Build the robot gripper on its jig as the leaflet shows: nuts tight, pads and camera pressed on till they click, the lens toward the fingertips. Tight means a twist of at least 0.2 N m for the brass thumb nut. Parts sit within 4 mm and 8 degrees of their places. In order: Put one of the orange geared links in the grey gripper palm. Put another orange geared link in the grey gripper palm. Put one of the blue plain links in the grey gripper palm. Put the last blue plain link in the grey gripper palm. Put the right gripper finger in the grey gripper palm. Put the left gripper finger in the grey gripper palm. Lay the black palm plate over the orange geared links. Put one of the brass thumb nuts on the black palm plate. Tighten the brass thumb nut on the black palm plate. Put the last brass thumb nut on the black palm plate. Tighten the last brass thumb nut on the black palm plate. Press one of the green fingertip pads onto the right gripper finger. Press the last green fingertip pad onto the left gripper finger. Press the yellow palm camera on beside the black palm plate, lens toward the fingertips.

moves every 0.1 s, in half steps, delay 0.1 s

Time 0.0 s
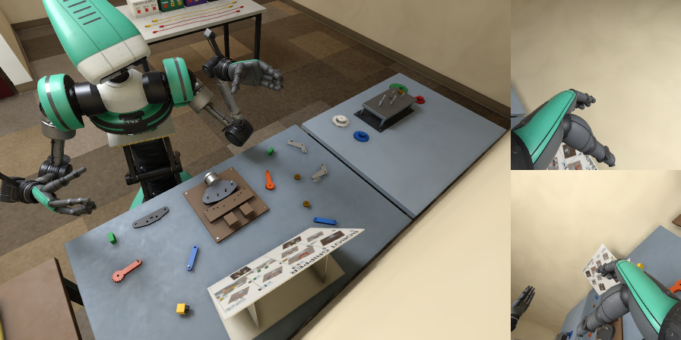C552 R388652352589489544545502411096t515488623i521606624m504606625r487607622l472604602e309715410 L504595397515493401405526484096t515512623i521394624m504394625r487393622l472396602e491689450

hold
R499492502e487488501 L499492502e486498483
R499476504e471466500 L498476506498500499500e464490460
R497458503498500499500e463444500 L496458507e448474450
R497450503e463432500 L496448505e443460450
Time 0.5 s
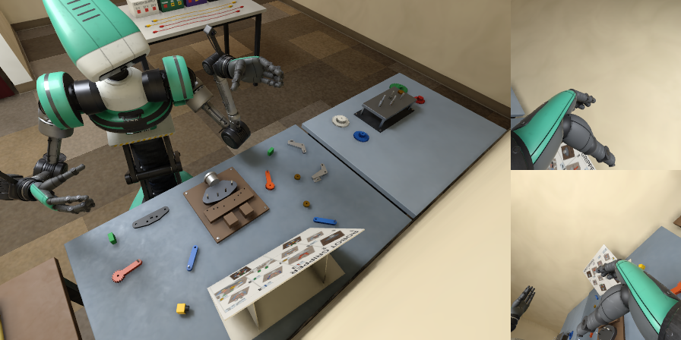C552 R388648352589489545545502411096t515488623i521606624m504606625r487607622l472604602e306712410 L505592397515492401405526483096t515512623i521394624m504394625r487393622l472396602e488688446

R499450502e469432499 L498448501e444454457
R500458500e477440502 L501456498e447458468
R501462496e480444505 L503462497e444462471
R501472496502500501500e483446508 L502472494e438468476
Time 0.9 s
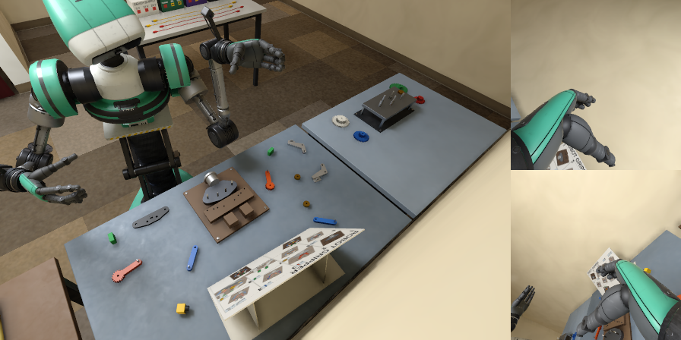C552 R388637353589489545545501411096t515488623i521606624m504606625r487607622l472604602e299698410 L504581398515492401405526484096t515512623i521394624m504394625r487393622l472396602e476678436

R501488498e485460510 L500488494502500501500e439482480
R501500498e490482507 Le461494485
hold
hold
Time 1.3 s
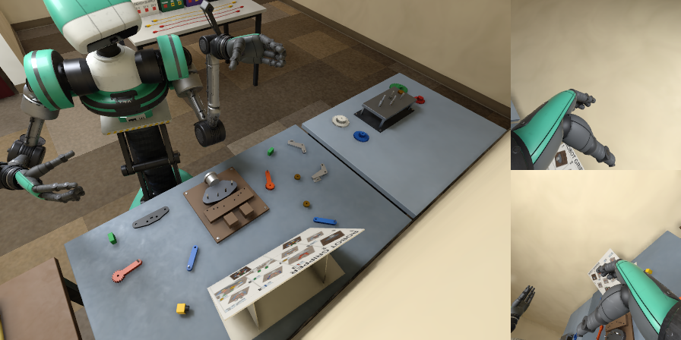C552 R388635352589488545545502411096t515488623i521606624m504606625r487607622l472604602e296689412 L504579397515493401405526484096t515512623i521394624m504394625r487393622l472396602e465674432

hold
hold
B501503502
B504511506
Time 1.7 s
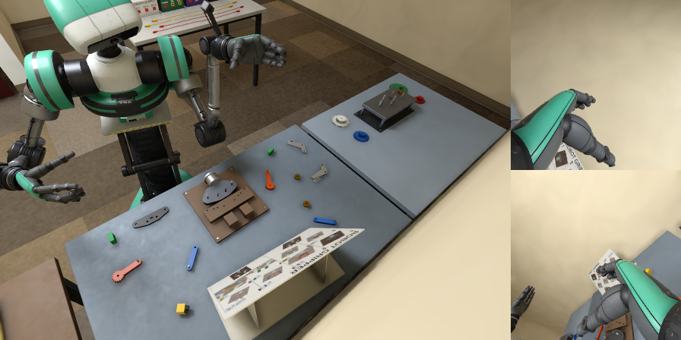C552 R388635352589489545545502411096t515488623i521606624m504606625r487607622l472604602e296690411 L504579397515493401405526484096t515512623i521394624m504394625r487393622l472396602e465674432

B509522511
L515504500 B513532516
B516540521
B519548525
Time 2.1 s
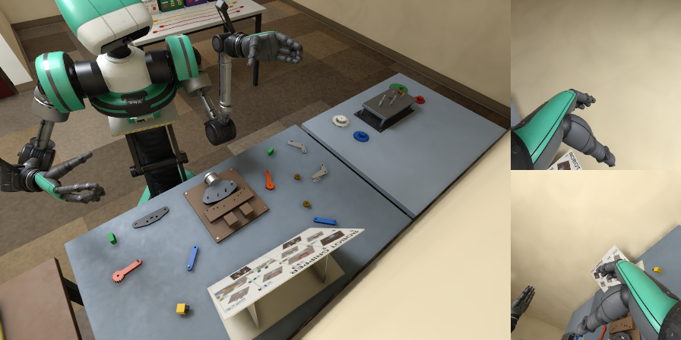C552 R404635352587488548549502413096t515488623i521606624m504606625r487607622l472604602e307690409 L518578401519493402405526480096t515512623i521394624m504394625r487393622l472396602e475674434

B521554528
B522558531
B523561532
B524563532
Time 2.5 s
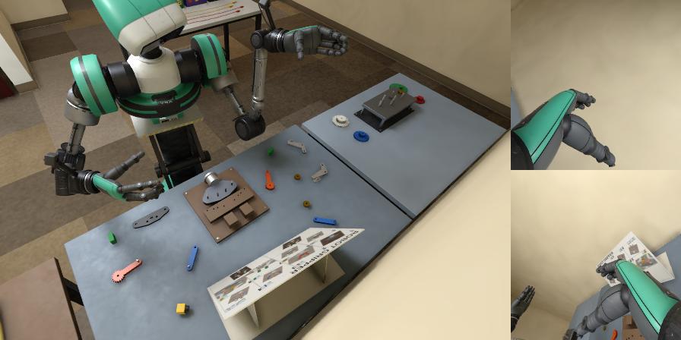C552 R441635355582488556556502417096t515488623i521606624m504606625r487607622l472604602e338690403 L550578414527493404408526472096t515512623i521394624m504394625r487393622l472396602e503674443

B523562532
B522559531
B521554529
B519548525
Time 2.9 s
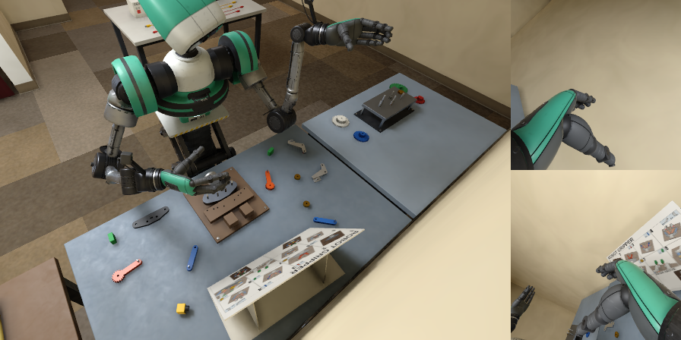C552 R481635362577489563564502423096t515488623i521606624m504606625r487607622l472604602e373690400 L584579432536493407411525463096t515512623i521394624m504394625r487393622l472396602e534674455

B516540521
B512531516
B508521511
B505511506
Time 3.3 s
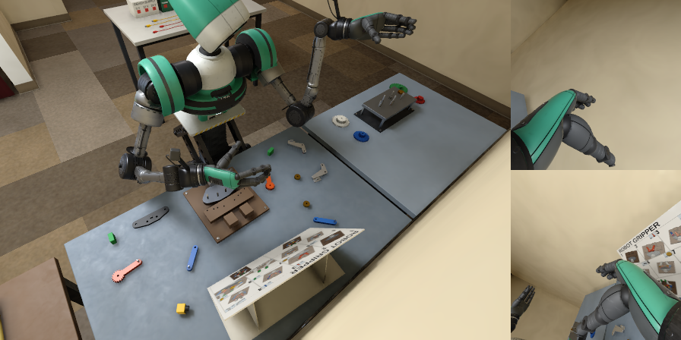C552 R505635369573489568568502427096t515488623i521606624m504606625r487607622l472604602e397690400 L604579444542493409413525458096t515512623i521394624m504394625r487393622l472396602e554674465

hold
hold
hold
hold
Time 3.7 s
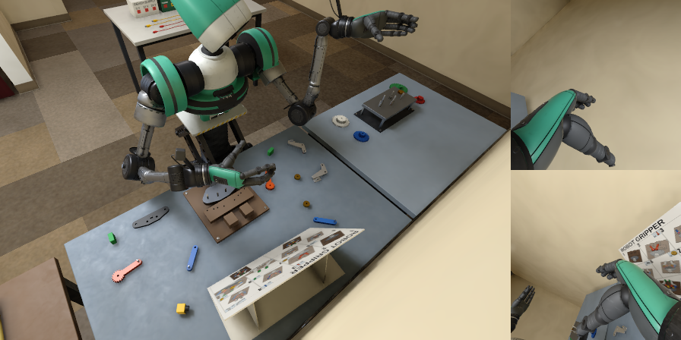C552 R506635369572488568569502427096t515488623i521606624m504606625r487607622l472604602e401690400 L605578444542493410413526457096t515512623i521394624m504394625r487393622l472396602e557674467

hold
hold
hold
hold
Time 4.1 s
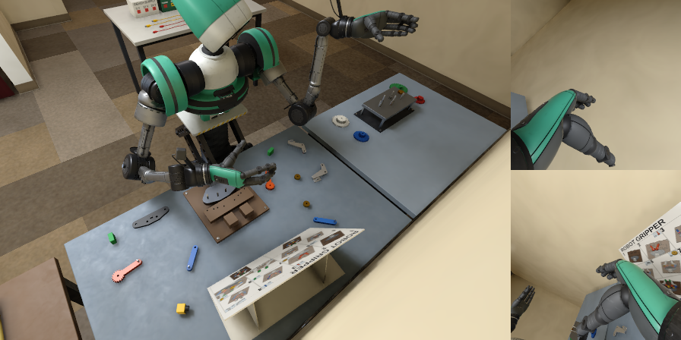C552 R506635369572489568569502427096t515488623i521606624m504606625r487607622l472604602e401690400 L605578445542493410413525457096t515512623i521394624m504394625r487393622l472396602e557674467

hold
R499492502505500497500
R499482504512498493500e502500501
R499470504520496487500e501500498
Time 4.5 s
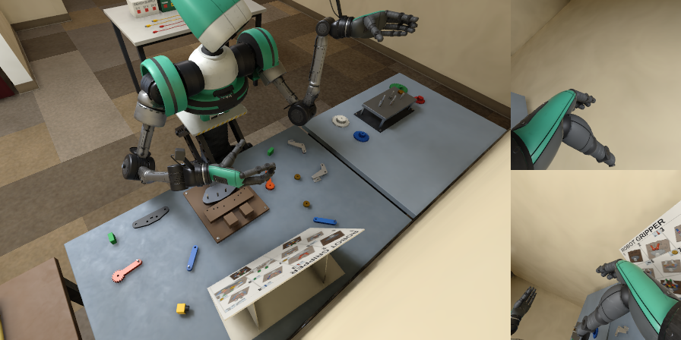C552 R506634369572486568569503427096t515488623i521606624m504606625r487607622l472604602e401690400 L605578445542493410413526457096t515512623i521394624m504394625r487393622l472396602e557674467

R496460505528494483500e502500499
R493452504537490479500e504502501
R489442501546488476500e506502502
R485436494553486474500e506502502
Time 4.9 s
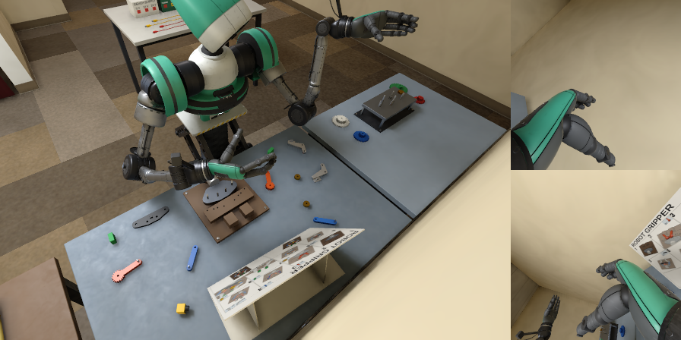C552 R505624370565460565574510433096t515488623i521606624m504606625r487607622l472604602e401690400 L605578445542493410413526457096t515512623i521394624m504394625r487393622l472396602e557674467

R479434488562482472500e506502500
R475436478571478469500e506504502
R474440468580474469500e506504502
R475448457586468469500e508502500
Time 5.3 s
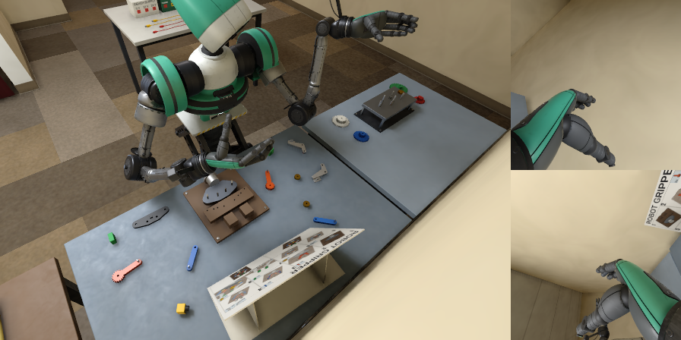C552 R499608365543421543586520452096t515488623i521606624m504606625r487607622l472604602e403690400 L605578445542493410413526457096t515512623i521394624m504394625r487393622l472396602e557674467

R476462447593462466500e508504502
R480480438601458469500e510506503
R492500433606454470500e510506503
R504522435610450471500e510504503
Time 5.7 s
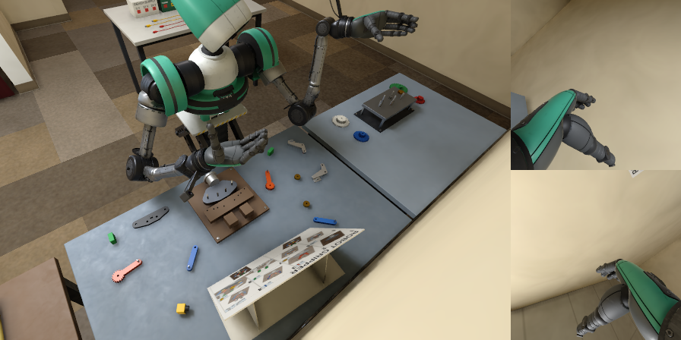C552 R493600351516403484598517495096t515488623i521606624m504606625r487607622l472604602e404691400 L605578445542493410413526457096t515512623i521394624m504394625r487393622l472396602e557674467

R518544443614448472500e510504503
R534564456617444475500e510504501
R553588474623442479500e511504499
R568610488629446485500e517502499
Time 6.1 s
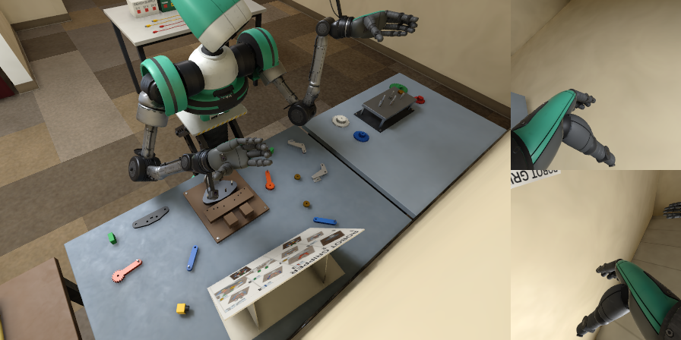C552 R499613337520444420592482536096t515488623i521606624m504606625r487607622l472604602e406692400 L605578445542493410413526457096t515512623i521394624m504394625r487393622l472396602e557674467

R571626498626456497500e524502495
R566634502613470512500e531498488
R549636502599484524500
R519638499586496533500e526496491
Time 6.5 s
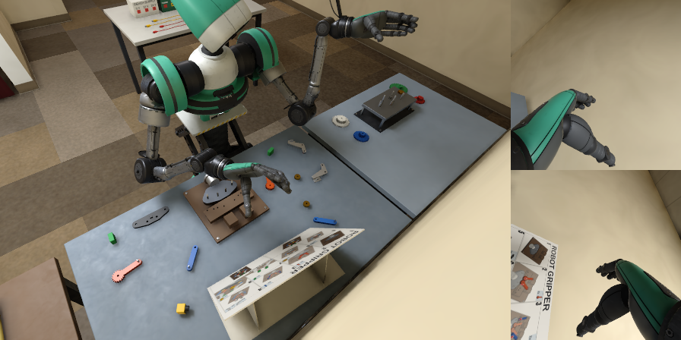C552 R514644336543525413582450527096t515488623i521606624m504606625r487607622l472604602e412692399 L605578445542493410413526457096t515512623i521394624m504394625r487393622l472396602e557674467

R463652491577502545500e501502504
R390654483563502549500e460508522
R343636482543498546500e427510535
R329608493528492539500e418504541
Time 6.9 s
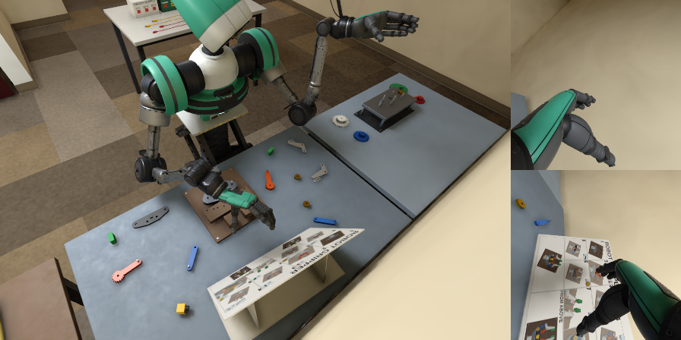C552 R500678334526576440595470504096t515488623i521606624m504606625r487607622l472604602e411693401 L605579445542493410413525457096t515512623i521394624m504394625r487393622l472396602e557674467

R337580503521488535500e422496540
R350558515518486532500e427488535
R362542523515484527500e433482531
R376526527514484525500
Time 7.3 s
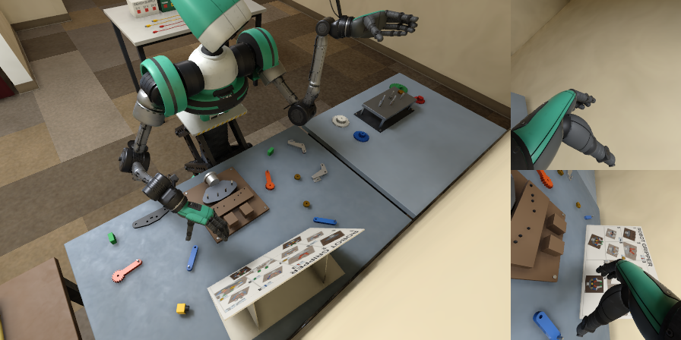C552 R466696337511589455599493510096t515488623i521606624m504606625r487607622l472604602e394693410 L605578445542493410413526457096t515512623i521394624m504394625r487393622l472396602e557674467

R390514529510482522500
R404506529508482517500
R419498527506482514500e458476517
R435494523505484512500e463474512
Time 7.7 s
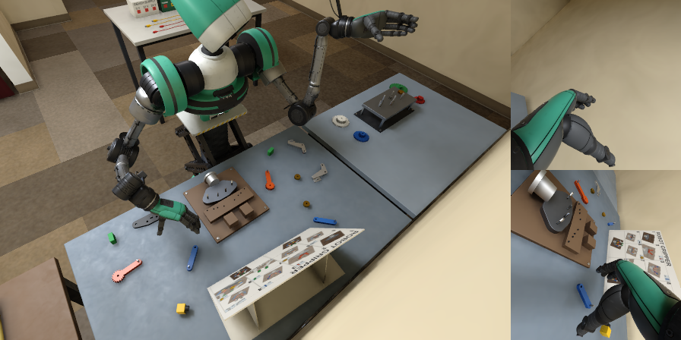C552 R443699344505593463597504523096t515488623i521606624m504606625r487607622l472604602e382689417 L605578445542493410413526457096t515512623i521394624m504394625r487393622l472396602e557674467

R449492519504486509500e470478510
R460492516502488507500e477484508
R469494512502492507500e484488504
R483496508501496504500e491492502
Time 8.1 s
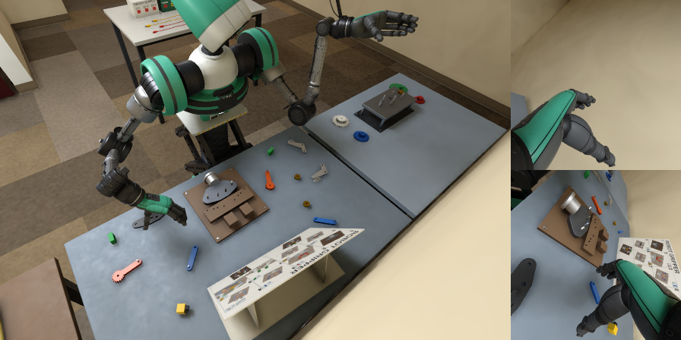C552 R432697349503594466594509533096t515488623i521606624m504606625r487607622l472604602e376685420 L605578445542493410413526457096t515512623i521394624m504394625r487393622l472396602e557674467

R493498502
hold
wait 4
Lr500504501
Li501500500m501500500r500524499l501512505
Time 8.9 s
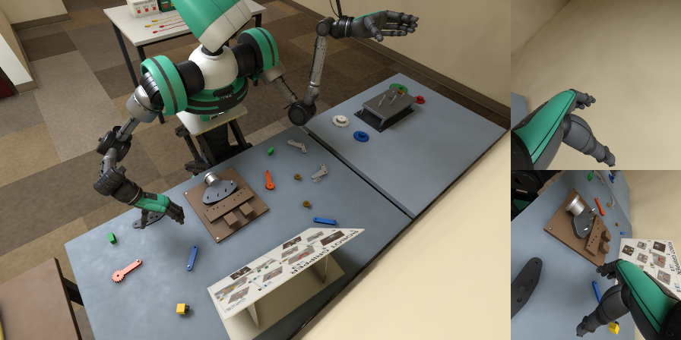C552 R431697350502594467593510534096t515488623i521606624m504606625r487607622l472604602e374684420 L605578445542493410413526457096t515512623i521394624m504394625r487393622l472396602e557674467

Li502500500m502500500r501558481l504543504
Lr502561455l507563481
Li502500500r503540449l506551455
Ll503524457
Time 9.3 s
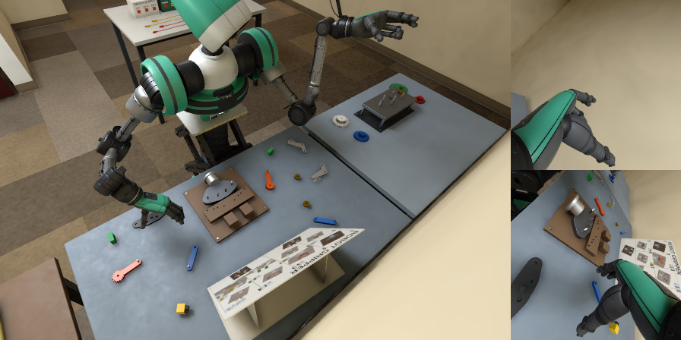C552 R431697349502594467593510534096t515488623i521606624m504606625r487607622l472604602e374684420 L605578445542493410413526457096t515512623i523395624m506394625r488448604l476437606e557674467

Ll500502476
Ll500500494
Lr500500496l501500496e508502509
Le527506537
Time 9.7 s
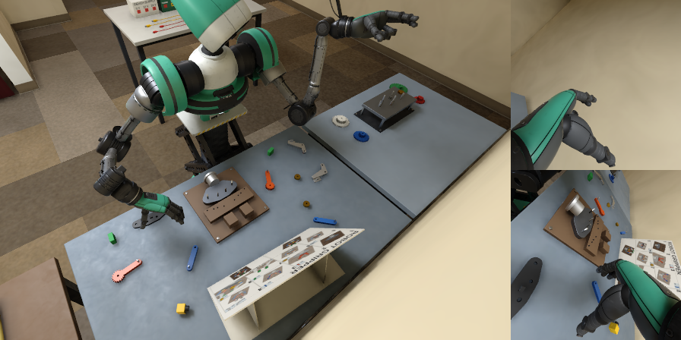C552 R431697349502594467593510534096t515488623i521606624m504606625r487607622l472604602e374684420 L605578445542493410413526457096t515512623i524395624m506394625r490460569l478461563e557674467

Lr500500498e544506565
Le548502578
L501502502e546498580
Lr500499500e541492581
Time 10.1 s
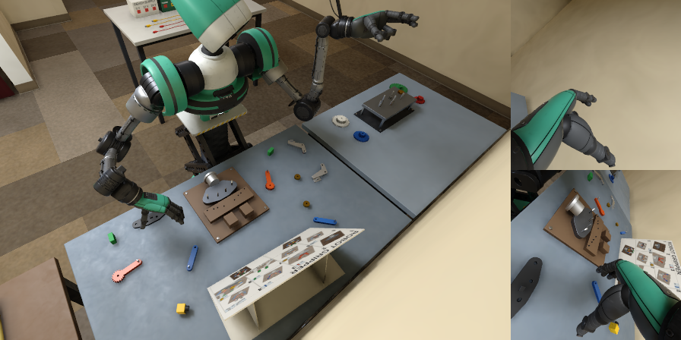C552 R431697349502594467593510534096t515488623i521606624m504606625r487607622l472604602e374684420 L605578445542493410413526457096t515512623i524395624m506394625r490460566l479461560e565675479

Le538486584
L500500500e534480585
Le530476584
Le526470582
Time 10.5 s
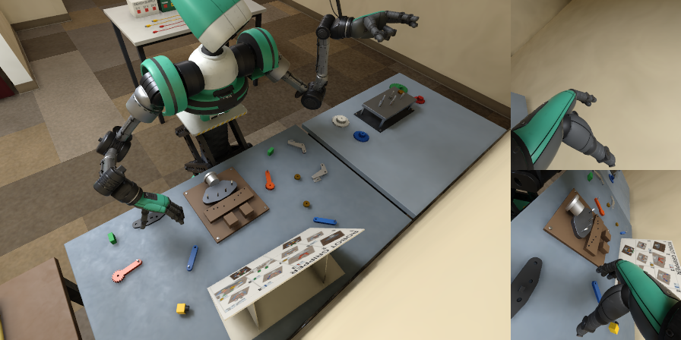C552 R431697349502594467593510534096t515488623i521606624m504606625r487607622l472604602e374684420 L605578445543492410413526457096t515512623i524395624m506394625r490460566l479461560e573672497

Le522464583
L500500500e516460582
Rt500501500i500499500m500499500r500499500l500499500 Lt500499500i500503501m500501500e511456578
Rt500506501i500494501m500493500r500493500l500495503 L496504499509500505500t500494501i500510501m500507500e511454557
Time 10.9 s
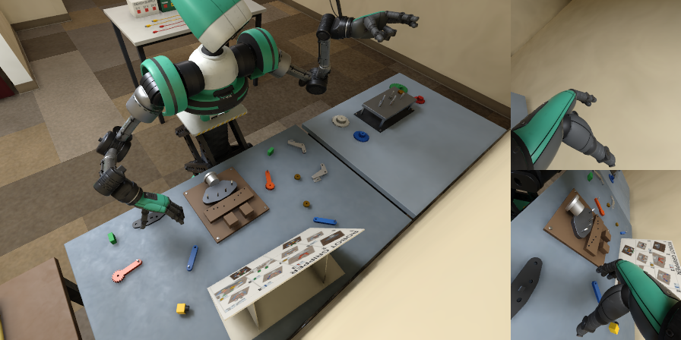C552 R431697349502594467593510534096t515488623i521606624m504606625r487607622l472604602e374684420 L605578445542492410413526457096t515512623i524395624m506394625r490460566l479461560e578665514

Rt500511501i500489501m500488500r500488500l500492504 L490512497521498508500t500489501i500515501m500512500
R500498500t500515501i500486501m500488500r500488500 L479524492541496516500t500486501i500512500m500512500
Rt500513500i500488500m500488500r500488500l501493503 L469538485562496524500t500487500i500510499m500512500
Rt500512500i500489500m500488500r500488500l500494503 L467540486562496524500t500488500i500511500m500512500
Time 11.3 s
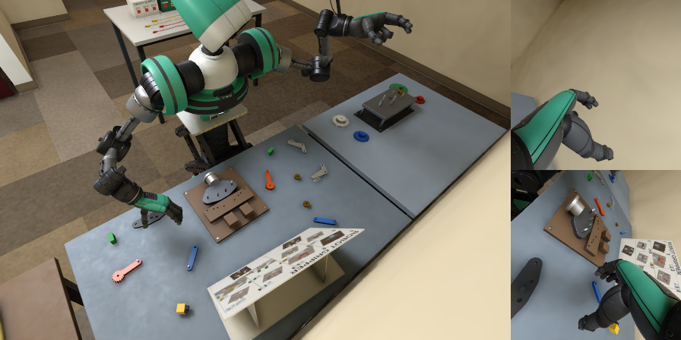C552 R431697350502594467593510534082t515498624i521595626m504596625r488596622l472597606e374684420 L603582443544510411412527460080t515502624i524409626m506404625r490460566l479461560e581654522

Rt500513500i500489500m500488500r500488500l500490503 L470536489549496518500t500487500i500512500m500512500
Rt500514500i500488500m500488500r500488500l500486502 L474534488541498516500t500487500i500513500m500512500e509458469
R500498500t500512500i500488500m500488500r500488500l500486501 L475532485540500514500t500488500i500512500m500512500e504438493
Rt500510500i500489500m500488500r500488500l500489500 L475532485538498513500t500490500i500505500m500512500e499414525
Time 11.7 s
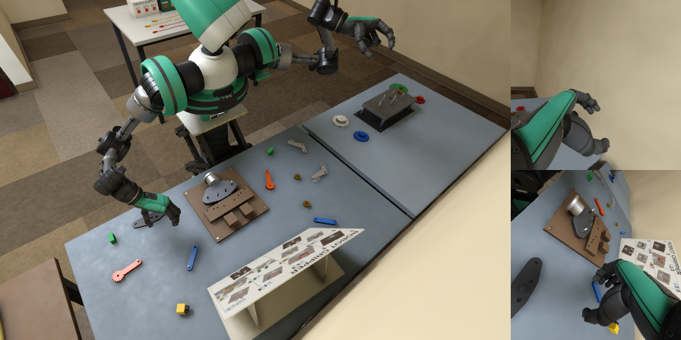C552 R431697349502594467593510534052t515514624i521580626m504581625r488581622l472586609e374684420 L596592441542549423409528468051t515487624i524422625m506419625r490460566l479461560e584641515

Rt500501500i500498500m500499500r500494500l500493500 L474538488533498514500t500492500i500505500m500505500e492408541
Rt501512498i500493499m500497499r500496500l500494500e500500500 L472544490531498515500t500498500m500505500e486416540
Rt500501500i500498500m500497500l500498500 L470546487529500515500i500501500m501500500e483424522
Rt500505499i500496499m500497499l500498500 L466558482533500516500t500495499i500503500m500505499r500500499l500500499e482426512
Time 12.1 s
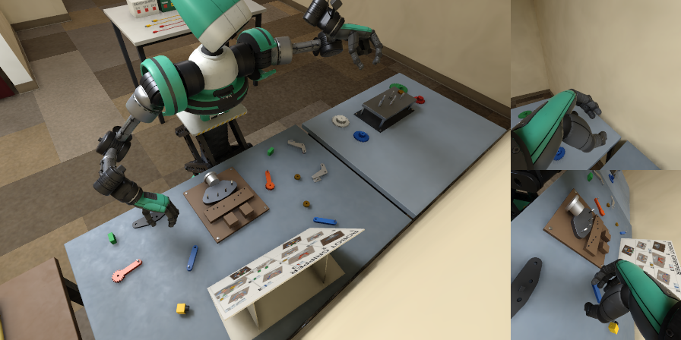C552 R431696350502594466593510534035t515522624i521572625m504574625r488571622l472574610e374684420 L590601438537571440407527474032t515476624i524430625m506429625r490460566l479461560e583623521

Rt501514496i500491498m500494499 L453576474536500519500t500498500i500501500m500501500e484430491
Rt500501500i500499500m500499500 L445588474534500518500t500495499i500503499m500503499e487444473
R500498500t499496501i500502501 L443594473527500514500t500501500i500499500m500499500e492460464
L443596475519502512500e492468464
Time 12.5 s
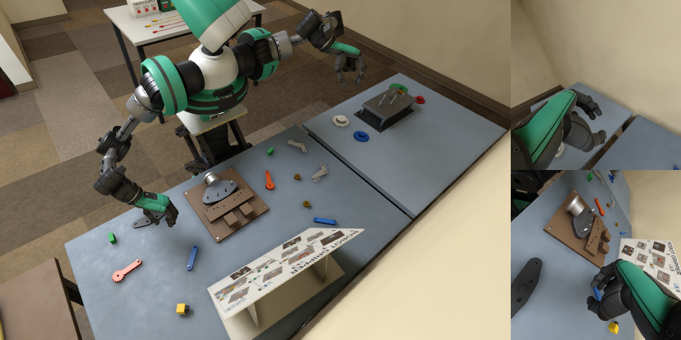C552 R431696349502594466593510534016t516534622i521564624m504568624r488570622l472572610e374684420 L580618434528588461404521479027t515474624i524432625m506432625r490460566l479461559e580609519

L443594475513502512500r500500501e487462465
Ri500501500 L440594477507502510500e479452465
L440594477502502509500e481458459
L442596477500502506500e491482445
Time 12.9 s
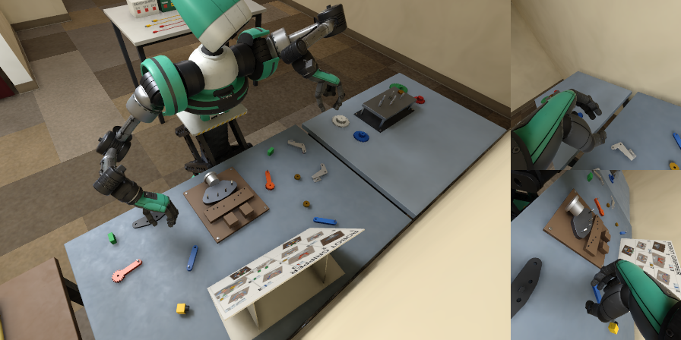C552 R431696350502594467593510534029t515525624i521569625m504569625r488570622l472572610e374684420 L567639429521593470403516482029t515475624i524431625m506431625r490460566l479461559e577600511

L442596477498504506500e497502432
L442600477496504505500e497512424
L444598478496502505500e493516417
R500500500 L442598477498502506500e489526409
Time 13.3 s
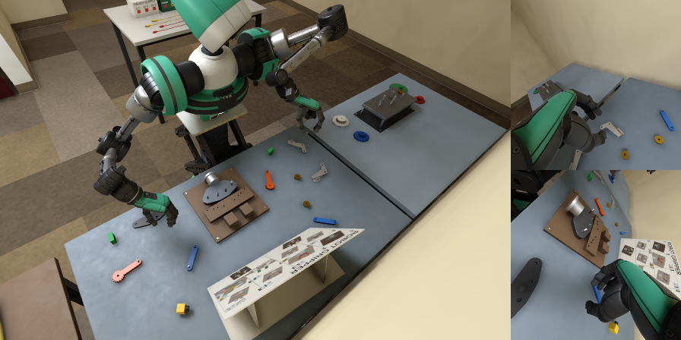C552 R431696350502594467593510534029t515525624i521569625m504569625r488570622l472572610e374684420 L554661424517594469402512484029t515475624i524431625m506431625r490460566l479461559e575599497

L442598477502502507500e483530408
R500502500 L442598477506502508500
R500502500 L443598475510502507500
L443600475516502509500
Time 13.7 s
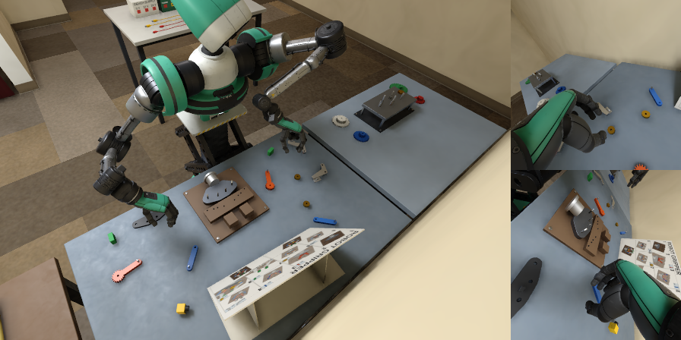C552 R431696350502594466593510534029t515525624i521569625m504569625r488570622l472572610e374684420 L542683419512595470401508485029t515475624i524431625m506431625r490460566l479461559e571605476

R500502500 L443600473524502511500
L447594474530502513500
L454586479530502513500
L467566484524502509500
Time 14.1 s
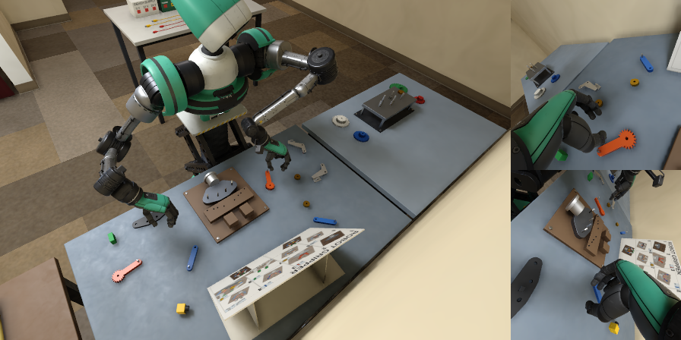C552 R431697349502594466593510534029t515525624i521569625m504569625r488570622l472572610e374684420 L529705414505599487401503487029t515475624i524431625m506431625r490460566l479461559e563620458

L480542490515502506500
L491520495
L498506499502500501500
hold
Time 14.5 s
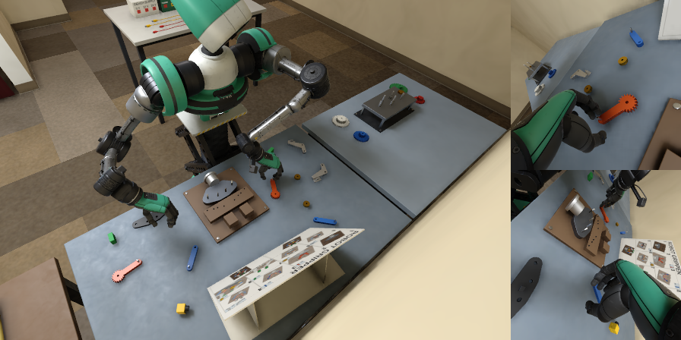C552 R431697349502594467593510534029t515525624i521569625m504569625r488570622l472572610e374684420 L524715412500600500401500488029t515475624i524431625m506431625r490460566l479461559e558628452

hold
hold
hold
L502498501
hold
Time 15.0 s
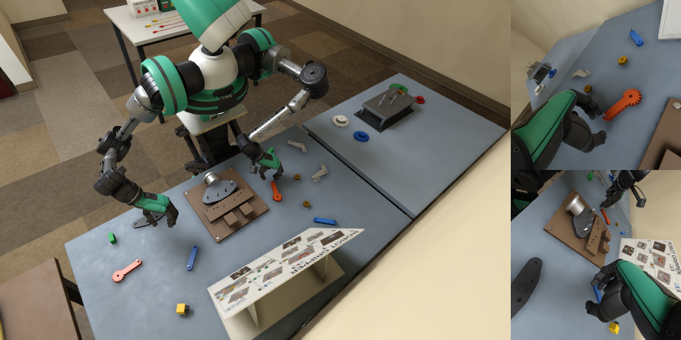C552 R431697349502594467593510534029t515525624i521569625m504569625r488570622l472572610e374684420 L524715412500600500401500488029t515475624i524431625m506431625r490460566l479461559e558628452

hold
L500498500
L504490495498500499500
L508480488496498501500
L514474473494494500500
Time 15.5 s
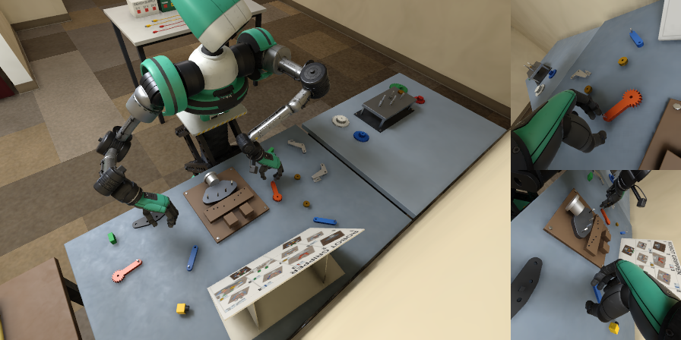C552 R431697349502594467593510534029t515525624i521569625m504569625r488570622l472572610e374684420 L524714411500600500401500488029t515475624i524431625m506431625r490460566l479461559e558627453

L520478458494490498500
L522498452500490500500
L519518456504490501500
L513524470504494501500e484514485
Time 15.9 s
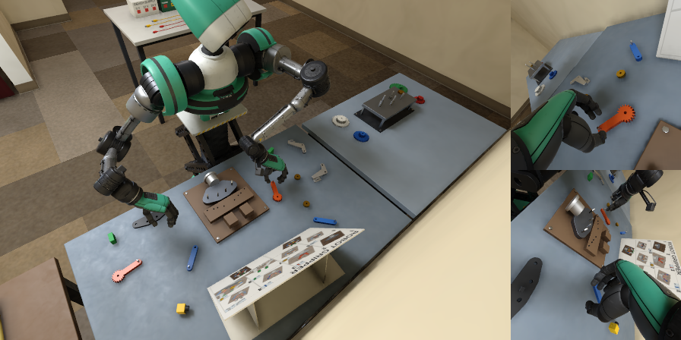C552 R431697350502594466593510534029t515525624i521569625m504569625r488570622l472572610e374684420 L528711403500600497402500482029t515475624i524431625m506431625r490460566l479461559e558627452

L508520486504498501500
L504510495
L500504500
hold
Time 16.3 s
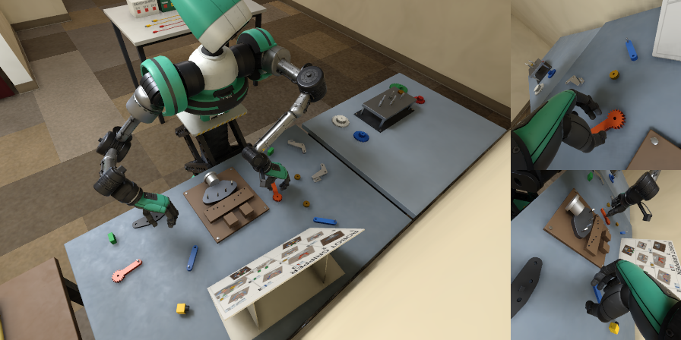C552 R431697349502594467593510534029t515525624i521569625m504569625r488570622l472572610e374684420 L530715399500600500402500479029t515475624i524431625m506431625r490460566l479461559e555630450

hold
L500504500
L500510500
L499518502
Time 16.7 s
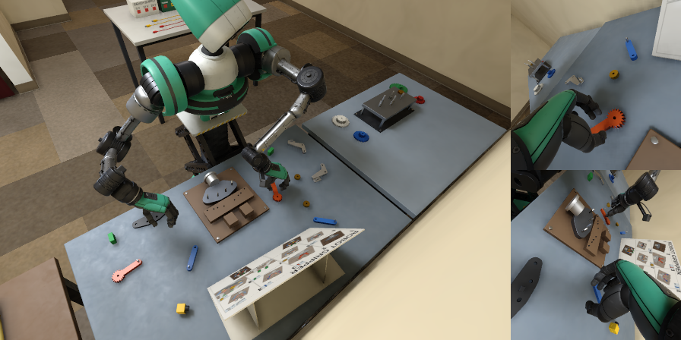C552 R431697349502594467593510534029t515525624i521569625m504569625r488570622l472572610e374684420 L530716399500600500402500479029t515475624i524431625m506431625r490460566l479461559e555630450

L499520502
L500518500
L500512500
L500506500
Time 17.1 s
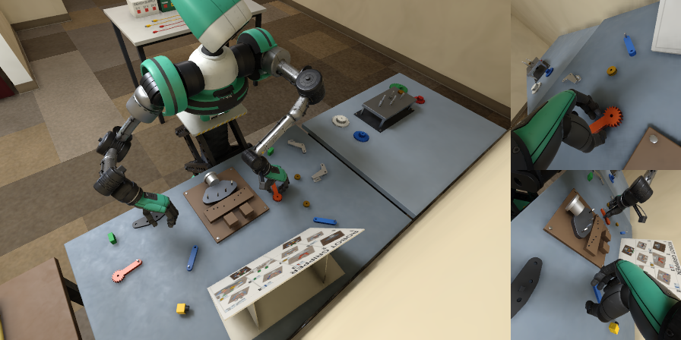C552 R431697349502594467593510534029t515525624i521569625m504569625r488570622l472572610e374684420 L530720399500600500402500479029t515475624i524431625m506431625r490460566l479461559e555633449

hold
R500500500
Lt500498500i500502500m500502500
Lt500493500i500508500m500507500
Li500507500m500506500
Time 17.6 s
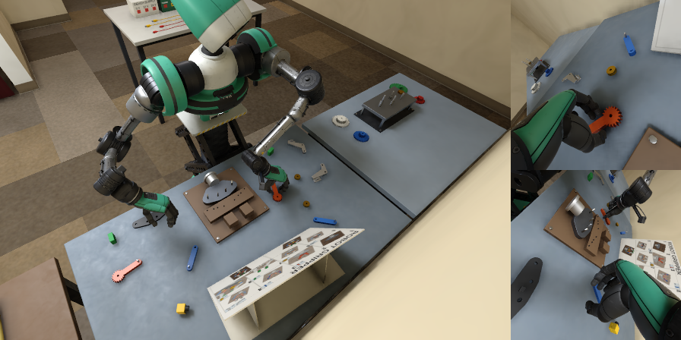C552 R431697350502594466593510534029t515525624i521569625m504569625r488570622l472572610e374684420 L530720399500600500402500479029t515475624i524431625m506431625r490460566l479461559e554633449

Lt501490498i499505499m500504499r500500498
Lt502480494i498510497m500508497r500500497l500500498
Lt503474490i498513496m500512495l501500497
Lt502477491i499513496r500500497
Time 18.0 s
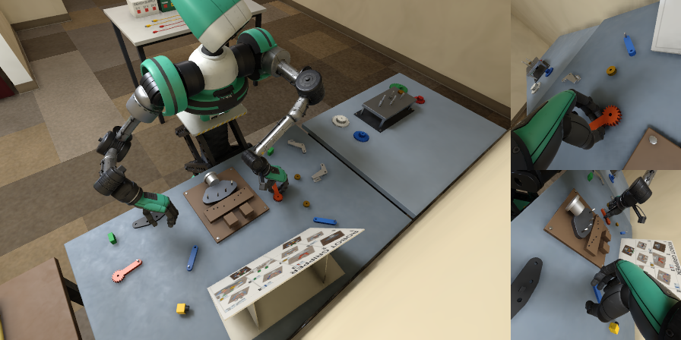C552 R431697350502594467593510534029t515525624i521569625m504569625r488570622l472572610e374684420 L530720399500600500402500479014t516466623i523437625m506437624r490460565l479461559e554633449

Lm499512495r500500497l501499497
Li498513496m499512495
L498504501500500500500r500500497l500500498
Lr500500497l500500498
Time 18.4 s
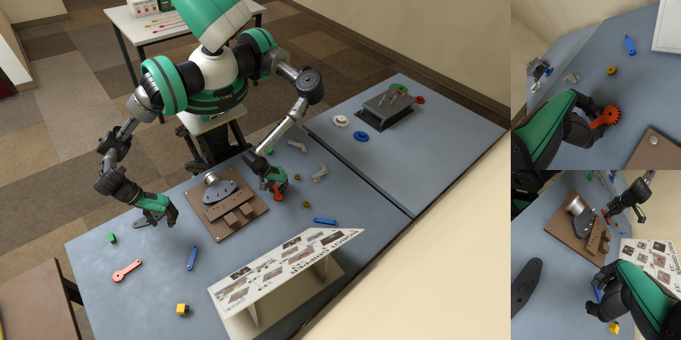C552 R431697350502594466593510534029t515525624i521569625m504569625r488570622l472572610e374684420 L530720399500600500402500479012t516465623i524438625m506438624r491460561l479460555e554633449

hold
L498502501r499499497l500499498
L496496501499502502500
L494488500496508501500
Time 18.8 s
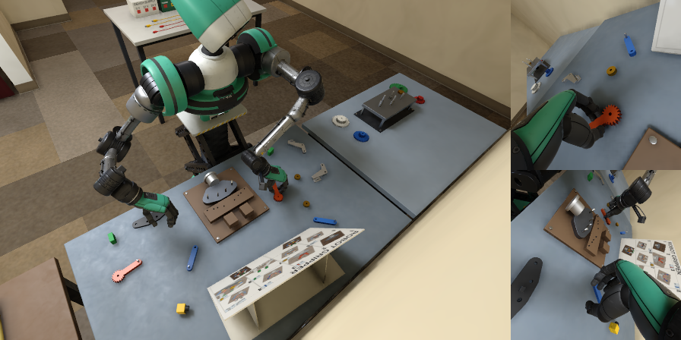C552 R431697350502594467593510534029t515525624i521569625m504569625r488570622l472572610e374684420 L530720399501600500402501479012t516465623i523438625m507438624r491460558l479460553e554633449

L485474500486526498500r500499499l500499499e520490516
L471462498477544493500e532496526
L457458496468566489500e537516531
L446458493463582483500r500499499l500499499e538520534
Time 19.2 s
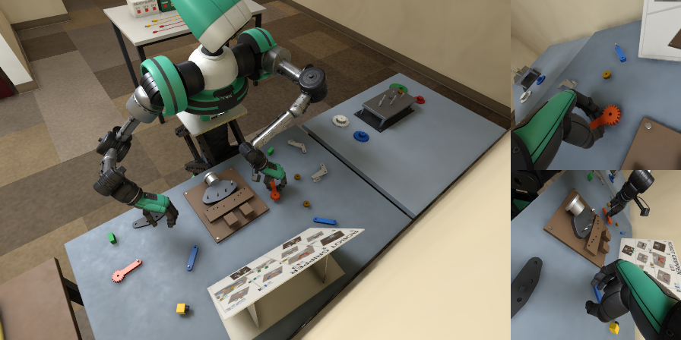C552 R431697349502594467593510534029t515525624i521569625m504569625r488570622l472572610e374684420 L526715398501599490400501497012t516465623i523438625m507438624r490459557l478459551e558631452

L438462491465592477500e523490521
L435468488472598473500
L434472485484600470500e511466513
L435476486492598469500e510460515
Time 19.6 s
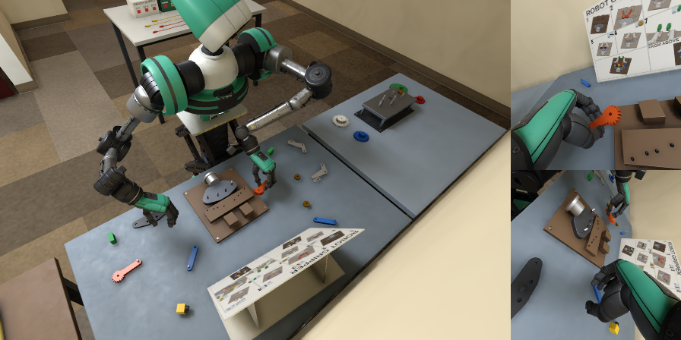C552 R431697350502594467593510534029t515525624i521569625m504569625r488570622l472572610e374684420 L514707395501594465421522557012t516465623i523438625m507438624r490458556l478458551e563630457

L436480484503598470500e501440513
L437484482513600468500e489422509
Re500500500 L439490480523598469500e481426507
L441496481533594472500e479444500
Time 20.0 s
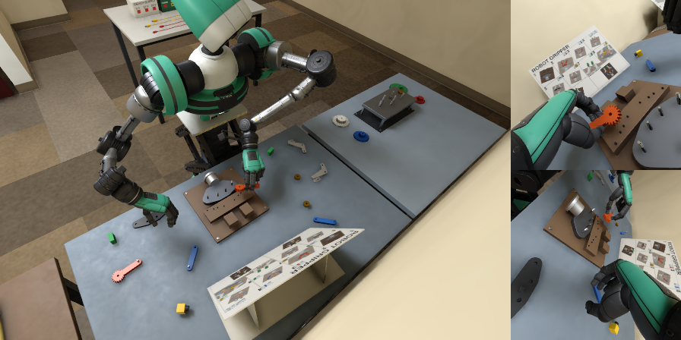C552 R431697350502594466593510534029t515525624i521569625m504569625r488570622l472572610e374684420 L499702392497594467487533594012t516465623i523438625m507438624r490458556l478458551e563618459

L449502481533580478500e463454485
L459506482531566486500e435446471
L473508486523544492500e431450472
L482504489513524498500e443464480
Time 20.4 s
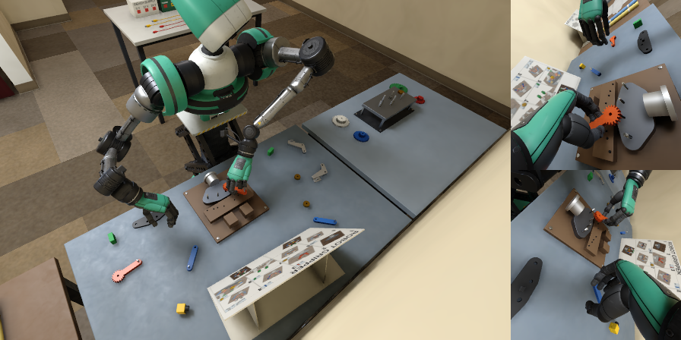C552 R431697350502594467593510534029t515525624i521569625m504569625r488570622l472572610e374684420 L488704390502600492547506588012t516465623i523438625m507438624r490458556l478458551e553606455

L493502494e470484489
Le490494497
hold
hold
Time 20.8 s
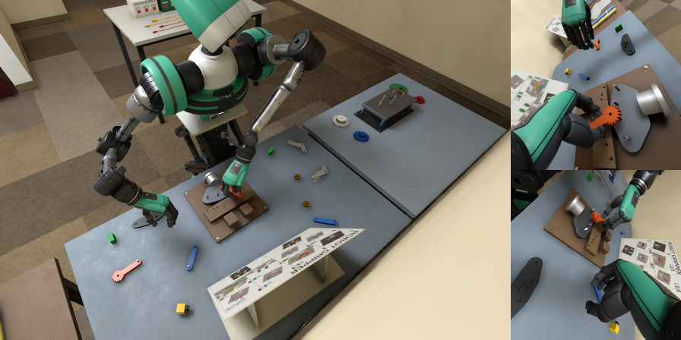C552 R431697350502594467593510534029t515525624i521569625m504569625r488570622l472572610e374684420 L486705389503600497557500582012t516465623i523438625m507438624r490458556l478458551e546601453

L499502502499500502500
L499502504e522518504
L500502506499500502500t501478491r500499500e529524506
L500502506499500504500
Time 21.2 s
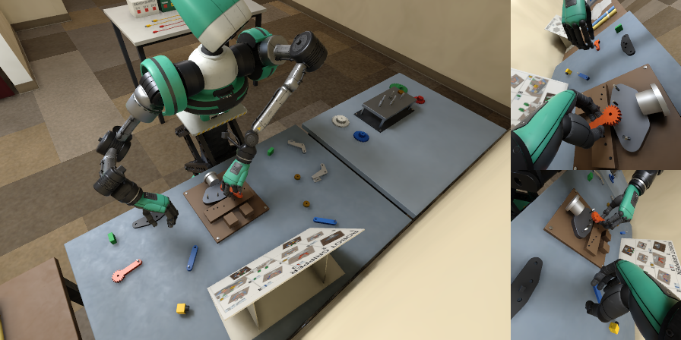C552 R431697350502594467593510534029t515525624i521569625m504569625r488570622l472572610e374684420 L486705389502600497556501583012t516465623i523438625m507438624r490458556l478458551e548603453

hold
hold
hold
hold
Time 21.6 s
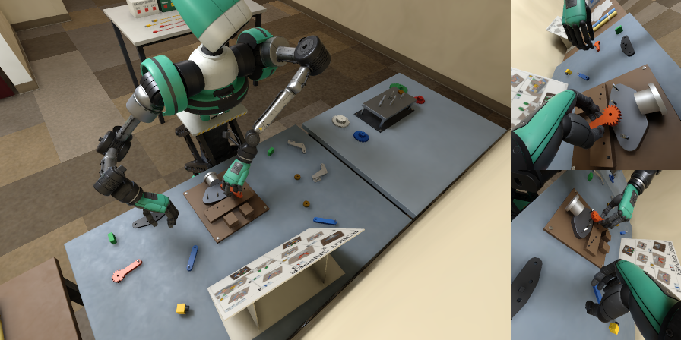C552 R431697350502594467593510534029t515525624i521569625m504569625r488570622l472572610e374684420 L486706390501600496556502583012t515465623i523438625m507438624r490457556l478458551e551606454

L500502500498500499500
L500506500499500498500e513520499
L500508500e516524501
L500508500
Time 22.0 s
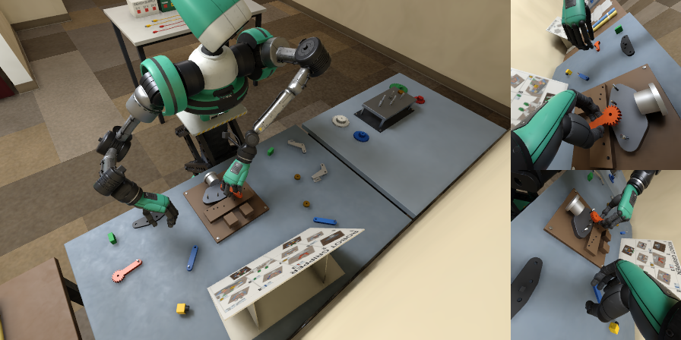C552 R431697350502594467593510534029t515525624i521569625m504569625r488570622l472572610e374684420 L486706390502600496556503583012t515465623i523438625m507438624r490457556l478458551e552608454

L500504500
hold
hold
L500504500e510518501
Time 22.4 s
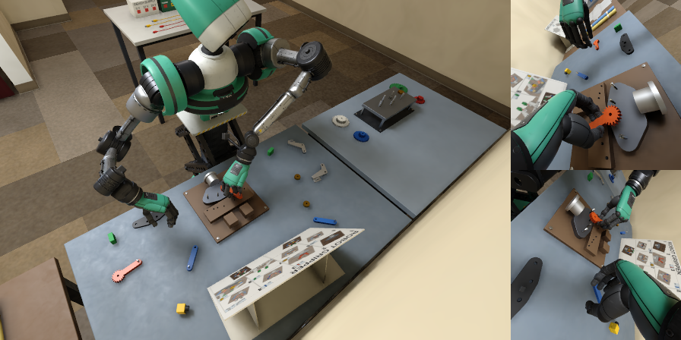C552 R431697350502594467593510534029t515525624i521569625m504569625r488570622l472572610e374684420 L486707390502600496556502583012t515465623i523438625m507438624r490457556l478458551e554610454

L499510502
L501514502500498500500t501478491m499513494
L500514500e511530499
L500516500501500502500e516532502
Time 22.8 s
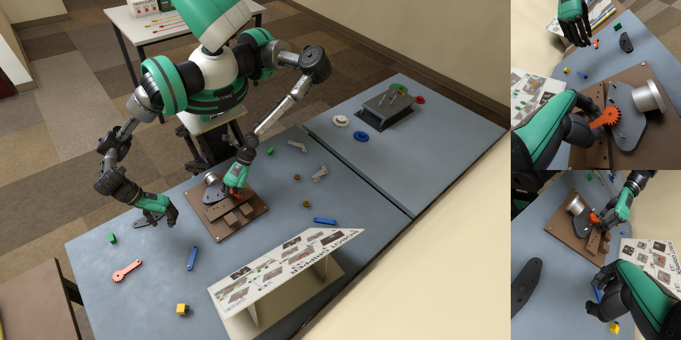C552 R431697350502594467593510534029t515525624i521569625m504569625r488570622l472572610e374684420 L486709390502600496556502583012t515465623i523438625m507438624r490457556l478458551e555614454

L502514501503500505500e513524504
L502510501503500505500e510520503
L500508500e508516502
Le506512502
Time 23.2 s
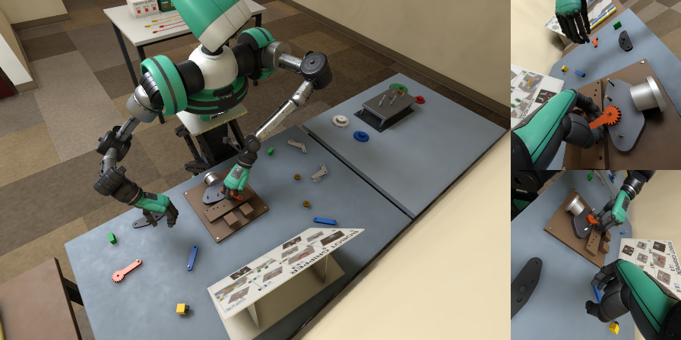C552 R431697350502594467593510534029t515525624i521569625m504569625r488570622l472572610e374684420 L486712390499600497556503583012t515465623i523438625m507438624r490457556l478458551e558620454

hold
hold
hold
Lt501489496i500506498m499506497
L499502502502500501500t500499500i500500501m500501500e502506501
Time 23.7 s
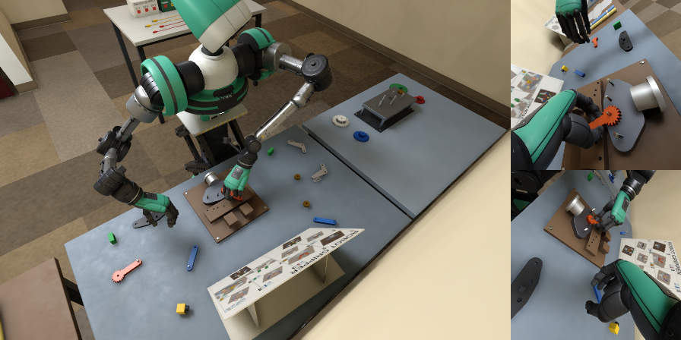C552 R431697350502594467593510534029t515525624i521569625m504569625r488570622l472572610e374684420 L486713389499600497556503583012t515465623i523438625m507438624r490457556l478458551e559621454

Lt500501500i500499500m500499500e504512501
Lt500501500i500498500m500498500
Lt500501500i500497500m500498500
Lt500502500i500497500m500497500
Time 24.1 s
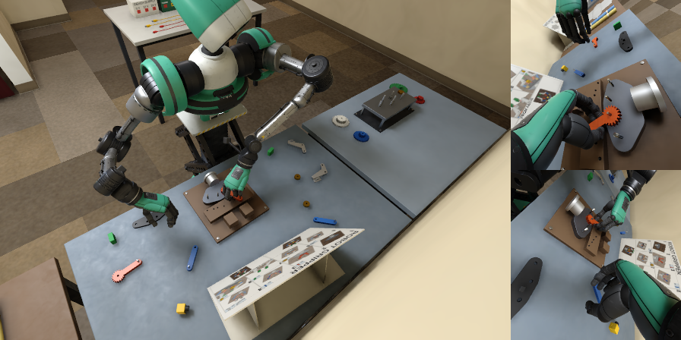C552 R431697350502594466593510534029t515525624i521569625m504569625r488570622l472572610e374684420 L486712390499600498556502583016t515468624i523437625m507437625r490457556l478458551e560623455

Li500497500
Lt500502500i500497500m500499500
Lt500502500
L502502501t500503500i500498500m500501500
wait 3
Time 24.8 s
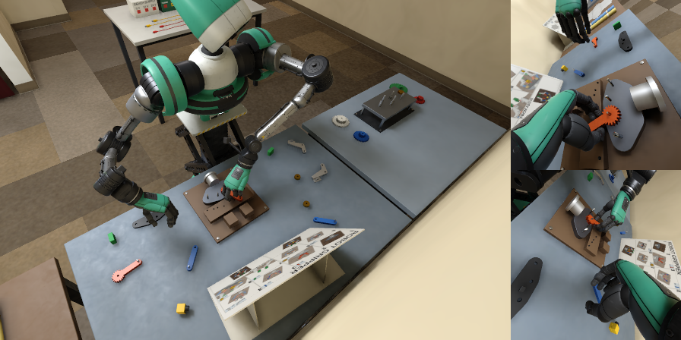C552 R431697350502594467593510534029t515525624i521569625m504569625r488570622l472572610e374684420 L486713390499600498556502583021t515470623i523433625m507435624r490457556l478458551e560623455

Rt500498501i500502501
Rt500491502i501511502m500506501r500495498l500499499
Rt500478502i501522502m501518503r501479485l503486495
Rt500469499i502531499m502529502r502472467l506471481 Li499499501
Rt501472497m502529500r502476453l506470463 Lm501500500
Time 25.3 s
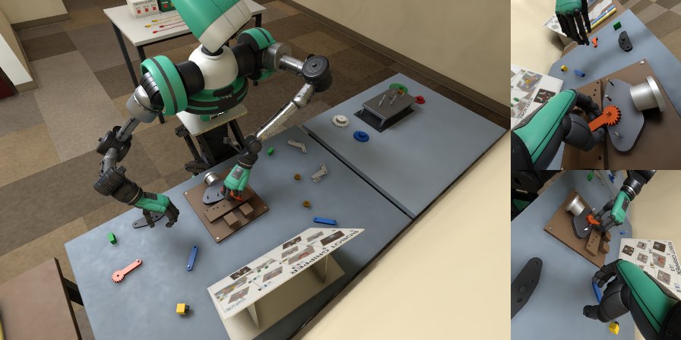C552 R431697350502594467593510534056t514511627i522585628m504580627r488556613l474564607e374684420 L486713390499600498556502583021t515470623i523433625m507435624r490457556l478458551e560623455

Ri502515496m501521497r501491462l505482458 Lt501500500
Ri501506498r501498480l502495471 Lt500499500
Rt500497499l500500486
Rr500500498 Li501500500m499500500
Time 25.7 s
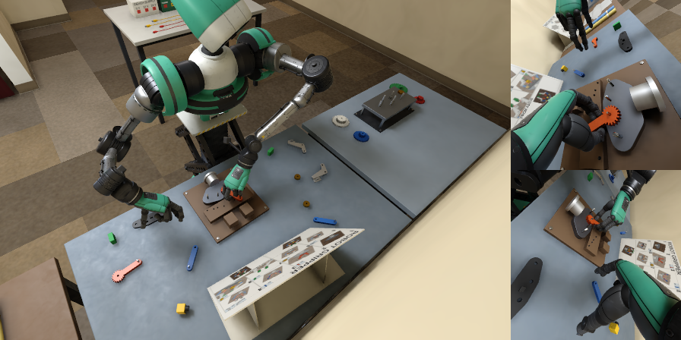C552 R431697350502594466593510534096t515489623i524603625m506606625r490540570l479539563e374684420 L486712390498600498556503583021t515470623i522434625m508435625r490457556l478458551e560623455

Rr500500498l500500498
Rr500500498
Rr500500498l500500499
hold
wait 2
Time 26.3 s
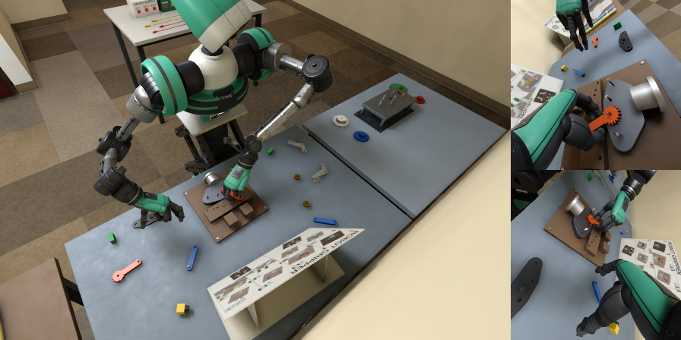C552 R431697350502594467593510534096t515488623i524604625m506606625r490540567l479539560e374684420 L486713390498600498556503583021t515470623i523434625m507435625r490457556l478458551e560623455

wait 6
R497500497501510496500t500507501i500498500m500497500 L502496501498500499500i499500500
R494502492503526490500t500513501i500492500m500491500 L506488502496502499500t500503500i499497500m500497500r500501501l500501501e515504513
R489502487502548484500t500516501i500489500m500487500 L521470506487508501500t500504501i500497500r500500503
R486502483502566478500t500514500m500487500 L540458512477516500500t500505501m500497501r500501504l500501504
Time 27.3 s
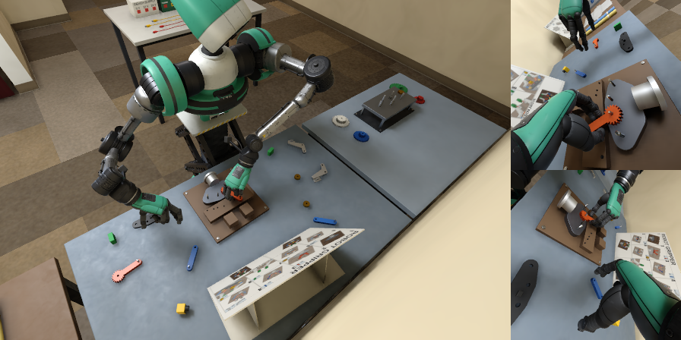C552 R430697348503595467598505521087t515497624i523598626m506601625r490540567l479539560e375686422 L487711390499600495557505582023t515471623i522432625m507434625r490458557l478459551e561623456

R483504480503580474500t500513500i500491499m500487500 L570450516466526494500i501499500m500498501r499500505l501503505
R481508478502590471500t500514500i500488500m500488500 L594450521462536489500r500502506l501502506
R482508476499592473500t500514500i500487500m500488500 L611456519469542485500r500500504
R479508477498588472500t500512500i500487500m500488500e567542565 L613464518480540482500r500500502l500499503
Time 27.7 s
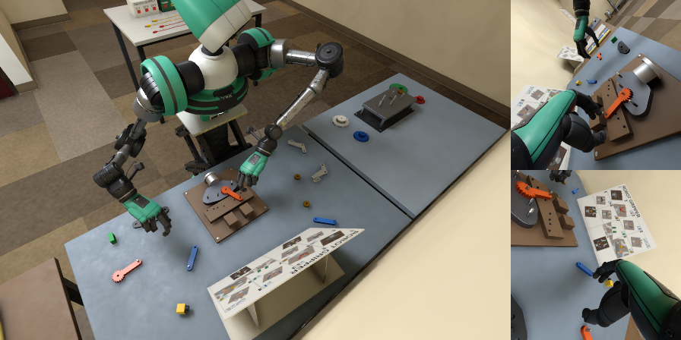C552 R426699344502595468591485461056t515513624i524584625m506585625r490540567l479539560e382694435 L504700392500596471574520564029t515475624i523431625m507431625r490459563l479461557e573619471

R483508480496570478500t500509500i500488500m500488500 L595474511488530482500r500500502l500500502e451384513
R489506487496552484500t500497500i500496500m500496500e540520534 L569484505498522485500e462432504
R493504490498542487500t500506499i500496500m500497500r500501498l500500499e511506526 L557492506502520486500e487472509
R493504490497540489500t500499500m500499500r500500499l501500500e498498522 L556496508502518486500r500501501e506494516
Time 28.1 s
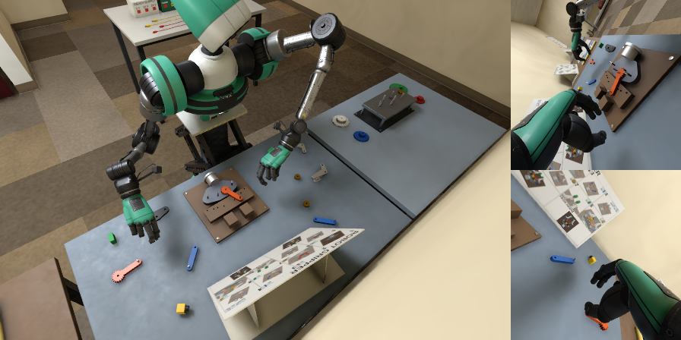C552 R422700340501594466558472424037t515521624i524573625m506574625r490540567l479539560e393701445 L522695394504593463588514545029t515475624i523431625m507431625r490459565l478461559e567598477

R491504487496546486500t500503500i500496500m500496500l501500500e498496522 L564496510501520484500e516506523
R486510483496566478500i500499500m500499500l500500501e504500522 L580500512502528480500e521514527
R483512479496584470500t501514497i499493498m500494498r500500498l500500499e516506511 L586506512502528480500e522520523
R482512476495590467500t500502500i500499500m500498500r500501500l499500500e521510492 L568508509501522484500e518520518
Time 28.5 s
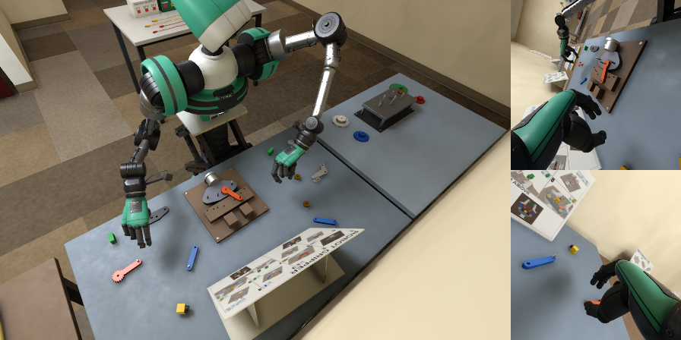C552 R420702337499593464517465408032t515524624i524570625m506571625r490540566l479539560e394701450 L538695396509592462596502529029t515475624i523431625m507431625r490460566l478461559e570599483

R480512476495592465500t500508498i500495499m500495499r500501499l500500499e520510468 L542506506499514489500e513516512
R480512476497592466500t499494501i501503501m500502501r500500501l500500501e526512445 L518504503
R479512473499592466500i500501501m500501501e545516430
R479514473501592467500e555512416
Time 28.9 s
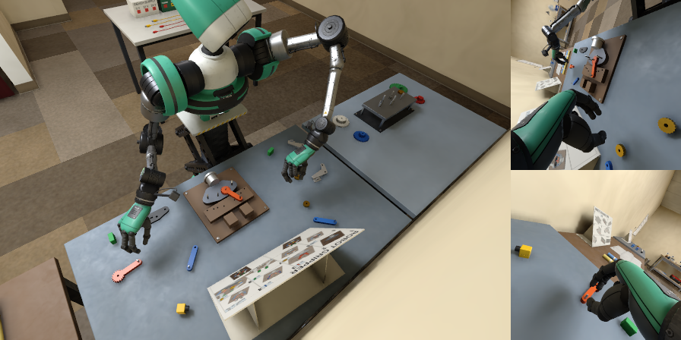C552 R415705331498592462447467422024t515529623i524567625m506568624r490540565l478539559e398703444 L546696397512591460598496520029t515475624i523431625m507431625r490460566l478461559e574602486

R479514473506592466500e574508409
R479512473507592467500t500499501e593500402
R483514472511592468500e598486397
R481514472517594471500e594466390
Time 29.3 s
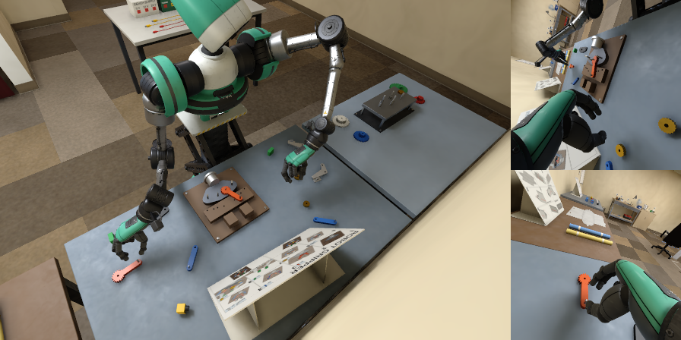C552 R410708326497594466404488475029t515525624i523568626m506569625r490540566l478539560e414705425 L546696397512591460598496521029t515475624i523431625m507431625r490460566l478461559e573602486

R481514472520594473500e588446384
R479512471524592476500e592424383
R479514473528586481500e593398385
R486516477529576485500e568382393
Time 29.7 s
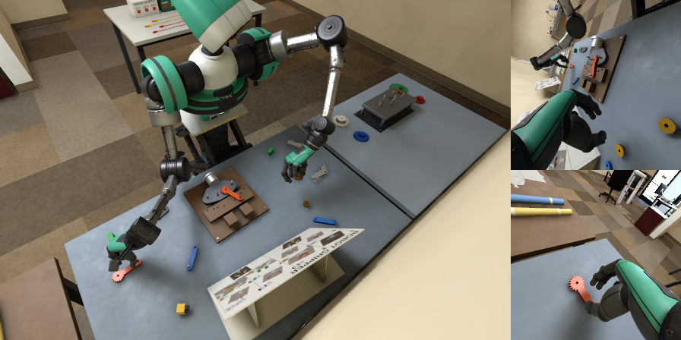C552 R405711320497598482410505543029t515525625i523568626m506569625r490540566l478539560e434694401 L545696397512591461598496521029t515475624i523431625m507431625r490460566l478461559e573602486

R493518481526560491500e528388410 L500500500
R495514488518538497500e499420439
R498508493509520498500e490456468
hold
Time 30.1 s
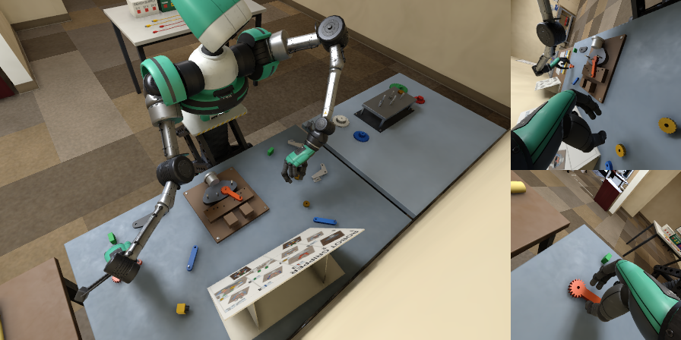C552 R404715317500600499433500574029t515525625i523568626m506569625r490540566l478539560e441672382 L546696397512591461598496521029t515475624i523431625m507431625r490460566l478461559e573602486

R500500500500502500500
hold
hold
R499506502
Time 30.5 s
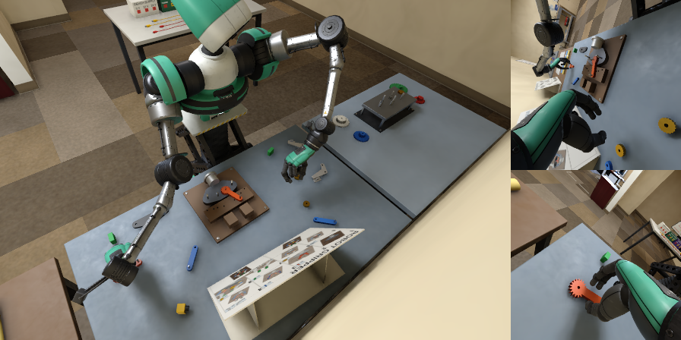C552 R404715317500600500435500576029t515525625i523568626m506569625r490540566l478539560e441670381 L546696397512591461598496521029t515475624i523431625m507431625r490460566l478461559e573602486

R501512504e508500502
R500520506e512498503
R503524505e508500502
R503522503e500506500
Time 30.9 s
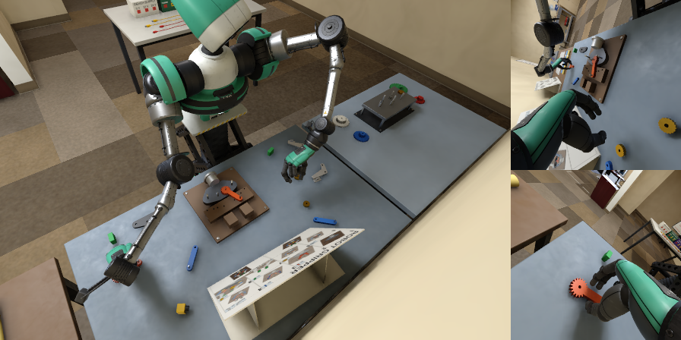C552 R404719318500600500435500576029t515525625i523568626m506569625r490540566l478539560e442670381 L546696397512591461598496521029t515475624i523431625m507431625r490460566l478461559e573602486

R500516500e498504499
R498508499
Rt501500500
Ri501501500
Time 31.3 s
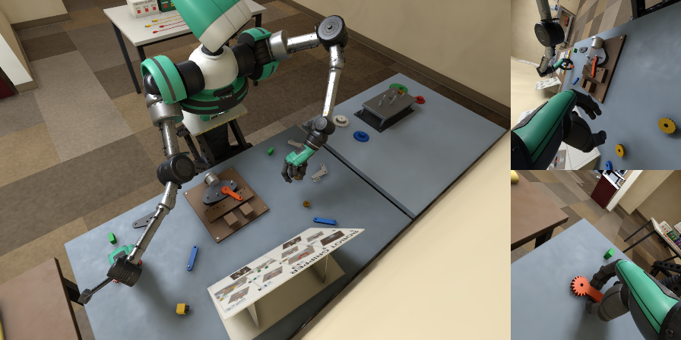C552 R404721318500600499435500576029t514525625i523568626m506569625r490540566l478539560e442670381 L546696397512591460598496521029t515475624i523431625m507431625r490460566l478461559e573602486

Rt501504500i501497500m500497500
Rt501509500i500494500m500492500
Rt501511500m500489500
Rt501507500i500494500m500495500
Rt501507500i500494500m500495500
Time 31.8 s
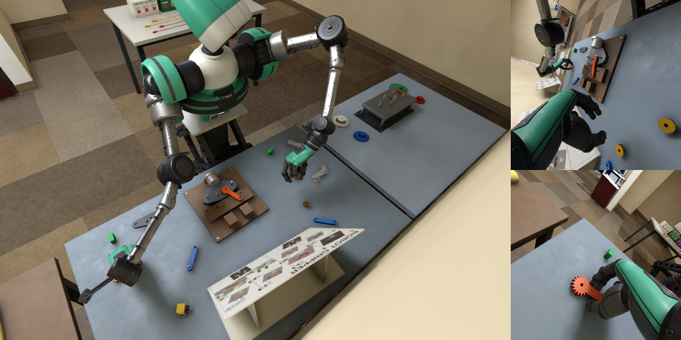C552 R404721318500600499435500576019t514529625i524564626m506563626r490540566l478539560e442670381 L546696397512591460598496521029t515475624i523431625m507431625r490460566l478461559e573602486

Rt501511497i499495499m500496498r500500499l500500499
Rt502520493i498492497m500492496r500500497l501500497
Rt503522491i498492496m500492495
Rt502518493i499493497m500493496r500500497
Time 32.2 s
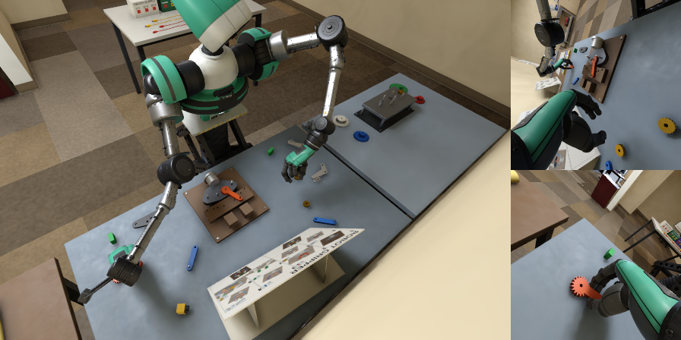C552 R404721318500600499435501576014t515531625i523561626m506560625r490540565l478539559e442670381 L546696397512591460598496521029t515475624i523431625m507431625r490460566l478461559e573602486

Rt502520493i499490497m499490496r500500497l501500497
Rt503525491i499487496m499488495
Rt503528489i498486495m499486494r500500497
Rt503529489r500500497l500500498
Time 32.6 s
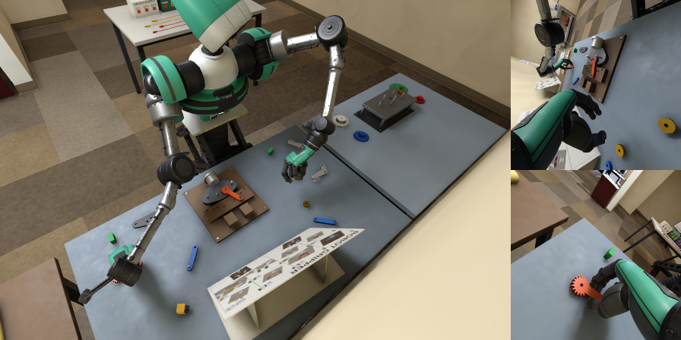C552 R404721318500600499435500576013t515532624i524560625m506560625r490540561l479539555e442670381 L546696397512591460598496521029t515475624i523431625m507431625r490460566l478461559e573602486

Rt503527490i498488496m499488495l500500498
R501498502502498501500t503526491r500501498l500500498
R501492502500492500500t503525491i498489496l500501498
R505484506498472499500t503523492m500489495r499501499
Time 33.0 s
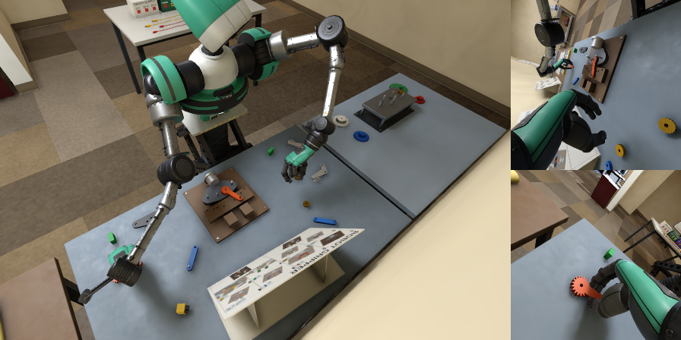C552 R404721318500600500434500575012t515533624i524560625m506560625r491540558l479539553e442671382 L546696397512591461598496521029t515475624i523431625m507431625r490460566l478461559e573602486

R508478509498452501500t503521493i498490497r499501499
R515476515495428503500t503519494m500490496l500501499
R516478517495410503500t502519494i499491497r500501499e530578590
R517480520494402505500t502518494m499491496r500501499l500501499e482596599
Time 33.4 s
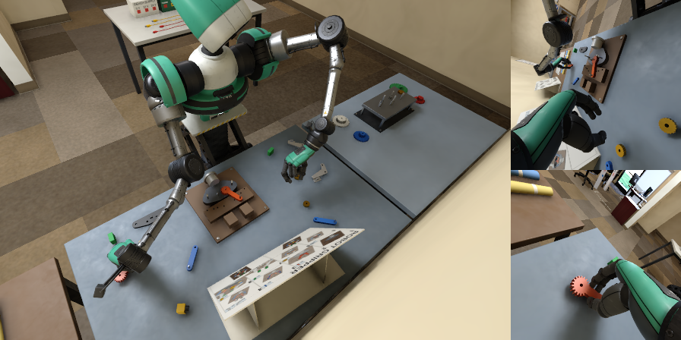C552 R406717320500600497413501548013t515532625i524560626m506560625r490541557l479540552e450679391 L546696397512591461598496521029t515475624i523431625m507431625r490460566l478461559e573602486

R518480518494398507500t502517494i498492497m500492496e443596598
R521480521494396507500t502516495i498493498m500492497r500502499l500501500e422582596
R524478524494398507500m500493497e408564590
R529476529491398508500t502517495m499492497e370548583
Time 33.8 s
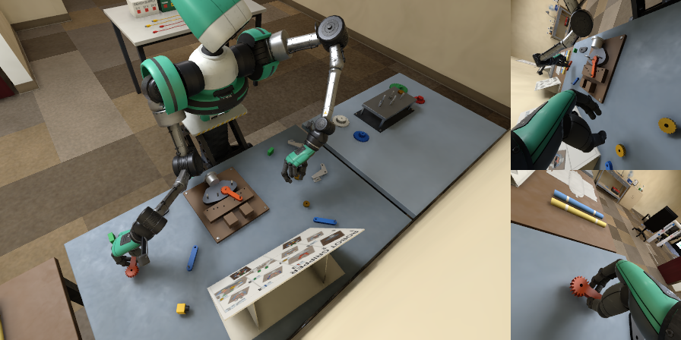C552 R410713324499600493403497475013t515532625i524560626m507560625r490542556l478541551e441699412 L546696397512591461598496521029t515475624i523431625m507431625r490460566l478461559e573602486

R534476533491398510500i499492497e333528575
R542476541493398510500e345506570
R549474547493398509500e385492567
R556472551493398509500
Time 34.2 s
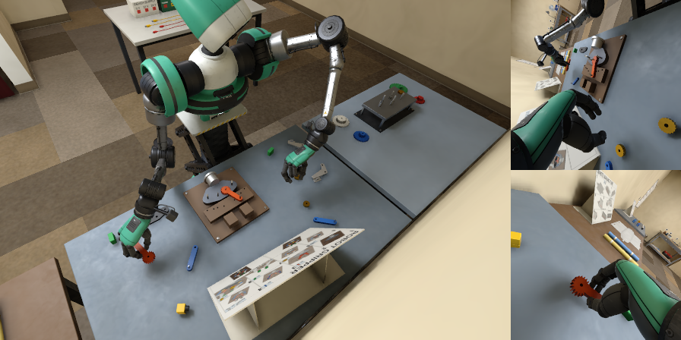C552 R418708331498599487448488415013t515532625i524561626m506560626r490543556l478542551e411705429 L546696397512591461598496521029t515475624i523431625m507431625r490460566l478461559e573602486

R559472554495398511500
R564472558495398511500
R568474561497398512500
R573478565499398512500
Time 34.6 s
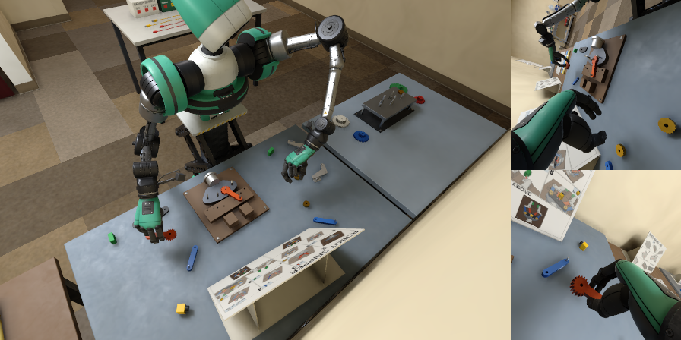C552 R432702343501598483523483404013t515532625i524560625m506560626r490543556l478542551e393701440 L546696397512591461598496521029t515475624i523431625m507431625r490460566l478461559e573602486

R578482570501398511500
R583486574504400509500
R589490575504400509500
R592500577505402510500
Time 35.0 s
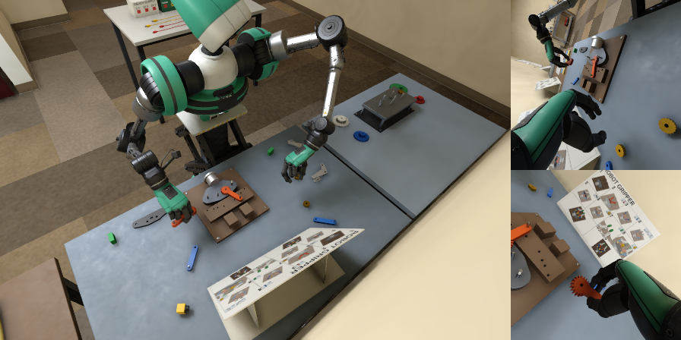C552 R449699358504599485584488447013t515532625i524560625m506560626r490543556l478542551e381694434 L546696397512591461598496521029t515475624i523431625m507431625r490460566l478461559e573602486

R590510578509406511500e509476405
R578518568510420509500e525484413
R564524552509436507500e533490430
R541522532507460506500
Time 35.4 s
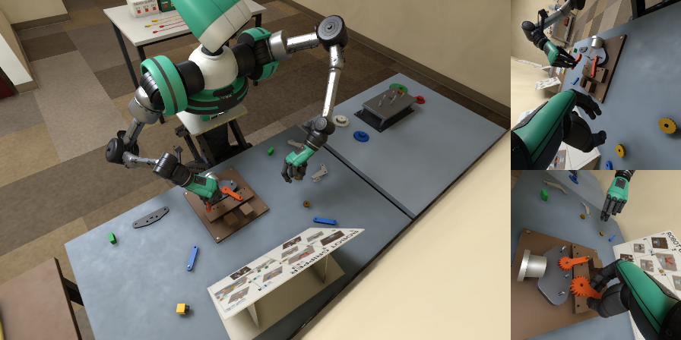C552 R469701375504600492599497513013t515532625i524561625m506560626r490543556l478542551e382689416 L546696397512591461598496521029t515475624i523431625m507431625r490460566l478461559e573602486

R521516514503480503500
R508508502
hold
R499500498502500499500
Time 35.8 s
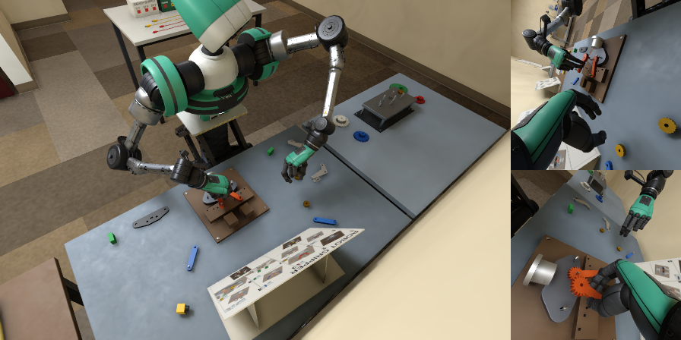C552 R475705380502600496595499533013t515532625i524561625m506560626r490543556l478542551e386688410 L546696397512591461598496521029t515475624i523431625m507431625r490460566l478461559e573602486

hold
hold
R498500499498500501500
R498502501
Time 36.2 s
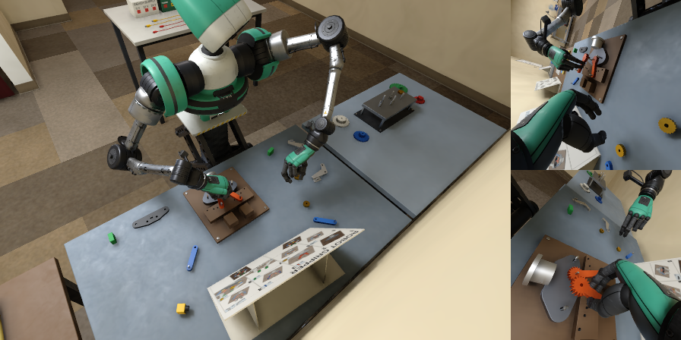C552 R475705380503600497594498533013t515532625i524561625m506560626r490543556l478542551e386688410 L546696397512591461598496521029t515475624i523431625m507431625r490460566l478461559e573602486

R497504503
R498504501498500499500
R500502500
hold
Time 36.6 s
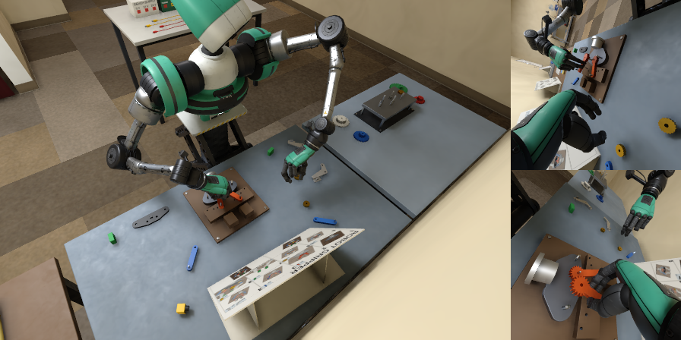C552 R475706380502600495594499533013t515532625i524561625m506560626r490543556l478542551e385688411 L546696397512591461598496521029t515475624i523431625m507431625r490460566l478461559e573602486

hold
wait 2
R499502502500498500500
R499504502
R500508500
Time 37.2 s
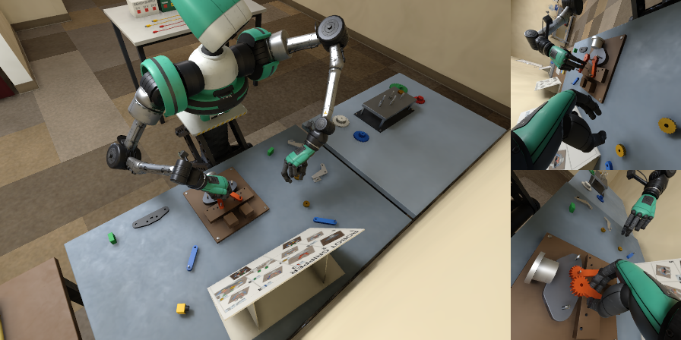C552 R475707381502600495594499534013t515532625i524561625m506560626r490543556l478542551e385688411 L546696397512591461598496521029t515475624i523431625m507431625r490460566l478461559e573602486

R500508500
R500506500
hold
hold
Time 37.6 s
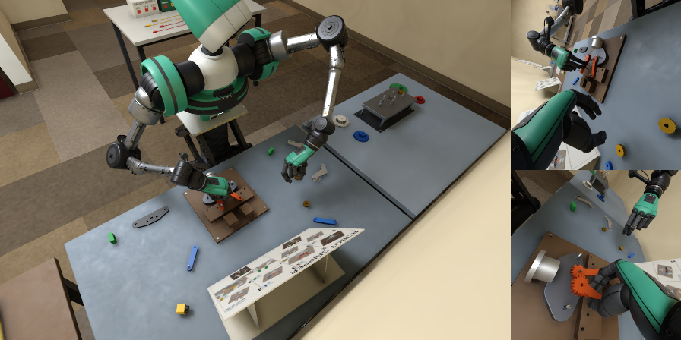C552 R475708380502600495594499534013t515532625i524560625m506560626r490543556l478542551e385689411 L546696397512591461598496521029t515475624i523431625m507431625r490460566l478461559e573602486

hold
R500504500t501516495m500491496
R500510500
R500514500
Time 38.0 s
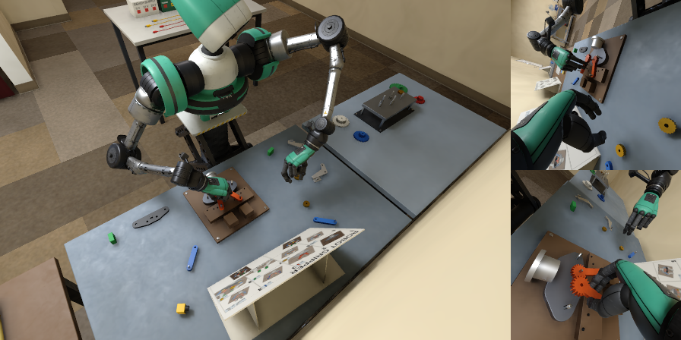C552 R475709380502600495594500534013t515532625i524560625m507560626r490543556l478542551e385689411 L546696397512591461598496521029t515475624i523431625m507431625r490460566l478461559e573602486

R500514500
R500512500502500501500
R500512500506500502500
R500510500506500502500
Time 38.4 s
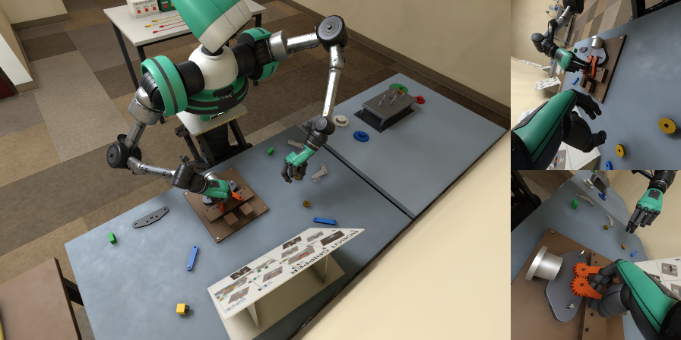C552 R475712380502600496594499534013t515532625i524560625m507560626r490543556l478542551e385689412 L546696397512591461598496521029t515475624i523431625m507431625r490460566l478461559e573602486

R500508500504500501500
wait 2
Rt501512496i499494498m499493497
Rt500504499i500498499m500498499
Rt500499500i500501500m500501500
Rt500499500i500502500
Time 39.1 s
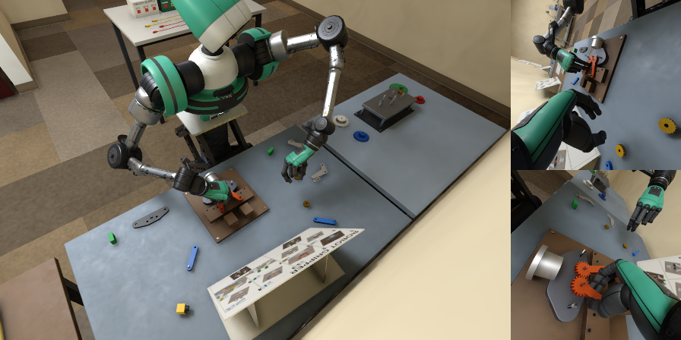C552 R475713381501600499594499534014t515531625i524561625m507560626r490543556l478542551e385689412 L546696397512591461598496521029t515475624i523431625m507431625r490460566l478461559e573602486

Rt500498500i500502500m500502500
Rt500498500i500502500m500502500
Rt500494500i500505500m500507500r500499501l500499501
Ri500504500r500499502l500500503
Rm500504500r500498506l500499504
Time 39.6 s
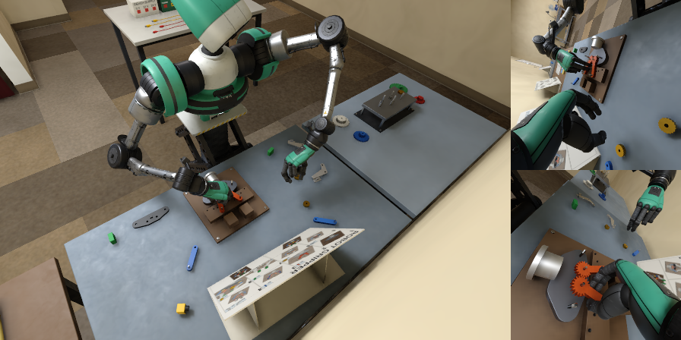C552 R475713381501600499594499534022t515528625i524565625m507565626r490543556l478542551e385689412 L546696397512591461598496521029t515475624i523431625m507431625r490460566l478461559e573602486

Rr500499504l501497504
Rt501499500m499500500r500498506l501498505
Rr500499505l500500503
Rm499499499l500500503
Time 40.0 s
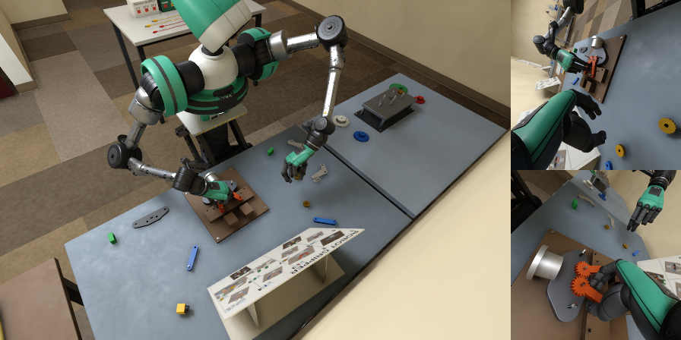C552 R475713381501600499594499534027t515525625i524567625m506567626r490541562l478539557e385689412 L546696397512591461598496521029t515475624i523431625m507431625r490460566l478461559e573602486

Rt501500500m500499500
Rr500500501
Rt500501499l501500501 L501500498
R500494500 L507502490501490504500e506512500
R497488497t500499500i499502500m500503500 L519506478502478509500e512524501
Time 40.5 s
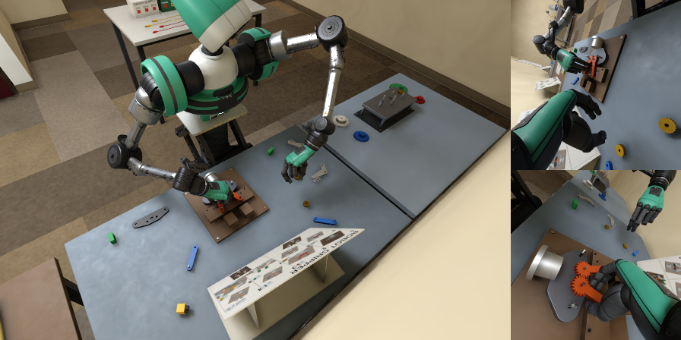C552 R475713381501600499594499534026t515526624i524567625m506567626r490540566l479539559e385689412 L546696397512591461598497521029t515475624i523431625m507431625r490460566l478461559e573602485

R484478489492500498500i500502500 L535516458499458516500e519544499
R468470480485500494500i500502500 L549526439500440523500e520556495
R447464466478500490500 L560532428501428527500
R428466452476498491500 L564536423502420528500
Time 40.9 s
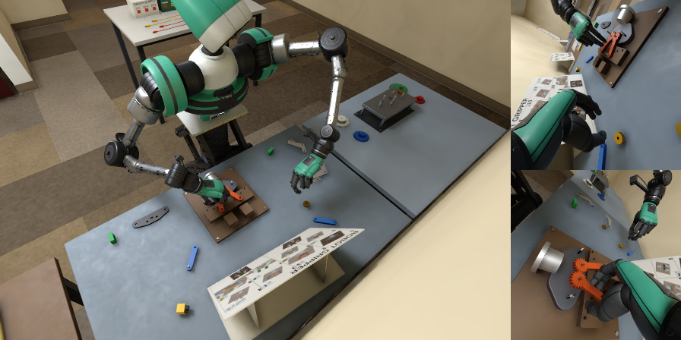C552 R470708377505599491594499534030t515524624i524569625m506569626r490540566l479539560e382688413 L554700386511593466584509554029t515475624i523431625m507431625r490460566l478461559e577611484

R416468445476498495500e469488535 L562540422511420528500
R411472439481498501500 L559542425521424527500
R416478438486500504500 L549536437527438522500
R423482442490500505500 L538528448527454516500
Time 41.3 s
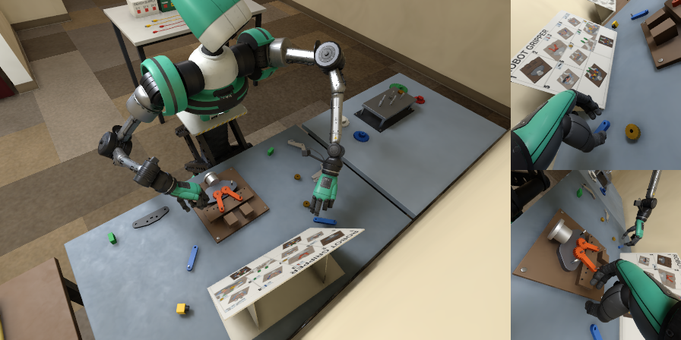C552 R452701365508597475594501535030t515524624i524569625m506570626r490540566l479539560e375685420 L567709371506598484538513591029t515475624i523431625m507431625r490460566l478461559e572617471

R424484445491500508500 L524522465523468509500
R426486447491498508500 L516518482515480504500
R437490457492498506500 L509510492510490503500
R457494469494500505500 L503504497
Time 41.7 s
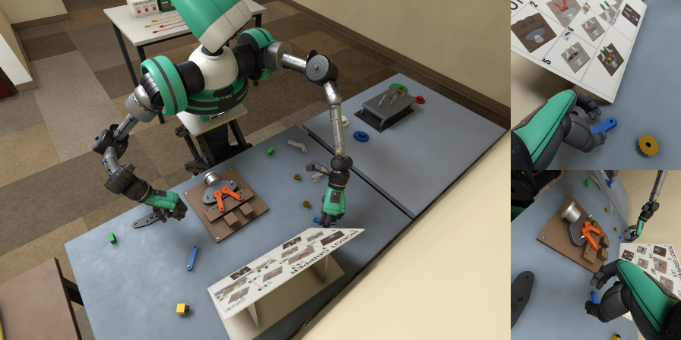C552 R436698353504595469593507536030t515524624i524569625m506570626r490540566l479539560e372682420 L571714365500600499518501598029t515475624i523431625m507431625r490460566l478461559e564622459

R476498483
R491498493498500501500
hold
hold
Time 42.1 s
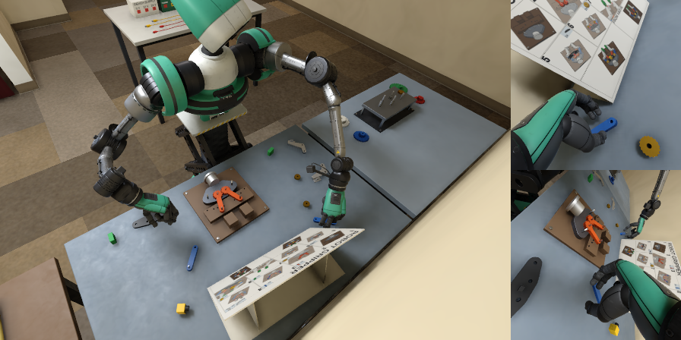C552 R431697349503594467593509535030t515524624i524569625m506570626r490540566l479539560e371681419 L572714365500600500517500598029t515475624i523431625m507431625r490460566l478461559e563623458

hold
hold
L500506500e505510504
L499514502e507514506
L501520504e508520502
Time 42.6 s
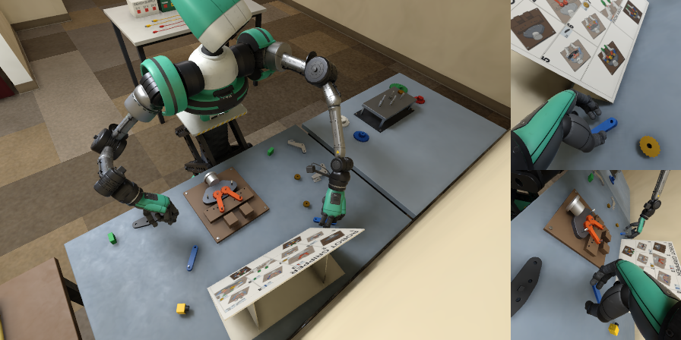C552 R431697349503594467593510535030t515524624i524569625m506570626r490540566l479539560e371681420 L572715365500600500518500598029t515475624i523431625m507431625r490460566l478461559e563624458

L501524502e507524504
L500522500e505524504
L499516502e503516503
L499508502e502508501
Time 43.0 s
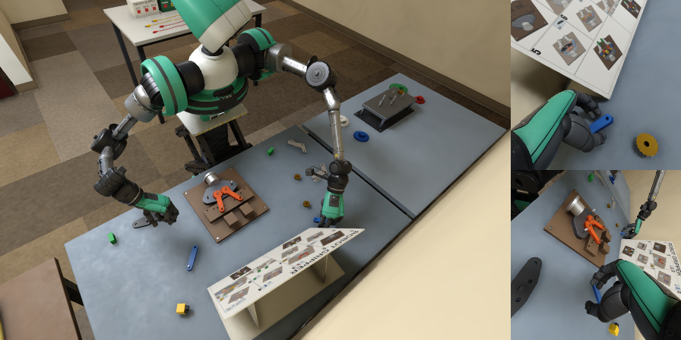C552 R431697349503594467593510535030t515524624i524569625m506570626r490540566l479539560e371681420 L572720365500600500517500598029t515475624i523431625m507432625r490460566l478461559e565629459

hold
hold
Lt500495500i500504500m500505500
Lt500490500i500510500m500510500
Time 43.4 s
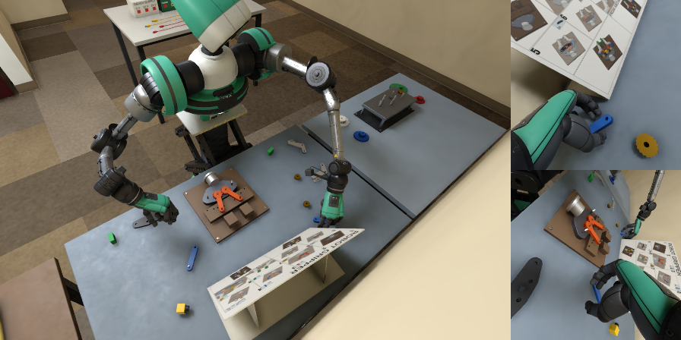C552 R431697349503594467593510535030t515524624i524569625m506570626r490540566l479539560e371681420 L572720365500600500517500598028t515475624i523431625m506432625r490460566l478461559e565629459

Lt500496500i500504500m500502500
Lt501490498i500504499m500504499r500500499l501499499
Lt502481494i499507497m499508496r500500497l501500497
Lt503476491i499511496m499512495
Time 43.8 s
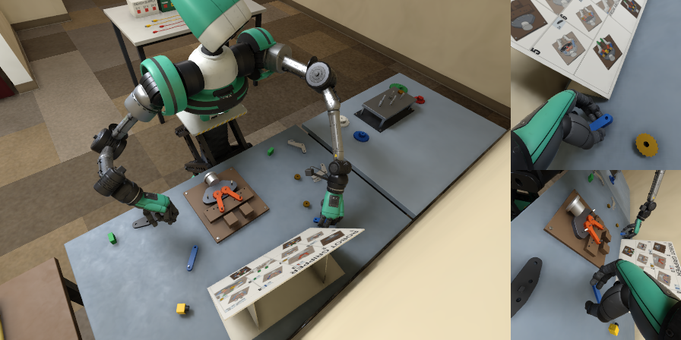C552 R431697350503594467593510535030t515524624i524569625m506570626r490540566l479539560e371681420 L572720365500600500517500598018t515470624i523437625m507437625r490460566l479461559e565629459

Lt502479492r500500497l501500497
Lr500500497l501500497
Lt502480493i498510497
Lr500500497l500500498
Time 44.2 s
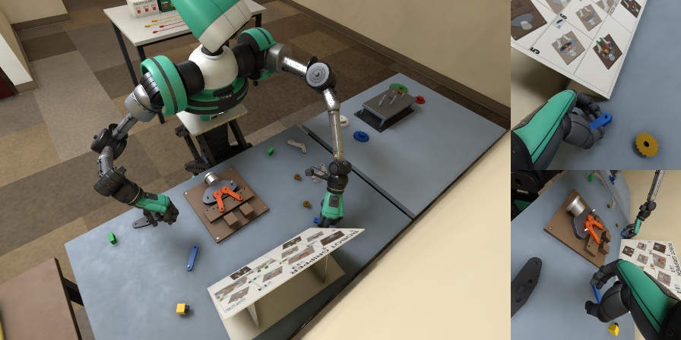C552 R431697349503594467593510535030t515524624i524569625m506570626r490540566l479539560e371681420 L572720365500600500517500598012t515466623i524438624m506439624r490460562l479461556e565629459

hold
L499504502r500500497l500499498
L495498503498502499500
L482488505490506497500
L460472507481512493500r500499498l500499499
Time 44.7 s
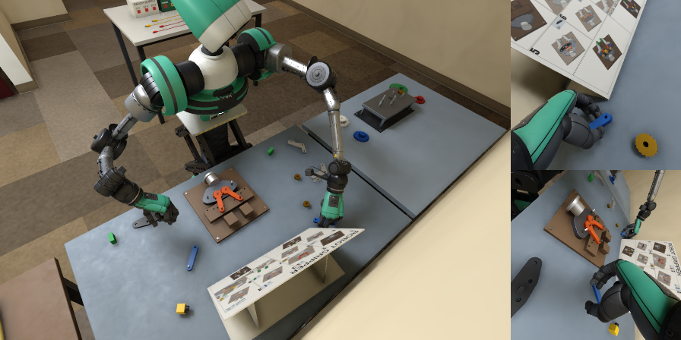C552 R431697349503594467593510535030t515524624i524569625m506570626r490540566l479539560e371681420 L571720365500600500518500598013t515466623i523438624m506439624r490460558l479460553e565629459

L432460512472520488500
L407458519465528486500
R499500502 L390462520463532485500t502480493r499499499l500499499
L384468519466534488500
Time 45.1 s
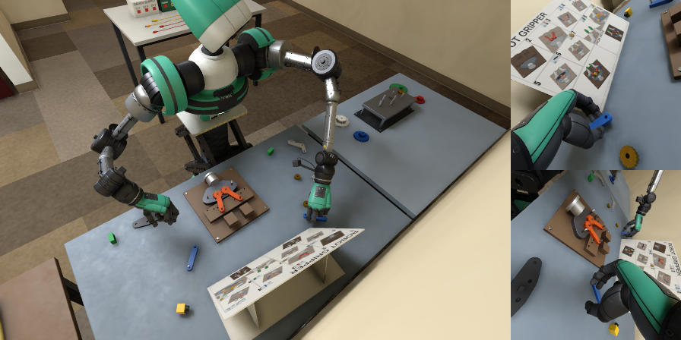C552 R431697349503594467593510535030t515524624i524569625m506570626r490540566l479539560e371681419 L558712367507598479532517593013t515466623i523438625m506439624r491459557l479459552e570620466

L382472518474536490500e507494512
L382476518479536492500r500498499e495490496
L381478516488536492500e489494487
L382478514493536494500e485494481
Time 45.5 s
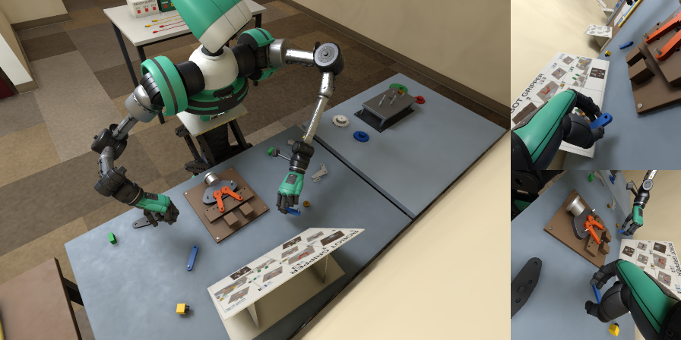C552 R431697350503594467593510535030t515524624i524569625m506570626r490540566l479539560e371681420 L533706371507590457557532576013t515466624i523438625m506439624r490458556l478458551e570617468

L381482516501536496500
L382480514507536496500
L382484514514536494500
L380486511521536493500
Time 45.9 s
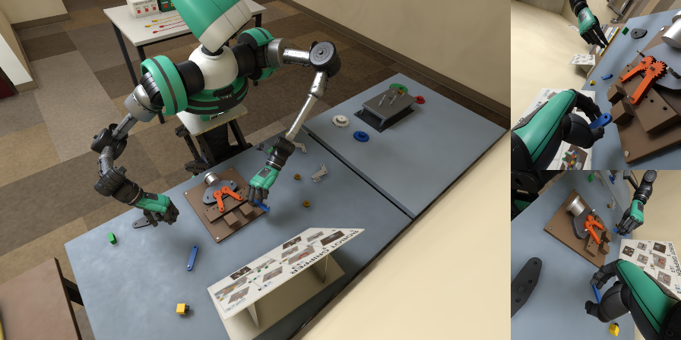C552 R431697349503594467593510535030t515524624i524569625m506570626r490540566l479539560e371681420 L506702374499590456576529558013t515466624i523438625m506439624r490457556l478458551e565614463

L381488509527536491500
L379494509532536489500e430508440
L388500507535532487500e426522439
L405508506533528487500e432542447
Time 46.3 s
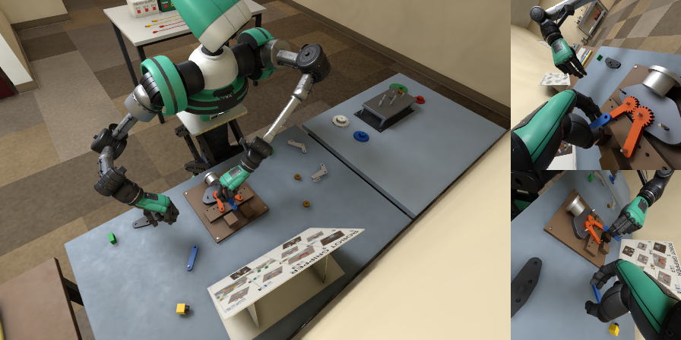C552 R431697349503594467593510535030t515524624i524569625m506570626r490540566l479539560e371681420 L480700377497597475591513539013t515466624i523438625m506439624r490457556l478458551e551613451

L432510505527520491500e447546460
L462508504516512494500t501480493e467536476
L482506503507506498500
hold
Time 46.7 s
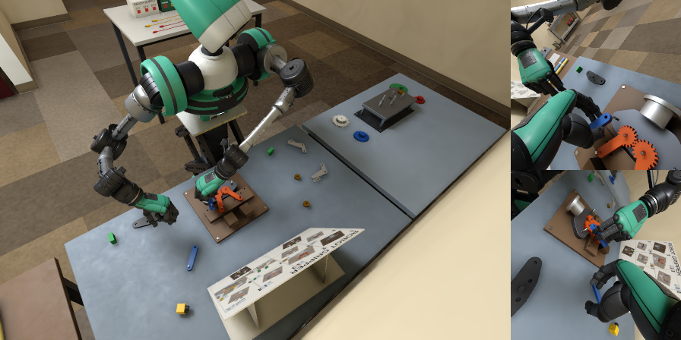C552 R431697349503594467593510535030t515524624i524569625m506570626r490540566l479539560e371681420 L465702379502600495597499525013t515466624i523438625m506439624r490457556l478458551e540621442

hold
hold
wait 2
L500504500498498499500
L499508502e501506498
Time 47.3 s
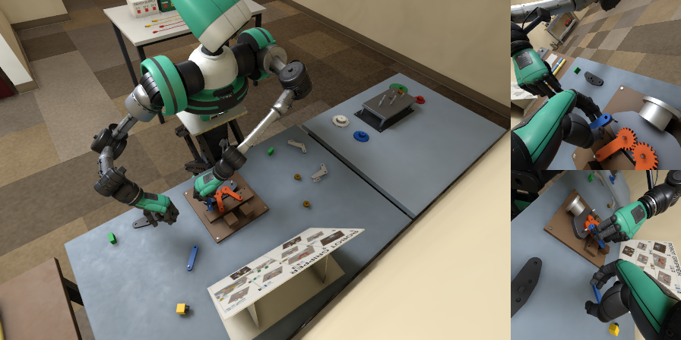C552 R431697349503594467593510535030t515524624i524569625m506570626r490540566l479539560e371681420 L464703380502600496597499524013t514466624i523438624m506439624r490457556l478458551e539622442

L499510502498498499500e504512499
L499510502e504514499
L499510502e506512502
L499510502e502514499
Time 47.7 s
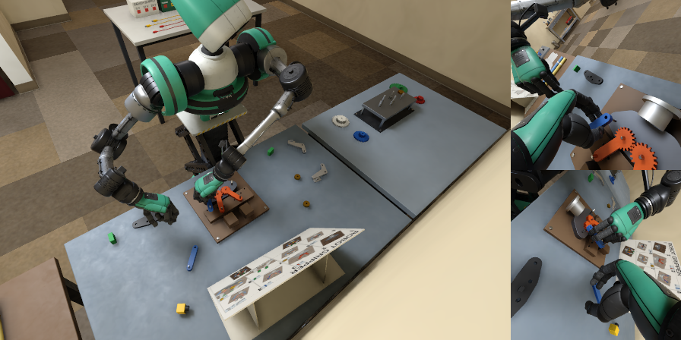C552 R431697349503594467593510535030t515524624i524569625m506570626r490540566l479539560e371681420 L464705380502600495597499526013t514466624i523438624m506439624r490457556l478458551e540624442

Le502512499
hold
hold
hold
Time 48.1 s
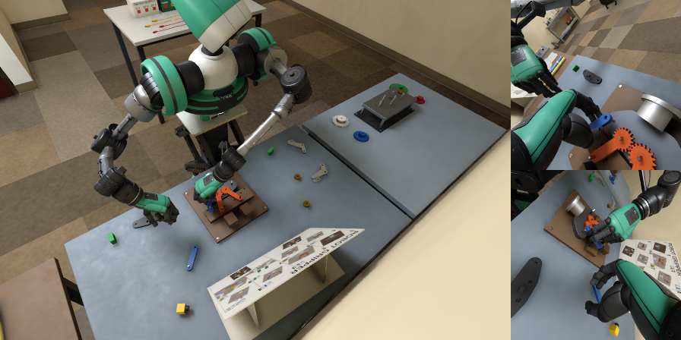C552 R431697349503594467593510535030t515524624i524569625m506570626r490540566l479539560e371681420 L464706380502600495597499526013t514466624i523438624m506439624r490457556l478458551e540626442

L502502499501498498500
L502506499e502508501
L501510498e506518502
L501512498e506520502
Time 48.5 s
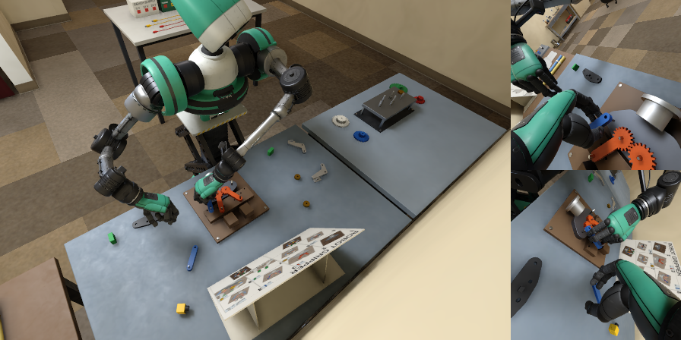C552 R431697350503594467593510535030t515524624i524569625m506570626r490540566l479539560e371681420 L464707380503600495596498526013t515466624i523438625m506439625r490457556l478458551e540627442

L501508498e504516501
L502508499e504514501
hold
hold
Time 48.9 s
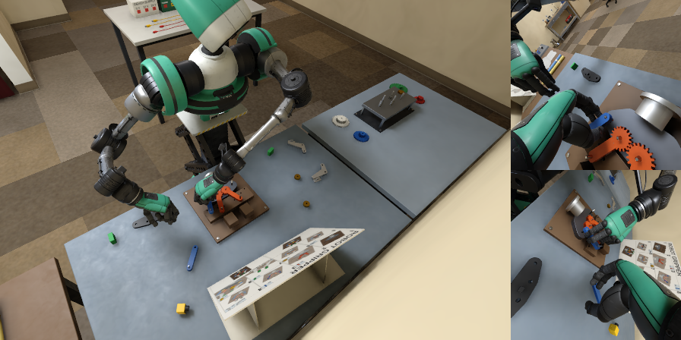C552 R431697350503594467593510535030t515524624i524569625m506570626r490540566l479539560e371681420 L464709380503600495596498526013t515466624i523438624m506439625r490457556l478458551e541630442

hold
L501504498
L500510500e504518501
L500514500500502500500e504528501
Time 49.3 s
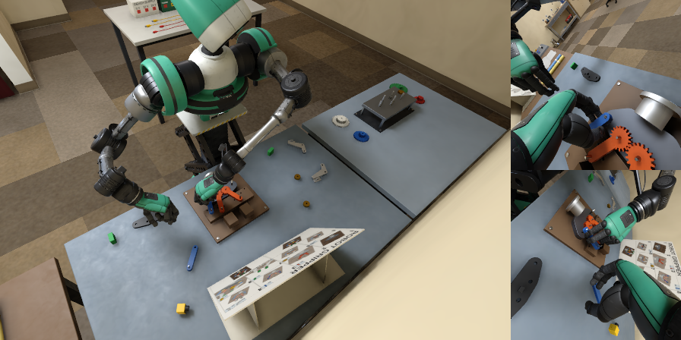C552 R431697350503594467593510535030t515524624i524569625m506570626r490540566l479539560e371681420 L464709380503600495596498526013t515466624i523438624m506439625r490457556l478458551e541631442

L500514500501502502500e502526501
L500510500504502501500e500522500
L500508500504500501500e500522500
L500504500
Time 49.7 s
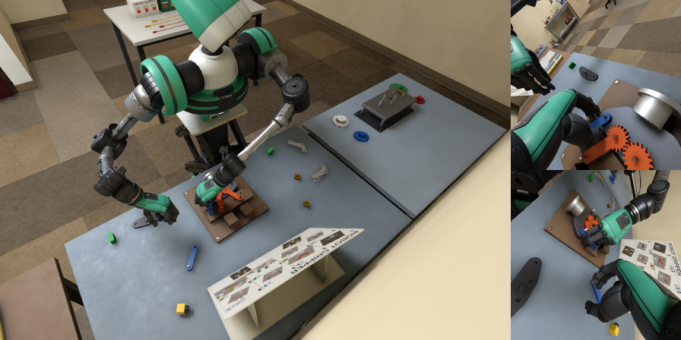C552 R431697349503594467593510535030t515524624i524569625m506570626r490540566l479539560e371681420 L464712380502600497597499525013t515466624i523438625m506439625r490457556l478458551e542636442

hold
hold
Lt500485495i499507498m500508497
Lt500495498i500502499m500503499
Lt500501500i500499500m500499500e500510500
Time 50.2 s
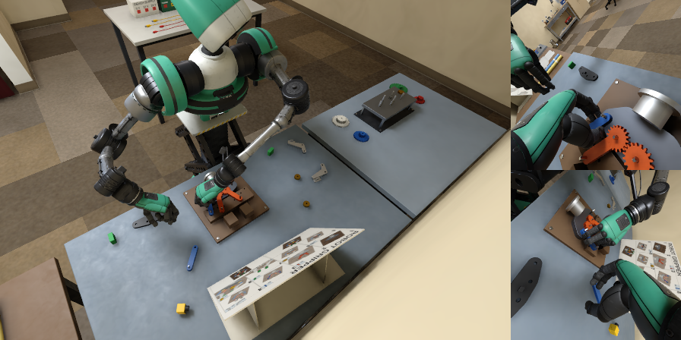C552 R431697350503594467593510535030t515524624i524569625m506570626r490540566l479539560e371681420 L464712380502600497597499526013t514466624i523439624m506439625r490457556l478458551e542638442

Lt500501500i500499500m500499500
Lt500502500i500498500m500498500
Li500498500m500498500
Li500498500
hold
Lt500502501i500498501
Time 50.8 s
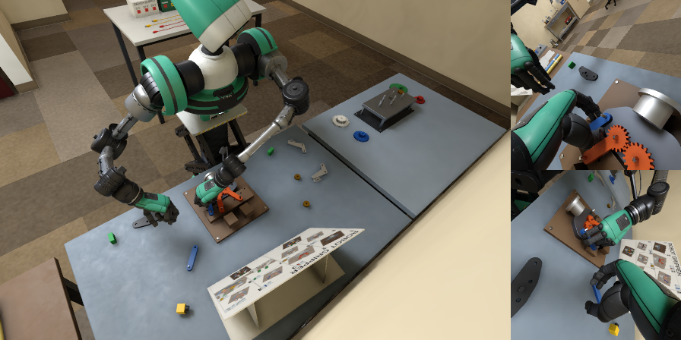C552 R431697350503594467593510535030t515524624i524569625m506570626r490540566l479539560e371681420 L464712379502600497597499526017t515469624i523436624m506436625r490457556l478458551e542639442

hold
Li500498501
hold
L501496502t499502500
L505486506495500503500i500497501e520502510
L515462513481500507500t500502500i500499500r500501501l500501501e551494527
L528438525468500511500t500501500i500502500e579474545
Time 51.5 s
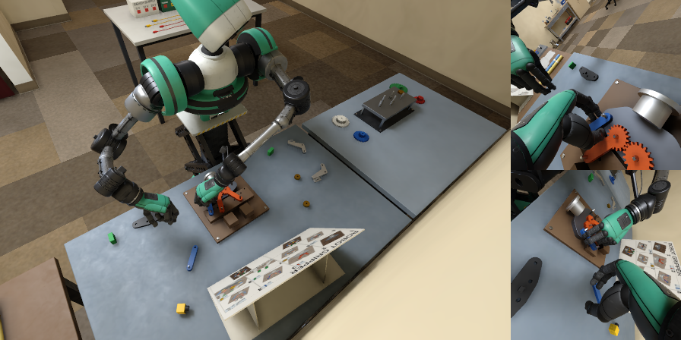C552 R431697349503594467593510535030t515524624i524569625m506570626r490540566l479539560e371681420 L464711380501600496597500526020t514470624i523434625m506435625r490457556l478458551e544639443

L543422537458500515500r500501502
L550422543456502516500t501501500i500501500m500499500r500501506l501501505e592442578
L541438537465502513500r500501505l501501504
L528462527477500508500i500499500
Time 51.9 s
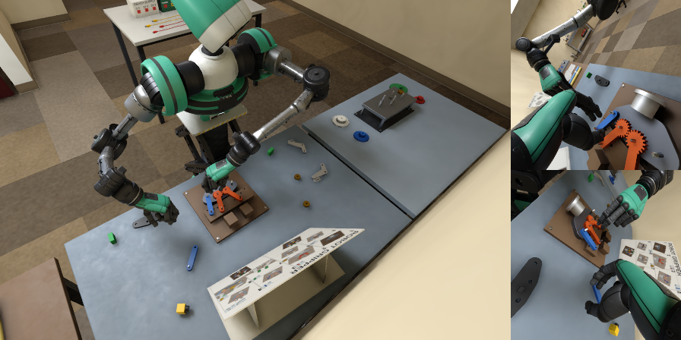C552 R431697350503594467593510535030t515524624i524569625m506570626r490540566l479539560e371681420 L473696386491594467596517523021t514471624i523436625m506435625r490458558l478460552e562630456

L513484512r500500502l500500502
Li501499500r500500502
Ll500500502
Lr500500502l500500502
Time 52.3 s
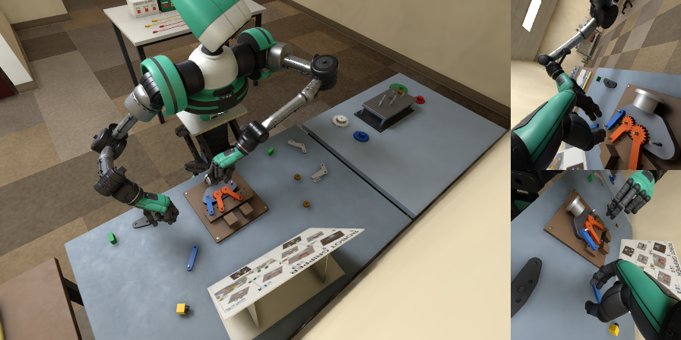C552 R431697349503594467593510535030t515524624i524569625m506570626r490540566l479539560e371681420 L476690389488590458595523521022t515472624i523435625m506434625r490459563l478460556e568626462

Lr500500502
Ll500500502
L499500502r500501501
Lr500501501
hold
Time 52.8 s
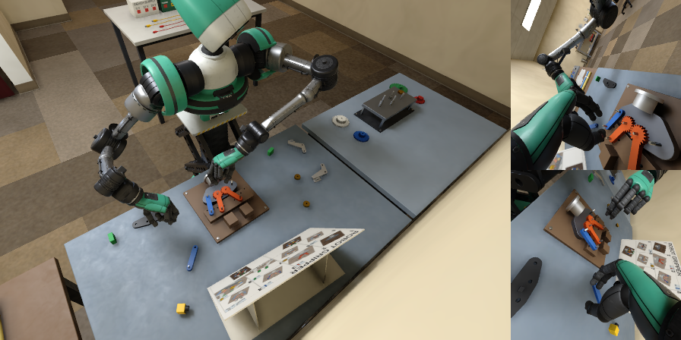C552 R431697349503594467593510535030t515524624i524569625m506570626r490540566l479539560e371681420 L476690389488590458595523521022t515472624i524434625m506434625r490459565l478460559e568626462

Ll501501500
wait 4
L500498500499502502500
L502496501497502503500e501498502
L504494499497502503500e505496506
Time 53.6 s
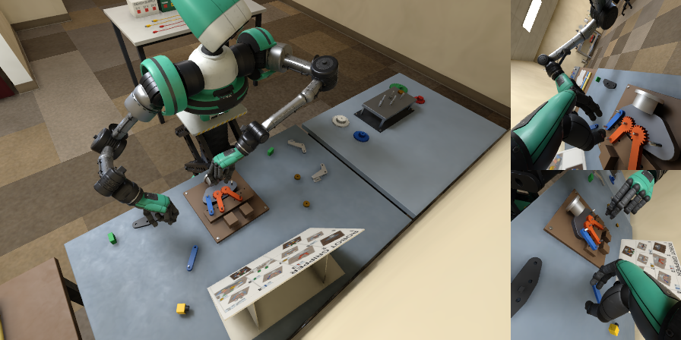C552 R431697349503594467593510535030t515524624i524569625m506570626r490540566l479539560e371681420 L476690389487590458595523520022t515472624i524434625m506434625r490460566l479461559e568626462

L505492497497502503500e505498506
L505492497497502503500e503496505
L507490496494502505500e504494507
L509488492494502507500e506496508
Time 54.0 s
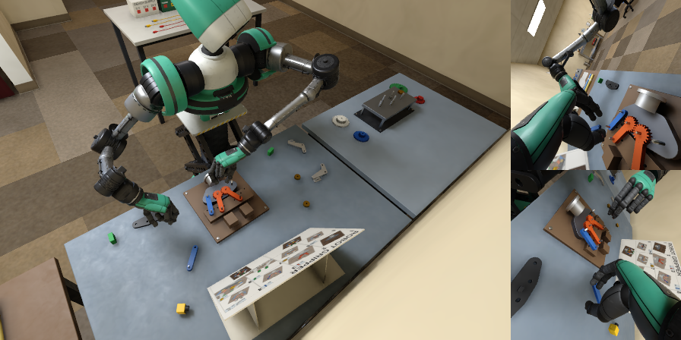C552 R431697349503594467593510535030t515524624i524569625m506570626r490540566l479539560e371681420 L477688388484588456595526518022t515472624i524434625m506434625r490460566l479461559e569625464

L511488491494502507500e506498508
L515486485492500506500e507496510
L520482483488496505500e505494510
L522482481488494507500e509496513
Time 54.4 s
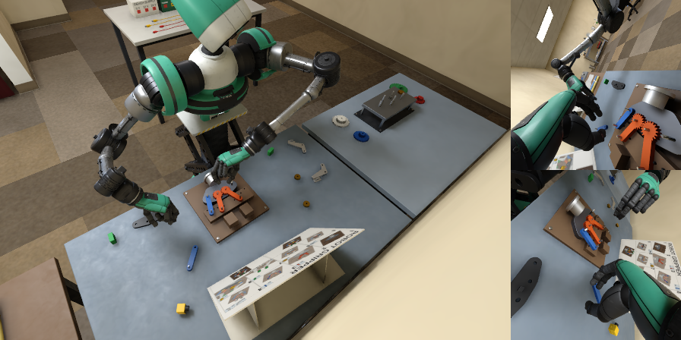C552 R431697349503594467593510535030t515524624i524569625m506570626r490540566l479539560e371681420 L480685385480585451593532516022t515472624i524434625m506434625r490460566l479461559e570624465

L527482479488494507500e509498513
L535482473486490504500e507494512
L540482470485488500500e508490515
L547482468484484498500e508492515
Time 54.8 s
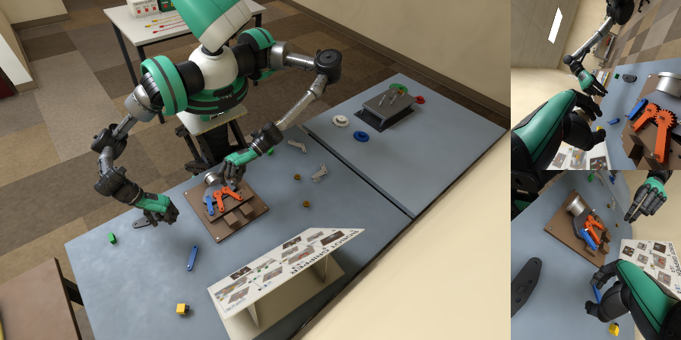C552 R431697349503594467593510535030t515524624i524569625m506570626r490540566l479539560e371681420 L486681380480578441591537519022t515472624i524434625m506434625r490460566l479461559e572623468

L555486468485482496500e508494515
L561490470487480494500e508494517
L569494470490478491500e509492519
L576500474491478487500e508492517
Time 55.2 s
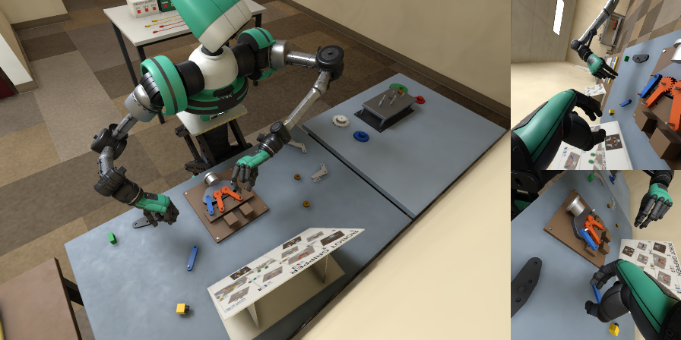C552 R431697349503594467593510535030t515524624i524569625m506570626r490540566l479539560e371681420 L499678372491572432589537527022t515472624i524434625m506434625r490460566l479461559e574622472

L583506478494476484500e509494519
L584506484499476481500e509496519
L583516495504478478500e509496519
L582520503508482479500e506492516
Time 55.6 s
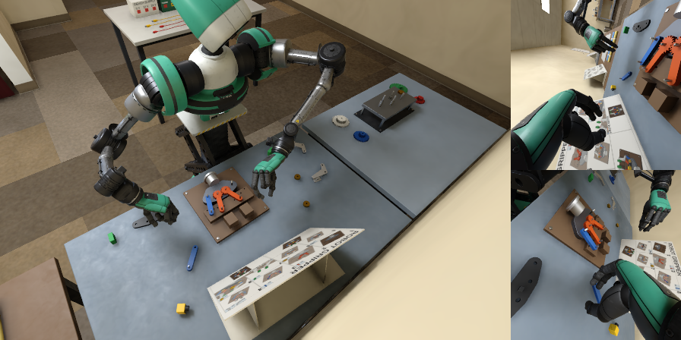C552 R431697349503594467593510535030t515524624i524569625m506570626r490540566l479539560e371681420 L518680368512570430587526542022t515472624i524434625m506434625r490460566l479461559e576621476

L578522510512484479500e507492519
L574524519516488480500e507494519
L568528526520492481500e507496519
L560526530521494483500e505490518
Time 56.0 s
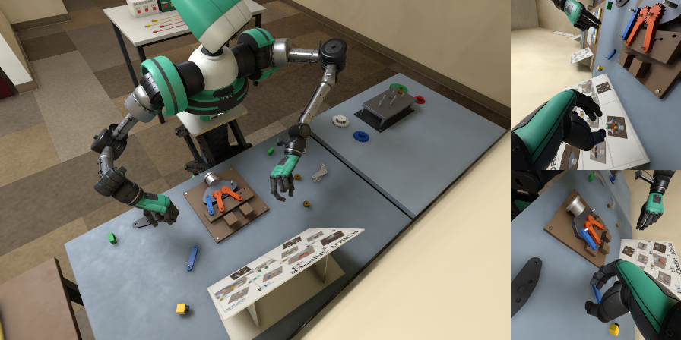C552 R431697349503594467593510535030t515524624i524569625m506570626r490540566l479539560e371681420 L535686371530574440585508553022t515472624i524434625m506434625r490460566l479461559e577619480

L550524535521498485500e505490518
L541526539522504490500e506494516
L532524540523508492500e506496516
L524516538522510496500e506496516
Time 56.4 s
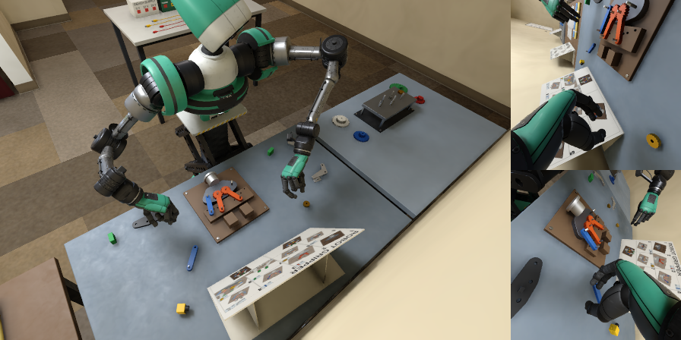C552 R431697350503594467593510535030t515524624i524569625m506570626r490540566l479539560e371681420 L546691379538579451585492552022t515472624i524434625m506434625r490460566l479461559e579618484

L516514540521512500500e506498514
Re498500499 L508514538518514503500e504498514
L505508535515514504500e502498515
L499504531513514506500e502498513
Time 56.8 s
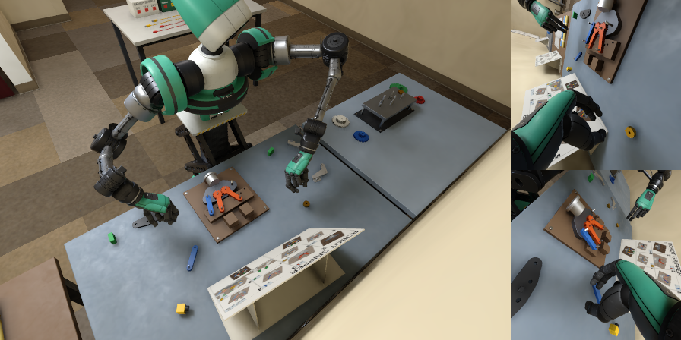C552 R431697350503594467593510535030t515524624i524569625m506570626r490540566l479539560e371681420 L549695387533585460589485542022t515472624i524434625m506434625r490460566l479461559e580618488

Re498496501 L496500528508516509500e502496513
Re504506499 L493498523505516510500e501498511
L492498521505514510500e502500509
L493494517504512509500e502498509
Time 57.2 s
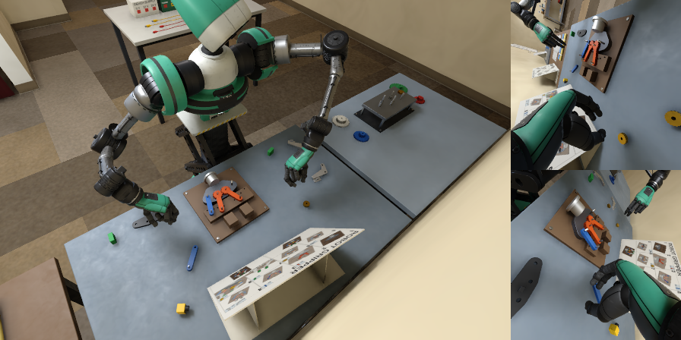C552 R431697350503594467593510535030t515524624i524569625m506570626r490540566l479539560e371681420 L547695393524589461594488531022t515472624i524434625m506434625r490460566l479461559e581617491

L492494512502510509500e502498509
L493492510500510508500e501500504
L493496510500508506500e501500504
L494494505500506506500e501500504
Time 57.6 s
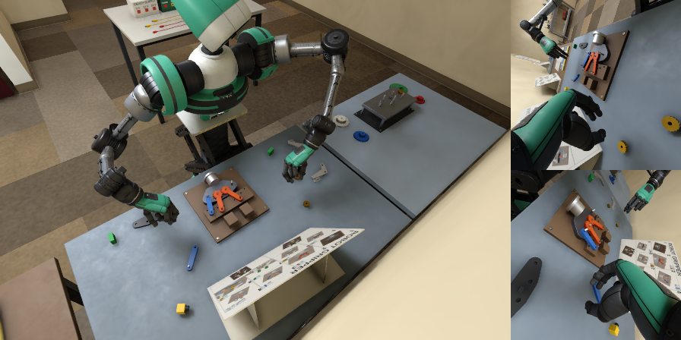C552 R431697350503594467593510535030t515524624i524569625m506570626r490540566l479539560e372681420 L546694396515591461597494523022t515472624i524434625m506434625r490460566l479461559e581617493

L497498503501504504500
L499498502
hold
hold
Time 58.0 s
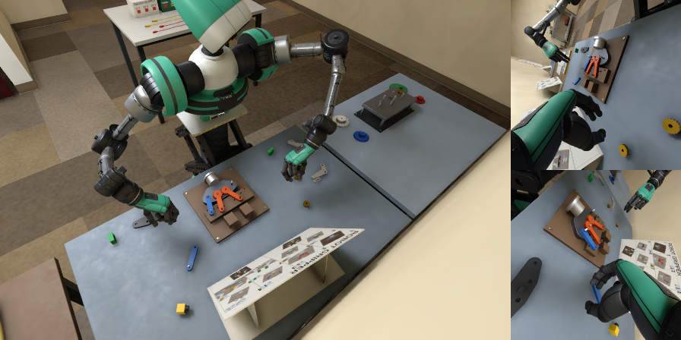C552 R431697349503594467593510535030t515524624i524569625m506570626r490540566l479539560e372681420 L545693397512591461598496521022t515472624i524434625m506434625r490460566l479461559e581617493

hold
hold
R511504491503506497500m500499500
R524510482506514495500
R542520468510526493500
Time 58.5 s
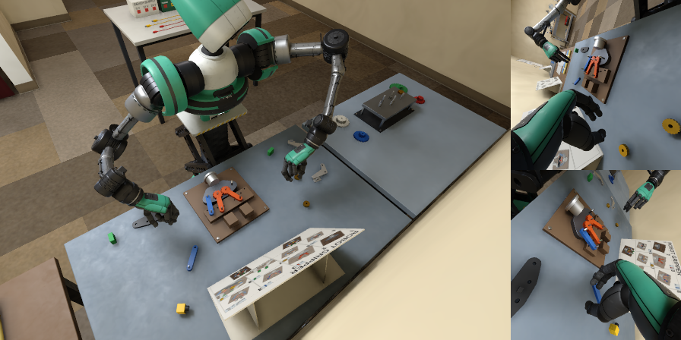C552 R432698349503595468594509534030t515524624i524569625m506569626r490540566l479539560e372681419 L545693397512591461598496521022t515472624i524434625m506434625r490460566l479461559e581617493

R558530456513534489500
R569540447520540489500
R572548446526544491500
R564548450528540496500
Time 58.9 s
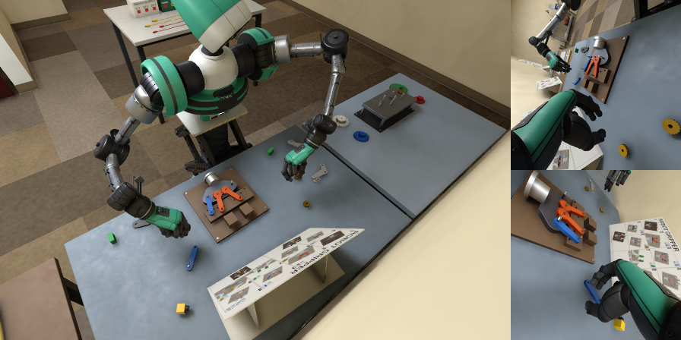C552 R444704340503597478599500511030t515524624i524569625m506569626r490540566l479539560e377682412 L545693397512591461598496521022t515472624i524434625m506434625r490460566l479461559e581617493

R553544459527532499500
R535534473520520502500
R518522487512510501500
R507510496506506500500
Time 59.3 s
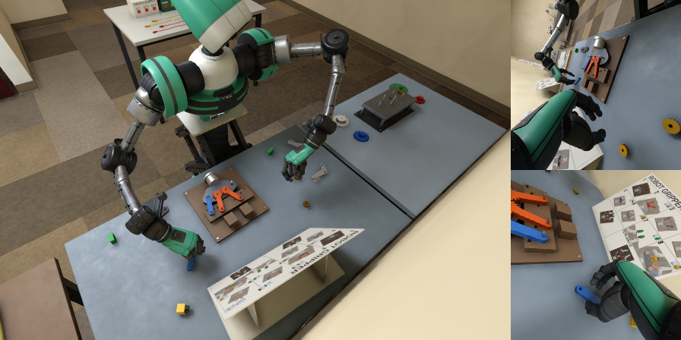C552 R455714332500600497599500487030t515524624i524569625m506569626r490540566l479539560e386683401 L545693397512591461598496521022t515472624i524434625m506434625r490460566l479461559e581617493

hold
hold
hold
R500506500
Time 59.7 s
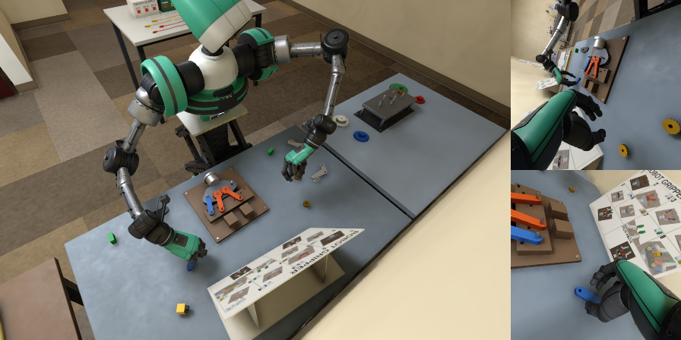C552 R455715332500600500599500485030t515524624i524569625m506569626r490540566l479539560e387683401 L545693397512591461598496521022t515472624i524434625m506434625r490460566l479461559e581617493

R499514502
R499520502
R498524501
R499522502
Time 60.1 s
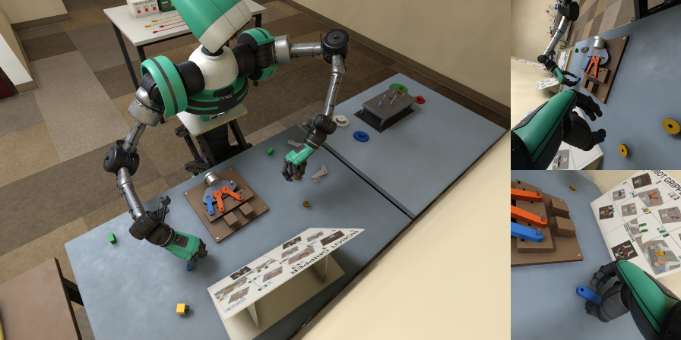C552 R455718332500600500599500485030t515524624i524569625m506569626r490540566l479539560e388684401 L545693397512591461598496521022t515472624i524434625m506434625r490460566l479461559e581617493

R500514500
R500506500
Rt499501500m500501500
hold
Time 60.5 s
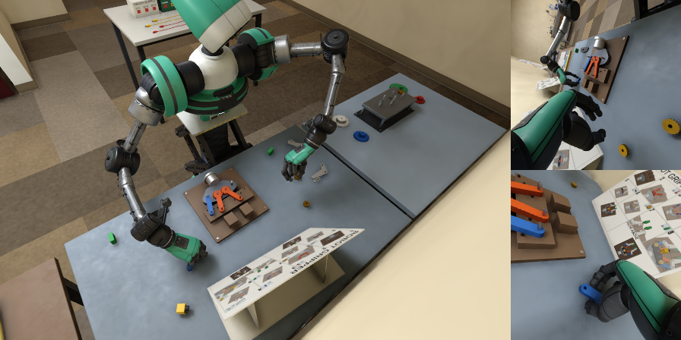C552 R455721332500600500599500485029t515524624i524569625m506568625r490540566l479539560e388684402 L545693397512591461598496521022t515472624i524434625m506434625r490460566l479461559e581617493

Rt499505500i500494500m500494500
Rt500511500i500489500m500489500
Rt500506499i500497499m500497499
Rt501517496i499493498m500494497r500500498l500500498
Rt502525491i498490496m499490495r500500497
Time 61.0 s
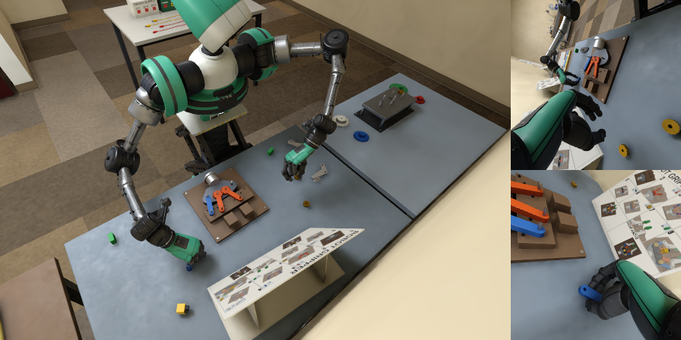C552 R455721332500600500599500485018t515529625i524561625m506561625r490540566l479539560e388684402 L545693397512591461598496521022t515472624i524434625m506434625r490460566l479461559e581617493

Rt502525491i498488497m499488496l501500497
Rt502522492r500500497
Rr500500497l501501498
Rl500500498
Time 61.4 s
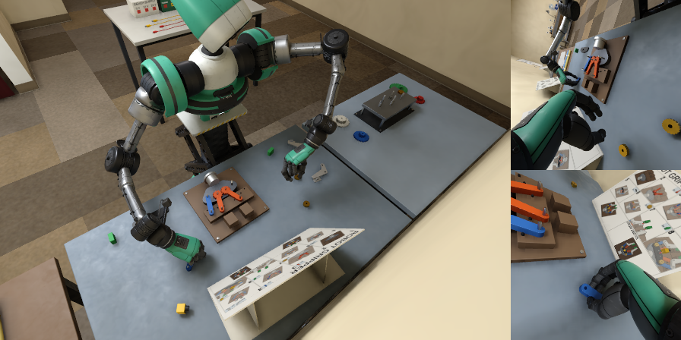C552 R455721332500600500599500485012t515533624i523560625m505560624r490540563l479539557e388684402 L545693397512591461598496521022t515472624i524434625m506434625r490460566l479461559e581617493

Rr500500497l500500498
hold
R501500502498498499500r500500497l500501498
R503492505
R507476519492492498500
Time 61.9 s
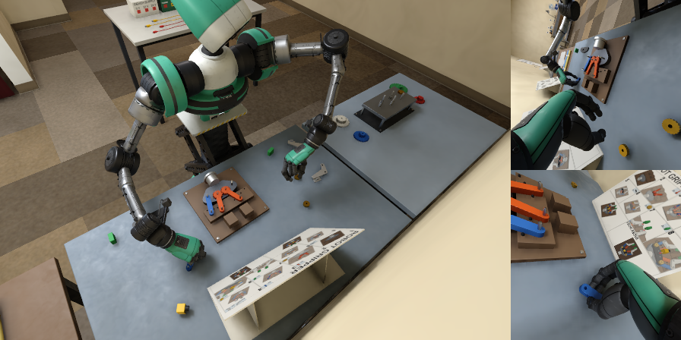C552 R455721332500600499599500485012t515533624i523560625m505560625r491540559l479540554e388685402 L545693397512591461598496521022t515472624i524434625m506434625r490460566l479461559e581617493

R516452538481482493500t501522492r499501498l500501498
R527438564474470490500
R539432588467458491500
R547436605471450494500r500502499
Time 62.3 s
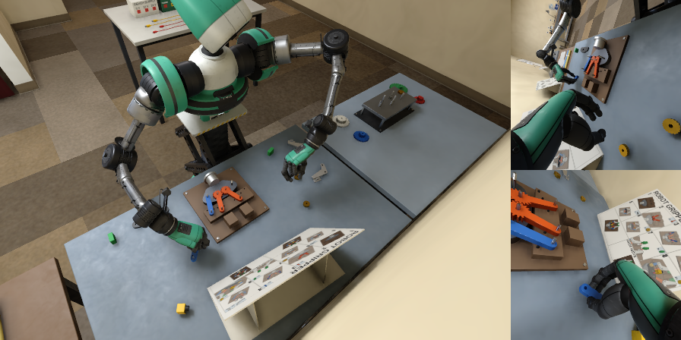C552 R459712339505599487600495499012t515533624i523561625m505560625r490541557l478541552e383685407 L545693397512591461598496521022t515472624i524434625m506434625r490460566l479461559e581617493

R553446613478446498500
R556456616489442503500e506494487
R559466619500440508500
R562478618507438512500
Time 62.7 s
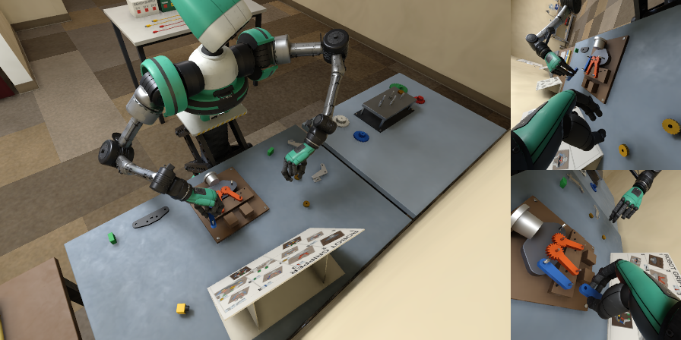C552 R471700363515595474592496538012t515533624i523561625m505560625r490542556l478541551e381684409 L545693397512591461598496521022t515472624i524434625m506434625r490460566l479461559e581617493

R562494616513438518500
R557506606517444521500e586512446
R551520592519452522500 L500500500
R539524567516464517500
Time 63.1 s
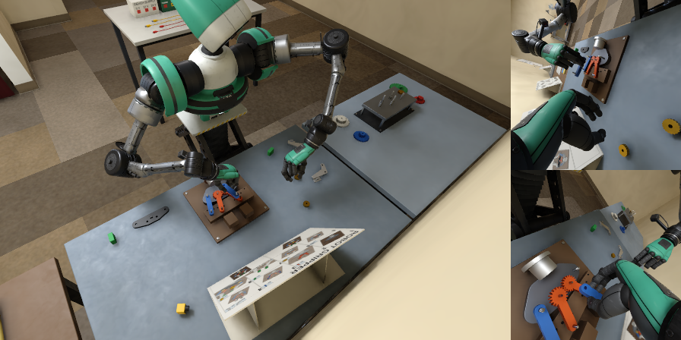C552 R484698388511599487567502574012t515533624i523561625m505560625r490543556l478541551e393683397 L545693397512591461598496521022t515472624i524434625m506434625r490460566l479461559e581617493

R522520540509480511500
R509514519505490506500
hold
hold
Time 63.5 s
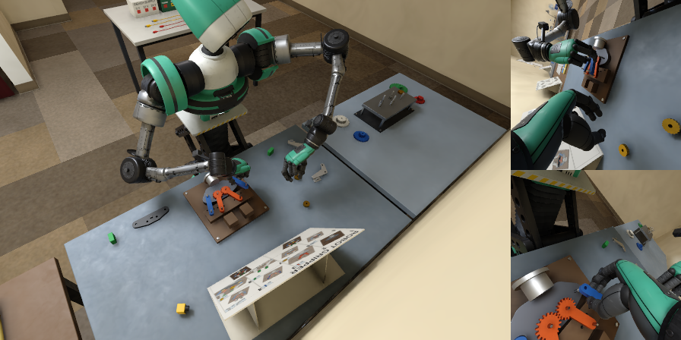C552 R489703398503600497552502585012t515533624i523561625m505561625r490543556l478541551e404686394 L545693397512591461598496521022t515472624i524434625m506434625r490460566l479461559e581617493

hold
R500502500502502499500
R500506500503502497500
R501508498504502495500
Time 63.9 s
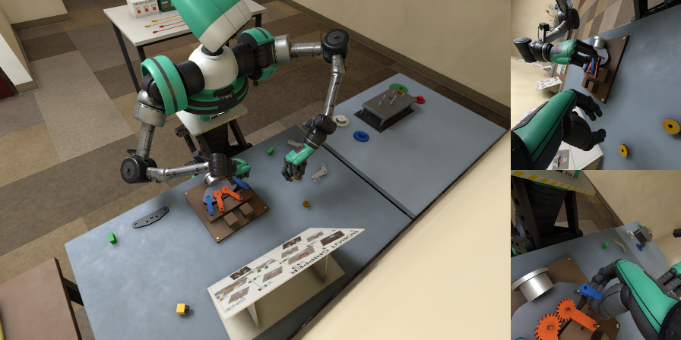C552 R490704398503600498553500585012t515533624i523561625m505561625r490543556l478541551e404686394 L545693397512591461598496521022t515472624i524434625m506434625r490460566l479461559e581617493

R501506498504504495500
hold
hold
hold
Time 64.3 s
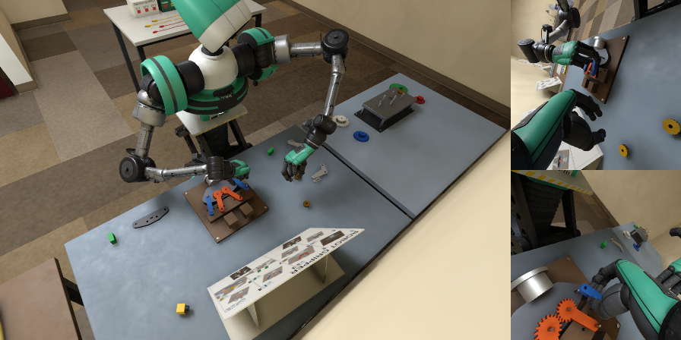C552 R490705398506600500554497584012t515533624i523561625m505561625r490543556l478541551e402687396 L545693397512591461598496521022t515472624i524434625m506434625r490460566l479461559e581617493

Rt501521493i499489496m500489495
hold
R499500502
R499502502501498498500
R498504501
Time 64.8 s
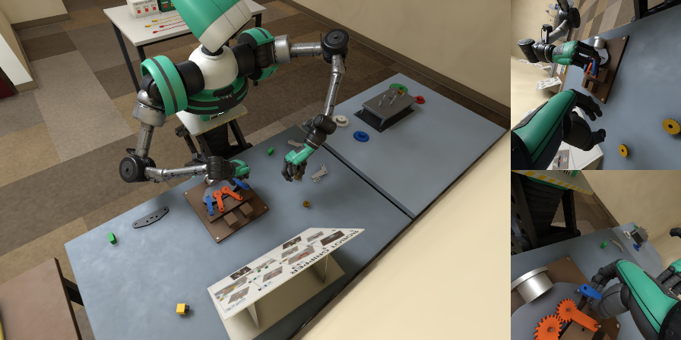C552 R490705398506600500554497584012t515533624i524560625m506560625r490543556l478541551e402687396 L545693397512591461598496521022t515472624i524434625m506434625r490460566l479461559e581617493

R498508501
R499508502
R500508500
hold
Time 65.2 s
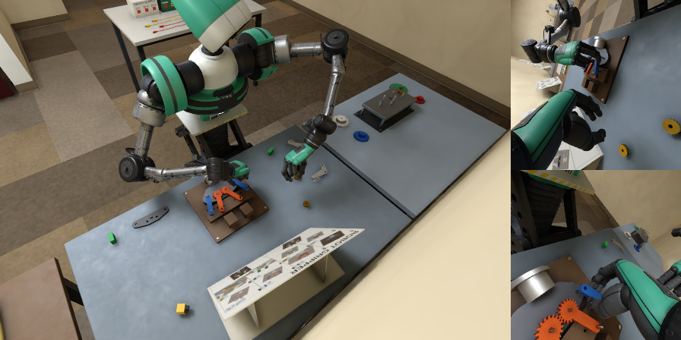C552 R490707399507600500553496584012t515533624i524560625m506560625r490543556l478541551e402687397 L545693397512591461598496521022t515472624i524434625m506434625r490460566l479461559e581617493

hold
hold
R500502500
R501506498500502500500
R501508498
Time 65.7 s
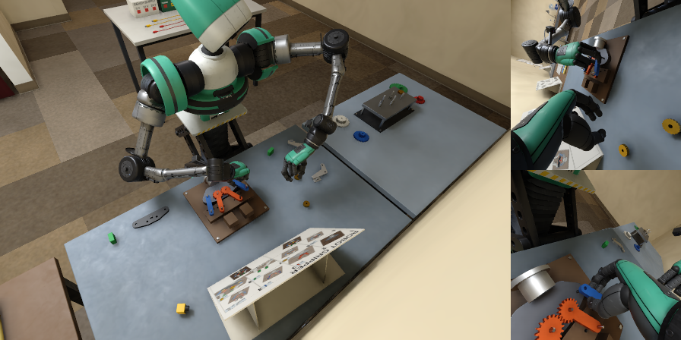C552 R490708398507600500554496584012t515533624i524560625m506560625r490543556l478541551e401687397 L545693397512591461598496521022t515472624i524434625m506434625r490460566l479461559e581617493

R501510498
R502510499
R502508499
hold
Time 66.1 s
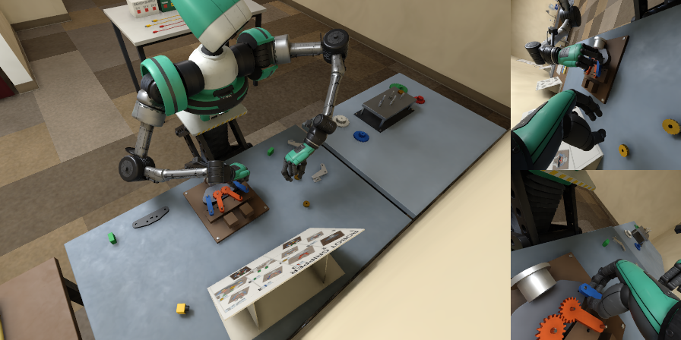C552 R490710398507600500554496584012t515533624i524560625m506560625r490543556l478541551e401688397 L545693397512591461598496521022t515472624i524434625m506434625r490460566l479461559e581617493

hold
hold
R500504500501502498500
R498510499
R498512499501500502500
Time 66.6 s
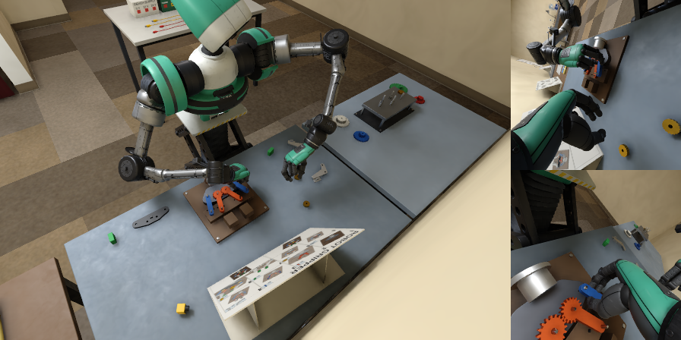C552 R490711398507600500555496584012t515533624i524560625m506560625r490543556l478541551e401688398 L545693397512591461598496521022t515472624i524434625m506434625r490460566l479461559e581617493

R500512500
R500512500501500502500
R500508500503500503500
R500504500
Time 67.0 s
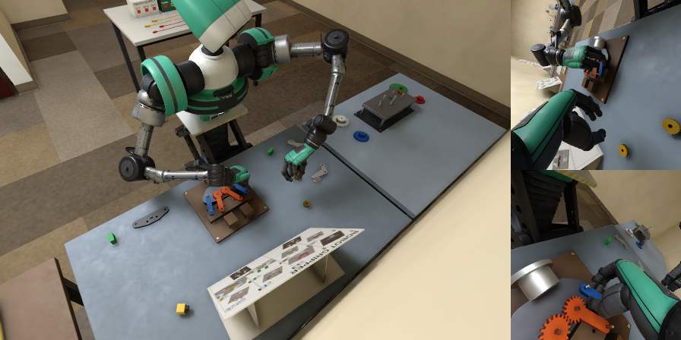C552 R490713398505600502555496584012t515533624i524560625m506560625r490543556l478541551e401688398 L545693397512591461598496521022t515472624i524434625m506434625r490460566l479461559e581617493

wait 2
Rt500511497i499494498m500494497
Rt500501500i500500501m500499500
Rt500499500i500501500m500501500
Rt500498500i500501500m500501500
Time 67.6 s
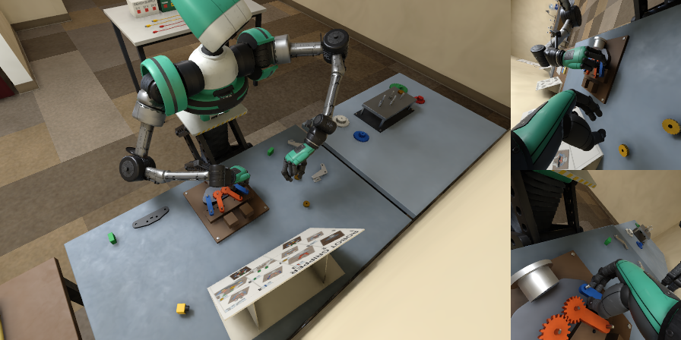C552 R490713398505600502555496584013t515533624i524561625m506561625r490543556l478541551e401688398 L545693397512591461598496521022t515472624i524434625m506434625r490460566l479461559e581617493

Rt500497500i500502499m500502499
Rt500496500i500502499m500502499
Rt500495500i500503499m500502499
Ri500501500m500501500
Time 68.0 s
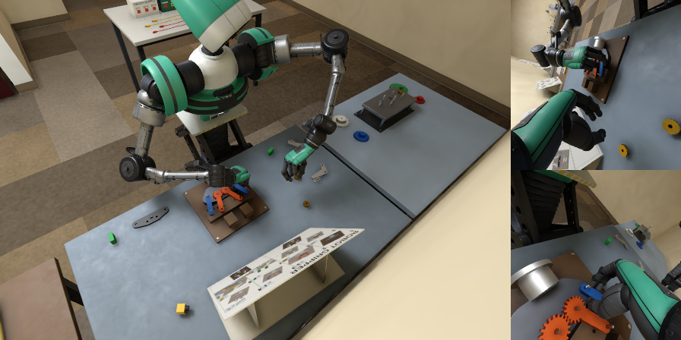C552 R490713398505600502555496584017t515532624i524564625m506564625r490543556l478541551e401688398 L545693397512591461598496521022t515472624i524434625m506434625r490460566l479461559e581617493

Rt500495501
Rt500495501
Rt500495501
Rt500495501
Rt500495501
R500498500t500494501 L505502504502506499500t500506500i500494500m500494500
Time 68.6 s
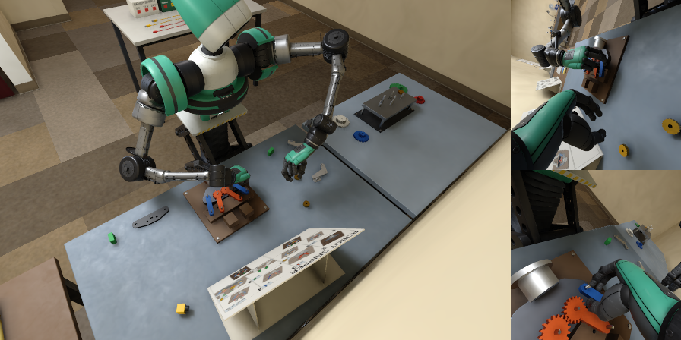C552 R490713398505600502555496584020t515529623i524565625m506565625r490543556l478541551e401688398 L545693397512591461598496521022t515472624i524434625m506434625r490460566l479461559e581617493

R498492499 L516504511506516495500t500508500i500492500m500492500e506518502
R498482499500502500500t500497501 L535512524510532488500
R495466496498502499500t500501500 L557522541516550480500
R484452489493504496500t500498500i500504500m500504500r500500503l500499501 L572532552522564475500
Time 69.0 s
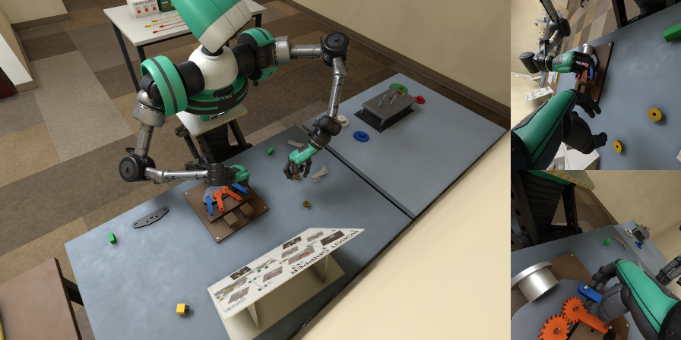C552 R489711398505600502555496583025t515524625i524565625m506565625r490543556l478541551e401688398 L550695401511592463599489503037t515479624i524427625m506427625r490460566l479461559e582620493

R465444476486510490500t500499500r500499504l500498505 L582538557527574472500e492504464
R445442459481518486500t500499500r500498507l500499504 L585544560531578478500e487506451
R424444445477522485500r500499504l500499503e407462525 L583544557535578487500e486530446
R411450435479526488500r500500504l501500502e407466542 L577548551538572496500
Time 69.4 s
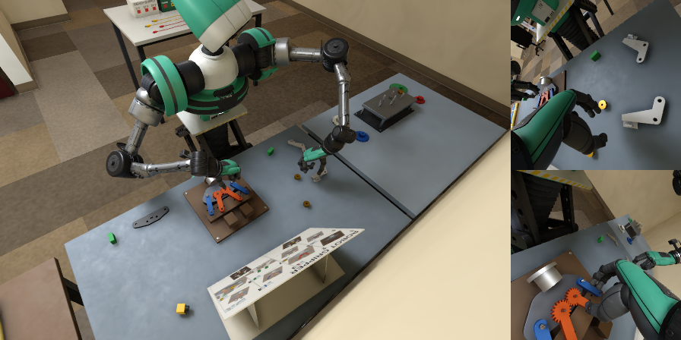C552 R481698391512599489563501578030t515524624i524568625m506569625r490541561l478540555e392683397 L568704413510596476582478448038t515480624i524427625m506426625r490460566l479461559e581622487

R406460427484528491500r500500502e422478555 L565546542538562505500
R404472422488530497500r500500502l501500502e447494555 L548536528531544507500
R402482420493530502500r500500502l500500502e467502549 L529526517521526506500
R400494419496532505500r500500502e478506540 L512516508512514503500
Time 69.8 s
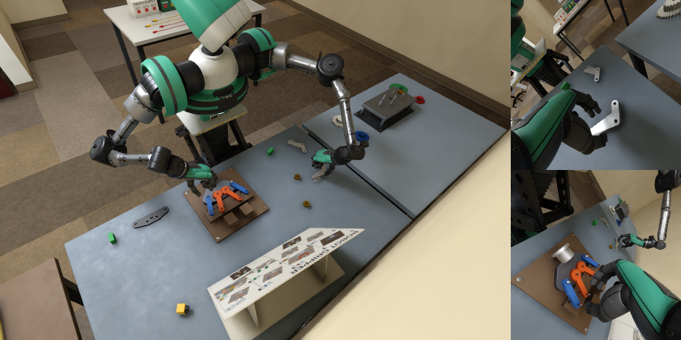C552 R460690375514596475578504562030t515524624i524569625m506569625r490541564l479539557e376678408 L580713422501600497555497417038t515480624i524426625m506426625r490460566l479461559e576631475

R400504419496532507500l500500502e484506533
R406516423496530505500r500499501
R414524430495526503500
R431530445495522503500
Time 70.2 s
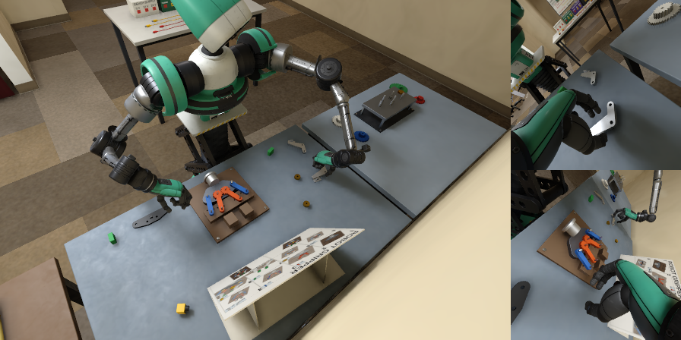C552 R439691358506595470590508543030t515524624i524569625m506569625r490541566l479539559e372680416 L581714422500600500552500415038t515480624i524426625m506426625r490460566l479461559e575633472

R452526463495516503500
R474518480
R490508493
R498502499500502500500
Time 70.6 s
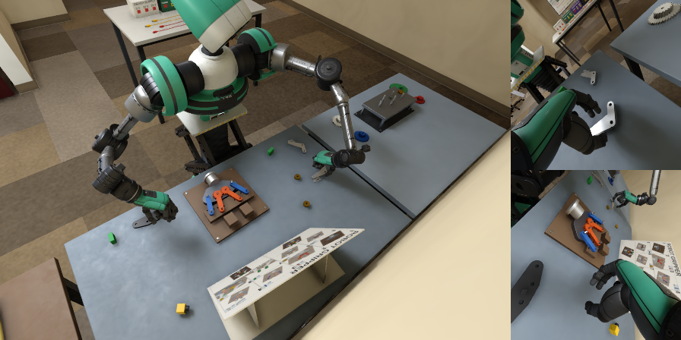C552 R430696351503595468593509535030t515524624i524569625m506569625r490540566l479539559e372682420 L581714422500600500552500415038t515480624i524426625m506426625r490460566l479461559e575633472

hold
R500500500
L499504502
L497510503
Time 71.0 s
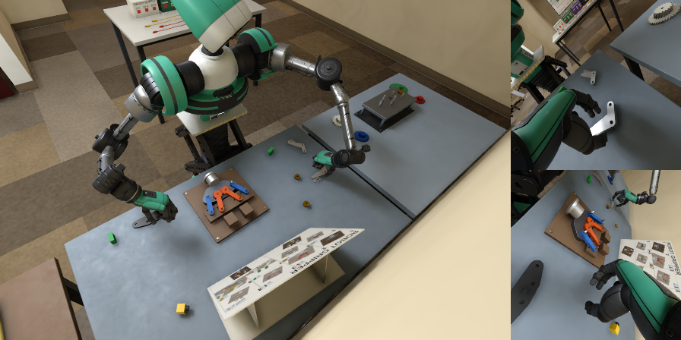C552 R430696351503595468594509534030t515524624i524569625m506569625r490540566l479539559e372682421 L581714422500600500552500415038t515480624i524426625m506426625r490460566l479461559e575633472

L495518503
L495524503
L495524503
L498520501
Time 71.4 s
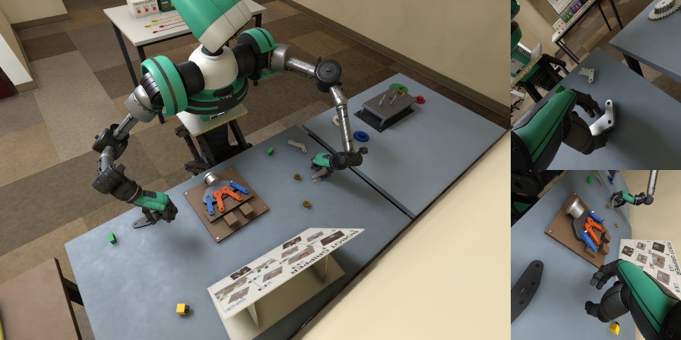C552 R430696351503595468594509534030t515524624i524569625m506569625r490540566l479539559e372682421 L580719423500600500552500415038t515480624i524426625m506426625r490460566l479461559e575635472

L500512500
hold
Lt500495500i500505500m500505500
Lt500489500i500510500m500510500
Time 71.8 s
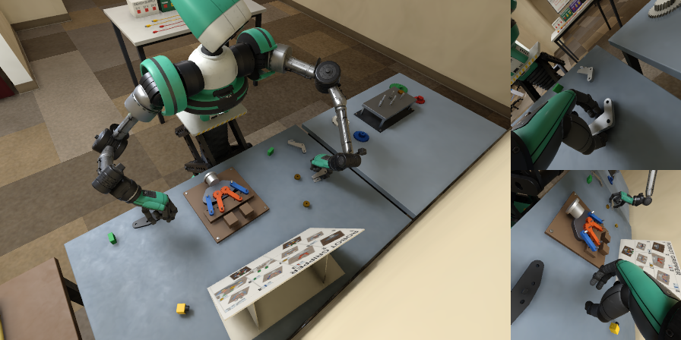C552 R430696351503595467594509534030t515524624i524569625m506569625r490540566l479539559e372682421 L580720423500600500552500415037t515479624i524427625m506427625r490460566l479461559e575636471

Li500511500m500511500
Lt500489498i499503499m500503499r500500499
Lt501478494i498508498m500507497r500500497l500500498
Lt503470489i498512496m499510495l501500497
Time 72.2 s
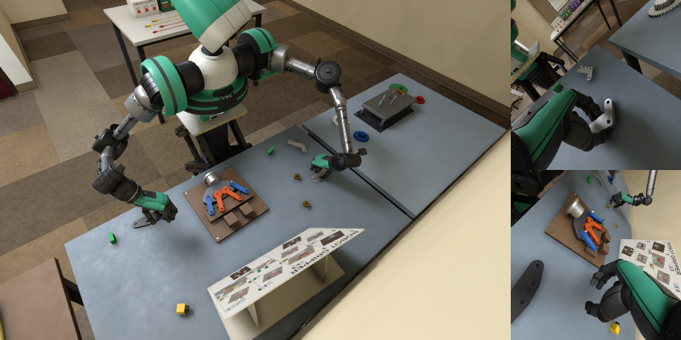C552 R430696351503595468594509534030t515524624i524569625m506569625r490540566l479539559e372682421 L580720422501600499552499415023t515473624i524435625m506436624r490460565l479461559e575636471

Lt503474491i498514496m499511496r500500497
Lm499511496r500500497l501499497
Lr500500497
Lr500500497l500500498
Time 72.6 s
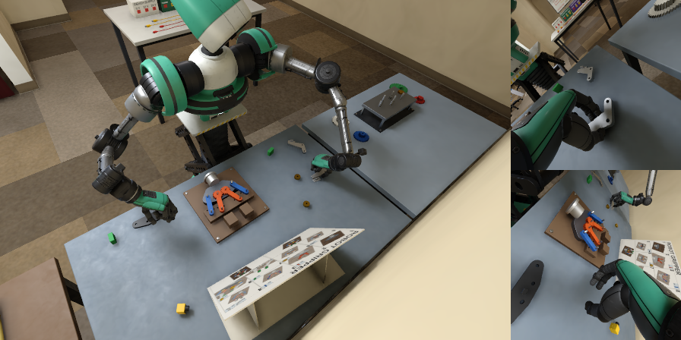C552 R430696351503595468594509534030t515524624i524569625m506569625r490540566l479539559e372682421 L580720423500600500552500415019t515470623i523435625m506437624r491460562l480461556e575636471

Lr500500497l500500498
L498504501500498500500
L496496501r500499498l500499498
L483482493494492498500
L462462481487482494500t502479493i499512496m500509496r499499498l500499498
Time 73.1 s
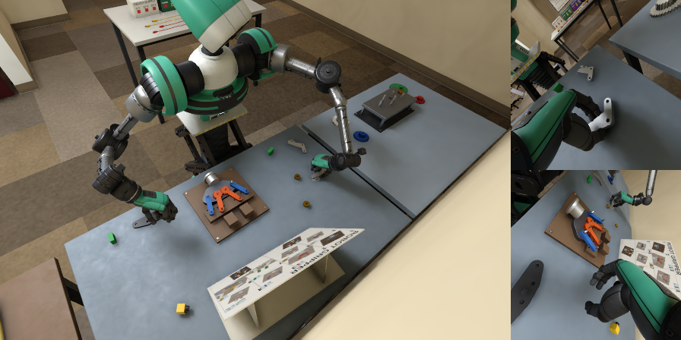C552 R430696351503595468594509534030t515524624i524569625m506569625r490540566l479539559e372682421 L580720423501600500553499415019t515470624i523435625m506437624r491460558l479460553e575636472

L438450470477470491500t501484495i499509497m500506497r499499499e517456536
L416446459471458492500t502483495i499510497m500507497r499499499l500499499e516452540
L400448450468450497500t502480494i499511497m500508497r500498499e514462539
L391454444465448505500t503477492i498512496m499510496e511474534
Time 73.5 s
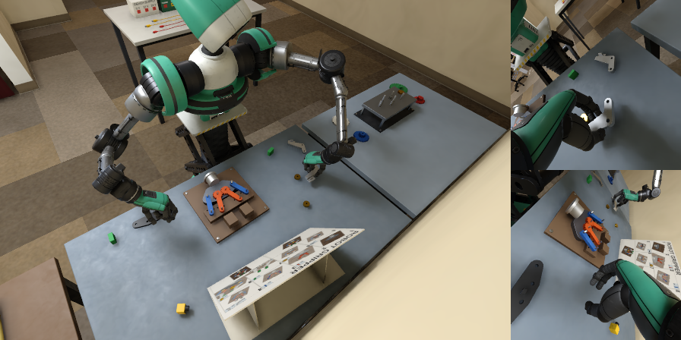C552 R430696351503595468594509534030t515524624i524569625m506569625r490540566l479539559e372682421 L567711416508599485569484429019t515470624i523435625m506436624r490459557l479459551e578627479

R500500500 L390460441467446513500t503475491i498513496m499511495e507484525
L390464439471446521500t503474491i498515495m499513495e503492511
L389470439476448526500e500502500
L387476438481448530500e496506486
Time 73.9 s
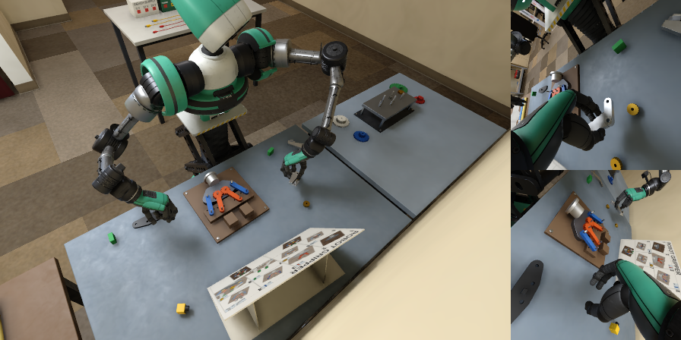C552 R430696351503595468594509534030t515524624i524569625m506569625r490540566l479539559e372682421 L544702403511594467591478466019t515470624i523435625m506437624r490458556l478459551e579623483

L389480437489448532500e489504472
L388484434494448534500t502476491i498513496m500511495e480500455
L386488432501448534500t502477492e468492439
L386492432510446532500i498512496e446470420
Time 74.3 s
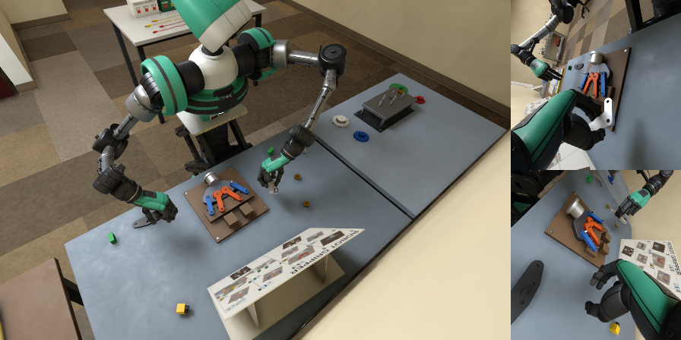C552 R430696351503595468594509534030t515524624i524569625m506569625r490540566l479539559e372682421 L519697390504593462600498506019t515470624i524436625m506437624r490458556l478459551e576623477

L386500432519444526500t502478493m499510496
L387504430528444518500e394452397
L394514434532448511500e384468404
L410522443532454505500t502479493i499511497e390490420
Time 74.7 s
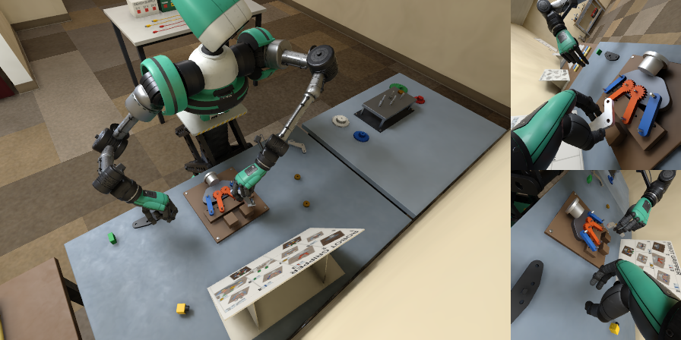C552 R430696351502595468594509534030t515524624i524569625m506569625r490540566l479539559e372682421 L495698376499597477588512546019t515471624i524436625m506437624r490458556l478459551e560615457

L435522458527466499500e415506442
L462520474517480499500m500509496e445512468
L483512487506490500500e471508483
L495504496e493504496
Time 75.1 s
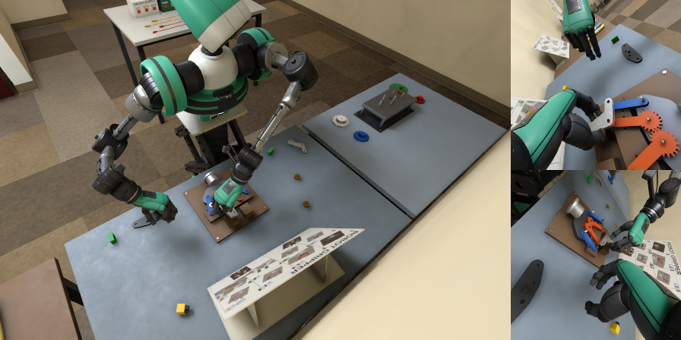C552 R430696351503595468594509534030t515524624i524569625m506569625r490540566l479539559e372682421 L480703368501600498573501568019t515471624i524436625m506437624r490458556l478459551e542616444

Le500500500
Lt503480494i498510497
hold
L500502500
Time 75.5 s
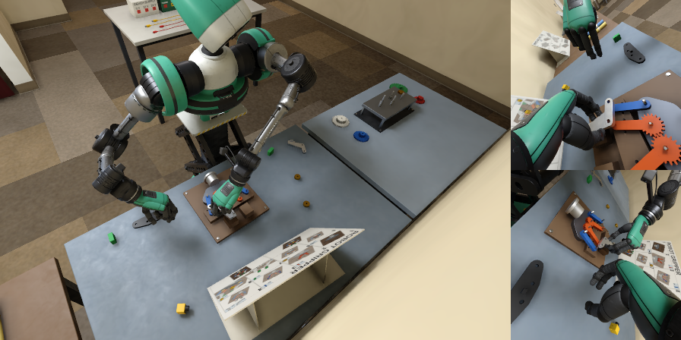C552 R430696351503595468594509534030t515524624i524569625m506569625r490540566l479539559e372682421 L479703367501600498572501569019t515471624i524436625m507437624r490458556l478459551e541616444

L502504499501496498500
Re499500502 L503506497501494498500e497502497
L503504497t502481494e502504501
L502502499500496500500e504504501
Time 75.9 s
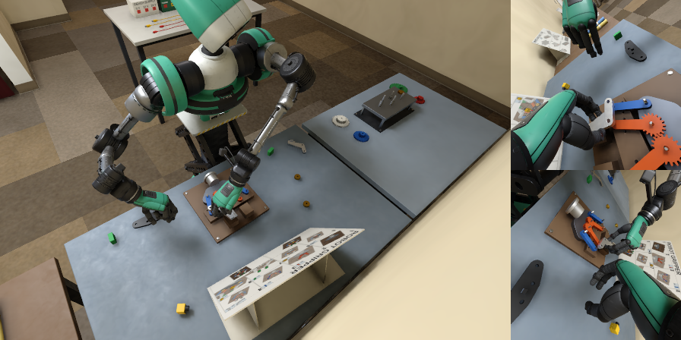C552 R430696351503595468594509534030t515524624i524569625m506569625r490540566l479539559e372682421 L479704367502600499571500571019t515471624i524436625m507437624r490458556l478459551e540616444

Le502502501
hold
L500498500
hold
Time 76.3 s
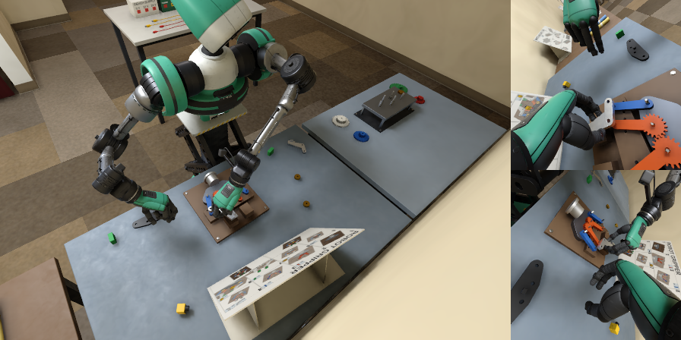C552 R430696351503595467594509534030t515524624i524569625m506569625r490540566l479539559e372682421 L480704366502600499569500572019t515471624i524436625m507437624r490458556l478459551e540617444

hold
L502502501502504501500
L502504501502506501500
L502508501e511524499
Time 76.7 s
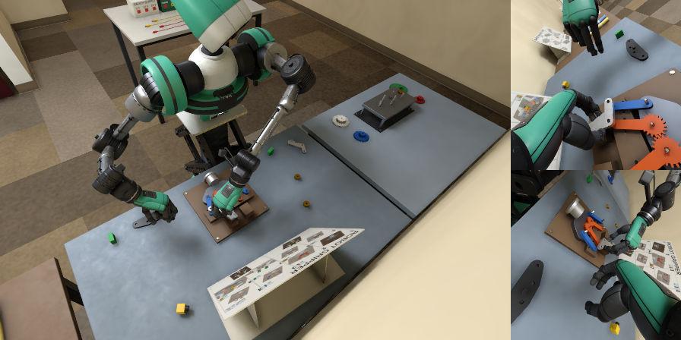C552 R430696351503595468594509534030t515524624i524569625m506569625r490540566l479539559e372682421 L480705367502600499570499571019t515471624i524436625m507437624r490458556l478459551e541618444

L499508502
hold
L498500499
hold
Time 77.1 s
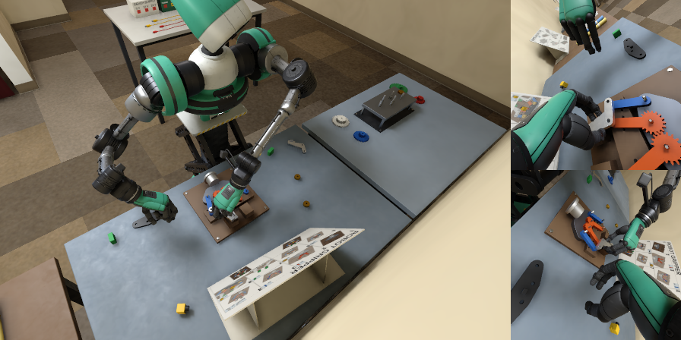C552 R430696351503595468594509534030t515524624i524569625m506569625r490540566l479539559e372682421 L480706367501600499571499570019t515471624i524436625m507437624r490458556l478459551e542621443

hold
L500502500
L500508500e506518500
L502510501502500501500
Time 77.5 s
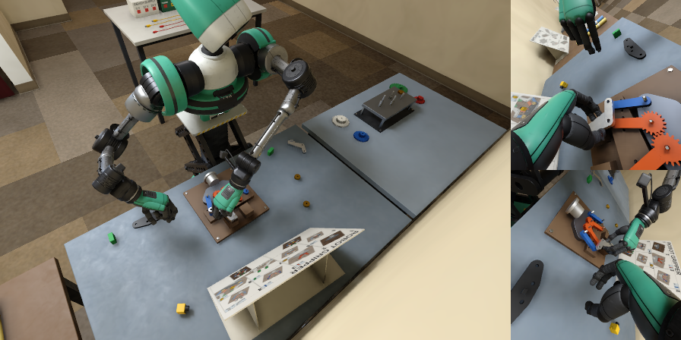C552 R430696351503595468594509534030t515524624i524569625m506569625r490540566l479539559e372682421 L480707367501600499571499570019t515471624i524436625m507437624r490458556l478459551e542622443

L502510501503500503500
L500508500e508524500
L500506500502500501500
L502504501502500501500
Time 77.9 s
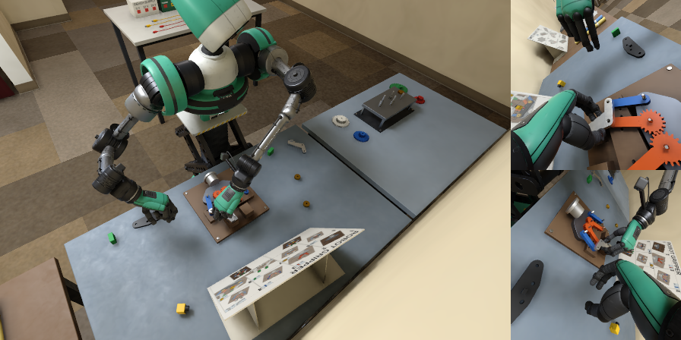C552 R430696351503595468594509534030t515524624i524569625m506569625r490540566l479539559e372682421 L480709366500600501571499570019t515471624i524436625m507437624r490458556l478459551e544627443

hold
hold
L499502502t501485496i499508498m499507498
Lt500495499i500503499m500502499
Lt500501500i500499500m500499500e504510501
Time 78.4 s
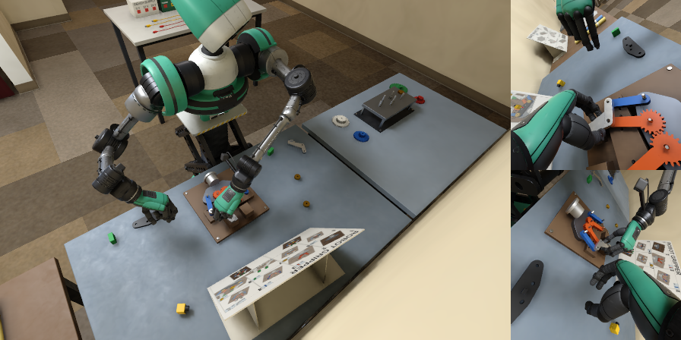C552 R430696351503595468594509534030t515524624i524569625m506569625r490540566l479539559e372682421 L480709367500600502571499570020t515471624i524436625m506437624r490458556l478459551e544628443

Lt500501500i500499500
Lt500502500i500498500m500498500
Lt500502500i500498500m500498500
Lt500504500i500496500m500496500
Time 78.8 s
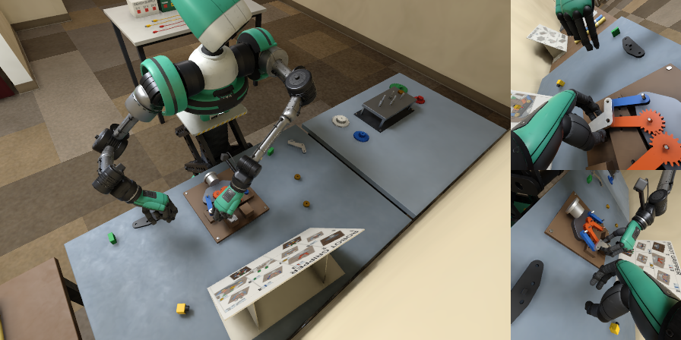C552 R430696351503595468594509534030t515524624i524569625m506569625r490540566l479539559e372682421 L480710367500600502571499570024t515473625i524433625m507435624r490458556l478459551e545629444

hold
Lm500497501r500502503l501502502
Lm500498501r500502506l500502505
Lr500501505
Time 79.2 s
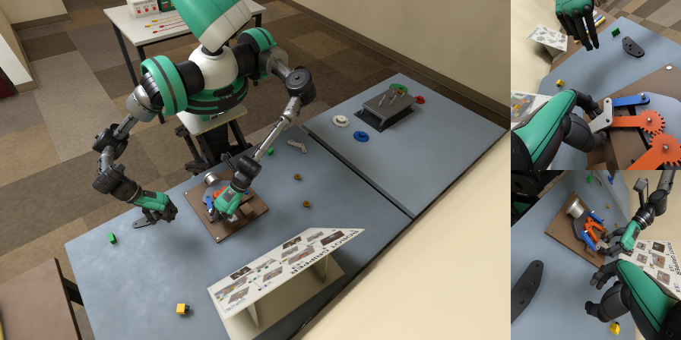C552 R430696351503595468594509534030t515524624i524569625m506569625r490540566l479539559e372682421 L480710367500600502571499570031t515477624i524430625m507431625r490459557l479460552e545629444

Lm500499500r500500503
Lr500500502l500500502
Lr500500502
Ll501500502
L500498500r500500502
L500492500r500500502l501500502
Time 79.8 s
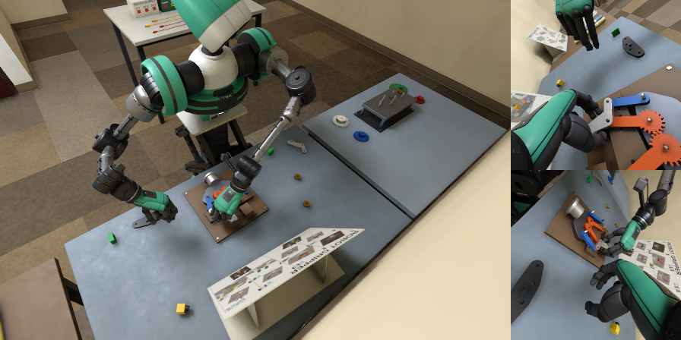C552 R430696351503595468594509534030t515524624i524569625m506569625r490540566l479539559e372682421 L480710367500600502571499570032t515477624i524430625m507430625r490459563l479461558e545629444

L500486500r500500502l500500502e507504504
L503476503498502499500e516504509
L507470510496506501500t500502500i500497500m500497500
L521472529487520502500t500503500
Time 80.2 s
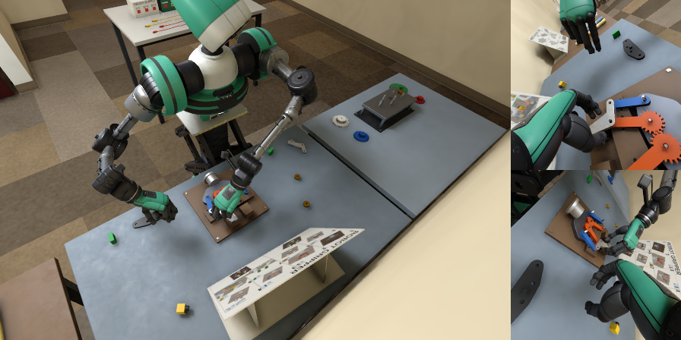C552 R430696351503595468594509534030t515524624i524569625m506569625r490540566l479539559e372682421 L480706367500600501572500569032t515477624i524430625m507430625r490459565l479461560e547629445

L538478550477534502500
L558490575470550497500
L572500591466562494500e601544598
L580506600470568487500e585546601
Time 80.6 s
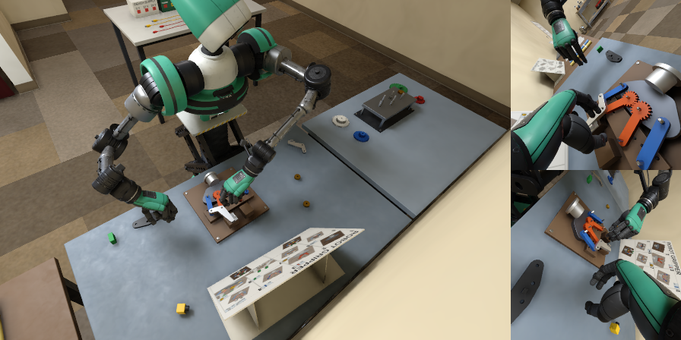C552 R430696351503595468594509534030t515524624i524569625m506569625r490540566l479539559e372682421 L490702379499598482589509544037t515480624i524427625m507427625r490459566l479461560e562631455

L579510602476570481500e566536596
L578510599486570477500e547520582
L578512599493568473500e533506568
L578510597500568471500e524488555
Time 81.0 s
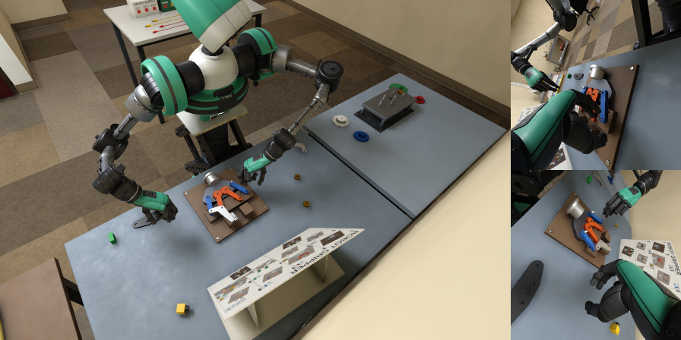C552 R430696351503595468594509534030t515524624i524569625m506569625r490540566l479539559e372682421 L508703399499594466600499494038t515480624i524427625m507427625r490459566l479461560e577638476

L578512597505568468500
L579510595511568468500
L579510595517568470500e509480527
L579512595520568473500e506478523
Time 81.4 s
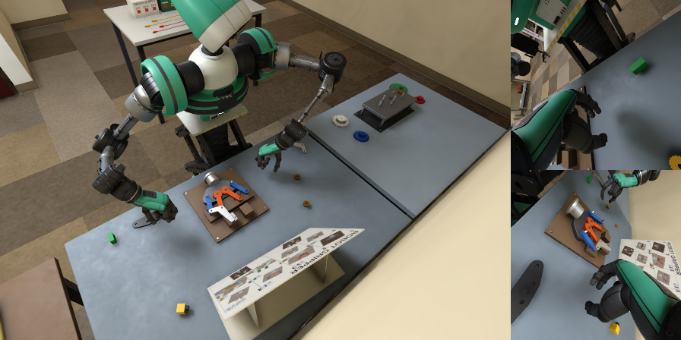C552 R430696351503595468594509534030t515524624i524569625m506569625r490540566l479539559e372682421 L525706420504594468582478447038t515480624i524427625m507427625r490459566l479461560e582635488

L579512594522568475500e505482524
L579512594525568478500e505486524
L579512594526570482500e504490524
L581514594528570489500e504494530
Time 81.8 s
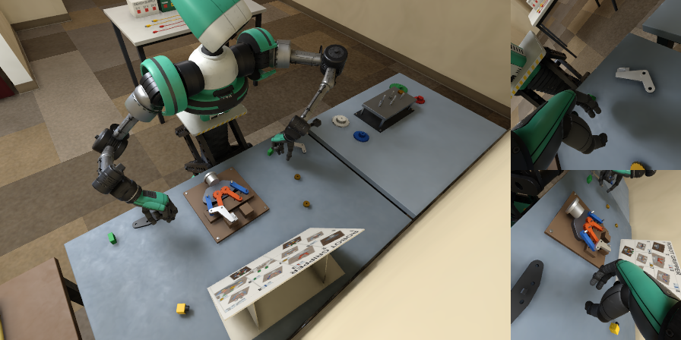C552 R430696351503595468594509534030t515524624i524569625m506569625r490540566l479539559e372682421 L542709440507597479540478411038t515480624i524427625m507427625r490459566l479461560e583632494

L580514592529568494500e504496537
L572518583527562501500e502502536
L559520569524552505500
L541516547515534504500
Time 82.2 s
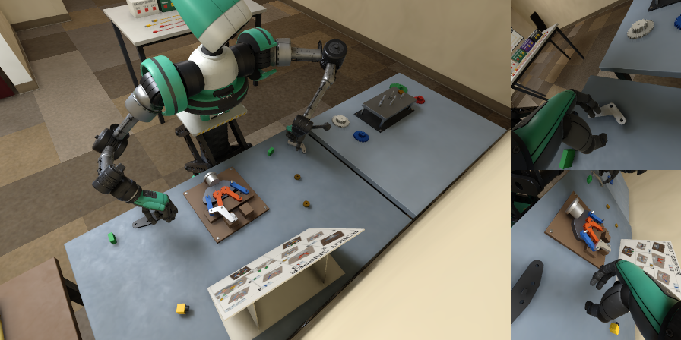C552 R430696351503595468594509534030t515524624i524569625m506569625r490540566l479539559e372682421 L558712459502600494494494400038t515480624i524427625m507427625r490459566l479461560e585631504

L521512527510520503500
L509506511506510502500
hold
hold
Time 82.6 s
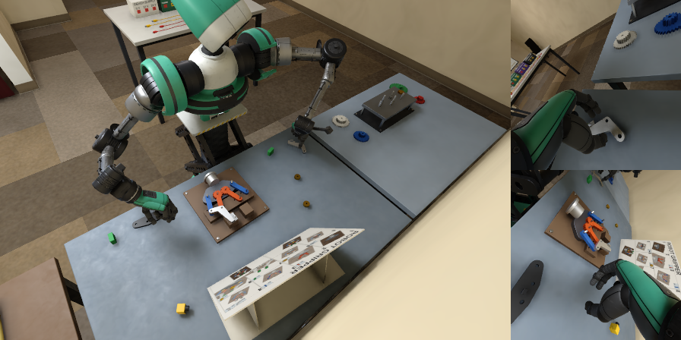C552 R430696351503595468594509534030t515524624i524569625m506569625r490540566l479539559e372682421 L563714464500600500480500402038t515480624i524427625m507427625r490459566l479461560e585632508

hold
L498506501
L495514503
L495520503
L497524503
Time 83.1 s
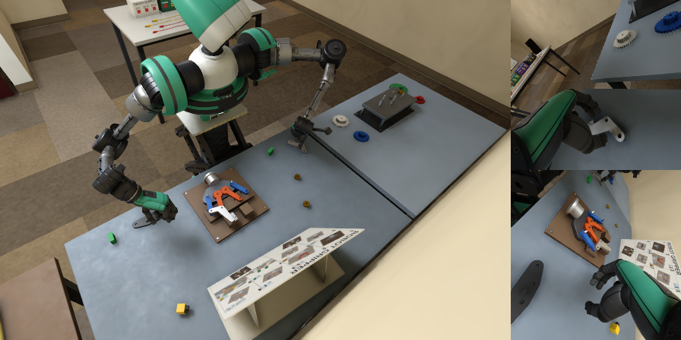C552 R430696351503595468594509534030t515524624i524569625m506569625r490540566l479539559e372682421 L562716464500600500480500402038t515480624i524427625m507427625r490459566l479461560e585632507

L498522501
L500516500
L500508500
hold
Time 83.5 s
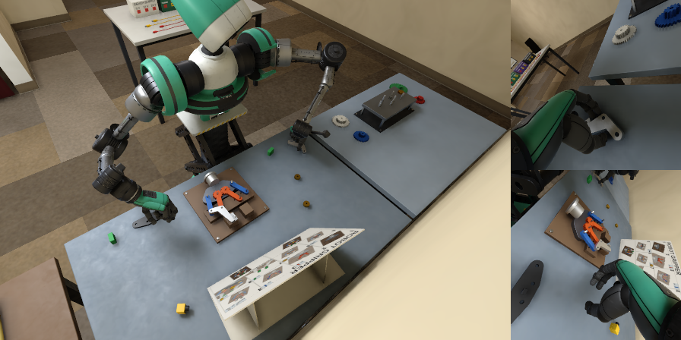C552 R430696351503595468594509534030t515524624i524569625m506569625r490540566l479539559e372682421 L562720464500600500480500402037t514479624i524427625m507427625r490459566l479461560e585634506

Lt501494500i500506500m500505500
L499506502t500489500i500511500m500511500
Lt501489498i499505499m500504499l500500499
Lt502477494i498509498m499508497r500500497l501500497
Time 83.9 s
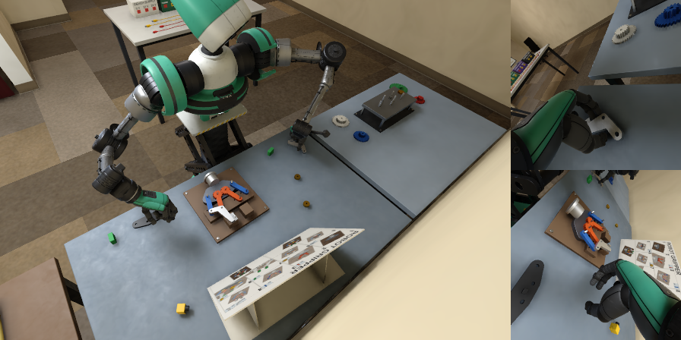C552 R430696351503595468594509534030t515524624i524569625m506569625r490540566l479539559e372682421 L562720464500600499480499402032t515478625i524431626m507431625r490459566l479461560e585634506

Lt503468489i498512496m499512495
Lt503473491i498514496
Li499514496r500500497l501500497
hold
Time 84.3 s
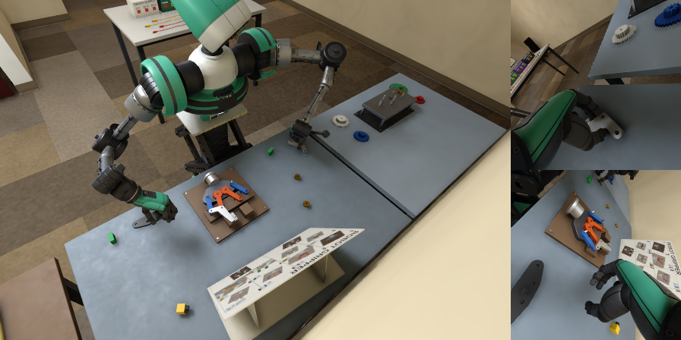C552 R430696351503595468594509534030t515524624i524569625m506569625r490540566l479539559e372682421 L562720464500600499480499402021t515471624i523435625m506435624r490459563l479461557e585634506

Lt502475491r500500497
Lr500500497l500500498
hold
L499502502500498500500
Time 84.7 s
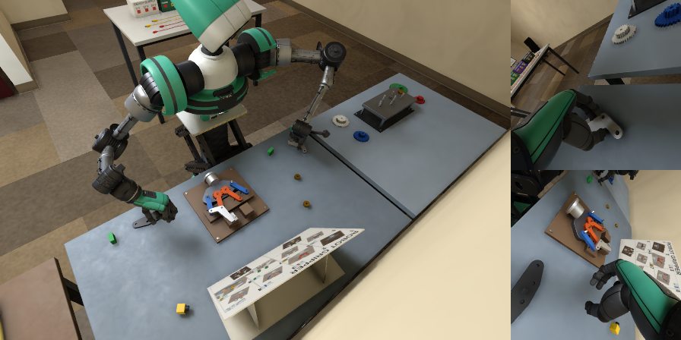C552 R430696351503595468594509534030t515524624i524569625m506569625r490540566l479539559e372682421 L562720464500600499480499402021t515471624i524435625m506435625r491460559l479461554e585634506

L496494499500496500500r499499498l500499498
L487478486497488497500
L473460465490472493500t501482494i498510497m500509496
L455448446482454491500t501483495i498509497r500499499l500499499e498478477
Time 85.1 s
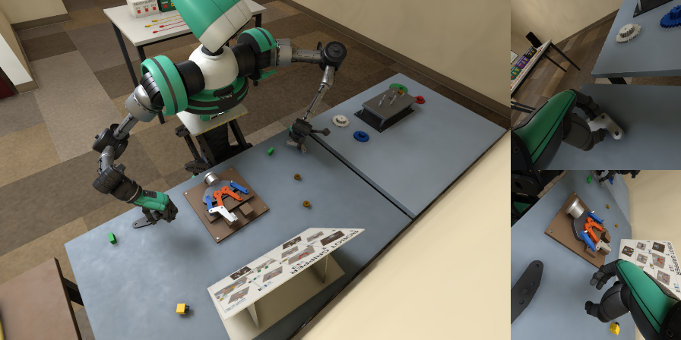C552 R430696351503595468594509534030t515524624i524569625m506569625r490540566l479539559e372682421 L560717462502600497487497401021t515471624i524435625m506435625r490459557l479460552e585634506

L439442424475438493500t502480494i498511497
L428446411471426500500t502477492i499512496m499511495r500499499
L424454403470420510500t502474491i499513496m499512495r500499499l500499500
L423460399472418519500e496496476
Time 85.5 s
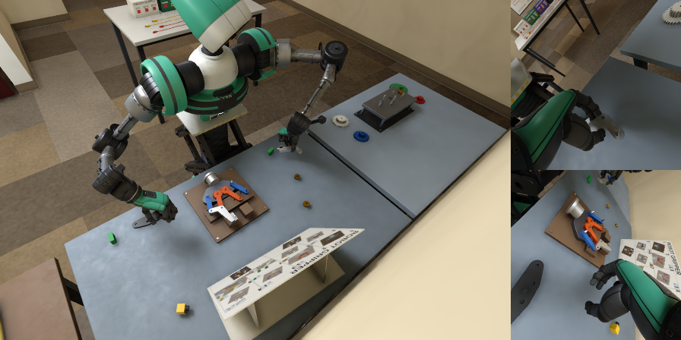C552 R430696351503595468594509534030t515524624i524569625m506569625r490540566l479539559e372682421 L546706445510598481534479408021t515471624i523435625m506435624r490458556l478459551e584630500

L422466396476418526500e495500474
L420472394479418529500e496508476
L420478394482416532500e495514474
L421484392490416535500e492516462
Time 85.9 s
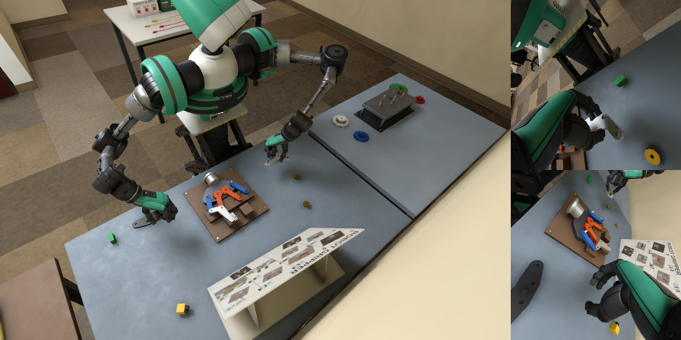C552 R430696351503595468594509534030t515524624i524569625m506569625r490540566l479539559e372682421 L528699422507595471584479450021t514471624i524435625m506435624r490457556l478458551e583631493

L419488389498416535500e486514448
L418496387506416531500e476508431
L418504387515414527500e462494414
L425516397524420519500e450484407
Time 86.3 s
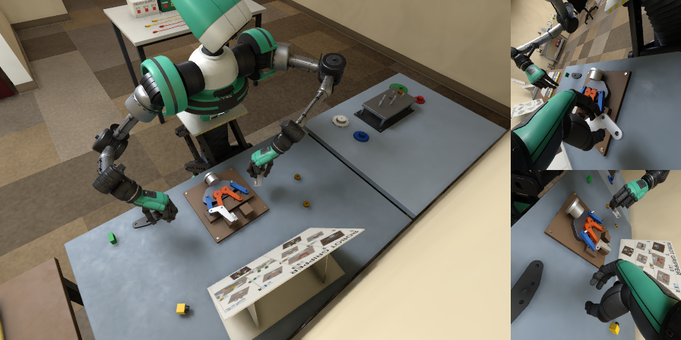C552 R430696351503595468594509534030t515524624i524569625m506569625r490540566l479539559e372682421 L510697399502597477600501510021t514471624i524435625m506435624r490457556l478458551e579633480

L436522411526432512500e441478408
L454524435521450506500e448484429
L474522461514470502500e463488456
L489512480504484499500e479492477
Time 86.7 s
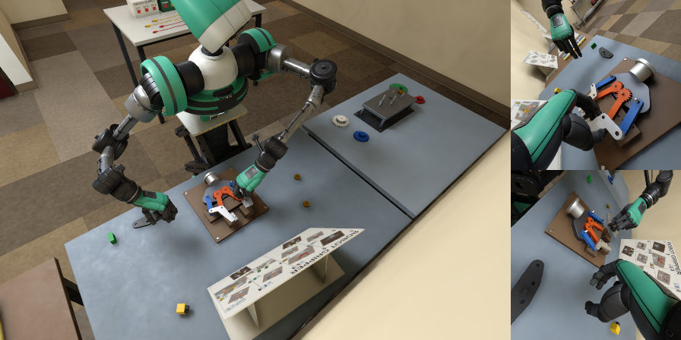C552 R430696351503595468594509534030t515524624i524569625m506569625r490540566l479539559e372682421 L498702383500600497585502552021t514471624i524435625m506435624r490457556l478458551e567630461

Le492496491
hold
hold
L500500500500500500500
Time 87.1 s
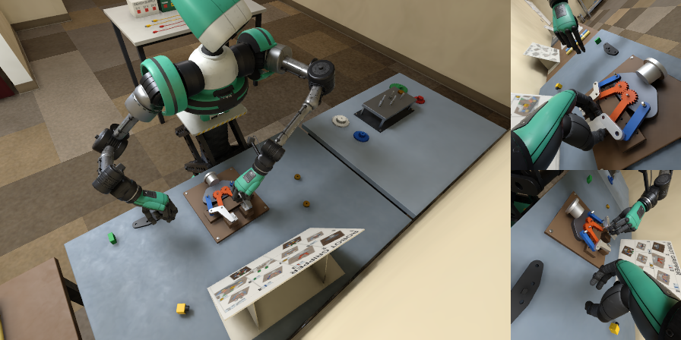C552 R430696351503595468594509534030t515524624i524569625m506569625r490540566l479539559e372682421 L497703382501600497583501556021t514471624i524435625m506435624r490457556l478458551e565628459

L500502500
L500504500501498498500
L500506500
L498508501499498498500
L498510501499498498500
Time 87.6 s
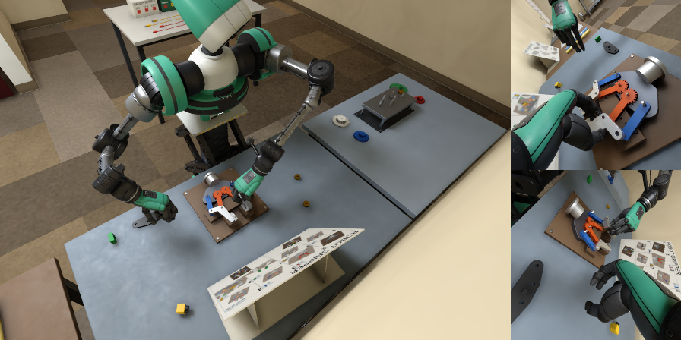C552 R430696351503595468594509534030t515524624i524569625m506569625r490540566l479539559e372682421 L497704381502600498582500557021t514471624i524435625m506435624r490457556l478458551e564628458

L500510500
hold
hold
L500500500
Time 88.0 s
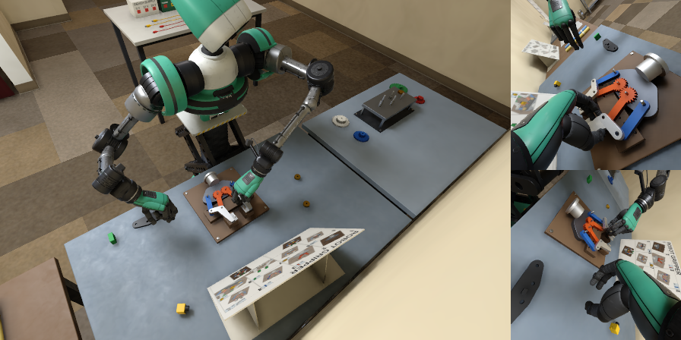C552 R430696351503595468594509534030t515524624i524569625m506569625r490540566l479539559e372682421 L497707381503600497582499558021t514471624i524435625m506435624r490457556l478458551e564629458

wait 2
L500502500
L499506502
L499510502502500501500
L500510500503500503500
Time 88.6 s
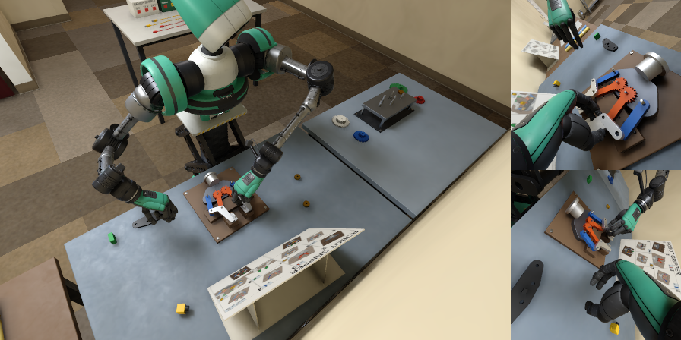C552 R430696351503595468594509534030t515524624i524569625m506569625r490540566l479539559e372682421 L497707381503600497582499558021t514471624i524435625m506435624r490457556l478458551e564629457

L501508498
L502506501502500501500
L499502502502500501500
L500502500
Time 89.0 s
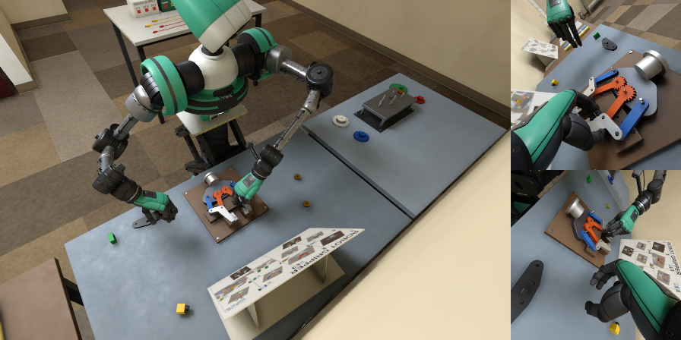C552 R430696351503595468594509534030t515524624i524569625m506569625r490540566l479539559e372682421 L497709381501600499582499558021t514471624i524435625m506435624r490457556l478458551e564631457

Lt504474491
hold
Lt503480494i499510497m499509497
Lt501493498i499503499m500503499
Lt500501500i500499500m500499500
Lt500501500m500499500
Lt500501500i500498500m500498500
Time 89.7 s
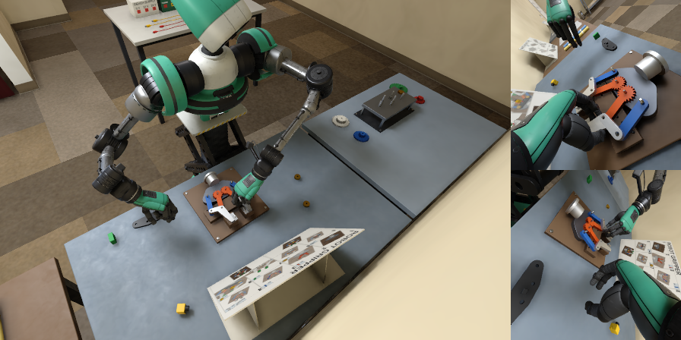C552 R430696351503595468594509534030t515524624i524569625m506569625r490540566l479539559e372682421 L497709381501600500582499558024t514473624i524434625m506434625r490457556l478458551e564632457

Lt500502500i500498500m500498500
Lt500503500i500497500m500497500
Lm500498500
Lt500502500i500499500r500500503l501502502
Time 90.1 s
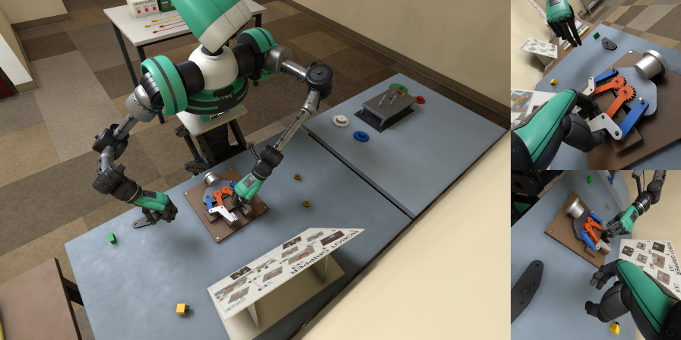C552 R430696351503595468594509534030t515524624i524569625m506569625r490540566l479539559e372682421 L497710381501600500582499558029t514475624i524431625m506431625r490457556l478458551e564632457

Lt501501500m500499500r500501504l500501503
Li500499500r500502507l501502506
hold
Lr500500504l500500503
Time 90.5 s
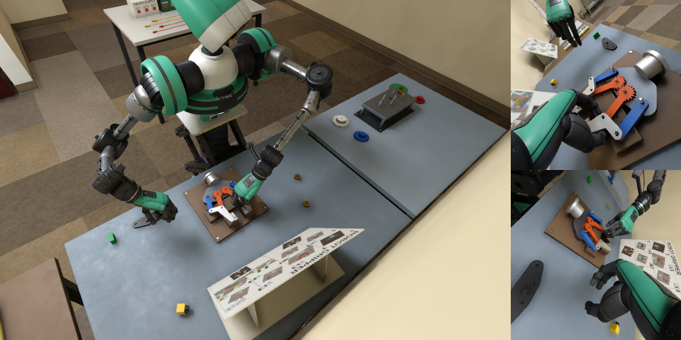C552 R430696351503595468594509534030t515524624i524569625m506569625r490540566l479539559e372682421 L497710381501600500582499558031t515476624i524430625m506430625r490459561l479460555e564632457

Ri499501501 Lr500500502l500500502
Rt500497501i499506502m500497498 Lr500500502l500500502
Rt500486502i497518503m499484487
Rt500473500i496528500m499477470 Lr500500502
Rt500469498i495530497m500480460
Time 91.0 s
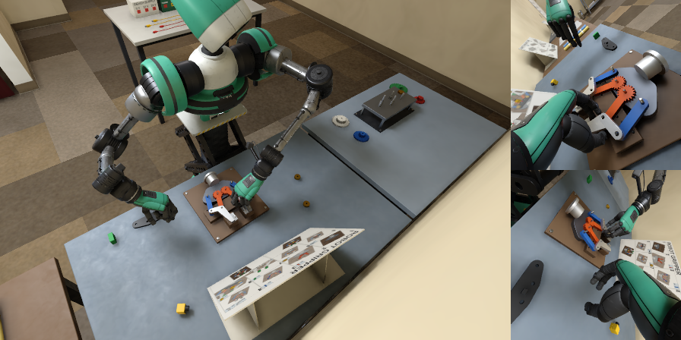C552 R430696351503595468594509534035t515520625i523576627m506564621r490540566l479539559e372682421 L497710381501600500582499558031t515476624i524430625m506430625r490459565l479460559e564632457

Rt500476497i494520496m501491465
Rm501498483
Rm500498493
Rm500499496
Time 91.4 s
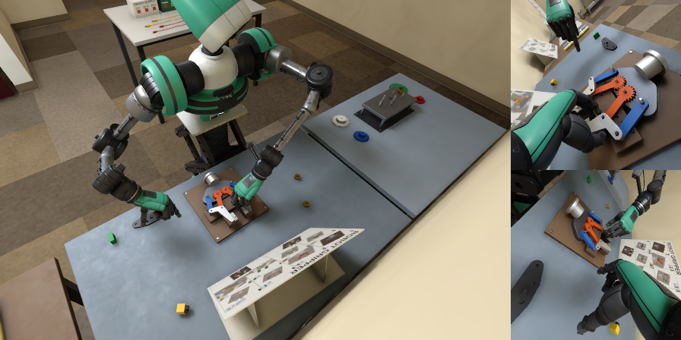C552 R430696351503595468594509534070t515489623i516605624m506544579r490540566l479539559e372682421 L497710381501600500582499558031t515476624i524430625m506430625r490459566l479460559e564632457

Rt500507501i499498500 L501498502
R498500501501504498500t500513501i499492501 L501492502498500499500
R494502505501510496500t500515500i499487501 L505482504494502500500t500499500i500501500
R490508507504520495500t500512496i500484496 L524468511484506499500t500497500m500501500e528478533
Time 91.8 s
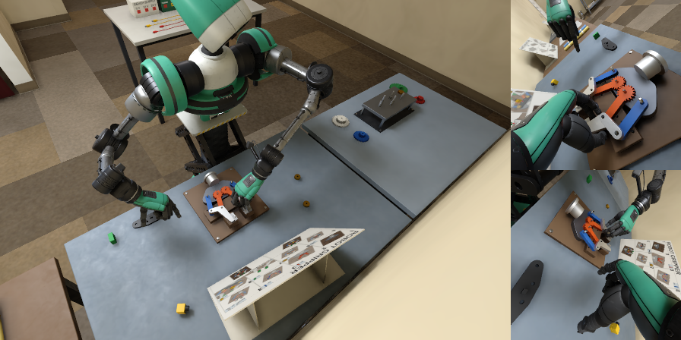C552 R430696351503595468594509533063t515494624i515602624m506543575r490540566l479539559e372682421 L497709381501600499582500558031t515476624i524430625m506430625r490459566l479460559e564631457

R487510511506528493500t500511489i500486490 L546456520473512499500t500499500e544474556
R483512514507532491500t501512484i501487483 L576450532464518494500t500497500
R482514513505536491500t501509489i500493491 L600452541462524489500t500501500
R481518515505538491500t500504500i501494497m500500498r500500499l500500499 L618462546471528485500
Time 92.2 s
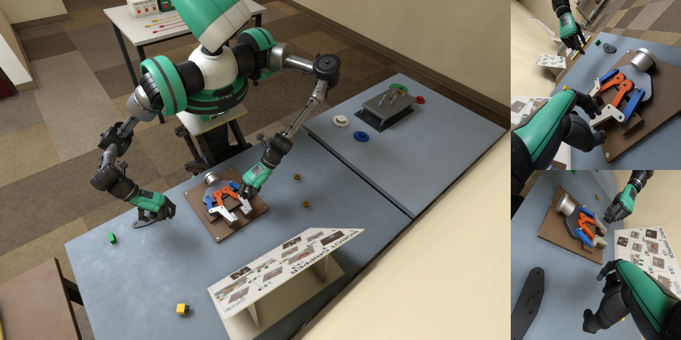C552 R427698353502596471599503515036t516511615i515582615m506543575r490540566l479539559e373686429 L507700385502598480586508550029t515474624i524431625m506431625r490459566l479460559e573627470

R481518515505538491500t500501497i500499497m500500499r499500500l500499500 L624476546485530481500e540526599
R482520513505538491500t499502498i500497498r500500499 L619492541493528479500e524518576
R480522511504538493500t500508496i501493497m500500498r500500497l501500498 L605504534497524482500e514514558
R480522513504536493500t501513496i502488496m500500497 L578510526498518487500e508510538
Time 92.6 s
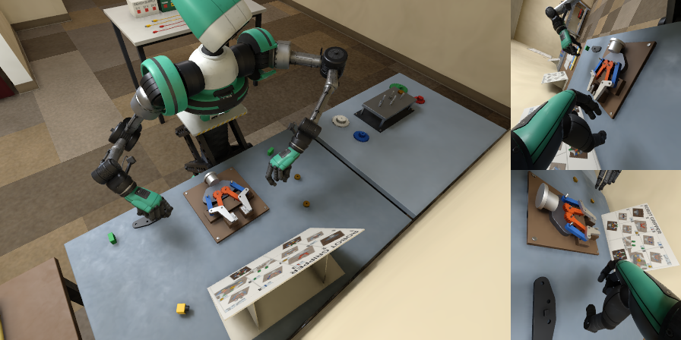C552 R423703356501597474599495486029t516516609i516577609m506543574r490540566l478539559e377691441 L533694393509593463595503530029t515475624i524431625m506431625r490459566l479460559e583632491

R481522515504536493500t500501498i500500498m500500501r500500501l501500500 L549512518498512491500
R480522513506538493500t500494499i499507500r500500502l500500502 L524508509500506494500
R480522511506538493500
R480524513509538492500r500500501e520502545
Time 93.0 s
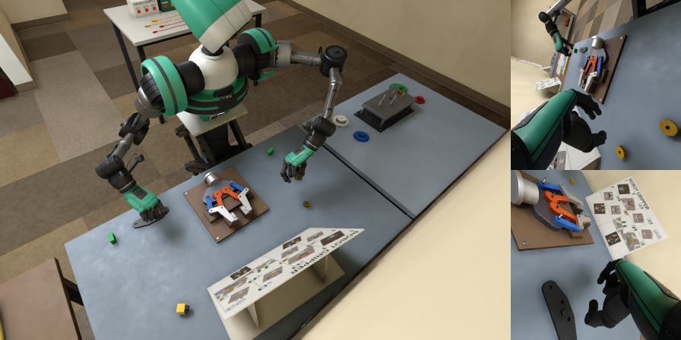C552 R419707359500597477591491459022t516521607i517573607m506543573r490540565l479539559e382694453 L545696397512591460598496520029t515475624i524431625m506431625r490459566l479460559e584634497

R482524513512538493500e497486541
R482526513516538494500e476472533
R480528511518538497500e481478524
R483528510518534497500e496492513
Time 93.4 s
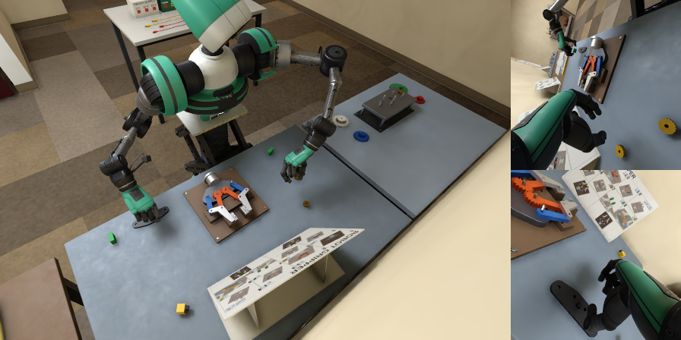C552 R414713362500599487574491434029t516516607i516578608m506543574r490540566l479539560e382692461 L545696397512591461598496520029t515475624i524431625m506431625r490459566l479460559e584633497

R485526508518528497500e494494507
R490520505513518499500e493494502
R495514503506510500500e498498499
hold
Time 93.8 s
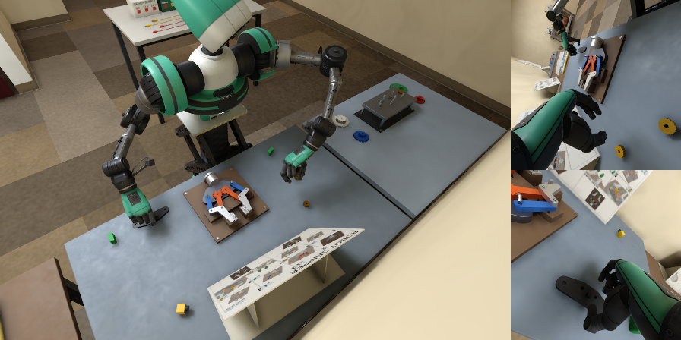C552 R411719365500600499559499419029t516516607i516578608m506543574r490540566l479539560e380690463 L545696397512591461598496520029t515475624i524431625m506431625r490459566l479460559e584633497

R500502500502502501500
hold
hold
R499506502
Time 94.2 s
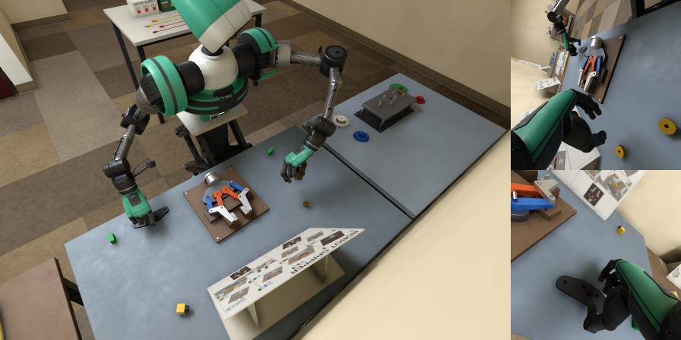C552 R411720365500600500557500418029t516516607i516578608m506543574r490540566l479539560e380690463 L545696397512591461598496520029t515475624i524431625m506431625r490459566l479460559e584634497

R499514502
R501522502e491490508
R501524502e481480509
R499522502e486484506
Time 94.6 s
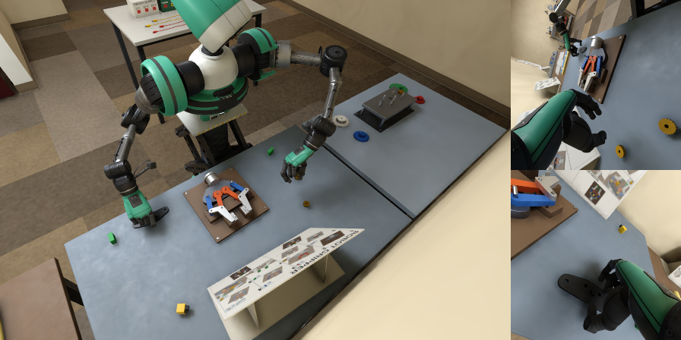C552 R411723365500600500557500418029t516516607i516578608m506543574r490540566l479539560e380689464 L545696397512591461598496520029t515475624i524431625m506431625r490459566l479460559e584633497

R500516500
R500508500
hold
Rt501505499i501495500
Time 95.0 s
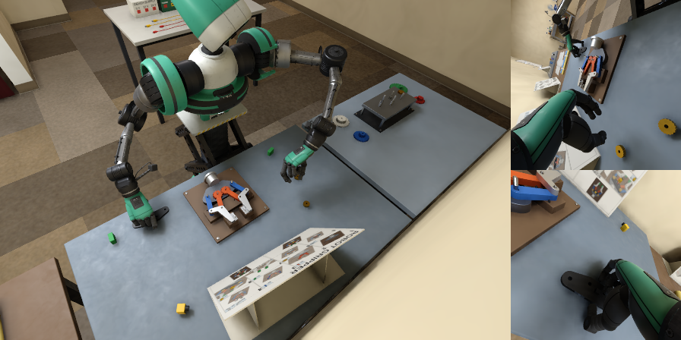C552 R411725365500600500557500418029t516516607i516578607m506543574r490540566l479539560e378687465 L545696397512591461598496520029t515475624i524431625m506431625r490459566l479460559e584633497

R498506499
Rt501505500
Rt500503500i500496501
Rt500501500i500498500
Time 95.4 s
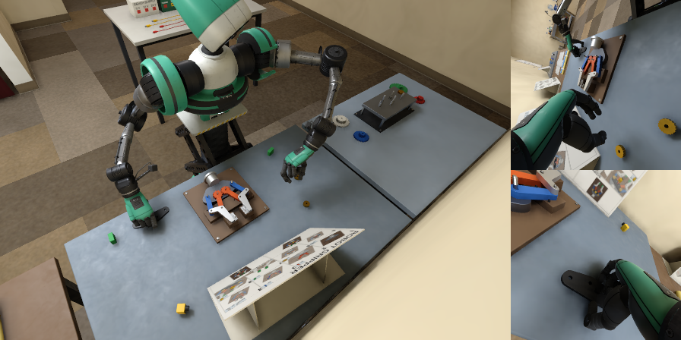C552 R411725365500600500557500418023t516521606i517573607m506543574r490540566l479539560e378687465 L545696397512591461598496520029t515475624i524431625m506431625r490459566l479460559e584633497

Rt500508498i501491497m500500498r500501498l500500498
Rt501515495i502485494m500500497r500500497
Rt502518495i503483494m500500497l501500497
Rt502517496i503483494m500500497r500500497l501501497
Rt502517495i503484494m500500497r500500497
Rt501516496i502485495m500500497l501501498
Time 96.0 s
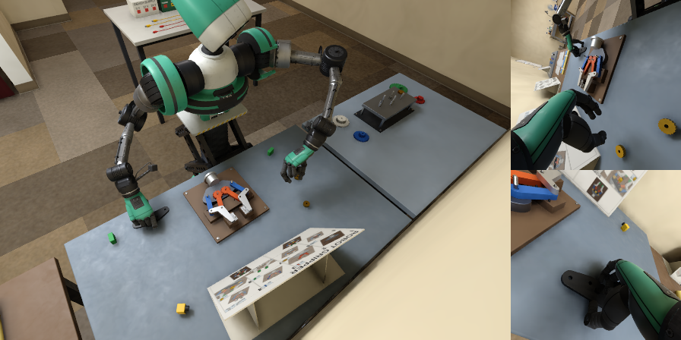C552 R411726365500600500557500418021t517521606i517572607m506543571r490540563l479539557e378687465 L545696397512591461598496520029t515475624i524431625m506431625r490459566l479460559e584633497

Rt501514496i502486495m500500497r500500497l500500498
Ri502487496m500500497l500500498
R500500500498498499500t501513496m500500497r500501497l500500498
R500490500496496501500t501512496i502488496m500500497l500501498
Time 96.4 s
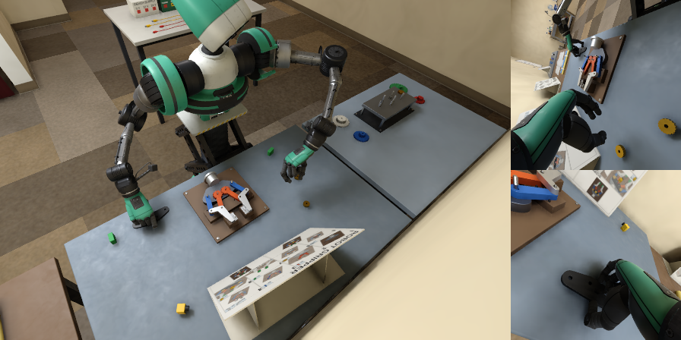C552 R411726365500600500557500418021t517521606i517572607m506544567r490540560l479540554e378687465 L545696397512591461598496520029t515475624i524431625m506431625r490459566l479460559e584633497

R499466502491482502500m500500497r500501498
R499434504482460505500t501511497i501489496m500501498
R501412504476440510500r499501499l500501499
R501398504475426514500t500510497i501490496m500501499
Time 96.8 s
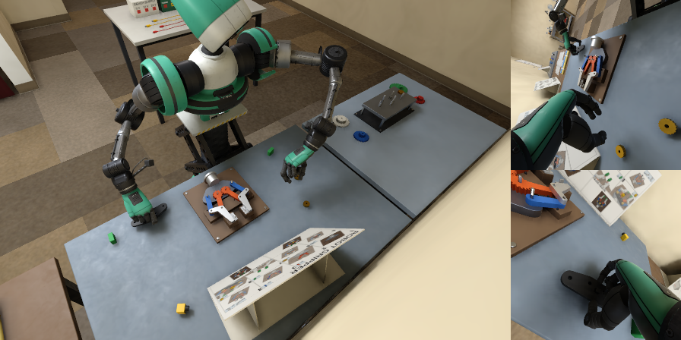C552 R411718365498600492569496428021t517522606i517572607m506544564r490541557l479541552e375684465 L545696397512591461598496520029t515475624i524431625m506431625r490459566l479460559e584633497

R499410504482430513500
R499436502488448511500t500509497i501491497r500501499
R500462500496468507500
Rr500501499
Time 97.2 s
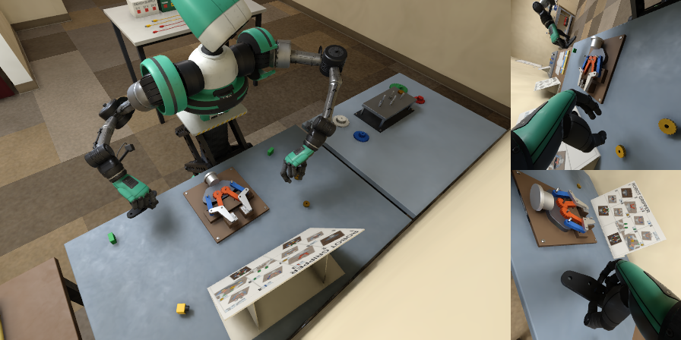C552 R411700365496597476595496468022t517521607i517572607m506545563r490542557l478542551e366677458 L545696397512591461598496520029t515475624i524431625m506431625r490459566l479460559e584633497

hold
hold
hold
B499499500
B497494500
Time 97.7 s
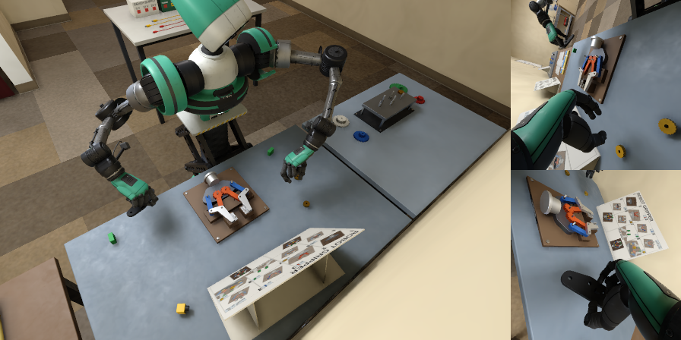C552 R411698365496597476596497474022t517521607i517572607m506545563r490543556l478542551e365676456 L545696397512591461598496520029t515475624i524431625m506431625r490459566l479460559e584633497

B495487500
B492480500
B488473500
B486467500
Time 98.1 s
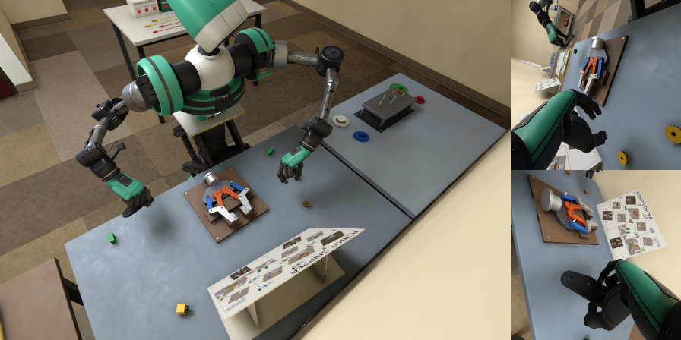C552 R406698364496597476596498474022t517521607i517572607m506545563r490543556l478542551e359676454 L540696396512591461598496520029t515475624i524431625m506431625r490459566l479460559e579633496

B484463500
B483460500
B482457500
B481456500
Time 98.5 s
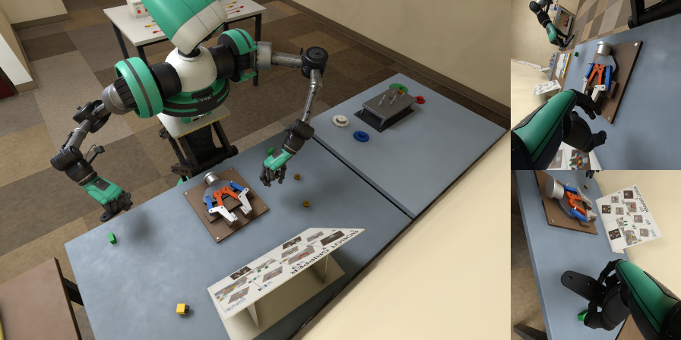C552 R389698360496597476596497474022t517521607i517572607m506545563r490543556l478542551e343676450 L523696392512591461598496520029t515475624i524431625m506431625r490459566l479460559e562633492

B480455499
B481456499
B482458500
B483462500
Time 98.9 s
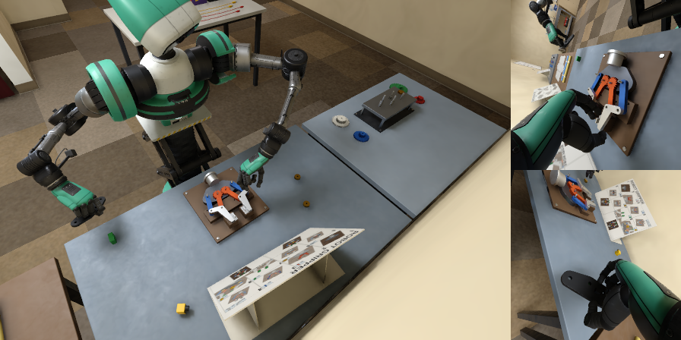C552 R368698355496597476596497473022t517521607i517572607m506545563r490543556l478542551e322676445 L502696387512591461598496520029t515475624i524431625m506431625r490459566l479460559e541633487

B485466500
B487471500
B490476500
B493483500
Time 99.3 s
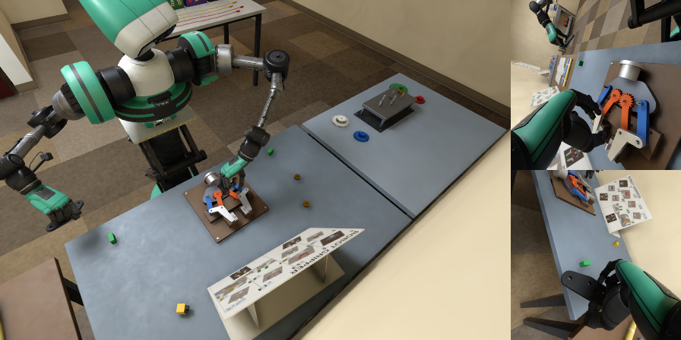C552 R352698351496597476596497473022t517521607i517572607m506545563r490543556l478542551e306676442 L486696383512591461598495520029t515475624i524431625m506431625r490459566l479460559e525633483

B496490500
hold
hold
hold
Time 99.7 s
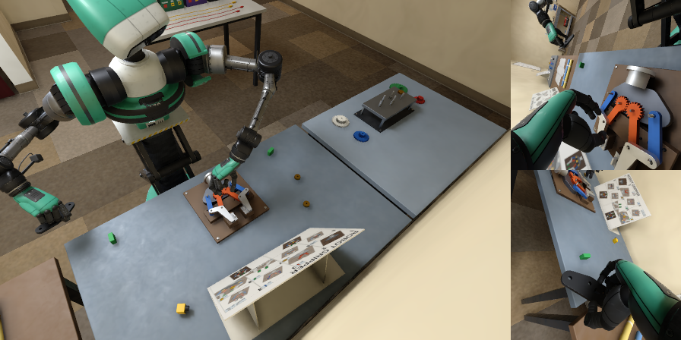C552 R347698350497597476596497473022t517521607i517572607m506545563r490543556l478542551e301676440 L481696382512591461598495520029t515475624i524431625m506431625r490459566l479460559e520633482

hold
hold
hold
hold
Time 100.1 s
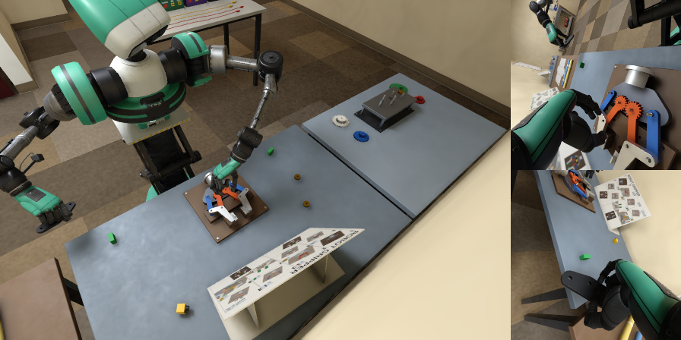C552 R347698350496597476596497473022t517521607i517572607m506545563r490543556l478542551e301676440 L481696382512591461598496520029t515475624i524431625m506431625r490459566l479460559e520633482

R502498501
hold
hold
R516500496501502498500 L511498512500494500500
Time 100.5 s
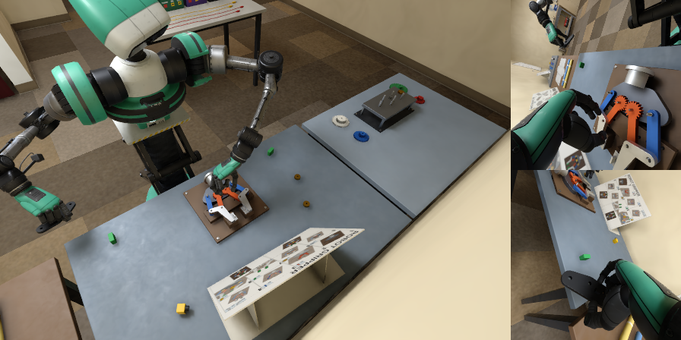C552 R347698350496597476596497473022t517521607i517572607m506545563r490543556l478542551e301676440 L482696382512591461598496520029t515475624i524431625m506431625r490459566l479460559e520633482

R536498492499504498500 L528494525501488502500
R567498484499508496500 L551492546501478504500
R595498480498512491500 L569492564501468504500
R614500479497516489500 L584494576502462507500e495496603
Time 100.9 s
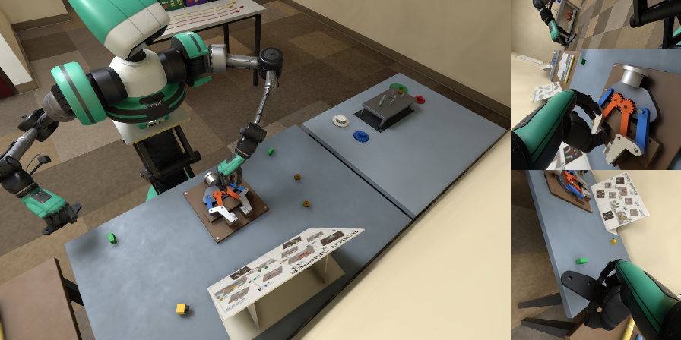C552 R355698348497597476595495470022t517521607i517572607m506545563r490543556l478542551e301677436 L488695387514591462596497529029t515475624i524431625m506431625r490459566l479460559e521633490

R624500480496516484500 L591498582502458507500e486500606
R629500485495516480500 L595500583501456504500e477504608
R629502493494516477500 L592504585501458504500
R630504504494518477500e546546457 L588508579499460504500
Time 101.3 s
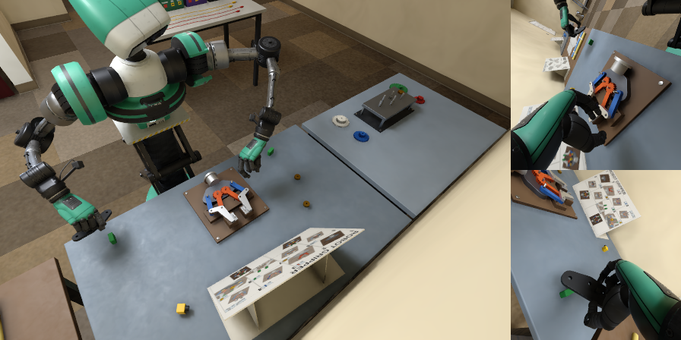C552 R382699343505597475590485460022t517521607i517572607m506545563r490543556l478542551e303680422 L508694404521592468582501557029t515475624i524431625m506431625r490459566l479460559e519633513

R629504514496518476500e564556466 L578510570499464502500
R628504526502516478500e578562476 L556508551500474500500
R624506538506514481500e591564487 L535504531500484500500
R622506547509516484500 L516502515500492500500
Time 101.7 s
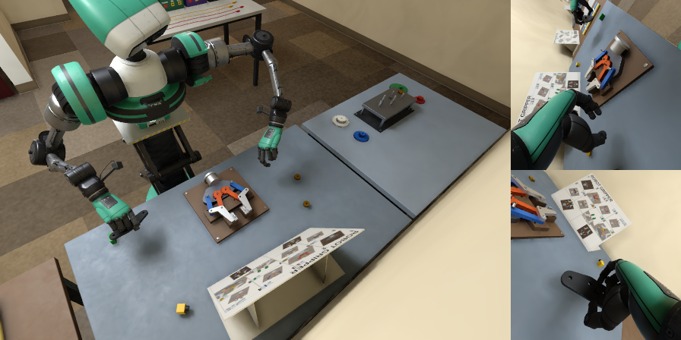C552 R410700346516595472581471449022t517521607i517572607m506545563r490543556l478542551e316691414 L524696419527593473565503576029t515475624i524431625m506431625r490459566l479460559e512635529

R619506557514516487500
R614504566518514495500 L502500501
R610506573521514500500
R608506579523514507500e620518487
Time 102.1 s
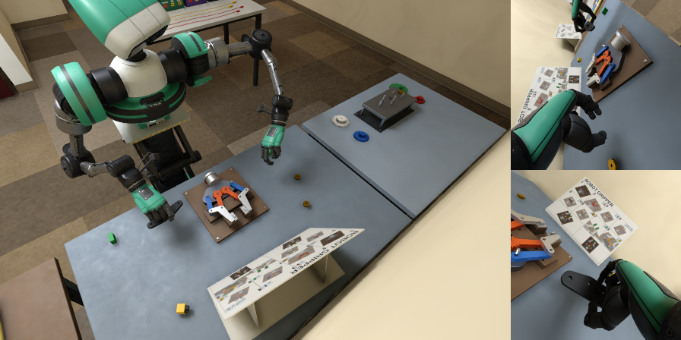C552 R435702358521596480572471437022t517521607i517572607m506545563r490543556l478542551e340703413 L526696421528593474562503578029t515475624i524431625m506431625r490459566l479460559e511635531

R605506584527514514500e612498449
R600508585529514521500e617478427
R595510583530514527500e624462430
R582512576527510531500e618454442
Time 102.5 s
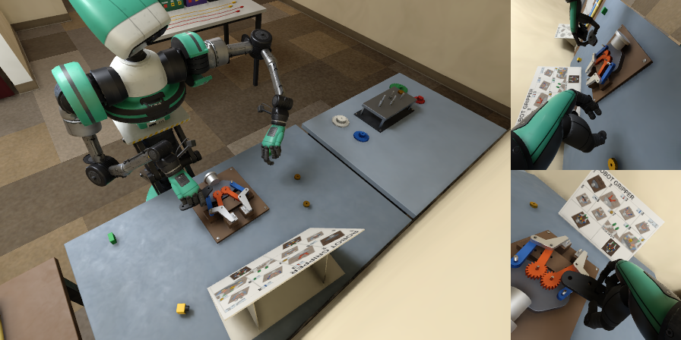C552 R458704376510599497565491425022t517521607i517572607m506545563r490543556l478542551e365703404 L527696421528593474562503578029t515475624i524431625m506431625r490459566l479460559e511635531

R567514563523508528500e599454460
R544512542515506519500e564466479
R523508521509502511500e532480490
R506506508505500504500e510492495
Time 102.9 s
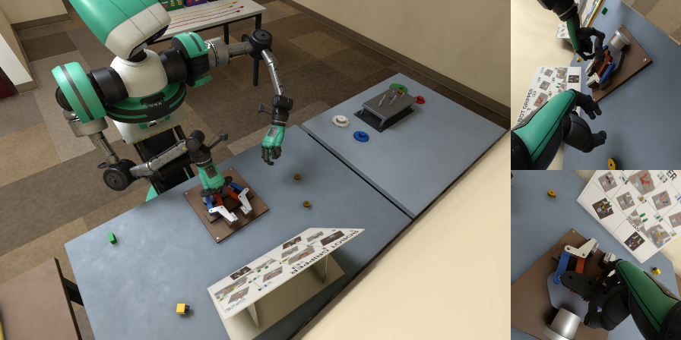C552 R472707390491599513559515421022t517521607i517572607m506545563r490543556l478542551e386694395 L527697421528593474562503578029t515475624i524431625m506431625r490459566l479460559e511635531

R499502502
hold
hold
R502502501
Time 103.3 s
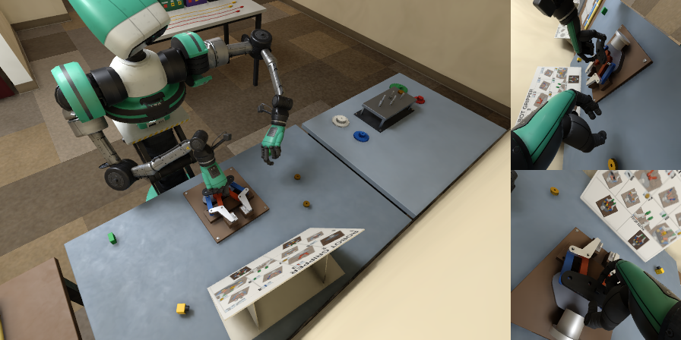C552 R473708391489598515558518421022t517521607i517572607m506545563r490543556l478542551e388693394 L526697421528593474562503578029t515475624i524431625m506431625r490459566l479460559e511635531

R502504501e496496491
R502508501501500498500e494494484
R502508501e494494484
R504508501e496494486
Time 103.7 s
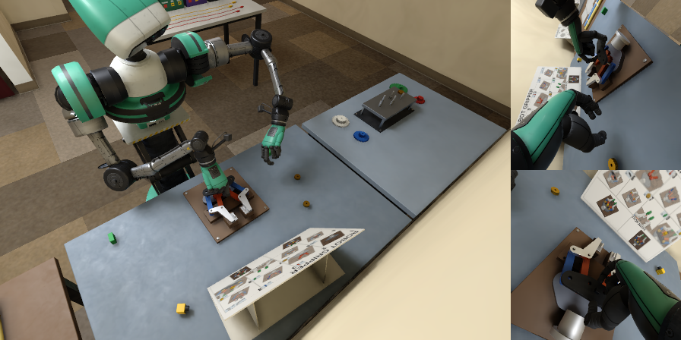C552 R474709391490598515559518421022t517521607i517572607m506545563r490543556l478542551e387693393 L527696421528593474562503578029t515475624i524431625m506431625r490459566l479460559e511635531

R504506501499502498500e497494489
hold
hold
hold
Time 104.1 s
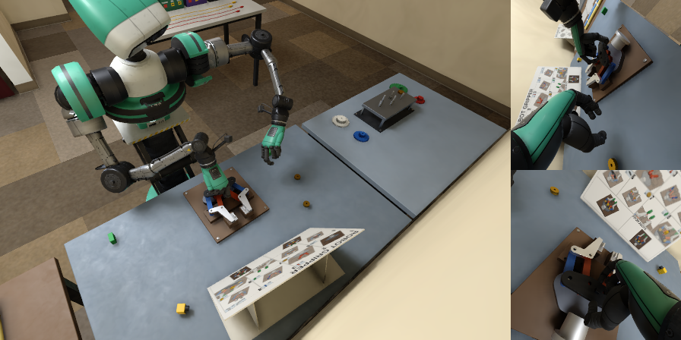C552 R474711391491599514558517420022t517521607i517572607m506545563r490543556l478542551e386692390 L527697421528593474562503578029t515475624i524431625m506431625r490459566l479460559e511635531

hold
R499500502502498501500e500496494
R498500501501498502500e499492487
R498504499e498492485
R498508499e496492486
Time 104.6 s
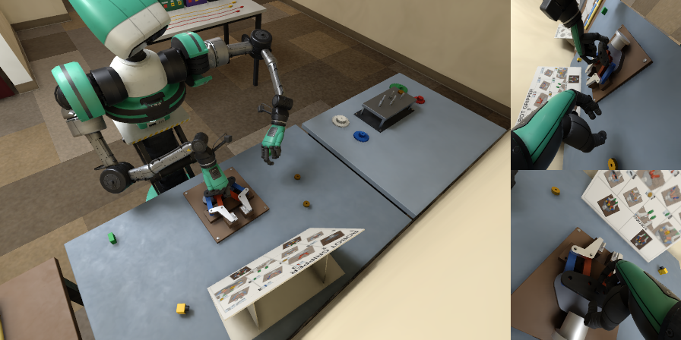C552 R474711391490598515559518421022t517521607i517572607m506545563r490543556l478542551e386691389 L527697421528593474562503578029t515475624i524431625m506431625r490459566l479460559e511635531

R500510500e495492488
R500510500e497494489
R500506500502500501500e498498493
hold
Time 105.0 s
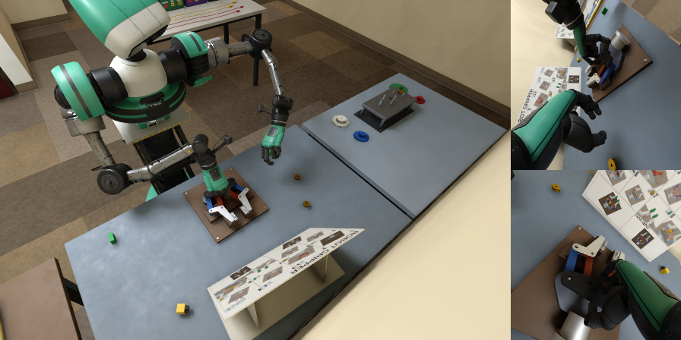C552 R474713391490598515558518421022t517521607i517572607m506545563r490543556l478542551e386689386 L527697421528593474562503578029t515475624i524431625m506431625r490459566l479460559e511635530

hold
hold
Rt500505499i501495499
Rt500499500i500499500e498492491
Ri500501500
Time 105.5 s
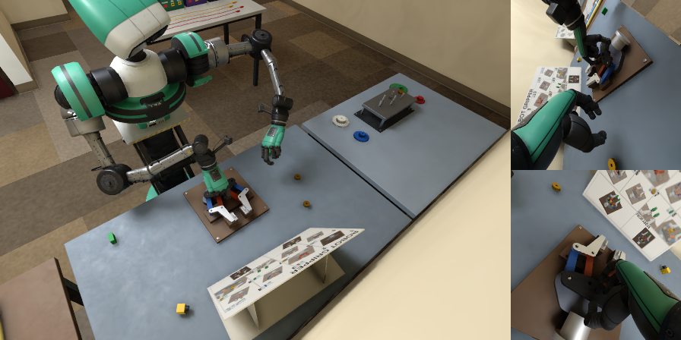C552 R474713391490598516558518421022t516521607i517572607m506545563r490543556l478542551e386689386 L527696421528593474562503578029t515475624i524431625m506431625r490459566l479460559e511635531

Rt500498500i500502500
Rt499498500i500503500
Rt499497500i500503500
Rt499497500i499503500m500500501r500500501
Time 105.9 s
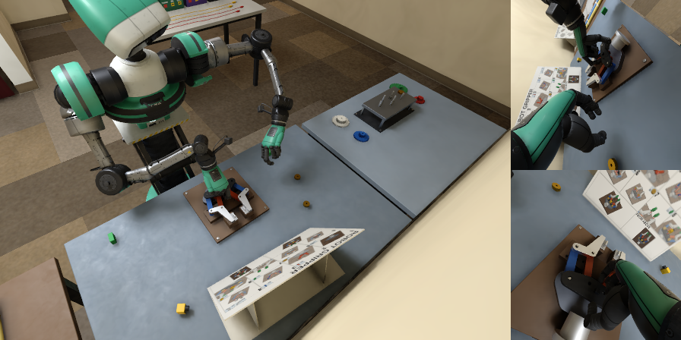C552 R474713391490598515559518421026t516519607i517574608m506545563r490543556l478542551e385688385 L527697421528593474562503578029t515475624i524431625m506431625r490459566l479460559e511635530

Rt500498500m500499505r500497503l500500503
Rm500498507r500498506l501498505
Rm500498508r500499504l500499503
Rm500500506r500500503l501498505
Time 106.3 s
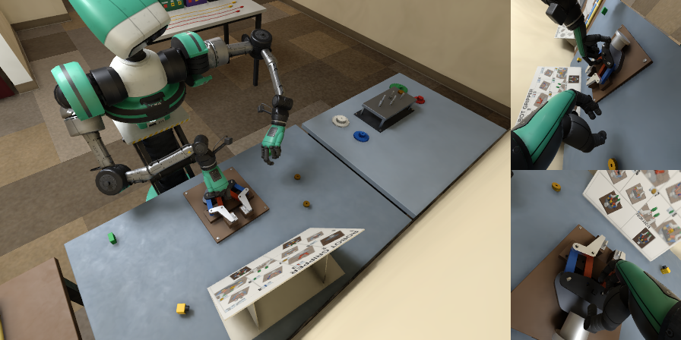C552 R474713391490598516559519421028t516516607i516577607m506543568r490540560l478541555e385688385 L527697421528593474562503578029t515475624i524431625m506431625r490459566l479460559e511635530

Rm500501504r500500502
Rm500501503
R498496499r500500502l500500502 L506500493499494502500t500504500i500497500m500496500
R498490499499500498500r500500502e498490485 L516502482496484505500
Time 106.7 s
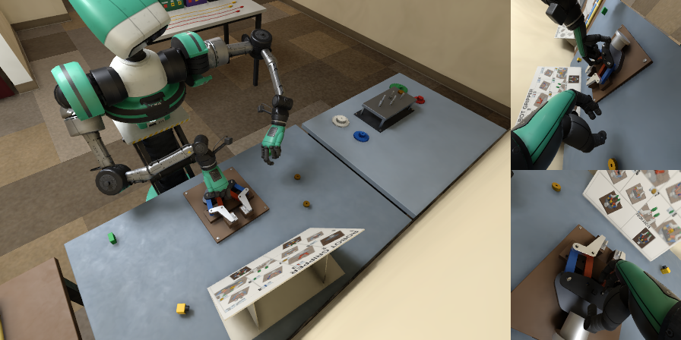C552 R474713391490598516559519421029t516516607i516577607m506544574r490540563l479539558e385688385 L527697421528593474562504579029t515475624i524431625m506431625r490459566l479460559e511635530

R490482493495494490500t501505499i501495500r500500503l500500501e479490473 L532508461491466510500
R478474483487484480500 L553518440485446515500
R465472471481474472500t501505500i501495500 L561522432485438516500
R455476462476466468500t500503500i500496500 L556522435485440516500
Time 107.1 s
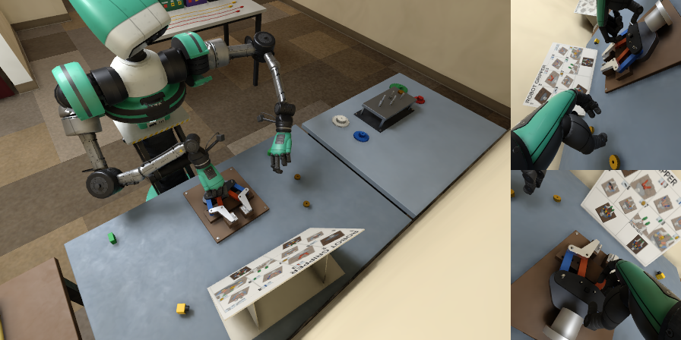C552 R471709389499600508566506425023t517520606i517572608m506544574r490540566l479539559e380687380 L535699411526593476535514593037t515479624i524428625m506427625r490459566l479460559e514636525

R450480458473462469500 L551520440485444515500
R443480452472454473500t500502500 L554522436489442518500
R427478435468440482500 L568530424496432528500e520532410
R414478421462430493500i500498500 L573536419505426533500e516536386
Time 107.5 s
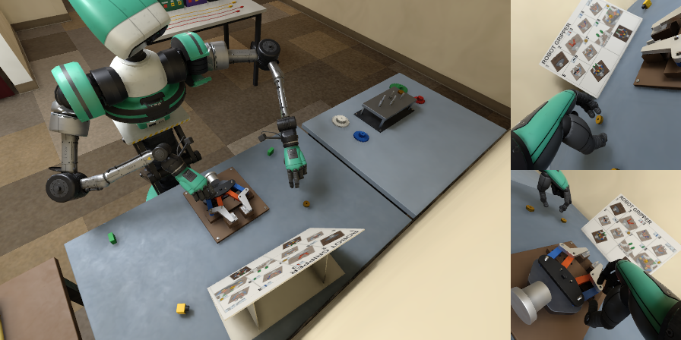C552 R460704378520598491585478452018t517523606i517569608m506544574r490540566l479539559e354683373 L547704397522595479489524597037t515479624i524428625m506427625r490459566l479460559e519637512

R412478416465426505500t500499500i500500501 L564536429515434534500
R416480417471430513500t500500499i500499500e397366481 L551528444519448528500
R425482422475440514500t500501500i500501500e431390495 L533522466515468519500
R433486429478446512500 L518514482511482512500
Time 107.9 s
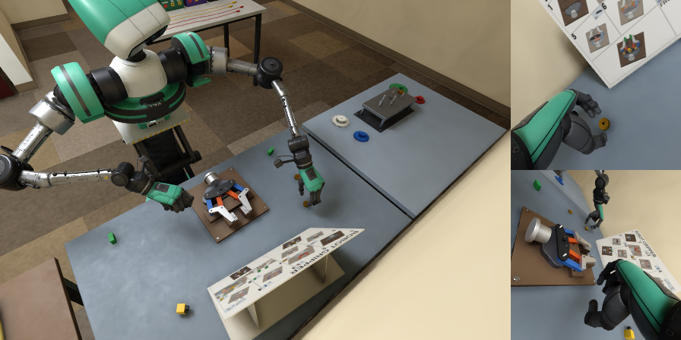C552 R442699360524595478597477507018t517523606i517569608m506544574r490540566l479539559e325658367 L559712383504600496446505584037t515479624i524428625m506427625r490459566l479460559e521643487

R447488445481456509500 L508508494
R463492462486468504500 L501504498502498501500
R479496477493482502500
R493500490498494501500
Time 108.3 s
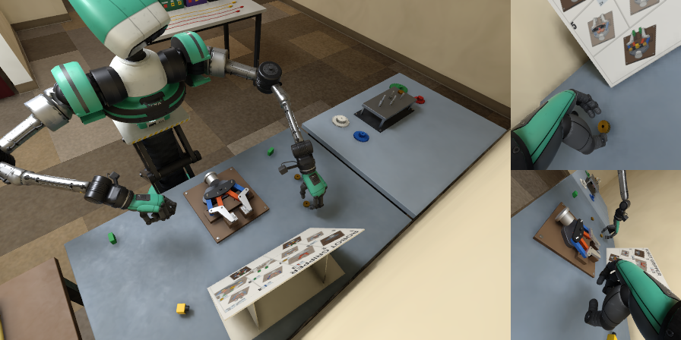C552 R432697350526593473592485537017t517524606i517569608m506544574r490540566l479539559e317647369 L560713382500600500441500581037t515479624i524428625m506427625r490459566l479460559e519644480

hold
hold
L501504502
R499498502 L501512504
L500520506
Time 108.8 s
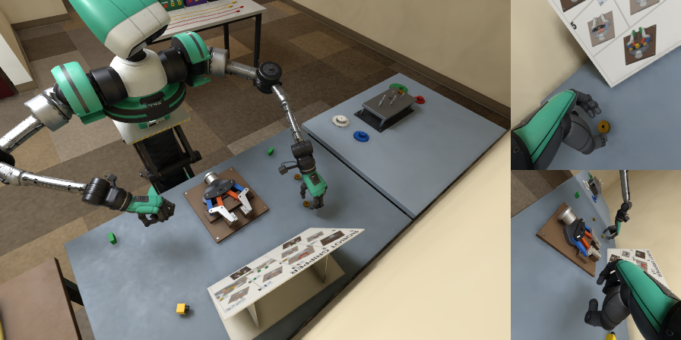C552 R431697349526593472591486538017t517524606i517570608m506544574r490540566l479539559e317647369 L560714382500600500441500581037t515479624i524428625m506427625r490459566l479460559e519644480

L498522506
L499520504
R500500500 L500516500
hold
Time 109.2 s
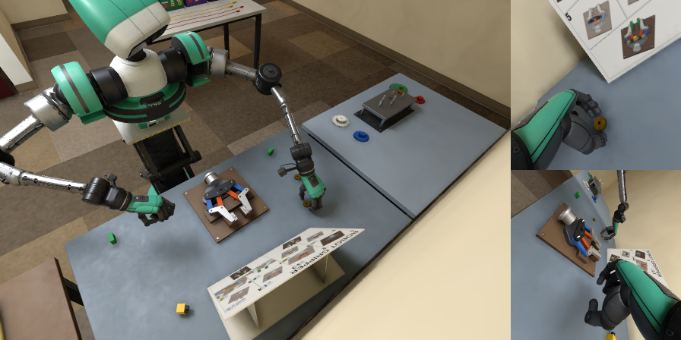C552 R431697349526593472591486538017t517524606i517570608m506544574r490540566l479539559e317647369 L560718383500600500441500581037t515479624i524428625m506427625r490459566l479460559e519645480

hold
Lt500497500i500501500m500502500
Lt500491500i500507500m500507500
Lt500497500i500502501m500502501
Lt501486497i499505499m500505499r500500498l500500499
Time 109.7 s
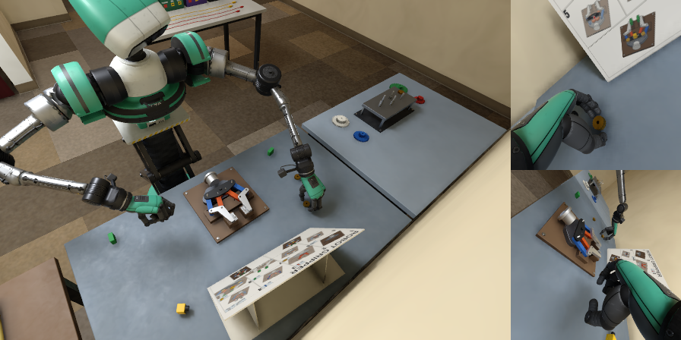C552 R431697349526593472591486538017t517524606i517570608m506544574r490540566l479539559e317647369 L560719383500600500441500581033t515477624i524429625m506429625r490459566l479460559e519646480

Lt503474492i498512497m499511496r500500497l500500497
Lt504466487i498516495m499516494l501500497
Lt503472489i498517495r500500497
Lt503475490i498518495m500511496r500500497l501499498
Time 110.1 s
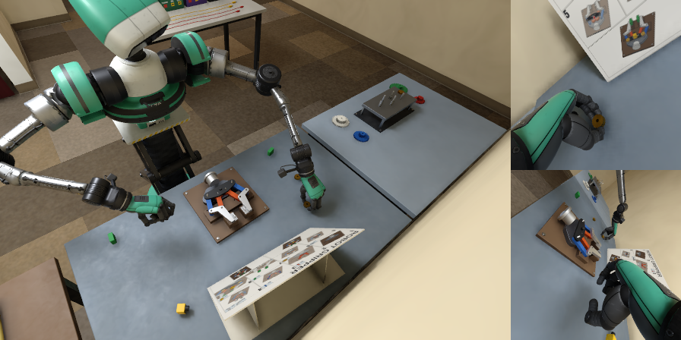C552 R431697349526593472591486538017t517524606i517570608m506544574r490540566l479539559e317647369 L560719383500600500441500581018t515467623i523432625m506436624r490459564l479460557e519646480

Lt502482494i498515496m500507498l500500498
Lt502483494i498514496m500506498r500500497l500500498
Lt502484494i498513496m500505498r500500497l500500498
Lt502485495i498512497l500499498
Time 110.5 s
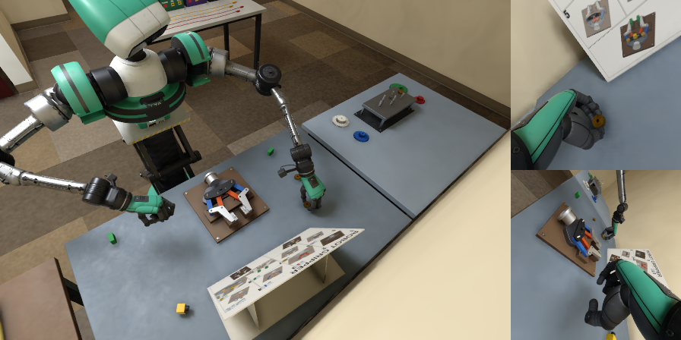C552 R431697349526593472591486538017t517524606i517570608m506544574r490540566l479539559e317647369 L560719383500600500441500581017t515467623i524433625m505436624r490459561l479460554e519646480

Lt502486496i499511497m501504499r500499497l500499498
Lt502487496l500499498
L498500501
Li498510497r499499499l500499499
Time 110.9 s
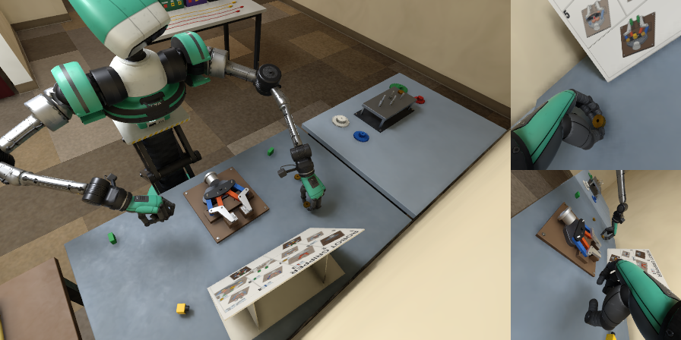C552 R431697349526593472591486538017t517524606i517570608m506544574r490540566l479539559e317647369 L560719383500600500441500581018t515468624i524433625m506436624r490459557l479459552e519646480

hold
Lt502487496m500504498r499499499
Lr500499499
L498498499500498500500
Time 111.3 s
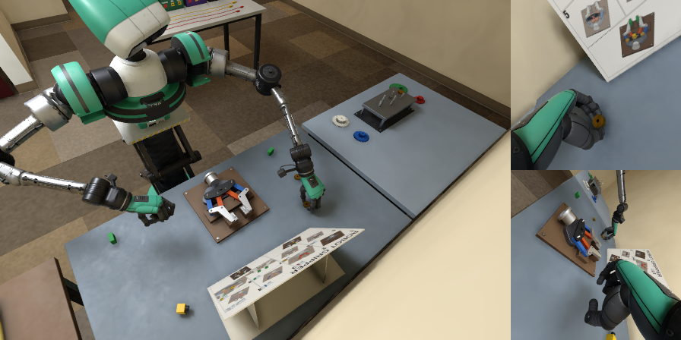C552 R431697349526593472591486538017t517524606i517570608m506544574r490540566l479539559e317647369 L560719383500600500441500581018t515468623i524433625m506436624r490458556l478458551e519646480

L496492501498498499500
L481480501493492494500
L458468502484482485500
L428464504474472480500t503485495i498511497
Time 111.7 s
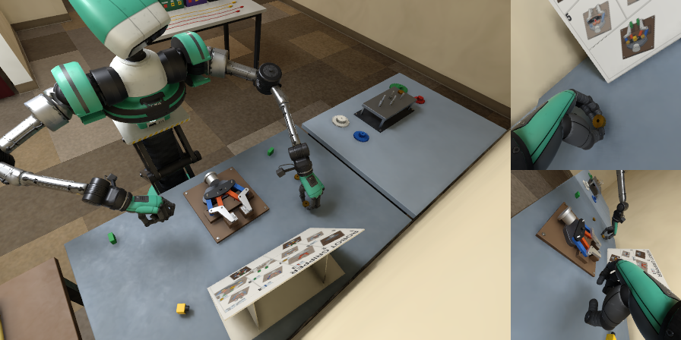C552 R431697349526593473591486538017t517524606i517570608m506544574r490540566l479539559e317647369 L558717383502600498439503579018t515468624i524433625m506436624r490457556l478458551e520645482

L407464506466464482500t503482494i498512497m500506498
L393464503461458485500t504479492i498514496m500507498
L383466502460454493500e495526494
L377470500464452502500t504477491i498516495m499509497e494526469
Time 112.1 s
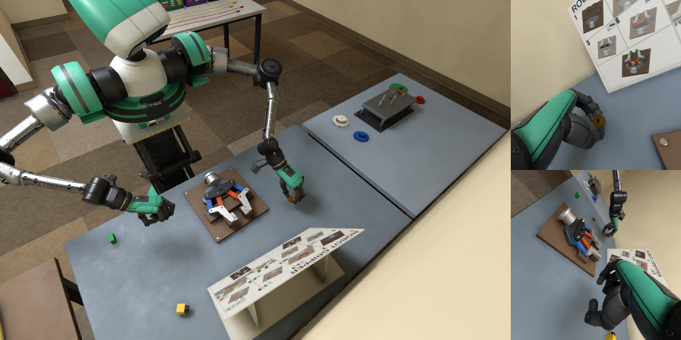C552 R431697350526593472591486538017t517524606i517570608m506544574r490540566l479539559e317647369 L540709384519595477423529557018t515468623i524433625m506436624r490457556l478458551e520647492

L375474500471452513500t503478492e490532449
L375478500479452521500e483534430
L375480500488452528500t503480493i497515496m500506498e476534416
L378484498497454530500t503481493i497514496e466536407
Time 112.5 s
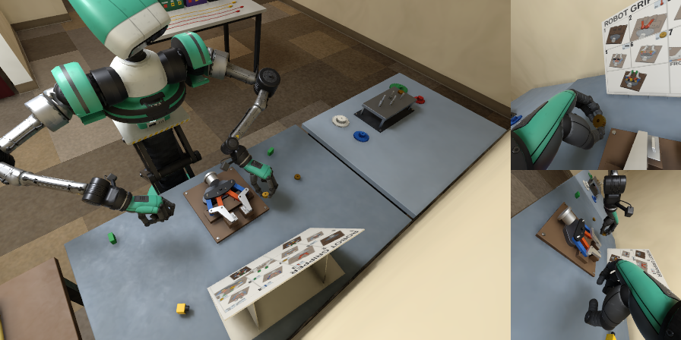C552 R431697349526593472591486538017t517524606i517570608m506544574r490540566l479539559e317647369 L514703384522590462407531519017t515468623i525434625m505438624r490457556l478458551e518654483

L380488497507454533500t503482494m501505498e454538399
L385490494513456533500t503483494i498513496m501504498e455490387
L395496495519460526500t503484495e463424381
L411496497523462521500t503485495i498512496e459400390
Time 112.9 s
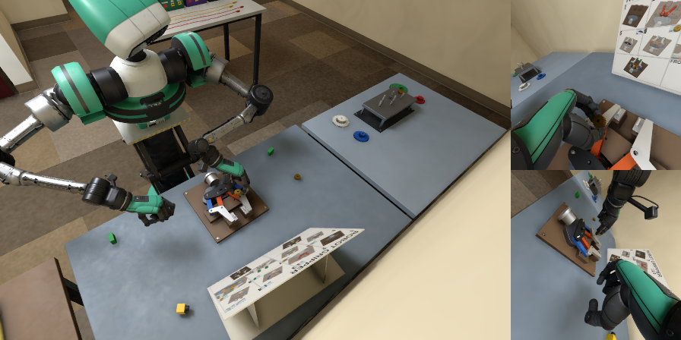C552 R431697349526593472591486538017t517524606i517570608m506544574r490540566l479539559e317647369 L488700384512594469401508486017t515468624i524433626m506437624r490457556l478458551e510658462

L417498499528462518500e446418405
L418504497531462515500e431440414
L424510497530468513500t503483495i498513497e428460425
L447512497521478508500t503482494i497514496m500505499e449478454
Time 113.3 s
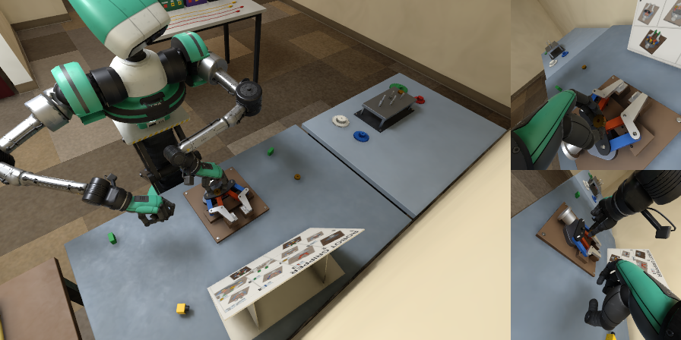C552 R431697349526593472591486538017t517524606i517570608m506544574r490540566l479539559e317647369 L470701384506599489408501460018t516468624i524433625m506437624r490457556l478458551e498641440

L473510499513488506500e470492475
L492504500t502483494
L498500501t501489497i499510497m500501499
Lt501490497
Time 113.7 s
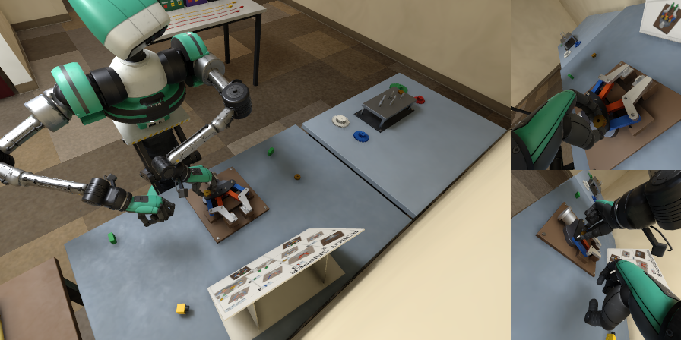C552 R431697349526593473591486538017t517524606i517570608m506544574r490540566l479539559e317647369 L462703384503600500413502450018t516468624i523433626m506437625r490457556l478458551e491638434

hold
hold
L499502504t502488497
L498502506499500498500i498510497e497488497
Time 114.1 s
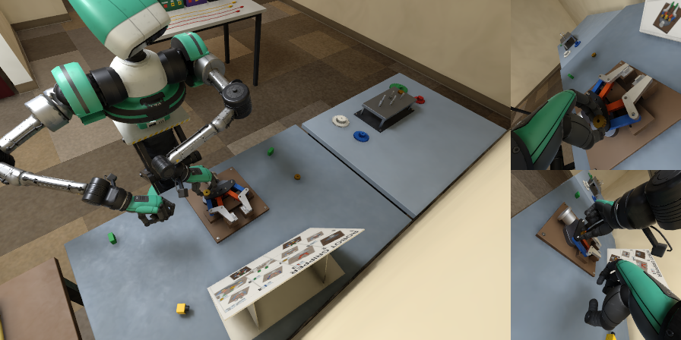C552 R431697349526593472591486538017t517524606i517570608m506544574r490540566l479539559e317647369 L462703384502600500413502450018t515469624i524434625m506436624r490457556l478458551e491638434

L496502505t502487496e495482496
L495500503499500498500m500502500e495484496
L497502503t502488496
hold
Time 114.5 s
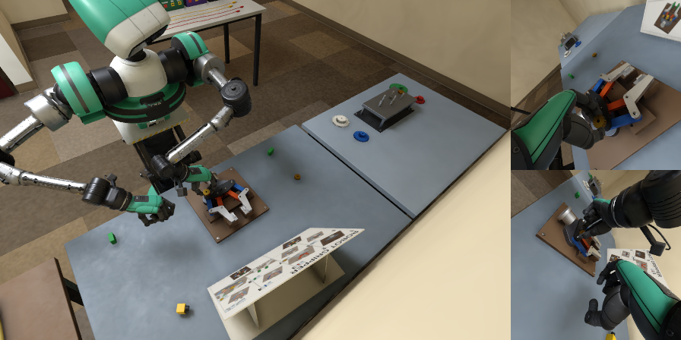C552 R431697349526593472591486538017t517524606i517570608m506544574r490540566l479539559e317647369 L461704385504600499413503450018t515468624i524434625m506436624r490457556l478458551e490635433

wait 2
L500498500
hold
L500498500
L500498500
hold
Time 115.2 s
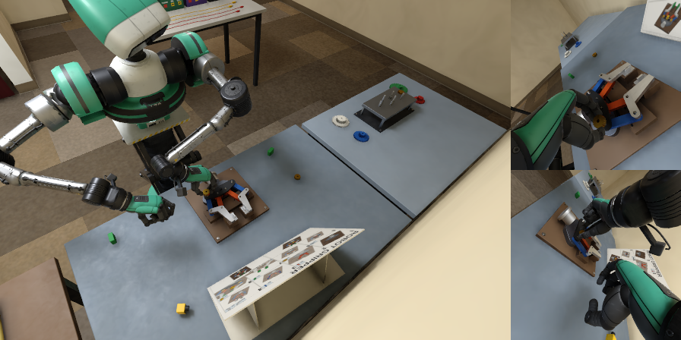C552 R431697349526593472591486538017t517524606i517570608m506544574r490540566l479539559e317647369 L461704385504600499413503450018t515468624i524433625m506436625r490457556l478458551e490635433

L500498500
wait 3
L502500501501500502500e500490500
L502504501e498484499
L502508501501500502500e497488497
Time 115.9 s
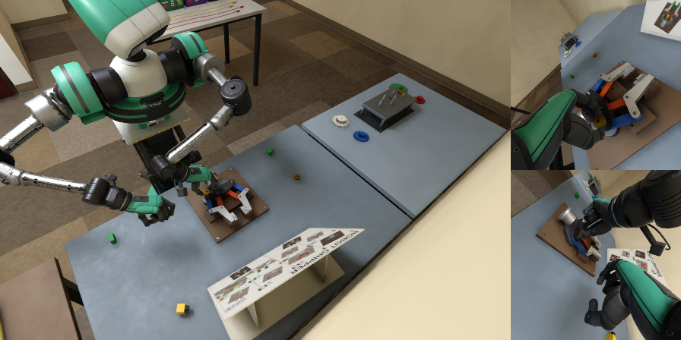C552 R431697349526593472591486538017t517524606i517570608m506544574r490540566l479539559e317647369 L461704385503600500413503450018t515468624i524433625m506436625r490457556l478458551e490634433

L500510500e497496497
L500512500e497504497
L500506500
hold
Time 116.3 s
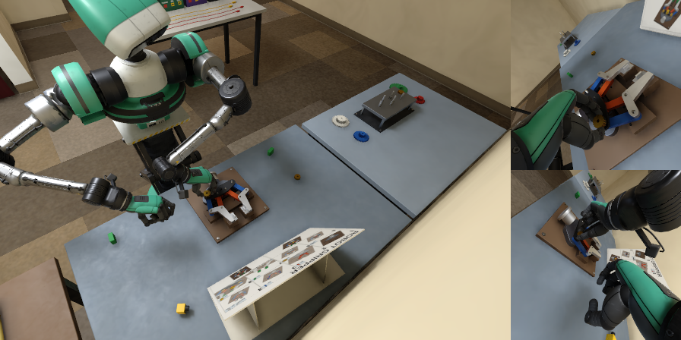C552 R431697349526593472591486538017t517524606i517570608m506544574r490540566l479539559e317647369 L461706385503600500413502450018t515468624i524433625m506436625r490457556l478458551e489633433

Lt503488497i498511497m500503499
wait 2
L500500500500520500500
L499500502500546500500
L501502502499574502500t503487496e524468519
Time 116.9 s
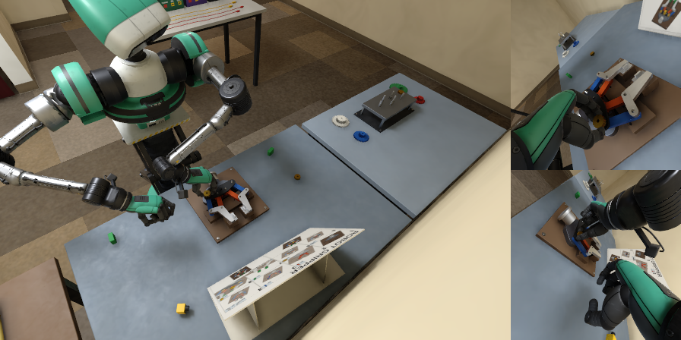C552 R431697349526593472591486538017t517524606i517570608m506544574r490540566l479539559e317647369 L461706385503600500410502455018t516468624i524433625m506437625r490457556l478458551e490633433

L501502502499596502500
L501500502500606500500t502488496
L503500503500610500500t502486496i498512497m500503499e547456553
L504502501499610502500t502484495i498513496m500504498
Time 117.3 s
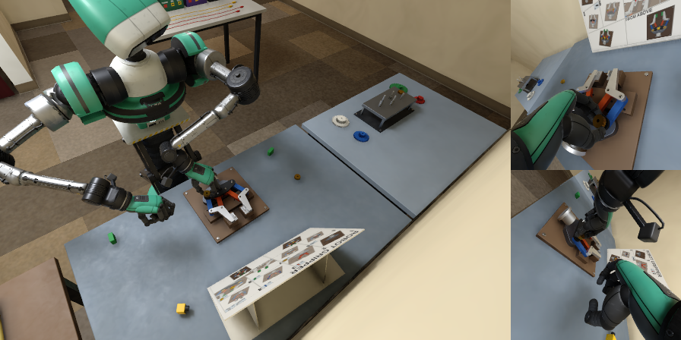C552 R431697350526593472591486538017t517524606i517570608m506544574r490540566l479539559e317647369 L462706386502600499402502520018t516468624i524433626m506437625r490457556l478458551e497625440

L502502501499608502500i498514496e555466576
L501500502499608502500e550470581
L501500502499610502500t502483494m500504499
L502502501501608502500e541494581
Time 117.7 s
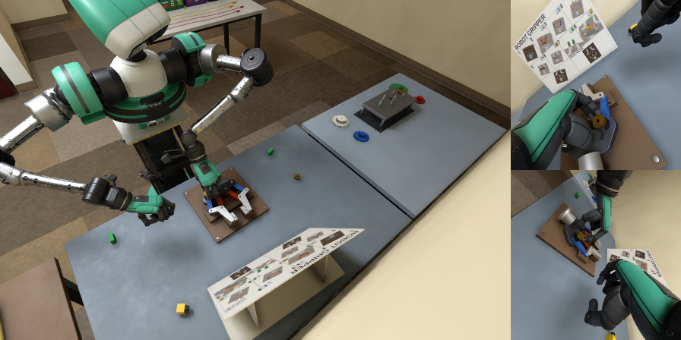C552 R431697349526593472591486538017t517524606i517570608m506544574r490540566l479539559e317647369 L463706386501600498448502586018t516468624i523433626m506437624r490457556l478458551e508617455

L499502502501606502500
L499502502499582502500
L500500500499548504500t503485495m501506498
L498500501499526502500
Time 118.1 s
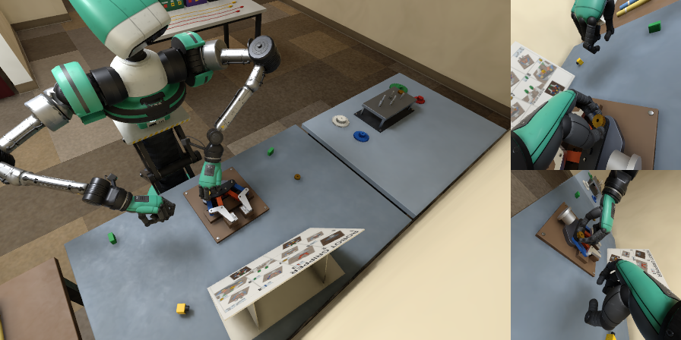C552 R431697349526593472591486538017t517524606i517570608m506544574r490540566l479539559e317647369 L463706385500600498520502598018t515467623i523432626m506436625r490457556l478458551e513612466

L498500501499520502500
L498500501501518502500
L497502503504518501500e465454471
L497500503504518501500e466462474
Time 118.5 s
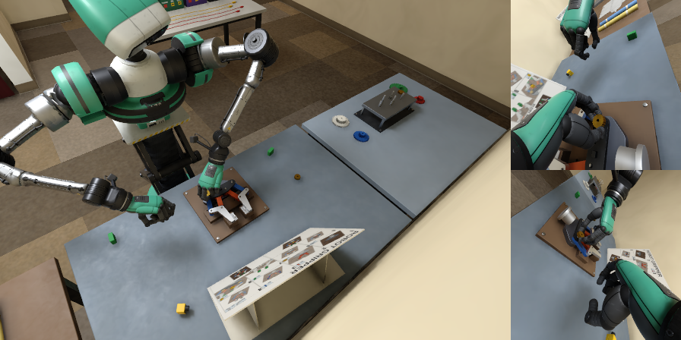C552 R431697349526593473591486538017t517524606i517570608m506544574r490540566l479539559e317647369 L464706385498600498538503592018t515467623i523433626m506436625r490457556l478458551e509606464

L498500499500518500500e495496494
L498500499498518499500
L499500502502518501500
L499502502504522501500
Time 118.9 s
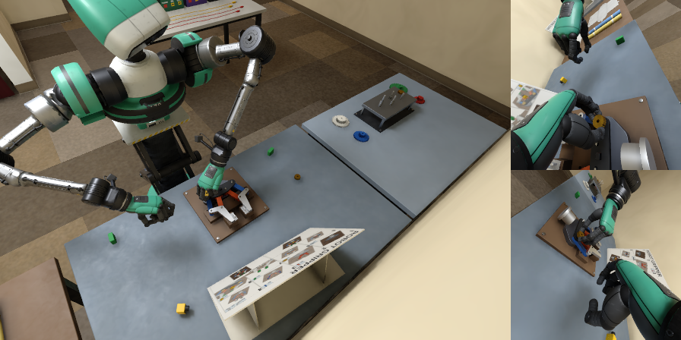C552 R431697349526593473591486538017t517524606i517570608m506544574r490540566l479539559e317647369 L463706385499600497551503586018t515468624i523434626m506437625r490457556l478458551e508605463

L498502501502538501500e541602532
L498502501502554501500t502485495i498513496m500504498e533620528
L501504502503564503500e515608506
L501504502503578503500
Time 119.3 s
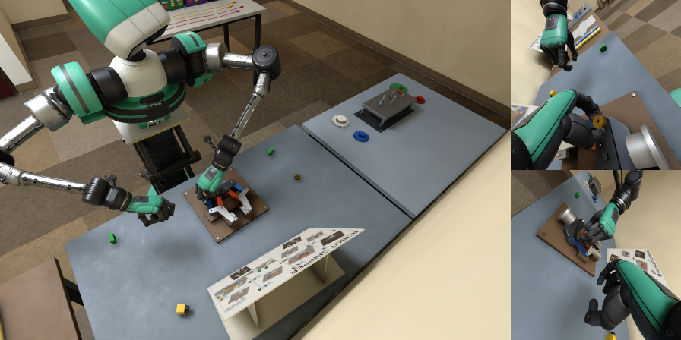C552 R431697349526593472591486538017t517524606i517570608m506544574r490540566l479539559e316647369 L464706384499600498573502568018t515468624i523434626m506437625r490457556l478458551e517626470

L498502501502596501500
L498502499502606501500t503483494i498516495m500506498e462538421
L498502499501610502500t503482494m500507498
L498502501502610501500t503481494e438514405
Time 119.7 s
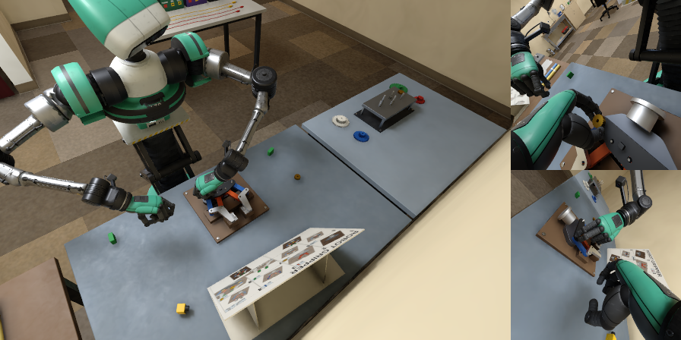C552 R431697349526593472591486538017t517524606i517570608m506544574r490540566l479539559e316647369 L463706384498600500600502508018t515467623i523433626m506436624r490457556l478458551e513639460

L496502501502610499500
L496502501502610499500e425494414
L498502501502610499500e426486425
L498500501502600499500t504482494i499514496m500505498
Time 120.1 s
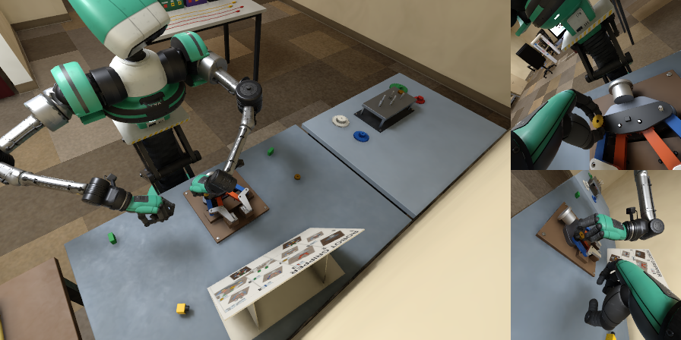C552 R431697349526593472591486538017t517524606i517570608m506544574r490540566l479539559e317647369 L463706384498600501574502432018t514468624i523434625m506437625r490457556l478458551e499641441

L499500502502582499500t503484494i499513496m500504498
L499500502501552498500t501492498i499506498m500502499e471492477
L501500502501522498500t499500500i499500500m500500501
Lt500501500i499499500m500499500
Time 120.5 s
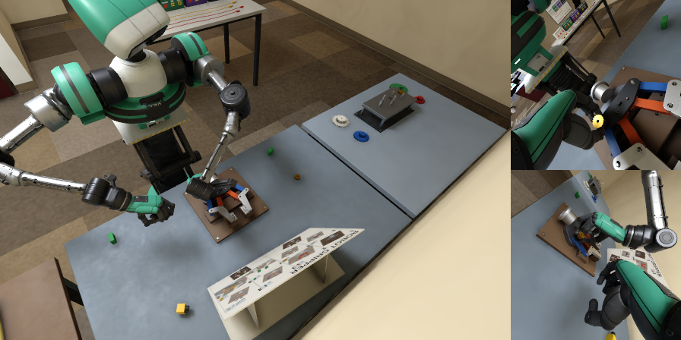C552 R431697349526593472591486538017t517524606i517570608m506544574r490540566l479539559e317647369 L462706384500600502523502403018t515469624i524434625m506437624r490457556l478458551e489639433

Lt500501500i500498500m500498500
Lt500501500i500498500m500497500
Lt500503500i500497500m500496500
L500500500t501507500i500496500m500494500r500502503l500500502
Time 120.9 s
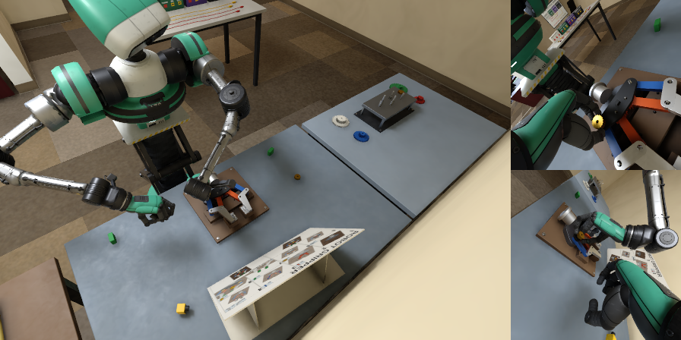C552 R431697349526593473591486538017t517524606i517570608m506544574r490540566l479539559e317647369 L462707384500600502520502402023t514471624i523431625m506434625r490457556l478458551e489638432

Li500498500r500502506l501502505
Lr500501505l500502503
Lr500500503l501502505
L499498502498482499500i501500500r500500502l500500503
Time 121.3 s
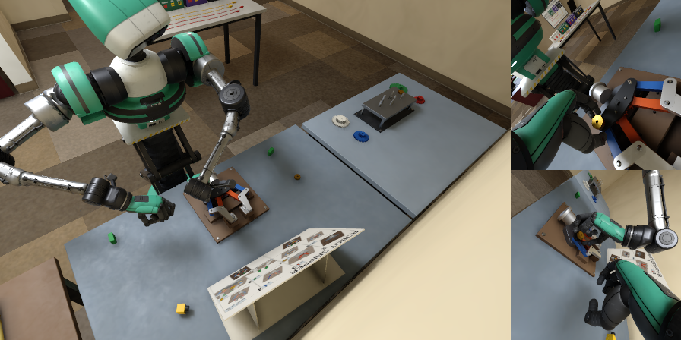C552 R431697349526593472591486538017t517524606i517570608m506544574r490540566l479539559e317647369 L462707384501600502520502402034t515477624i523429625m506429625r490459561l478460555e489638432

L503496505496456501500r500500502
L504498507496430501500r500500502l500500502e548500537
L503498505498408499500r500500502
L501498502500396500500r500500502e563500562
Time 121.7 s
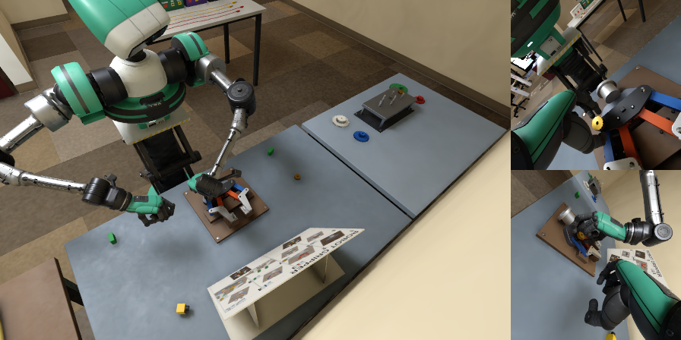C552 R431697349526593473591486538017t517524606i517570608m506544574r490540566l479539559e317647369 L463706385501600500556500417034t515478624i524429625m506428625r490459563l478460558e495639437

L501500502500392500500r500500502l501500501
L502498501500390500500e564492581
L500498500498390501500r500501501l500501501
L499498502498392501500e550478587
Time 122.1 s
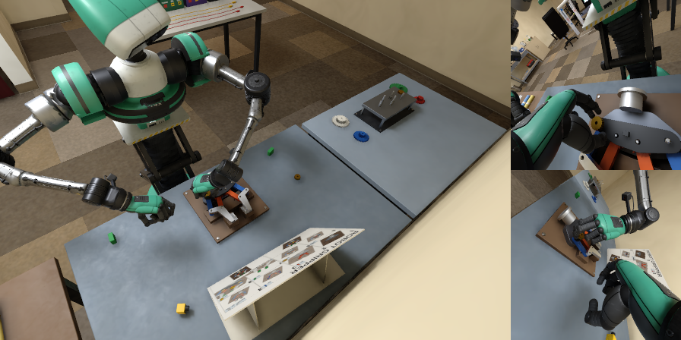C552 R431697349526593473591486538017t517524606i517570608m506544574r490540566l479539559e317647369 L463706385501600501599499484034t515478624i524429625m506428625r490459565l479460559e508638451

L499498502498392501500
L499496502498402501500e525452559
L498498501498420501500e508436529
L498498499500430500500
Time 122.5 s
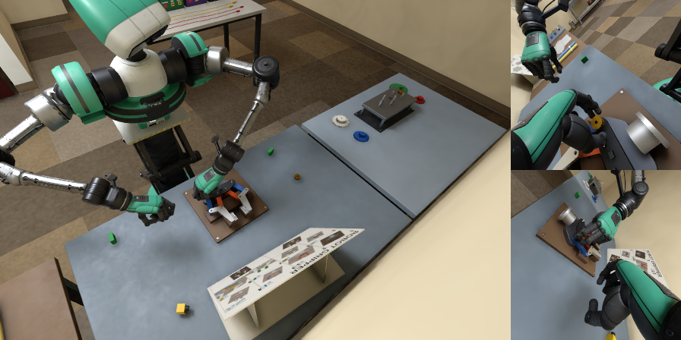C552 R431697350526593472591486538017t517524606i517570608m506544574r490540566l479539559e317647369 L463706385500600500583500555034t515478624i524429625m506428625r490460566l478461560e516631467

L498498499500438500500
L500498500498446499500e475422485
L499498502500452500500e482452489
L497498503502456501500e503500505
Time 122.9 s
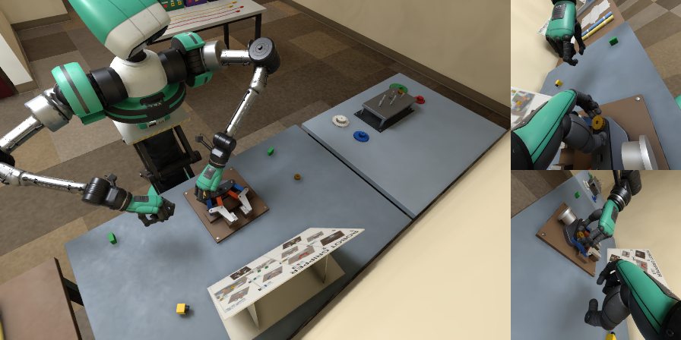C552 R431697349526593472591486538017t517524606i517570608m506544574r490540566l479539559e317647369 L463706385501600500552500586034t515478624i524429625m506428625r490460566l478461560e513615466

Re500500500 L498500501500456500500e518540516
L500502500500440500500e522576517
L502502499501414498500
L502498499501396498500
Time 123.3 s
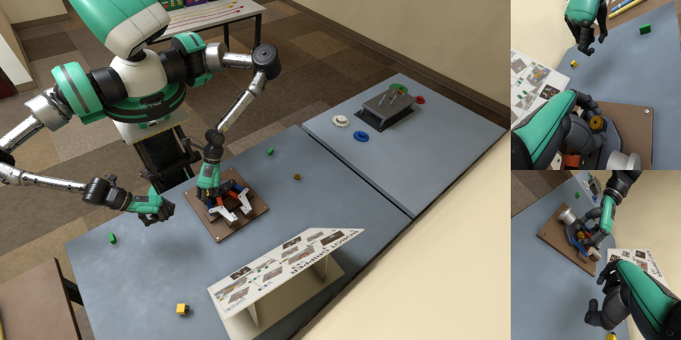C552 R431697349526593473591486538017t517524606i517570608m506544574r490540566l479539559e317647369 L462707386500600501513499599034t515478624i524429625m506428625r490460566l478461560e516621469

L499496498499392498500
L499498498499392498500e462528421
L499500498501392496500
L498500499503390497500e446520414
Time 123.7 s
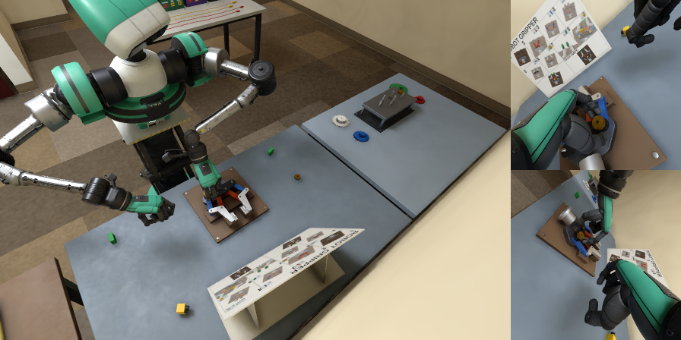C552 R431697349526593472591486538017t517524606i517570608m506544574r490540566l479539559e317647369 L463706385499600499437500578034t515478624i524429625m506428625r490460566l478461560e512631458

L498500499502390499500e440520420
L498498499501392496500
L498500501503392497500e445530445
L498502501504402499500t500495500i500505500m501505500e449500452
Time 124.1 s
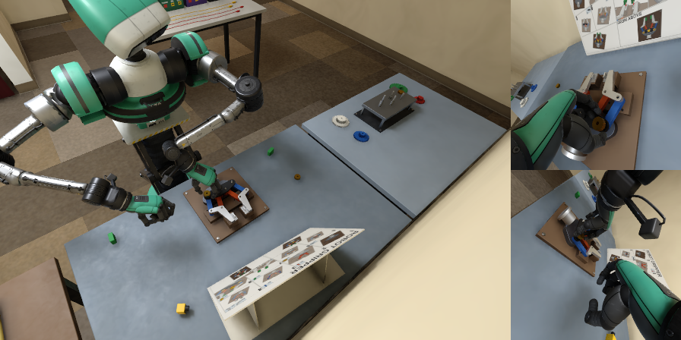C552 R431697349526593472591486538017t517524606i517570608m506544574r490540566l479539559e317647369 L462706385500600499400500508034t515478624i524429625m506428625r490460566l478461560e501637443

L498500501502418501500t500490500m501510500e459482463
L500498500502444499500t500494500i500505500m500506500e470480475
L500498500502474501500t500497500i500505500m500504500
Li500501500m500501500e495488496
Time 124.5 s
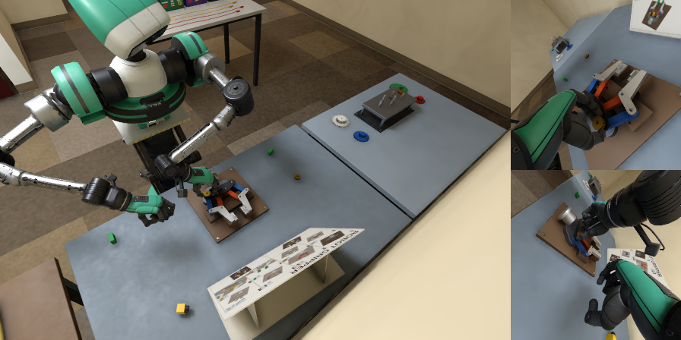C552 R431697349526593473591486538017t517524606i517570608m506544574r490540566l479539559e317647369 L462706385500600500410500457023t515472624i524434625m506435625r490460566l478461560e492635435

L500498500500500500500t502487496i499506498m500506497r500500499l501499498
L500498500t503474491i498511496m499512495r500500497
Lt504469487i498514495m499515493l501499497
Lt503474490i498512496m499512495r500500497
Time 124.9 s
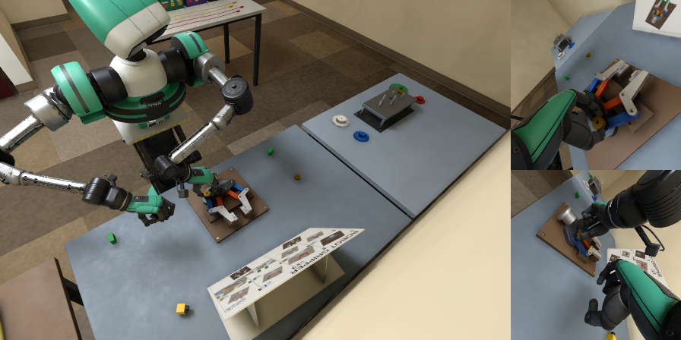C552 R431697349526593472591486538017t517524606i517570608m506544574r490540566l479539559e317647369 L462706385500600500410500456018t515470624i524436625m506437624r490460564l479461558e491634434

L501498502500516500500t502481494i498509498m500509497r500500497l501500498
L501498502500542500500r500500497l500500498
L502500501499570502500t501482494m500508497r500500497l500500498
L502500501499594502500t501481494i499509497r500500497l500500498e533460530
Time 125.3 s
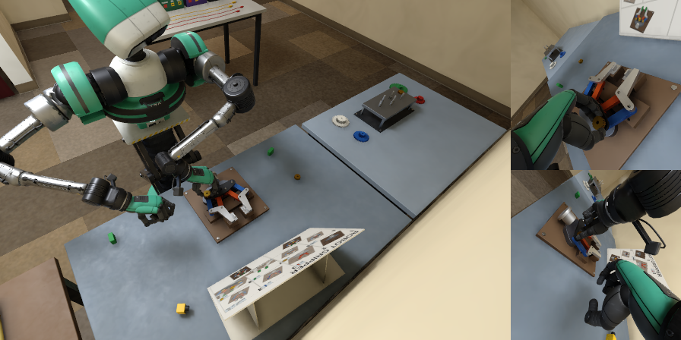C552 R431697349526593473591486538017t517524606i517570608m506544574r490540566l479539559e317647369 L462706385500600500403500476018t516470624i523436625m506437625r490460561l479460555e493632435

L499500502500606500500
L499500502500610500500t501479493i499510497m500509496r500499498l500499498
L500500500499610502500e550462564
L501500502499610502500
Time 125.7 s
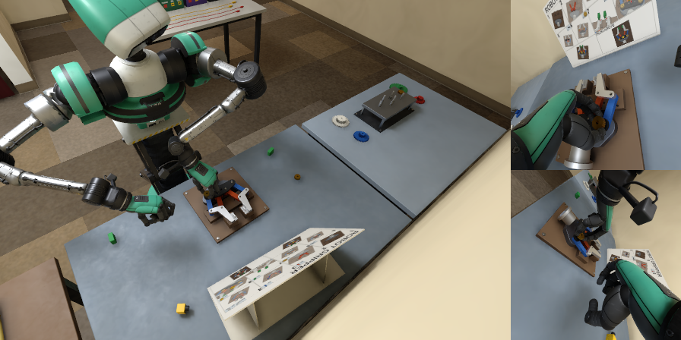C552 R431697349526593473591486538017t517524606i517570608m506544574r490540566l479539559e317647369 L462706385500600500415500553018t515470624i524436625m506437625r490460558l479460553e501624444

L499500502499612502500t501480493i498509497r499499499l500499498e550476581
L499500502499612502500e540476578
L499500502499608502500
L499500504501604502500r500499499e505458539
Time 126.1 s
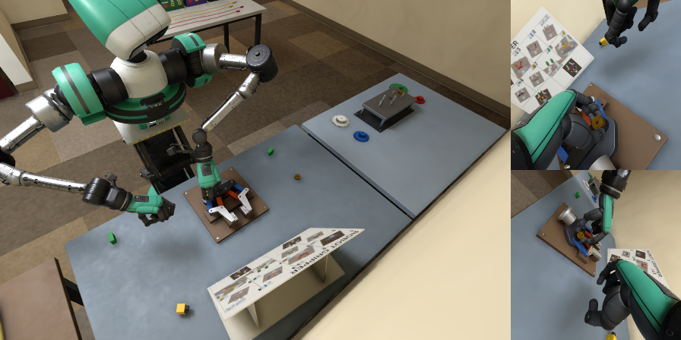C552 R431697349526593473591486538017t517524606i517570608m506544574r490540566l479539559e317647369 L463706385501600500482500598018t515469624i523435625m506436625r490459557l478459551e511618460

L499500502501590504500
L498498499499558504500t501479493i499512496m500512495r500499499
L498498501499534504500m500513495r500499499
L500498500499524502500t502478492e465454476
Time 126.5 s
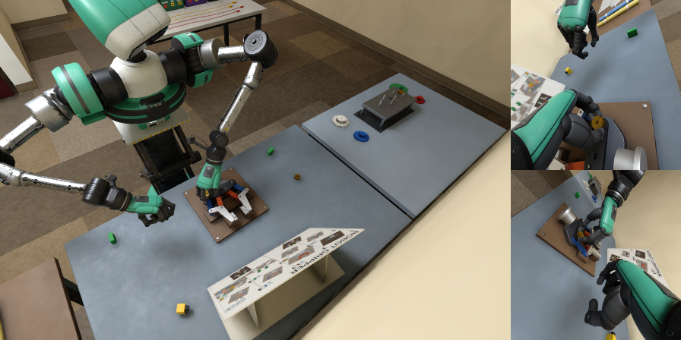C552 R431697349526593473591486538017t517524606i517570608m506544574r490540566l479539559e317647369 L463706385500600500537500593018t513469624i524436625m506436625r490458556l478458551e510608464

L500498500500520500500t504479492e483478487
L499498498500520500500
L498498499500524500500
L499498502500524500500i498509498m499511496
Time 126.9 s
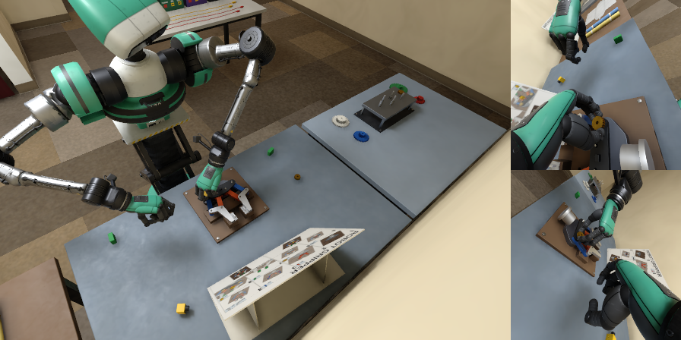C552 R431697349526593472591486538017t517524606i517570608m506544574r490540566l479539559e317647369 L463707385500600500552500585018t514470624i524437625m506437625r490457556l478458551e507604461

L499498502500524500500
L498498501500526500500e527566522
L498500501500544500500t502480494i498510497e527594520
L500500500500566500500e519612512
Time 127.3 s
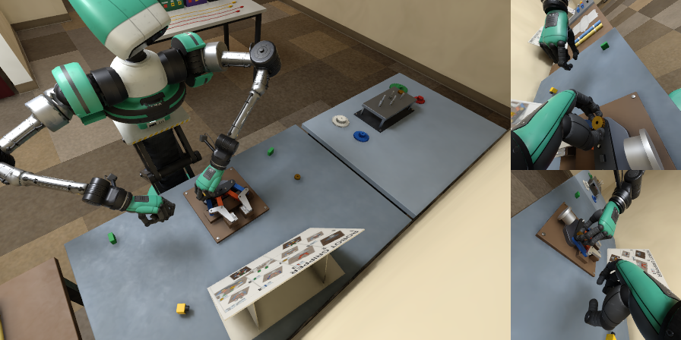C552 R431697349526593473591486538017t517524606i517570608m506544574r490540566l479539559e317647369 L463706385501600500568500573018t514470624i524436625m505437625r490457556l478458551e514618467

L501500502500582500500t503481494i498509497m501509496
L499502502502596501500t502482494i499508497
L500502500502606501500t502484494
L499500502499610502500t502484495i499508498m500509497
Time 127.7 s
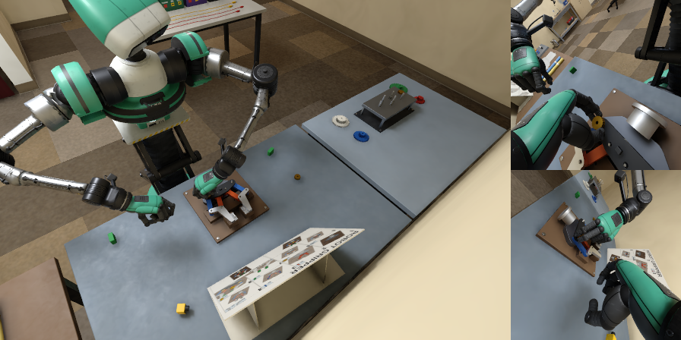C552 R431697349526593472591486538017t517524606i517570608m506544574r490540566l479539559e317647369 L463706385501600500599499517018t514470624i524436625m506436625r490457556l478458551e515637464

L499500502499612502500t502482495e445512416
L499500502500612500500t503480493i498509497m499510496
L499500502501608498500t503479493e435496423
L499500502501592498500t503480493e443486438
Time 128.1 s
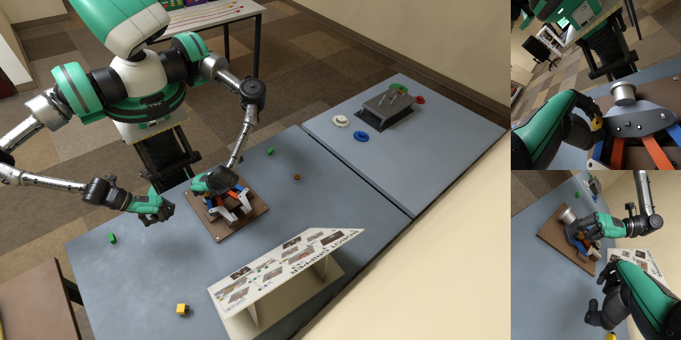C552 R431697349526593472591486538017t517524606i517570608m506544574r490540566l479539559e317647369 L463706385499600499579501439018t514470624i523437625m506437625r490457556l478458551e504641446

L499498502501568498500t502486496i499505499m500506498
L499498502501538496500t500496499i500502500m500501500
L501498502501508496500t499500500i500499500m500499500
L501500502499472498500t499501500i500499500m500498500
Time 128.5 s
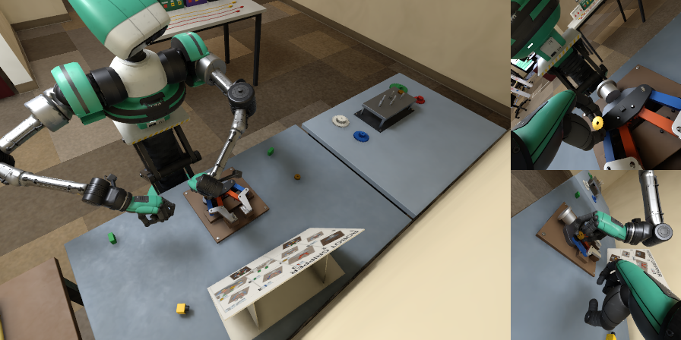C552 R431697349526593473591486538017t517524606i517570608m506544574r490540566l479539559e317647369 L462706385499600501548501412020t515472624i523436625m506437625r490457556l478458551e495639437

L501500502499440498500t499501500i500498500m500497500e536498533
L501500502501414498500t500502500i500497500m500497500
L504500501501396498500t500504500i500495500m500494500r500501502l500501501e561496570
L504500501500390500500t501504500i500495500r500501504l500501504
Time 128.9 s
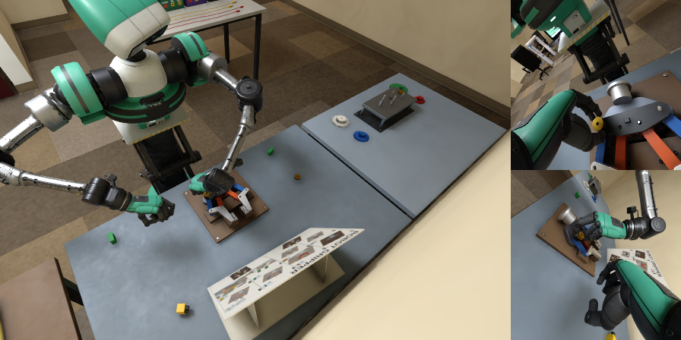C552 R431697349526593473591486538017t517524606i517570608m506544574r490540566l479539559e317647369 L462706385500600500584500445026t514475624i523434625m506434625r490457556l478458551e501640443

L501498502498388499500m501496500l500501503e560484588
L501500502498388499500t501501500r500501506l501501506
L502498501498390499500i500499500l500500503e540466578
L500498500498404499500r500500504l500500503e525450557
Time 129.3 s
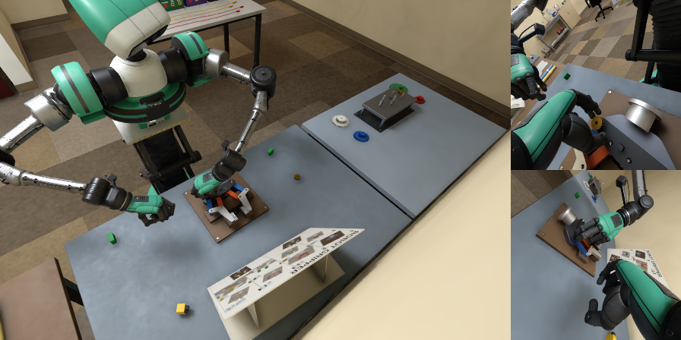C552 R431697349526593473591486538017t517524606i517570608m506544574r490540566l479539559e317647369 L463707385501600501597499524033t515478624i523429625m506429625r490459561l478460556e513637461

L498498501498416501500r500500502l500500502e510434532
L498498501498424501500r500500502
L500496500498438499500
L499496502500448500500l501500501e484438491
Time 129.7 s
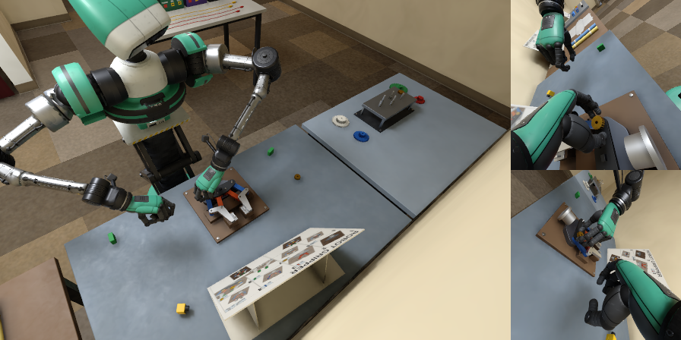C552 R431697349526593473591486538017t517524606i517570608m506544574r490540566l479539559e317647369 L463707385500600500565500576034t515478624i523429625m507429625r490459565l478460558e516624468

L499498504500452500500r500501501e494470500
Re500500500 L497500503500452500500l501501501e506514508
L498504501502440501500e518566516
L499500498501418498500e518582509
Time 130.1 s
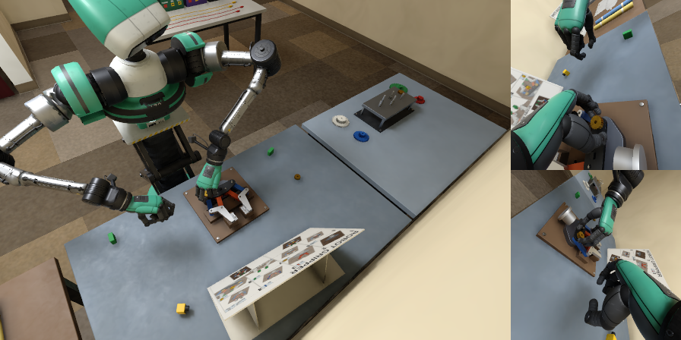C552 R431697349526593473591486538017t517524606i517570608m506544574r490540566l479539559e317647369 L462707386500600501533499594034t515478624i523429625m507429625r490460566l479461559e515618468

L503498497499400498500
L501498496499392498500
L499498498499388498500e466526422
L499498498501388496500
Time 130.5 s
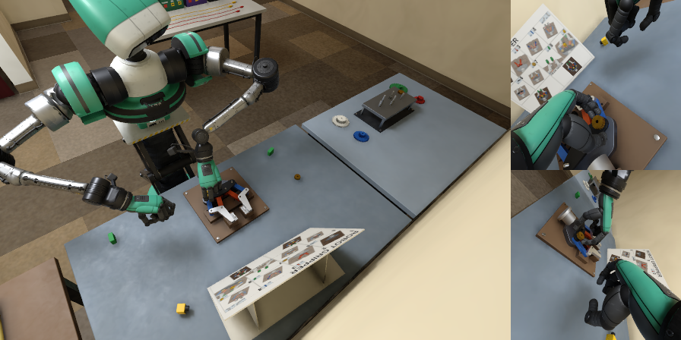C552 R431697350526593472591486538017t517524606i517570608m506544574r490540566l479539559e317647369 L463706385499600500461499592034t515478624i523429625m507429625r490460566l479461560e516632465

L498500499501388496500e445518409
L498500499502388499500e439520416
L498500499502390499500e438514426
L498500501502390499500e441514437
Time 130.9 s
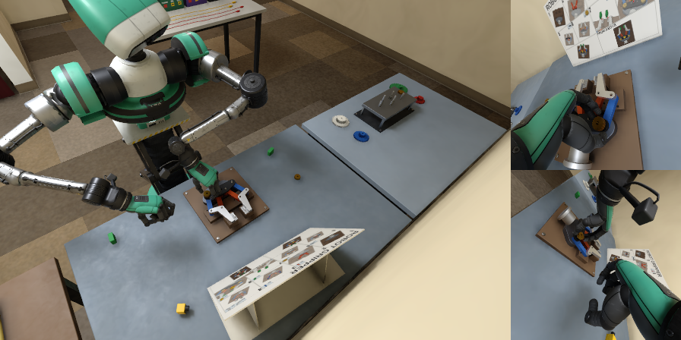C552 R431697349526593472591486538017t517524606i517570608m506544574r490540566l479539559e317647369 L463706385499600499405499532034t515478624i523429625m507429625r490460566l479461560e505636447

L499498502503398497500t500495500i500504500m500504500e445500447
L499500502504414499500i500509500e454480458
L498498499502440499500t500495500i500504500m500504500e467474472
L498498499502470501500t500495500i500505500m500505500
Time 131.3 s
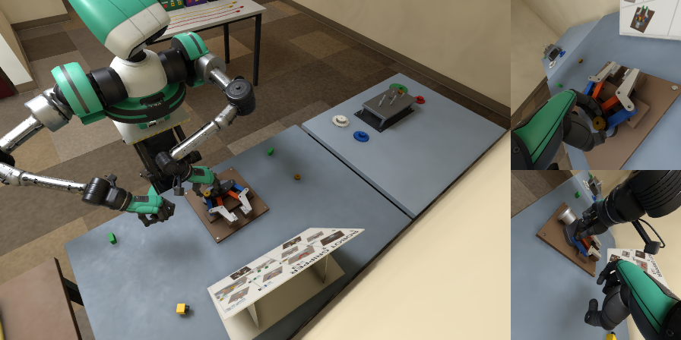C552 R431697349526593473591486538017t517524606i517570608m506544574r490540566l479539559e317647369 L462706385500600499407500464025t515474624i524434625m507432625r490460566l479461560e494636436

Li500501500
Lt500498500i500501500m500502500
L499500502500500500500t501489497i499505498m499504498r500499499l500500499
Lt502477492i498511496m499509496r500500497l500500497
Lt503472489i498514496m499512495
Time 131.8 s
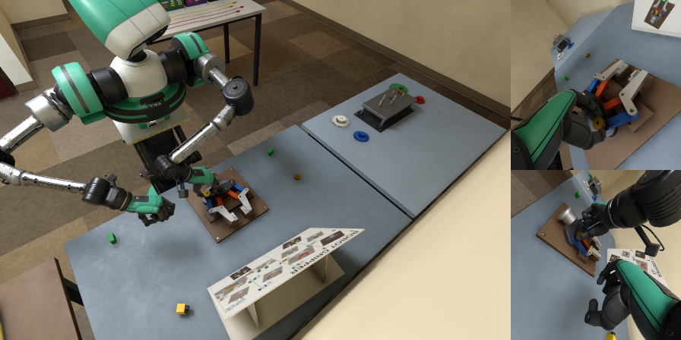C552 R431697349526593472591486538017t517524606i517570608m506544574r490540566l479539559e317647369 L462706385500600500410500457021t515472625i524435625m506435625r490460566l479461559e492635434

Lt502474490i498513496m500510496r500500497
L501498502500504500500i498514496m500511496r500500497l501499497
L501498502500526500500t501476491m500510496r500500497
L502498501500554500500t501477492r500500497e515474513
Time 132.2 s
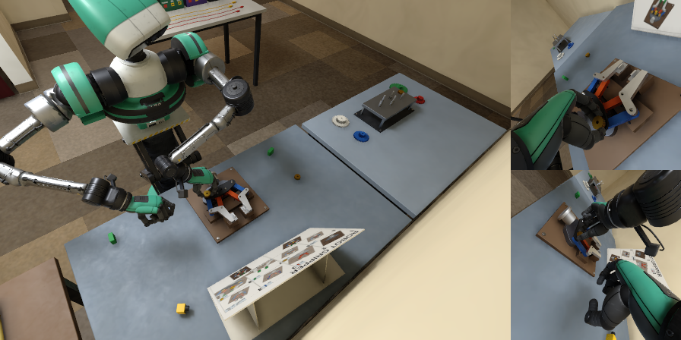C552 R431697349526593473591486538017t517524606i517570608m506544574r490540566l479539559e317647369 L462706385500600500409500458018t516469624i524436625m506437624r490460562l479461556e492635434

L502498501500582500500t501478492i498512496m500509496r500500497l500500498
L501498502499600502500t501480493i499511497m500508497l500500498e539458538
L501498502499608502500t501481494i499510497m500507497r500499497l500500498
L501498502499610502500t501483494l500499498e549458560
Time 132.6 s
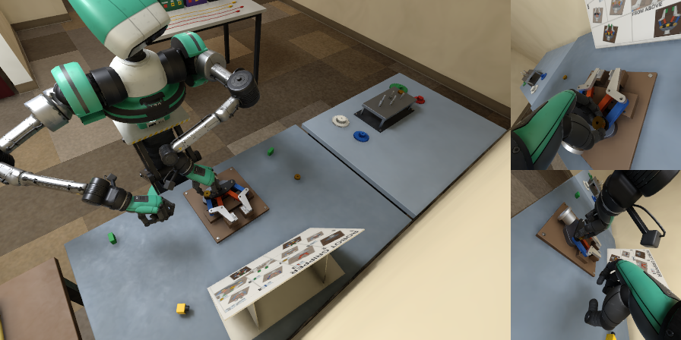C552 R431697349526593473591486538017t517524606i517570608m506544574r490540566l479539559e317647369 L462706385500600500401500512018t515470624i524436625m506437625r490460559l479460553e497628439

L501500502499610502500t501484495i498509497m500506498
L499500502499612502500r499499499e551472577
L499498502499612502500t501483495l500499499
L499498502499610502500t501482494i499510497m500507497r499498499e538476578
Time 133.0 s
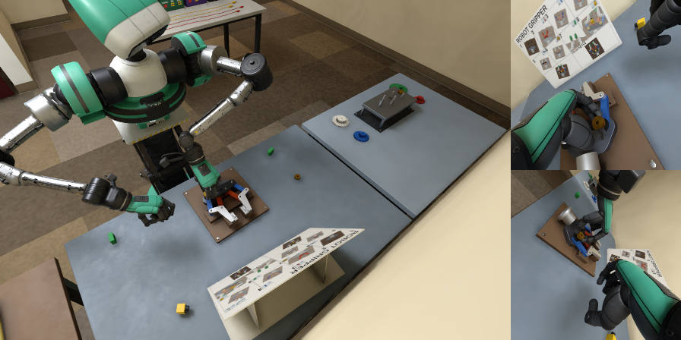C552 R431697349526593473591486538017t517524606i517570608m506544574r490540566l479539559e317647369 L463706385500600501442500581019t515470624i524436625m506436625r490459557l479459551e508620453

L499500502499606502500t501481494m500508497e519464557
L499500504499600504500
L499498502499578504500i498511497e482442503
L498498499497548503500m500510496
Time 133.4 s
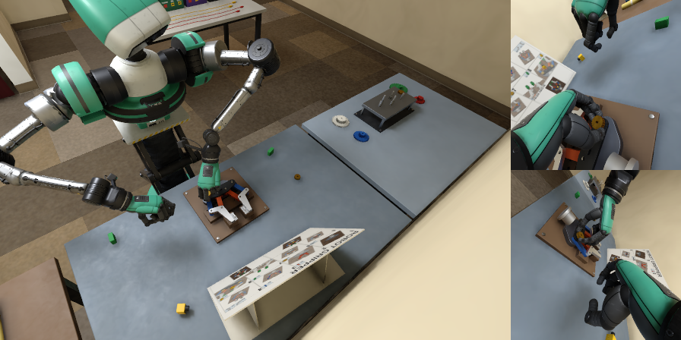C552 R431697349526593472591486538017t517524606i517570608m506544574r490540566l479539559e317647369 L463707385501600501517499598018t514469624i525436625m506435625r490457556l478458551e512613465

L498498499499530502500
L502496501500524500500e467460476
L500496500500522500500t504483495i498510497m500509497
L498498499500524500500
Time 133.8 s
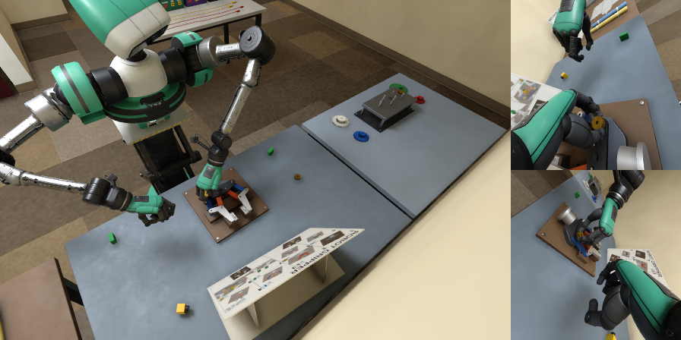C552 R431697349526593473591486538017t517524606i517570608m506544574r490540566l479539559e317647369 L463707385500600500545500589018t513469624i524436625m506435625r490457556l478458551e506603461

L498498499498526499500
L501498502499524502500t503483494i498508497m500506497
L499498502500524500500t503484495m500506498
L498500501501538498500t503485496e527584520
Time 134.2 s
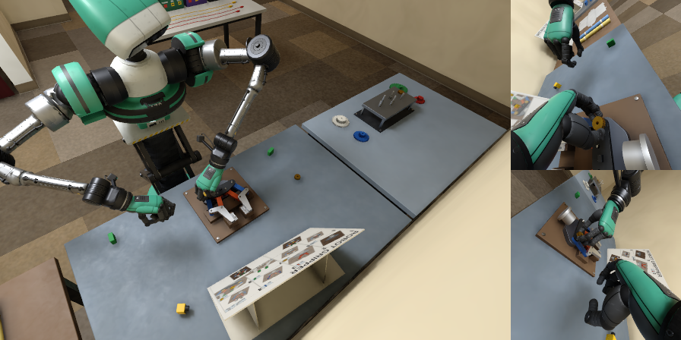C552 R431697349526593472591486538017t517524606i517570608m506544574r490540566l479539559e317647369 L463706385500600500560500580019t515470624i524436625m506436625r490457556l478458551e513613465

L498500501500560500500t502483495i499510497m500507497e524612517
L501500502501576502500t503480493m500507497e509608498
L501500502501592502500
L499500502500604500500t503482494i498510497
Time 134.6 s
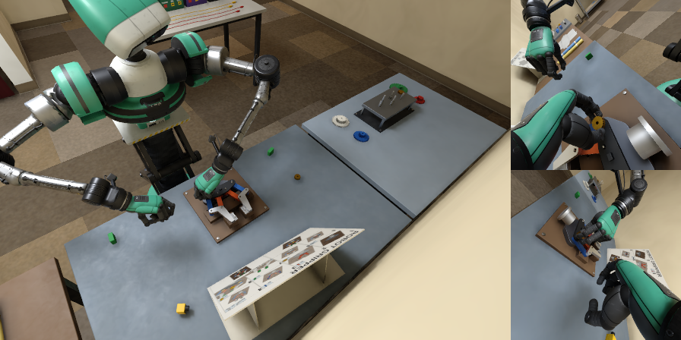C552 R431697349526593472591486538017t517524606i517570608m506544574r490540566l479539559e316647369 L463706385500600500587500549019t515470624i524436625m506436625r490457556l478458551e517633467

L498500501500610500500i498511497m499509497e458524421
L499500502500610500500
L499500502500612500500t503480494e439504414
L499498502500610500500
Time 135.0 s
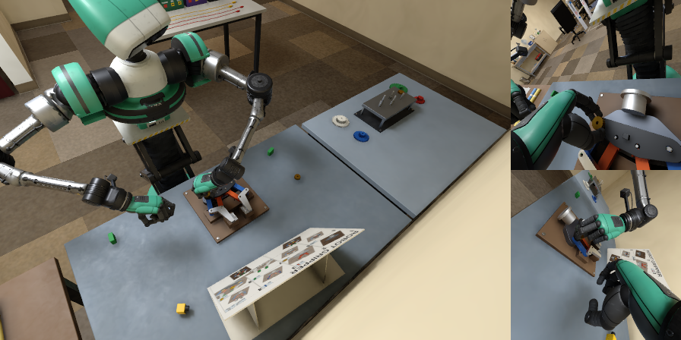C552 R431697349526593473591486538017t517524606i517570608m506544574r490540566l479539559e317647369 L463706385500600500596500472018t515470624i524437625m506436625r490457556l478458551e508641452

L499498502501596498500e440488435
L499498502501578498500t502483495i498508498m500506498
L499498502501548496500t501493498i499503499m500502499
Lt499500500i500500499m500499500
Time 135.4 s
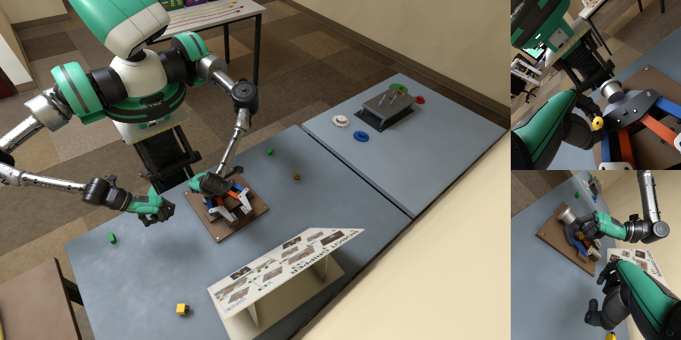C552 R431697349526593472591486538017t517524606i517570608m506544574r490540566l479539559e317646369 L463706384498600500555501416019t516471624i524437625m505437625r490457556l478458551e496640439

L501500502499482498500t499501500i500499500m500498500e510492507
L504500501499450498500t499501500i500498500m500497500
L504500501501422498500t499501499i500497500m500497500
L501500502501400498500t500503499i500495500m500495500e560498565
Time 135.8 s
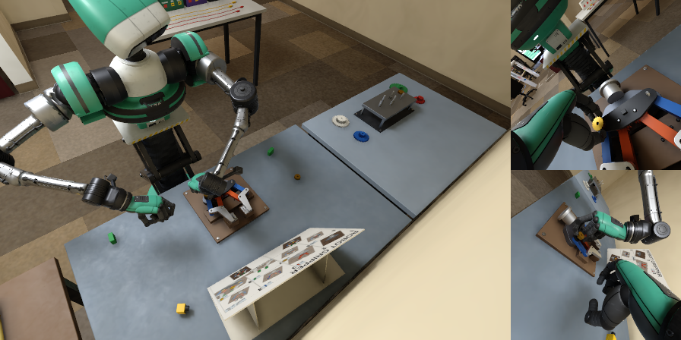C552 R431697349526593473591486538017t517524606i517570608m506544574r490540566l479539559e317647369 L462706385500600500562500422023t515474625i524435625m505436625r490457556l478458551e497639440

L501500502501390498500t500505499i500494500m500495500r500503503l500501501
L502500501498388499500t500504500m501496500r500502506l500502505e563486587
L502500501498388499500r500501505l500502504
L501498502498390499500t500500501m501499500r500500503l501501506e543470583
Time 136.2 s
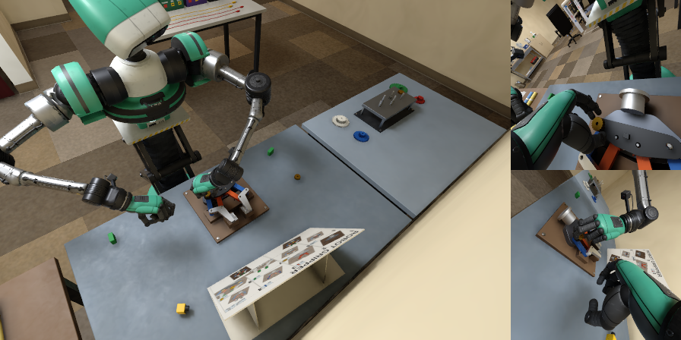C552 R431697349526593473591486538017t517524606i517570608m506544574r490540566l479539559e317647369 L463707385501600500599499488033t515478624i524429625m506430625r490460558l478459552e510638455

L501496502498400499500r500500502
L500498500498414499500r500500502l501500504e514438539
L500500500498422501500r500500502l500500502
L500498500498434501500r500500502e489420501
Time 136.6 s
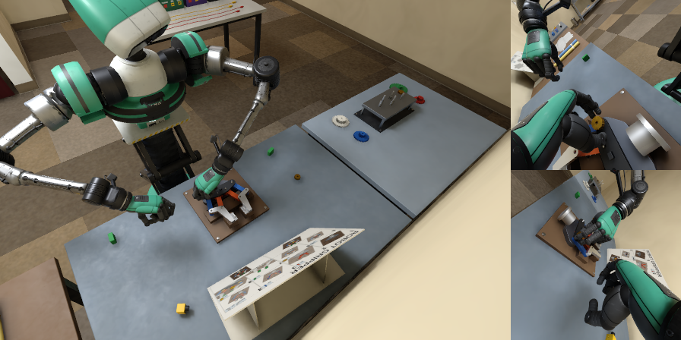C552 R431697350526593472591486538017t517524606i517570608m506544574r490540566l479539559e317647369 L463707385501600501581499558034t515478625i524429625m507429625r490460563l479461558e516629468

L498496501498446499500r500500502l500500501e482424491
L497498503500452500500r500500502e488460492
Re500500500 L497500503502452501500e504504507
L499502502502444501500e518552518
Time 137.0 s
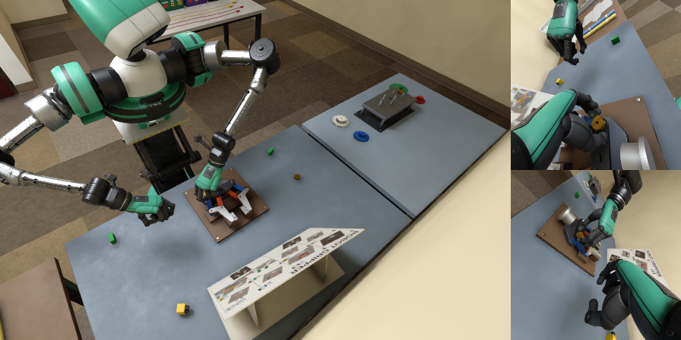C552 R431697349526593472591486538017t517524606i517570608m506544574r490540566l479539559e317647369 L462706385500600500549500587034t515478625i524429625m507429625r490460565l478461559e514616467

L501500498501424498500e518582511
L502498499499404498500
L501496496499394498500
L499498498499390498500e469532427
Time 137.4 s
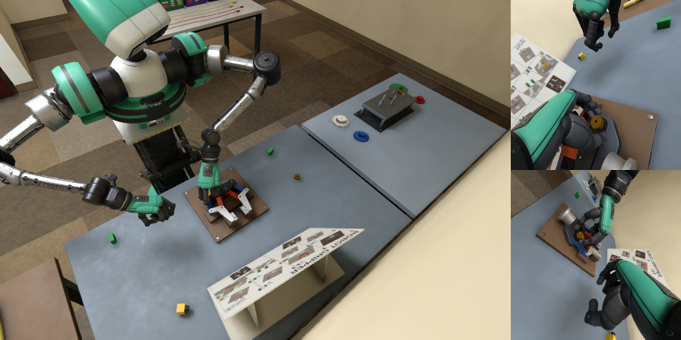C552 R431697349526593472591486538017t517524606i517570608m506544574r490540566l479539559e317647369 L463707385500600501496499600034t515478625i524429625m507429625r490460566l478461560e517629469

L499500498501390498500
L499500498501390498500e447522410
L500500500503388497500e440518412
L499500502503388497500e439516422
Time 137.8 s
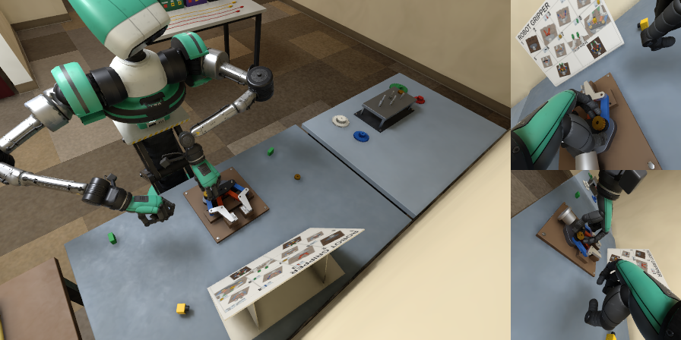C552 R431697349526593472591486538017t517524606i517570608m506544574r490540566l479539559e317647369 L462706385499600499424500565034t515478625i524429625m507429625r490460566l478461560e509635453

L498500501502390499500e438514432
L498500501502394499500t500495500i500503500m500502501e442506442
L498498499502410499500t500494500i500505500m500504501e451492455
L500498500502432499500t500494500m500504500e463486469
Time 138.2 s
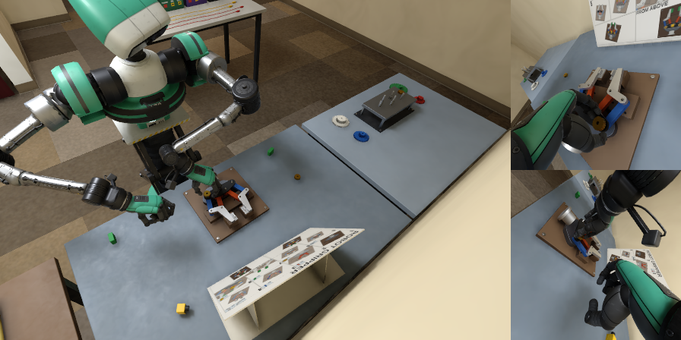C552 R431697349526593472591486538017t517524606i517570608m506544574r490540566l479539559e317647369 L462706385499600499401499489033t515477625i524429625m507429625r490460566l478461560e497638439

L500498500502462499500t500494500i500505500m500506500e476482481
L499500502502486501500t500499500i500505500m500506500
Lt501498499i500501500m500501500
Lt502487496i499505498m499504497r500500499l501500499
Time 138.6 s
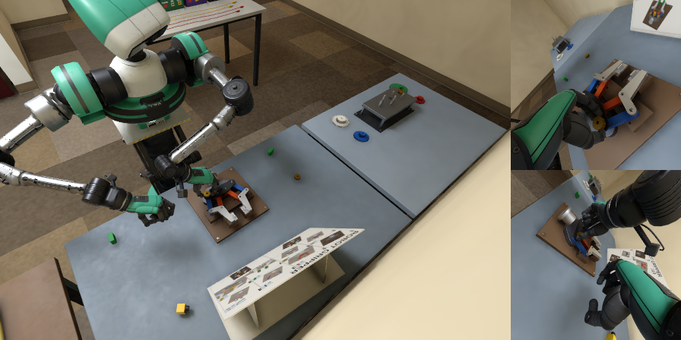C552 R431697349526593473591486538017t517524606i517570608m506544574r490540566l479539559e317647369 L462706385500600500409500458022t514472625i524435626m507435626r490460566l478461560e492635434

Lt503477492i499508497m499508495r500500497l501500497
Lt503475492i499510497m499509496
L500498500500506500500t503473490i498512496m500510496r500500497
L502498501500530500500t504472490i498513496m500510496r500500497l501500498e509482507
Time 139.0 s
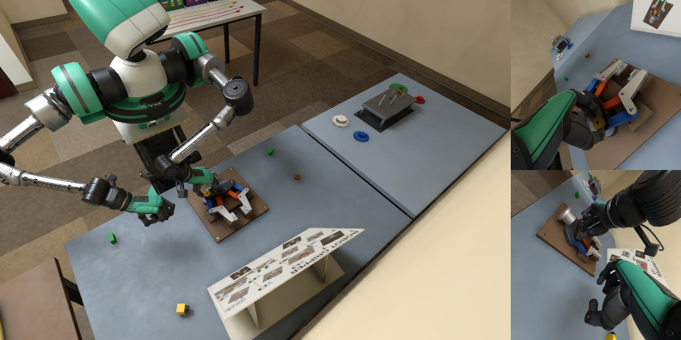C552 R431697349526593473591486538017t517524606i517570608m506544574r490540566l479539559e317647369 L462707385500600500409500458019t514470624i524435625m506437624r490460563l479461557e492635434

L502498501500560500500i498514496m500511496l501499498
L502498501500586500500t503474490m500510496r500500497l501500498
L502498501499602502500t503476491i498513496r500499497l500500498e542458541
L502498501499608502500t503478492i498512496m500508497l500500498
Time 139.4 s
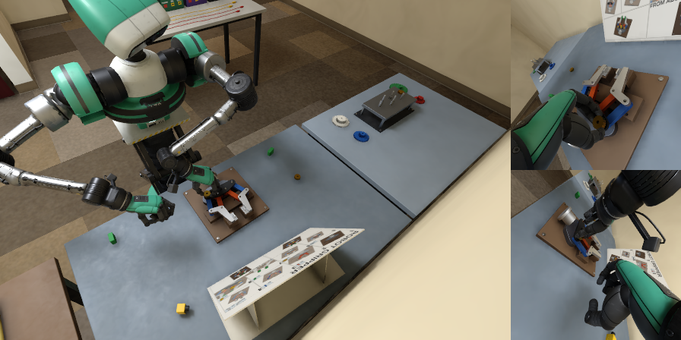C552 R431697349526593473591486538017t517524606i517570608m506544574r490540566l479539559e317647369 L462706385500600500400500497018t514469624i524435625m506437624r490460560l479460555e496630438

L502498501499610502500t503480493i498510496m500507497r500499497l500500498e549456562
L500498500499610502500t503481494i498509497m500506498l500499498
L500498500499610502500t503482494r500499498e550470579
L500498500499610502500l500499499
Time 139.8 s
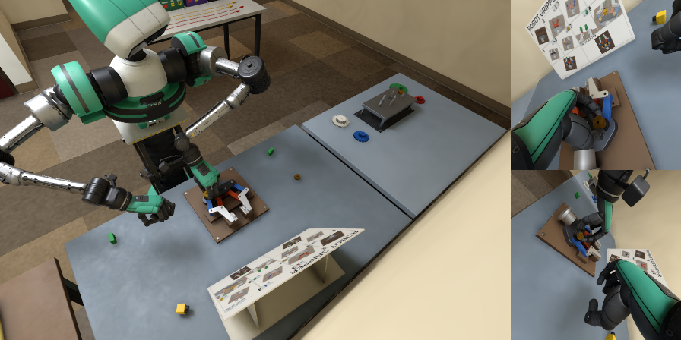C552 R431697349526593472591486538017t517524606i517570608m506544574r490540566l479539559e317646369 L463706385500600501430500571018t514470624i524435625m506437624r490459557l479460552e506622450

L498498501499608502500r500499499l500499499e532478570
L498500501499604504500
L497500503499598504500t502481494i498511497m500508497r499499499e491446518
L498498501499570504500
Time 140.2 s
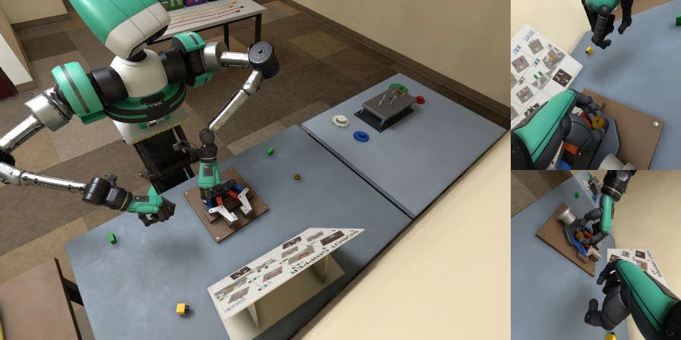C552 R431697349526593472591486538017t517524606i517570608m506544574r490540566l479539559e317647369 L463707385501600501503499600019t514469624i524435625m506436625r490458556l478459551e513616465

L496498501499540502500t503480494i498512497
L496498501499524502500
L497498503500520500500e471464479
L497498503502520501500t504481494i499511497
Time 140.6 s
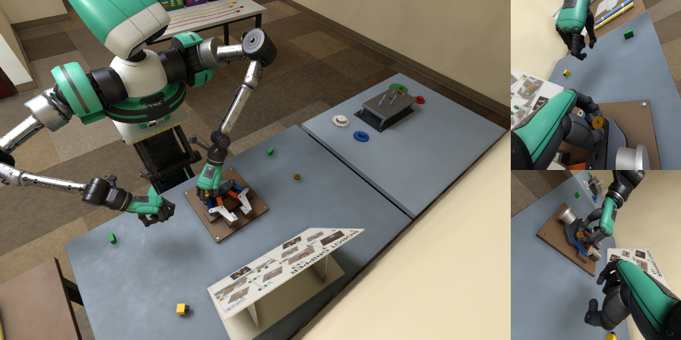C552 R431697349526593473591486538017t517524606i517570608m506544574r490540566l479539559e317647369 L463707385500600500540500592019t513469624i523435625m506436625r490457556l478458551e508605462

L494498498500518500500t504483494i499511496m500508497e497500495
L496498499500518500500t503485495i499510497m500507497
L498498501500520500500t503485495i499508497m500505498
L499498504502520501500t503484495
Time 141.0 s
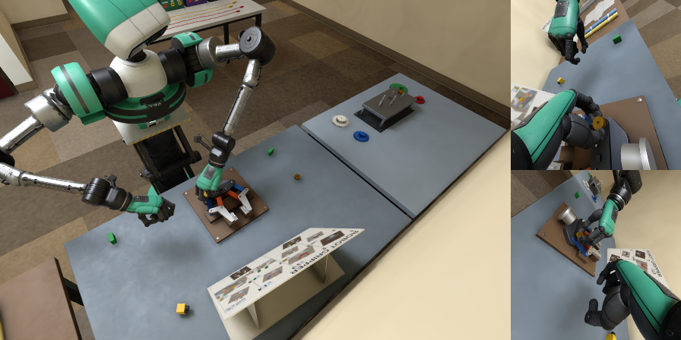C552 R431697349526593473591486538017t517524606i517570608m506544574r490540566l479539559e317647369 L463707385501600500553500585019t514470624i524436625m506437625r490457556l478458551e508606462

L497498503502520501500t503483495i498509497
L496500501502528501500t503482494i498511497m500507497e527568522
L496500501500552500500t503480493i498512497m500508497e527604520
L499500504499572502500t503479493e515608506
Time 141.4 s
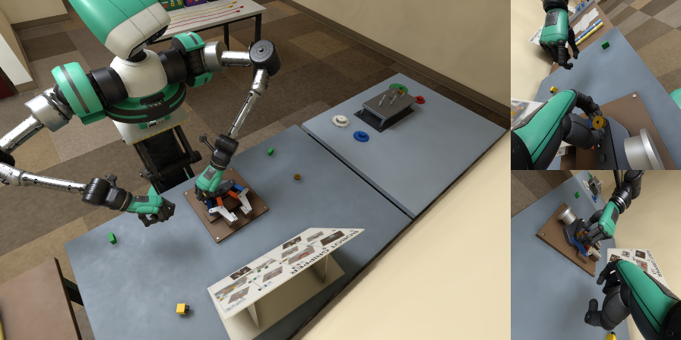C552 R431697349526593473591486538017t517524606i517570608m506544574r490540566l479539559e317646369 L463707385501600500567499574019t514470624i523435625m506436625r490457556l478458551e515619467

L499500504501586502500i498511497
L497500503502600501500t503481493
L497500503502608501500e462534422
L497500503502610501500t503482494i499511496
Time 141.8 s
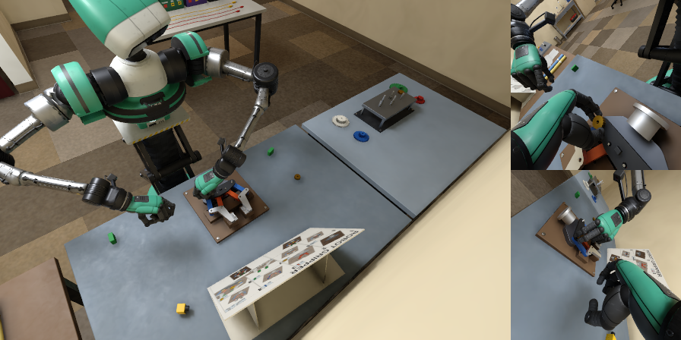C552 R431697349526593472591486538017t517524606i517570608m506544574r490540566l479539559e317646369 L463706384501600499598499521019t514469624i523435626m506436625r490457556l478458551e514637462

L499500504502610501500e442510413
L499498504502610501500
L499498504501602498500t505480494e439498430
L499498504501584498500t505479493i498511497e448486443
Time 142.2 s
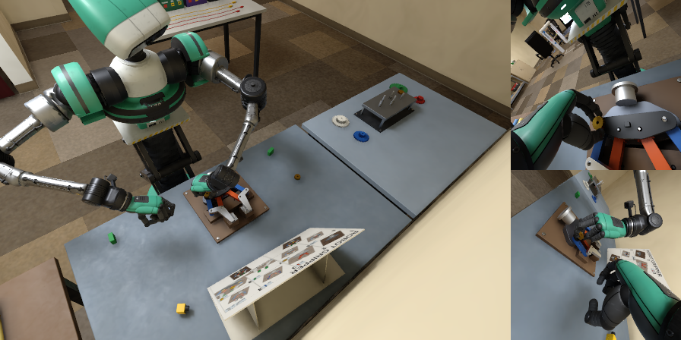C552 R431697349526593473591486538017t517524606i517570608m506544574r490540566l479539559e317647369 L463706384499600499582500442019t513470624i524436625m506436625r490457556l478458551e503640445

L501498502501556498500t502489497i499505499m500503499
L501498502501526498500t499499500i500499500m500499500
L503498505501492498500t498501500m500498500
L503498503501460498500t499501500i500498500m500498500e522496519
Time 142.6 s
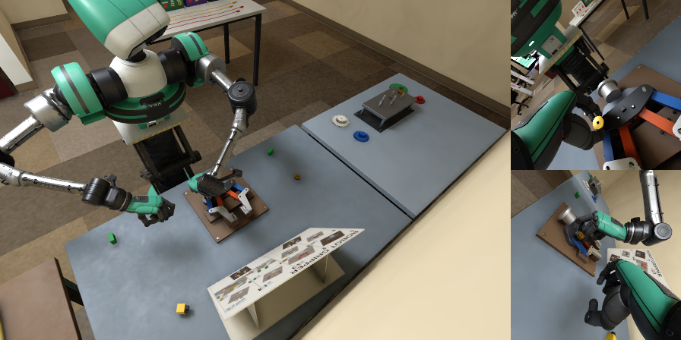C552 R431697349526593473591486538017t517524606i517570608m506544574r490540566l479539559e317647369 L462706384499600500550500413020t514471624i524435625m506437625r490457556l478458551e495639437

L501500502501430498500t500501499i500498500m500497500
L501500502501406498500t501501499i500497500m500497500e556498560
L501502502501392498500t501505499i500495500m500495500r500501504l500501503
L502500501500388500500t502505500i500496500e561488584
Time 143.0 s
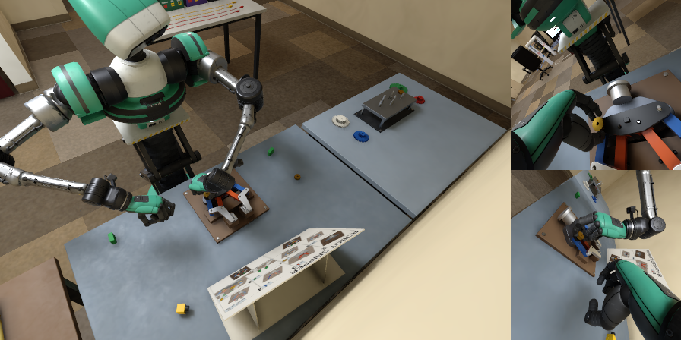C552 R431697349526593473591486538017t517524606i517570608m506544574r490540566l479539559e317647369 L462706385500600500583500445026t513474624i524433625m506433625r490457556l478458551e503639445

L501500502500388500500r500502507l501502506
L502498501500388500500t501501501r500501504e545470582
L500496500498396501500m500499500l500500503
L498496499498410501500r500500502l500500502e516444544
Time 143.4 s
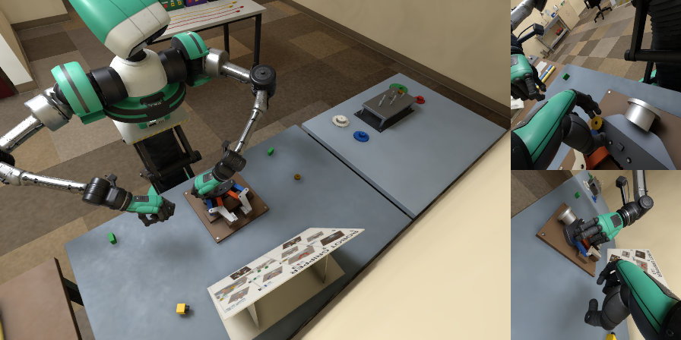C552 R431697349526593473591486538017t517524606i517570608m506544574r490540566l479539559e317647369 L463707385501600501597499523034t514479624i524429625m506430625r490459562l478461556e514635462

L498496499498420499500
L500498500498432499500r500500502l501501502e489416503
L498498501498446501500r500500502l501500501
L499498502500456500500l501500501e472426482
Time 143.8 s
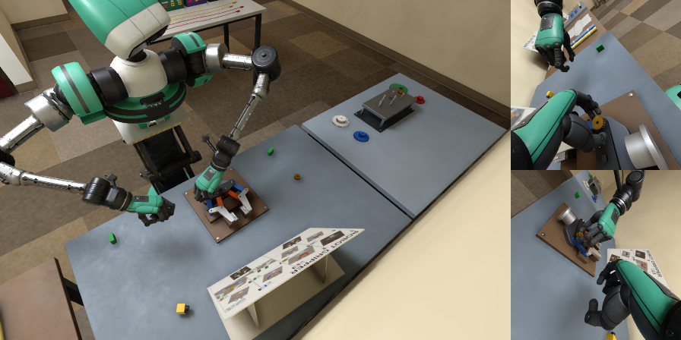C552 R431697349526593472591486538017t517524606i517570608m506544574r490540566l479539559e317647369 L463707385501600500566499575034t514478625i524429625m506429625r490459564l478461559e515620467

L499498502502460501500e481454488
L498498501500460500500r500500501
L498500501500454500500
L499502502500434500500
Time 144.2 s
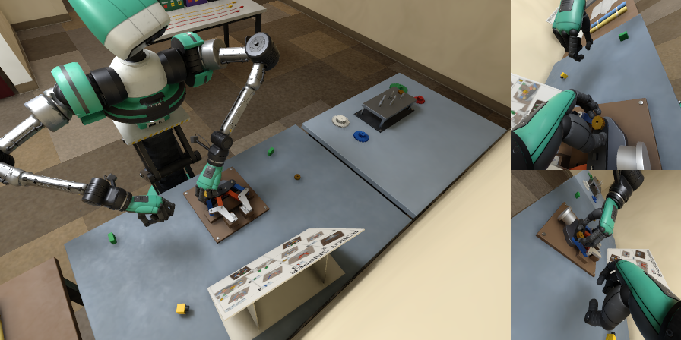C552 R431697349526593473591486538017t517524606i517570608m506544574r490540566l479539559e317647369 L462706385500600501540499592034t514478625i524429625m506429625r490459565l479461560e511610465

L502500499501416498500e514558496
L501496496499402498500e493538465
L499498498499394498500
L496500499501392498500e464524423
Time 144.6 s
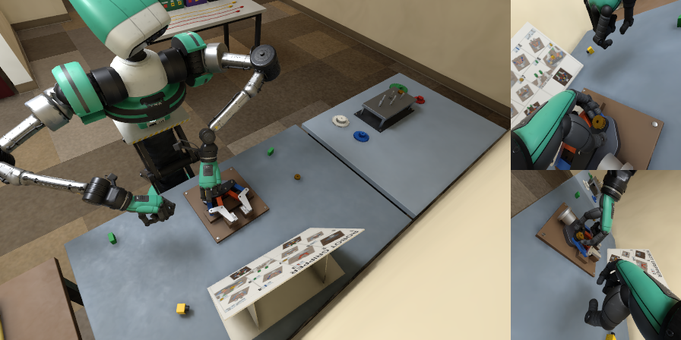C552 R431697350526593472591486538017t517524606i517570608m506544574r490540566l479539559e317647369 L463706385500600500482500598034t514478625i524429625m506429625r490460566l479461560e514621464

L498500499501390498500
L499500498501390498500e447528418
L498500499502390499500
L498500501502390499500e445538436
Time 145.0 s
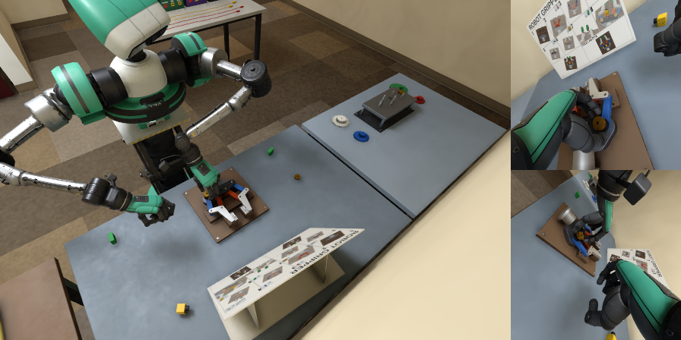C552 R431697349526593472591486538017t517524606i517570608m506544574r490540566l479539559e317647369 L463706385499600499416500555034t514478625i524429625m506429625r490460566l479461560e505627448

L498500501502392499500t501497500m500501501
L498500501504406499500t501494500i500506501m500506501
L499502502504424499500i500509500m500507500e465520471
L499500502502454499500t500495500i500505500e476496481
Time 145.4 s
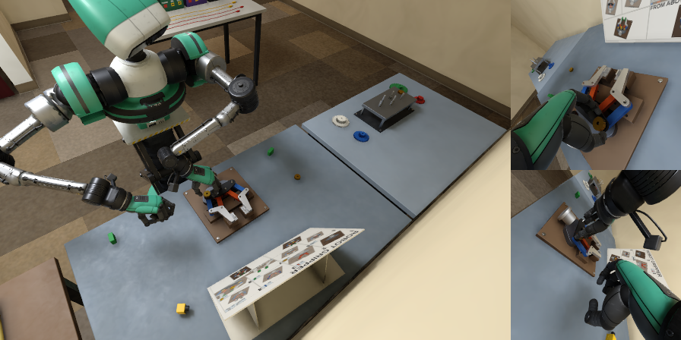C552 R431697349526593472591486538017t517524606i517570608m506544574r490540566l479539559e317647369 L462706385500600499402500480030t515475625i524430625m506430626r490460566l479461560e495636437

L500498500500482500500t500495500i500505500m500505500
Lt500491498i499504499m500504499r500500499l500500499e497490497
Lt502484495i498509497m500507497r500500497l500500497
Lt502482494i498509497m500507496l501500497
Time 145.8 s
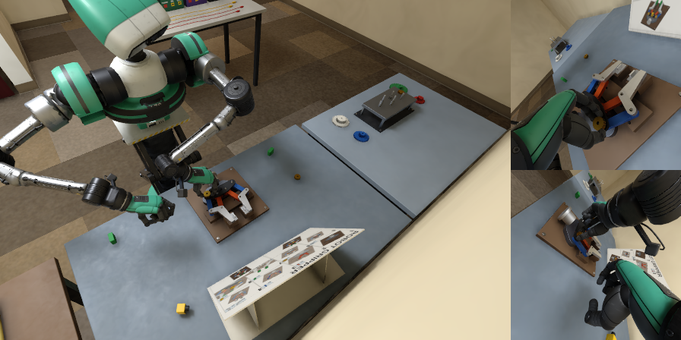C552 R431697349526593473591486538017t517524606i517570608m506544574r490540566l479539559e317647369 L462706385500600500408500460021t515472625i524436626m506436626r490460566l479461559e492635435

Li499509497m500508497r500500497
L499498502500502500500r500500497l501499498
L499498502500522500500l501500498
L500498500500550500500r500500497l500500498
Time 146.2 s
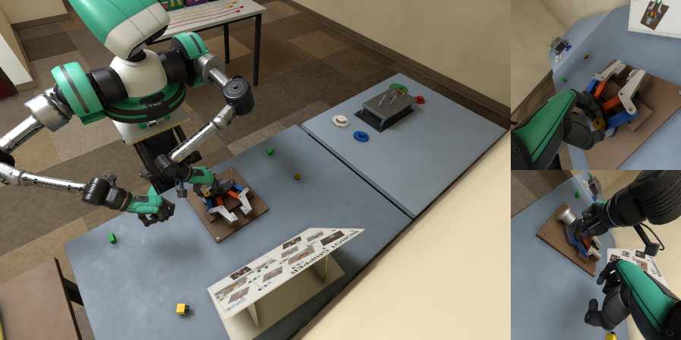C552 R431697349526593473591486538017t517524606i517570608m506544574r490540566l479539559e317647369 L462706385500600500408500460019t515471624i524437625m506437625r490460562l479461556e492634435

L500498500500576500500t501484495r500499497l500500498
L500498500499596502500e538458536
L499500502499606502500t501482494i498511497m499509496r500499497l500499498
L499500502499610502500l500499498e551462561
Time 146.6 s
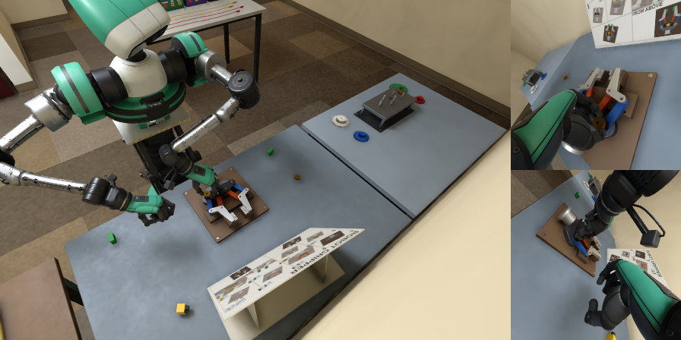C552 R431697349526593473591486538017t517524606i517570608m506544574r490540566l479539559e317647369 L462706385500600500401500512019t516470624i524437625m506437625r490459559l479460554e498629440

L499498502499610502500t501482495m500508497r500499498
L499498502499608502500l500499499e549468576
L499500502499608502500
L499500502499608502500t501484495i498510497r500499499l500499499e533476572
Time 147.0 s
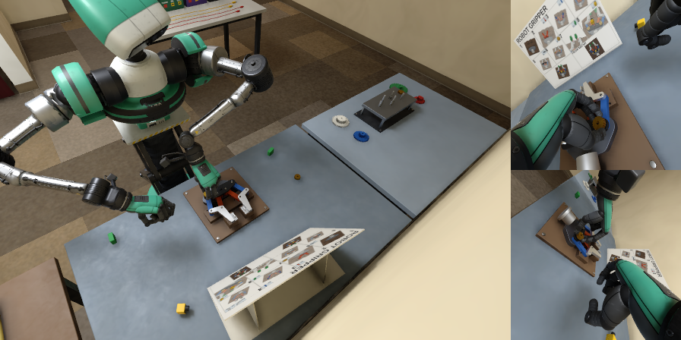C552 R431697349526593473591486538017t517524606i517570608m506544574r490540566l479539559e317647369 L463706385500600500442500581018t516470624i524437625m506437625r490458557l478459552e508621454

L499500504499604502500t501485495i498509497m500507497
L497500503501598502500t500487496i499508498e500452529
L497500503499578504500
L498498501499550504500i499510497
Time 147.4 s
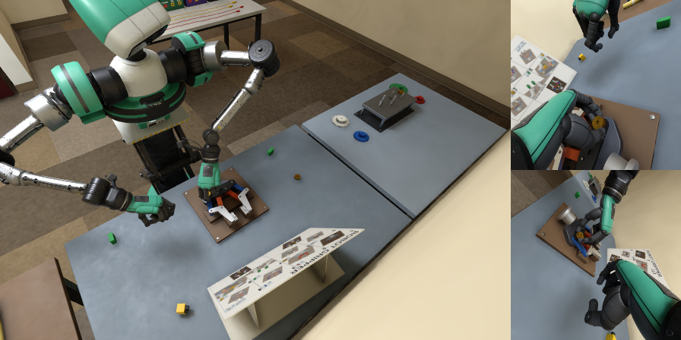C552 R431697349526593472591486538017t517524606i517570608m506544574r490540566l479539559e317647369 L463707385501600501516499599019t515469624i524436626m506436625r490457556l478458551e513614465

L499498502499532502500t502486496m500509497
L499498502502524501500e466454474
L500498500502522501500
L498498499500522500500
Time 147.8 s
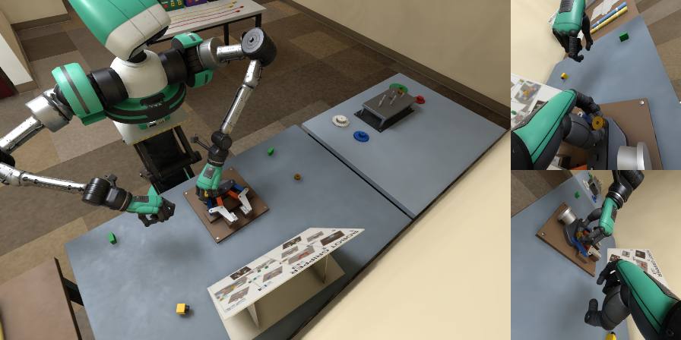C552 R431697349526593473591486538017t517524606i517570608m506544574r490540566l479539559e317647369 L463707385500600500546500589019t515470624i525436626m506436625r490457556l478458551e507604462

L498498501500524500500
L499498502501524502500
Re500500500 L499500502501526502500t502486496i498508498m499507497e532572526
L499500502502542501500e529592523
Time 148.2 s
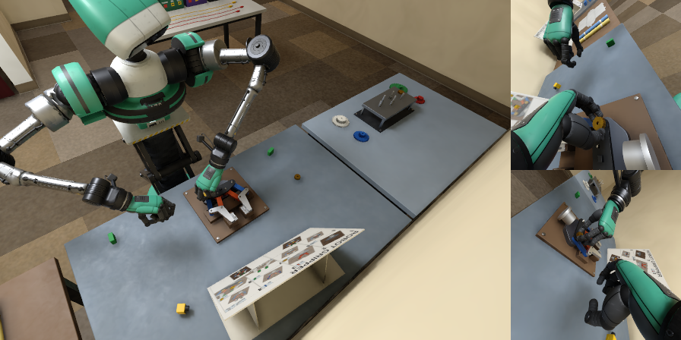C552 R431697349526593473591486538017t517524606i517570608m506544574r490540566l479539559e317647369 L463707385500600500561500580019t515471624i525437625m506437625r490457556l478458551e513614465

L499500502502564501500e521614514
L501500502500580500500
L501500502499594502500
L499500502500606500500t501488497
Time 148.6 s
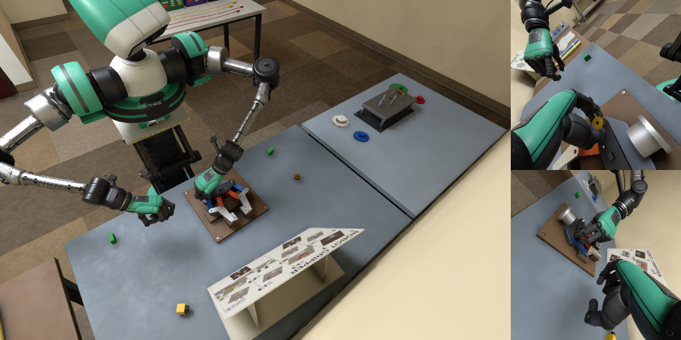C552 R431697349526593472591486538017t517524606i517570608m506544574r490540566l479539559e316646369 L463706385501600500589500546018t516470624i524436626m505437625r490457556l478458551e516634467

L499500502500610500500
L499500502502610501500e446512414
L499500502502610501500
L499498502500604500500m501506498e439498424
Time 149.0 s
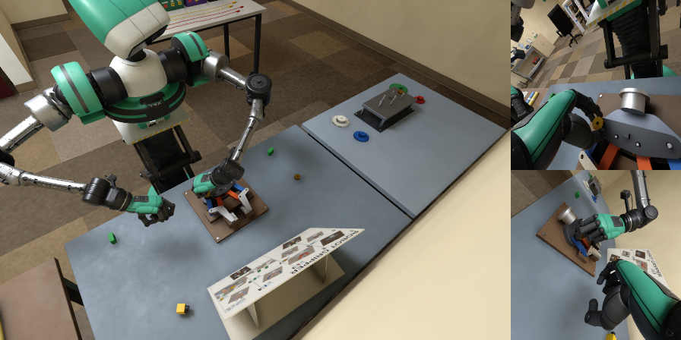C552 R431697349526593472591486538017t517524606i517570608m506544574r490540566l479539559e317647369 L463706385500600500595500468019t516471624i524437626m505437625r490457556l478458551e507641451

L499498502501588498500
L501498502501568498500t500491498i499505499m500503499e458484457
L502498501501538498500t500497499i500501499m499501499
L502498501501506498500t500501500i500499500m499500500
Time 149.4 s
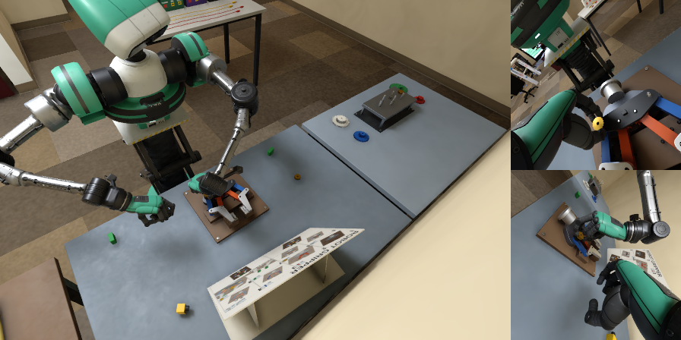C552 R431697349526593473591486538017t517524606i517570608m506544574r490540566l479539559e317647369 L462706385499600500555500417019t516472625i524437626m506437625r490457556l478458551e496640438

L501500502500472500500i500499500m500499500
L501500502500442500500t500502500i500498500m500498500
L502500501500416500500t500502500i500497500m500497500e550498552
L500500500500398500500t500506500i500493500m500494500r500501502l500501501
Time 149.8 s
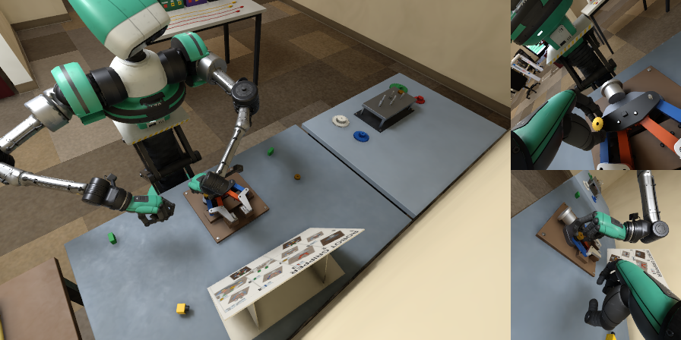C552 R431697349526593473591486538017t517524606i517570608m506544574r490540566l479539559e317647369 L463706385500600500568500427023t515474625i524435626m505435625r490457556l478458551e499640441

L499498502500390500500t500504500m501494500r500501504l500502504e564492583
L501498502498390499500l501503504
L501498502498390499500r500501506l501501505e550476587
L499498502498392501500
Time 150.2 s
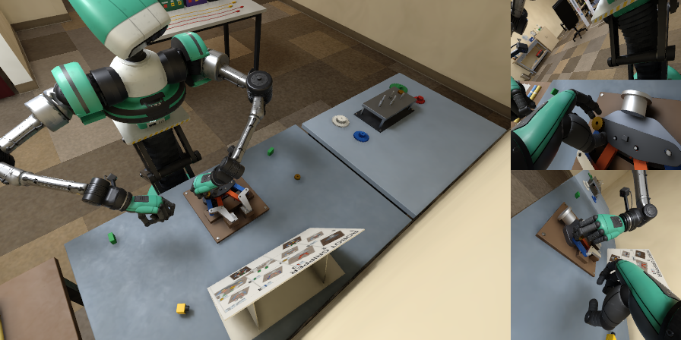C552 R431697349526593473591486538017t517524606i517570608m506544574r490540566l479539559e317647369 L463707385501600500600499495034t515478625i524429626m506429625r490458559l478460554e511638456

L498496499498406501500r500500504l500500503e525452559
L498496499498418501500r500500502e508434529
L498498499498426501500r500500502l500500502
L498498501499438502500
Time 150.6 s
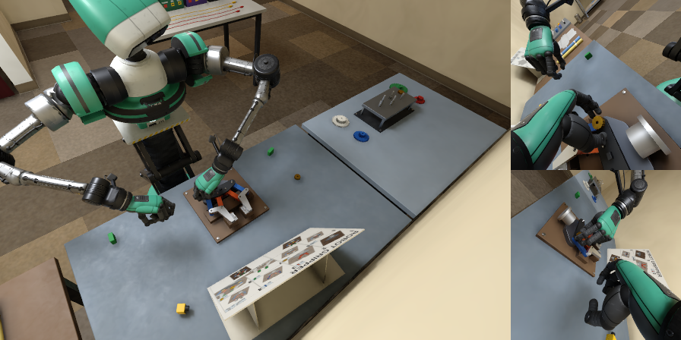C552 R431697350526593472591486538017t517524606i517570608m506544574r490540566l479539559e317647369 L463707385501600500578499562034t515478625i524429626m506429625r490459564l478461558e517628468

L498496501500448500500e482436489
L499498502500452500500r500501501l501500501e492468498
Re500502500 L497500503500452500500e506514508
L497504503502438501500e520568518
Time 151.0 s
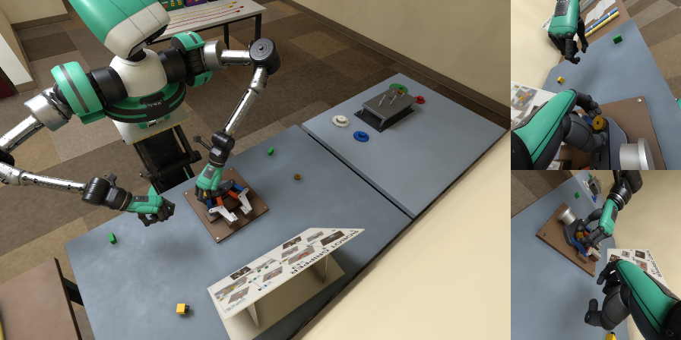C552 R431697349526593472591486538017t517524606i517570608m506544574r490540566l479539559e317646369 L463706385500600500547500588034t515478625i524429626m506429625r490459565l478460559e514616467

L501498498501416498500e515582506
L503498497499400498500
L499498496499394498500
L497498497499392498500e468528424
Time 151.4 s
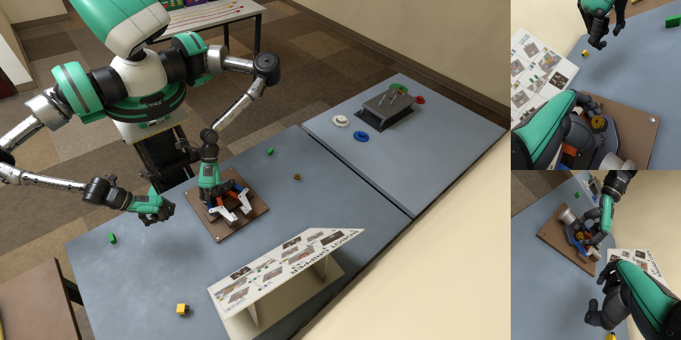C552 R431697350526593472591486538017t517524606i517570608m506544574r490540566l479539559e317647369 L463707385500600501490499599034t515478625i524429626m506429625r490460566l479461560e517629468

L499500498501392498500
L500500500502390499500e446520412
L500500500503390497500e441518416
L498500501503392497500e437518424
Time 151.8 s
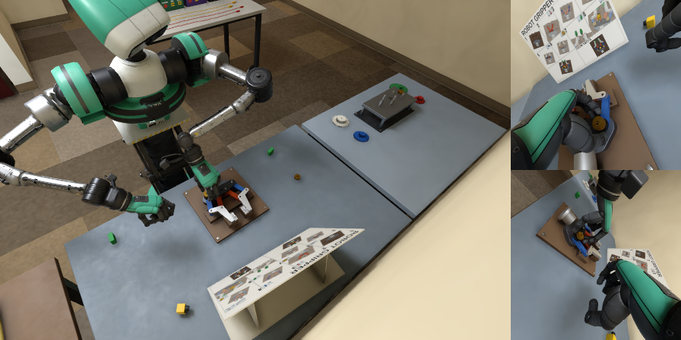C552 R431697349526593472591486538017t517524606i517570608m506544574r490540566l479539559e317647369 L463706385498600499421499561034t515478625i524429626m506429625r490460566l479461560e508635452

L498500501503392497500e440514435
L498498501502400499500t500493500i500507500m500506500e447504447
L498498499502418499500t500489500m500511500e457486461
L500498500502444499500t500494500i500507500e470478475
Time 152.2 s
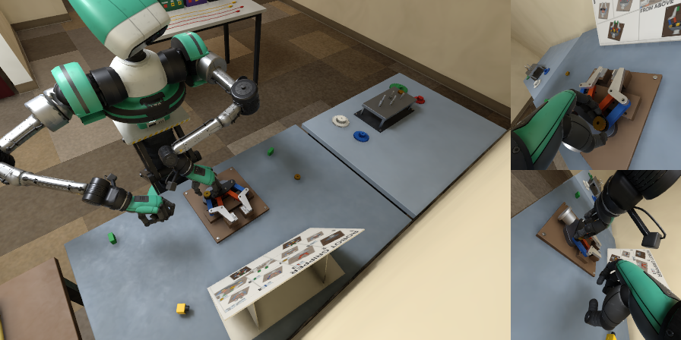C552 R431697349526593473591486538017t517524606i517570608m506544574r490540566l479539559e317647369 L462706385500600499401500487033t515477625i524430626m506429625r490460566l479461560e496638438

L500498500502474501500t500495500i500506500m500505500
Lt501492497i499505498m500503498
Lt502480493i498510496m500508495r500500498l500500498
L499500502500500500500t503476491i498511496m500510495r500500497
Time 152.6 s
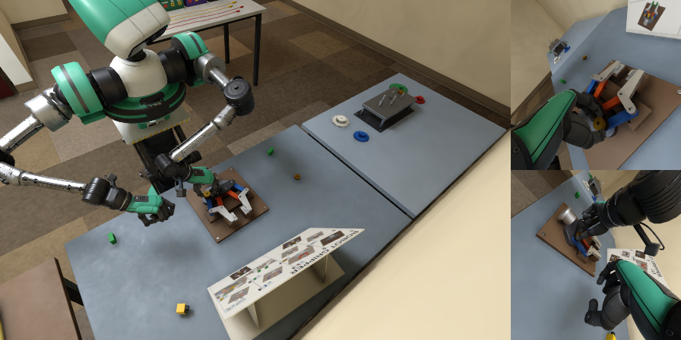C552 R431697349526593472591486538017t517524606i517570608m506544574r490540566l479539559e317647369 L462706385500600500407500462021t515472625i524436626m506436626r490460566l479461560e492635435

Lt502481494i498509498m500508497l500500497
Lt502479493i498510497m499509497r500500497
Lt502479493i498511496m499509496r500500497l501500498
L500498500500506500500i498511496l501499498
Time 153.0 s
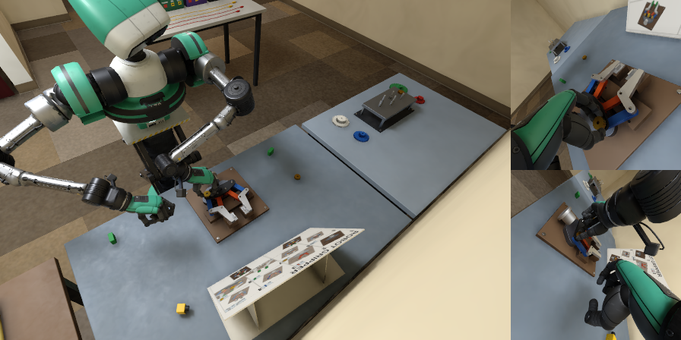C552 R431697349526593473591486538017t517524606i517570608m506544574r490540566l479539559e317647369 L462707385500600500407500462019t515470624i524436626m506437625r491460563l479460557e492635435

L499498502500528500500t502477492i498511496m500509496r500500497l501499498
L499498502500556500500t502479493m500508497l500500498
L499498502499582502500i499510497r499500497l500500498e532464528
L499498502499600502500t502476492i498512497m500509496l500500498
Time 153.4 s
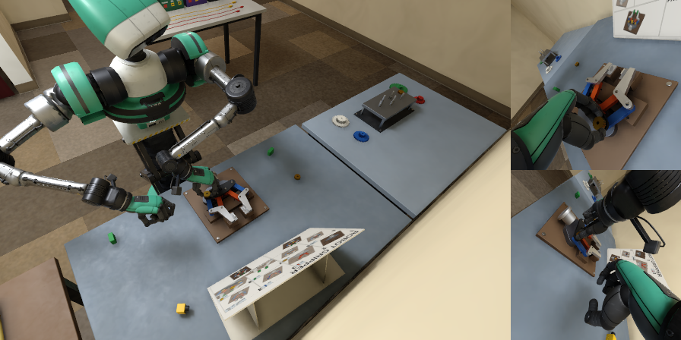C552 R431697349526593473591486538017t517524606i517570608m506544574r490540566l479539559e317647369 L462707385500600500401500483018t516470624i524436625m506437625r491460560l479460554e495633437

L499498502500608500500t502474490i498514496m500511495r500499498l500500498e546456551
L502498501500608500500t502472489i497515495m500512494l500499498
L500498500499608502500t502473489e554468574
L499498502499608502500t502474490i498514495m500511495r499499499e552470581
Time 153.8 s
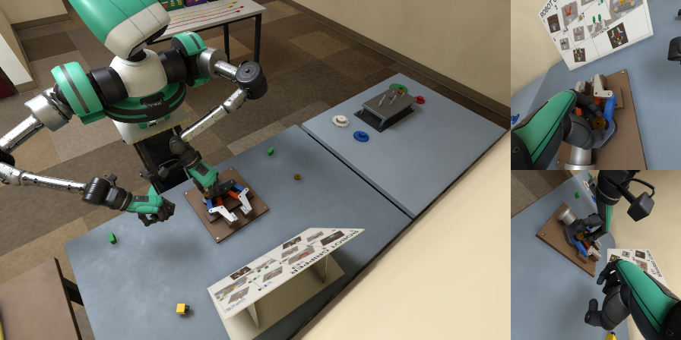C552 R431697349526593473591486538017t517524606i517570608m506544574r490540566l479539559e317647369 L462707385500600500418500557018t516470624i524436626m506437625r490460557l479460552e504625447

L499498502499608502500r499499499l500499499
L499498502499608502500t502476490e531472571
L499500502499600504500
L499500504501592504500t502477492i498513496r500498499e497450524
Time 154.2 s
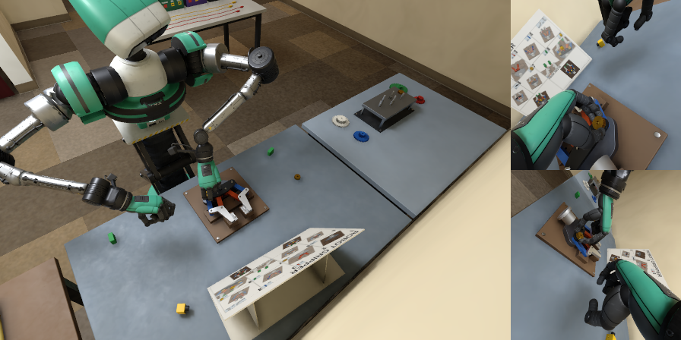C552 R431697349526593472591486538017t517524606i517570608m506544574r490540566l479539559e317647369 L463707385501600501485500599018t515469624i524436626m506436625r490459556l478458551e513619463

L498498501499576504500t504471488i497517494m499515493
L498496501499550502500t505470487i497518493m499517492
L500496500499534502500t505469486e471458477
L500496500500528500500
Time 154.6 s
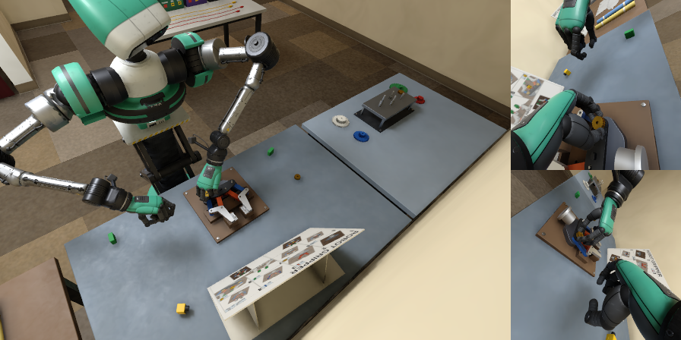C552 R431697349526593473591486538017t517524606i517570608m506544574r490540566l479539559e317647369 L463707385501600500540500592017t514469624i525436625m506436625r490457555l478458550e510608464

L500496500500528500500
L498498499500530500500t504475490i496513495m499513495
Re500500500 L499498502499530502500t504477492i497512496m500511496e537578529
L499498502500540500500t505476491e530586525
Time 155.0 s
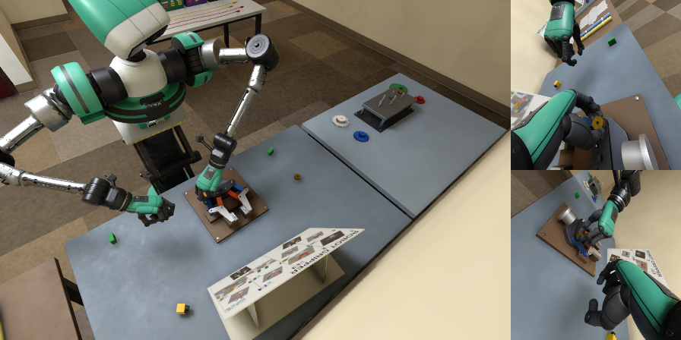C552 R431697349526593473591486538017t517524606i517570608m506544574r490540566l479539559e317647369 L463707385501600500559500581017t514469624i525437625m506437624r490457555l478458550e512613465

L499500502500562500500t503476491i498514495e521604514
L499500502502580501500t503472489i497516495m499513494
L499498504501580502500t503469487i497517494m499515493
L497498503499570502500t503468486i497519493
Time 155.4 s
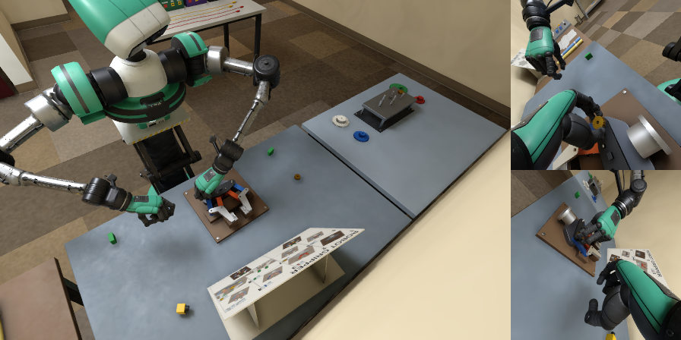C552 R431697349526593472591486538017t517524606i517570608m506544574r490540566l479539559e316647369 L463707385501600500587499549018t516469624i524436625m506436625r490457555l478458550e516632467

L497498503500546500500
L497498503500520500500t501468486
hold
hold
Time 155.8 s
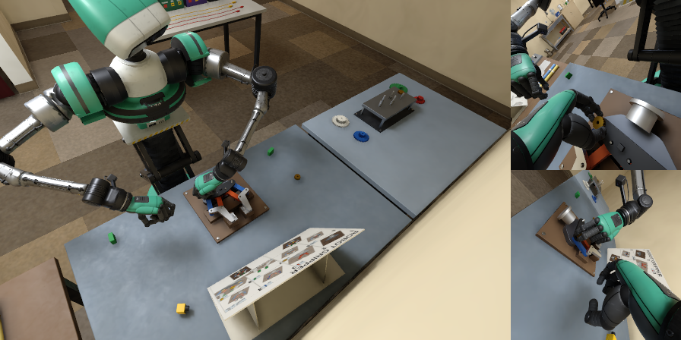C552 R431697349526593473591486538017t517524606i517570608m506544574r490540566l479539559e317647369 L463707384499600500599501516017t518469624i525437625m505437624r490457555l478458550e514638462

L499498504501528498500
L499498502501554498500e477504456
L500500500501564498500t499468486i496516494
L500498500501560498500
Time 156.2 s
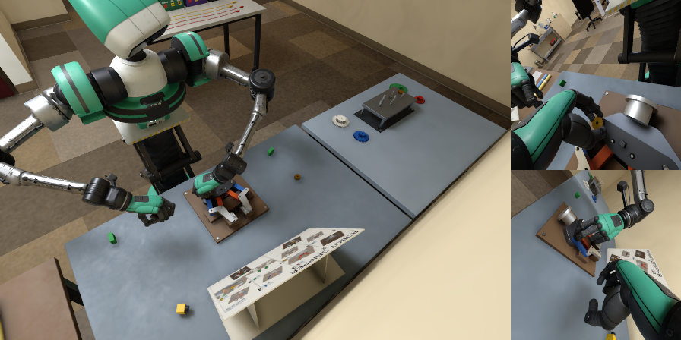C552 R431697349526593472591486538017t517524606i517570608m506544574r490540566l479539559e317647369 L463706385499600500600501496016t519469624i525438625m505437625r490457555l478458550e512639457

L500498500500538500500t496469486
L500500500500516500500
hold
Lt495468486
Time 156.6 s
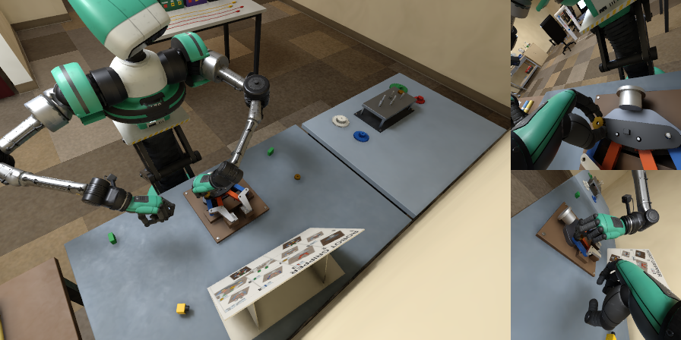C552 R431697349526593473591486538017t517524606i517570608m506544574r490540566l479539559e317647369 L463706385499600500595501468016t520469624i523437625m505438624r490457555l478458550e507640451

L500498500501502498500
L500498500500520500500t494469486
L500498500500538500500e477496471
L500498500500548500500t493469486
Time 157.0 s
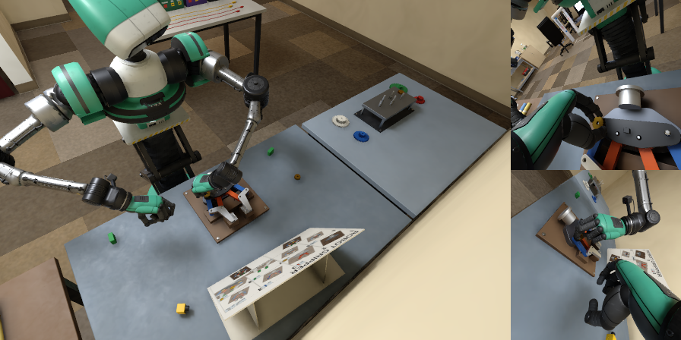C552 R431697349526593472591486538017t517524606i517570608m506544574r490540566l479539559e317647369 L463706385500600500593500462017t520469624i523437625m505438624r490457555l478458550e506640449

L500498500500546500500
L500498500500528500500
Lt492469486
hold
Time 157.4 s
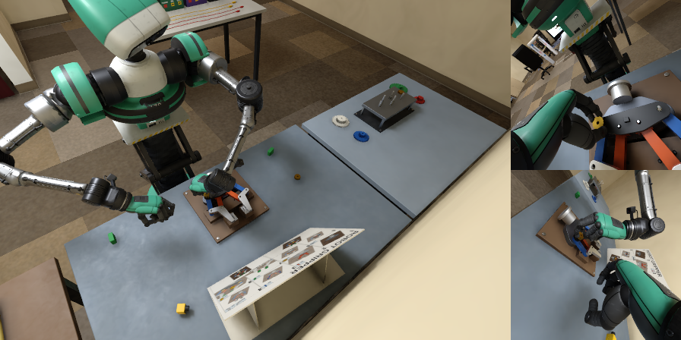C552 R431697349526593473591486538017t517524606i517570608m506544574r490540566l479539559e317647369 L463706384500600500578501438017t520469624i523436625m505438624r490457555l478458550e501640443

hold
L499498502498498499500t497477491i499514495m500510495
L498498501498492499500t497492498i500505499m500504499
L498498501500488500500t500501500i500499500m500499500
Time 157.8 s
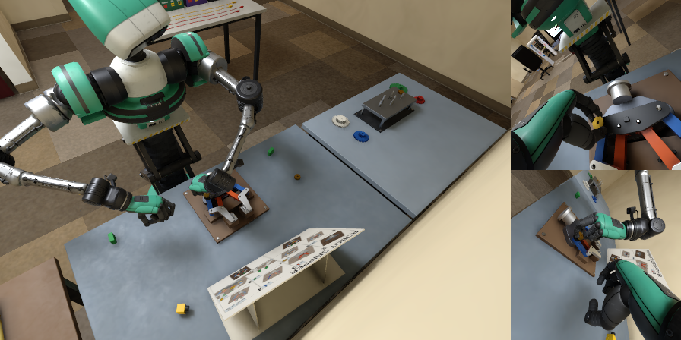C552 R431697349526593473591486538017t517524606i517570608m506544574r490540566l479539559e317647369 L463706384500600500579500438017t519469624i524436625m505438624r490457555l478458550e501640443

L498500501500488500500t500501500i499498500m500498500
L500500500500492500500t500501500i499498500m500498500
L500500500t499501500i499497500m500497500
Lt499505500i500495500m500494500r500501501l500501501
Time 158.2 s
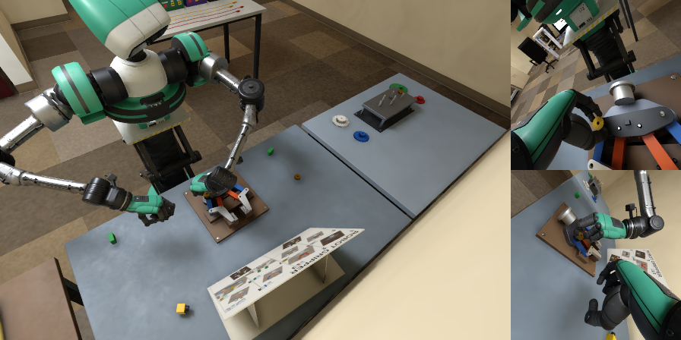C552 R431697349526593472591486538017t517524606i517570608m506544574r490540566l479539559e317647369 L463706384500600500583500445022t520472624i523434625m505436624r490457555l478458550e503640445

Lt497507500i500495500m501493501r500501502l501503503
Lt496506500m501495501r500501505l500501504
Lt497502500r500501504l501502504
L500498500t498500500m501499500r500502506l500501505
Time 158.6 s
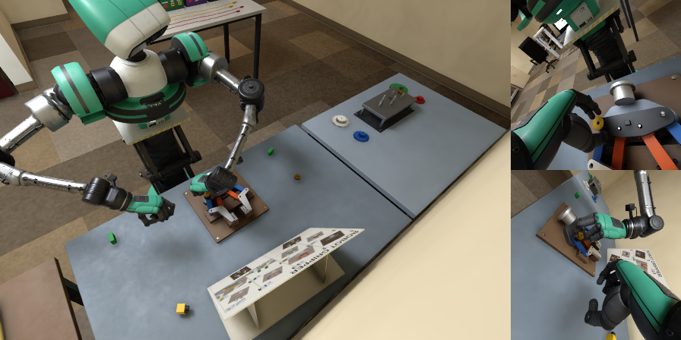C552 R431697349526593472591486538017t517524606i517570608m506544574r490540566l479539559e317647369 L462706384500600500583500445033t517478624i523429626m505429625r490458558l478460553e503641445

L500492500r500501505e500490500
L500486500500498500500r500501505l500500503e502486501
L501476502498496499500r500500502l501500502
L511470505496492499500t500501500i501499500m500499500r500500502
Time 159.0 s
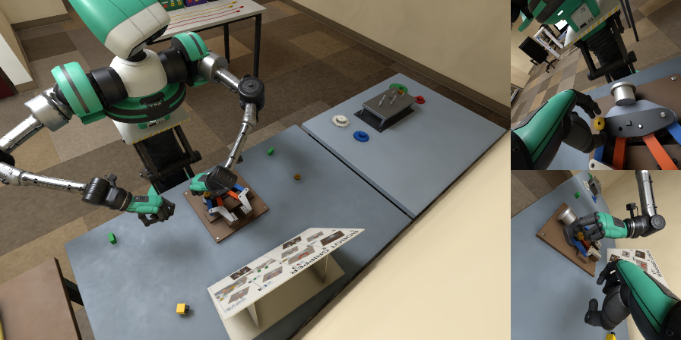C552 R431697349526593472591486538017t517524606i517570608m506544574r490540566l479539559e317647369 L462705384500600500584500445034t515478624i523429626m506428625r490460564l478461558e503639445

L530470513488478499500
L552480523478460496500
L578492533470440497500i500499500e571484631
L596502542465424500500e564492662
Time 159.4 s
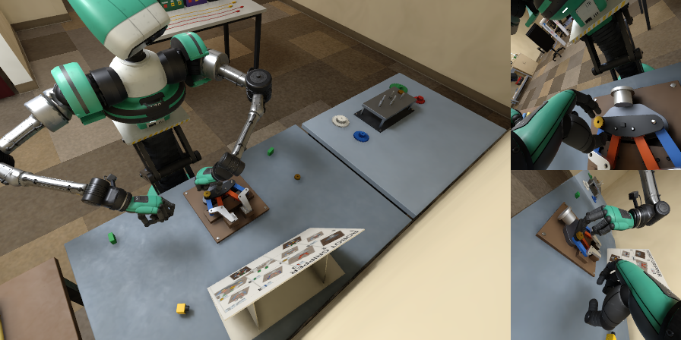C552 R431697349526593473591486538017t517524606i517570608m506544574r490540566l479539559e317647369 L469700387503600491592494461036t515479624i524428626m506428625r490460566l479461559e511636456

L607510547466414503500e545502671
L610512546469412506500e521508666
L612516545474412509500e502512646
L614516543478412512500e488508628
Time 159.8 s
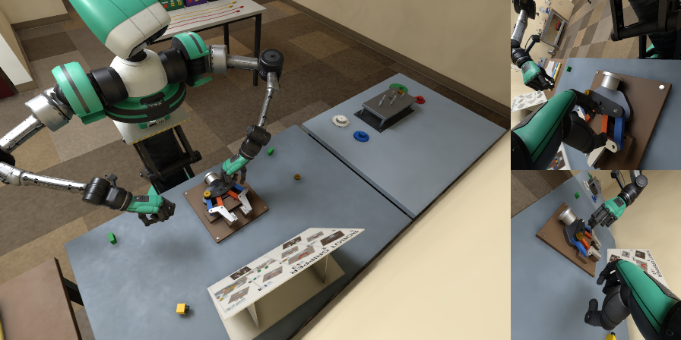C552 R431697350526593473591486538017t517524606i517570608m506544574r490540566l479539559e317647369 L492701395513595471597493523036t515479624i524427626m506427625r490460566l479461559e521635491

L615518541483412516500e482504607
L615518541486412519500
L616518539494412521500
L616518539499412525500
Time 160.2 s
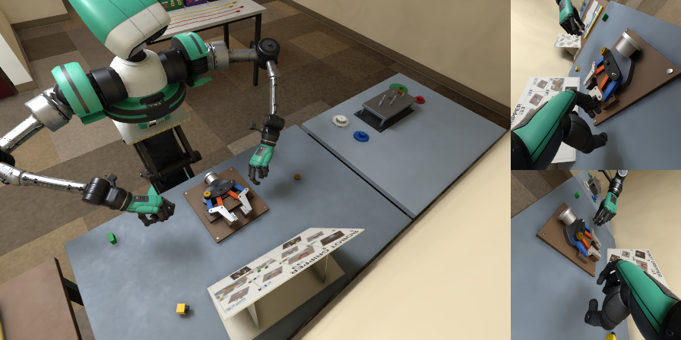C552 R431697349526593473591486538017t517524606i517570608m506544574r490540566l479539559e317647369 L517705403522593470562510578036t515479624i524427626m506427625r490460566l479461559e518637515

L617518536506412531500
L615522535511414532500
L602522529516424532500
L583520522519438528500
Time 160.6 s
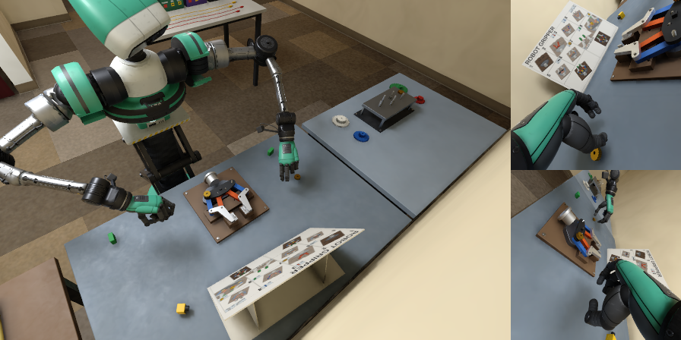C552 R431697349526593472591486538017t517524606i517570608m506544574r490540566l479539559e317647369 L542709412514598486498514599036t515479624i524427626m506427625r490460566l479461559e516637519

L554516514515460519500e511494468
L529512506510478509500
L514506502
L504502501
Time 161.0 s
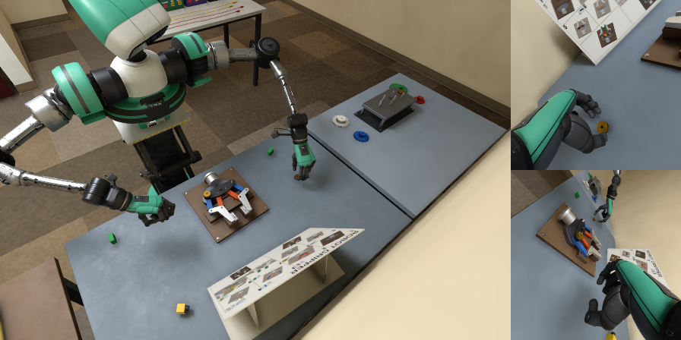C552 R431697349526593472591486538017t517524606i517570608m506544574r490540566l479539559e317647369 L554713416500600499465501594036t515479624i524427626m506427625r490460566l479461559e518636514

L500498500502500501500
hold
hold
hold
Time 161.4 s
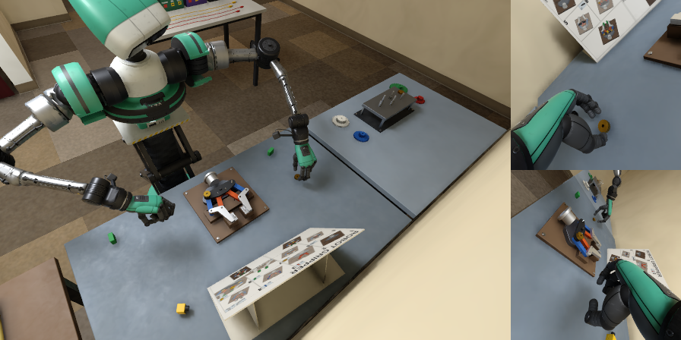C552 R431697349526593472591486538017t517524606i517570608m506544574r490540566l479539559e317647369 L554713416500600500464500593036t515479624i524427626m506427625r490460566l479461559e519636513

hold
L499506502
L501514502
L503522503
L502524501
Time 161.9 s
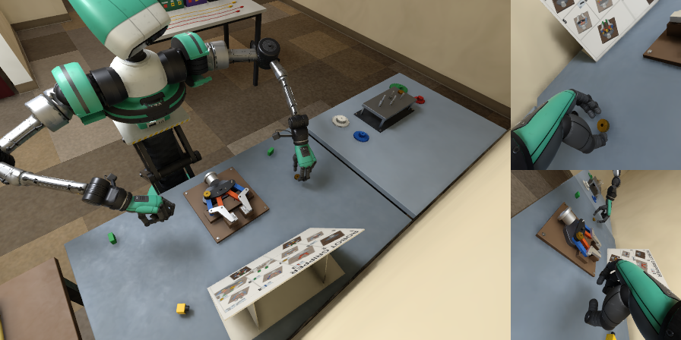C552 R431697349526593472591486538017t517524606i517570608m506544574r490540566l479539559e317647369 L554715416500600500464500593036t515479624i524427626m506427625r490460566l479461559e519637513

L499522502
L499516502
hold
L500502500
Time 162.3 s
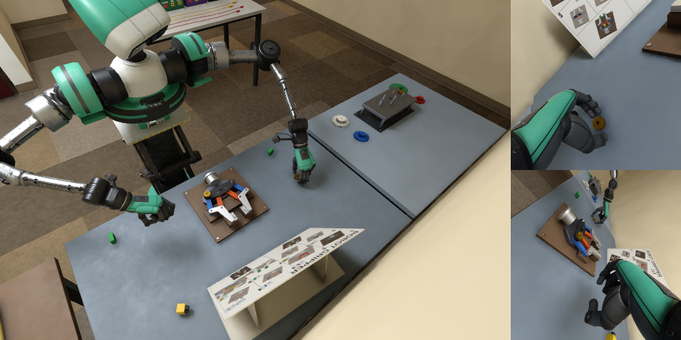C552 R431697349526593472591486538017t517524606i517570608m506544574r490540566l479539559e317647369 L555719417500600500464500593036t515479624i524427626m506428625r490460566l479461559e519638512

Lt500497500i500503500m500503500
Lt500495500i500505500m500508500
Lt500495500i500505500m500505500
Lt500495500i500506500m500505500
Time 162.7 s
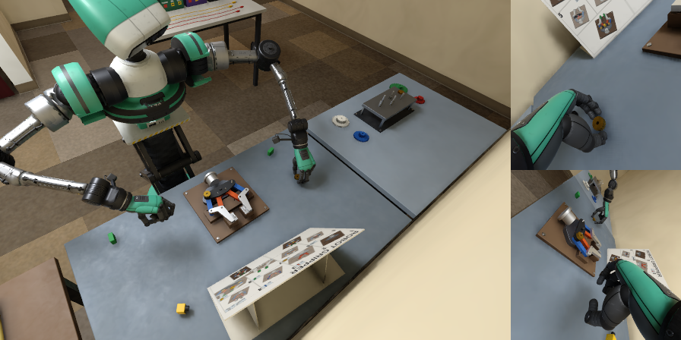C552 R431697349526593472591486538017t517524606i517570608m506544574r490540566l479539559e317647369 L555719416500600500464500593029t515476624i524430626m506432625r490460566l479461559e519638512

Lt500496500i500506500m500504500
Lt500496500i500506500
Lt500495499i499503499m500502499
Lt501483495i499508497m500507497r500500497l500499498
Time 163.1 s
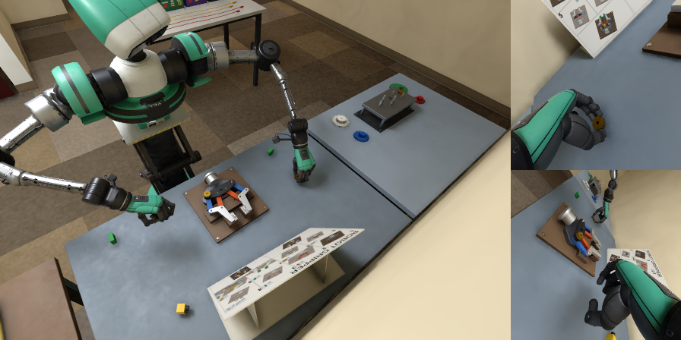C552 R431697349526593472591486538017t517524606i517570608m506544574r490540566l479539559e317647369 L555719416500600500464500593022t516472625i524435626m506436626r490460566l479461559e519638512

Lt502474490i498512495m500511494l500500497
Lt502478492i498511497m500510496r500500497l501500497
Li498512497m499511496r500500497l501499498
Lr500500497l501499498
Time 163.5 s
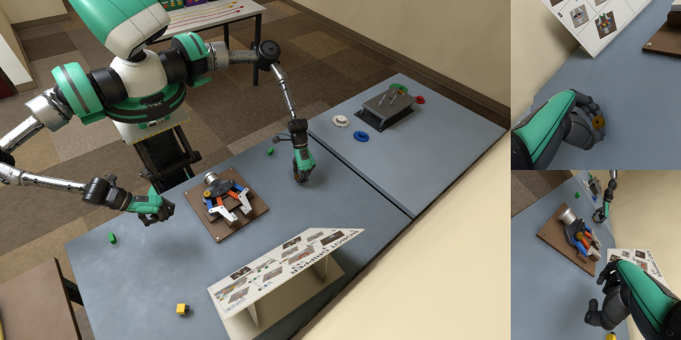C552 R431697349526593472591486538017t517524606i517570608m506544574r490540566l479539559e317647369 L555719416500600500464500593018t516469624i524435625m507436625r490460563l479461556e519638512

Lt501480493l500500498
L500500500t501482494i499511497m500510496r500500497l500500498
L498496499499498498500t501483495i499510497m500509497l500500498
L492488500497494495500t501484495i499509497m500508497r500499497l500499498
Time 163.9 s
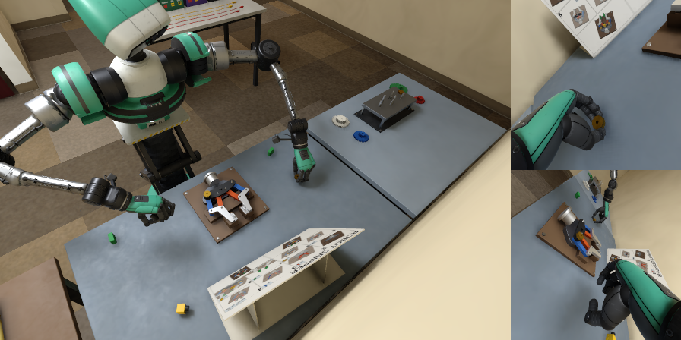C552 R431697349526593472591486538017t517524606i517570608m506544574r490540566l479539559e317647369 L555719416500600500464500593018t516470624i524436625m506437625r490460560l479460554e519638512

L476480497493484490500t500485496l500499498
L458476494485474485500t500486496i498508498m500507497r500499498
L446476491482468484500i498507498l500499499
L437476488479460486500t501486496r499499499
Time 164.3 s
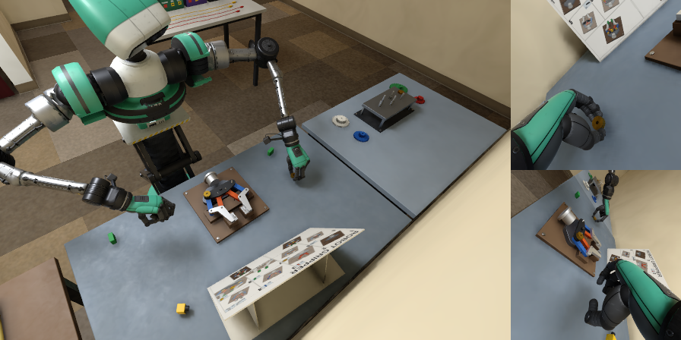C552 R431697349526593473591486538017t517524606i517570608m506544574r490540566l479539559e317647369 L549715416509599493451510587019t515470624i524436625m506437625r490459557l479459552e517638517

L432478485475454487500m500506497l500499499
L424476480472448490500t501487496i499506498r499499499
L403474474468436501500m500506498r500499499
L385470471468424511500t501486496i499507498
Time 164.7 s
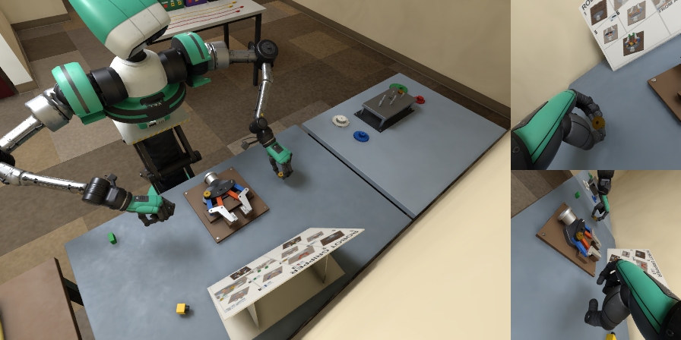C552 R431697349526593472591486538017t517524606i517570608m506544574r490540566l479539559e317647369 L533710412521596479425529560019t515470624i524436625m506437625r490458556l478458551e517640518

L378470469475418522500t501485496i499508498m500507498
L382474468487418530500t501484495m500508497e507536346
L394480472501426532500r500499500e492530348
L406482473512436531500t501485496e480522361
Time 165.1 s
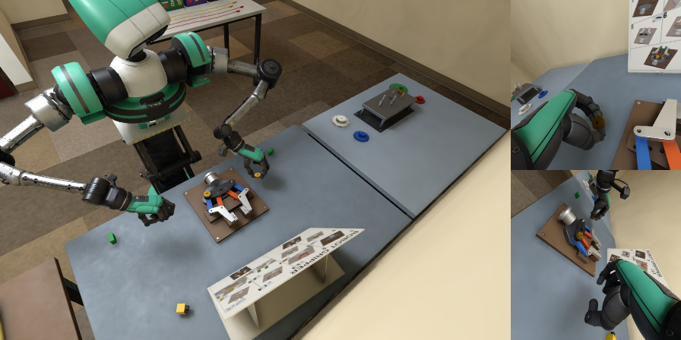C552 R431697349526593472591486538017t517524606i517570608m506544574r490540566l479539559e317647369 L508704406518595475402519502019t515470624i524436625m506437625r490458556l478458551e520648493

L412488475516440530500e473474361
L416490474521442527500e467430361
L431492478526450520500t501486496i499507498m500507497e460430385
L454500487521466512500t501487496e467462428
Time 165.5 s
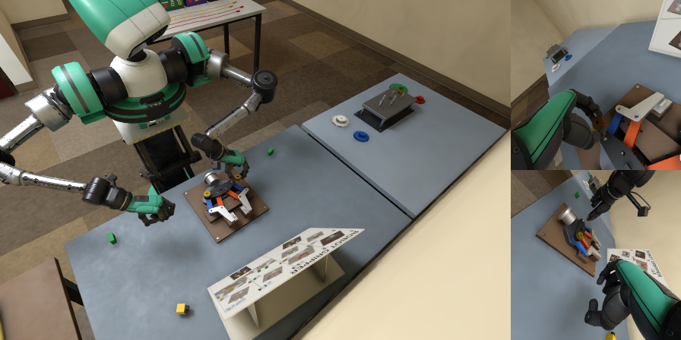C552 R431697349526593472591486538017t517524606i517570608m506544574r490540566l479539559e317647369 L489702401506599491408502461019t515470624i524436625m506437625r490457556l478458551e515644464

L477502493512482508500m500506497e479484463
L492502500e493494488
hold
hold
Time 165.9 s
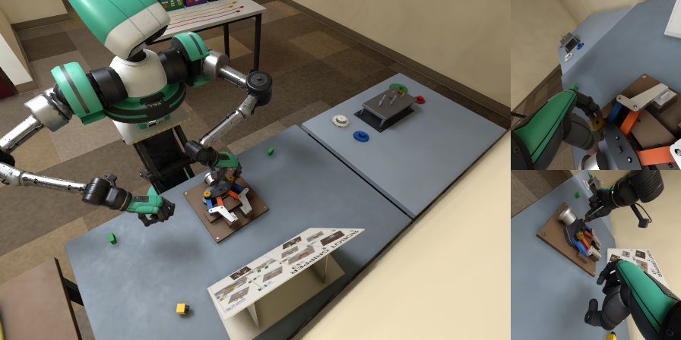C552 R431697349526593473591486538017t517524606i517570608m506544574r490540566l479539559e317647369 L484703401502600500413502450019t515470624i524436625m506437625r490457556l478458551e510639454

Lt501485496m500507498
L500500500
L502502501499500502500e500492500
L503504503497500503500e501488502
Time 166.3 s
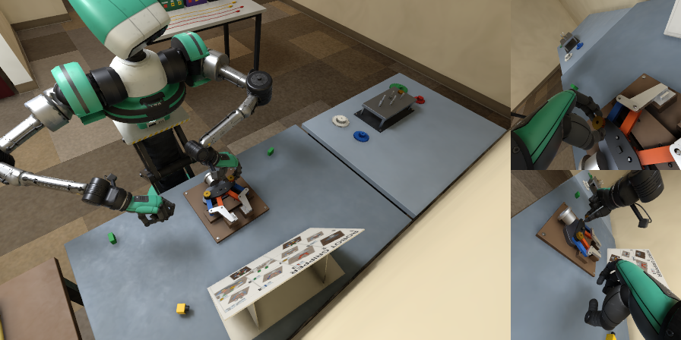C552 R431697349526593472591486538017t517524606i517570608m506544574r490540566l479539559e317647369 L484703401502600500413501451019t515470624i524436625m506437625r490457556l478458551e510639454

L505506506e505486506
L503506505498500501500t501487496e503490503
hold
hold
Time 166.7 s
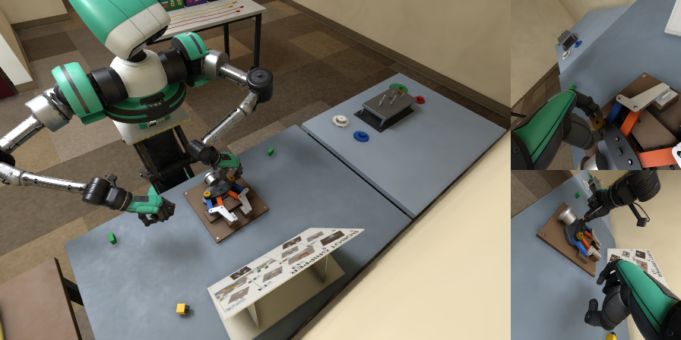C552 R431697349526593473591486538017t517524606i517570608m506544574r490540566l479539559e317647369 L485704401500600498413499450019t515470624i524436625m506437625r490457556l478458551e511636455

hold
L499500502502500501500
L499500502504500501500e494488492
L500504500504500499500e493482490
L500508500e496486493
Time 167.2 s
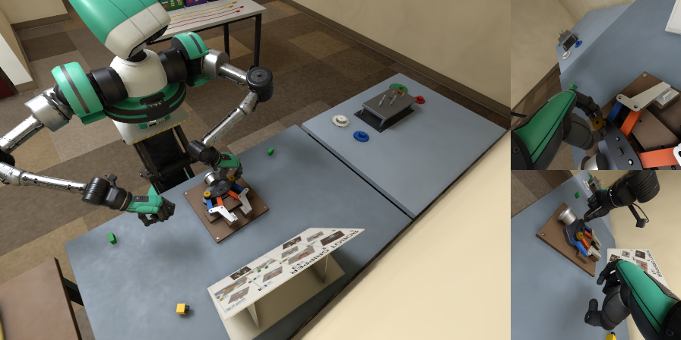C552 R431697349526593472591486538017t517524606i517570608m506544574r490540566l479539559e317647369 L485704401500600500413500450019t515470624i524436625m506437625r490457556l478458551e510635454

L499512502502500501500e497492495
L502508501e497490495
L500504500e499492498
hold
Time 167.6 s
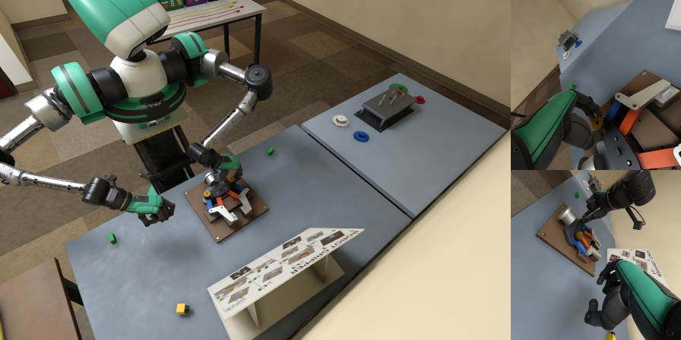C552 R431697349526593472591486538017t517524606i517570608m506544574r490540566l479539559e317647369 L485706401500600501413500451019t515471624i524436625m506437625r490457556l478458551e509632453

hold
hold
L500500500500526500500e501470504
L500500500499558502500e504454514
L501502502499584502500
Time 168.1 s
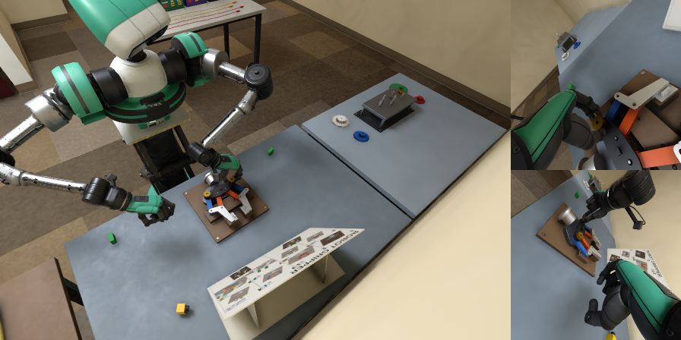C552 R431697349526593472591486538017t517524606i517570608m506544574r490540566l479539559e317647369 L485706401500600501410500457019t516470624i524436625m506437625r490457556l478458551e509630453

L501502502499600502500
L499502502500608500500
L499502502500610500500
L499502502499610502500
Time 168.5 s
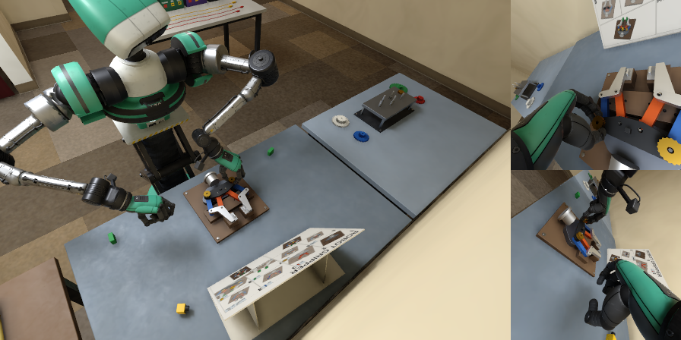C552 R431697349526593473591486538017t517524606i517570608m506544574r490540566l479539559e317647369 L485706402500600501403500526019t516471624i524436625m506437625r490457556l478458551e514623464

L497502503499610504500e530520619
L497502503499610504500e524542626
L499502504498608501500
L499504504498594501500
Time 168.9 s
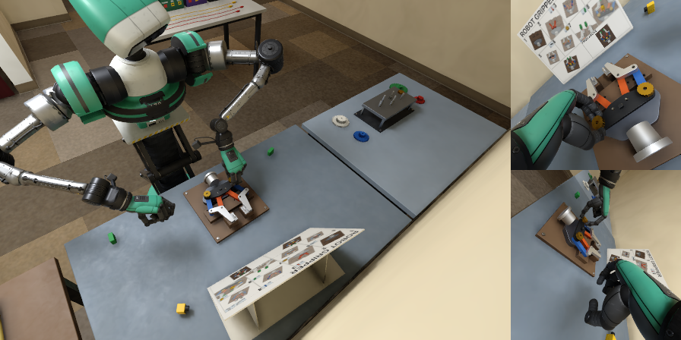C552 R431697349526593472591486538017t517524606i517570608m506544574r490540566l479539559e317646369 L485706402501600501453499588019t516470624i524436625m506437625r490457556l478458551e521625487

L497502503499580504500t500486496i498508498m500508497
Re500502500 L497502503499572504500i498509498e496470507
L499502502499564502500m500509496
L499502502499556502500e500498494
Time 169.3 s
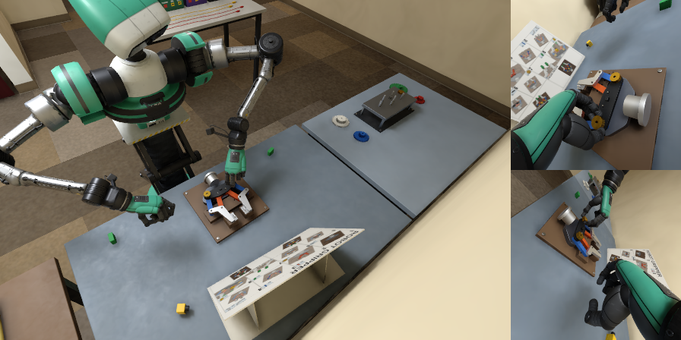C552 R431697349526593472591486538017t517524606i517570608m506544574r490540566l479539559e317647369 L485707402501600500516500599019t515469624i524436625m506436625r490457556l478458551e520622496

L499502502499554502500e504532501
L501502502501556502500e507550504
L501502502502566501500e506562493
L501502502502580501500
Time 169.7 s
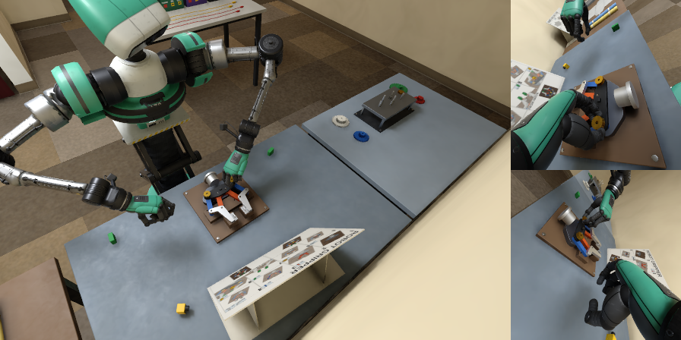C552 R431697349526593472591486538017t517524606i517570608m506544574r490540566l479539559e316647369 L485706401501600499555500584019t515470624i524436626m506437625r490457556l478458551e521626495

L499502502501592502500t501487496i499507497m500507497
L499504502501602502500
L499502502501608502500
L499502502501610502500t501484495i499508498m500509497e481512405
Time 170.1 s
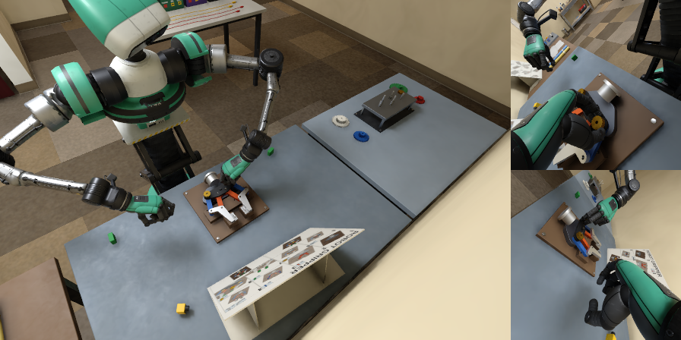C552 R431697349526593472591486538017t517524606i517570608m506544574r490540566l479539559e317647369 L485707401501600499595499532019t515470624i524436625m506436625r490457556l478458551e521635485

L499502502502610501500t502481494i498510497m500510496
L499500502502610501500t502480493m500511496e468502408
L499500502502610501500m500510496e463490410
L499500502502610499500
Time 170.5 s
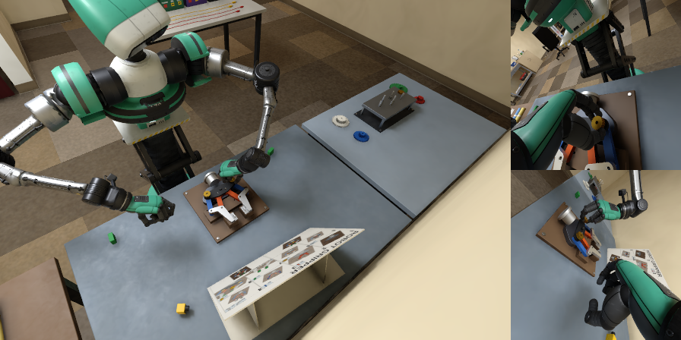C552 R431697349526593472591486538017t517524606i517570608m506544574r490540566l479539559e317647369 L485707401499600498588500452018t515470624i523436625m506437625r490457556l478458551e516637466

L499500502502602499500t501480494e465486440
L499500502502586499500
L501500502501560498500t500489497i499505499m500505498
L501500502501528498500t500499500i500501500m500501500
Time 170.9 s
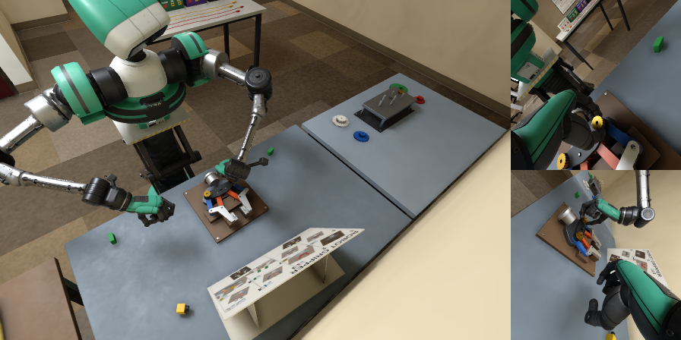C552 R431697349526593472591486538017t517524606i517570608m506544574r490540566l479539559e317647369 L485707401499600500532500405018t516470624i523436625m506437624r490457556l478458551e509634452

Lt500501500i500499500m500499500
Lt500501500i500498500m500498500
Lt500501500i500497500m500497500
Lt500501500i500497500m500497500
Lt500504499i500496500m500494500r500501502l500501501
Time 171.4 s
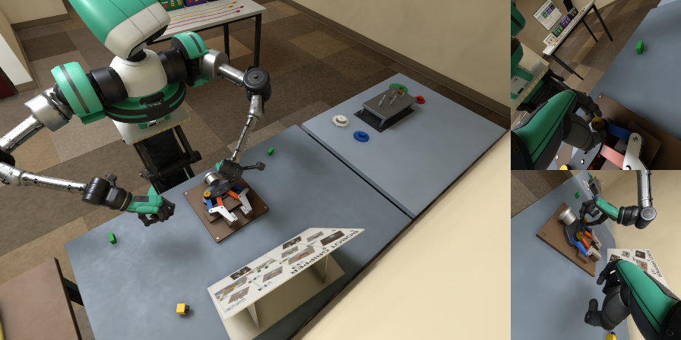C552 R431697349526593473591486538017t517524606i517570608m506544574r490540566l479539559e317647369 L485707401500600500520500402023t515473624i523434625m506435625r490457556l478458551e508634451

Lt500505499i500496500r500502506l501502505
Lt500504500r500501504l500502504
Lr500503504l501501506
L500498500500488500500r500502504l500501504
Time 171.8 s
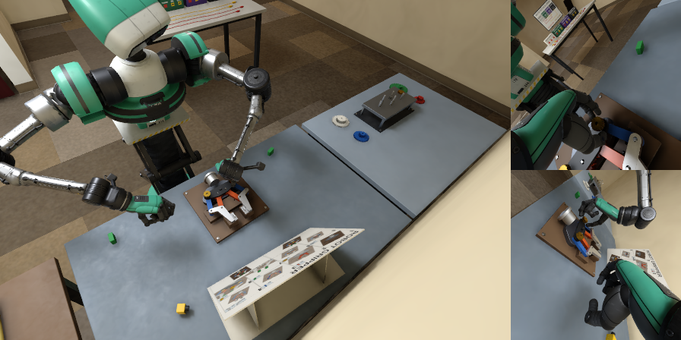C552 R431697349526593472591486538017t517524606i517570608m506544574r490540566l479539559e317647369 L485707401500600500520500402033t515478624i523430625m506429625r490458560l479460554e508634451

L500496500500462500500l501501504
L499496502500434500500l500500502e518502526
L501498502501412498500r500500502
L502498501501398498500l500500501e532504561
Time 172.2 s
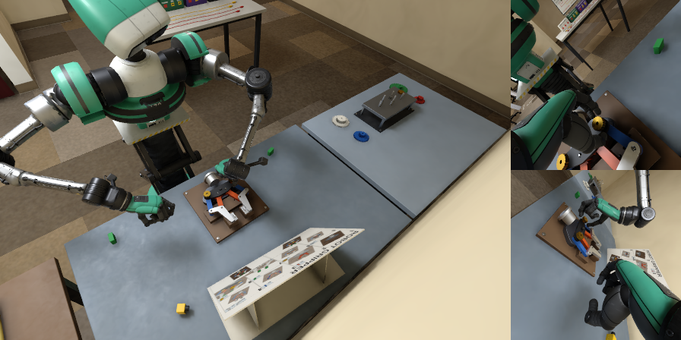C552 R431697349526593473591486538017t517524606i517570608m506544574r490540566l479539559e317647369 L485706401500600500546500411034t515478624i523429625m506429625r490461564l479461559e510635454

L502500501500392500500r500499501
L499498502498390499500r500499501e535498587
L499500502498390499500
L501498502498392501500e525490595
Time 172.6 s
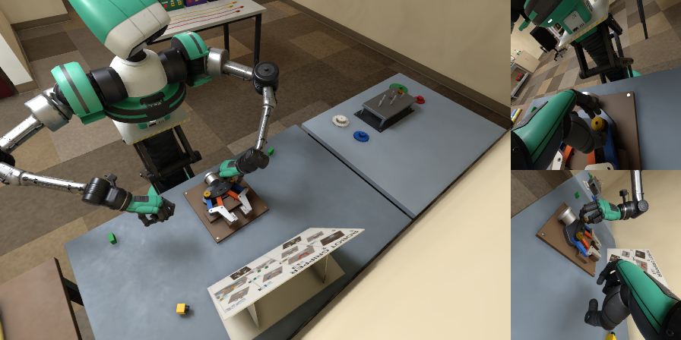C552 R431697349526593473591486538017t517524606i517570608m506544574r490540566l479539559e317647369 L485706401501600501595499470034t515478624i523429625m506429625r490460566l479461560e517636469

L501498502498392501500
L499498502498394499500
L498498501498402499500e504476574
L498498501498410499500
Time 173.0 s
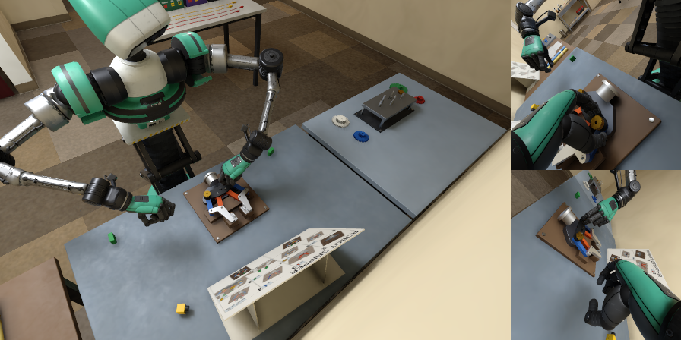C552 R431697349526593473591486538017t517524606i517570608m506544574r490540566l479539559e317647369 L486706402501600501588499548034t515478624i523429625m506429625r490460566l479461560e521633489

L498498499498420499500
L498498499498430499500
L496498501500434500500e500500523
L496500501500432500500e500534521
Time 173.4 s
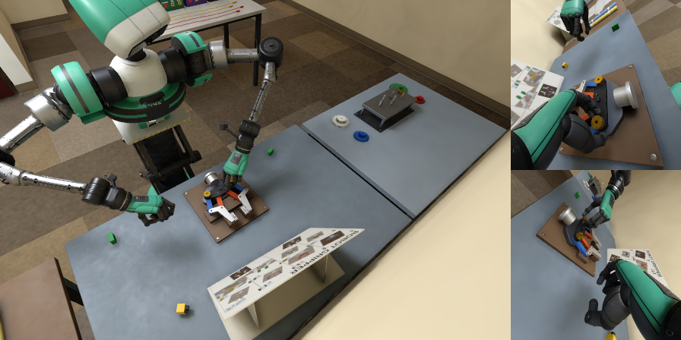C552 R431697349526593472591486538017t517524606i517570608m506544574r490540566l479539559e317647369 L485706402501600501545499589034t515478624i523429625m506429625r490460566l479461560e521628497

L498500501500426500500
L502498501499422498500
L501498498499410498500
L499500498501398498500
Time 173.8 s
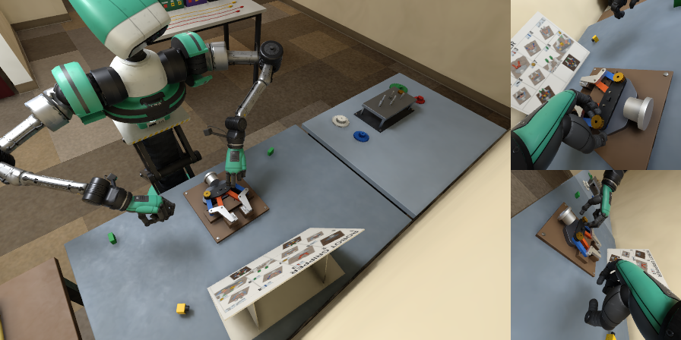C552 R431697349526593472591486538017t517524606i517570608m506544574r490540566l479539559e317647369 L485706402500600501492499600034t515478624i523429625m506429625r490460566l479461560e521633499

L499500498501392498500e497516408
L499500498501392498500
L501498498501392496500e480520388
L500500500503390497500
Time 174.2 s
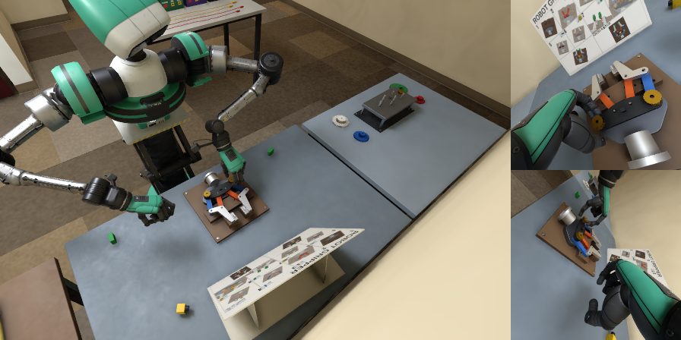C552 R431697349526593472591486538017t517524606i517570608m506544574r490540566l479539559e317647369 L485706402499600499424500565034t515478624i523429625m506429625r490460566l479461560e520638483

L498500499504390499500e468518401
L498502501504394499500t500498500i500501500m500501500e462492406
L500498500505408497500t500492500i500507500m500507500e468466424
L500496500502428499500t500497500i500501500m500501500e472458444
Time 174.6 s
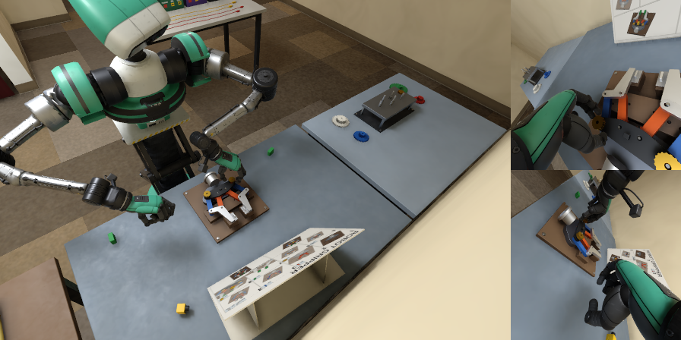C552 R431697349526593472591486538017t517524606i517570608m506544574r490540566l479539559e317647369 L485706401499600499400499490034t515478624i523429625m506429625r490460566l479461560e514640462

L500498500502456499500t501487497i500506499m500505499r500500498l500499498e484468468
Lt500498500i500502500m500502500r499500500l501500500
Lt500502500i500504500m500504500r499500500e497488495
Li500498501m500503501r500500501l500500501
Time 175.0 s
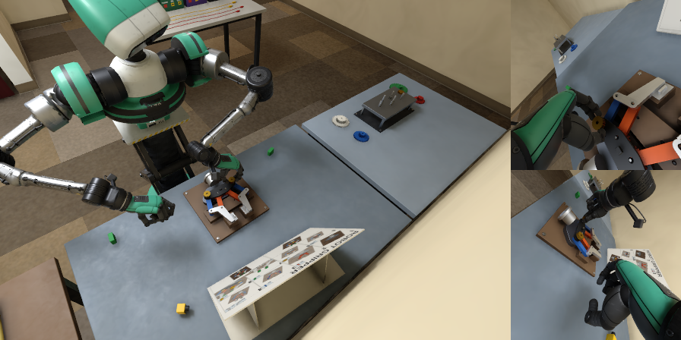C552 R431697349526593473591486538017t517524606i517570608m506544574r490540566l479539559e317647369 L485706401500600499410500456022t515471624i523434625m506434624r490460565l479461559e510634454

Lt500495499i500501500m500501500
Lt501481495i499508498m500506497r500500498l500500498
L498498499500502500500t502477493i499511497m500508496r500500497l501500497
L500498500500524500500t502484495i499508497m500507497e503472505
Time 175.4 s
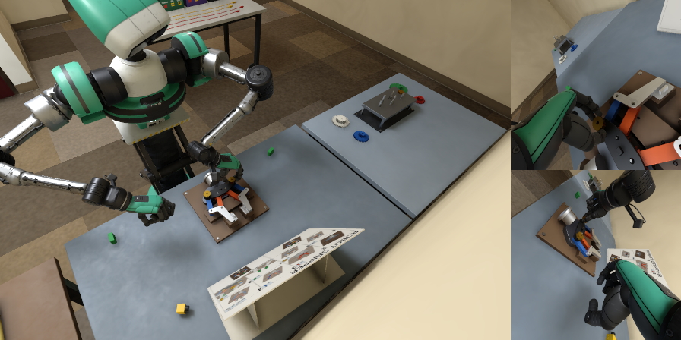C552 R431697349526593472591486538017t517524606i517570608m506544574r490540566l479539559e317647369 L485706401500600500410500457021t515472624i523435625m506436625r490460566l478461559e510633454

L502498501499554502500t502482495i499509497m500508497r500500497l501499497e508456517
L502498501499582502500t503480493i498511496m499509496r500500497
L500498500499600502500t503476492m499510496l500500498
L499498502499608502500t503474490i498513496m499511495r500500497l500500498
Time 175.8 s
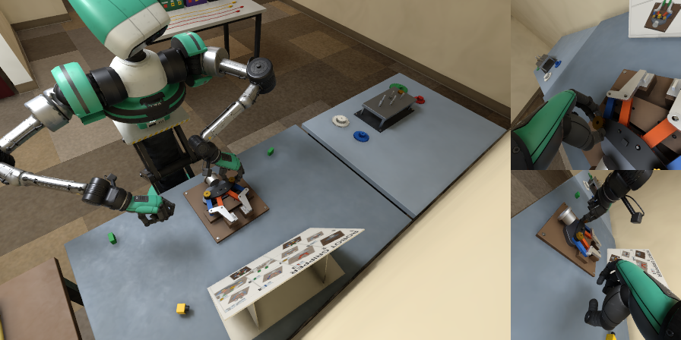C552 R431697349526593472591486538017t517524606i517570608m506544574r490540566l479539559e317647369 L485706402500600500400500492019t515470624i524436625m506437624r490460562l479460556e512627458

L499498502499610502500t503472489i498514495m500511495l500500498
L499498502498612501500t503474489r500499497l500499498
L498498501498612501500t503475490m500510496l500499498
L498498501499608502500t503476491m500509496r500499498l500499498e515514608
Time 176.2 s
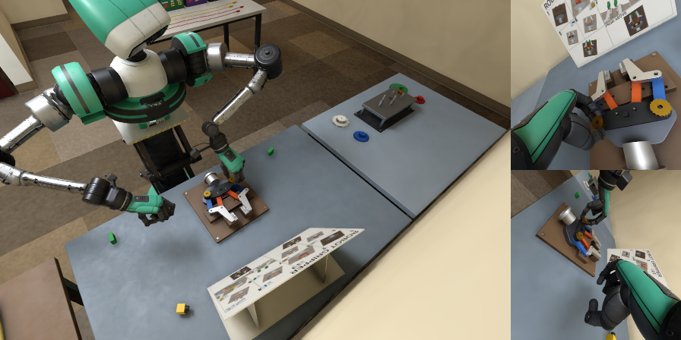C552 R431697349526593473591486538017t517524606i517570608m506544574r490540566l479539559e317647369 L485706402500600500426499568018t515469624i523435625m505438624r490460559l479460553e519624478

L498498501499606502500
L498498501498590501500t503478492i499514496r500499499l500499499
L498498501498570501500e498478520
L498498501499560504500t502479493r500499499
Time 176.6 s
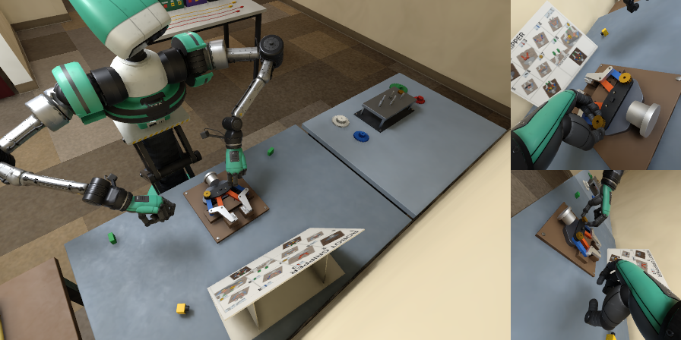C552 R431697349526593473591486538017t517524606i517570608m506544574r490540566l479539559e317647369 L486706402501600500494500600018t515469623i523435625m505437624r490459557l478459551e521625495

L498498501501558502500i498513496r499499499
L498498501501554502500t503480493m501509497e500496494
L498498501499552502500t503481493e503530503
L498498501499552502500i498512496m500508497r500499500e507548506
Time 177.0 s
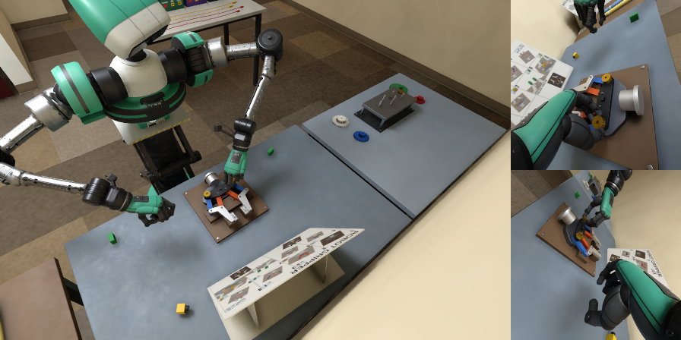C552 R431697349526593473591486538017t517524606i517570608m506544574r490540566l479539559e317647369 L486706402501600500537500593018t514469624i524435625m505437624r490458556l478458551e520620495

L498500501502556501500t503482494e507552498
L497500503502572501500e504556478
L497500503502592501500t503481493
L499500502501606502500
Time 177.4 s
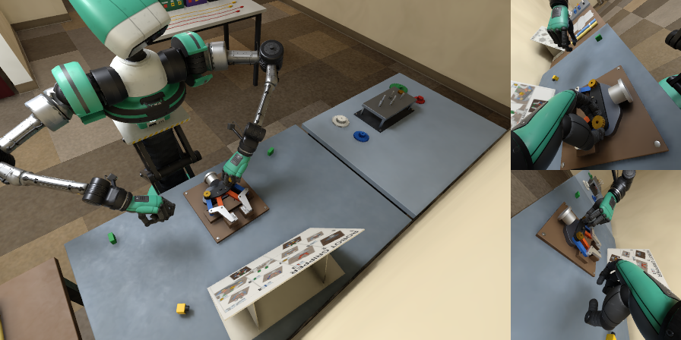C552 R431697350526593473591486538017t517524606i517570608m506544574r490540566l479539559e317647369 L486706401501600500574499568018t514469624i524435625m505437624r490457556l478458551e521631493

L497498503501610502500t504480493m501509496
L497498503499612502500e482510403
L497498503500612500500
L499498504501612498500t505479492i498512496e469500406
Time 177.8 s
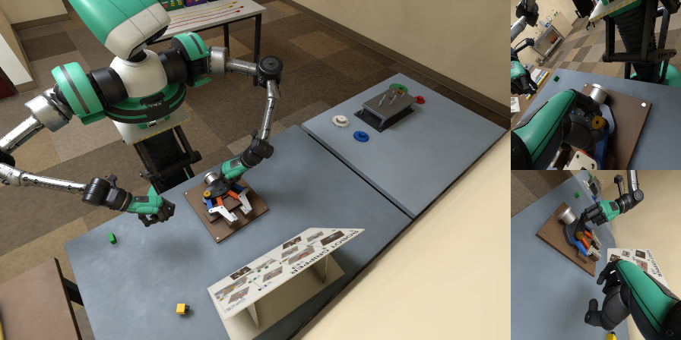C552 R431697349526593473591486538017t517524606i517570608m506544574r490540566l479539559e317647369 L485706401500600499600500494018t514470624i524435625m506437624r490457556l478458551e519637476

L499498504502612499500e463488410
L501498504502598499500
L501498504501580498500t504479493i498510497m500507497e474488453
L503496505501550498500t501490498i499505499m500503499
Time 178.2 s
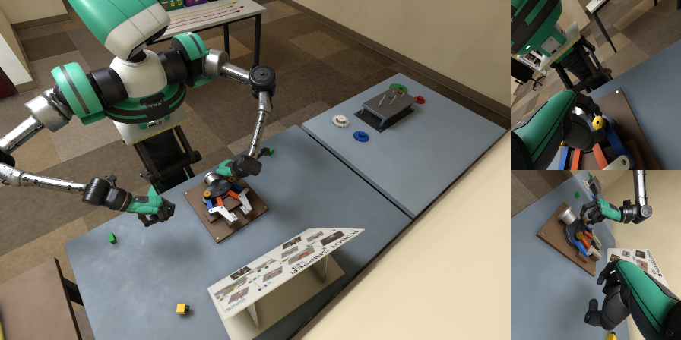C552 R431697349526593473591486538017t517524606i517570608m506544574r490540566l479539559e317647369 L485706401499600500565500424019t515470624i523436625m506437624r490457556l478458551e512636458

L503496505501520498500t499500500i501500500m500499500
L503498503501486498500t499501500i501499500m500498500
L503498503501452496500t499501500i500498500m500498500
L503500503501422496500t500501499i500497500m500497500e525500545
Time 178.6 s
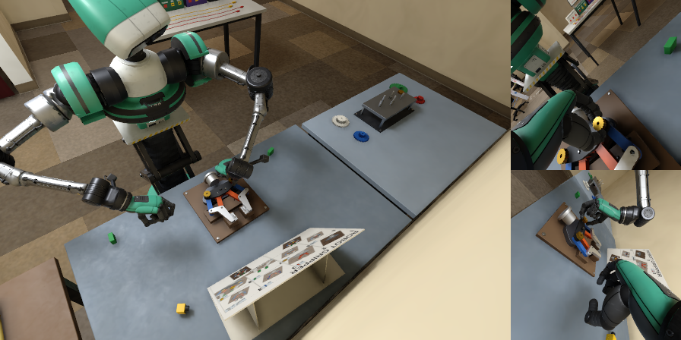C552 R431697349526593473591486538017t517524606i517570608m506544574r490540566l479539559e317647369 L485706401499600500551500414022t514473624i524435625m506436624r490457556l478458551e510635455

L504500501501402498500t501502499i500495500m500496500
L502500501498390499500t501504500m500495501r500502503l501502502e536498585
L501500502498386499500m500496501r500501503l500501503
L501498502501386498500i500498501m500497501r500502507l501502506e527490601
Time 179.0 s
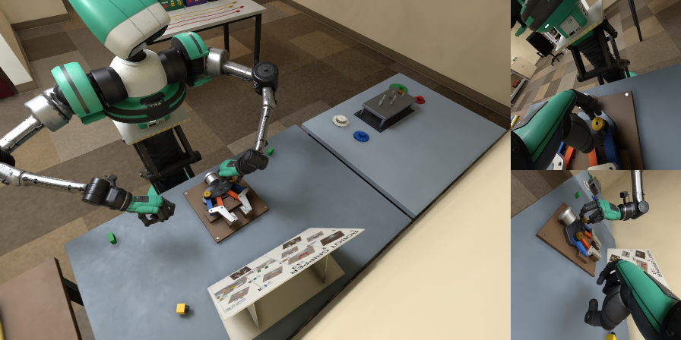C552 R431697349526593473591486538017t517524606i517570608m506544574r490540566l479539559e317647369 L485706401500600500593500464029t514476623i524431625m506432624r490457557l478459551e517636468

L502498501501386498500i500499500
L500498500498390499500i500499500r500501503l500501502e511482591
L500498500498398499500r500500502l500500502
L500498500498406499500r500500502
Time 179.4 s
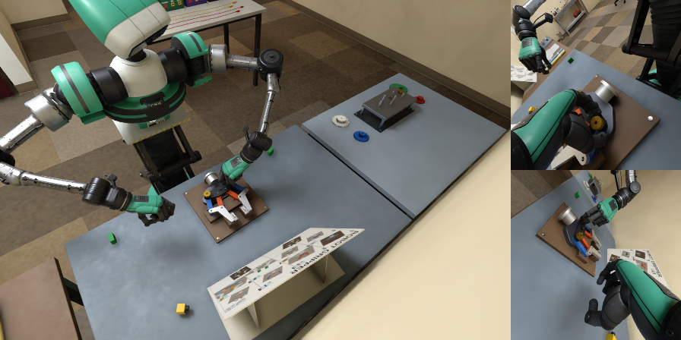C552 R431697349526593473591486538017t517524606i517570608m506544574r490540566l479539559e317647369 L485707402501600501590499545034t515478624i524429625m506429625r490459563l479461557e521633488

L498498499498420499500e499470541
L496496499498430499500r500500502l501500501
L496498501498434499500e498498522
L498498501498434499500l500500501
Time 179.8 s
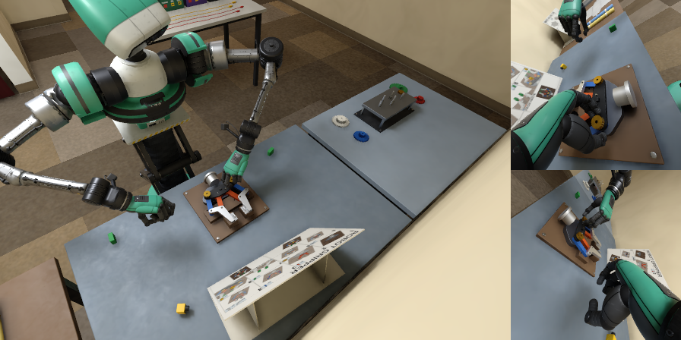C552 R431697349526593473591486538017t517524606i517570608m506544574r490540566l479539559e317647369 L485706402501600501547498588034t515478624i524429625m506429625r490459565l478461558e521627496

L499500502498430499500
L498500499500426500500
L499498498501416498500
L499498498501406498500
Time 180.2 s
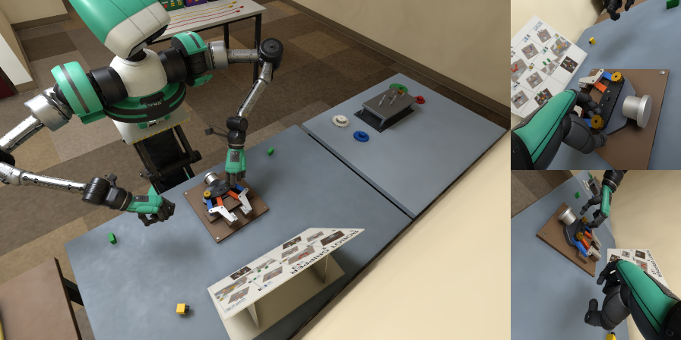C552 R431697350526593472591486538017t517524606i517570608m506544574r490540566l479539559e317647369 L485707402500600501497499600034t515478624i524429625m506429625r490459566l478461559e521631499

L499498498499398498500e499518423
L501500498501392498500
L501500498503388497500e483520385
L498500499503388497500
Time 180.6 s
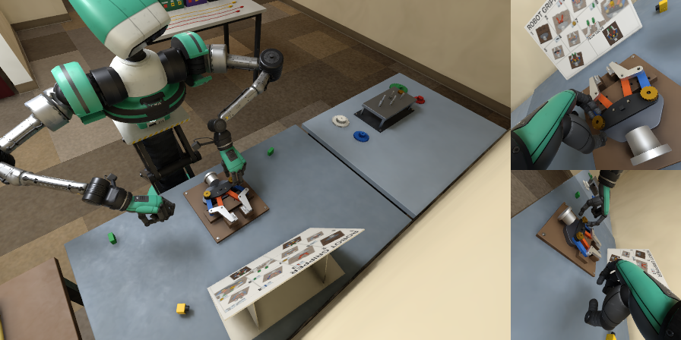C552 R431697349526593472591486538017t517524606i517570608m506544574r490540566l479539559e317647369 L485706402499600499430500571034t515478624i524429625m506429625r490459566l478461559e521635484

L498500499503388497500e467526397
L498500501502388499500t500499500m500501500e462504406
L498498501502402499500t500494500i500506500m500505500e463476419
L498498501504422499500t500490500i500509500e470464439
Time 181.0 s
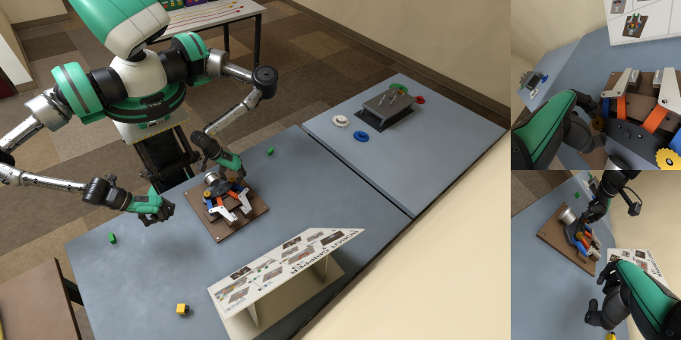C552 R431697349526593472591486538017t517524606i517570608m506544574r490540566l479539559e317647369 L485706401499600499400499495034t515478624i524429625m506429625r490459566l478461559e514639463

L500498500504450499500t500496500i500504500m500505500e481468463
L500498500502478501500t500496500i500505500m500505500e490478483
Lt502493498i499504499m500504499
Lt503481494i498510497m500508496r500500497l501500498
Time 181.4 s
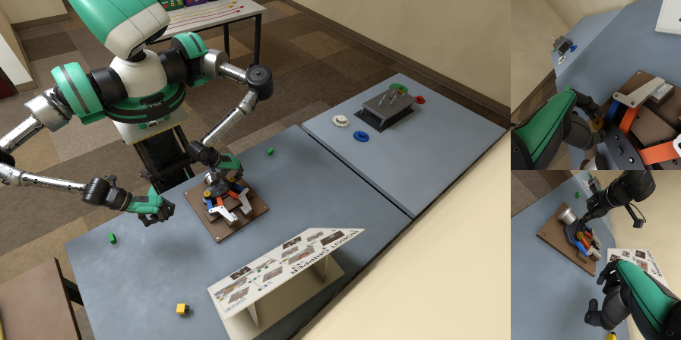C552 R431697349526593473591486538017t517524606i517570608m506544574r490540566l479539559e317647369 L485706401500600500410500457023t514473624i524435625m506435625r490459566l478461559e510633454

Lt503473490i498513495m499511494
Lt503475491i498512496r500500497l501499497
Lt503475491i498513496m500511496r500500497
L499498502500520500500l501500498
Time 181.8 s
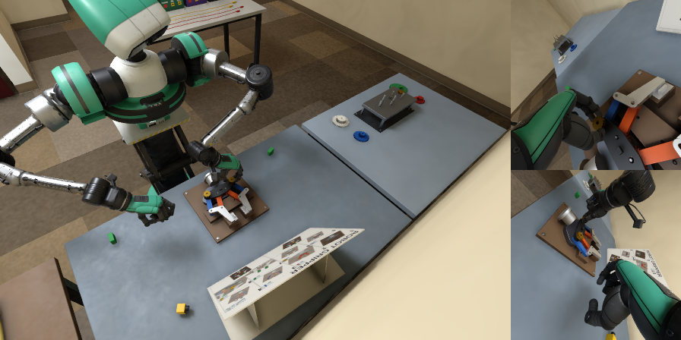C552 R431697349526593472591486538017t517524606i517570608m506544574r490540566l479539559e317647369 L485706401500600500410500457018t514470624i524437625m505437624r490459563l479460557e510632454

L499498502500548500500m500510496r500500497l500500498
L502498501500576500500t502477492i498512496r500500497l500500498e517470534
L500498500499598502500t501478492m499509496l500500498
L499498502499608502500t501479493i498511497m500508497r500499497l500499498e529466573
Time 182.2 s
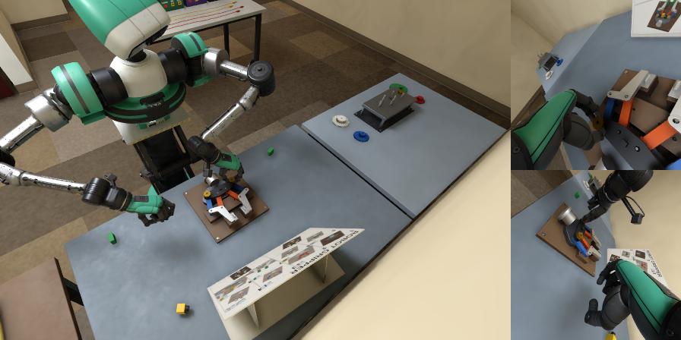C552 R431697349526593473591486538017t517524606i517570608m506544574r490540566l479539559e317647369 L485706401500600500401500489018t515470624i524436625m506437625r490459560l479460555e512629458

L499498502499610502500t501481494l500499498
L499498502499610502500t500481494i498510497m500507497r500499498l500499498e530480604
L499500502498612501500t500482494r500499498l500499498e525504615
L498500501498610501500t500483495m500507497
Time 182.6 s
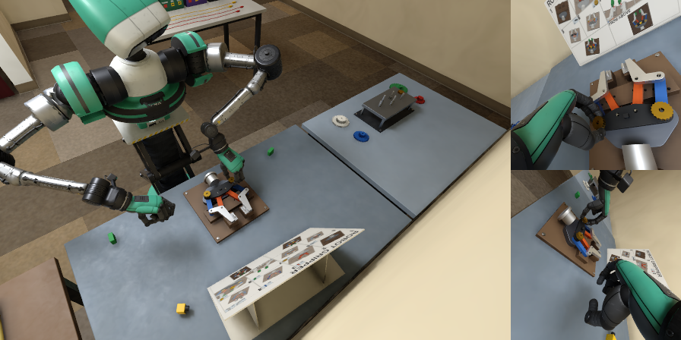C552 R431697349526593473591486538017t517524606i517570608m506544574r490540566l479539559e317647369 L485706402500600501424499565018t515470624i524436625m506437625r490459557l478459552e518623476

L499500504499608504500t500484495i499510497r499499499
L499500504499592504500t500483495
Re500498500 L498500501497570503500e497478526
L498498501499558502500
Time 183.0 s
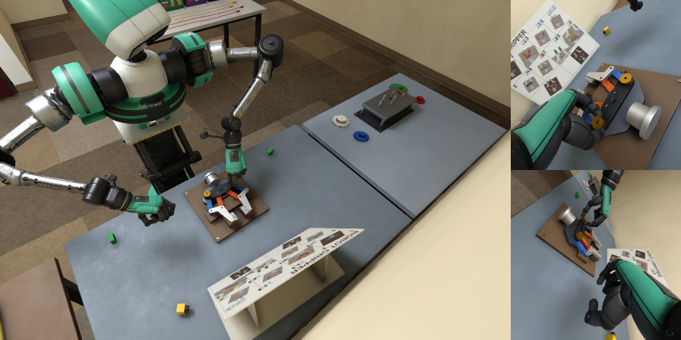C552 R431697349526593472591486538017t517524606i517570608m506544574r490540566l479539559e316647369 L485706402501600501491499600018t514469624i524435626m506436625r490458556l478458551e521624495

L499498502499554502500
L499500502499550502500e499490498
L500498500500550500500t503484495m500510497r500499500e505524504
L500498500500552500500e507546504
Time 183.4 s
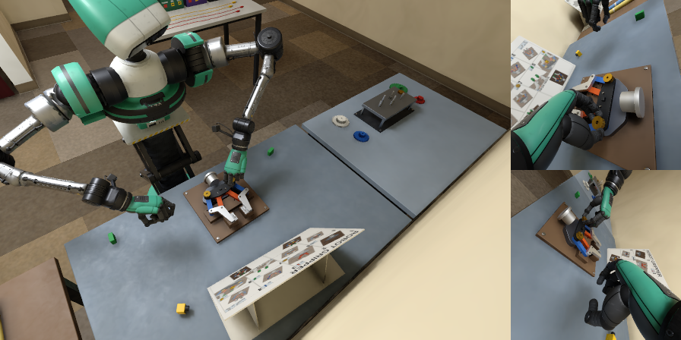C552 R431697349526593473591486538017t517524606i517570608m506544574r490540566l479539559e317647369 L485706402500600500532500595018t513469624i524436625m506435625r490458556l478458551e520618494

L500500500499554502500e507552504
L499500502502560501500t502485495m500508496e506554493
L501500502500580500500i498509497m500507497
L499500502499598502500t502486496
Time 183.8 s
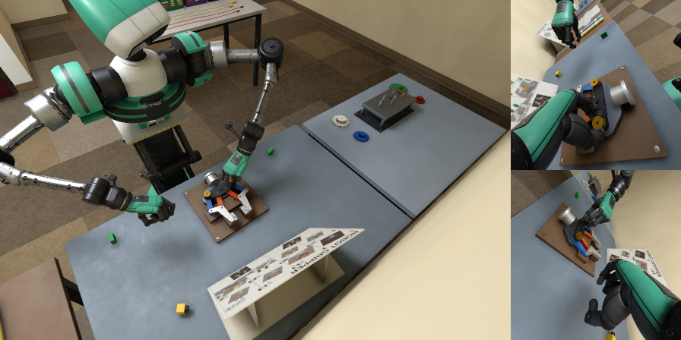C552 R431697349526593472591486538017t517524606i517570608m506544574r490540566l479539559e317646369 L485706401501600500567499574018t514470624i524436625m506436625r490457556l478458551e521629494

L499500502499608502500t502486496m500508497
L499500502500612500500t502483495i498510497m500509497e486514404
L499498502500612500500
L499498502500612500500t502482494i499511497e472502402
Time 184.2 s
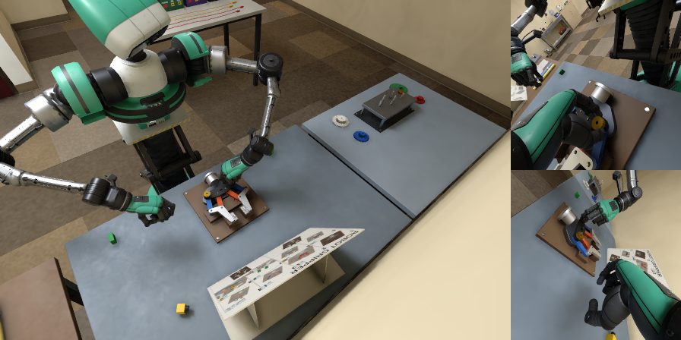C552 R431697349526593472591486538017t517524606i517570608m506544574r490540566l479539559e317647369 L485706401500600499600500506019t514470624i524436625m506436625r490457556l478458551e520635478

L499498502500612500500i499510497
L499498502502606499500e462488414
L499498502502590499500
L501498502501570498500t502488497i499506498m500505498
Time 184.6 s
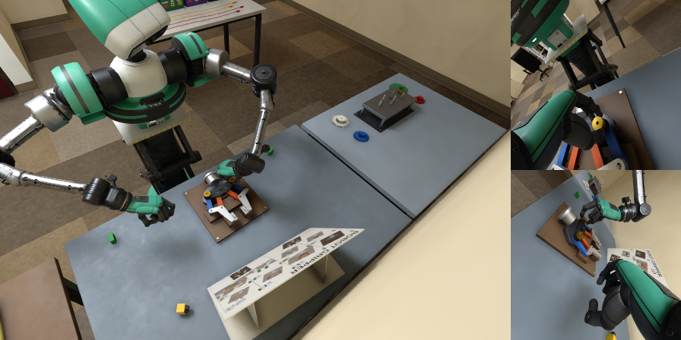C552 R431697349526593473591486538017t517524606i517570608m506544574r490540566l479539559e317647369 L485706401499600500572500431018t514471624i524437625m506437625r490457556l478458551e513635459

L501498502501538498500t500496499i500502499m500501499
L501498502501506498500t500501500i500499500m500499500e497492495
L501498502501470498500i500498500m500498500e508494515
L501498502500440500500t500501500i500498500m500498500
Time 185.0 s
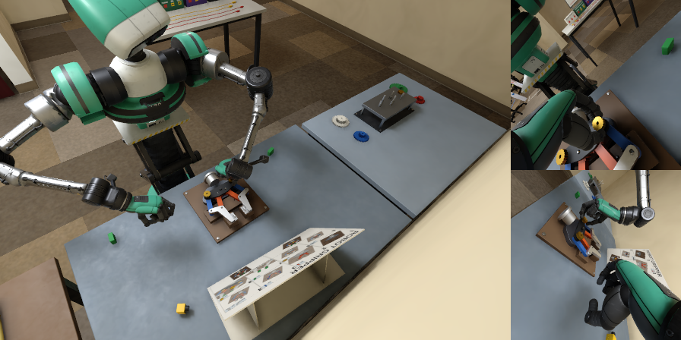C552 R431697349526593473591486538017t517524606i517570608m506544574r490540566l479539559e317647369 L485706401500600500547500412021t514472624i525437625m506436625r490457556l478458551e510634454

L501500502500414500500t500502500i500497500m500497500e528504554
L501502502500396500500t501505500i500494500m500494500r500501502l500501501
L499500502498388499500r500503503l500502504e535496587
L499498502498388499500t502503500r500502506l501503504
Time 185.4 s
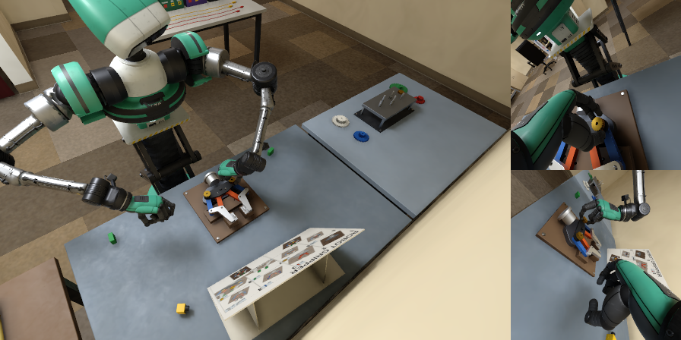C552 R431697349526593472591486538017t517524606i517570608m506544574r490540566l479539559e317647369 L485706402500600500588500453027t513475624i524433625m506432625r490457556l478458551e515635464

L500498500500388500500t501501500i499498500r500500504l501501505
L500498500500388500500r500500503e517486594
L500498500498394499500r500500502l500500503
L499498502496400499500r500500502e502472571
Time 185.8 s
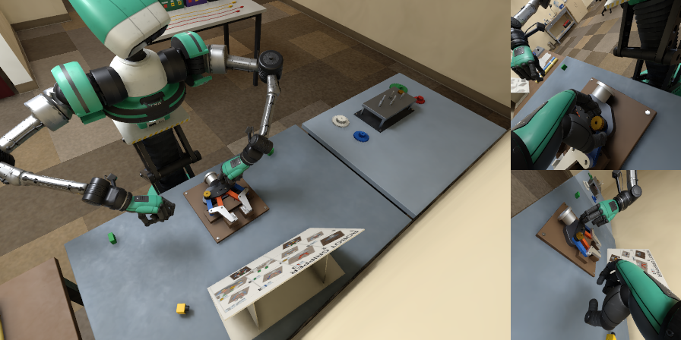C552 R431697349526593473591486538017t517524606i517570608m506544574r490540566l479539559e317647369 L485707402501600501594499533034t515478624i524429625m506429625r490459562l478460556e521632484

L498498501498412499500r500500502l500500502
L496496499498426501500r500500502
L496498499498434501500r500500502l501500501e499490527
L498498501498438499500e498506520
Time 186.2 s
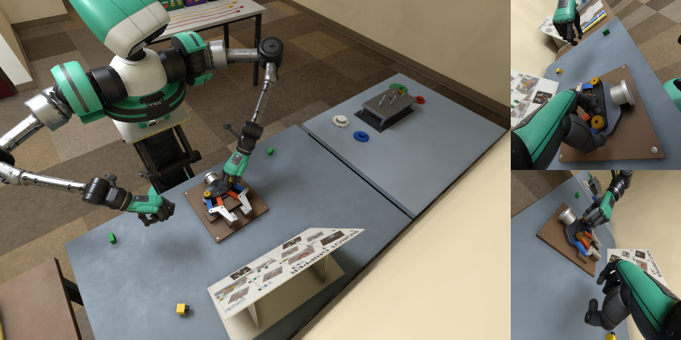C552 R431697350526593472591486538017t517524606i517570608m506544574r490540566l479539559e317646369 L485707402500600501554499584034t515478624i523429625m506429625r490459564l478461559e521626495

L498498501500436500500r500501501
L498498499500434500500
L498498499501434498500
L498500499501422498500
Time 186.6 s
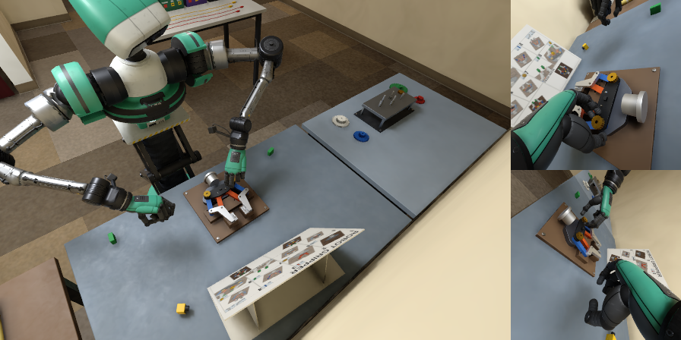C552 R431697349526593472591486538017t517524606i517570608m506544574r490540566l479539559e317647369 L485706402500600501509499600034t515478624i523429625m506429625r490460566l479461559e521628498

L501500498501406498500e502518449
L501498498499396498500
L499498498499392498500e492510398
L499500498501390498500
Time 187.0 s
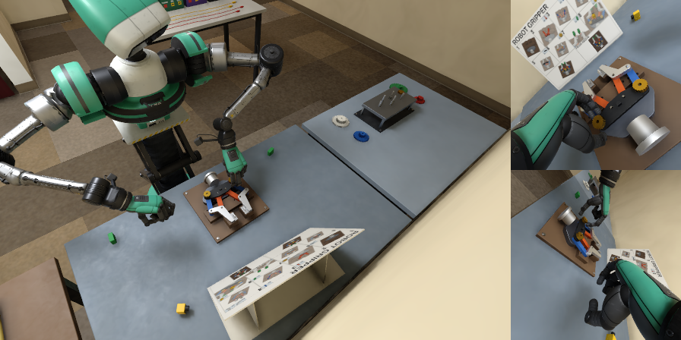C552 R431697349526593472591486538017t517524606i517570608m506544574r490540566l479539559e317647369 L485706402499600500446500584034t515478624i523429625m506429625r490460566l479461559e521632489

L499500498503388497500
L498500499505388497500e467528397
L498500501504388499500t500499500m500501500e464514408
L498498499502402499500t500495500i500506500m500505500e464488423
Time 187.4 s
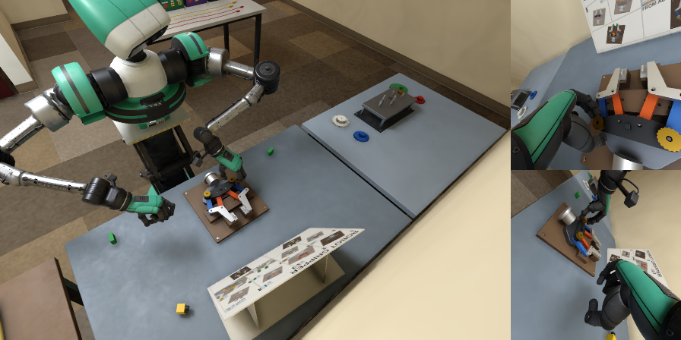C552 R431697349526593472591486538017t517524606i517570608m506544574r490540566l479539559e317647369 L485706401500600499401500516034t515478624i523429625m506429625r490460566l479461559e516637467

L498500499502420499500i500510500e468468439
L500498500502450499500t500495500i500504500m500505500e479466463
L499498502502478501500t500496500i500505500m500505500
Lt500496500i500499500m500505500e494488492
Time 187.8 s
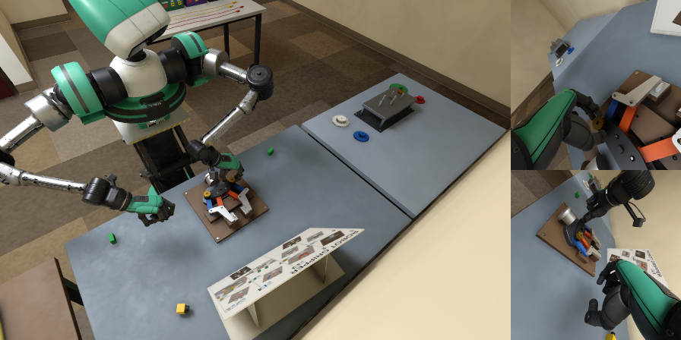C552 R431697349526593472591486538017t517524606i517570608m506544574r490540566l479539559e317647369 L485706401501600499409500459024t515473624i524435625m506433625r490460566l479461559e510633454

Lt500496500
Lt501491497i499504498m500503498
L500500500t502481494i499511497m499508496r500500497l500500498
L500500500500502500500t501484495i499509498m500506497
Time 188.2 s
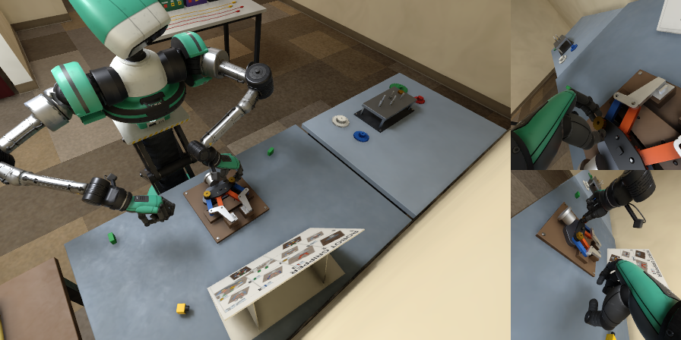C552 R431697349526593472591486538017t517524606i517570608m506544574r490540566l479539559e317647369 L485706402500600500410500457021t515472625i524434625m506436626r490460566l479461559e510631454

L500498500500520500500t501484495i499509498m500507497r500500497l501500497
L500498500500548500500r500500497
L502498501500576500500l501499498
L501498502499596502500r500500497l500500498e526468555
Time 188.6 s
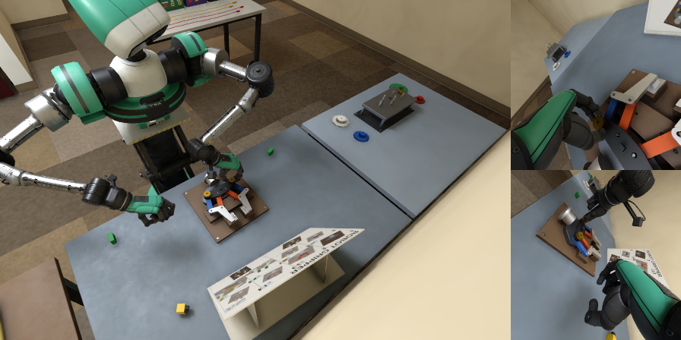C552 R431697349526593473591486538017t517524606i517570608m506544574r490540566l479539559e317647369 L485706401500600500404500473019t515470624i524436625m506437625r490460562l479461556e511630456

L499500502499606502500t502482494i498509497m499507497r500500497l500500498
L499500502499610502500t502481494i498510497m499508497l500500498e532472590
L499498502499612502500t502480493r500499497l500499498
L498500501499610502500i498511496l500499498e526506613
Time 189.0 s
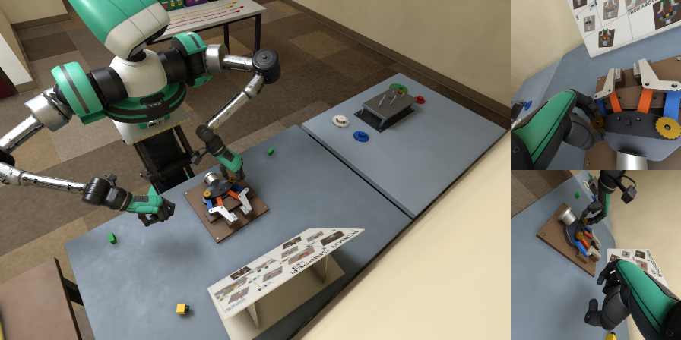C552 R431697349526593473591486538017t517524606i517570608m506544574r490540566l479539559e317647369 L485706402500600501412500547018t515470624i524436625m506437625r490460559l479460554e517624470

L498500501499608502500e521526616
L499500504499608504500t501481494r500499499l500499499
L499500504499594504500
L498498501497576503500t501481493i499513496m500510495r500498499l500499499
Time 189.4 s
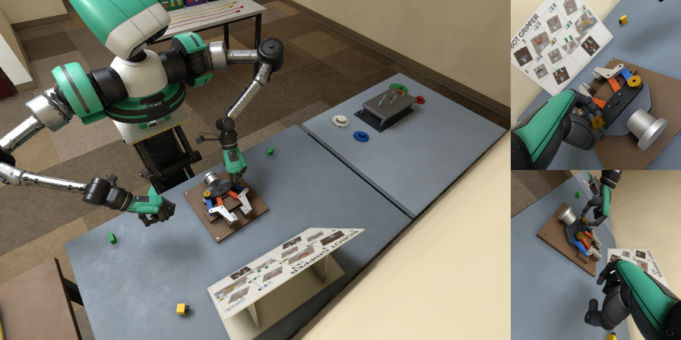C552 R431698350526593473591486538017t517524606i517570608m506544574r490540566l479539559e317647369 L485707402501600501475499597018t516469623i523435625m505436625r490459557l478459552e521626492

L498498501499564504500
L499498502499560502500
L500498500499558502500t502480493i498513496m501511496
Re502500501 L500498500499554502500t502479493e502522499
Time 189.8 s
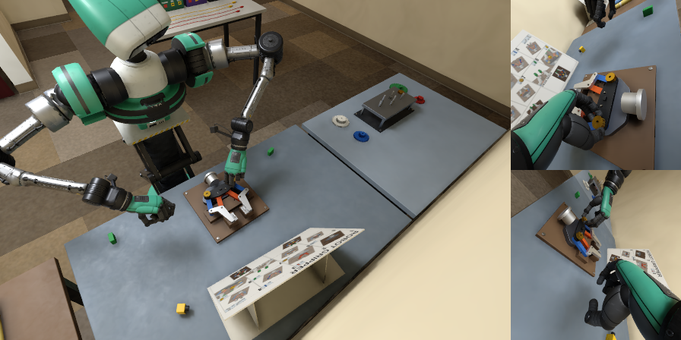C552 R431697349526593472591486538017t517524606i517570608m506544574r490540566l479539559e316647369 L485706402501600500527499596018t515469623i524435625m505436624r490458556l478458551e520622496

L498498501499554502500e506548502
L499500502499558502500e506552495
L499500502502576501500t502480493e503556474
L499500502502596501500t502482494i498511497m499510496
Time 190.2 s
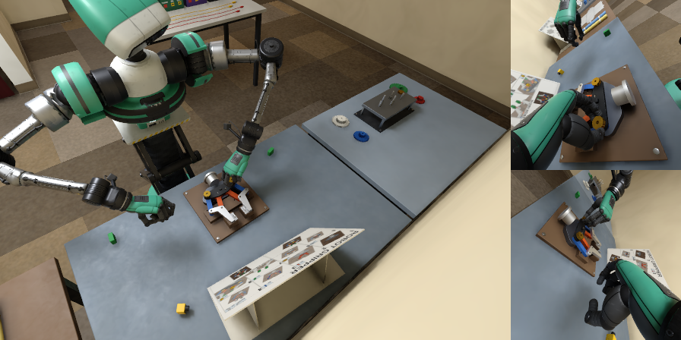C552 R431697349526593473591486538017t517524606i517570608m506544574r490540566l479539559e317647369 L486706401500600500564500577018t514469624i524436625m507436625r490458556l478458551e521629495

L499500502499606502500
L499500502499610502500t502483494e489516409
L498500501500612500500i498510497
L498498501500612500500t503486495i498509497m500508497e474504401
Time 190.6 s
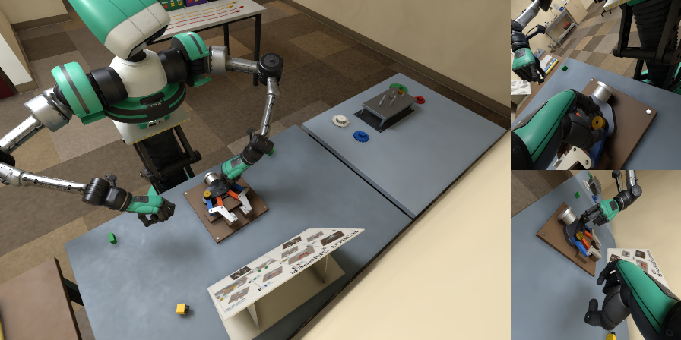C552 R431697349526593472591486538017t517524606i517570608m506544574r490540566l479539559e317647369 L485706401500600500599500512018t514469624i524436625m506436625r490458556l478458551e520637480

L499498502502610501500t503483495i498509497m500508497
L499498502501608498500t503481494e465488413
L499498502501594498500t503480494i499509497
L501498502501574498500t502484495i499508498m500506498e475486451
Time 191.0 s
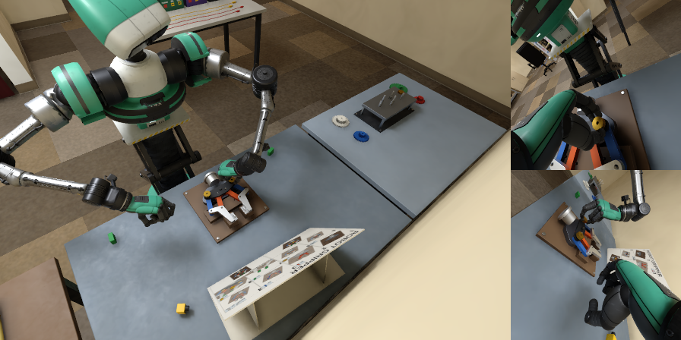C552 R431697349526593473591486538017t517524606i517570608m506544574r490540566l479539559e317647369 L485707401499600499576500435018t515471624i523437625m506437625r490458556l478458551e514637461

L501498502501544498500t500494498i500503499m500502499
L501498502501514498500t499500500i500499500m500499500
L501498502500478500500t500501500m500499500
L501498502500446500500t500502500i499498500m500498500
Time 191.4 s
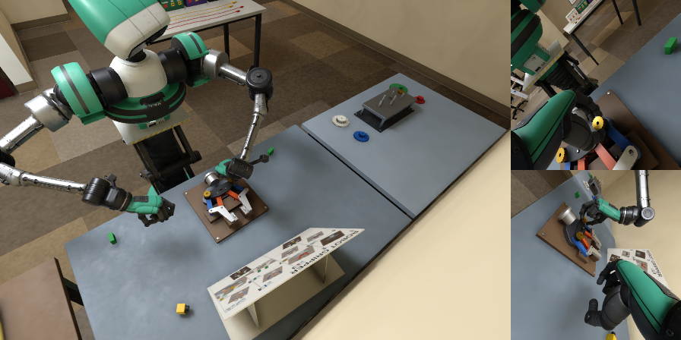C552 R431697349526593473591486538017t517524606i517570608m506544574r490540566l479539559e317647369 L485706401500600500549500413020t515472624i524436625m505437625r490458556l478458551e510635455

L501500502501418498500t500502500i499497500m500498500e527502551
L501500502501400498500t501504500i500495500m500494500r500500501l500500501
L501500502500390500500t501504500m500494500r500500503l500502504e534498585
L499498502498388499500i501496500m501495500r500501503l500501503
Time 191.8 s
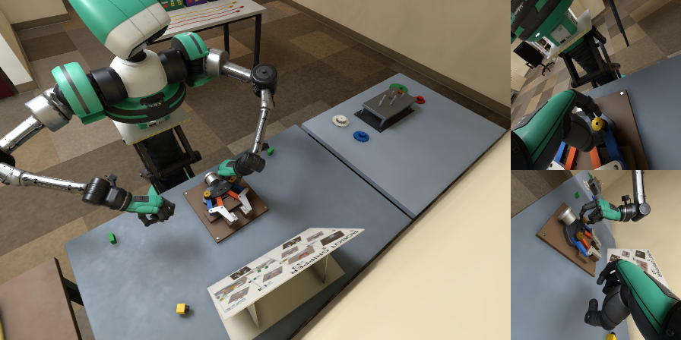C552 R431697349526593473591486538017t517524606i517570608m506544574r490540566l479539559e317647369 L485706402501600500587499451026t514475624i523433625m505434625r490458556l478458551e515636464

L499498502498388499500r500502507l501502505
L500498500498388501500l500500503e517488599
L500498500498394501500r499500504l500500503
L500498500498400499500r500500502l500500502
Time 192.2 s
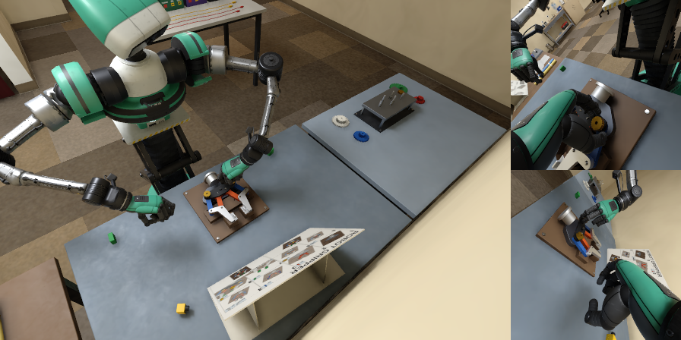C552 R431697349526593473591486538017t517524606i517570608m506544574r490540566l479539559e317647369 L485707402501600501595499531034t515478624i524429625m506429625r490460563l478460556e521635484

L499498502498410499500r500500502e499472554
L498498501498422499500
L496498501498430501500l501500501
L496498501499434502500e499508525
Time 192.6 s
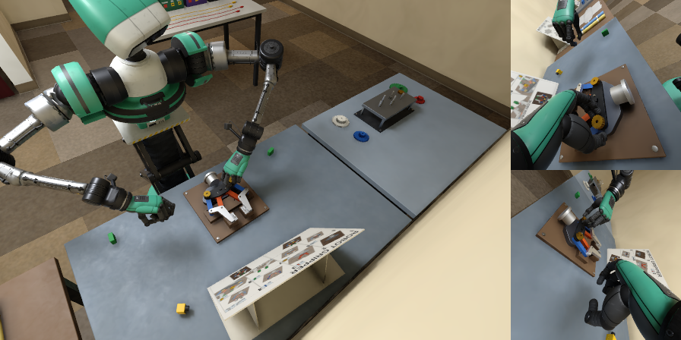C552 R431697349526593472591486538017t517524606i517570608m506544574r490540566l479539559e317647369 L486707402501600501555499584034t515478624i524429625m506429625r490460565l478460558e521629496

L496498501500432500500e500536523
L500500500501430498500l500501501
L501498498499424498500
L499498498501412498500
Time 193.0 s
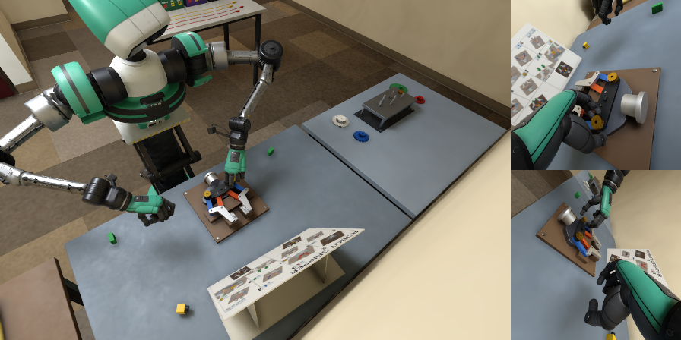C552 R431697349526593472591486538017t517524606i517570608m506544574r490540566l479539559e317647369 L485707402500600501507499600034t515478624i524429625m506429625r490460566l479460559e521633500

L499498498501400498500
L501500498501392498500e498520412
L499500498501390498500
L499500498501390496500e481524386
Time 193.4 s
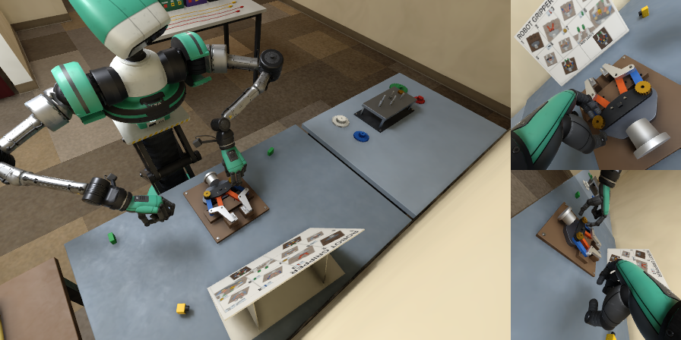C552 R431697349526593472591486538017t517524606i517570608m506544574r490540566l479539559e317647369 L485706402499600500439499580034t515478624i524429625m506429625r490460566l479461560e521638489

L498500499503390497500
L498500501505390497500e467516399
L498500501504394499500t500497500i500502500m500503500e464484407
L500498500502410499500t500492500i500508500m500508500e468462424
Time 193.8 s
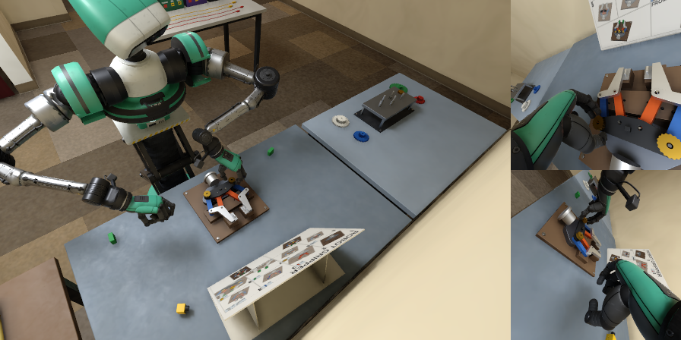C552 R431697349526593472591486538017t517524606i517570608m506544574r490540566l479539559e317647369 L485706402499600499400499510034t515478624i524429625m506429625r490460566l479461560e516643467

L500498500502432499500t500496500i500501500m500501500e476460447
L499498502502462499500t501485497i499507499m500506498r500500498l500499498e484472468
L500498500502486501500t500501500i500503500m500503500r500500501l501500500
Lr500500501
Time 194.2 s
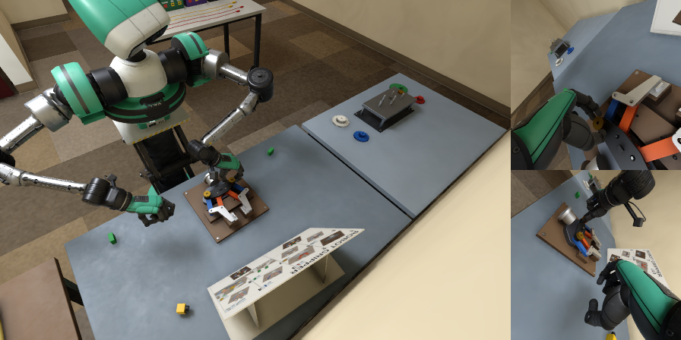C552 R431697349526593473591486538017t517524606i517570608m506544574r490540566l479539559e317647369 L485706401500600499408500460024t515472624i524433625m506433625r490460565l478461559e511636455

Lt500497500i500501500m500500501r500500501l500500501e499492498
Lt502481495i499506498m500505498r500500498l500499498
Lt503470489i498512496m499511495r500500497l500500497
Lt503469487i498514495m499513493l501500497
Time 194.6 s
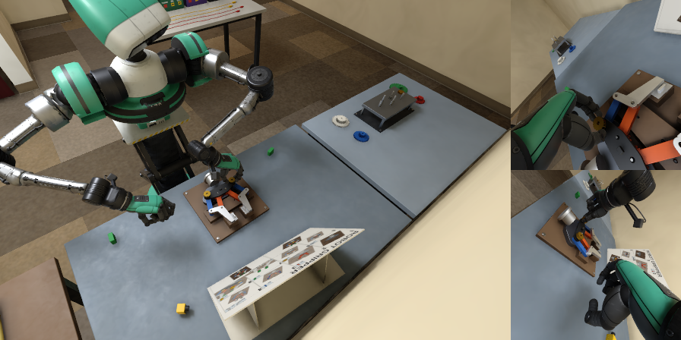C552 R431697349526593472591486538017t517524606i517570608m506544574r490540566l479539559e317647369 L485706401500600500409500459021t515471624i524435625m506436625r490460566l479461559e510634455

Lt503471489i498516495m499514494r500500497l501500498
L501498502500518500500t502473490i498515495r500500497l501499498e503478505
L501498502500544500500t502474490m500512495l500500498e505460512
L501498502500572500500t502475491i498513496m500510496r500500497l500500498
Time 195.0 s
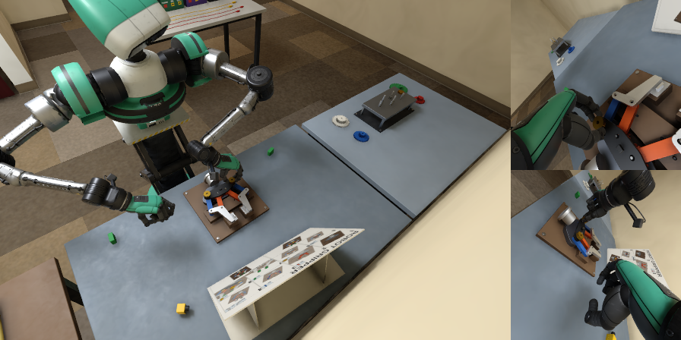C552 R431697349526593473591486538017t517524606i517570608m506544574r490540566l479539559e317647369 L485706401500600500407500464018t516470624i524436625m506437624r490460562l479460556e511633455

L501500502500596500500t501478492i498511497m500509497l500500498
L501500502499606502500t501480493i498510497m500508497r500500497l500499498
L501500502499610502500t501481494i498509497m500507497l500499498
L499500502499610502500t501483495i498509497r499499498e529482602
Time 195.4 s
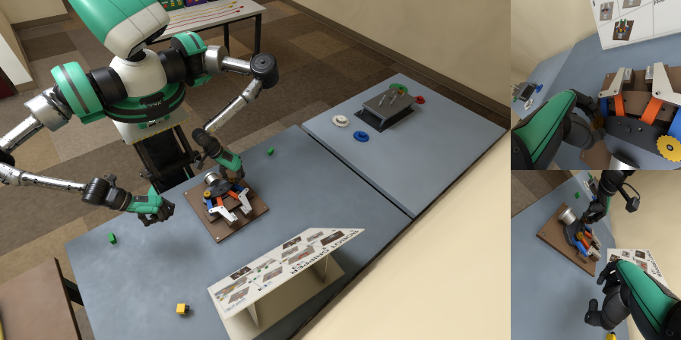C552 R431697349526593473591486538017t517524606i517570608m506544574r490540566l479539559e317647369 L485706402500600500404500528018t516470624i524436625m506437625r491460559l479460553e515626466

L499500502499610502500t500484495m500507497l500499499
L498500501499610502500l500499499e517518613
L499500504499608502500r500499499
L499500504497596503500t502482494i499510497m500509497
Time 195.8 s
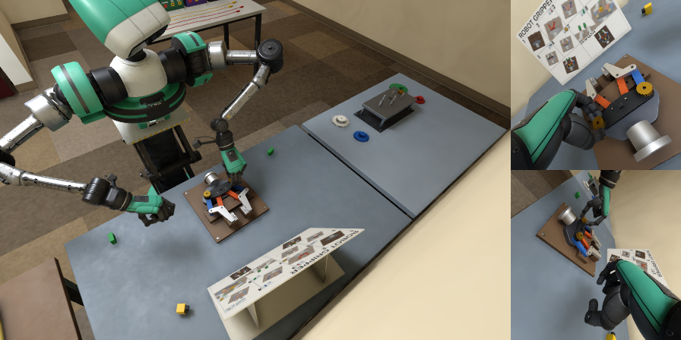C552 R431697349526593473591486538017t517524606i517570608m506544574r490540566l479539559e317647369 L485706402500600501455499589019t515470624i524436625m506436625r490459557l478459552e521625488

L499500502497576503500t502481493i498512496m500510496r500499499
L499500502499564502500t502480493m500511496r500498499
L498500501499560502500
L499500502499558502500t502479493
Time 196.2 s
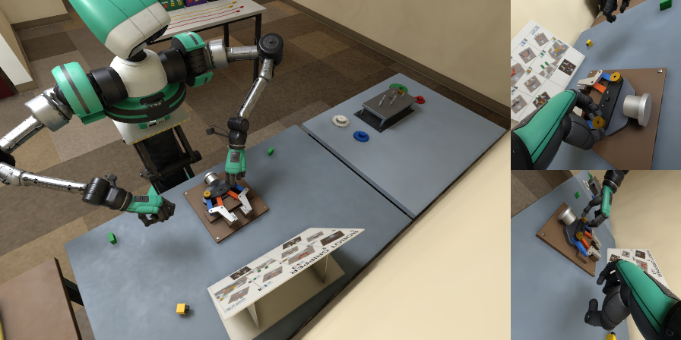C552 R431697349526593472591486538017t517524606i517570608m506544574r490540566l479539559e317647369 L485706402501600501515499599018t515469624i524435625m506435625r490458556l478458551e521623496

L500498500499554502500t503479493e502518499
Re501496498 L500500500499554502500e506544502
L499500502499556502500e505552497
L499500502500572500500e504552480
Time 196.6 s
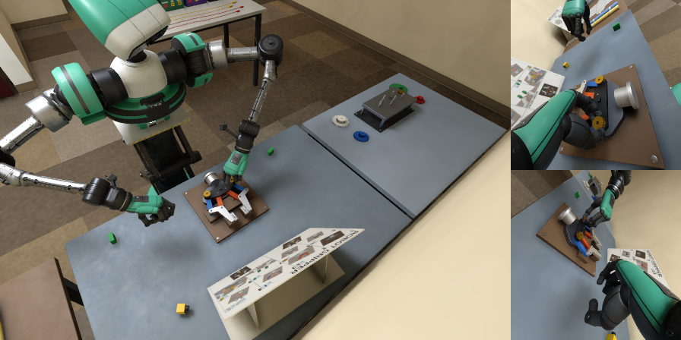C552 R431697349526593473591486538017t517524606i517570608m506544574r490540566l479539559e317647369 L485706402501600500554500584018t514469624i523436625m507436625r490457556l478458551e521626496

L499500502500592500500
L499500502501604502500t503480493i499511497
L499500502501610502500
L499500502500612500500e482512403
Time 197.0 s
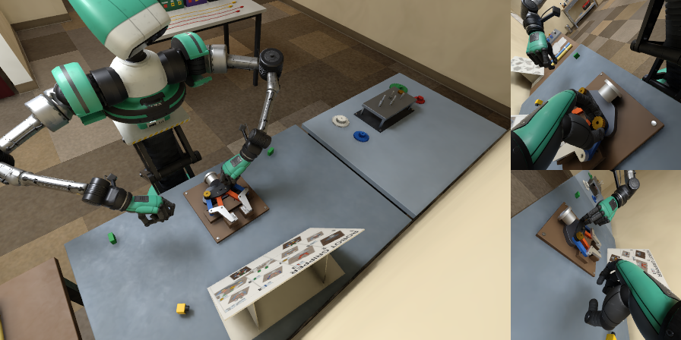C552 R431697349526593473591486538017t517524606i517570608m506544574r490540566l479539559e317647369 L485706401500600500593500536018t514469624i524436625m507436625r490457556l478458551e521635486

L499500502500610500500t504481494i498510497m499510496
L499500502500610500500i498509497e469500406
L499500502500610500500t504482494e465488411
L499498502501598498500m500508497
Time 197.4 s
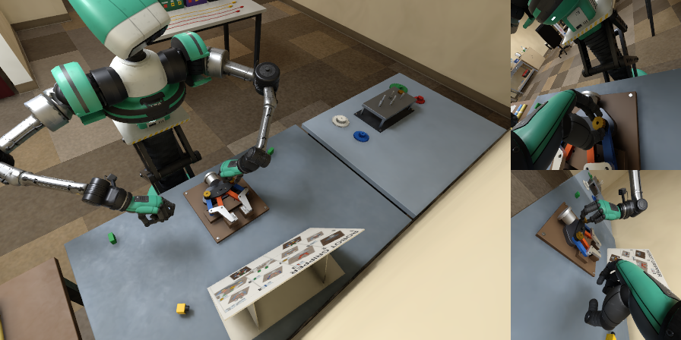C552 R431697349526593472591486538017t517524606i517570608m506544574r490540566l479539559e317646369 L485706401499600499589500455018t515470624i524436625m506437625r490457556l478458551e516638466

L499498502501580496500t502483495i499507498m500506498e473488449
L501498502501550498500t500492498i499503499m500503499
L501498502501520498500t499500500i500499500m500499500
L501500502501484498500t499501500m500499500
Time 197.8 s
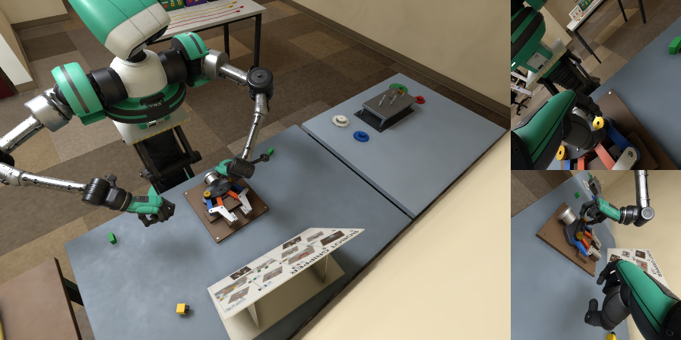C552 R431697349526593473591486538017t517524606i517570608m506544574r490540566l479539559e317646369 L485706401499600500550500413019t516471624i524436625m506437625r490457556l478458551e510636455

L501500502501452496500t499501500i500498500m500498500
L501500502501424498500t500501500i500498500m500497500e524500546
L503500503499404498500t501503500i500496500m500496500
L503500503499392498500t501505499i500495500m500494500r500502504l500501501
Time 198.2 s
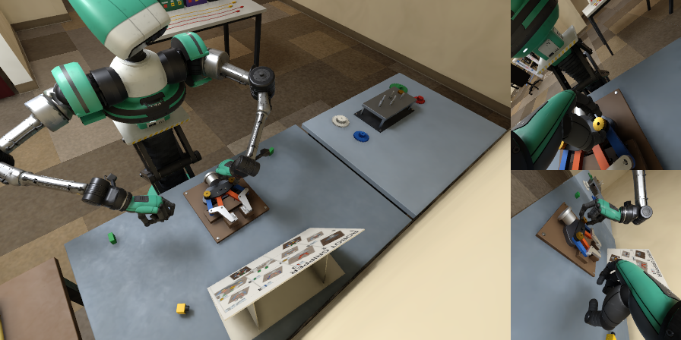C552 R431697349526593473591486538017t517524606i517570608m506544574r490540566l479539559e317646369 L485706401500600500574501432024t514474625i523434625m506435625r490457556l478458551e513636460

L501500502500390500500r500501503l501502505e532496592
L502498501500388500500t500502499r500502507l500501504
L502498501498388499500t499500500r500500504l500501503e519486599
L502500501498390499500r500500504l500500502
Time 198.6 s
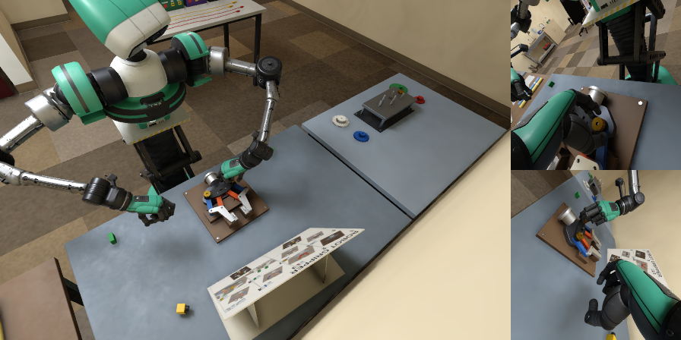C552 R431697349526593473591486538017t517524606i517570608m506544574r490540566l479539559e317646369 L485706402500600501600500506034t515478624i523430625m506429625r490458560l479460555e520636478

L500498500499392498500i500499500r500500502e505472578
L499498502498404499500r500500502l500500502e500460558
L498496499496422499500r500500502
L498498499498432499500r500500502l500500502e498480529
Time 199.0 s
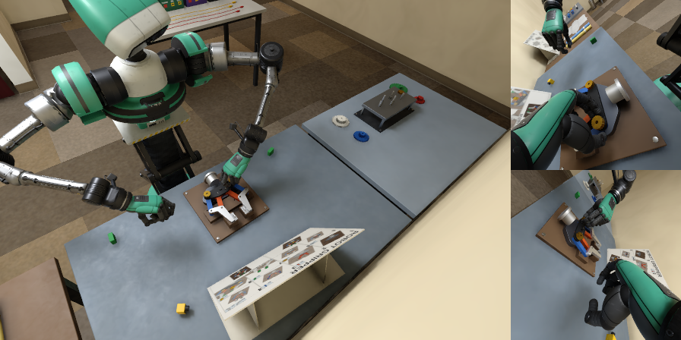C552 R431697349526593472591486538017t517524606i517570608m506544574r490540566l479539559e317646369 L486707402501600501567499574034t515478624i523429625m506429625r490459564l478460557e521630494

L496498501500436500500r500501501e499504525
L496498501500434500500r500501501e500528521
L498500501498430499500l501500501e500540515
L500500500499426498500
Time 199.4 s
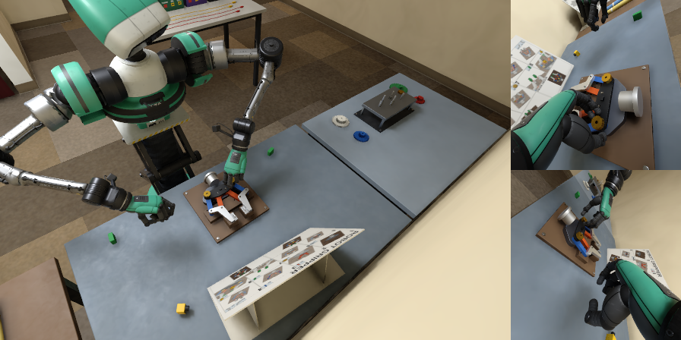C552 R431697349526593472591486538017t517524606i517570608m506544574r490540566l479539559e317646369 L485707402500600501523499597034t515478624i524428625m506429625r490459566l478460559e521630499

L501498498501416498500l501501501
L499498498501406498500
L499498498501396498500
L499498498501392498500e492518398
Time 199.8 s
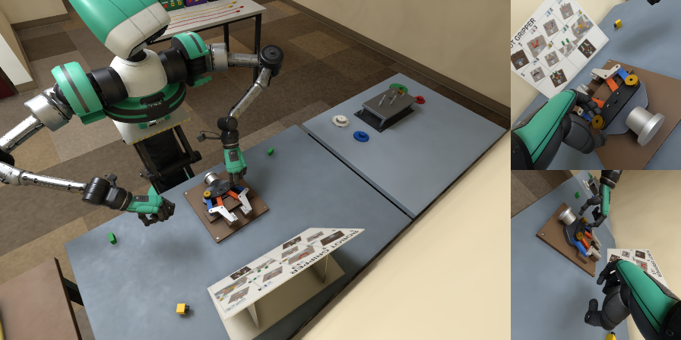C552 R431697349526593472591486538017t517524606i517570608m506544574r490540566l479539559e317646369 L485706402500600501462499592034t515478624i523428625m506429625r490460566l479461560e521636494

L501500498501390496500
L500500500503390497500e475526391
L498500501502390499500e467520397
L498500499502392499500t500499500i500501500m501501500e464490402
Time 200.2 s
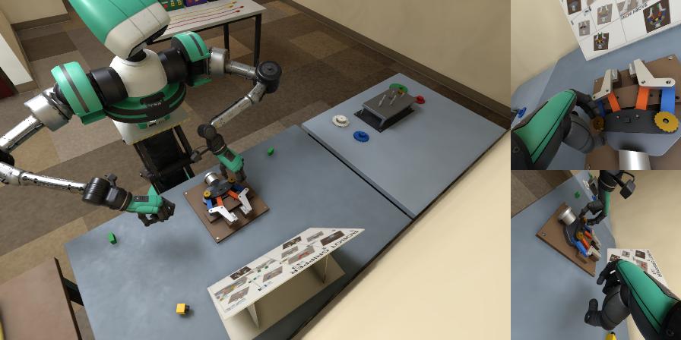C552 R431697349526593472591486538017t517524606i517570608m506544574r490540566l479539559e317646369 L485706402499600499406500535034t515478624i524428625m506429625r490460566l479461560e518641473

L498498499505406497500t500493500i500507500m501507500e469464420
L500498500504426499500t500489500i500511500m500510500e472460440
L499498502502456499500t501498500i500501500m500501500e483470466
Lt502488497i499504499m499505498r500500498l500499498
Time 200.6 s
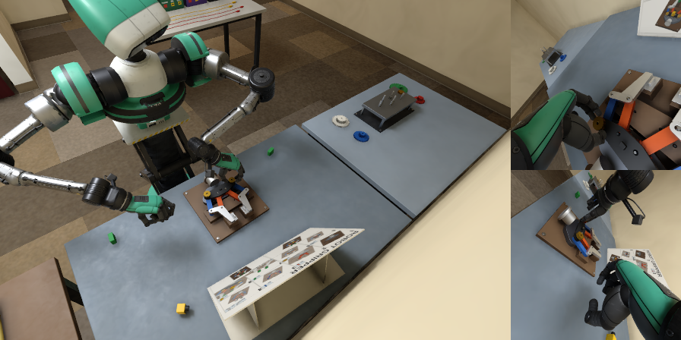C552 R431697349526593472591486538017t517524606i517570608m506544574r490540566l479539559e317646369 L485707401500600499405500468023t515473624i524434625m507435625r490460566l479461560e512637457

Lt504476491i498509496m499510495r500500497l500500497e497490495
L500498500t504467486i498516495m499515493
Lm500512495r500500497l501500497
Lt504469487i498516495m500513495r500500497
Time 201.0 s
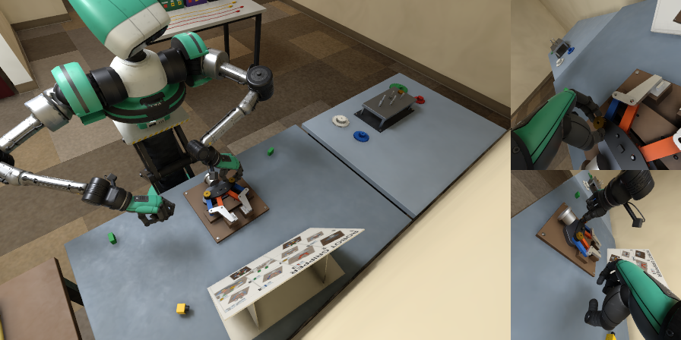C552 R431697349526593472591486538017t517524606i517570608m506544574r490540566l479539559e317646369 L485707402500600500408500461018t514470623i523435625m505438624r490460564l479461557e510634455

L502498501500502500500l501499498
L502498499499524502500t505469487r500500497l500500498
L502498499499552502500l500500498
L502498501500580500500e521470542
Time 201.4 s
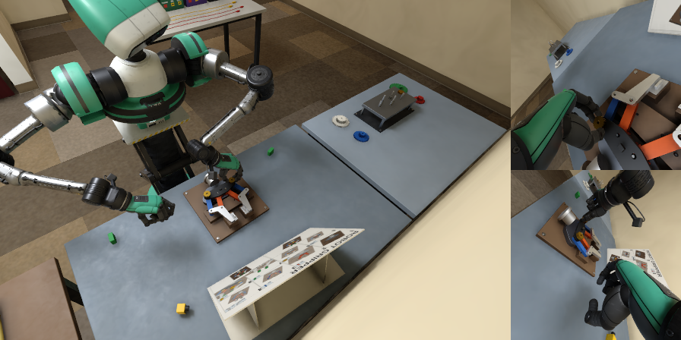C552 R431697349526593473591486538017t517524606i517570608m506544574r490540566l479539559e317646369 L485707402500600500405500468017t514469623i523435625m506438624r491460561l479460555e511633456

L502498501500598500500t505470488m500511495r500499497l500499498
L500498500499606502500e530468577
L500498500499608502500t504472488i498515495m500510495
L500498500499610502500t503473489r499499499l500499499e523480600
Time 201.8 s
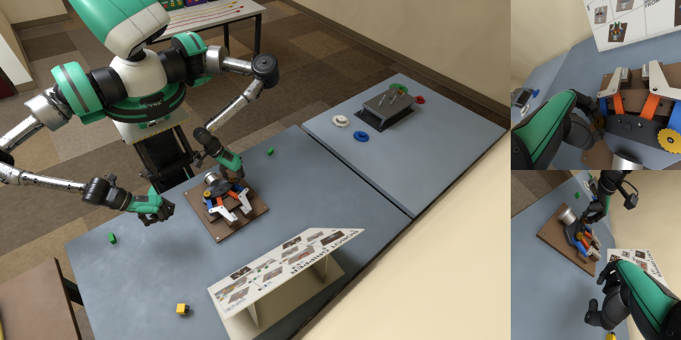C552 R431697349526593473591486538017t517524606i517570608m506544574r490540566l479539559e317646369 L485706402500600500406500534017t515469624i523435625m506438624r491459557l479460552e516627468

L498500499499608502500i498514495
L498500501499606502500m500510496r499499499e513510606
L496500501499604504500
L496500501499590504500
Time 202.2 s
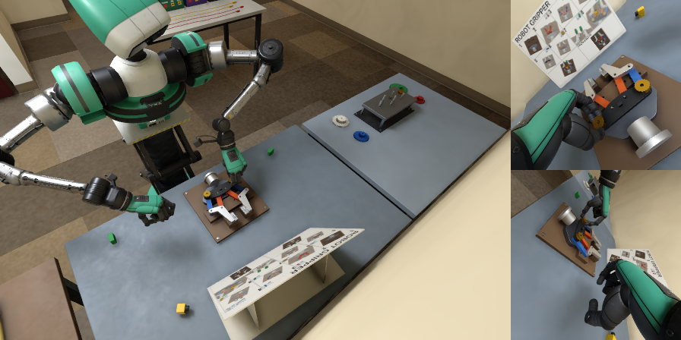C552 R431697349526593473591486538017t517524606i517570608m506544574r490540566l479539559e317646369 L486706402501600501460499592017t515469623i523435625m505438624r490458557l478459551e521626489

L496498501497572503500t504473489i499516495m500511495r500499499e498476522
L495498503499562502500
L495498503499558502500t504470487i498517494m500513494
L496500501499556502500i497518494r500499500e502504494
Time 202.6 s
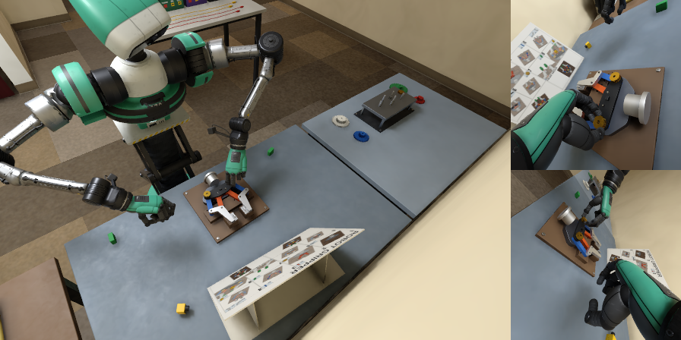C552 R431697349526593472591486538017t517524606i517570608m506544574r490540566l479539559e317646369 L486706402501600500517500598017t514468623i524435625m505438624r490458556l478459551e520622496

L496498501502554501500e506534502
L495498503502554501500e506550500
L495500503502562501500e505556491
L497500503501580502500
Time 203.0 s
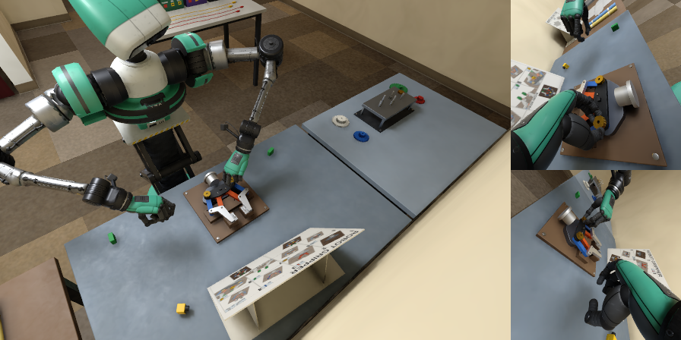C552 R431698349526593473591486538017t517524606i517570608m506544574r490540566l479539559e317647369 L486707401501600500555500583017t515468623i524435625m505438624r490457556l478459551e521627496

L494500505501592502500
L494500505501586502500
L494498505503568503500
L494498507504540501500
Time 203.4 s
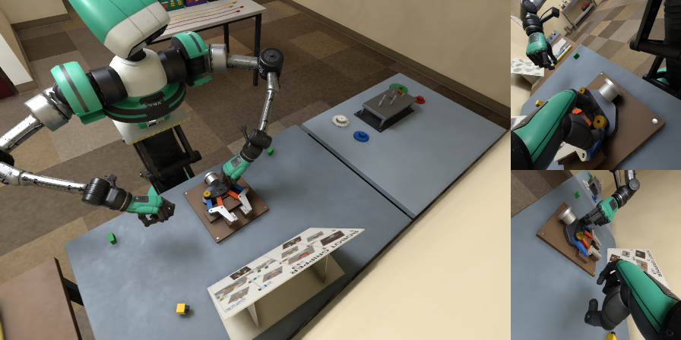C552 R431697349526593473591486538017t517524606i517570608m506544574r490540566l479539559e317646369 L486706401501600499593500537017t516468623i523434625m505438624r490457556l478459551e521635487

hold
L495498509502504501500
hold
Lt500470487i498519493
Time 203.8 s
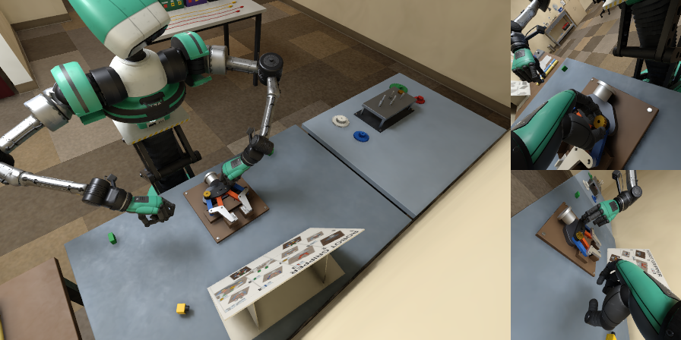C552 R431697349526593473591486538017t517524606i517570608m506544574r490540566l479539559e317646369 L486706401500600499598500521017t517468623i523434625m505439624r490457556l478459551e520636482

L495498509502508501500
L495498509502532501500
L495498509502554501500
L495498509504564501500e487502442
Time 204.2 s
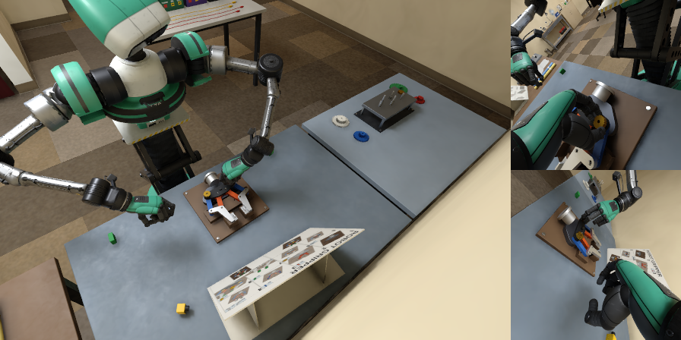C552 R431697349526593473591486538017t517524606i517570608m506544574r490540566l479539559e317646369 L486706401500600498599500512017t517468623i524434625m505439624r490457556l478459551e520636480

L497498510504562499500e486498446
L497498510502540499500t499471487m501511495
hold
hold
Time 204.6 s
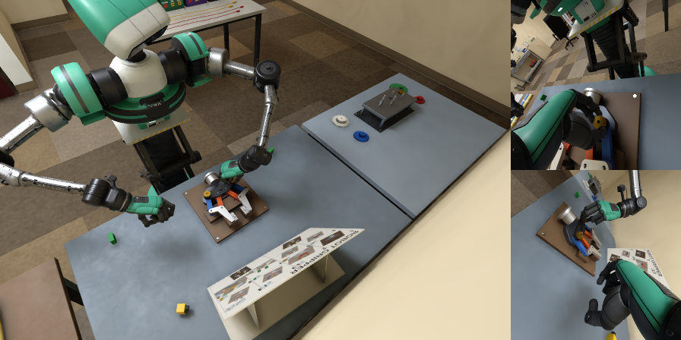C552 R431697349526593473591486538017t517524606i517570608m506544574r490540566l479539559e317646369 L485706401500600499596500474017t518469624i524435625m505439624r490457556l478459551e518637471

Lt496470487
L500498508504508501500
L500498508504532499500
L500498508502554499500
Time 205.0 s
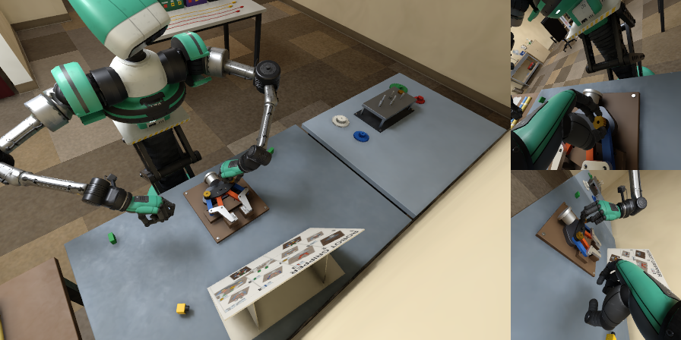C552 R431697349526593473591486538017t517524606i517570608m506544574r490540566l479539559e317646369 L485706401500600499596500471017t518469624i524435625m505438625r490457556l478459551e517637470

L500498506502564499500e480496453
L500498506502562501500
L502498507502538499500t494470487
L502498507502514499500
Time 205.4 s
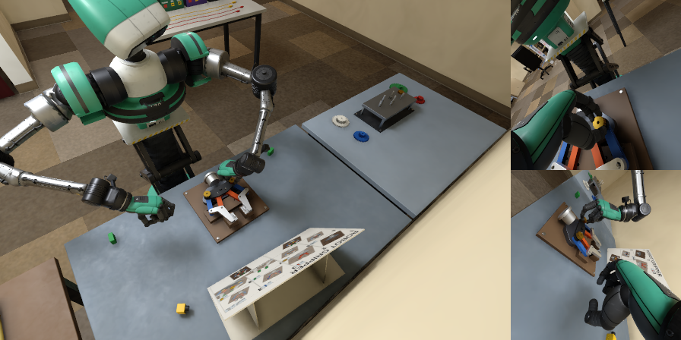C552 R431697349526593473591486538017t517524606i517570608m506544574r490540566l479539559e317646369 L485706401499600499576500435017t519469624i524435625m505438625r490457556l478459551e514637461

Lt493470487i498514495m500515493
hold
Li498511496
hold
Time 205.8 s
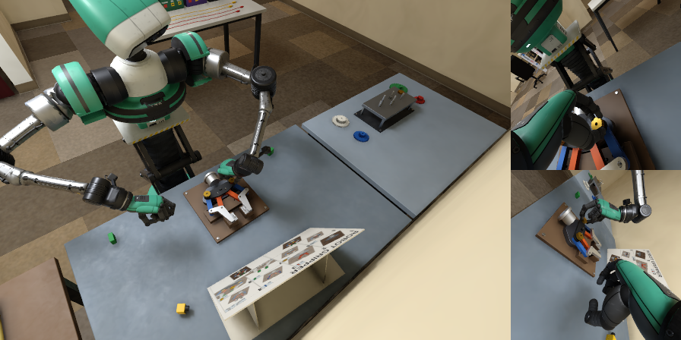C552 R431697350526593472591486538017t517524606i517570608m506544574r490540566l479539559e317646369 L486706402500600499573500431016t517469624i524439624m505436625r490457556l478459551e513637460

L496498499500516500500
L496498499500536500500
L495498496500548500500e482492468
L495498496500552500500t493470487m500516492
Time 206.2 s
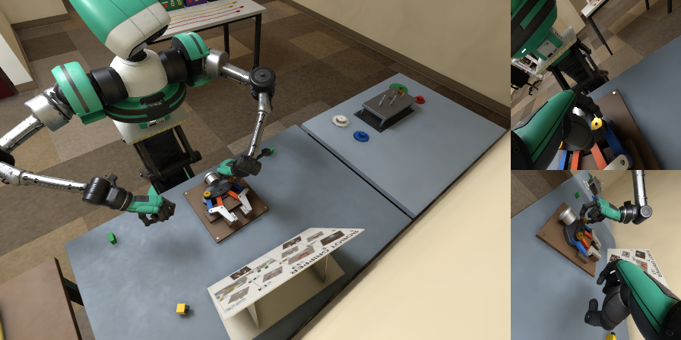C552 R431697350526593472591486538017t517524606i517570608m506544574r490540566l479539559e317646369 L486706402500600500564500423016t518469624i523439624m505436625r490457556l478459551e512637458

L497498497500540500500
L492498498500520500500t489472487m500517492
L492498498
hold
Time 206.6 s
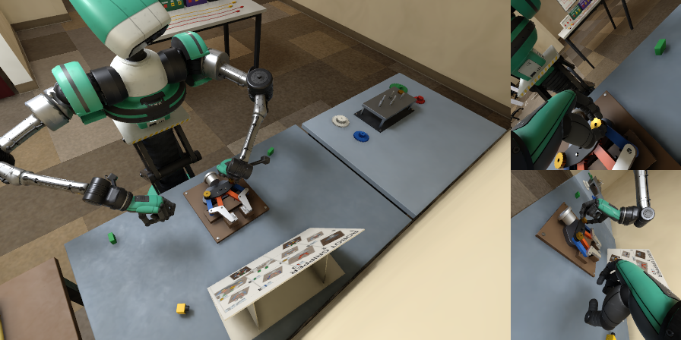C552 R432697350526593472591486538017t517524606i517570608m506544574r490540566l479539559e317646369 L486707402500600500542500409013t520467623i523441623m505436625r490457556l478459551e510636454

Lt491474488i499508497m501518491
L490498497500498500500t495487496i499504499m501509497
L488498497500492500500t500501500i500499500m499500500
L490498497500492500500m499499500
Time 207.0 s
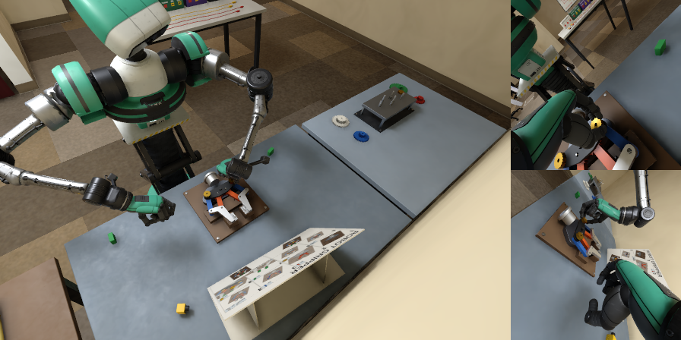C552 R431697350526593472591486538017t517524606i517570608m506544574r490540566l479539559e317646369 L486706402500600500543500410014t521467624i523440624m506435625r490457556l478459551e510636454

L490498497500496500500t499501500i500499500m499498500
L492498498500486500500t498501500i500499500m500498500
L494500498500466500500t498502500i500497500m499497500e509500513
L496500499500446500500t495507500i500492500m500495500r500500503l500502502
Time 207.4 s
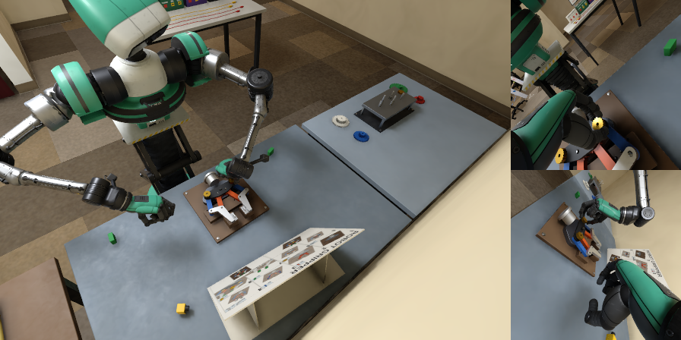C552 R431697349526593472591486538017t517524606i517570608m506544574r490540566l479539559e317646369 L485706401500600500552500414021t522471624i524437624m505433625r490457556l478459551e510637455

L498500501500428500500t493508500i499490501m501496500r500501504l500502505
L499500502500420500500t492507500i500491501r500504505l501502505e527502558
L501498502498418499500t497503500i500498501r500502505l501500503
L501498502498426499500t499500500m501500500r500500504l501500502
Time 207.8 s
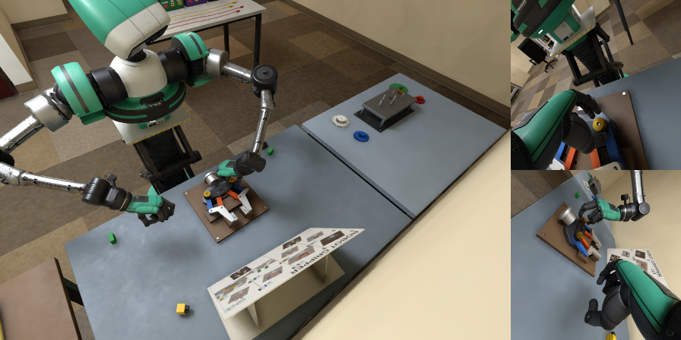C552 R431697349526593473591486538017t517524606i517570608m506544574r490540566l479539559e316646369 L485706401501600500588500453036t514479624i523427625m506429625r490459561l479461556e515637463

L501500502499440502500t501498500r500499503l500500502e518496555
L500500500499462502500r500500502
L500498500500484500500r500500502l500500502
L500498500500496500500r500500502
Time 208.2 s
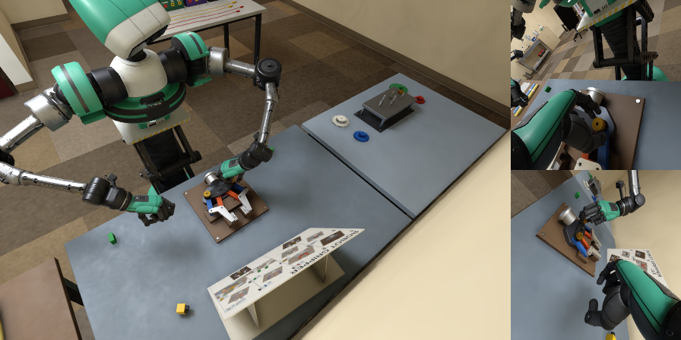C552 R431697349526593472591486538017t517524606i517570608m506544574r490540566l479539559e317646369 L485706402500600500599500489034t515478624i524429625m506429625r490459564l478461558e519637474

Lr500500501
L500500500
Ll500500501
hold
L500502500
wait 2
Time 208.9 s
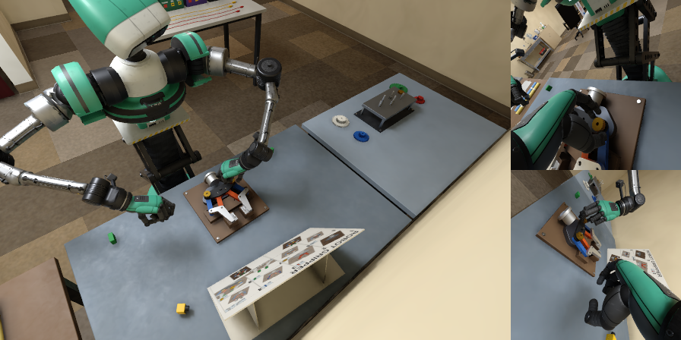C552 R431697349526593472591486538017t517524606i517570608m506544574r490540566l479539559e317646369 L485707402500600500599500489034t515478624i524429625m506429625r490459566l478461560e519637474

Lm500501500
L500496500t500495500i500505500m500505500
L501496498
Li500505500m500505500
L501498498500498500500t500496500i500505500m500505500
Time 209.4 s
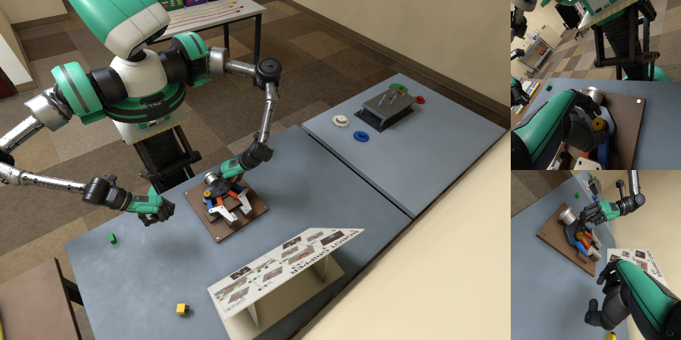C552 R431697349526593472591486538017t517524606i517570608m506544574r490540566l479539559e317646369 L485706401500600500599500489027t515474624i524432625m506432625r490459566l478461560e519637474

Lt500496500i500505500m500505500
Lt500501500i500505500m500501500
L500500500t501488497i499506498m499506497r500500499l501500499
Lt502475491i498511495m499512494r500500497l501500497
L500500500500504500500t503469488i498514494m499514493
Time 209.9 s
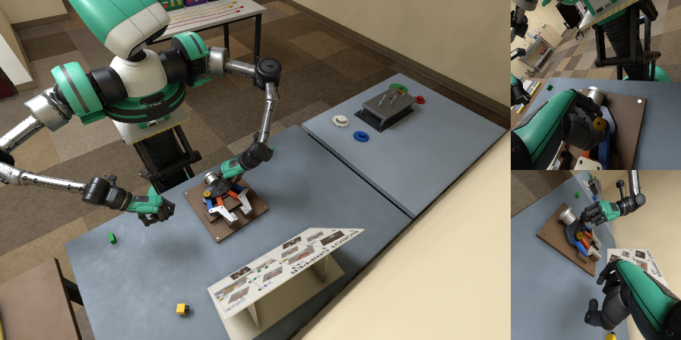C552 R431697349526593472591486538017t517524606i517570608m506544574r490540566l479539559e317646369 L485706401500600500600500490022t515473625i524436626m506436626r490459566l478461560e519637474

L500500500500524500500r500500497
L500498500500546500500i498515495m500514494r500500497l501500497
L500498500500554500500t504470488i497516495m500515494
L500498500500552500500t502469486i497517494m500516493r500500497e484496456
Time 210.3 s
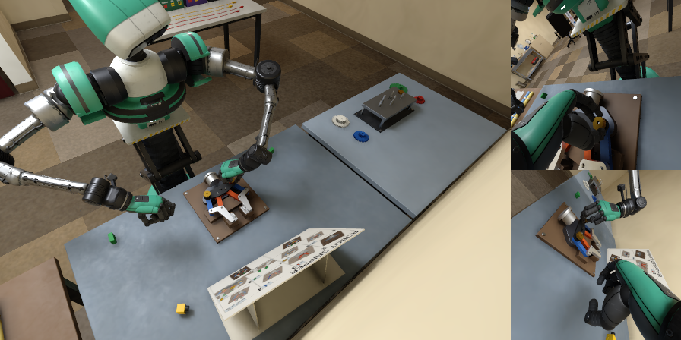C552 R431697349526593472591486538017t517524606i517570608m506544574r490540566l479539559e317646369 L485706401500600500596500473018t516470624i524437625m506437624r490459562l479461556e517637470

L500498500500532500500r500500497l500500498
L501498502500512500500t497469486i497518493m500514493l500500498
Li496519493r500499497l500500498
hold
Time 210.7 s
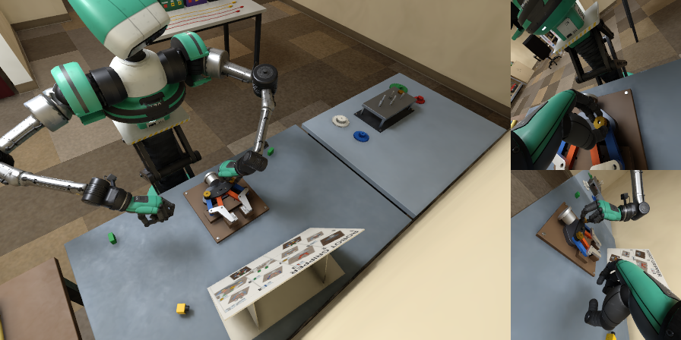C552 R431697349526593473591486538017t517524606i517570608m506544574r490540566l479539559e317646369 L485706400500600500587500450016t521469624i525436625m505439625r490460559l479461553e515637464

L501498502501504498500t494469486l500499499
L501498502501522498500
L501498502500540500500t493470487r499499499l500499499
L501498502500548500500
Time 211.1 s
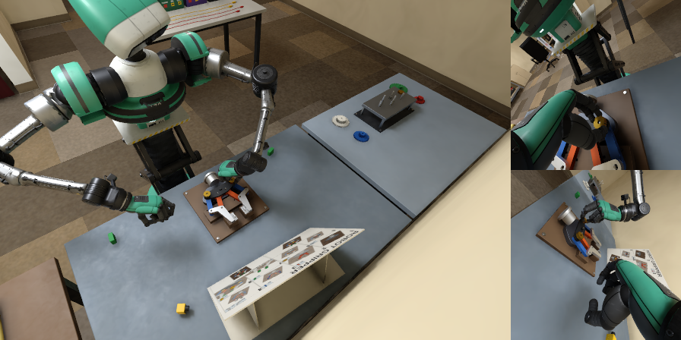C552 R431697349526593473591486538017t517524606i517570608m506544574r490540566l479539559e317646369 L485706401500600500583500444016t521469624i523435625m505439625r491459557l479460552e514637463

L501498502501548498500e484492468
L503498503501532498500t490470486m501512494r500499499l500499499
hold
Lt488469486
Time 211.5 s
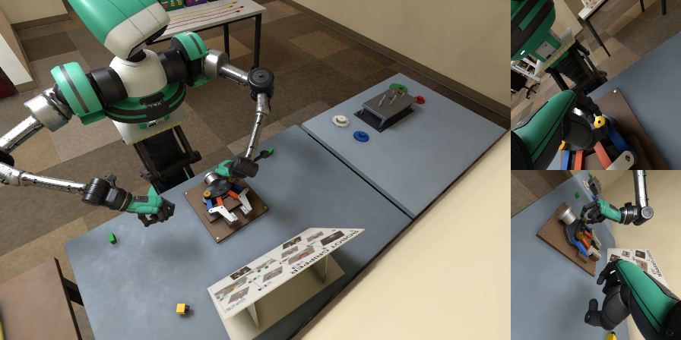C552 R431697349526593473591486538017t517524606i517570608m506544574r490540566l479539559e317646369 L485706400499600500563500423016t523469624i522435626m505440624r490458556l478459551e512637457

Lt487469486
L505498504501506498500
L505498504501526498500t486470486
L505498504501544498500t485469486
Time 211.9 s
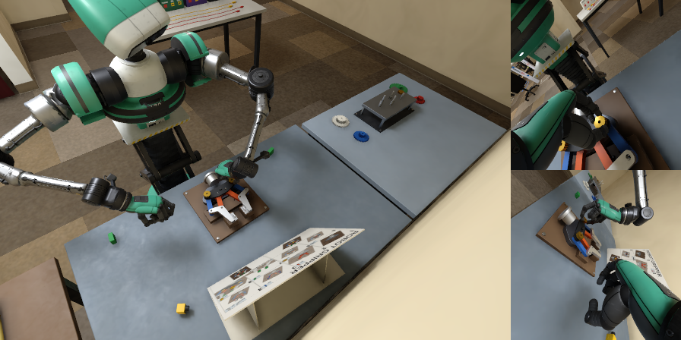C552 R431697349526593473591486538017t517524606i517570608m506544574r490540566l479539559e317646369 L485706400499600500562500421016t523469624i523435626m505440624r490457556l478459551e511637457

L505498504501534498500
L512498503501514498500t513475490i498521493m499513494
Lt513488495i499519493m499513494
L512500495
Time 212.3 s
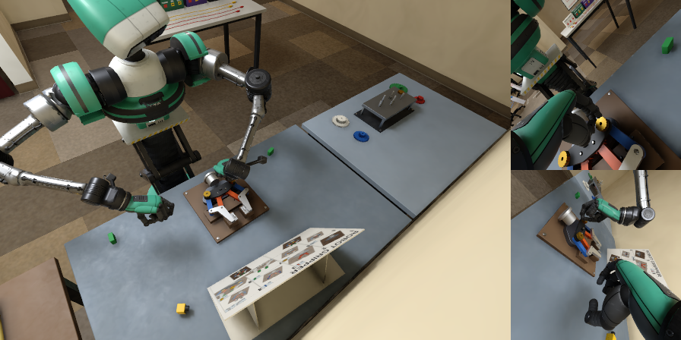C552 R431697350526593472591486538017t517524606i517570608m506544574r490540566l479539559e317646369 L484706401499600500544501410000t505448616i522439625m507442623r490457556l478459551e510637454

Lt511489495
L512500495499494498500t509498500i497511496m498508496r500501502l500501501
L511500497499488498500t509515506i498499499m499497499r500501504l501501503
L512500495499486498500t507528508i500490500m499488501r500502508l501502507
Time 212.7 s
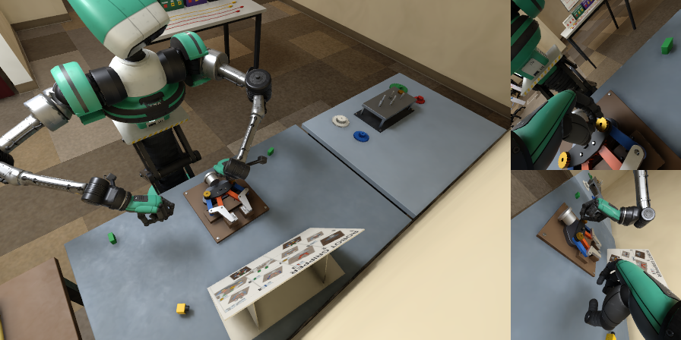C552 R431697350526593472591486538017t517524606i517570608m506544574r490540566l479539559e317646369 L484706402499600501545501410000t506448616i525440625m508442624r490458556l478459551e510637454

L512500495499486498500t507531508i500488500m500488501r500501506l501501505
L512502495498488499500t509536509i500489501r500501503
L514506496t512538508i500496501r500500502l500500502e501494502
Lt512521502r500500502
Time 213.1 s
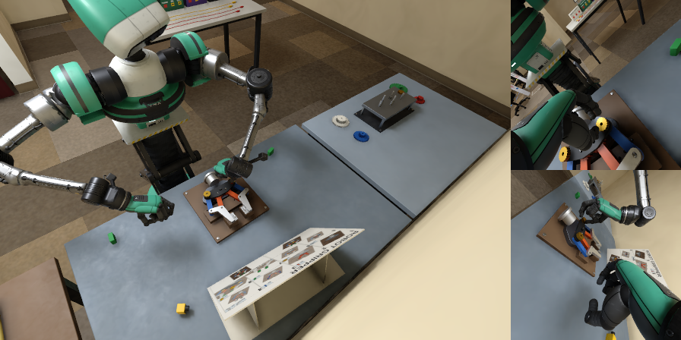C552 R431697349526593472591486538017t517524606i517570608m506544574r490540566l479539559e317646369 L484705401500600500552500415026t509471623i524429625m507430625r490459563l479461557e511637455

Lt503500500l500500502
Lt498491500i500501500r500500502l500500502
Lt496489500
hold
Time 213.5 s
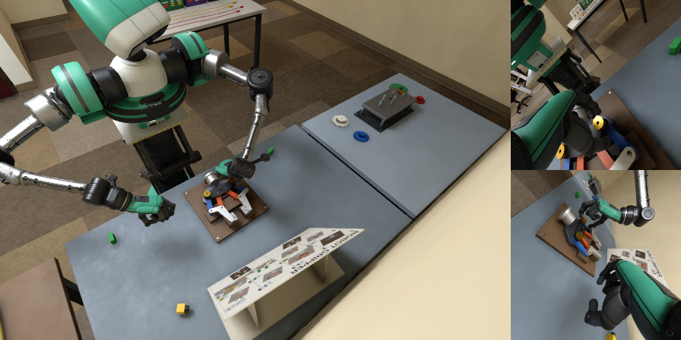C552 R431697349526593472591486538017t517524606i517570608m506544574r490540566l479539559e317646369 L485706401500600500553500415041t517484625i524428626m507429625r490459565l479461559e511636455

hold
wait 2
L500498500
hold
hold
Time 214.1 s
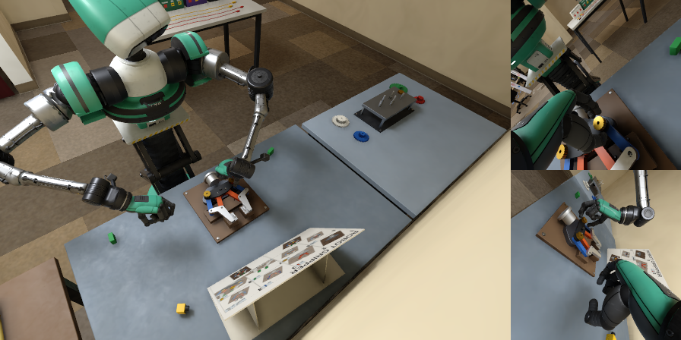C552 R431697349526593472591486538017t517524606i517570608m506544574r490540566l479539559e317646369 L485706401500600500553500415034t515478625i524429626m507429625r490459566l478461560e511636455

hold
Rt500499501i500501502m500500501
Rt501494509i500508511m500501512
Rt501482517i501522517m499513534
Rt501472516i504531514m499544547
Rt499471508i506526505m500558538
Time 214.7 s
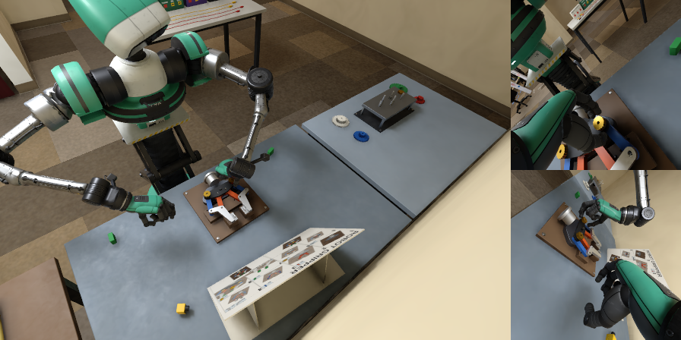C552 R431697349526593472591486538038t518514620i517585623m505548597r490540566l479539559e317646369 L485706401500600500553500415034t515478625i524429626m507429625r490459566l478461560e511636455

Rm501544518
Rt498491499i504504499m501524502
Rt498496499i502504499m501511499
hold
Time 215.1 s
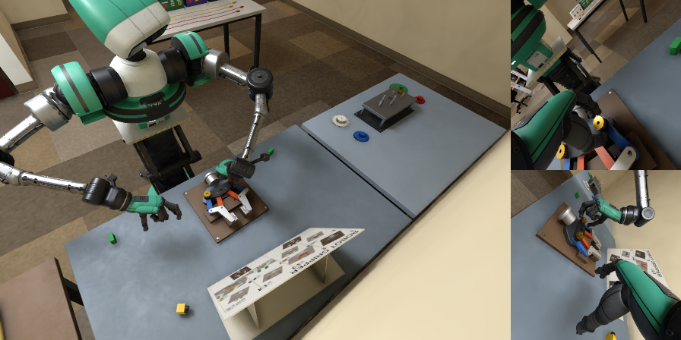C552 R431697349526593472591486538096t516489623i523603625m506601625r490540566l479539559e317646369 L485706401500600500553500415034t515478625i524429626m507429625r490459566l478461560e511636455

hold
R494500498499500502500t500506501i500493501m500492500 L502494501
R488500499501498502500t500511501i500488501m500487500 L503486503499496498500t500497500i500502500m500502500
R480500498501498504500t500512501i500488500m500487500 L510478507491484495500t500495499i499503500
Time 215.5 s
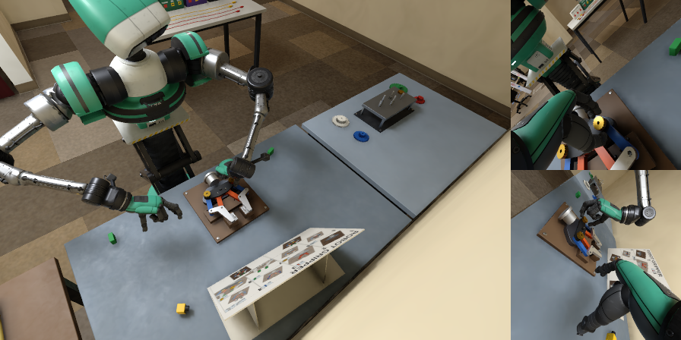C552 R430697349525593473591487539095t515491624i524601626m506602625r490540566l479539559e316646369 L485705401500600500553500415034t515478625i524429626m507429625r490459566l478461560e511636455

R472502496503498505500t500513500i500494499m500488500 L521476514481470493500t500498500i500502500
R466502496503496505500t500512500i500493499m500488500 L537476525472450490500
R462504495502496507500t500512500i500489500m500488500 L551478533467432491500e542482629
R461506497502496507500t500513500i500488500m500488500 L560480536466418496500e532488642
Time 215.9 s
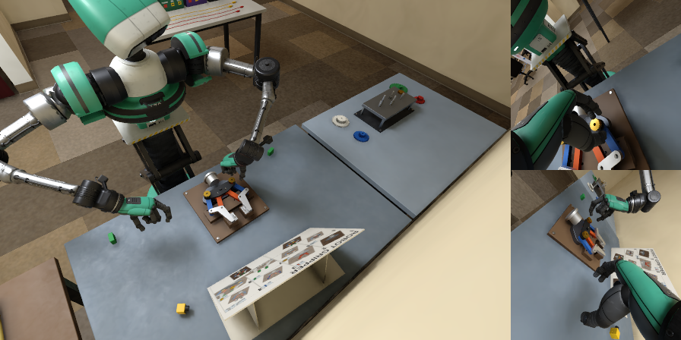C552 R424698348523594475591489541066t515507624i523589625m506586625r490540566l479539559e313643371 L492701404509598485575483436030t515476625i524431626m507431625r490459566l478461560e517633468

R462506495500496506500t500511500i500488500m500488500 L564482537470412504500e517500644
R460508495500496506500t500510500i500488500m500488500 L569486536474410509500e501508640
R460508495500498506500t500509500i500489500m500495500 L571488535478410512500e489512626
R460510495500498506500t500502500i500495500m500495500 L571492537481410515500e480510615
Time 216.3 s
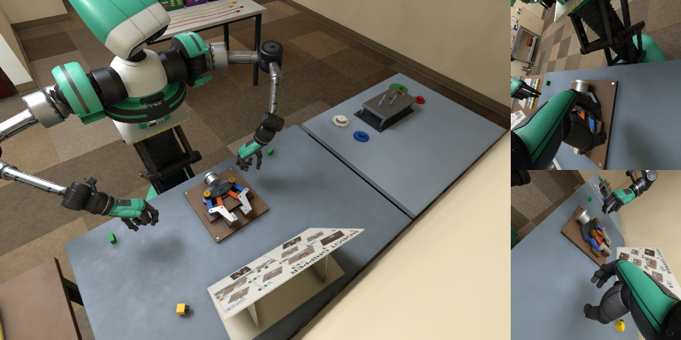C552 R415700347519595476590493543037t515520624i524574626m506571625r490540566l479539559e309640374 L507697411520594474598479500030t515476625i524431626m507431625r490459566l478461560e521632499

R462510495501496504500t500503500i500496500m500498500 L571492537480410517500
R462510495503496505500 L567494534481416515500
R460510493502496507500t500509498i500494499m500496499r500500498l500500499 L558498529480426511500
R460510493502496507500t500501500i500499500m500499500r500499500l501500500 L542500520483446508500
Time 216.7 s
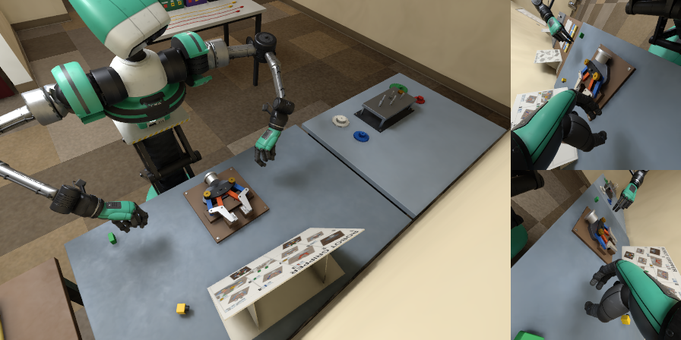C552 R406702347516596477589496545030t515524625i524568626m506569625r490540566l479539559e306636377 L522695419526593475579495562030t515476625i524431626m507431625r490459566l478461560e516634522

R460510493504496507500t500501500i500501500m500501500r500500501 L527500514488466505500
R460512493506496508500m500502501r500500501l500500501 L513500506495484503500
R460512493508496509500t500499500
R460512493510498509500
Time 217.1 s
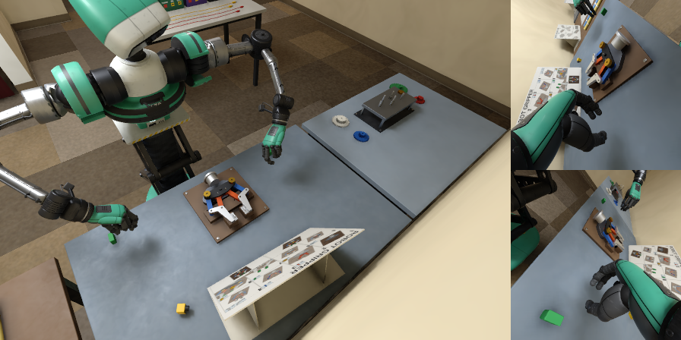C552 R398704345511597481588499548028t515526624i524568625m506569625r490540566l479539560e304633379 L527695421528593474563503578030t515476625i524431626m507431625r490459566l478461560e511635530

R462514493512496510500
R462514493514496508500
R462514493514496508500
R467516493514496508500
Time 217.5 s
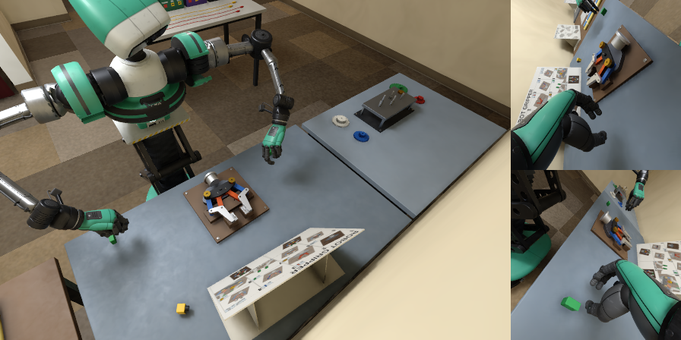C552 R389707344506599490586500550028t515525624i524568625m506569626r490540566l478539560e303633380 L527695421528593474563503578030t515476625i524431626m507431625r490459566l478461560e512635530

R473518494514498508500
R482516497510498507500
R490510497507498504500
R496504499
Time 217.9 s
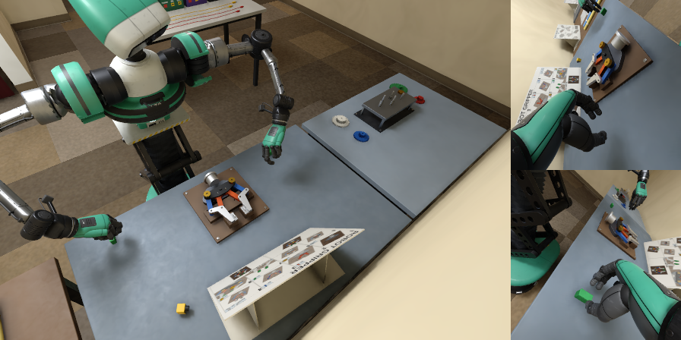C552 R384711344501600499585500552028t515525624i524568625m506569626r490540566l478539560e304635379 L527695421528593475563502578030t515476625i524431626m507431625r490459566l478461560e512635530

R498502499
hold
hold
R500504500
R502512501
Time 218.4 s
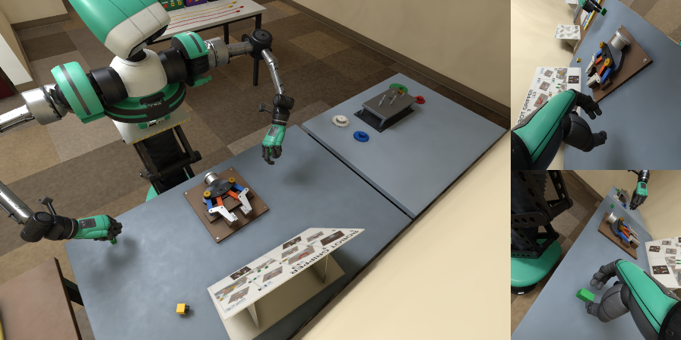C552 R383711344500600500585500552028t515525624i524568625m506569626r490540566l478539560e305636378 L527695421528593475563502577030t515476625i524431626m507431625r490459566l478461560e512635530

R502520501500502500500
R502524501
R499522502
R499516502
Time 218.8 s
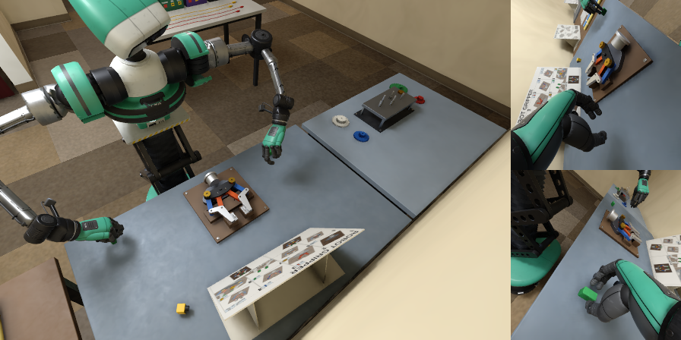C552 R383715344500600500586500551028t515525624i524568625m506569626r490540566l478539560e306637377 L527695421528593475563502577030t515476625i524431626m507431625r490459566l478461560e512635530

hold
R500502500
Rt500502500i500497500m500497500
Rt500508500i500492500m500491500
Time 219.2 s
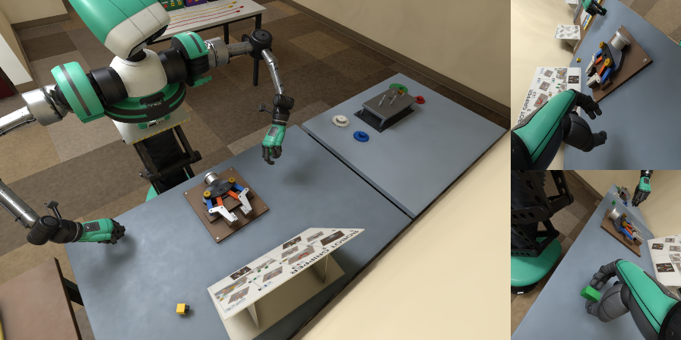C552 R383718344500600500586500551028t515525624i524568625m506569626r490540566l478539560e306638377 L527695421528593475563502577030t515476625i524431626m507431625r490459566l478461560e512635530

R500498500t500504500i500496500m500497499
Rt501510498i499496499m500495498r500500499l501500499
Rt500500501i500498500m500497500r500501500l501500500
Rt500502500i500496500r500501500
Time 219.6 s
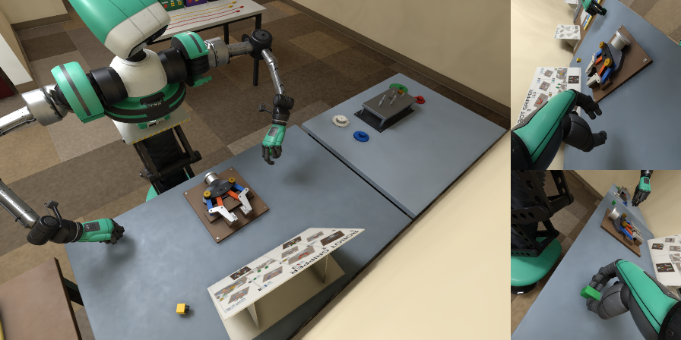C552 R384717344500600500586500551017t515531624i523563625m506563625r490540566l478539560e306638377 L527695421528593475563502577030t515476625i524431626m507431625r490459566l478461560e512635530

Rt499496501m500502501
Rt500505499i500498499m500498499
Rt502518494i499493497m500492496r500500498l500500498
Rt503530488i498487495m499485493r500500497
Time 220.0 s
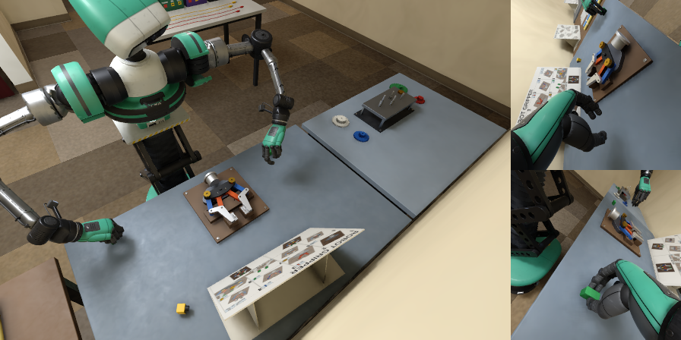C552 R384717344500600500586500551015t515531624i523560625m506562625r490541566l479539560e306638377 L527695421528593475563502577030t515476625i524431626m507431625r490459566l478461560e512635530

Rt504531485i497484493m499484492l500500497
Rt503530486r500500497l501500497
Rt503529487r500500497
Ri498484494l501501498
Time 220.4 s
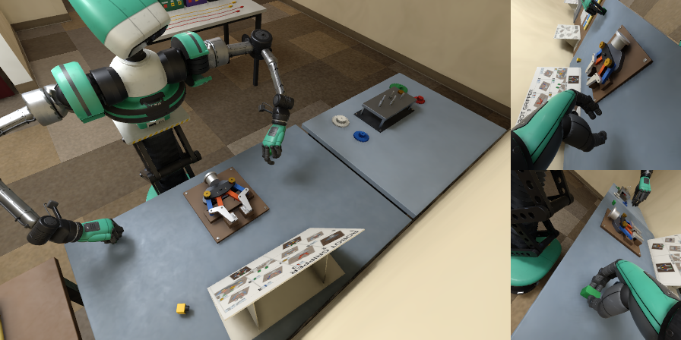C552 R384717344500600500586500551009t515535623i523559625m507560625r490541563l479539557e306638377 L527695421528593475563502577030t515476625i524431626m507431625r490459566l478461560e512635530

Rt503527488i498485494m499486493r500500497l500500498
R500498500t503525489i499487495m499487494l500500498
R504494501498500499500t502524490m498488494r500500497l500500498
R512486503496500499500t502523491i499488496m498488495r500501497l500501498
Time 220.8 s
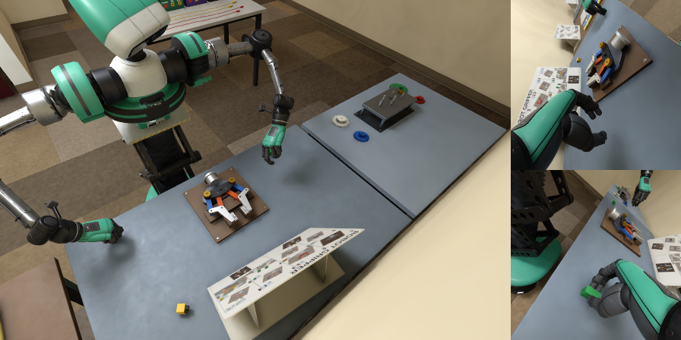C552 R384717344500600500586500551009t515535624i523559625m507559625r490541560l479540554e306638377 L527695421528593475563502577030t515476625i524431626m507431625r490459566l478461560e512635530

R533478507491498495500t502522491
R560472515484498491500i498489496m500489495l500501498
R590472522477498487500t502521492r499501499
R614472524474496482500t502520493l500501499
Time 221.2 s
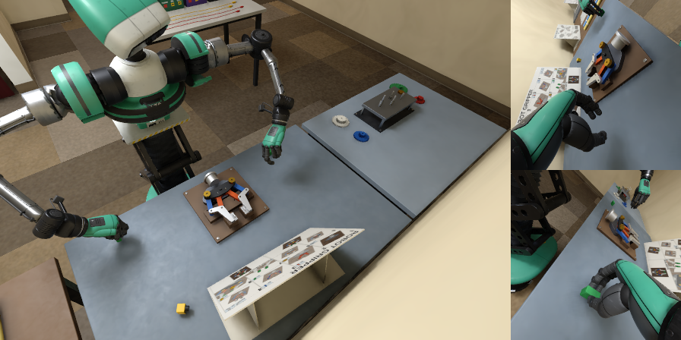C552 R391713345503600493585501552009t515535624i524559625m506560625r490541557l479541552e306637377 L527695421528593475563502578030t515476625i524431626m507431625r490459566l478461560e512635530

R625474528477496479500t502519493i498490496r499501499
R627476528483496479500m499490495r500501499
R628478526489494480500e561548461
R628478524493494481500e574548459
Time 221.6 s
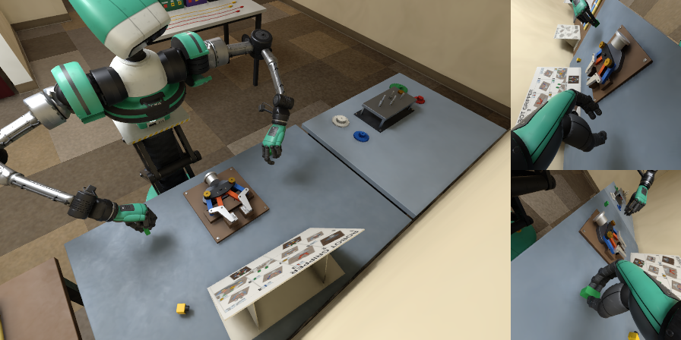C552 R417708350517596477584498555010t515534624i524559625m507559625r490542556l478542551e313645371 L527695421528593475563502578030t515476625i524431626m507431625r490459566l478461560e512635530

R628478524498496485500t502521492
R630482525503496490500i498490496
R633482524507494498500
R633482522511494505500
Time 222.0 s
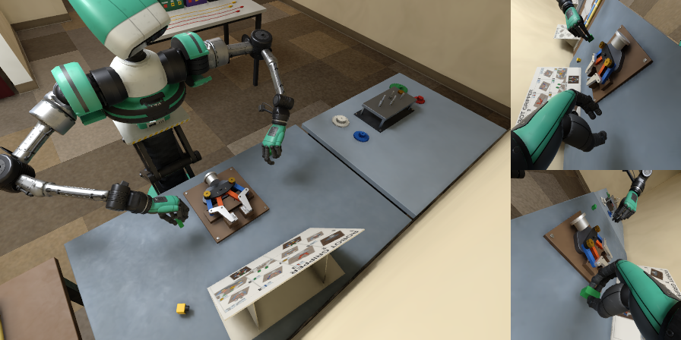C552 R446703355528593477581490558010t515534624i524559625m507559625r490543556l478542551e332656363 L527695421528593475563502577030t515476625i524431626m507431625r490459566l478461560e512635530

R634484520516496517500m499489495e659508481
R634486520519496526500e674490494
R620490518520496531500e671480512
R597498517518498530500
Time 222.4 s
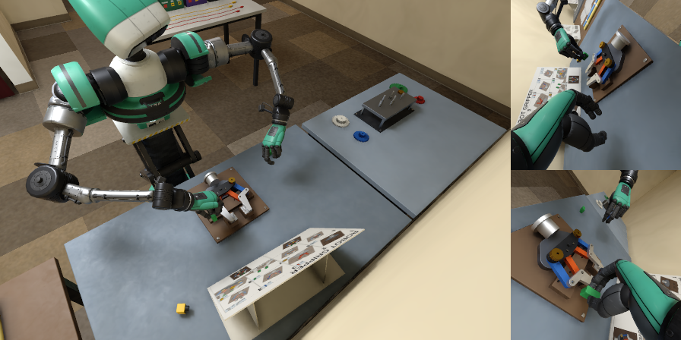C552 R474700359518598489580492560010t515534624i523559625m507559625r490543556l478542551e366659358 L527695421528593475563502578030t515476625i524431626m507431625r490459566l478461560e512635530

R563502512512500522500
R533504507507500512500
R512504501503500505500
hold
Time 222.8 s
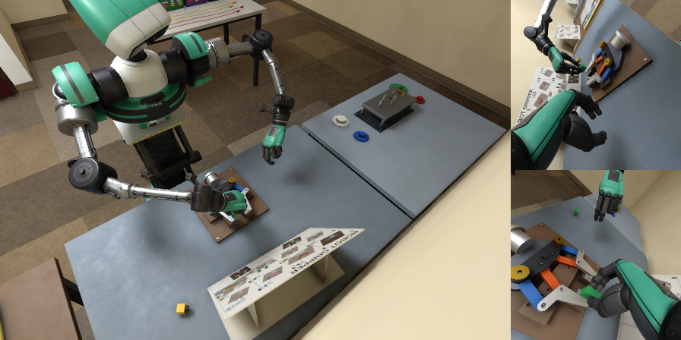C552 R489701362501600500580500560010t515534624i523559625m507559625r490543556l478542551e390655364 L527696421528593475563502578030t515476625i524431626m507431625r490459566l478461560e512635530

hold
hold
R501502502
R501506504498498499500
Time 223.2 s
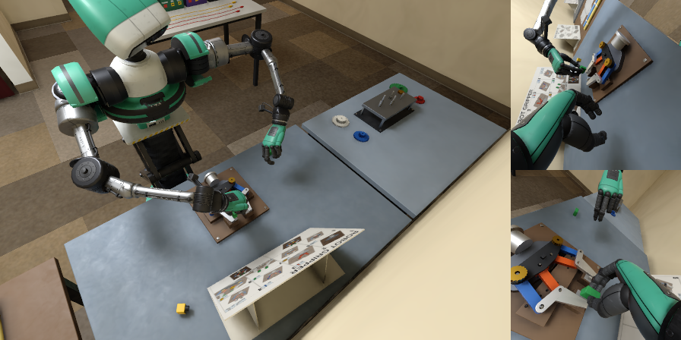C552 R489701362500600500580500560010t515534624i523559625m507559625r490543556l478542551e391655364 L527695421528593475563502577030t515476625i524431626m507431625r490459566l478461560e512635530

R501506504
R501506502498498499500
hold
hold
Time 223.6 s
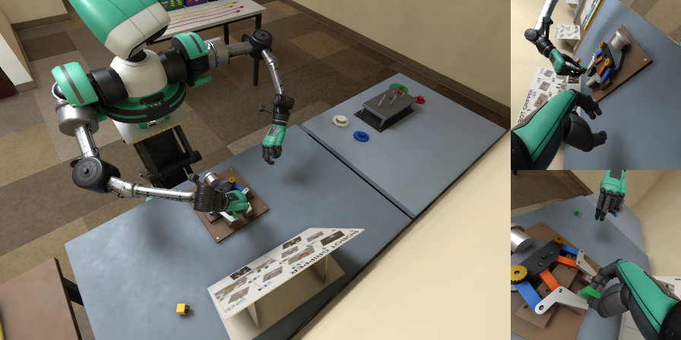C552 R490702363501600499579500561010t515534624i523559625m507559625r490543556l478542551e391656364 L527695421528593475563502577030t515476625i524431626m507431625r490459566l478461560e512635530

hold
R499500502
R501502502502498501500
R500506500
R500510500
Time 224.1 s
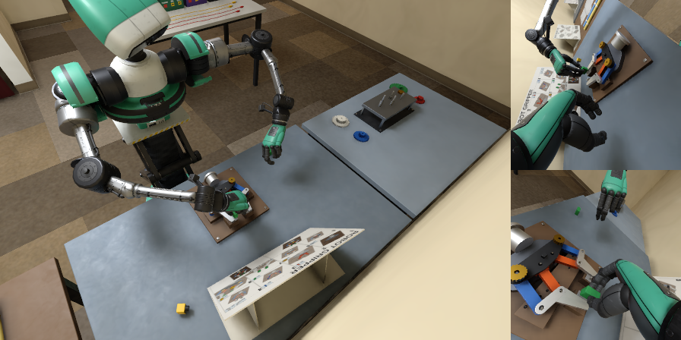C552 R490703363500600499579500562010t515534624i523559625m507559625r490543556l478542551e392656365 L527695421528593475563502577030t515476625i524431626m507431625r490459566l478461560e512635530

R500510500
R499510502
hold
R500502500
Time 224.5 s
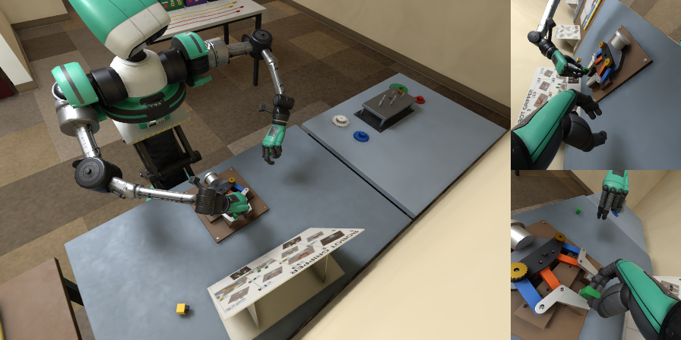C552 R490705363500600500579500562010t515534624i523559625m507559625r490543556l478542551e392657365 L527695421528593475563502577030t515476625i524431626m507431625r490459566l478461560e512635530

hold
hold
R500504500t502526489i498488495m499487493
R500510500t503530486i498485494m498485492
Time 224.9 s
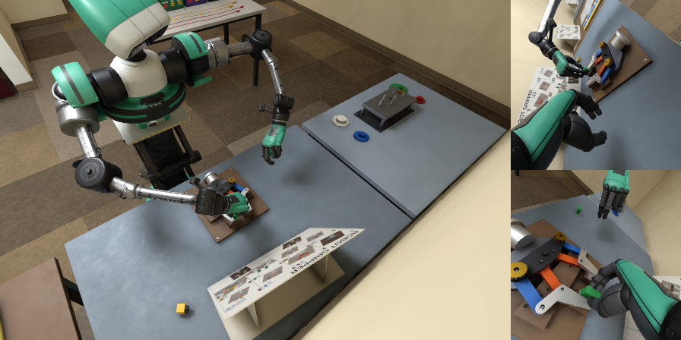C552 R490705363500600500578500562010t515534624i523559625m507559625r490543556l478542551e392657365 L527695421528593475563502577030t515476625i524431626m507431625r490459566l478461560e512635530

R500516500t503531486m498484492
R498520499t503531485i497485494
R498522499
R498522499t504530486i497486494m500486493
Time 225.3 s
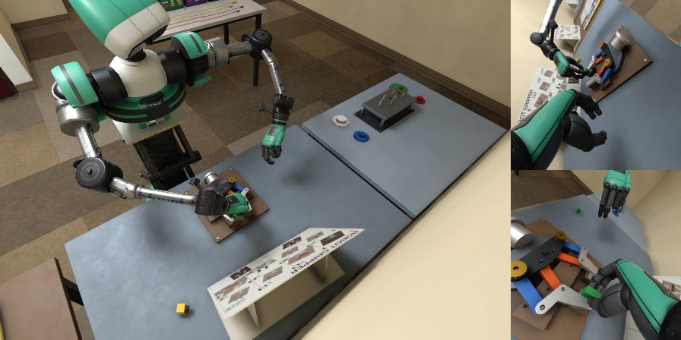C552 R490706363501600500578499562009t515534624i524559624m505559624r490543556l478542551e392658366 L527695421528593474563502577030t515476625i524431626m507431625r490459566l478461560e512635530

R501514498t504528488i498487495m501487494
R499504498t504527488
R499496498t503527489i498488496
R498492499t503526490i498488496m499488495
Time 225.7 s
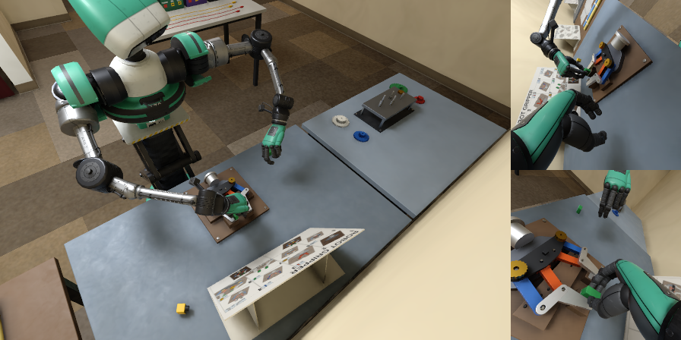C552 R490707363501600500578500562009t515534624i524559624m506559624r490543556l478542551e392658366 L527695421528593475563502577030t515476625i524431626m507431625r490459566l478461560e512635530

R500492500t502525490i498489496
R500492500t502523491m499489495
Rt501522492i498490496
Rt501520492m499490495
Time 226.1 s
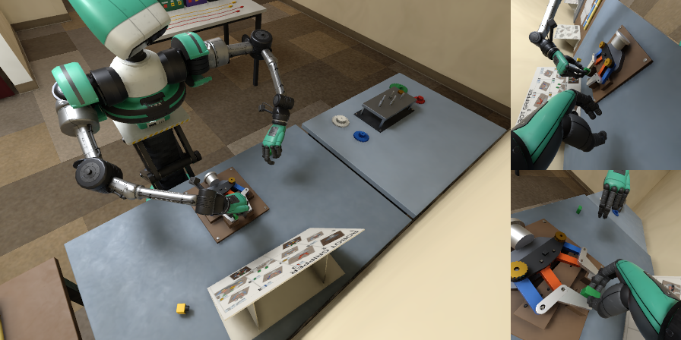C552 R490706363500600500578500562010t515534624i524559625m506559625r490543556l478542551e392657365 L527695421528593474563502577030t515476625i524431626m507431625r490459566l478461560e512635530

R500500500t501520493i498491497
Rt501515495i499493498m499493497
R500502500t500505498i500498499m500498499
R500504500t500499500i500501500m501501500
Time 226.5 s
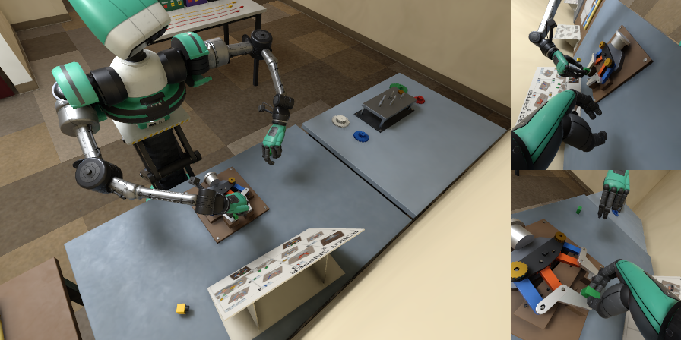C552 R490705363500600500579500562010t515534624i523559625m506559625r490543556l478542551e392657365 L527695421528593475563502577030t515476625i524431626m507431625r490459566l478461560e512635530

Rt500499500m501501500
Rt500499500i500502500m501502500
Rt500498500i500502500m500502500
Rt500495500i500505500m500505500r500499501l500499501
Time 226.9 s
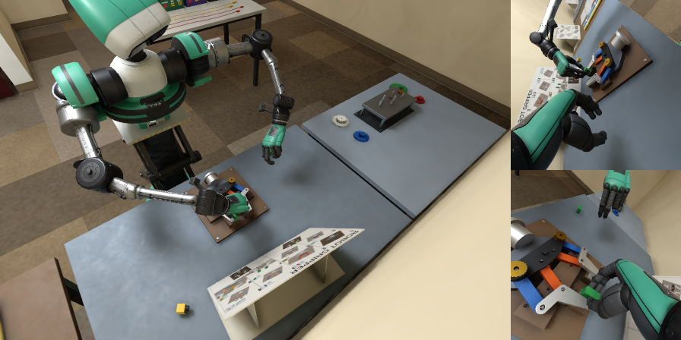C552 R490706363500600500578500562014t515531624i523561625m507561625r490543556l478542551e392658366 L527695421528593475563502578030t515476625i524431626m507431625r490459566l478461560e512635530

Rt500496500r500497503
Rm499504500r500498506l501498505
Rl500499504 L499500502501502498500t500498500i500501500
R500494500r500500503l501498504 L499502510505512497500t500499500m500501500
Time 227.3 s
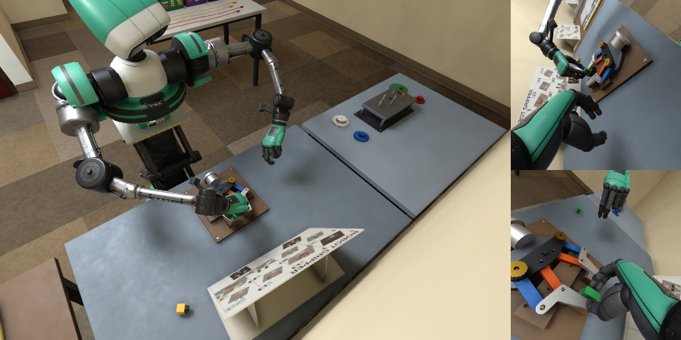C552 R490706363500600500578500562023t515527624i523565625m507566625r490540559l478540552e392658366 L527695421528593475563502577030t515476625i524431626m507431625r490459566l478461560e512635530

R498486499r500500502l501498503 L500504521511526497500
R496476501499502498500i500501500r500500502l501499503 L502508538521550493500
R492470500498502493500t500497500i500504500m500503500r500500502e475488485 L502514552528572489500
R473468494492504483500r500500502 L501520563533586487500
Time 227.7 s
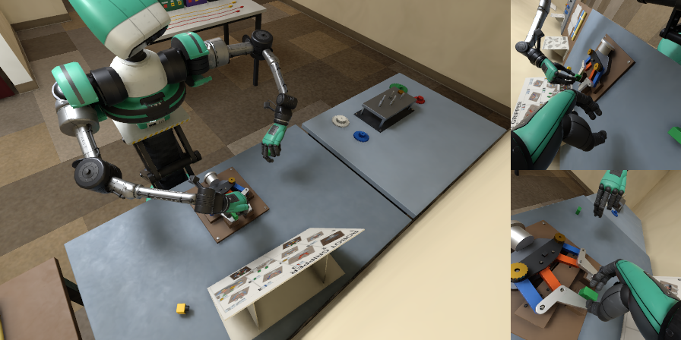C552 R489703363501600499579500562024t515527624i523566625m506567625r490540563l479538557e391657365 L527697426526594477578494563028t515475625i524432626m507432625r490459566l478461560e512635528

R445470488484506475500r500500502l500500501 L501524569534596489500
R413480483480510467500r500500502 L502530571537600496500e524496446
R393486480481514465500l500501501 L503530568538598507500
R385492480486516475500 L504530557535586516500
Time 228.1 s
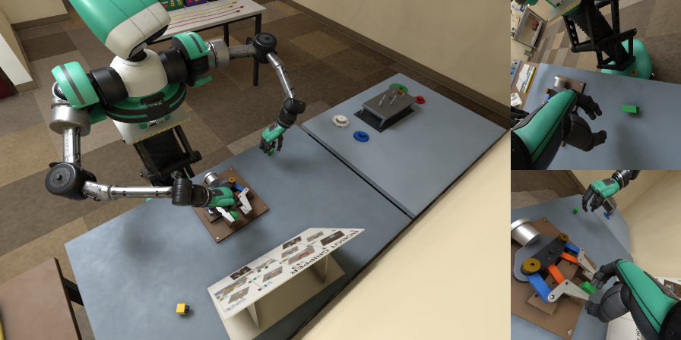C552 R479697360518598488581492558030t515524624i523570625m506569625r490540565l479538559e370658358 L528703441520597484598479496028t515475625i524432626m507432625r490459566l478461560e516635520

R384496477492516485500 L505534547529568521500
R387500474497516495500 L506528531520546518500
R387502474499516502500 L503518518511526512500
R393504475499516504500 L500508508
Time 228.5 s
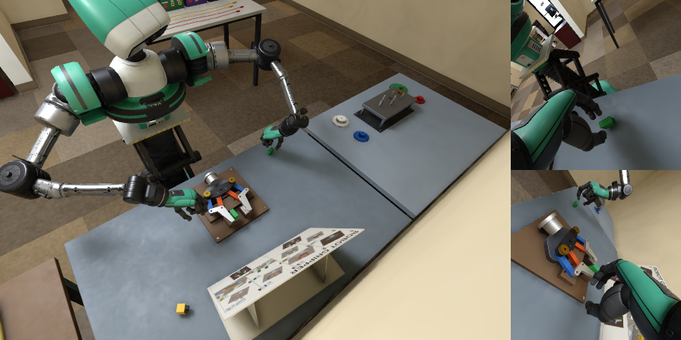C552 R454696355529593477586485548030t515524624i523570625m506570625r490540566l479539559e338656360 L528709451502600497583497445028t515475625i524432626m507432625r490459566l478461560e520636509

R405506477499514502500 L499502502502504501500
R430506482500510500500 L500500500
R458506488500506500500
R481504494500504500500
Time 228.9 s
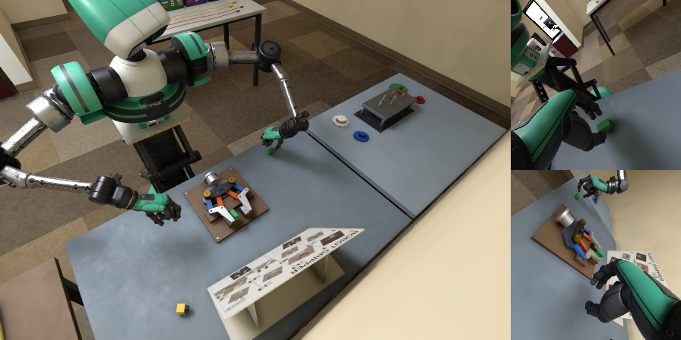C552 R434696350526593473591486540030t515524624i523570625m506570625r490540566l479539559e319648367 L528710452500600500580500440028t515475625i524432626m507432625r490459566l478461560e520637507

hold
hold
hold
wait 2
L498506499
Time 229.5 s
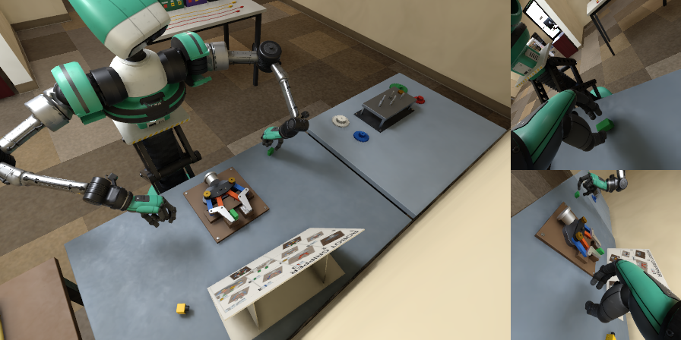C552 R432697349525593472591486538030t515524624i523570625m506570625r490540566l479539559e317647369 L528710452500600500580500440028t515475625i524432626m507432625r490459566l478461560e520637507

L494514500
L494520500
L494524500
L498522499
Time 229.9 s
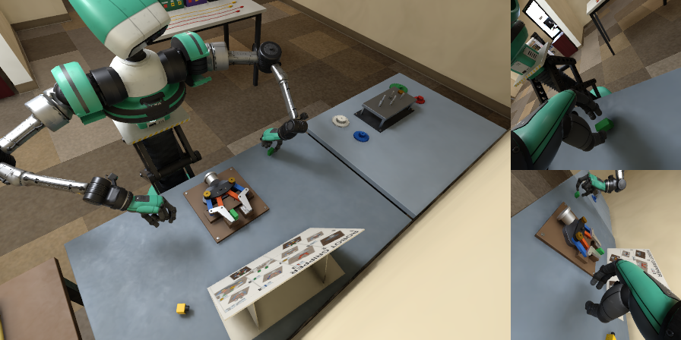C552 R432697349525593472591486538030t515524624i523570625m506570625r490540566l479539559e317647369 L527713452500600500580500440028t515475625i524432626m507432625r490459566l478461560e520637507

L500516500
hold
hold
L498500499t500496500i500504500m500502501
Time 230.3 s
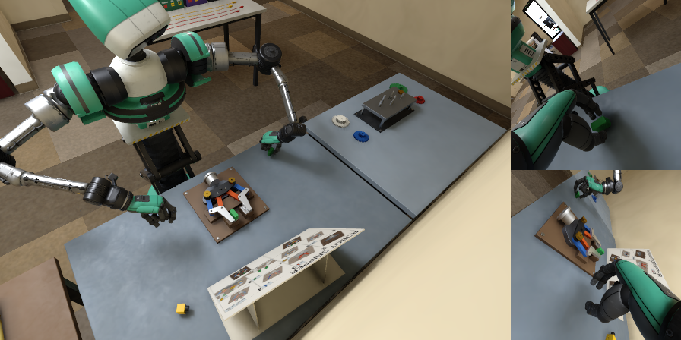C552 R432697349525593472591486538030t515524624i523570625m506570625r490540566l479539559e317647369 L527717452500600500580500441028t515475625i524432626m507432625r490459566l478461560e520638506

Lt500491500i500509500m500508500
L500500500t500494500i500506500m500510500
Lt500495500i500506500m500506500
Li500502500m500501500
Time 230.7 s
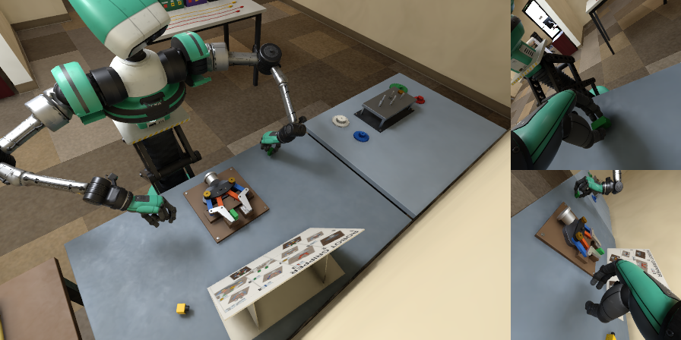C552 R432697349525593472591486538030t515524624i523570625m506570625r490540566l479539559e317647369 L527717452500600500580500440015t515468625i524438626m507438625r490459566l478461560e520639506

Lt501488496i499507498m499503498r500500499l501500499
Lt502478492i498511496m499509495r500500497l501500497
Lt502475490i498512495m499511494
Lt502479491m499510495r500500497
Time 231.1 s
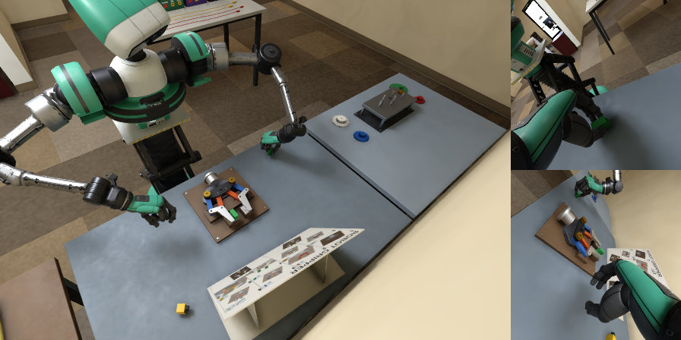C552 R432697349525593472591486538030t515524624i523570625m506570625r490540566l479539559e317647369 L527717452500600500580500440011t515466624i524440626m506440625r490459565l479461559e520639506

Lt503478492i498512496m499511496r500500497l500500498
Ll500500498
Lt503477491m500511495r500500497l501500498
Lt503478491r500500497l501499498
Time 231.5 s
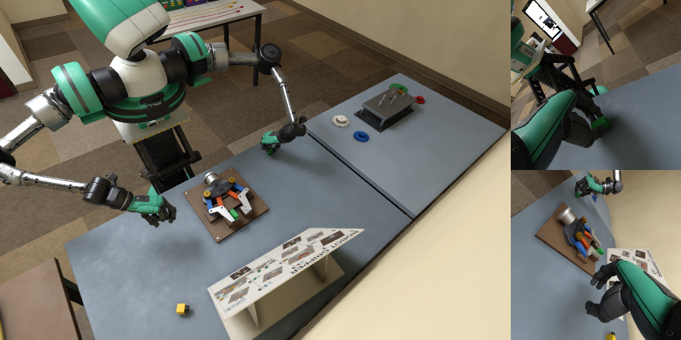C552 R432697349525593472591486538030t515524624i523570625m506570625r490540566l479539559e317647369 L527717452500600500580500440010t515465624i524441625m505441625r490460561l479461556e520639506

L500498500t502481493i497510496m500509496l500499498
L499492498501498498500t502482493m500508496r500499497l500500498e500490500
L496484491499496498500t502483494l500500498
L487472471492488491500i499509497m500507497l500499498
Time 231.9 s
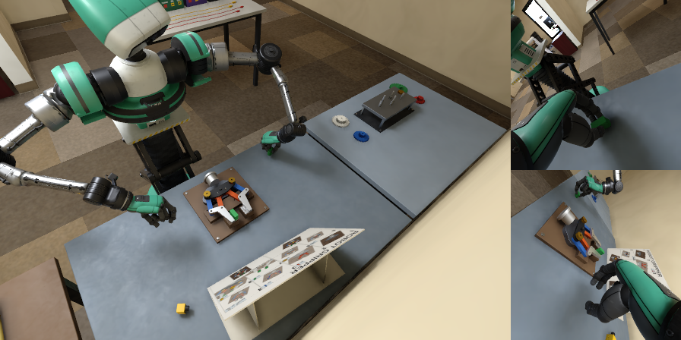C552 R432697349525593472591486538030t515524624i523570625m506570625r490540566l479539559e317647369 L527716452500600500581500441010t515466624i523441625m506441625r490459558l479460553e520638506

L479462450486476483500r499499499
L470456425478464481500t502482494i499510497m499508497
L463458404472456482500r499499499l500499499
L461462391468452487500
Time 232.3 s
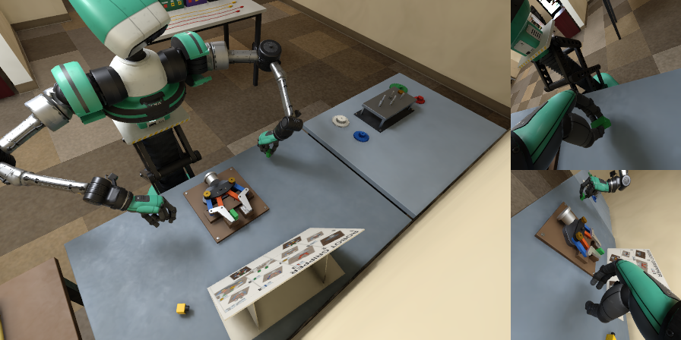C552 R432697350525593472591486538030t515524624i523570625m506570625r490540566l479539559e317647369 L523709441511599491589486456010t515466624i524441626m507440625r490458557l478459551e520635508

L458466386466450496500e503490488
Re501496498 L458470384467450505500t502483494i498509496m500507496r500499500
L461474383471450513500
L462478379480450519500t502484495i498508497m499507497
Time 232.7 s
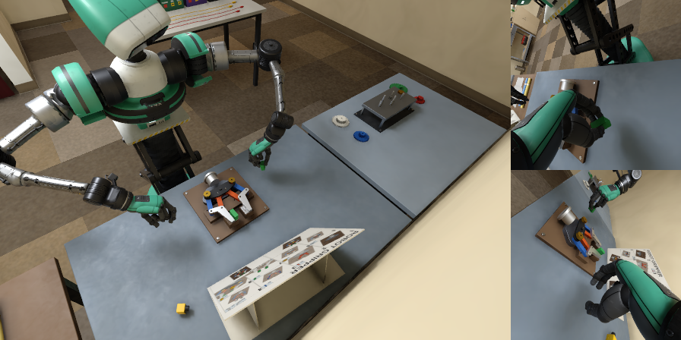C552 R432697350525593473591486538030t515524624i523570625m506570625r490540566l479539559e317647368 L514701416522594475597476495010t515466624i524441626m506441625r490458556l478458551e521634504

L460486378490450526500t502483494i498509497
L463488375504448530500t502480493i498511497m499509497
L465494376515448534500i498511496m500509496
L469504389524454532500e480504382
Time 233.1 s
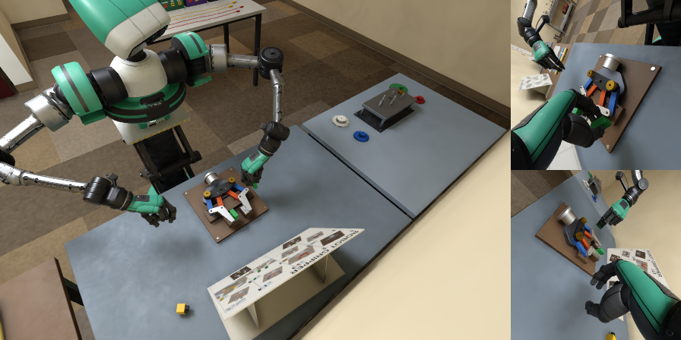C552 R432697350525593472591486538030t515524624i523570625m506570625r490540566l479539559e317646368 L505697390514596477594494533010t515466624i523441626m506440625r490457556l478458551e521635488

L474514409528462525500t502482493
L484514441521474514500
L490514470512486508500t502483494i499510497m499507497
L497506489505494504500
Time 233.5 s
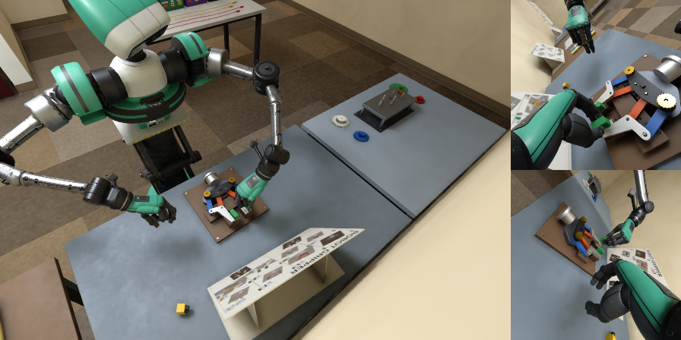C552 R432697349525593472591486538030t515524624i523570625m506570625r490540566l479539559e317646368 L499699371499600498581502558010t515466624i523441625m507441625r490457556l478458551e516636466

Lt502481493i499510496m499508496
hold
hold
L500502500498502499500
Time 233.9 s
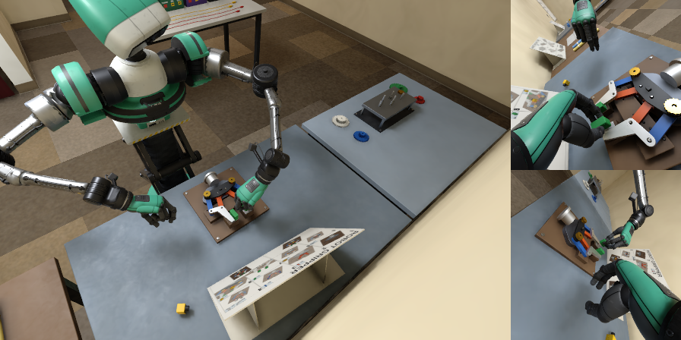C552 R432697350525593472591486538030t515524624i523570625m506570625r490540566l479539559e317646368 L498700370497600500580502560010t515466624i524441625m506441625r490457556l478458551e515637463

L500506500498502501500
L500508500t502479492i498511496m500509496
L500508500499500502500
L500510500499502502500
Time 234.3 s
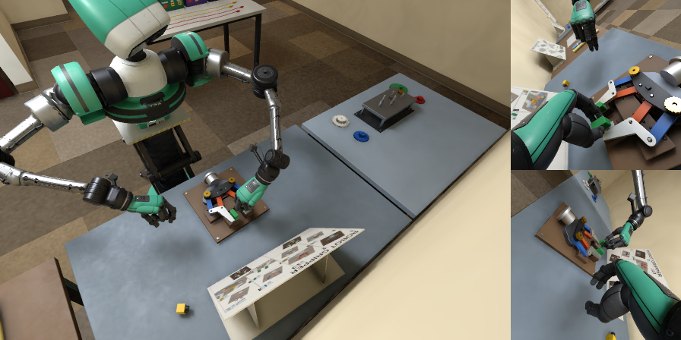C552 R432697349525593472591486538030t515524624i523570625m506570625r490540566l479539559e317646368 L498701370497600499580503559010t515466624i524441625m506441625r490457556l478458551e515638464

L500510500
L500510500
L500508500
hold
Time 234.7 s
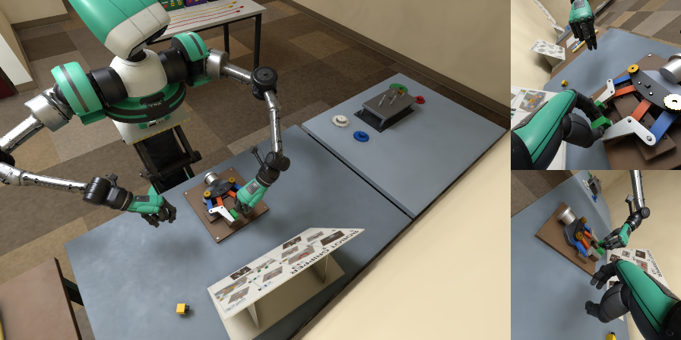C552 R432697349525593472591486538030t515524624i523570625m506570625r490540566l479539559e317646368 L498703370496600499581504559010t515466624i524441625m506440625r490457556l478458551e515639463

hold
hold
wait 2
L498500501
hold
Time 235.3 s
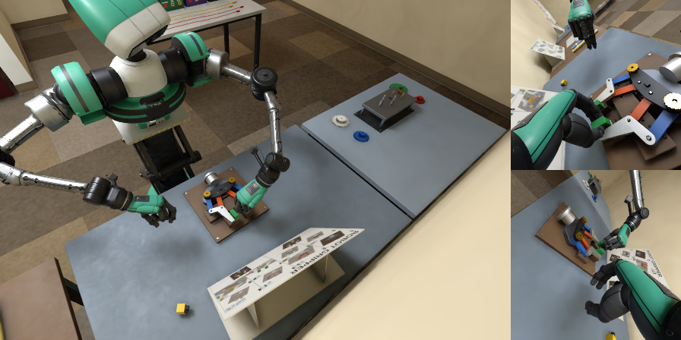C552 R432697349525593472591486538030t515524624i523570625m506570625r490540566l479539559e317646368 L498704370496600499581504559010t515466624i524441625m506440625r490457556l478458551e514640463

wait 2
Lt503480493
L500502500t504471488i497516494m499513494
L500506500t505468485i497518493m499515493
L500512500t505467485
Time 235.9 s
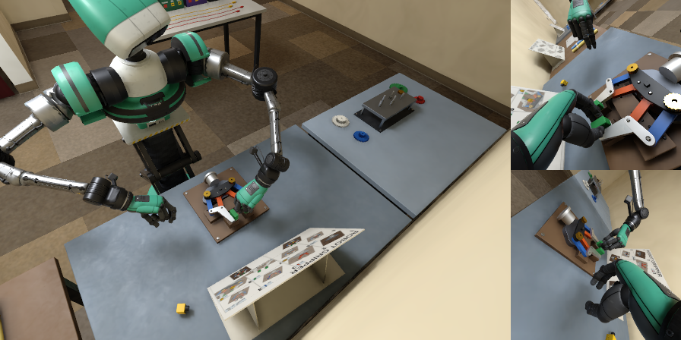C552 R432697349525593472591486538030t515524624i523570625m506570625r490540566l479539559e317646368 L498704370496600499581504559010t515466624i524441625m506441625r490457556l478458551e515640463

L500518500i496518492
L499522502t505467484
L499524502
L500518500t504472488i498515494m499512495
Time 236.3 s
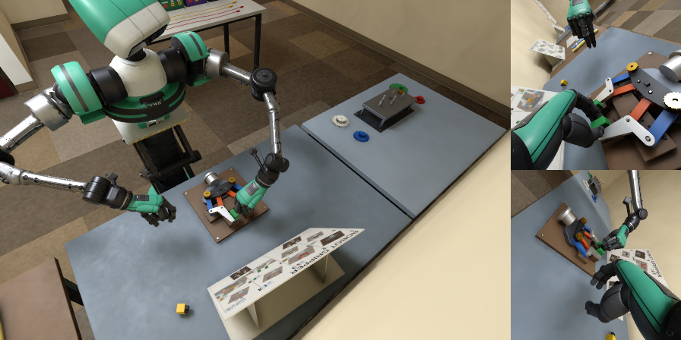C552 R431697350525593472591486538030t515524624i523570625m506570625r490540566l479539559e317646368 L498705370496600498581505559009t515465624i523442625m506441625r490457556l478458551e514641463

L500510500t503475490i499513495m499511495
L500502500t503477491i499512496m499510496
L500494500t503479492i498510496m500509496e501490502
L500492500t502481493m500508496e501488498
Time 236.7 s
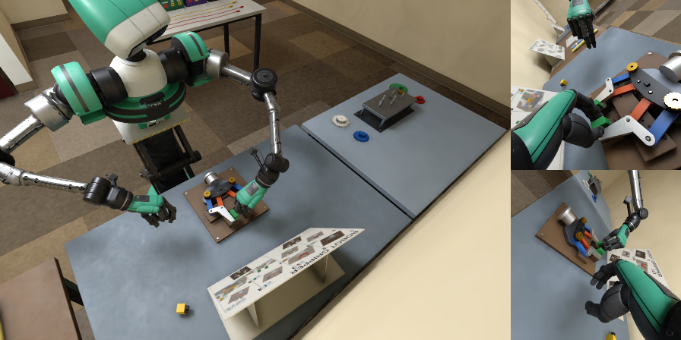C552 R432697349525593472591486538030t515524624i523570625m506570625r490540566l479539559e317646368 L498705370496600499581504559010t515466624i525441625m506441625r490457556l478458551e514641463

Lt502482494i497510497
Lt502483495i498509497m499508497
Lm499507497
L500498500t502483494
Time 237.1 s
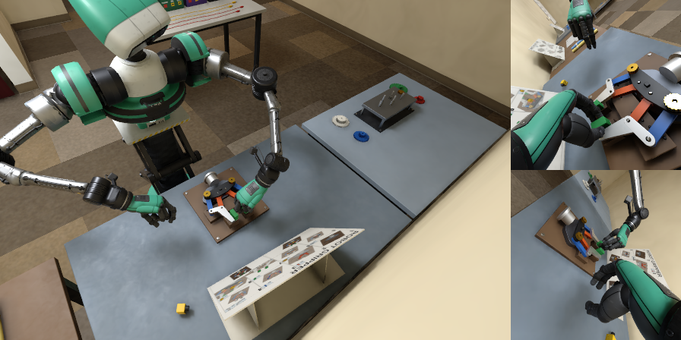C552 R432697350525593472591486538030t515524624i523570625m506570625r490540566l479539559e317646368 L498704370496600499581504559010t515467624i524441626m506441625r490457556l478458551e514639463

L500500500t501491497i499504498m500504498
L500502500t500500499i499500500m501500500
Lt500501500i500499500m500499500
L499502502t500501500i500498500m500498500
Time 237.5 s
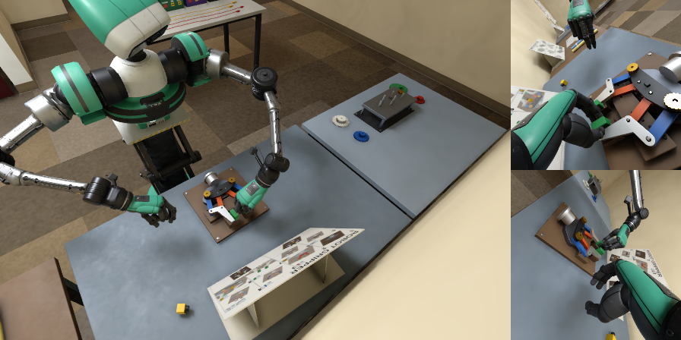C552 R432697349525593472591486538030t515524624i523570625m506570625r490540566l479539559e317646368 L498705370496600499581504559013t515468624i524441626m507440625r490457556l478458551e514639463

Lt500501500i500498500m500498500
Lt500502500i500497500m500497500
Lt500505500i500494500m500495500r500501502l500501503
Lt500504500i500495500m500496500r500502506
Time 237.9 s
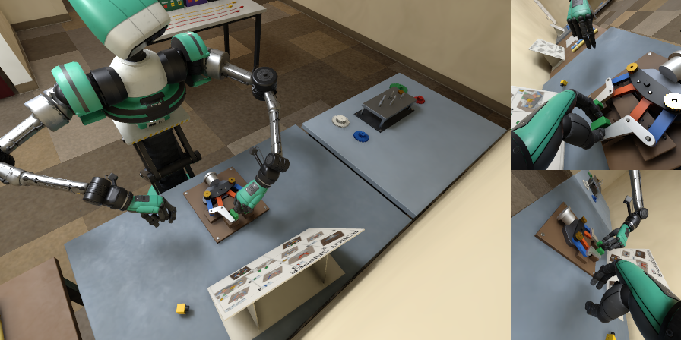C552 R432697349525593472591486538030t515524624i523570625m506570625r490540566l479539559e317646368 L498705370496600499581504559017t514470624i524438626m506437625r490457556l478458551e514639463

Lr500501505l501502506
R502500494502506499500t500497500i500503500m500503500 L500496500r500501503l500501503
R506500481506516495500 L500490500t501500500r500500502l501502503
R514502460509532492500 L500482500r500500502l501501503
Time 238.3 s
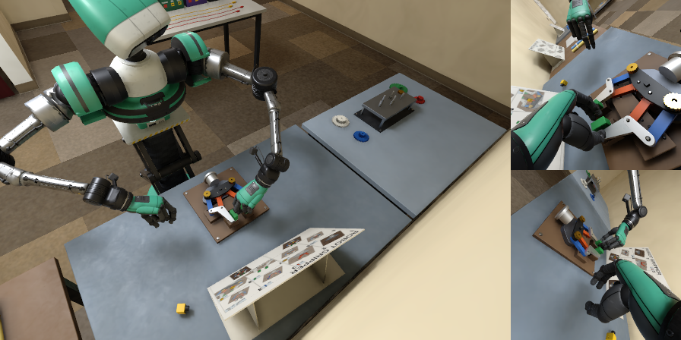C552 R432697348525593473593485535033t515523624i523571625m506571625r490540566l479539559e317646368 L498704370496600499581504559024t514473624i524433626m506434625r490459561l478460556e515639463

R523506436513554485500 L501472502498498499500r500500502
R529510421512570479500 L508468515491496493500t500502500i500497500m500497500r500500502
R534512412512576472500e526566503 L517468534481496486500r500500502l500500501
R535514408513582470500e538596511 L527474558474492482500l500500501
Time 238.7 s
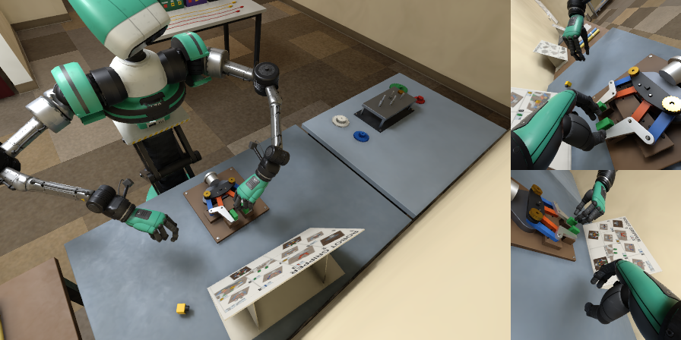C552 R437699334525592471596472493036t515521624i523572625m506572625r490540566l479539559e320650367 L499699372500600494580504560026t515474624i524432626m507433625r490459564l479461559e516637467

R533516401515586469500 L539480582469488479500t500501500
R536514398518586472500 L547486597471486479500r500501501
R536518398524586480500 L551492604480486484500e498496639
R536520398532586490500 L554496603491486489500e486496623
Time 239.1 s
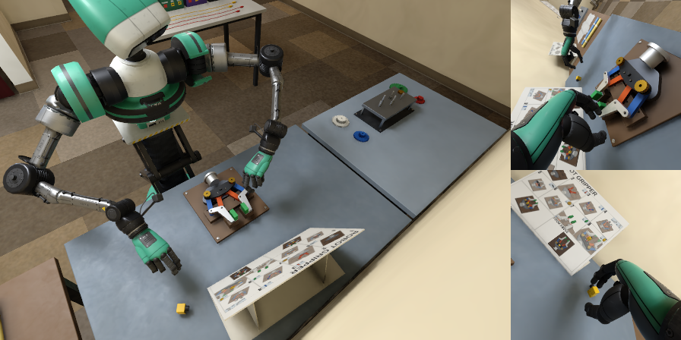C552 R444702313525592469565460436036t515521624i523573625m506572625r490540566l479539560e332670369 L509694389516595474575506566029t515475624i524431626m507431625r490459566l479461559e521634494

R534520402539582501500 L557500600500484494500e478502606
R533518414541572510500 L554504595503486497500e473504592
R528518433537558515500 L547506584501488496500
R522516452530544517500 L540506572501490496500
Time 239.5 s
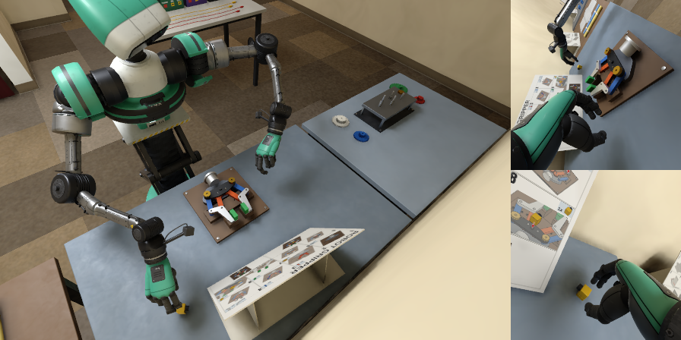C552 R451708293510599487519486403036t515521624i523573625m506572625r490540566l479539560e364676367 L522695410524593473567504574029t515475624i524431626m507431625r490460566l479461559e517634518

R513512468518530516500 L530504554501492496500
R507508483509516511500 L519504535499494498500
R500504492 L508502517
R499500498
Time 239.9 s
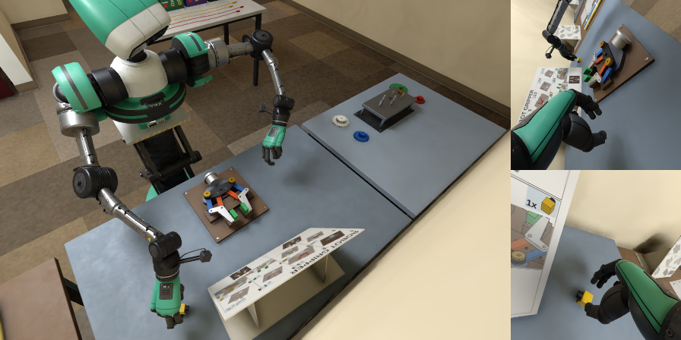C552 R453710288500600500501500400036t515521624i523573625m506572625r490540566l479539560e385666366 L528696420528592474563503578029t515475624i524431626m507431625r490460566l479461559e512635529

R500500500500502500500
hold
R500498500500500500500
R499500502
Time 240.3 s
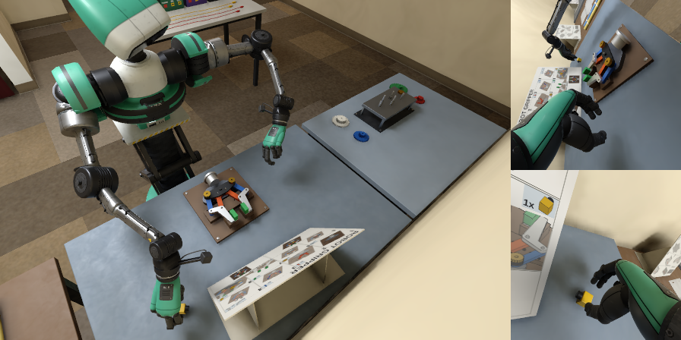C552 R453711288500600500500500400036t515521624i523573625m506572625r490540566l479539560e386666366 L528696421528592474563503578029t515475624i524431626m507431625r490460566l479461559e512636530

R499508504
R499518504
R499526504
R499530504
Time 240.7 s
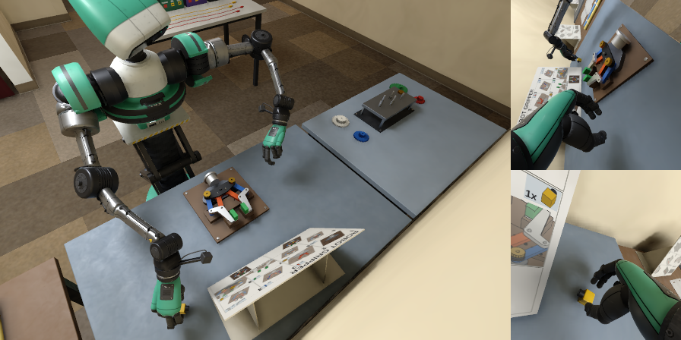C552 R453713288500600500500500400036t515521624i523573625m506572625r490540566l479539560e385667366 L528696421528592474563503578029t515475624i524431626m507431625r490460566l479461559e512636530

R499526502
R498518501
hold
R500502500
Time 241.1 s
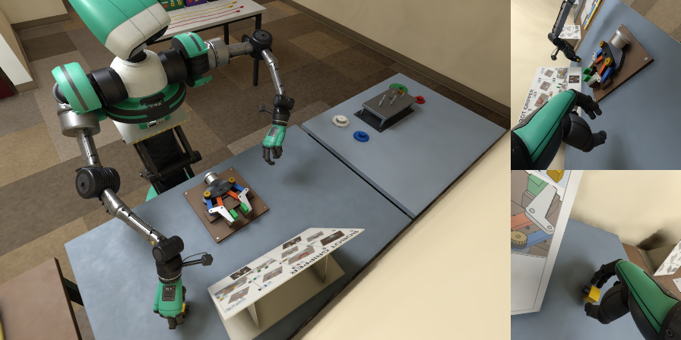C552 R452718289500600500500500400036t515521624i523573625m506572625r490540566l479539560e386668367 L528696421528592474563503578029t515475624i524431626m507431625r490460566l479461559e512636530

Rt500501500
Rt500506500i500495500m500495500
Rt500511500i500489500m500489500
Ri500489500m500489500
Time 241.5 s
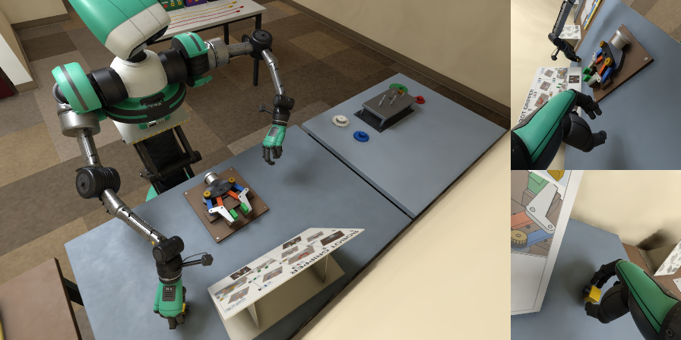C552 R453718289500600500500500400031t515524624i523570625m506570625r490540566l479539560e386669367 L528696421528592474563503578029t515475624i524431626m507431625r490460566l479461559e512636530

Rt501508498i500497499m500497499r500500499l500500499
Rt502520493i499493497m500493496r500500497l500500497
Rt504532487i498487495m499488494
Ri498485495m499485494r500500497l501500497
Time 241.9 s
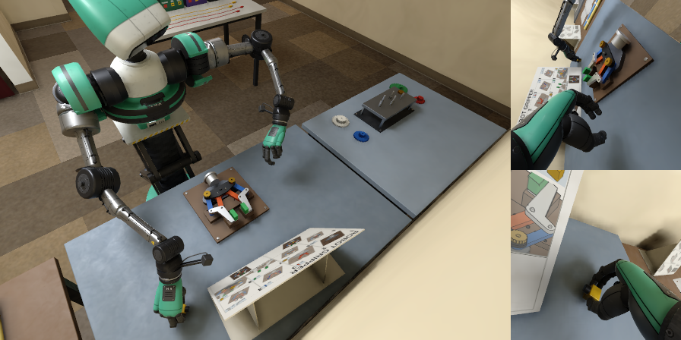C552 R453718289500600500500500400019t515531623i524565625m506565625r490540564l478539558e386668367 L528696421528592474563503578029t515475624i524431626m507431625r490460566l479461559e512636530

Rt503530487i498483494m499484493r500500497l501501498
Rl501501498
Rt503530487r500500497l500501498
Rr500500497l500500498
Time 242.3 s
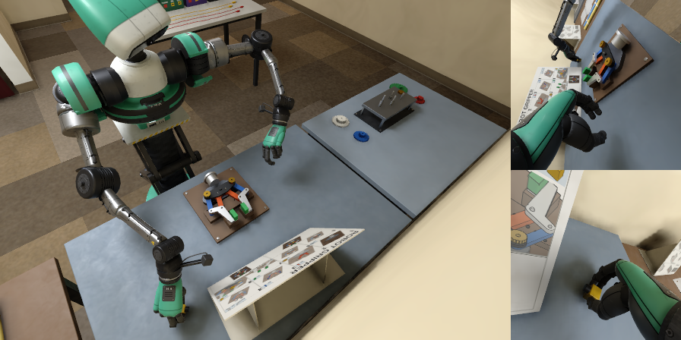C552 R453718289500600500500500400018t515532623i524565625m506565625r490540561l479540555e386669367 L528696421528592474563503578029t515475624i524431626m507431625r490460566l479461559e512636530

R500498500e495488494
Rt503529488i498484495r500501497l500501498e491478487
Re488474482 L500500500
Rt503527489i498485495m500485494l500501498e488476482
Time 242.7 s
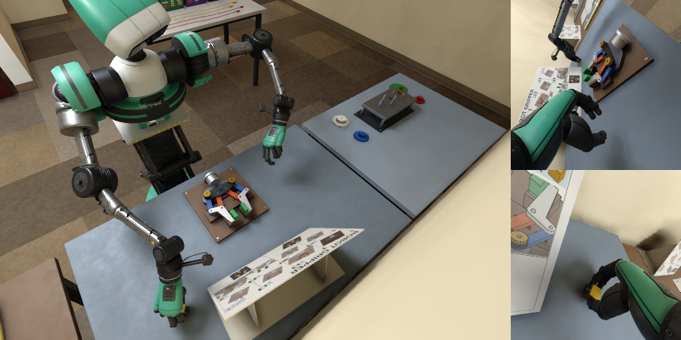C552 R453718289500600500500500400018t515532624i524565625m506565625r490541558l479541553e385666366 L528696421528592474563503578029t515475624i524431626m507431625r490460566l479461559e512635530

Re490474483
Rt503526489i497486495m499486494r499501499e492472485
Rt503525490e496470486
Ri498487496m499487495r499502499e497470489
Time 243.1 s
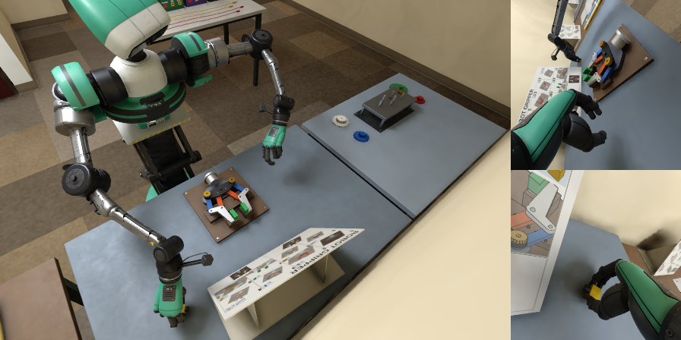C552 R453718289500600500500500400018t515532624i524565625m507565625r490541556l478542551e383661363 L528696420528592474563503578029t515475624i524431626m507431625r490460566l479461559e512635530

Re497472489
R499494504
R500486508497502497500
R504470528490508491500t502524491
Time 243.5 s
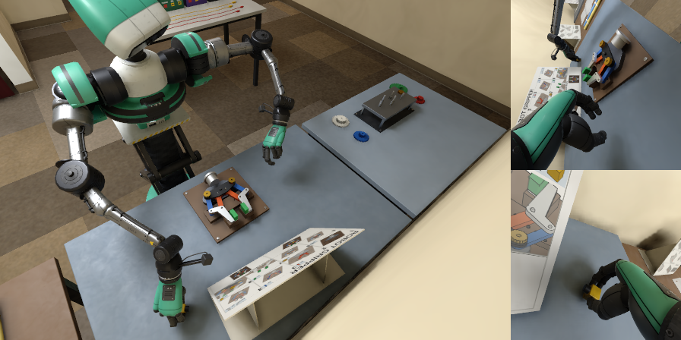C552 R453717289501600500499500400018t515532624i524565625m507565625r490543556l478542551e381655360 L528696421528592474563503578029t515475624i524431626m507431625r490460566l479461559e512635530

R505456554482514484500e446494485
R511446584476520476500e441496487
R517444609474524468500t502523491e454506493
R521452623477528464500i498488496e477516502
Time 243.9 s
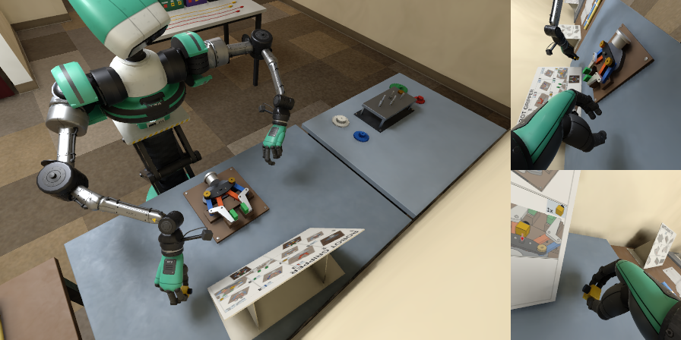C552 R455708302514598483487485402018t515531624i524565625m507565625r490543556l478542551e371655358 L528696420528592474563503578029t515475624i524431626m507431625r490460566l479461559e512635530

R524458628485530465500t503523491e502522507
R527464631496530470500t503524491i498487496e526524512
R526470632505528474500e543526517
R529472631516528482500e558524523
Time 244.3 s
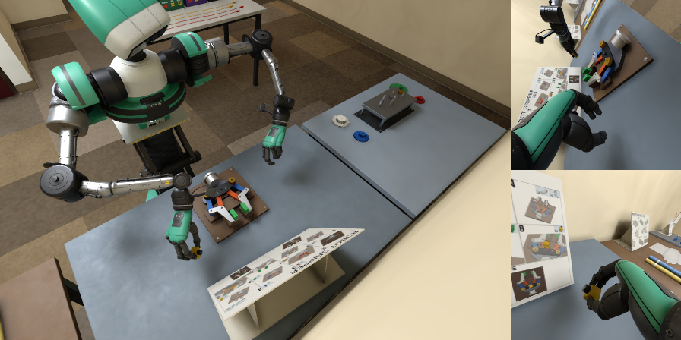C552 R461699329532590470462483409018t515531624i524565625m507565625r490543556l478542551e370659359 L528696421528592474563503578029t515475624i524431626m507431625r490460566l479461559e512635530

R529480631524528488500e573520529
R531486625528526498500e585466514
R529492617529526506500e591410503
R528496612529528515500e599392518
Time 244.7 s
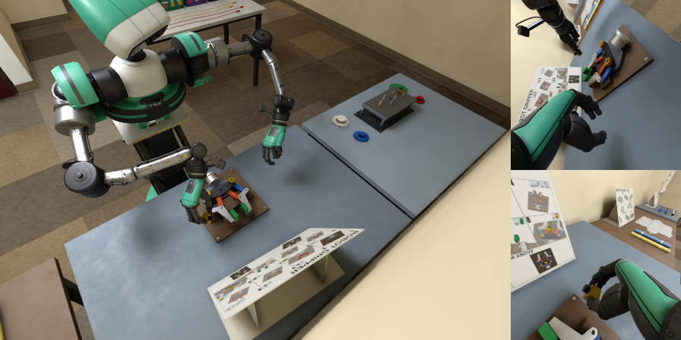C552 R468695357533592478444501417018t515531624i524565625m507565625r490543556l478542551e384659363 L528696421528592474563503578029t515475624i524431626m507431625r490460566l479461559e512635530

R528502618530530525500e610404546
R529510617530530532500e610428567
R527520603526526532500e598456578
R523522579519520528500e575478573
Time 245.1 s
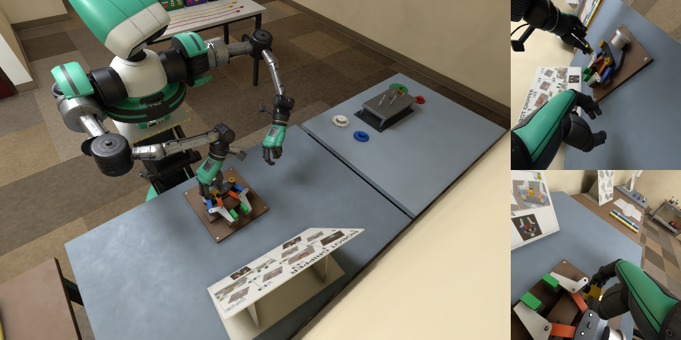C552 R473697382513599493426504433018t515531624i524565625m507565625r490543556l478542551e406640371 L528696421528592474563503578029t515475624i524431626m507431625r490460566l479461559e512635530

R515520548511512520500e549492556
R506514523505506510500e523500529
R502504507503502503500
hold
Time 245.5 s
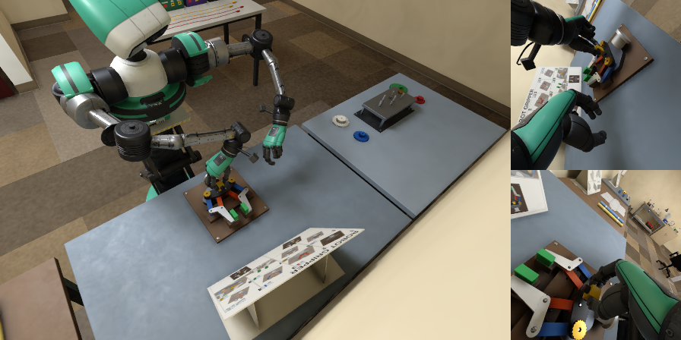C552 R475701391500600499421499439018t515531624i524565625m507565625r490543556l478542551e418637383 L528696421528592474563503578029t515475624i524431626m507431625r490460566l479461559e512635530

hold
hold
R499504504
R498506506498502499500
R498508506498504499500
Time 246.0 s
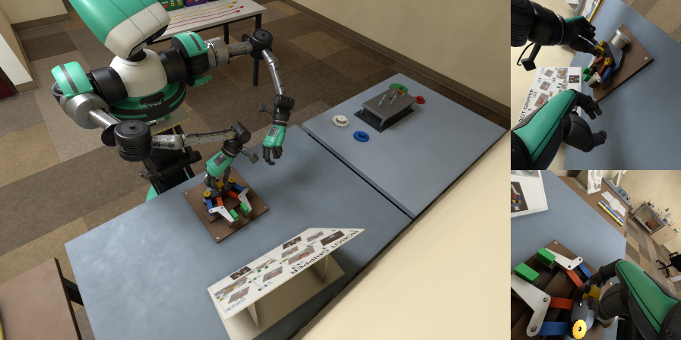C552 R475702391500600500421500439018t515531624i524565625m507565625r490543556l478542551e418638383 L528696421528592474563503578029t515475624i524431626m507431625r490460566l479461559e512635530

R500506506
R501504504500502500500
hold
hold
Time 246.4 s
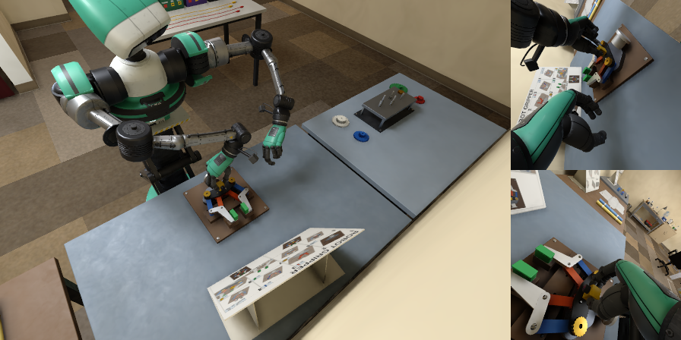C552 R475703393500600499419499441018t515531624i524565625m507565625r490543556l478542551e419639384 L528696421528592474563503578029t515475624i524431626m507431625r490460566l479461559e512635530

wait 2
R499500498
R499502498
R498506499
R500508500
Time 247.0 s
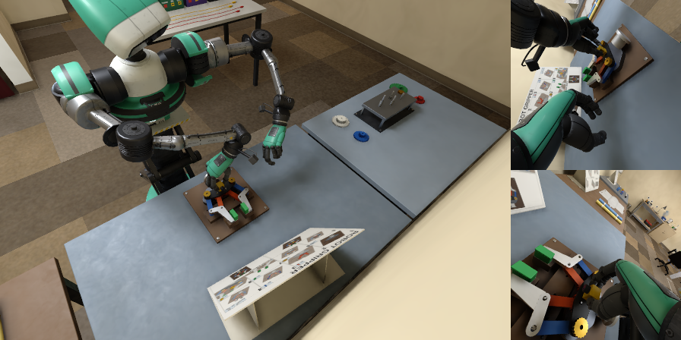C552 R475704392500600499419499441018t515531624i524565625m507565625r490543556l478542551e419639384 L528696421528592474563503578029t515475624i524431626m507431625r490460566l479461559e512635530

R500508500
hold
hold
Rt504523491m498487494
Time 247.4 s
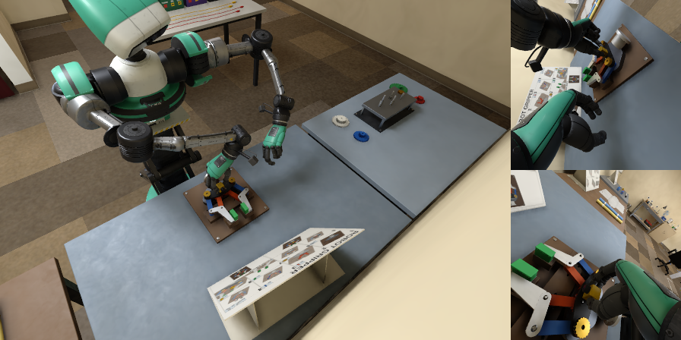C552 R475705392500600499419499441018t515531624i524565625m507565625r490543556l478542551e419640384 L528696421528592474563503578029t515475624i524431626m507431625r490460566l479461559e512635530

hold
R500500500t504527489i497485495m499485493
R500504500t504530487i497484494m499485493
R500510500t504531487
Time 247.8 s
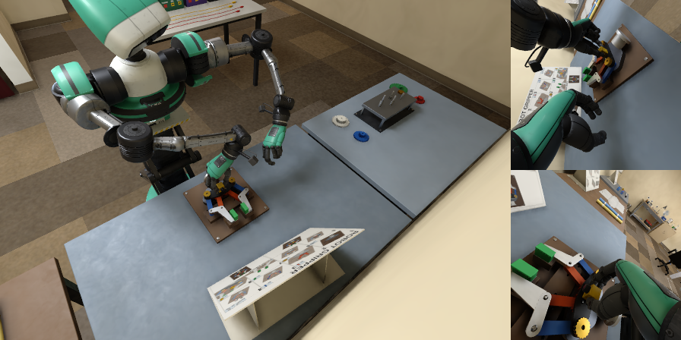C552 R475705392500600499419499441018t516531624i523565625m506564624r490543556l478542551e419640384 L528696421528592474563503578029t515475624i524431626m507431625r490460566l479461559e512635530

R498516499i498483494m499485493
R498520501e499522502
R500522500t503531486e499526502
R500520500i499484495m500486495
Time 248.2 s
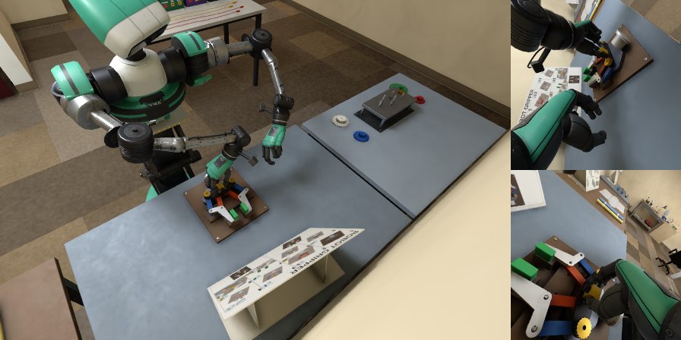C552 R475706392500600498419499441018t516532624i523565625m506564624r490543556l478542551e419641384 L527695421528592474563503578029t515475624i524431626m507431625r490460566l479461559e512635530

R500512500
R500502500
R500496500t502530487i498485495e502488501
R498492499t502529488m499487494e501482498
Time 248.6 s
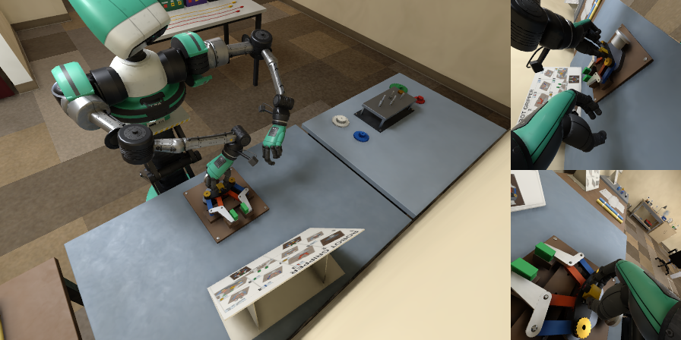C552 R475706392500600499419499441018t516532624i524565625m506564625r490543556l478542551e418642384 L528696421528592474563503578029t515475624i524431626m507431625r490460566l479461559e512635530

R498492499t502527489i498486495
R500492500t502526490i498487496m500488495
Rt502525490m500489495
Ri498488496
Rt501519493i499491497m500492496
R500496500t500506498i500497499m500497499
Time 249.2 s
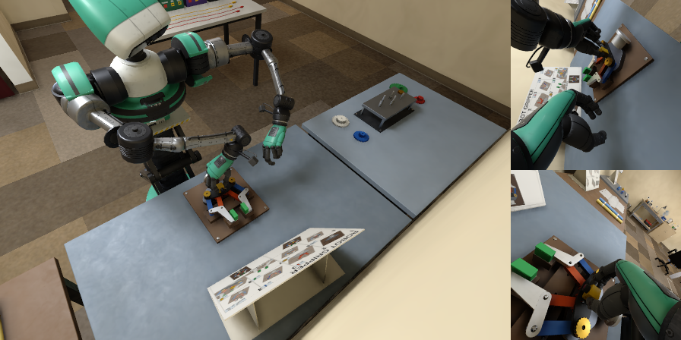C552 R475706392500600499419499441019t516531624i524565625m506564625r490543556l478542551e419640384 L528696420528592474563503578029t515475624i524431626m507431625r490460566l479461559e512635530

R498498499t500499500i500501500m500501500
R498498499t500499500i500501500
Rt500499500i500502500m500502500
Rt500499500i500502500m500502500
Rt500494500i500505500m500505500r500499501l500499501
Rt499493500i500503500m500504500r500499502l501498503
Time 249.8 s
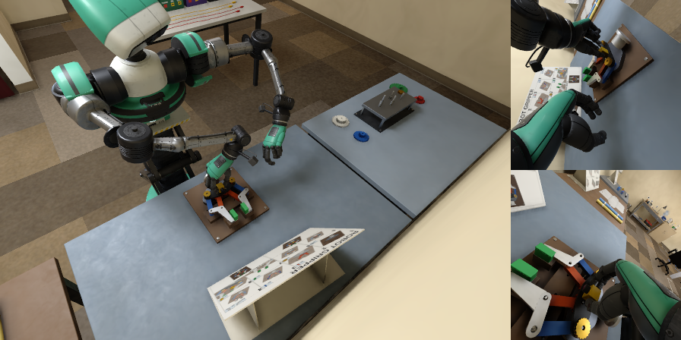C552 R475706392500600499419499441024t516528624i524568625m506567625r490543556l478542551e418640384 L528696421528592474563503578029t515475624i524431626m507431625r490460566l479461559e512635530

Rt499495500r500498506l501498505
Rr500499504
R500494500r501497504
R500486500r501498503l500500502
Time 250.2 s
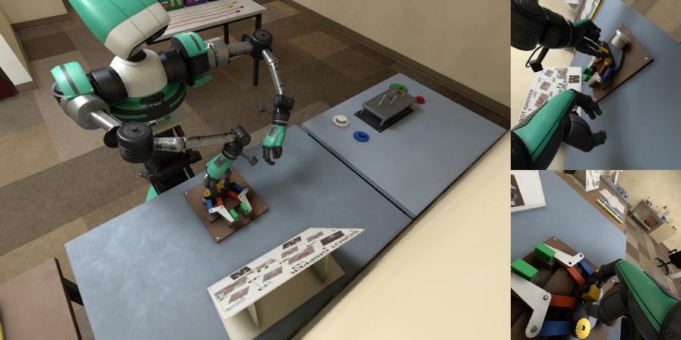C552 R475706392500600499419499441033t516522624i524571625m506570625r490541561l479539555e418640384 L528696421528592474563503578029t515475624i524431626m507431625r490460566l479461559e512635530

R498476499499498498500r500499503
R493468496497492495500t500502500i500499500m500499500r500501504l500500503
R483468487493474488500t500504500i500498500m500498500r500501502
R473472478487456480500t500501500i500499500m500499500r500501502
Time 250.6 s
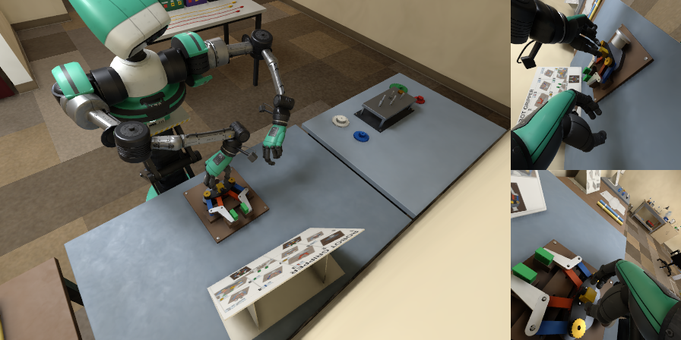C552 R475701392502600498421500439033t515522624i524571625m506570625r490539564l479539558e417638382 L528696421528592474563503578029t515475624i524431626m507431625r490460566l479461559e512635530

R460480466480436476500t500504500i500498500m500498500r500501500
R450490458472418475500t499499500i500500501m500501500
R446494455468410482500i500500501
R444496455464408494500i500501500m500501500r500500501
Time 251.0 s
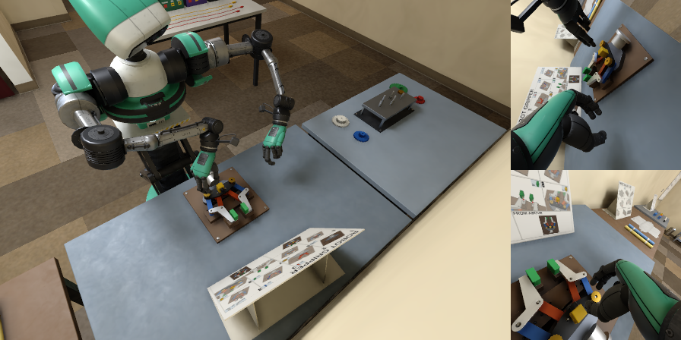C552 R468696384522597488457499410028t515526624i524569626m506569625r490540566l479539559e402629367 L528696421528592474563503578029t515475624i524431626m507431625r490460566l479461559e512635530

R445496453462408504500i500500499e395438461
R447498453461408512500e379452465
R447498453463408519500e358474472
R447500453464408523500e325508479 Le499502502
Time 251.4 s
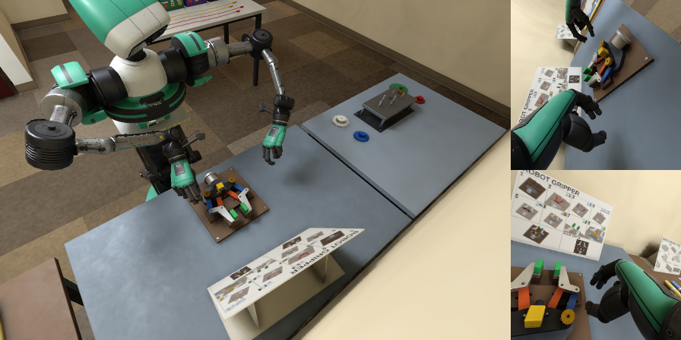C552 R457695374532593481525473407030t515524624i524569625m506570625r490540566l479539559e378618358 L528696421528592474563503578029t515475624i524431626m507431625r490460566l479461559e512635530

R449498452466408526500e302538499
R448500450467408528500e308546522
R452502449469414527500e354522537 Le500498500
R457502452472420523500e412482537
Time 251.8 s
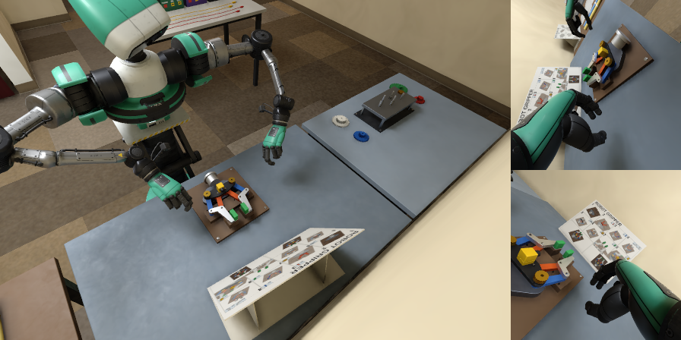C552 R445696364527594478582466455030t515524624i524569625m506570625r490540566l479539559e339623357 L527696420528592474563503578029t515475624i524431626m507431625r490460566l479461559e512636530

R465502461478436519500e455470527
R477502471486456513500e473486515
R484502477491468510500e485500508
R483502480491472508500e488504507
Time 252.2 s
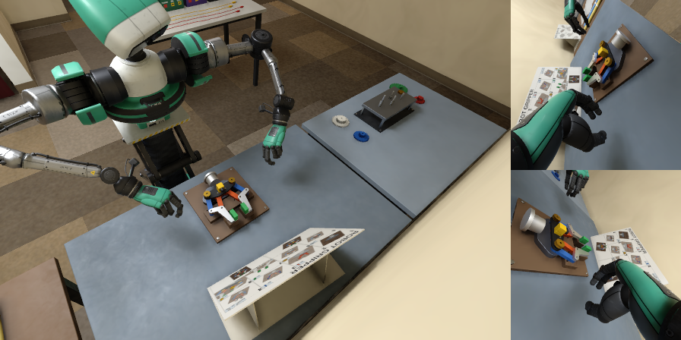C552 R437696356525593475597475504030t515524624i524569625m506570625r490540566l479539559e326620363 L528696421528592474563503578029t515475624i524431626m507431625r490460566l479461559e512635530

R484502483490472507500e492502506
R486500483490472507500e491504504
R485502485489472509500e493508502
R485502487491472508500e491518502
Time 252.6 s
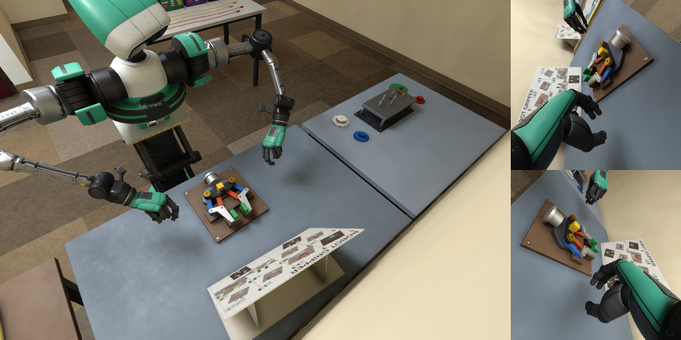C552 R434697352525593474595481526030t515524624i524569625m506570625r490540566l479539559e323621365 L528696421528592474563503578029t515475624i524431626m507431625r490460566l479461559e512635530

R490502491494482505500e491516502
Re496506501
hold
hold
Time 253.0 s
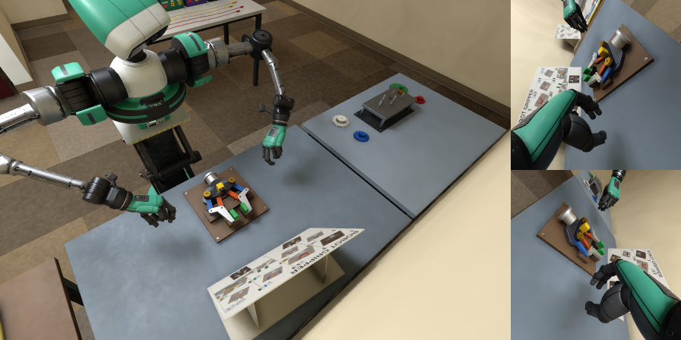C552 R431697350526593473591486539030t515524624i524569625m506570625r490540566l479539559e322623365 L528696420528592474563503578029t515475624i524431626m507431625r490460566l479461559e512635530

hold
hold
hold
hold
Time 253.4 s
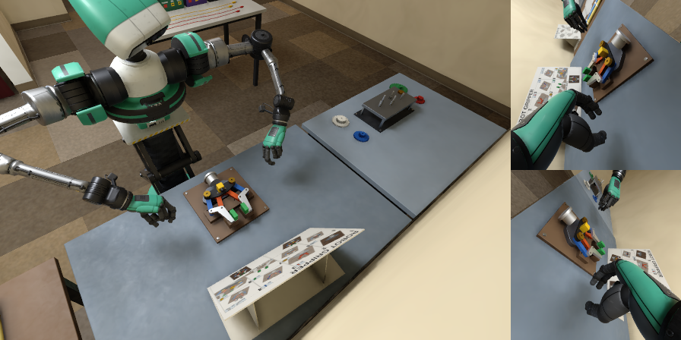C552 R432697350525593473591486538030t515524624i524569625m506570625r490540566l479539559e322623365 L528696421528592474563503578029t515475624i524431626m507431625r490460566l479461559e512635530

hold
hold
hold
hold
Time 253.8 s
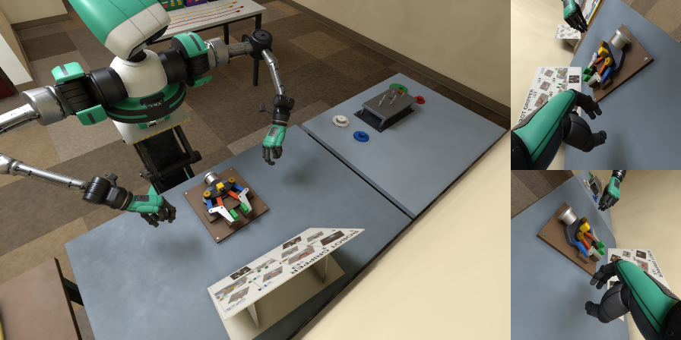C552 R432697350525593473591486538030t515524624i524569625m506570625r490540566l479539559e322623365 L528696421528592474563503578029t515475624i524431626m507431625r490460566l479461559e512635530

done
